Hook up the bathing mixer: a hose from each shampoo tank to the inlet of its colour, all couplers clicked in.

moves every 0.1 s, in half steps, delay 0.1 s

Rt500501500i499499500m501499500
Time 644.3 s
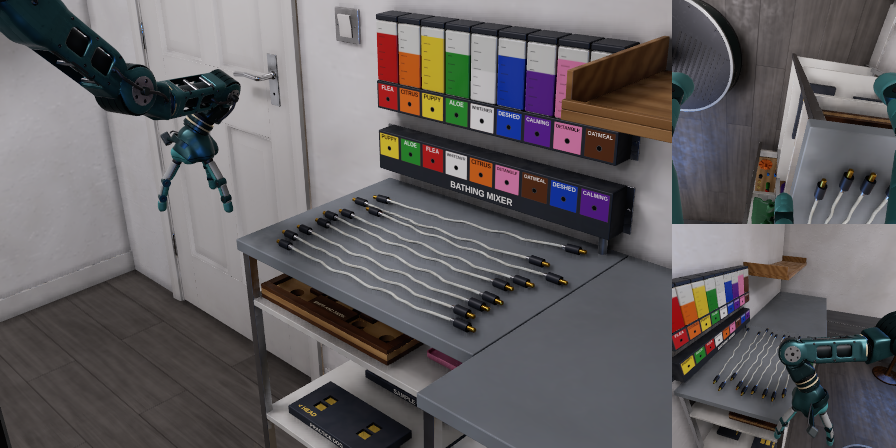C524 R419665656500600500594500535148t500416653i573542653m427542653e401591609

Rt500508501i491495501m509495501
Rt500527506i482490504m518490504
Rt500544506i482489503m518489503
Rt500545502i483490501m517490501
Rt500548492i487493499m513493499
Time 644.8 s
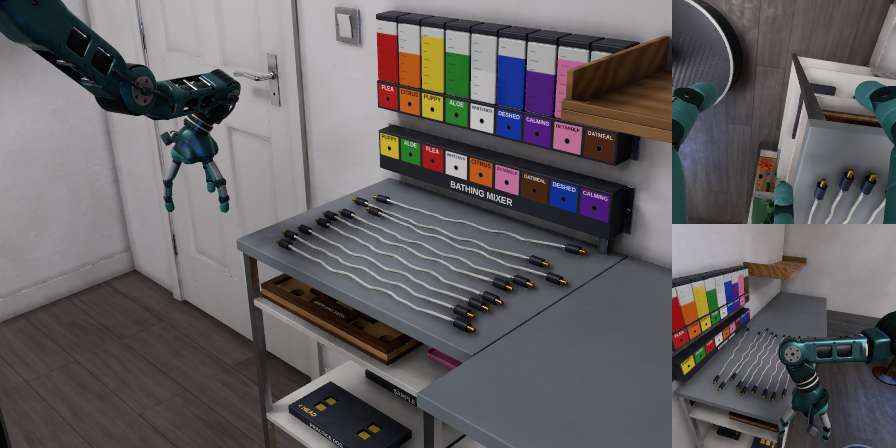C524 R419665656500600500594500535112t500441658i558534656m442534656e401591609

Rt500548481i489494498m511494498
Rt500544472i491495497m509495497
Rt500537463
Rt500527468
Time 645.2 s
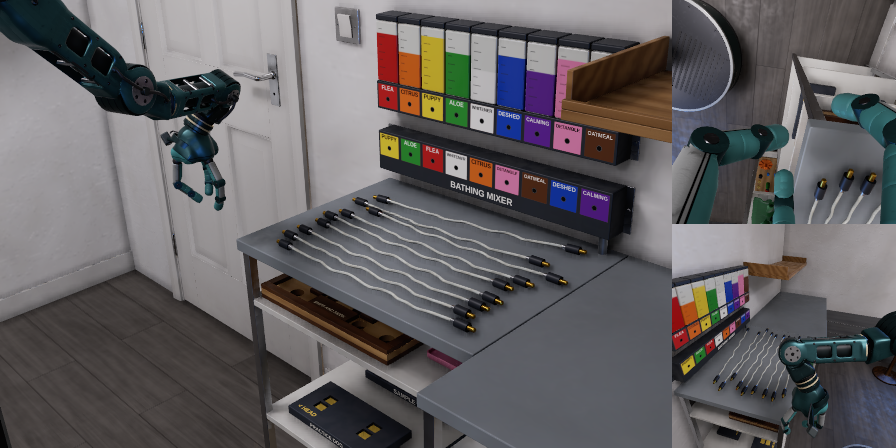C524 R419665656500600500594500535053t500508636i542524653m458524653e401591609

Rt500516479
Rt500506488
hold
Rt500500496
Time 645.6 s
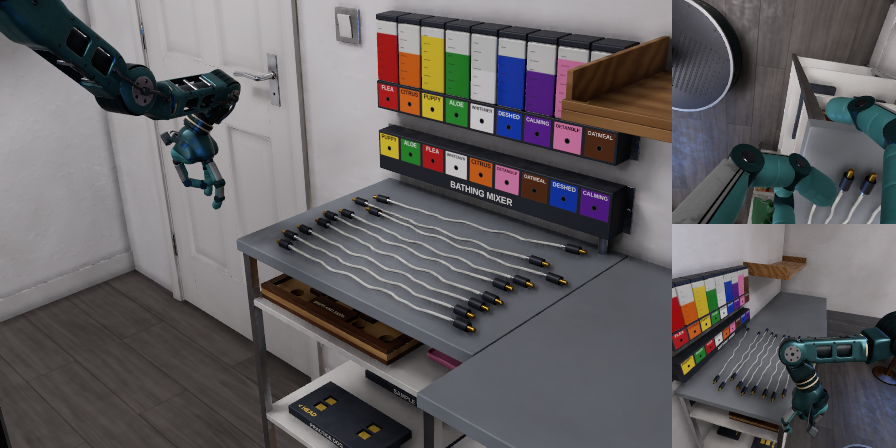C524 R419665656500600500594500535064t500529609i540523652m460523652e401591609

B500500495
B500500482
B500500465
R503500497 B500500449
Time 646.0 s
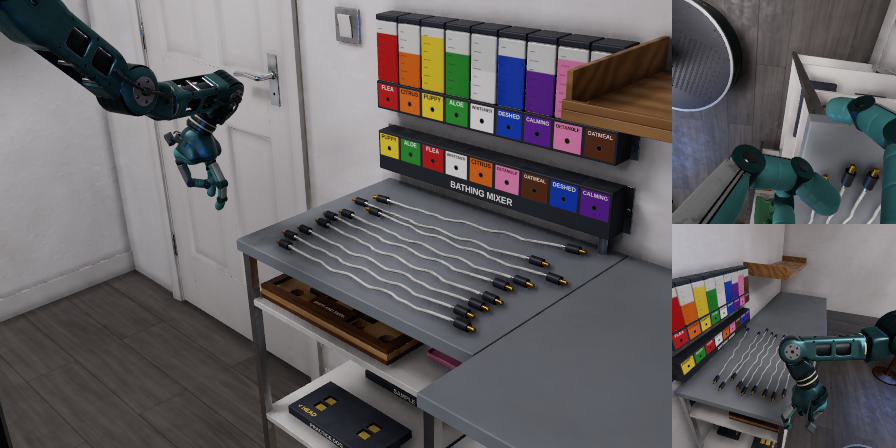C524 R424665653500600500595500531064t500529605i540523652m460523652e404591606

B500500438
Rt500500501 B500500431
B500500430
R500500500t500500501 B500500435
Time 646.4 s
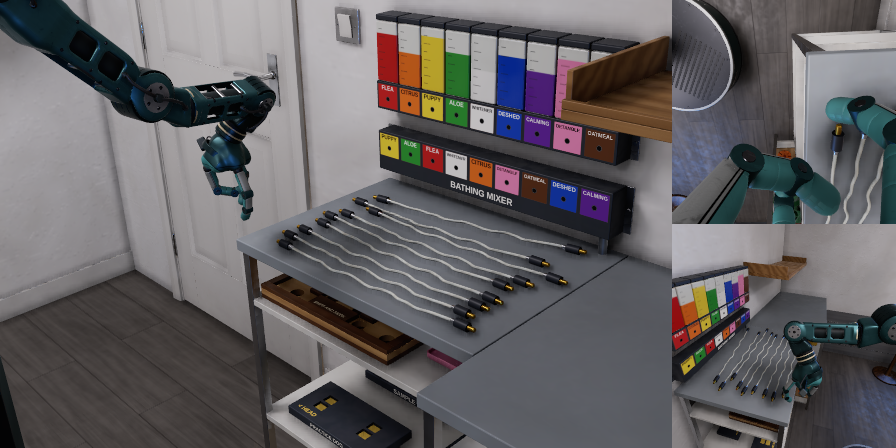C524 R442665637500600500599500512064t500529606i540523652m460523652e413591595

B500500445
B500500459
B500500475
R499500503 B502500491
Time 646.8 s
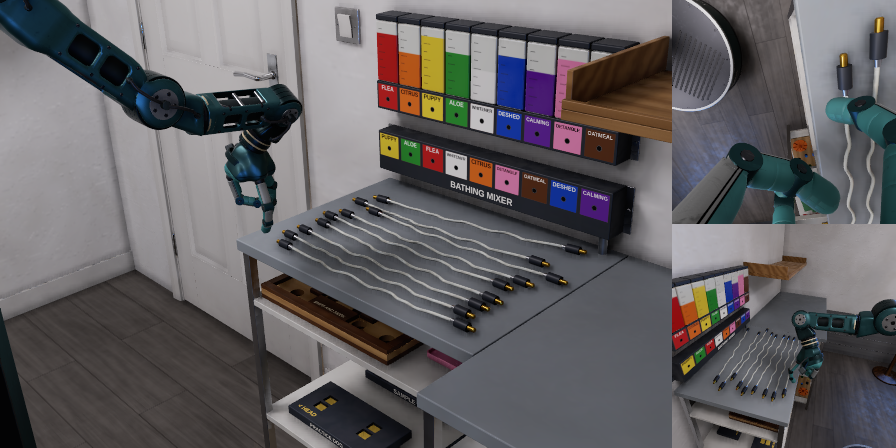C524 R452665625500600500600500500064t500529606i540523652m460523652e418591587

R497500503 B508500500
B519500502
B531500501
B541500500
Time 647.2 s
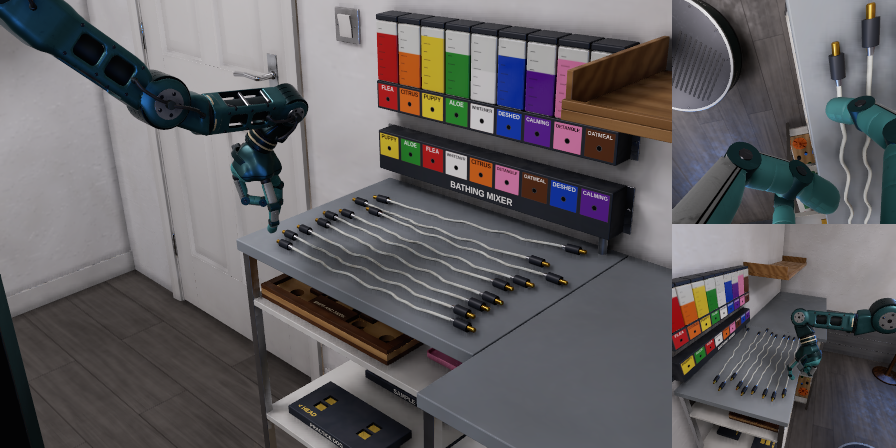C524 R458665625501600500600499499064t500529606i540523652m460523652e425591586

B550500500
R506502500 B558500500
B564500500
B567500500
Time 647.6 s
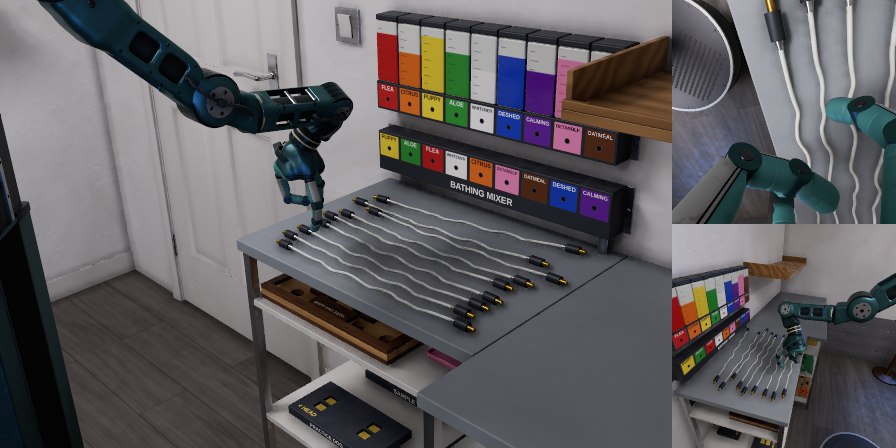C524 R482665624500600500600500499064t500529606i540523652m460523652e449591586

B568500500
B567500500
B565500500
B561500500
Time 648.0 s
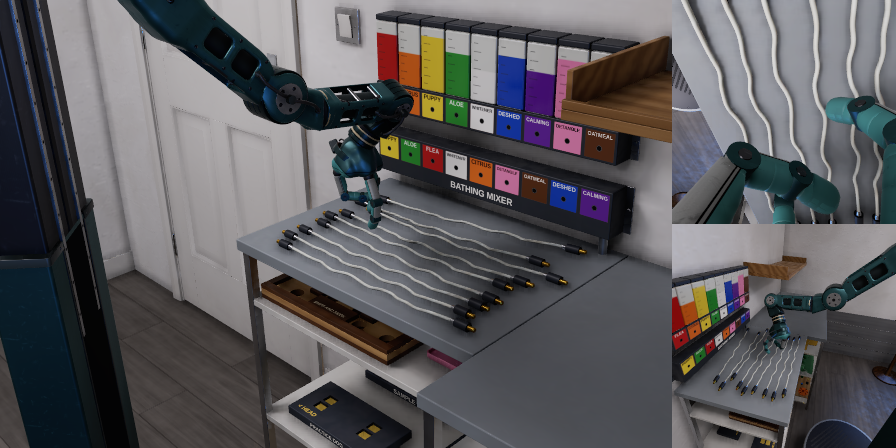C524 R511665624500600500600500499064t500529606i540523652m460523652e477591586

B555500500
B546500499
B536500499
B526500500
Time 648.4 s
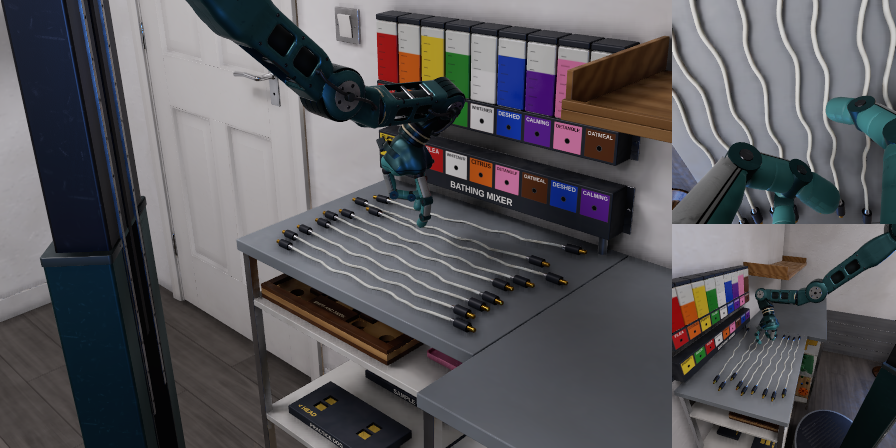C524 R532665624500600500600500499064t500529606i540523652m460523652e497591586

B515500500
B505500503
B500500512
B499500526
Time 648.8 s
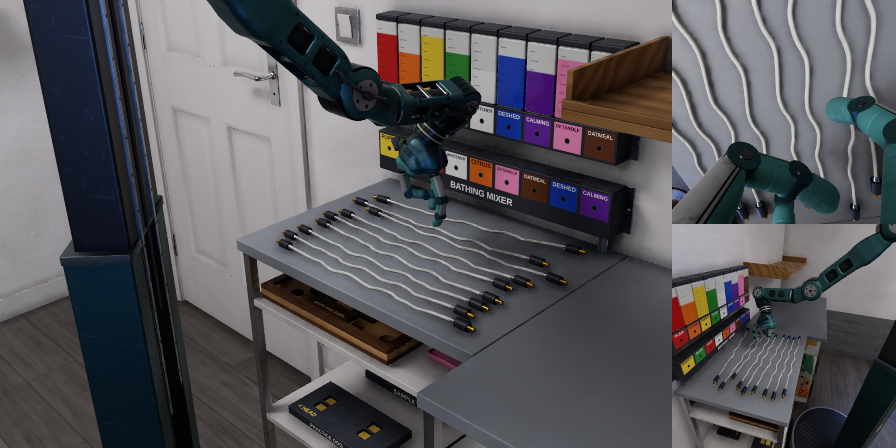C524 R534665625500600500600500500064t500529606i540523652m460523652e501591587

B500500541
R501502502 B500500554
R502502504 B500500564
B500500571
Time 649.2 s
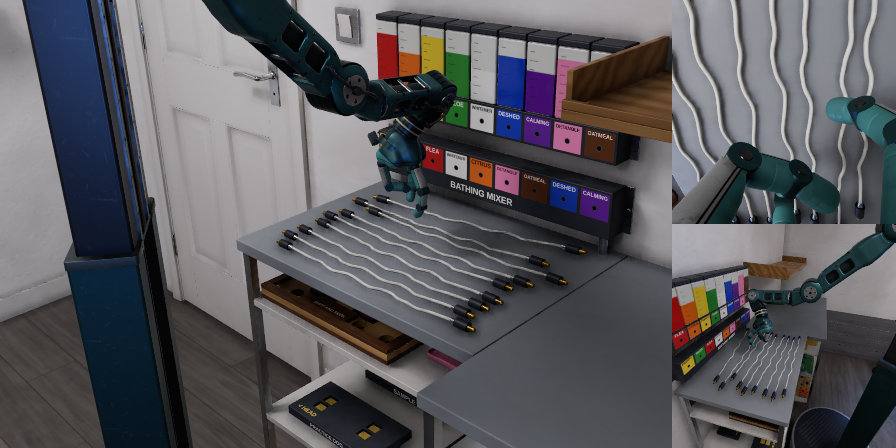C524 R524665636500600500599500512064t500529606i540523652m460523652e497591593

B500500575
B500500577
B500500575
B500500570
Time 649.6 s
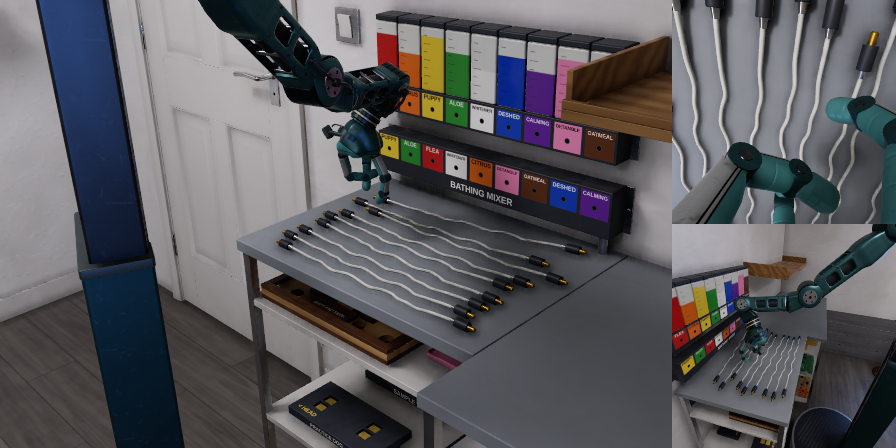C524 R503665655500600500594500534064t500529606i540523652m460523652e486590606

B500500562
B500500551
B500500539
B500500525
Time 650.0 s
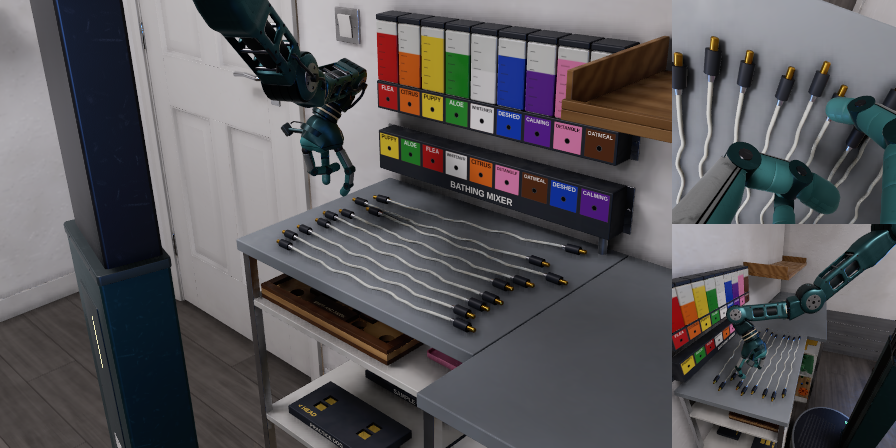C524 R483665666500600500586500550064t500529606i540523652m460523652e474590616

R501500497
R504500498
hold
hold
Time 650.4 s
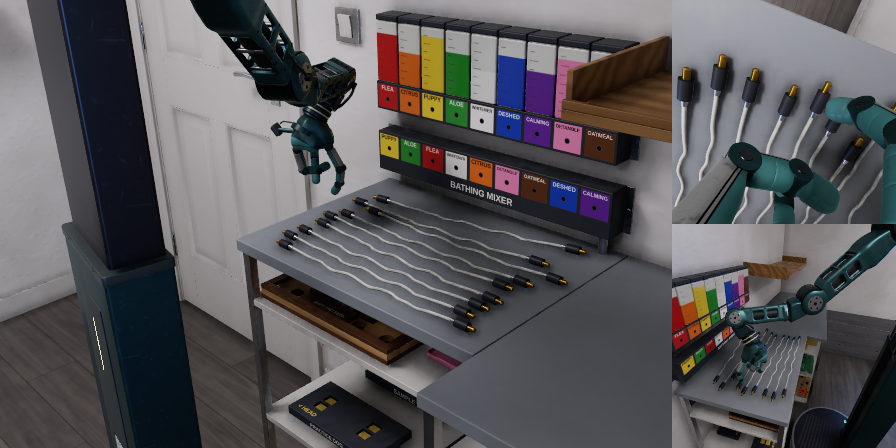C524 R481665666500600500585500552064t500529606i540523652m460523652e473590616

hold
hold
hold
hold
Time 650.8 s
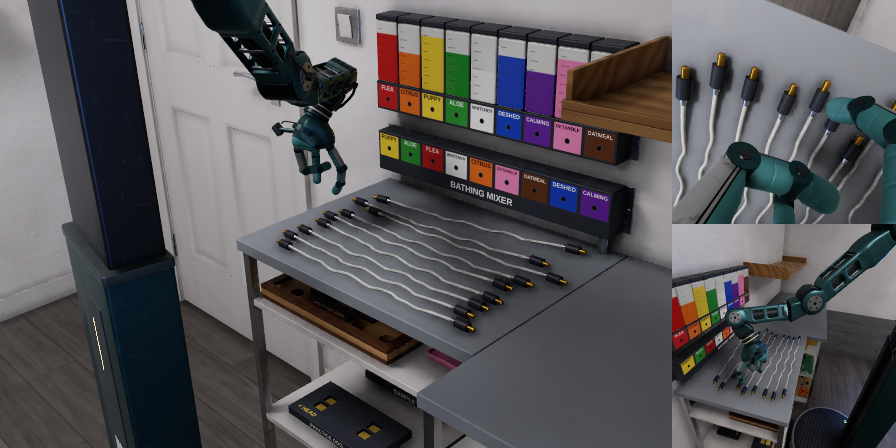C524 R481665666500600500586500552064t500529606i540523652m460523652e473590616

R510494509506490500500
R524488520512476497500
R539480531518462497500
R547474539524454496500
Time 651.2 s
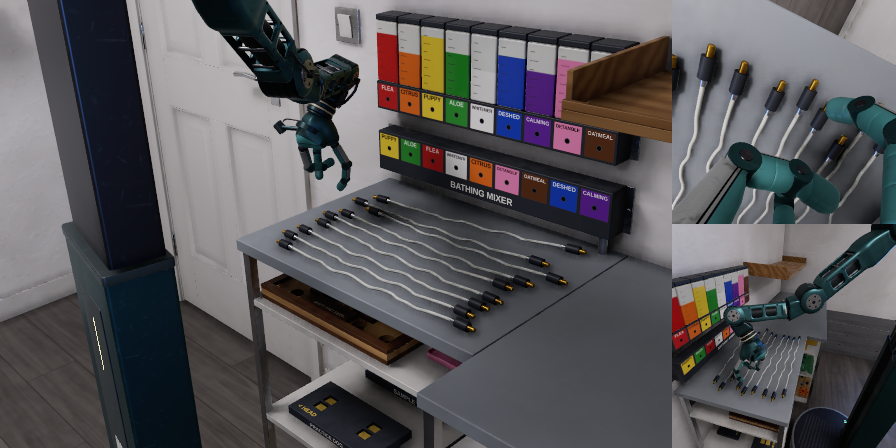C524 R485663669501600506579496561064t500529606i540523652m460523652e473589617

R554468540526446496500
R556462540528444495500
R557458537530442494500
R554454536531442496500
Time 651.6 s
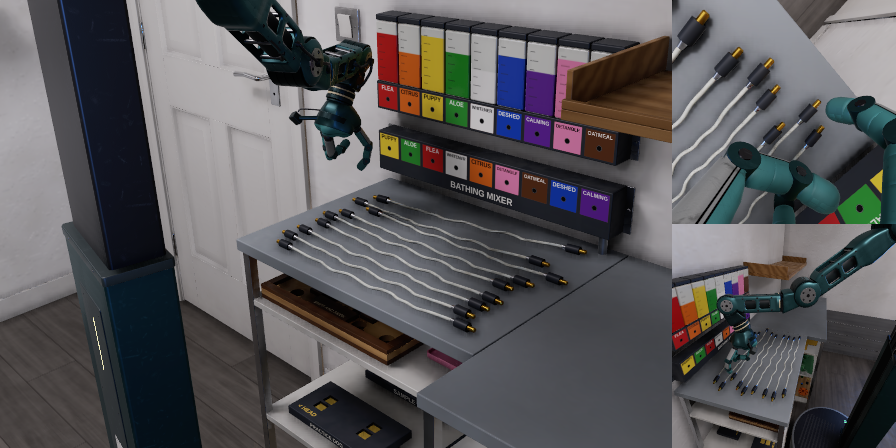C524 R497655679497596528545477586064t500529606i540523652m460523652e479585620

R552452532530442494500
R552448532530442494500
R553448528530442494500
R552446526532442493500
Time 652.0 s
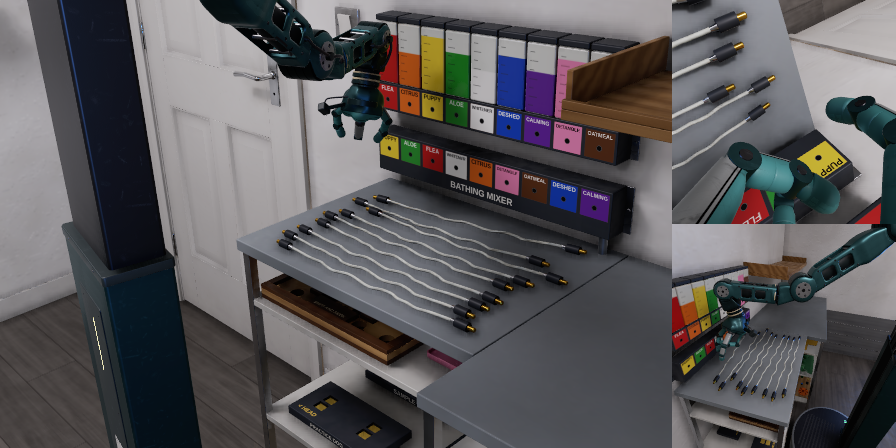C524 R507646686486589543511459590064t500529606i540523652m460523652e483582620

R550446522532442493500
R547446519529444492500
R542450517527450493500
R534458514524456494500
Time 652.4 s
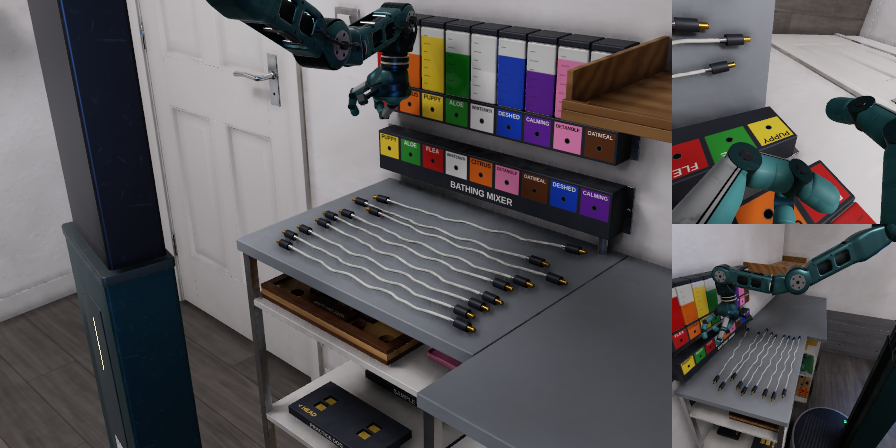C524 R517634690471580553474440576064t500529606i540523652m460523652e490577619

R524468510517468495500
R516478506512480497500
R506490504506490500500
hold
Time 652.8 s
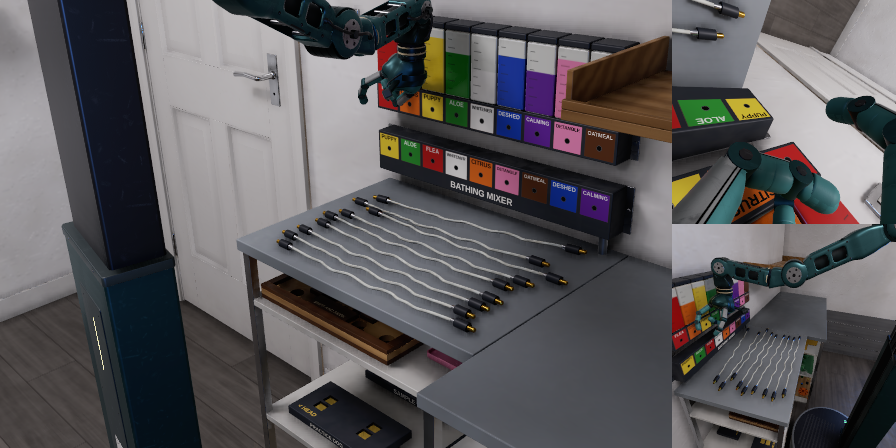C524 R521628692461574554457433561064t500529606i540523652m460523652e496572620

R500500500
hold
Ri490494500m510494500
Ri482490500m518490500
hold
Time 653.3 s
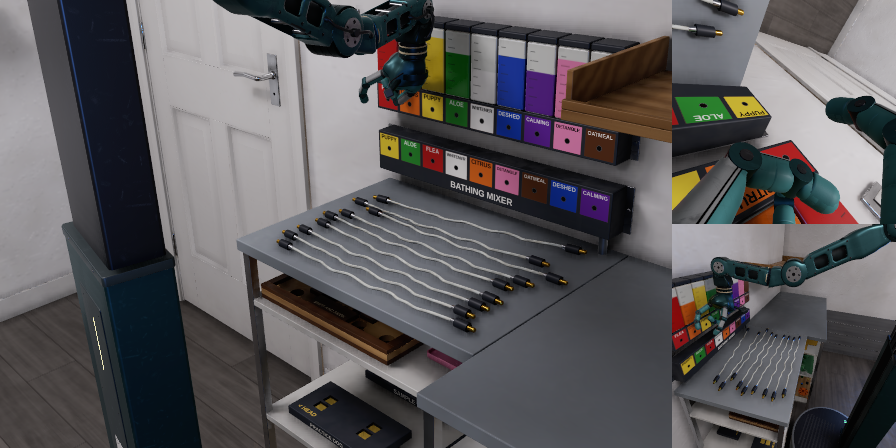C524 R522628692461574555457433561058t500529606i536521653m464521653e496572620

hold
hold
hold
hold
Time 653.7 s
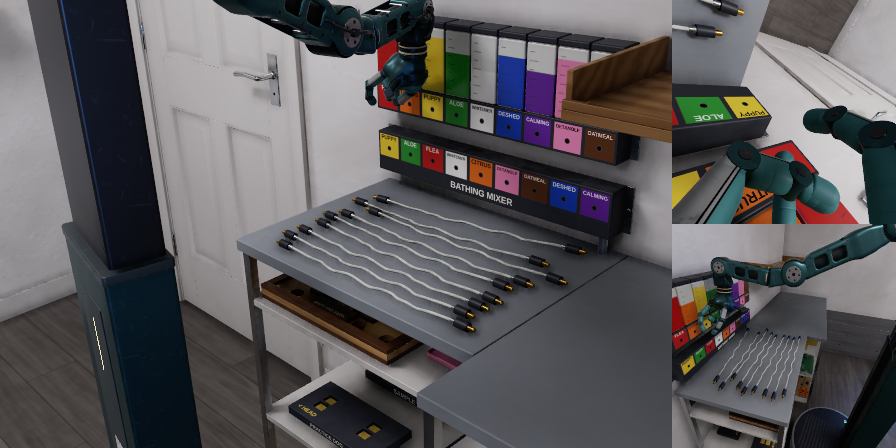C524 R521628692461574555457433561038t500529606i523513652m477513652e496572620

hold
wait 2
R500502500
R500510500e497512499
R500520500e497524499
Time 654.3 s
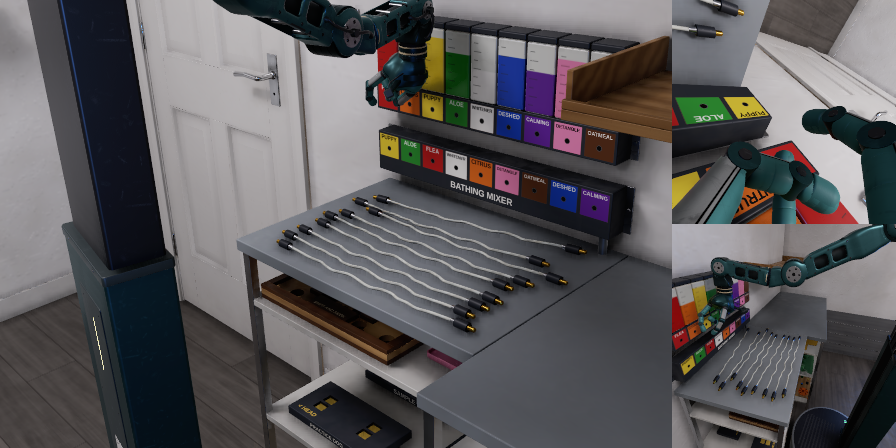C524 R521629693461574555457433561037t500529606i522513652m478513652e496573620

R500532500e497536499
R500540500e500542500
R500550500e500546500
R500556500e500546500
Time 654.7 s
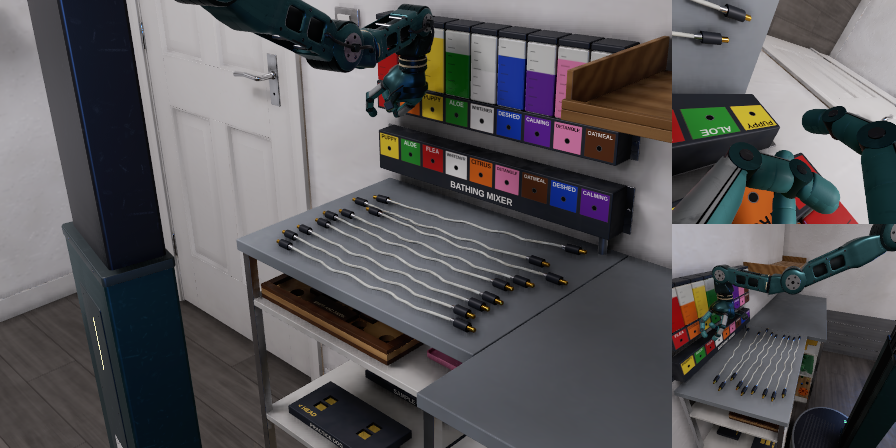C524 R521637692461574555457433561037t500529606i522513652m478513652e496581620

R500554500e500546500
R500550500e500546500
R500546500e500546500
R500544500e500546500
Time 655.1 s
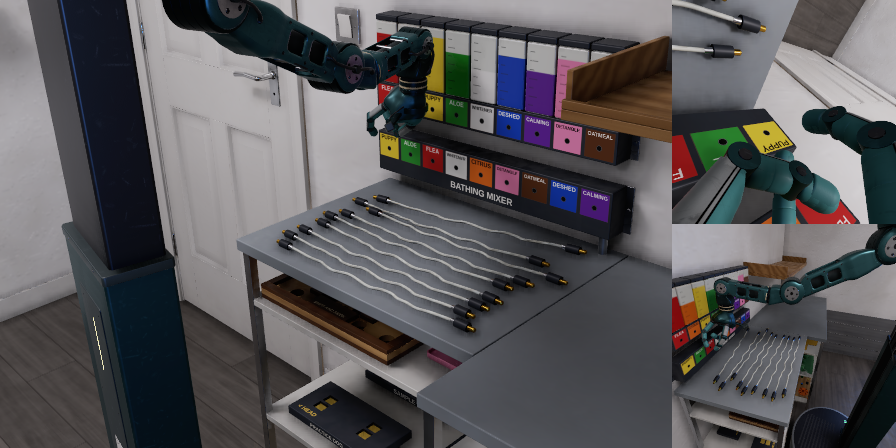C524 R521647692461574555457433561037t500529606i522513652m478513652e496588620

R500544500e500546500
R500544500e500546500
R500544500e500546500
R500544500e500546500
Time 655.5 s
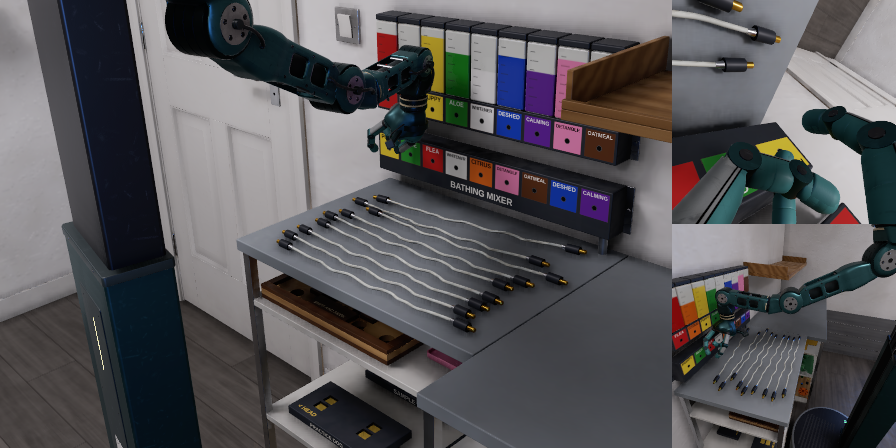C524 R521658692461574555457433561037t500529606i522513652m478513652e496601620

R500548500e500546500
R500546500e499546498
R500544500e499546498
R500544500e500546500
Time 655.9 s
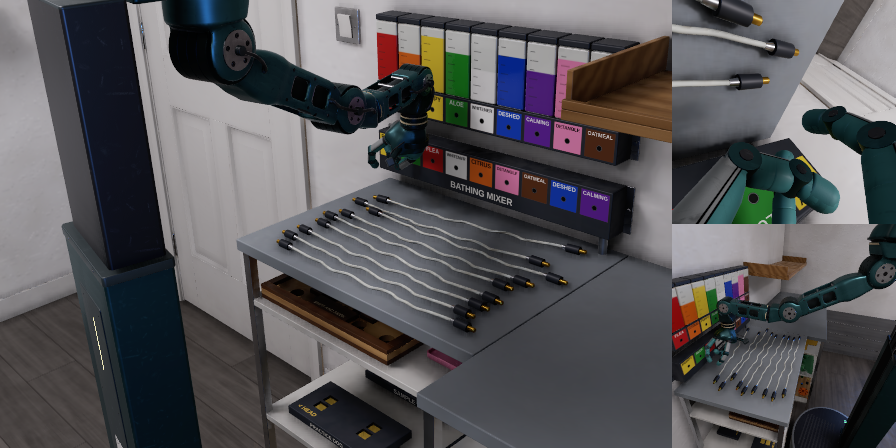C524 R521666693461574555457433561037t500529606i522513652m478513652e496608620

R500546500e500548500
R500546500e500546500
R500544500e499546498
R500538500e499546498
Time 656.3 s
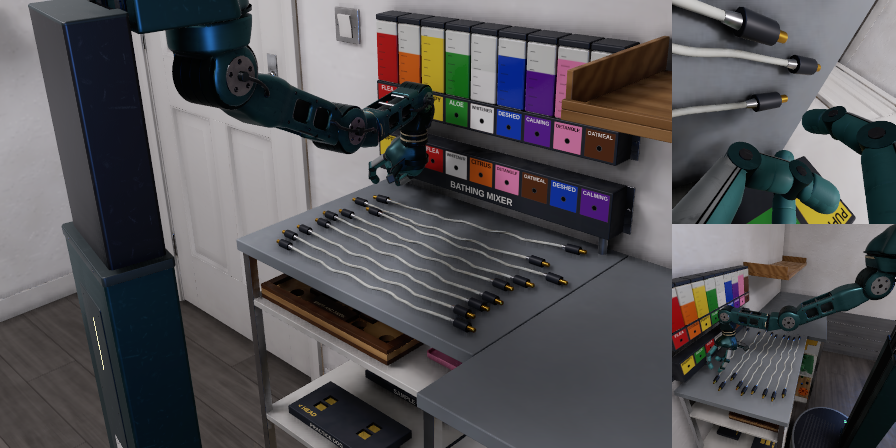C524 R521677692461574555457433561037t500529606i522513652m478513652e496620620

R500526500e499542498
R500514500
hold
hold
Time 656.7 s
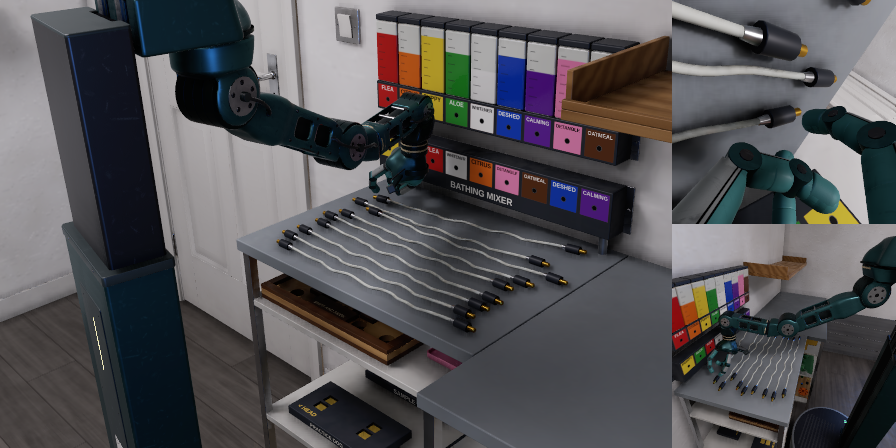C524 R521681693461574555457433561037t500529606i522513652m478513652e496626620

hold
hold
hold
R504516498499500498500
R504528498
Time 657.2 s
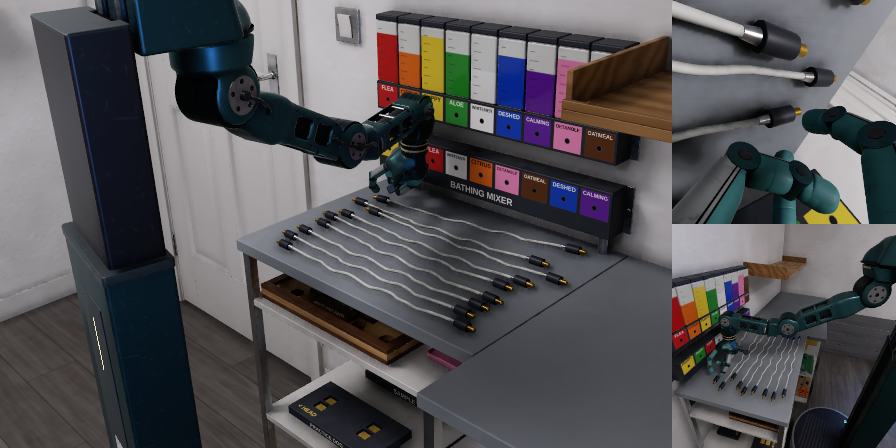C524 R521681693461574555457433561037t500529606i522513652m478513652e496625620

R504530498499500498500
R502524499
R500518500
R500512500
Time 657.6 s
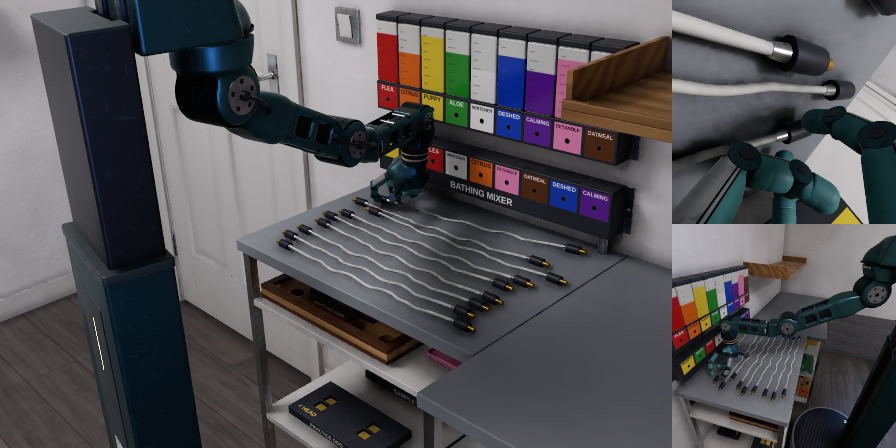C524 R522687692462575554457434561037t500529606i522513652m478513652e496624620

hold
hold
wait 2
Ri492495500m508495500
Ri479488492m521488492
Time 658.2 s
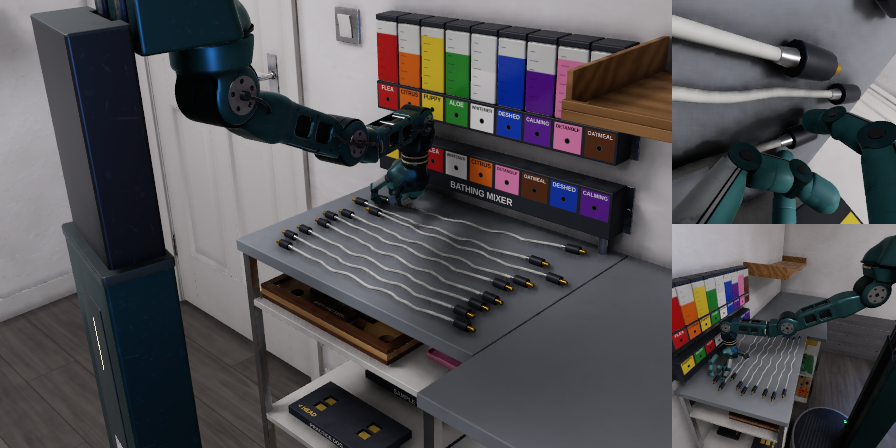C524 R522688692462575554457434561037t500529606i522513652m478513652e496624620

Ri477487488m523487488
Ri476486484m524486484
Ri476486483m524486483
Rm523487482
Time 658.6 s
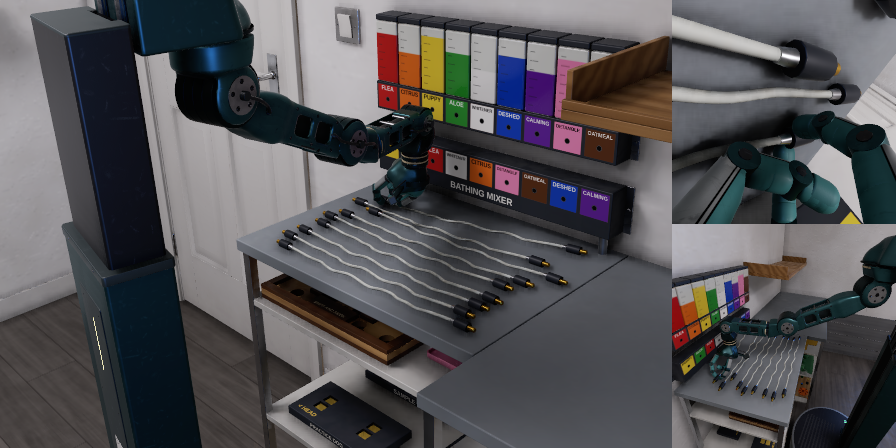C524 R522688692462575554457434561024t500529606i515508651m487508650e496624620

Rm523487483
hold
hold
R500496500
R500486500e501482502
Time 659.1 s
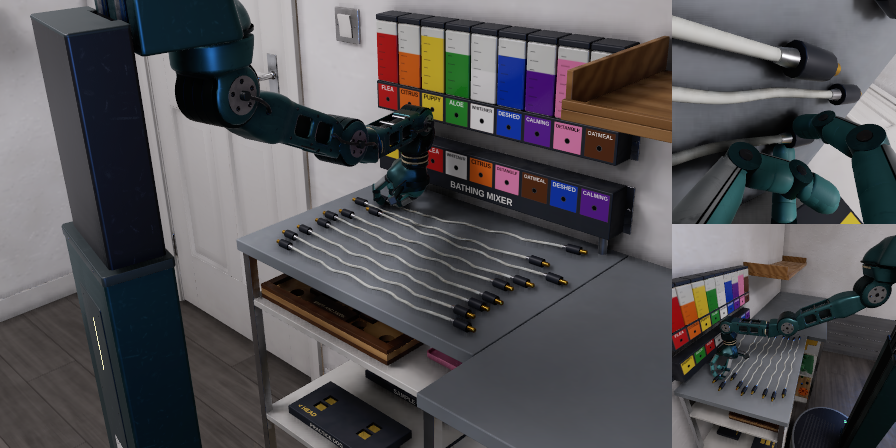C524 R522688692462575554457434561024t500529606i515509651m488507649e496624620

R500468500e501462502
R500452500e501450502
R499444498e500452500
R500442500e500454500
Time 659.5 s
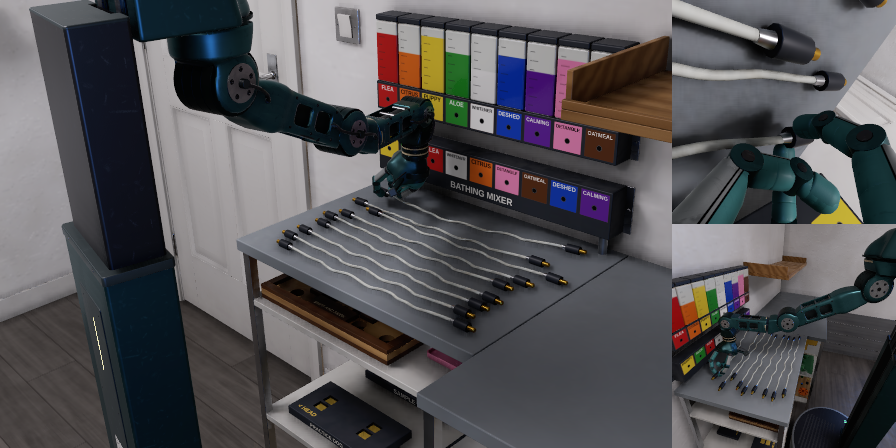C524 R522680692462575554457434561024t500529606i515509651m488507649e496616620

R500446500e500454500
R500454500e500454500
R499458498e501454502
R500464500e501450502
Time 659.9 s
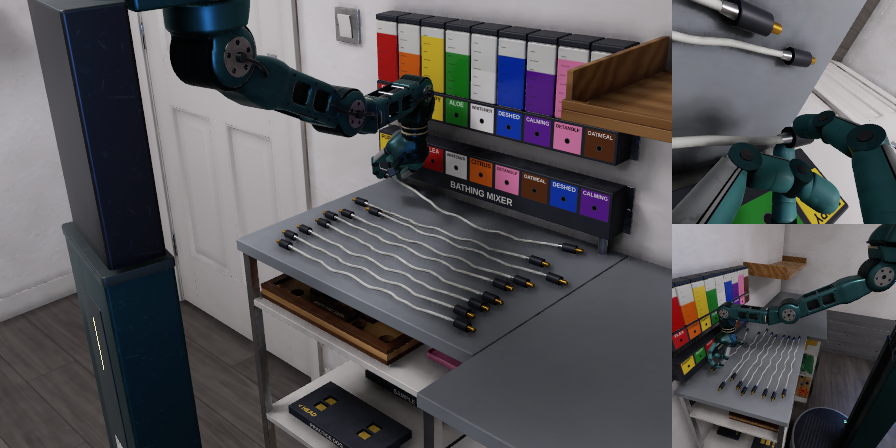C524 R522669692462575554457434561024t500529606i515509651m488507649e496606620

R500476500e502460504
Re501482502
hold
hold
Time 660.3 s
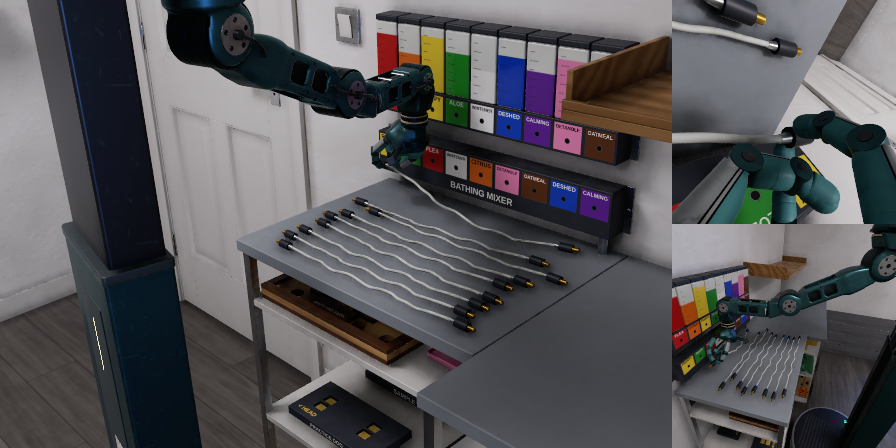C524 R522665692462575554457434561024t500529606i515509651m488507649e496601620

hold
hold
R505498491498510501500
R511500485498524501500
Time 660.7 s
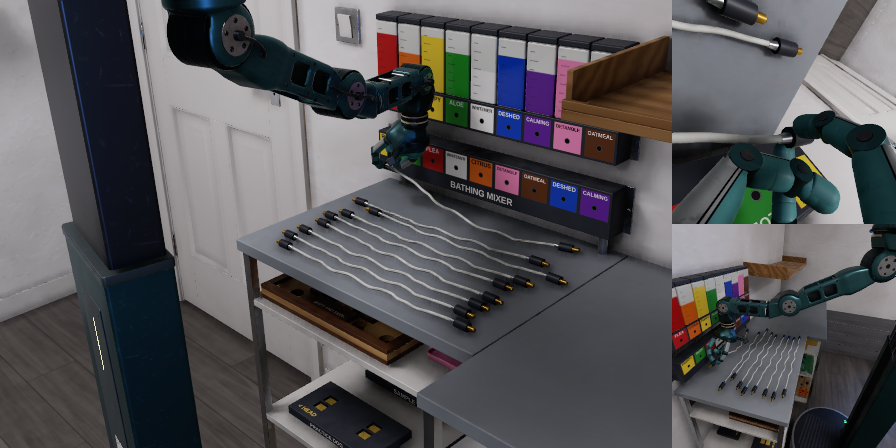C524 R522665692462575554457434561024t500529606i515509651m488507649e496601620

R520502476498540501500
R529502471496550502500
R536500468496558502500
R539498469498560501500
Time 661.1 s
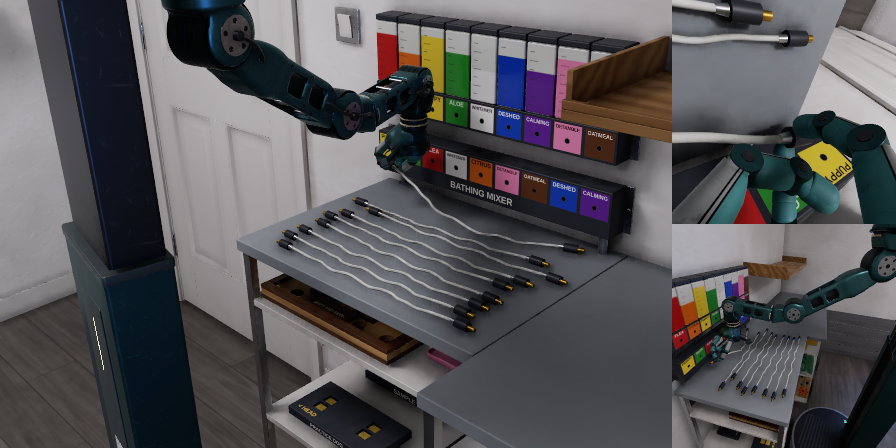C524 R527665688476576561474435572024t500529606i515509651m488507649e494610615

R538498467500562500500
R538498467500562500500
R537498465500562500500
R537498465502562499500
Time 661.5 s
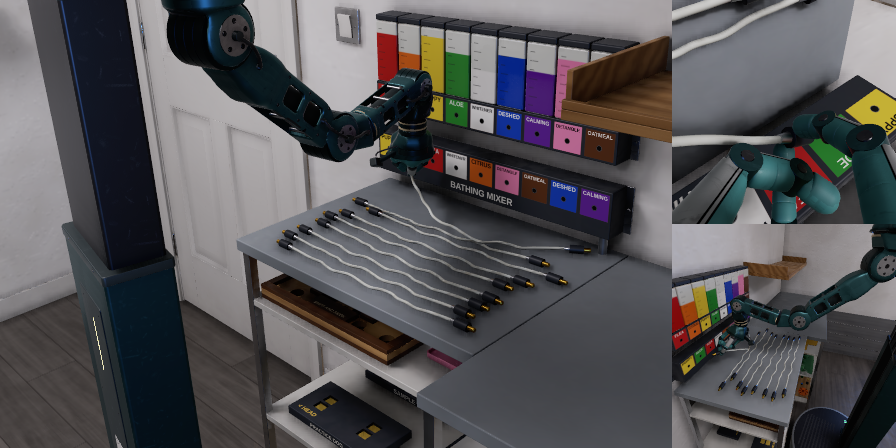C524 R537665680509576564512435575024t500529606i515509651m488507649e491619607

R536498466501564497500
R536496466501562497500
R533496469501554497500
R529498475501546497500
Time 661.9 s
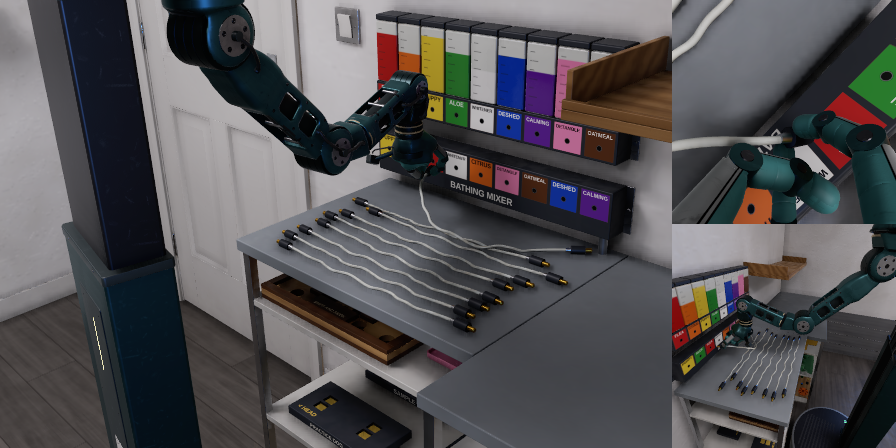C524 R545664673537575554543434562024t500529606i515509651m488507649e488623604

R521498483501534497500
R513498490501524497500
R507498495
R502498499500504500500
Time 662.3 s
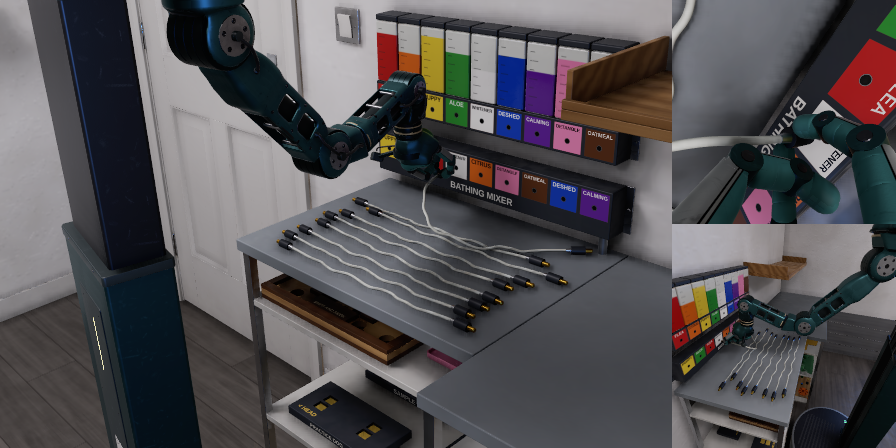C524 R549664669550574545555433550024t500529606i515509651m488507649e488623604

hold
R500500500
hold
R504500505500498500500
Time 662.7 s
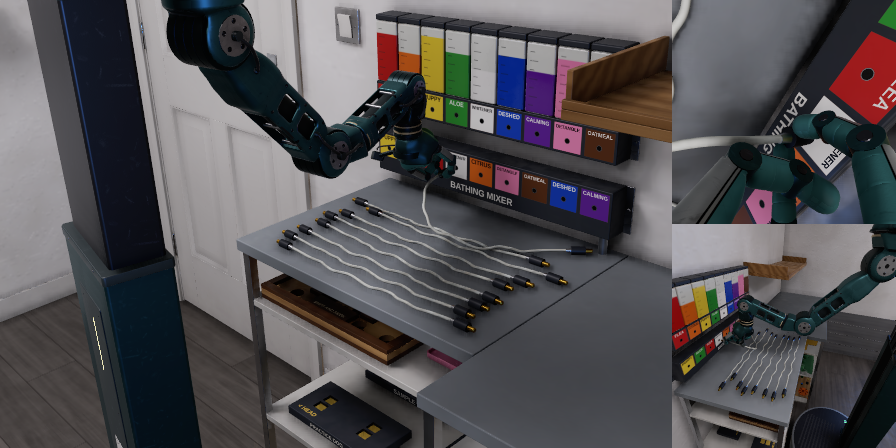C524 R549664669550574545555433550024t500529606i515509651m488507649e488623604

R508500510
R509500511500498500500
R508502510
R510500509
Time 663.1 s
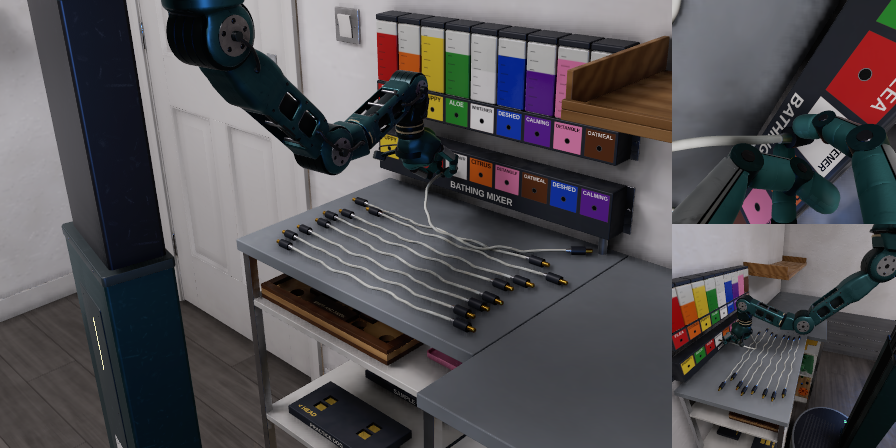C524 R551664671549574545554433551024t500529606i515509651m488507649e489621605

R510498509
R509498507
R510498509
hold
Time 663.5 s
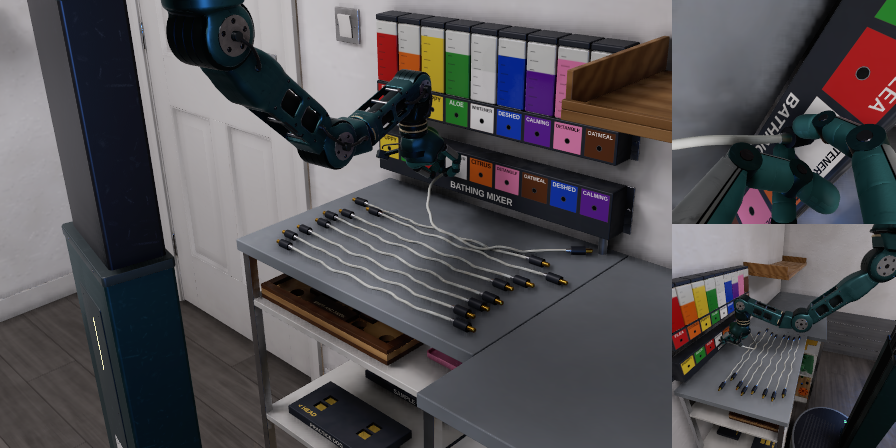C524 R552664672549575545554433551024t500529606i515509651m488507649e490620606

hold
hold
hold
R511500511
R517498515502498499500
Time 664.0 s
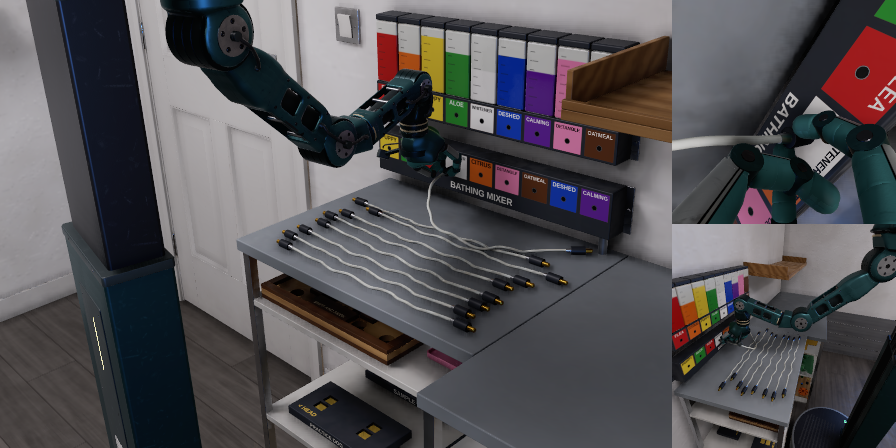C524 R553664672549575545554434551024t500529606i515509651m488507649e491619607

R520498518
R520498518
R522496521
R525496524
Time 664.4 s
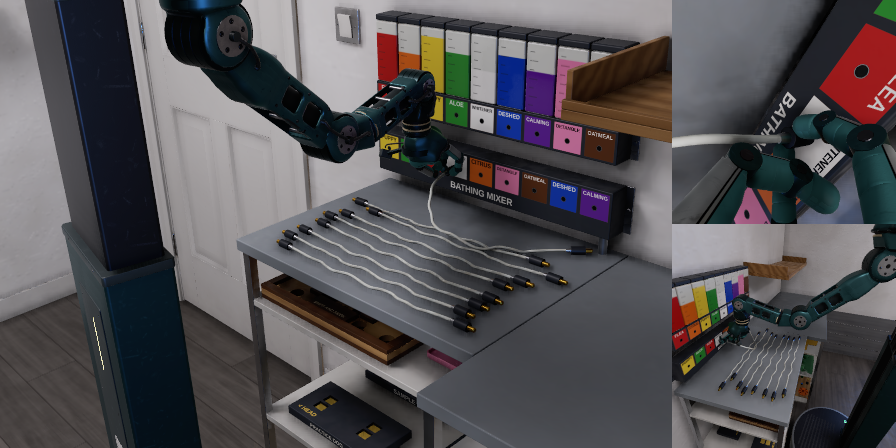C524 R554664673548575545554434552024t500529606i515509651m488507649e492617608

R526498526
R527498523
hold
R517498515
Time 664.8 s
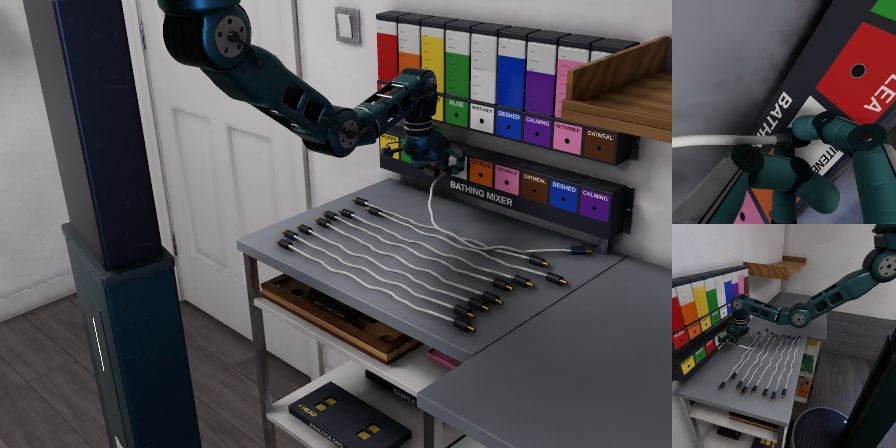C524 R555664675548575546554434552024t500529606i514508650m487507649e494615610

R506498504
R498500496
R496500495
hold
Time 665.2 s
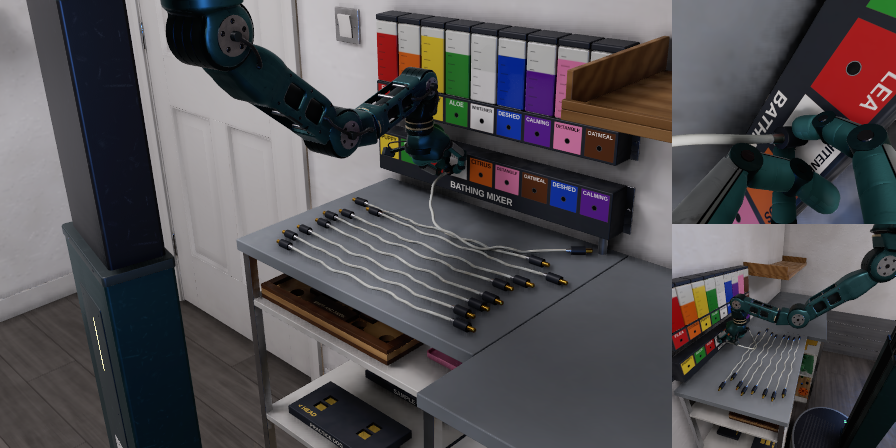C524 R555664675549574546554433551024t500529606i514508650m487507649e493617608

hold
hold
Ri510506499m490506499
Ri512507497m488507497
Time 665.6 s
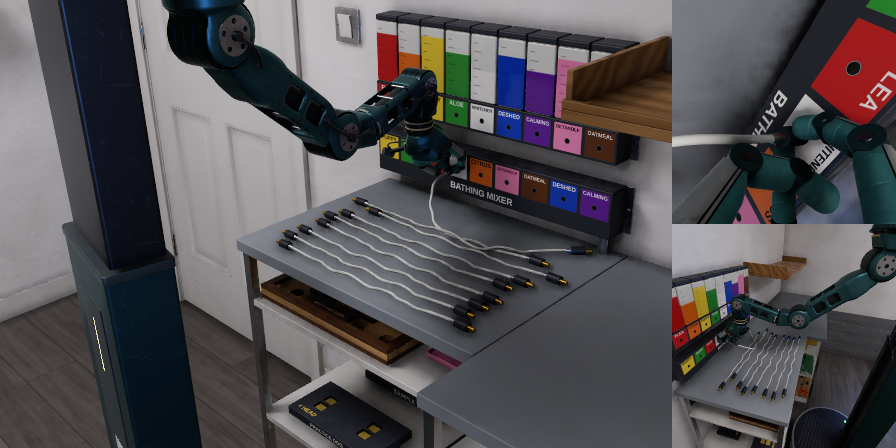C524 R555664675549574546554433551024t500529606i514508650m487507649e493617608

hold
Ri510506500m489506500
Ri501501503m497501504
Ri497498504m501499505
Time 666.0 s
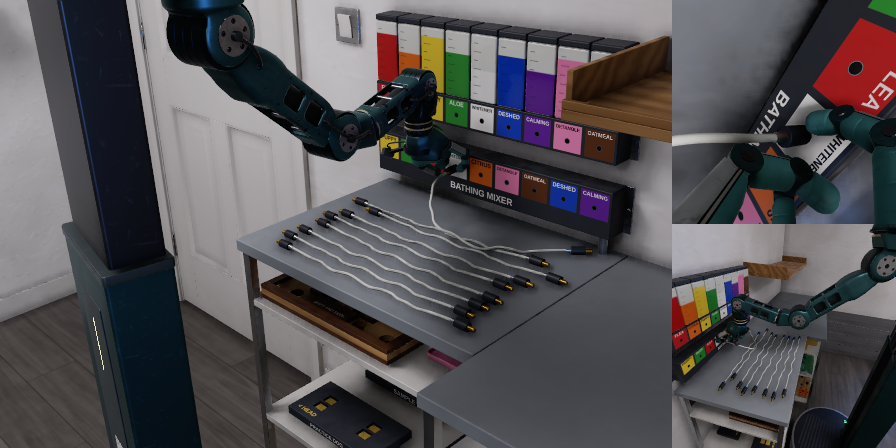C524 R555664674549574546554433551043t500529606i527515648m475515647e493617608

Rm504498504
Ri496498502
Rm502499501
hold
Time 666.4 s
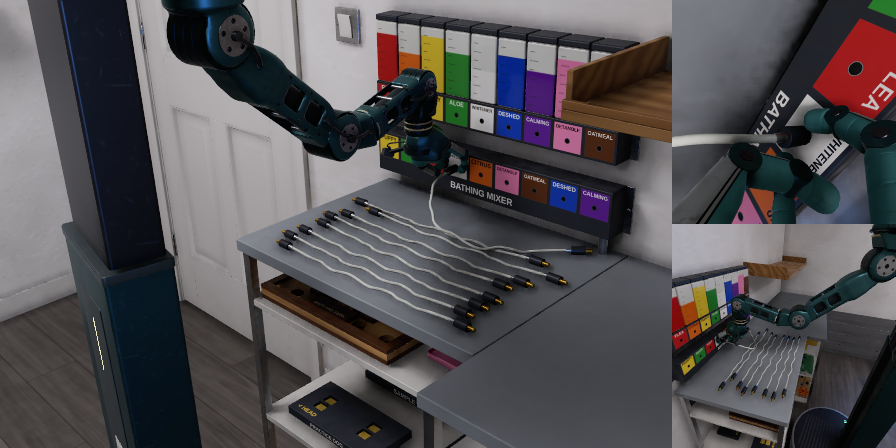C524 R555664675549574546554433551039t500529606i523513652m477513652e493617608

hold
R498488494500490500500
R494474490501476497500
R489462485503462497500
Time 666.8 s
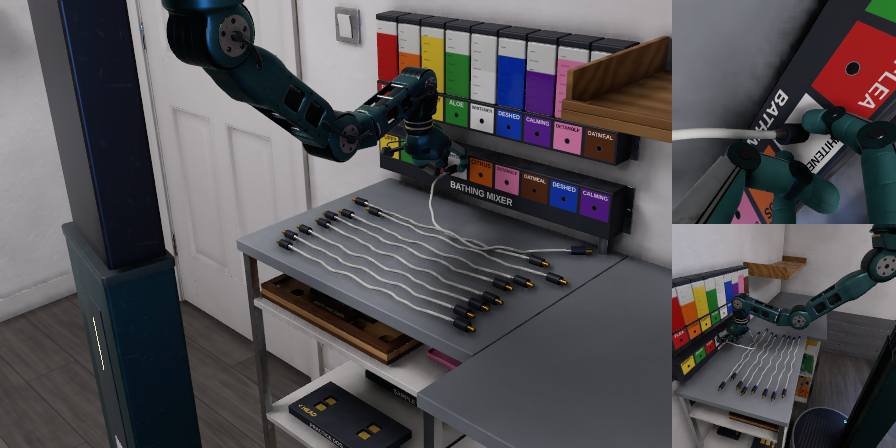C524 R555662674546574549551433554037t500529606i522513652m477513652e493617608

R485458485503452497500
R479470487501444497500
R470490491499440498500
R462508496500440500500
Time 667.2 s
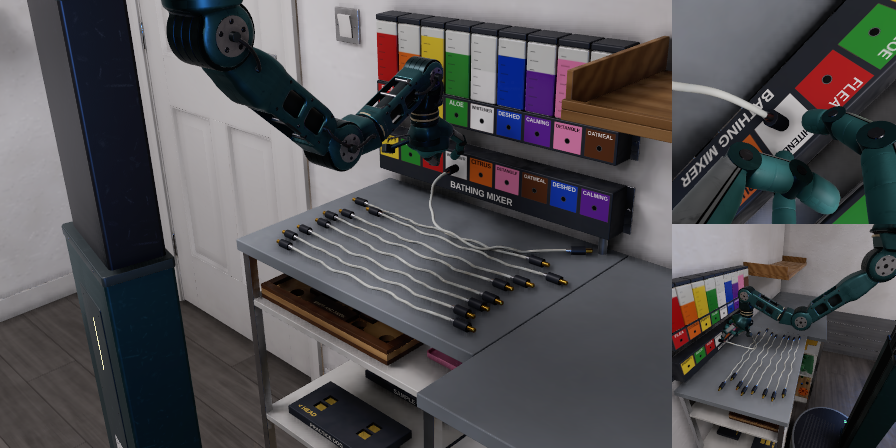C524 R550655671528572563527431567037t500529606i522513652m477513652e493620603

R455522501500440500500
R450534506498438501500
R448542506498438501500
R447548507498440501500
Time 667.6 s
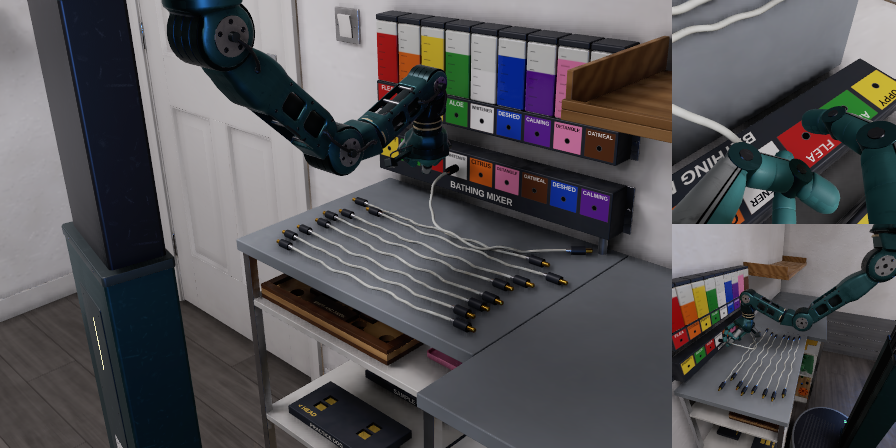C524 R538662672494573568492432573037t500529606i522513652m478513652e493621602

R442554507498440501500
R441554509497440499500
R441554509497440499500
R447550509499448498500
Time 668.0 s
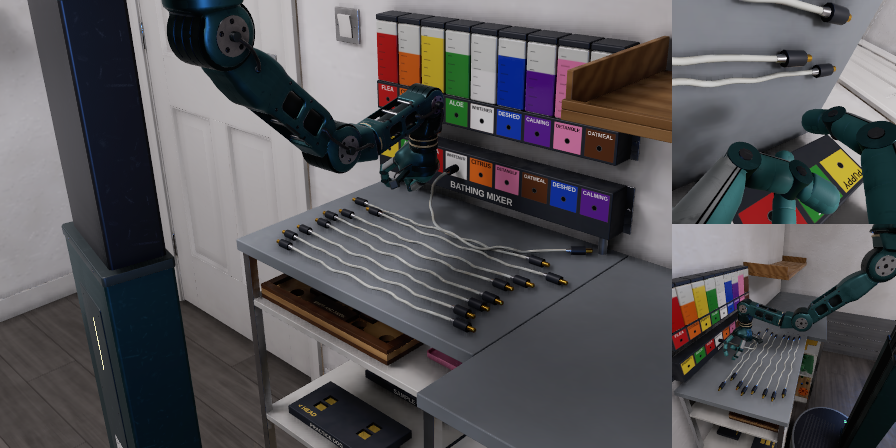C524 R525673674466574558462433563037t500529606i522513652m478513652e492620604

R455542506500456500500
R467530503500468500500
R477520503500478500500
R490510502499488498500
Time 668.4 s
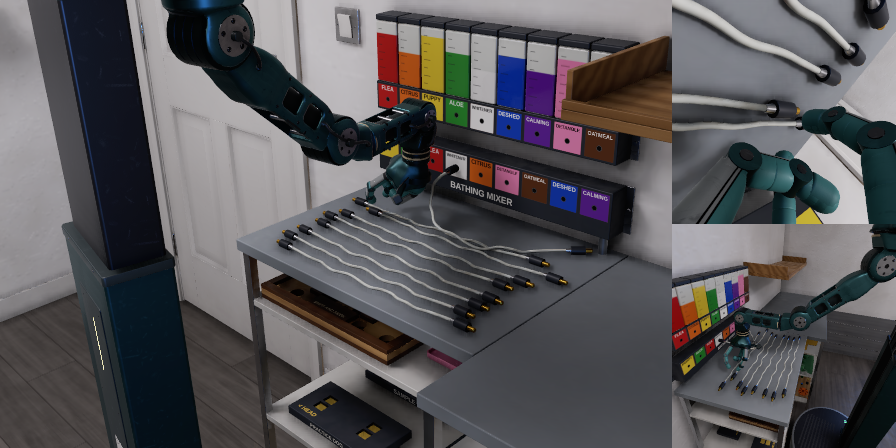C524 R518680674453574548448433552037t500529606i522513652m478513652e492618607

hold
R500500500
hold
R500502500
R503512501
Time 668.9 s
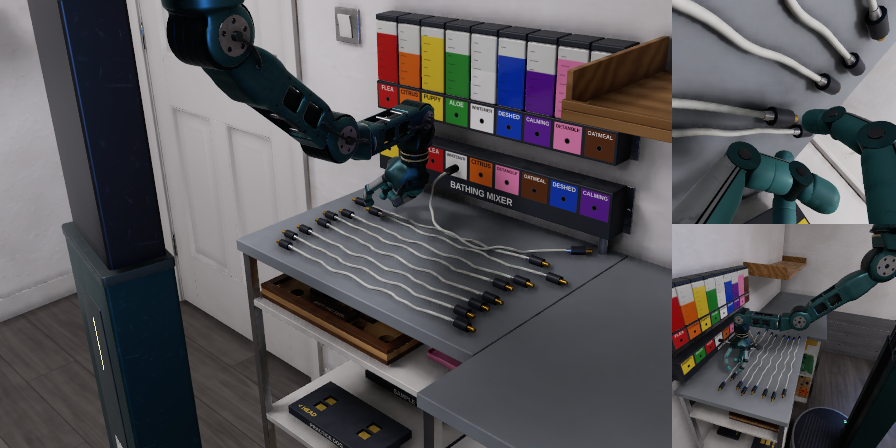C524 R517681675452574546446433551037t500529606i522513652m478513652e492618608

R503524503500498500500
R501528502
R499526498
R496516495500500500500
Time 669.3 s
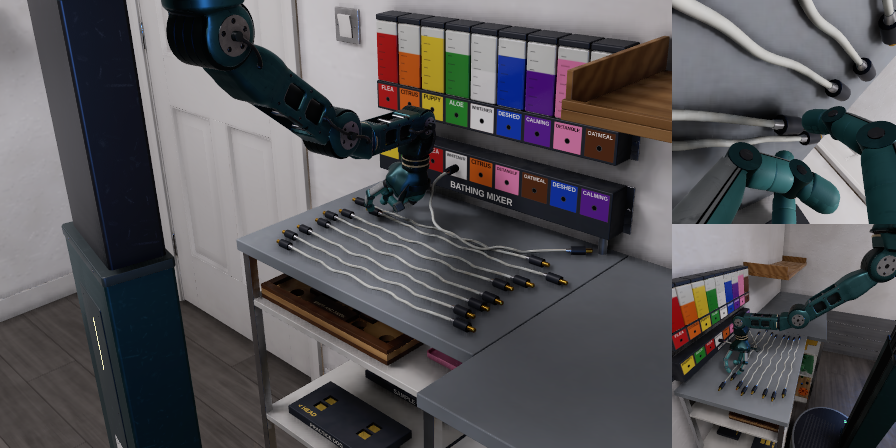C524 R517686675451574546445433550037t500529606i522513652m478513652e493616609

R494506492
R492504490
R492506490
R490506491
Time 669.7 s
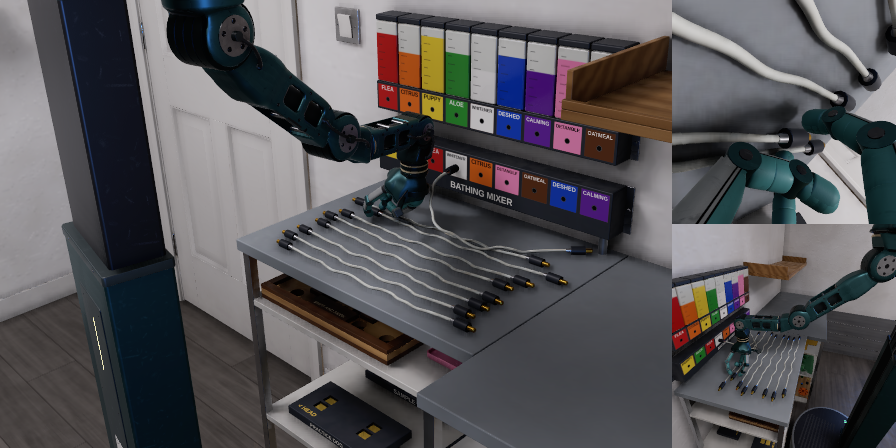C524 R516687673451574546445433550037t500529606i522513652m478513652e492618608

R492502492
R499500498
R504498505
R504496505
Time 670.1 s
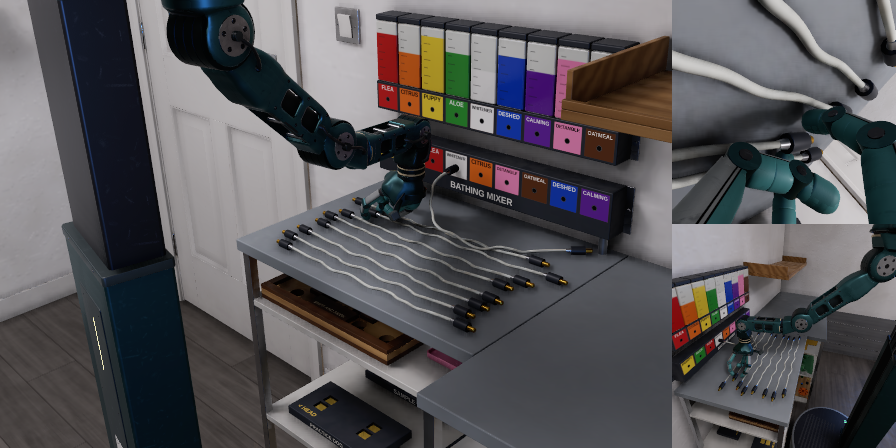C524 R515688672451574545445433550037t500529606i522513652m477513652e490620606

hold
R500500500
hold
hold
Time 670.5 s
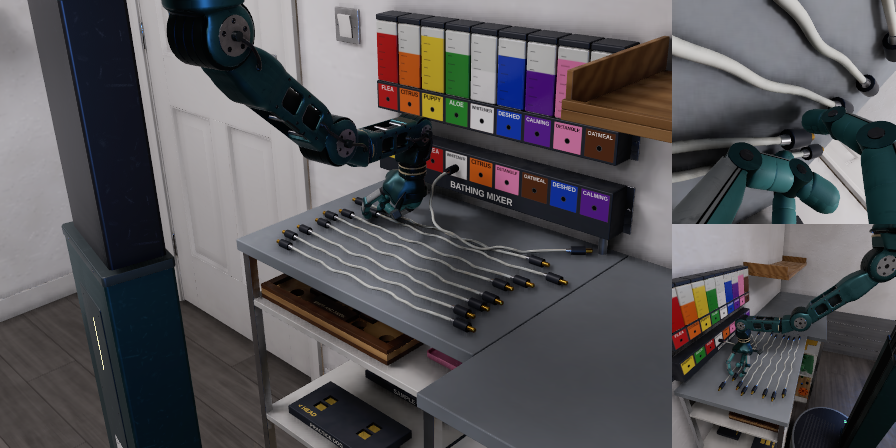C524 R515688673451574545445433550037t500529606i522513652m477513652e491619607

R503502503
R504504505501500502500
R504504505
hold
hold
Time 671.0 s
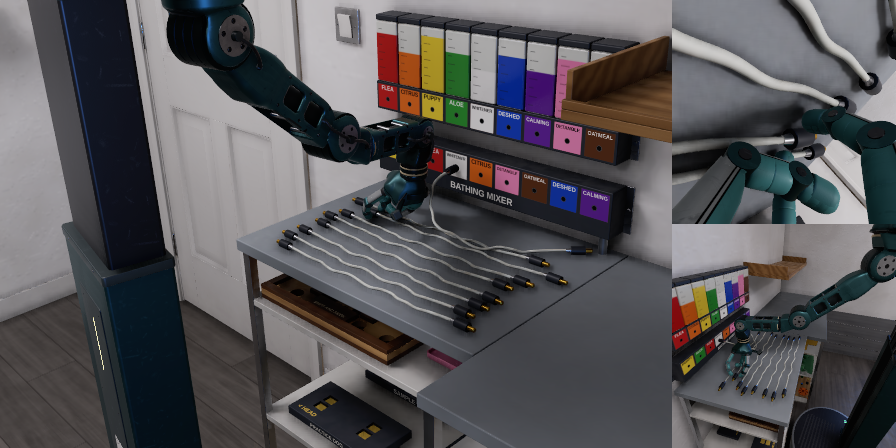C524 R516688674450574546446432550037t500529606i522513652m478513652e492617608

hold
hold
hold
Ri487493501m513493501
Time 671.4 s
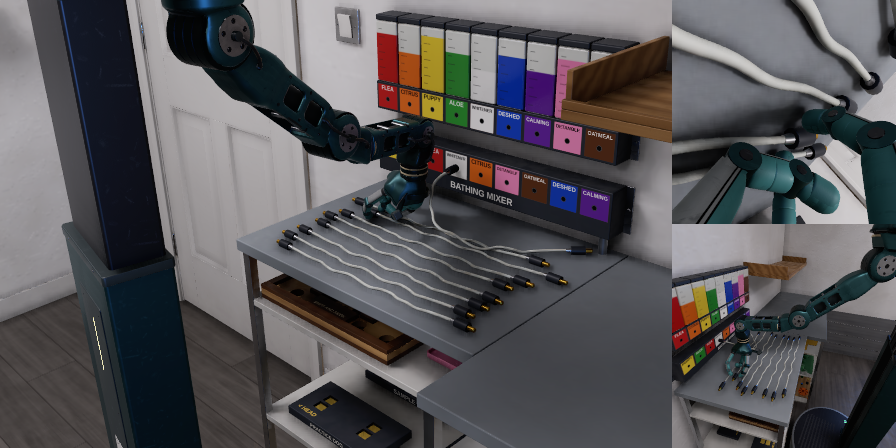C524 R516688674450574546446432550037t500529606i522513652m478513652e492617608

Ri477487489m523487489
Ri476486487m524486487
Ri476486483m524486483
R500500500i476486483m524486483
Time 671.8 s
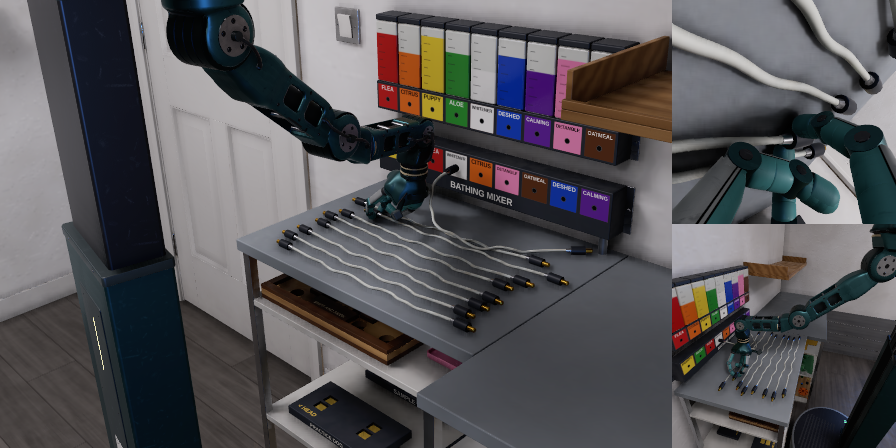C524 R516688673450574546446432550025t500529606i514508652m486508651e492617608

hold
hold
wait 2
R500480500500510500500
R504458498501524502500
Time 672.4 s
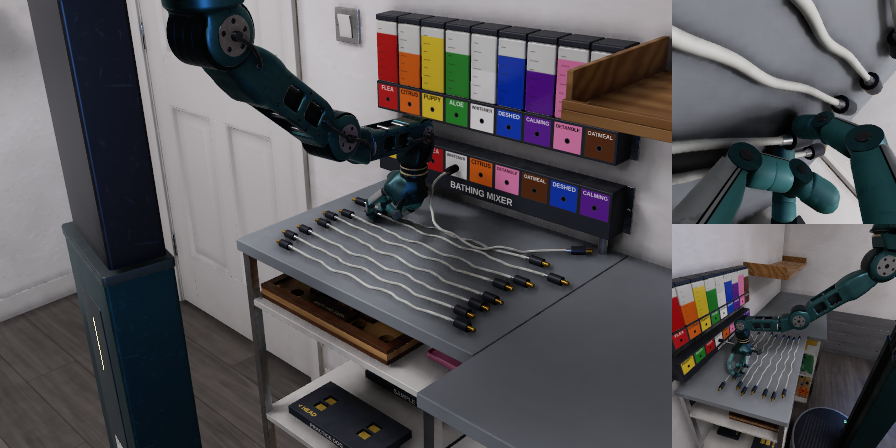C524 R516688673450574546446432550024t500529606i514508651m486508651e492617608

R510436494502540504500
R519426488503550503500
R531426481503556503500
R545432477503560503500
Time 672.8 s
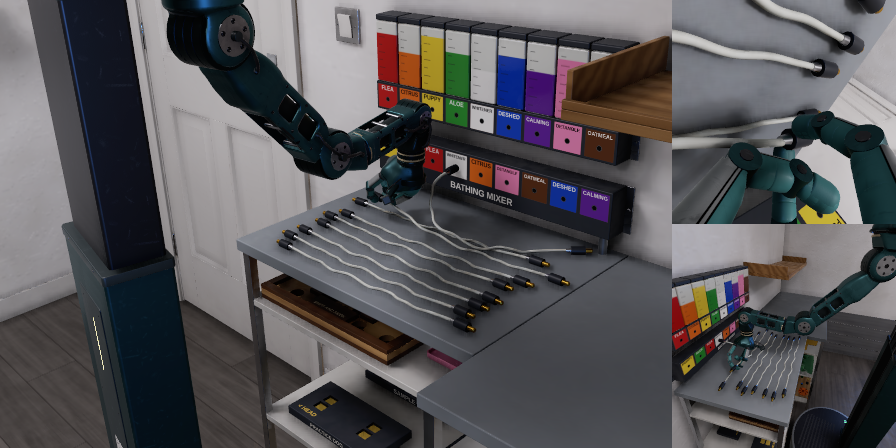C524 R519674672466573560464431563024t500529606i514508651m486508651e487626600

R555440475503562503500
R560450473503560501500
R564458471503560501500
R566466472503562501500
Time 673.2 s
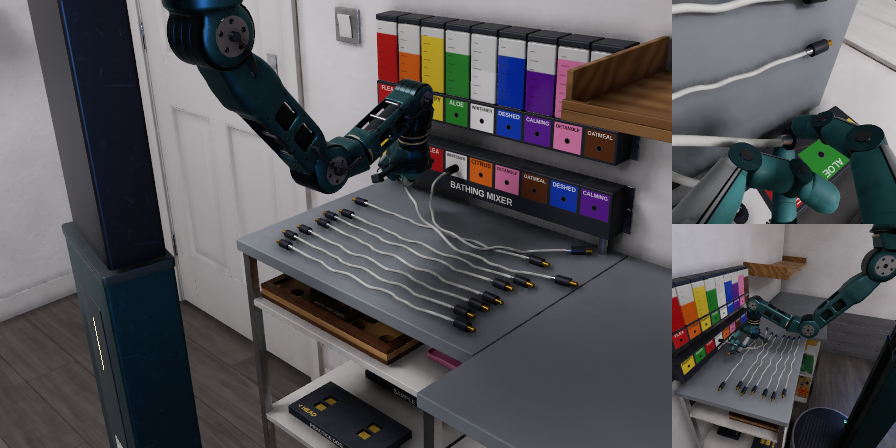C524 R532662667495571570495430571024t500529606i514508651m486508651e488628595

R569478473500562500500
R570488475498562501500
R569502478496562502500
R567514479496560502500
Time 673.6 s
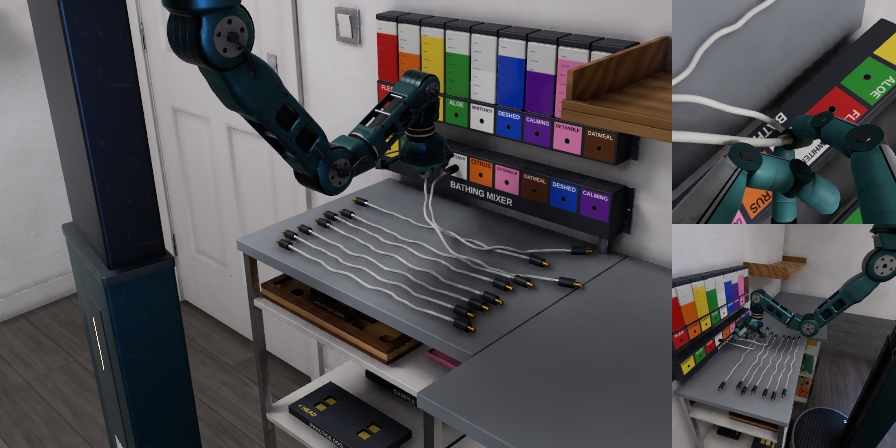C524 R547658661526571565528430566024t500529606i514508651m486508651e490627595

R558520482494554502500
R546522485494546502500
R532518489496534502500
R521512493498522501500
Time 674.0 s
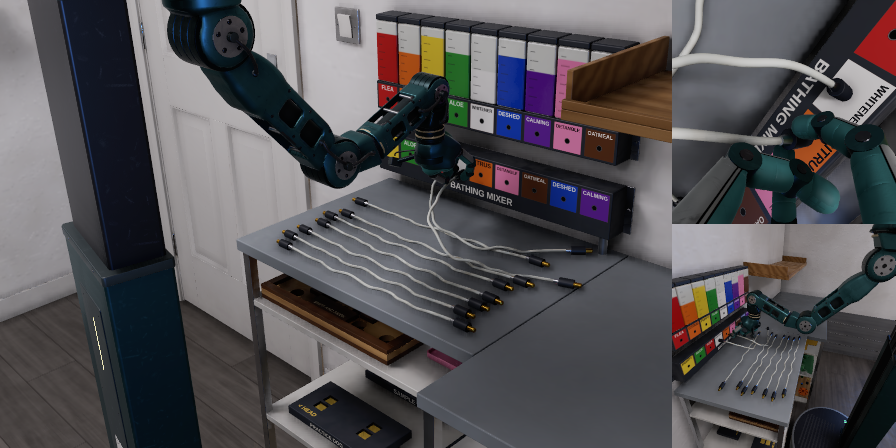C524 R558662657545574551549432555024t500529606i514508651m486508651e492625597

R509506496498512501500
hold
hold
hold
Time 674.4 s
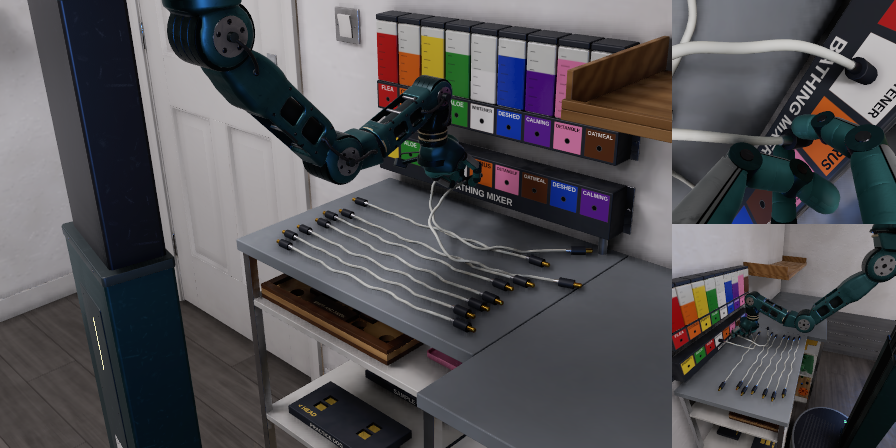C524 R561664656550574545555433550024t500529606i514508651m486508651e493624598

R505500507502494499500
R509502511503490497500
R512502512503492497500
R508500510
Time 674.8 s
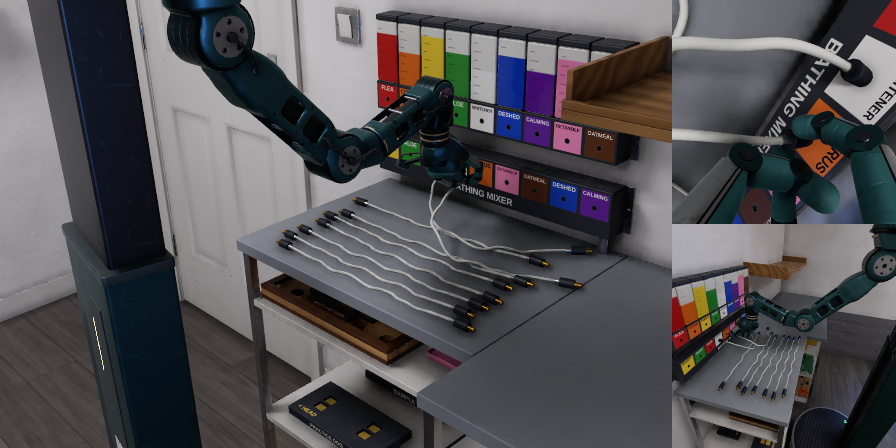C524 R562664658549573548552432552024t500529606i514508651m486508651e494623598

R508498510
R508500510
R510500509
R510498509
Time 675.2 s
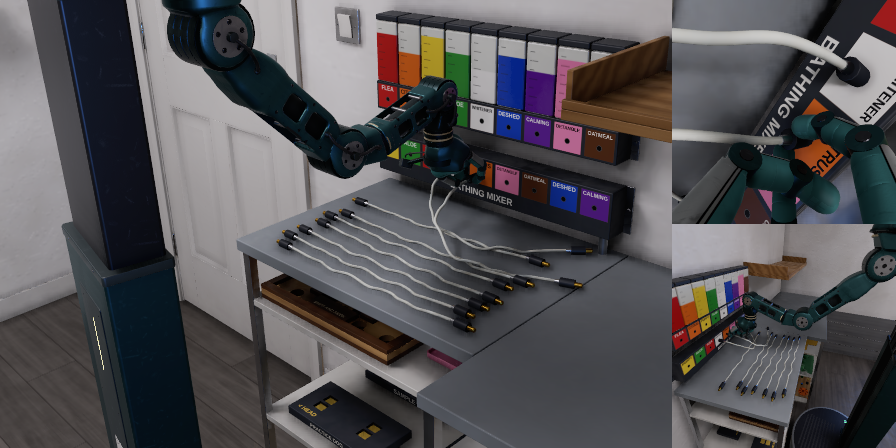C524 R564664660548573548552432552024t500529606i514508651m487508651e495621599

hold
hold
hold
hold
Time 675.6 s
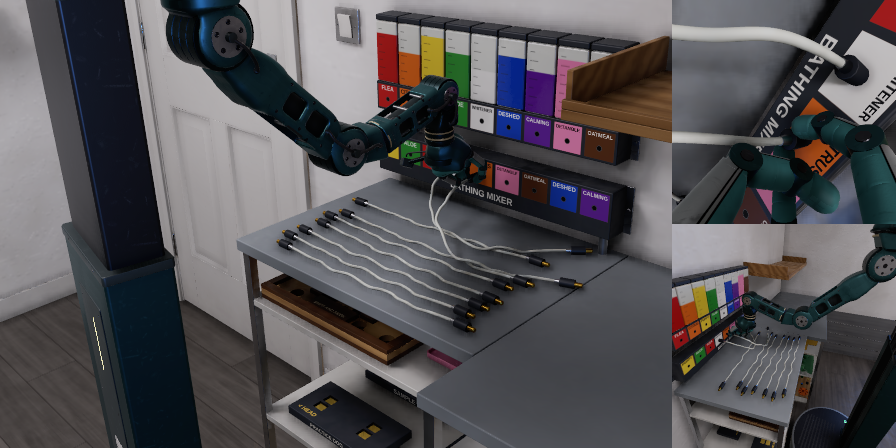C524 R564664660548573548552432552024t500529606i514508651m487508650e496621599

R511500511
R515500515
R518498518
R518496518
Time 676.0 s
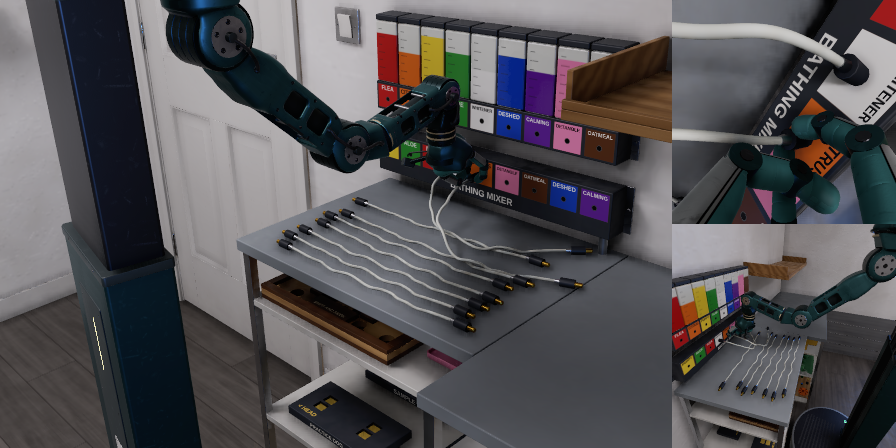C524 R565664661548574548552432552024t500529606i514508651m487508650e497619601

R522496521502502499500
R525496524
R526496526
R525498524
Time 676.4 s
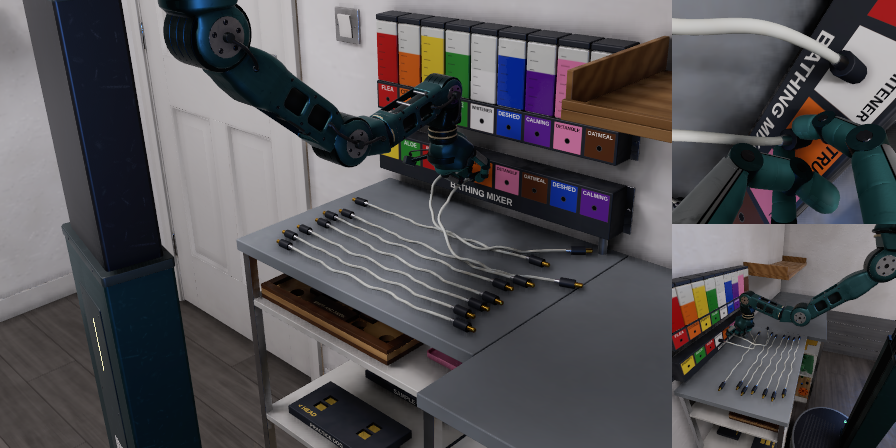C524 R566664661548574547553433552024t500529606i514508651m487507650e498617602

hold
R518496518
R512496512
R504496505
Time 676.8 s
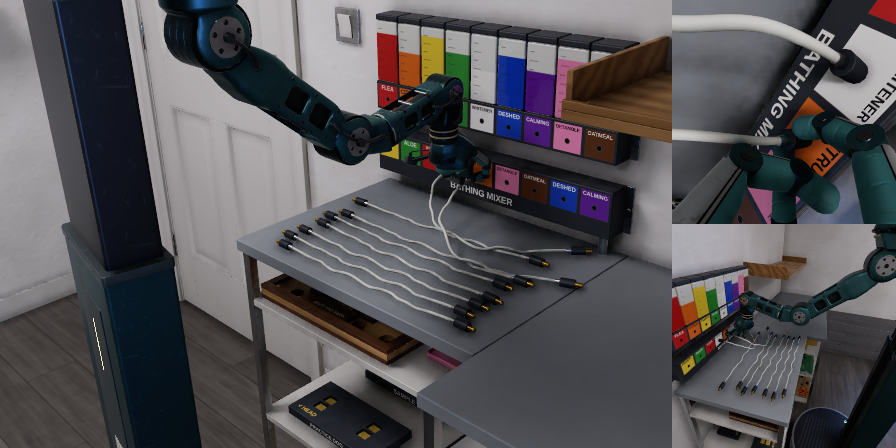C524 R566664662548574547553433552024t500529606i514508650m487507650e499617602

R502496504
hold
hold
hold
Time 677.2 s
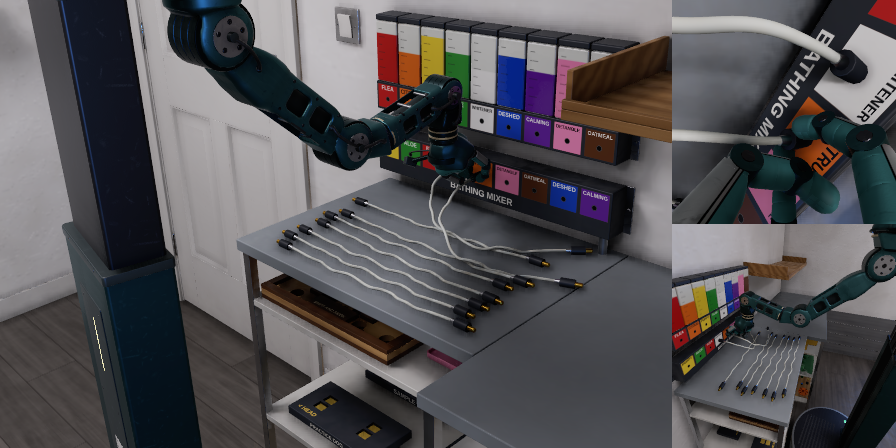C524 R566664661548573548553432551024t500529606i514508651m487508650e497619601

Ri493496495m506496495
Ri513508498m488507497
Ri512507497
Ri512507497m488507497
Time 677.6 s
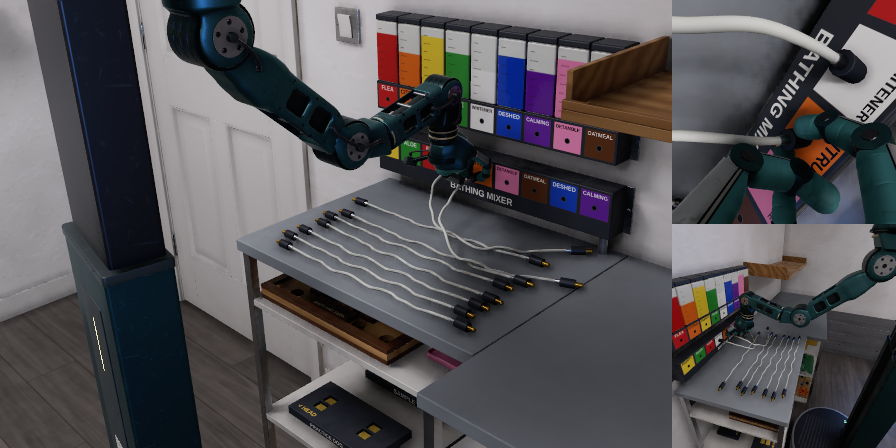C524 R566664662549573548552432551030t500529606i518511649m483510648e498618601

R500502500i505503501m492504502
Ri499499503m499500504
Ri496498504m503498505
Ri496498503
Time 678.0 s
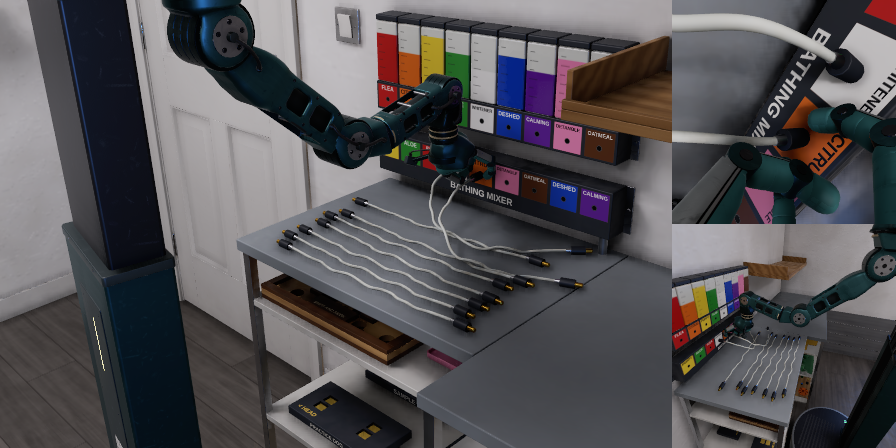C524 R567664662549573548552432551042t500529606i525514651m475515651e498618601

Rm503498502
hold
hold
hold
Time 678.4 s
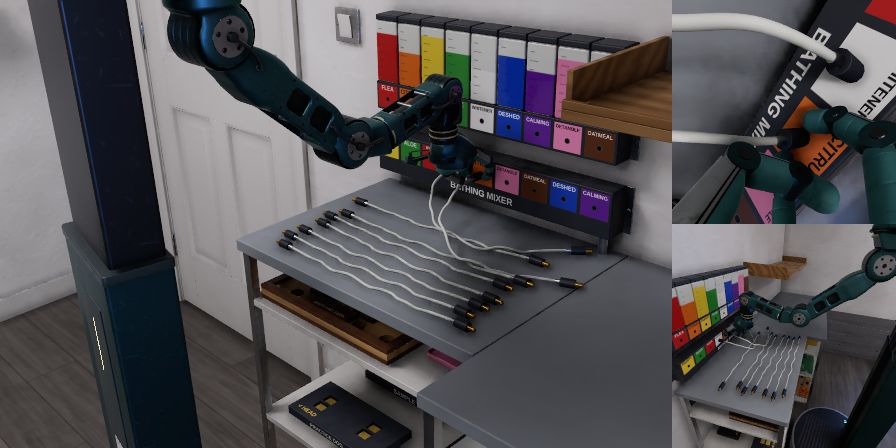C524 R567664662549573548552432551038t500529606i523513652m477513652e498618601

R495482493500486500500
R490462487500472500500
R479450487500458500500
R466452492500448500500
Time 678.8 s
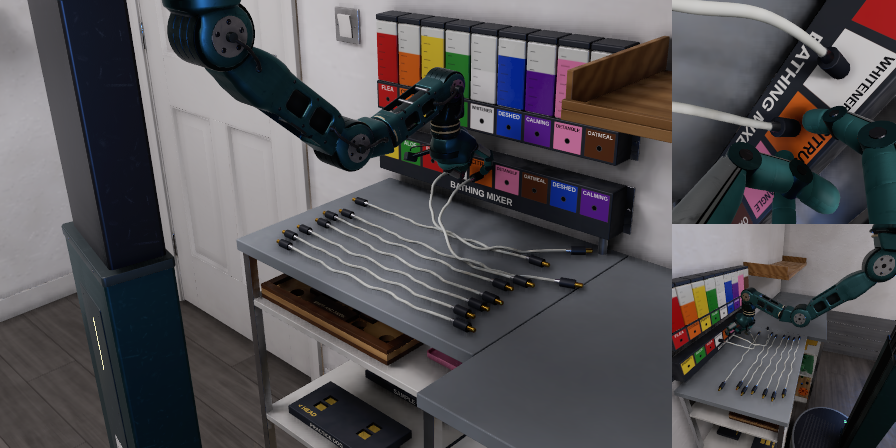C524 R565659661542573554545432557038t500529606i523513652m478513653e498619600

R449468508500438500500
R435490525500434500500
R422512541498434501500
R411526552498434501500
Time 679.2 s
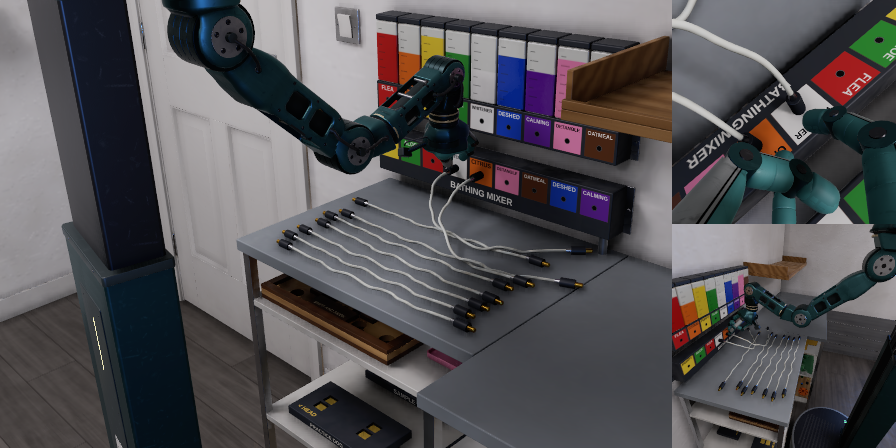C524 R550654665510573567511432572037t500529606i523513652m478513653e497620599

R406538561500434500500
R401546565500434500500
R400550566500434500500
R400550566499436498500
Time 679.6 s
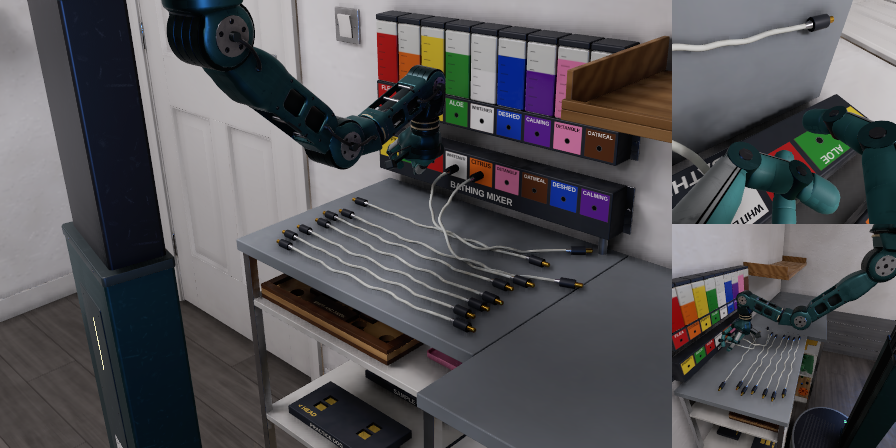C524 R529664678478574564476432570038t500529606i523513652m478513653e493618606

R409546557499444498500
R422538548500454500500
R443528535500468500500
R462518522500478500500
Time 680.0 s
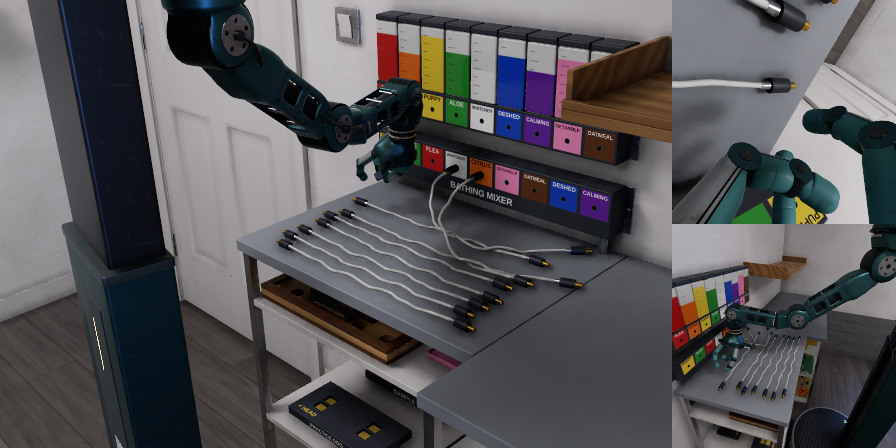C524 R511672689458574552454433558038t500529606i523513652m478513653e489613615

R482508510
R494502502500496500500
hold
hold
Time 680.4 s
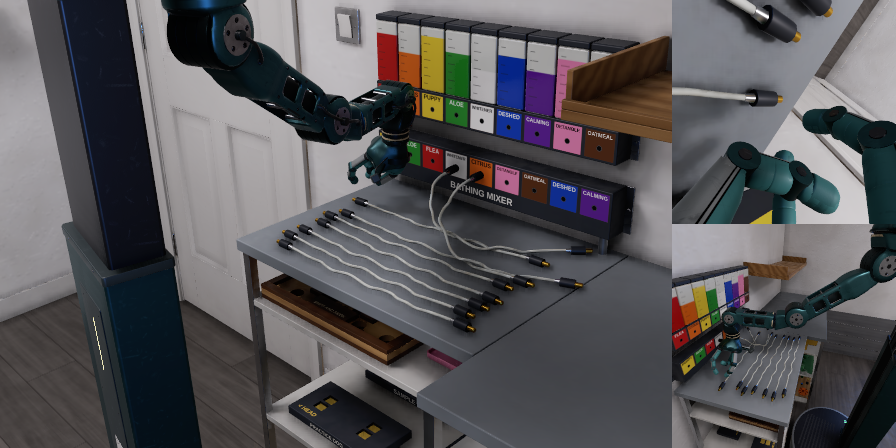C524 R509673690455574550451433555038t500529606i523513652m478513653e489612617

hold
hold
R500504500
R500516500e499520498
R500530500e499538498
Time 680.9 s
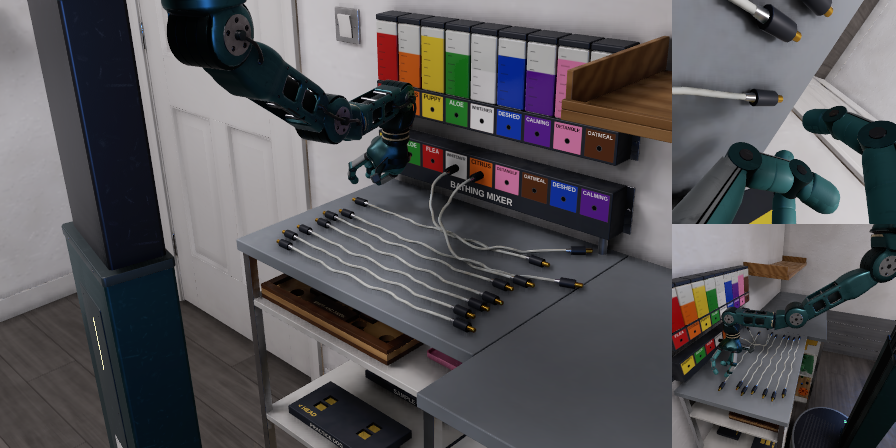C524 R509673690455574550451433555038t500529606i523513652m478513653e489612617

R500538500e499544498
R503530501e500532500
R503516501
R500504500
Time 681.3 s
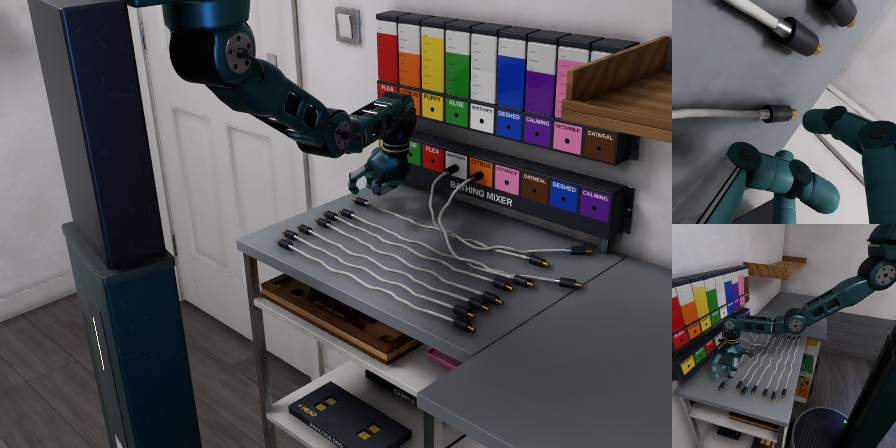C524 R509681690455574550451433555037t500529606i523513652m478513653e489620617

hold
hold
hold
R502516499499500498500
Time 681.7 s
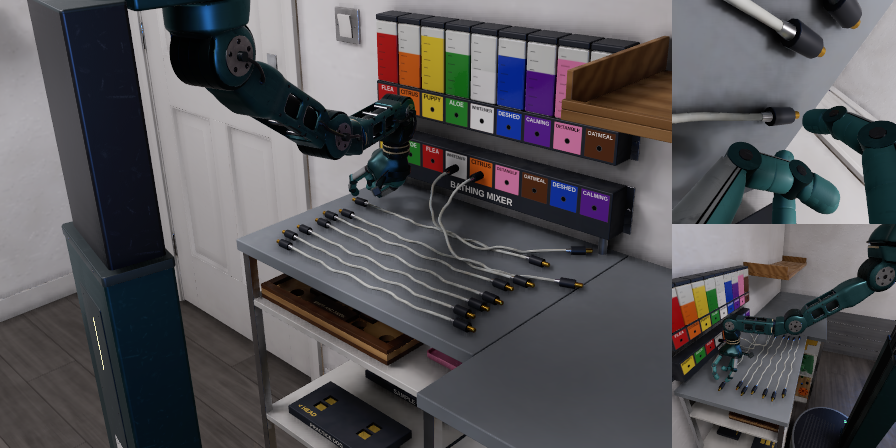C524 R509681690455574550451433555038t500529606i523513652m478513653e489619617

R502528499499502498500
R500530500
R500526500
R500520500
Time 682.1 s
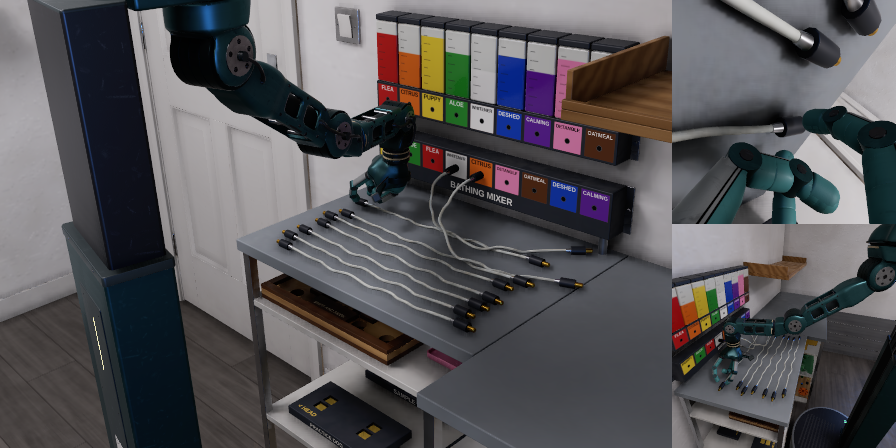C524 R509685690456574550451433556037t500529606i523513652m478513653e489619617

R500512500
hold
hold
hold
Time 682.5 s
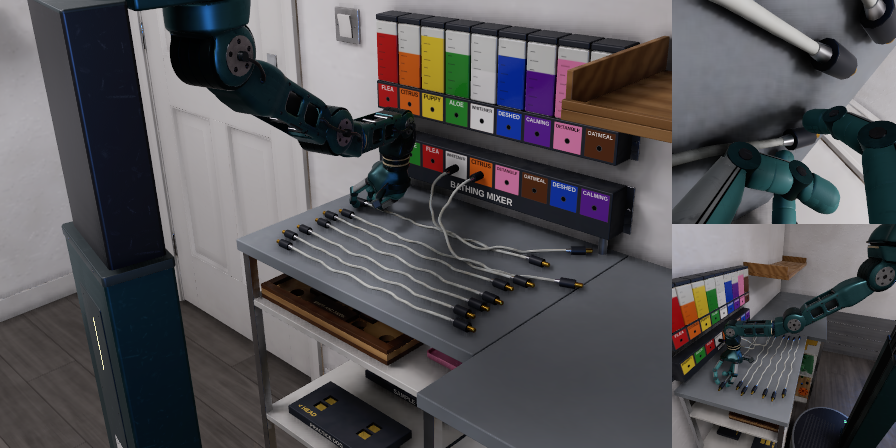C524 R509688690456574550451433556038t500529606i523513652m478513653e490618618

Ri485492499m515491498
Ri478487490m523487489
Ri477487488m523487487
Ri476486483m524486483
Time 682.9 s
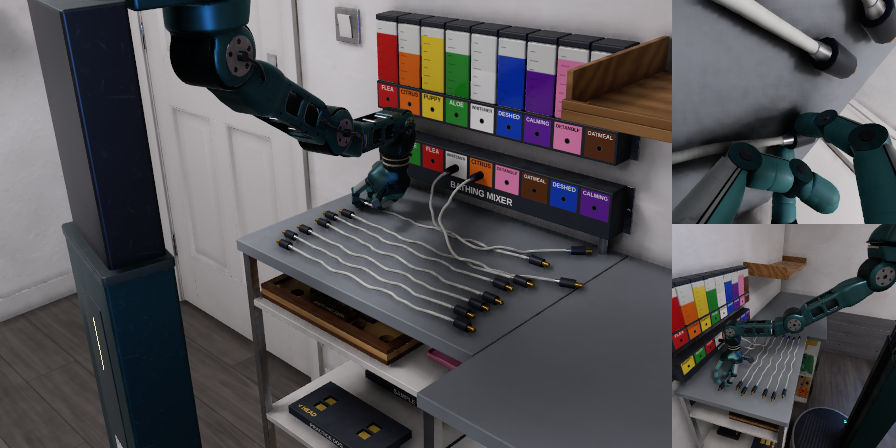C524 R509688690456574550451433556025t500529606i515509652m486508652e490618618

Rm523486483
Ri476486483
hold
Rm523487483
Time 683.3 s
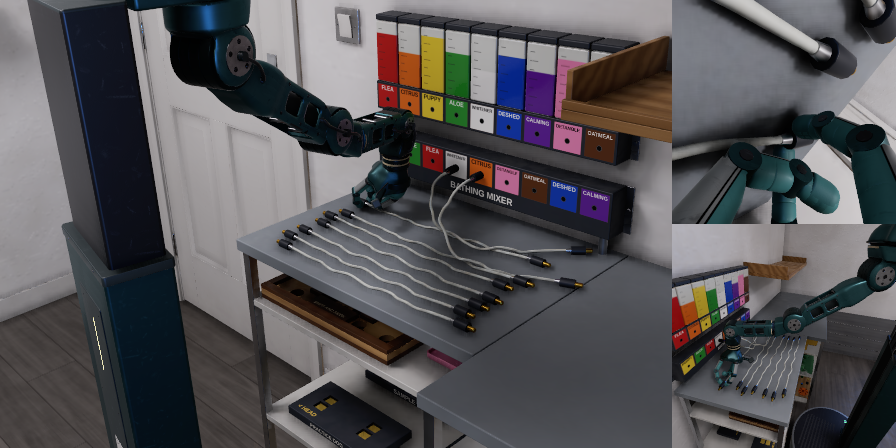C524 R509688690456574550451433556024t500529606i514508651m487508650e490618618

hold
hold
R500490500498510501500
R500478500498522501500
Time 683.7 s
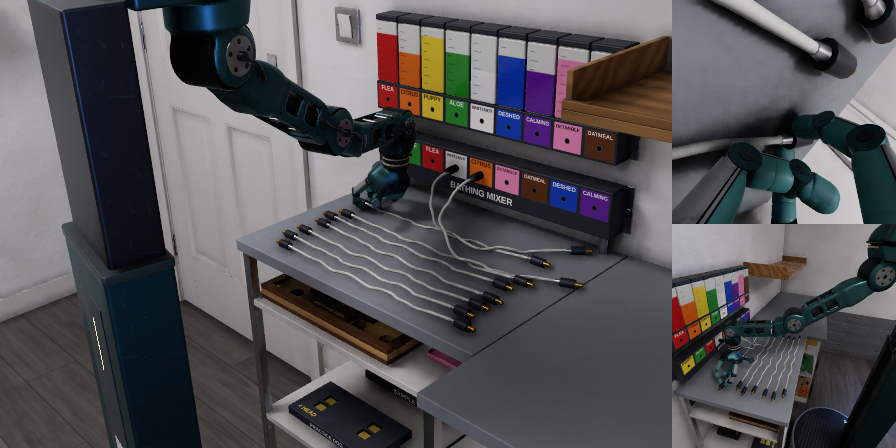C524 R509688690456575550451433556024t500529606i515508651m487507650e489619618

R499466498498536501500
R502458495499546503500
R510456492501554502500
R518460492501556502500
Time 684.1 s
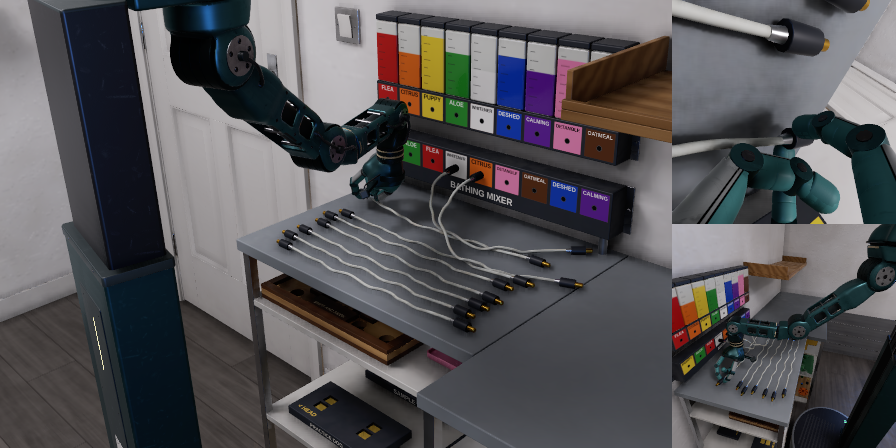C524 R510682690469575558466434567024t500529606i514508651m487507650e485625613

R527464491500558500500
R533468491500558500500
R537472491500558500500
R541476489500556500500
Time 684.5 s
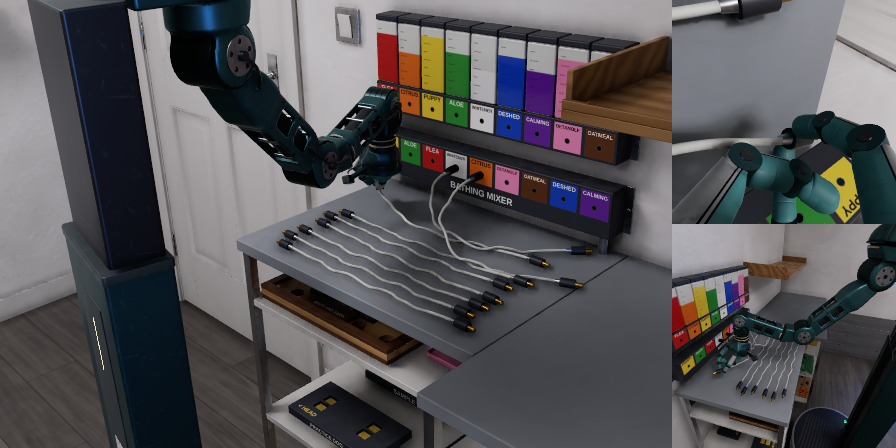C524 R516674688495575566496434575024t500529606i514508651m487507650e482631609

R543478489500558500500
R545478488500558500500
R547478489499558498500
R547480489499556498500
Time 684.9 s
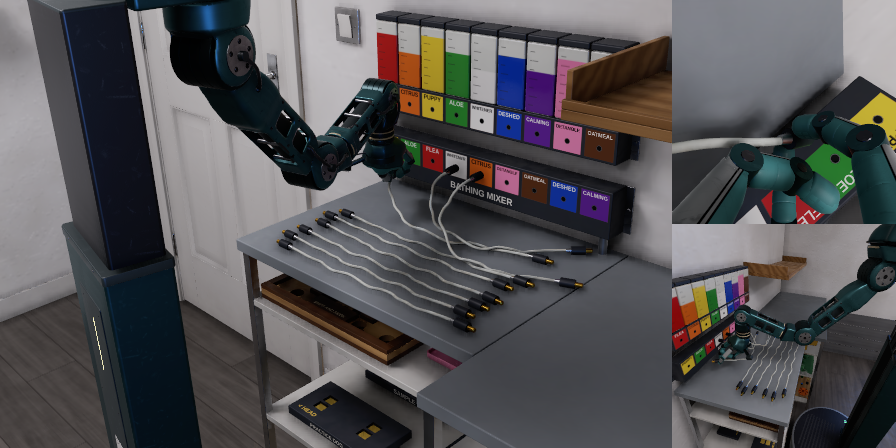C524 R527668685526575561531434568024t500529606i514508651m487507650e482630609

R541482489499550498500
R536484492502544499500
R526488494502532499500
R517494495500522500500
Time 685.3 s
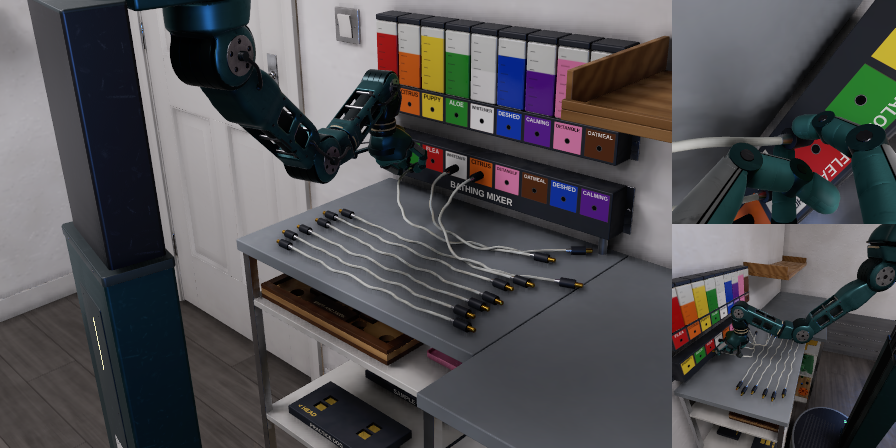C524 R535665683544574550550433555024t500529606i514508651m487507650e483628611

R507496497
hold
hold
hold
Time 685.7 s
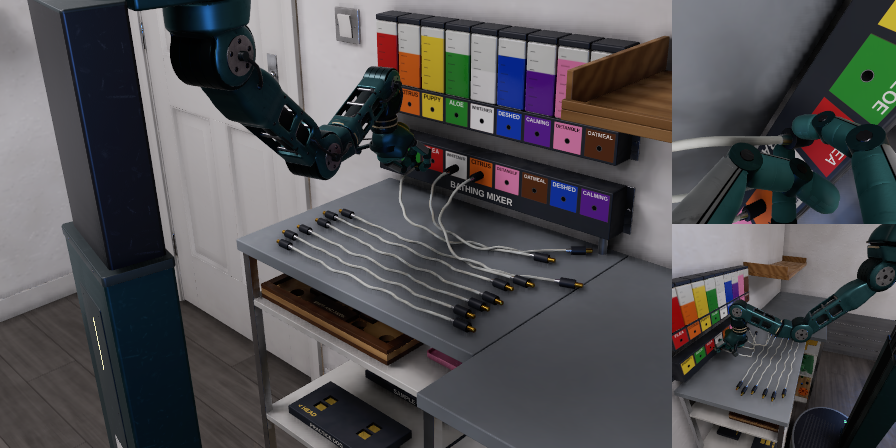C524 R537664682549574545555433550024t500529606i514508651m487507650e484627612

R504500505501498497500
R510500509501496497500
R511500511
R511500511
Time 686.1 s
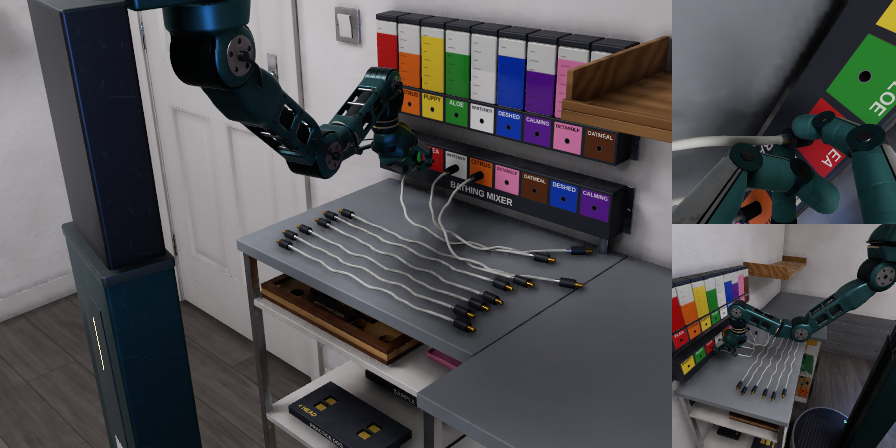C524 R539664684549574546553432551024t500529606i514508651m487507650e485626613

R510500509
R510500509
R509500507
R509500507
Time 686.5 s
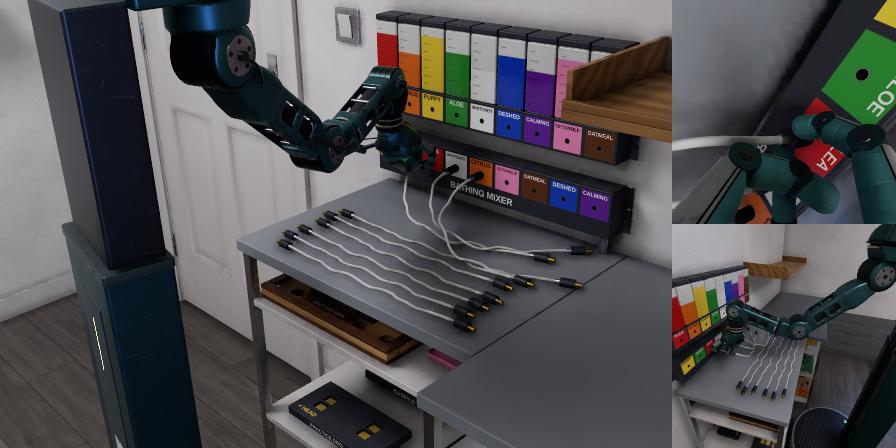C524 R540664685549574546553433551024t500529606i514508651m487507650e486624614

R509498507
hold
hold
R507500506
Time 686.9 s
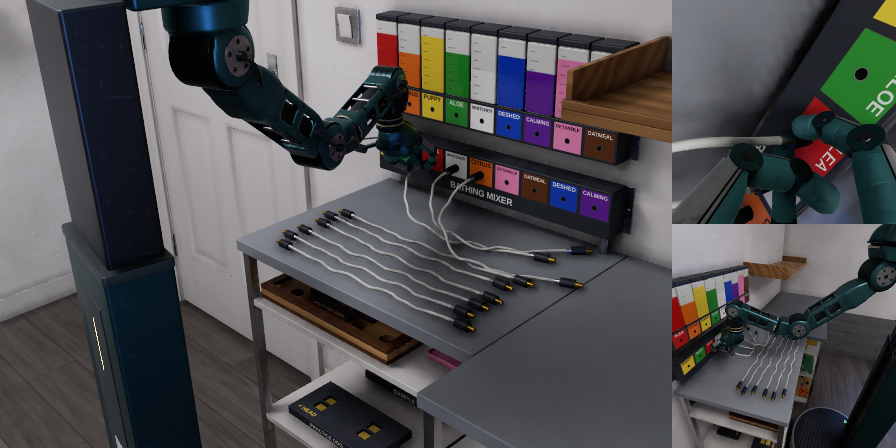C524 R541664685549574546553433551024t500529606i514508651m487507650e486624614

hold
R511500511
R517498515
R520496518502498499500
R520498518
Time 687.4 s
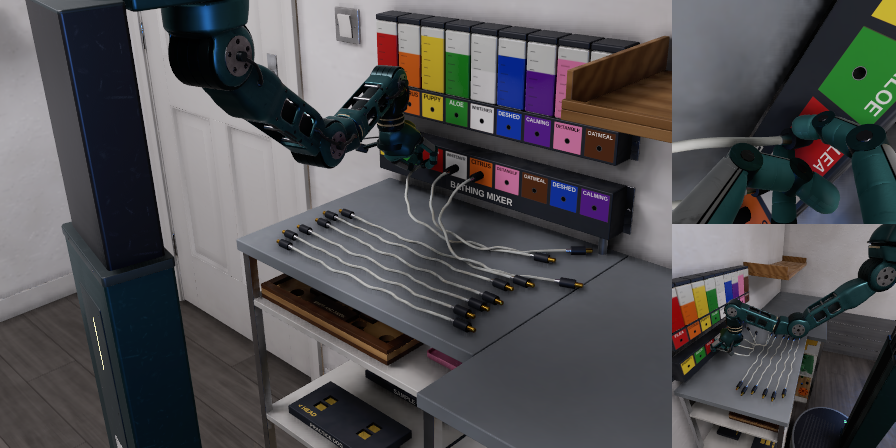C524 R542664686548574546553433552024t500529606i514508650m487507649e487622615

R524498520
R527498523502500499500
R527498523
R524500522
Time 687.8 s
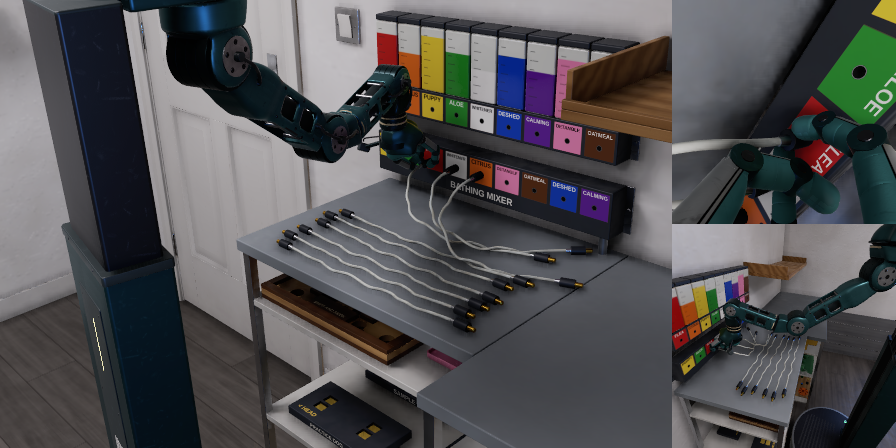C524 R543664687548575547553433552024t500529606i514508650m487507649e489620617

hold
R520498516
R513498510
R505498502
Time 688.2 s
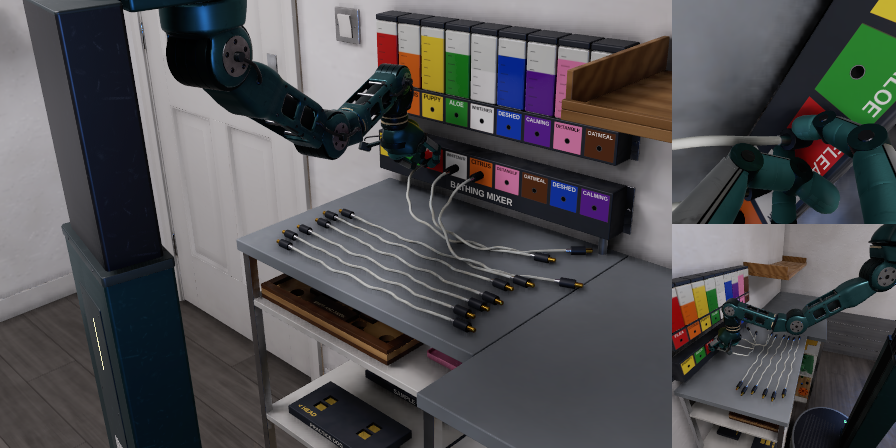C524 R543664687548575546553434552024t500529606i514508650m487507649e488620617

R503498503
R505498502
hold
hold
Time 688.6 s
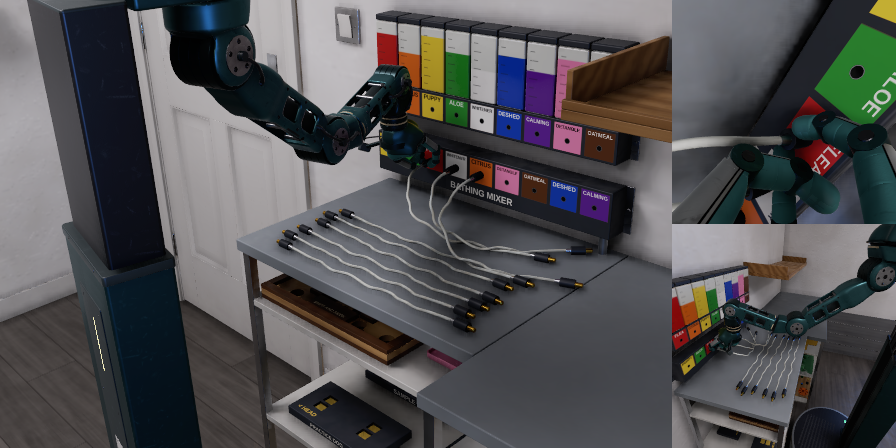C524 R543664687548574547553433552024t500529606i514508650m487507649e488621616

Ri510506499m491505498
Ri512507497m488507497
Rm488507497
Ri510506499m487508500
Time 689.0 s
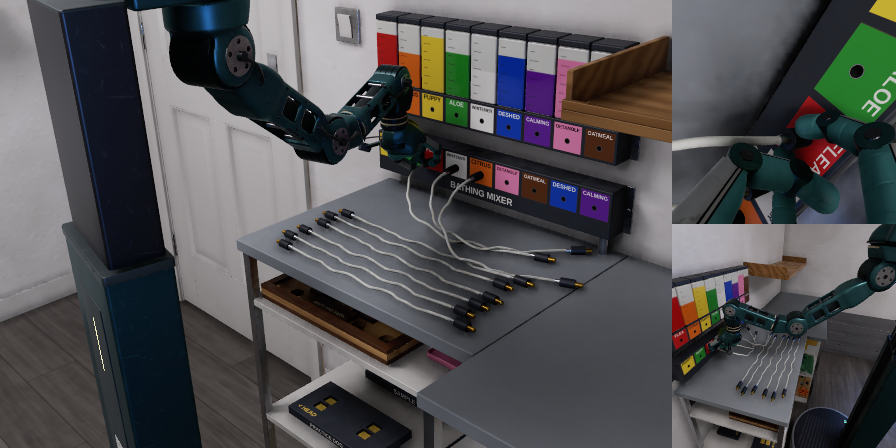C524 R543664688548574547553432551035t500529606i522512648m480511646e488621616

Ri501501503m496502504
Ri497498504m502499505
Ri495497504m505497505
hold
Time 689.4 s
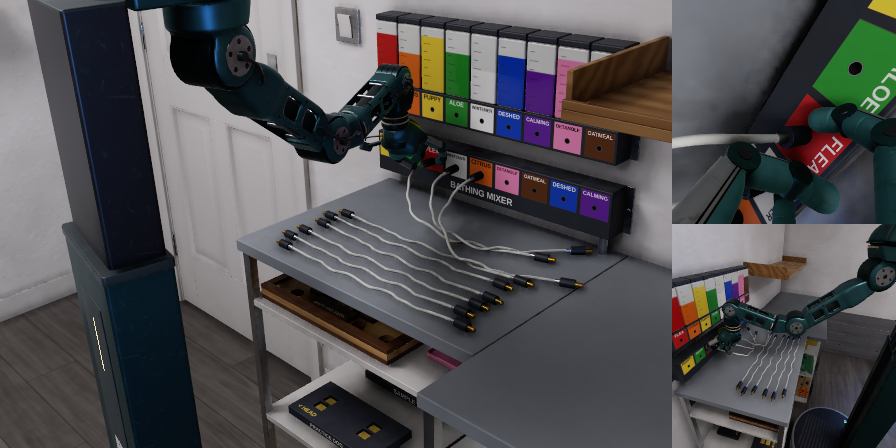C524 R543664688548574547553433551042t500529606i525514651m474515650e488621616

Ri498499501
hold
hold
R496486495501490497500
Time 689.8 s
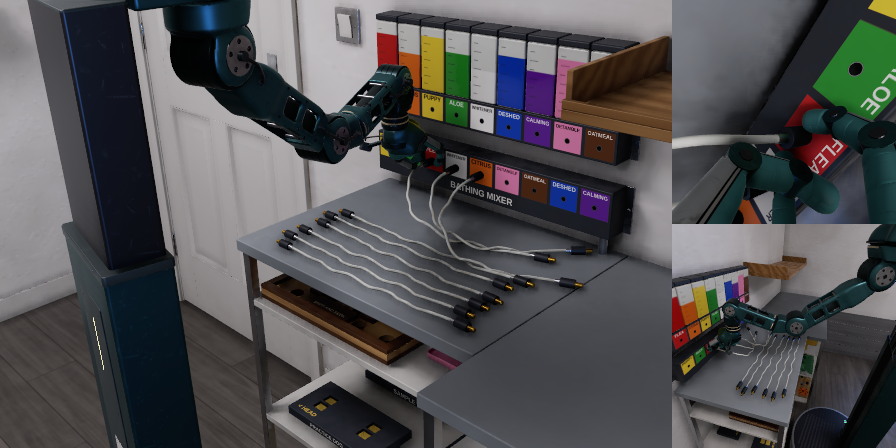C524 R543664688548574547553433551038t500529606i522513652m477513652e488621616

R492470490503476497500
R487458484505462496500
R482456482507450495500
R473472483506442493500
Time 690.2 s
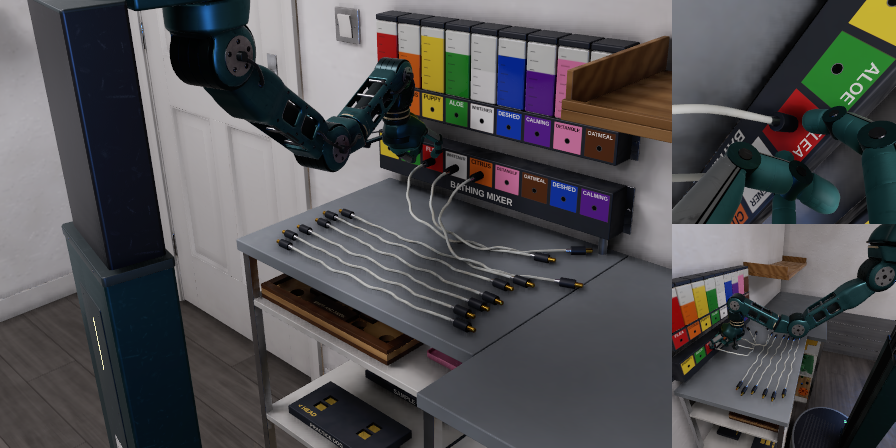C524 R541657686539571558540430559037t500529606i522513652m478513652e488624613

R468494485504438494500
R460514486503436497500
R453526487499436498500
R446536486497436499500
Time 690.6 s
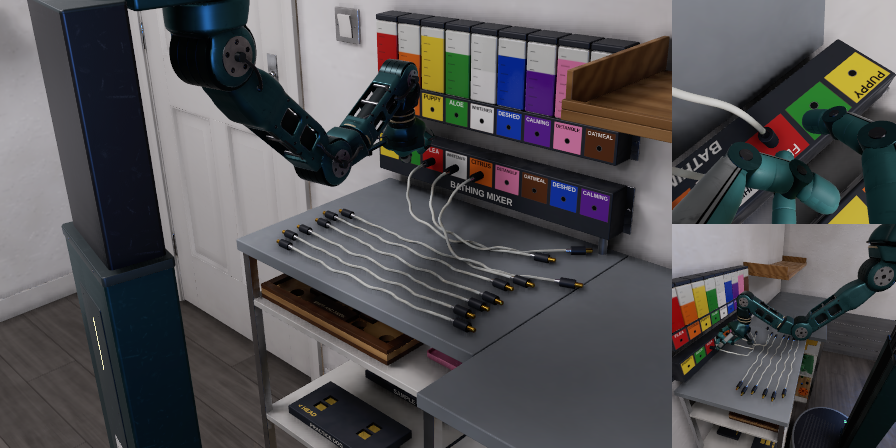C524 R533657683512569572508427568037t500529606i522513652m478513652e488629607

R443542483497438497500
R440548482496438500500
R437550483496436500500
R435554484494436500500
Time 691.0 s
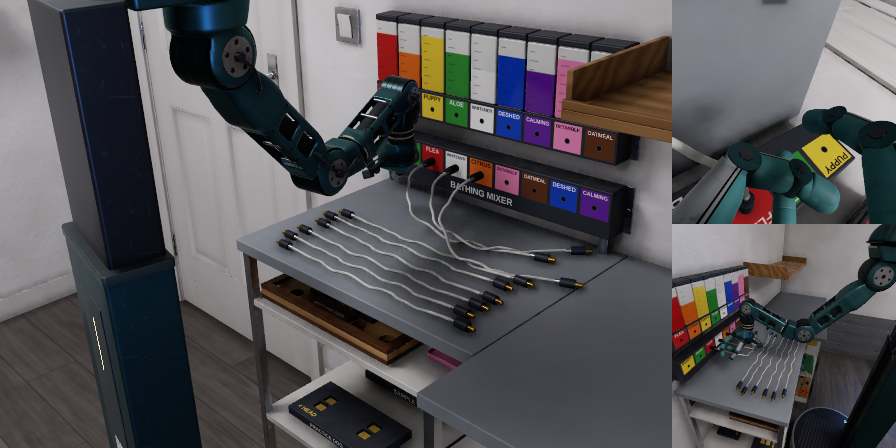C524 R520666679480571568476429567037t500529606i522513652m478513652e486632604

R434556482493438499500
R441550483493444499500
R451542486496454500500
R464530491497466499500
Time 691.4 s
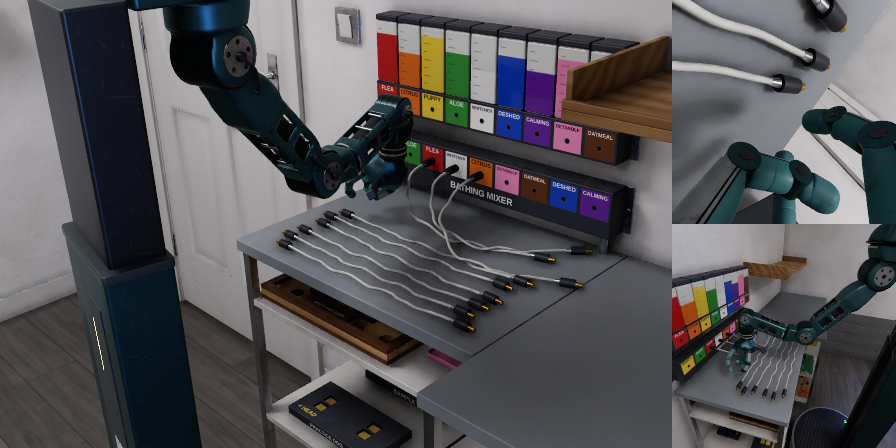C524 R506677675454573550450432554037t500529606i522513652m478513652e484633604

R475520493497476499500
R488510496
hold
R500500500500500500500
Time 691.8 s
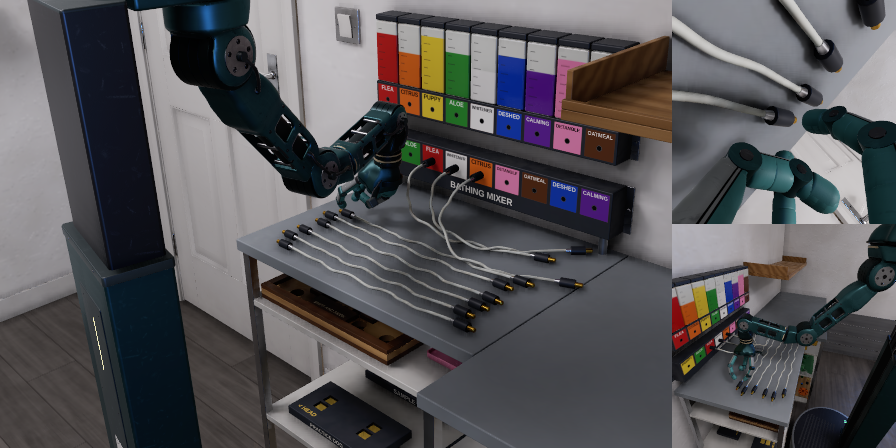C524 R501681674448574542442433547037t500529606i522513652m478513652e482633605

hold
R500502500
R500514500500502500500
R501528502
R503530501500502500500
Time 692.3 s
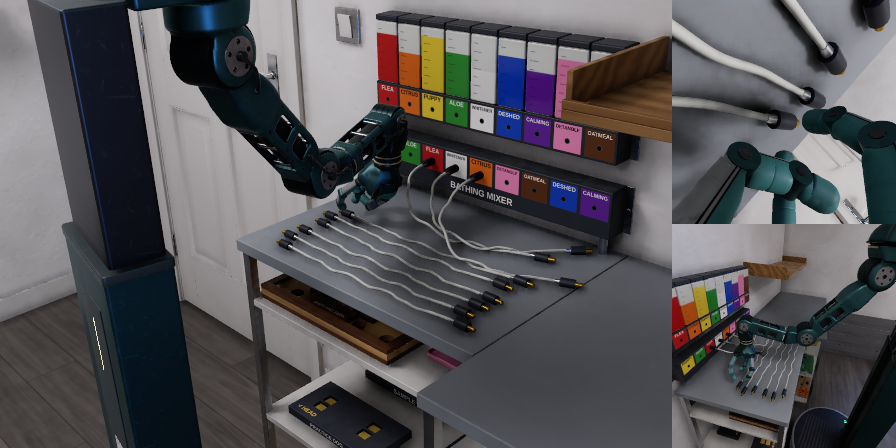C524 R501683674448574543443433547037t500529606i522513652m478513652e482634605

R502526499
R499518498
R500512500
hold
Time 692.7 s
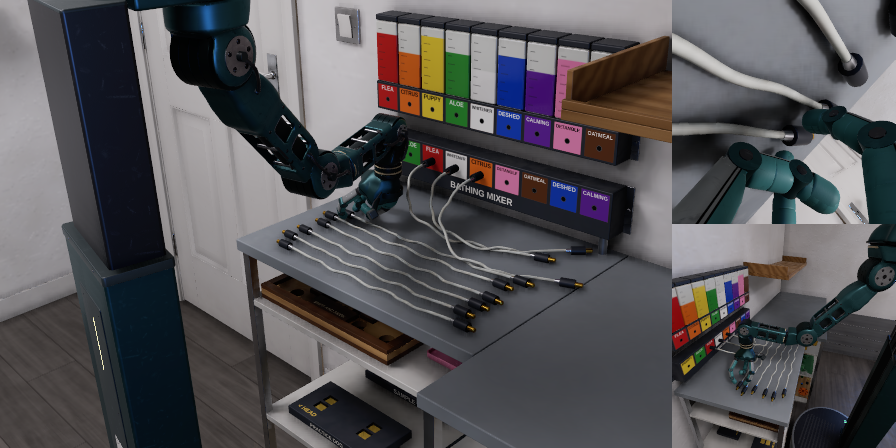C524 R501688674448574543443433547037t500529606i522513652m478513652e482634604

hold
hold
Ri485492499m515491499
Ri478487489m522487489
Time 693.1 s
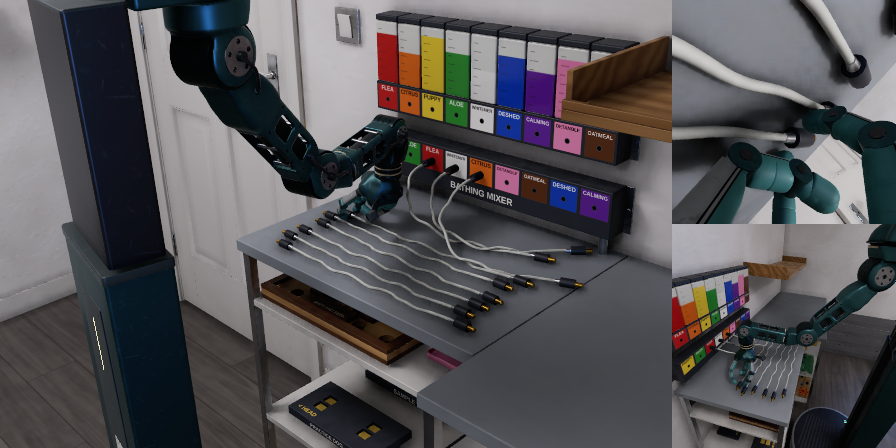C524 R501688674448574543443433547037t500529606i522513652m478513652e482634604

Ri477487488m523487488
Ri476486483m524486483
Ri477486483m524486483
hold
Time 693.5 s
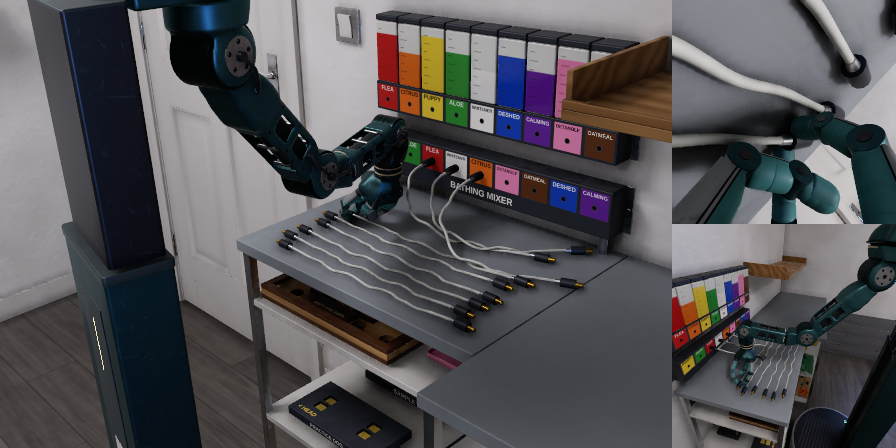C524 R501688674449574543443433547024t500529606i514508650m486508651e482634604

hold
hold
hold
R499490498500512500500
R499478498500526500500
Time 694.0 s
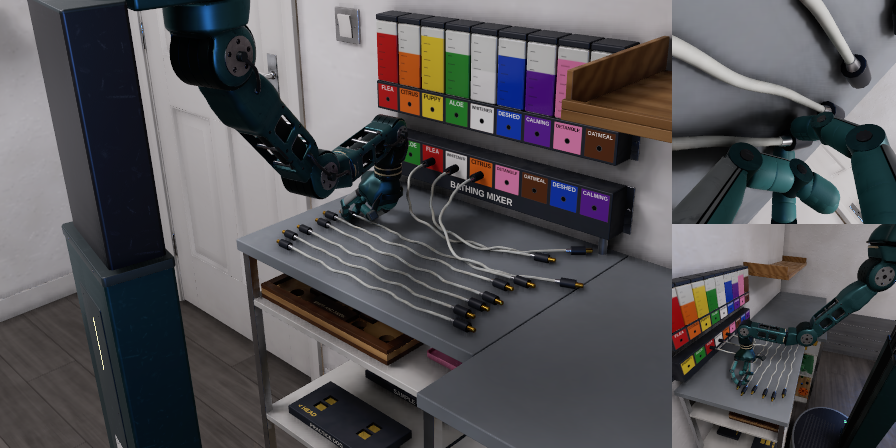C524 R501688674449574543443433547024t500529606i513508650m486508651e482634604

R497466499498540501500
R501456502498550501500
R508456510500558500500
R516462517501562502500
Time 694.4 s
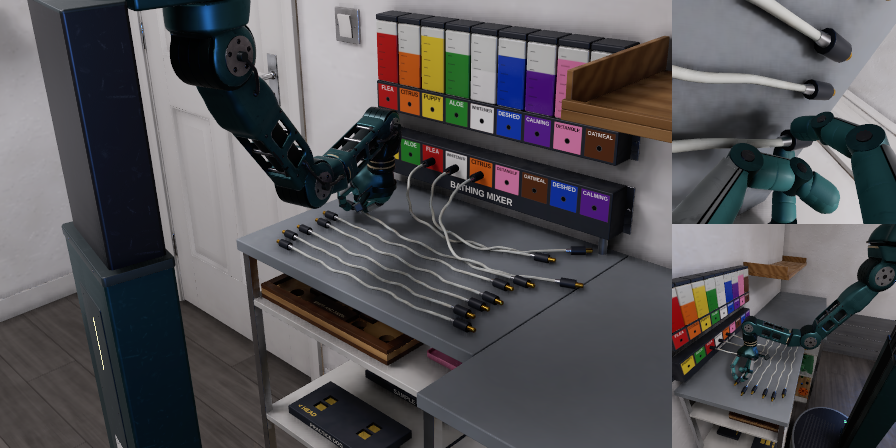C524 R502680675465575557461433564024t500529606i513508650m486508651e478638600

R523466525501564502500
R528470530498564501500
R531472533500562500500
R534474536500562500500
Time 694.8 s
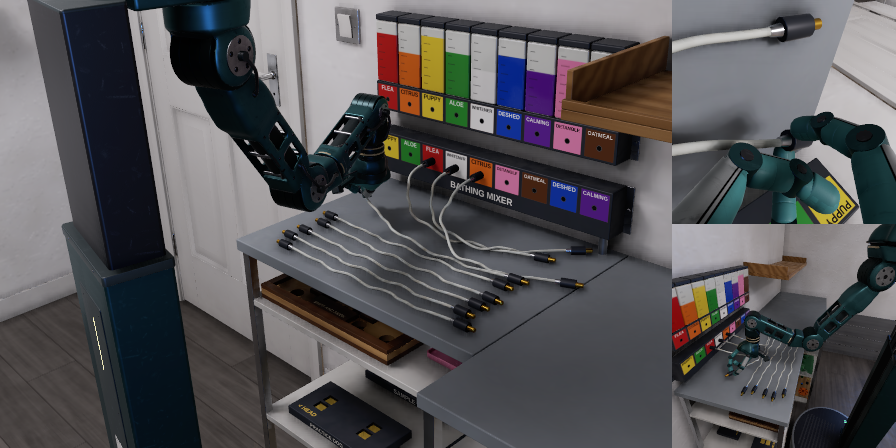C524 R508673680494575566494434574024t500529606i513508650m485508651e476637602

R537476537500564500500
R538478538500564500500
R538478538500564500500
R538478538500562500500
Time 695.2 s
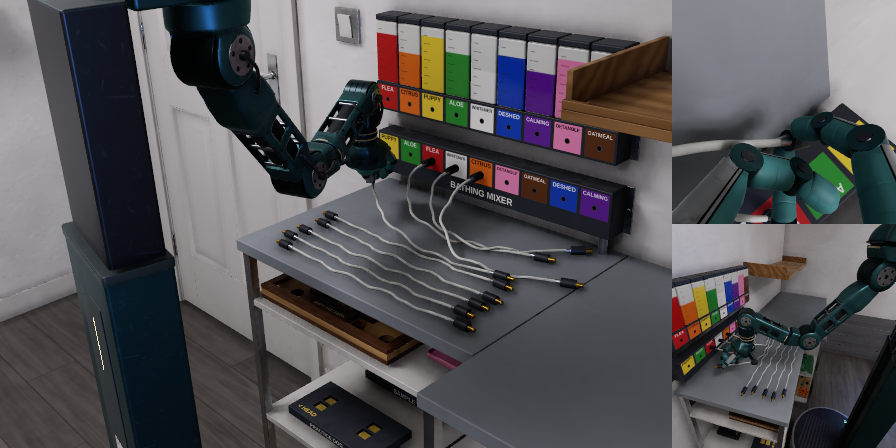C524 R515669687520575563523433571024t500529606i513508650m485508651e477634608

R534480534500556500500
R529484529502548499500
R521488519502536499500
R514492512500524500500
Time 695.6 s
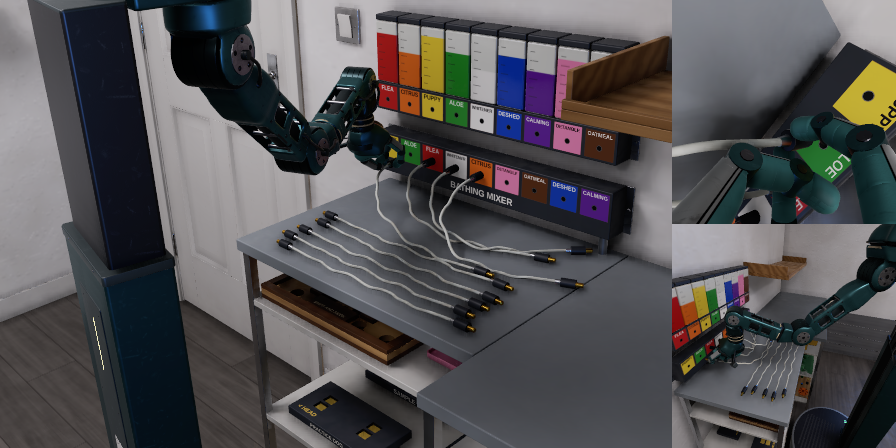C524 R524665694546574549551433554024t500529606i513508650m485508651e478624618

R507496506500512500500
hold
hold
hold
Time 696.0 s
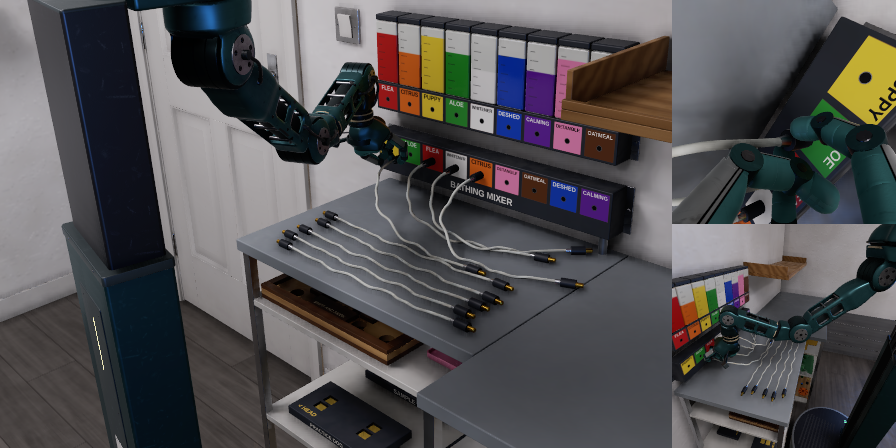C524 R525664696549574545555433550024t500529606i513508650m485508651e478623620

R505500502
R510500509500498500500
R511500511
R511500511
R510500509
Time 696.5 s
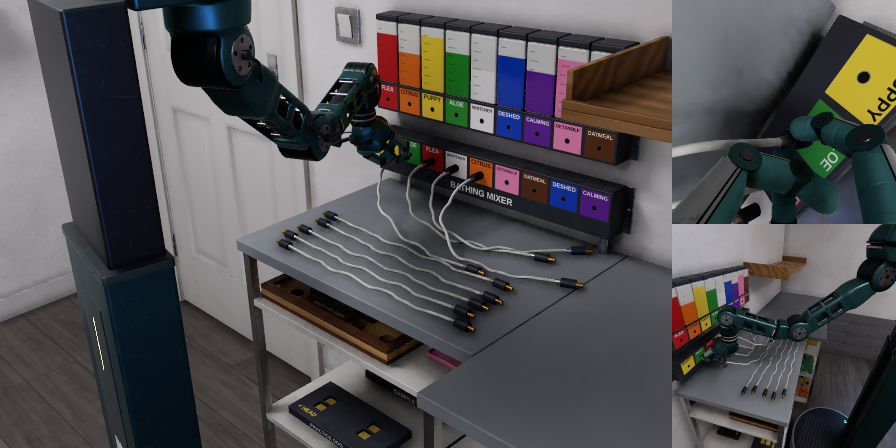C524 R527664697549574546555433550024t500529606i513508650m485508651e480621621

R510500509
R510498509
R509498507
hold
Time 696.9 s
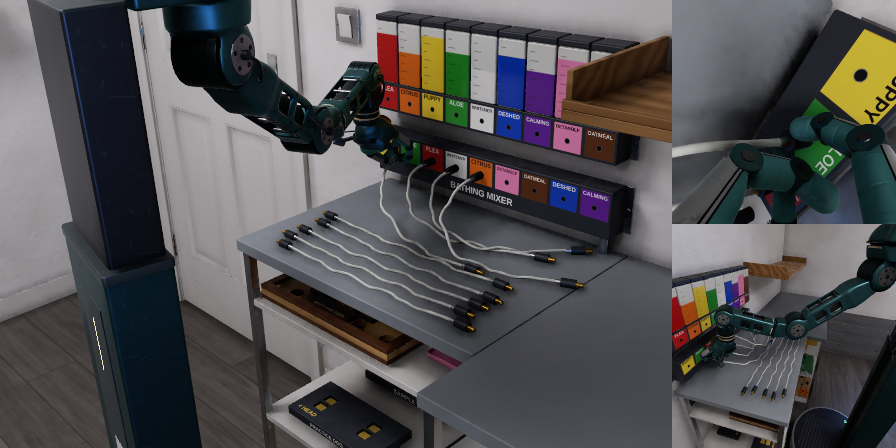C524 R529664699549574546555433550024t500529606i513507649m485508651e481618623

R507500506
hold
hold
R509498511
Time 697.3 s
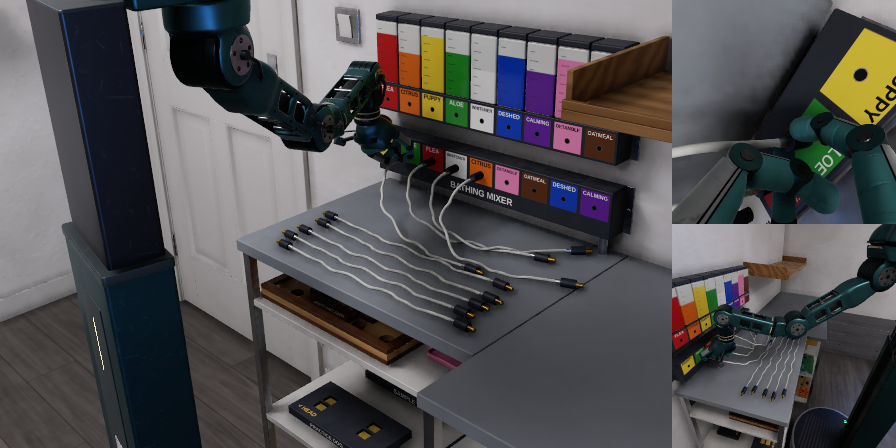C524 R529664699549574546555433551024t500529606i513507649m485509651e481618623

R515498515500502500500
R516498517
R518498518502504499500
R522496521
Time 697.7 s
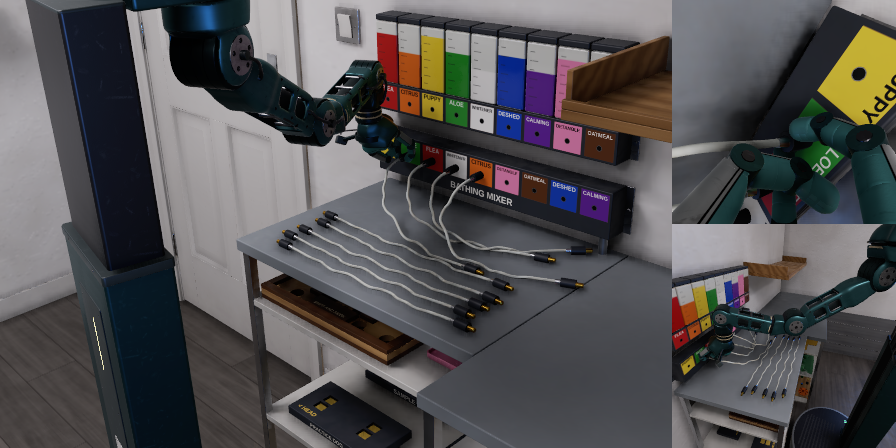C524 R530664700549575544556434551024t500529606i512507649m485509651e482614625

R524498522
R521498519
R521496519
hold
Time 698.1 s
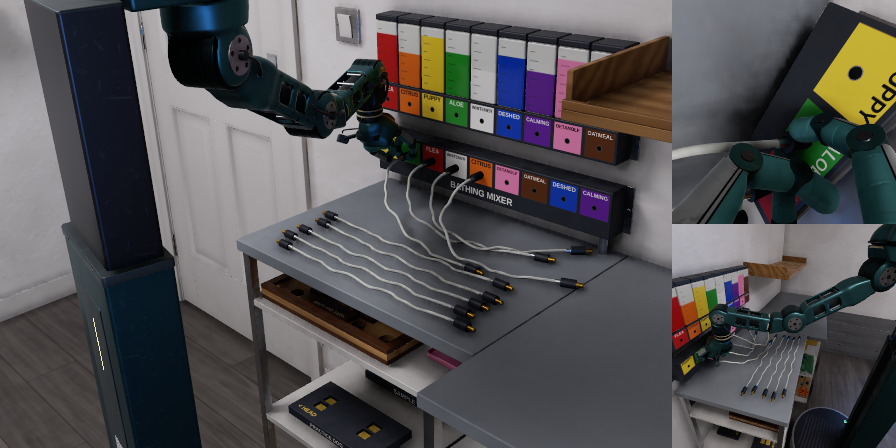C524 R531664701549575544556434550024t500529606i512507648m485509650e483612626

R520496518
R513498510
R505498502503498497500
R504498500
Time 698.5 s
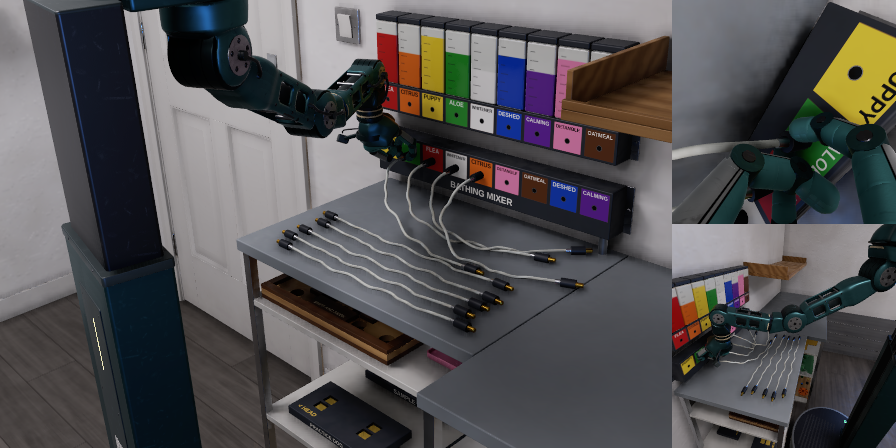C524 R531664701549575544556434550024t500529606i512507649m485509650e483613626

R505498502
R505498502500500500500
hold
Ri494497495m507496495
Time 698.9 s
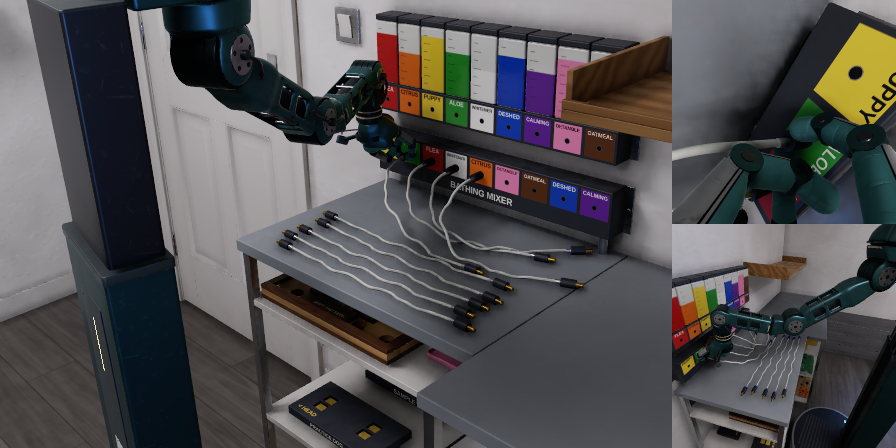C524 R530664701550575545555433550024t500529606i513507649m485508650e482614625

Ri512507497m487508498
Rm488507497
Ri512507496m488507496
Ri508505502m495503501
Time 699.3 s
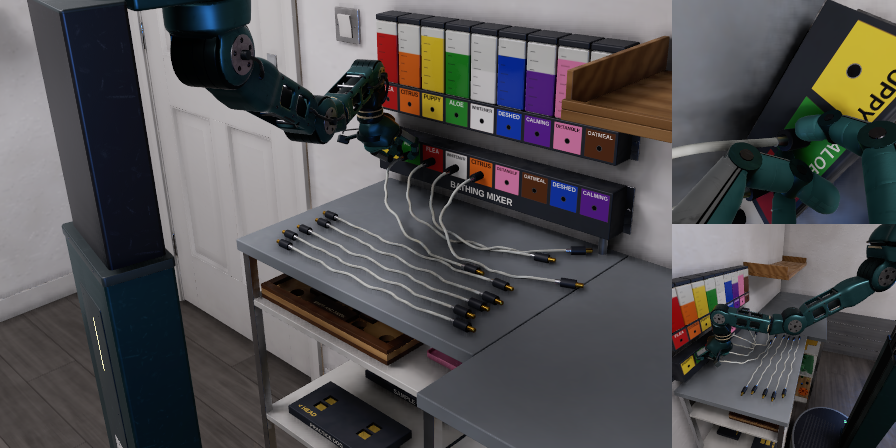C524 R531664701550574545555433550038t500529606i521512646m476514648e483614625

Ri501501505m501499504
Ri496498505m505497505
Ri496498504m505497503
Ri497498503m503498502
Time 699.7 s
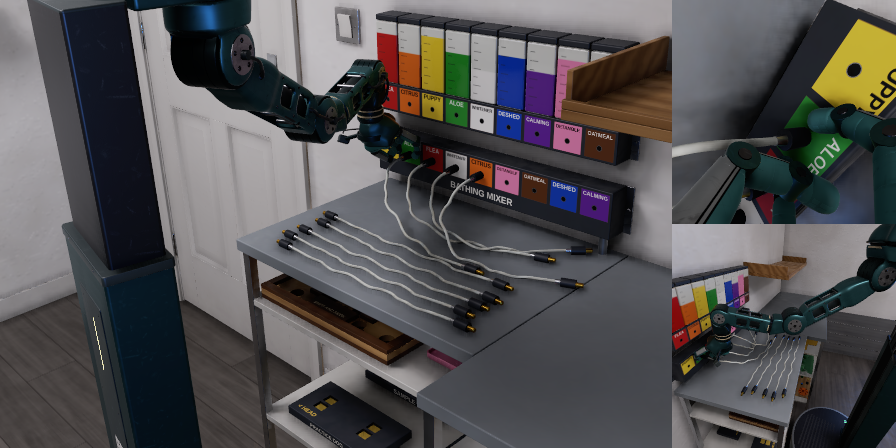C524 R531664701550574545555433550042t500529606i525515650m475515651e483614625

hold
hold
hold
R497484497500490500500
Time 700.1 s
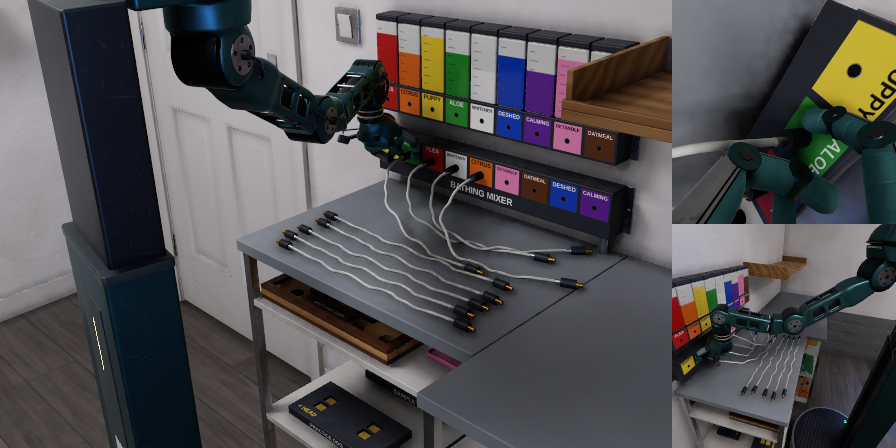C524 R531664701550574545555433550037t500529606i522513653m478513653e483614625

R492468490502476499500
R487456484503462497500
R482456477505454496500
R474470474505446496500
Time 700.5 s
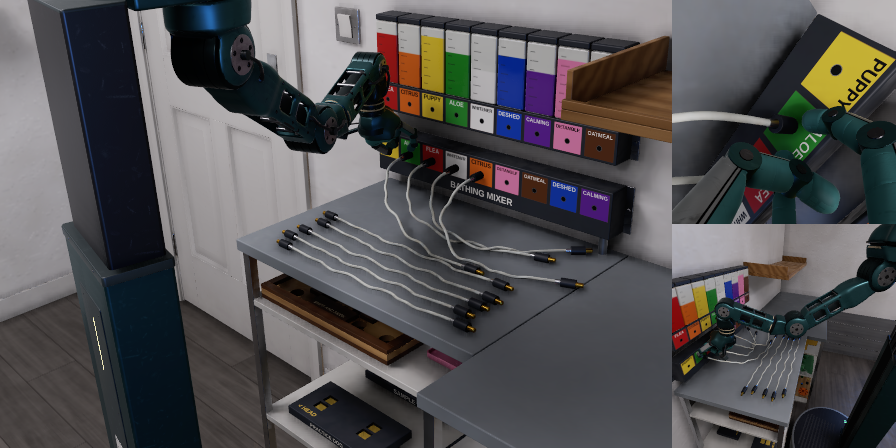C524 R528656698538572557540431560037t500529606i522513653m478513653e483620620

R467494473503442497500
R460516471501442497500
R456530468501442497500
R452538464501442497500
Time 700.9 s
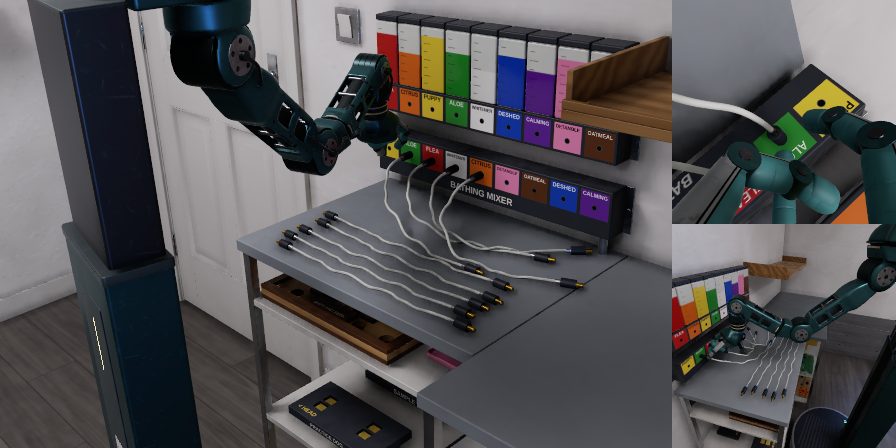C524 R519658692513571569511430570037t500529606i522513653m478513653e481628612

R449544461500442500500
R444548458498440501500
R442550455496440500500
R441554453496442500500
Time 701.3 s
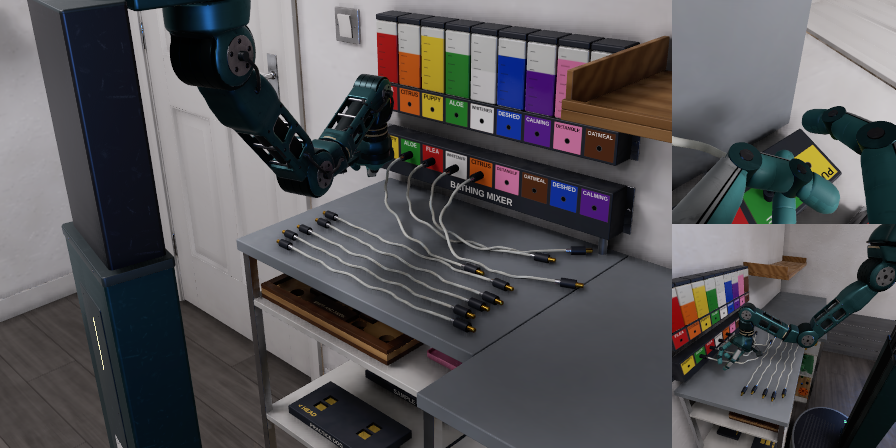C524 R508666685487571569484430569037t500529606i522513653m478513653e480634606

R440554454496444500500
R446548458496448500500
R453540465496456500500
R465532473497468499500
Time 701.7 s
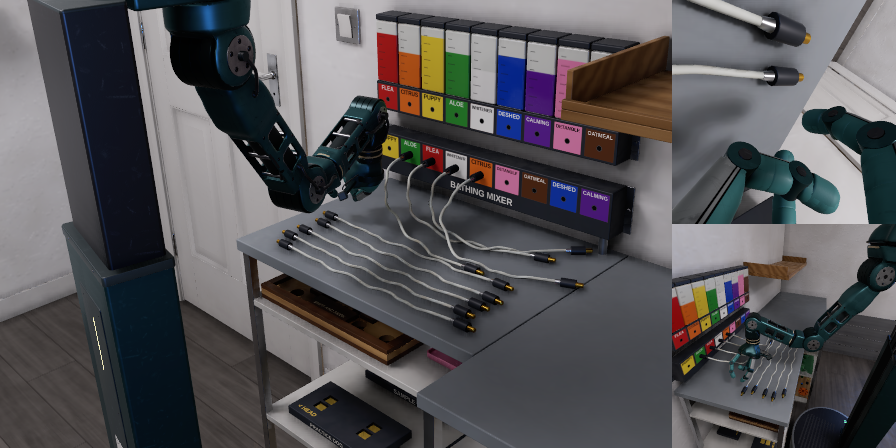C524 R496677675462573556458432560037t500529606i522513653m478513653e476639600

R477522481497478499500
R490510491
hold
hold
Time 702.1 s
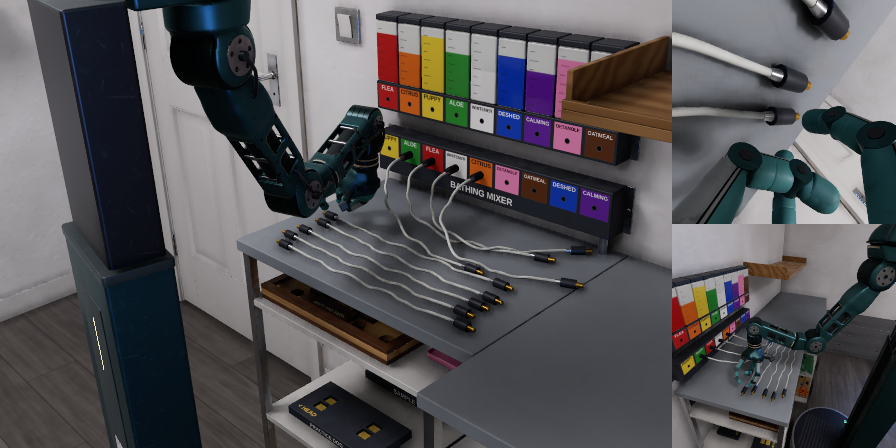C524 R492681672455574550450433555037t500529606i522513653m478513653e474640598

hold
R500514500
R500528500
R500532500
R500526500
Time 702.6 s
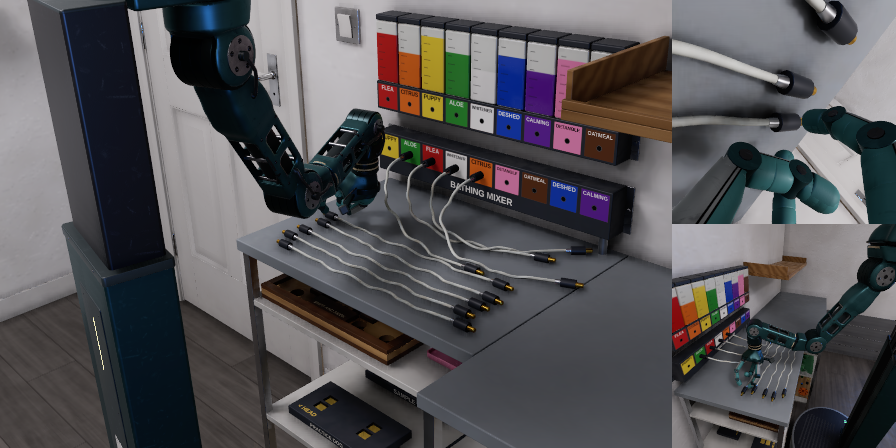C524 R491685672455574550450433555037t500529606i522513653m478513653e474641598

R500518500
R500510500
R500504500
hold
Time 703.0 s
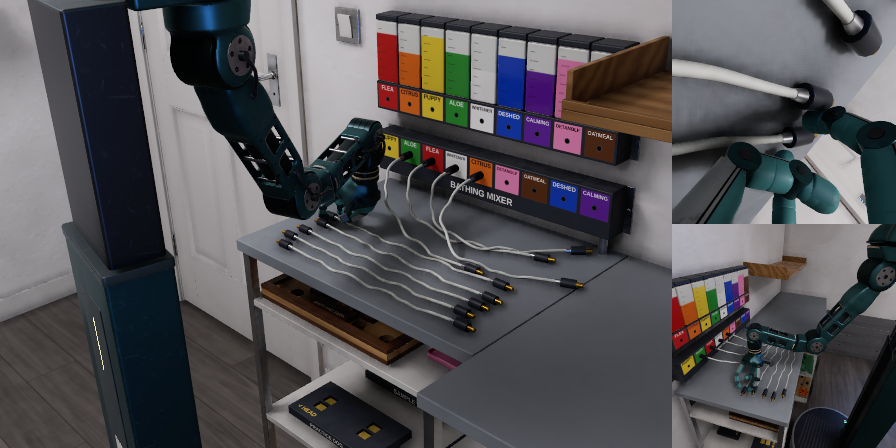C524 R491688672455574550450433555037t500529606i522513653m478513653e473641598

hold
Ri485491498m516491498
R500500500i477487488m523487488
Ri477487487m524486487
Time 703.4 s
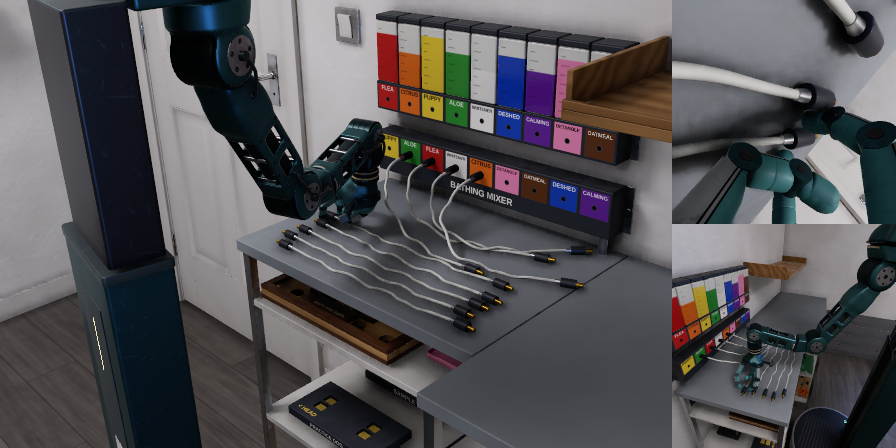C524 R491688672455574550450433555034t500529606i520512653m480512653e473641598

Ri476486483m524486483
Ri476486483m524486483
hold
hold
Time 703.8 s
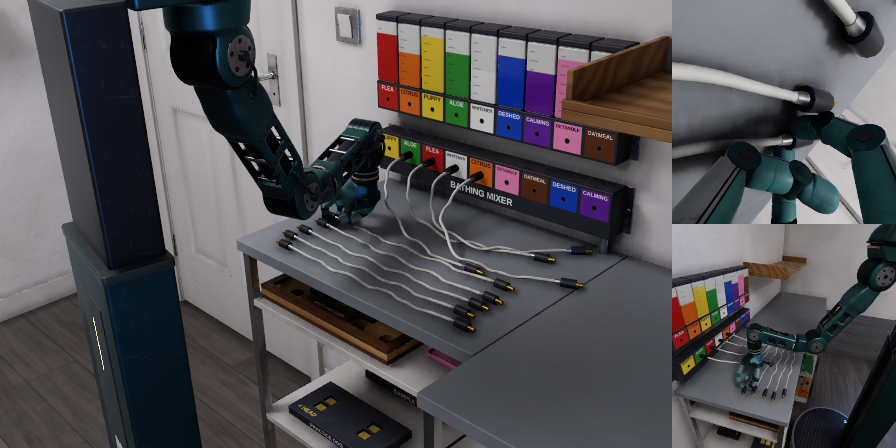C524 R491688672455574550450433555024t500529606i514508650m486508651e473641598

hold
hold
R499490498499512503500
R499478498500524504500
R500466500500536506500
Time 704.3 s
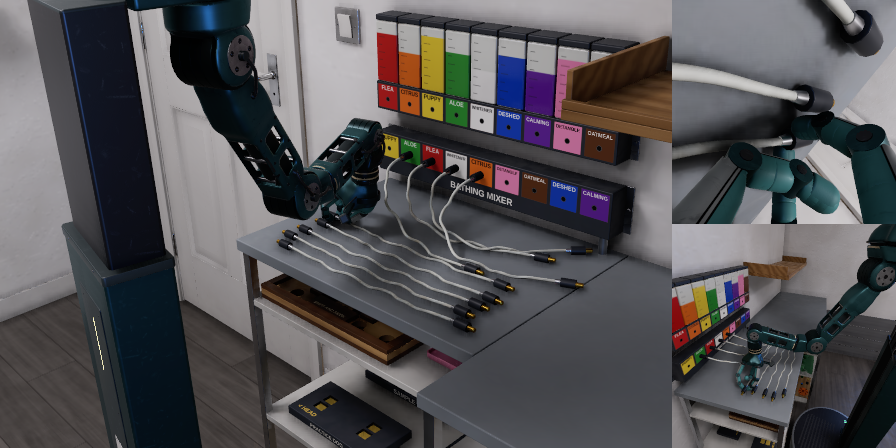C524 R491687672456574551452433557024t500529606i514508650m486508651e473641597

R502460506502546510500
R510458518503552512500
R517462530501556513500
R521466541501558513500
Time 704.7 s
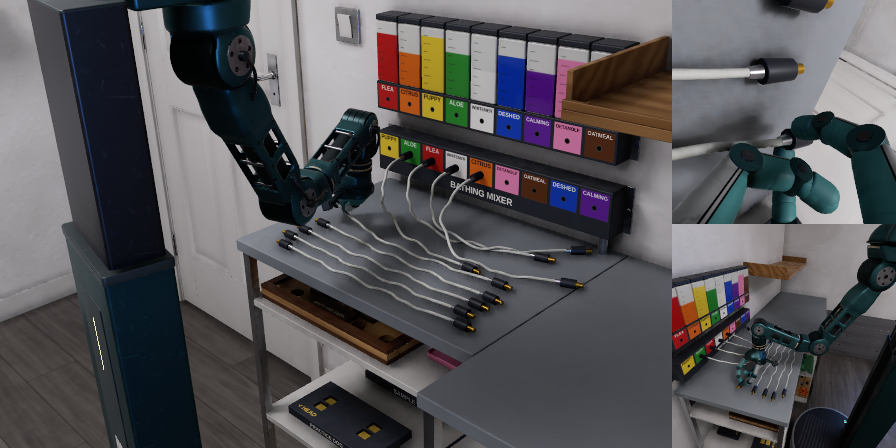C524 R493680674470571563477430568024t500529606i514508650m486508651e472643595

R524470548501558513500
R529472555501556513500
R533474558500556511500
R534476560500558511500
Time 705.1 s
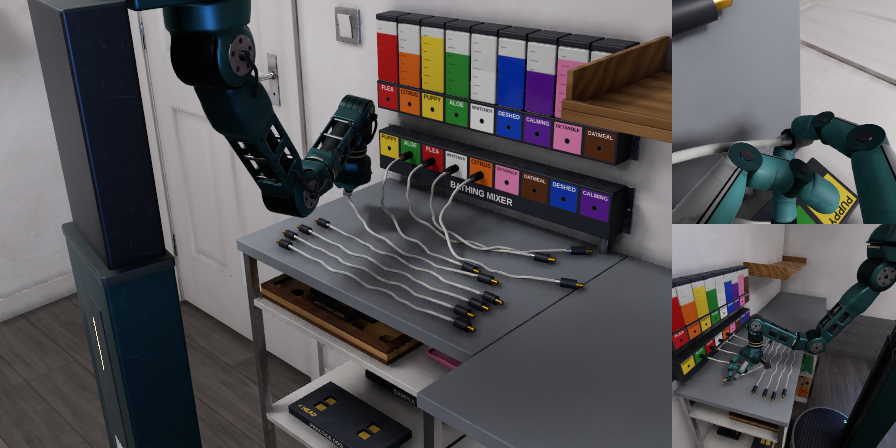C524 R498673684492569572512429570024t500529606i514508650m486508651e473640600

R534476562501558513500
R536476565501558513500
R535478563500556511500
R532480556500552511500
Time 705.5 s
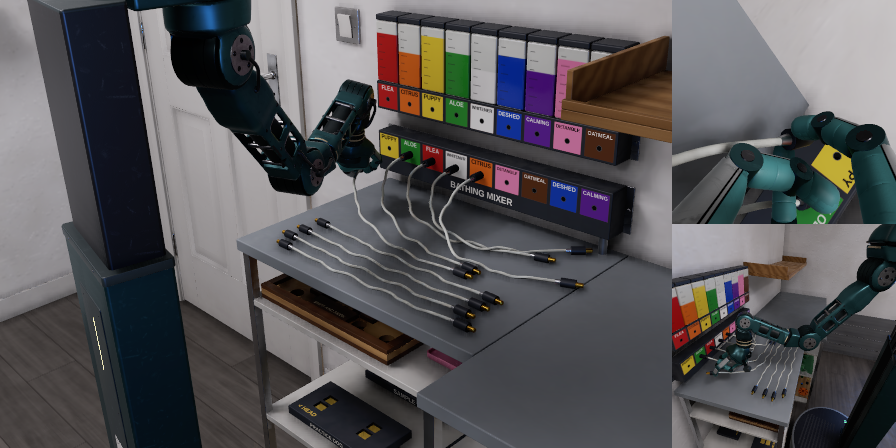C524 R506668697516570570545432557024t500529606i514508650m486508651e476633610

R526482548501544508500
R520486533500532506500
R513492521500520504500
R506496510501510502500
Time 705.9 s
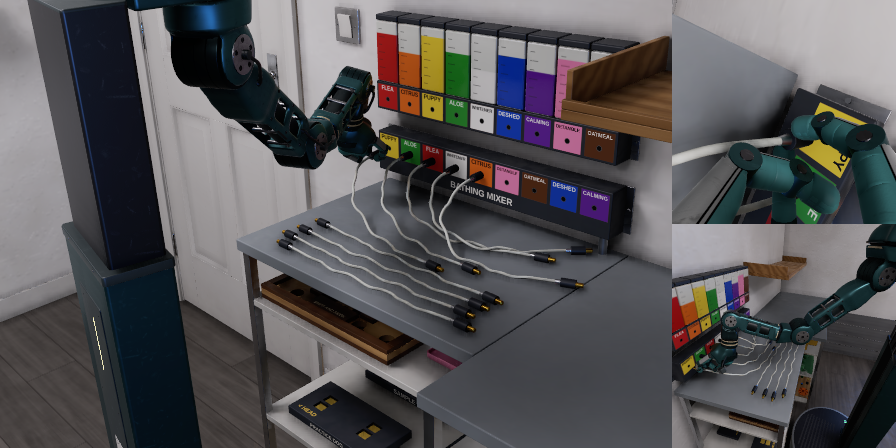C524 R513664707534571561566435539024t500529606i514508650m486508651e478623620

R502498504
hold
hold
R504500505498502501500
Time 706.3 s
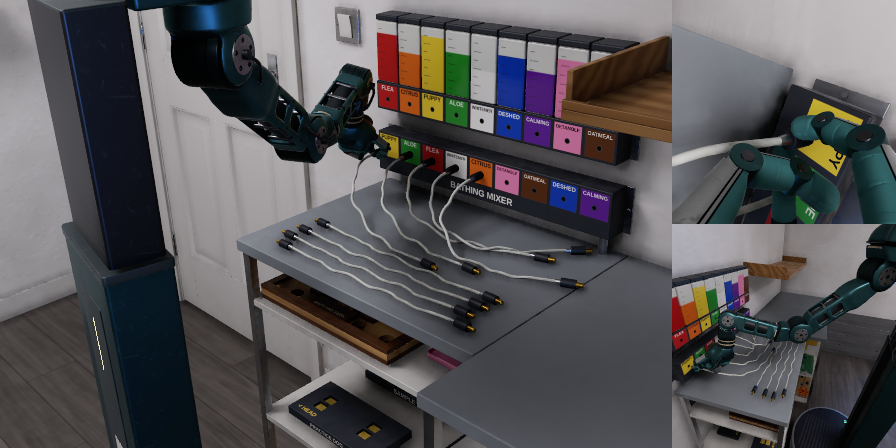C524 R514664708536571560567435536024t500529606i514508650m486508651e478622621

R508502510498504501500
R509500511
R508500510500502500500
R510498509
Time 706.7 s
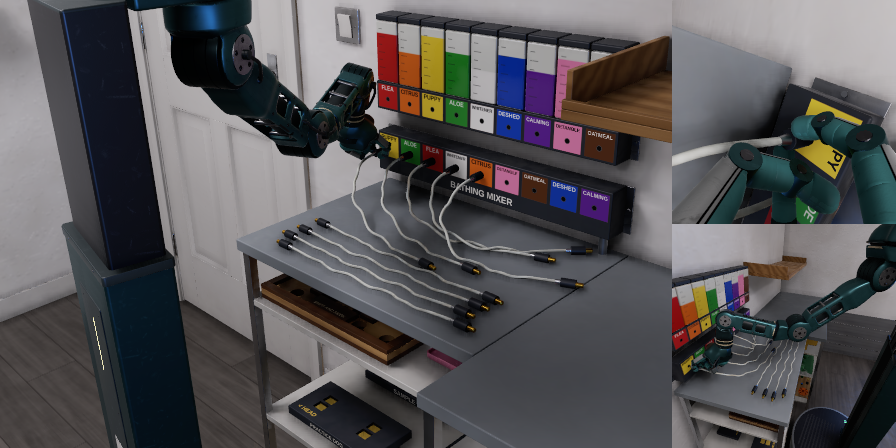C524 R515664710536572559568436536024t500529606i514508650m486508651e478620622

R510500509
R510500509
R509498507
R507498506
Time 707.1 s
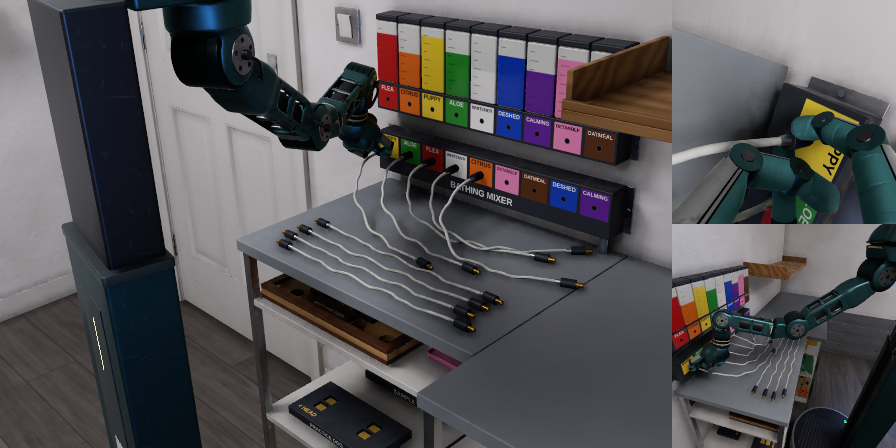C524 R517664711537572559568436536024t500529606i514508650m486508651e480617624

R507500506
hold
hold
R510498509
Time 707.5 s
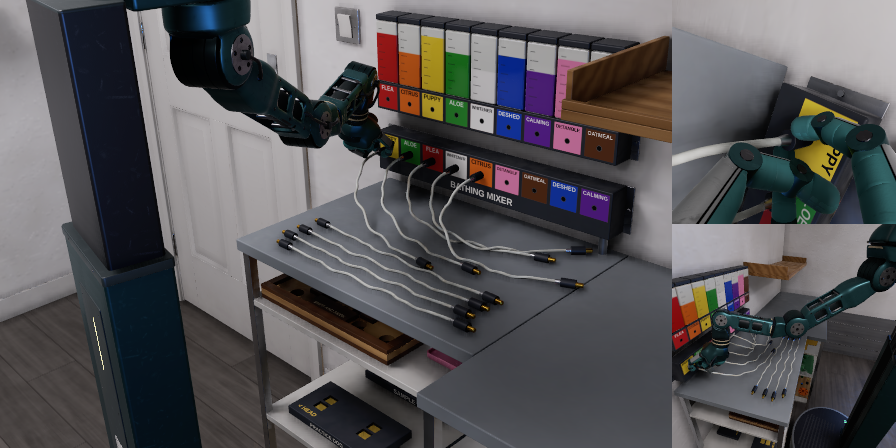C524 R517664712536572559568436536024t500529606i514508650m486508651e480616625

R516498513
R520498518
R520498518500502500500
R523496519
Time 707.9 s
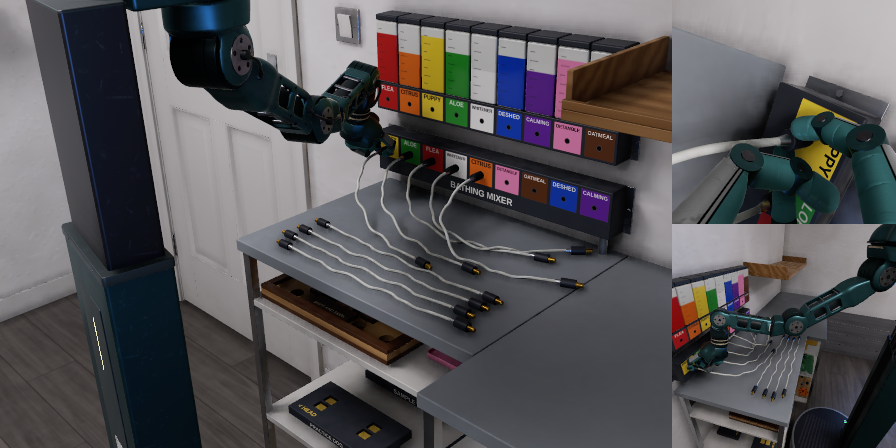C524 R518664713536572559568437536024t500529606i513508650m486508650e481614626

R526496522
R526498522
R521498519
hold
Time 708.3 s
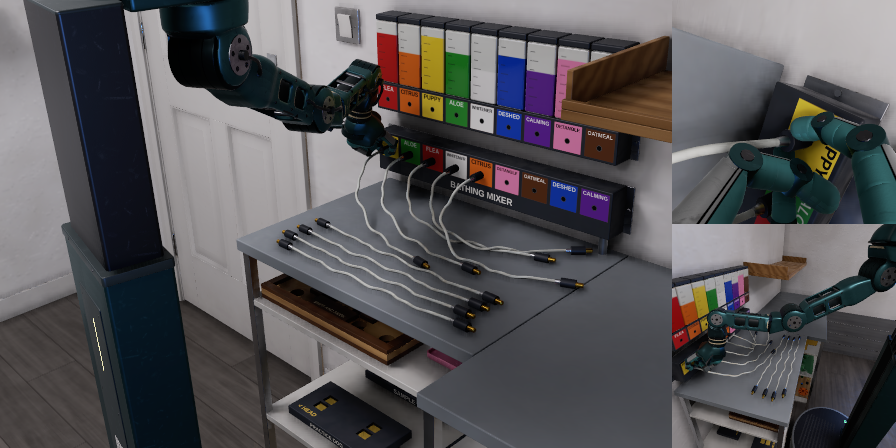C524 R519664714536573558569437536024t500529606i513508649m486508650e482610628

R520496516
R513498510504500498500
R505498502
R505498502
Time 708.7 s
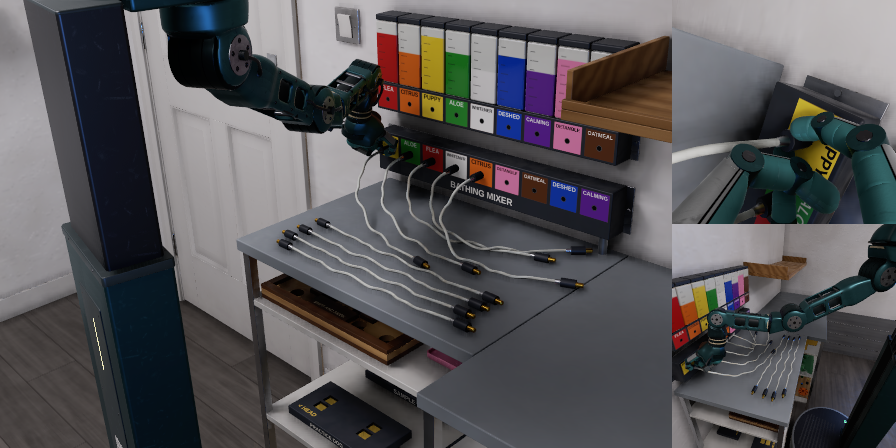C524 R519664714536573558569437536024t500529606i513508649m486508650e482611628

R505498502
hold
hold
Ri494496495m507496495
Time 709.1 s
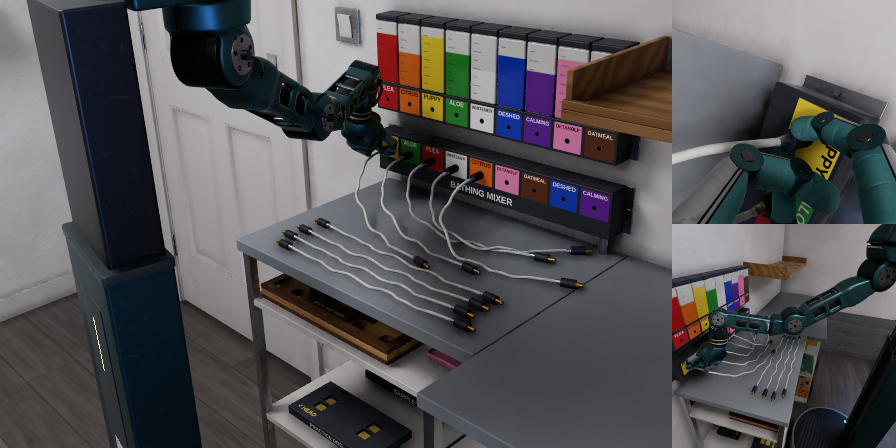C524 R519664713536572559569437536024t500529606i513508650m486508650e481613626

Ri512507498m487508499
Ri512507497m488507497
Ri512507496m488507496
Ri507504501m495503501
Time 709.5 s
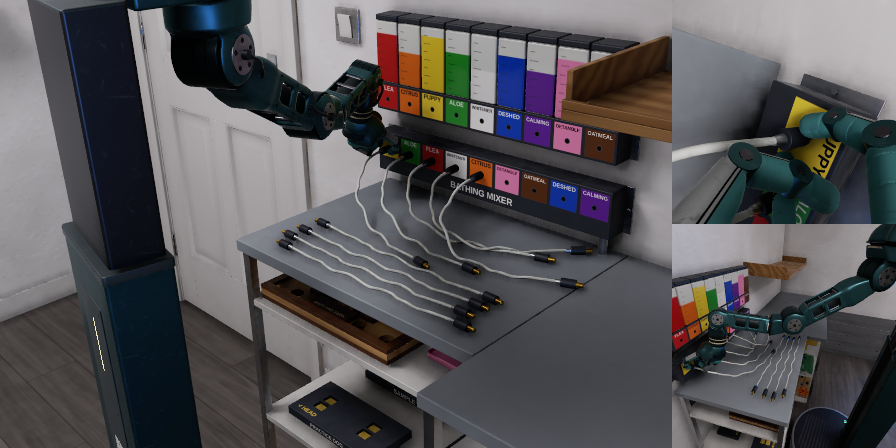C524 R519664714537572559569436535040t500529606i524514647m476514647e482613627

Ri500500504m501500504
Ri496498505m504498505
Ri496498504
Ri497498502
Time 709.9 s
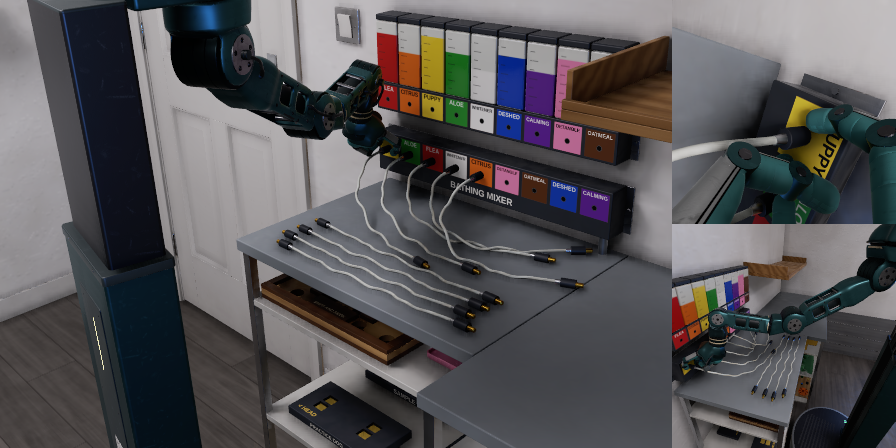C524 R519664714537572559569436535039t500529606i523514651m477514652e482613627

Rm501499501
hold
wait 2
R500492500e500492500
R500480500e500480500
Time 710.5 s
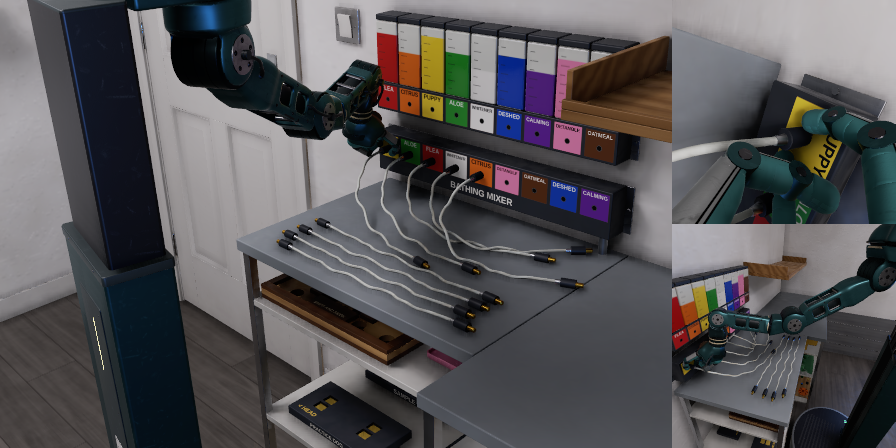C524 R519664714537572559569436535037t500529606i522513652m478513653e482613627

R500466500e500466500
R500454500e500458500
R500444500e500456500
R500448500e500458500
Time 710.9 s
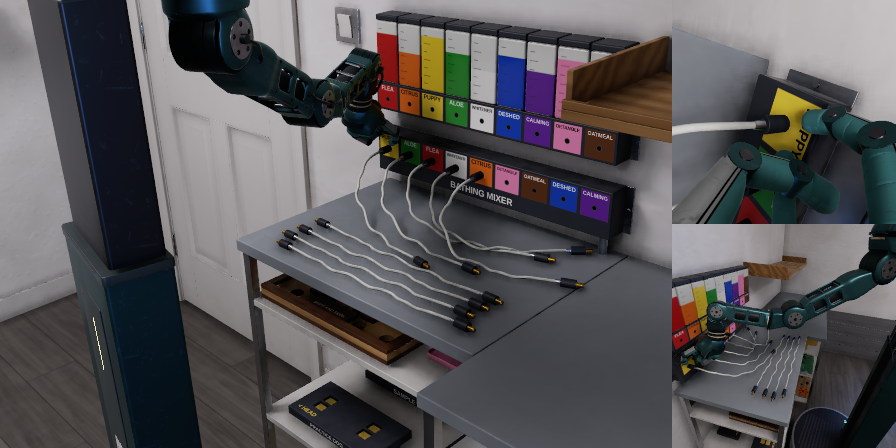C524 R519654714537572559569436535037t500529606i522513652m478513653e482604627

R500456500e500460500
R500464500e500460500
R500462500e500460500
R500460500e500460500
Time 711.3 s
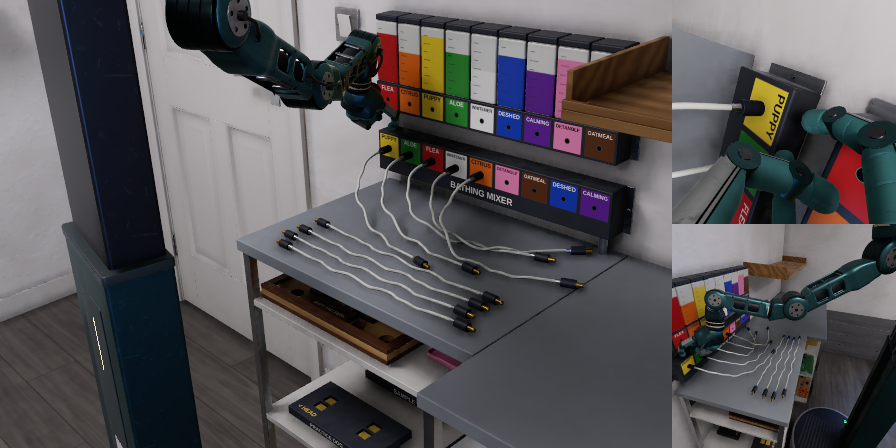C524 R519647714537572559569436535037t500529606i522513652m478513653e482598627

R500460500e500460500
R499462498e500460500
R499460498e499458498
R500456500e500456500
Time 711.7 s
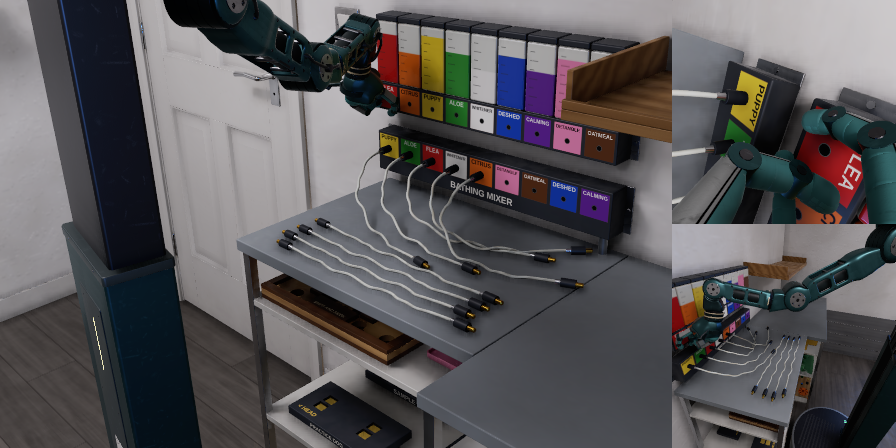C524 R519638714537572559569436535037t500529606i522513652m478513653e482589627

R500458500e500456500
R500468500e500456500
R500484500e500472500
hold
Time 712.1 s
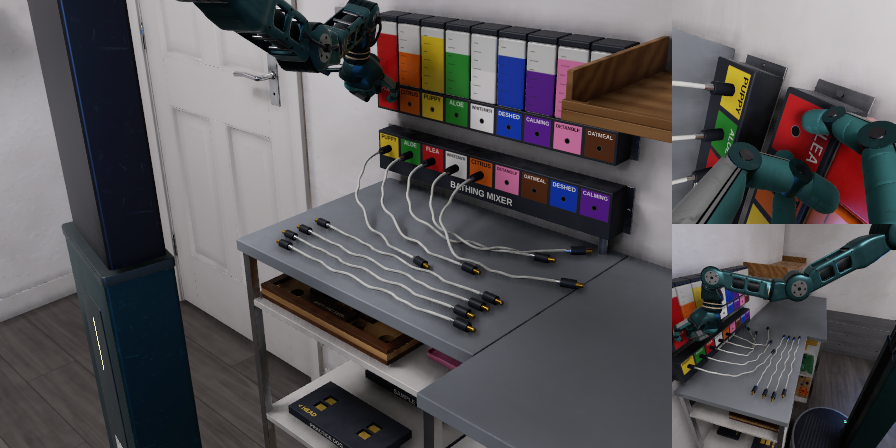C524 R519630714537572559569436535037t500529606i522513652m478513653e482579627

hold
hold
hold
hold
R503508481498510501500
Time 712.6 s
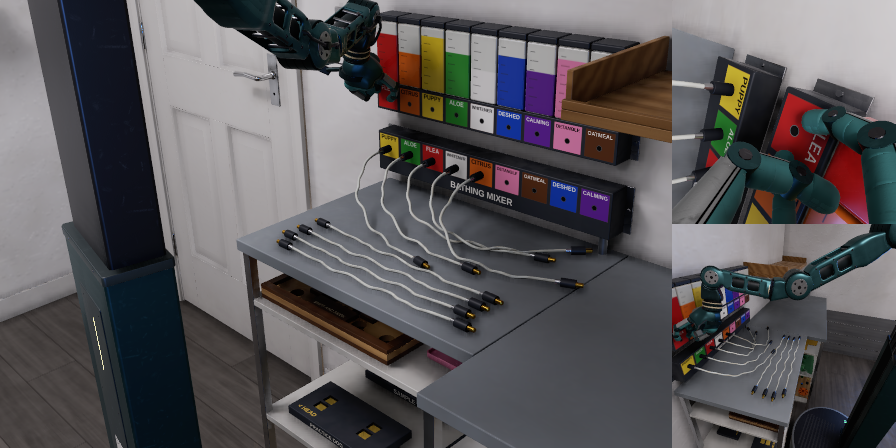C524 R519630714537572559569436535037t500529606i522513652m478513653e482579627

R507522460496524502500
R510540435492538501500
R514548418490548502500
R513556406490556502500
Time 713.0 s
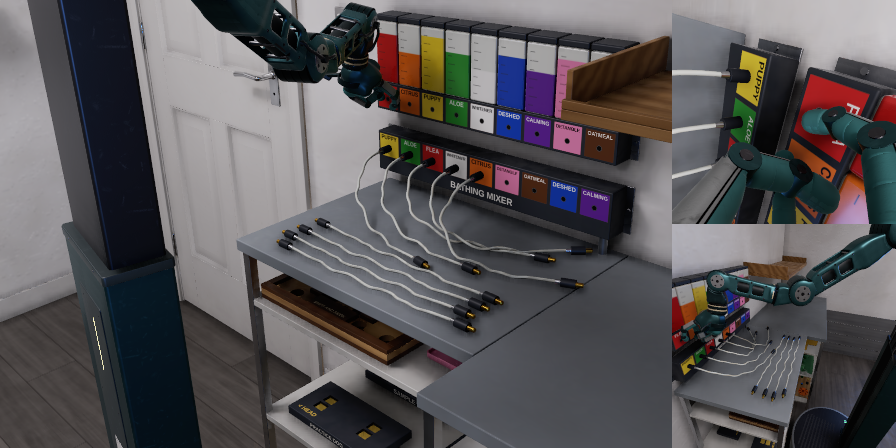C524 R521635706545574550574438526037t500529606i522513652m478513653e480586622

R516558398489560500500
R514560394487560501500
R514558394487560501500
R514558392487560501500
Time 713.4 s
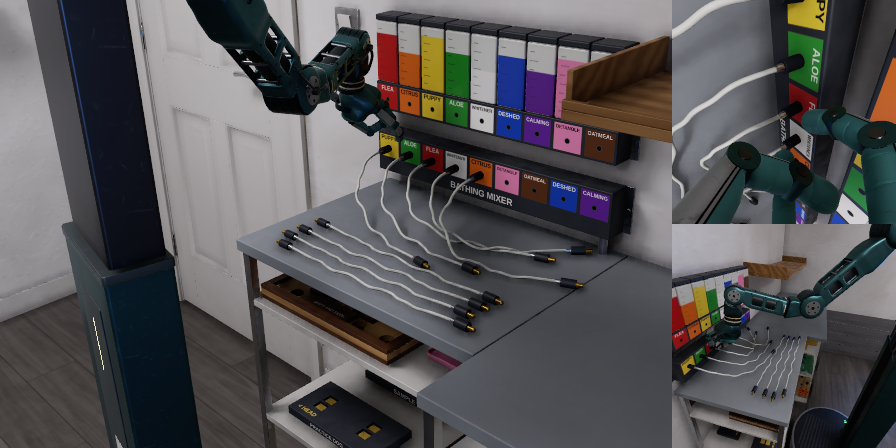C524 R524648682560578518580440495037t500529606i522513652m478513653e475599610

R514558392489560500500
R514558394490558502500
R514556394490558502500
R514556392489558500500
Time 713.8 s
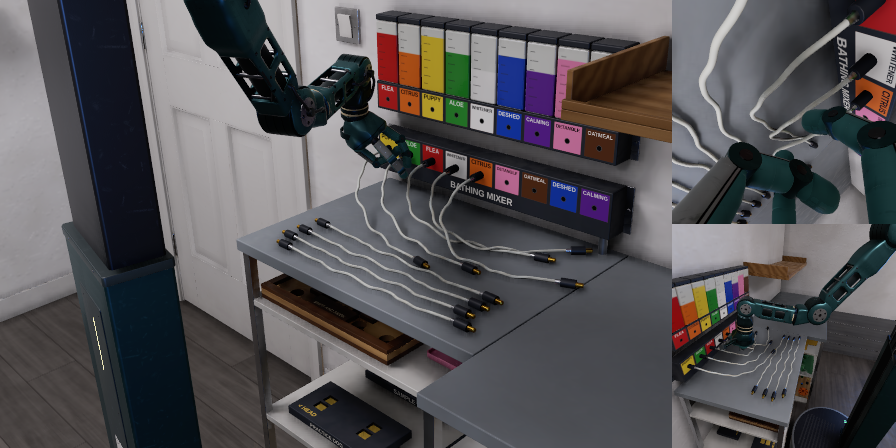C524 R527661658560579486572439466037t500529606i522513652m478513653e473605602

R514556392489560500500
R513556391489560500500
R514554392489558500500
R512548404491550499500
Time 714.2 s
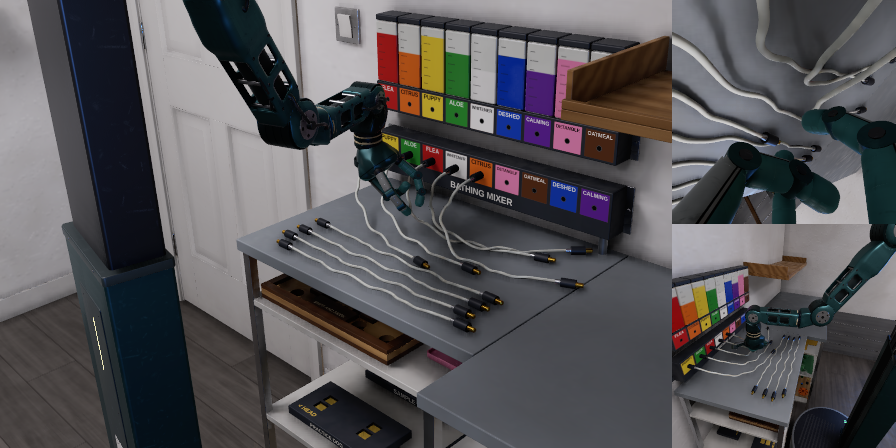C524 R530671637549577459555436446037t500529606i522513652m478513653e474607597

R510538420494542500500
R506528441496532500500
R504518462496522500500
R502510480
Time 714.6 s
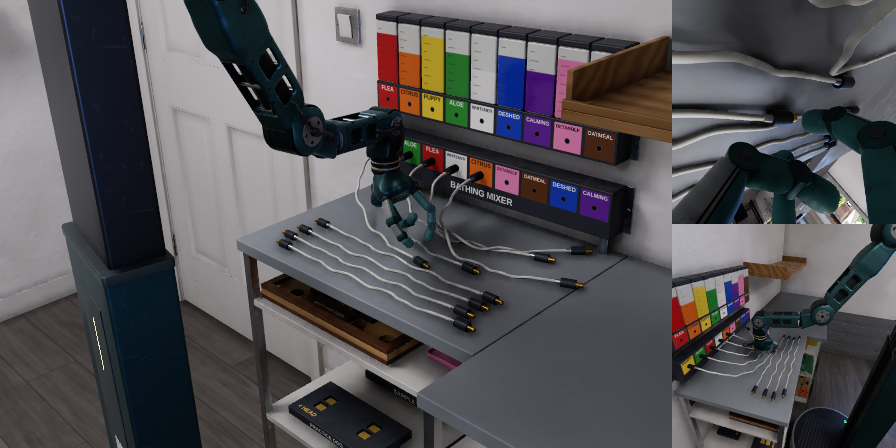C524 R531680619533575442536433435037t500529606i522513652m478513653e477608593

R502502495500502500500
hold
R500498500500500500500
R500502500
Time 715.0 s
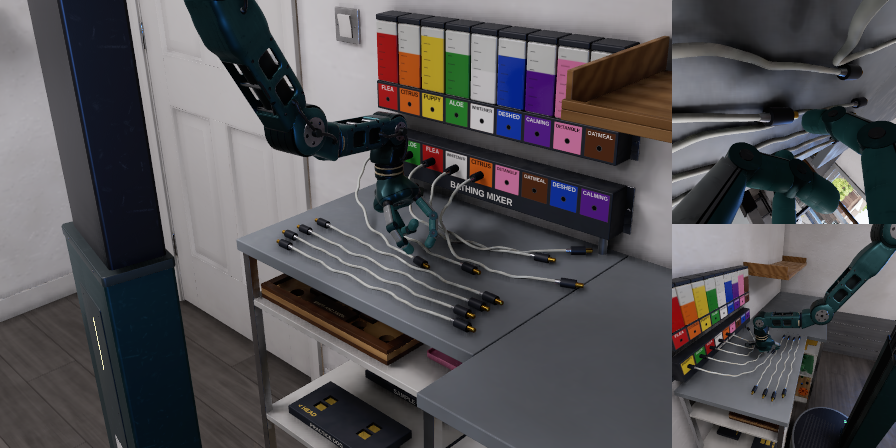C524 R531681617530574440533433434037t500529606i522513652m478513653e478608592

R501514502500504500500
R503524503500508500500
R503528503
R506526504
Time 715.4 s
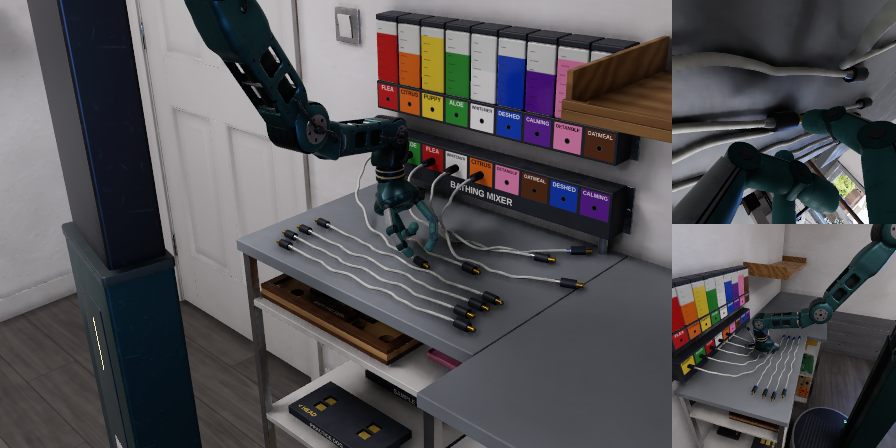C524 R531683617528574439531432433037t500529606i522513652m478513653e479607594

R505516502
R508506503
R508504503
R509506505
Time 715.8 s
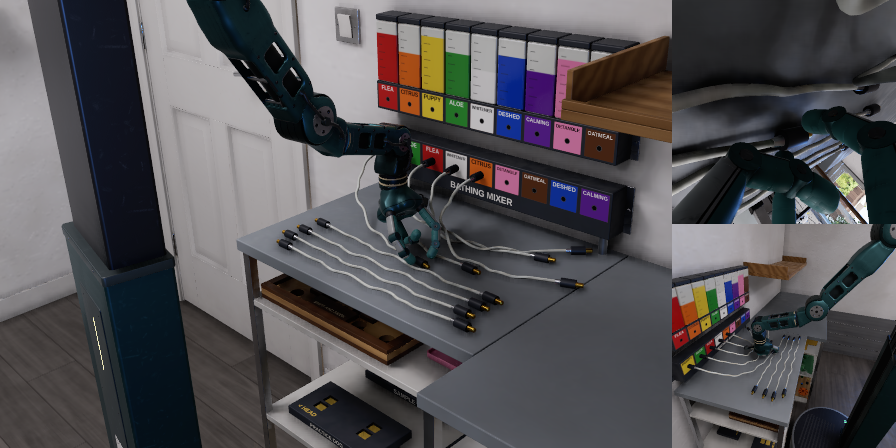C524 R533687617528574438531432433037t500529606i522513652m478513653e482604597

R509504505
R508502503
R503498501
R495498498
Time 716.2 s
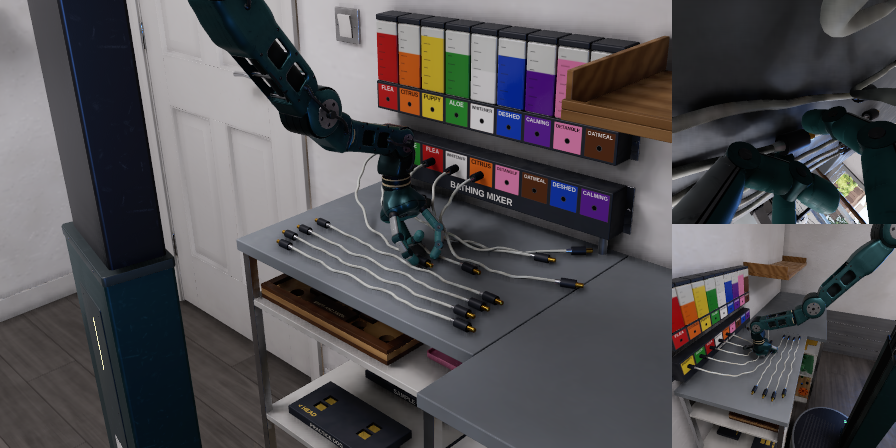C524 R534688618528574438531432433037t500529606i522513652m478513653e485602599

hold
R497498499
hold
hold
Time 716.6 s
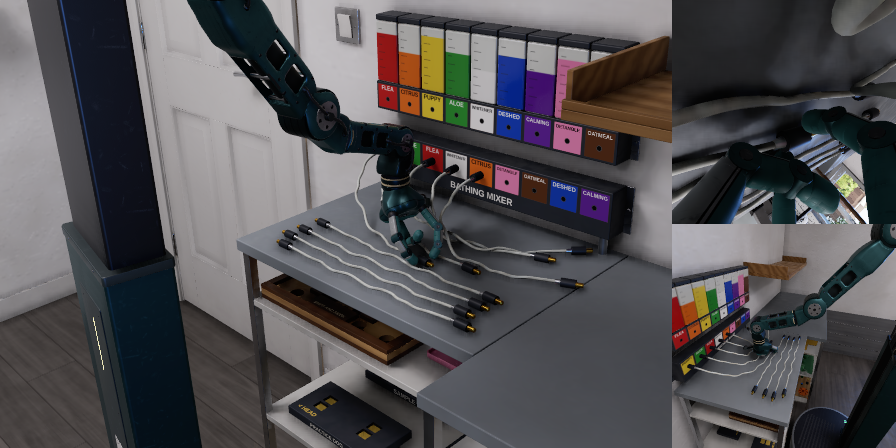C524 R534688618528574439531433433037t500529606i522513652m478513653e483603598

R496504500500496500500
R493506499500492500500
R493504499
hold
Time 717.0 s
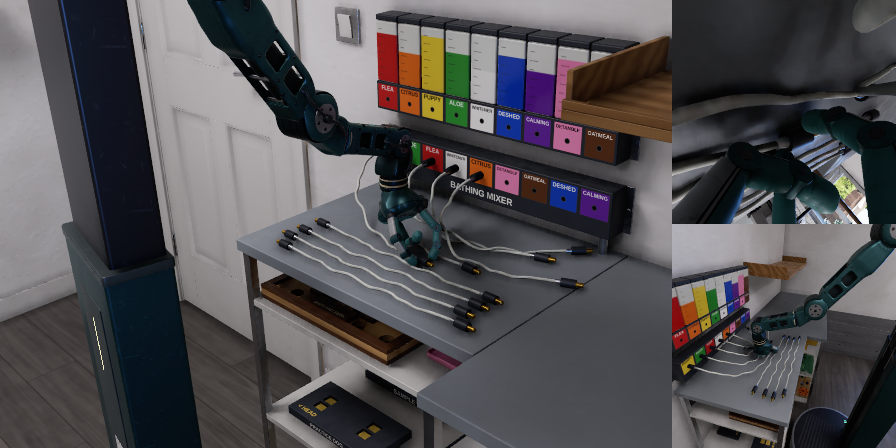C524 R533688618530574440533433434037t500529606i522513652m478513653e482604597

hold
hold
R501502502
hold
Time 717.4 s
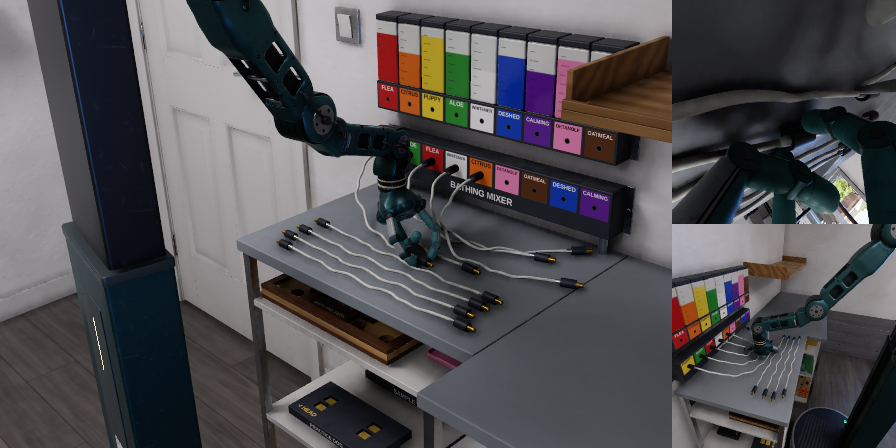C524 R533688618530574439533432434037t500529606i522513652m478513653e482604597

R500502500
hold
hold
Ri491495501m509495500
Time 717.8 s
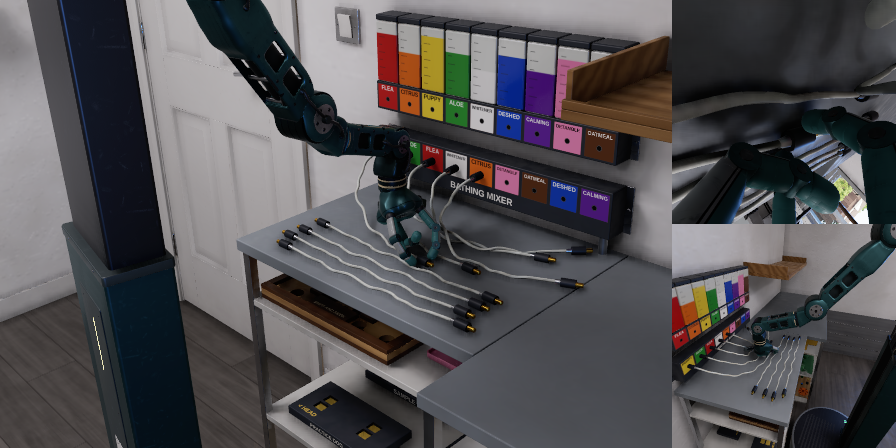C524 R533688618530574439533432434037t500529606i522513652m477513653e482604597

Ri479488491m522488491
Ri477487488m524486488
R500504500i476486483m524486484
Ri476486483m524486483
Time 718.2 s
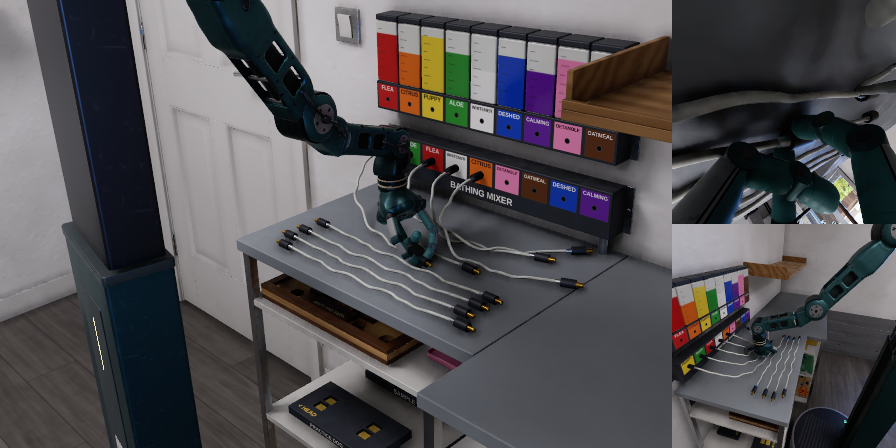C524 R533688618530574439533432434025t500529606i514508651m485508651e482604597

hold
hold
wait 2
R500486500501488502500
R499466503499476503500
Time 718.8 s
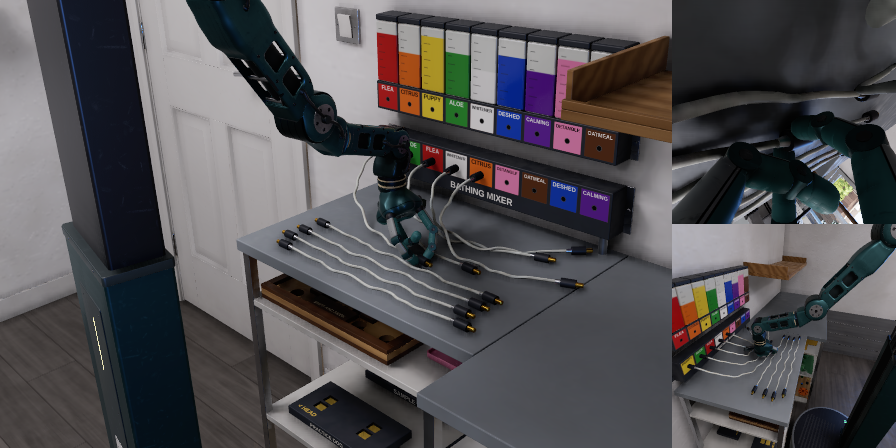C524 R533688618530574440533432434024t500529606i514508650m486508651e481605596

R500442511498462501500
R498428520498452501500
R497424534498444501500
R500426546498440501500
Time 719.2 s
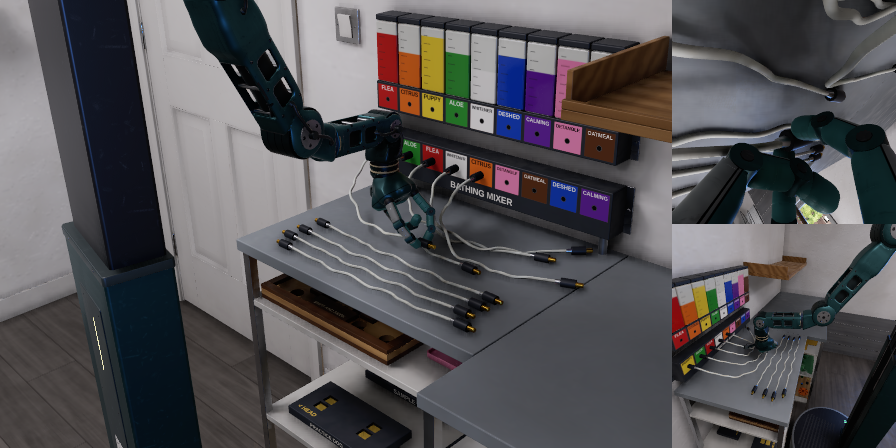C524 R533676621546574451552433447024t500529606i514508650m486508651e473610590

R503432559498440501500
R507436569498440501500
R506438576498440501500
R504440578500440500500
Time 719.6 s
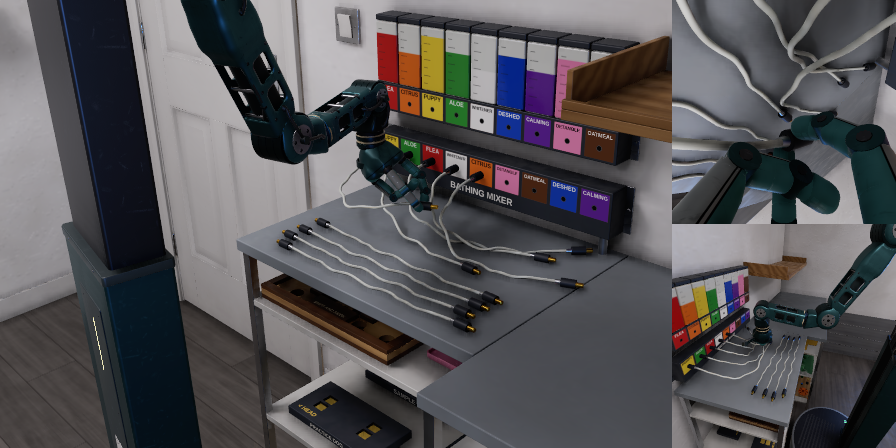C524 R534661635562574475570433475024t500529606i514508650m486508651e472610592

R506444582500440500500
R508444586500440500500
R506446588501440502500
R506448588501440502500
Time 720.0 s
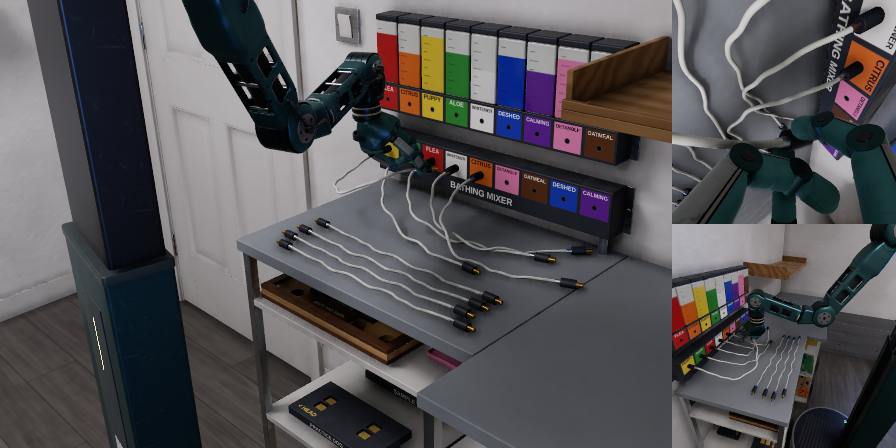C524 R535651651567574500574433504024t500529606i514508650m486508651e474607597

R507448590503440501500
R506450588503442501500
R506454578503446501500
R505462565500454500500
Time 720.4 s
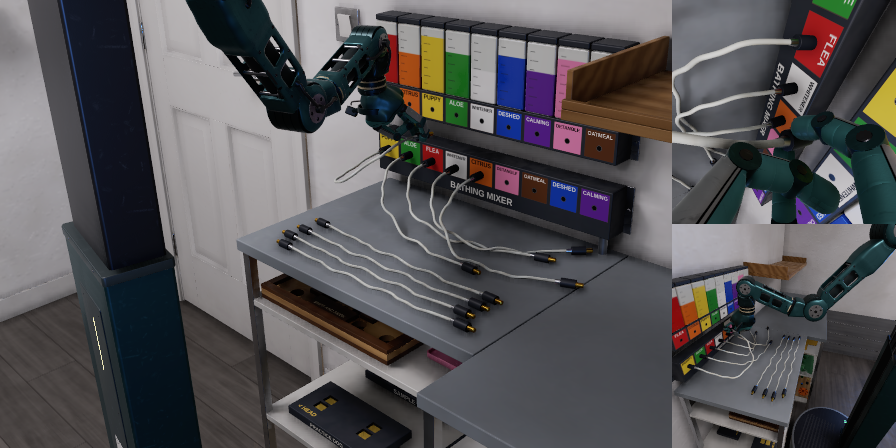C524 R536640671560574529566433534024t500529606i514508650m486508651e479601606

R505472548500466500500
R502480532502478499500
R502490514502490499500
hold
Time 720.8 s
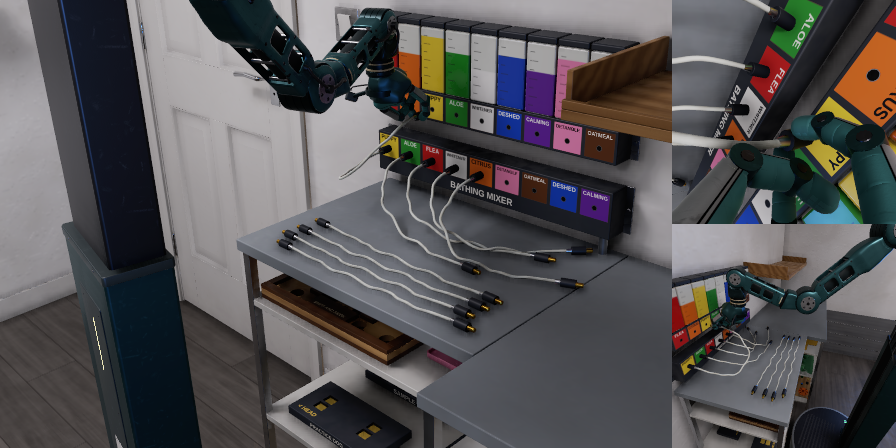C524 R537633682550574545555433550024t500529606i514508650m486508651e483594612

R500500500
hold
hold
R505500507500506500500
R509502511500512500500
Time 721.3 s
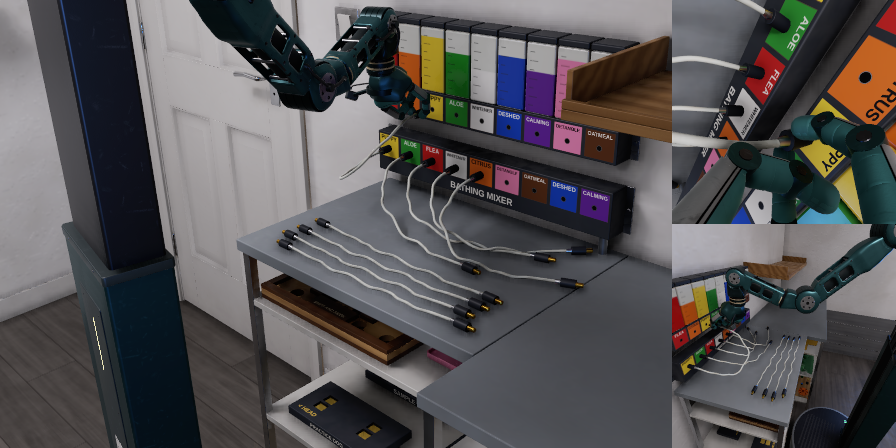C524 R537633683550574545555433550024t500529606i514508650m486508651e483594612

R512500512
R511500511
R510500509
R510500509
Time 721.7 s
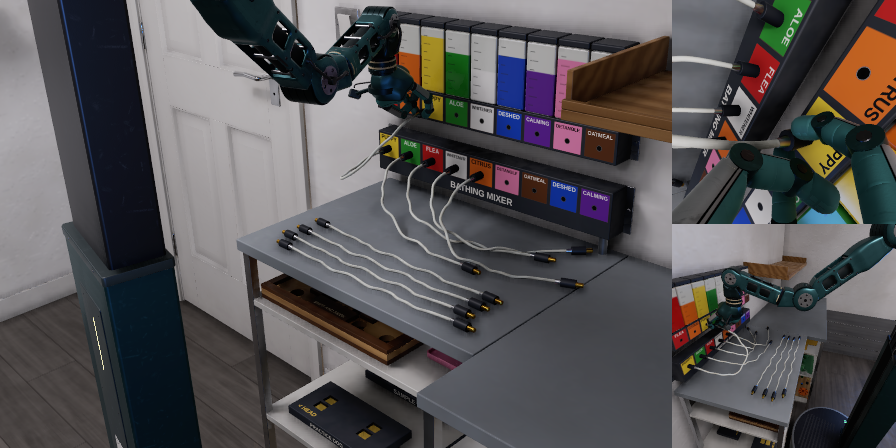C524 R539633685552574542557433547024t500529606i514508650m486508651e484591614

R509500507
R508498508
R508498508
hold
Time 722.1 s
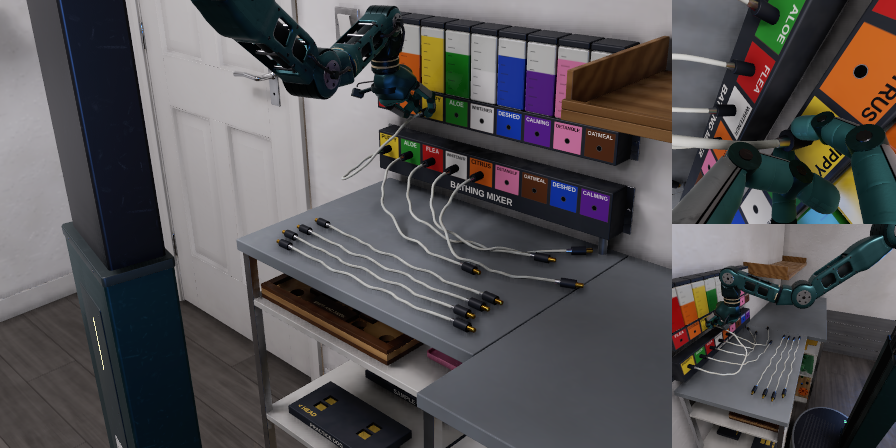C524 R541633686552574542557433547024t500529606i514508650m486508650e486589616

hold
hold
R509500511500502500500
R515500515
R516500517
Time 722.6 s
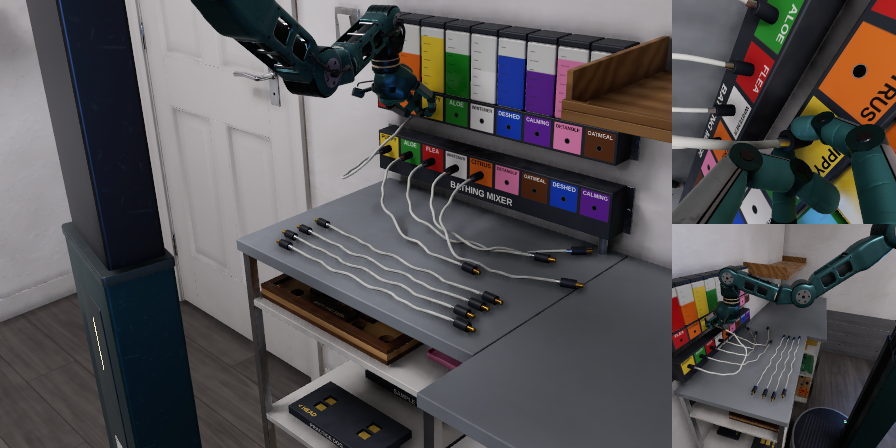C524 R541633687552575541558433547024t500529606i514508650m486508650e486587617

R518498518502502499500
R522498521
R524498522
R524500522
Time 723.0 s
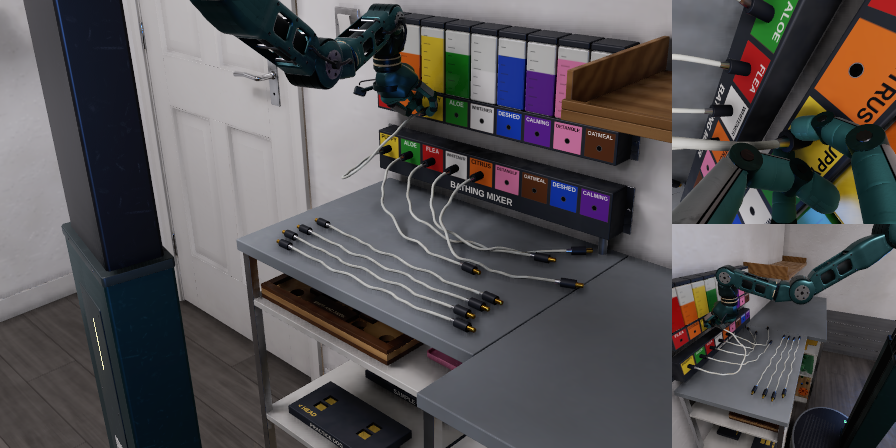C524 R542633688553575541559434546024t500529606i513508650m486508650e488585619

R521498519
hold
R518496518
R512498512
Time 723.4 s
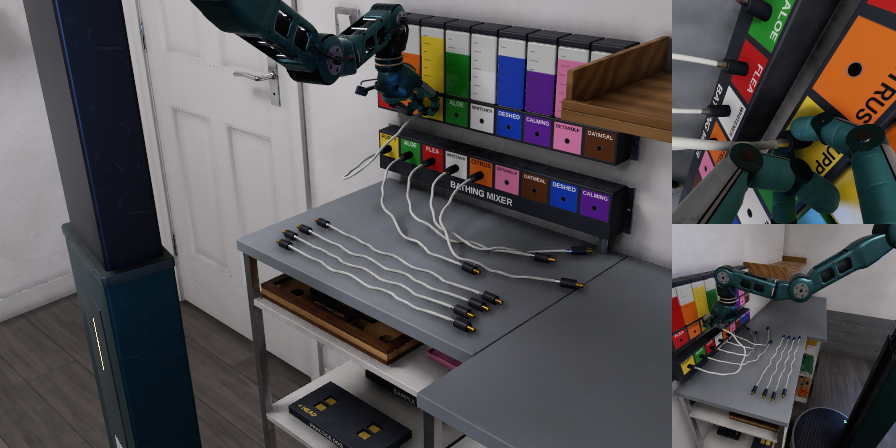C524 R543634688552575540559434547024t500529606i513508650m486508650e488584619

R504498505
R503498503502498499500
hold
hold
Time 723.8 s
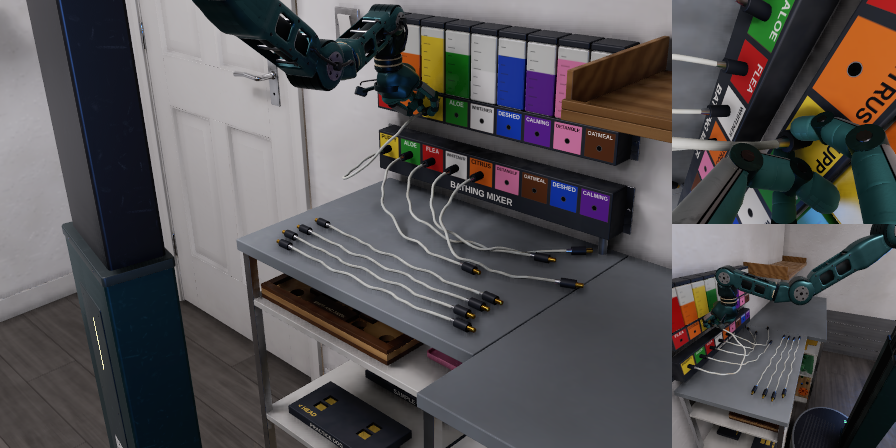C524 R542634688552575541558434547024t500529606i513508650m486508650e487586618

hold
Ri510506499m490506499
Ri512507497m488507497
Ri512507497
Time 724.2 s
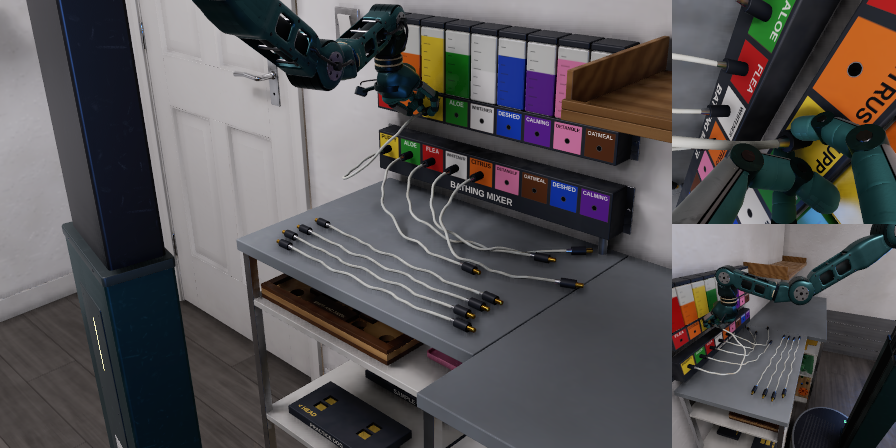C524 R543634688552574541558433546027t500529606i515509649m484509649e487586618

Ri511507500m490506500
Ri502501503m499501503
Ri498499504m503498504
Ri495497504m505497504
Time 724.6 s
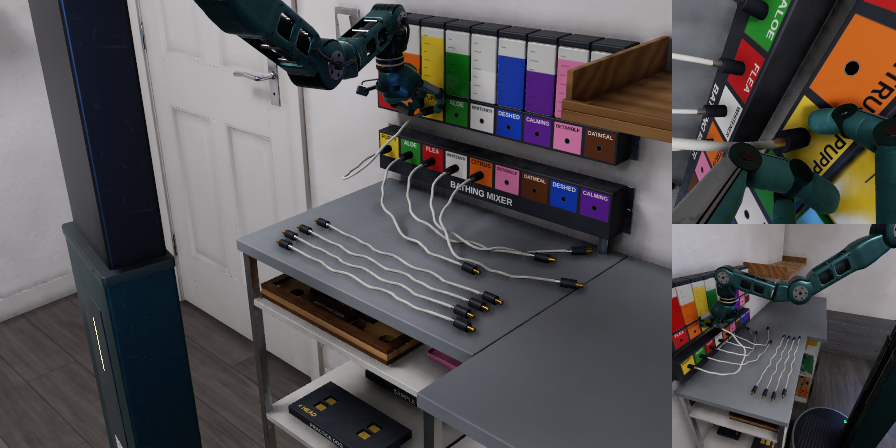C524 R543633689552574542558433546044t500529606i527515649m473515649e487586618

hold
hold
hold
hold
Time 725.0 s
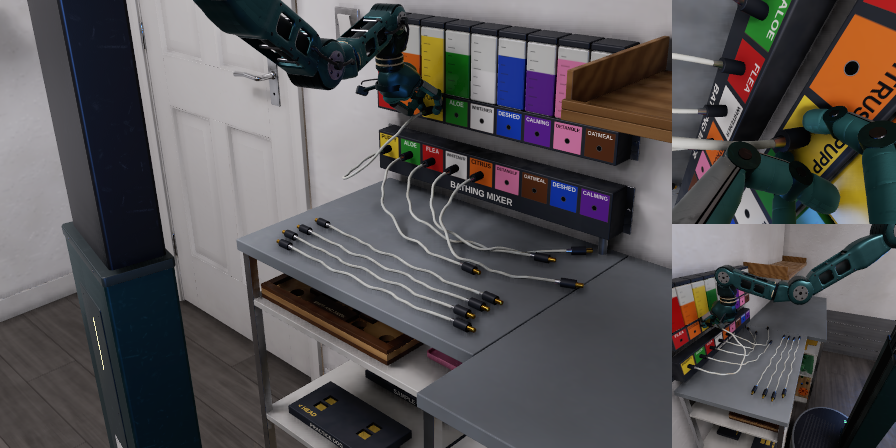C524 R543633689552574542558433546037t500529606i522513652m478513652e487586618

hold
R492478492502506499500
R489456483503516497500
R498442458506530493500
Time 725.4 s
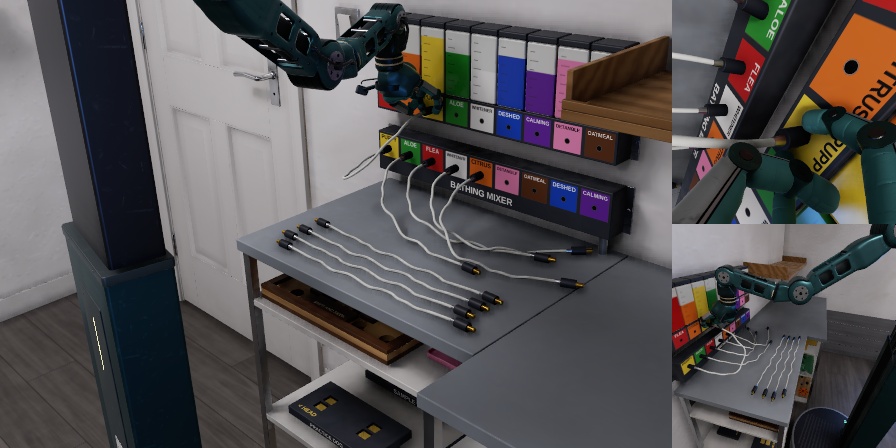C524 R542630688554574541559432544037t500529606i522513652m478513652e486588617

R512446430508542492500
R537476407506546493500
R558510396505544496500
R568532392502540499500
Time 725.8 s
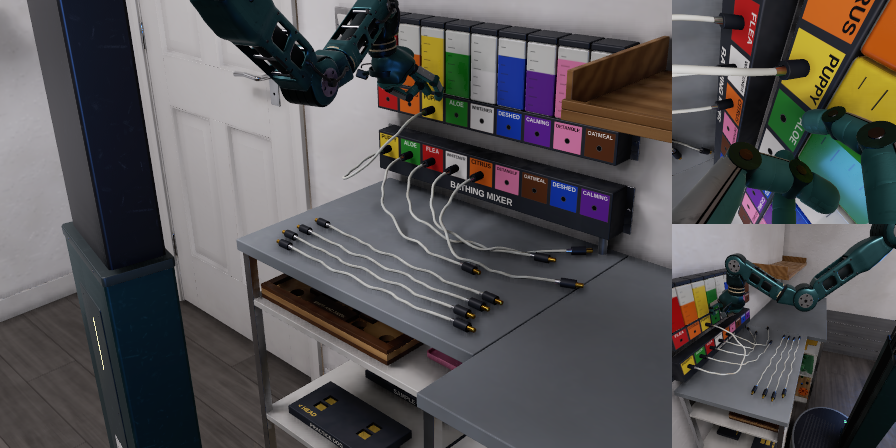C524 R545622675566570529565428526037t500529606i522513652m478513652e485593612

R568538394500534500500
R567542396500530500500
R565544395501528502500
R563546396499528503500
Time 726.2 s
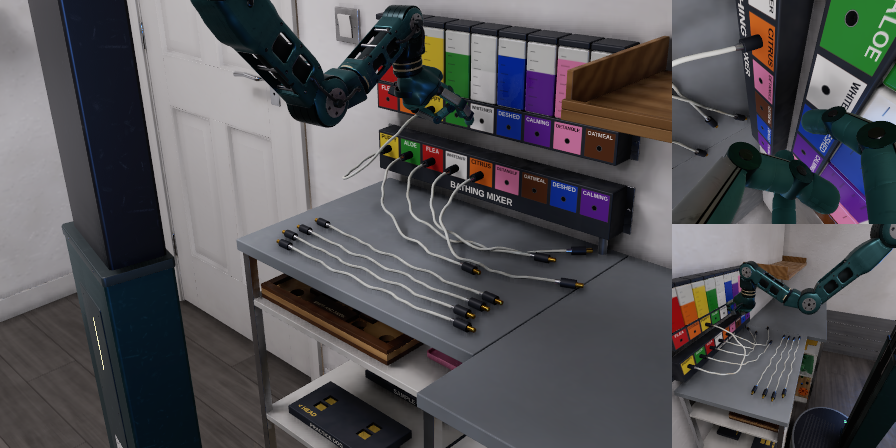C524 R561631649571569510569428505037t500529606i522513652m478513652e489600598

R563546396497526503500
R563548396497526503500
R562548394500526504500
R560548395500524504500
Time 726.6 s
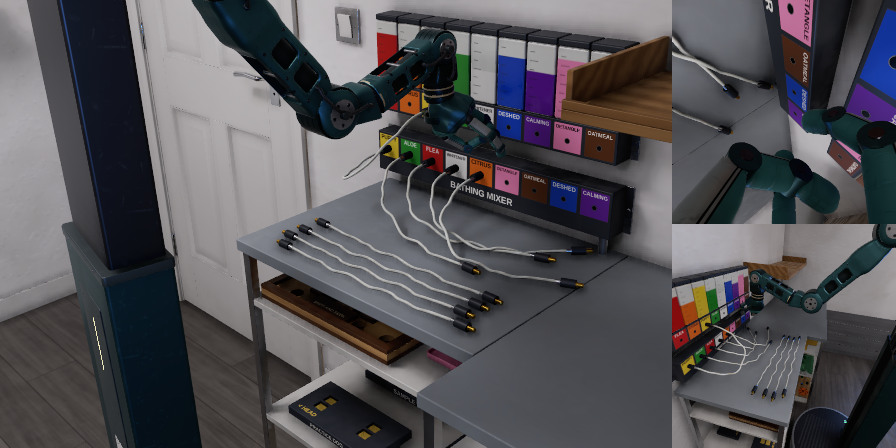C524 R573639629570571497571430494037t500529606i522513652m478513652e493601592

R560548395499524503500
R560548395499524503500
R558546396499524503500
R550540408499520503500
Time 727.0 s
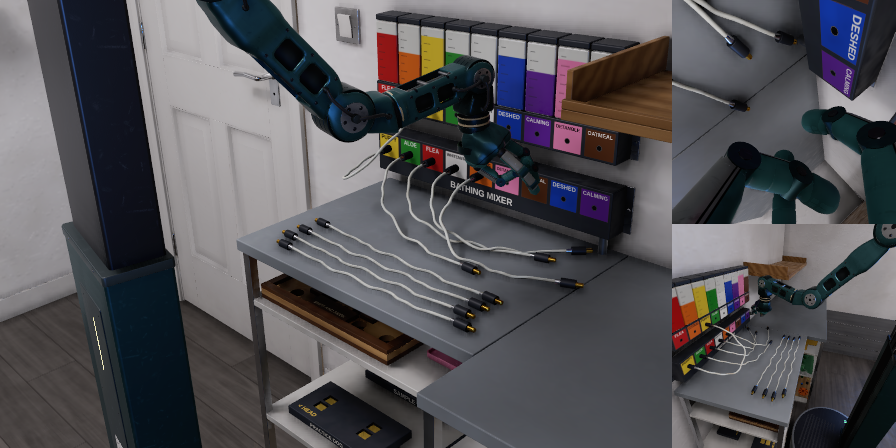C524 R587651603566573483571432480037t500529606i522513652m478513652e502598582

R540534420499518503500
R529524440501512502500
R521516461501508502500
R509508481
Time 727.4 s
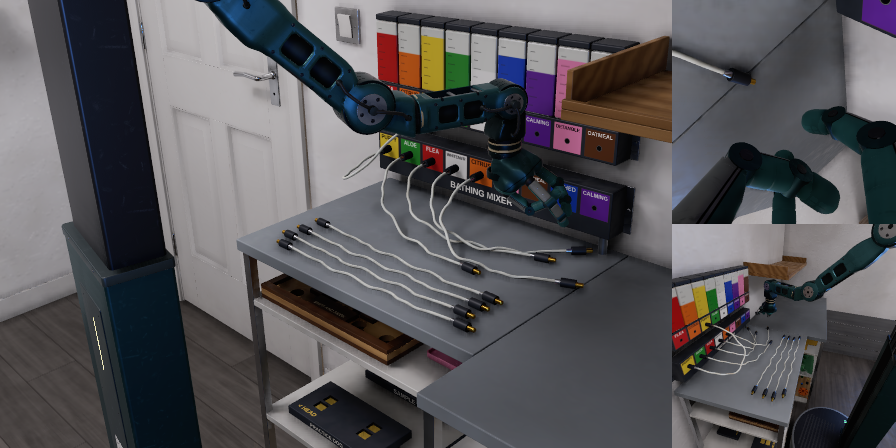C524 R594657589562574476569433473037t500529606i522513652m478513652e508594579

hold
hold
hold
R500504500
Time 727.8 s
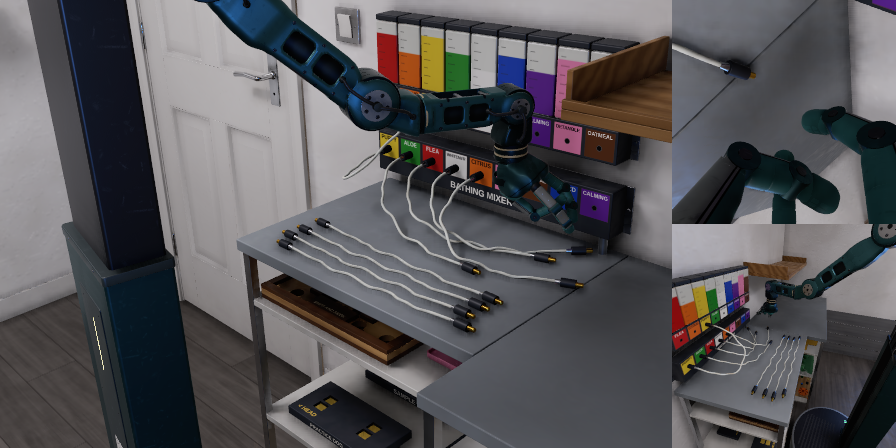C524 R596658586562575475569433472037t500529606i522513652m478513652e510593578

R500516500e498516501
R500530500e498534501
R498546501e498544501
R500554500e503540501
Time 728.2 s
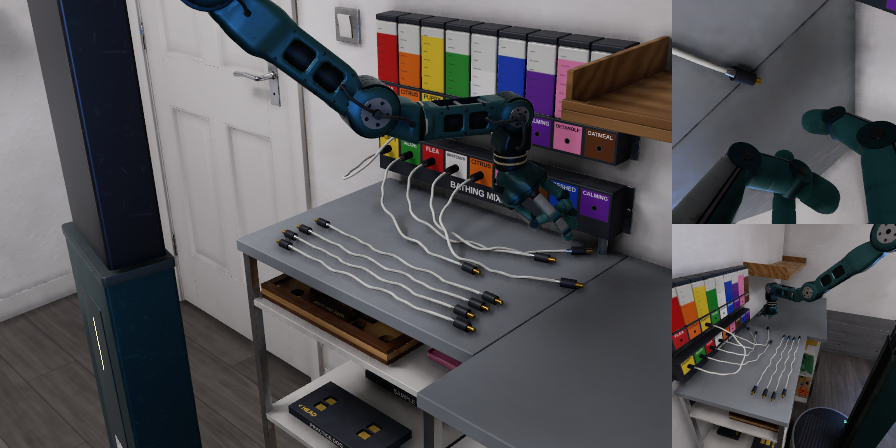C524 R595665586562575475569433472037t500529606i522513652m478513652e510598578

R500550500e503540501
R500542500e500542500
R500540500e500542500
R500542500e500542500
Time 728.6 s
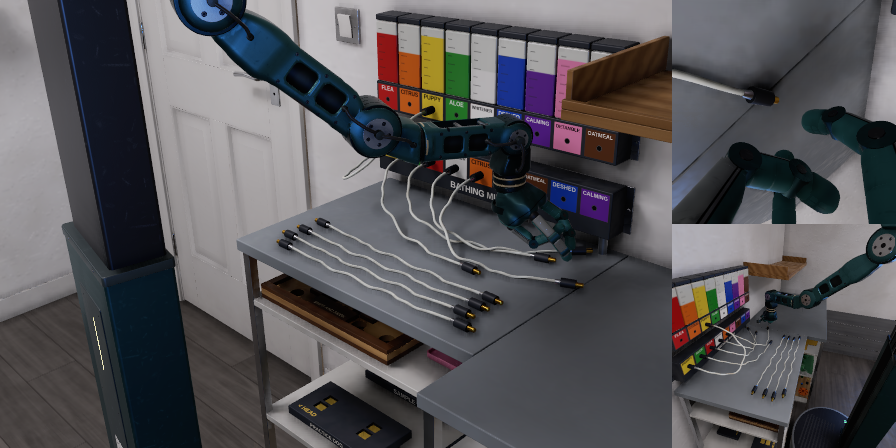C524 R595674586562575475569433472037t500529606i522513652m478513652e510605578

R500538500e500544500
R500530500e497546499
Re498530501
hold
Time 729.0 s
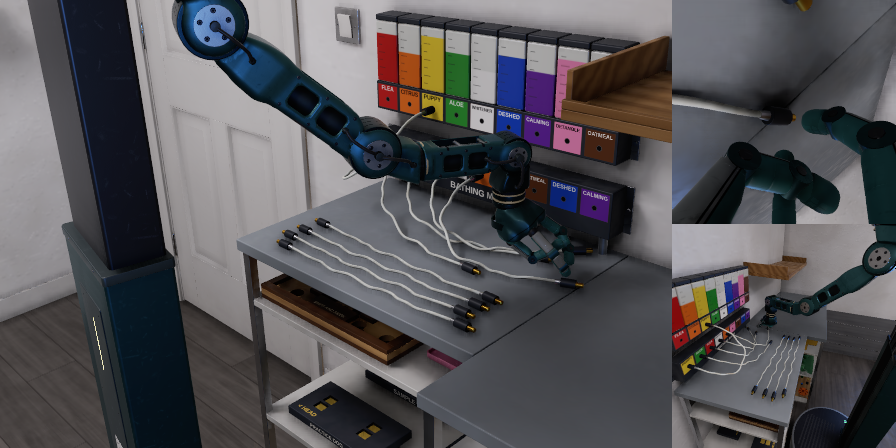C524 R595681586562575475569433472037t500529606i522513652m478513652e510614578

hold
hold
hold
R498518501499506498500
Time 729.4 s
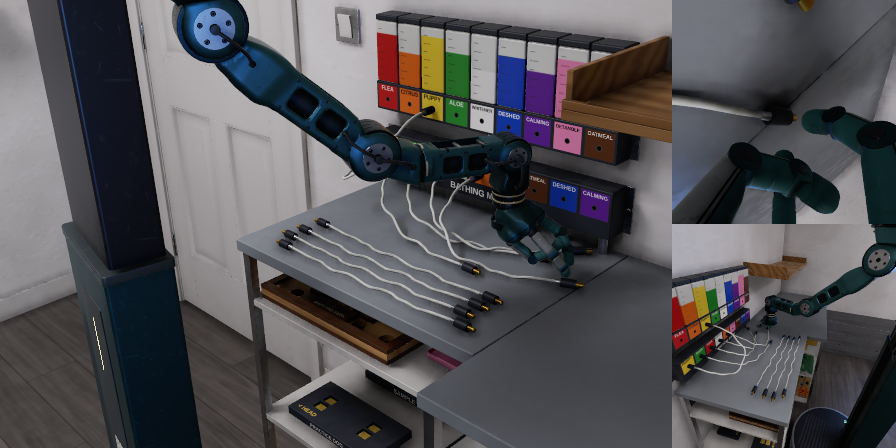C524 R595681586562575475569433472037t500529606i522513652m478513652e509615578

R496532500499510498500
R496534500499508498500
R498526501
R501518502
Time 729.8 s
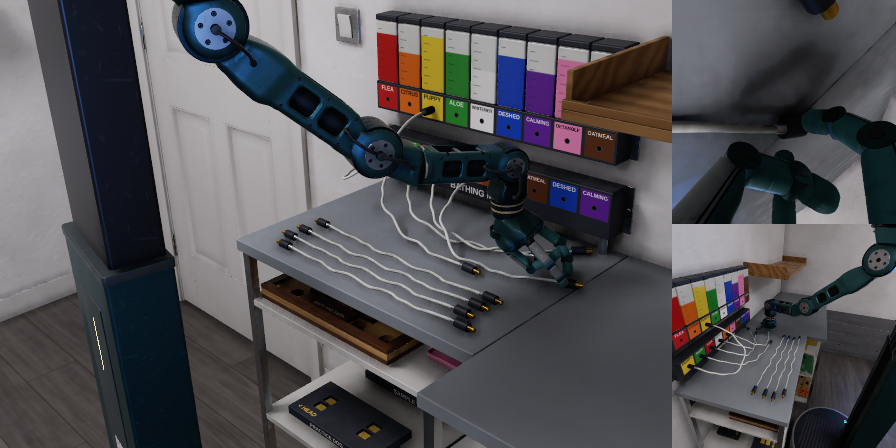C524 R595686586561574471567432469037t500529606i522513652m478513652e510614579

R501512502
hold
hold
hold
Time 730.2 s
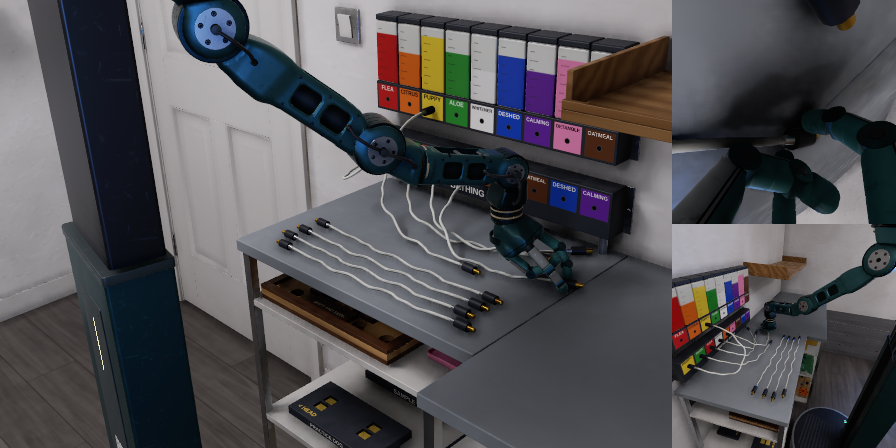C524 R595688586561574471567432469037t500529606i522513652m478513652e511613579

Ri484491498m515491499
Ri477487489m523487489
Ri477487487m523486487
Ri476486483m524486483
Ri477486483
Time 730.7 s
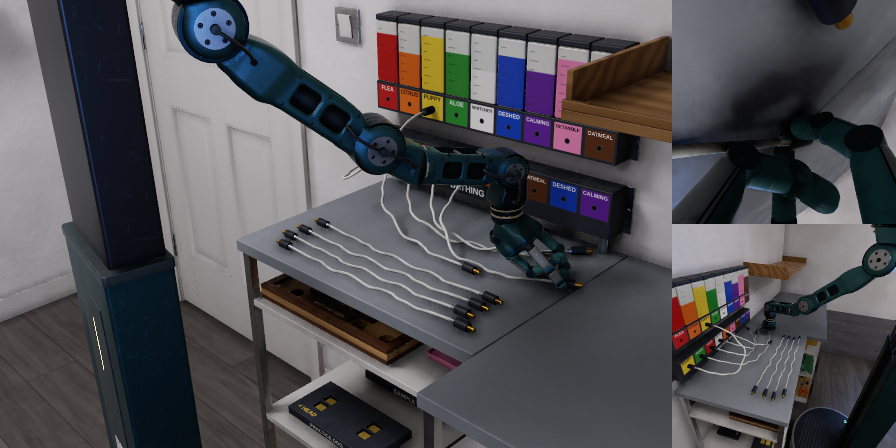C524 R595688586561574471567432469024t500529606i513508650m485509652e511613579

Rm524486483
Ri477487483
hold
hold
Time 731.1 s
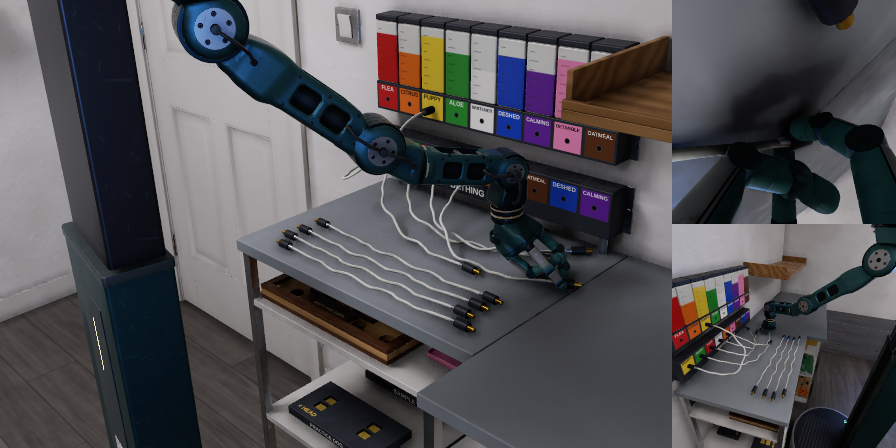C524 R595688586561574471567432469024t500529606i513507650m485509651e511613579

hold
R500492500e500488500
R500474500e500472500
R500456500e500460500
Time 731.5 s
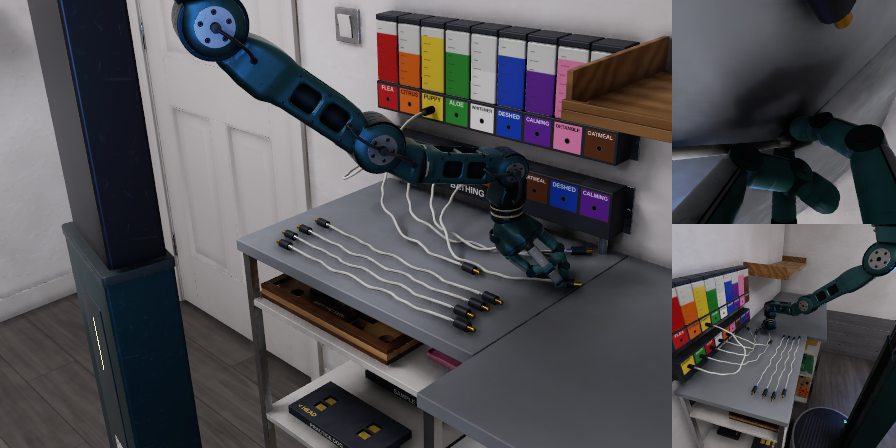C524 R595686586561574471567432469024t500529606i513507650m485509651e511610579

R499448498e497458499
R499448498e497458499
R500454500e500456500
R500468500e505454502
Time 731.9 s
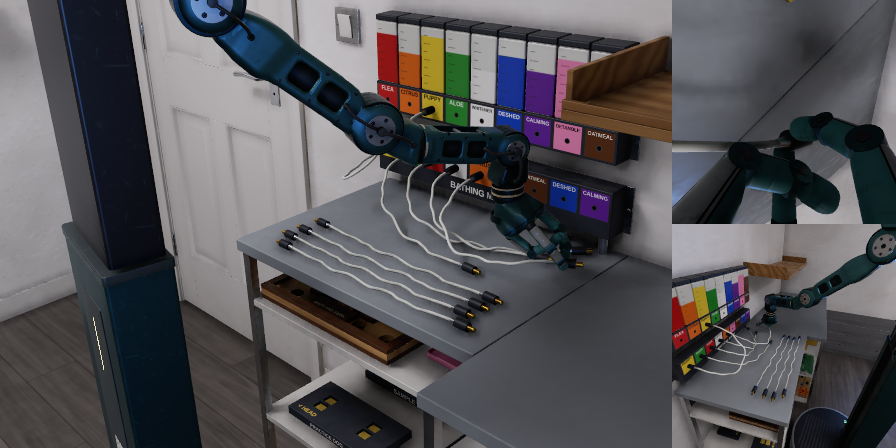C524 R595675586561574472567432469024t500529606i513507650m485509651e511601579

hold
R500498500
hold
hold
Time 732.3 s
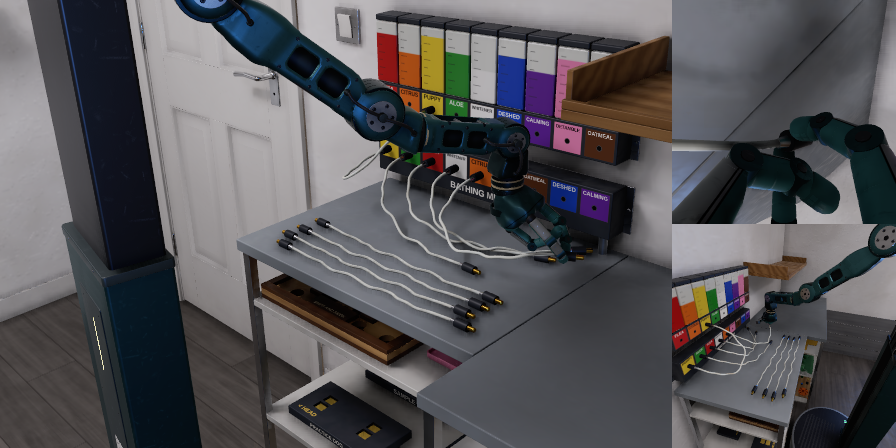C524 R595674586561574471567432469024t500529606i513507650m485509651e511598579

hold
hold
R491490519500496500500
R479478543499490498500
R465464567500484496500
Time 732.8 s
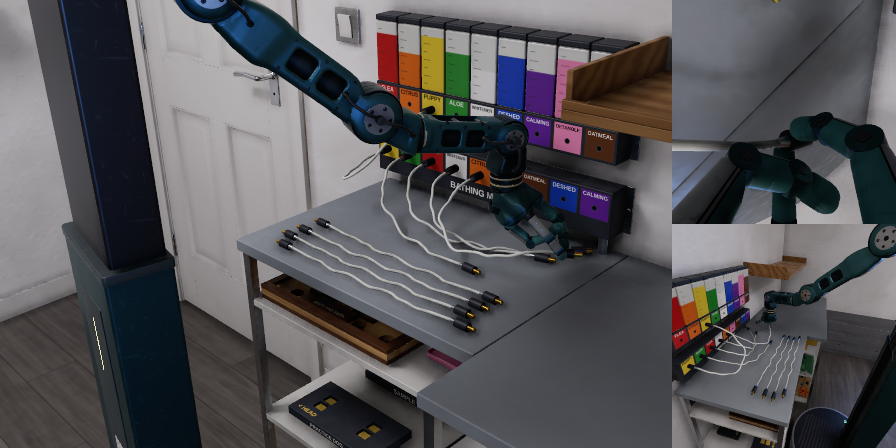C524 R594672589562574473567432470024t500529606i513507650m485509651e510599580

R453454580500480494500
R444446590501476493500
R440444596501474493500
R440442596501474493500
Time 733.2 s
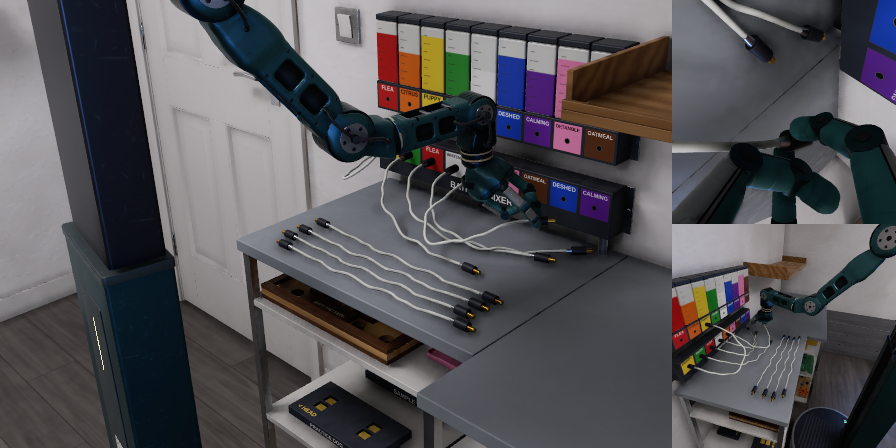C524 R582661609569571485568429482024t500529606i513507650m485509651e496610584

R440442596501474491500
R438442595501474491500
R437444593501472493500
R435444594502472495500
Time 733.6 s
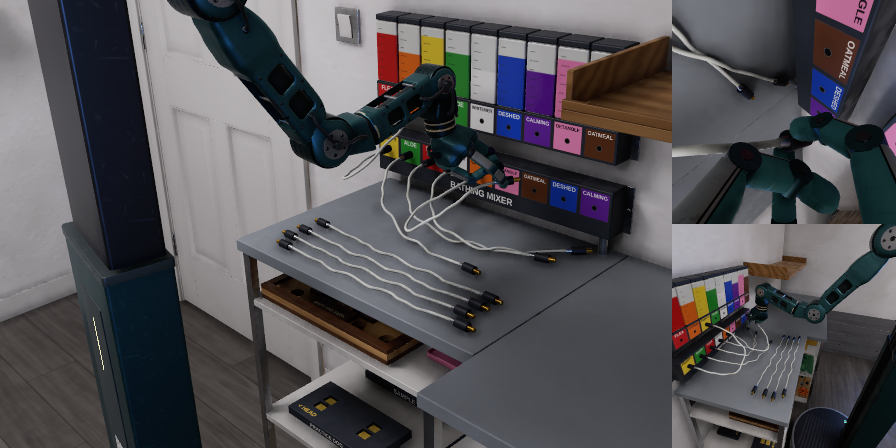C524 R571650627574567498566426493024t500529606i513507650m485509651e489612588

R435446594502472495500
R435448594502472495500
R435448594500472496500
R433452595500472496500
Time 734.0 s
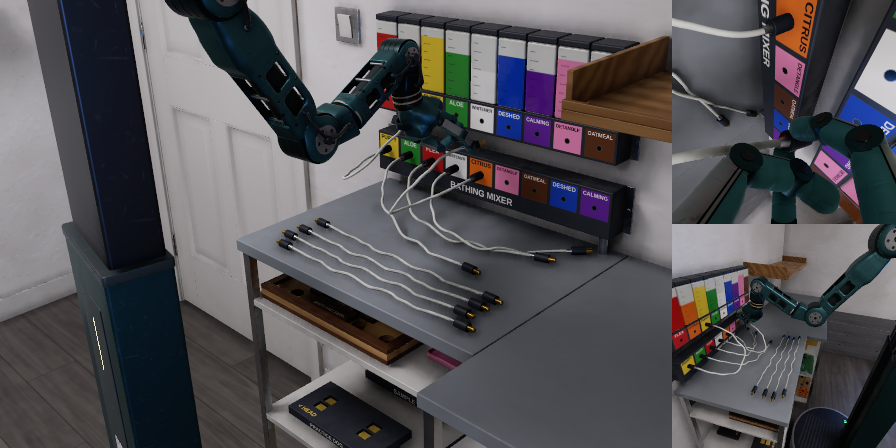C524 R555637650576564516563423507024t500529606i513507650m485509651e482612597

R432454598500470496500
R430462598499468498500
R431468600496466502500
R430482603494462507500
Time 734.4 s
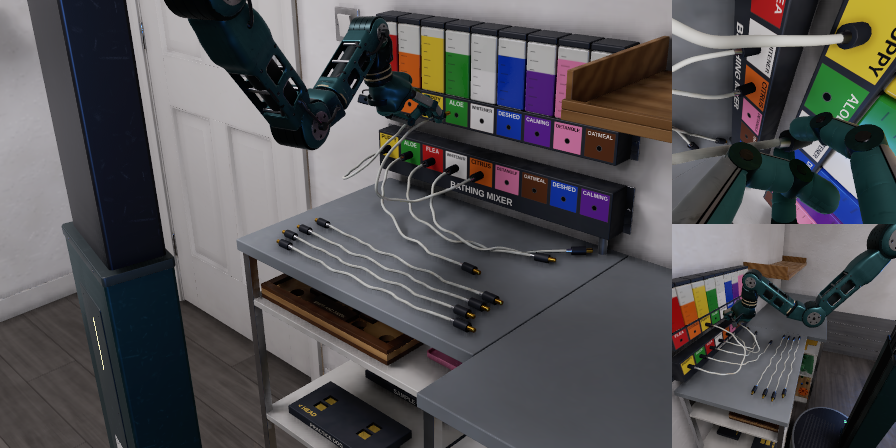C524 R543630668572562530559422520024t500529606i513507650m485509651e479609603

R434494601491462510500
R442512589488464512500
R454522576488468514500
R468524554490474513500
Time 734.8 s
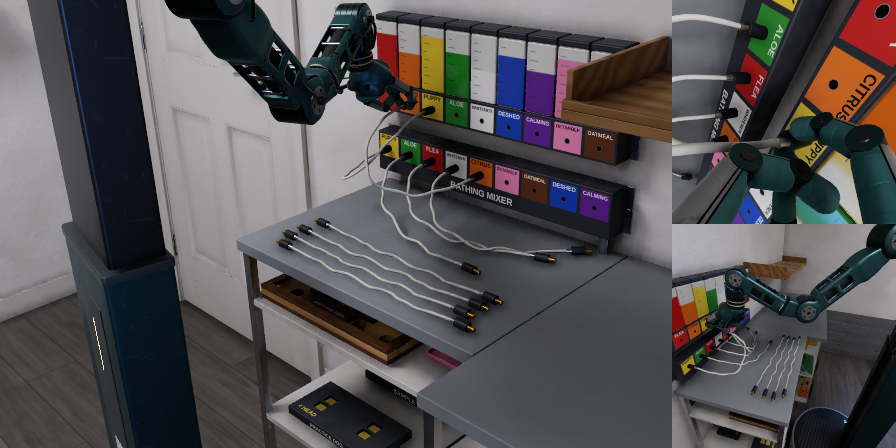C524 R529630689558570542556428541024t500529606i513507650m485509651e478601615

R480516534493482509500
R490508517
hold
hold
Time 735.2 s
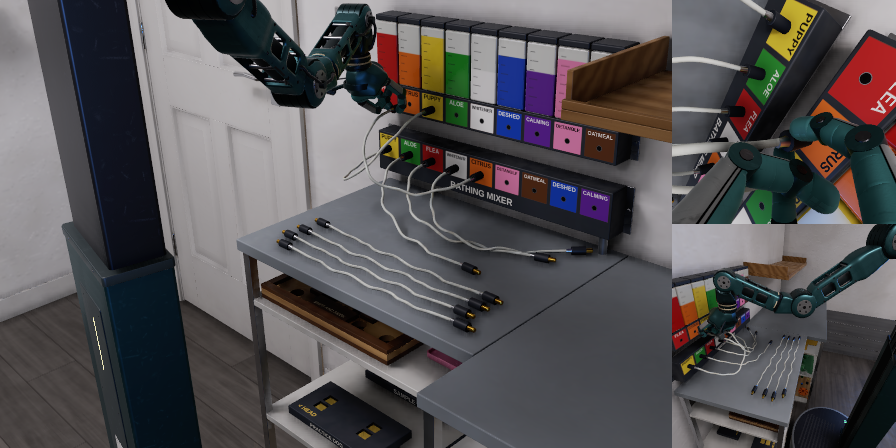C524 R525633696550574545555433550024t500529606i513507650m485509651e479595621

hold
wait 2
R506502504500504500500
R511502511500508500500
R512500512500508500500
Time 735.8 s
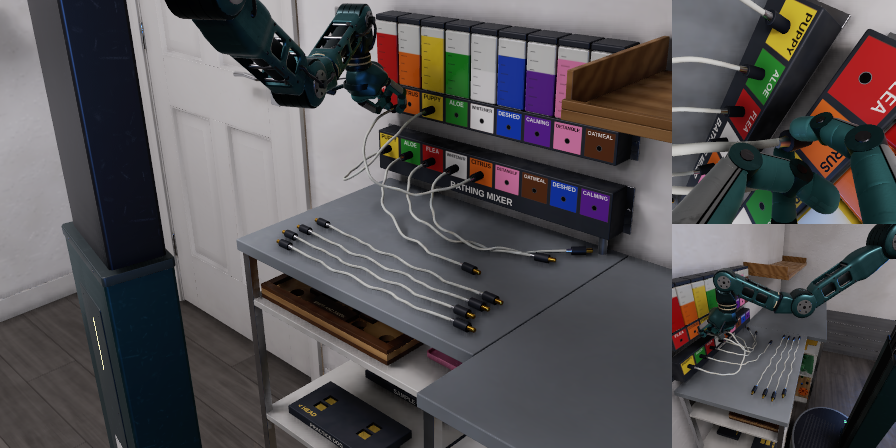C524 R526633696550574544556433549024t500529606i513507650m485509651e479594622

R511500511
R511500511
R510500509
R509498507
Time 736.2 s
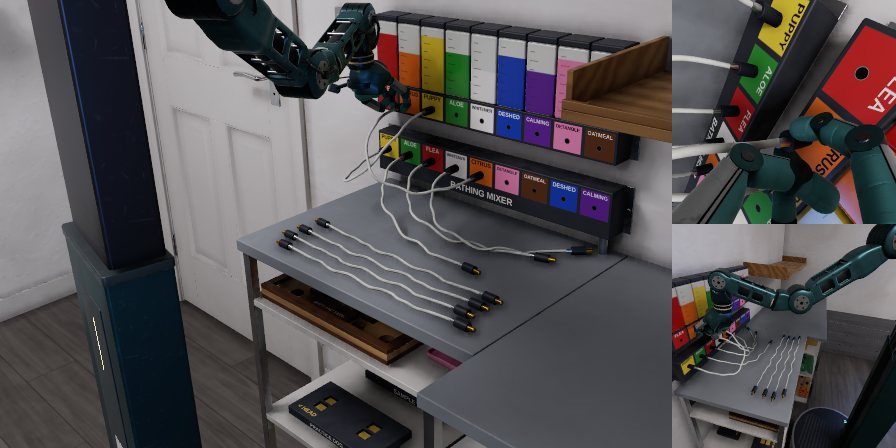C524 R528634698551574543557433547024t500529606i513507650m485509651e481591624

R509498507
R508500508
R507500506
hold
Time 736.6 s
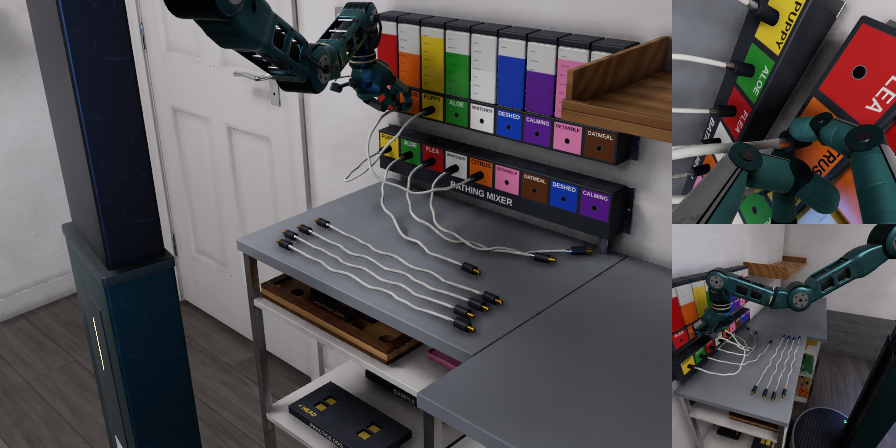C524 R529633699551575542557433548024t500529606i512507650m485509651e481589625

hold
hold
R508500508
R512500512500502500500
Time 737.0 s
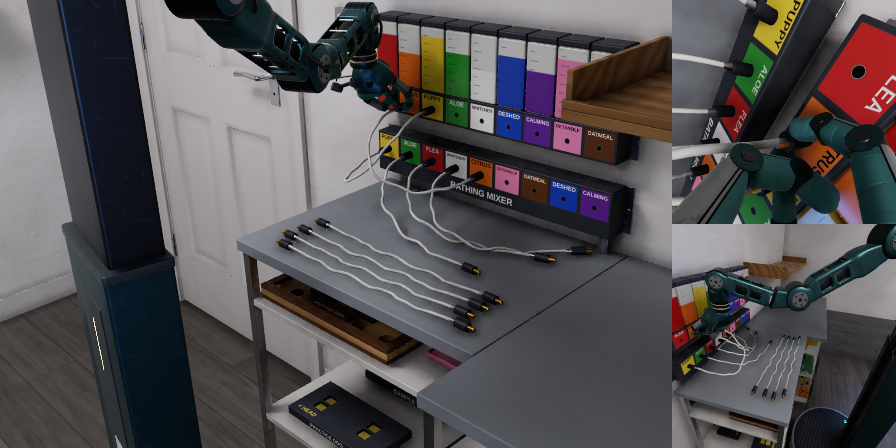C524 R529634699551575543557433547024t500529606i512507650m485509651e481589625

R515498515502504499500
R518498518502504499500
R522498521
R524498522502502499500
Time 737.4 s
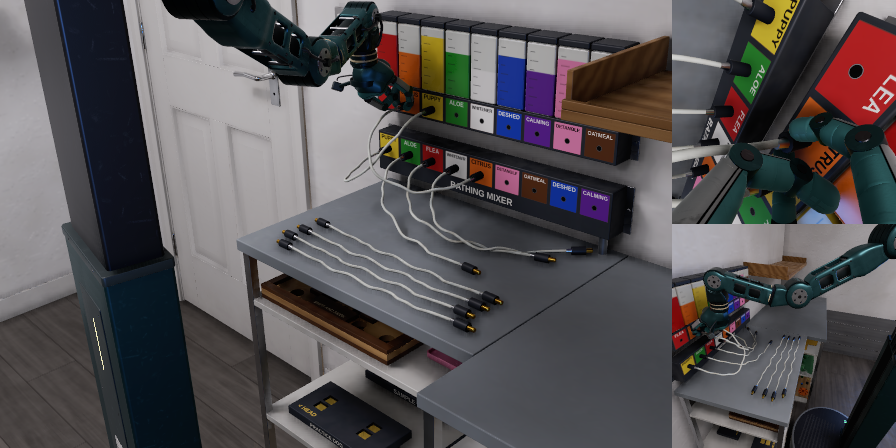C524 R530633700552575541559434547024t500529606i512507649m485509651e482586627

R524498520
hold
hold
R520498518
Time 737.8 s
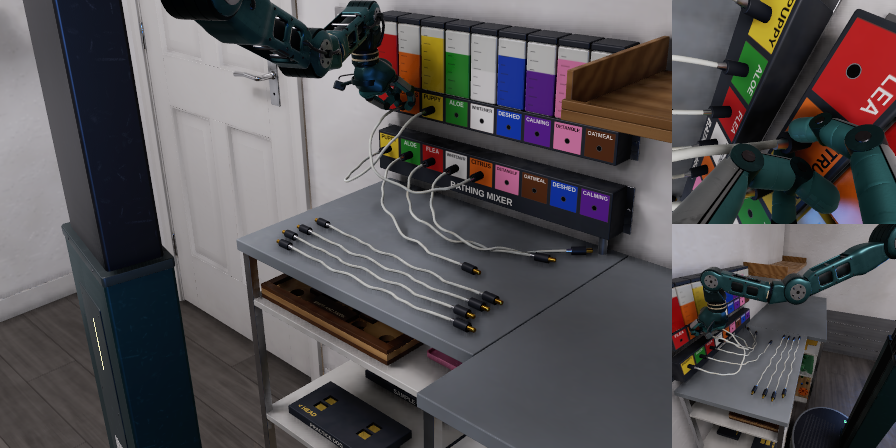C524 R530634701552575540559434546024t500529606i512507649m485509650e483583628

R513498510
R505498502504496498500
R504498500
hold
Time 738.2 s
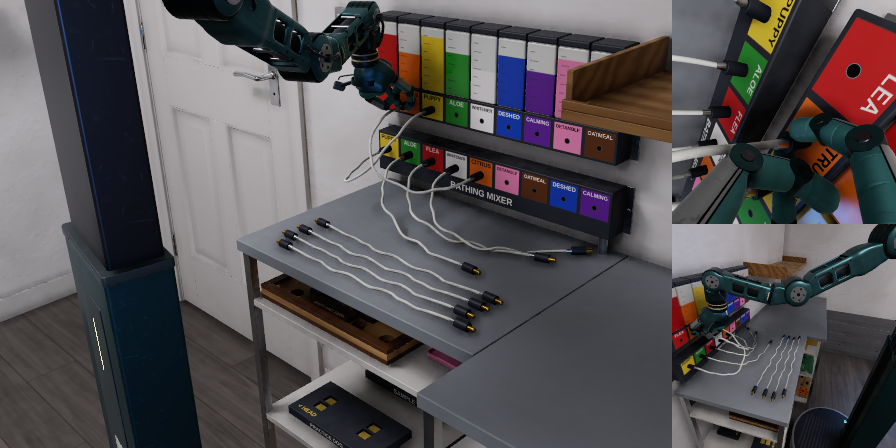C524 R530634701552575542558433546024t500529606i512507649m485509650e482587626

hold
hold
Ri495497495m507496495
Ri512507497m487507499
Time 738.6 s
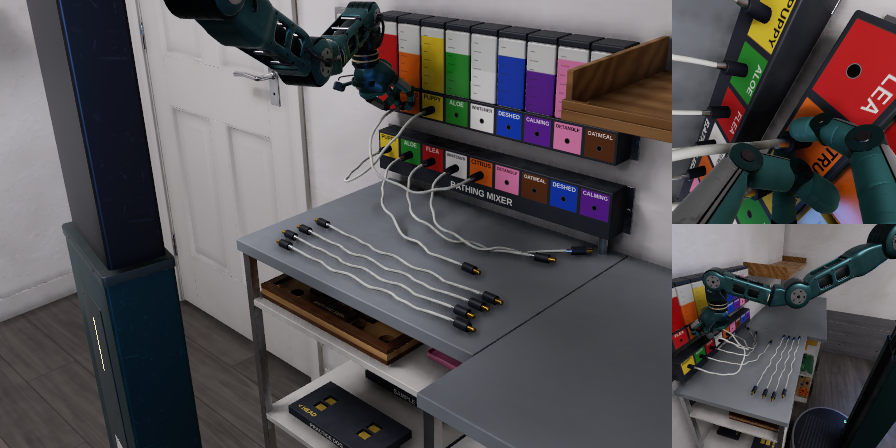C524 R530634701552574542558433547024t500529606i512507649m485509651e482587626

Rm487508498
Ri512507496m486508498
Ri509505502m495503501
Ri502501505m503498503
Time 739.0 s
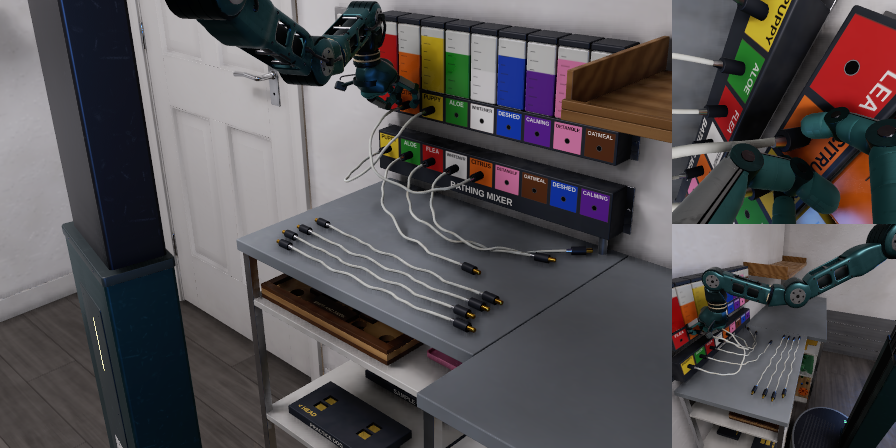C524 R531633701552574542558433546042t500529606i524514645m472516648e482586626

Ri496498505m506497504
Ri496498504
Ri497498502
Ri499499502m502499500
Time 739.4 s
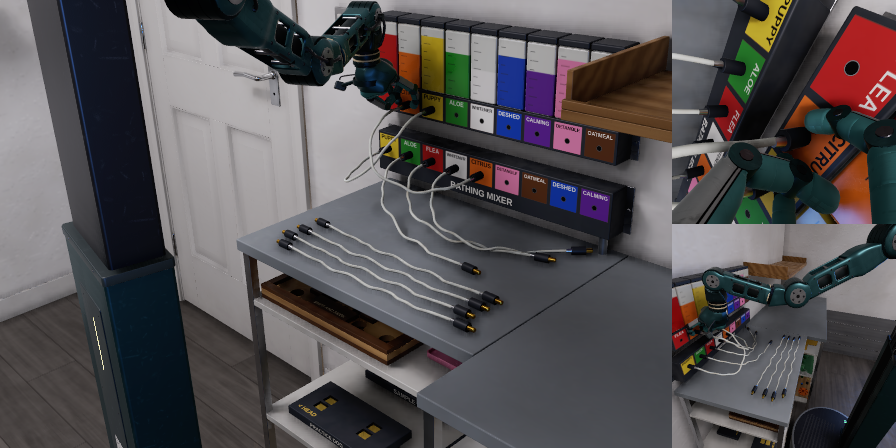C524 R531633701552574542558433546039t500529606i523513651m477514652e482586626

hold
hold
R493478494501510497500
R488456486504520498500
R487446469507536497500
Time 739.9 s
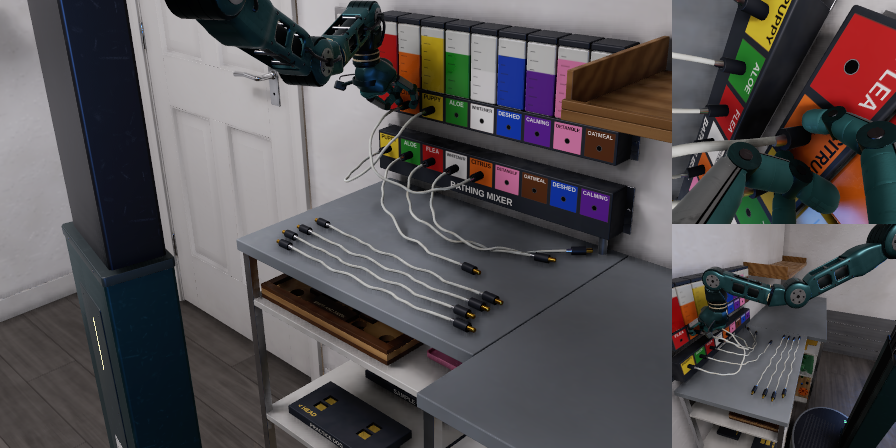C524 R530630700554573540559432543037t500529606i522513653m478513652e481588626

R493452447509550496500
R510482424510558498500
R526514407509560501500
R539540395507556501500
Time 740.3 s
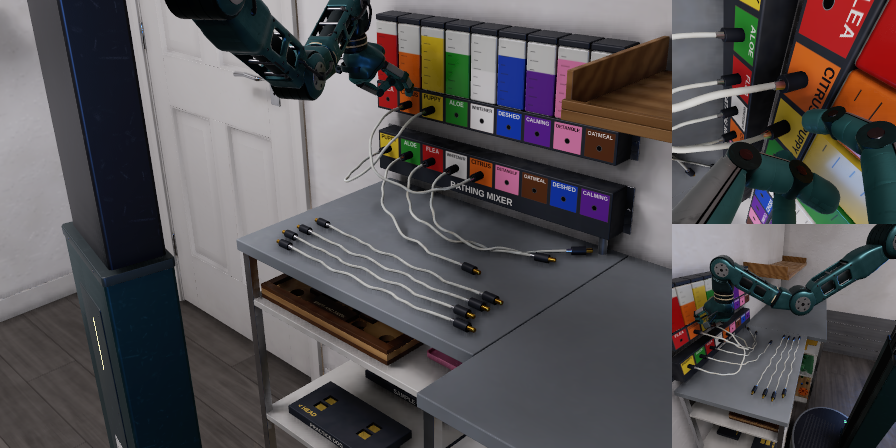C524 R530623690566571526568429519037t500529606i522513653m478513652e478594622

R542550392504550500500
R540556392501546502500
R539560395500544504500
R535564397500542504500
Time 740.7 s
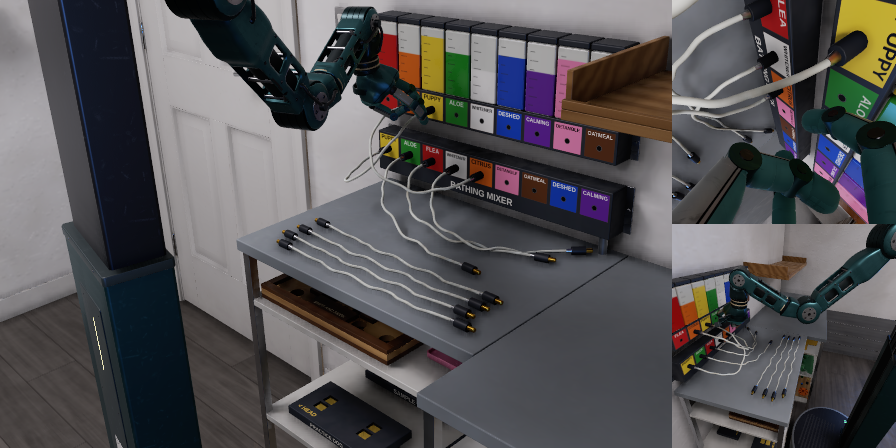C524 R539634664570571500571430487037t500529606i522513653m478513652e480606608

R535568397500540504500
R534572399500540504500
R530574401497540503500
R526578402495538504500
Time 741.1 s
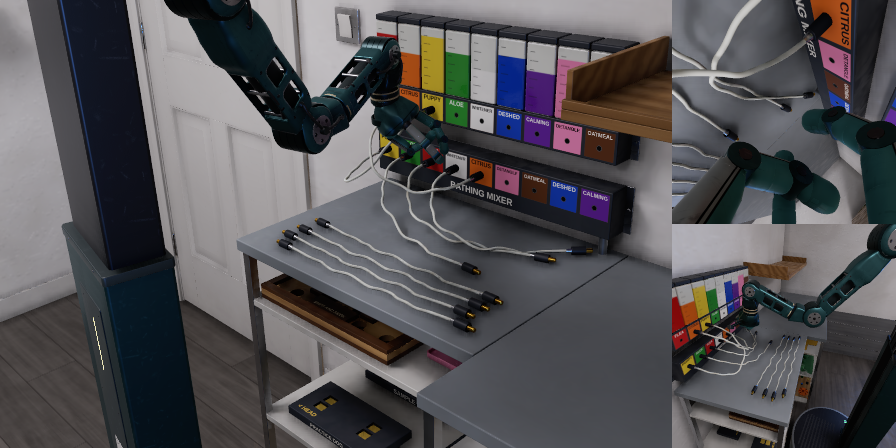C524 R545647645566573482567433469037t500529606i522513653m478513652e480611600

R524584408495538504500
R522588408495538504500
R521586411495538504500
R517578421496534502500
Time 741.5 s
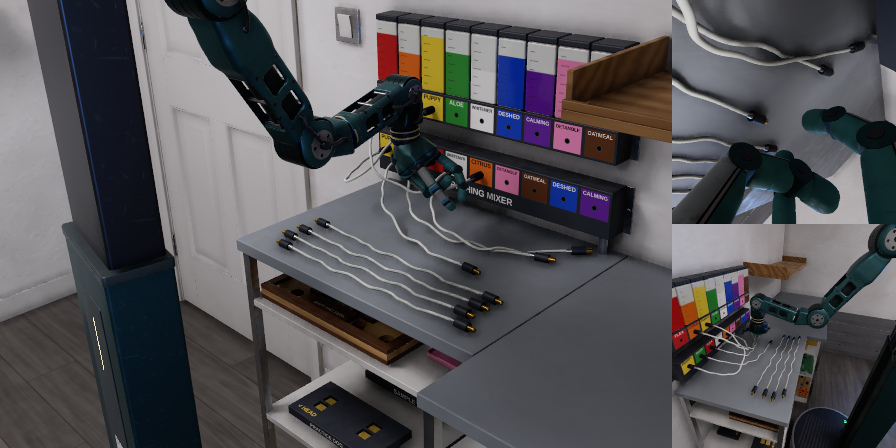C524 R550665624555574462558433454037t500529606i522513653m478513652e482614592

R514566436496530502500
R509548453498522501500
R507530469498514501500
R502516484
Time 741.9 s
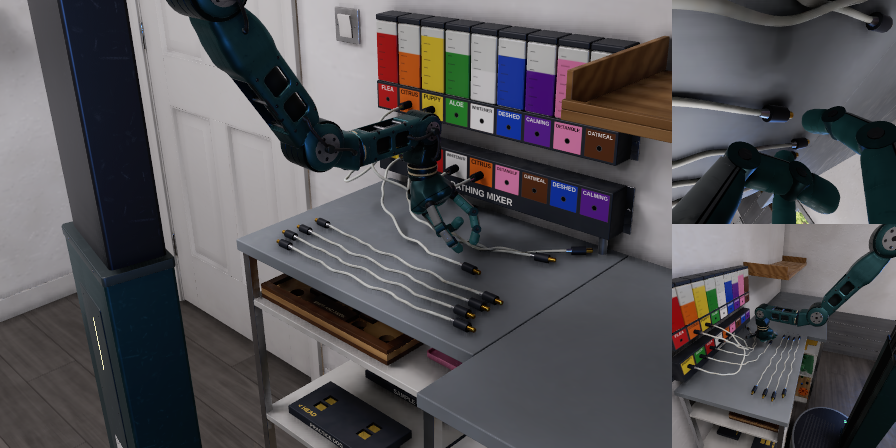C524 R553679609544574449548433444037t500529606i522513653m478513652e485614588

hold
R500500500
hold
R500502500
R501514502503502501500
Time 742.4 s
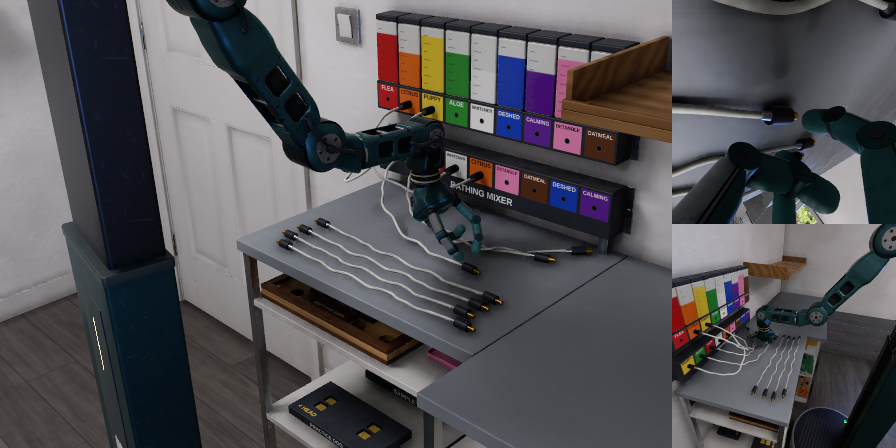C524 R553681607543574447546432443037t500529606i522513653m478513652e485614588

R499528503503504501500
R499530503
R501526502
R501518502
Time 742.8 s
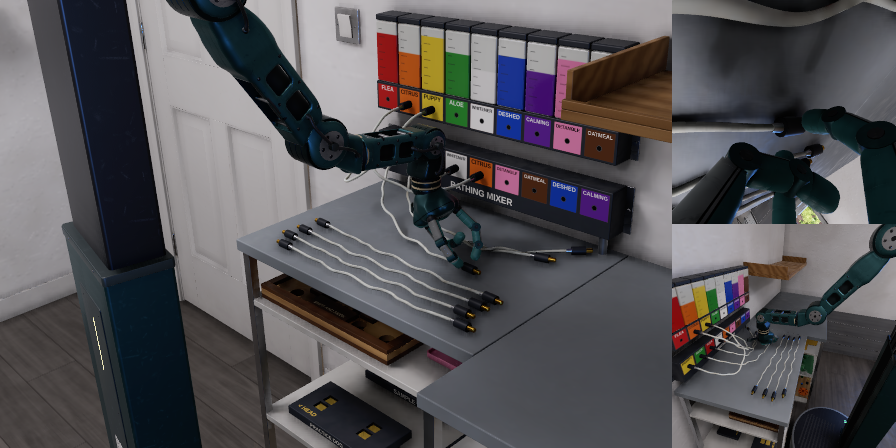C524 R553685607541574447546433441037t500529606i522513653m478513652e487613589

R500510500
R500504500
hold
hold
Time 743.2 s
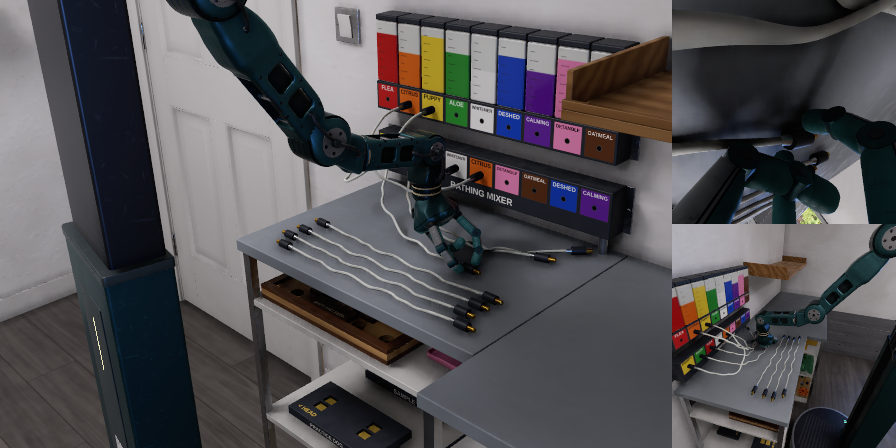C524 R553688608541574447546433441037t500529606i522513653m478513652e488612590

hold
Ri492495500m508495500
Ri479488491m521488492
Ri477486487m523487488
Ri476486483m523486484
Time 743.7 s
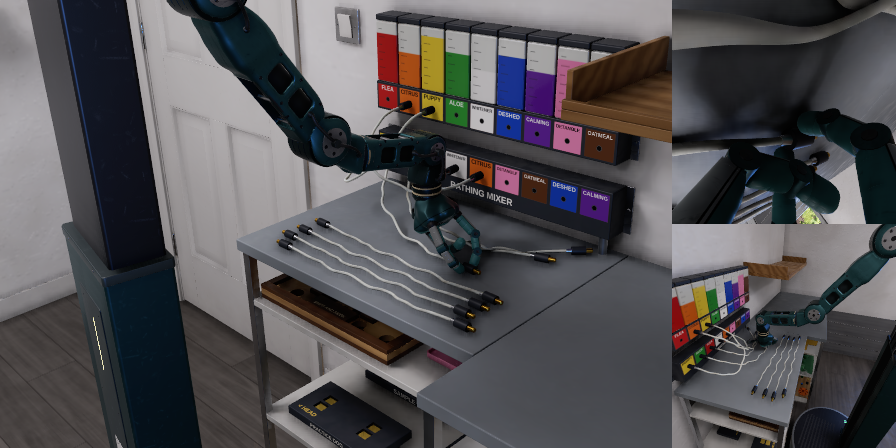C524 R553688608541574447546433441027t500529606i515509652m484509652e488612590

Ri476486483m524486483
hold
hold
hold
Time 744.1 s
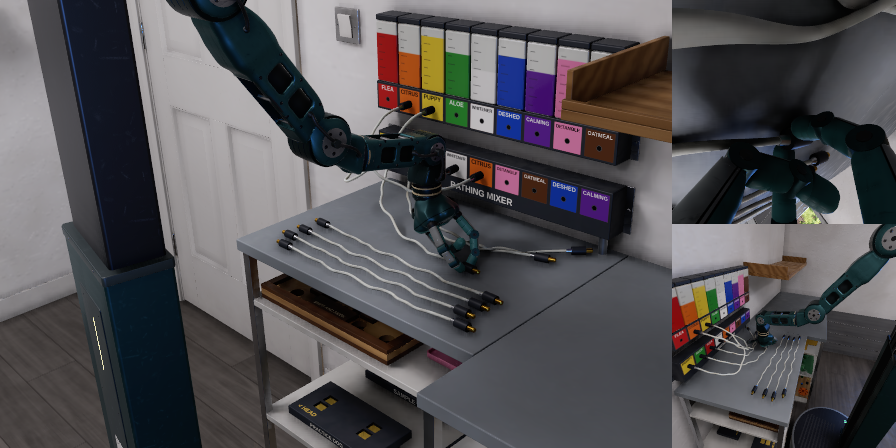C524 R553688608541574447546433441024t500529606i514508650m486508651e488612590

hold
R500496500
R500482500e502482499
R500466500e502464499
R500454500e502454499
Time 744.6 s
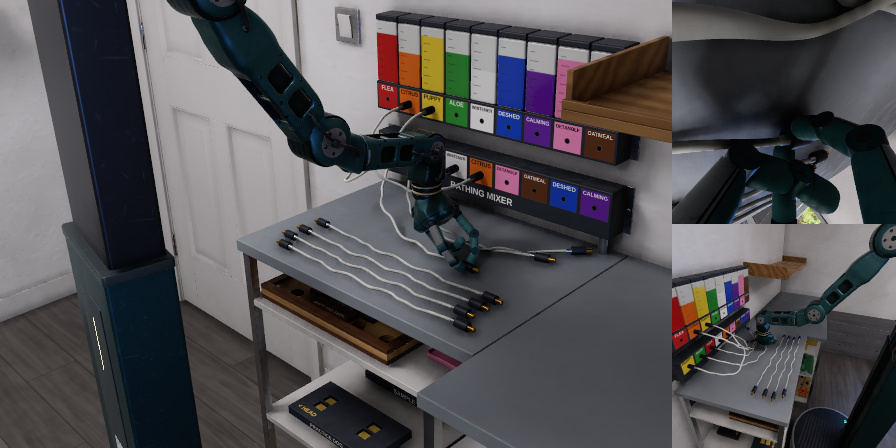C524 R553685608541574447546433441024t500529606i514508650m486508651e488609590

R499456498e500454500
R500464500e503458501
R500480500e503474501
Re500492500
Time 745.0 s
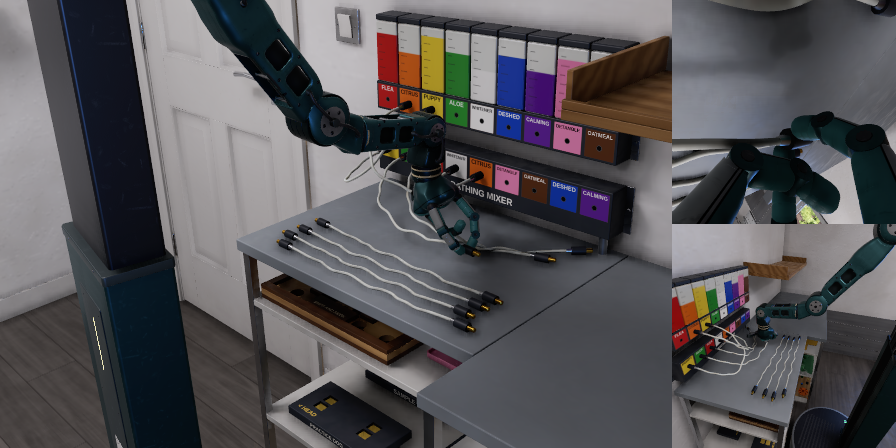C524 R553677608541574448546433441024t500529606i514508650m486508651e488600590

hold
hold
hold
R497488514501488502500
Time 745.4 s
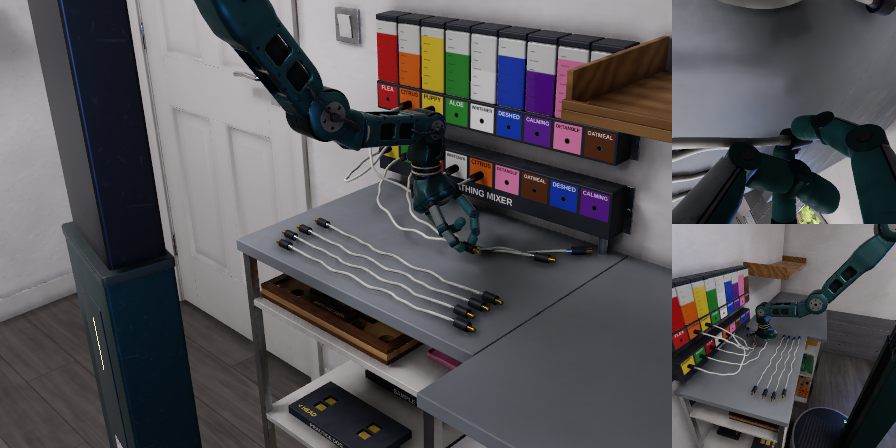C524 R553677608541574447546433441024t500529606i514508650m486508651e488601590

R498478531501476502500
R497466551500462500500
R495456565498450501500
R494448574498444501500
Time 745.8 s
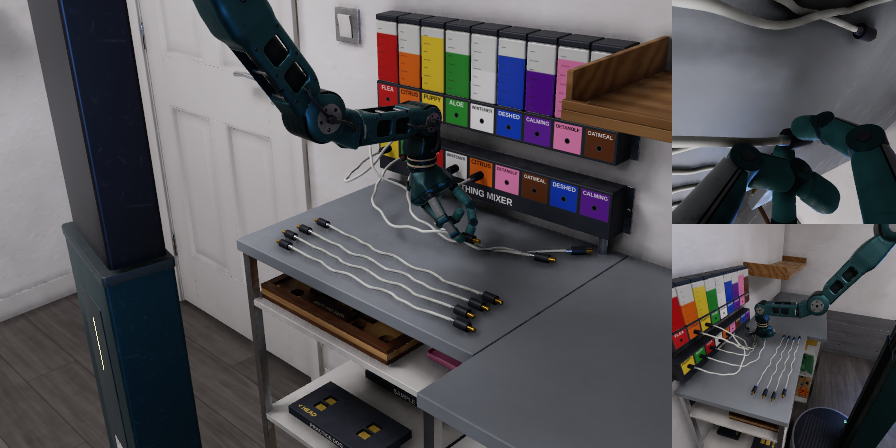C524 R553672615551575457557434452024t500529606i514508650m486508651e484602591

R493446577500440500500
R493446577500440500500
R495444576500440500500
R495442576500440500500
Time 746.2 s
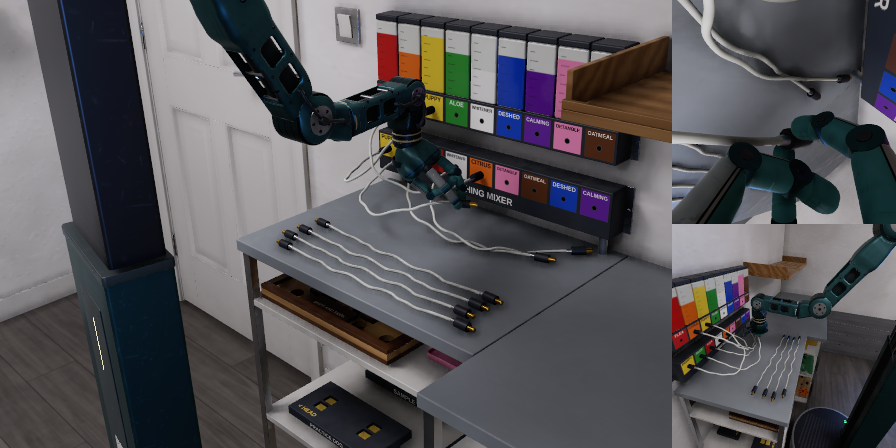C524 R552660632564575482572434481024t500529606i514508650m486508651e481602593

R493444577500438500500
R495444576500438500500
R495442576500440500500
R495442576500440500500
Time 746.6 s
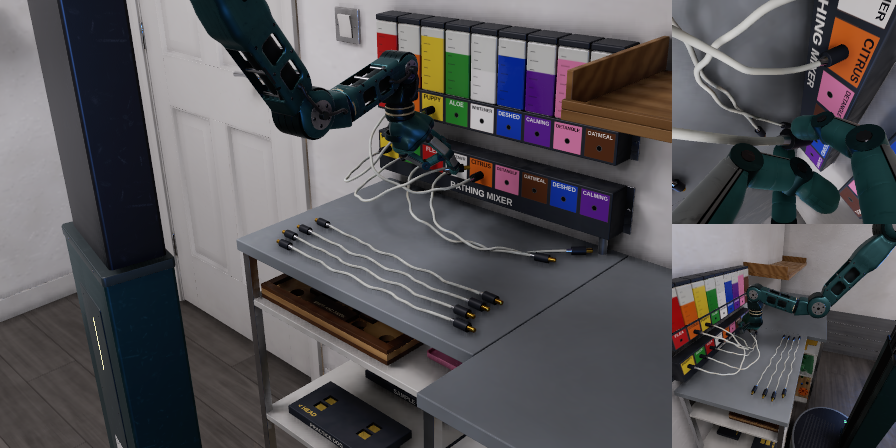C524 R551650647566575508574434510024t500529606i514508650m486508651e482601596

R494444574502440499500
R495450565502446499500
R494456554500454500500
R496468538500466500500
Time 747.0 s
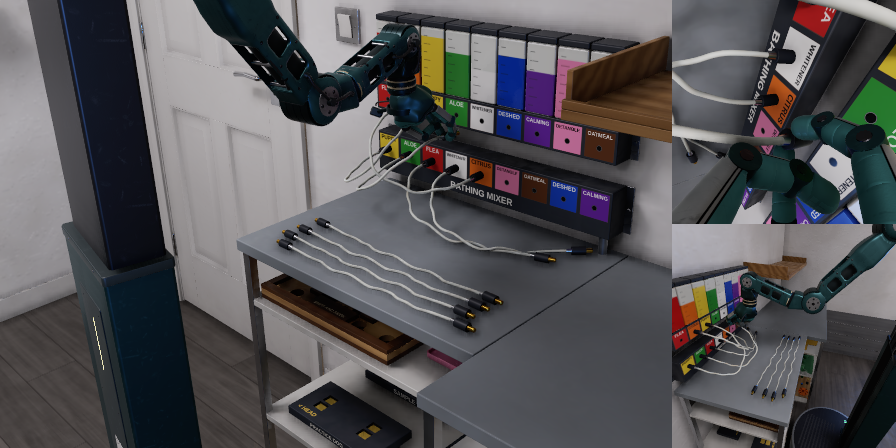C524 R549637665556574537562433542024t500529606i514508650m486508651e486595602

R497480525500478500500
R499490513500490500500
R500494504500496500500
hold
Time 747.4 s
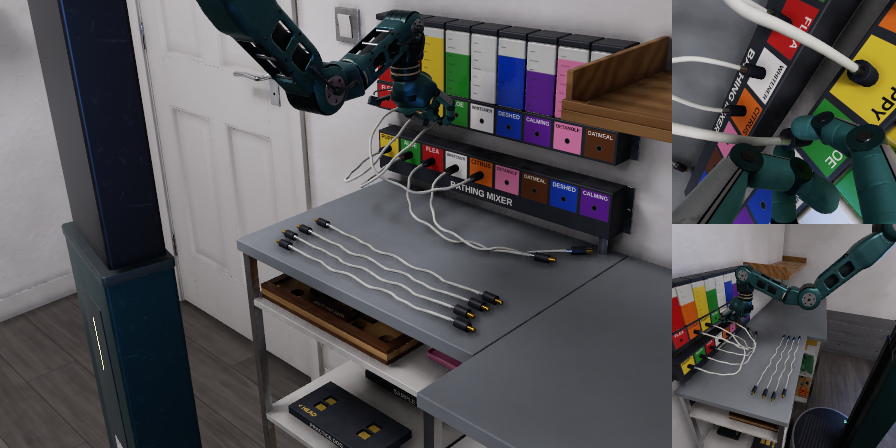C524 R549633670550574545555433550024t500529606i514508650m486508651e488593604

hold
R504502505
R511502511502500499500
R512500512
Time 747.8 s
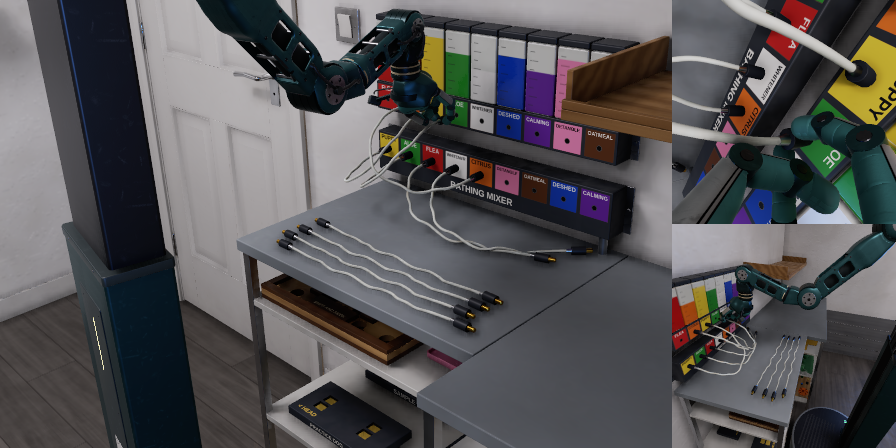C524 R549633670549574545555433550024t500529606i514508650m486508651e488592605

R511500511
R510500509
R510500509
R509500507
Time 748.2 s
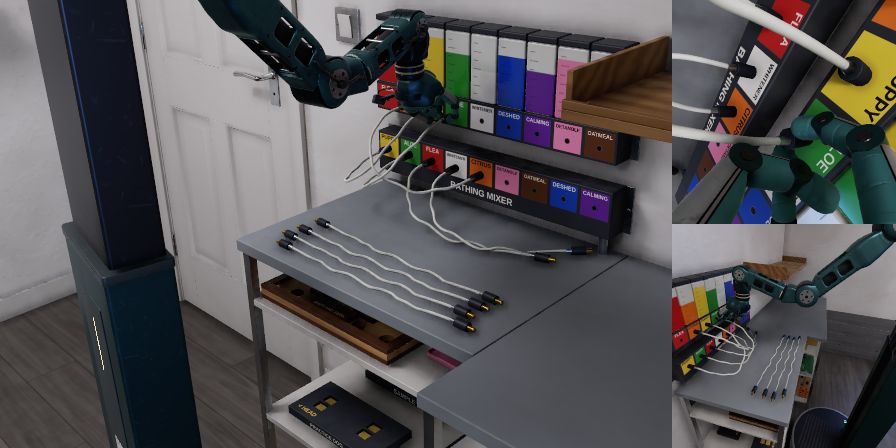C524 R552634672550574545555433550024t500529606i514508650m486508650e490590606

R509498507
R508498508
hold
hold
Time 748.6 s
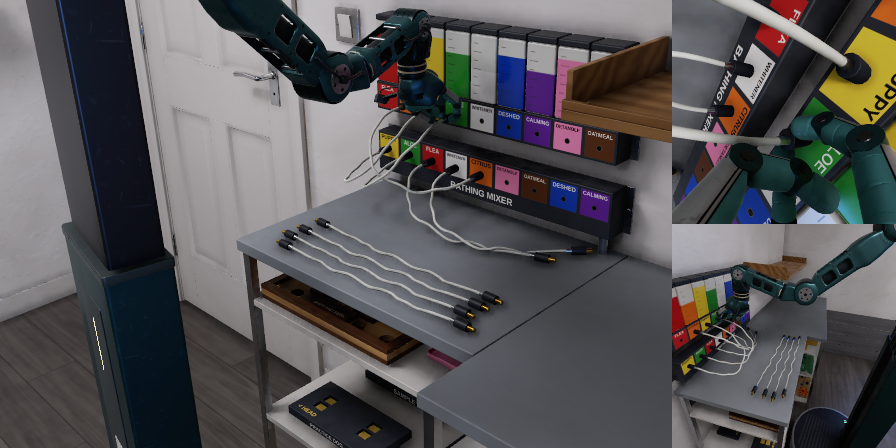C524 R552633673549574545555433550024t500529606i514508650m486508650e491589607

hold
R511500511
R515500515
R518498518
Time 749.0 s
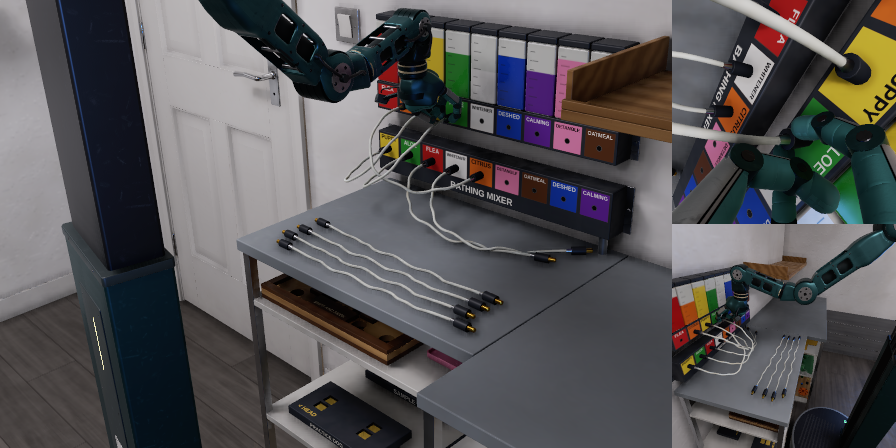C524 R553633674550574545555433550024t500529606i514508650m486508650e491589607

R518498518
R522498521
R525498524502502499500
R525498524
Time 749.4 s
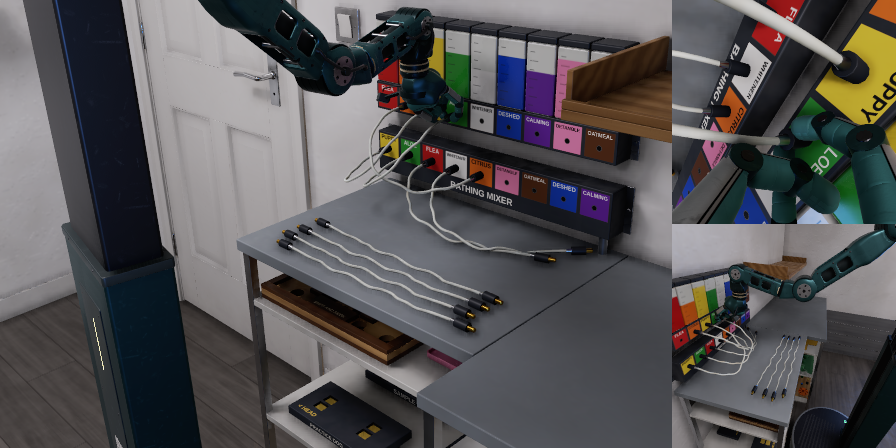C524 R554633675549575545555433550024t500529606i514508650m487508650e493586609

R522500521
R521498519
R518498518
R512500512
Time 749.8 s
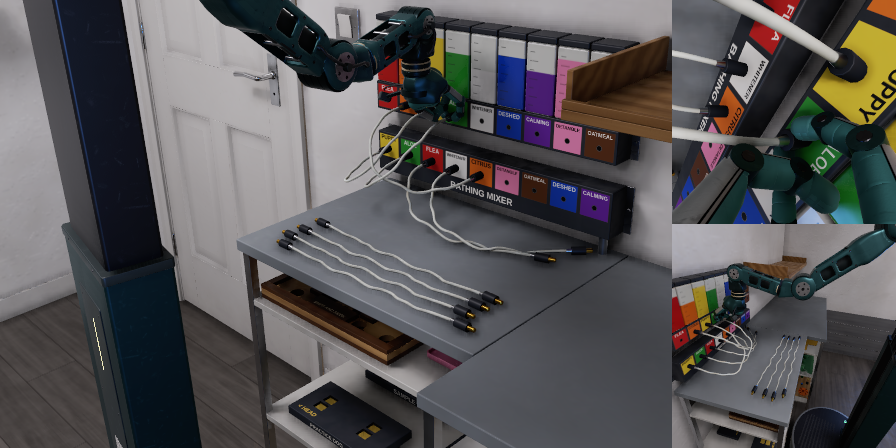C524 R554633675549575544556434550024t500529606i513508650m486508650e493585610

R504500505
R503500503501498497500
hold
hold
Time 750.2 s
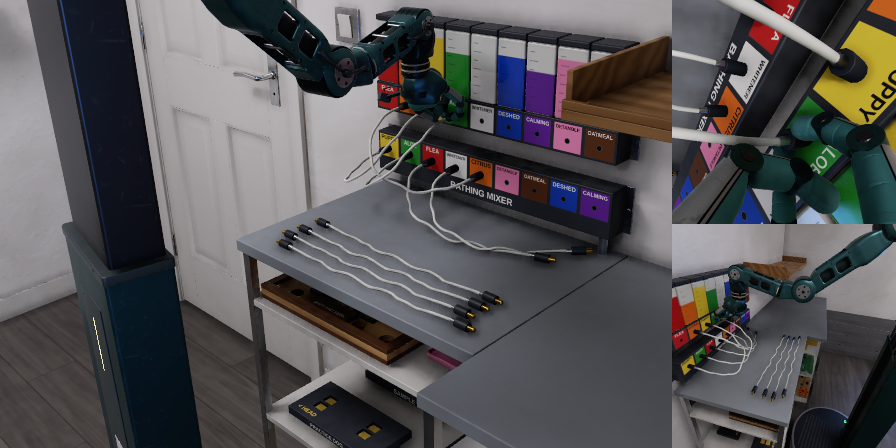C524 R554633675550574545555433550024t500529606i514508650m486508650e492587608

Ri493496495m507496495
Ri512507497m488507497
hold
Ri512507496m488507496
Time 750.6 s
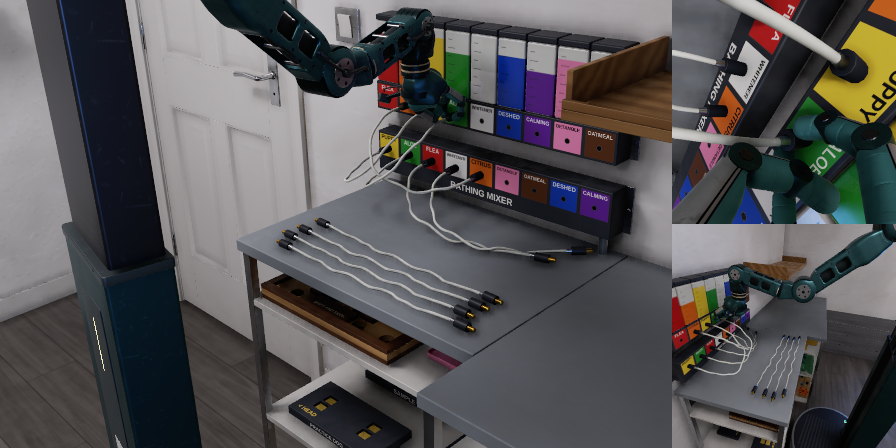C524 R555633675550574545555433550034t500529606i520512647m480512647e492587609

Ri507504502m493504502
Ri500500504m500500504
Ri497498505m504498505
Ri496498504m504498504
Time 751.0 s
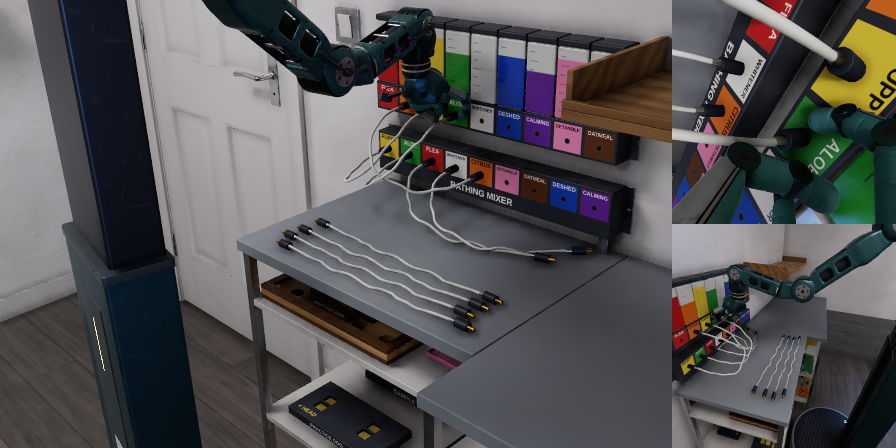C524 R555633675550574545555433550043t500529606i526515650m474515649e492587609

Ri497498502m503498502
hold
hold
hold
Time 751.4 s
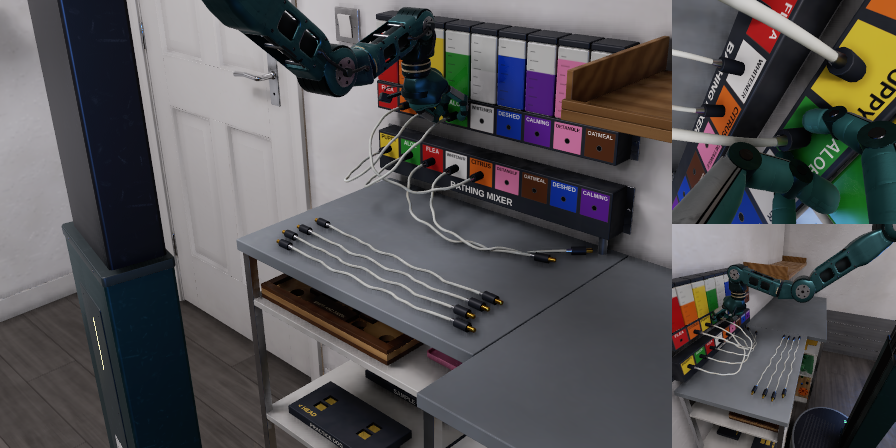C524 R555633675550574545555433550037t500529606i522513652m478513652e492587609

R491480495500512500500
R487462490502526499500
R486450478501542497500
R493450462501554497500
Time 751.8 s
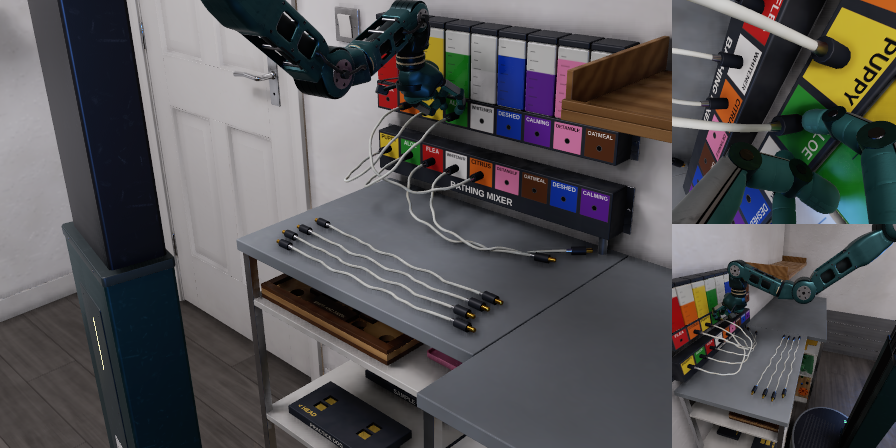C524 R553627672557573537562432539037t500529606i522513652m478513652e490588609

R512464441501562497500
R535486423502564499500
R557504407502566499500
R571514399501564502500
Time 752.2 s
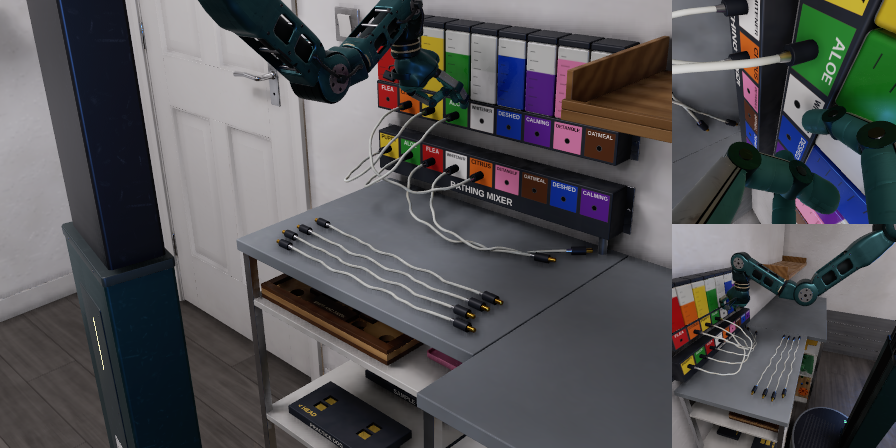C524 R559622657569572508572431507037t500529606i522513652m478513652e491590607

R579520398499562503500
R581522399499560503500
R581524397498558501500
R580524400500556500500
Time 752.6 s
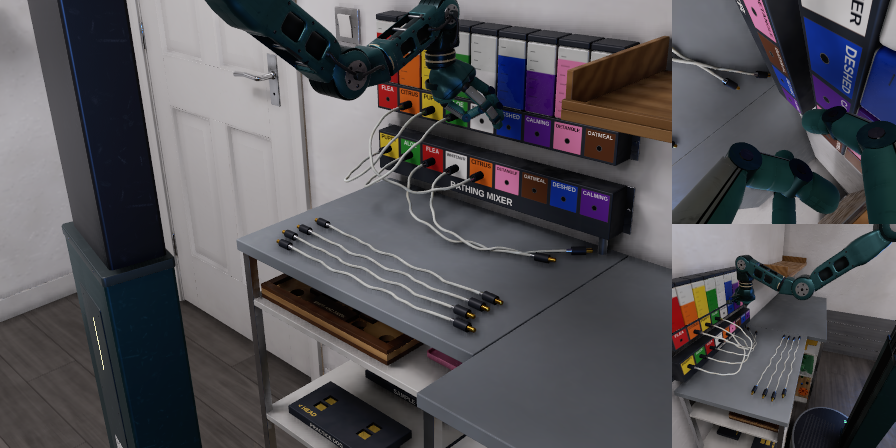C524 R576627634564573477569432476037t500529606i522513652m478513652e501585602

R571522410501548502500
R559518423501540502500
R542512444500528500500
R528508462502520499500
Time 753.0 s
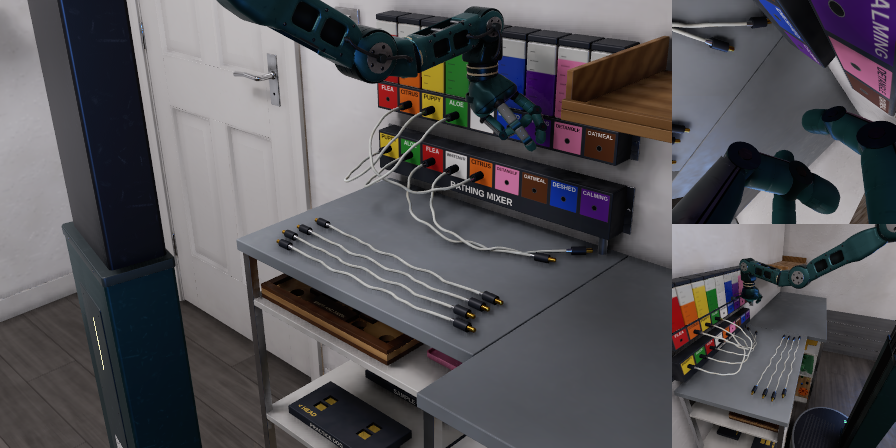C524 R588631617554574459559433456037t500529606i522513652m478513652e511577598

R514504481
R503500497500502500500
hold
hold
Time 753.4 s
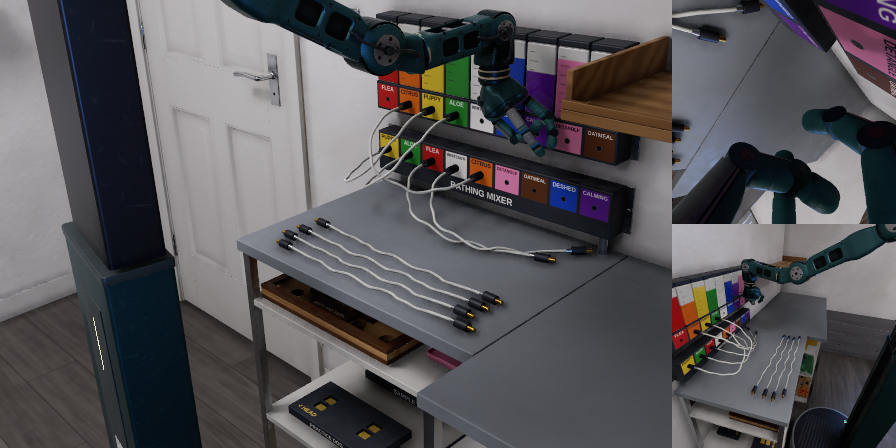C524 R590632614552574457557433453037t500529606i522513652m478513652e513575597

R500502500
R500506500e500506500
R500516500e500516500
R500528500e500530500
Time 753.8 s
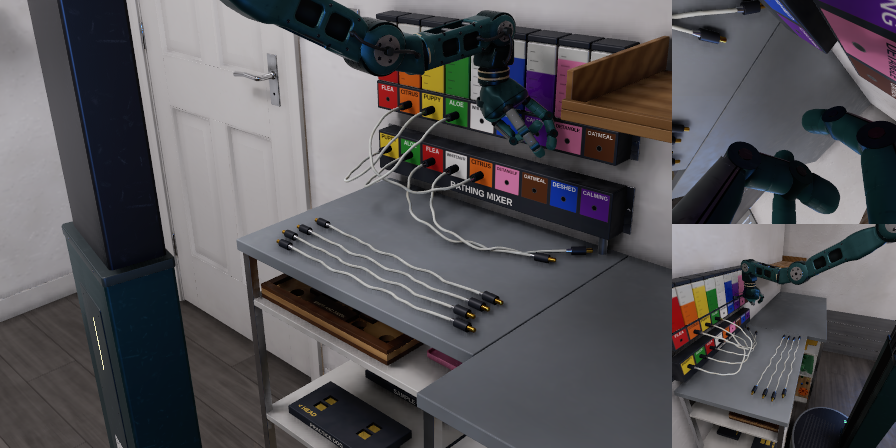C524 R590633614552574458557433453037t500529606i522513652m478513652e513576598

R500538500e500540500
R500546500e500544500
R500554500e500542500
R500550500e500540500
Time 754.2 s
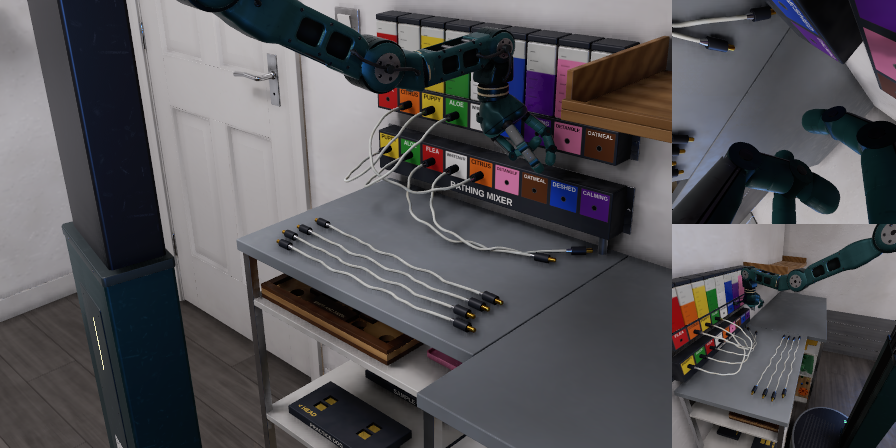C524 R590643614552574457558433453037t500529606i522513652m478513652e513585598

R500540500e500540500
R500538500e500540500
R500538500e500540500
R500540500e500540500
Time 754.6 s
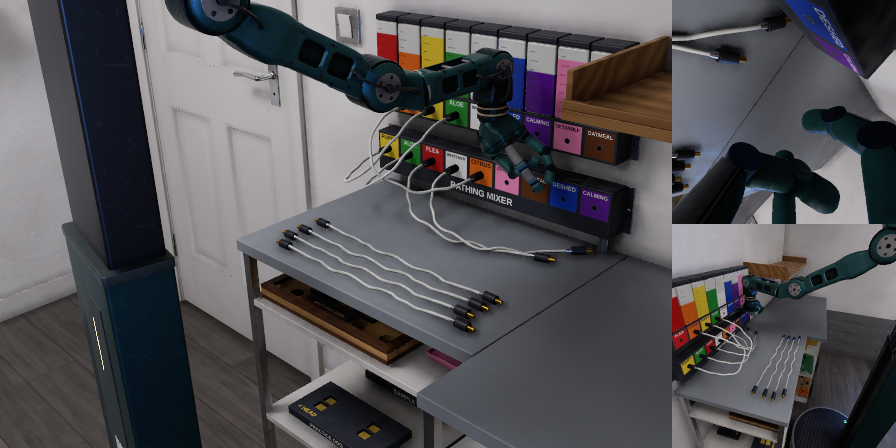C524 R590651614552574457557433453037t500529606i522513652m478513652e513591598

R500540500e500540500
R500540500e500540500
R500540500e500540500
R500538500e500540500
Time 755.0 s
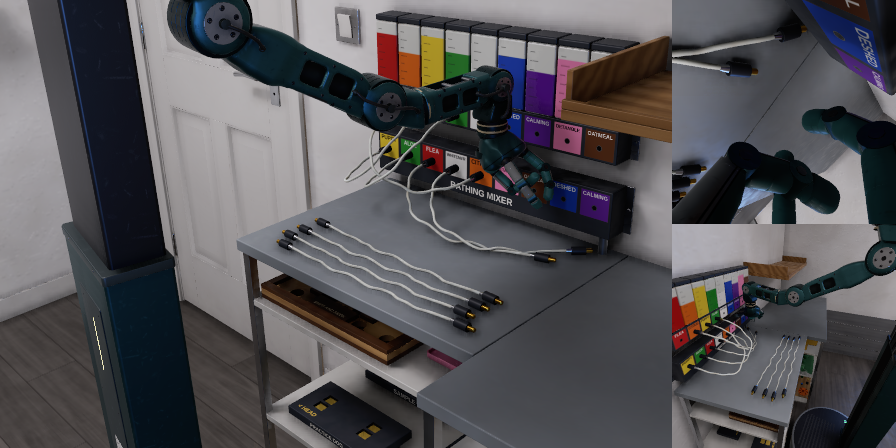C524 R590659614552574458557433453037t500529606i522513652m478513652e513600598

R500540500e500540500
R500540500e500540500
R500540500e500540500
R500538500e500540500
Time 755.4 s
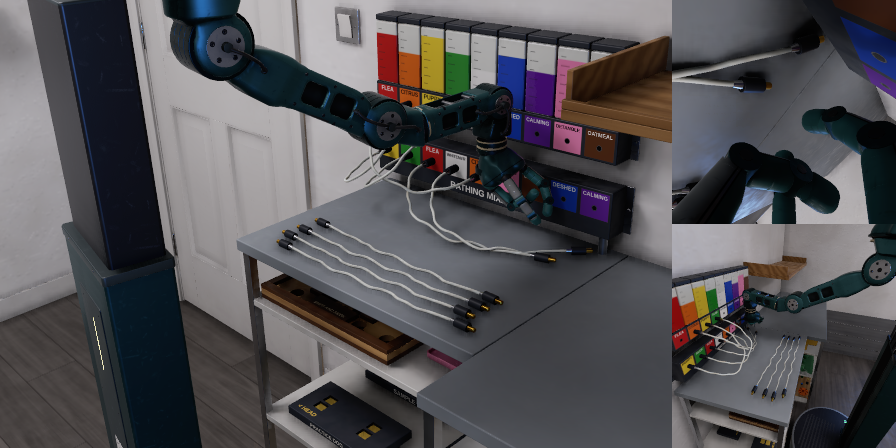C524 R590669614552574458557433453037t500529606i522513652m478513652e513610598

R500538500e500540500
R500540500e500540500
R500540500e500540500
R500534500e500540500
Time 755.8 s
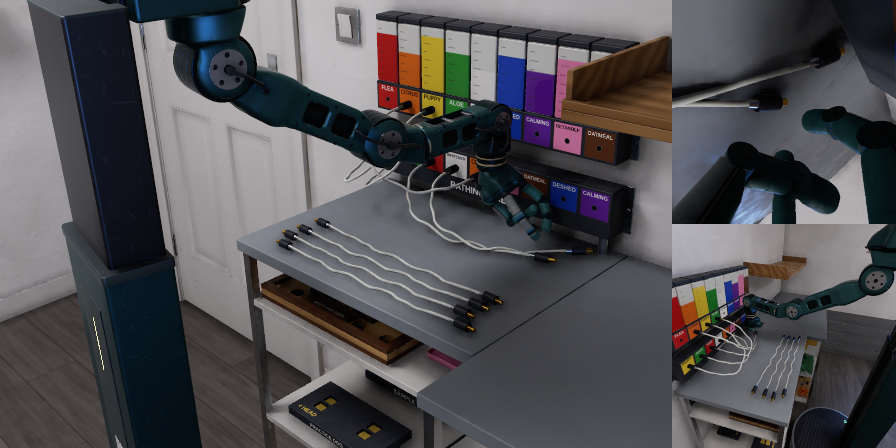C524 R590676614552574458557433453037t500529606i522513652m478513652e513617598

R500524500e500540500
R500514500e500526500
hold
hold
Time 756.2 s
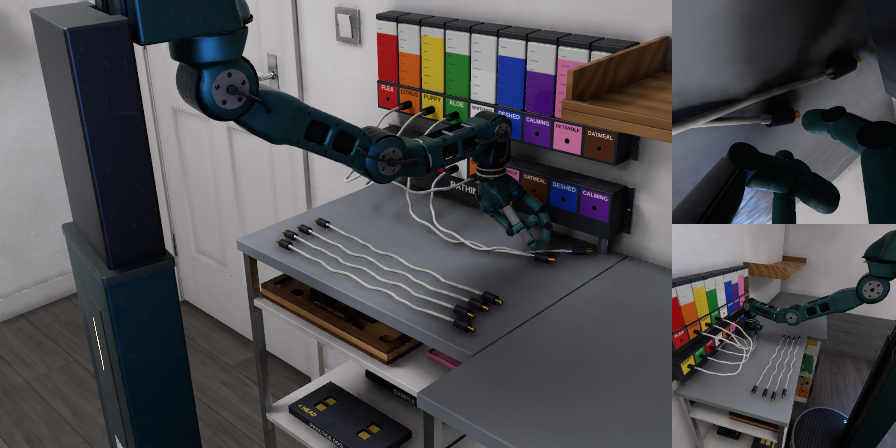C524 R590681614552574458558433453037t500529606i522513652m478513652e513624598

hold
hold
R500504500
R498514496501494502500
R496524495501488502500
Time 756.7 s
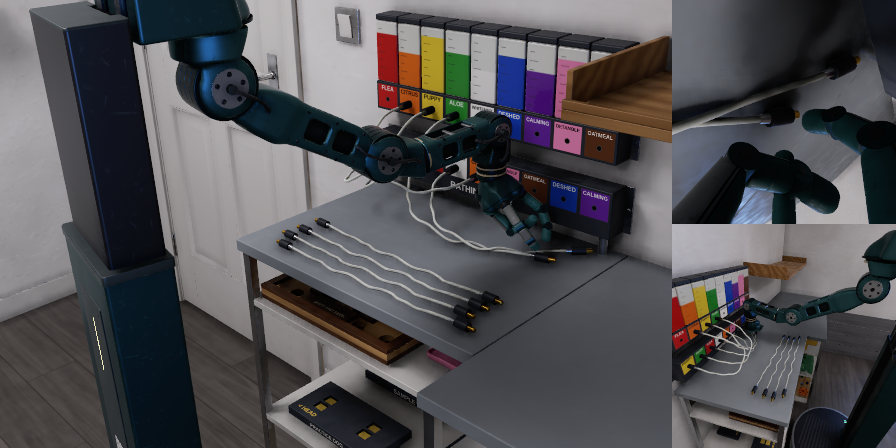C524 R590681615552574458558433453037t500529606i522513652m478513652e513625597

R496530495501490502500
R497528497
R498518496
R496510495
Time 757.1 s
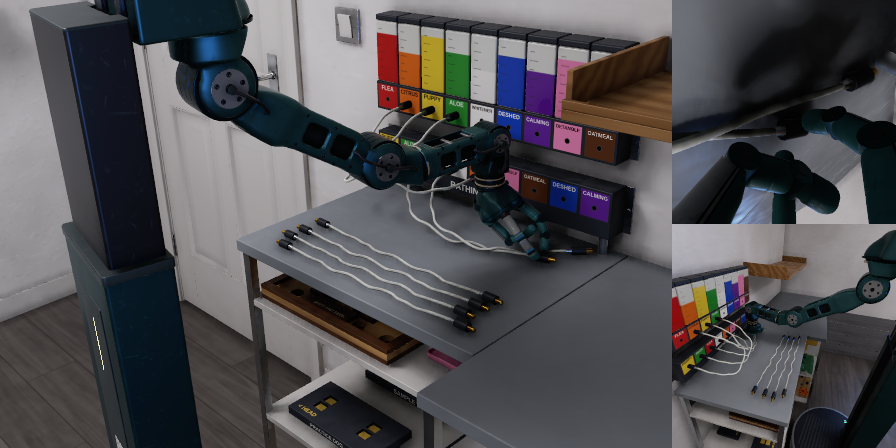C524 R589686614554575461561434456037t500529606i522513652m478513652e512627596

R496504495
R495504493
R495502493
R496502495
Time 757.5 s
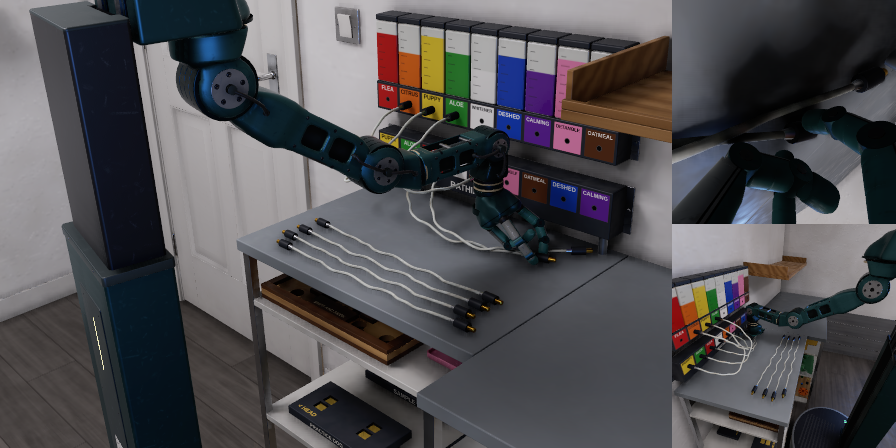C524 R589688613554575461561434456037t500529606i522513652m478513652e511628595

R500500500
R504498505
hold
R502498504
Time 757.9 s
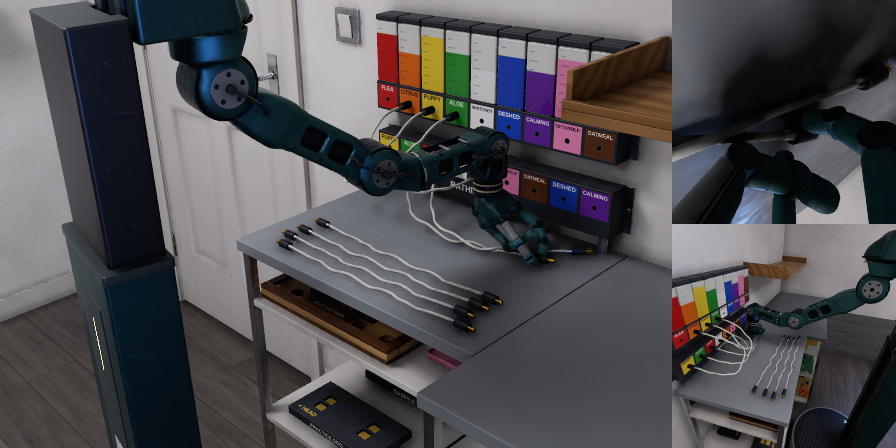C524 R588688612554575461561434456037t500529606i522513652m478513652e511629595

hold
hold
R501502502499500498500
R502506506
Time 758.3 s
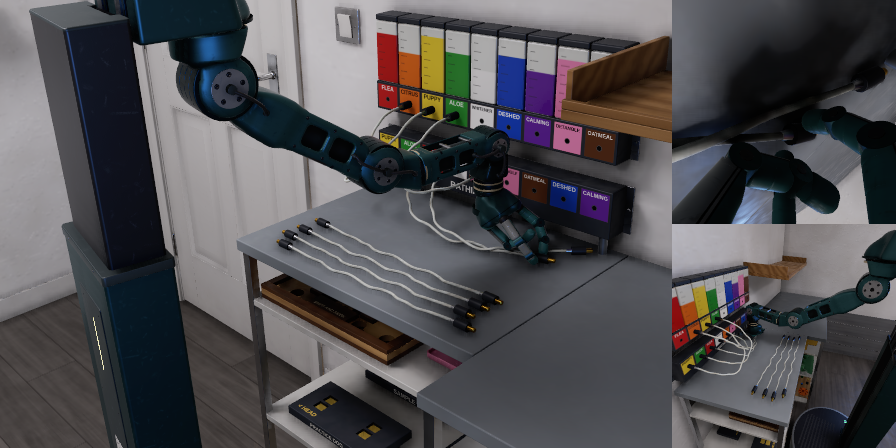C524 R589688613554575461561434456037t500529606i522513652m478513652e511628595

R502506506499500498500
hold
hold
hold
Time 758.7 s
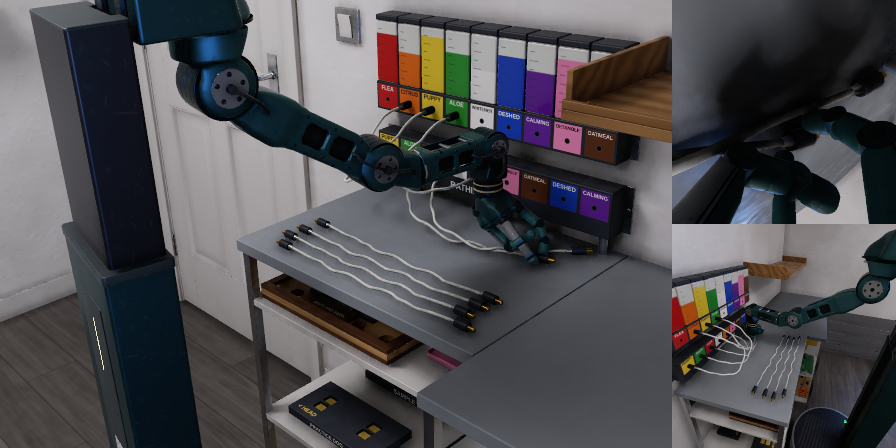C524 R589688614555574461560433457037t500529606i522513652m478513652e511628596

hold
Ri487492500m513492500
Ri477487489m522487489
Ri476486487m523487487
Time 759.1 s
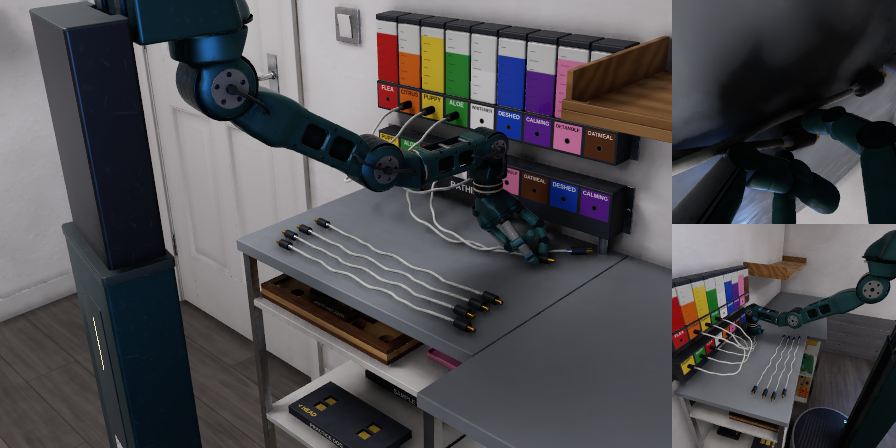C524 R589688614555574461560433457030t500529606i518510653m483510653e511628596

Ri476486483m524486483
Ri476486483m524486483
hold
hold
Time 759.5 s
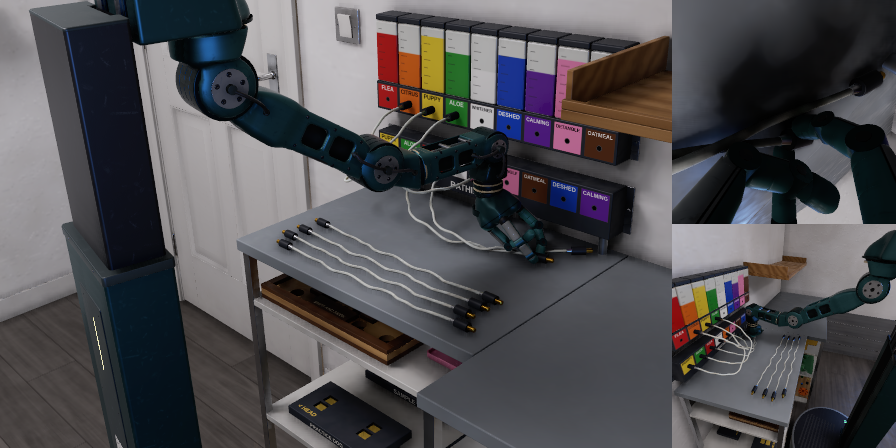C524 R589688614555574461560433457024t500529606i514508651m487508650e511628596

hold
Rm523487483
hold
hold
R500500500
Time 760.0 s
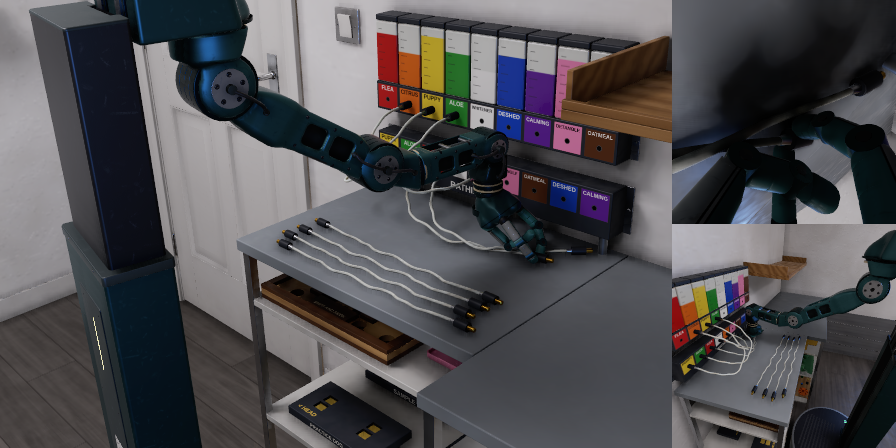C524 R589688614555574461560433457024t500529606i514508651m487508650e511628596

R500490500e500492500
R500474500e497476499
R500458500e497464499
R500448500e497460499
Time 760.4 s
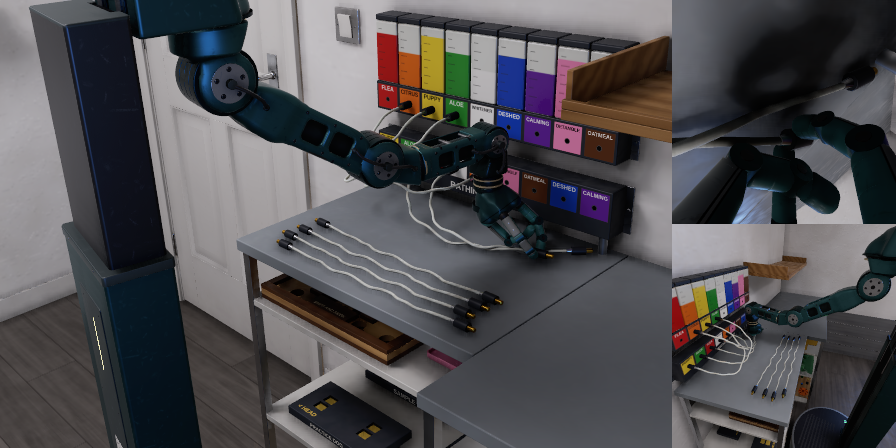C524 R589683614555574461560433457024t500529606i514508651m487508650e511624596

R500452500e500460500
R500458500e500460500
R500466500e500460500
R500478500e500462500
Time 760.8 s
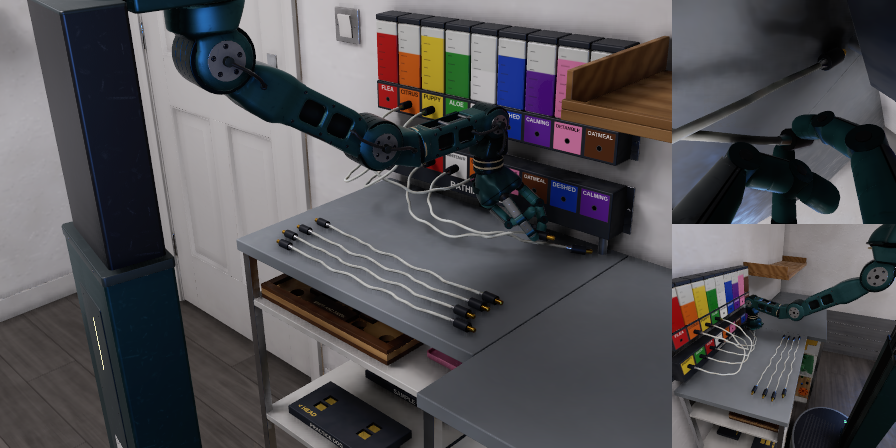C524 R589675614555574461560433457024t500529606i514508651m487508650e511617596

hold
hold
hold
hold
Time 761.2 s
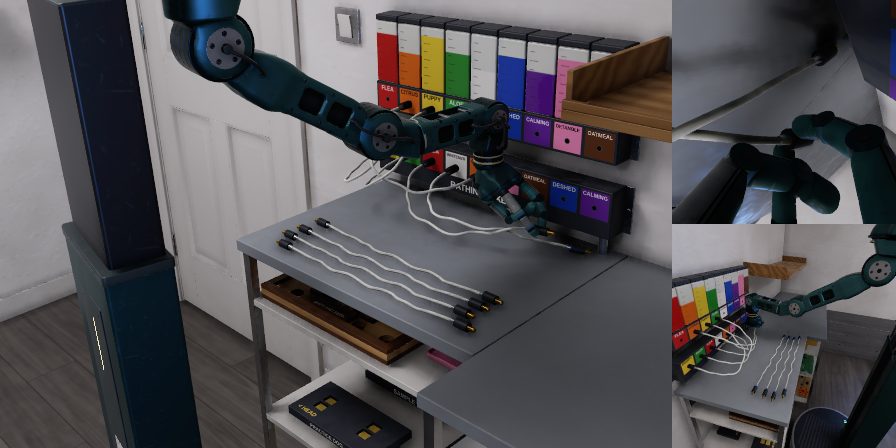C524 R589673613555574461560433457024t500529606i514508651m487508650e511613596

hold
hold
R480492498503494497500
R457488496507490495500
R437484494508486492500
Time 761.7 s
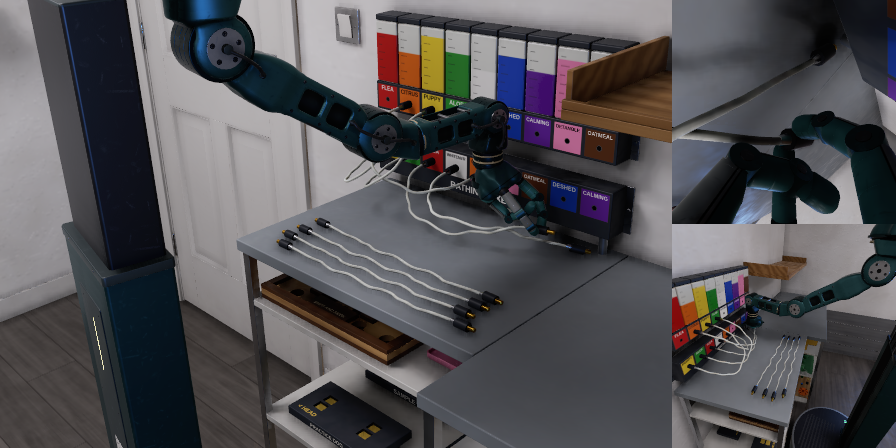C524 R588673614556574462560433457024t500529606i514508651m487508650e509616595

R425476492511484489500
R416474492511482489500
R402466500514478488500
R389460509516474487500
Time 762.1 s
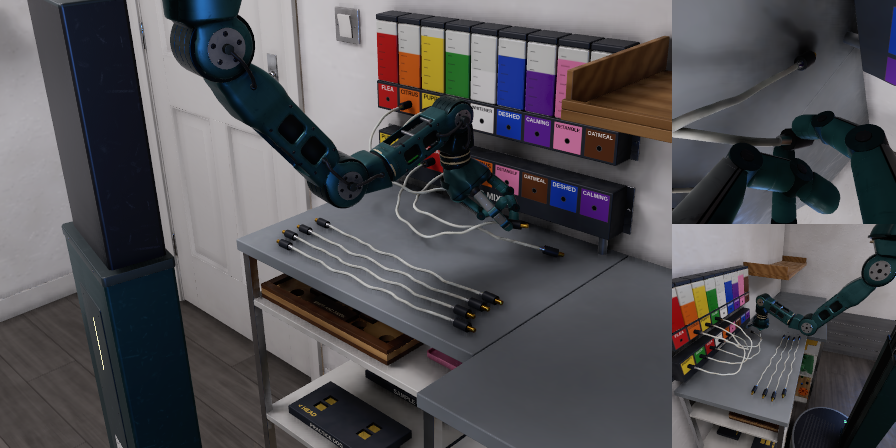C524 R571667613566572477561432459024t500529606i514508651m487508650e488636585

R383454527517470484500
R388448549519468483500
R399446570520466485500
R410446585518466486500
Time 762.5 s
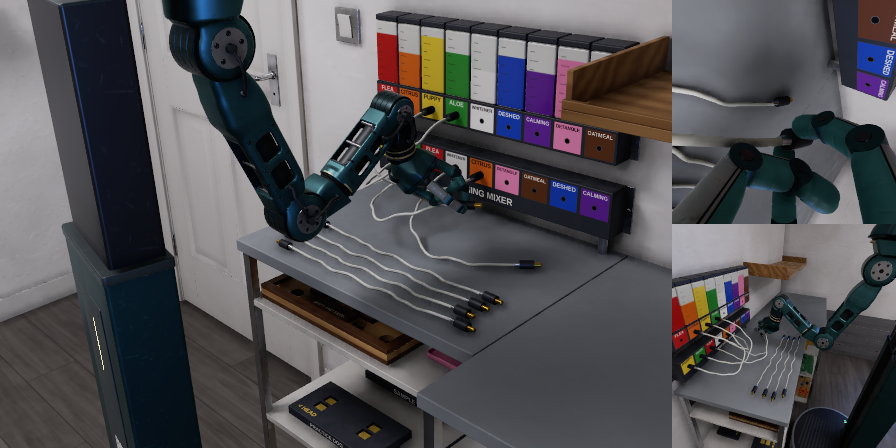C524 R547657620576565502561430463024t500529606i514508651m487508650e471644579

R418448595517468489500
R427448600516468491500
R434448606514468492500
R440448610512468493500
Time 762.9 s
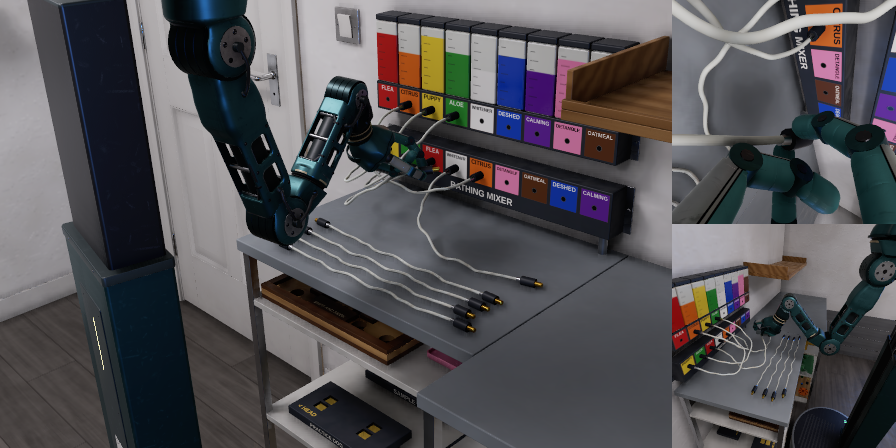C524 R531646641577557527563429470024t500529606i514508651m487508650e467644583

R445452612509466496500
R451456616508464499500
R456460618504464500500
R460464623503462501500
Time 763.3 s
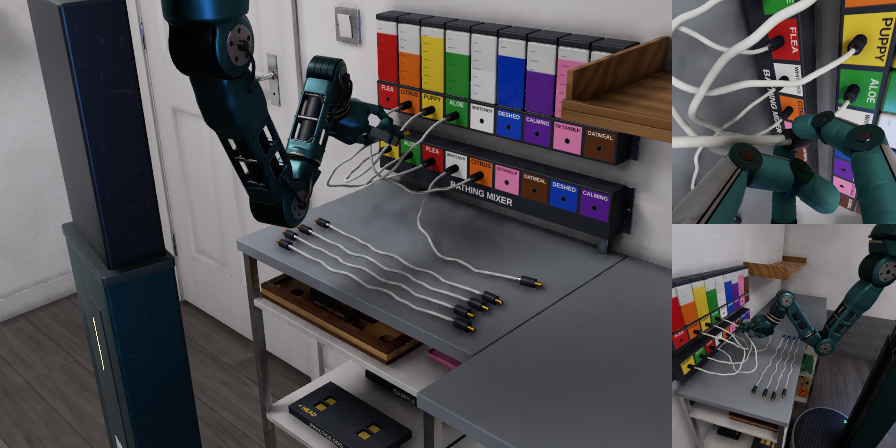C524 R519636666570553549567428481024t500529606i514508651m487508650e469639596

R468472626496458506500
R478482628491454510500
R491494619486454512500
R502506603484458513500
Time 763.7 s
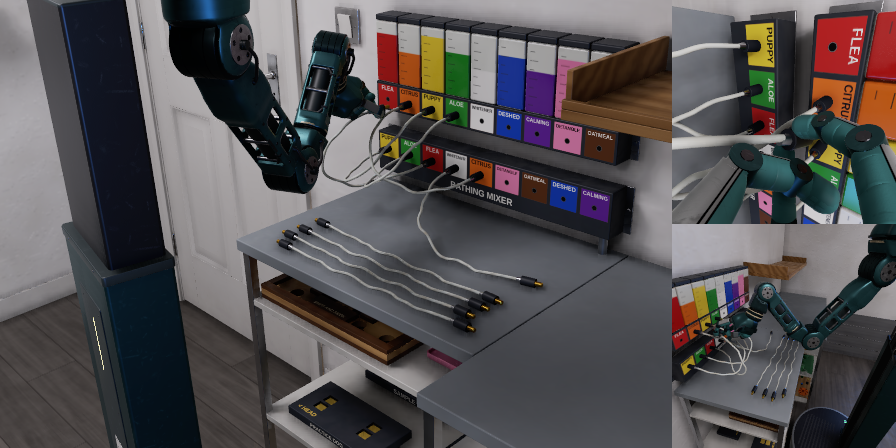C524 R513631693549558565573432506024t500529606i514508651m487508650e476626613

R508510577485466511500
R510510550489476509500
R506508524493486505500
hold
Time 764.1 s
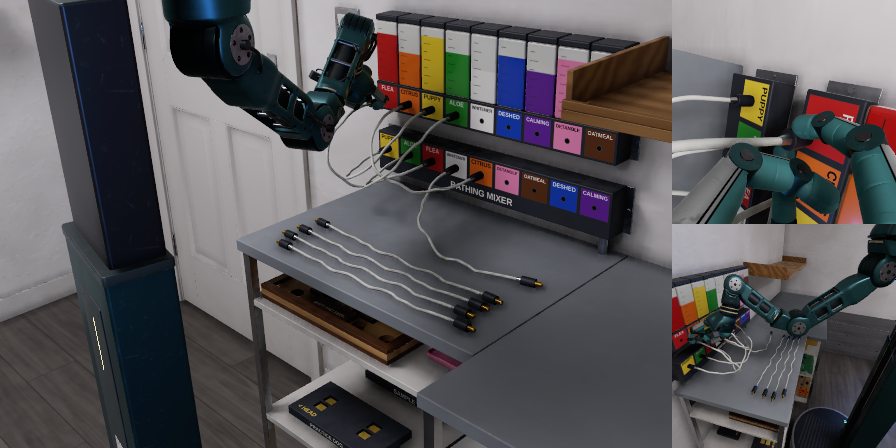C524 R513633708530568567574439529024t500529606i514508651m487508650e482614623

hold
hold
R502500499
R503500501
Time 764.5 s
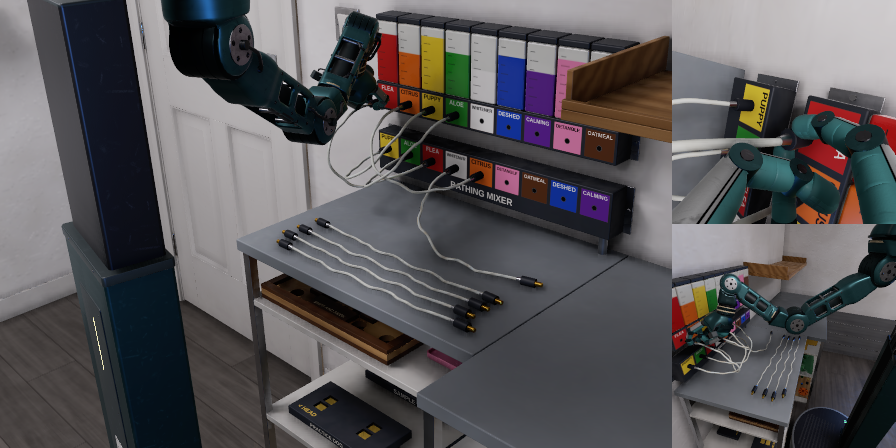C524 R513633708529568567573439530024t500529606i514508651m487508650e482614622

R504500500
hold
hold
hold
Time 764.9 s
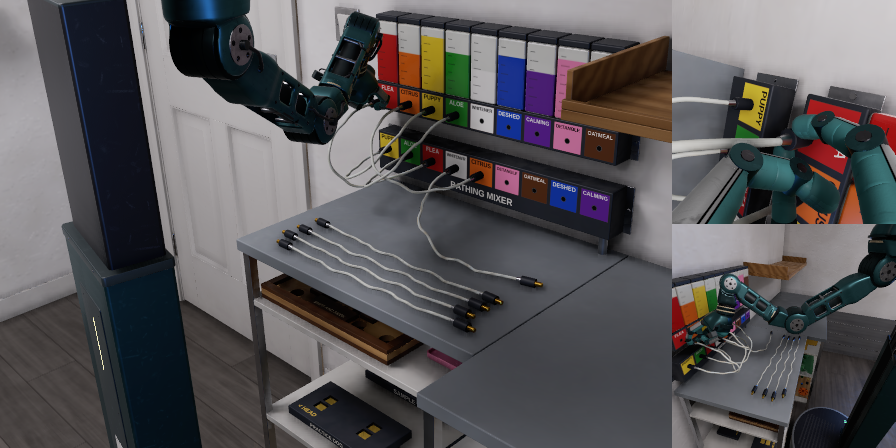C524 R514633708529568567573439530024t500529606i514508651m487508650e483614622

hold
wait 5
R501500502
R505502507501498497500
R509502511503498497500
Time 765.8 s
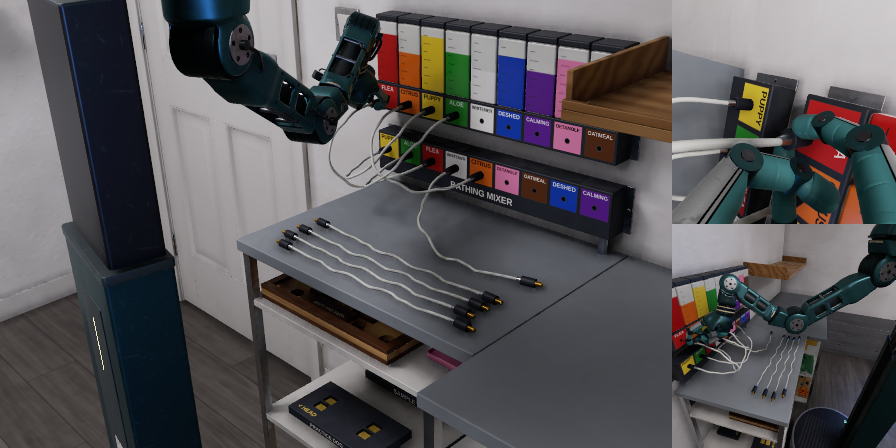C524 R514633709529567568573438530024t500529606i514508651m487508650e483613623

R509500511
R511500511
R510500509
R510500509
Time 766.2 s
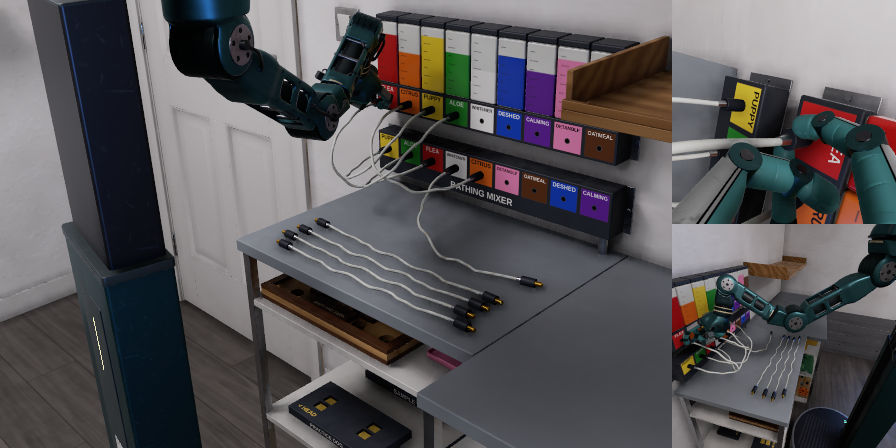C524 R516634711530566569572437529024t500529606i514508651m487508650e484611624

R510500509
R510500509
R508500508502500499500
R507500506
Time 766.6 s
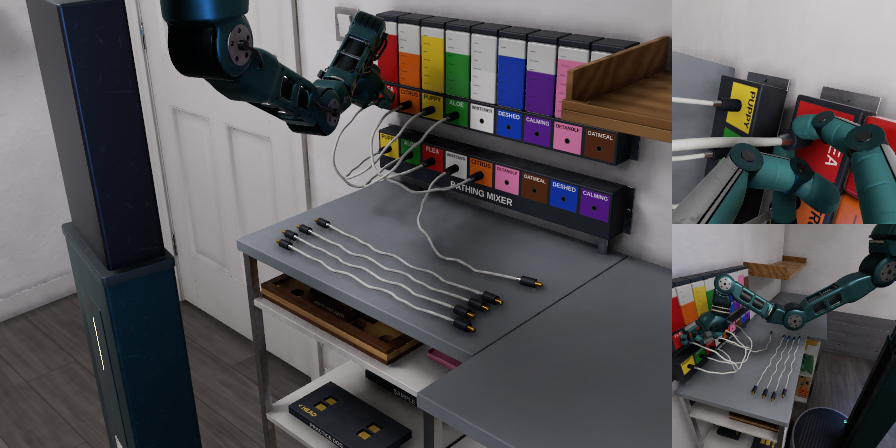C524 R517634712529566569572437530024t500529606i514508651m487507649e484610624

hold
hold
hold
R513500510
R517500515
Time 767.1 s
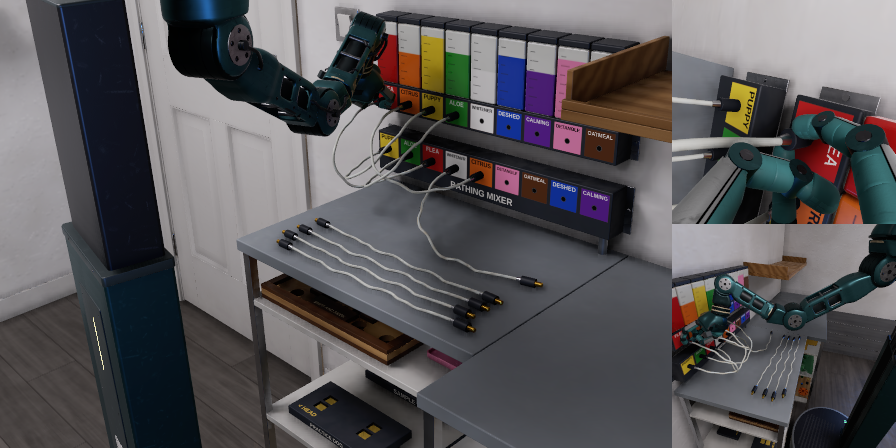C524 R517634712529566569572437530024t500529606i514508651m487507649e485610624

R520500516500498500500
R521498515
R524498520
R527500523503500497500
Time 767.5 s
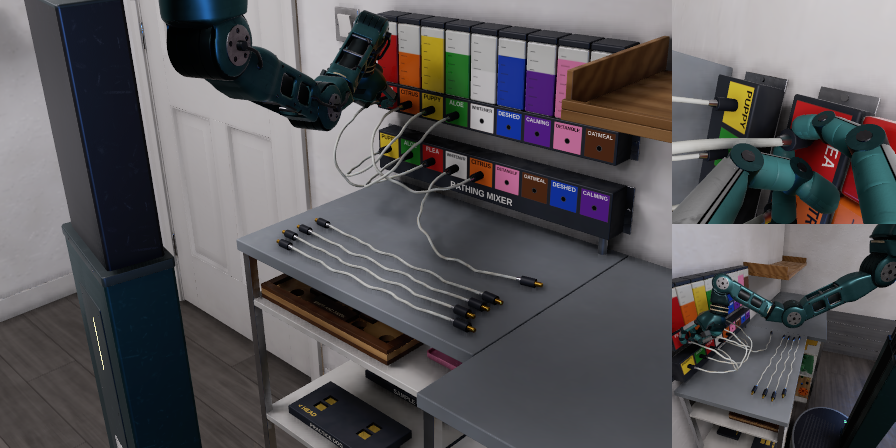C524 R518634713528567569572438531024t500529606i514508651m487507649e486608625

R527500523
R523500519
hold
R520498518
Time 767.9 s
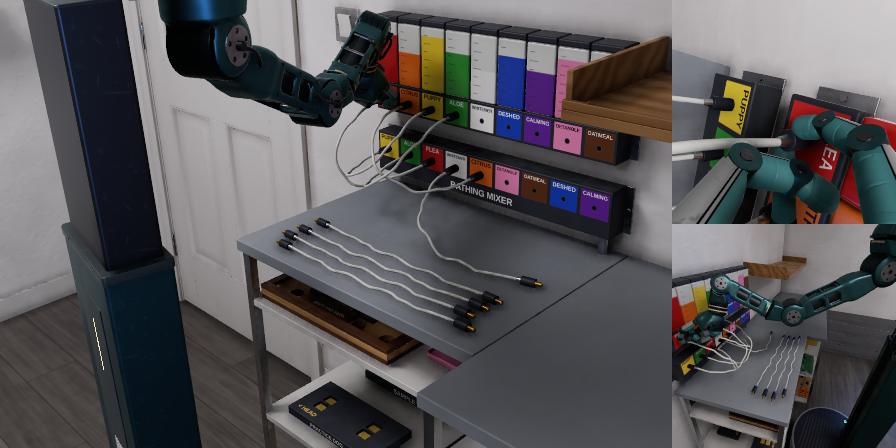C524 R519634714528567569571437532024t500529606i514508650m487507649e486606626

R513498510502504499500
R504498505
R503498503
hold
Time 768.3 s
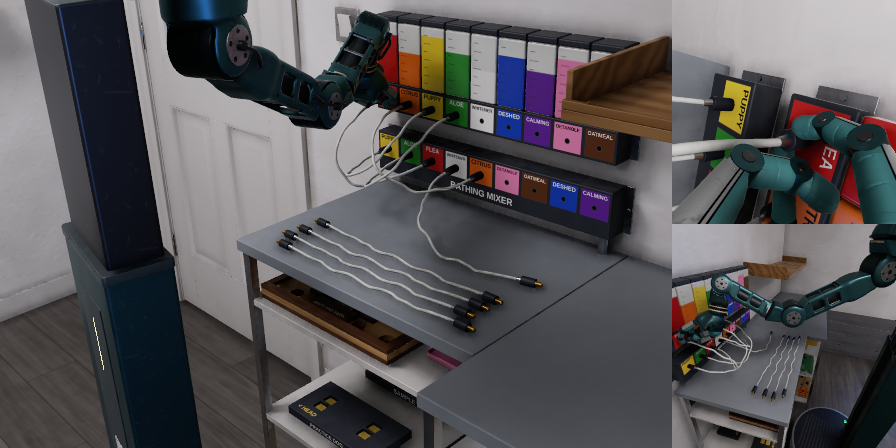C524 R519634714529566569571437530024t500529606i514508650m487508649e485608625

hold
Ri493496495m506496495
Ri513508498m488507497
Ri512507497
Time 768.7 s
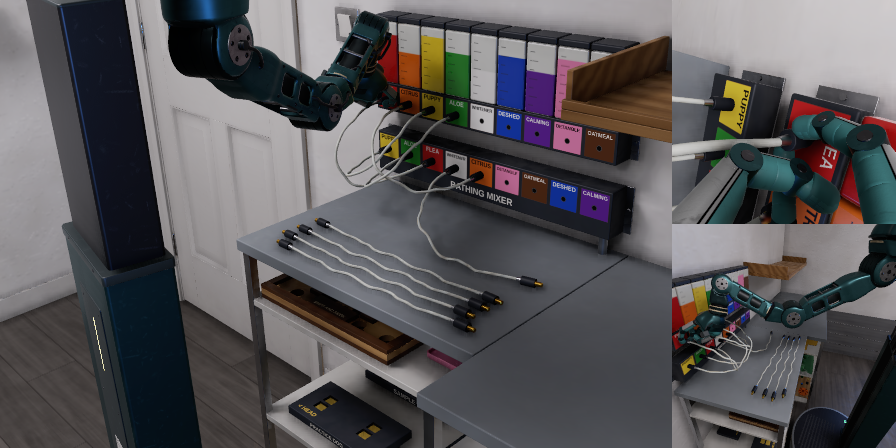C524 R519634714529566569571437530024t500529606i515508651m487508649e485608625

Ri512507496m488507496
Ri505503501m492505502
Ri499499504m499501505
Ri496498505m508495504
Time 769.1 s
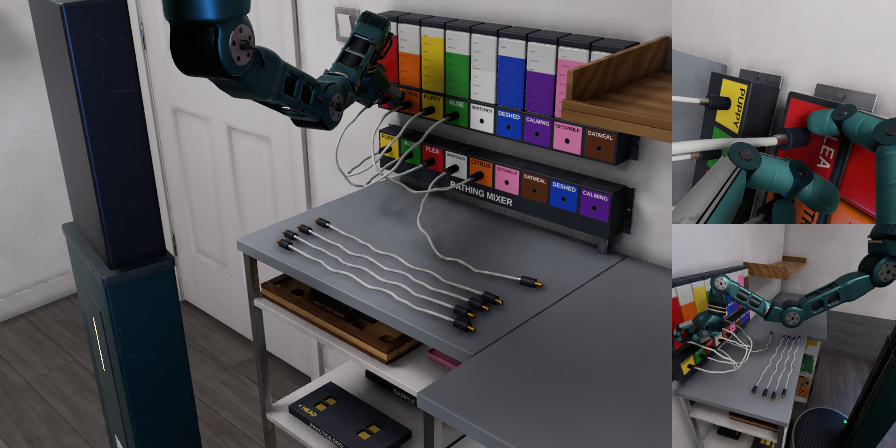C524 R520633714530566569571437530044t500529606i527515648m474515646e486608625

Rm510494503
Rm503498503
hold
hold
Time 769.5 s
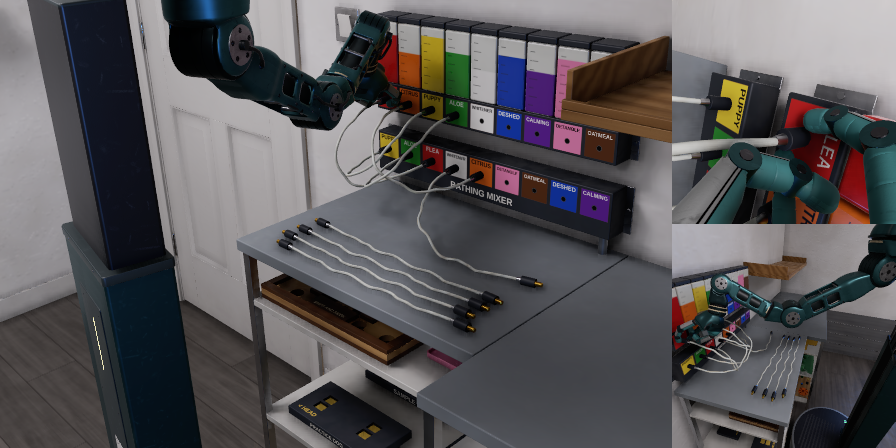C524 R520633714530566569571437530035t500529606i523513652m481511651e486608625

hold
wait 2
R497500499
hold
hold
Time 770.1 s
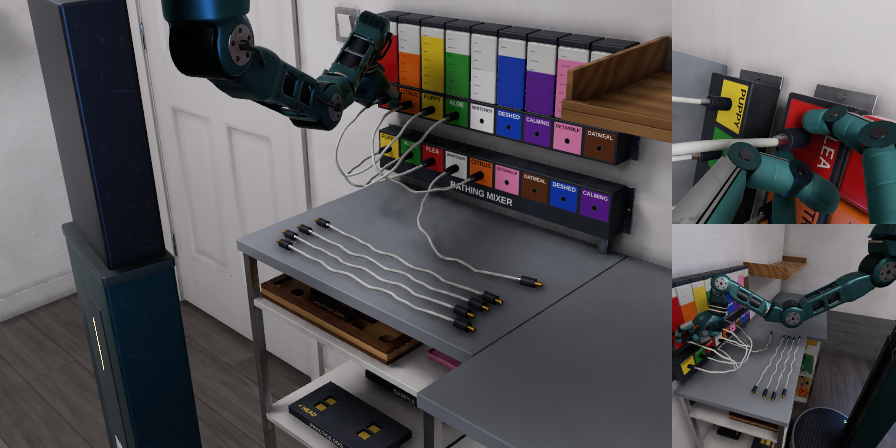C524 R519634714530566569571437530037t500529606i523513652m479512652e485608625

hold
R495476493504506500500
R492454482509514501500
R504442453513528499500
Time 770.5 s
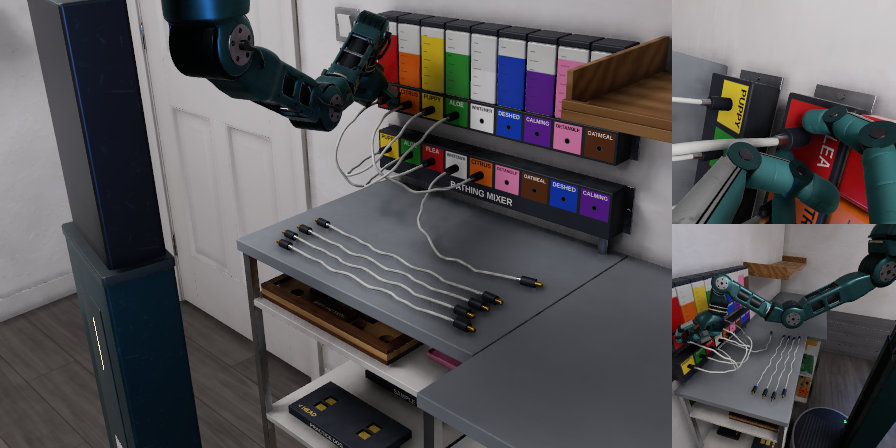C524 R519632714531565569572436528037t500529606i523513652m479512652e485609625

R528444426514538498500
R554466406513542499500
R574492398508540499500
R585516397504538498500
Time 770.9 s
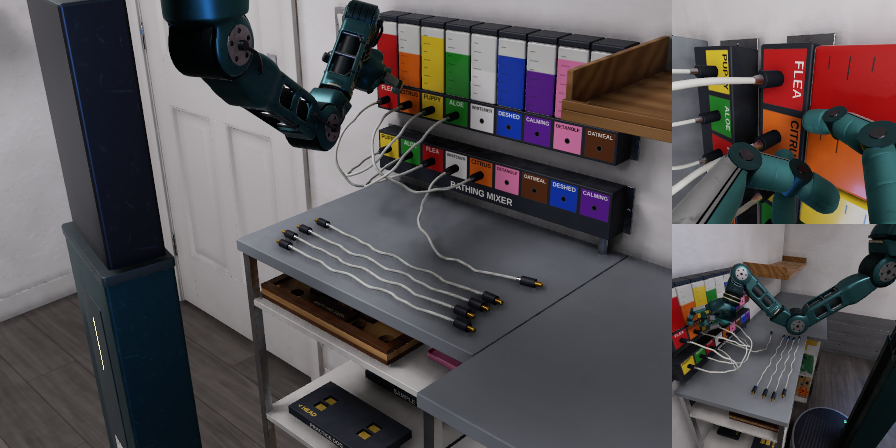C524 R526621697550558564575434501037t500529606i523513652m479512652e485620616

R586528399500536500500
R580536400496534502500
R575540399494534502500
R571548399492532501500
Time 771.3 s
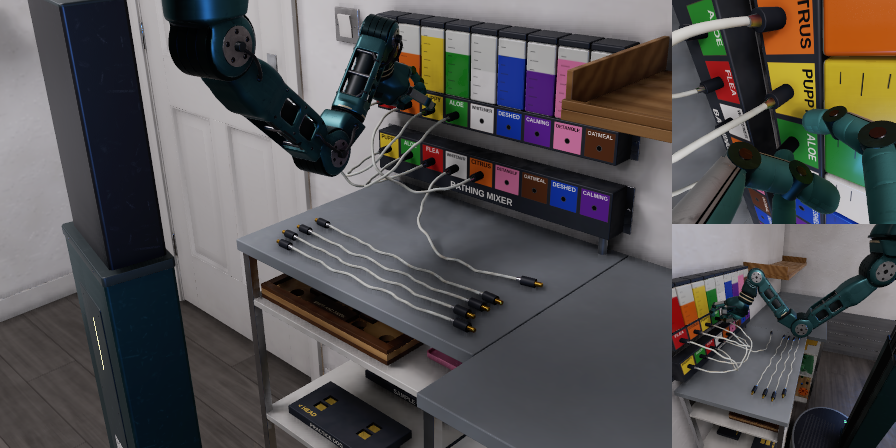C524 R544627675564559549573435482037t500529606i523513652m479512652e488626604

R566554399490532502500
R560560399487532505500
R555562399485530506500
R551566399483530507500
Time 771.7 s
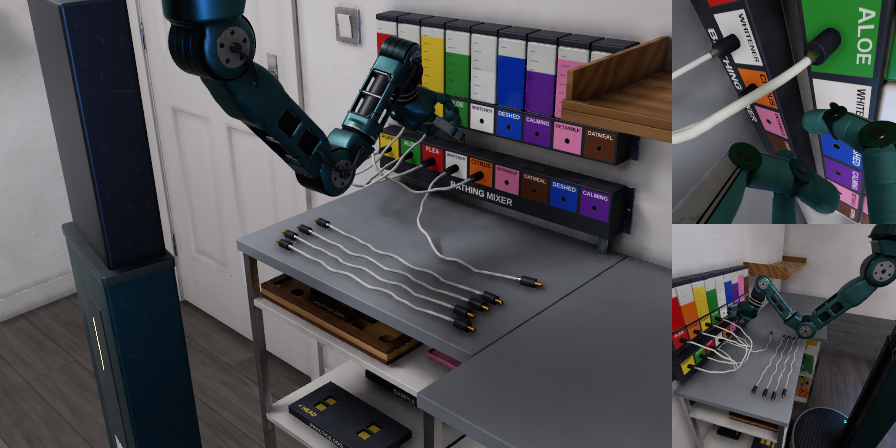C524 R556637655571563532570435472037t500529606i523513652m479512652e489630597

R548568398482530508500
R543570395482530508500
R539570397482530508500
R535572397480530510500
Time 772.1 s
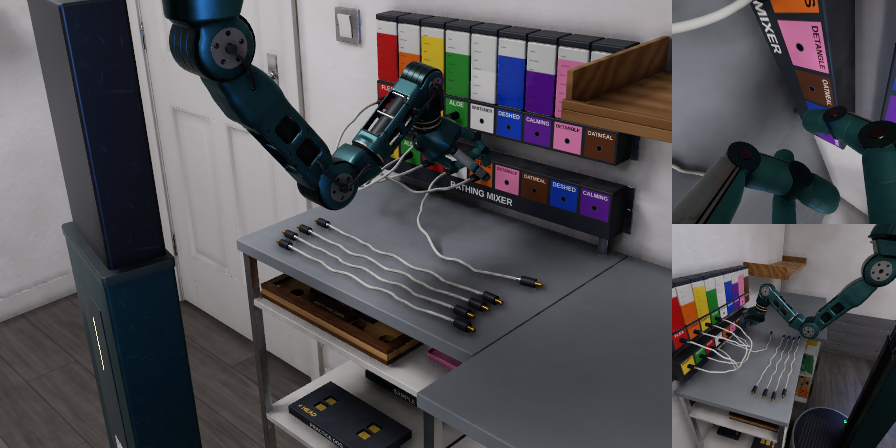C524 R568654630571570505567434464037t500529606i523513652m479512652e490634588

R532572396479530511500
R530574394479528511500
R528572395480528510500
R524564406482524510500
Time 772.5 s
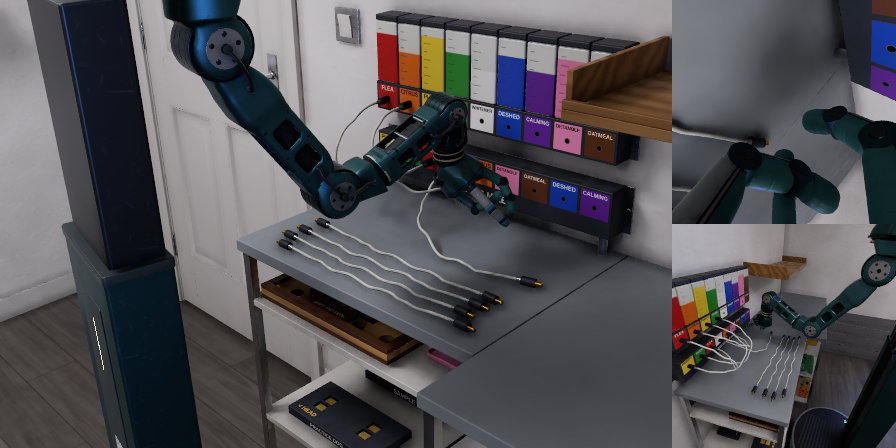C524 R573667610565574483564434461037t500529606i523513652m479512652e492634584

R519552421484520509500
R513538443489516505500
R508526462493512503500
R503512481
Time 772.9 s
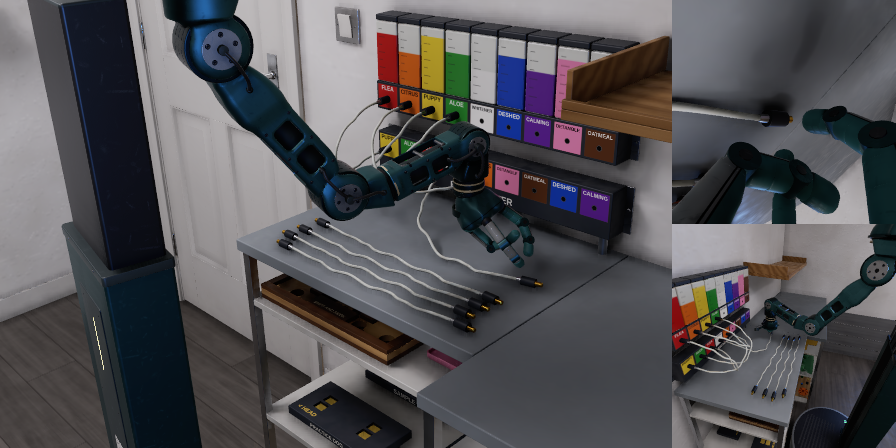C524 R577680591556574464561433458037t500529606i523513652m479512652e495633580

hold
R500500500
hold
R500504500
R499516503
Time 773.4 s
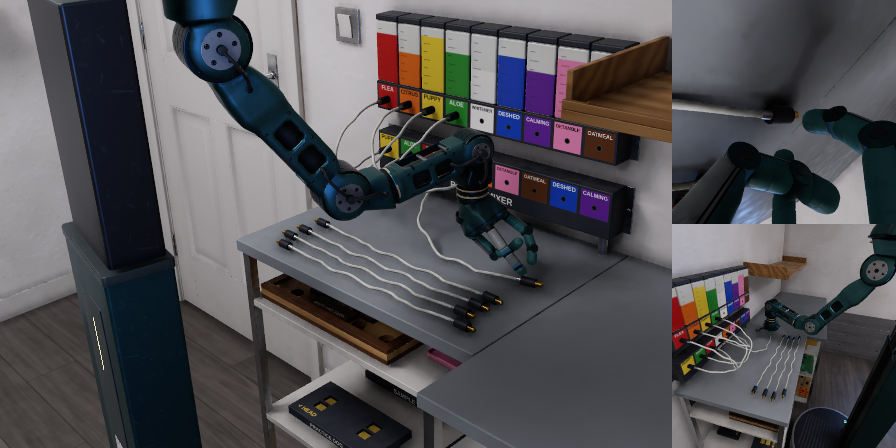C524 R578681590555574462561433458037t500529606i523513652m479512652e496633580

R499530503
R498532501
R500526500
R500518500
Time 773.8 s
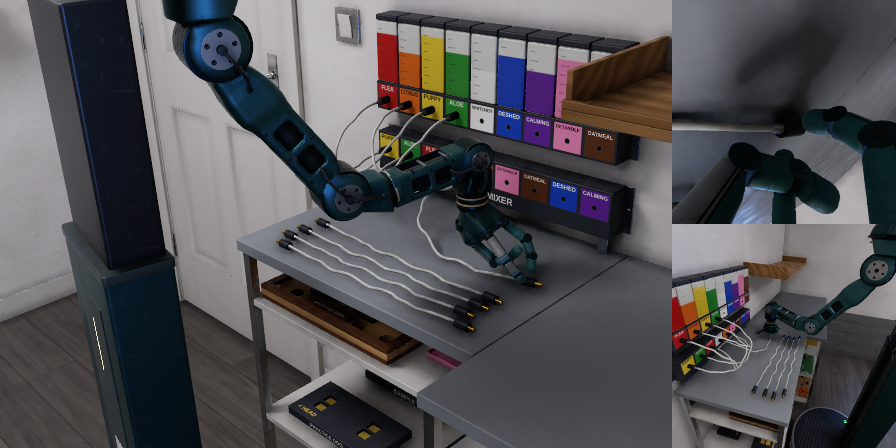C524 R578686590555574462561433458037t500529606i523513652m479512652e495634580

R500510500
hold
R500502500
hold
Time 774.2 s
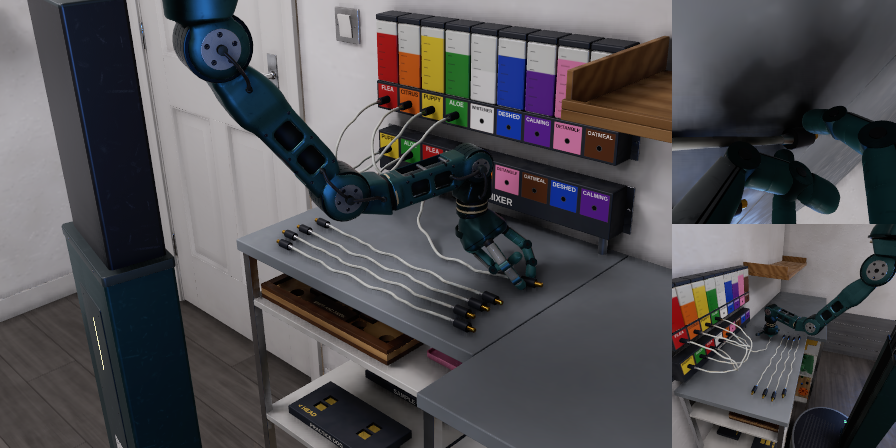C524 R578688590555574462561433458037t500529606i523513652m479512652e495634579

hold
Ri491495501m509495500
Ri480488493m522487490
Ri477487488m523486487
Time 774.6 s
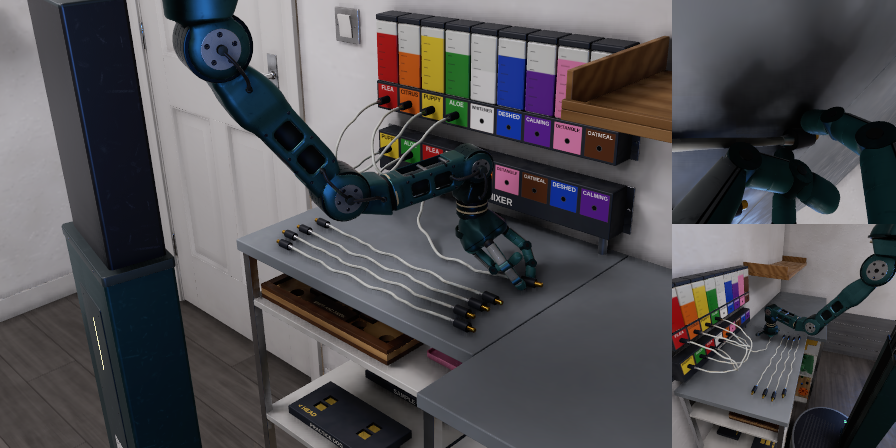C524 R578688590555574462561433458032t500529606i519511653m482511653e495634579

Ri476486483m524486483
Ri476486483m524486483
hold
Ri476486483
hold
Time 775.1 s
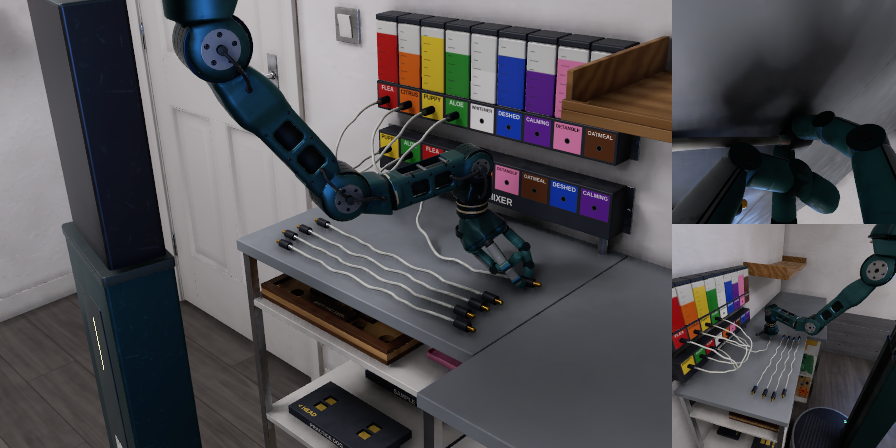C524 R578688590555574462561433458024t500529606i514508651m487508651e495634579

hold
R498498501
R498488501e501486502
R500474500e503470501
R502458499e503456501
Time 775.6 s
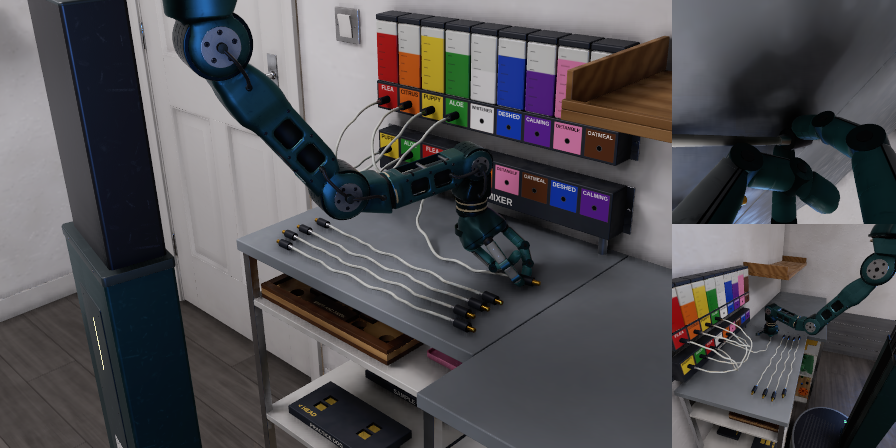C524 R577686590555574462561433458024t500529606i514508651m487508651e495633579

R500448500e503454501
R500442500e503454501
R500446500e501456502
R500454500e501456502
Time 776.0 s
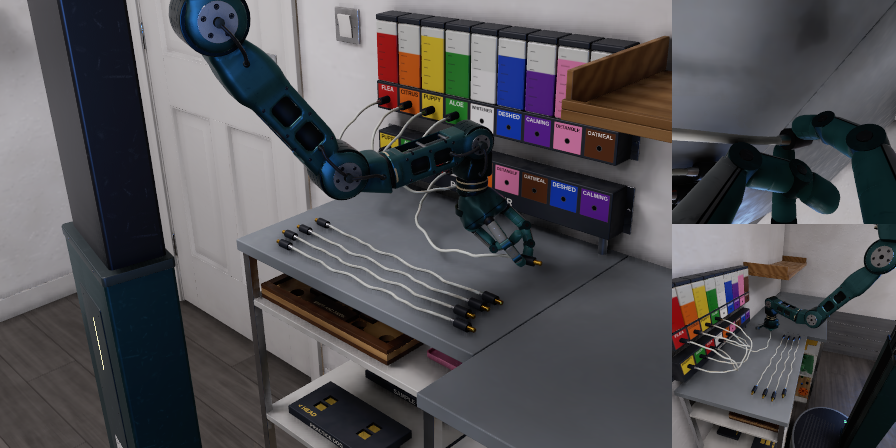C524 R578674590555574463561433458024t500529606i514508651m487508651e495621579

R500458500e501454502
R500458500e501454502
R500456500e501454502
R500452500e501454502
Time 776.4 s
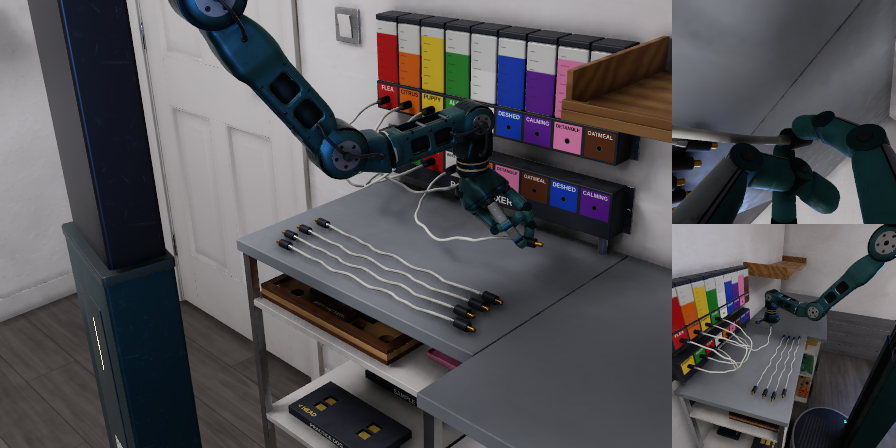C524 R578665590555574462561433458024t500529606i514508651m487508651e495612579

R500454500e501454502
R500456500e501454502
R500464500e501454502
R500476500e501462502
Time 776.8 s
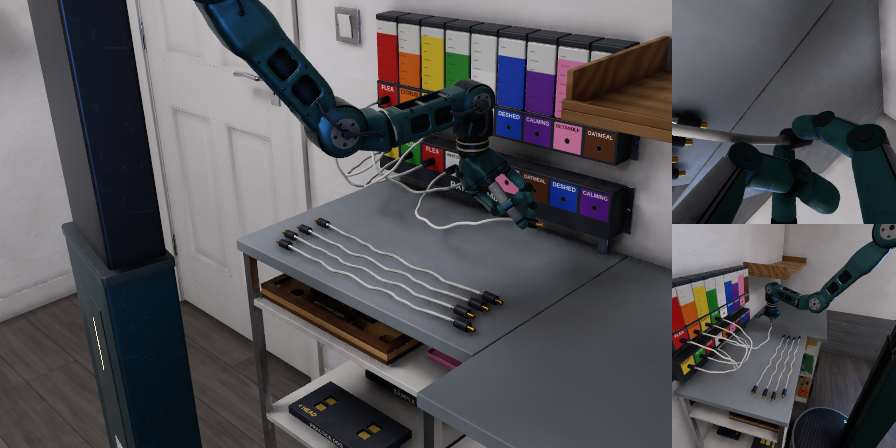C524 R578656590555574462561433458024t500529606i514508651m487508651e495602580

R500490500
hold
hold
hold
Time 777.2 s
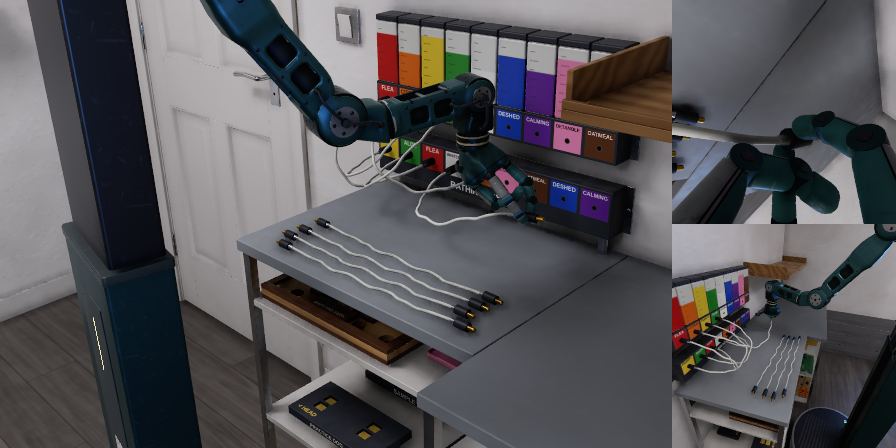C524 R578655590555574462561433458024t500529606i514508651m487508651e495599579

hold
R494492518500490500500
R489486537498478501500
R482480562498464501500
R479474580500454500500
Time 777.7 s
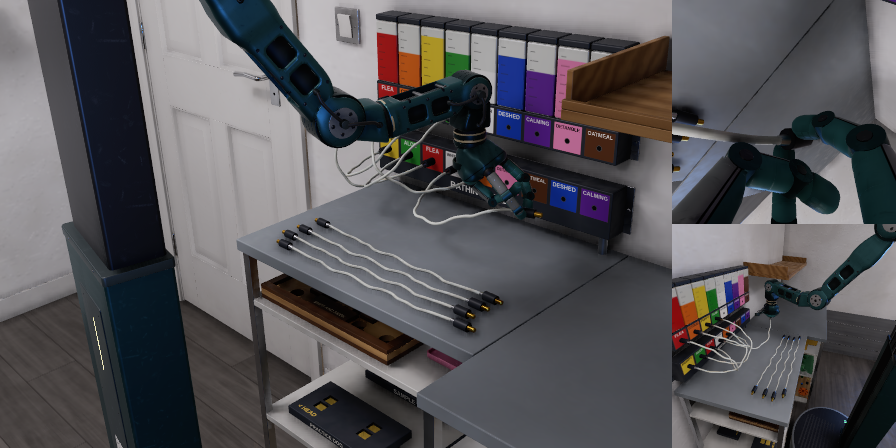C524 R576653595559574468566433465024t500529606i514508651m487508651e493601581

R475470591500446500500
R475470595501444502500
R475470595501442502500
R477468596500442500500
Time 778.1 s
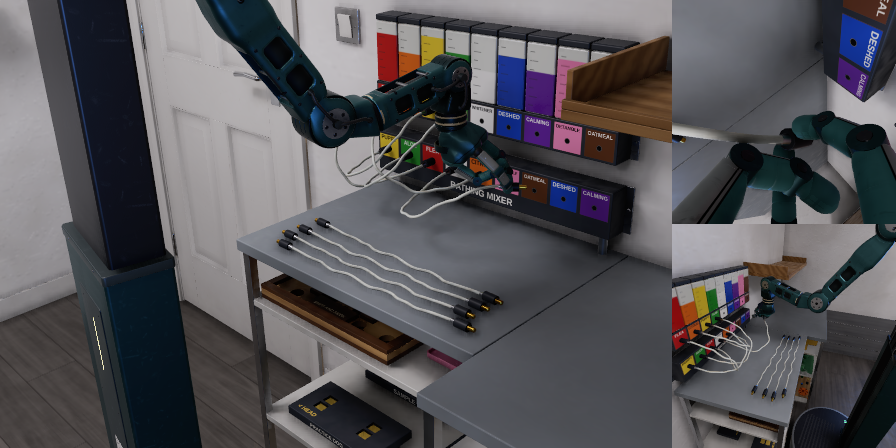C524 R572648612566575489574433489024t500529606i514508651m487508651e490601584

R475466595500442500500
R475466595500444500500
R475466595500444500500
R476468592500444500500
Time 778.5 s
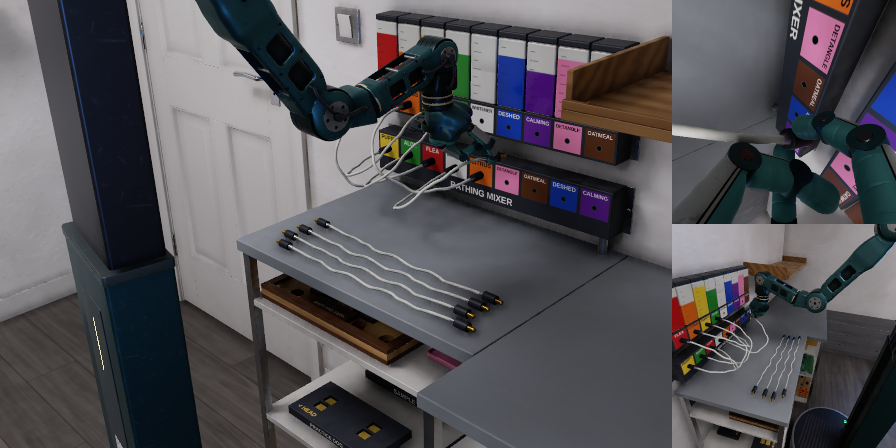C524 R566640636563575521571433524024t500529606i514508651m487508651e490599591

R478472583503448501500
R481476569503456501500
R486480549500468500500
R490488532500480500500
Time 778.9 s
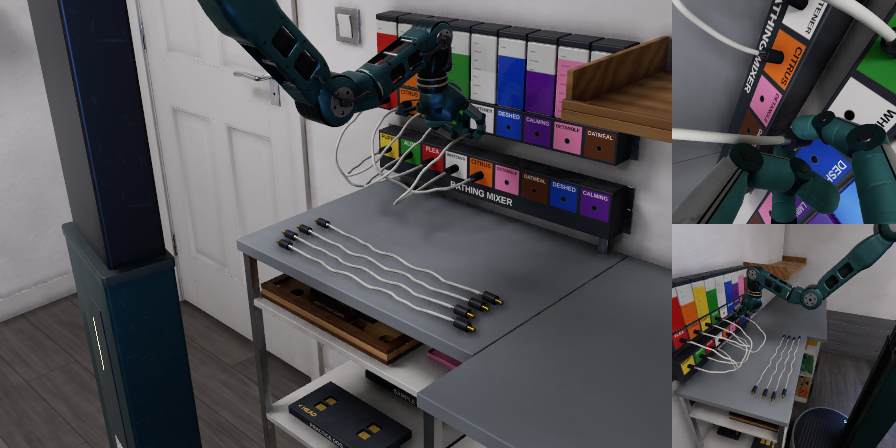C524 R561634653552574542558433546024t500529606i514508651m487508651e492595597

R494494518500490500500
hold
hold
hold
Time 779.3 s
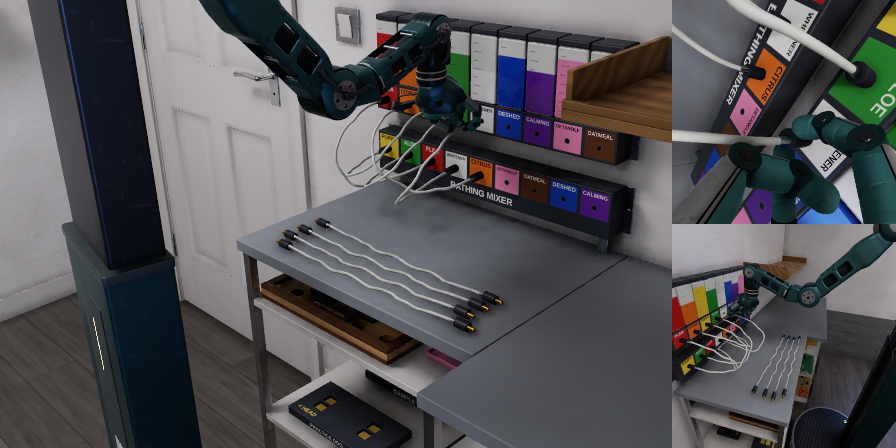C524 R560633657549575545555433550024t500529606i514508651m487508651e493594598

hold
hold
R507498506500498500500
R514498512500496500500
R514498514
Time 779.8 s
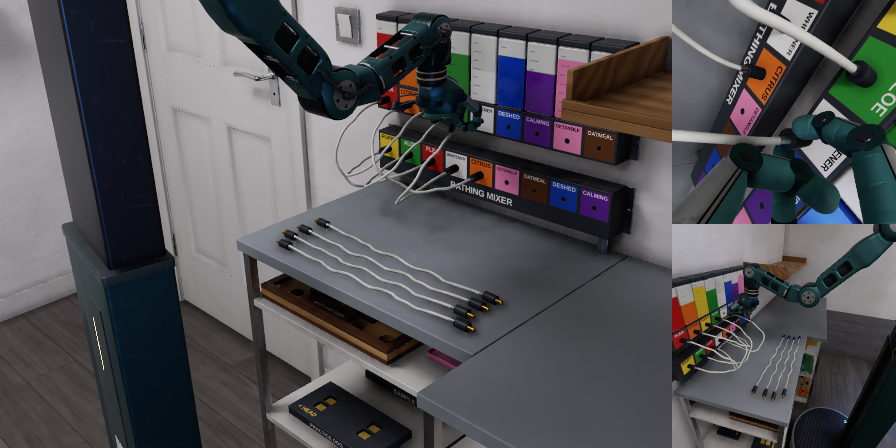C524 R561633657549575545555433550024t500529606i514508651m487508651e493593598

R513502510
R510500509
R510498509
R508498510
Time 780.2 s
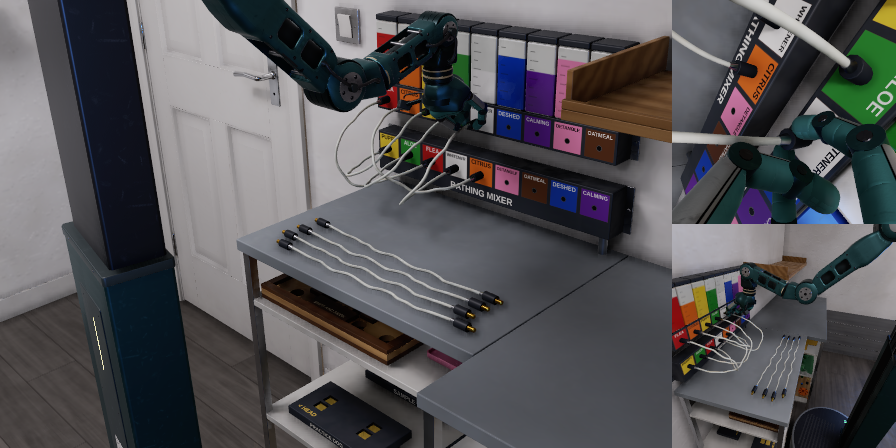C524 R564633659549575546554433551024t500529606i514508651m487508651e496591600

R508498510
R508498508500500500500
hold
hold
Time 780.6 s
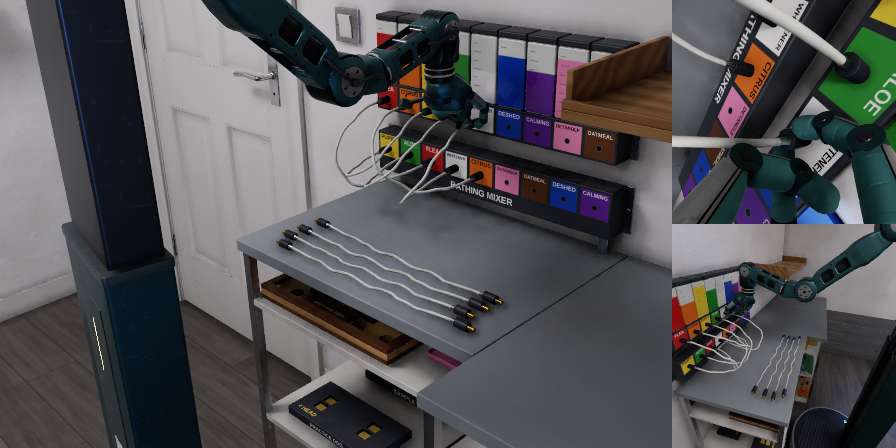C524 R564633660548575545555434551024t500529606i514508650m487508650e497589601

hold
hold
R511500511
R515500515
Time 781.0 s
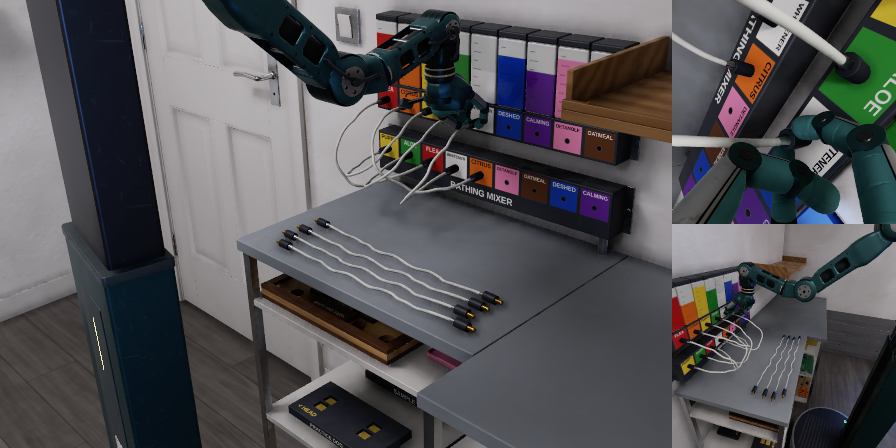C524 R564633660548575545555434551024t500529606i514508650m487508650e497589601

R518498518
R518498518
R522498521
R525498524
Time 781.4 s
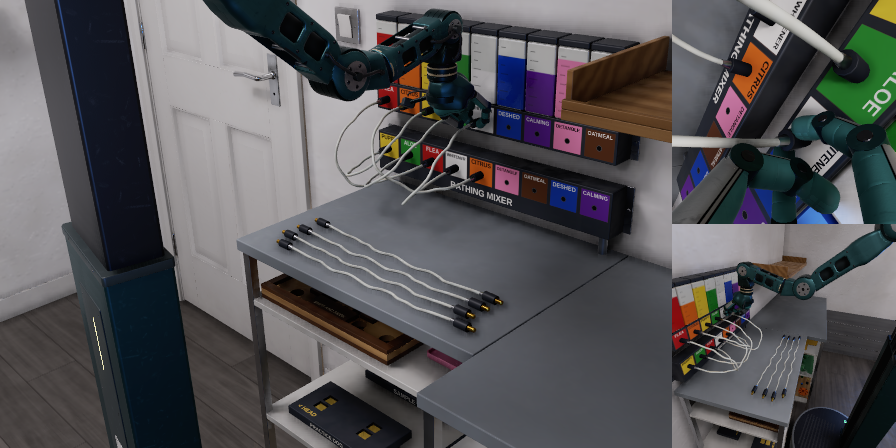C524 R566633661548576545555435552024t500529606i514508650m487508650e499586603

R526498526
hold
R525500524
R524500522
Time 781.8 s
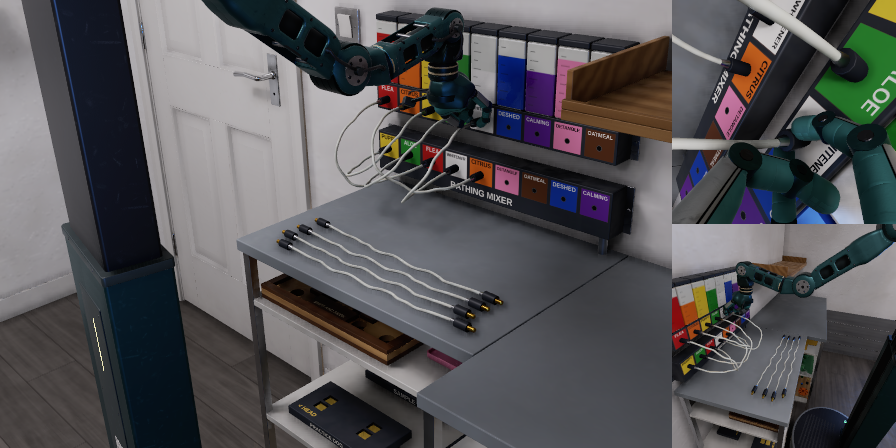C524 R566633661547576544555435552024t500529606i514508649m487508650e500585603

R515500515
R508500510
R508500508
hold
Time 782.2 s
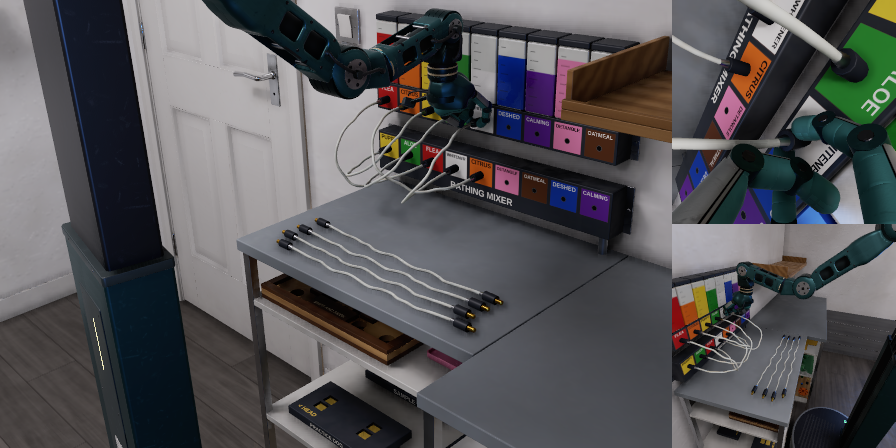C524 R566633661548575545555434552024t500529606i514508650m487508650e499587602

hold
R508502508
R508504508502498499500
R511504511
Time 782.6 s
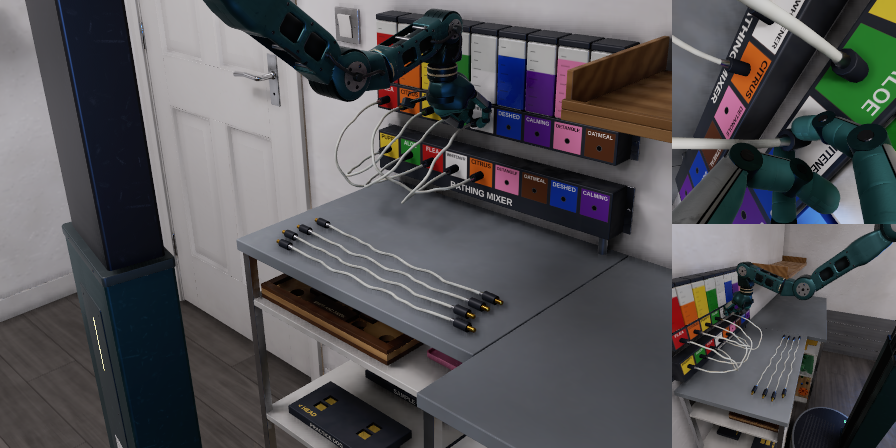C524 R566633661548575545555434551024t500529606i514508650m487508650e498587602

R514502514
R518500516
R522500521
R525500524
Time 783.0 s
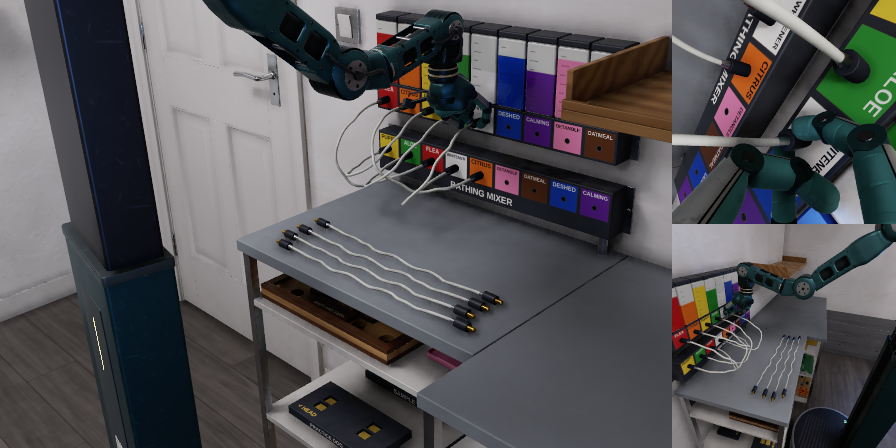C524 R566634661547575546555434552024t500529606i514508650m487508650e499586603

R529500527
R529500527
R524498522
R524498522501500497500
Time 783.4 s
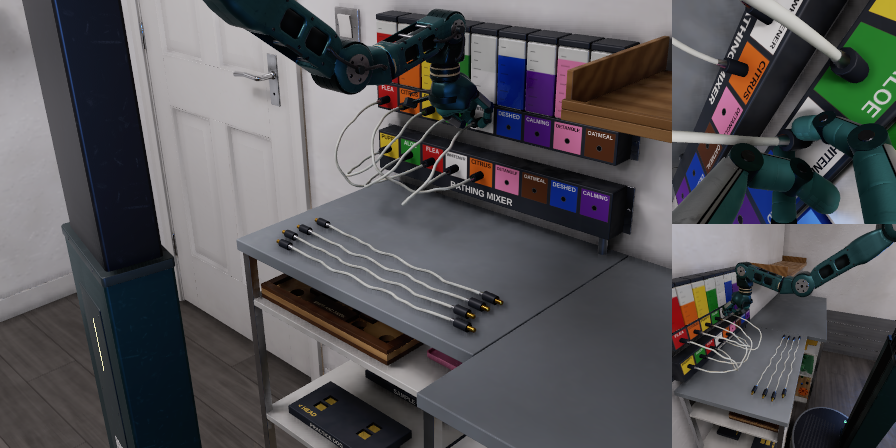C524 R567634662547576545555435552024t500529606i514508649m487507649e500584604

R522498521
R512500512
R503500503
R503500503
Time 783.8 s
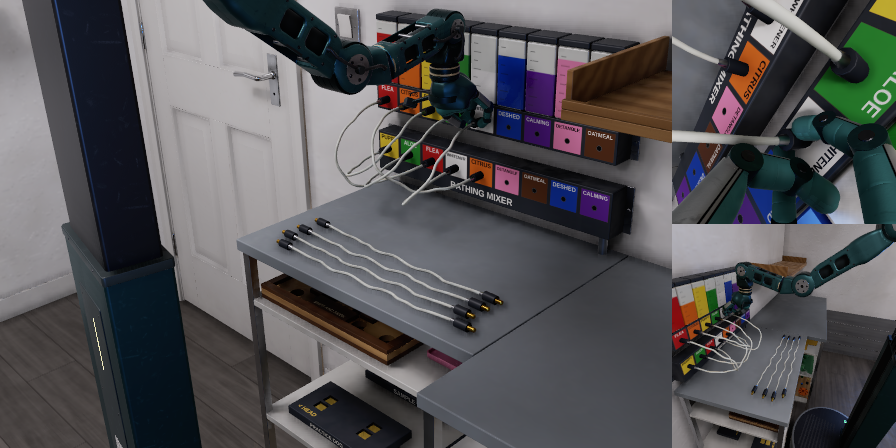C524 R567634662548575545554434552024t500529606i514508650m487507650e500585603

R503500503
hold
hold
Ri493496495m507496495
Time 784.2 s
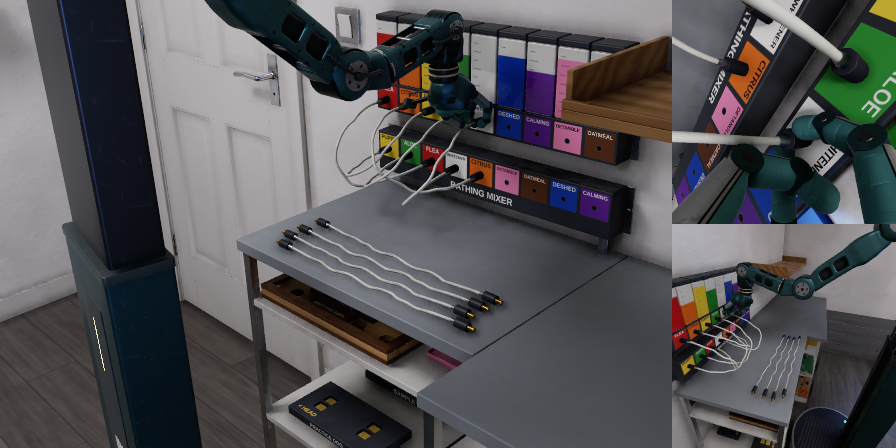C524 R566633662548575546554434552024t500529606i514508650m487508650e499587602

Ri513508499m488507498
Ri512507497m488507497
Ri512507496m488507496
Ri506503501m492504501
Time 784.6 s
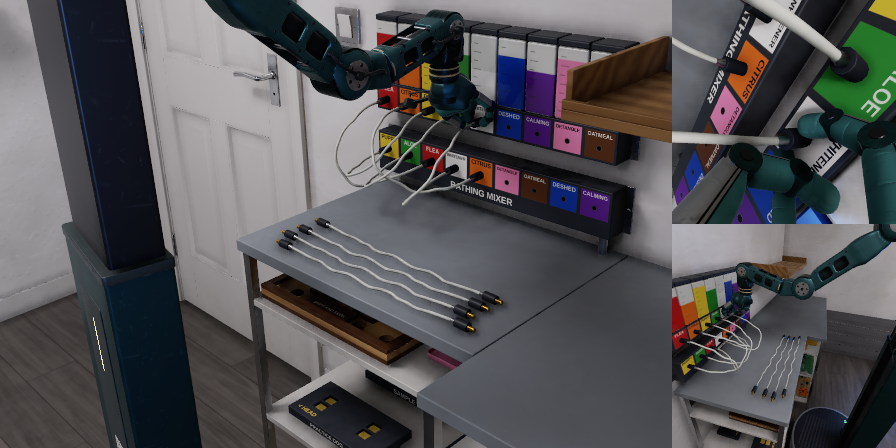C524 R567634662548575546554434552038t500529606i523513648m478512647e499586602

Ri499499504m499500504
Ri495497505m503498505
Ri495497503m504498504
Ri497498502m503498502
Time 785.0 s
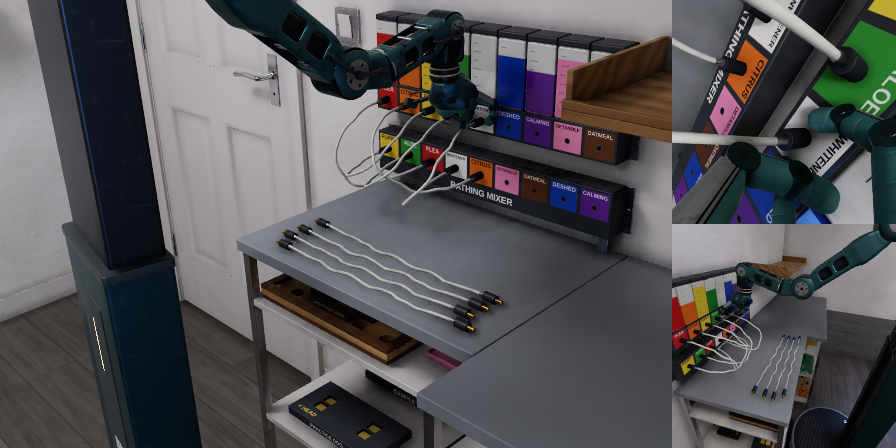C524 R567633662548575546554434552040t500529606i524514651m476514651e499586602

hold
hold
hold
R493478494502508499500
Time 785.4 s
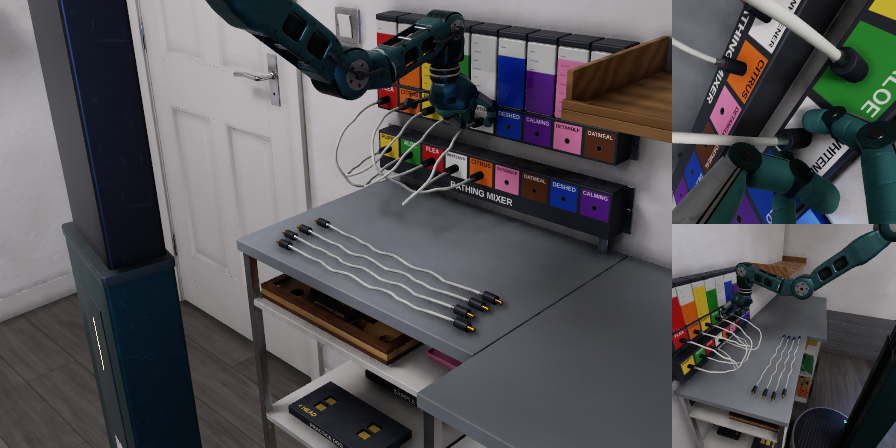C524 R567634662548575546554434552037t500529606i522513653m478513652e499586602

R486458488503520497500
R481446475506536493500
R482446462507548491500
R485466448508554492500
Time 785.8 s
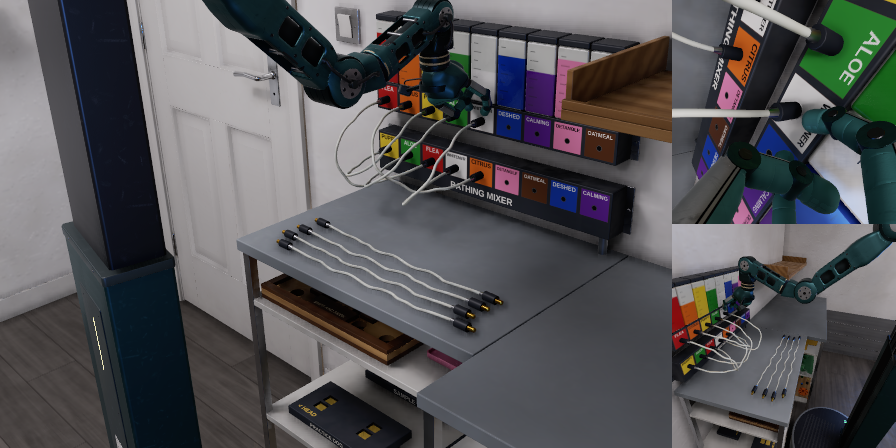C524 R564623657561571536561430536037t500529606i522513653m478513652e494592601

R493488436508558492500
R497512421507560495500
R499526409504560498500
R499536399503562501500
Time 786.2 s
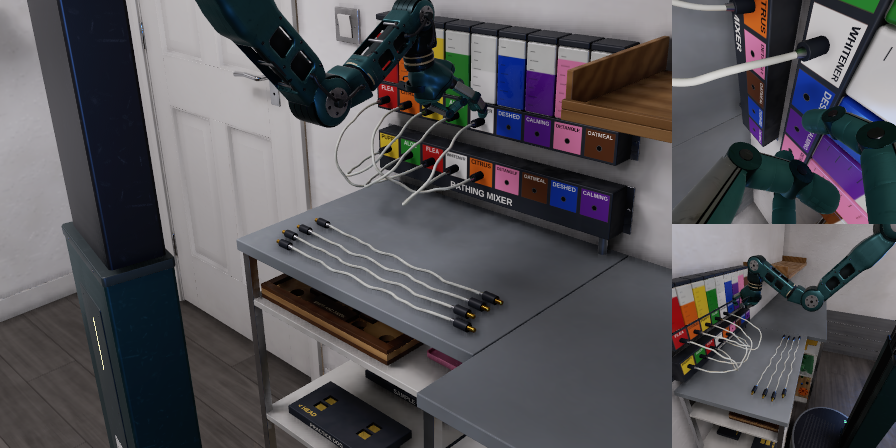C524 R563623643572568514567426508037t500529606i522513653m478513652e489597597

R497540393502560504500
R495546389502558504500
R494548388500556504500
R492548388500554506500
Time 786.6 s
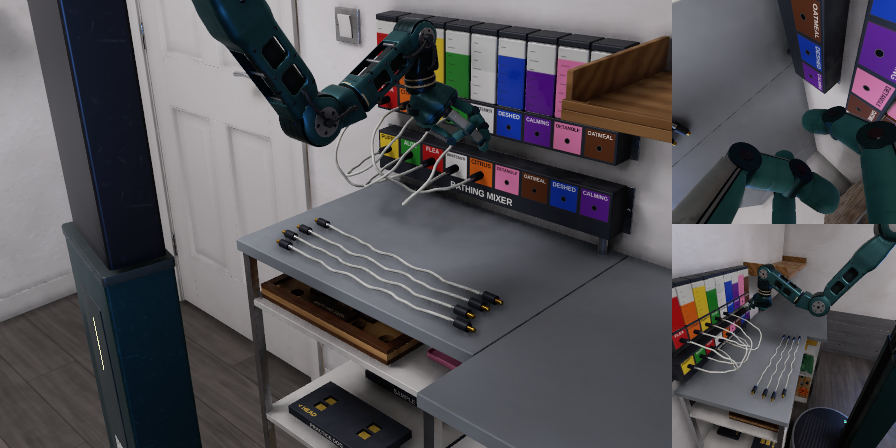C524 R562633616569570480565428475037t500529606i522513653m478513652e484604587

R493550390500554506500
R495550389500552506500
R494550392500550506500
R494544403500544506500
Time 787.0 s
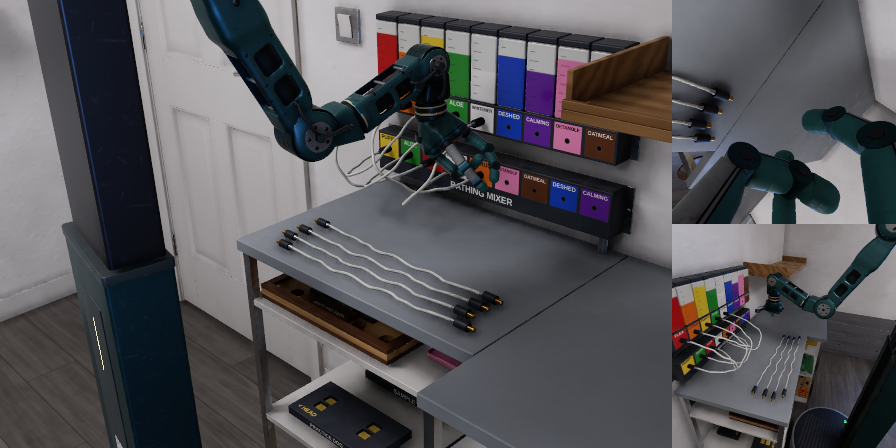C524 R560643595555572459556431454037t500529606i522513653m478513652e483606580

R494538418500538504500
R497526441500528504500
R496518460499518503500
R499508481500510500500
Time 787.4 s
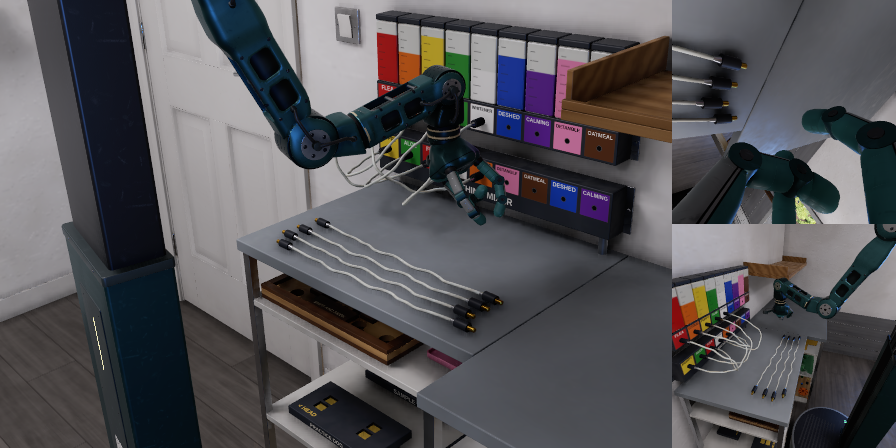C524 R559650579541574447545433441037t500529606i522513653m478513652e483607575

hold
R500500500500500500500
hold
hold
R500506500e501508502
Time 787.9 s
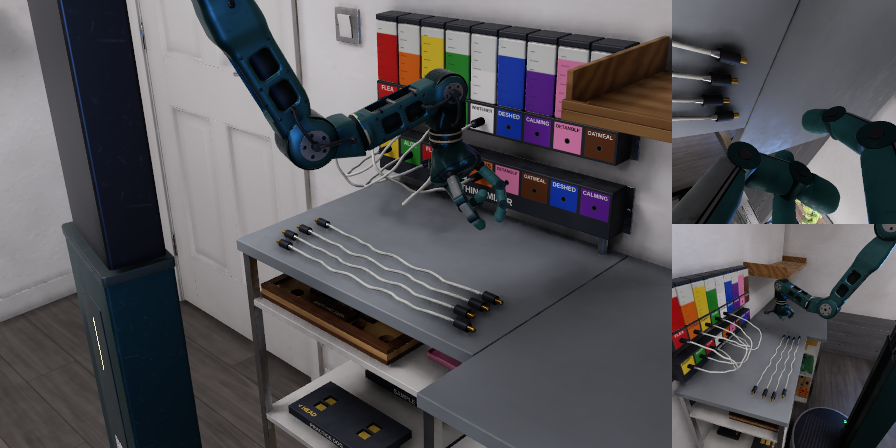C524 R559651578539574446543433440037t500529606i522513653m478513652e483607574

R500520500e501522502
R500536500e500536500
R500548500e500542500
R500554500e500544500
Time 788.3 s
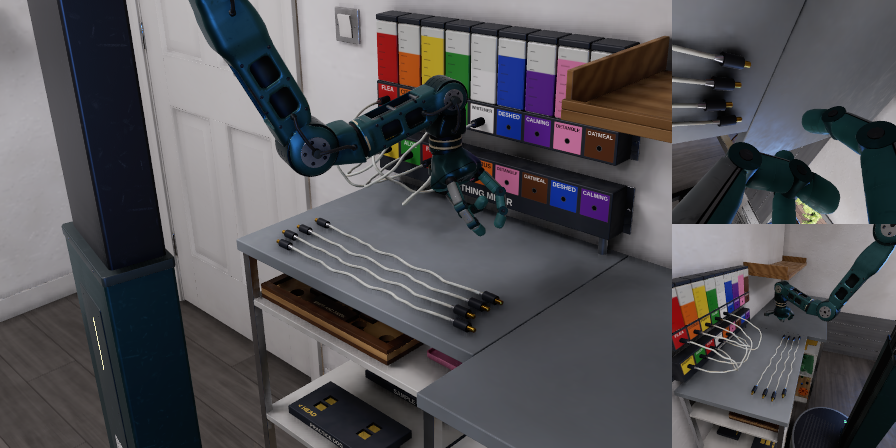C524 R559656577539574446544433440037t500529606i522513653m478513652e483613574

R500550500e500544500
R500544500e500544500
R500540500e500542500
R498538501e500540500
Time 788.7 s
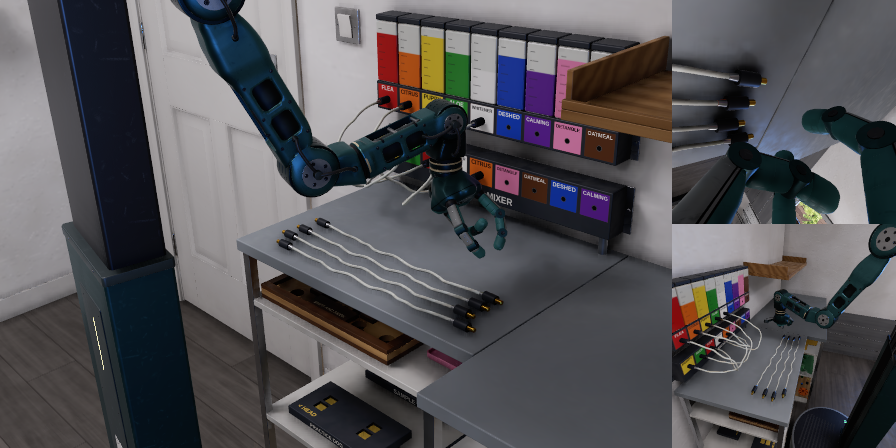C524 R559666577539574446543433440037t500529606i522513653m478513652e483620574

R500540500e500540500
R500542500e500540500
R500538500e503540501
R500536500e503540501
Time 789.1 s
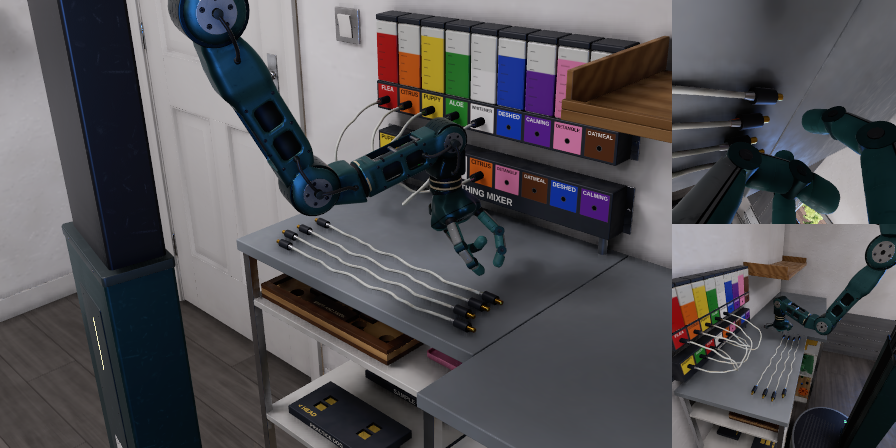C524 R559675578539574446544433440037t500529606i522513653m478513652e483631574

R500532500e503540501
R500520500e503532501
hold
hold
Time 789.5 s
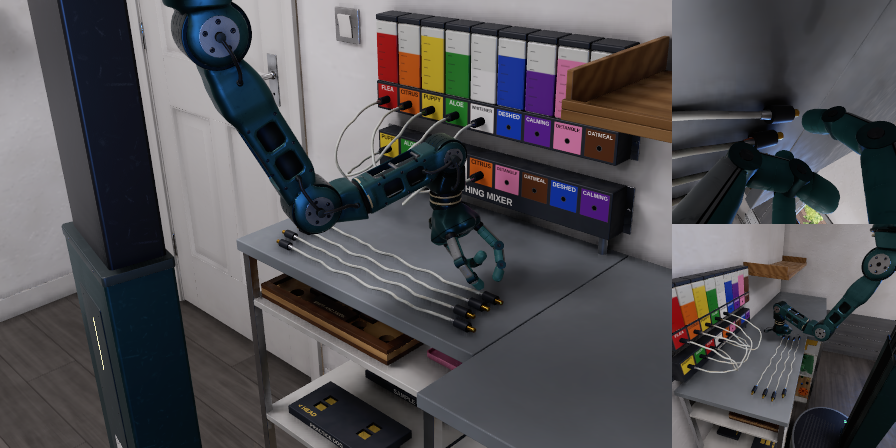C524 R559681578540574446544433440037t500529606i522513653m478513652e483638574

hold
hold
hold
R498518501500498500500
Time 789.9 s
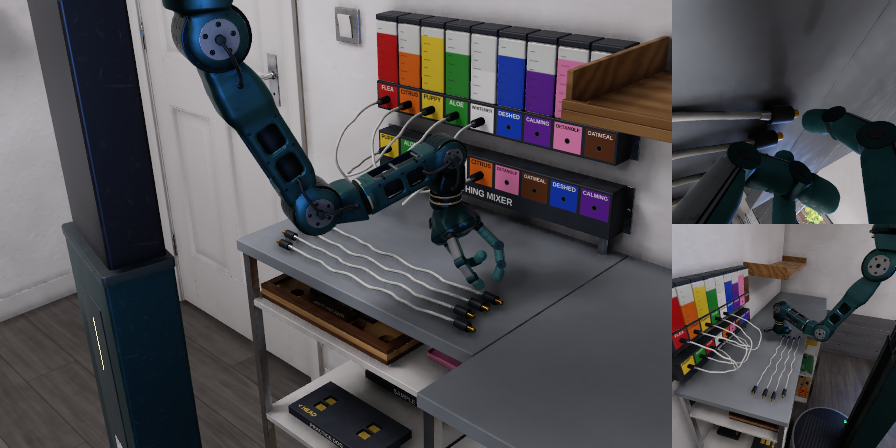C524 R559681578540574446544433440037t500529606i522513653m478513652e483637574

R498532501500496500500
R498534501
R500528500
R500520500
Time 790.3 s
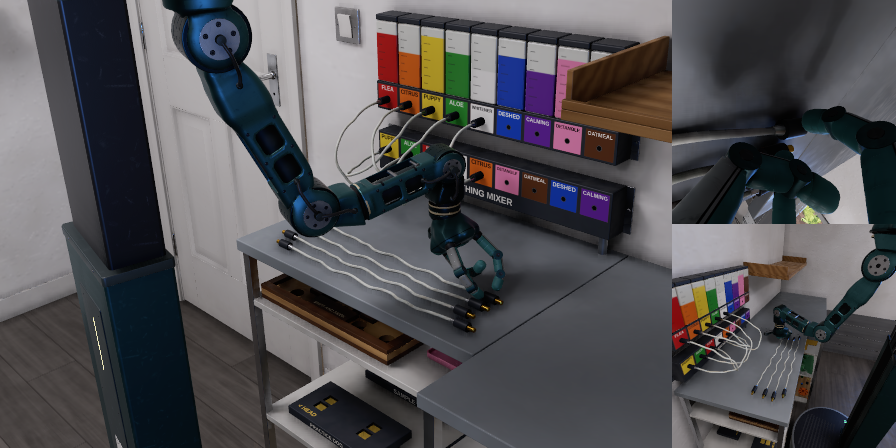C524 R558686578540574446545433441037t500529606i522513653m478513652e482638574

R500512500
hold
Rm500500501
hold
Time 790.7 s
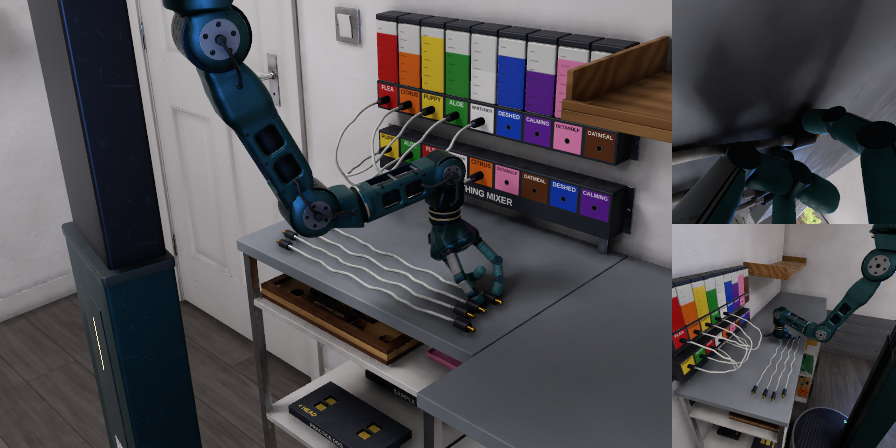C524 R558688578540574446545433441037t500529606i522513653m478513652e482638574

hold
Ri492495500m509495500
Ri479488491m522487490
Ri477486488m524486487
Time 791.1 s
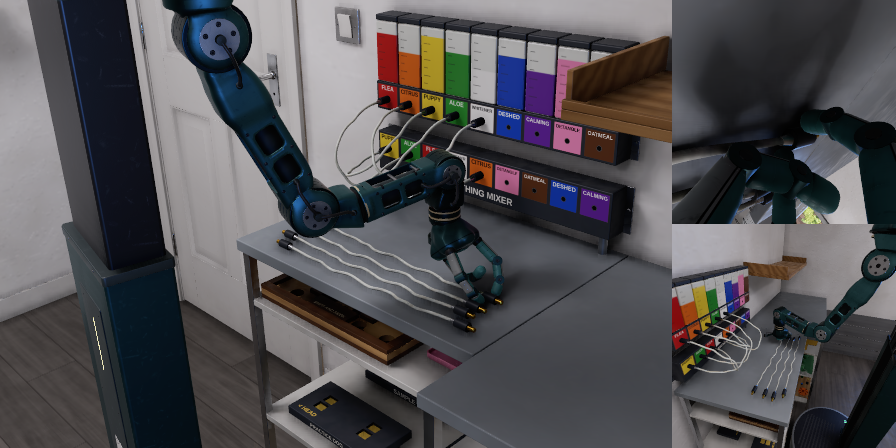C524 R558688578540574447545433441032t500529606i519511653m481511653e482638574

Ri476486484m524486484
Ri476486483m524486483
hold
hold
hold
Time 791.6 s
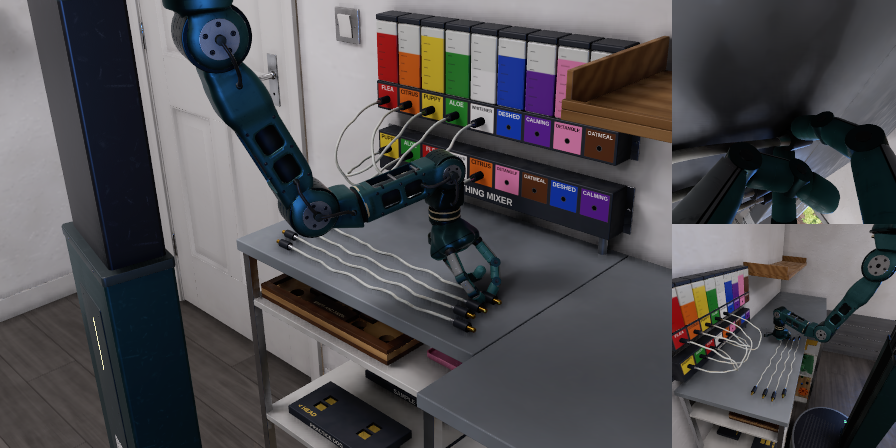C524 R558688578540574446545433441024t500529606i514508651m486508651e482638574

hold
R500482500500488500500
R499460503499476498500
R498444512500462496500
R497438525500450496500
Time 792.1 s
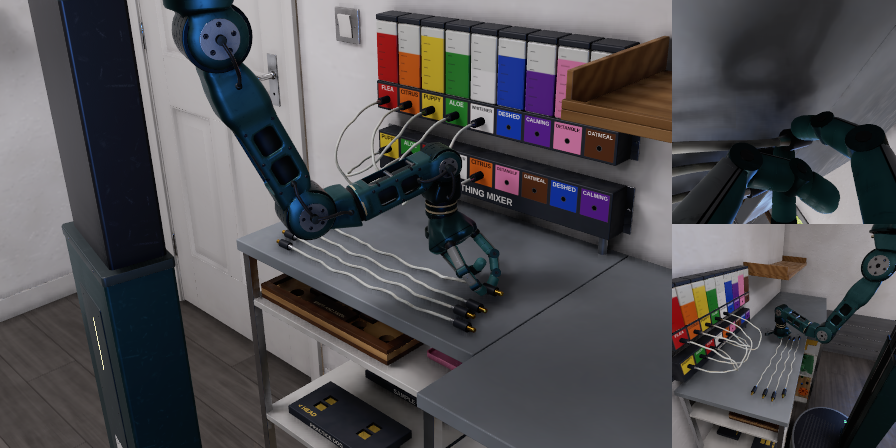C524 R559681579550574454553432448024t500529606i514508651m486508651e479639573

R500442541500442494500
R502452556500440494500
R505464569500438494500
R508472577500438496500
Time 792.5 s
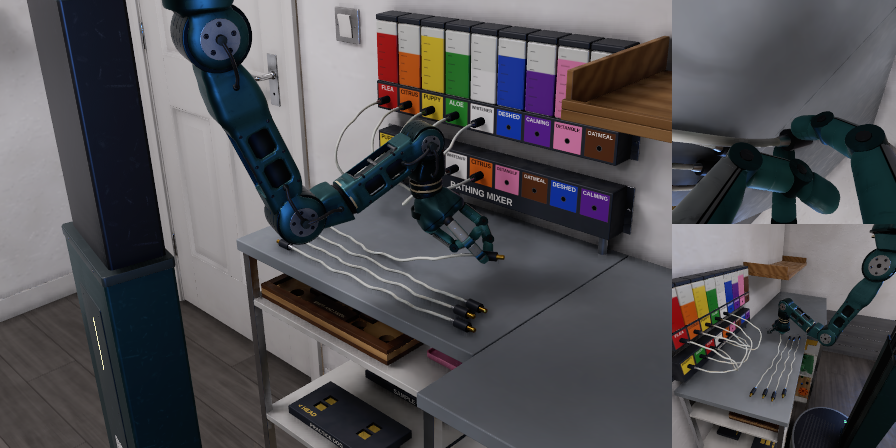C524 R559671589566571476565430471024t500529606i514508651m486508651e476640572

R509478585499438498500
R512480592499438498500
R515482598497438499500
R520484600498438501500
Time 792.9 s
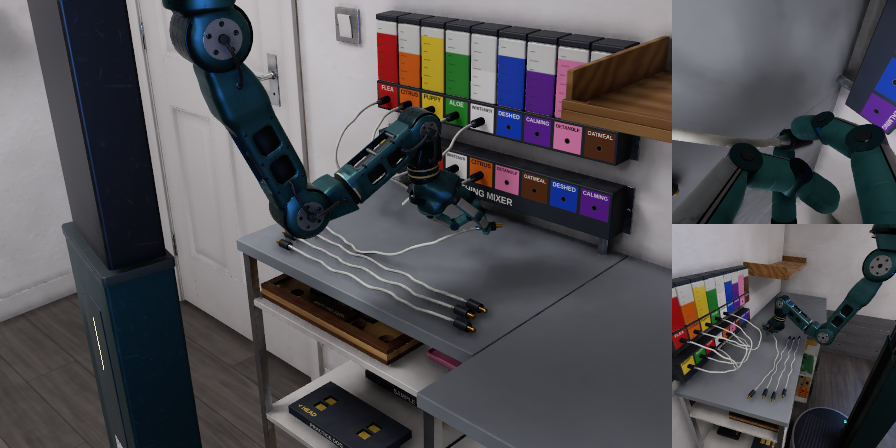C524 R562666611571570511570429507024t500529606i514508651m486508651e480638577

R528486608497438503500
R533488610495438504500
R535492600493446505500
R533496584495456504500
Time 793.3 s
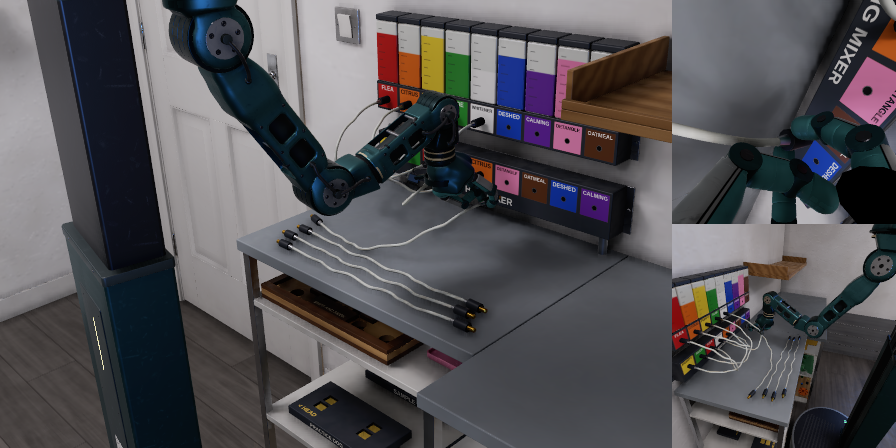C524 R568664633558573537562431538024t500529606i514508651m486508651e492630586

R526498563497466503500
R517498541498478501500
R508498520498490501500
R502498506500496500500
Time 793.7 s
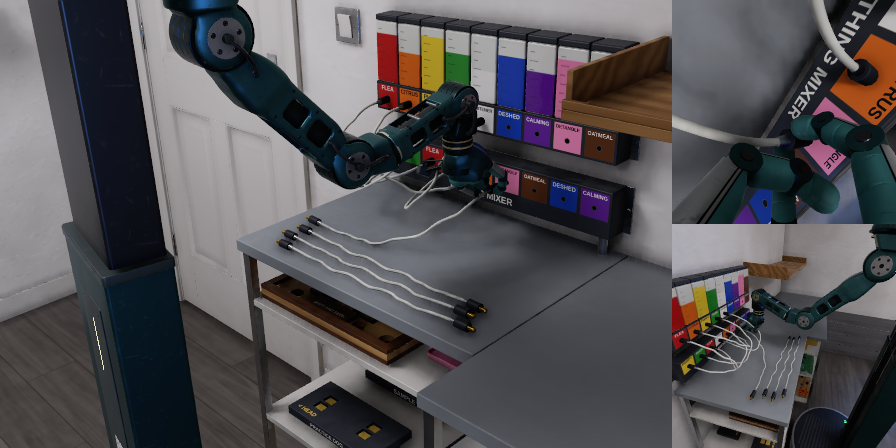C524 R572664643550574545555433550024t500529606i514508651m486508651e498624591

R500500500
hold
hold
R506502504500502500500
R511502511498504501500
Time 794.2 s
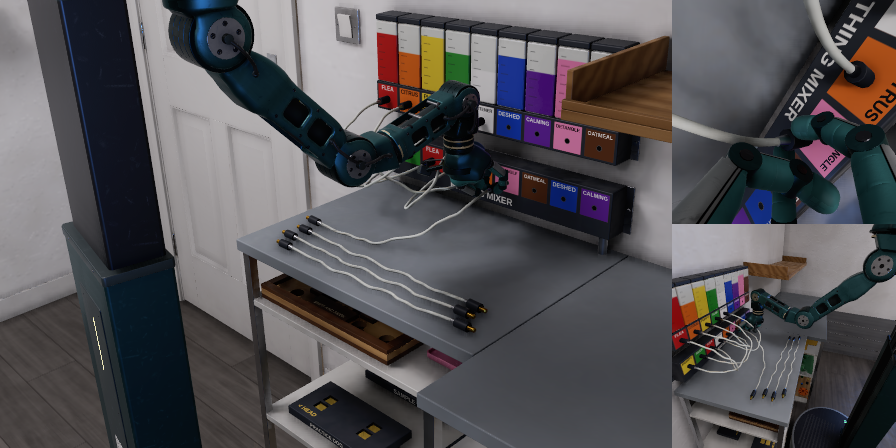C524 R572664644549574545555433550024t500529606i514508651m486508651e499623592

R514500512
R512500512
R510500509
R510498509
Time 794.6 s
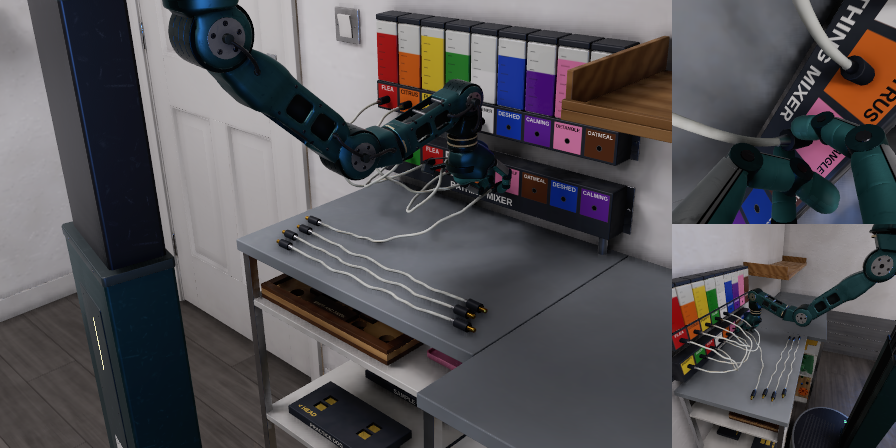C524 R575664646550575544556434550024t500529606i514508651m486508651e501620594

R510498509
R508500508
R508500508
hold
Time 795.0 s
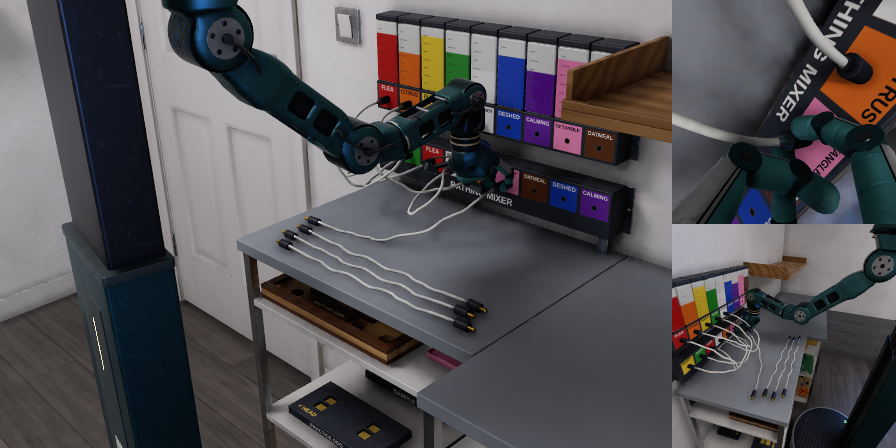C524 R576664647550575544556434550024t500529606i514508650m486508651e503618595

hold
hold
R511498511
R515498515
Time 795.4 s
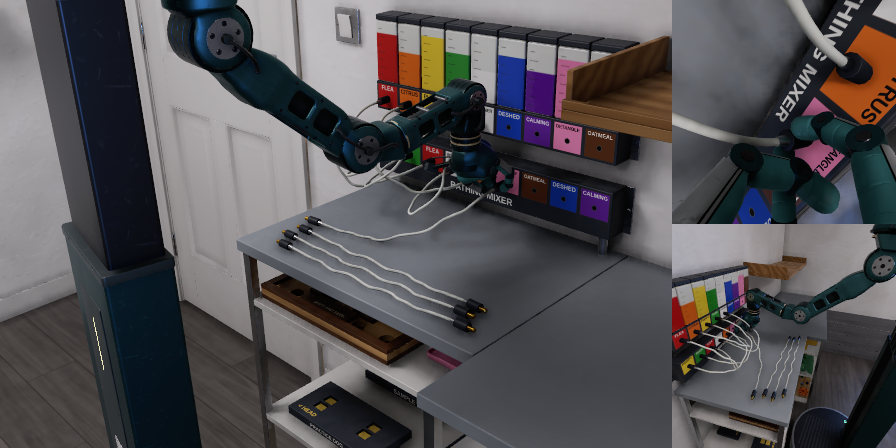C524 R576664647550575544556434550024t500529606i514508650m486508651e503618595

R518498516502502499500
R516500517
R518496518
R522496521
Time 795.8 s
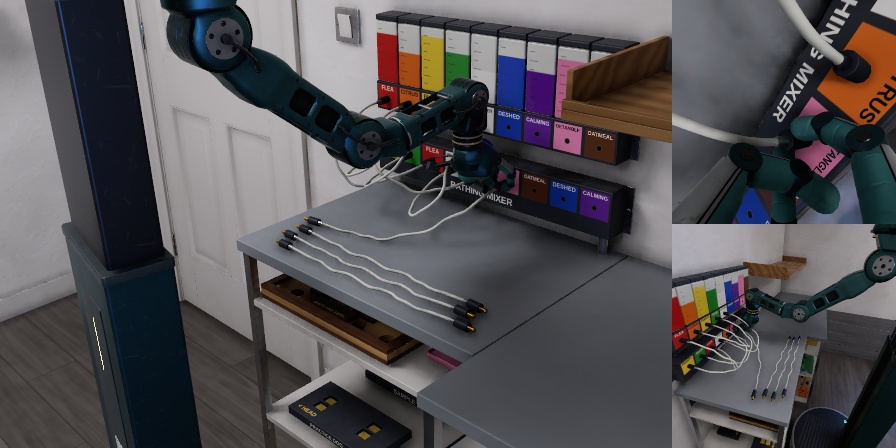C524 R577664648550575543557434549024t500529606i513508650m486508651e504616596

R525498524
R528498525
R527498523
hold
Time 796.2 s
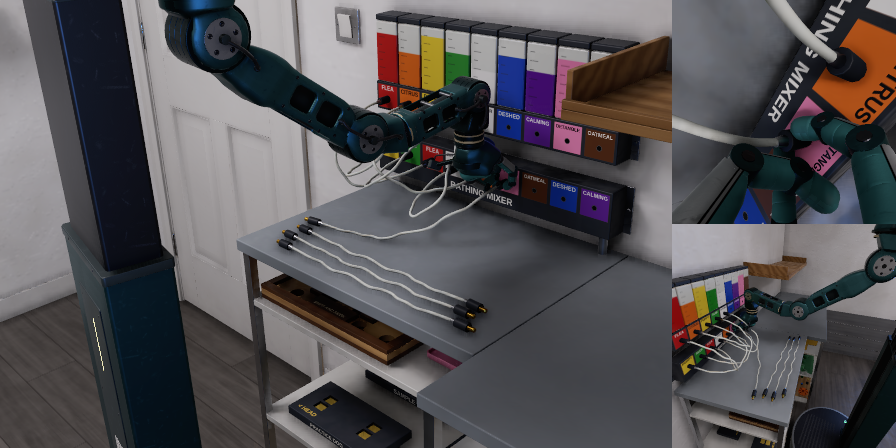C524 R578664649549576543557435549024t500529606i513508649m486508650e506614598

R524498520
R521498519
R513498510
R503498503
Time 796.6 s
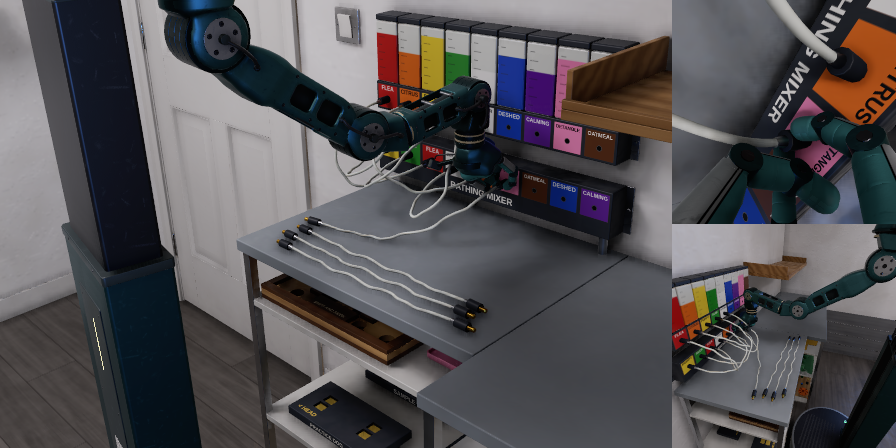C524 R578664649549575543557434549024t500529606i513508649m486508650e505614597

R503498501
hold
hold
hold
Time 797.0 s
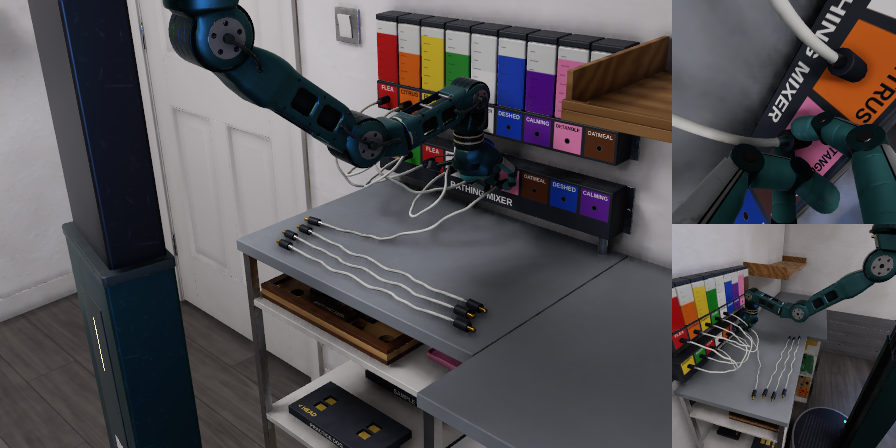C524 R578664649550575544557434549024t500529606i513508650m486508650e504616597

Ri510506499m490506499
Ri512507497m488507497
Ri512507497
Ri511506500m490506500
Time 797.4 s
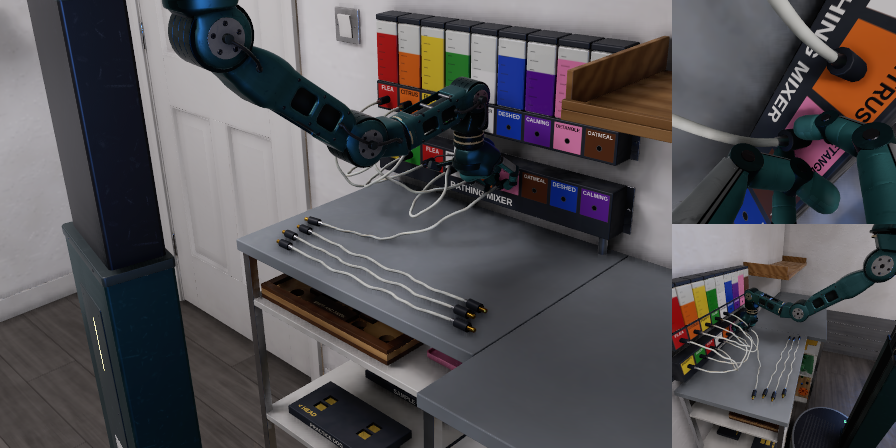C524 R578664649550575544556433549035t500529606i520512648m479512648e504615597

Ri502501503m499501503
Ri498499504m502499504
Ri496497504m504497504
hold
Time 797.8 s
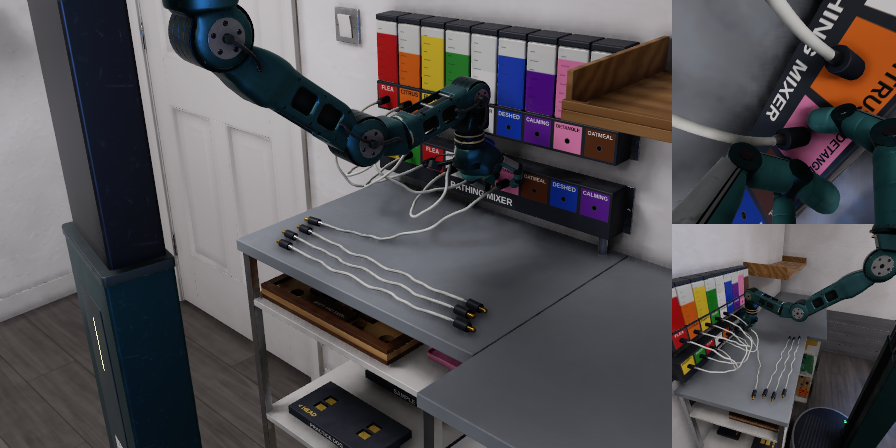C524 R578664649550575544556433549043t500529606i526515650m474515650e504616597

hold
hold
hold
R493478494504508498500
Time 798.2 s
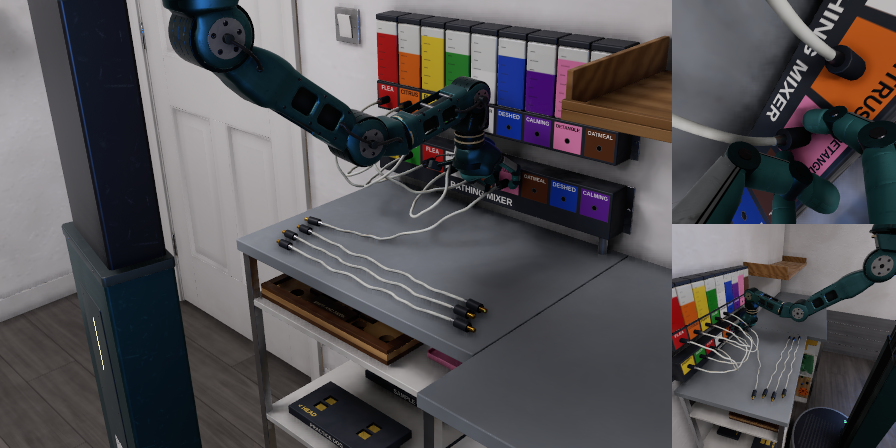C524 R578664649550575544557433549038t500529606i523513652m477513653e504616597

R483454485507520497500
R471440467514534492500i499500500
R462440444518546490500
R457460423520556492500
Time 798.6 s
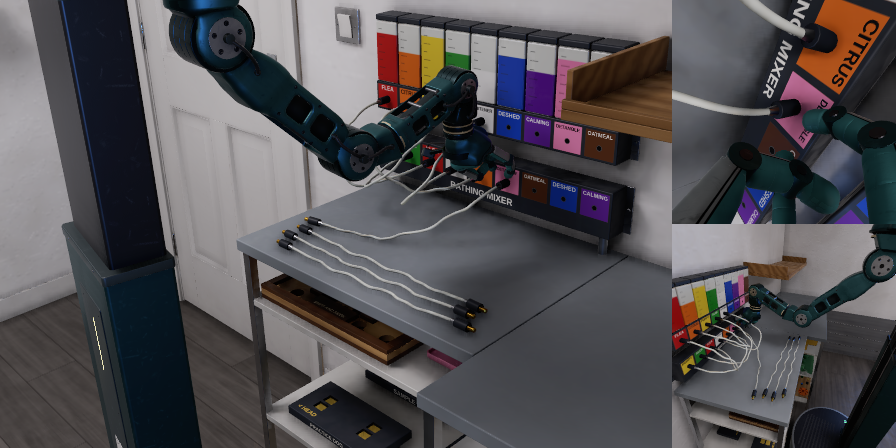C524 R574655644560570539561428533037t500529606i522513652m477513653e500621594

R459484407518562492500
R458510394516564496500
R459526387513564499500
R460540384509564505500
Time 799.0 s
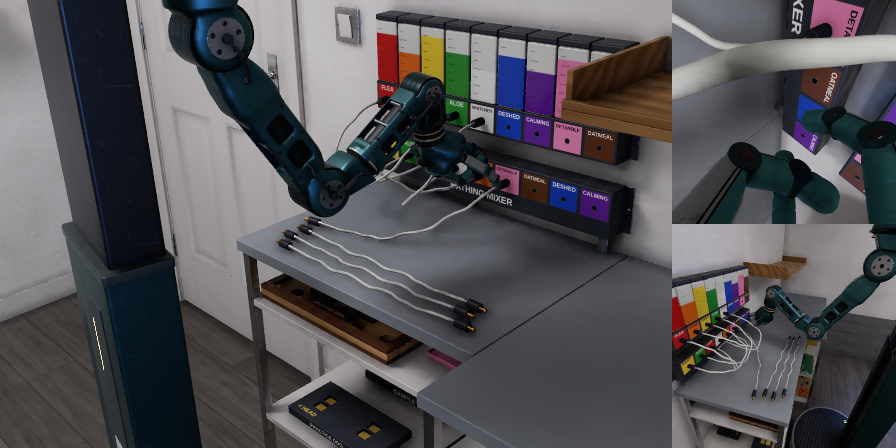C524 R566652624576563517564424496037t500529606i522513652m477513653e486633584

R463548385504566509500
R467554390498564512500
R471560393495564515500
R474566396494564518500
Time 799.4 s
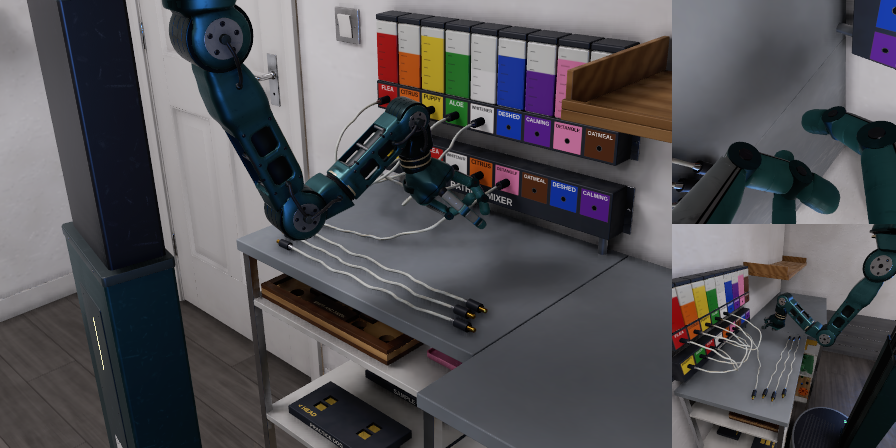C524 R557664596569569478559429461037t500529606i522513652m477513653e475640574

R476568402492562518500
R479562413492556516500
R485552428493546514500
R489538448495534509500
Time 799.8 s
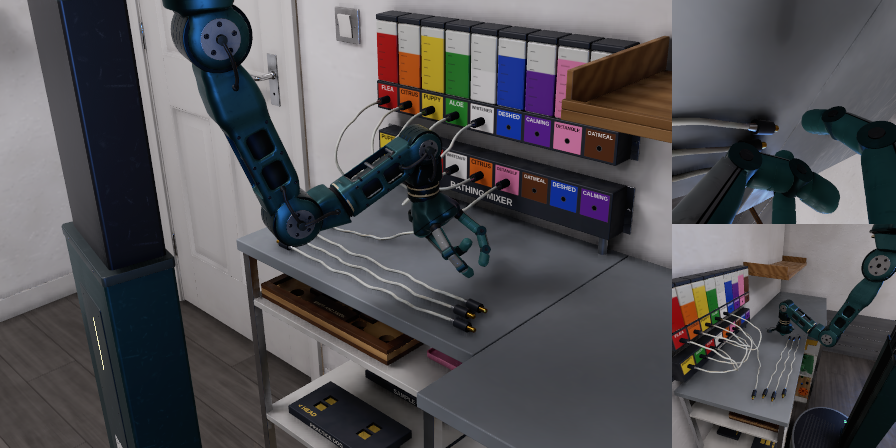C524 R552677576546574451547433443037t500529606i522513652m477513653e475641571

R492524464496522506500
R495512483499512503500
hold
hold
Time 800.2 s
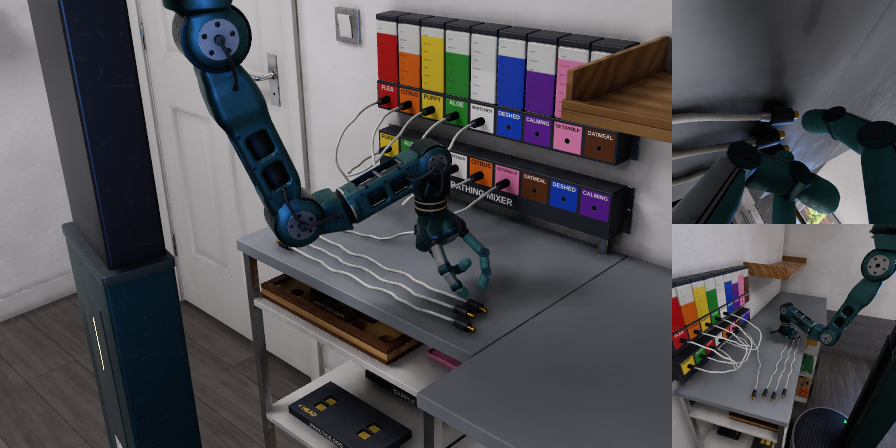C524 R551681571538574445542433439037t500529606i522513652m477513653e475641570

hold
R501516502500506500500
R501530502500512500500
R500534500500510500500
R500526500
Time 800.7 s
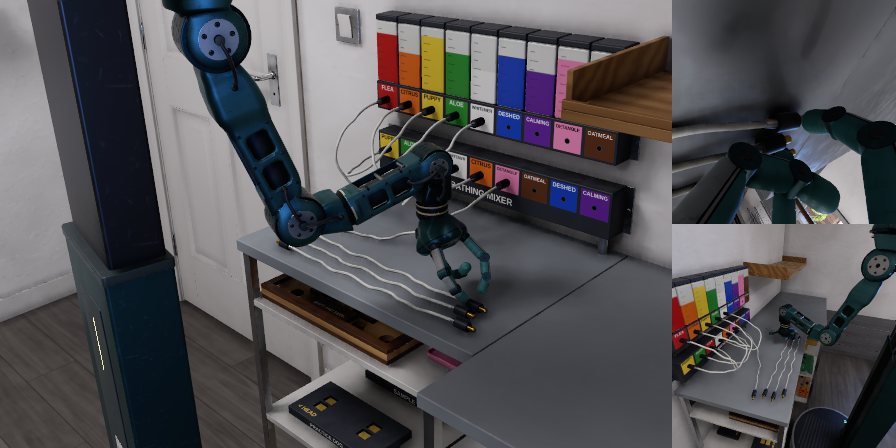C524 R551684572536574444540433437037t500529606i522513652m477513653e476640571

R498518501
R498512501500500500500m501500500
hold
hold
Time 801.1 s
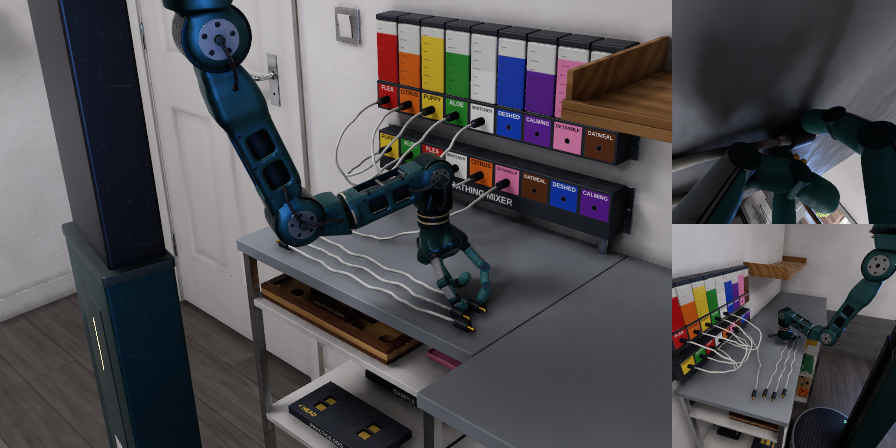C524 R551688572535574443539433437037t500529606i522513652m478513653e476640571

hold
hold
Ri495497500m505497500
Ri481489494m520489493
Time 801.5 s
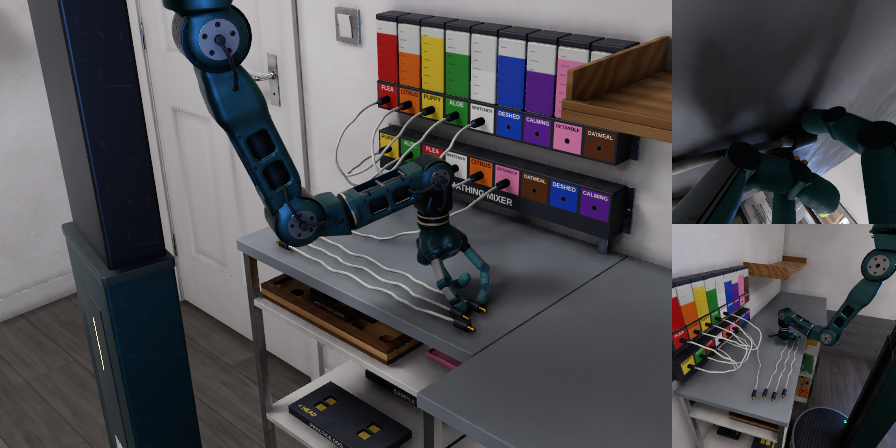C524 R551688572535574443539433437036t500529606i522513652m478512653e476640571

Ri477487489m523487488
Ri477487486m524486484
Ri476486483m524486483
hold
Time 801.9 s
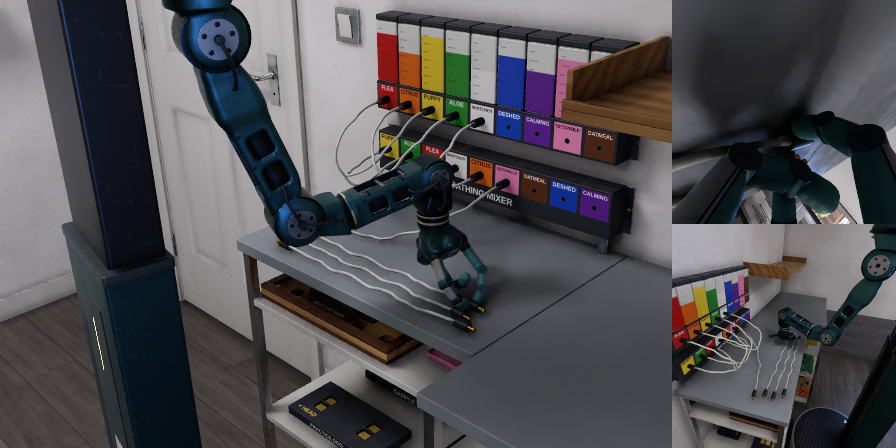C524 R551688572535574443539433437025t500529606i514508651m486508651e476640571

Rm523486483
hold
hold
R500482500499488503500
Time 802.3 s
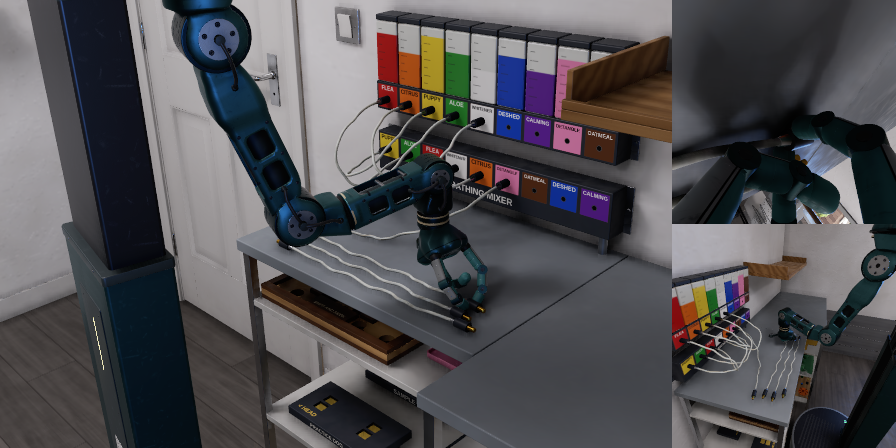C524 R551688572535574443539433437024t500529606i514508651m486508650e476640571

R502462504498474505500
R510454513498460505500
R520458526498448505500
R532472545498440505500
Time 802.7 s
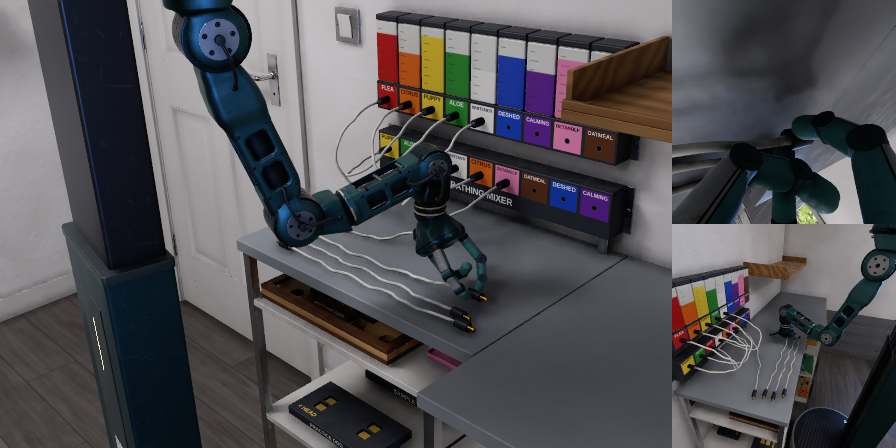C524 R551682573542575449551434445024t500529606i514508651m486508650e475641571

R540484559498436505500
R544488570500434504500
R547486576501434502500
R547482582503434501500
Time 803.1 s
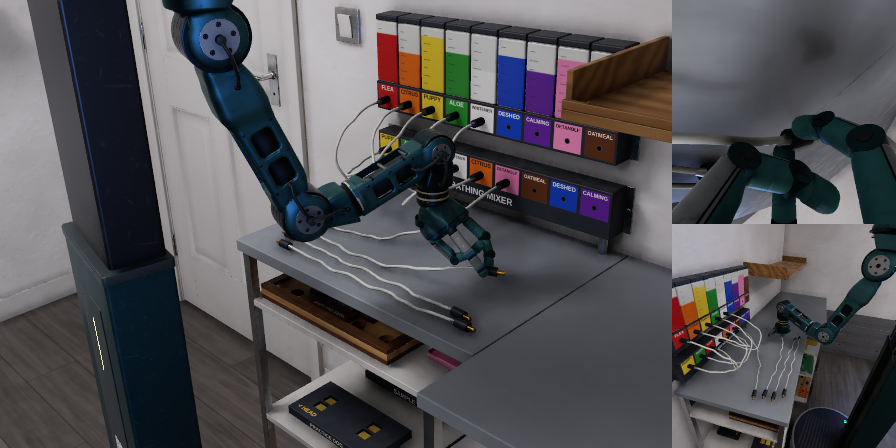C524 R560678585558576471572435474024t500529606i514508651m487508650e479639573

R549478586503434501500
R551474587504434500500
R550472590504434498500
R548470590506434498500
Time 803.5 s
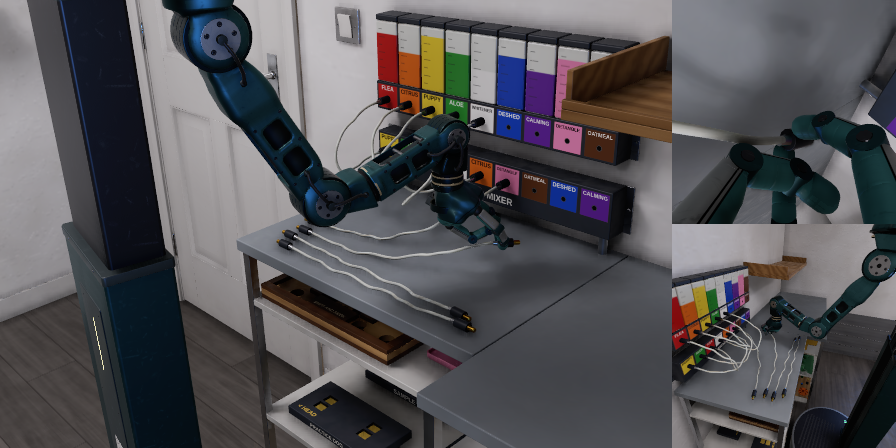C524 R570673604564577503576436509024t500529606i514508651m487508650e488634578

R548470588506436498500
R543472577504442500500
R536474565504452498500
R524480548504464498500
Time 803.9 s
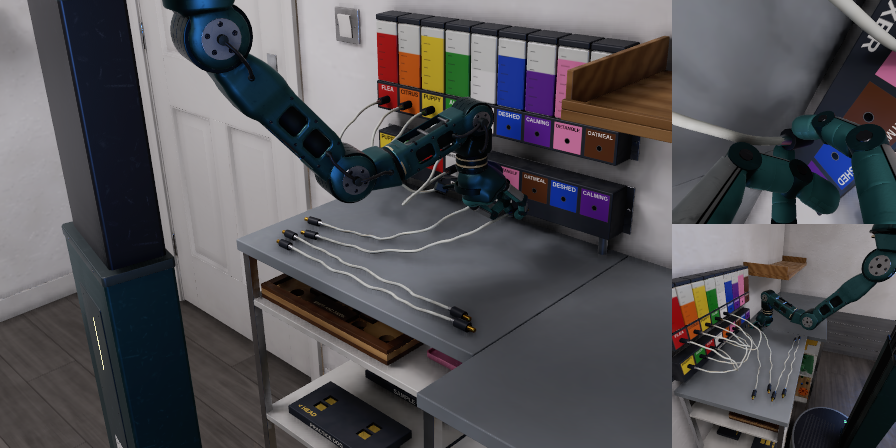C524 R581667625555575536563434542024t500529606i514508651m487508650e502623585

R516488532502476499500
R507492517502488499500
hold
hold
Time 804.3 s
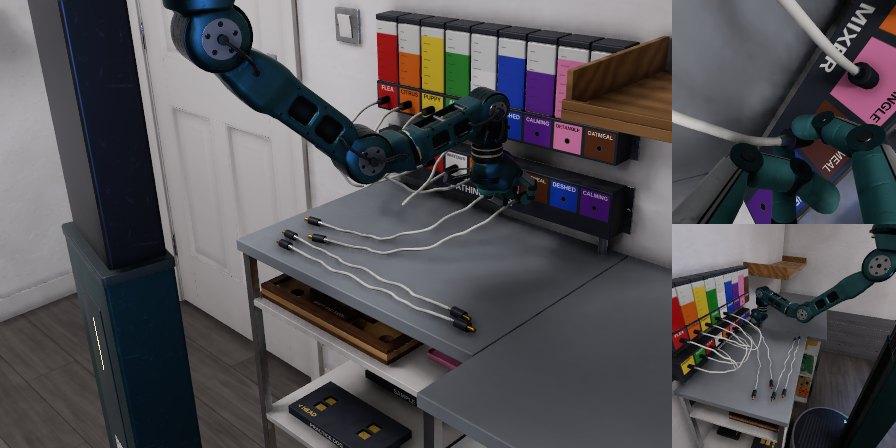C524 R584664631549574545555433550024t500529606i514508651m487508650e506620587

R501500497500500500500
hold
hold
R506500504498502501500
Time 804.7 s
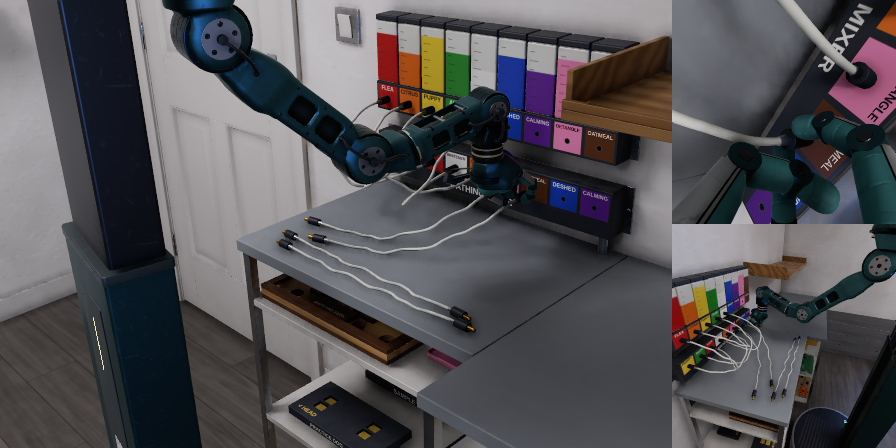C524 R584664631549574545555433550024t500529606i514508651m487508650e506620587

R512500508498504501500
R514498512
R511500511
R510500509
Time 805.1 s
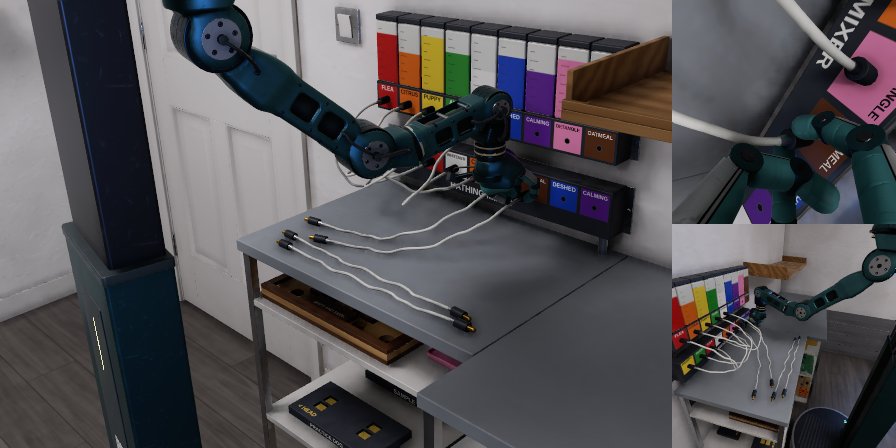C524 R586664632550575544556434549024t500529606i514508651m487508650e508617588

R508500510
R508498510
R509498507
hold
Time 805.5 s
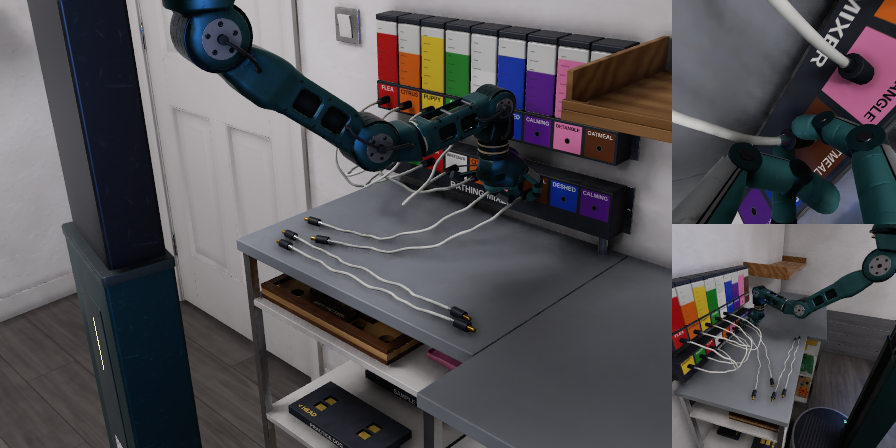C524 R588664634550575544556434550024t500529606i514508651m487508650e510614589

R507500506500500500500
R507500506
hold
R507498506
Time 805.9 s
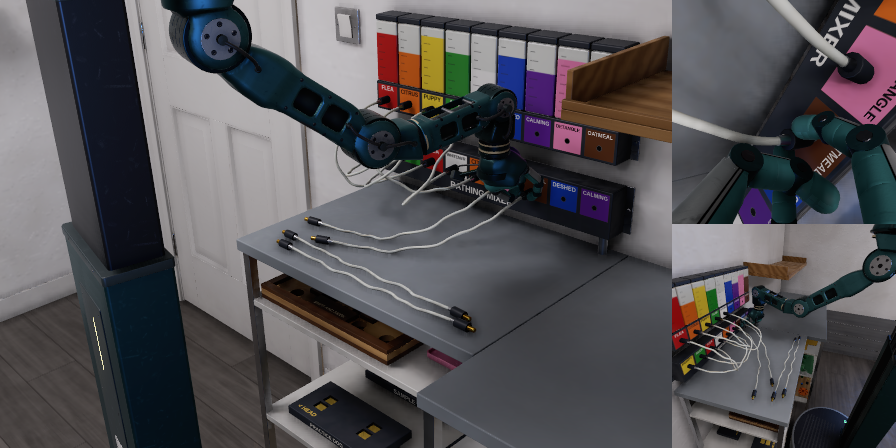C524 R588664634549575543557434550024t500529606i514508651m487508650e510614590

R511498511
R517500515
R518498516
R517498515502498499500
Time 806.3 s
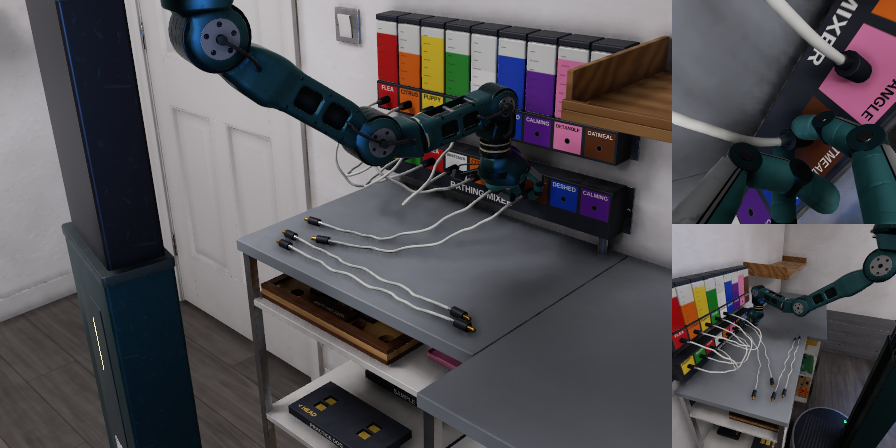C524 R589664635549575543557434550024t500529606i514508650m487508650e511612590

R520498518
R523498519
R524498522
R528498525
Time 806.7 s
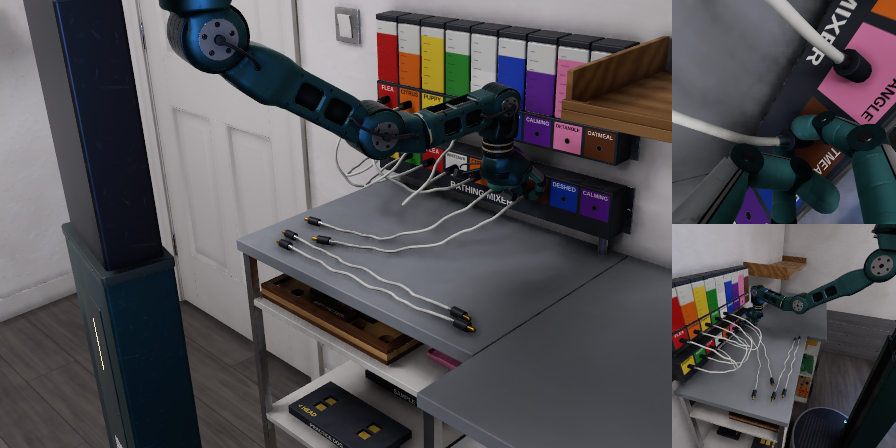C524 R589664635548576544557435550024t500529606i514508650m487507649e513610591

R528496525
R524498520
hold
R522498517
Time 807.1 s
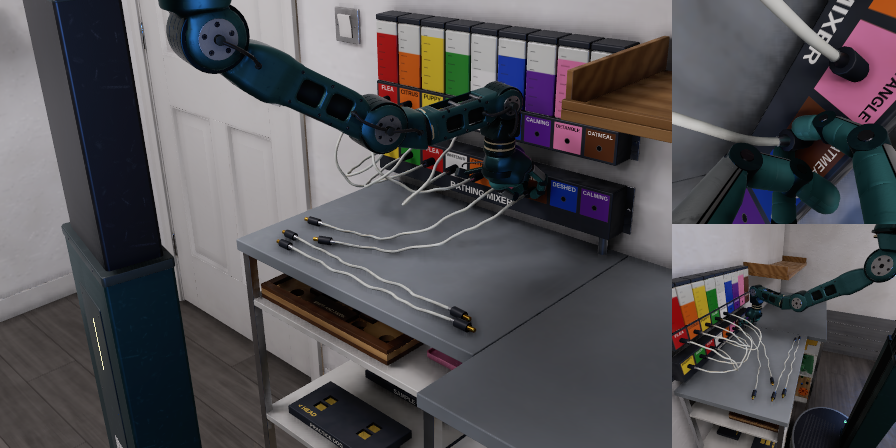C524 R590664636548576544557435550024t500529606i514508650m487507648e514608592

R513498510
R503498503
R503498501
hold
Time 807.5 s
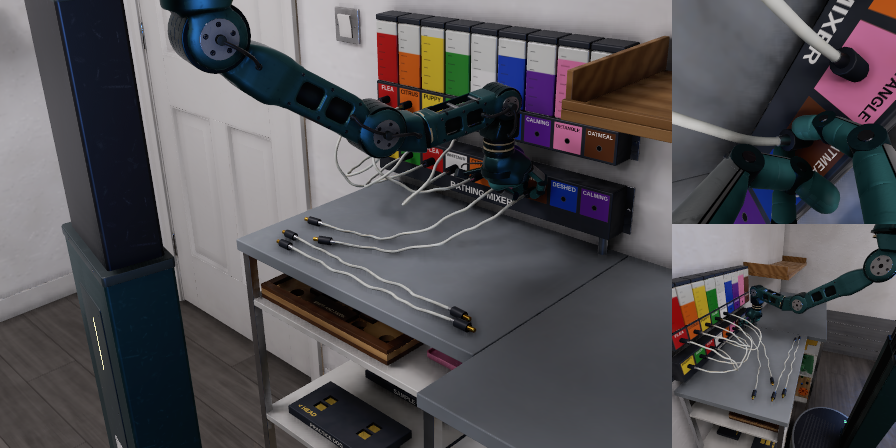C524 R590664636549575544556434550024t500529606i514508650m487507649e512611591

R503498503
hold
Ri493496495m506496495
Ri513508498m488507497
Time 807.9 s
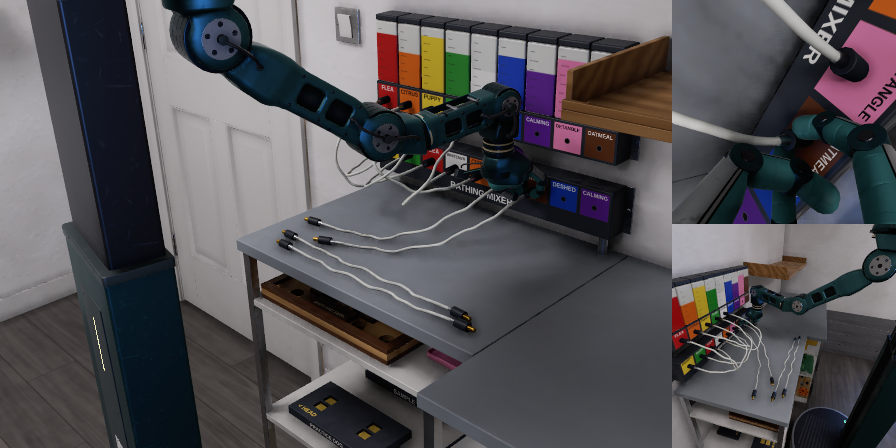C524 R590664636549575544556434550024t500529606i515508650m487508649e512611591

Ri512507497
Ri512507496m488507496
Ri506503501m492505502
Ri499499504m499501505
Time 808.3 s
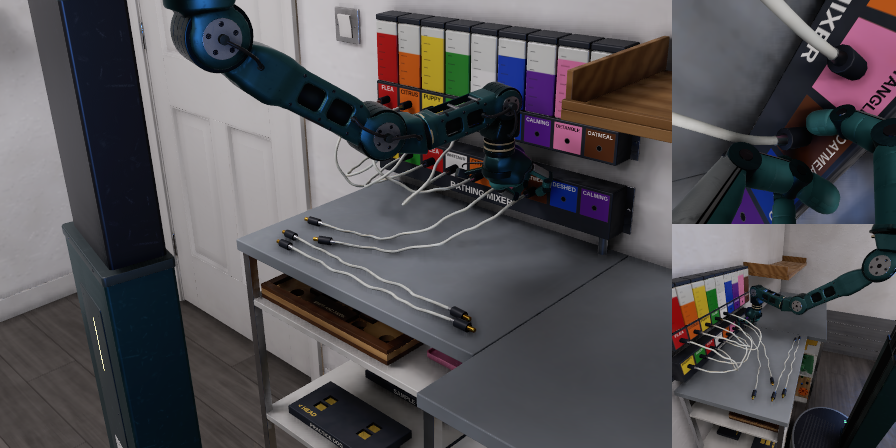C524 R590664636549575544556434550043t500529606i527515647m475515645e512611591

Ri495497505m504498505
Ri495497503m504497504
Ri497498502
Rm501499502
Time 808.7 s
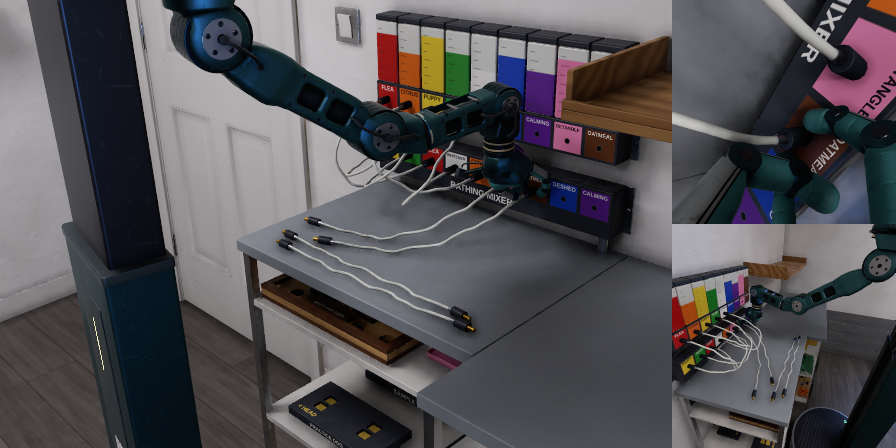C524 R590664636549575544556434550038t500529606i523513652m477513652e512611591

hold
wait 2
R494480496500510500500
R486458488501520497500
R477444475505536496500
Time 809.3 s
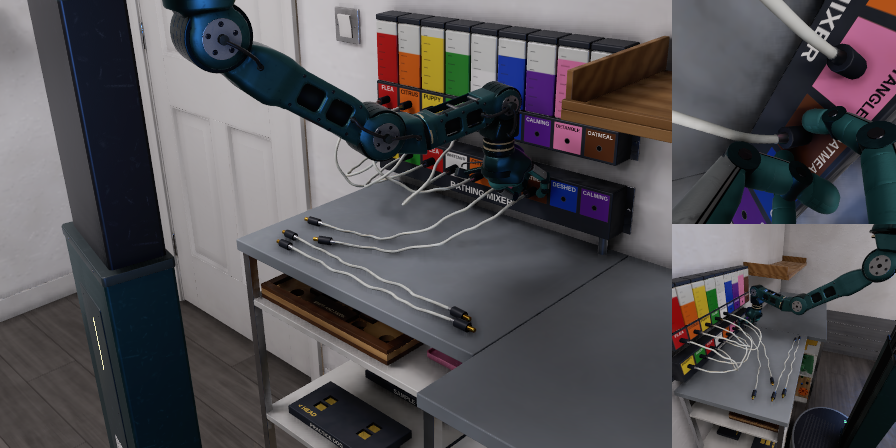C524 R590661635551575542558434547037t500529606i522513653m478513652e510613590

R469446461507548495500
R466466449508556494500
R466492440508558494500
R465516432507560497500
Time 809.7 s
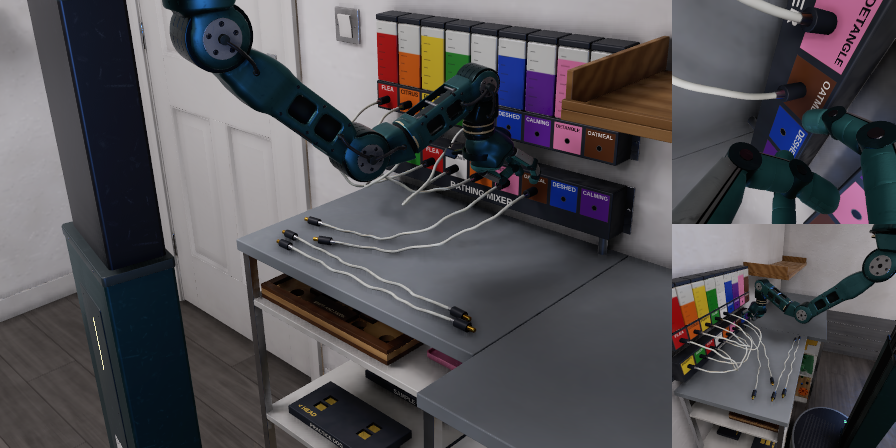C524 R583652626566571525567429521037t500529606i522513653m478513652e501624587

R460532426504560498500
R455542419503560501500
R449548415503560501500
R443550411501560502500
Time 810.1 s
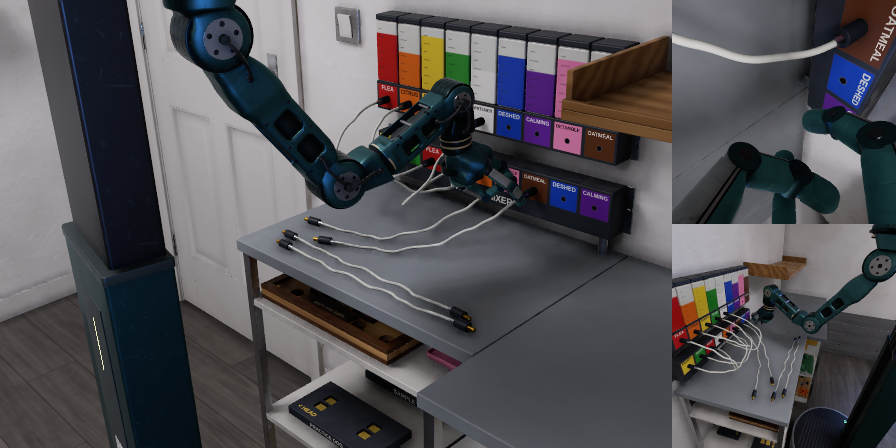C524 R575659609571570497569429489037t500529606i522513653m478513652e490633581

R438552409500560504500
R436550410500558504500
R436548410500556506500
R434544410499554507500
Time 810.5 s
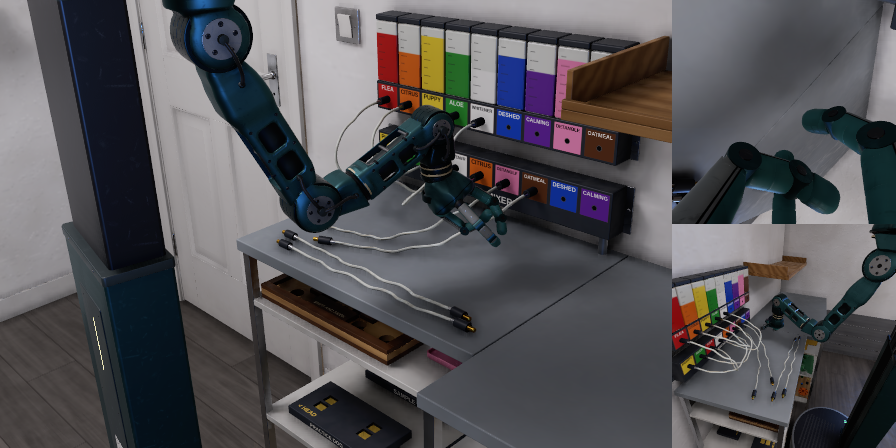C524 R561670589562572468560430461037t500529606i522513653m478513652e479639574

R433542413499552507500
R439536421499546507500
R448530433499540507500
R463522453498530505500
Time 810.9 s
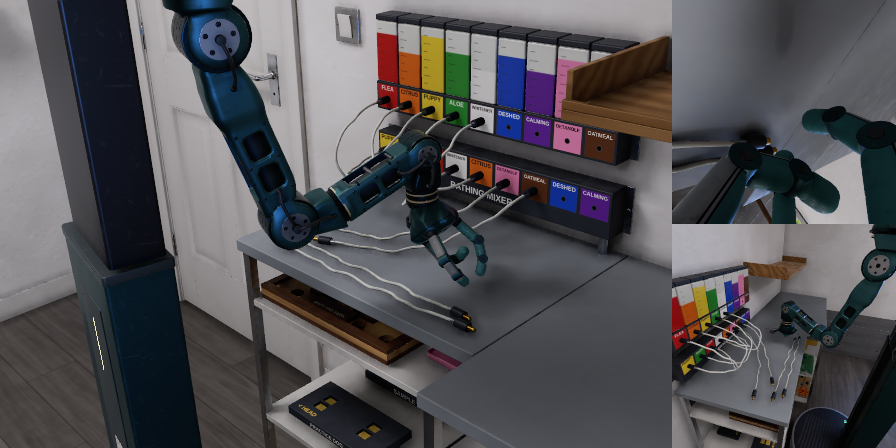C524 R549677573545574450548433443037t500529606i522513653m478513652e472642569

R474514468499520503500
R489506483
R496502495
hold
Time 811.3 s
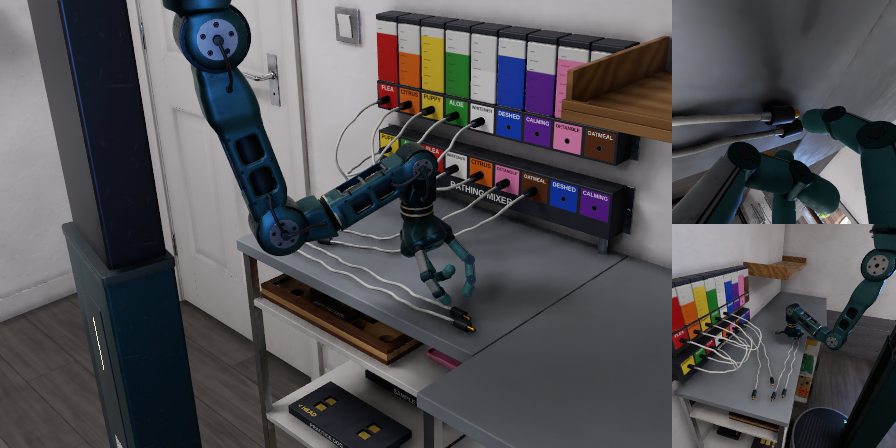C524 R543681565535575444540433437037t500529606i522513653m478513652e468643567

hold
R501514502500504500500
R501526502
R502528504497502499500
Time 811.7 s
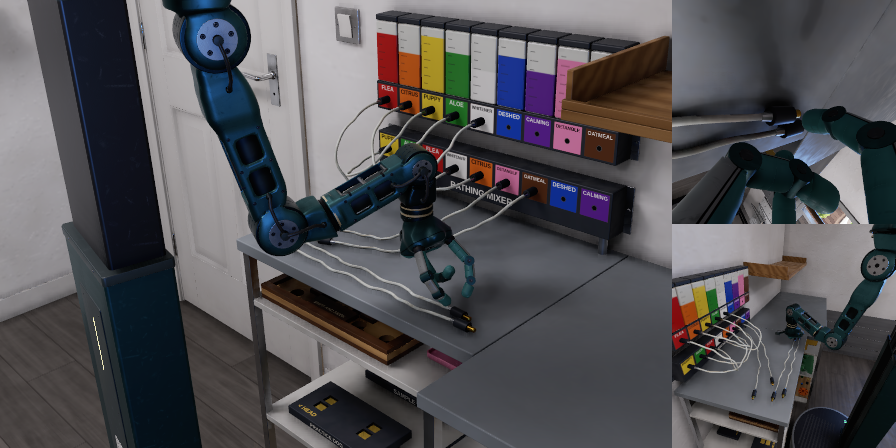C524 R543683565534575443539433436037t500529606i522513653m478513652e468643567

R503526503
R503520503500500500500
R505512502
R506506504
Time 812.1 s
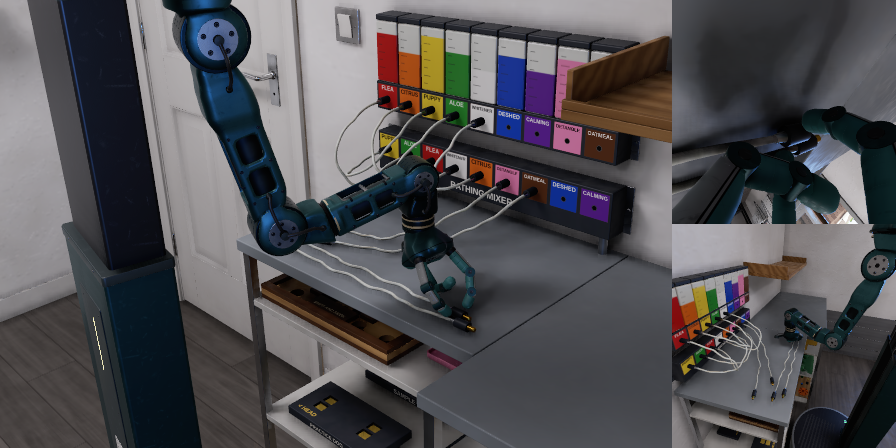C524 R543687566534574442538433437037t500529606i522513653m478513652e468643567

R508504503
R508502503
hold
R500500500
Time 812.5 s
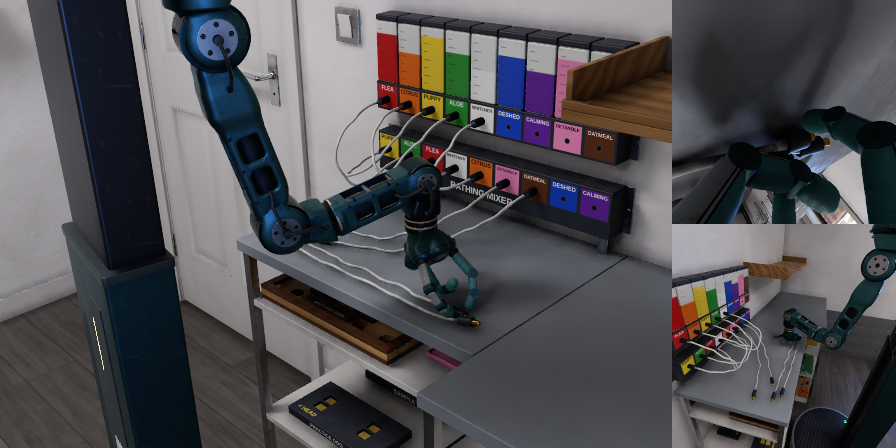C524 R545688567534574442538433437038t500529606i522513653m477513653e470642568

R497498497
hold
R497500497
hold
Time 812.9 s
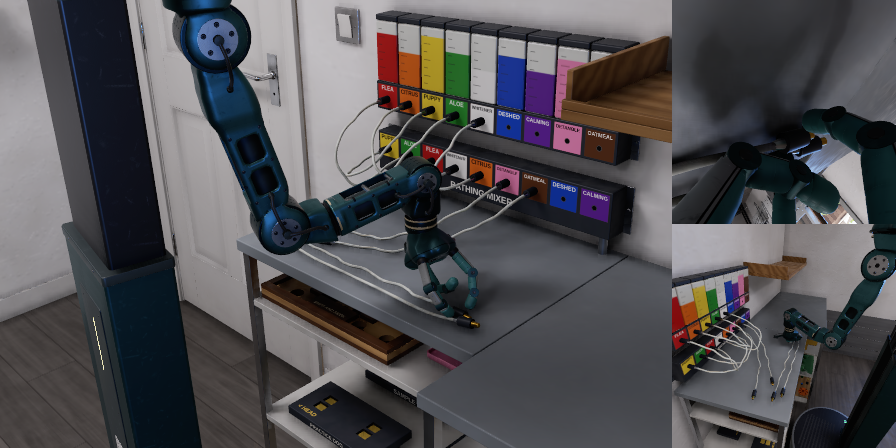C524 R544688566534574442538433437038t500529606i522513653m477513653e469643568

hold
hold
hold
R496504500
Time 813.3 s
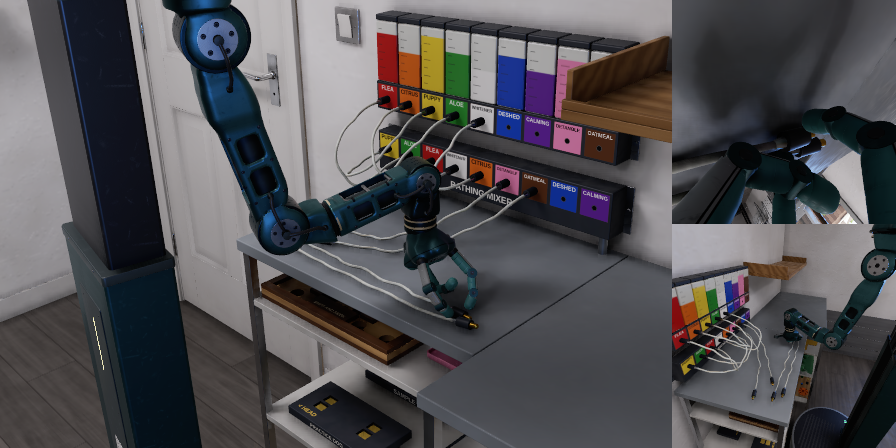C524 R544688566534574442538433437038t500529606i522513653m477513653e469643568

R492506497
hold
hold
hold
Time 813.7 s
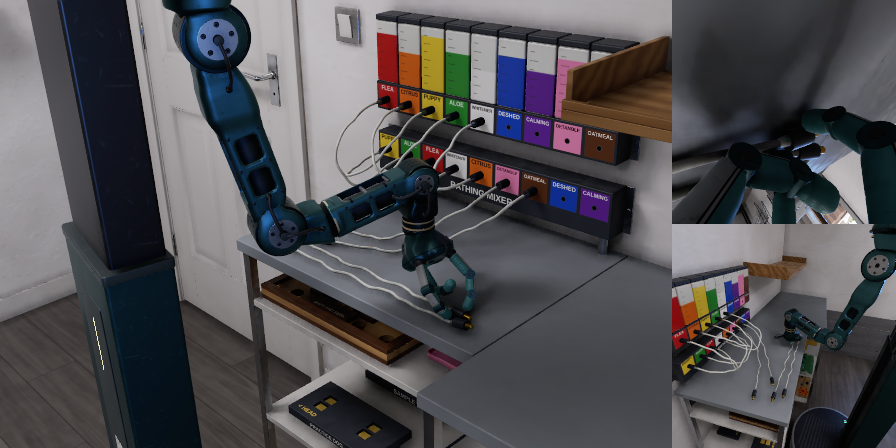C524 R543688566535574442538433437038t500529606i522513653m477513653e468643567

hold
hold
R499504498
hold
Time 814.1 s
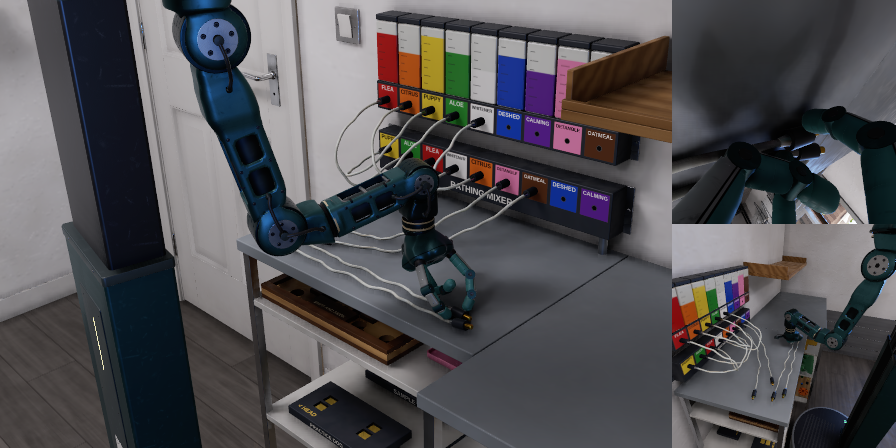C524 R543688566535574442538433437038t500529606i522513653m477513653e468643567

hold
R500504500
hold
hold
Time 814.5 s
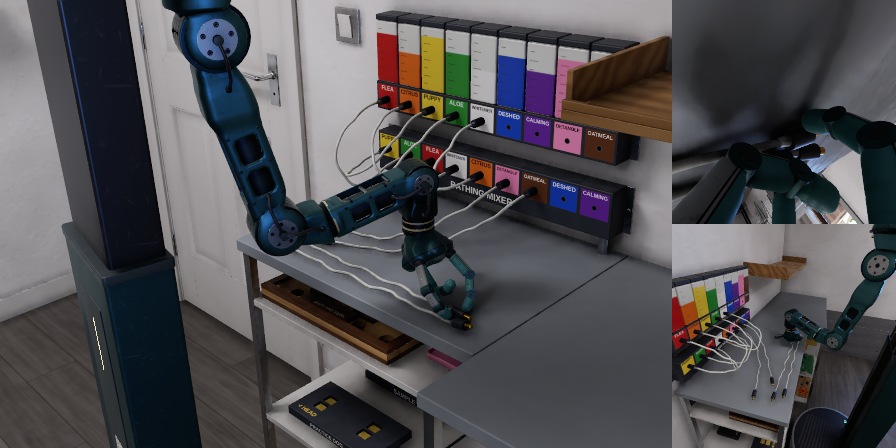C524 R543688566534574442538433437038t500529606i522513653m477513652e468643567

hold
Ri488493500m512493500
Ri477487488m523487489
Ri476486487m524486488
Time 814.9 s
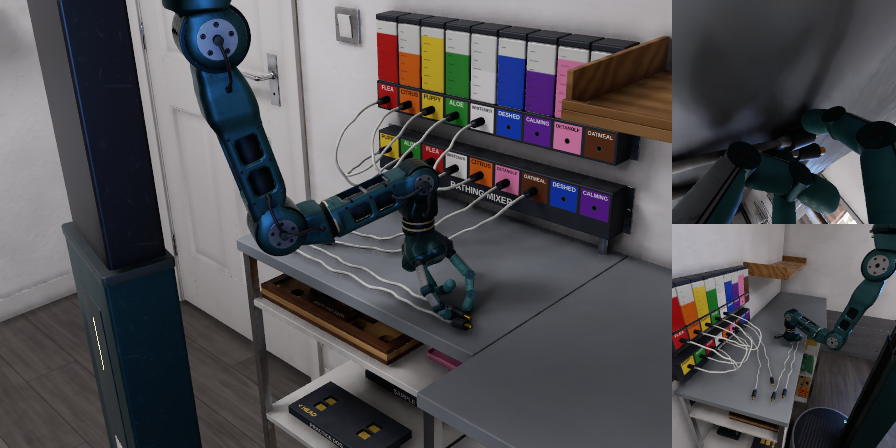C524 R543688566534574442538432437033t500529606i518510653m479512653e468643567

Ri476486483m524486484
R500504500500500500500i477487482m524486483
hold
hold
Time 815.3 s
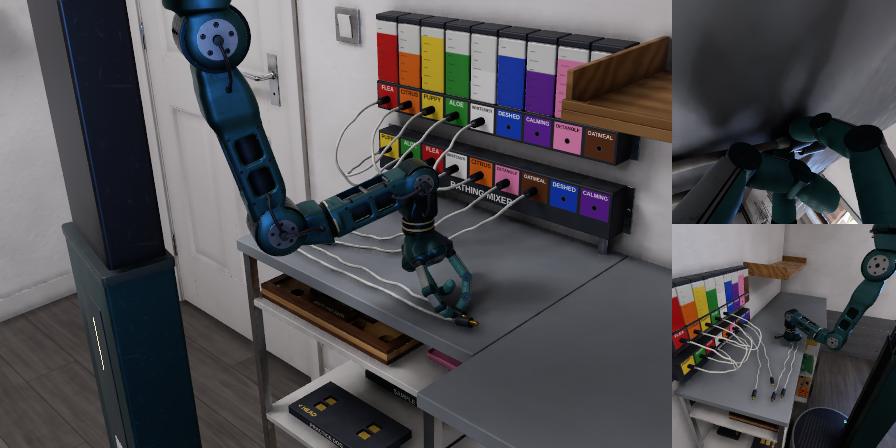C524 R543688566534574442538432437024t500529606i512507650m484509651e468643567

hold
Ri477487483
hold
hold
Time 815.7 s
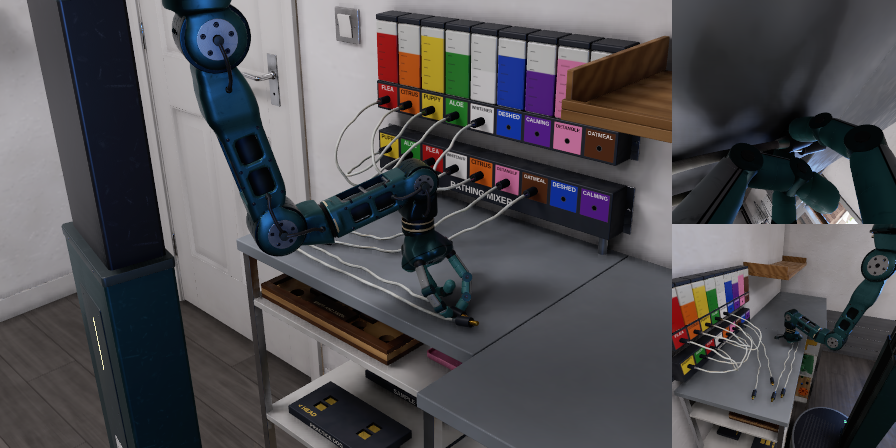C524 R543688566534574442538432437024t500529606i512507650m484509651e468643567

R500484500497488499500
R502464504495476498500
R512446512492460497500
R522442521490448498500
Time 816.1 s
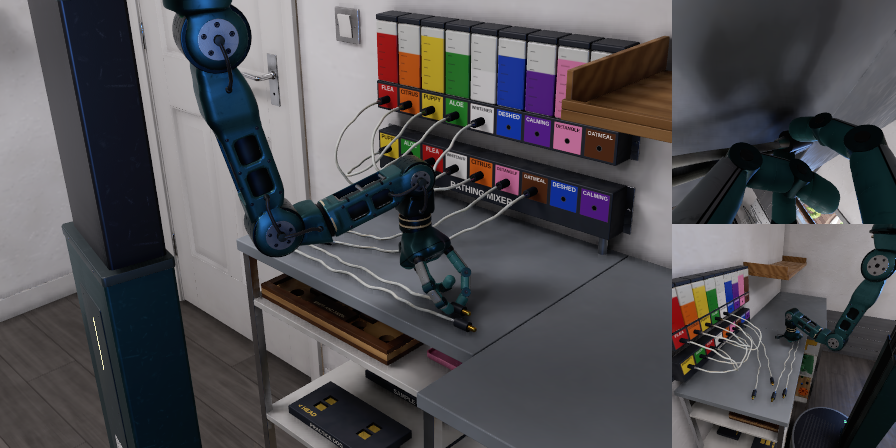C524 R543683566542572444545430444024t500529606i512507650m484509651e466643567

R538448534488440496500
R552458548486436497500
R564466560485434500500
R572472568486434502500
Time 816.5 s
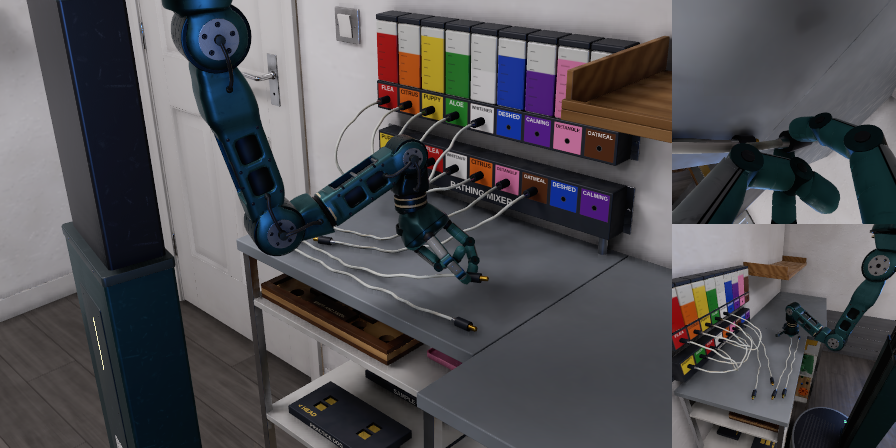C524 R553673575564567462562426474024t500529606i512507650m484509651e470642569

R576478574486436504500
R578482578486436504500
R581482579487434505500
R584484582487434505500
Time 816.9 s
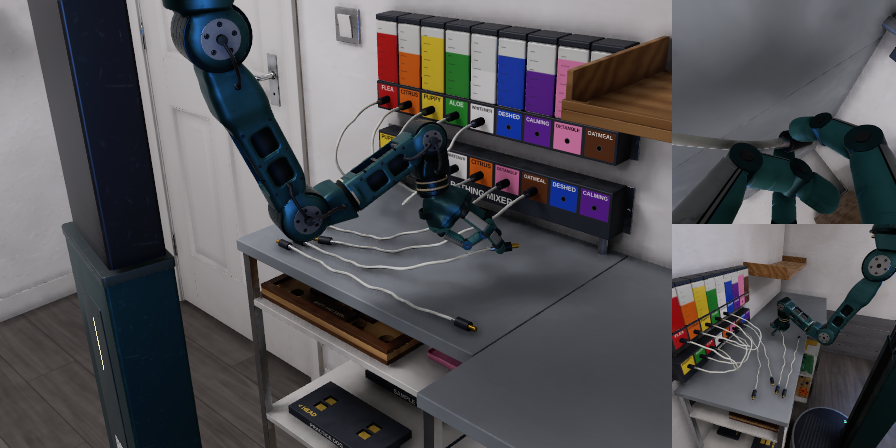C524 R569669591574566488567427513024t500529606i512507650m485509651e483637576

R587484583487434505500
R582486583487436505500
R571488572489442505500
R560490562491452504500
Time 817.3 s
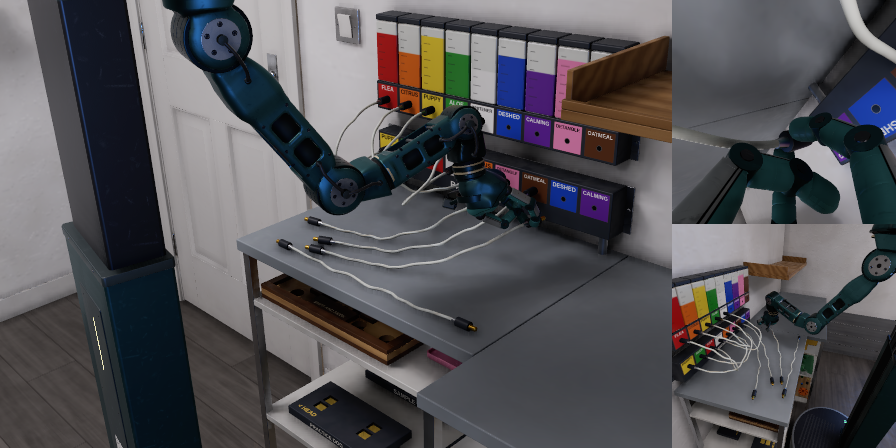C524 R585666607571569513557432545024t500529606i512507650m485509651e495629581

R544492544494464502500
R528492530496476502500
R512496514498488501500
R504498505
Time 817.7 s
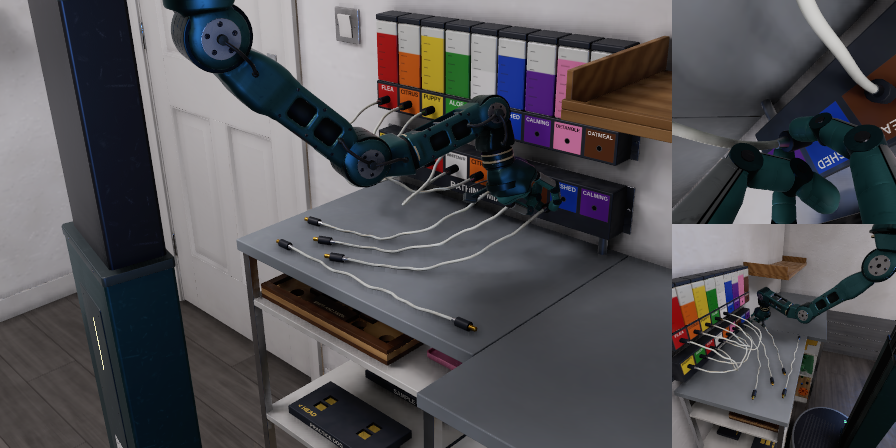C524 R595664618563572529543436563024t500529606i512507650m485509651e506619586

hold
hold
R504502505502508499500
R509502511503516497500
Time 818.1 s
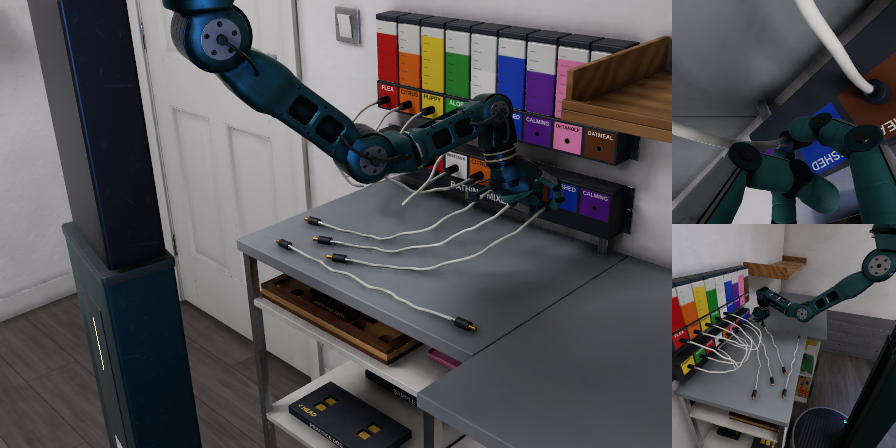C524 R595664618564571529543436563024t500529606i512507650m485509651e506619586

R512500512
R511500511
R510500509500502500500
R509500507
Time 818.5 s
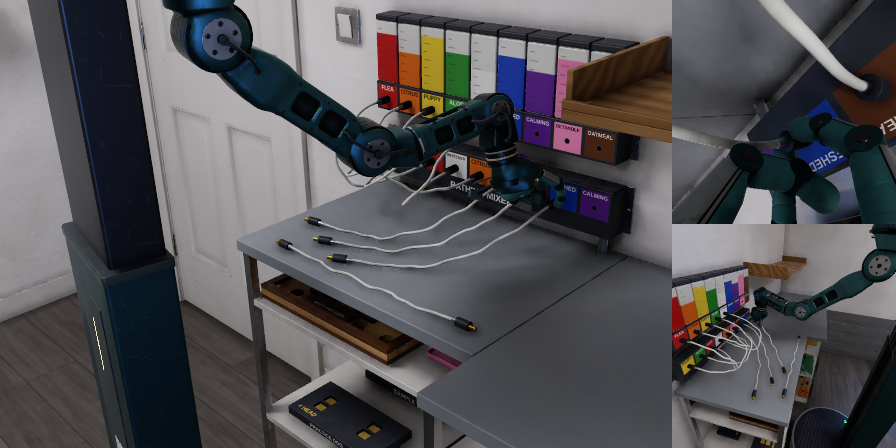C524 R598665621566570526547434559024t500529606i512507650m485509651e508616589

R510498509
R508498510
hold
hold
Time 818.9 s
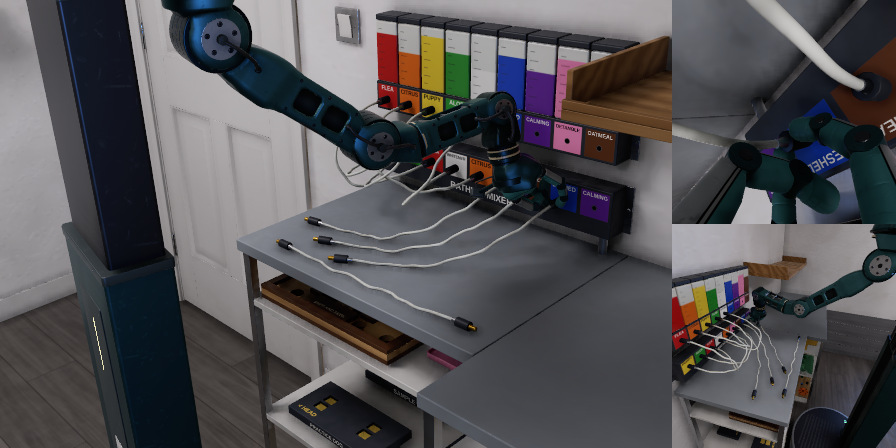C524 R599664621566571525547435559024t500529606i512507650m485509650e510614589

R507500506
hold
hold
R509498511502500499500
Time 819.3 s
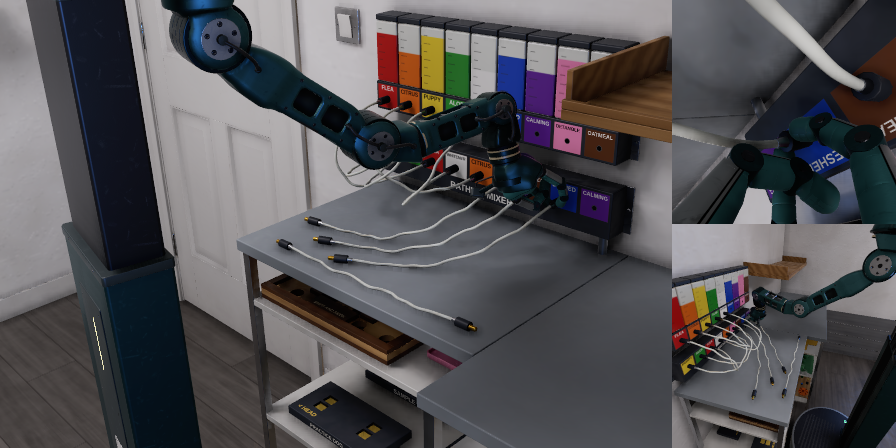C524 R599664621566571525547435559024t500529606i512507650m485509650e510614589

R513498516502502499500
R517498519501504497500
R516500517
R517496521501502497500
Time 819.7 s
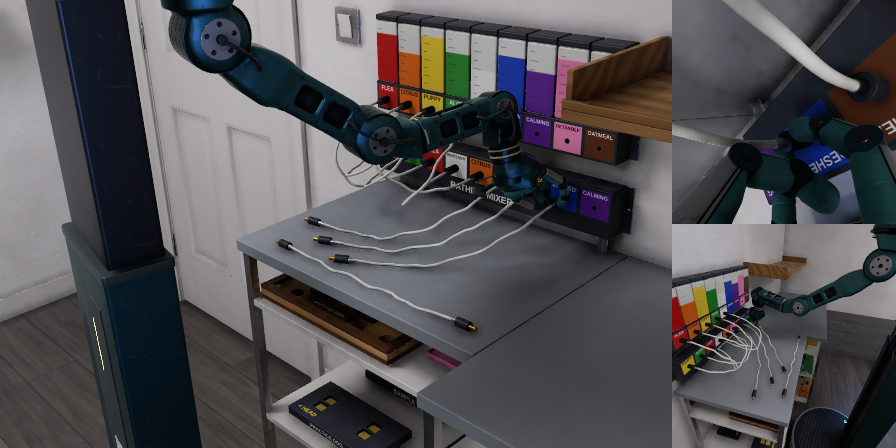C524 R600665623567570523549434558024t500529606i512507649m485509650e511612591

R520496522
R525498524503500497500
R526498526503500497500
R526496526
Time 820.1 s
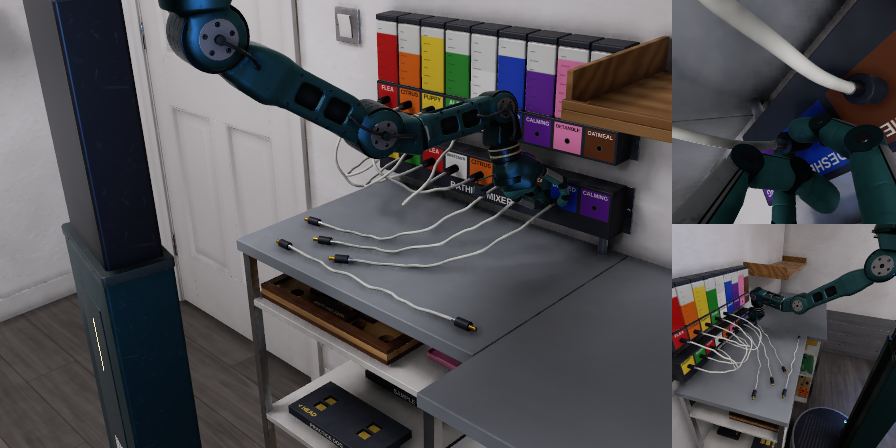C524 R600665623567570522550434557024t500529606i511506648m484509649e512610592

R525494524
hold
R524494520
R516494513501496497500
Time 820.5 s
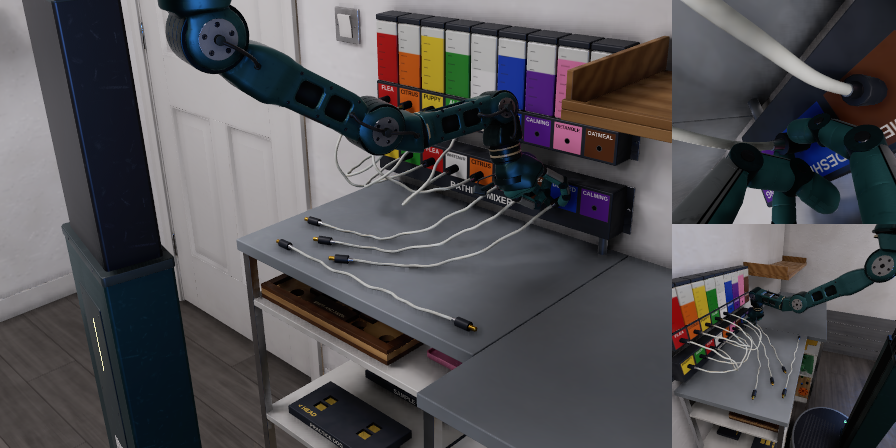C524 R601665624567571522550435557024t500529606i511506648m484509649e513609592

R508494503501494497500
R505494502
hold
hold
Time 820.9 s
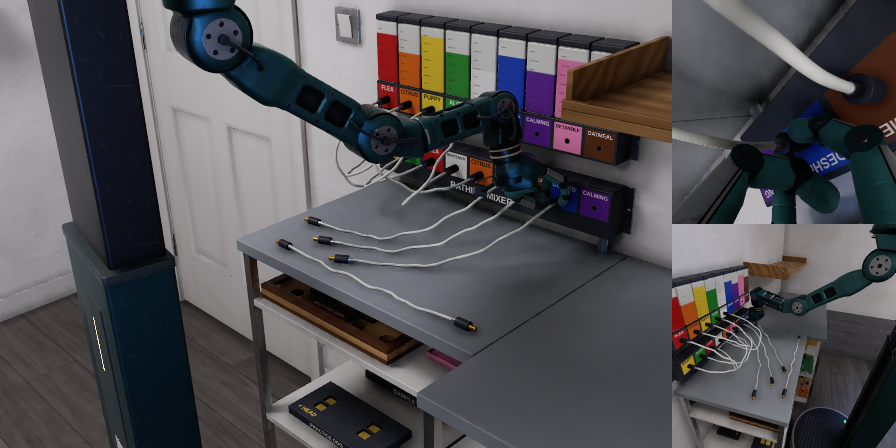C524 R600665623567570524548434558024t500529606i511506649m484509650e511612591

hold
R508496503500490500500
R508494499498486501500
R510494504
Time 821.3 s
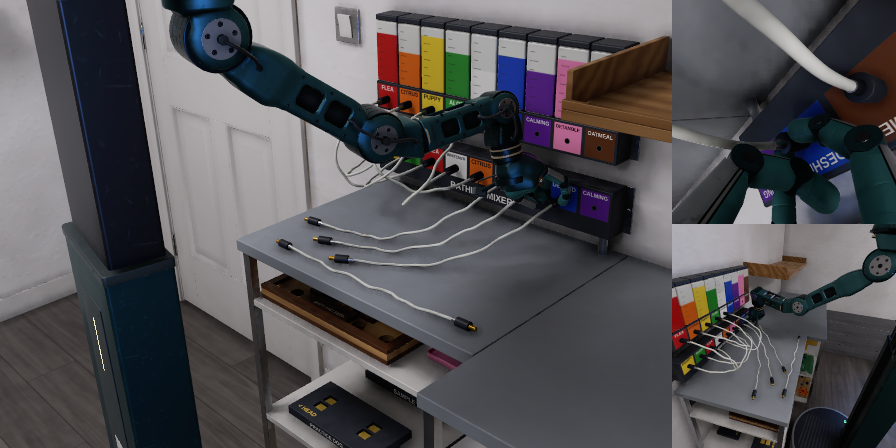C524 R601665623565571527546435561024t500529606i511506649m484509650e511612590

R514496512
R516494517501502497500
R519494520503504497500
R525494524
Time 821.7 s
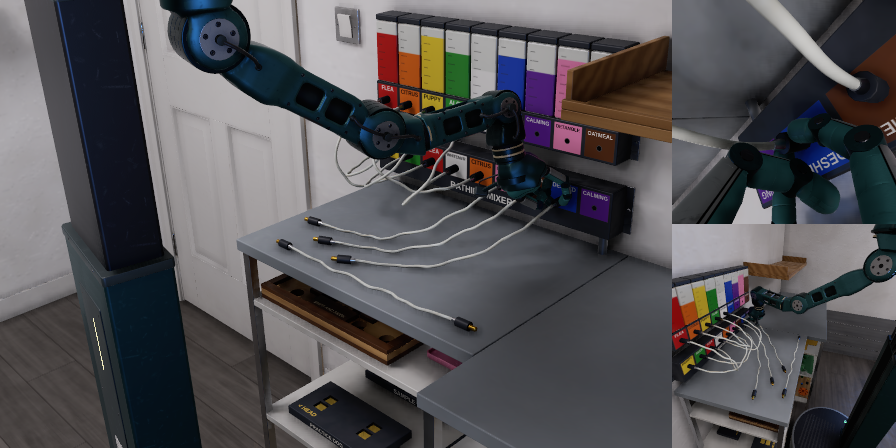C524 R601665623565572526547436561024t500529606i511506648m484509650e513610591

R528494525
R529492527
R526496520501500497500
hold
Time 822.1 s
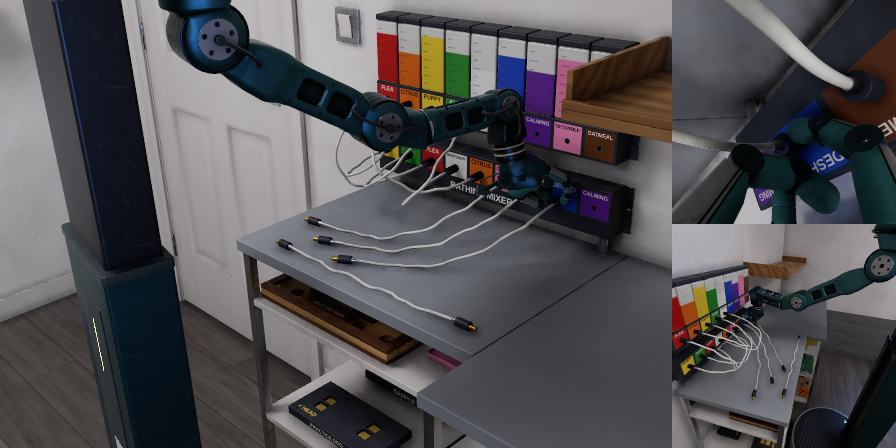C524 R602665624565572525548436560024t500529606i511506648m484509649e514607592

R523494519
R514496507501496497500
R503496497501492497500
R500496496
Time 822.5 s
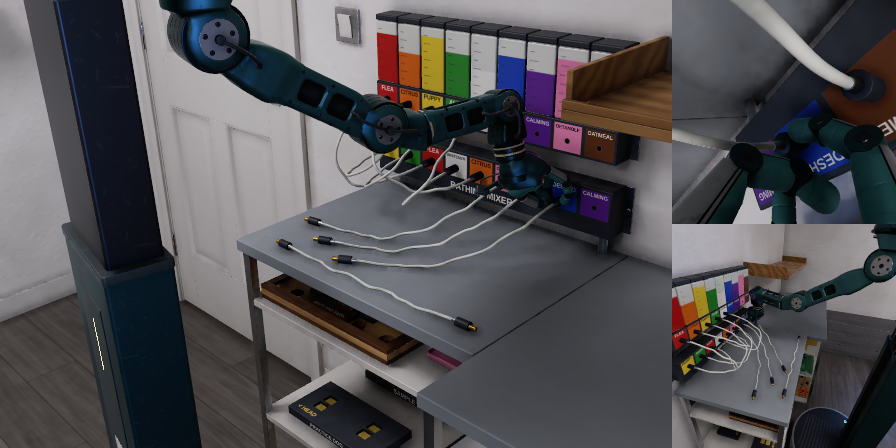C524 R601664624565571527546435561024t500529606i511507649m484509649e513610591

hold
hold
R504496498
Ri494497494m507496495
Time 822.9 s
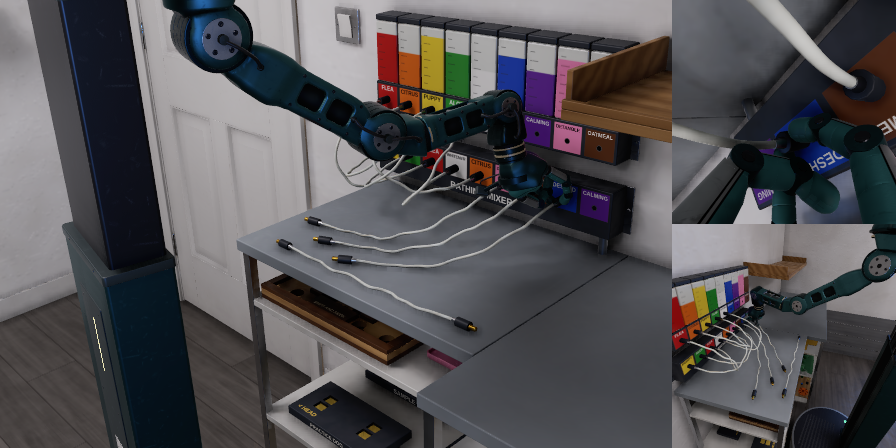C524 R601664624565571527545435561024t500529606i511507649m484509650e512611591

Ri512507497m487507499
Rm487507497
R500498500i512507496m487508497
Ri510506501m496502501
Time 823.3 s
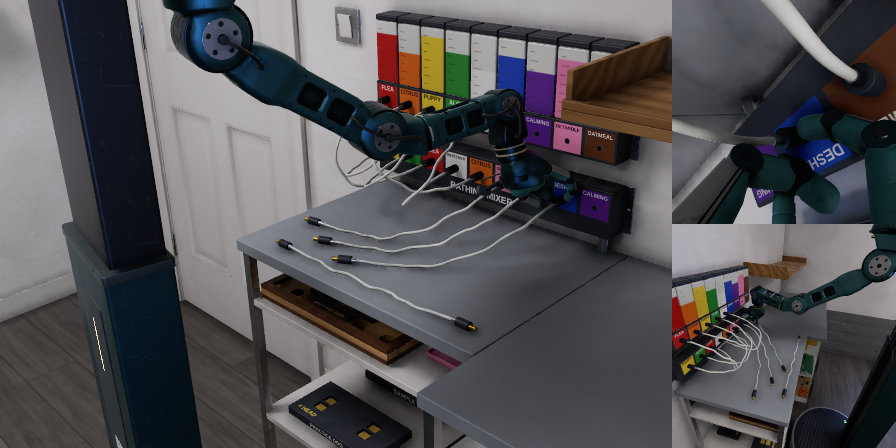C524 R602664623565571527545435561038t500529606i520512646m475514648e513611590

Ri503502505m503498504
Ri497498505m506497504
Ri496497504m505497503
R500500500i496498503m503498502
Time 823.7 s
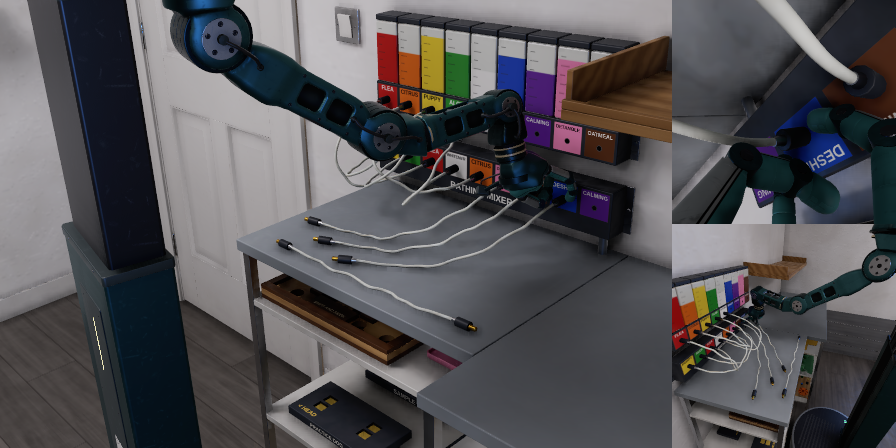C524 R602664623565571527545435561039t500529606i524514650m476514651e512611590

hold
hold
hold
R493478494502508499500
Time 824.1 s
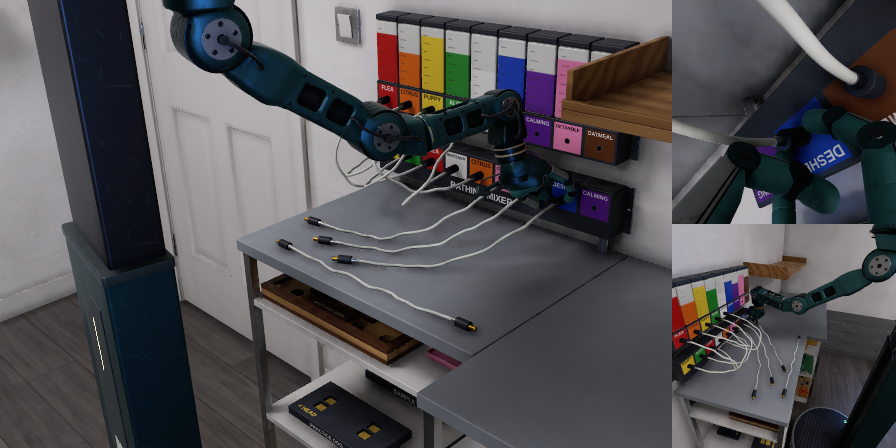C524 R602664623565571528545435561037t500529606i522513652m478513652e512611590

R482454484506518498500
R466436466508534494500
R450436447512546493500
R433464428517556493500
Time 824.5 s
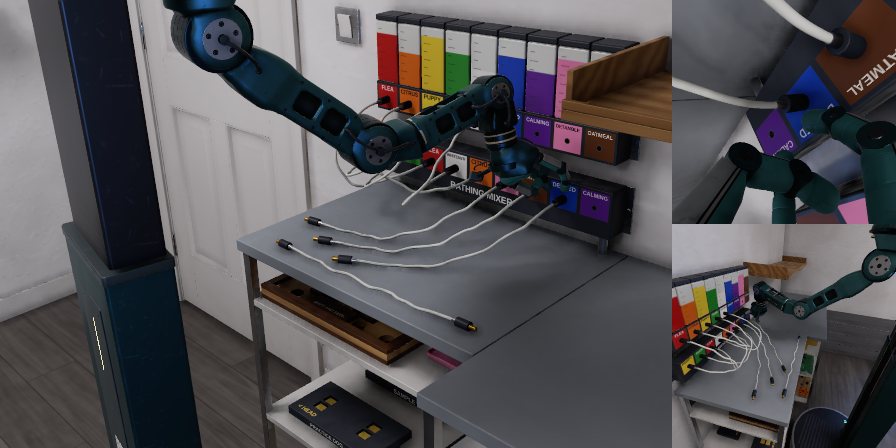C524 R597654618571568519553431550037t500529606i522513652m478513652e508616589

R427500413518562492500
R424532406517562493500
R425548403516560496500
R423556404514556498500
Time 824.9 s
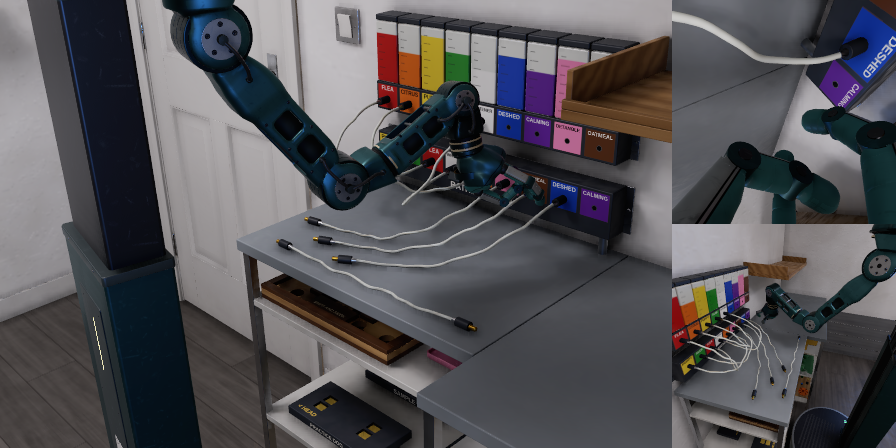C524 R582655600577563495563424515037t500529606i522513652m478513652e495629582

R423558409513554501500
R421558409512552504500
R421554409511550506500
R419554410512550508500
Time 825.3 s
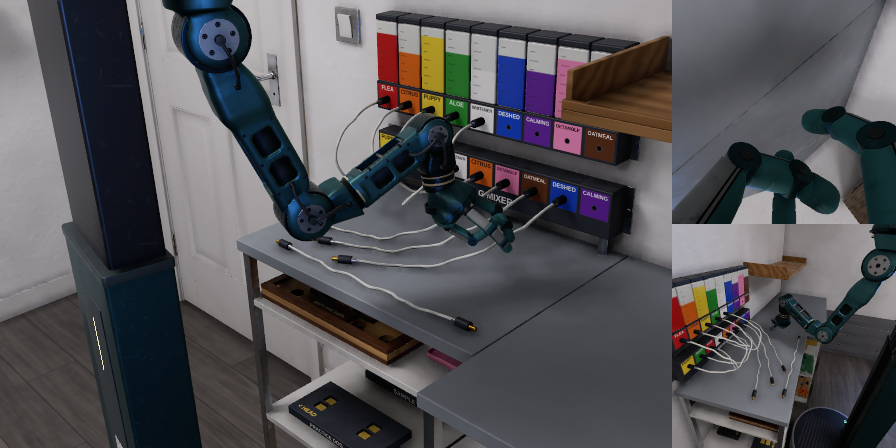C524 R563668577568567470563425479037t500529606i522513652m478513652e476640570

R420552412512548508500
R428546422509542507500
R440538434507536506500
R457528453506528504500
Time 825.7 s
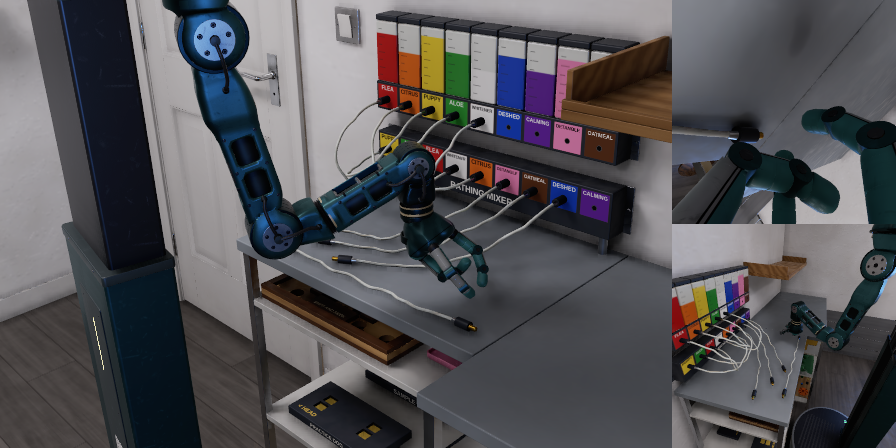C524 R547678560553572456556431454037t500529606i522513652m478513652e465644564

R470520469504518505500
R485510485502510504500
hold
R500500500500500500500
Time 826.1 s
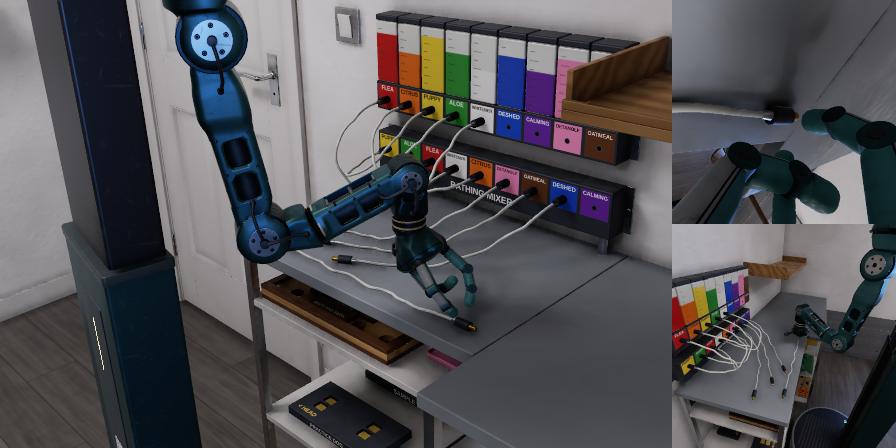C524 R543681556547574453553433448037t500529606i522513652m478513652e462644563

hold
R500502500
R500516500
R500530500500498500500
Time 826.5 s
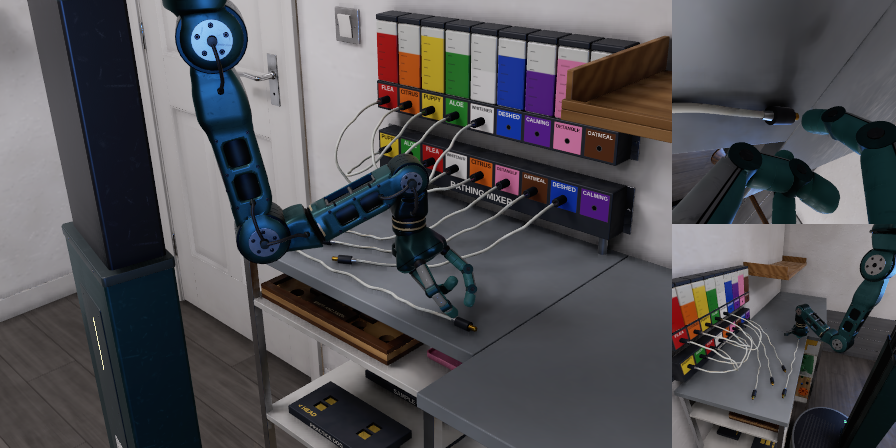C524 R543681556548574453553433448037t500529606i522513652m478513652e462644563

R500532500
R501526502
R501518502
R500512500
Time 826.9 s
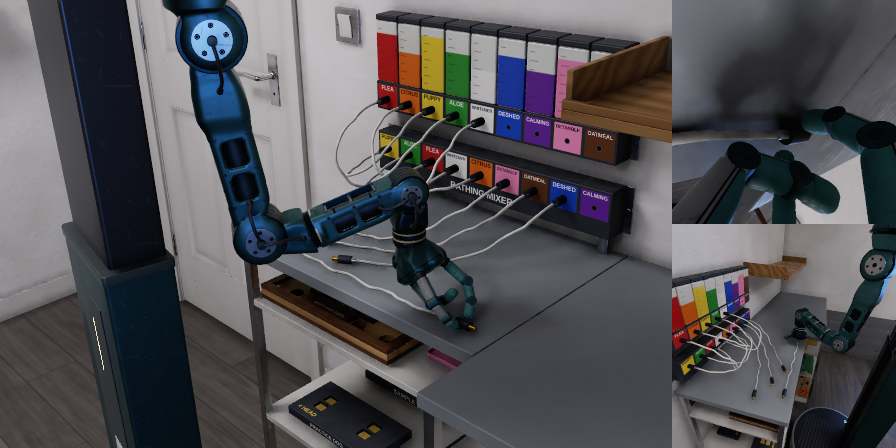C524 R543688556548574453554433449037t500529606i522513652m478513652e460644563

R500504500
hold
hold
Ri485491498m515491498
Ri477487489m523487489
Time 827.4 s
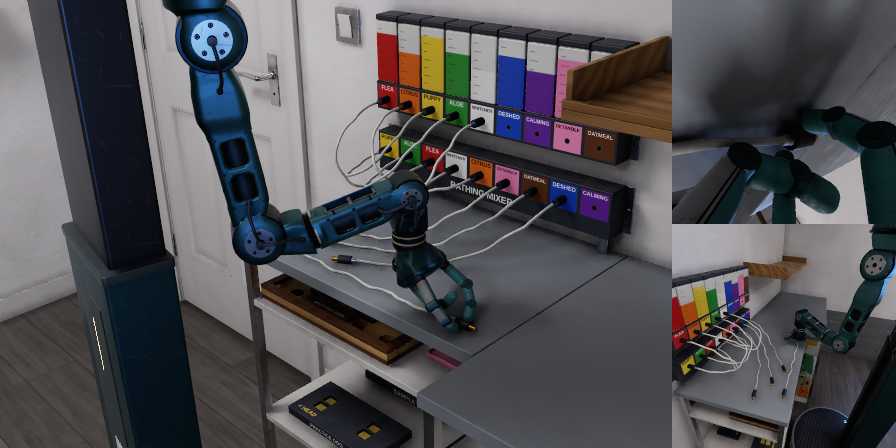C524 R543688556548574453554433449037t500529606i522513652m478513652e460644563

R500500500i477487487m523487487
Ri476486483m524486483
Ri476486483m524486483
hold
hold
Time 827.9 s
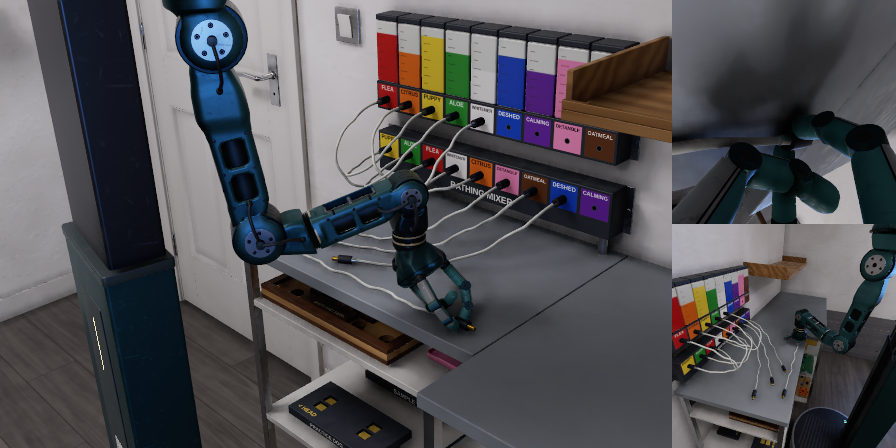C524 R543688556548574453553433449024t500529606i514508651m486508651e460644563

hold
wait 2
R500480500497490499500
R503458503495476498500
R518440512491462495500
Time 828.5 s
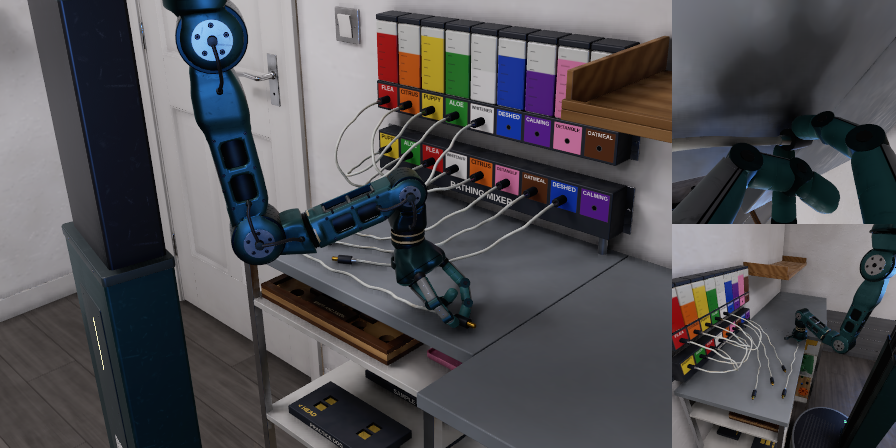C524 R543686556551573455556432452024t500529606i514508651m486508651e460644563

R536434524487452495500
R560438540484446494500
R580446551485442495500
R590454560486442497500
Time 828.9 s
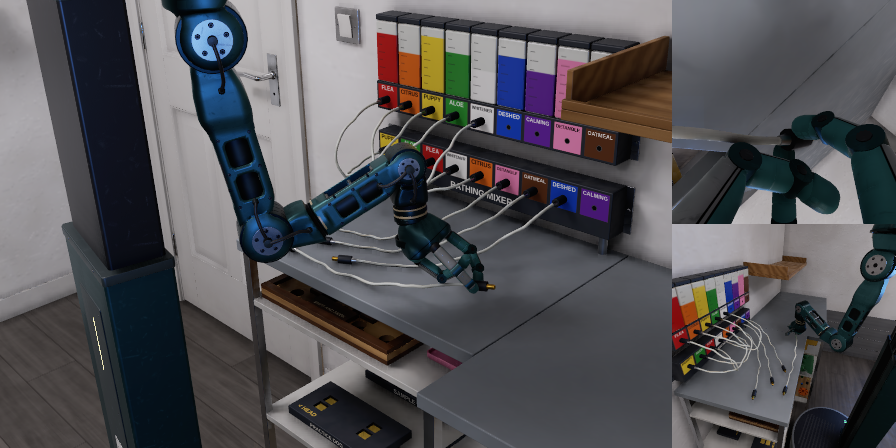C524 R555671564569567473566426485024t500529606i514508651m486508651e467643565

R597458566487444499500
R596460568487444501500
R596458570487446501500
R595460573488448503500
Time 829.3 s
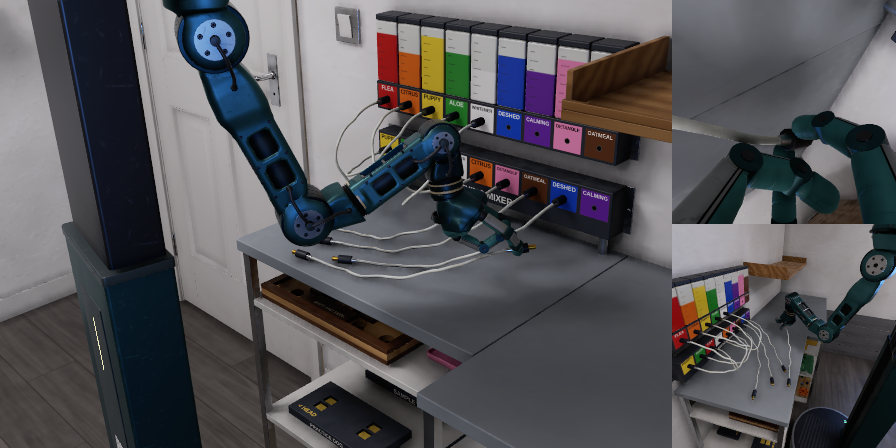C524 R573664577575566493566426515024t500529606i514508651m486508651e480639568

R595460573488448503500
R595460573489448505500
R595460571489448505500
R583462563489454505500
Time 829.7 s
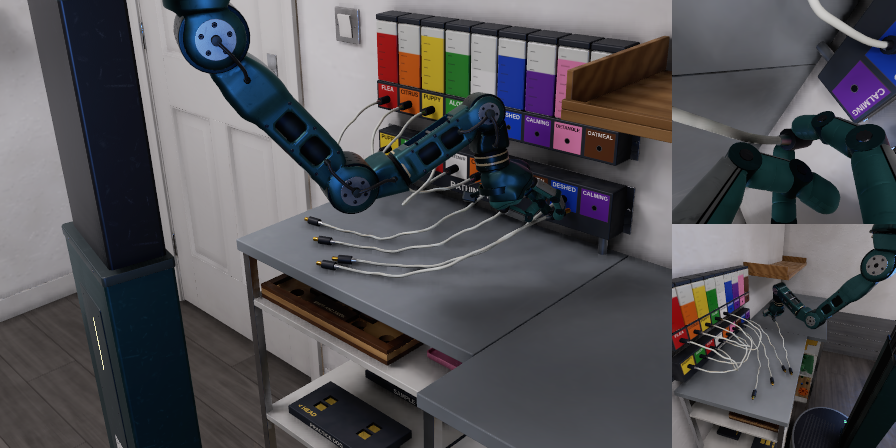C524 R596654595570569518555431548024t500529606i514508651m486508651e505624576

R568468554491462504500
R549476540492472501500
R532484526496480500500
R516492513498490501500
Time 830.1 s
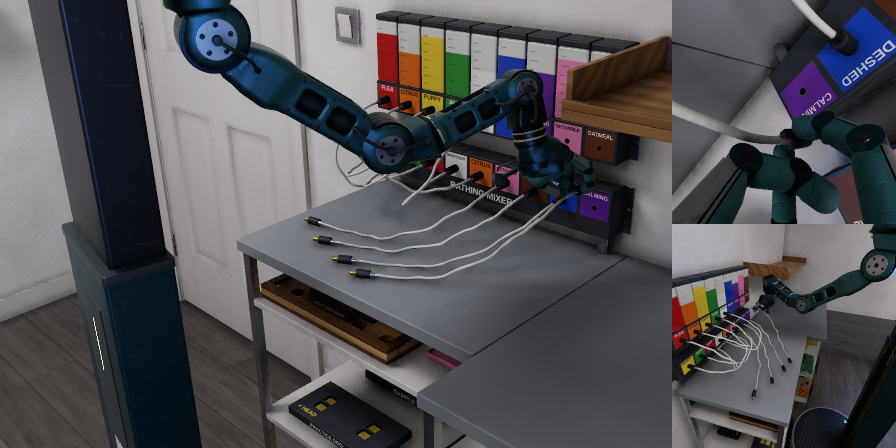C524 R607649604564571529543436563024t500529606i514508651m486508651e516611581

hold
hold
hold
hold
R498510501e499512498
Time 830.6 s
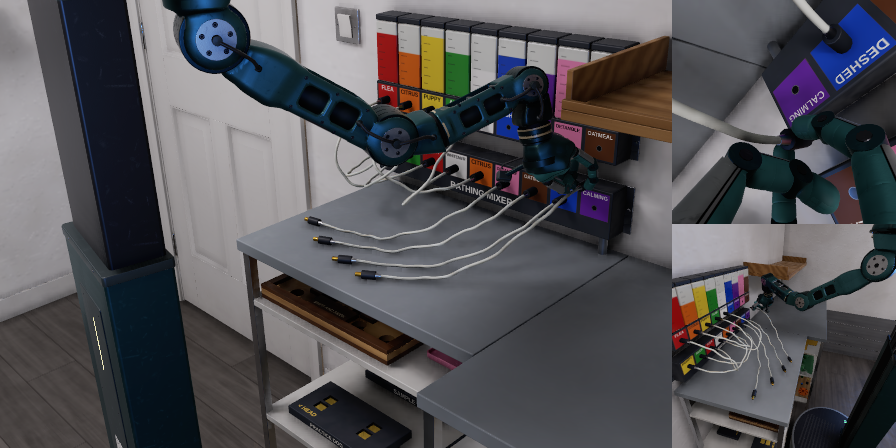C524 R608649605563572530543436564024t500529606i514508651m486508651e517610581

R500526500e499528498
R500542500e499542498
R500550500e499548498
R500552500e497548499
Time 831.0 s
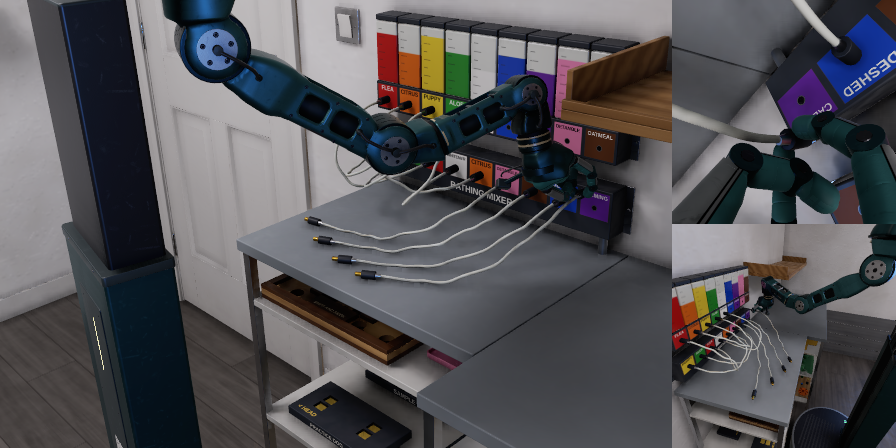C524 R608654605563572530543436564024t500529606i514508651m486508651e517615581

R500546500e499546498
R500532500e502540499
hold
hold
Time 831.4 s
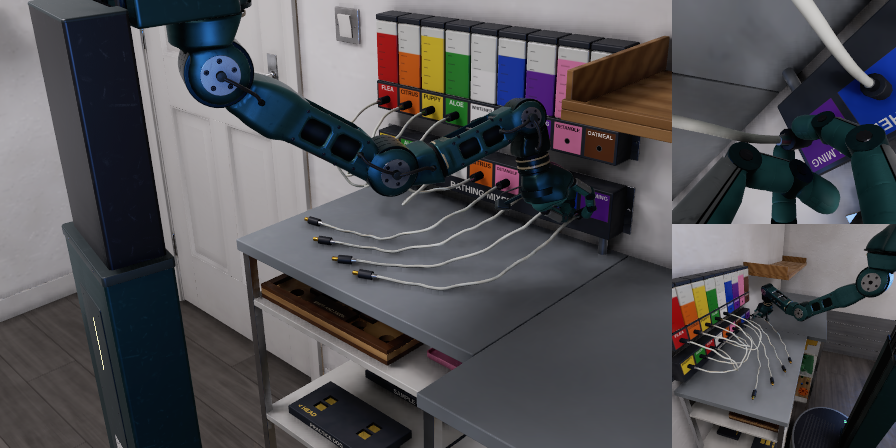C524 R608664605563572530543436564024t500529606i514508651m486508651e517624581

hold
hold
hold
R506502504500494500500
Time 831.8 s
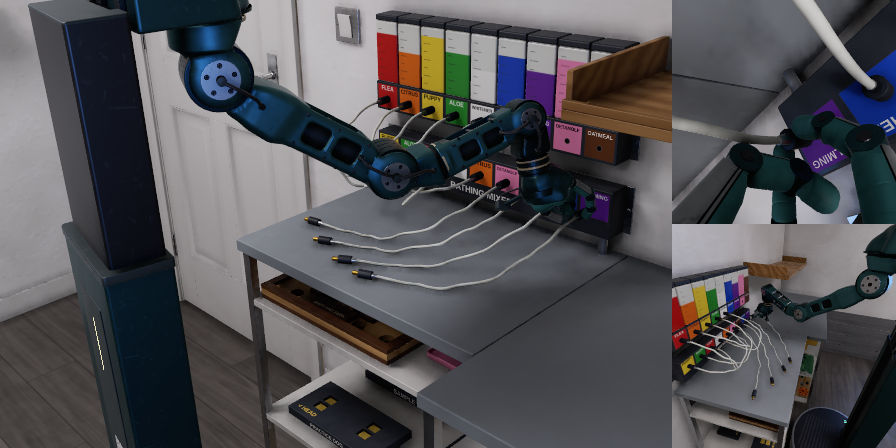C524 R608664605563572530543436564024t500529606i514508651m486508651e517625581

R511504511500490500500
R514502512
R511502511
R511500511
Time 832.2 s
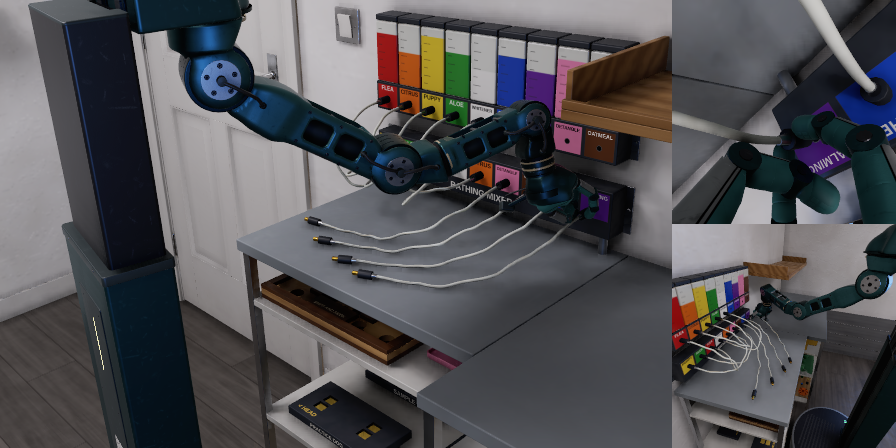C524 R610664607562572532540436565024t500529606i514508651m486508651e518623581

R508500510
R508500508
R508498508
R508500508
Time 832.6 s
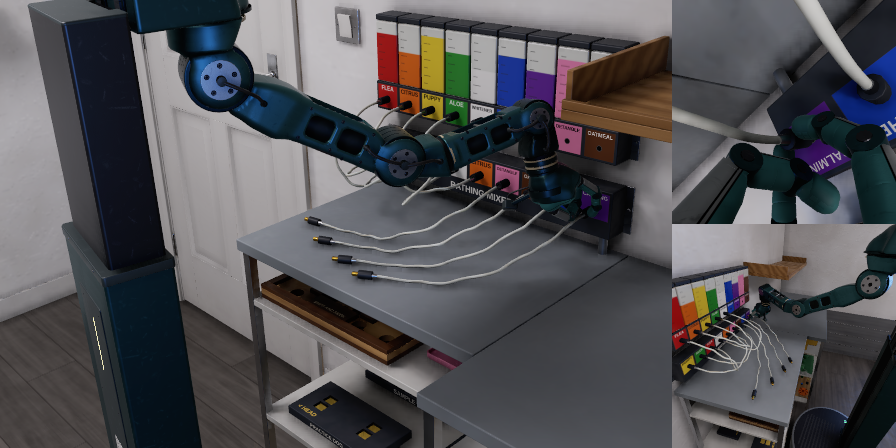C524 R611664608562572532540436565024t500529606i514508651m487508650e520620582

hold
R505500507
hold
hold
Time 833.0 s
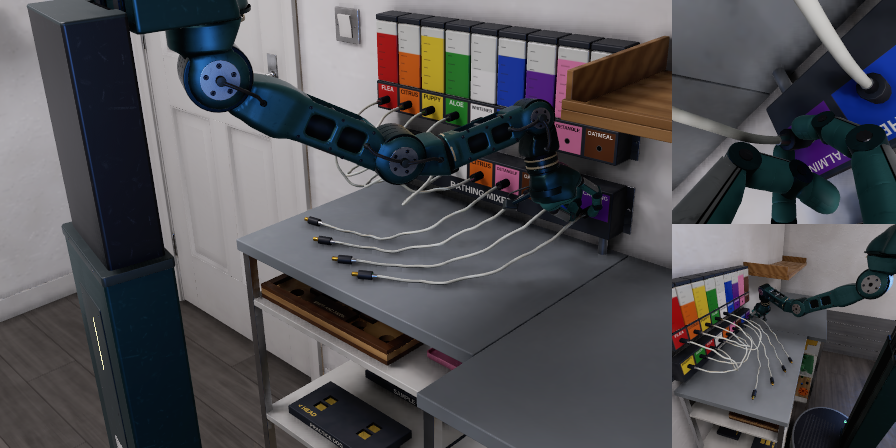C524 R611664608562572532540436565024t500529606i514508651m487508650e520619582

R511500511
R515500515
R516498517
R515498515500498500500
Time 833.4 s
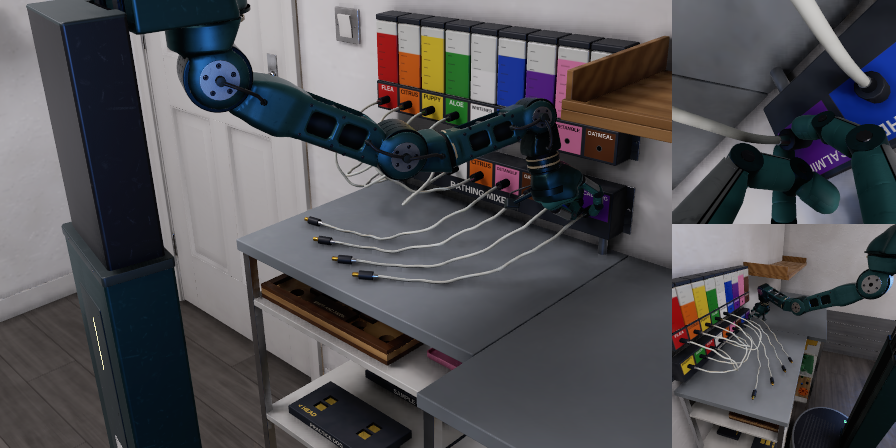C524 R612664609562572532541436565024t500529606i514508651m487508650e521617583

R518498518
R522498521
R523498525
R526496526
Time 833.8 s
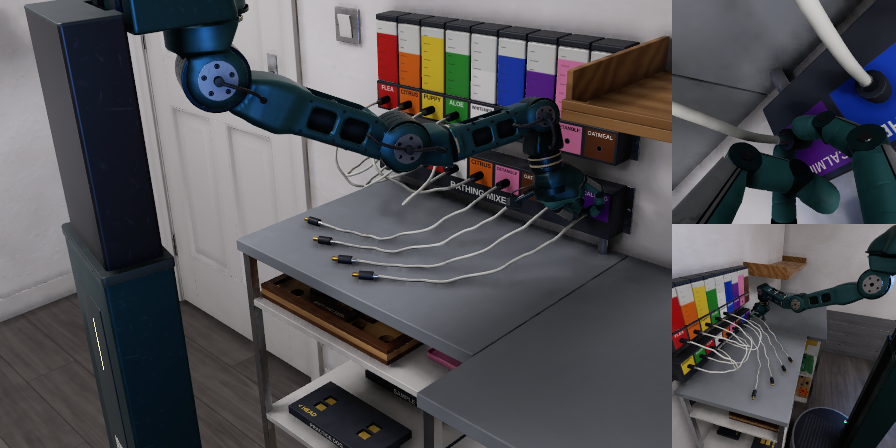C524 R613665609560573532541437566024t500529606i514508650m487507649e523613584

R526496526
R520500522
R520498522
R519498520
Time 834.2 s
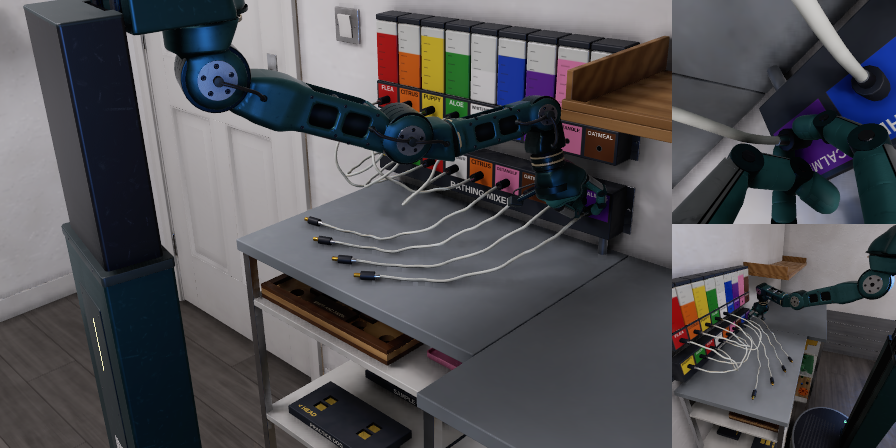C524 R614664610561573532541437566024t500529606i515508650m488507649e524611584

R510500513
R500500504
R499500503501500497500
hold
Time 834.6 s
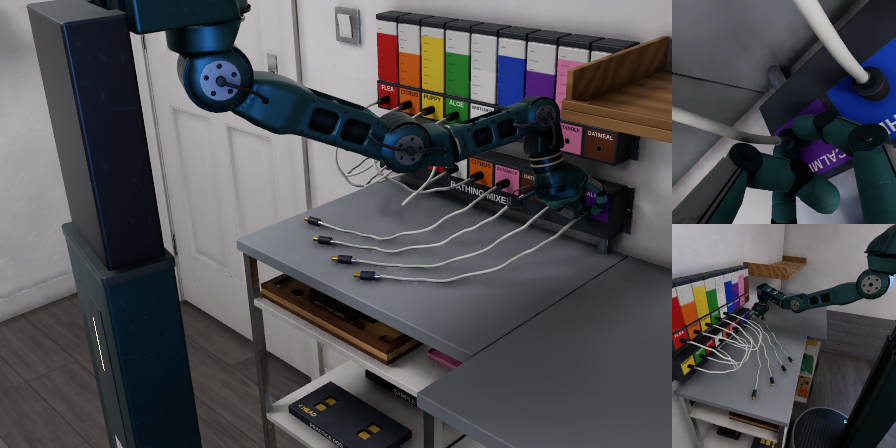C524 R614664610561572532540436566024t500529606i515509650m487507649e522615584

hold
hold
Ri493496495m506496495
Ri513508498m488507497
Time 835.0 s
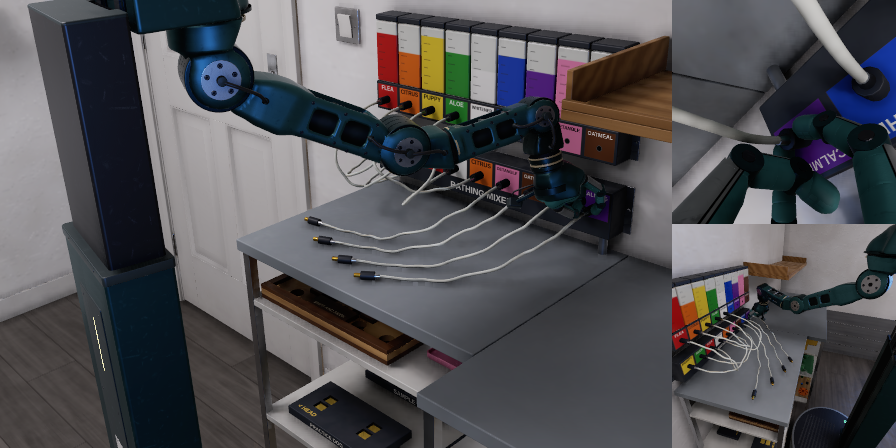C524 R614664610562572532540436566024t500529606i515509650m487507649e522615584

Ri512507497
Ri512507496m488507496
Ri505503502m491505502
Ri499499504m499501505
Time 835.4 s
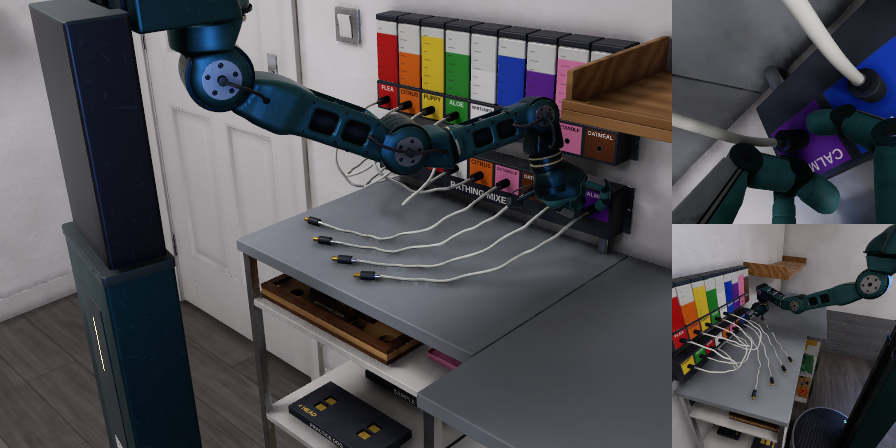C524 R614664611562572533540436566041t500529606i526515647m476514646e522615584

Ri496497505m503498505
Rm505497504
hold
hold
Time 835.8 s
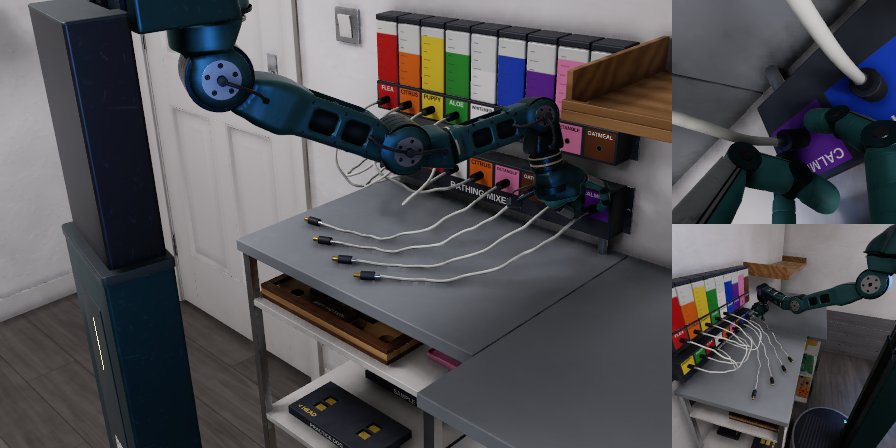C524 R614664610562572533540436566038t500529606i523513652m477513652e522615584

Ri499499501
hold
hold
R500490500e500490500
R500474500e500472500
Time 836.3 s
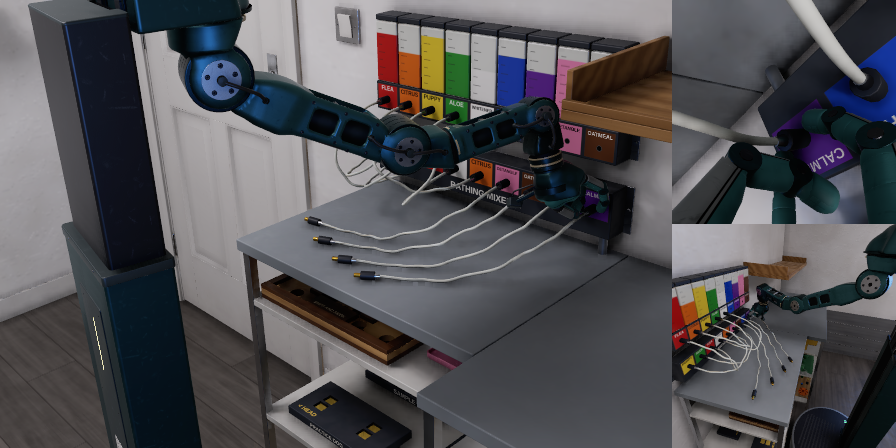C524 R614664610562572533540436566037t500529606i522513653m478513652e522615584

R500456500e500458500
R498448501e500454500
R498448501e500454500
R500456500e500454500
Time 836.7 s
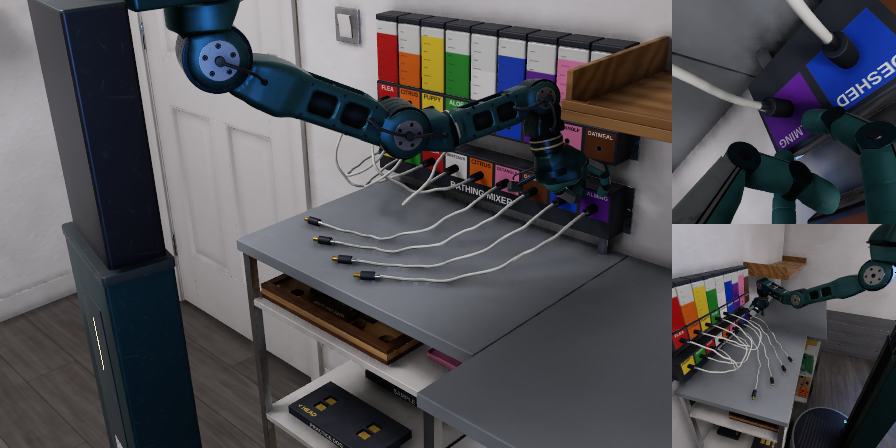C524 R614653610562572533540436566037t500529606i522513653m478513652e522605584

R500468500e500458500
hold
R500498500
hold
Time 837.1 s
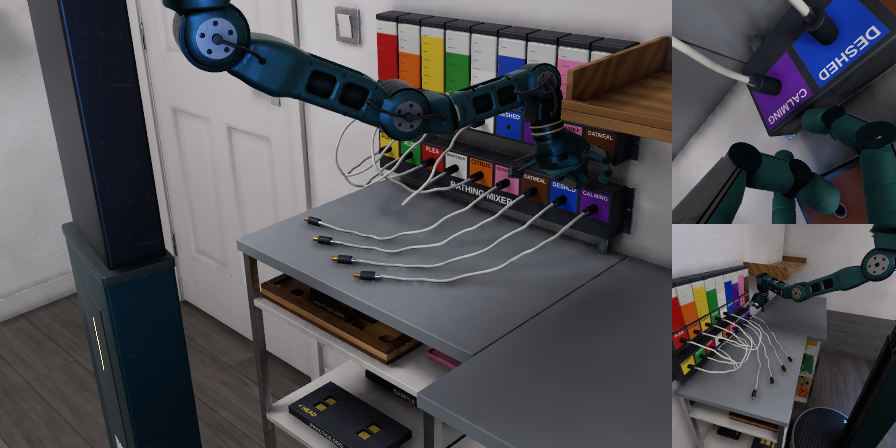C524 R614649610562572533540436566037t500529606i522513653m478513652e522600584

hold
hold
R478504500500490500500
R452510500499480503500
R421518498499470503500
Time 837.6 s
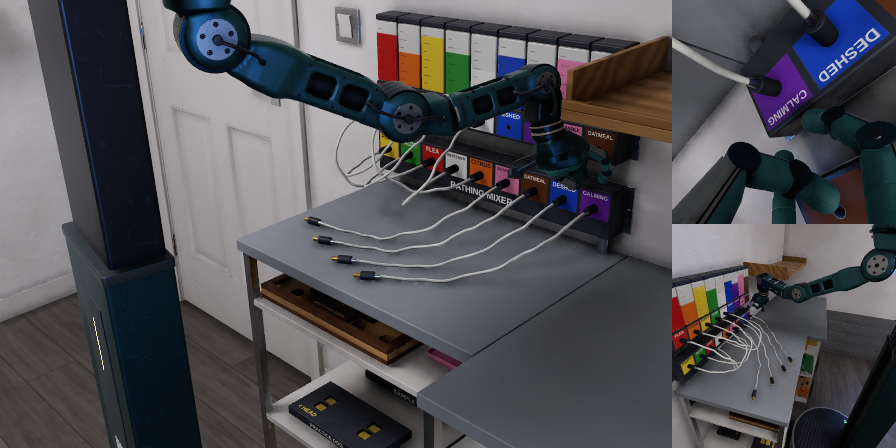C524 R611650611560572535537436568037t500529606i522513653m478513652e519606582

R402518500500462504500
R387522499500456504500
R383522499500452504500
R379526501500452504500
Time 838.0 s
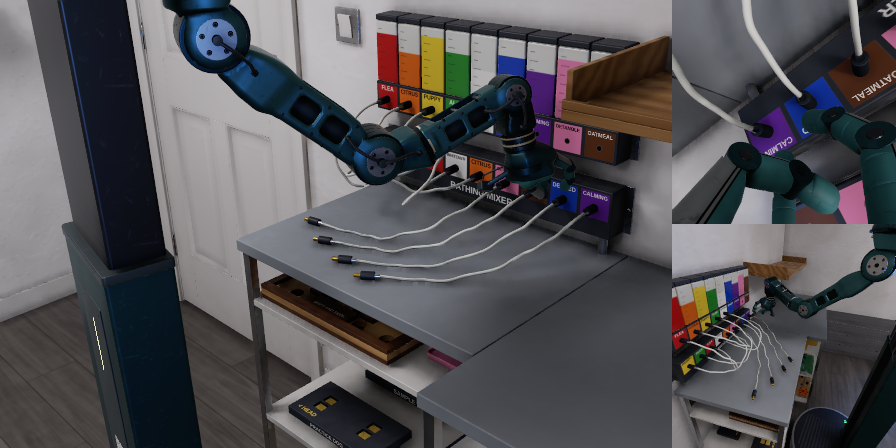C524 R590654611546574550519437576037t500529606i522513653m478513652e505624577

R380524502500452504500
R380524504500452504500
R381524506500452504500
R381526511500452504500
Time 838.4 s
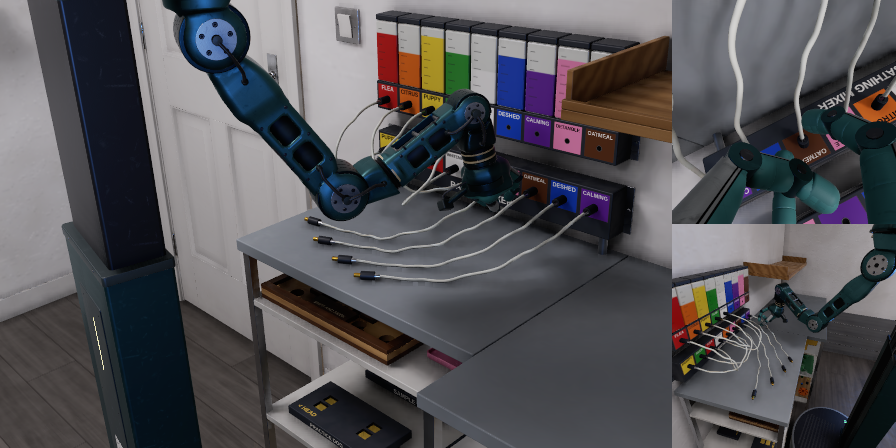C524 R564659612525575561494438578037t500529606i522513653m478513652e490634573

R382526512500450506500
R384526518499450507500
R386528522499448507500
R389532531497446508500
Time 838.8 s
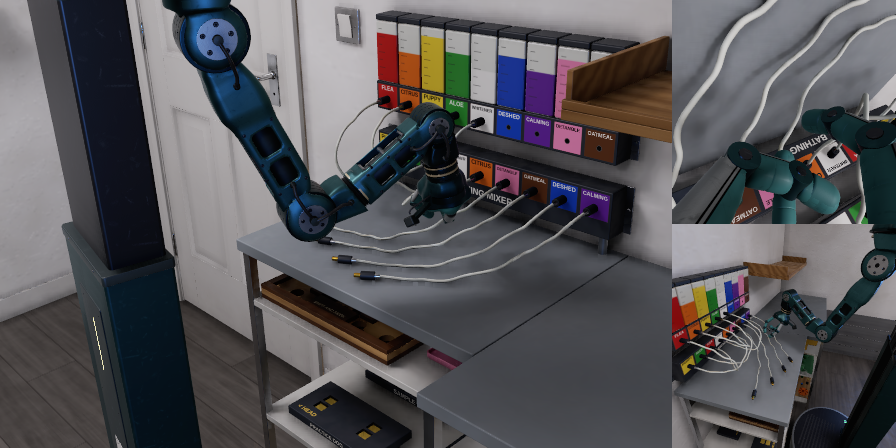C524 R538665615499576565469438572037t500529606i522513653m478513652e476640571

R393532540496446510500
R395534550496446510500
R398536558495444513500
R403536564495442513500
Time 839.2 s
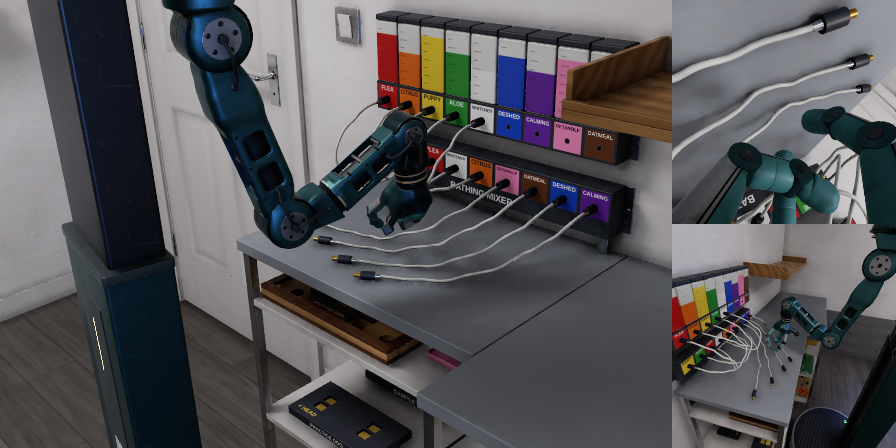C524 R517671622473577558450437559037t500529606i522513653m478513652e470642572

R408534566494444511500
R417530561494450511500
R431526553495458509500
R450518540496468506500
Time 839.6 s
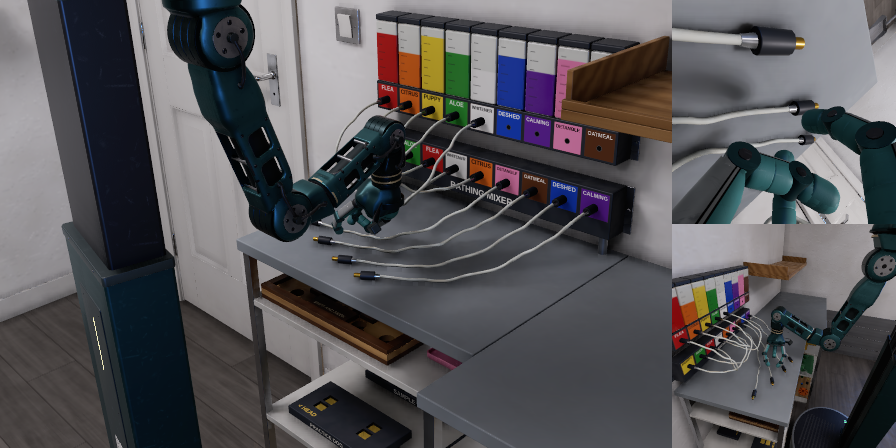C524 R497678635446576538435435539037t500529606i522513653m478513652e469641578

R468512526498478505500
R484506513
hold
hold
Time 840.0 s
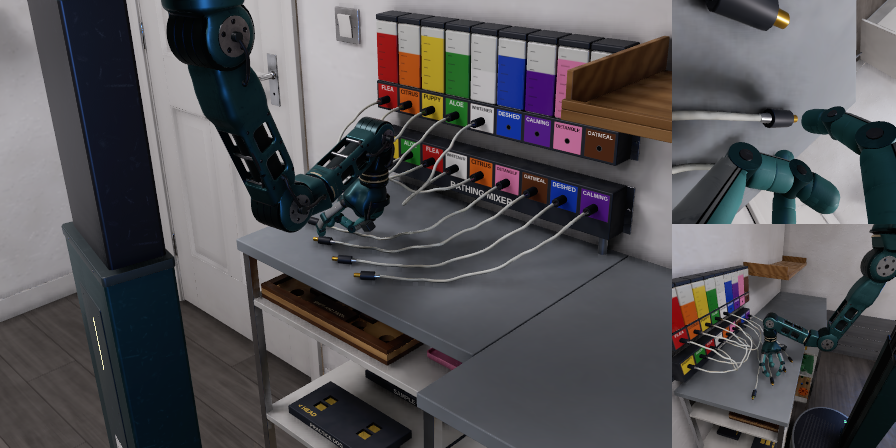C524 R489681641438574526432433529037t500529606i522513653m478513652e470640583

R502500499500500500500
hold
hold
R502514499
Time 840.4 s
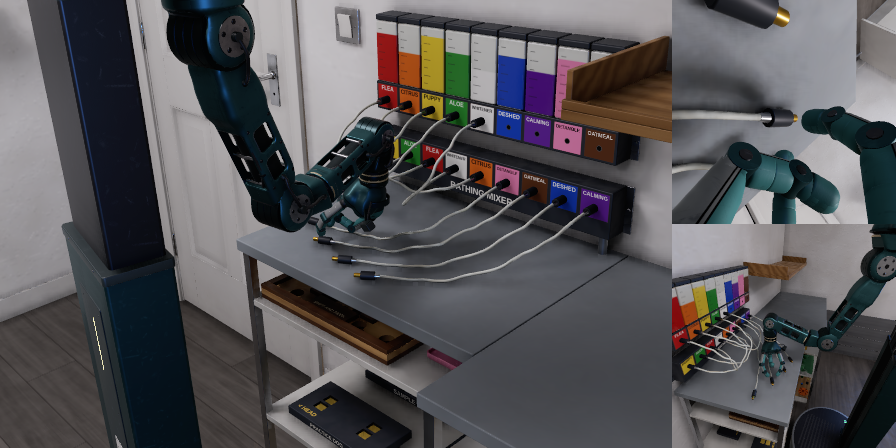C524 R489681641438574526432433529037t500529606i522513653m478513652e470640583

R504530498500502500500
R502534499
R500526500
R500518500
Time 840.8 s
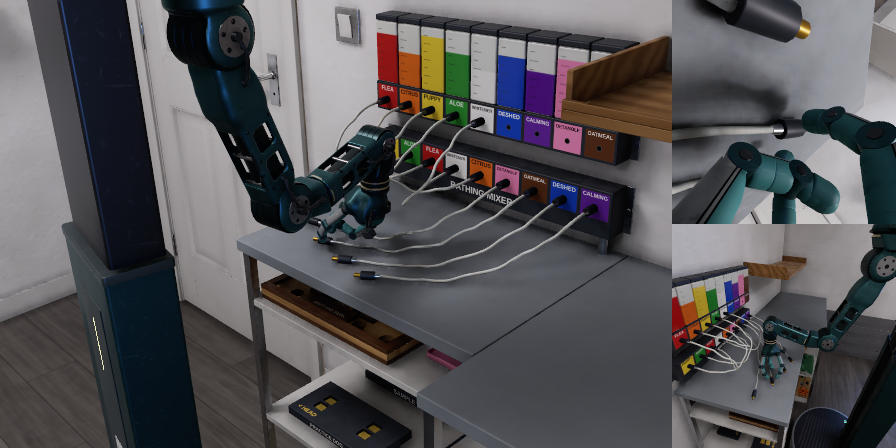C524 R489686641438574526432433529037t500529606i522513653m478513652e469640582

R500512500
hold
hold
hold
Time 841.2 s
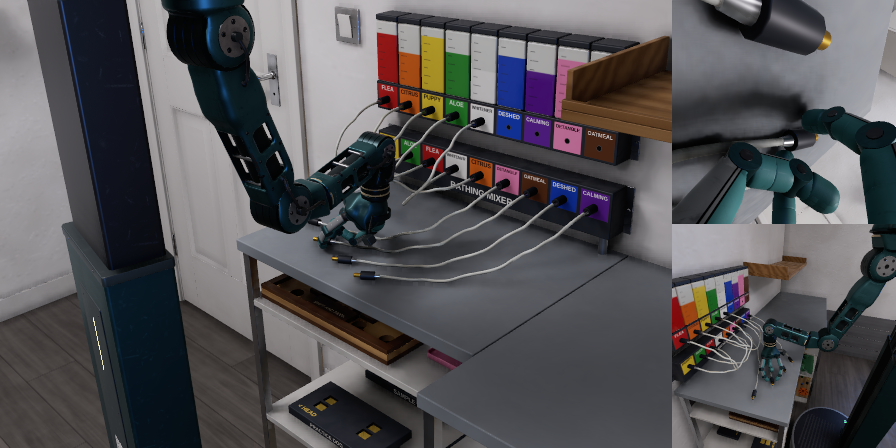C524 R489688641438574526432433529037t500529606i522513653m478513652e469640582

Ri484491498m516491498
Ri477486488m523487489
Ri476486486m523487487
Ri476486483m524486483
Ri476486483m523486483
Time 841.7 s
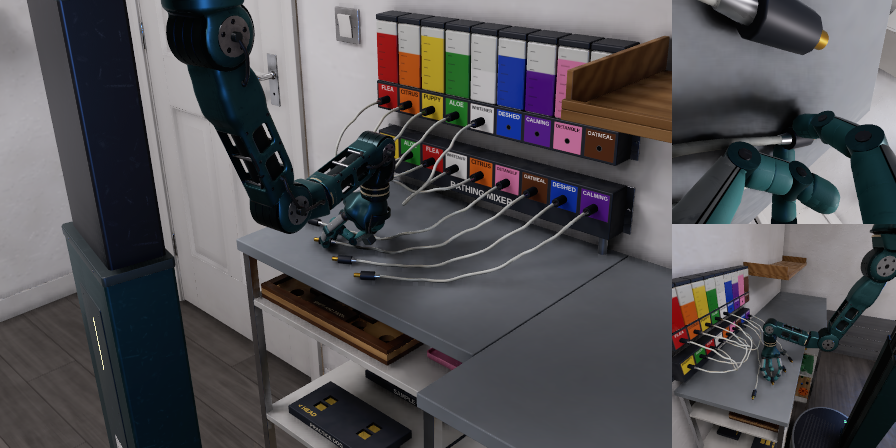C524 R489688641438574526432433529025t500529606i515509652m487508651e469640582

hold
Rm523487483
hold
hold
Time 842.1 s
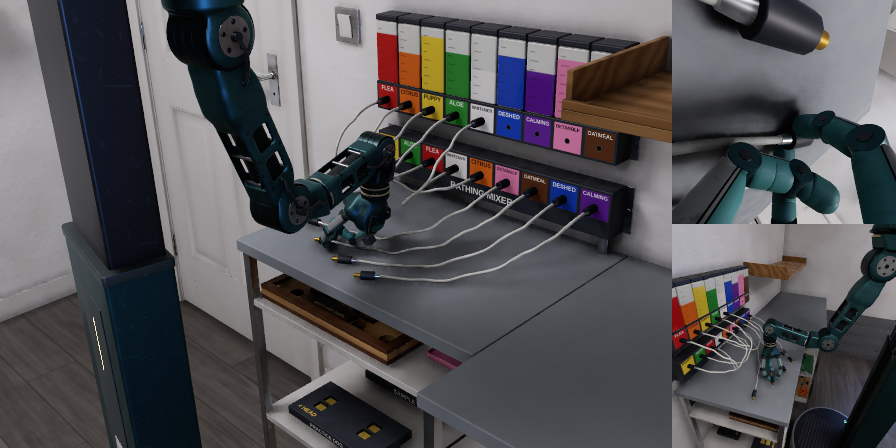C524 R489688641438574526432433529024t500529606i515509651m487507650e469640582

R501482497504512498500
R504464494507524497500
R515446483514540496500
R533434469516550496500
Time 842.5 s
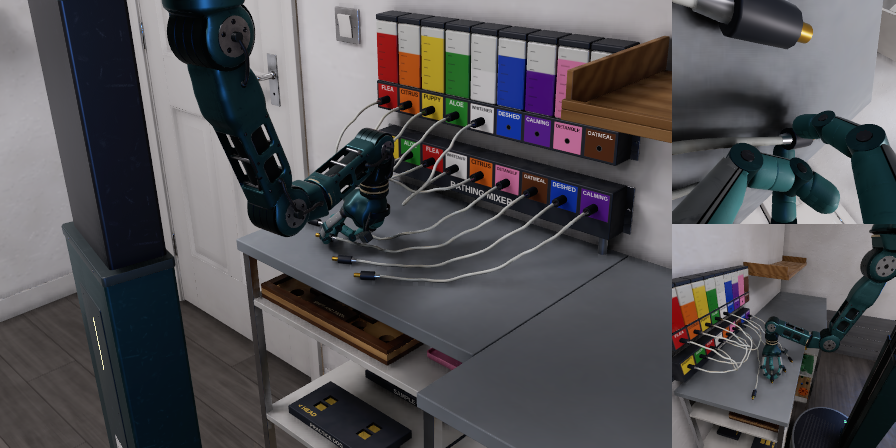C524 R490683641443574536435433535024t500529606i515509651m487507650e466642577

R555432451517558493500
R577436440517560493500
R592444436515560494500
R603452435511558495500
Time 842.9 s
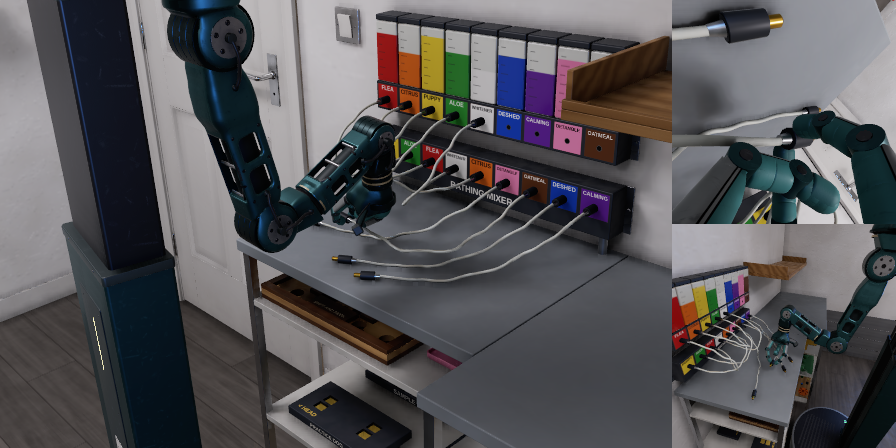C524 R504669631468570564450430551024t500529606i515509651m487507650e463643569

R608458438509556496500
R612460442509552496500
R618464451507550497500
R621468458504550498500
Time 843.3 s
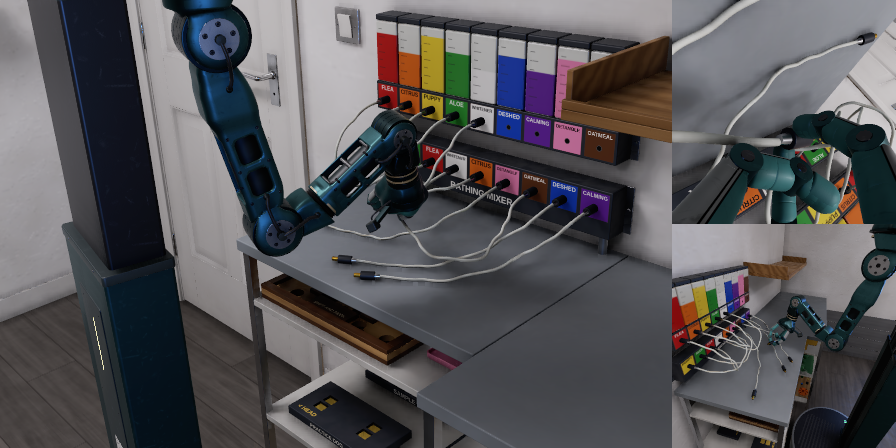C524 R528660618499565576471427562024t500529606i515509651m487507650e470642567

R624468466502548499500
R626466474500548500500
R625466478499548503500
R625464483497546503500
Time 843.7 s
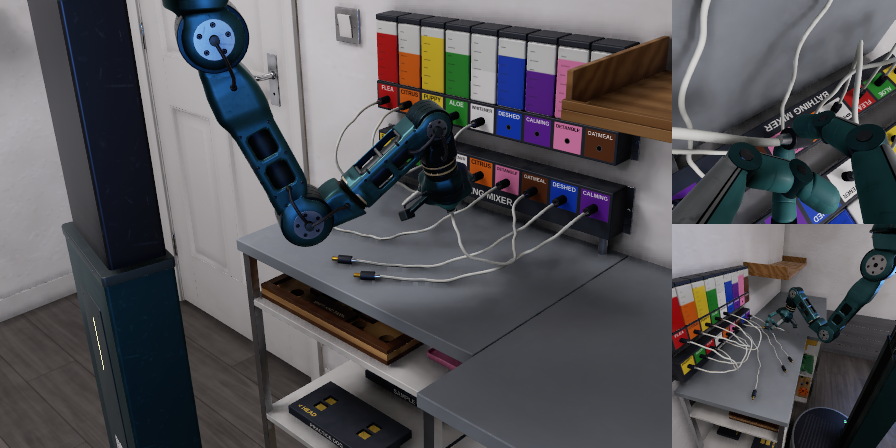C524 R552654612522564574491426567024t500529606i515509651m487507650e482638568

R626462486498546505500
R627458488496548506500
R625454489495548509500
R620448491493548509500
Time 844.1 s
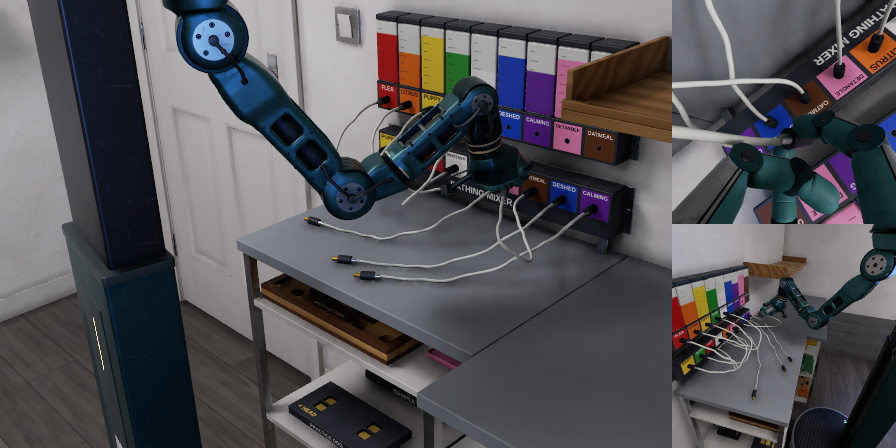C524 R582645607545567559520428566024t500529606i515509651m487507650e506623573

R605450491493544509500
R588456492495538509500
R563468495496528506500
R542476496498518505500
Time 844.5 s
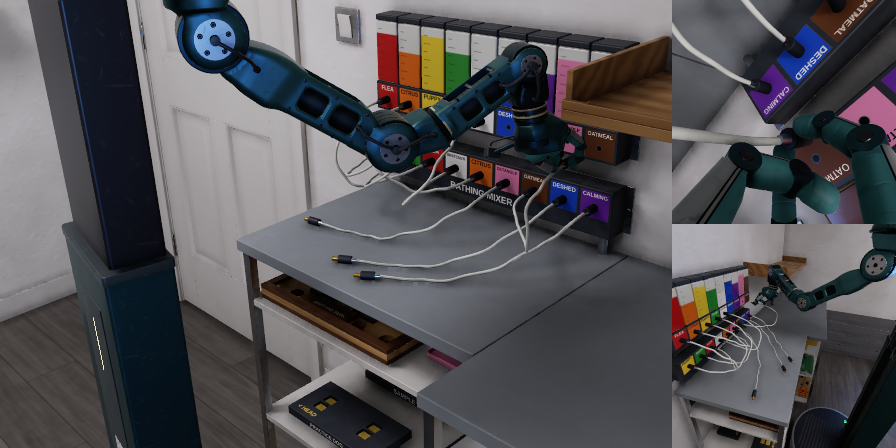C524 R604635605555572542544432559024t500529606i515509651m487507650e521605578

R521488498499510503500
hold
hold
hold
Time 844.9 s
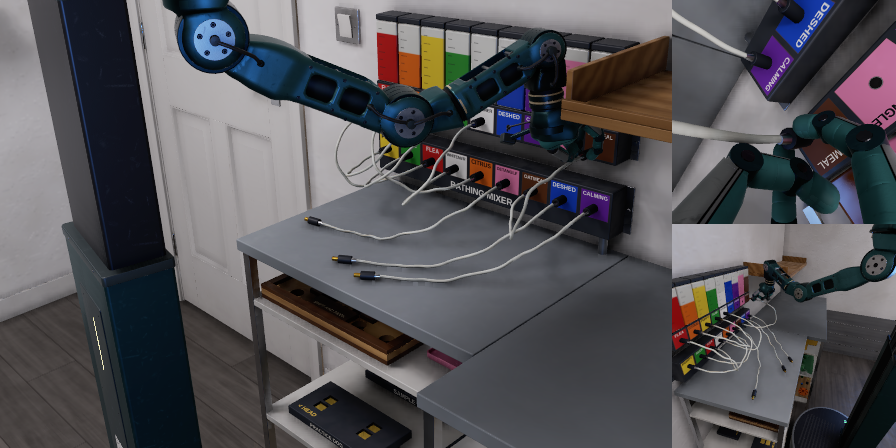C524 R608633605556574538549434557024t500529606i515509651m487507650e523601579

R505502507500492500500
R511502511500488500500
R514500512500490500500
R511500511
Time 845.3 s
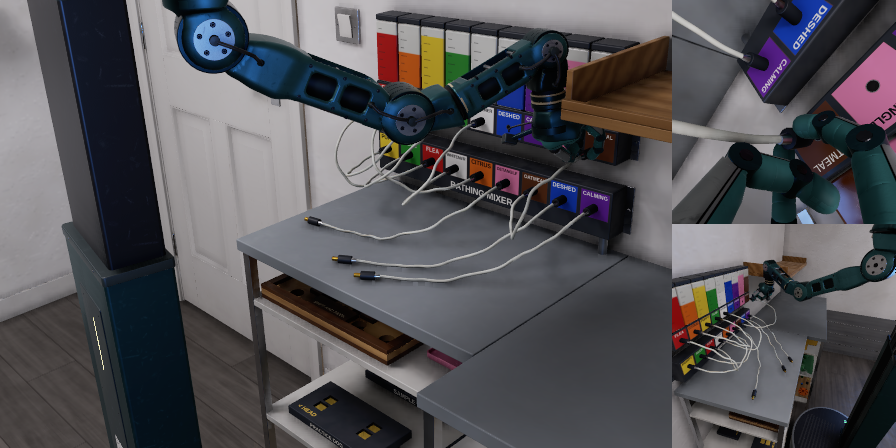C524 R609633606555573540546434559024t500529606i515509651m487507650e524599579

R511500511
R508500510
R508500510
R508500510
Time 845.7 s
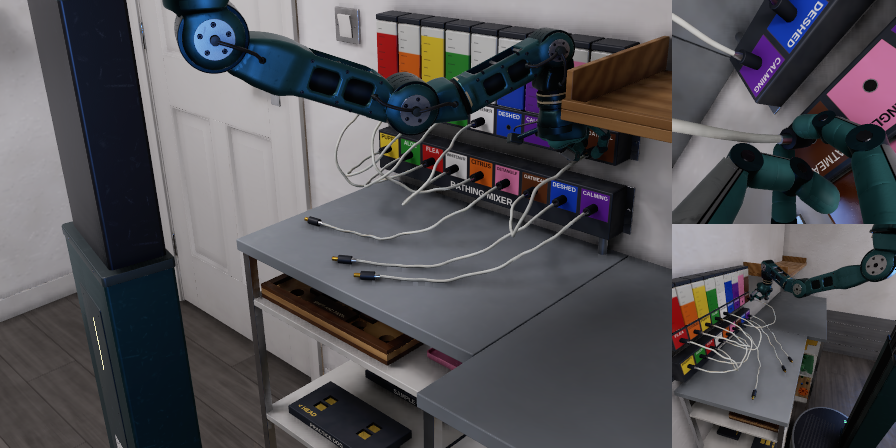C524 R611634608554574541545434560024t500529606i515509651m488507650e526595580

R508500508
hold
hold
R511500511499498498500
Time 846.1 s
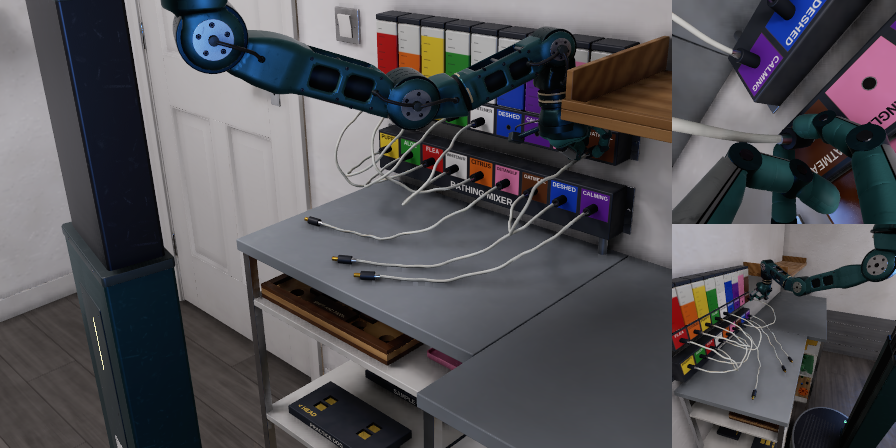C524 R612634608554574541546434560024t500529606i515509651m488507649e526594580

R515500515
R518498516
R516498517500498500500
R518498518
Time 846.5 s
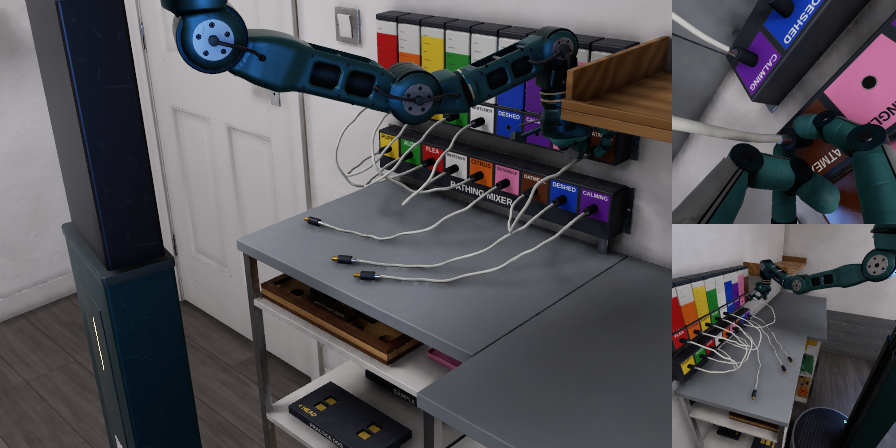C524 R613634609553574541545434560024t500529606i515509651m488507649e527591581

R522498521501498497500
R525500524
R526500526501498497500
R527500528
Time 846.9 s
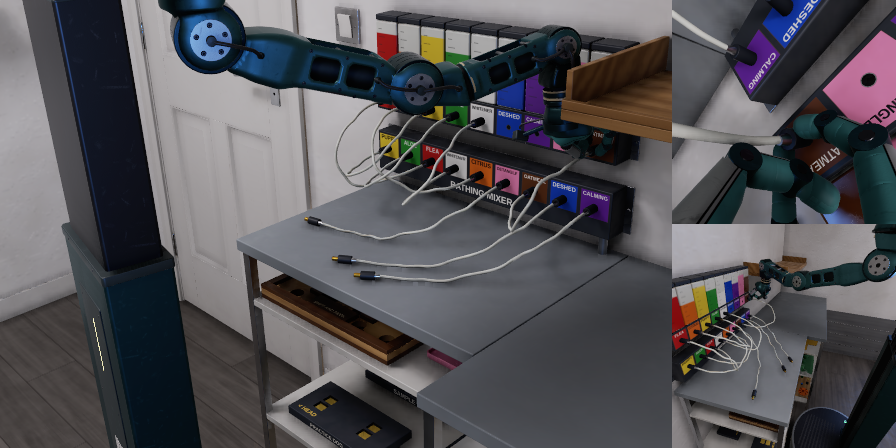C524 R614633609552575541545435561024t500529606i516509650m489507648e529586581

hold
hold
R517498521
R508498514
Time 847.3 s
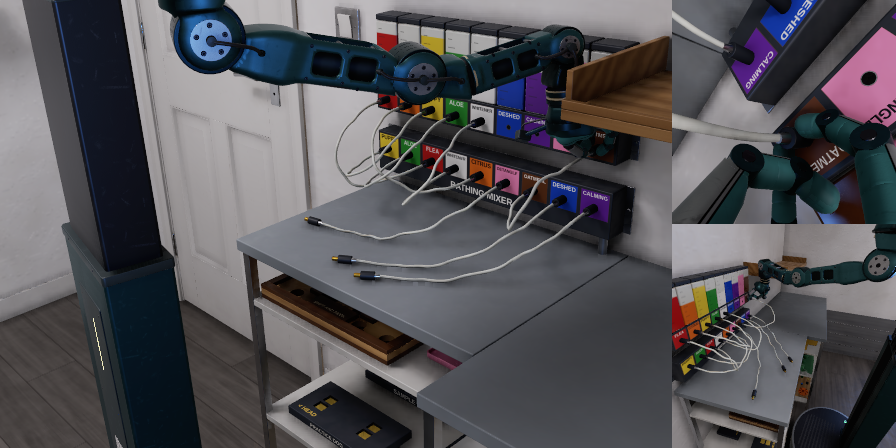C524 R615634610552575541545435561024t500529606i517510650m489506648e530584582

R498498505502502495500
R497498503
hold
R498498505500500500500
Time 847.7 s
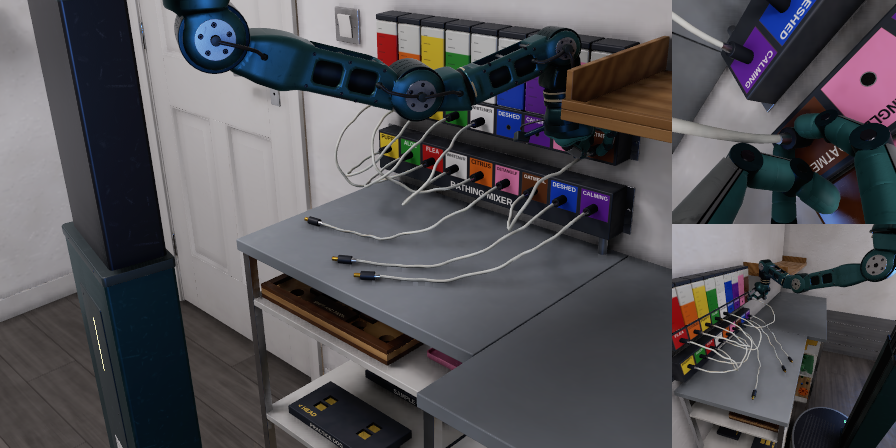C524 R614634610554573541544434560024t500529606i516509651m489507648e528591581

hold
Ri492495495m505497495
Ri513508499m488507497
Ri512507497
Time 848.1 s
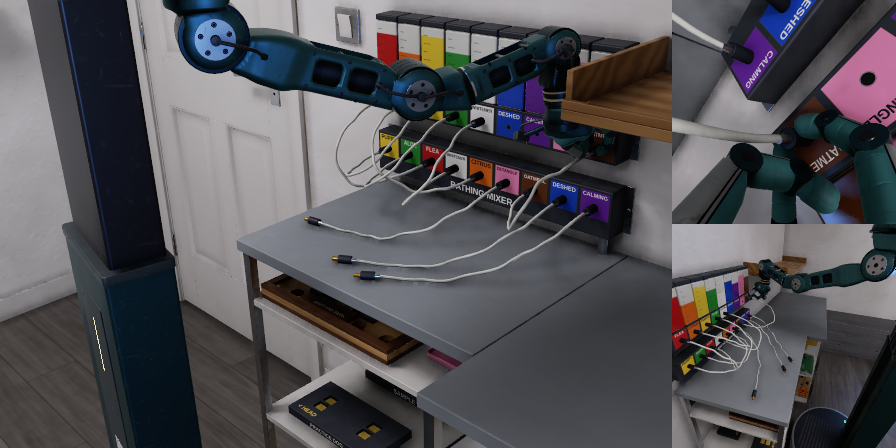C524 R614634610554574541545434560025t500529606i517510651m488507648e528590581

Ri513507497m488507497
Ri504502501m490506502
Ri497499503m497502505
Ri495497504m503499505
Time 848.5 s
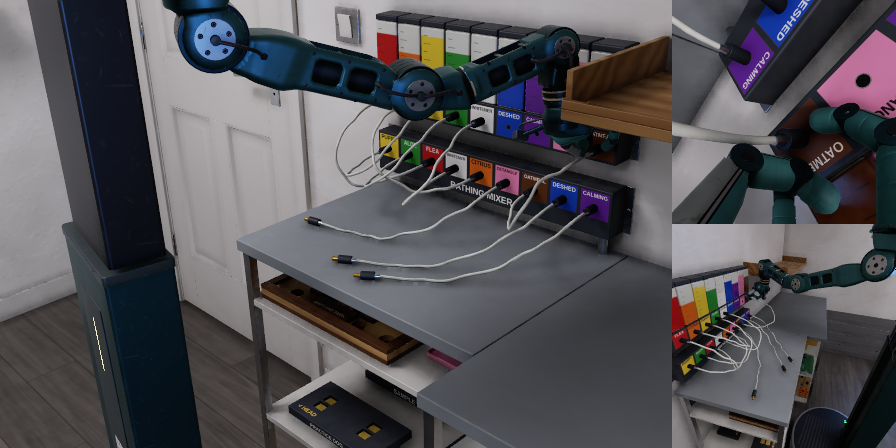C524 R614633611554573541544434560044t500529606i528516649m474515646e528590581

Ri495497502m504498504
Ri497498501m504498502
Rm502499502
hold
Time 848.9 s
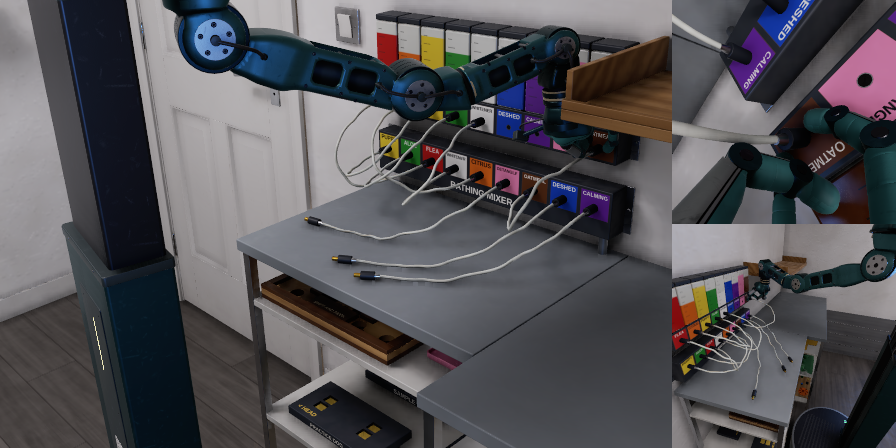C524 R614633610554573541544434560038t500529606i523513652m477513652e528590581

hold
R500496500
R500486500e500484500
R500470500e500466500
R500454500e500452500
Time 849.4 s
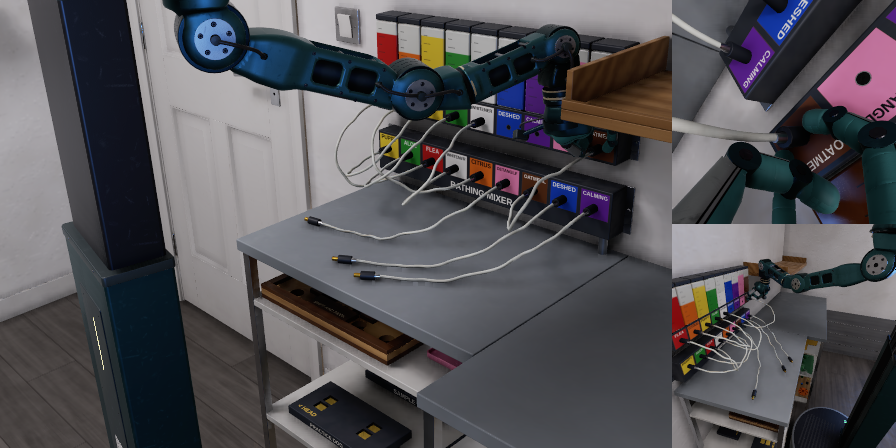C524 R614632610554574541544434560037t500529606i523513652m478513652e528589581

R500446500e502450499
R500444500e503452501
R500450500e500456500
R500458500e500458500
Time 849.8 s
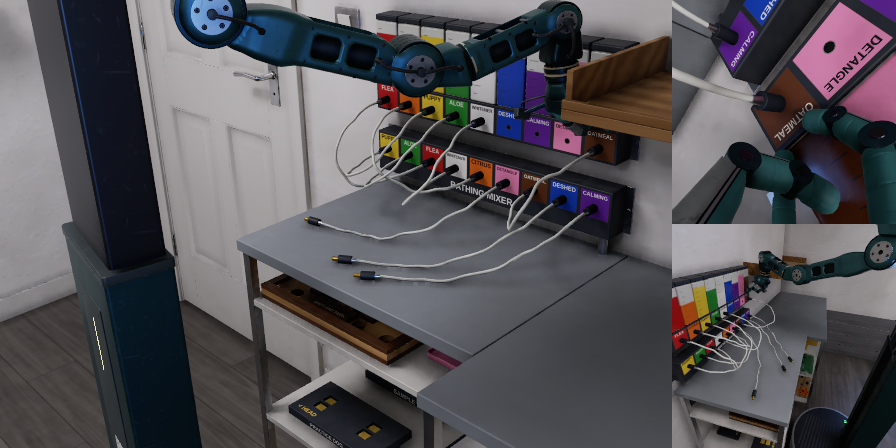C524 R614621610554573541544434560037t500529606i523513652m478513652e528579581

R500460500e500458500
R498460501e500458500
R498458501e500456500
R500464500e500456500
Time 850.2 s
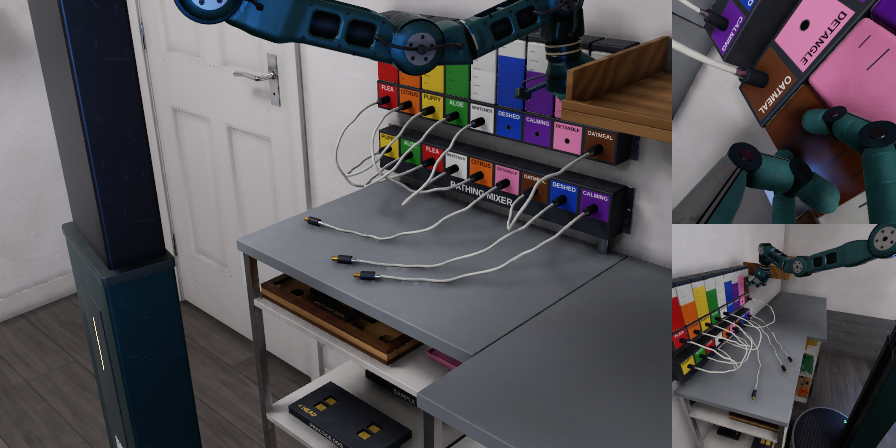C524 R614611610554574541544434560037t500529606i523513652m478513652e528568581

R500478500e500470500
hold
hold
hold
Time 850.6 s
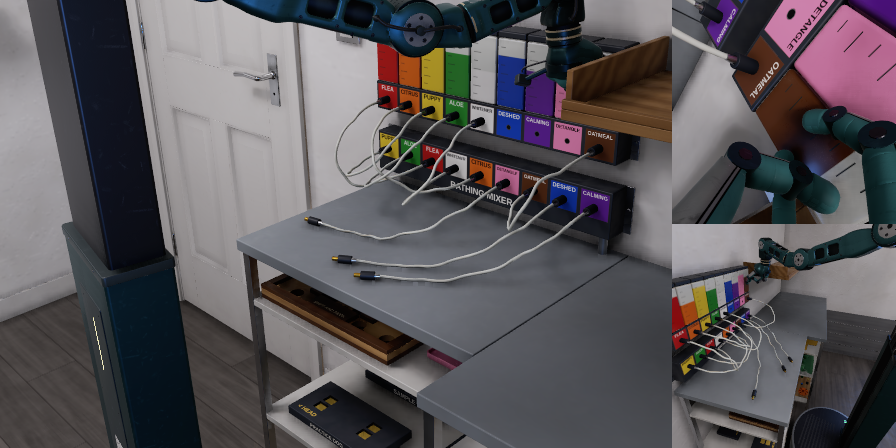C524 R614607610554574541544434560037t500529606i523513652m478513652e528564581

hold
hold
R481512501501488502500
R462528503499476503500
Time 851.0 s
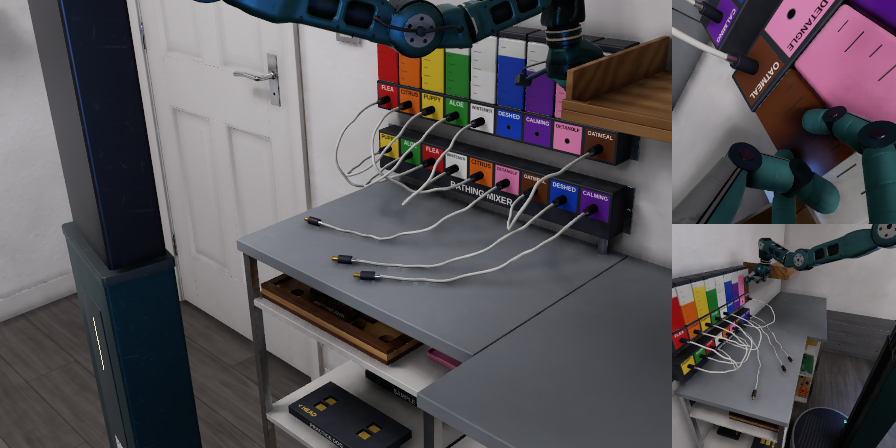C524 R614607610553574542544434561037t500529606i523513652m478513652e527566581

R439546504500464504500
R422558506500454504500
R407568506498448505500
R403568506498446505500
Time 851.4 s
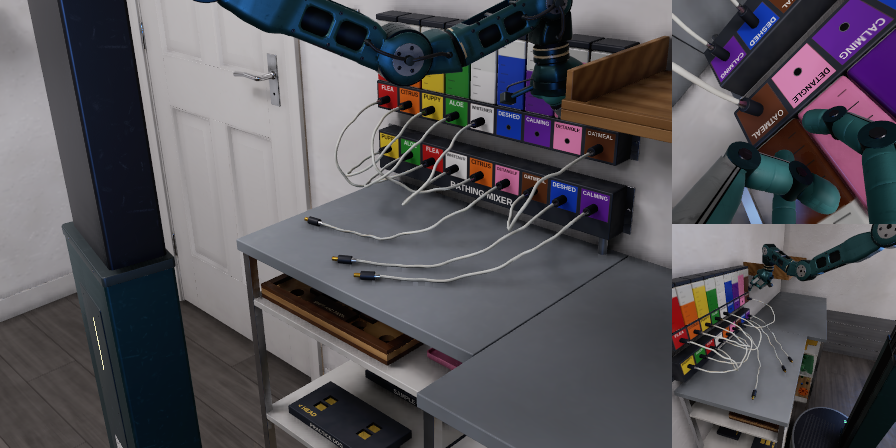C524 R602616612540575553530435570037t500529606i523513652m478513652e522577579

R399568507500444504500
R399568507500444506500
R399568507499446507500
R402568508498446505500
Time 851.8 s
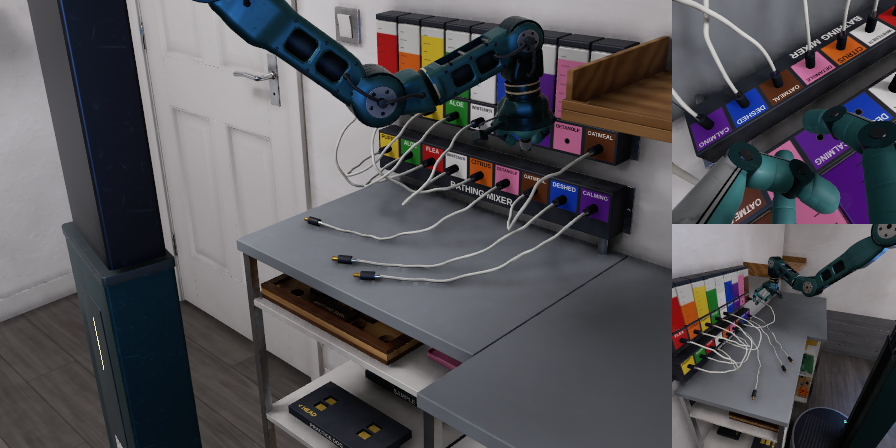C524 R580631613514576563503436577037t500529606i523513652m478513652e511592576

R400568509500446504500
R399566507500446504500
R399566507500446504500
R399566507500446504500
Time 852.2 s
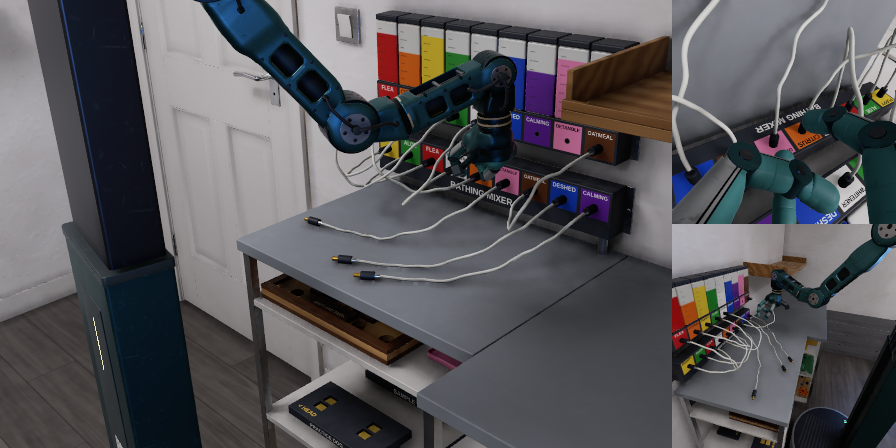C524 R558645615486577562475436573037t500529606i523513652m478513652e499602575

R397566508500448504500
R396564506500448504500
R396564506500448504500
R399564507499448503500
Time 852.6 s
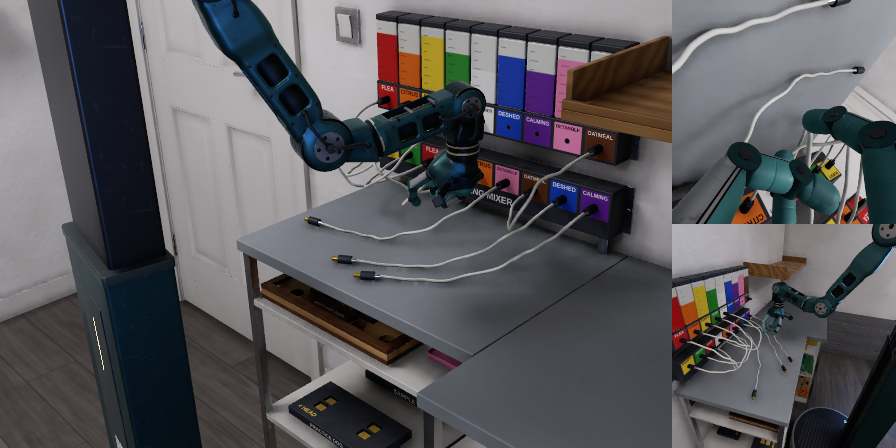C524 R533661617459576550449435556037t500529606i523513652m478513652e485610575

R397566508499446503500
R399564507500448504500
R407556506500454504500
R422546504502460504500
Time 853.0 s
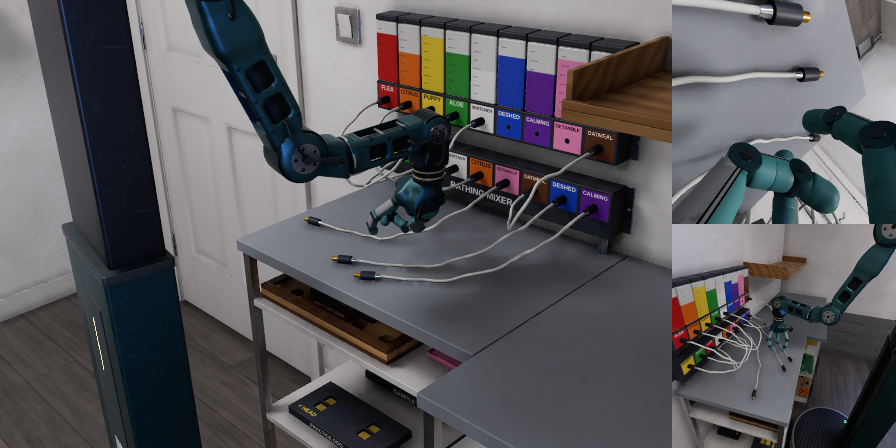C524 R514673618443575533434434537037t500529606i523513652m478513652e477613575

R443534504501470502500
R462524503501480502500
R483512501
R496504500500498500500
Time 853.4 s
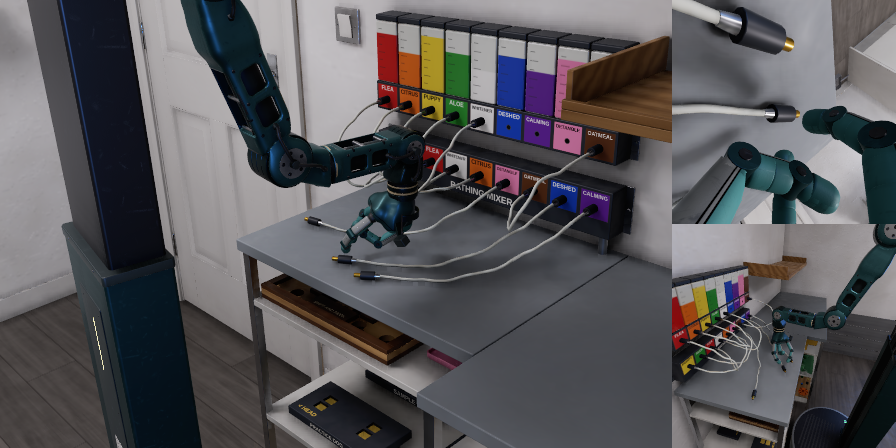C524 R500681618435574518429433520037t500529606i523513652m478513652e471615575

hold
R500498500
hold
R500502500
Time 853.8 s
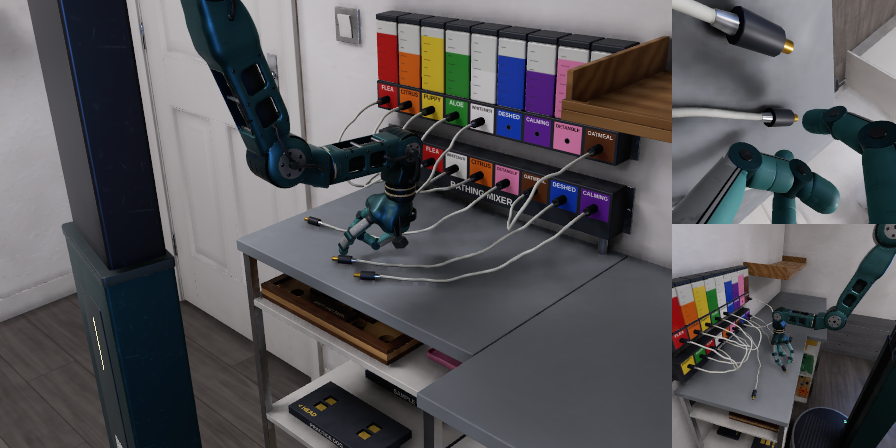C524 R500681618435574518429433520037t500529606i523513652m478513652e471615575

R502514499
R503528501
R503532501
R500526500
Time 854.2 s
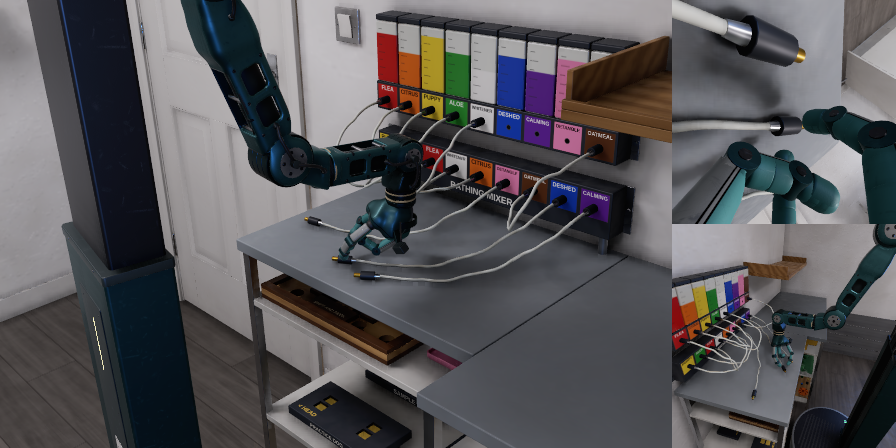C524 R500686618435574518429433520037t500529606i523513652m478513652e472615576

R500518500
R500510500
hold
R500502500
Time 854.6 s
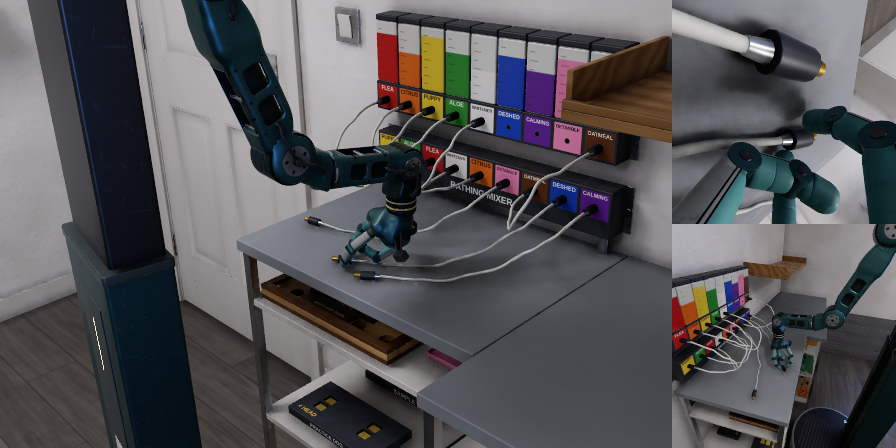C524 R500688618435574518429433520037t500529606i523513652m478513652e472614576

hold
hold
Ri491495500m509495500
Ri479488492m522487490
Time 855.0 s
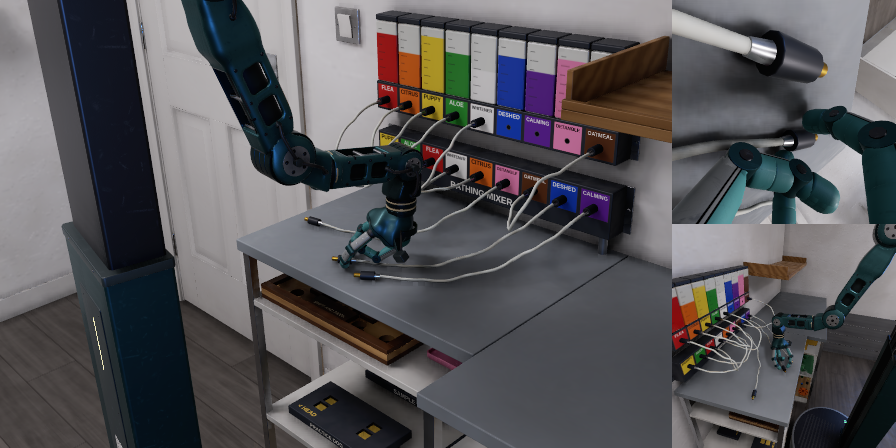C524 R500688618435574518429433520037t500529606i522513652m478513652e472614576

Ri477487489m523487488
Ri477486484m524486484
Ri476486483m524486483
hold
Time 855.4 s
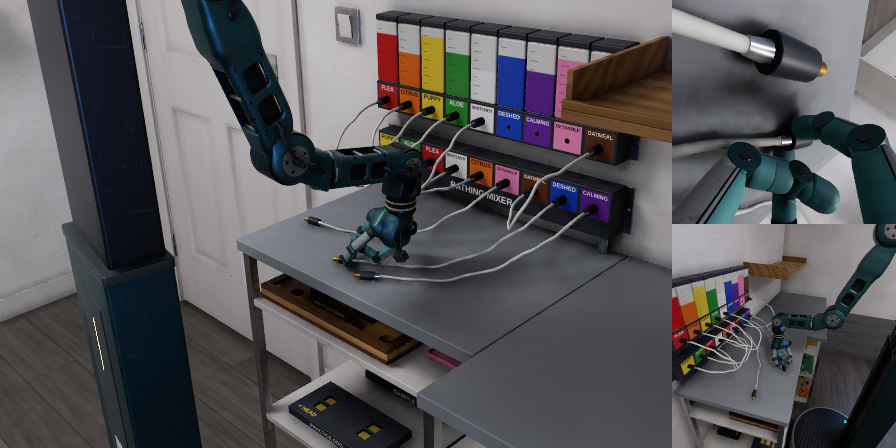C524 R500688618435574518429433520024t500529606i514508650m486508651e472614576

Ri477487484
hold
hold
hold
R501484497503512501500
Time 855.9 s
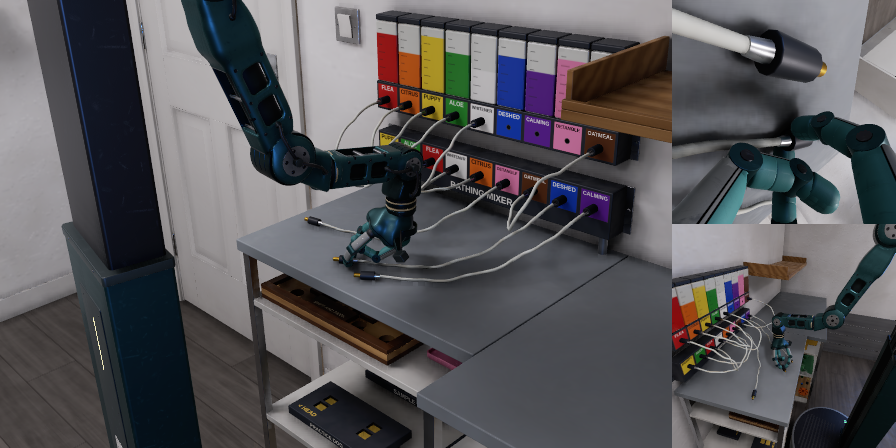C524 R500688618435574518429433520024t500529606i514508650m486508651e472614576

R501466497504526500500
R509444501507540501500
R517426504508550503500
R529414507510558502500
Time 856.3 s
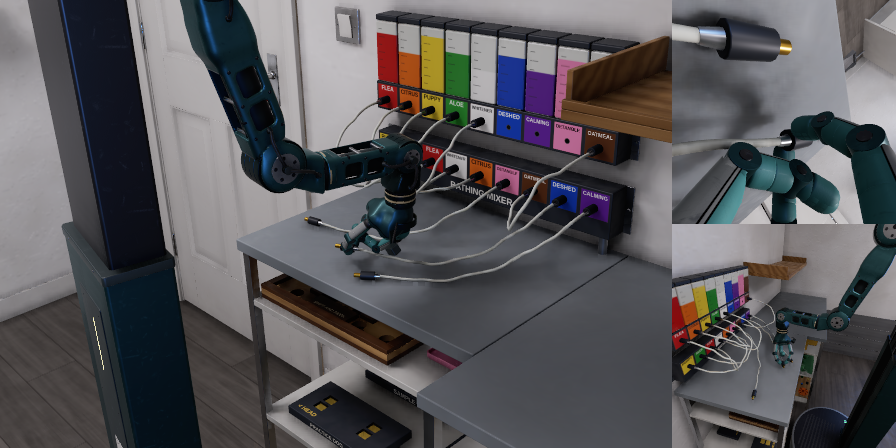C524 R502680618441573534435432532024t500529606i514508650m486508651e468616572

R540412512510560502500
R553410517510562504500
R562410520510562504500
R568414524510562502500
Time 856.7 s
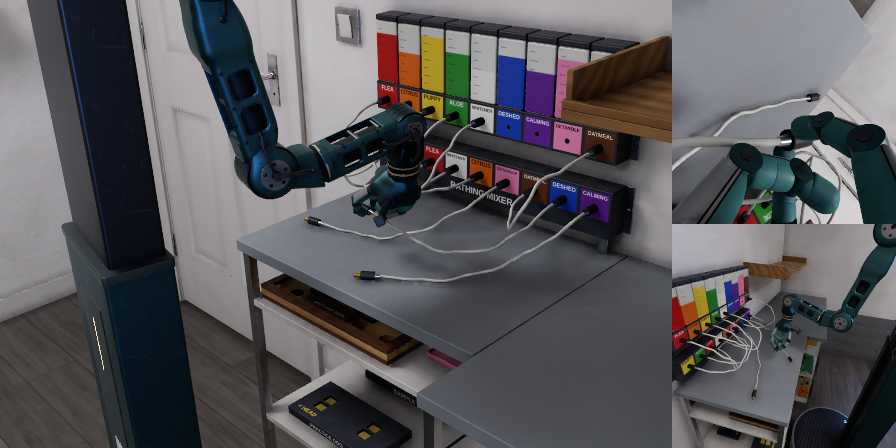C524 R511661622461569562455428552024t500529606i514508650m486508651e466617569

R574416526510562502500
R579422528508562503500
R581428529506562504500
R585436532504564505500
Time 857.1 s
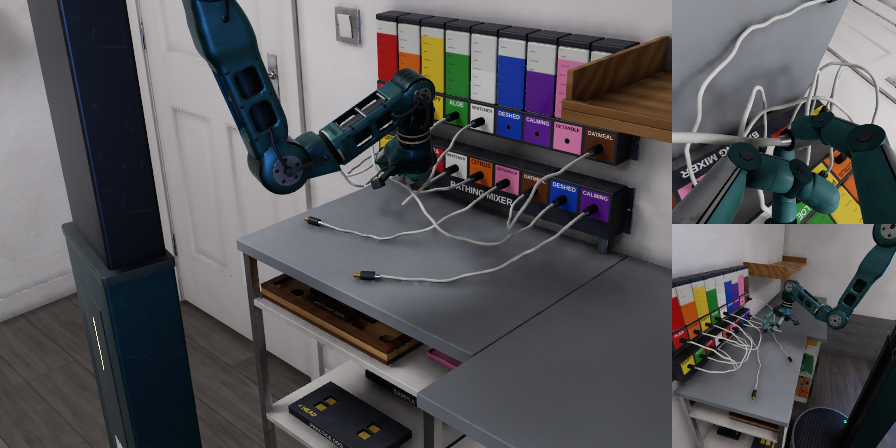C524 R530642628496564577486423563024t500529606i514508650m486508651e473615571

R589444532504564505500
R593458535500562504500
R593472537497562508500
R592486540494562511500
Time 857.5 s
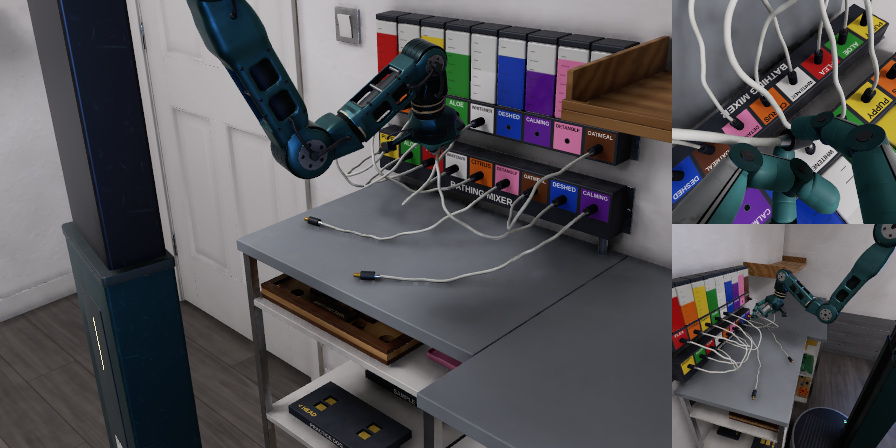C524 R548633634525564573514423562024t500529606i514508650m486508651e481612576

R590496538490560513500
R579502534489554511500
R566504529491546510500
R547504519493534509500
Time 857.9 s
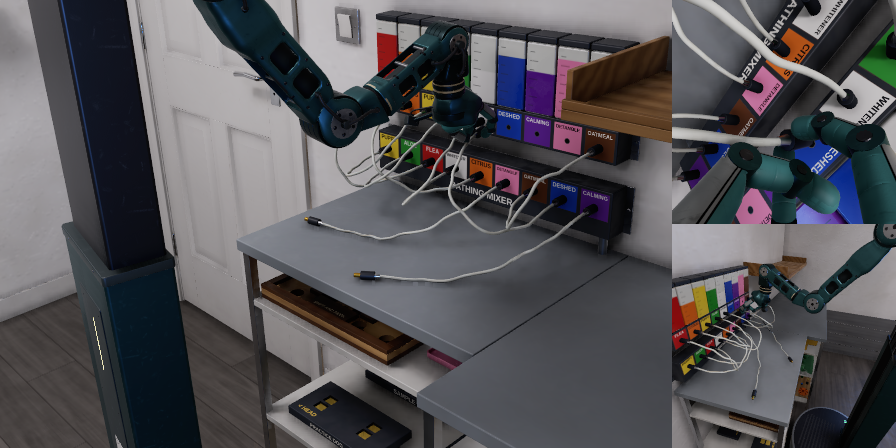C524 R566633642545571554545429555024t500529606i514508650m486508651e493603587

R531502513494522507500
R515502505
R504500500500504500500
hold
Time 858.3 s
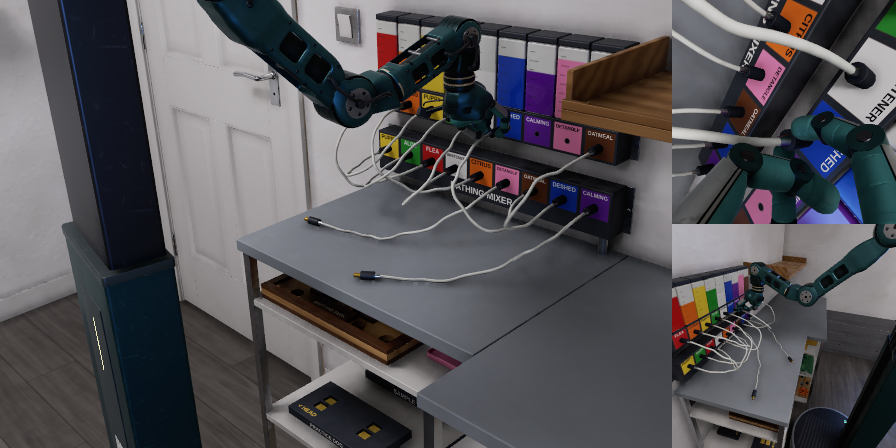C524 R572633644549574545555433550024t500529606i514508650m486508651e500596592

hold
R505500507498500501500
R510500513
R512500514498498501500
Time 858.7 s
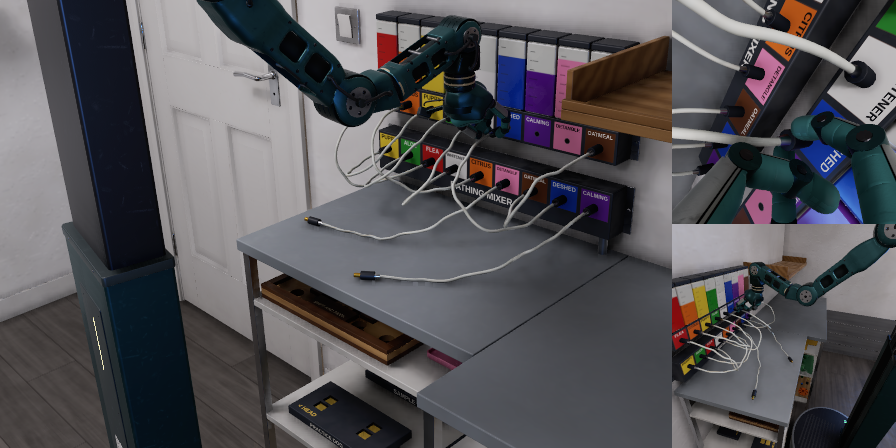C524 R573633645549575545555434550024t500529606i514508650m486508651e501595594

R511500511
R510498509
R508500508
R508500510
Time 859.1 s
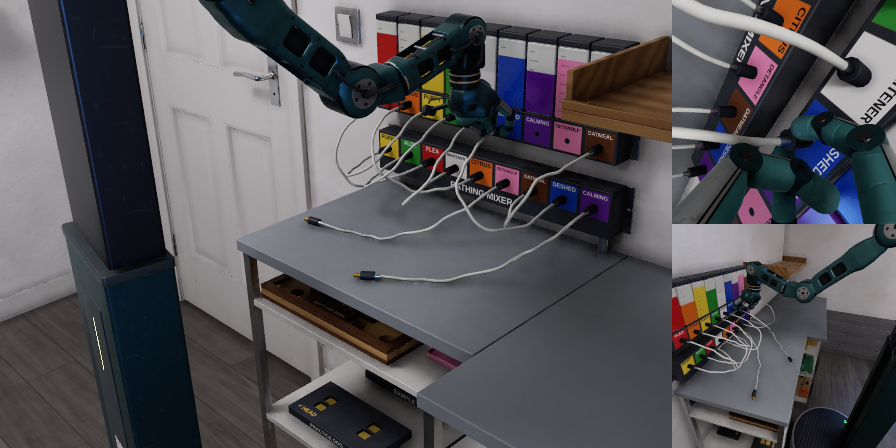C524 R575633647549575545555434551024t500529606i514508650m486508651e502592595

R508498510
R508498508500500500500
hold
hold
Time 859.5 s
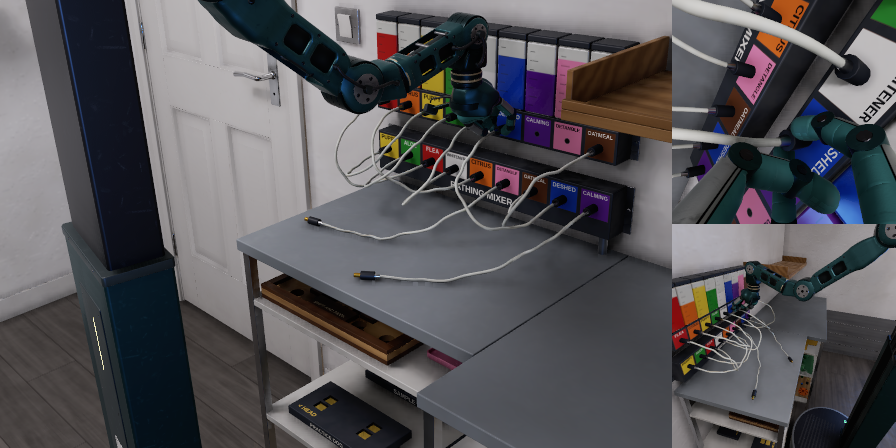C524 R576633647549575544556434551024t500529606i514508650m486508650e503591596

hold
R511500511
R515498515502502499500
R517498519
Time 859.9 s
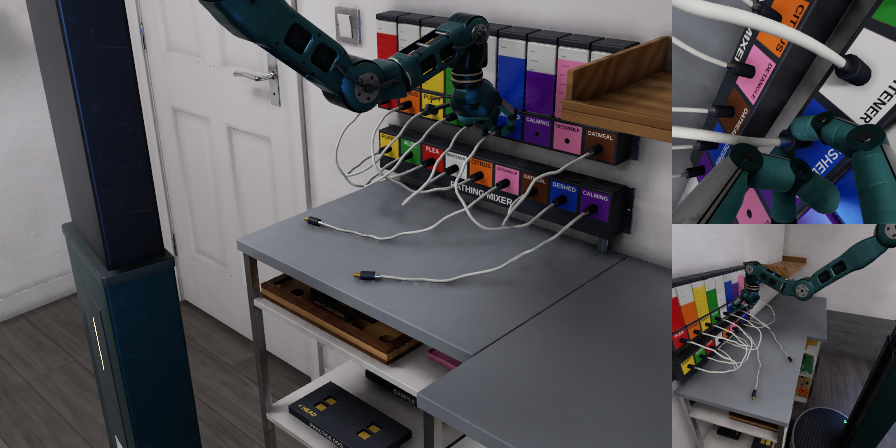C524 R577633648549575544556434551024t500529606i513508650m486508650e504590596

R516500517
R519498520
R523498523
R523498525
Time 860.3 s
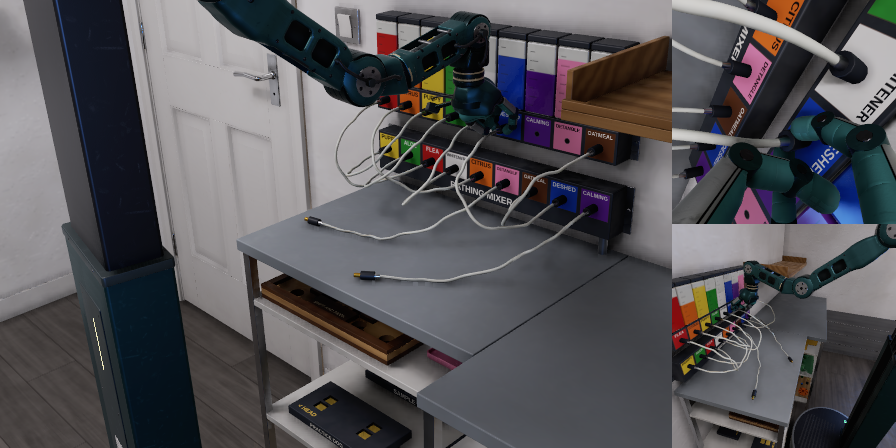C524 R577633648548576543557435550024t500529606i513508649m486508650e506588597

R527498528501500497500
R527500528
R527500528
hold
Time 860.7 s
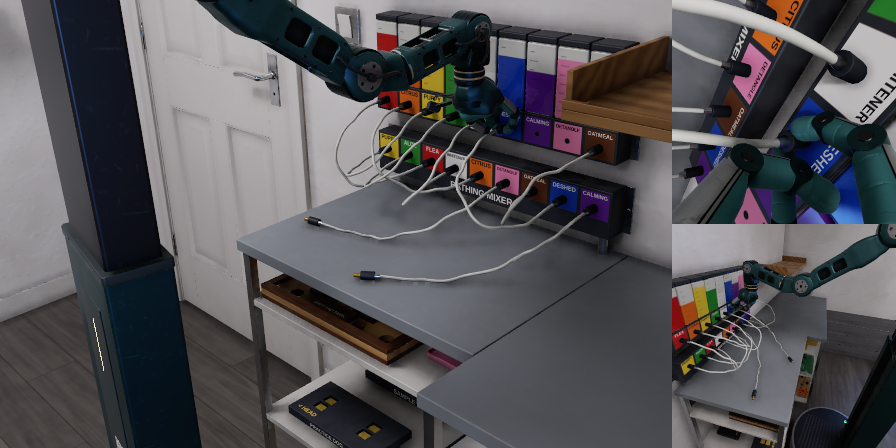C524 R577633649548576543557435551024t500529606i513508649m486508649e506586598

R526498526
R518500516
R508500508503498497500
R508500508
R508500508
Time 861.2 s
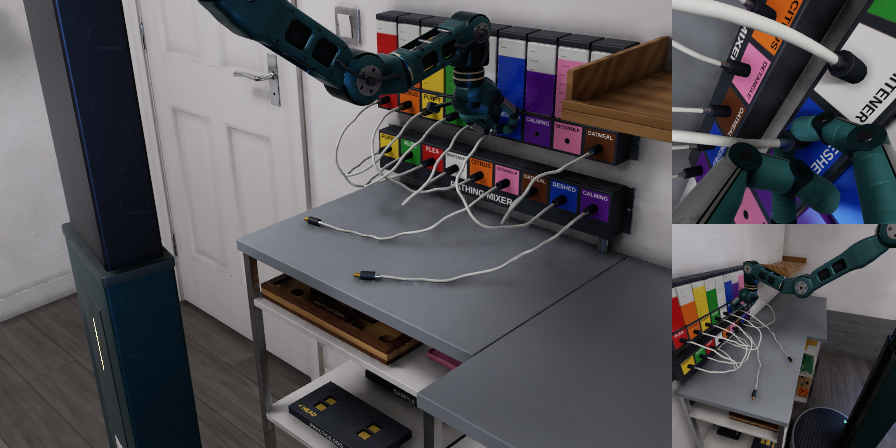C524 R577633649549576543556435550024t500529606i513508649m486508650e505588597

hold
hold
R508500508500496500500
R507500506500494500500
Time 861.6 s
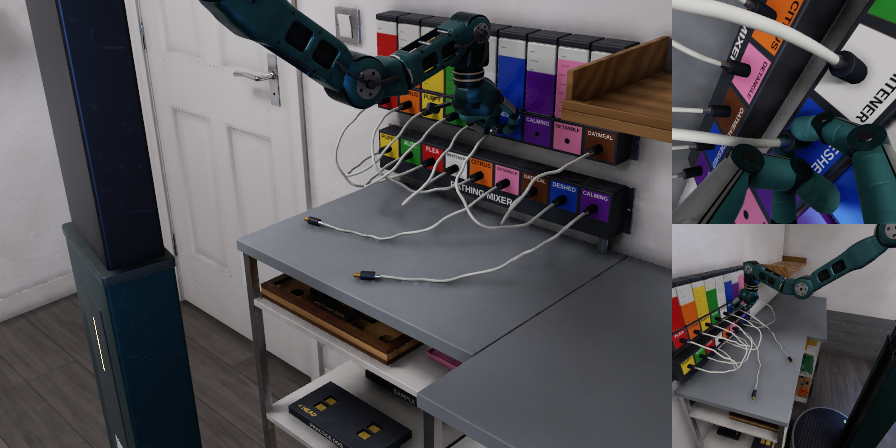C524 R577633648549575544556434550024t500529606i513508649m486508650e505589597

R510500509
R514500514
R518498518
R523498523
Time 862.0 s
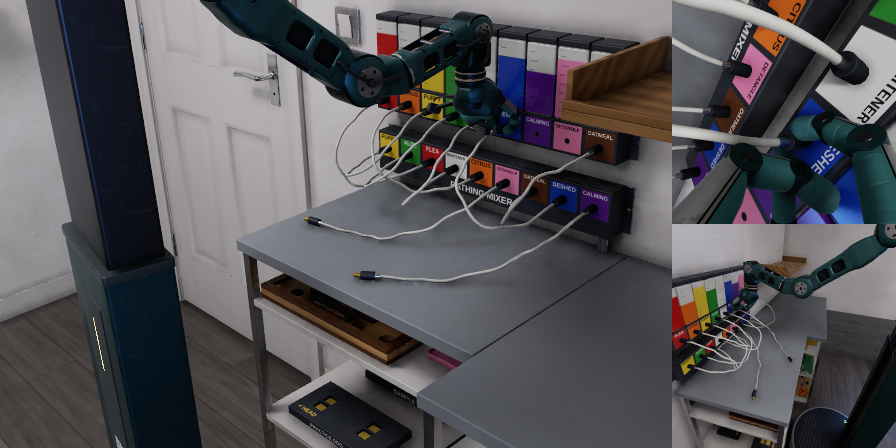C524 R577633648547576544556435552024t500529606i514508649m486508650e506588597

R526500526
R529500529503500497500
R530500531
hold
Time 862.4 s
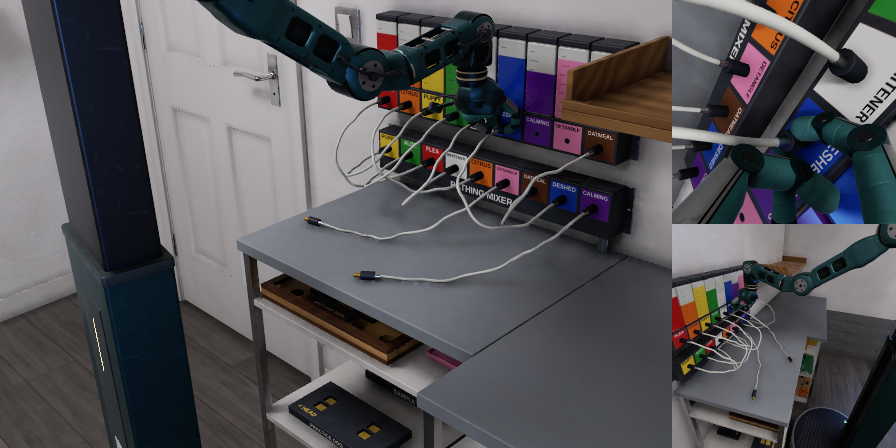C524 R578634649547576544556435552024t500529606i513508649m486508649e507585598

hold
R523498523
R512498512
R502498504
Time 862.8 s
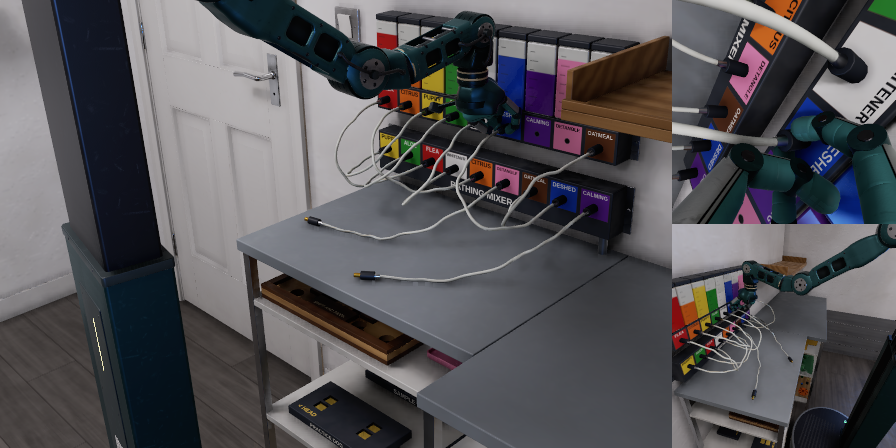C524 R578633649547576544556435552024t500529606i513508649m486508649e507586598

R501498502501498497500
R501498502
hold
hold
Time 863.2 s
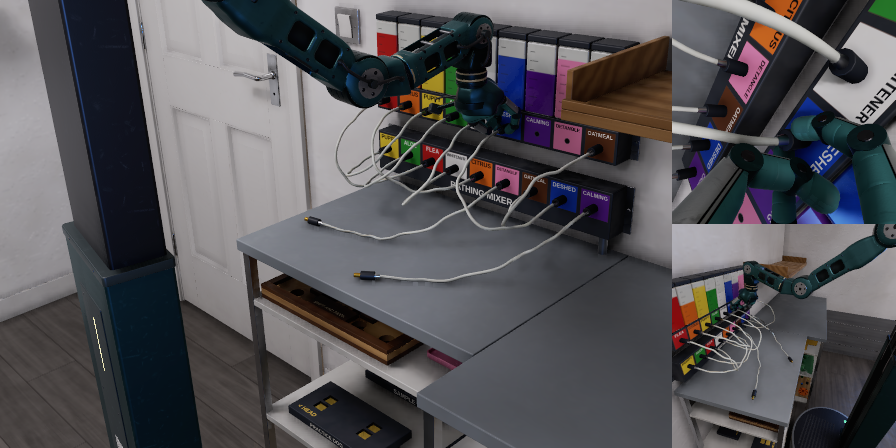C524 R578633649548575545555434552024t500529606i514508649m486508650e505589597

Ri494496495m507496495
Ri512507497m488507497
hold
Ri512507496m488507496
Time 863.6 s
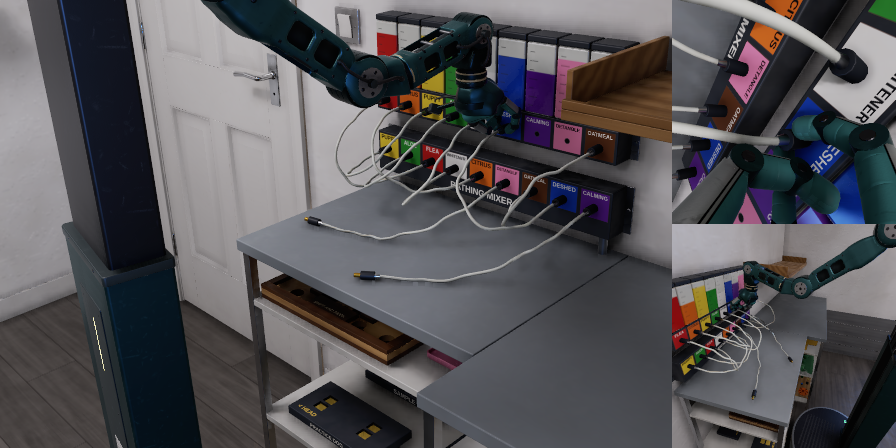C524 R578633649548575545555434552026t500529606i515509648m485509649e505589597

Ri507504502m493504502
Ri500500505m500500505
Ri496498505m504498505
R500502500i496497504m504497504
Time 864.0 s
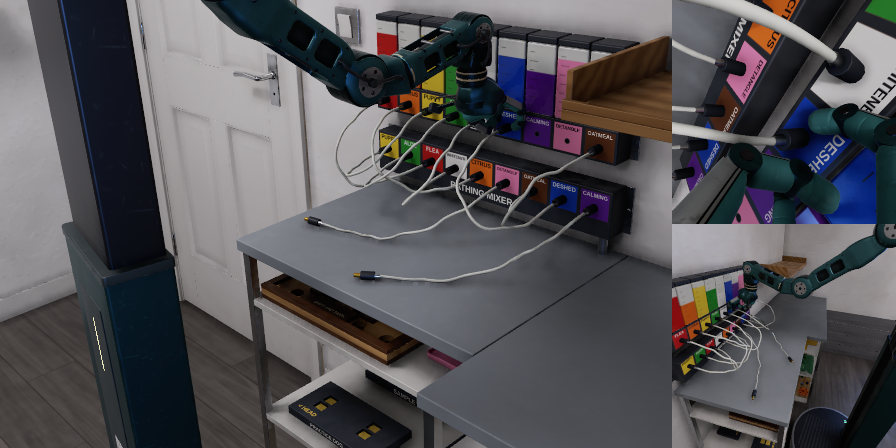C524 R578633649548575545554434552044t500529606i527515648m473515649e505588597

Ri497498502
hold
hold
hold
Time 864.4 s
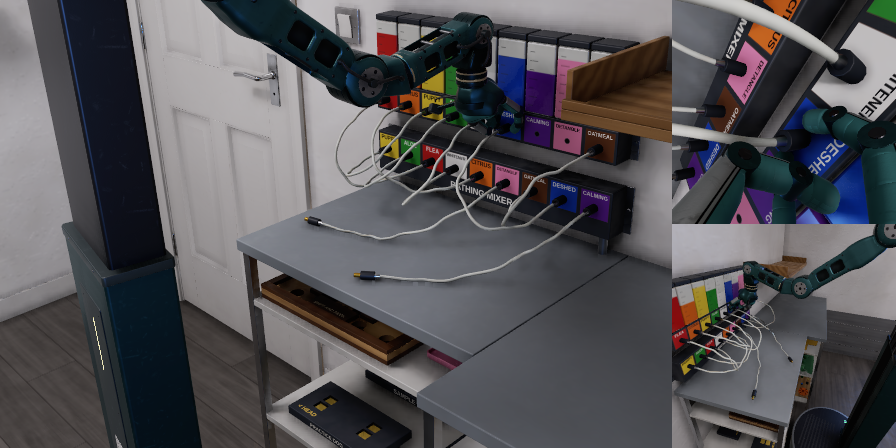C524 R578633649548575545554434552038t500529606i523513652m477513653e505588597

R492478492502490499500
R483456485504478494500
R466446482509464490500
R448454485512452486500
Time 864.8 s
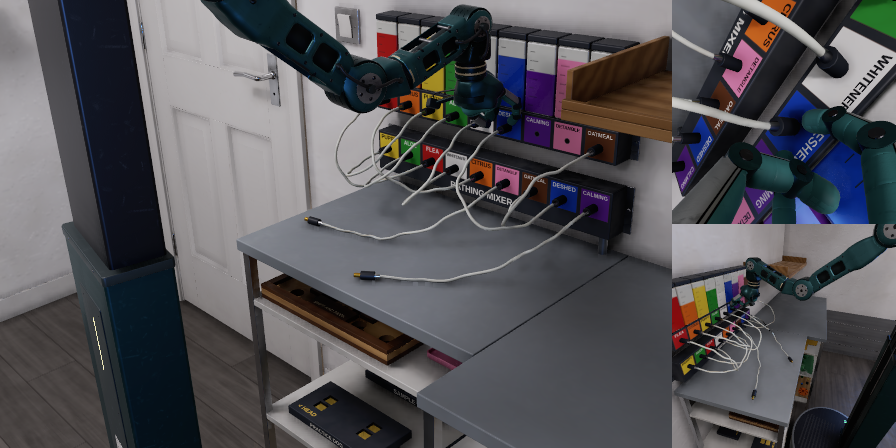C524 R575626648544572554544430557037t500529606i522513652m477513653e503592593

R423480493510442487500
R404508503508438488500
R392532510505440491500
R385544515502442495500
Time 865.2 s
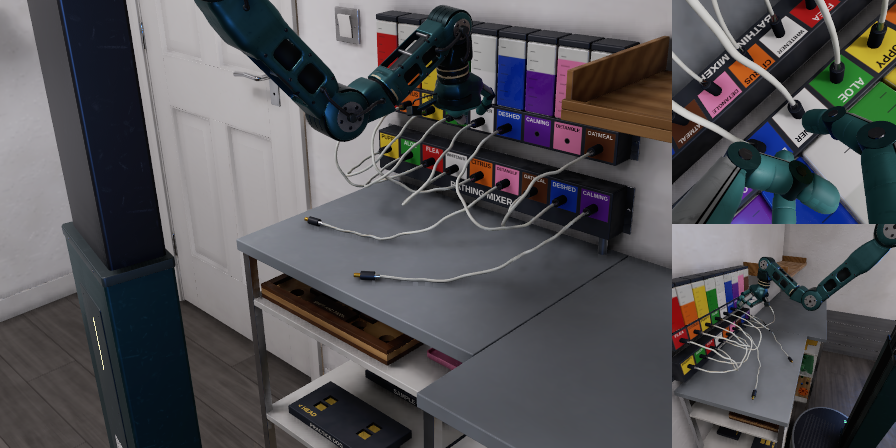C524 R558625647525565572515424564037t500529606i522513652m477513653e496600588

R383552516498446496500
R384558518497448497500
R387562519496450500500
R391566519496452500500
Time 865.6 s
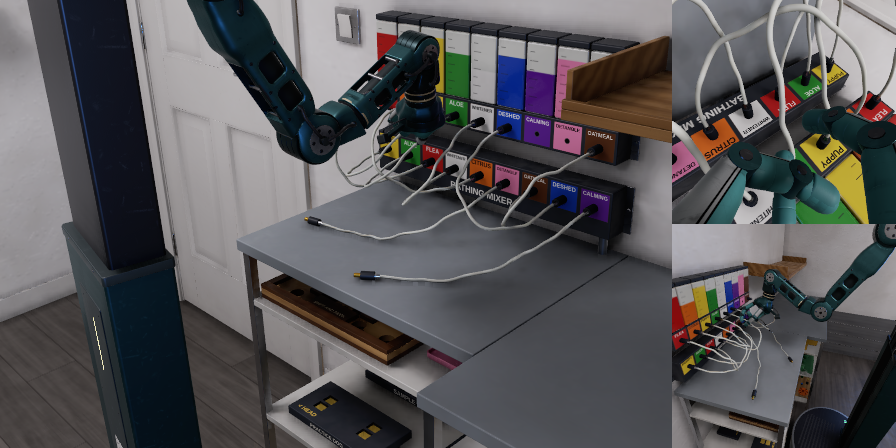C524 R530638652494566575484426565037t500529606i522513652m477513653e481610584

R394572520494454500500
R397576523492456501500
R401580528492456501500
R406586530492456501500
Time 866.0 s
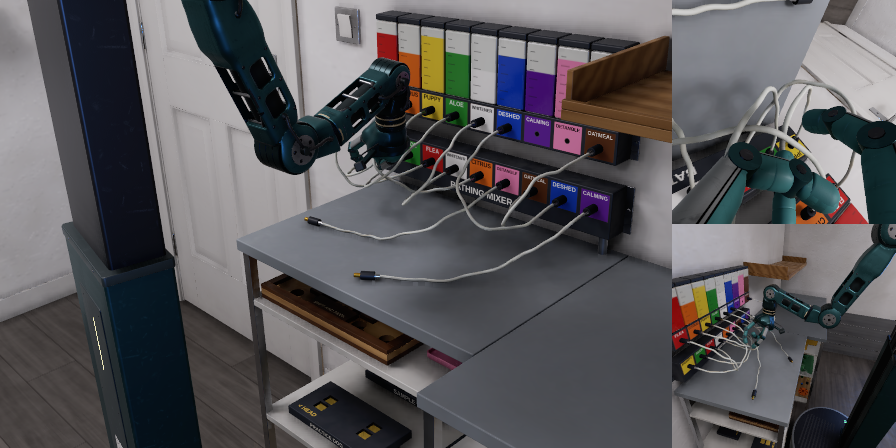C524 R507653657471570565464429560038t500529606i522513652m476514653e472613583

R411592531492456501500
R418592532492456501500
R429582532492462501500
R440570527494468500500
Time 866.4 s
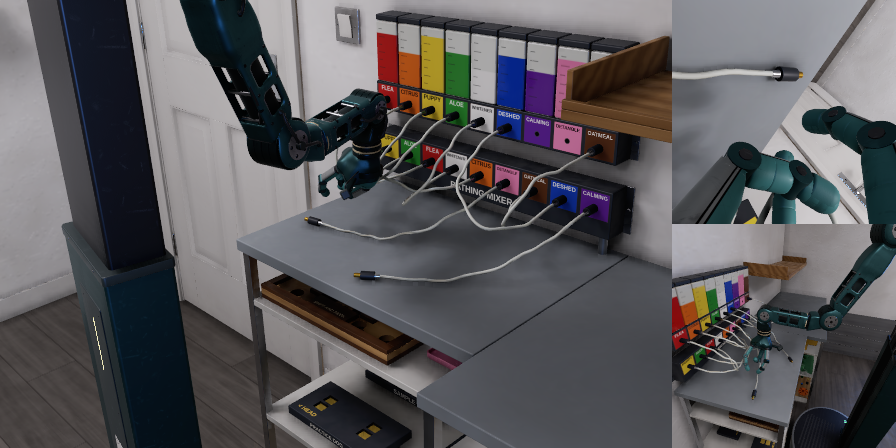C524 R491671662453572551449431551038t500529606i522513652m477513653e470612587

R458552520496476500500
R472536512497484499500
R485516506
R496504500499498498500
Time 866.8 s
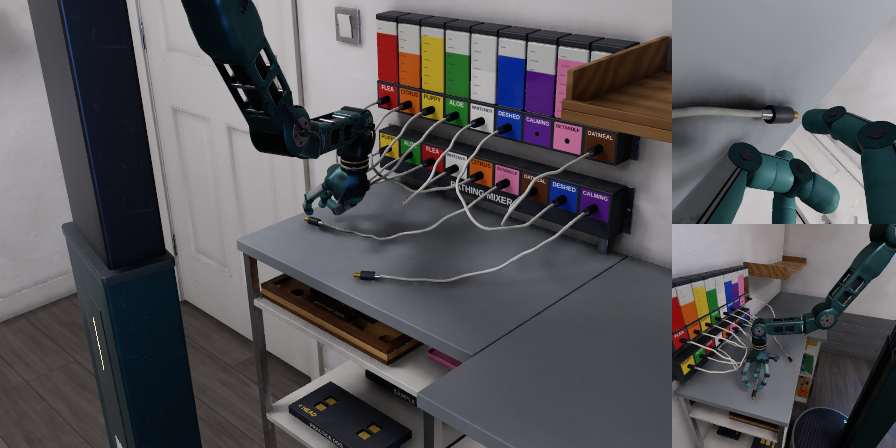C524 R482681666446574540441432544037t500529606i522513652m477513653e471609595

hold
hold
R501516502501502502500
R501532502
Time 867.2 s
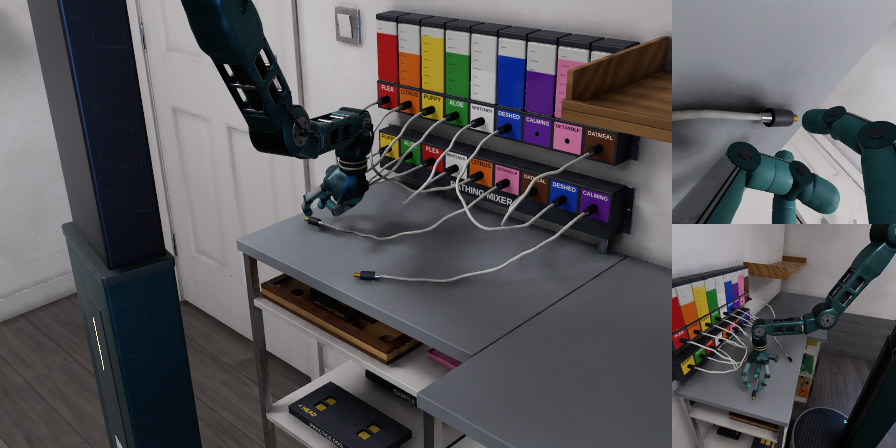C524 R482682666446574540441433544038t500529606i522513652m477513653e471609596

R502534499
R502526499
R502518499
R500510500
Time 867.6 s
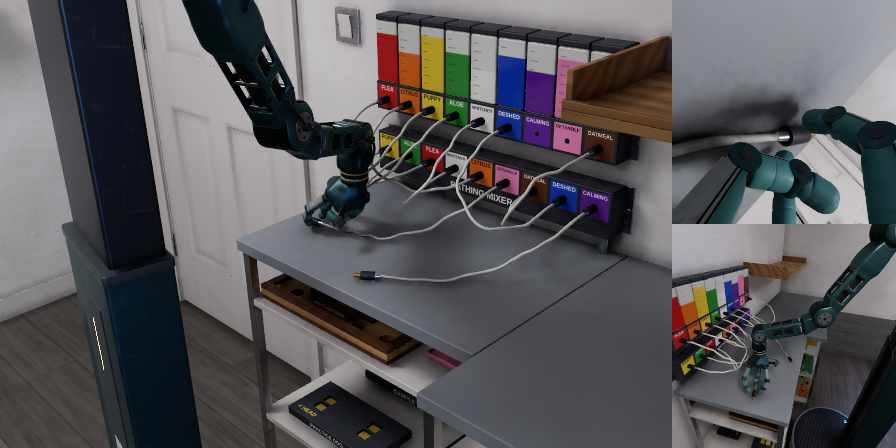C524 R482688666446573541442432545038t500529606i522513652m477513653e472607598

R500504500
hold
hold
Ri492495500m509495500
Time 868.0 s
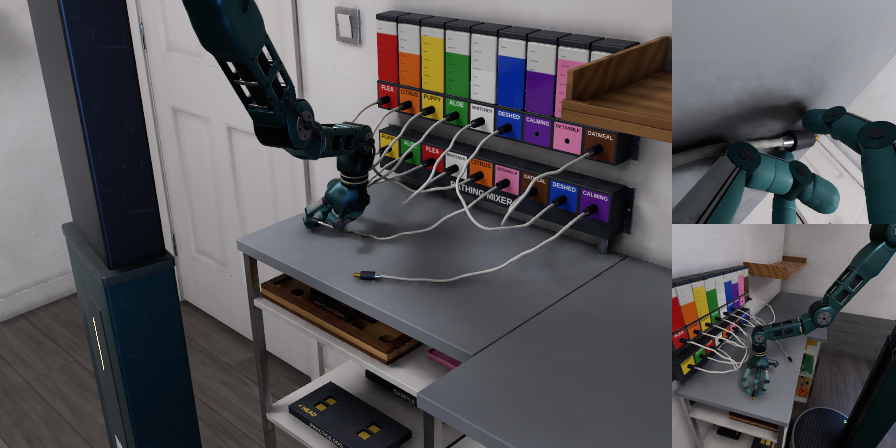C524 R482688666446574541441432545037t500529606i522513652m477513653e472607598

R500500500i479488491m522487491
Ri477487488m524486487
Ri476486484m524486484
Ri477486483m524486483
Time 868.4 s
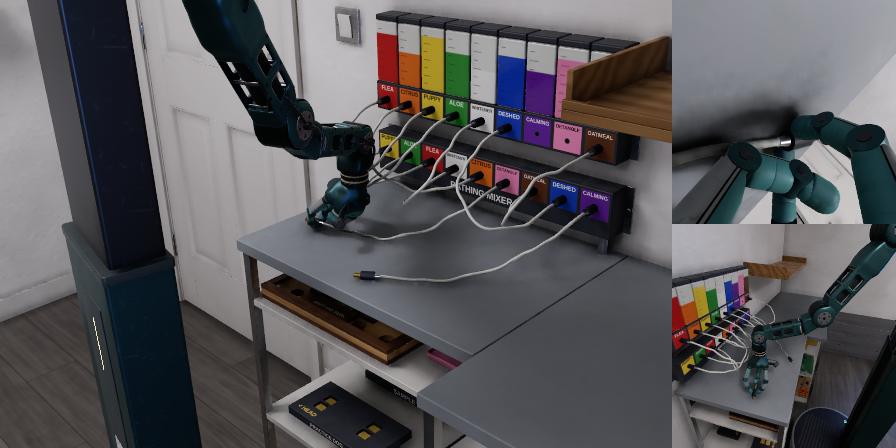C524 R482688666446574541441432544025t500529606i514508650m485509651e472607598

hold
hold
hold
hold
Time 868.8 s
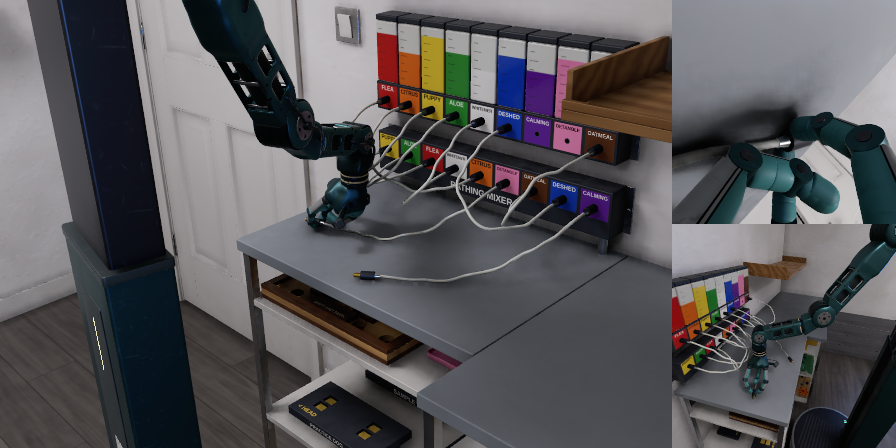C524 R482688666446574541441432544024t500529606i513507650m485509651e472607598

hold
R511488480500508500500
R524474460500516500500
R538454434502526499500
R546438418502534499500
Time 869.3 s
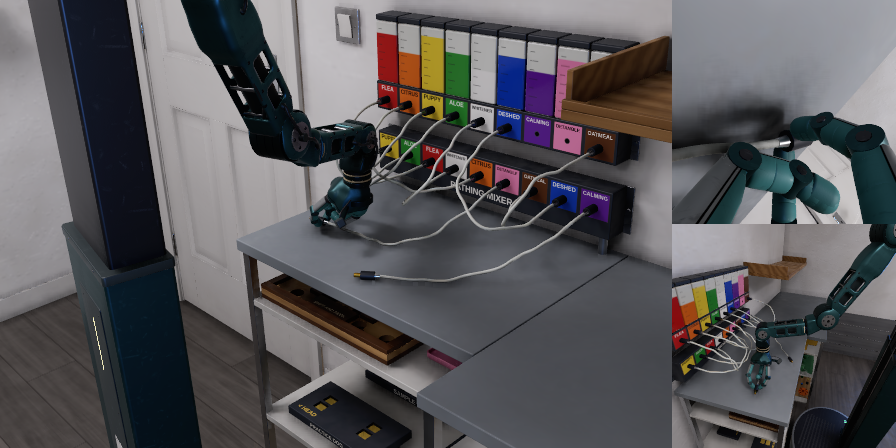C524 R487683658451574547446432550024t500529606i513507650m485509651e469612588

R551428405501540497500
R557426403501542497500
R560426406501542497500
R566426410501544497500
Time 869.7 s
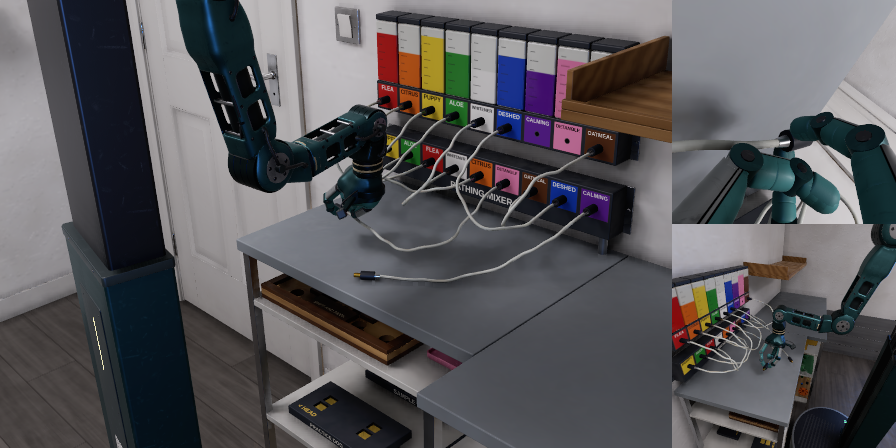C524 R499668639469574560462433564024t500529606i513507650m485509651e462617571

R574428413501546497500
R584430420500548496500
R595436432502548495500
R608444446502550495500
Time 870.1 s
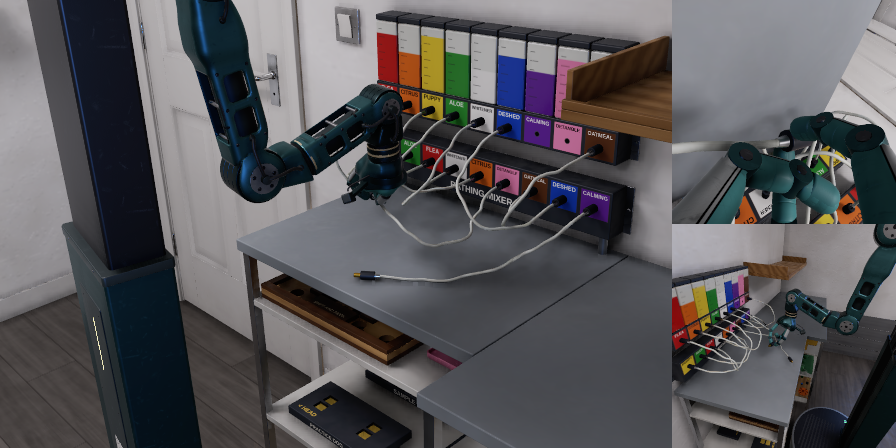C524 R514655623490574566480433572024t500529606i513507650m485509651e460618567

R619452463500550496500
R624458476498550496500
R629464487498550496500
R630468496498548496500
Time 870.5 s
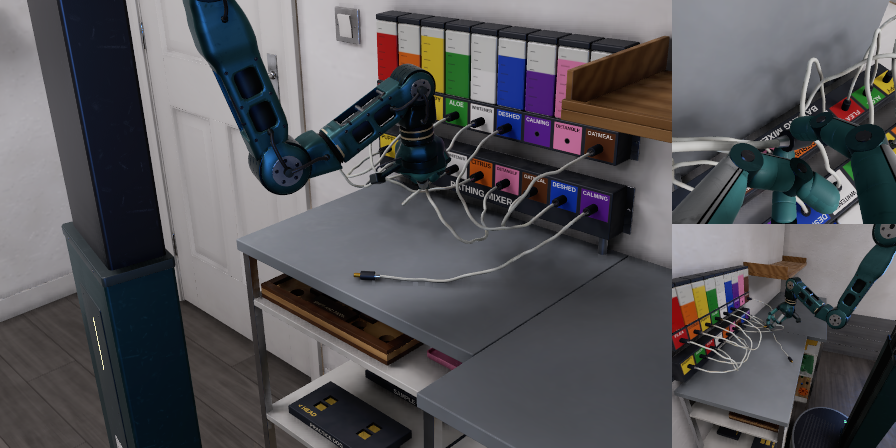C524 R539645616516574566505433574024t500529606i513507650m485509651e471616569

R631470502498546496500
R630470504498546494500
R631472508497548497500
R628474512497546497500
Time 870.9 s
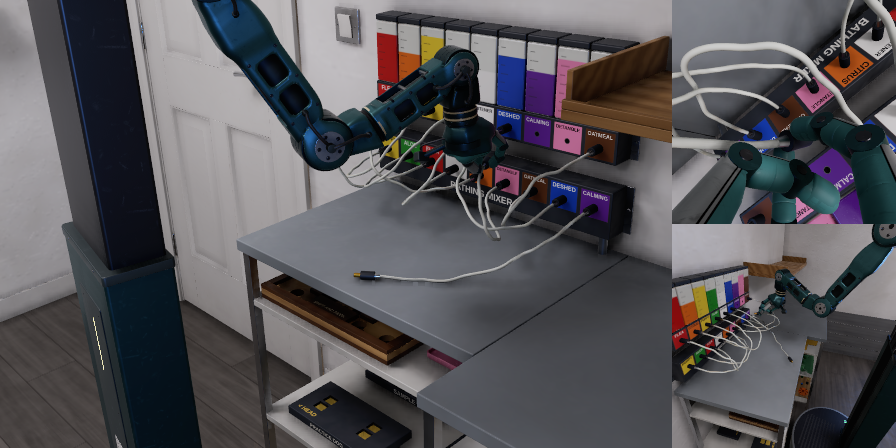C524 R571638616541574553531434568024t500529606i513507650m485509651e494605577

R614476513498542496500
R595478510498536496500
R568484508499526498500
R545488505499516498500
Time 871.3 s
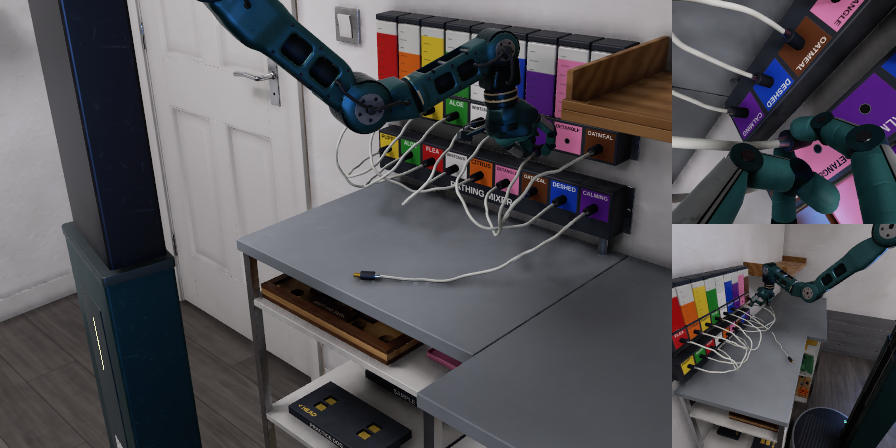C524 R593634618555574540547434558024t500529606i513507650m485509651e508592583

R522494502499508498500
hold
hold
hold
R505502507500506500500
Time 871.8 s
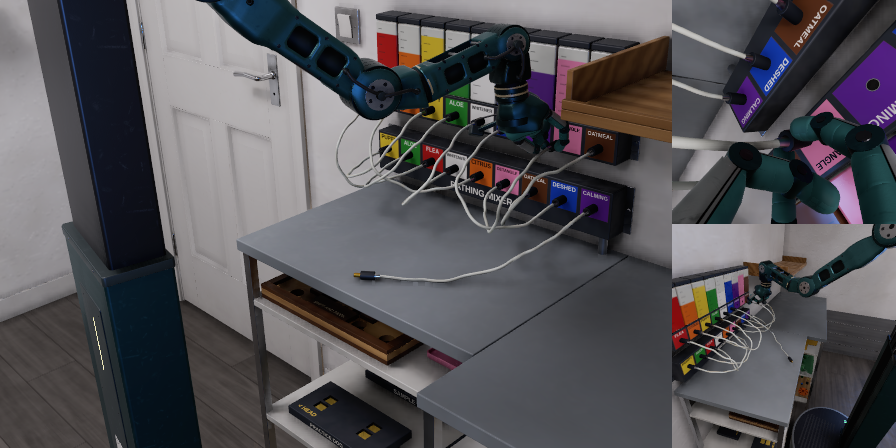C524 R596633618557573538548434557024t500529606i513507650m485509651e510590584

R510504513500510500500
R513502516
R512502512
R510500509
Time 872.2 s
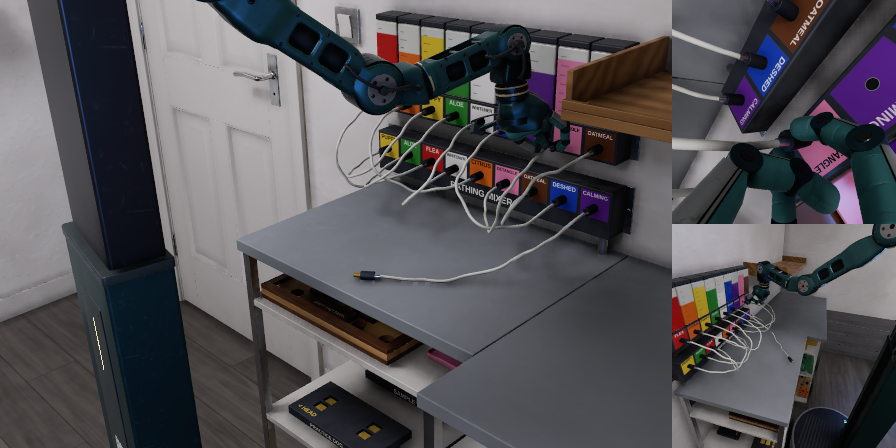C524 R598634620558573535551434555024t500529606i513507650m485509651e512587586

R509500507
R510498509
R508498510
R506500508
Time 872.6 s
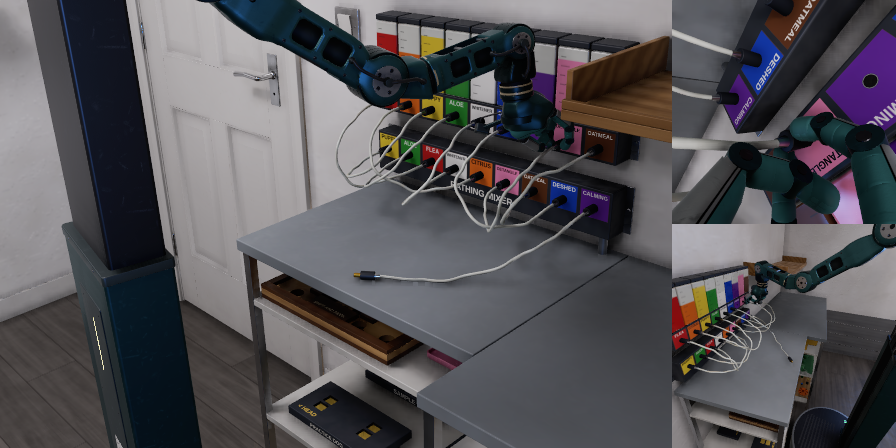C524 R599634621558574535551434555024t500529606i513507650m485508651e514585587

hold
hold
R509500511
R513498516501502497500
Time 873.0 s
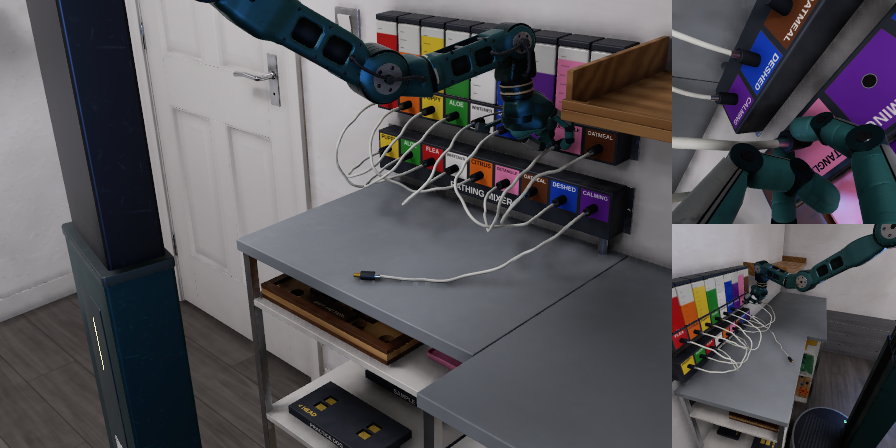C524 R599634621558574535551434555024t500529606i513507649m485508651e514584587

R517498519
R517500519500502500500
R519498520
R521498524
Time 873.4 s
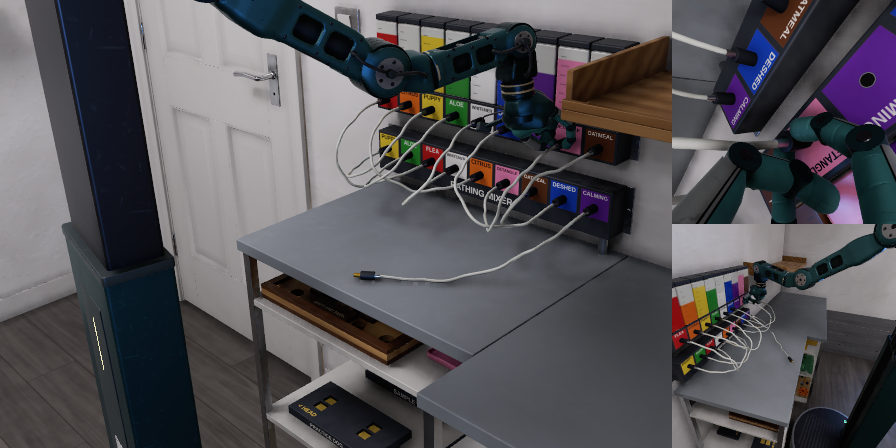C524 R600634623559574534552434554024t500529606i512507649m485509651e515582588

R523498525501500497500
R527498528
R527498528
R523498523
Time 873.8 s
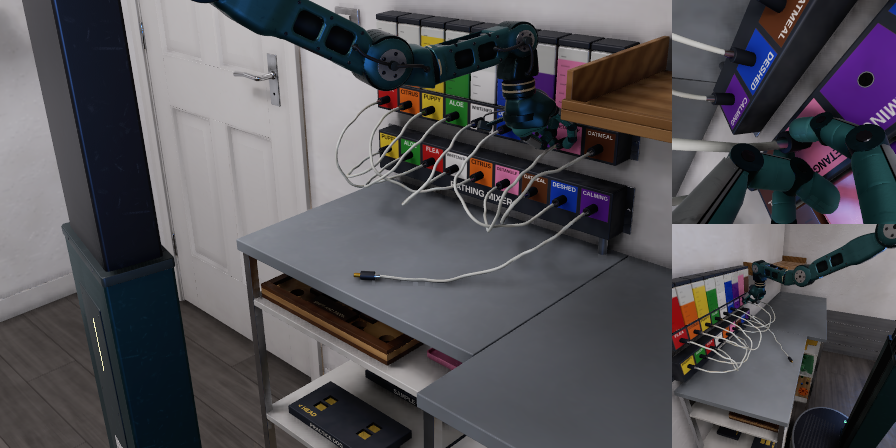C524 R601634624558574533553434554024t500529606i512507648m485509650e517578590

hold
R521498519
R512498512
R503498503503496497500
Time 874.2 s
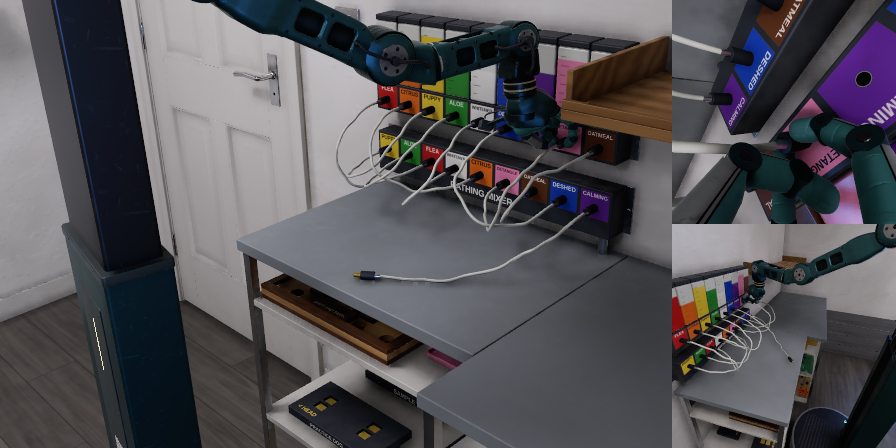C524 R601634624558574533553434554024t500529606i512507648m485509650e517579589

R502498504
R502498504
hold
hold
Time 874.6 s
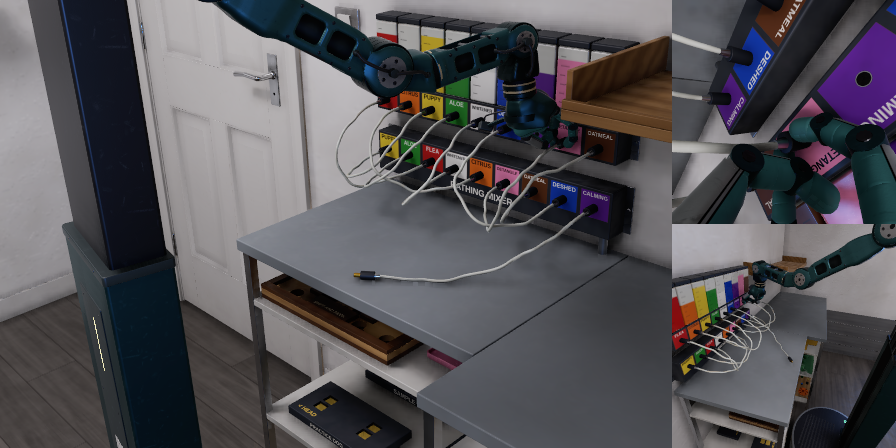C524 R601634623559573535552433554024t500529606i512507649m485509651e515582588

Ri495497495m507496495
Ri512507497m487507499
Rm487507498
Ri512507496m486508498
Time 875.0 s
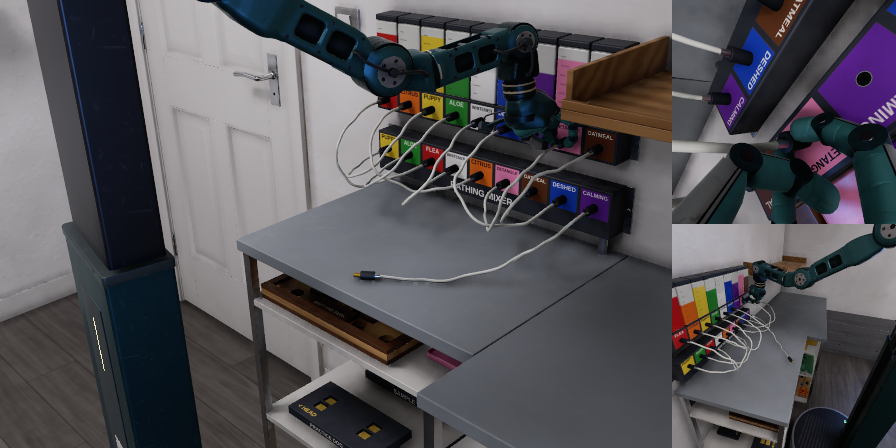C524 R602634624559573535551433554030t500529606i516509646m481511649e516582588

Ri508505502m495503501
Ri502501505m502499503
Ri496498505m506497503
Ri496498504m506497502
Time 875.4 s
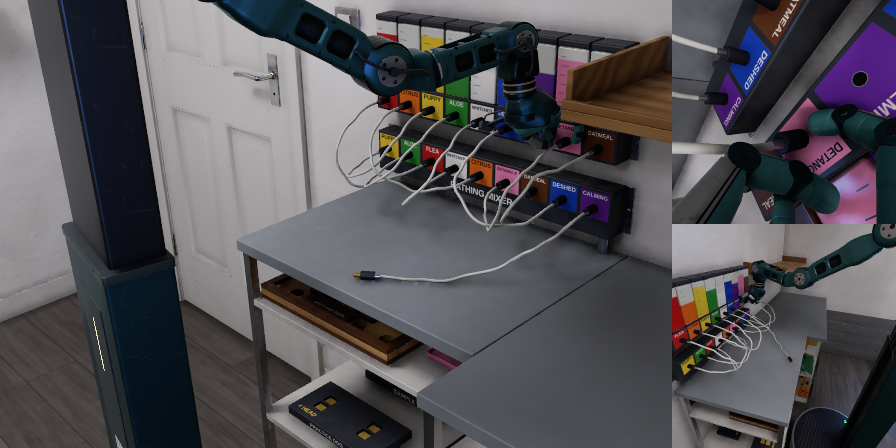C524 R602633624559573535551433554045t500529606i526515647m472516650e516582588

Ri497498503
hold
hold
hold
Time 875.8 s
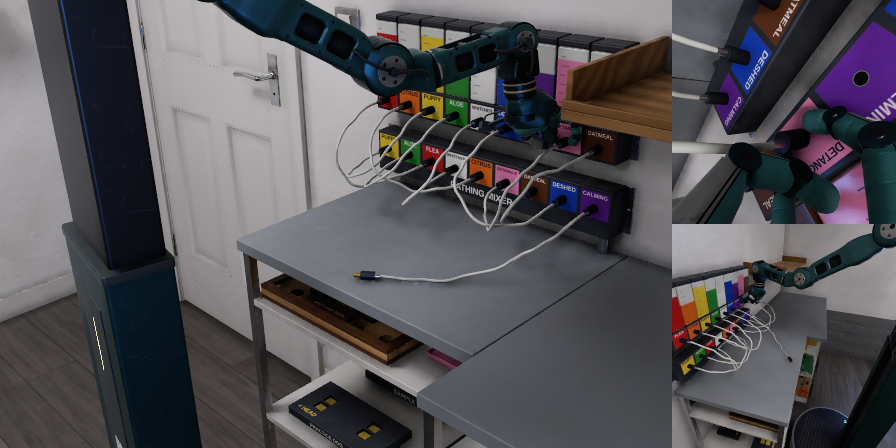C524 R602633624559573535551433554037t500529606i522513652m478513652e516582588

R495480493498490501500
R488460488499476503500
R476446478500462504500
R461446473498450505500
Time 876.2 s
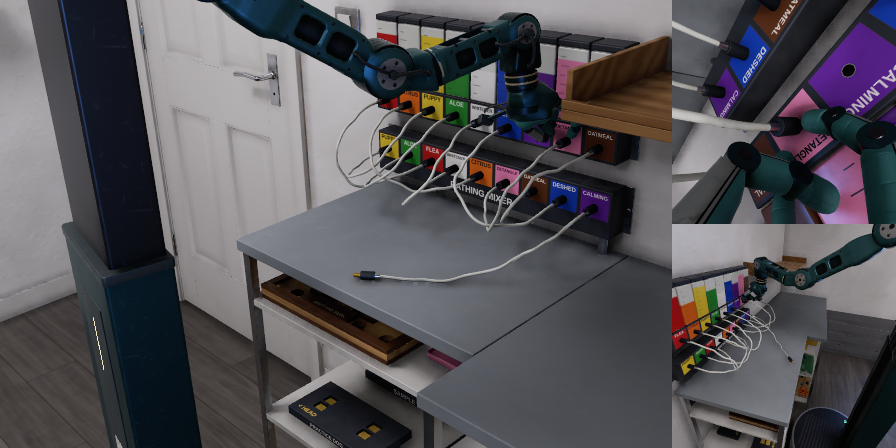C524 R599627622552574543543434561037t500529606i522513652m478513652e516583585

R448460470498442505500
R440480471500440504500
R430506473500438504500
R427522476498438505500
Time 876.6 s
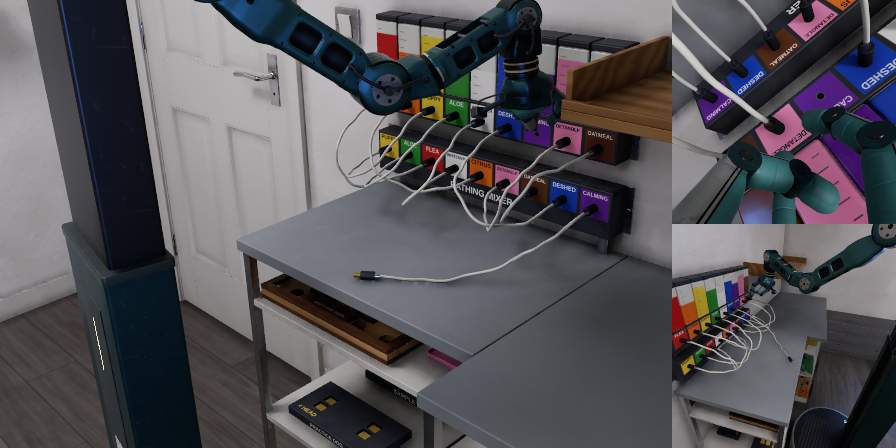C524 R586622616527576559516436575037t500529606i522513652m478513652e513589579

R422538478498438505500
R417548478498438505500
R413560478498438505500
R411566479500438504500
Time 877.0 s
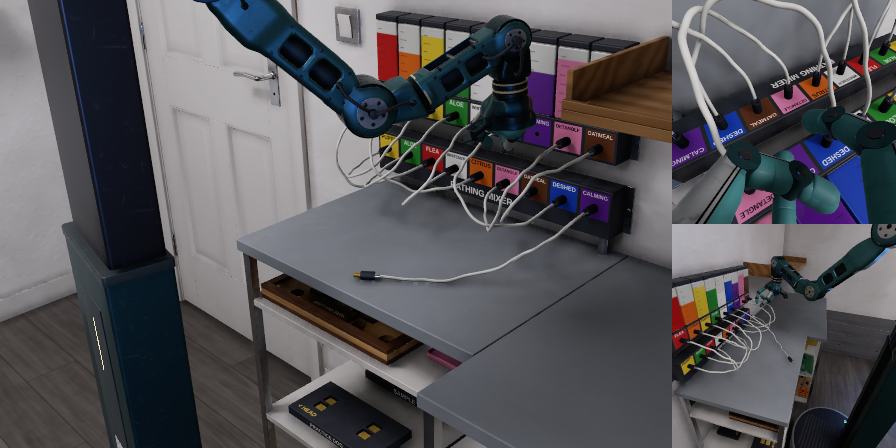C524 R567632612496577563484437576037t500529606i522513652m478513652e506597574

R410574481500438504500
R408578482498438505500
R409582484498440505500
R409584484500440504500
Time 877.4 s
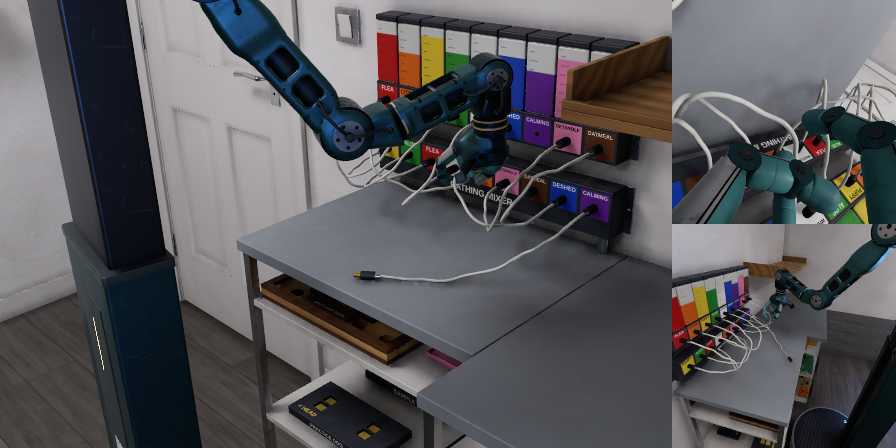C524 R547648607467577554455436562037t500529606i522513652m478513652e496605572

R409584484500442504500
R411582483500444504500
R411584483499444503500
R411584485499444503500
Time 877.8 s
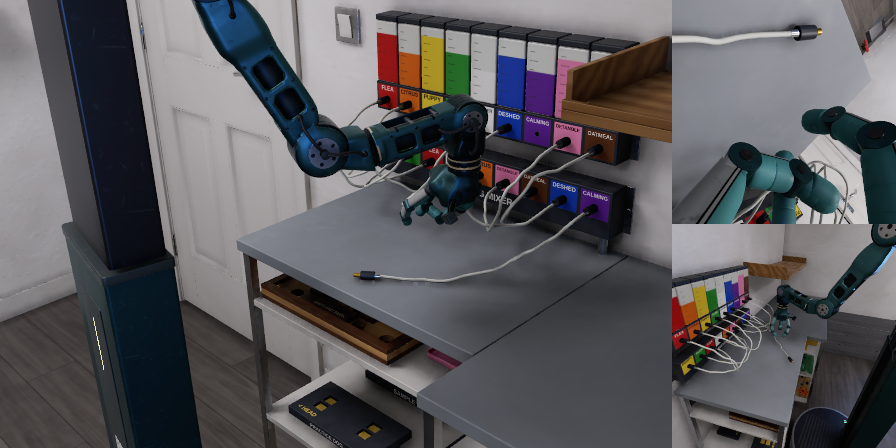C524 R528665604445576535435435539037t500529606i522513652m478513652e485611571

R420574486499450503500
R434562488499458503500
R451546492499470503500
R467530494498480501500
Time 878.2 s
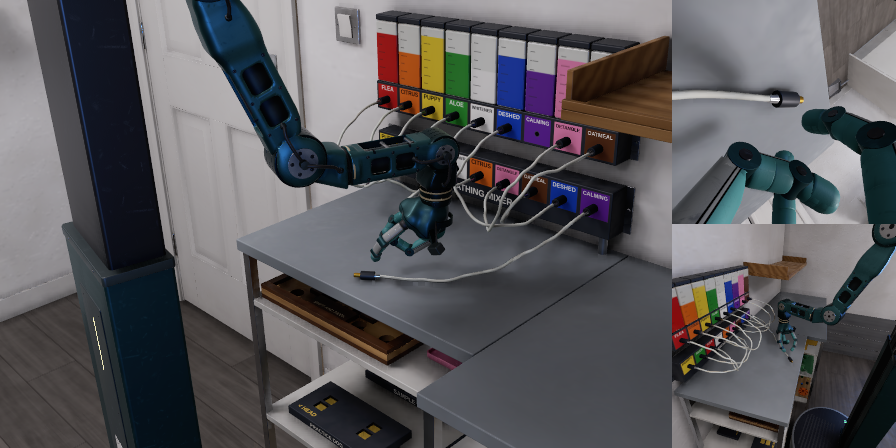C524 R513679601435574516428433518037t500529606i522513652m478513652e477614571

R483514496500490500500
hold
hold
R502500499500500500500
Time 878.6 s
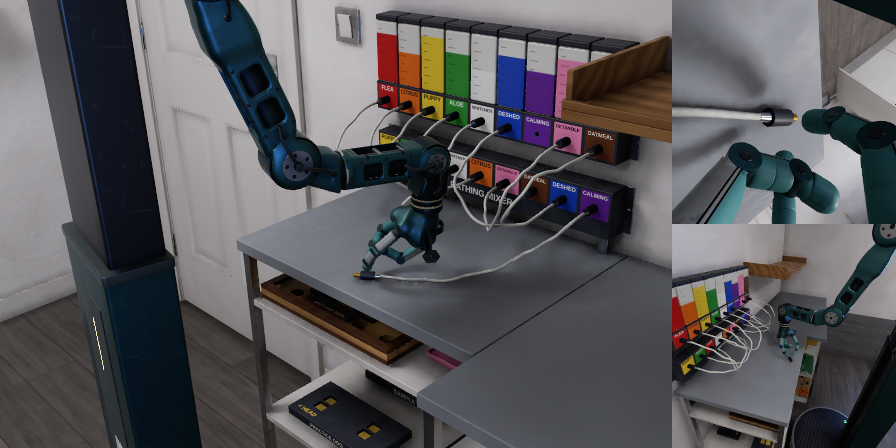C524 R511681600434574513427433514037t500529606i522513652m478513652e475614571

hold
R501502502
R501514502
R503528501
R502532499
R502526499
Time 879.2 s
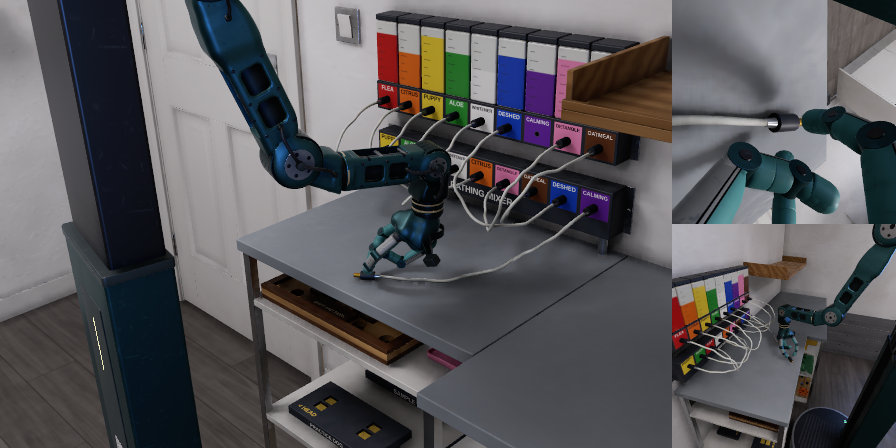C524 R511685600434574513427433514037t500529606i522513652m478513652e477614572

R500518500
R500512500
hold
hold
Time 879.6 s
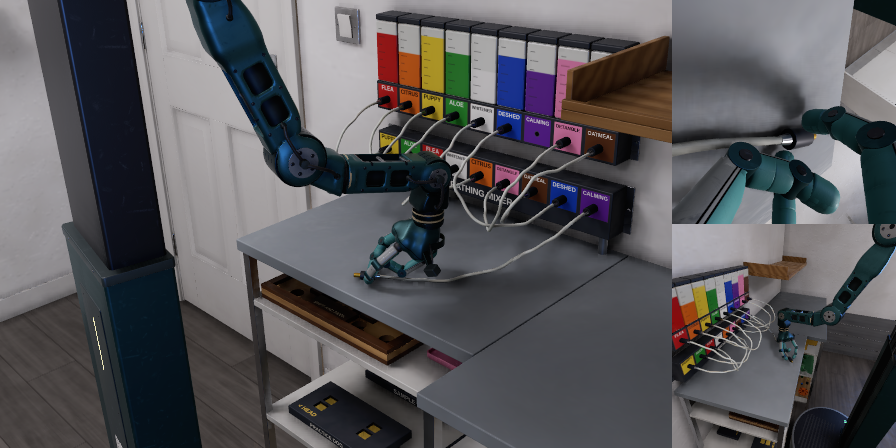C524 R511688600434574513427433514037t500529606i522513652m478513652e478613572

hold
Ri485491498m515492499
Ri477487489m522487490
Ri477487487m523487488
Ri476486483m524486483
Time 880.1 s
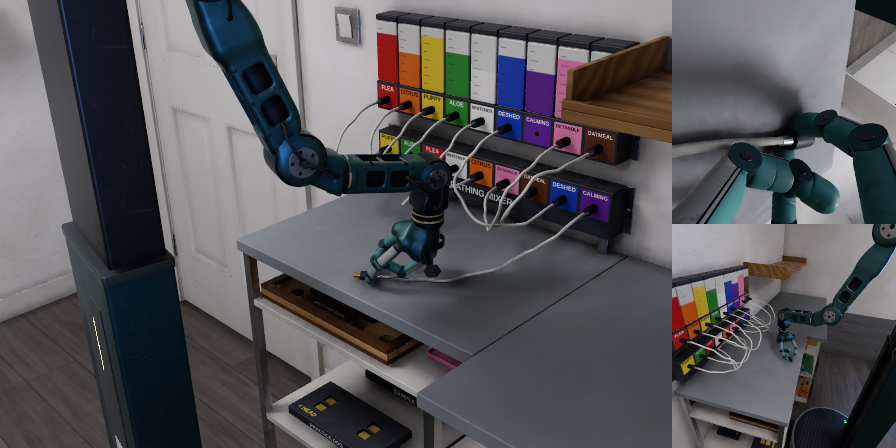C524 R511688600434574513427433514026t500529606i515509652m485509652e478613572

Ri476486483m524486483
hold
hold
hold
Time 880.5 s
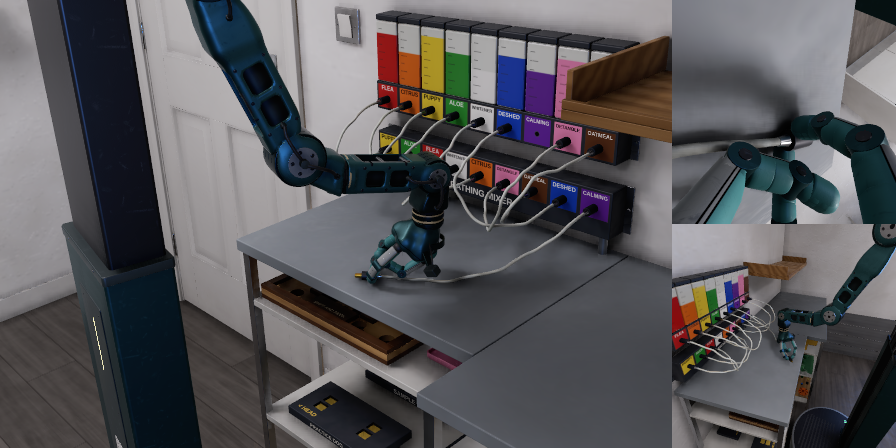C524 R511688600434574513427433514024t500529606i514508651m486508651e478613572

hold
hold
R500486500501512502500
R502468499501526502500
R513448499503540503500
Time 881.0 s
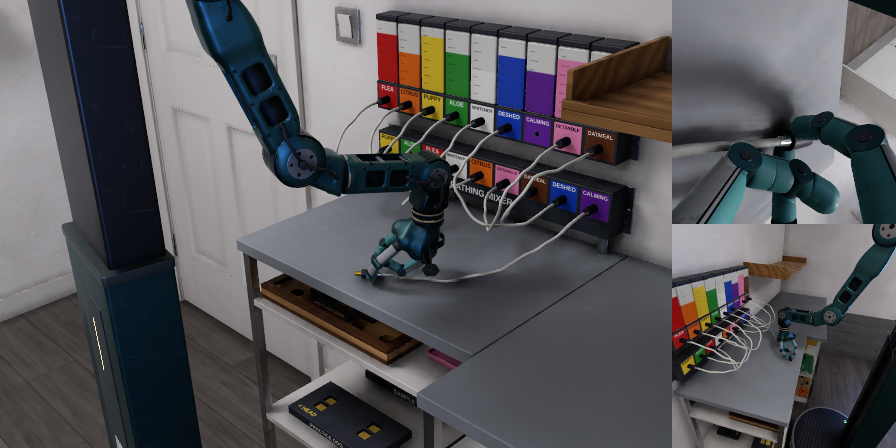C524 R511686600435574517429432518024t500529606i514508651m486508651e477614572

R524432501504552505500
R538424504504560505500
R553422508502564506500
R568424513502564506500
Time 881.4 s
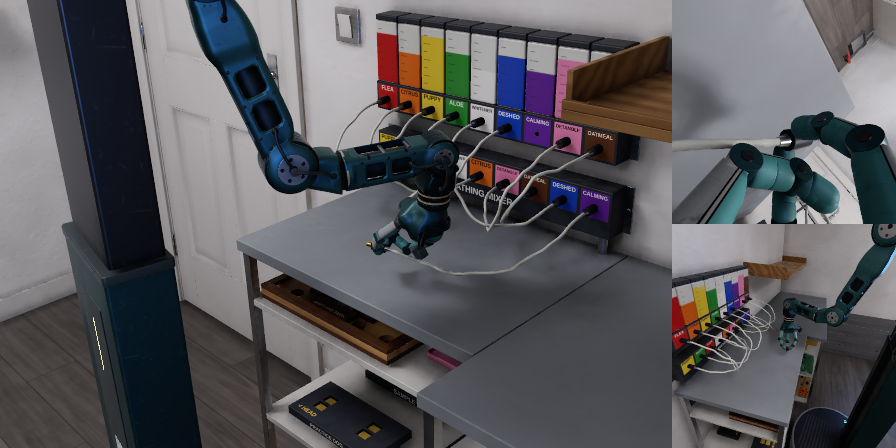C524 R519670602447571546445430545024t500529606i514508651m486508651e476615568

R578426515502564506500
R586430518502564506500
R590434523502564504500
R594438528502564504500
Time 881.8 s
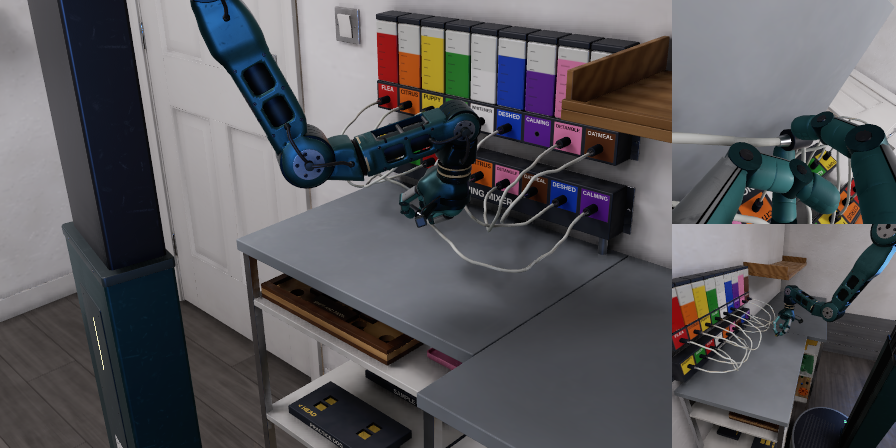C524 R535657605468569565469428562024t500529606i514508651m486508651e482612567

R596444532500564504500
R596452538499564503500
R594458543498564501500
R590464549496566502500
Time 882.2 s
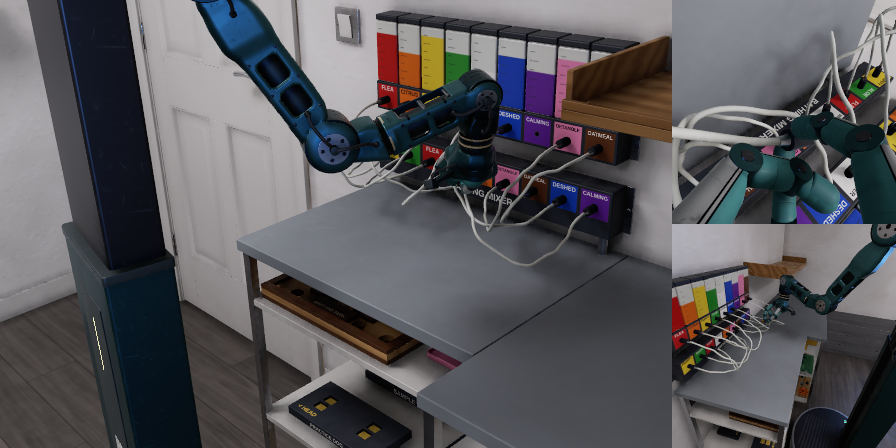C524 R558644614503569572506428569024t500529606i514508651m486508651e495606571

R584468552496566502500
R579470554494566500500
R570470553494564500500
R557470548494558500500
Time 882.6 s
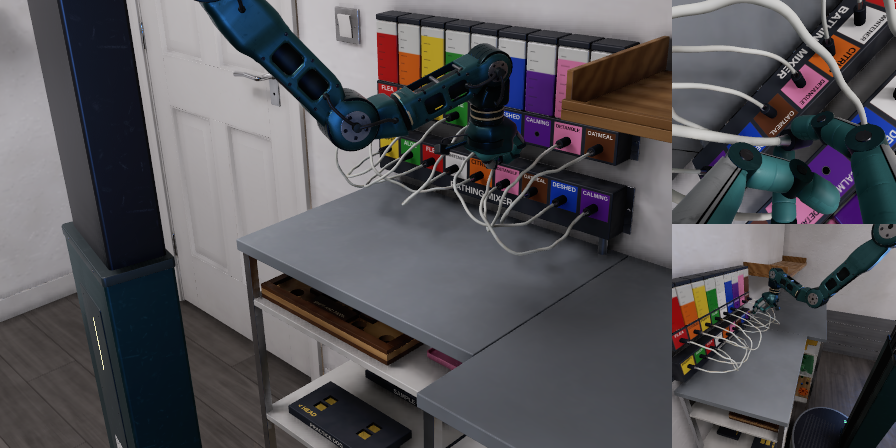C524 R574639623531572562535431563024t500529606i514508651m486508651e501601577

R544474538494548500500
R530480526496536500500
R518484518498524501500
R509492507500512500500
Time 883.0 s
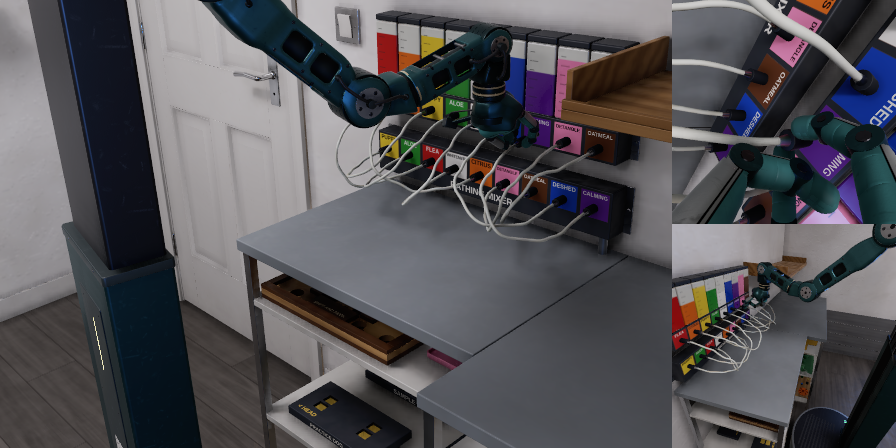C524 R583634631549574546554433551024t500529606i514508651m486508651e506593586

hold
hold
hold
R505500507498502501500
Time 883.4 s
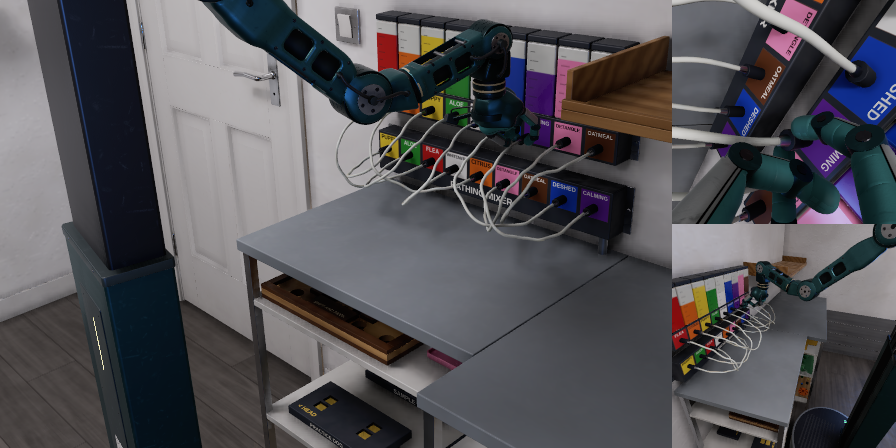C524 R584633631549574545555433550024t500529606i514508651m486508651e506593587

R509500511496502502500
R512498512
R511500511
R511500511
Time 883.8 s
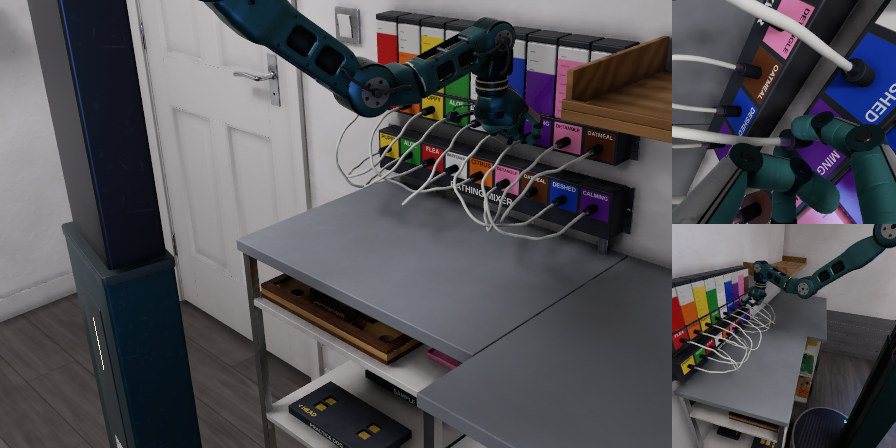C524 R586633633549575544556434550024t500529606i514508651m486508651e509590589

R510500509
R508500508
R508498510
hold
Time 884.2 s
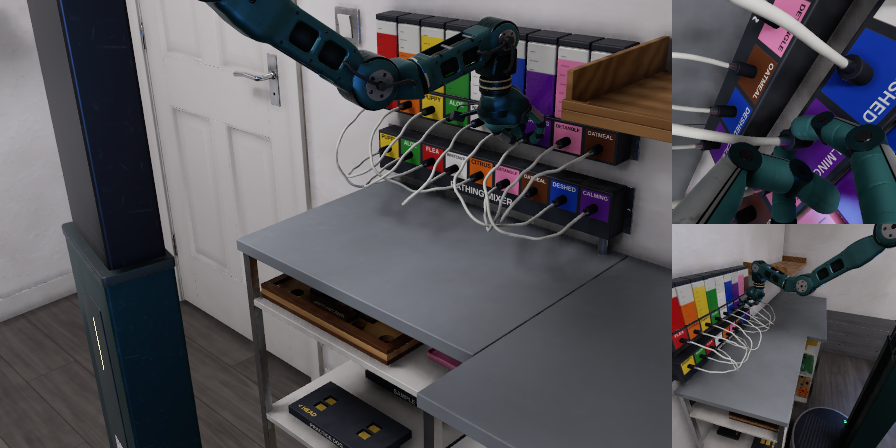C524 R588633634549575544556434550024t500529606i513508650m486508651e510587590

hold
hold
hold
hold
R511500511
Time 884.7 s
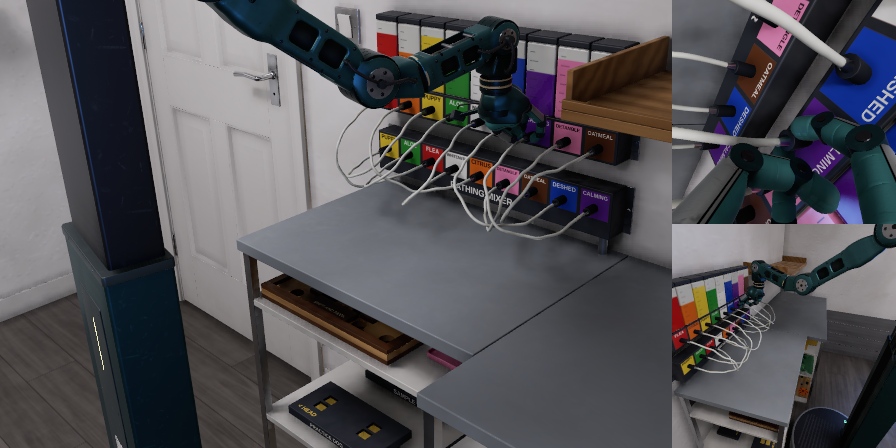C524 R588633634549575544556434550024t500529606i513508650m486508651e510587590

R515498515
R518498518
R518500516500502500500
R519498520
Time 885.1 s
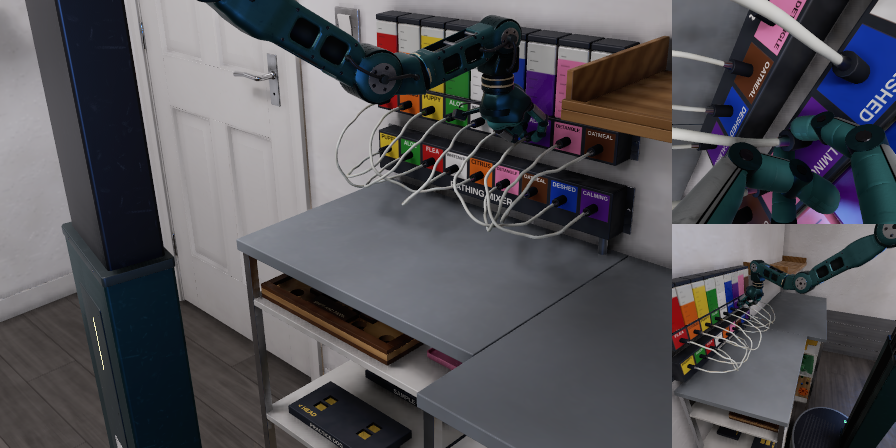C524 R589633635549576543557435550024t500529606i513508650m486508650e512584591

R523498523
R525498524
R528498525
R529498527
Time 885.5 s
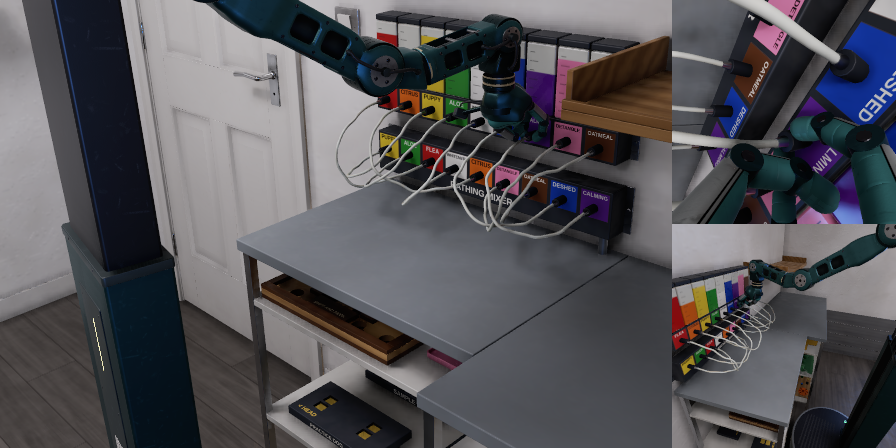C524 R589633635548577542558436550024t500529606i513507649m486508650e514582592

R529498527
hold
R521496519
R514498512
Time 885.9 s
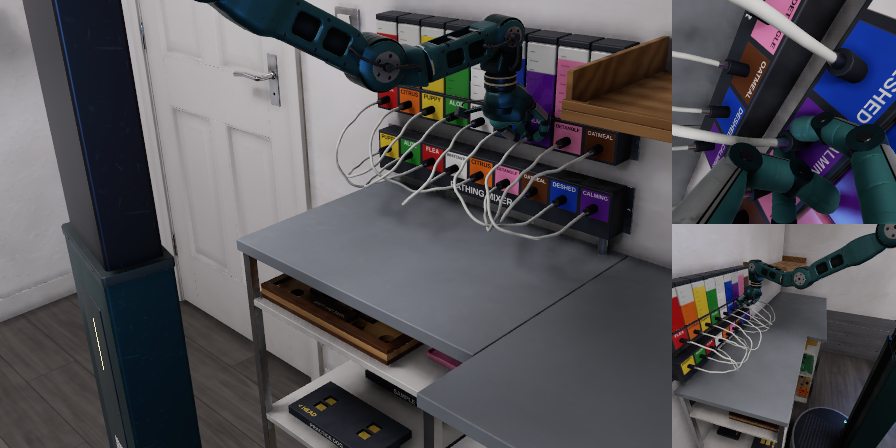C524 R590634636549577542558436550024t500529606i513507649m486508650e514581593

R503498503503498497500
R503498501
hold
hold
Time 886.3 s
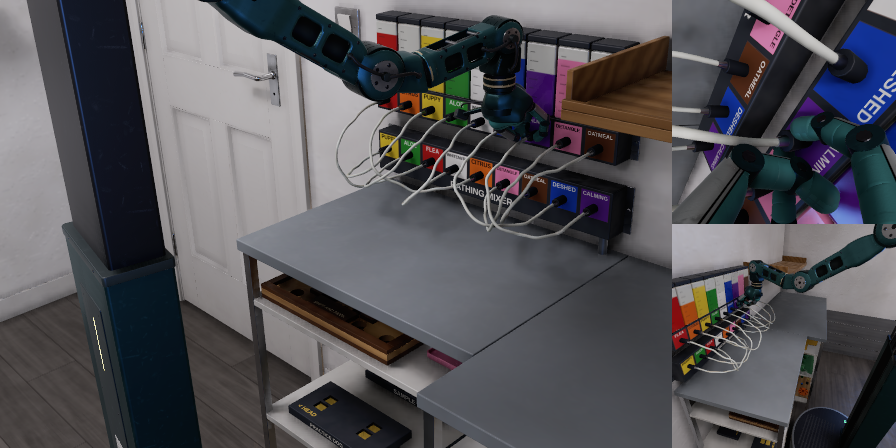C524 R590634636549575543557434550024t500529606i513508650m486508650e512585591

Ri494496495m507496495
R504498505i512507497m487508498
Rm488507497
Ri512507496m488507496
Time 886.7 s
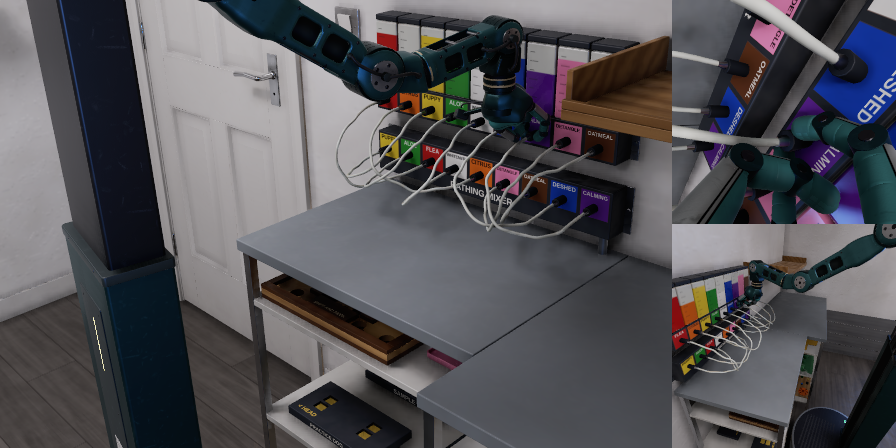C524 R590633636549575544556434550030t500529606i517510648m482511649e512584591

Ri507504502m495503501
Ri501500505m501499504
Ri496498505m504498505
Ri496498503
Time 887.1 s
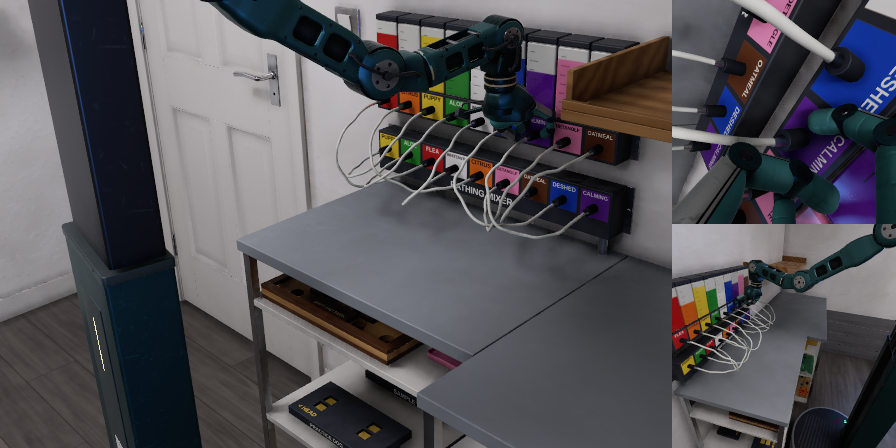C524 R590633636549575544556434550043t500529606i526515650m474515650e512584591

Ri497498502m503498502
hold
hold
hold
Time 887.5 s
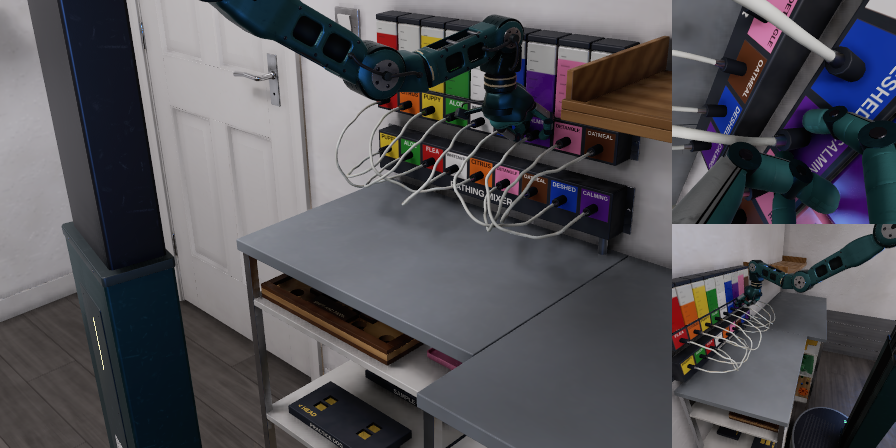C524 R590633637549575544556434550037t500529606i523513652m478513653e512584591

R493476494504502494500
R483454485509504490500
R468448470513508484500
R454450456516508480500
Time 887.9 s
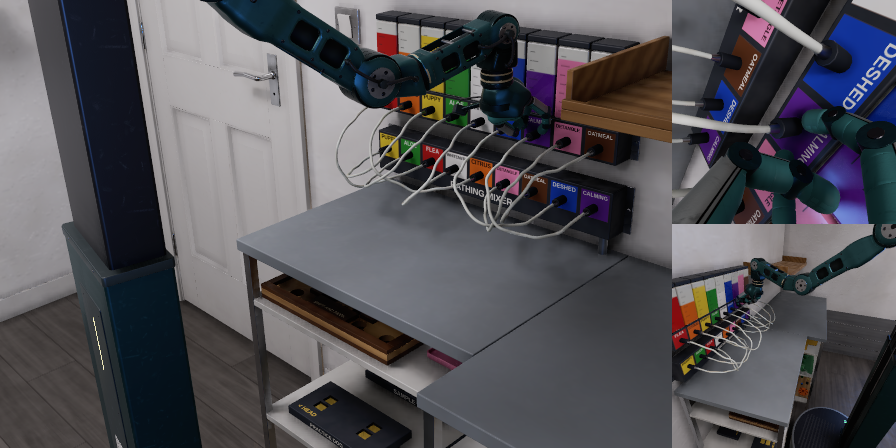C524 R589628635553572545554431547037t500529606i522513653m478513653e509588590

R438456446517508478500
R421468431519510477500
R410480420520510474500
R414490423517508478500
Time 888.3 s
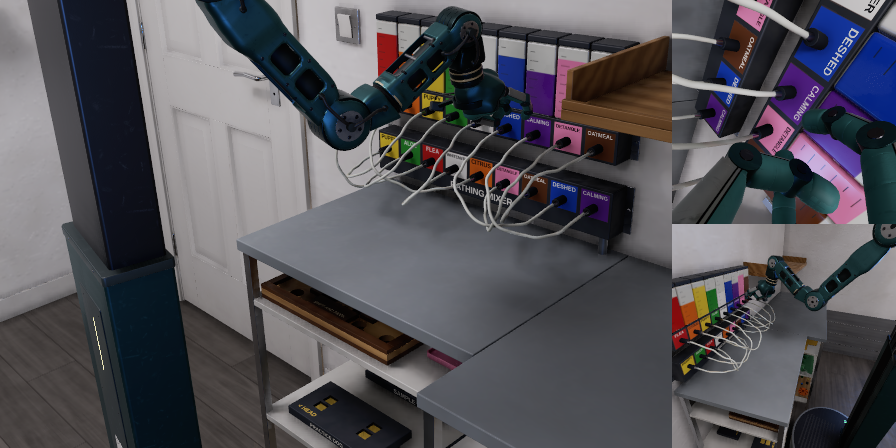C524 R574619622567555549544417533037t500529606i522513653m478513653e488609576

R427494435514508481500
R448496452510506487500
R468498470508504492500
R488500486
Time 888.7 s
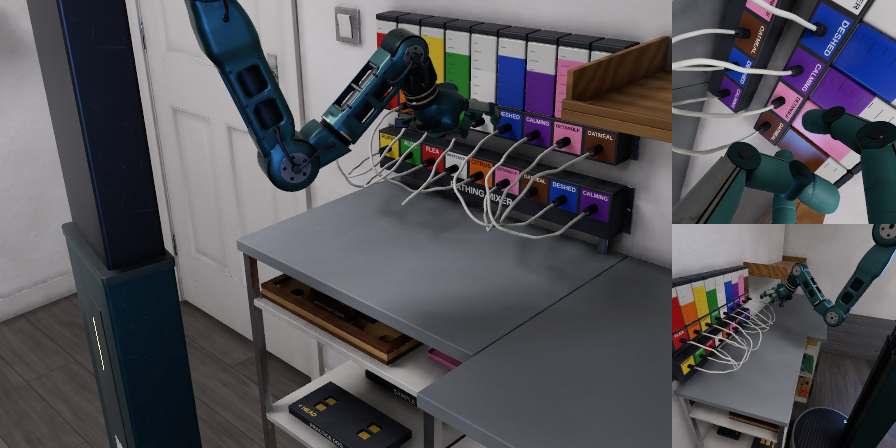C524 R561617611575543550535410524037t500529606i522513653m478513653e474615569

hold
hold
hold
Rt500494517i515508500m485509500
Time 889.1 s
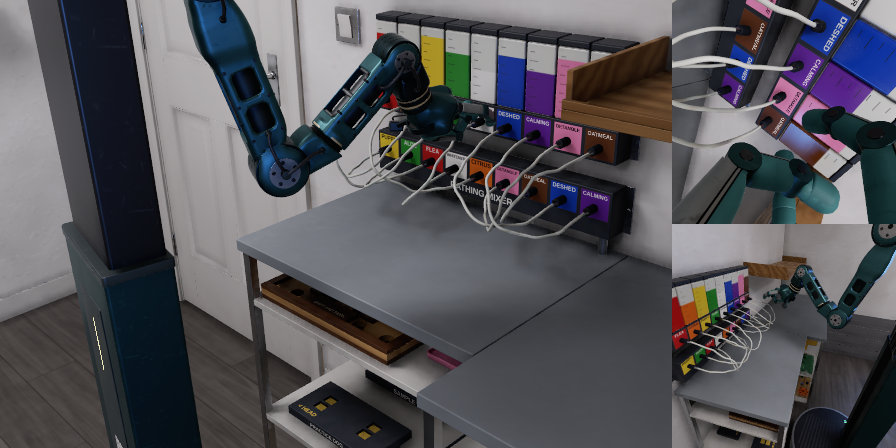C524 R560617609576541550534409522037t500529606i522513653m478513653e471616568

Rt500479533i524514502m476514502
Rt500467538i529517503m471517503
Rt500470523i526515500m474515500
Rt500466517i521512499m479512499
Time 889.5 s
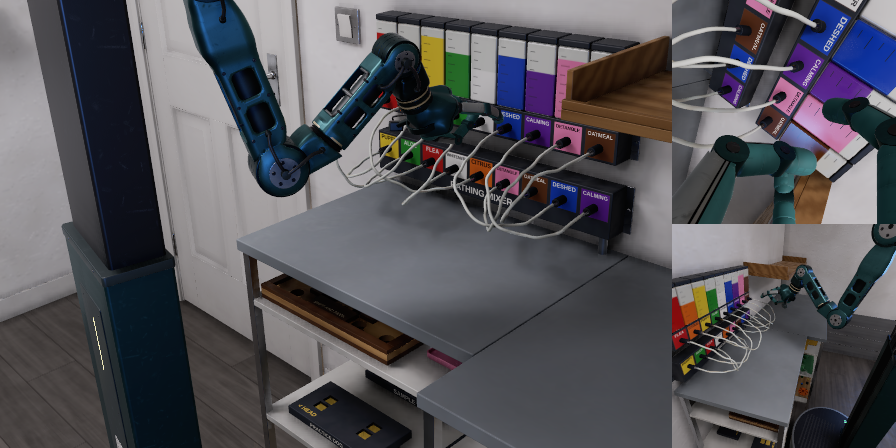C524 R560617609576541550534409522056t500511637i543525655m457525655e471616568

Rt500456514i517510498m483510498
Rt500454510i512507499m487507499
Rt500453502i511506498m489506498
Rt500462496
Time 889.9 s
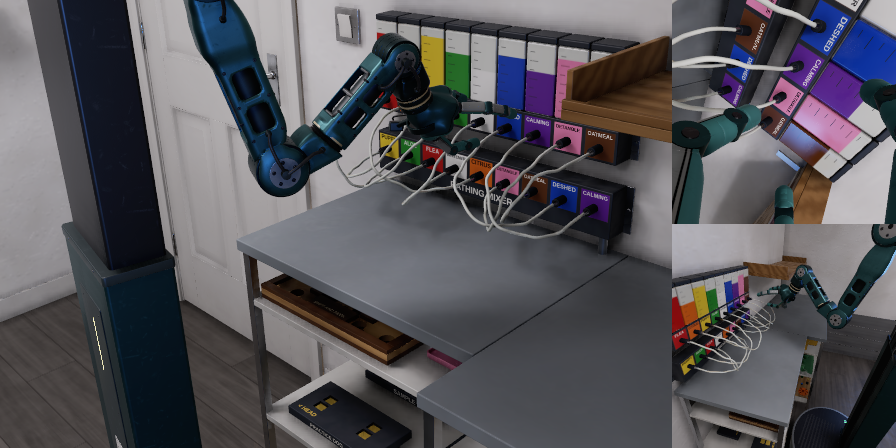C524 R560617609576541550534409522111t500461658i566538654m434538654e471616568

Rt500473496
Rt500483497
Rt500489498
hold
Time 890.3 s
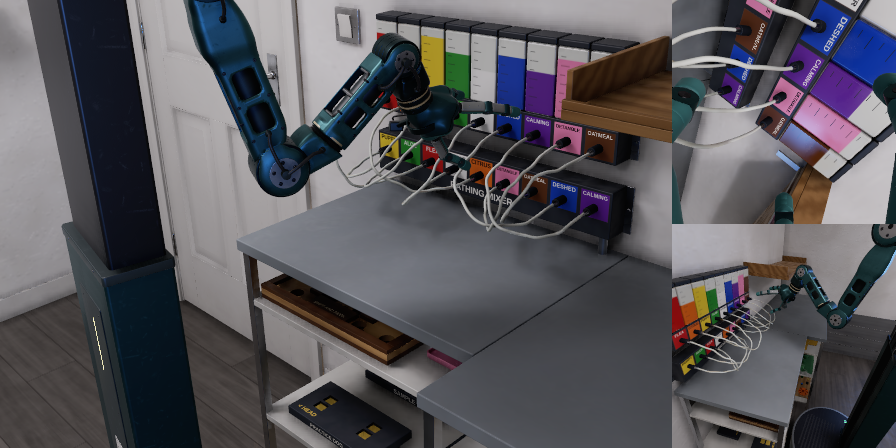C524 R560617609576541550534409522147t500422654i572542652m428542653e471616568

hold
hold
hold
hold
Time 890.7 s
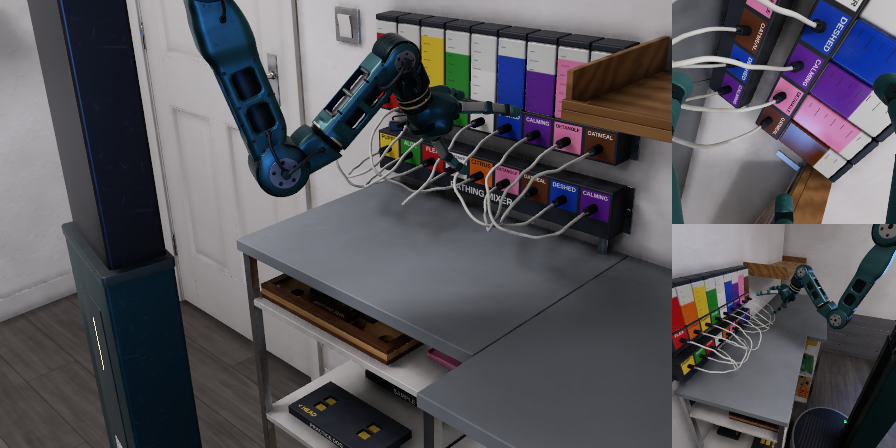C524 R560617609576541550534409522148t500415653i572542652m428542653e471616568

hold
hold
hold
hold
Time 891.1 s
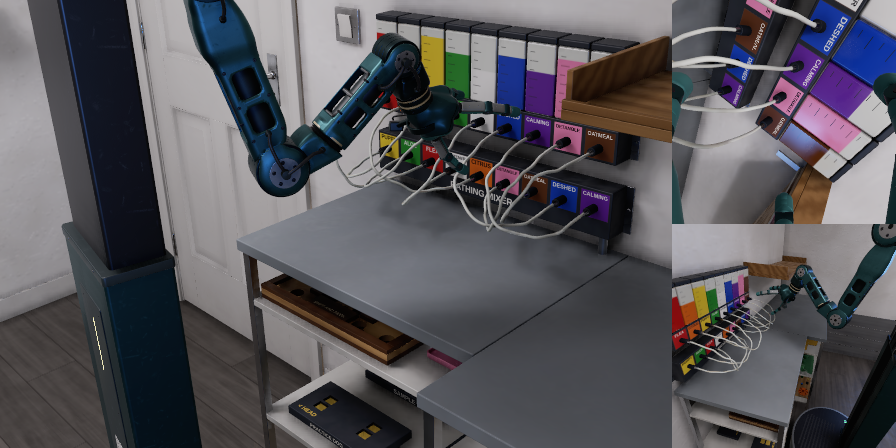C524 R560617609576541550534409522148t500415653i572542652m428542653e471616568

hold
hold
hold
hold
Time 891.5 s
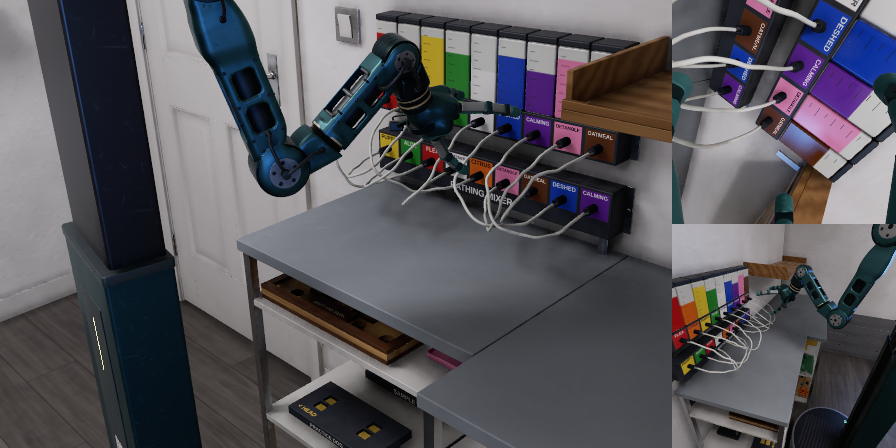C524 R560617609576541550534409522148t500415653i572542652m428542653e471616568

done
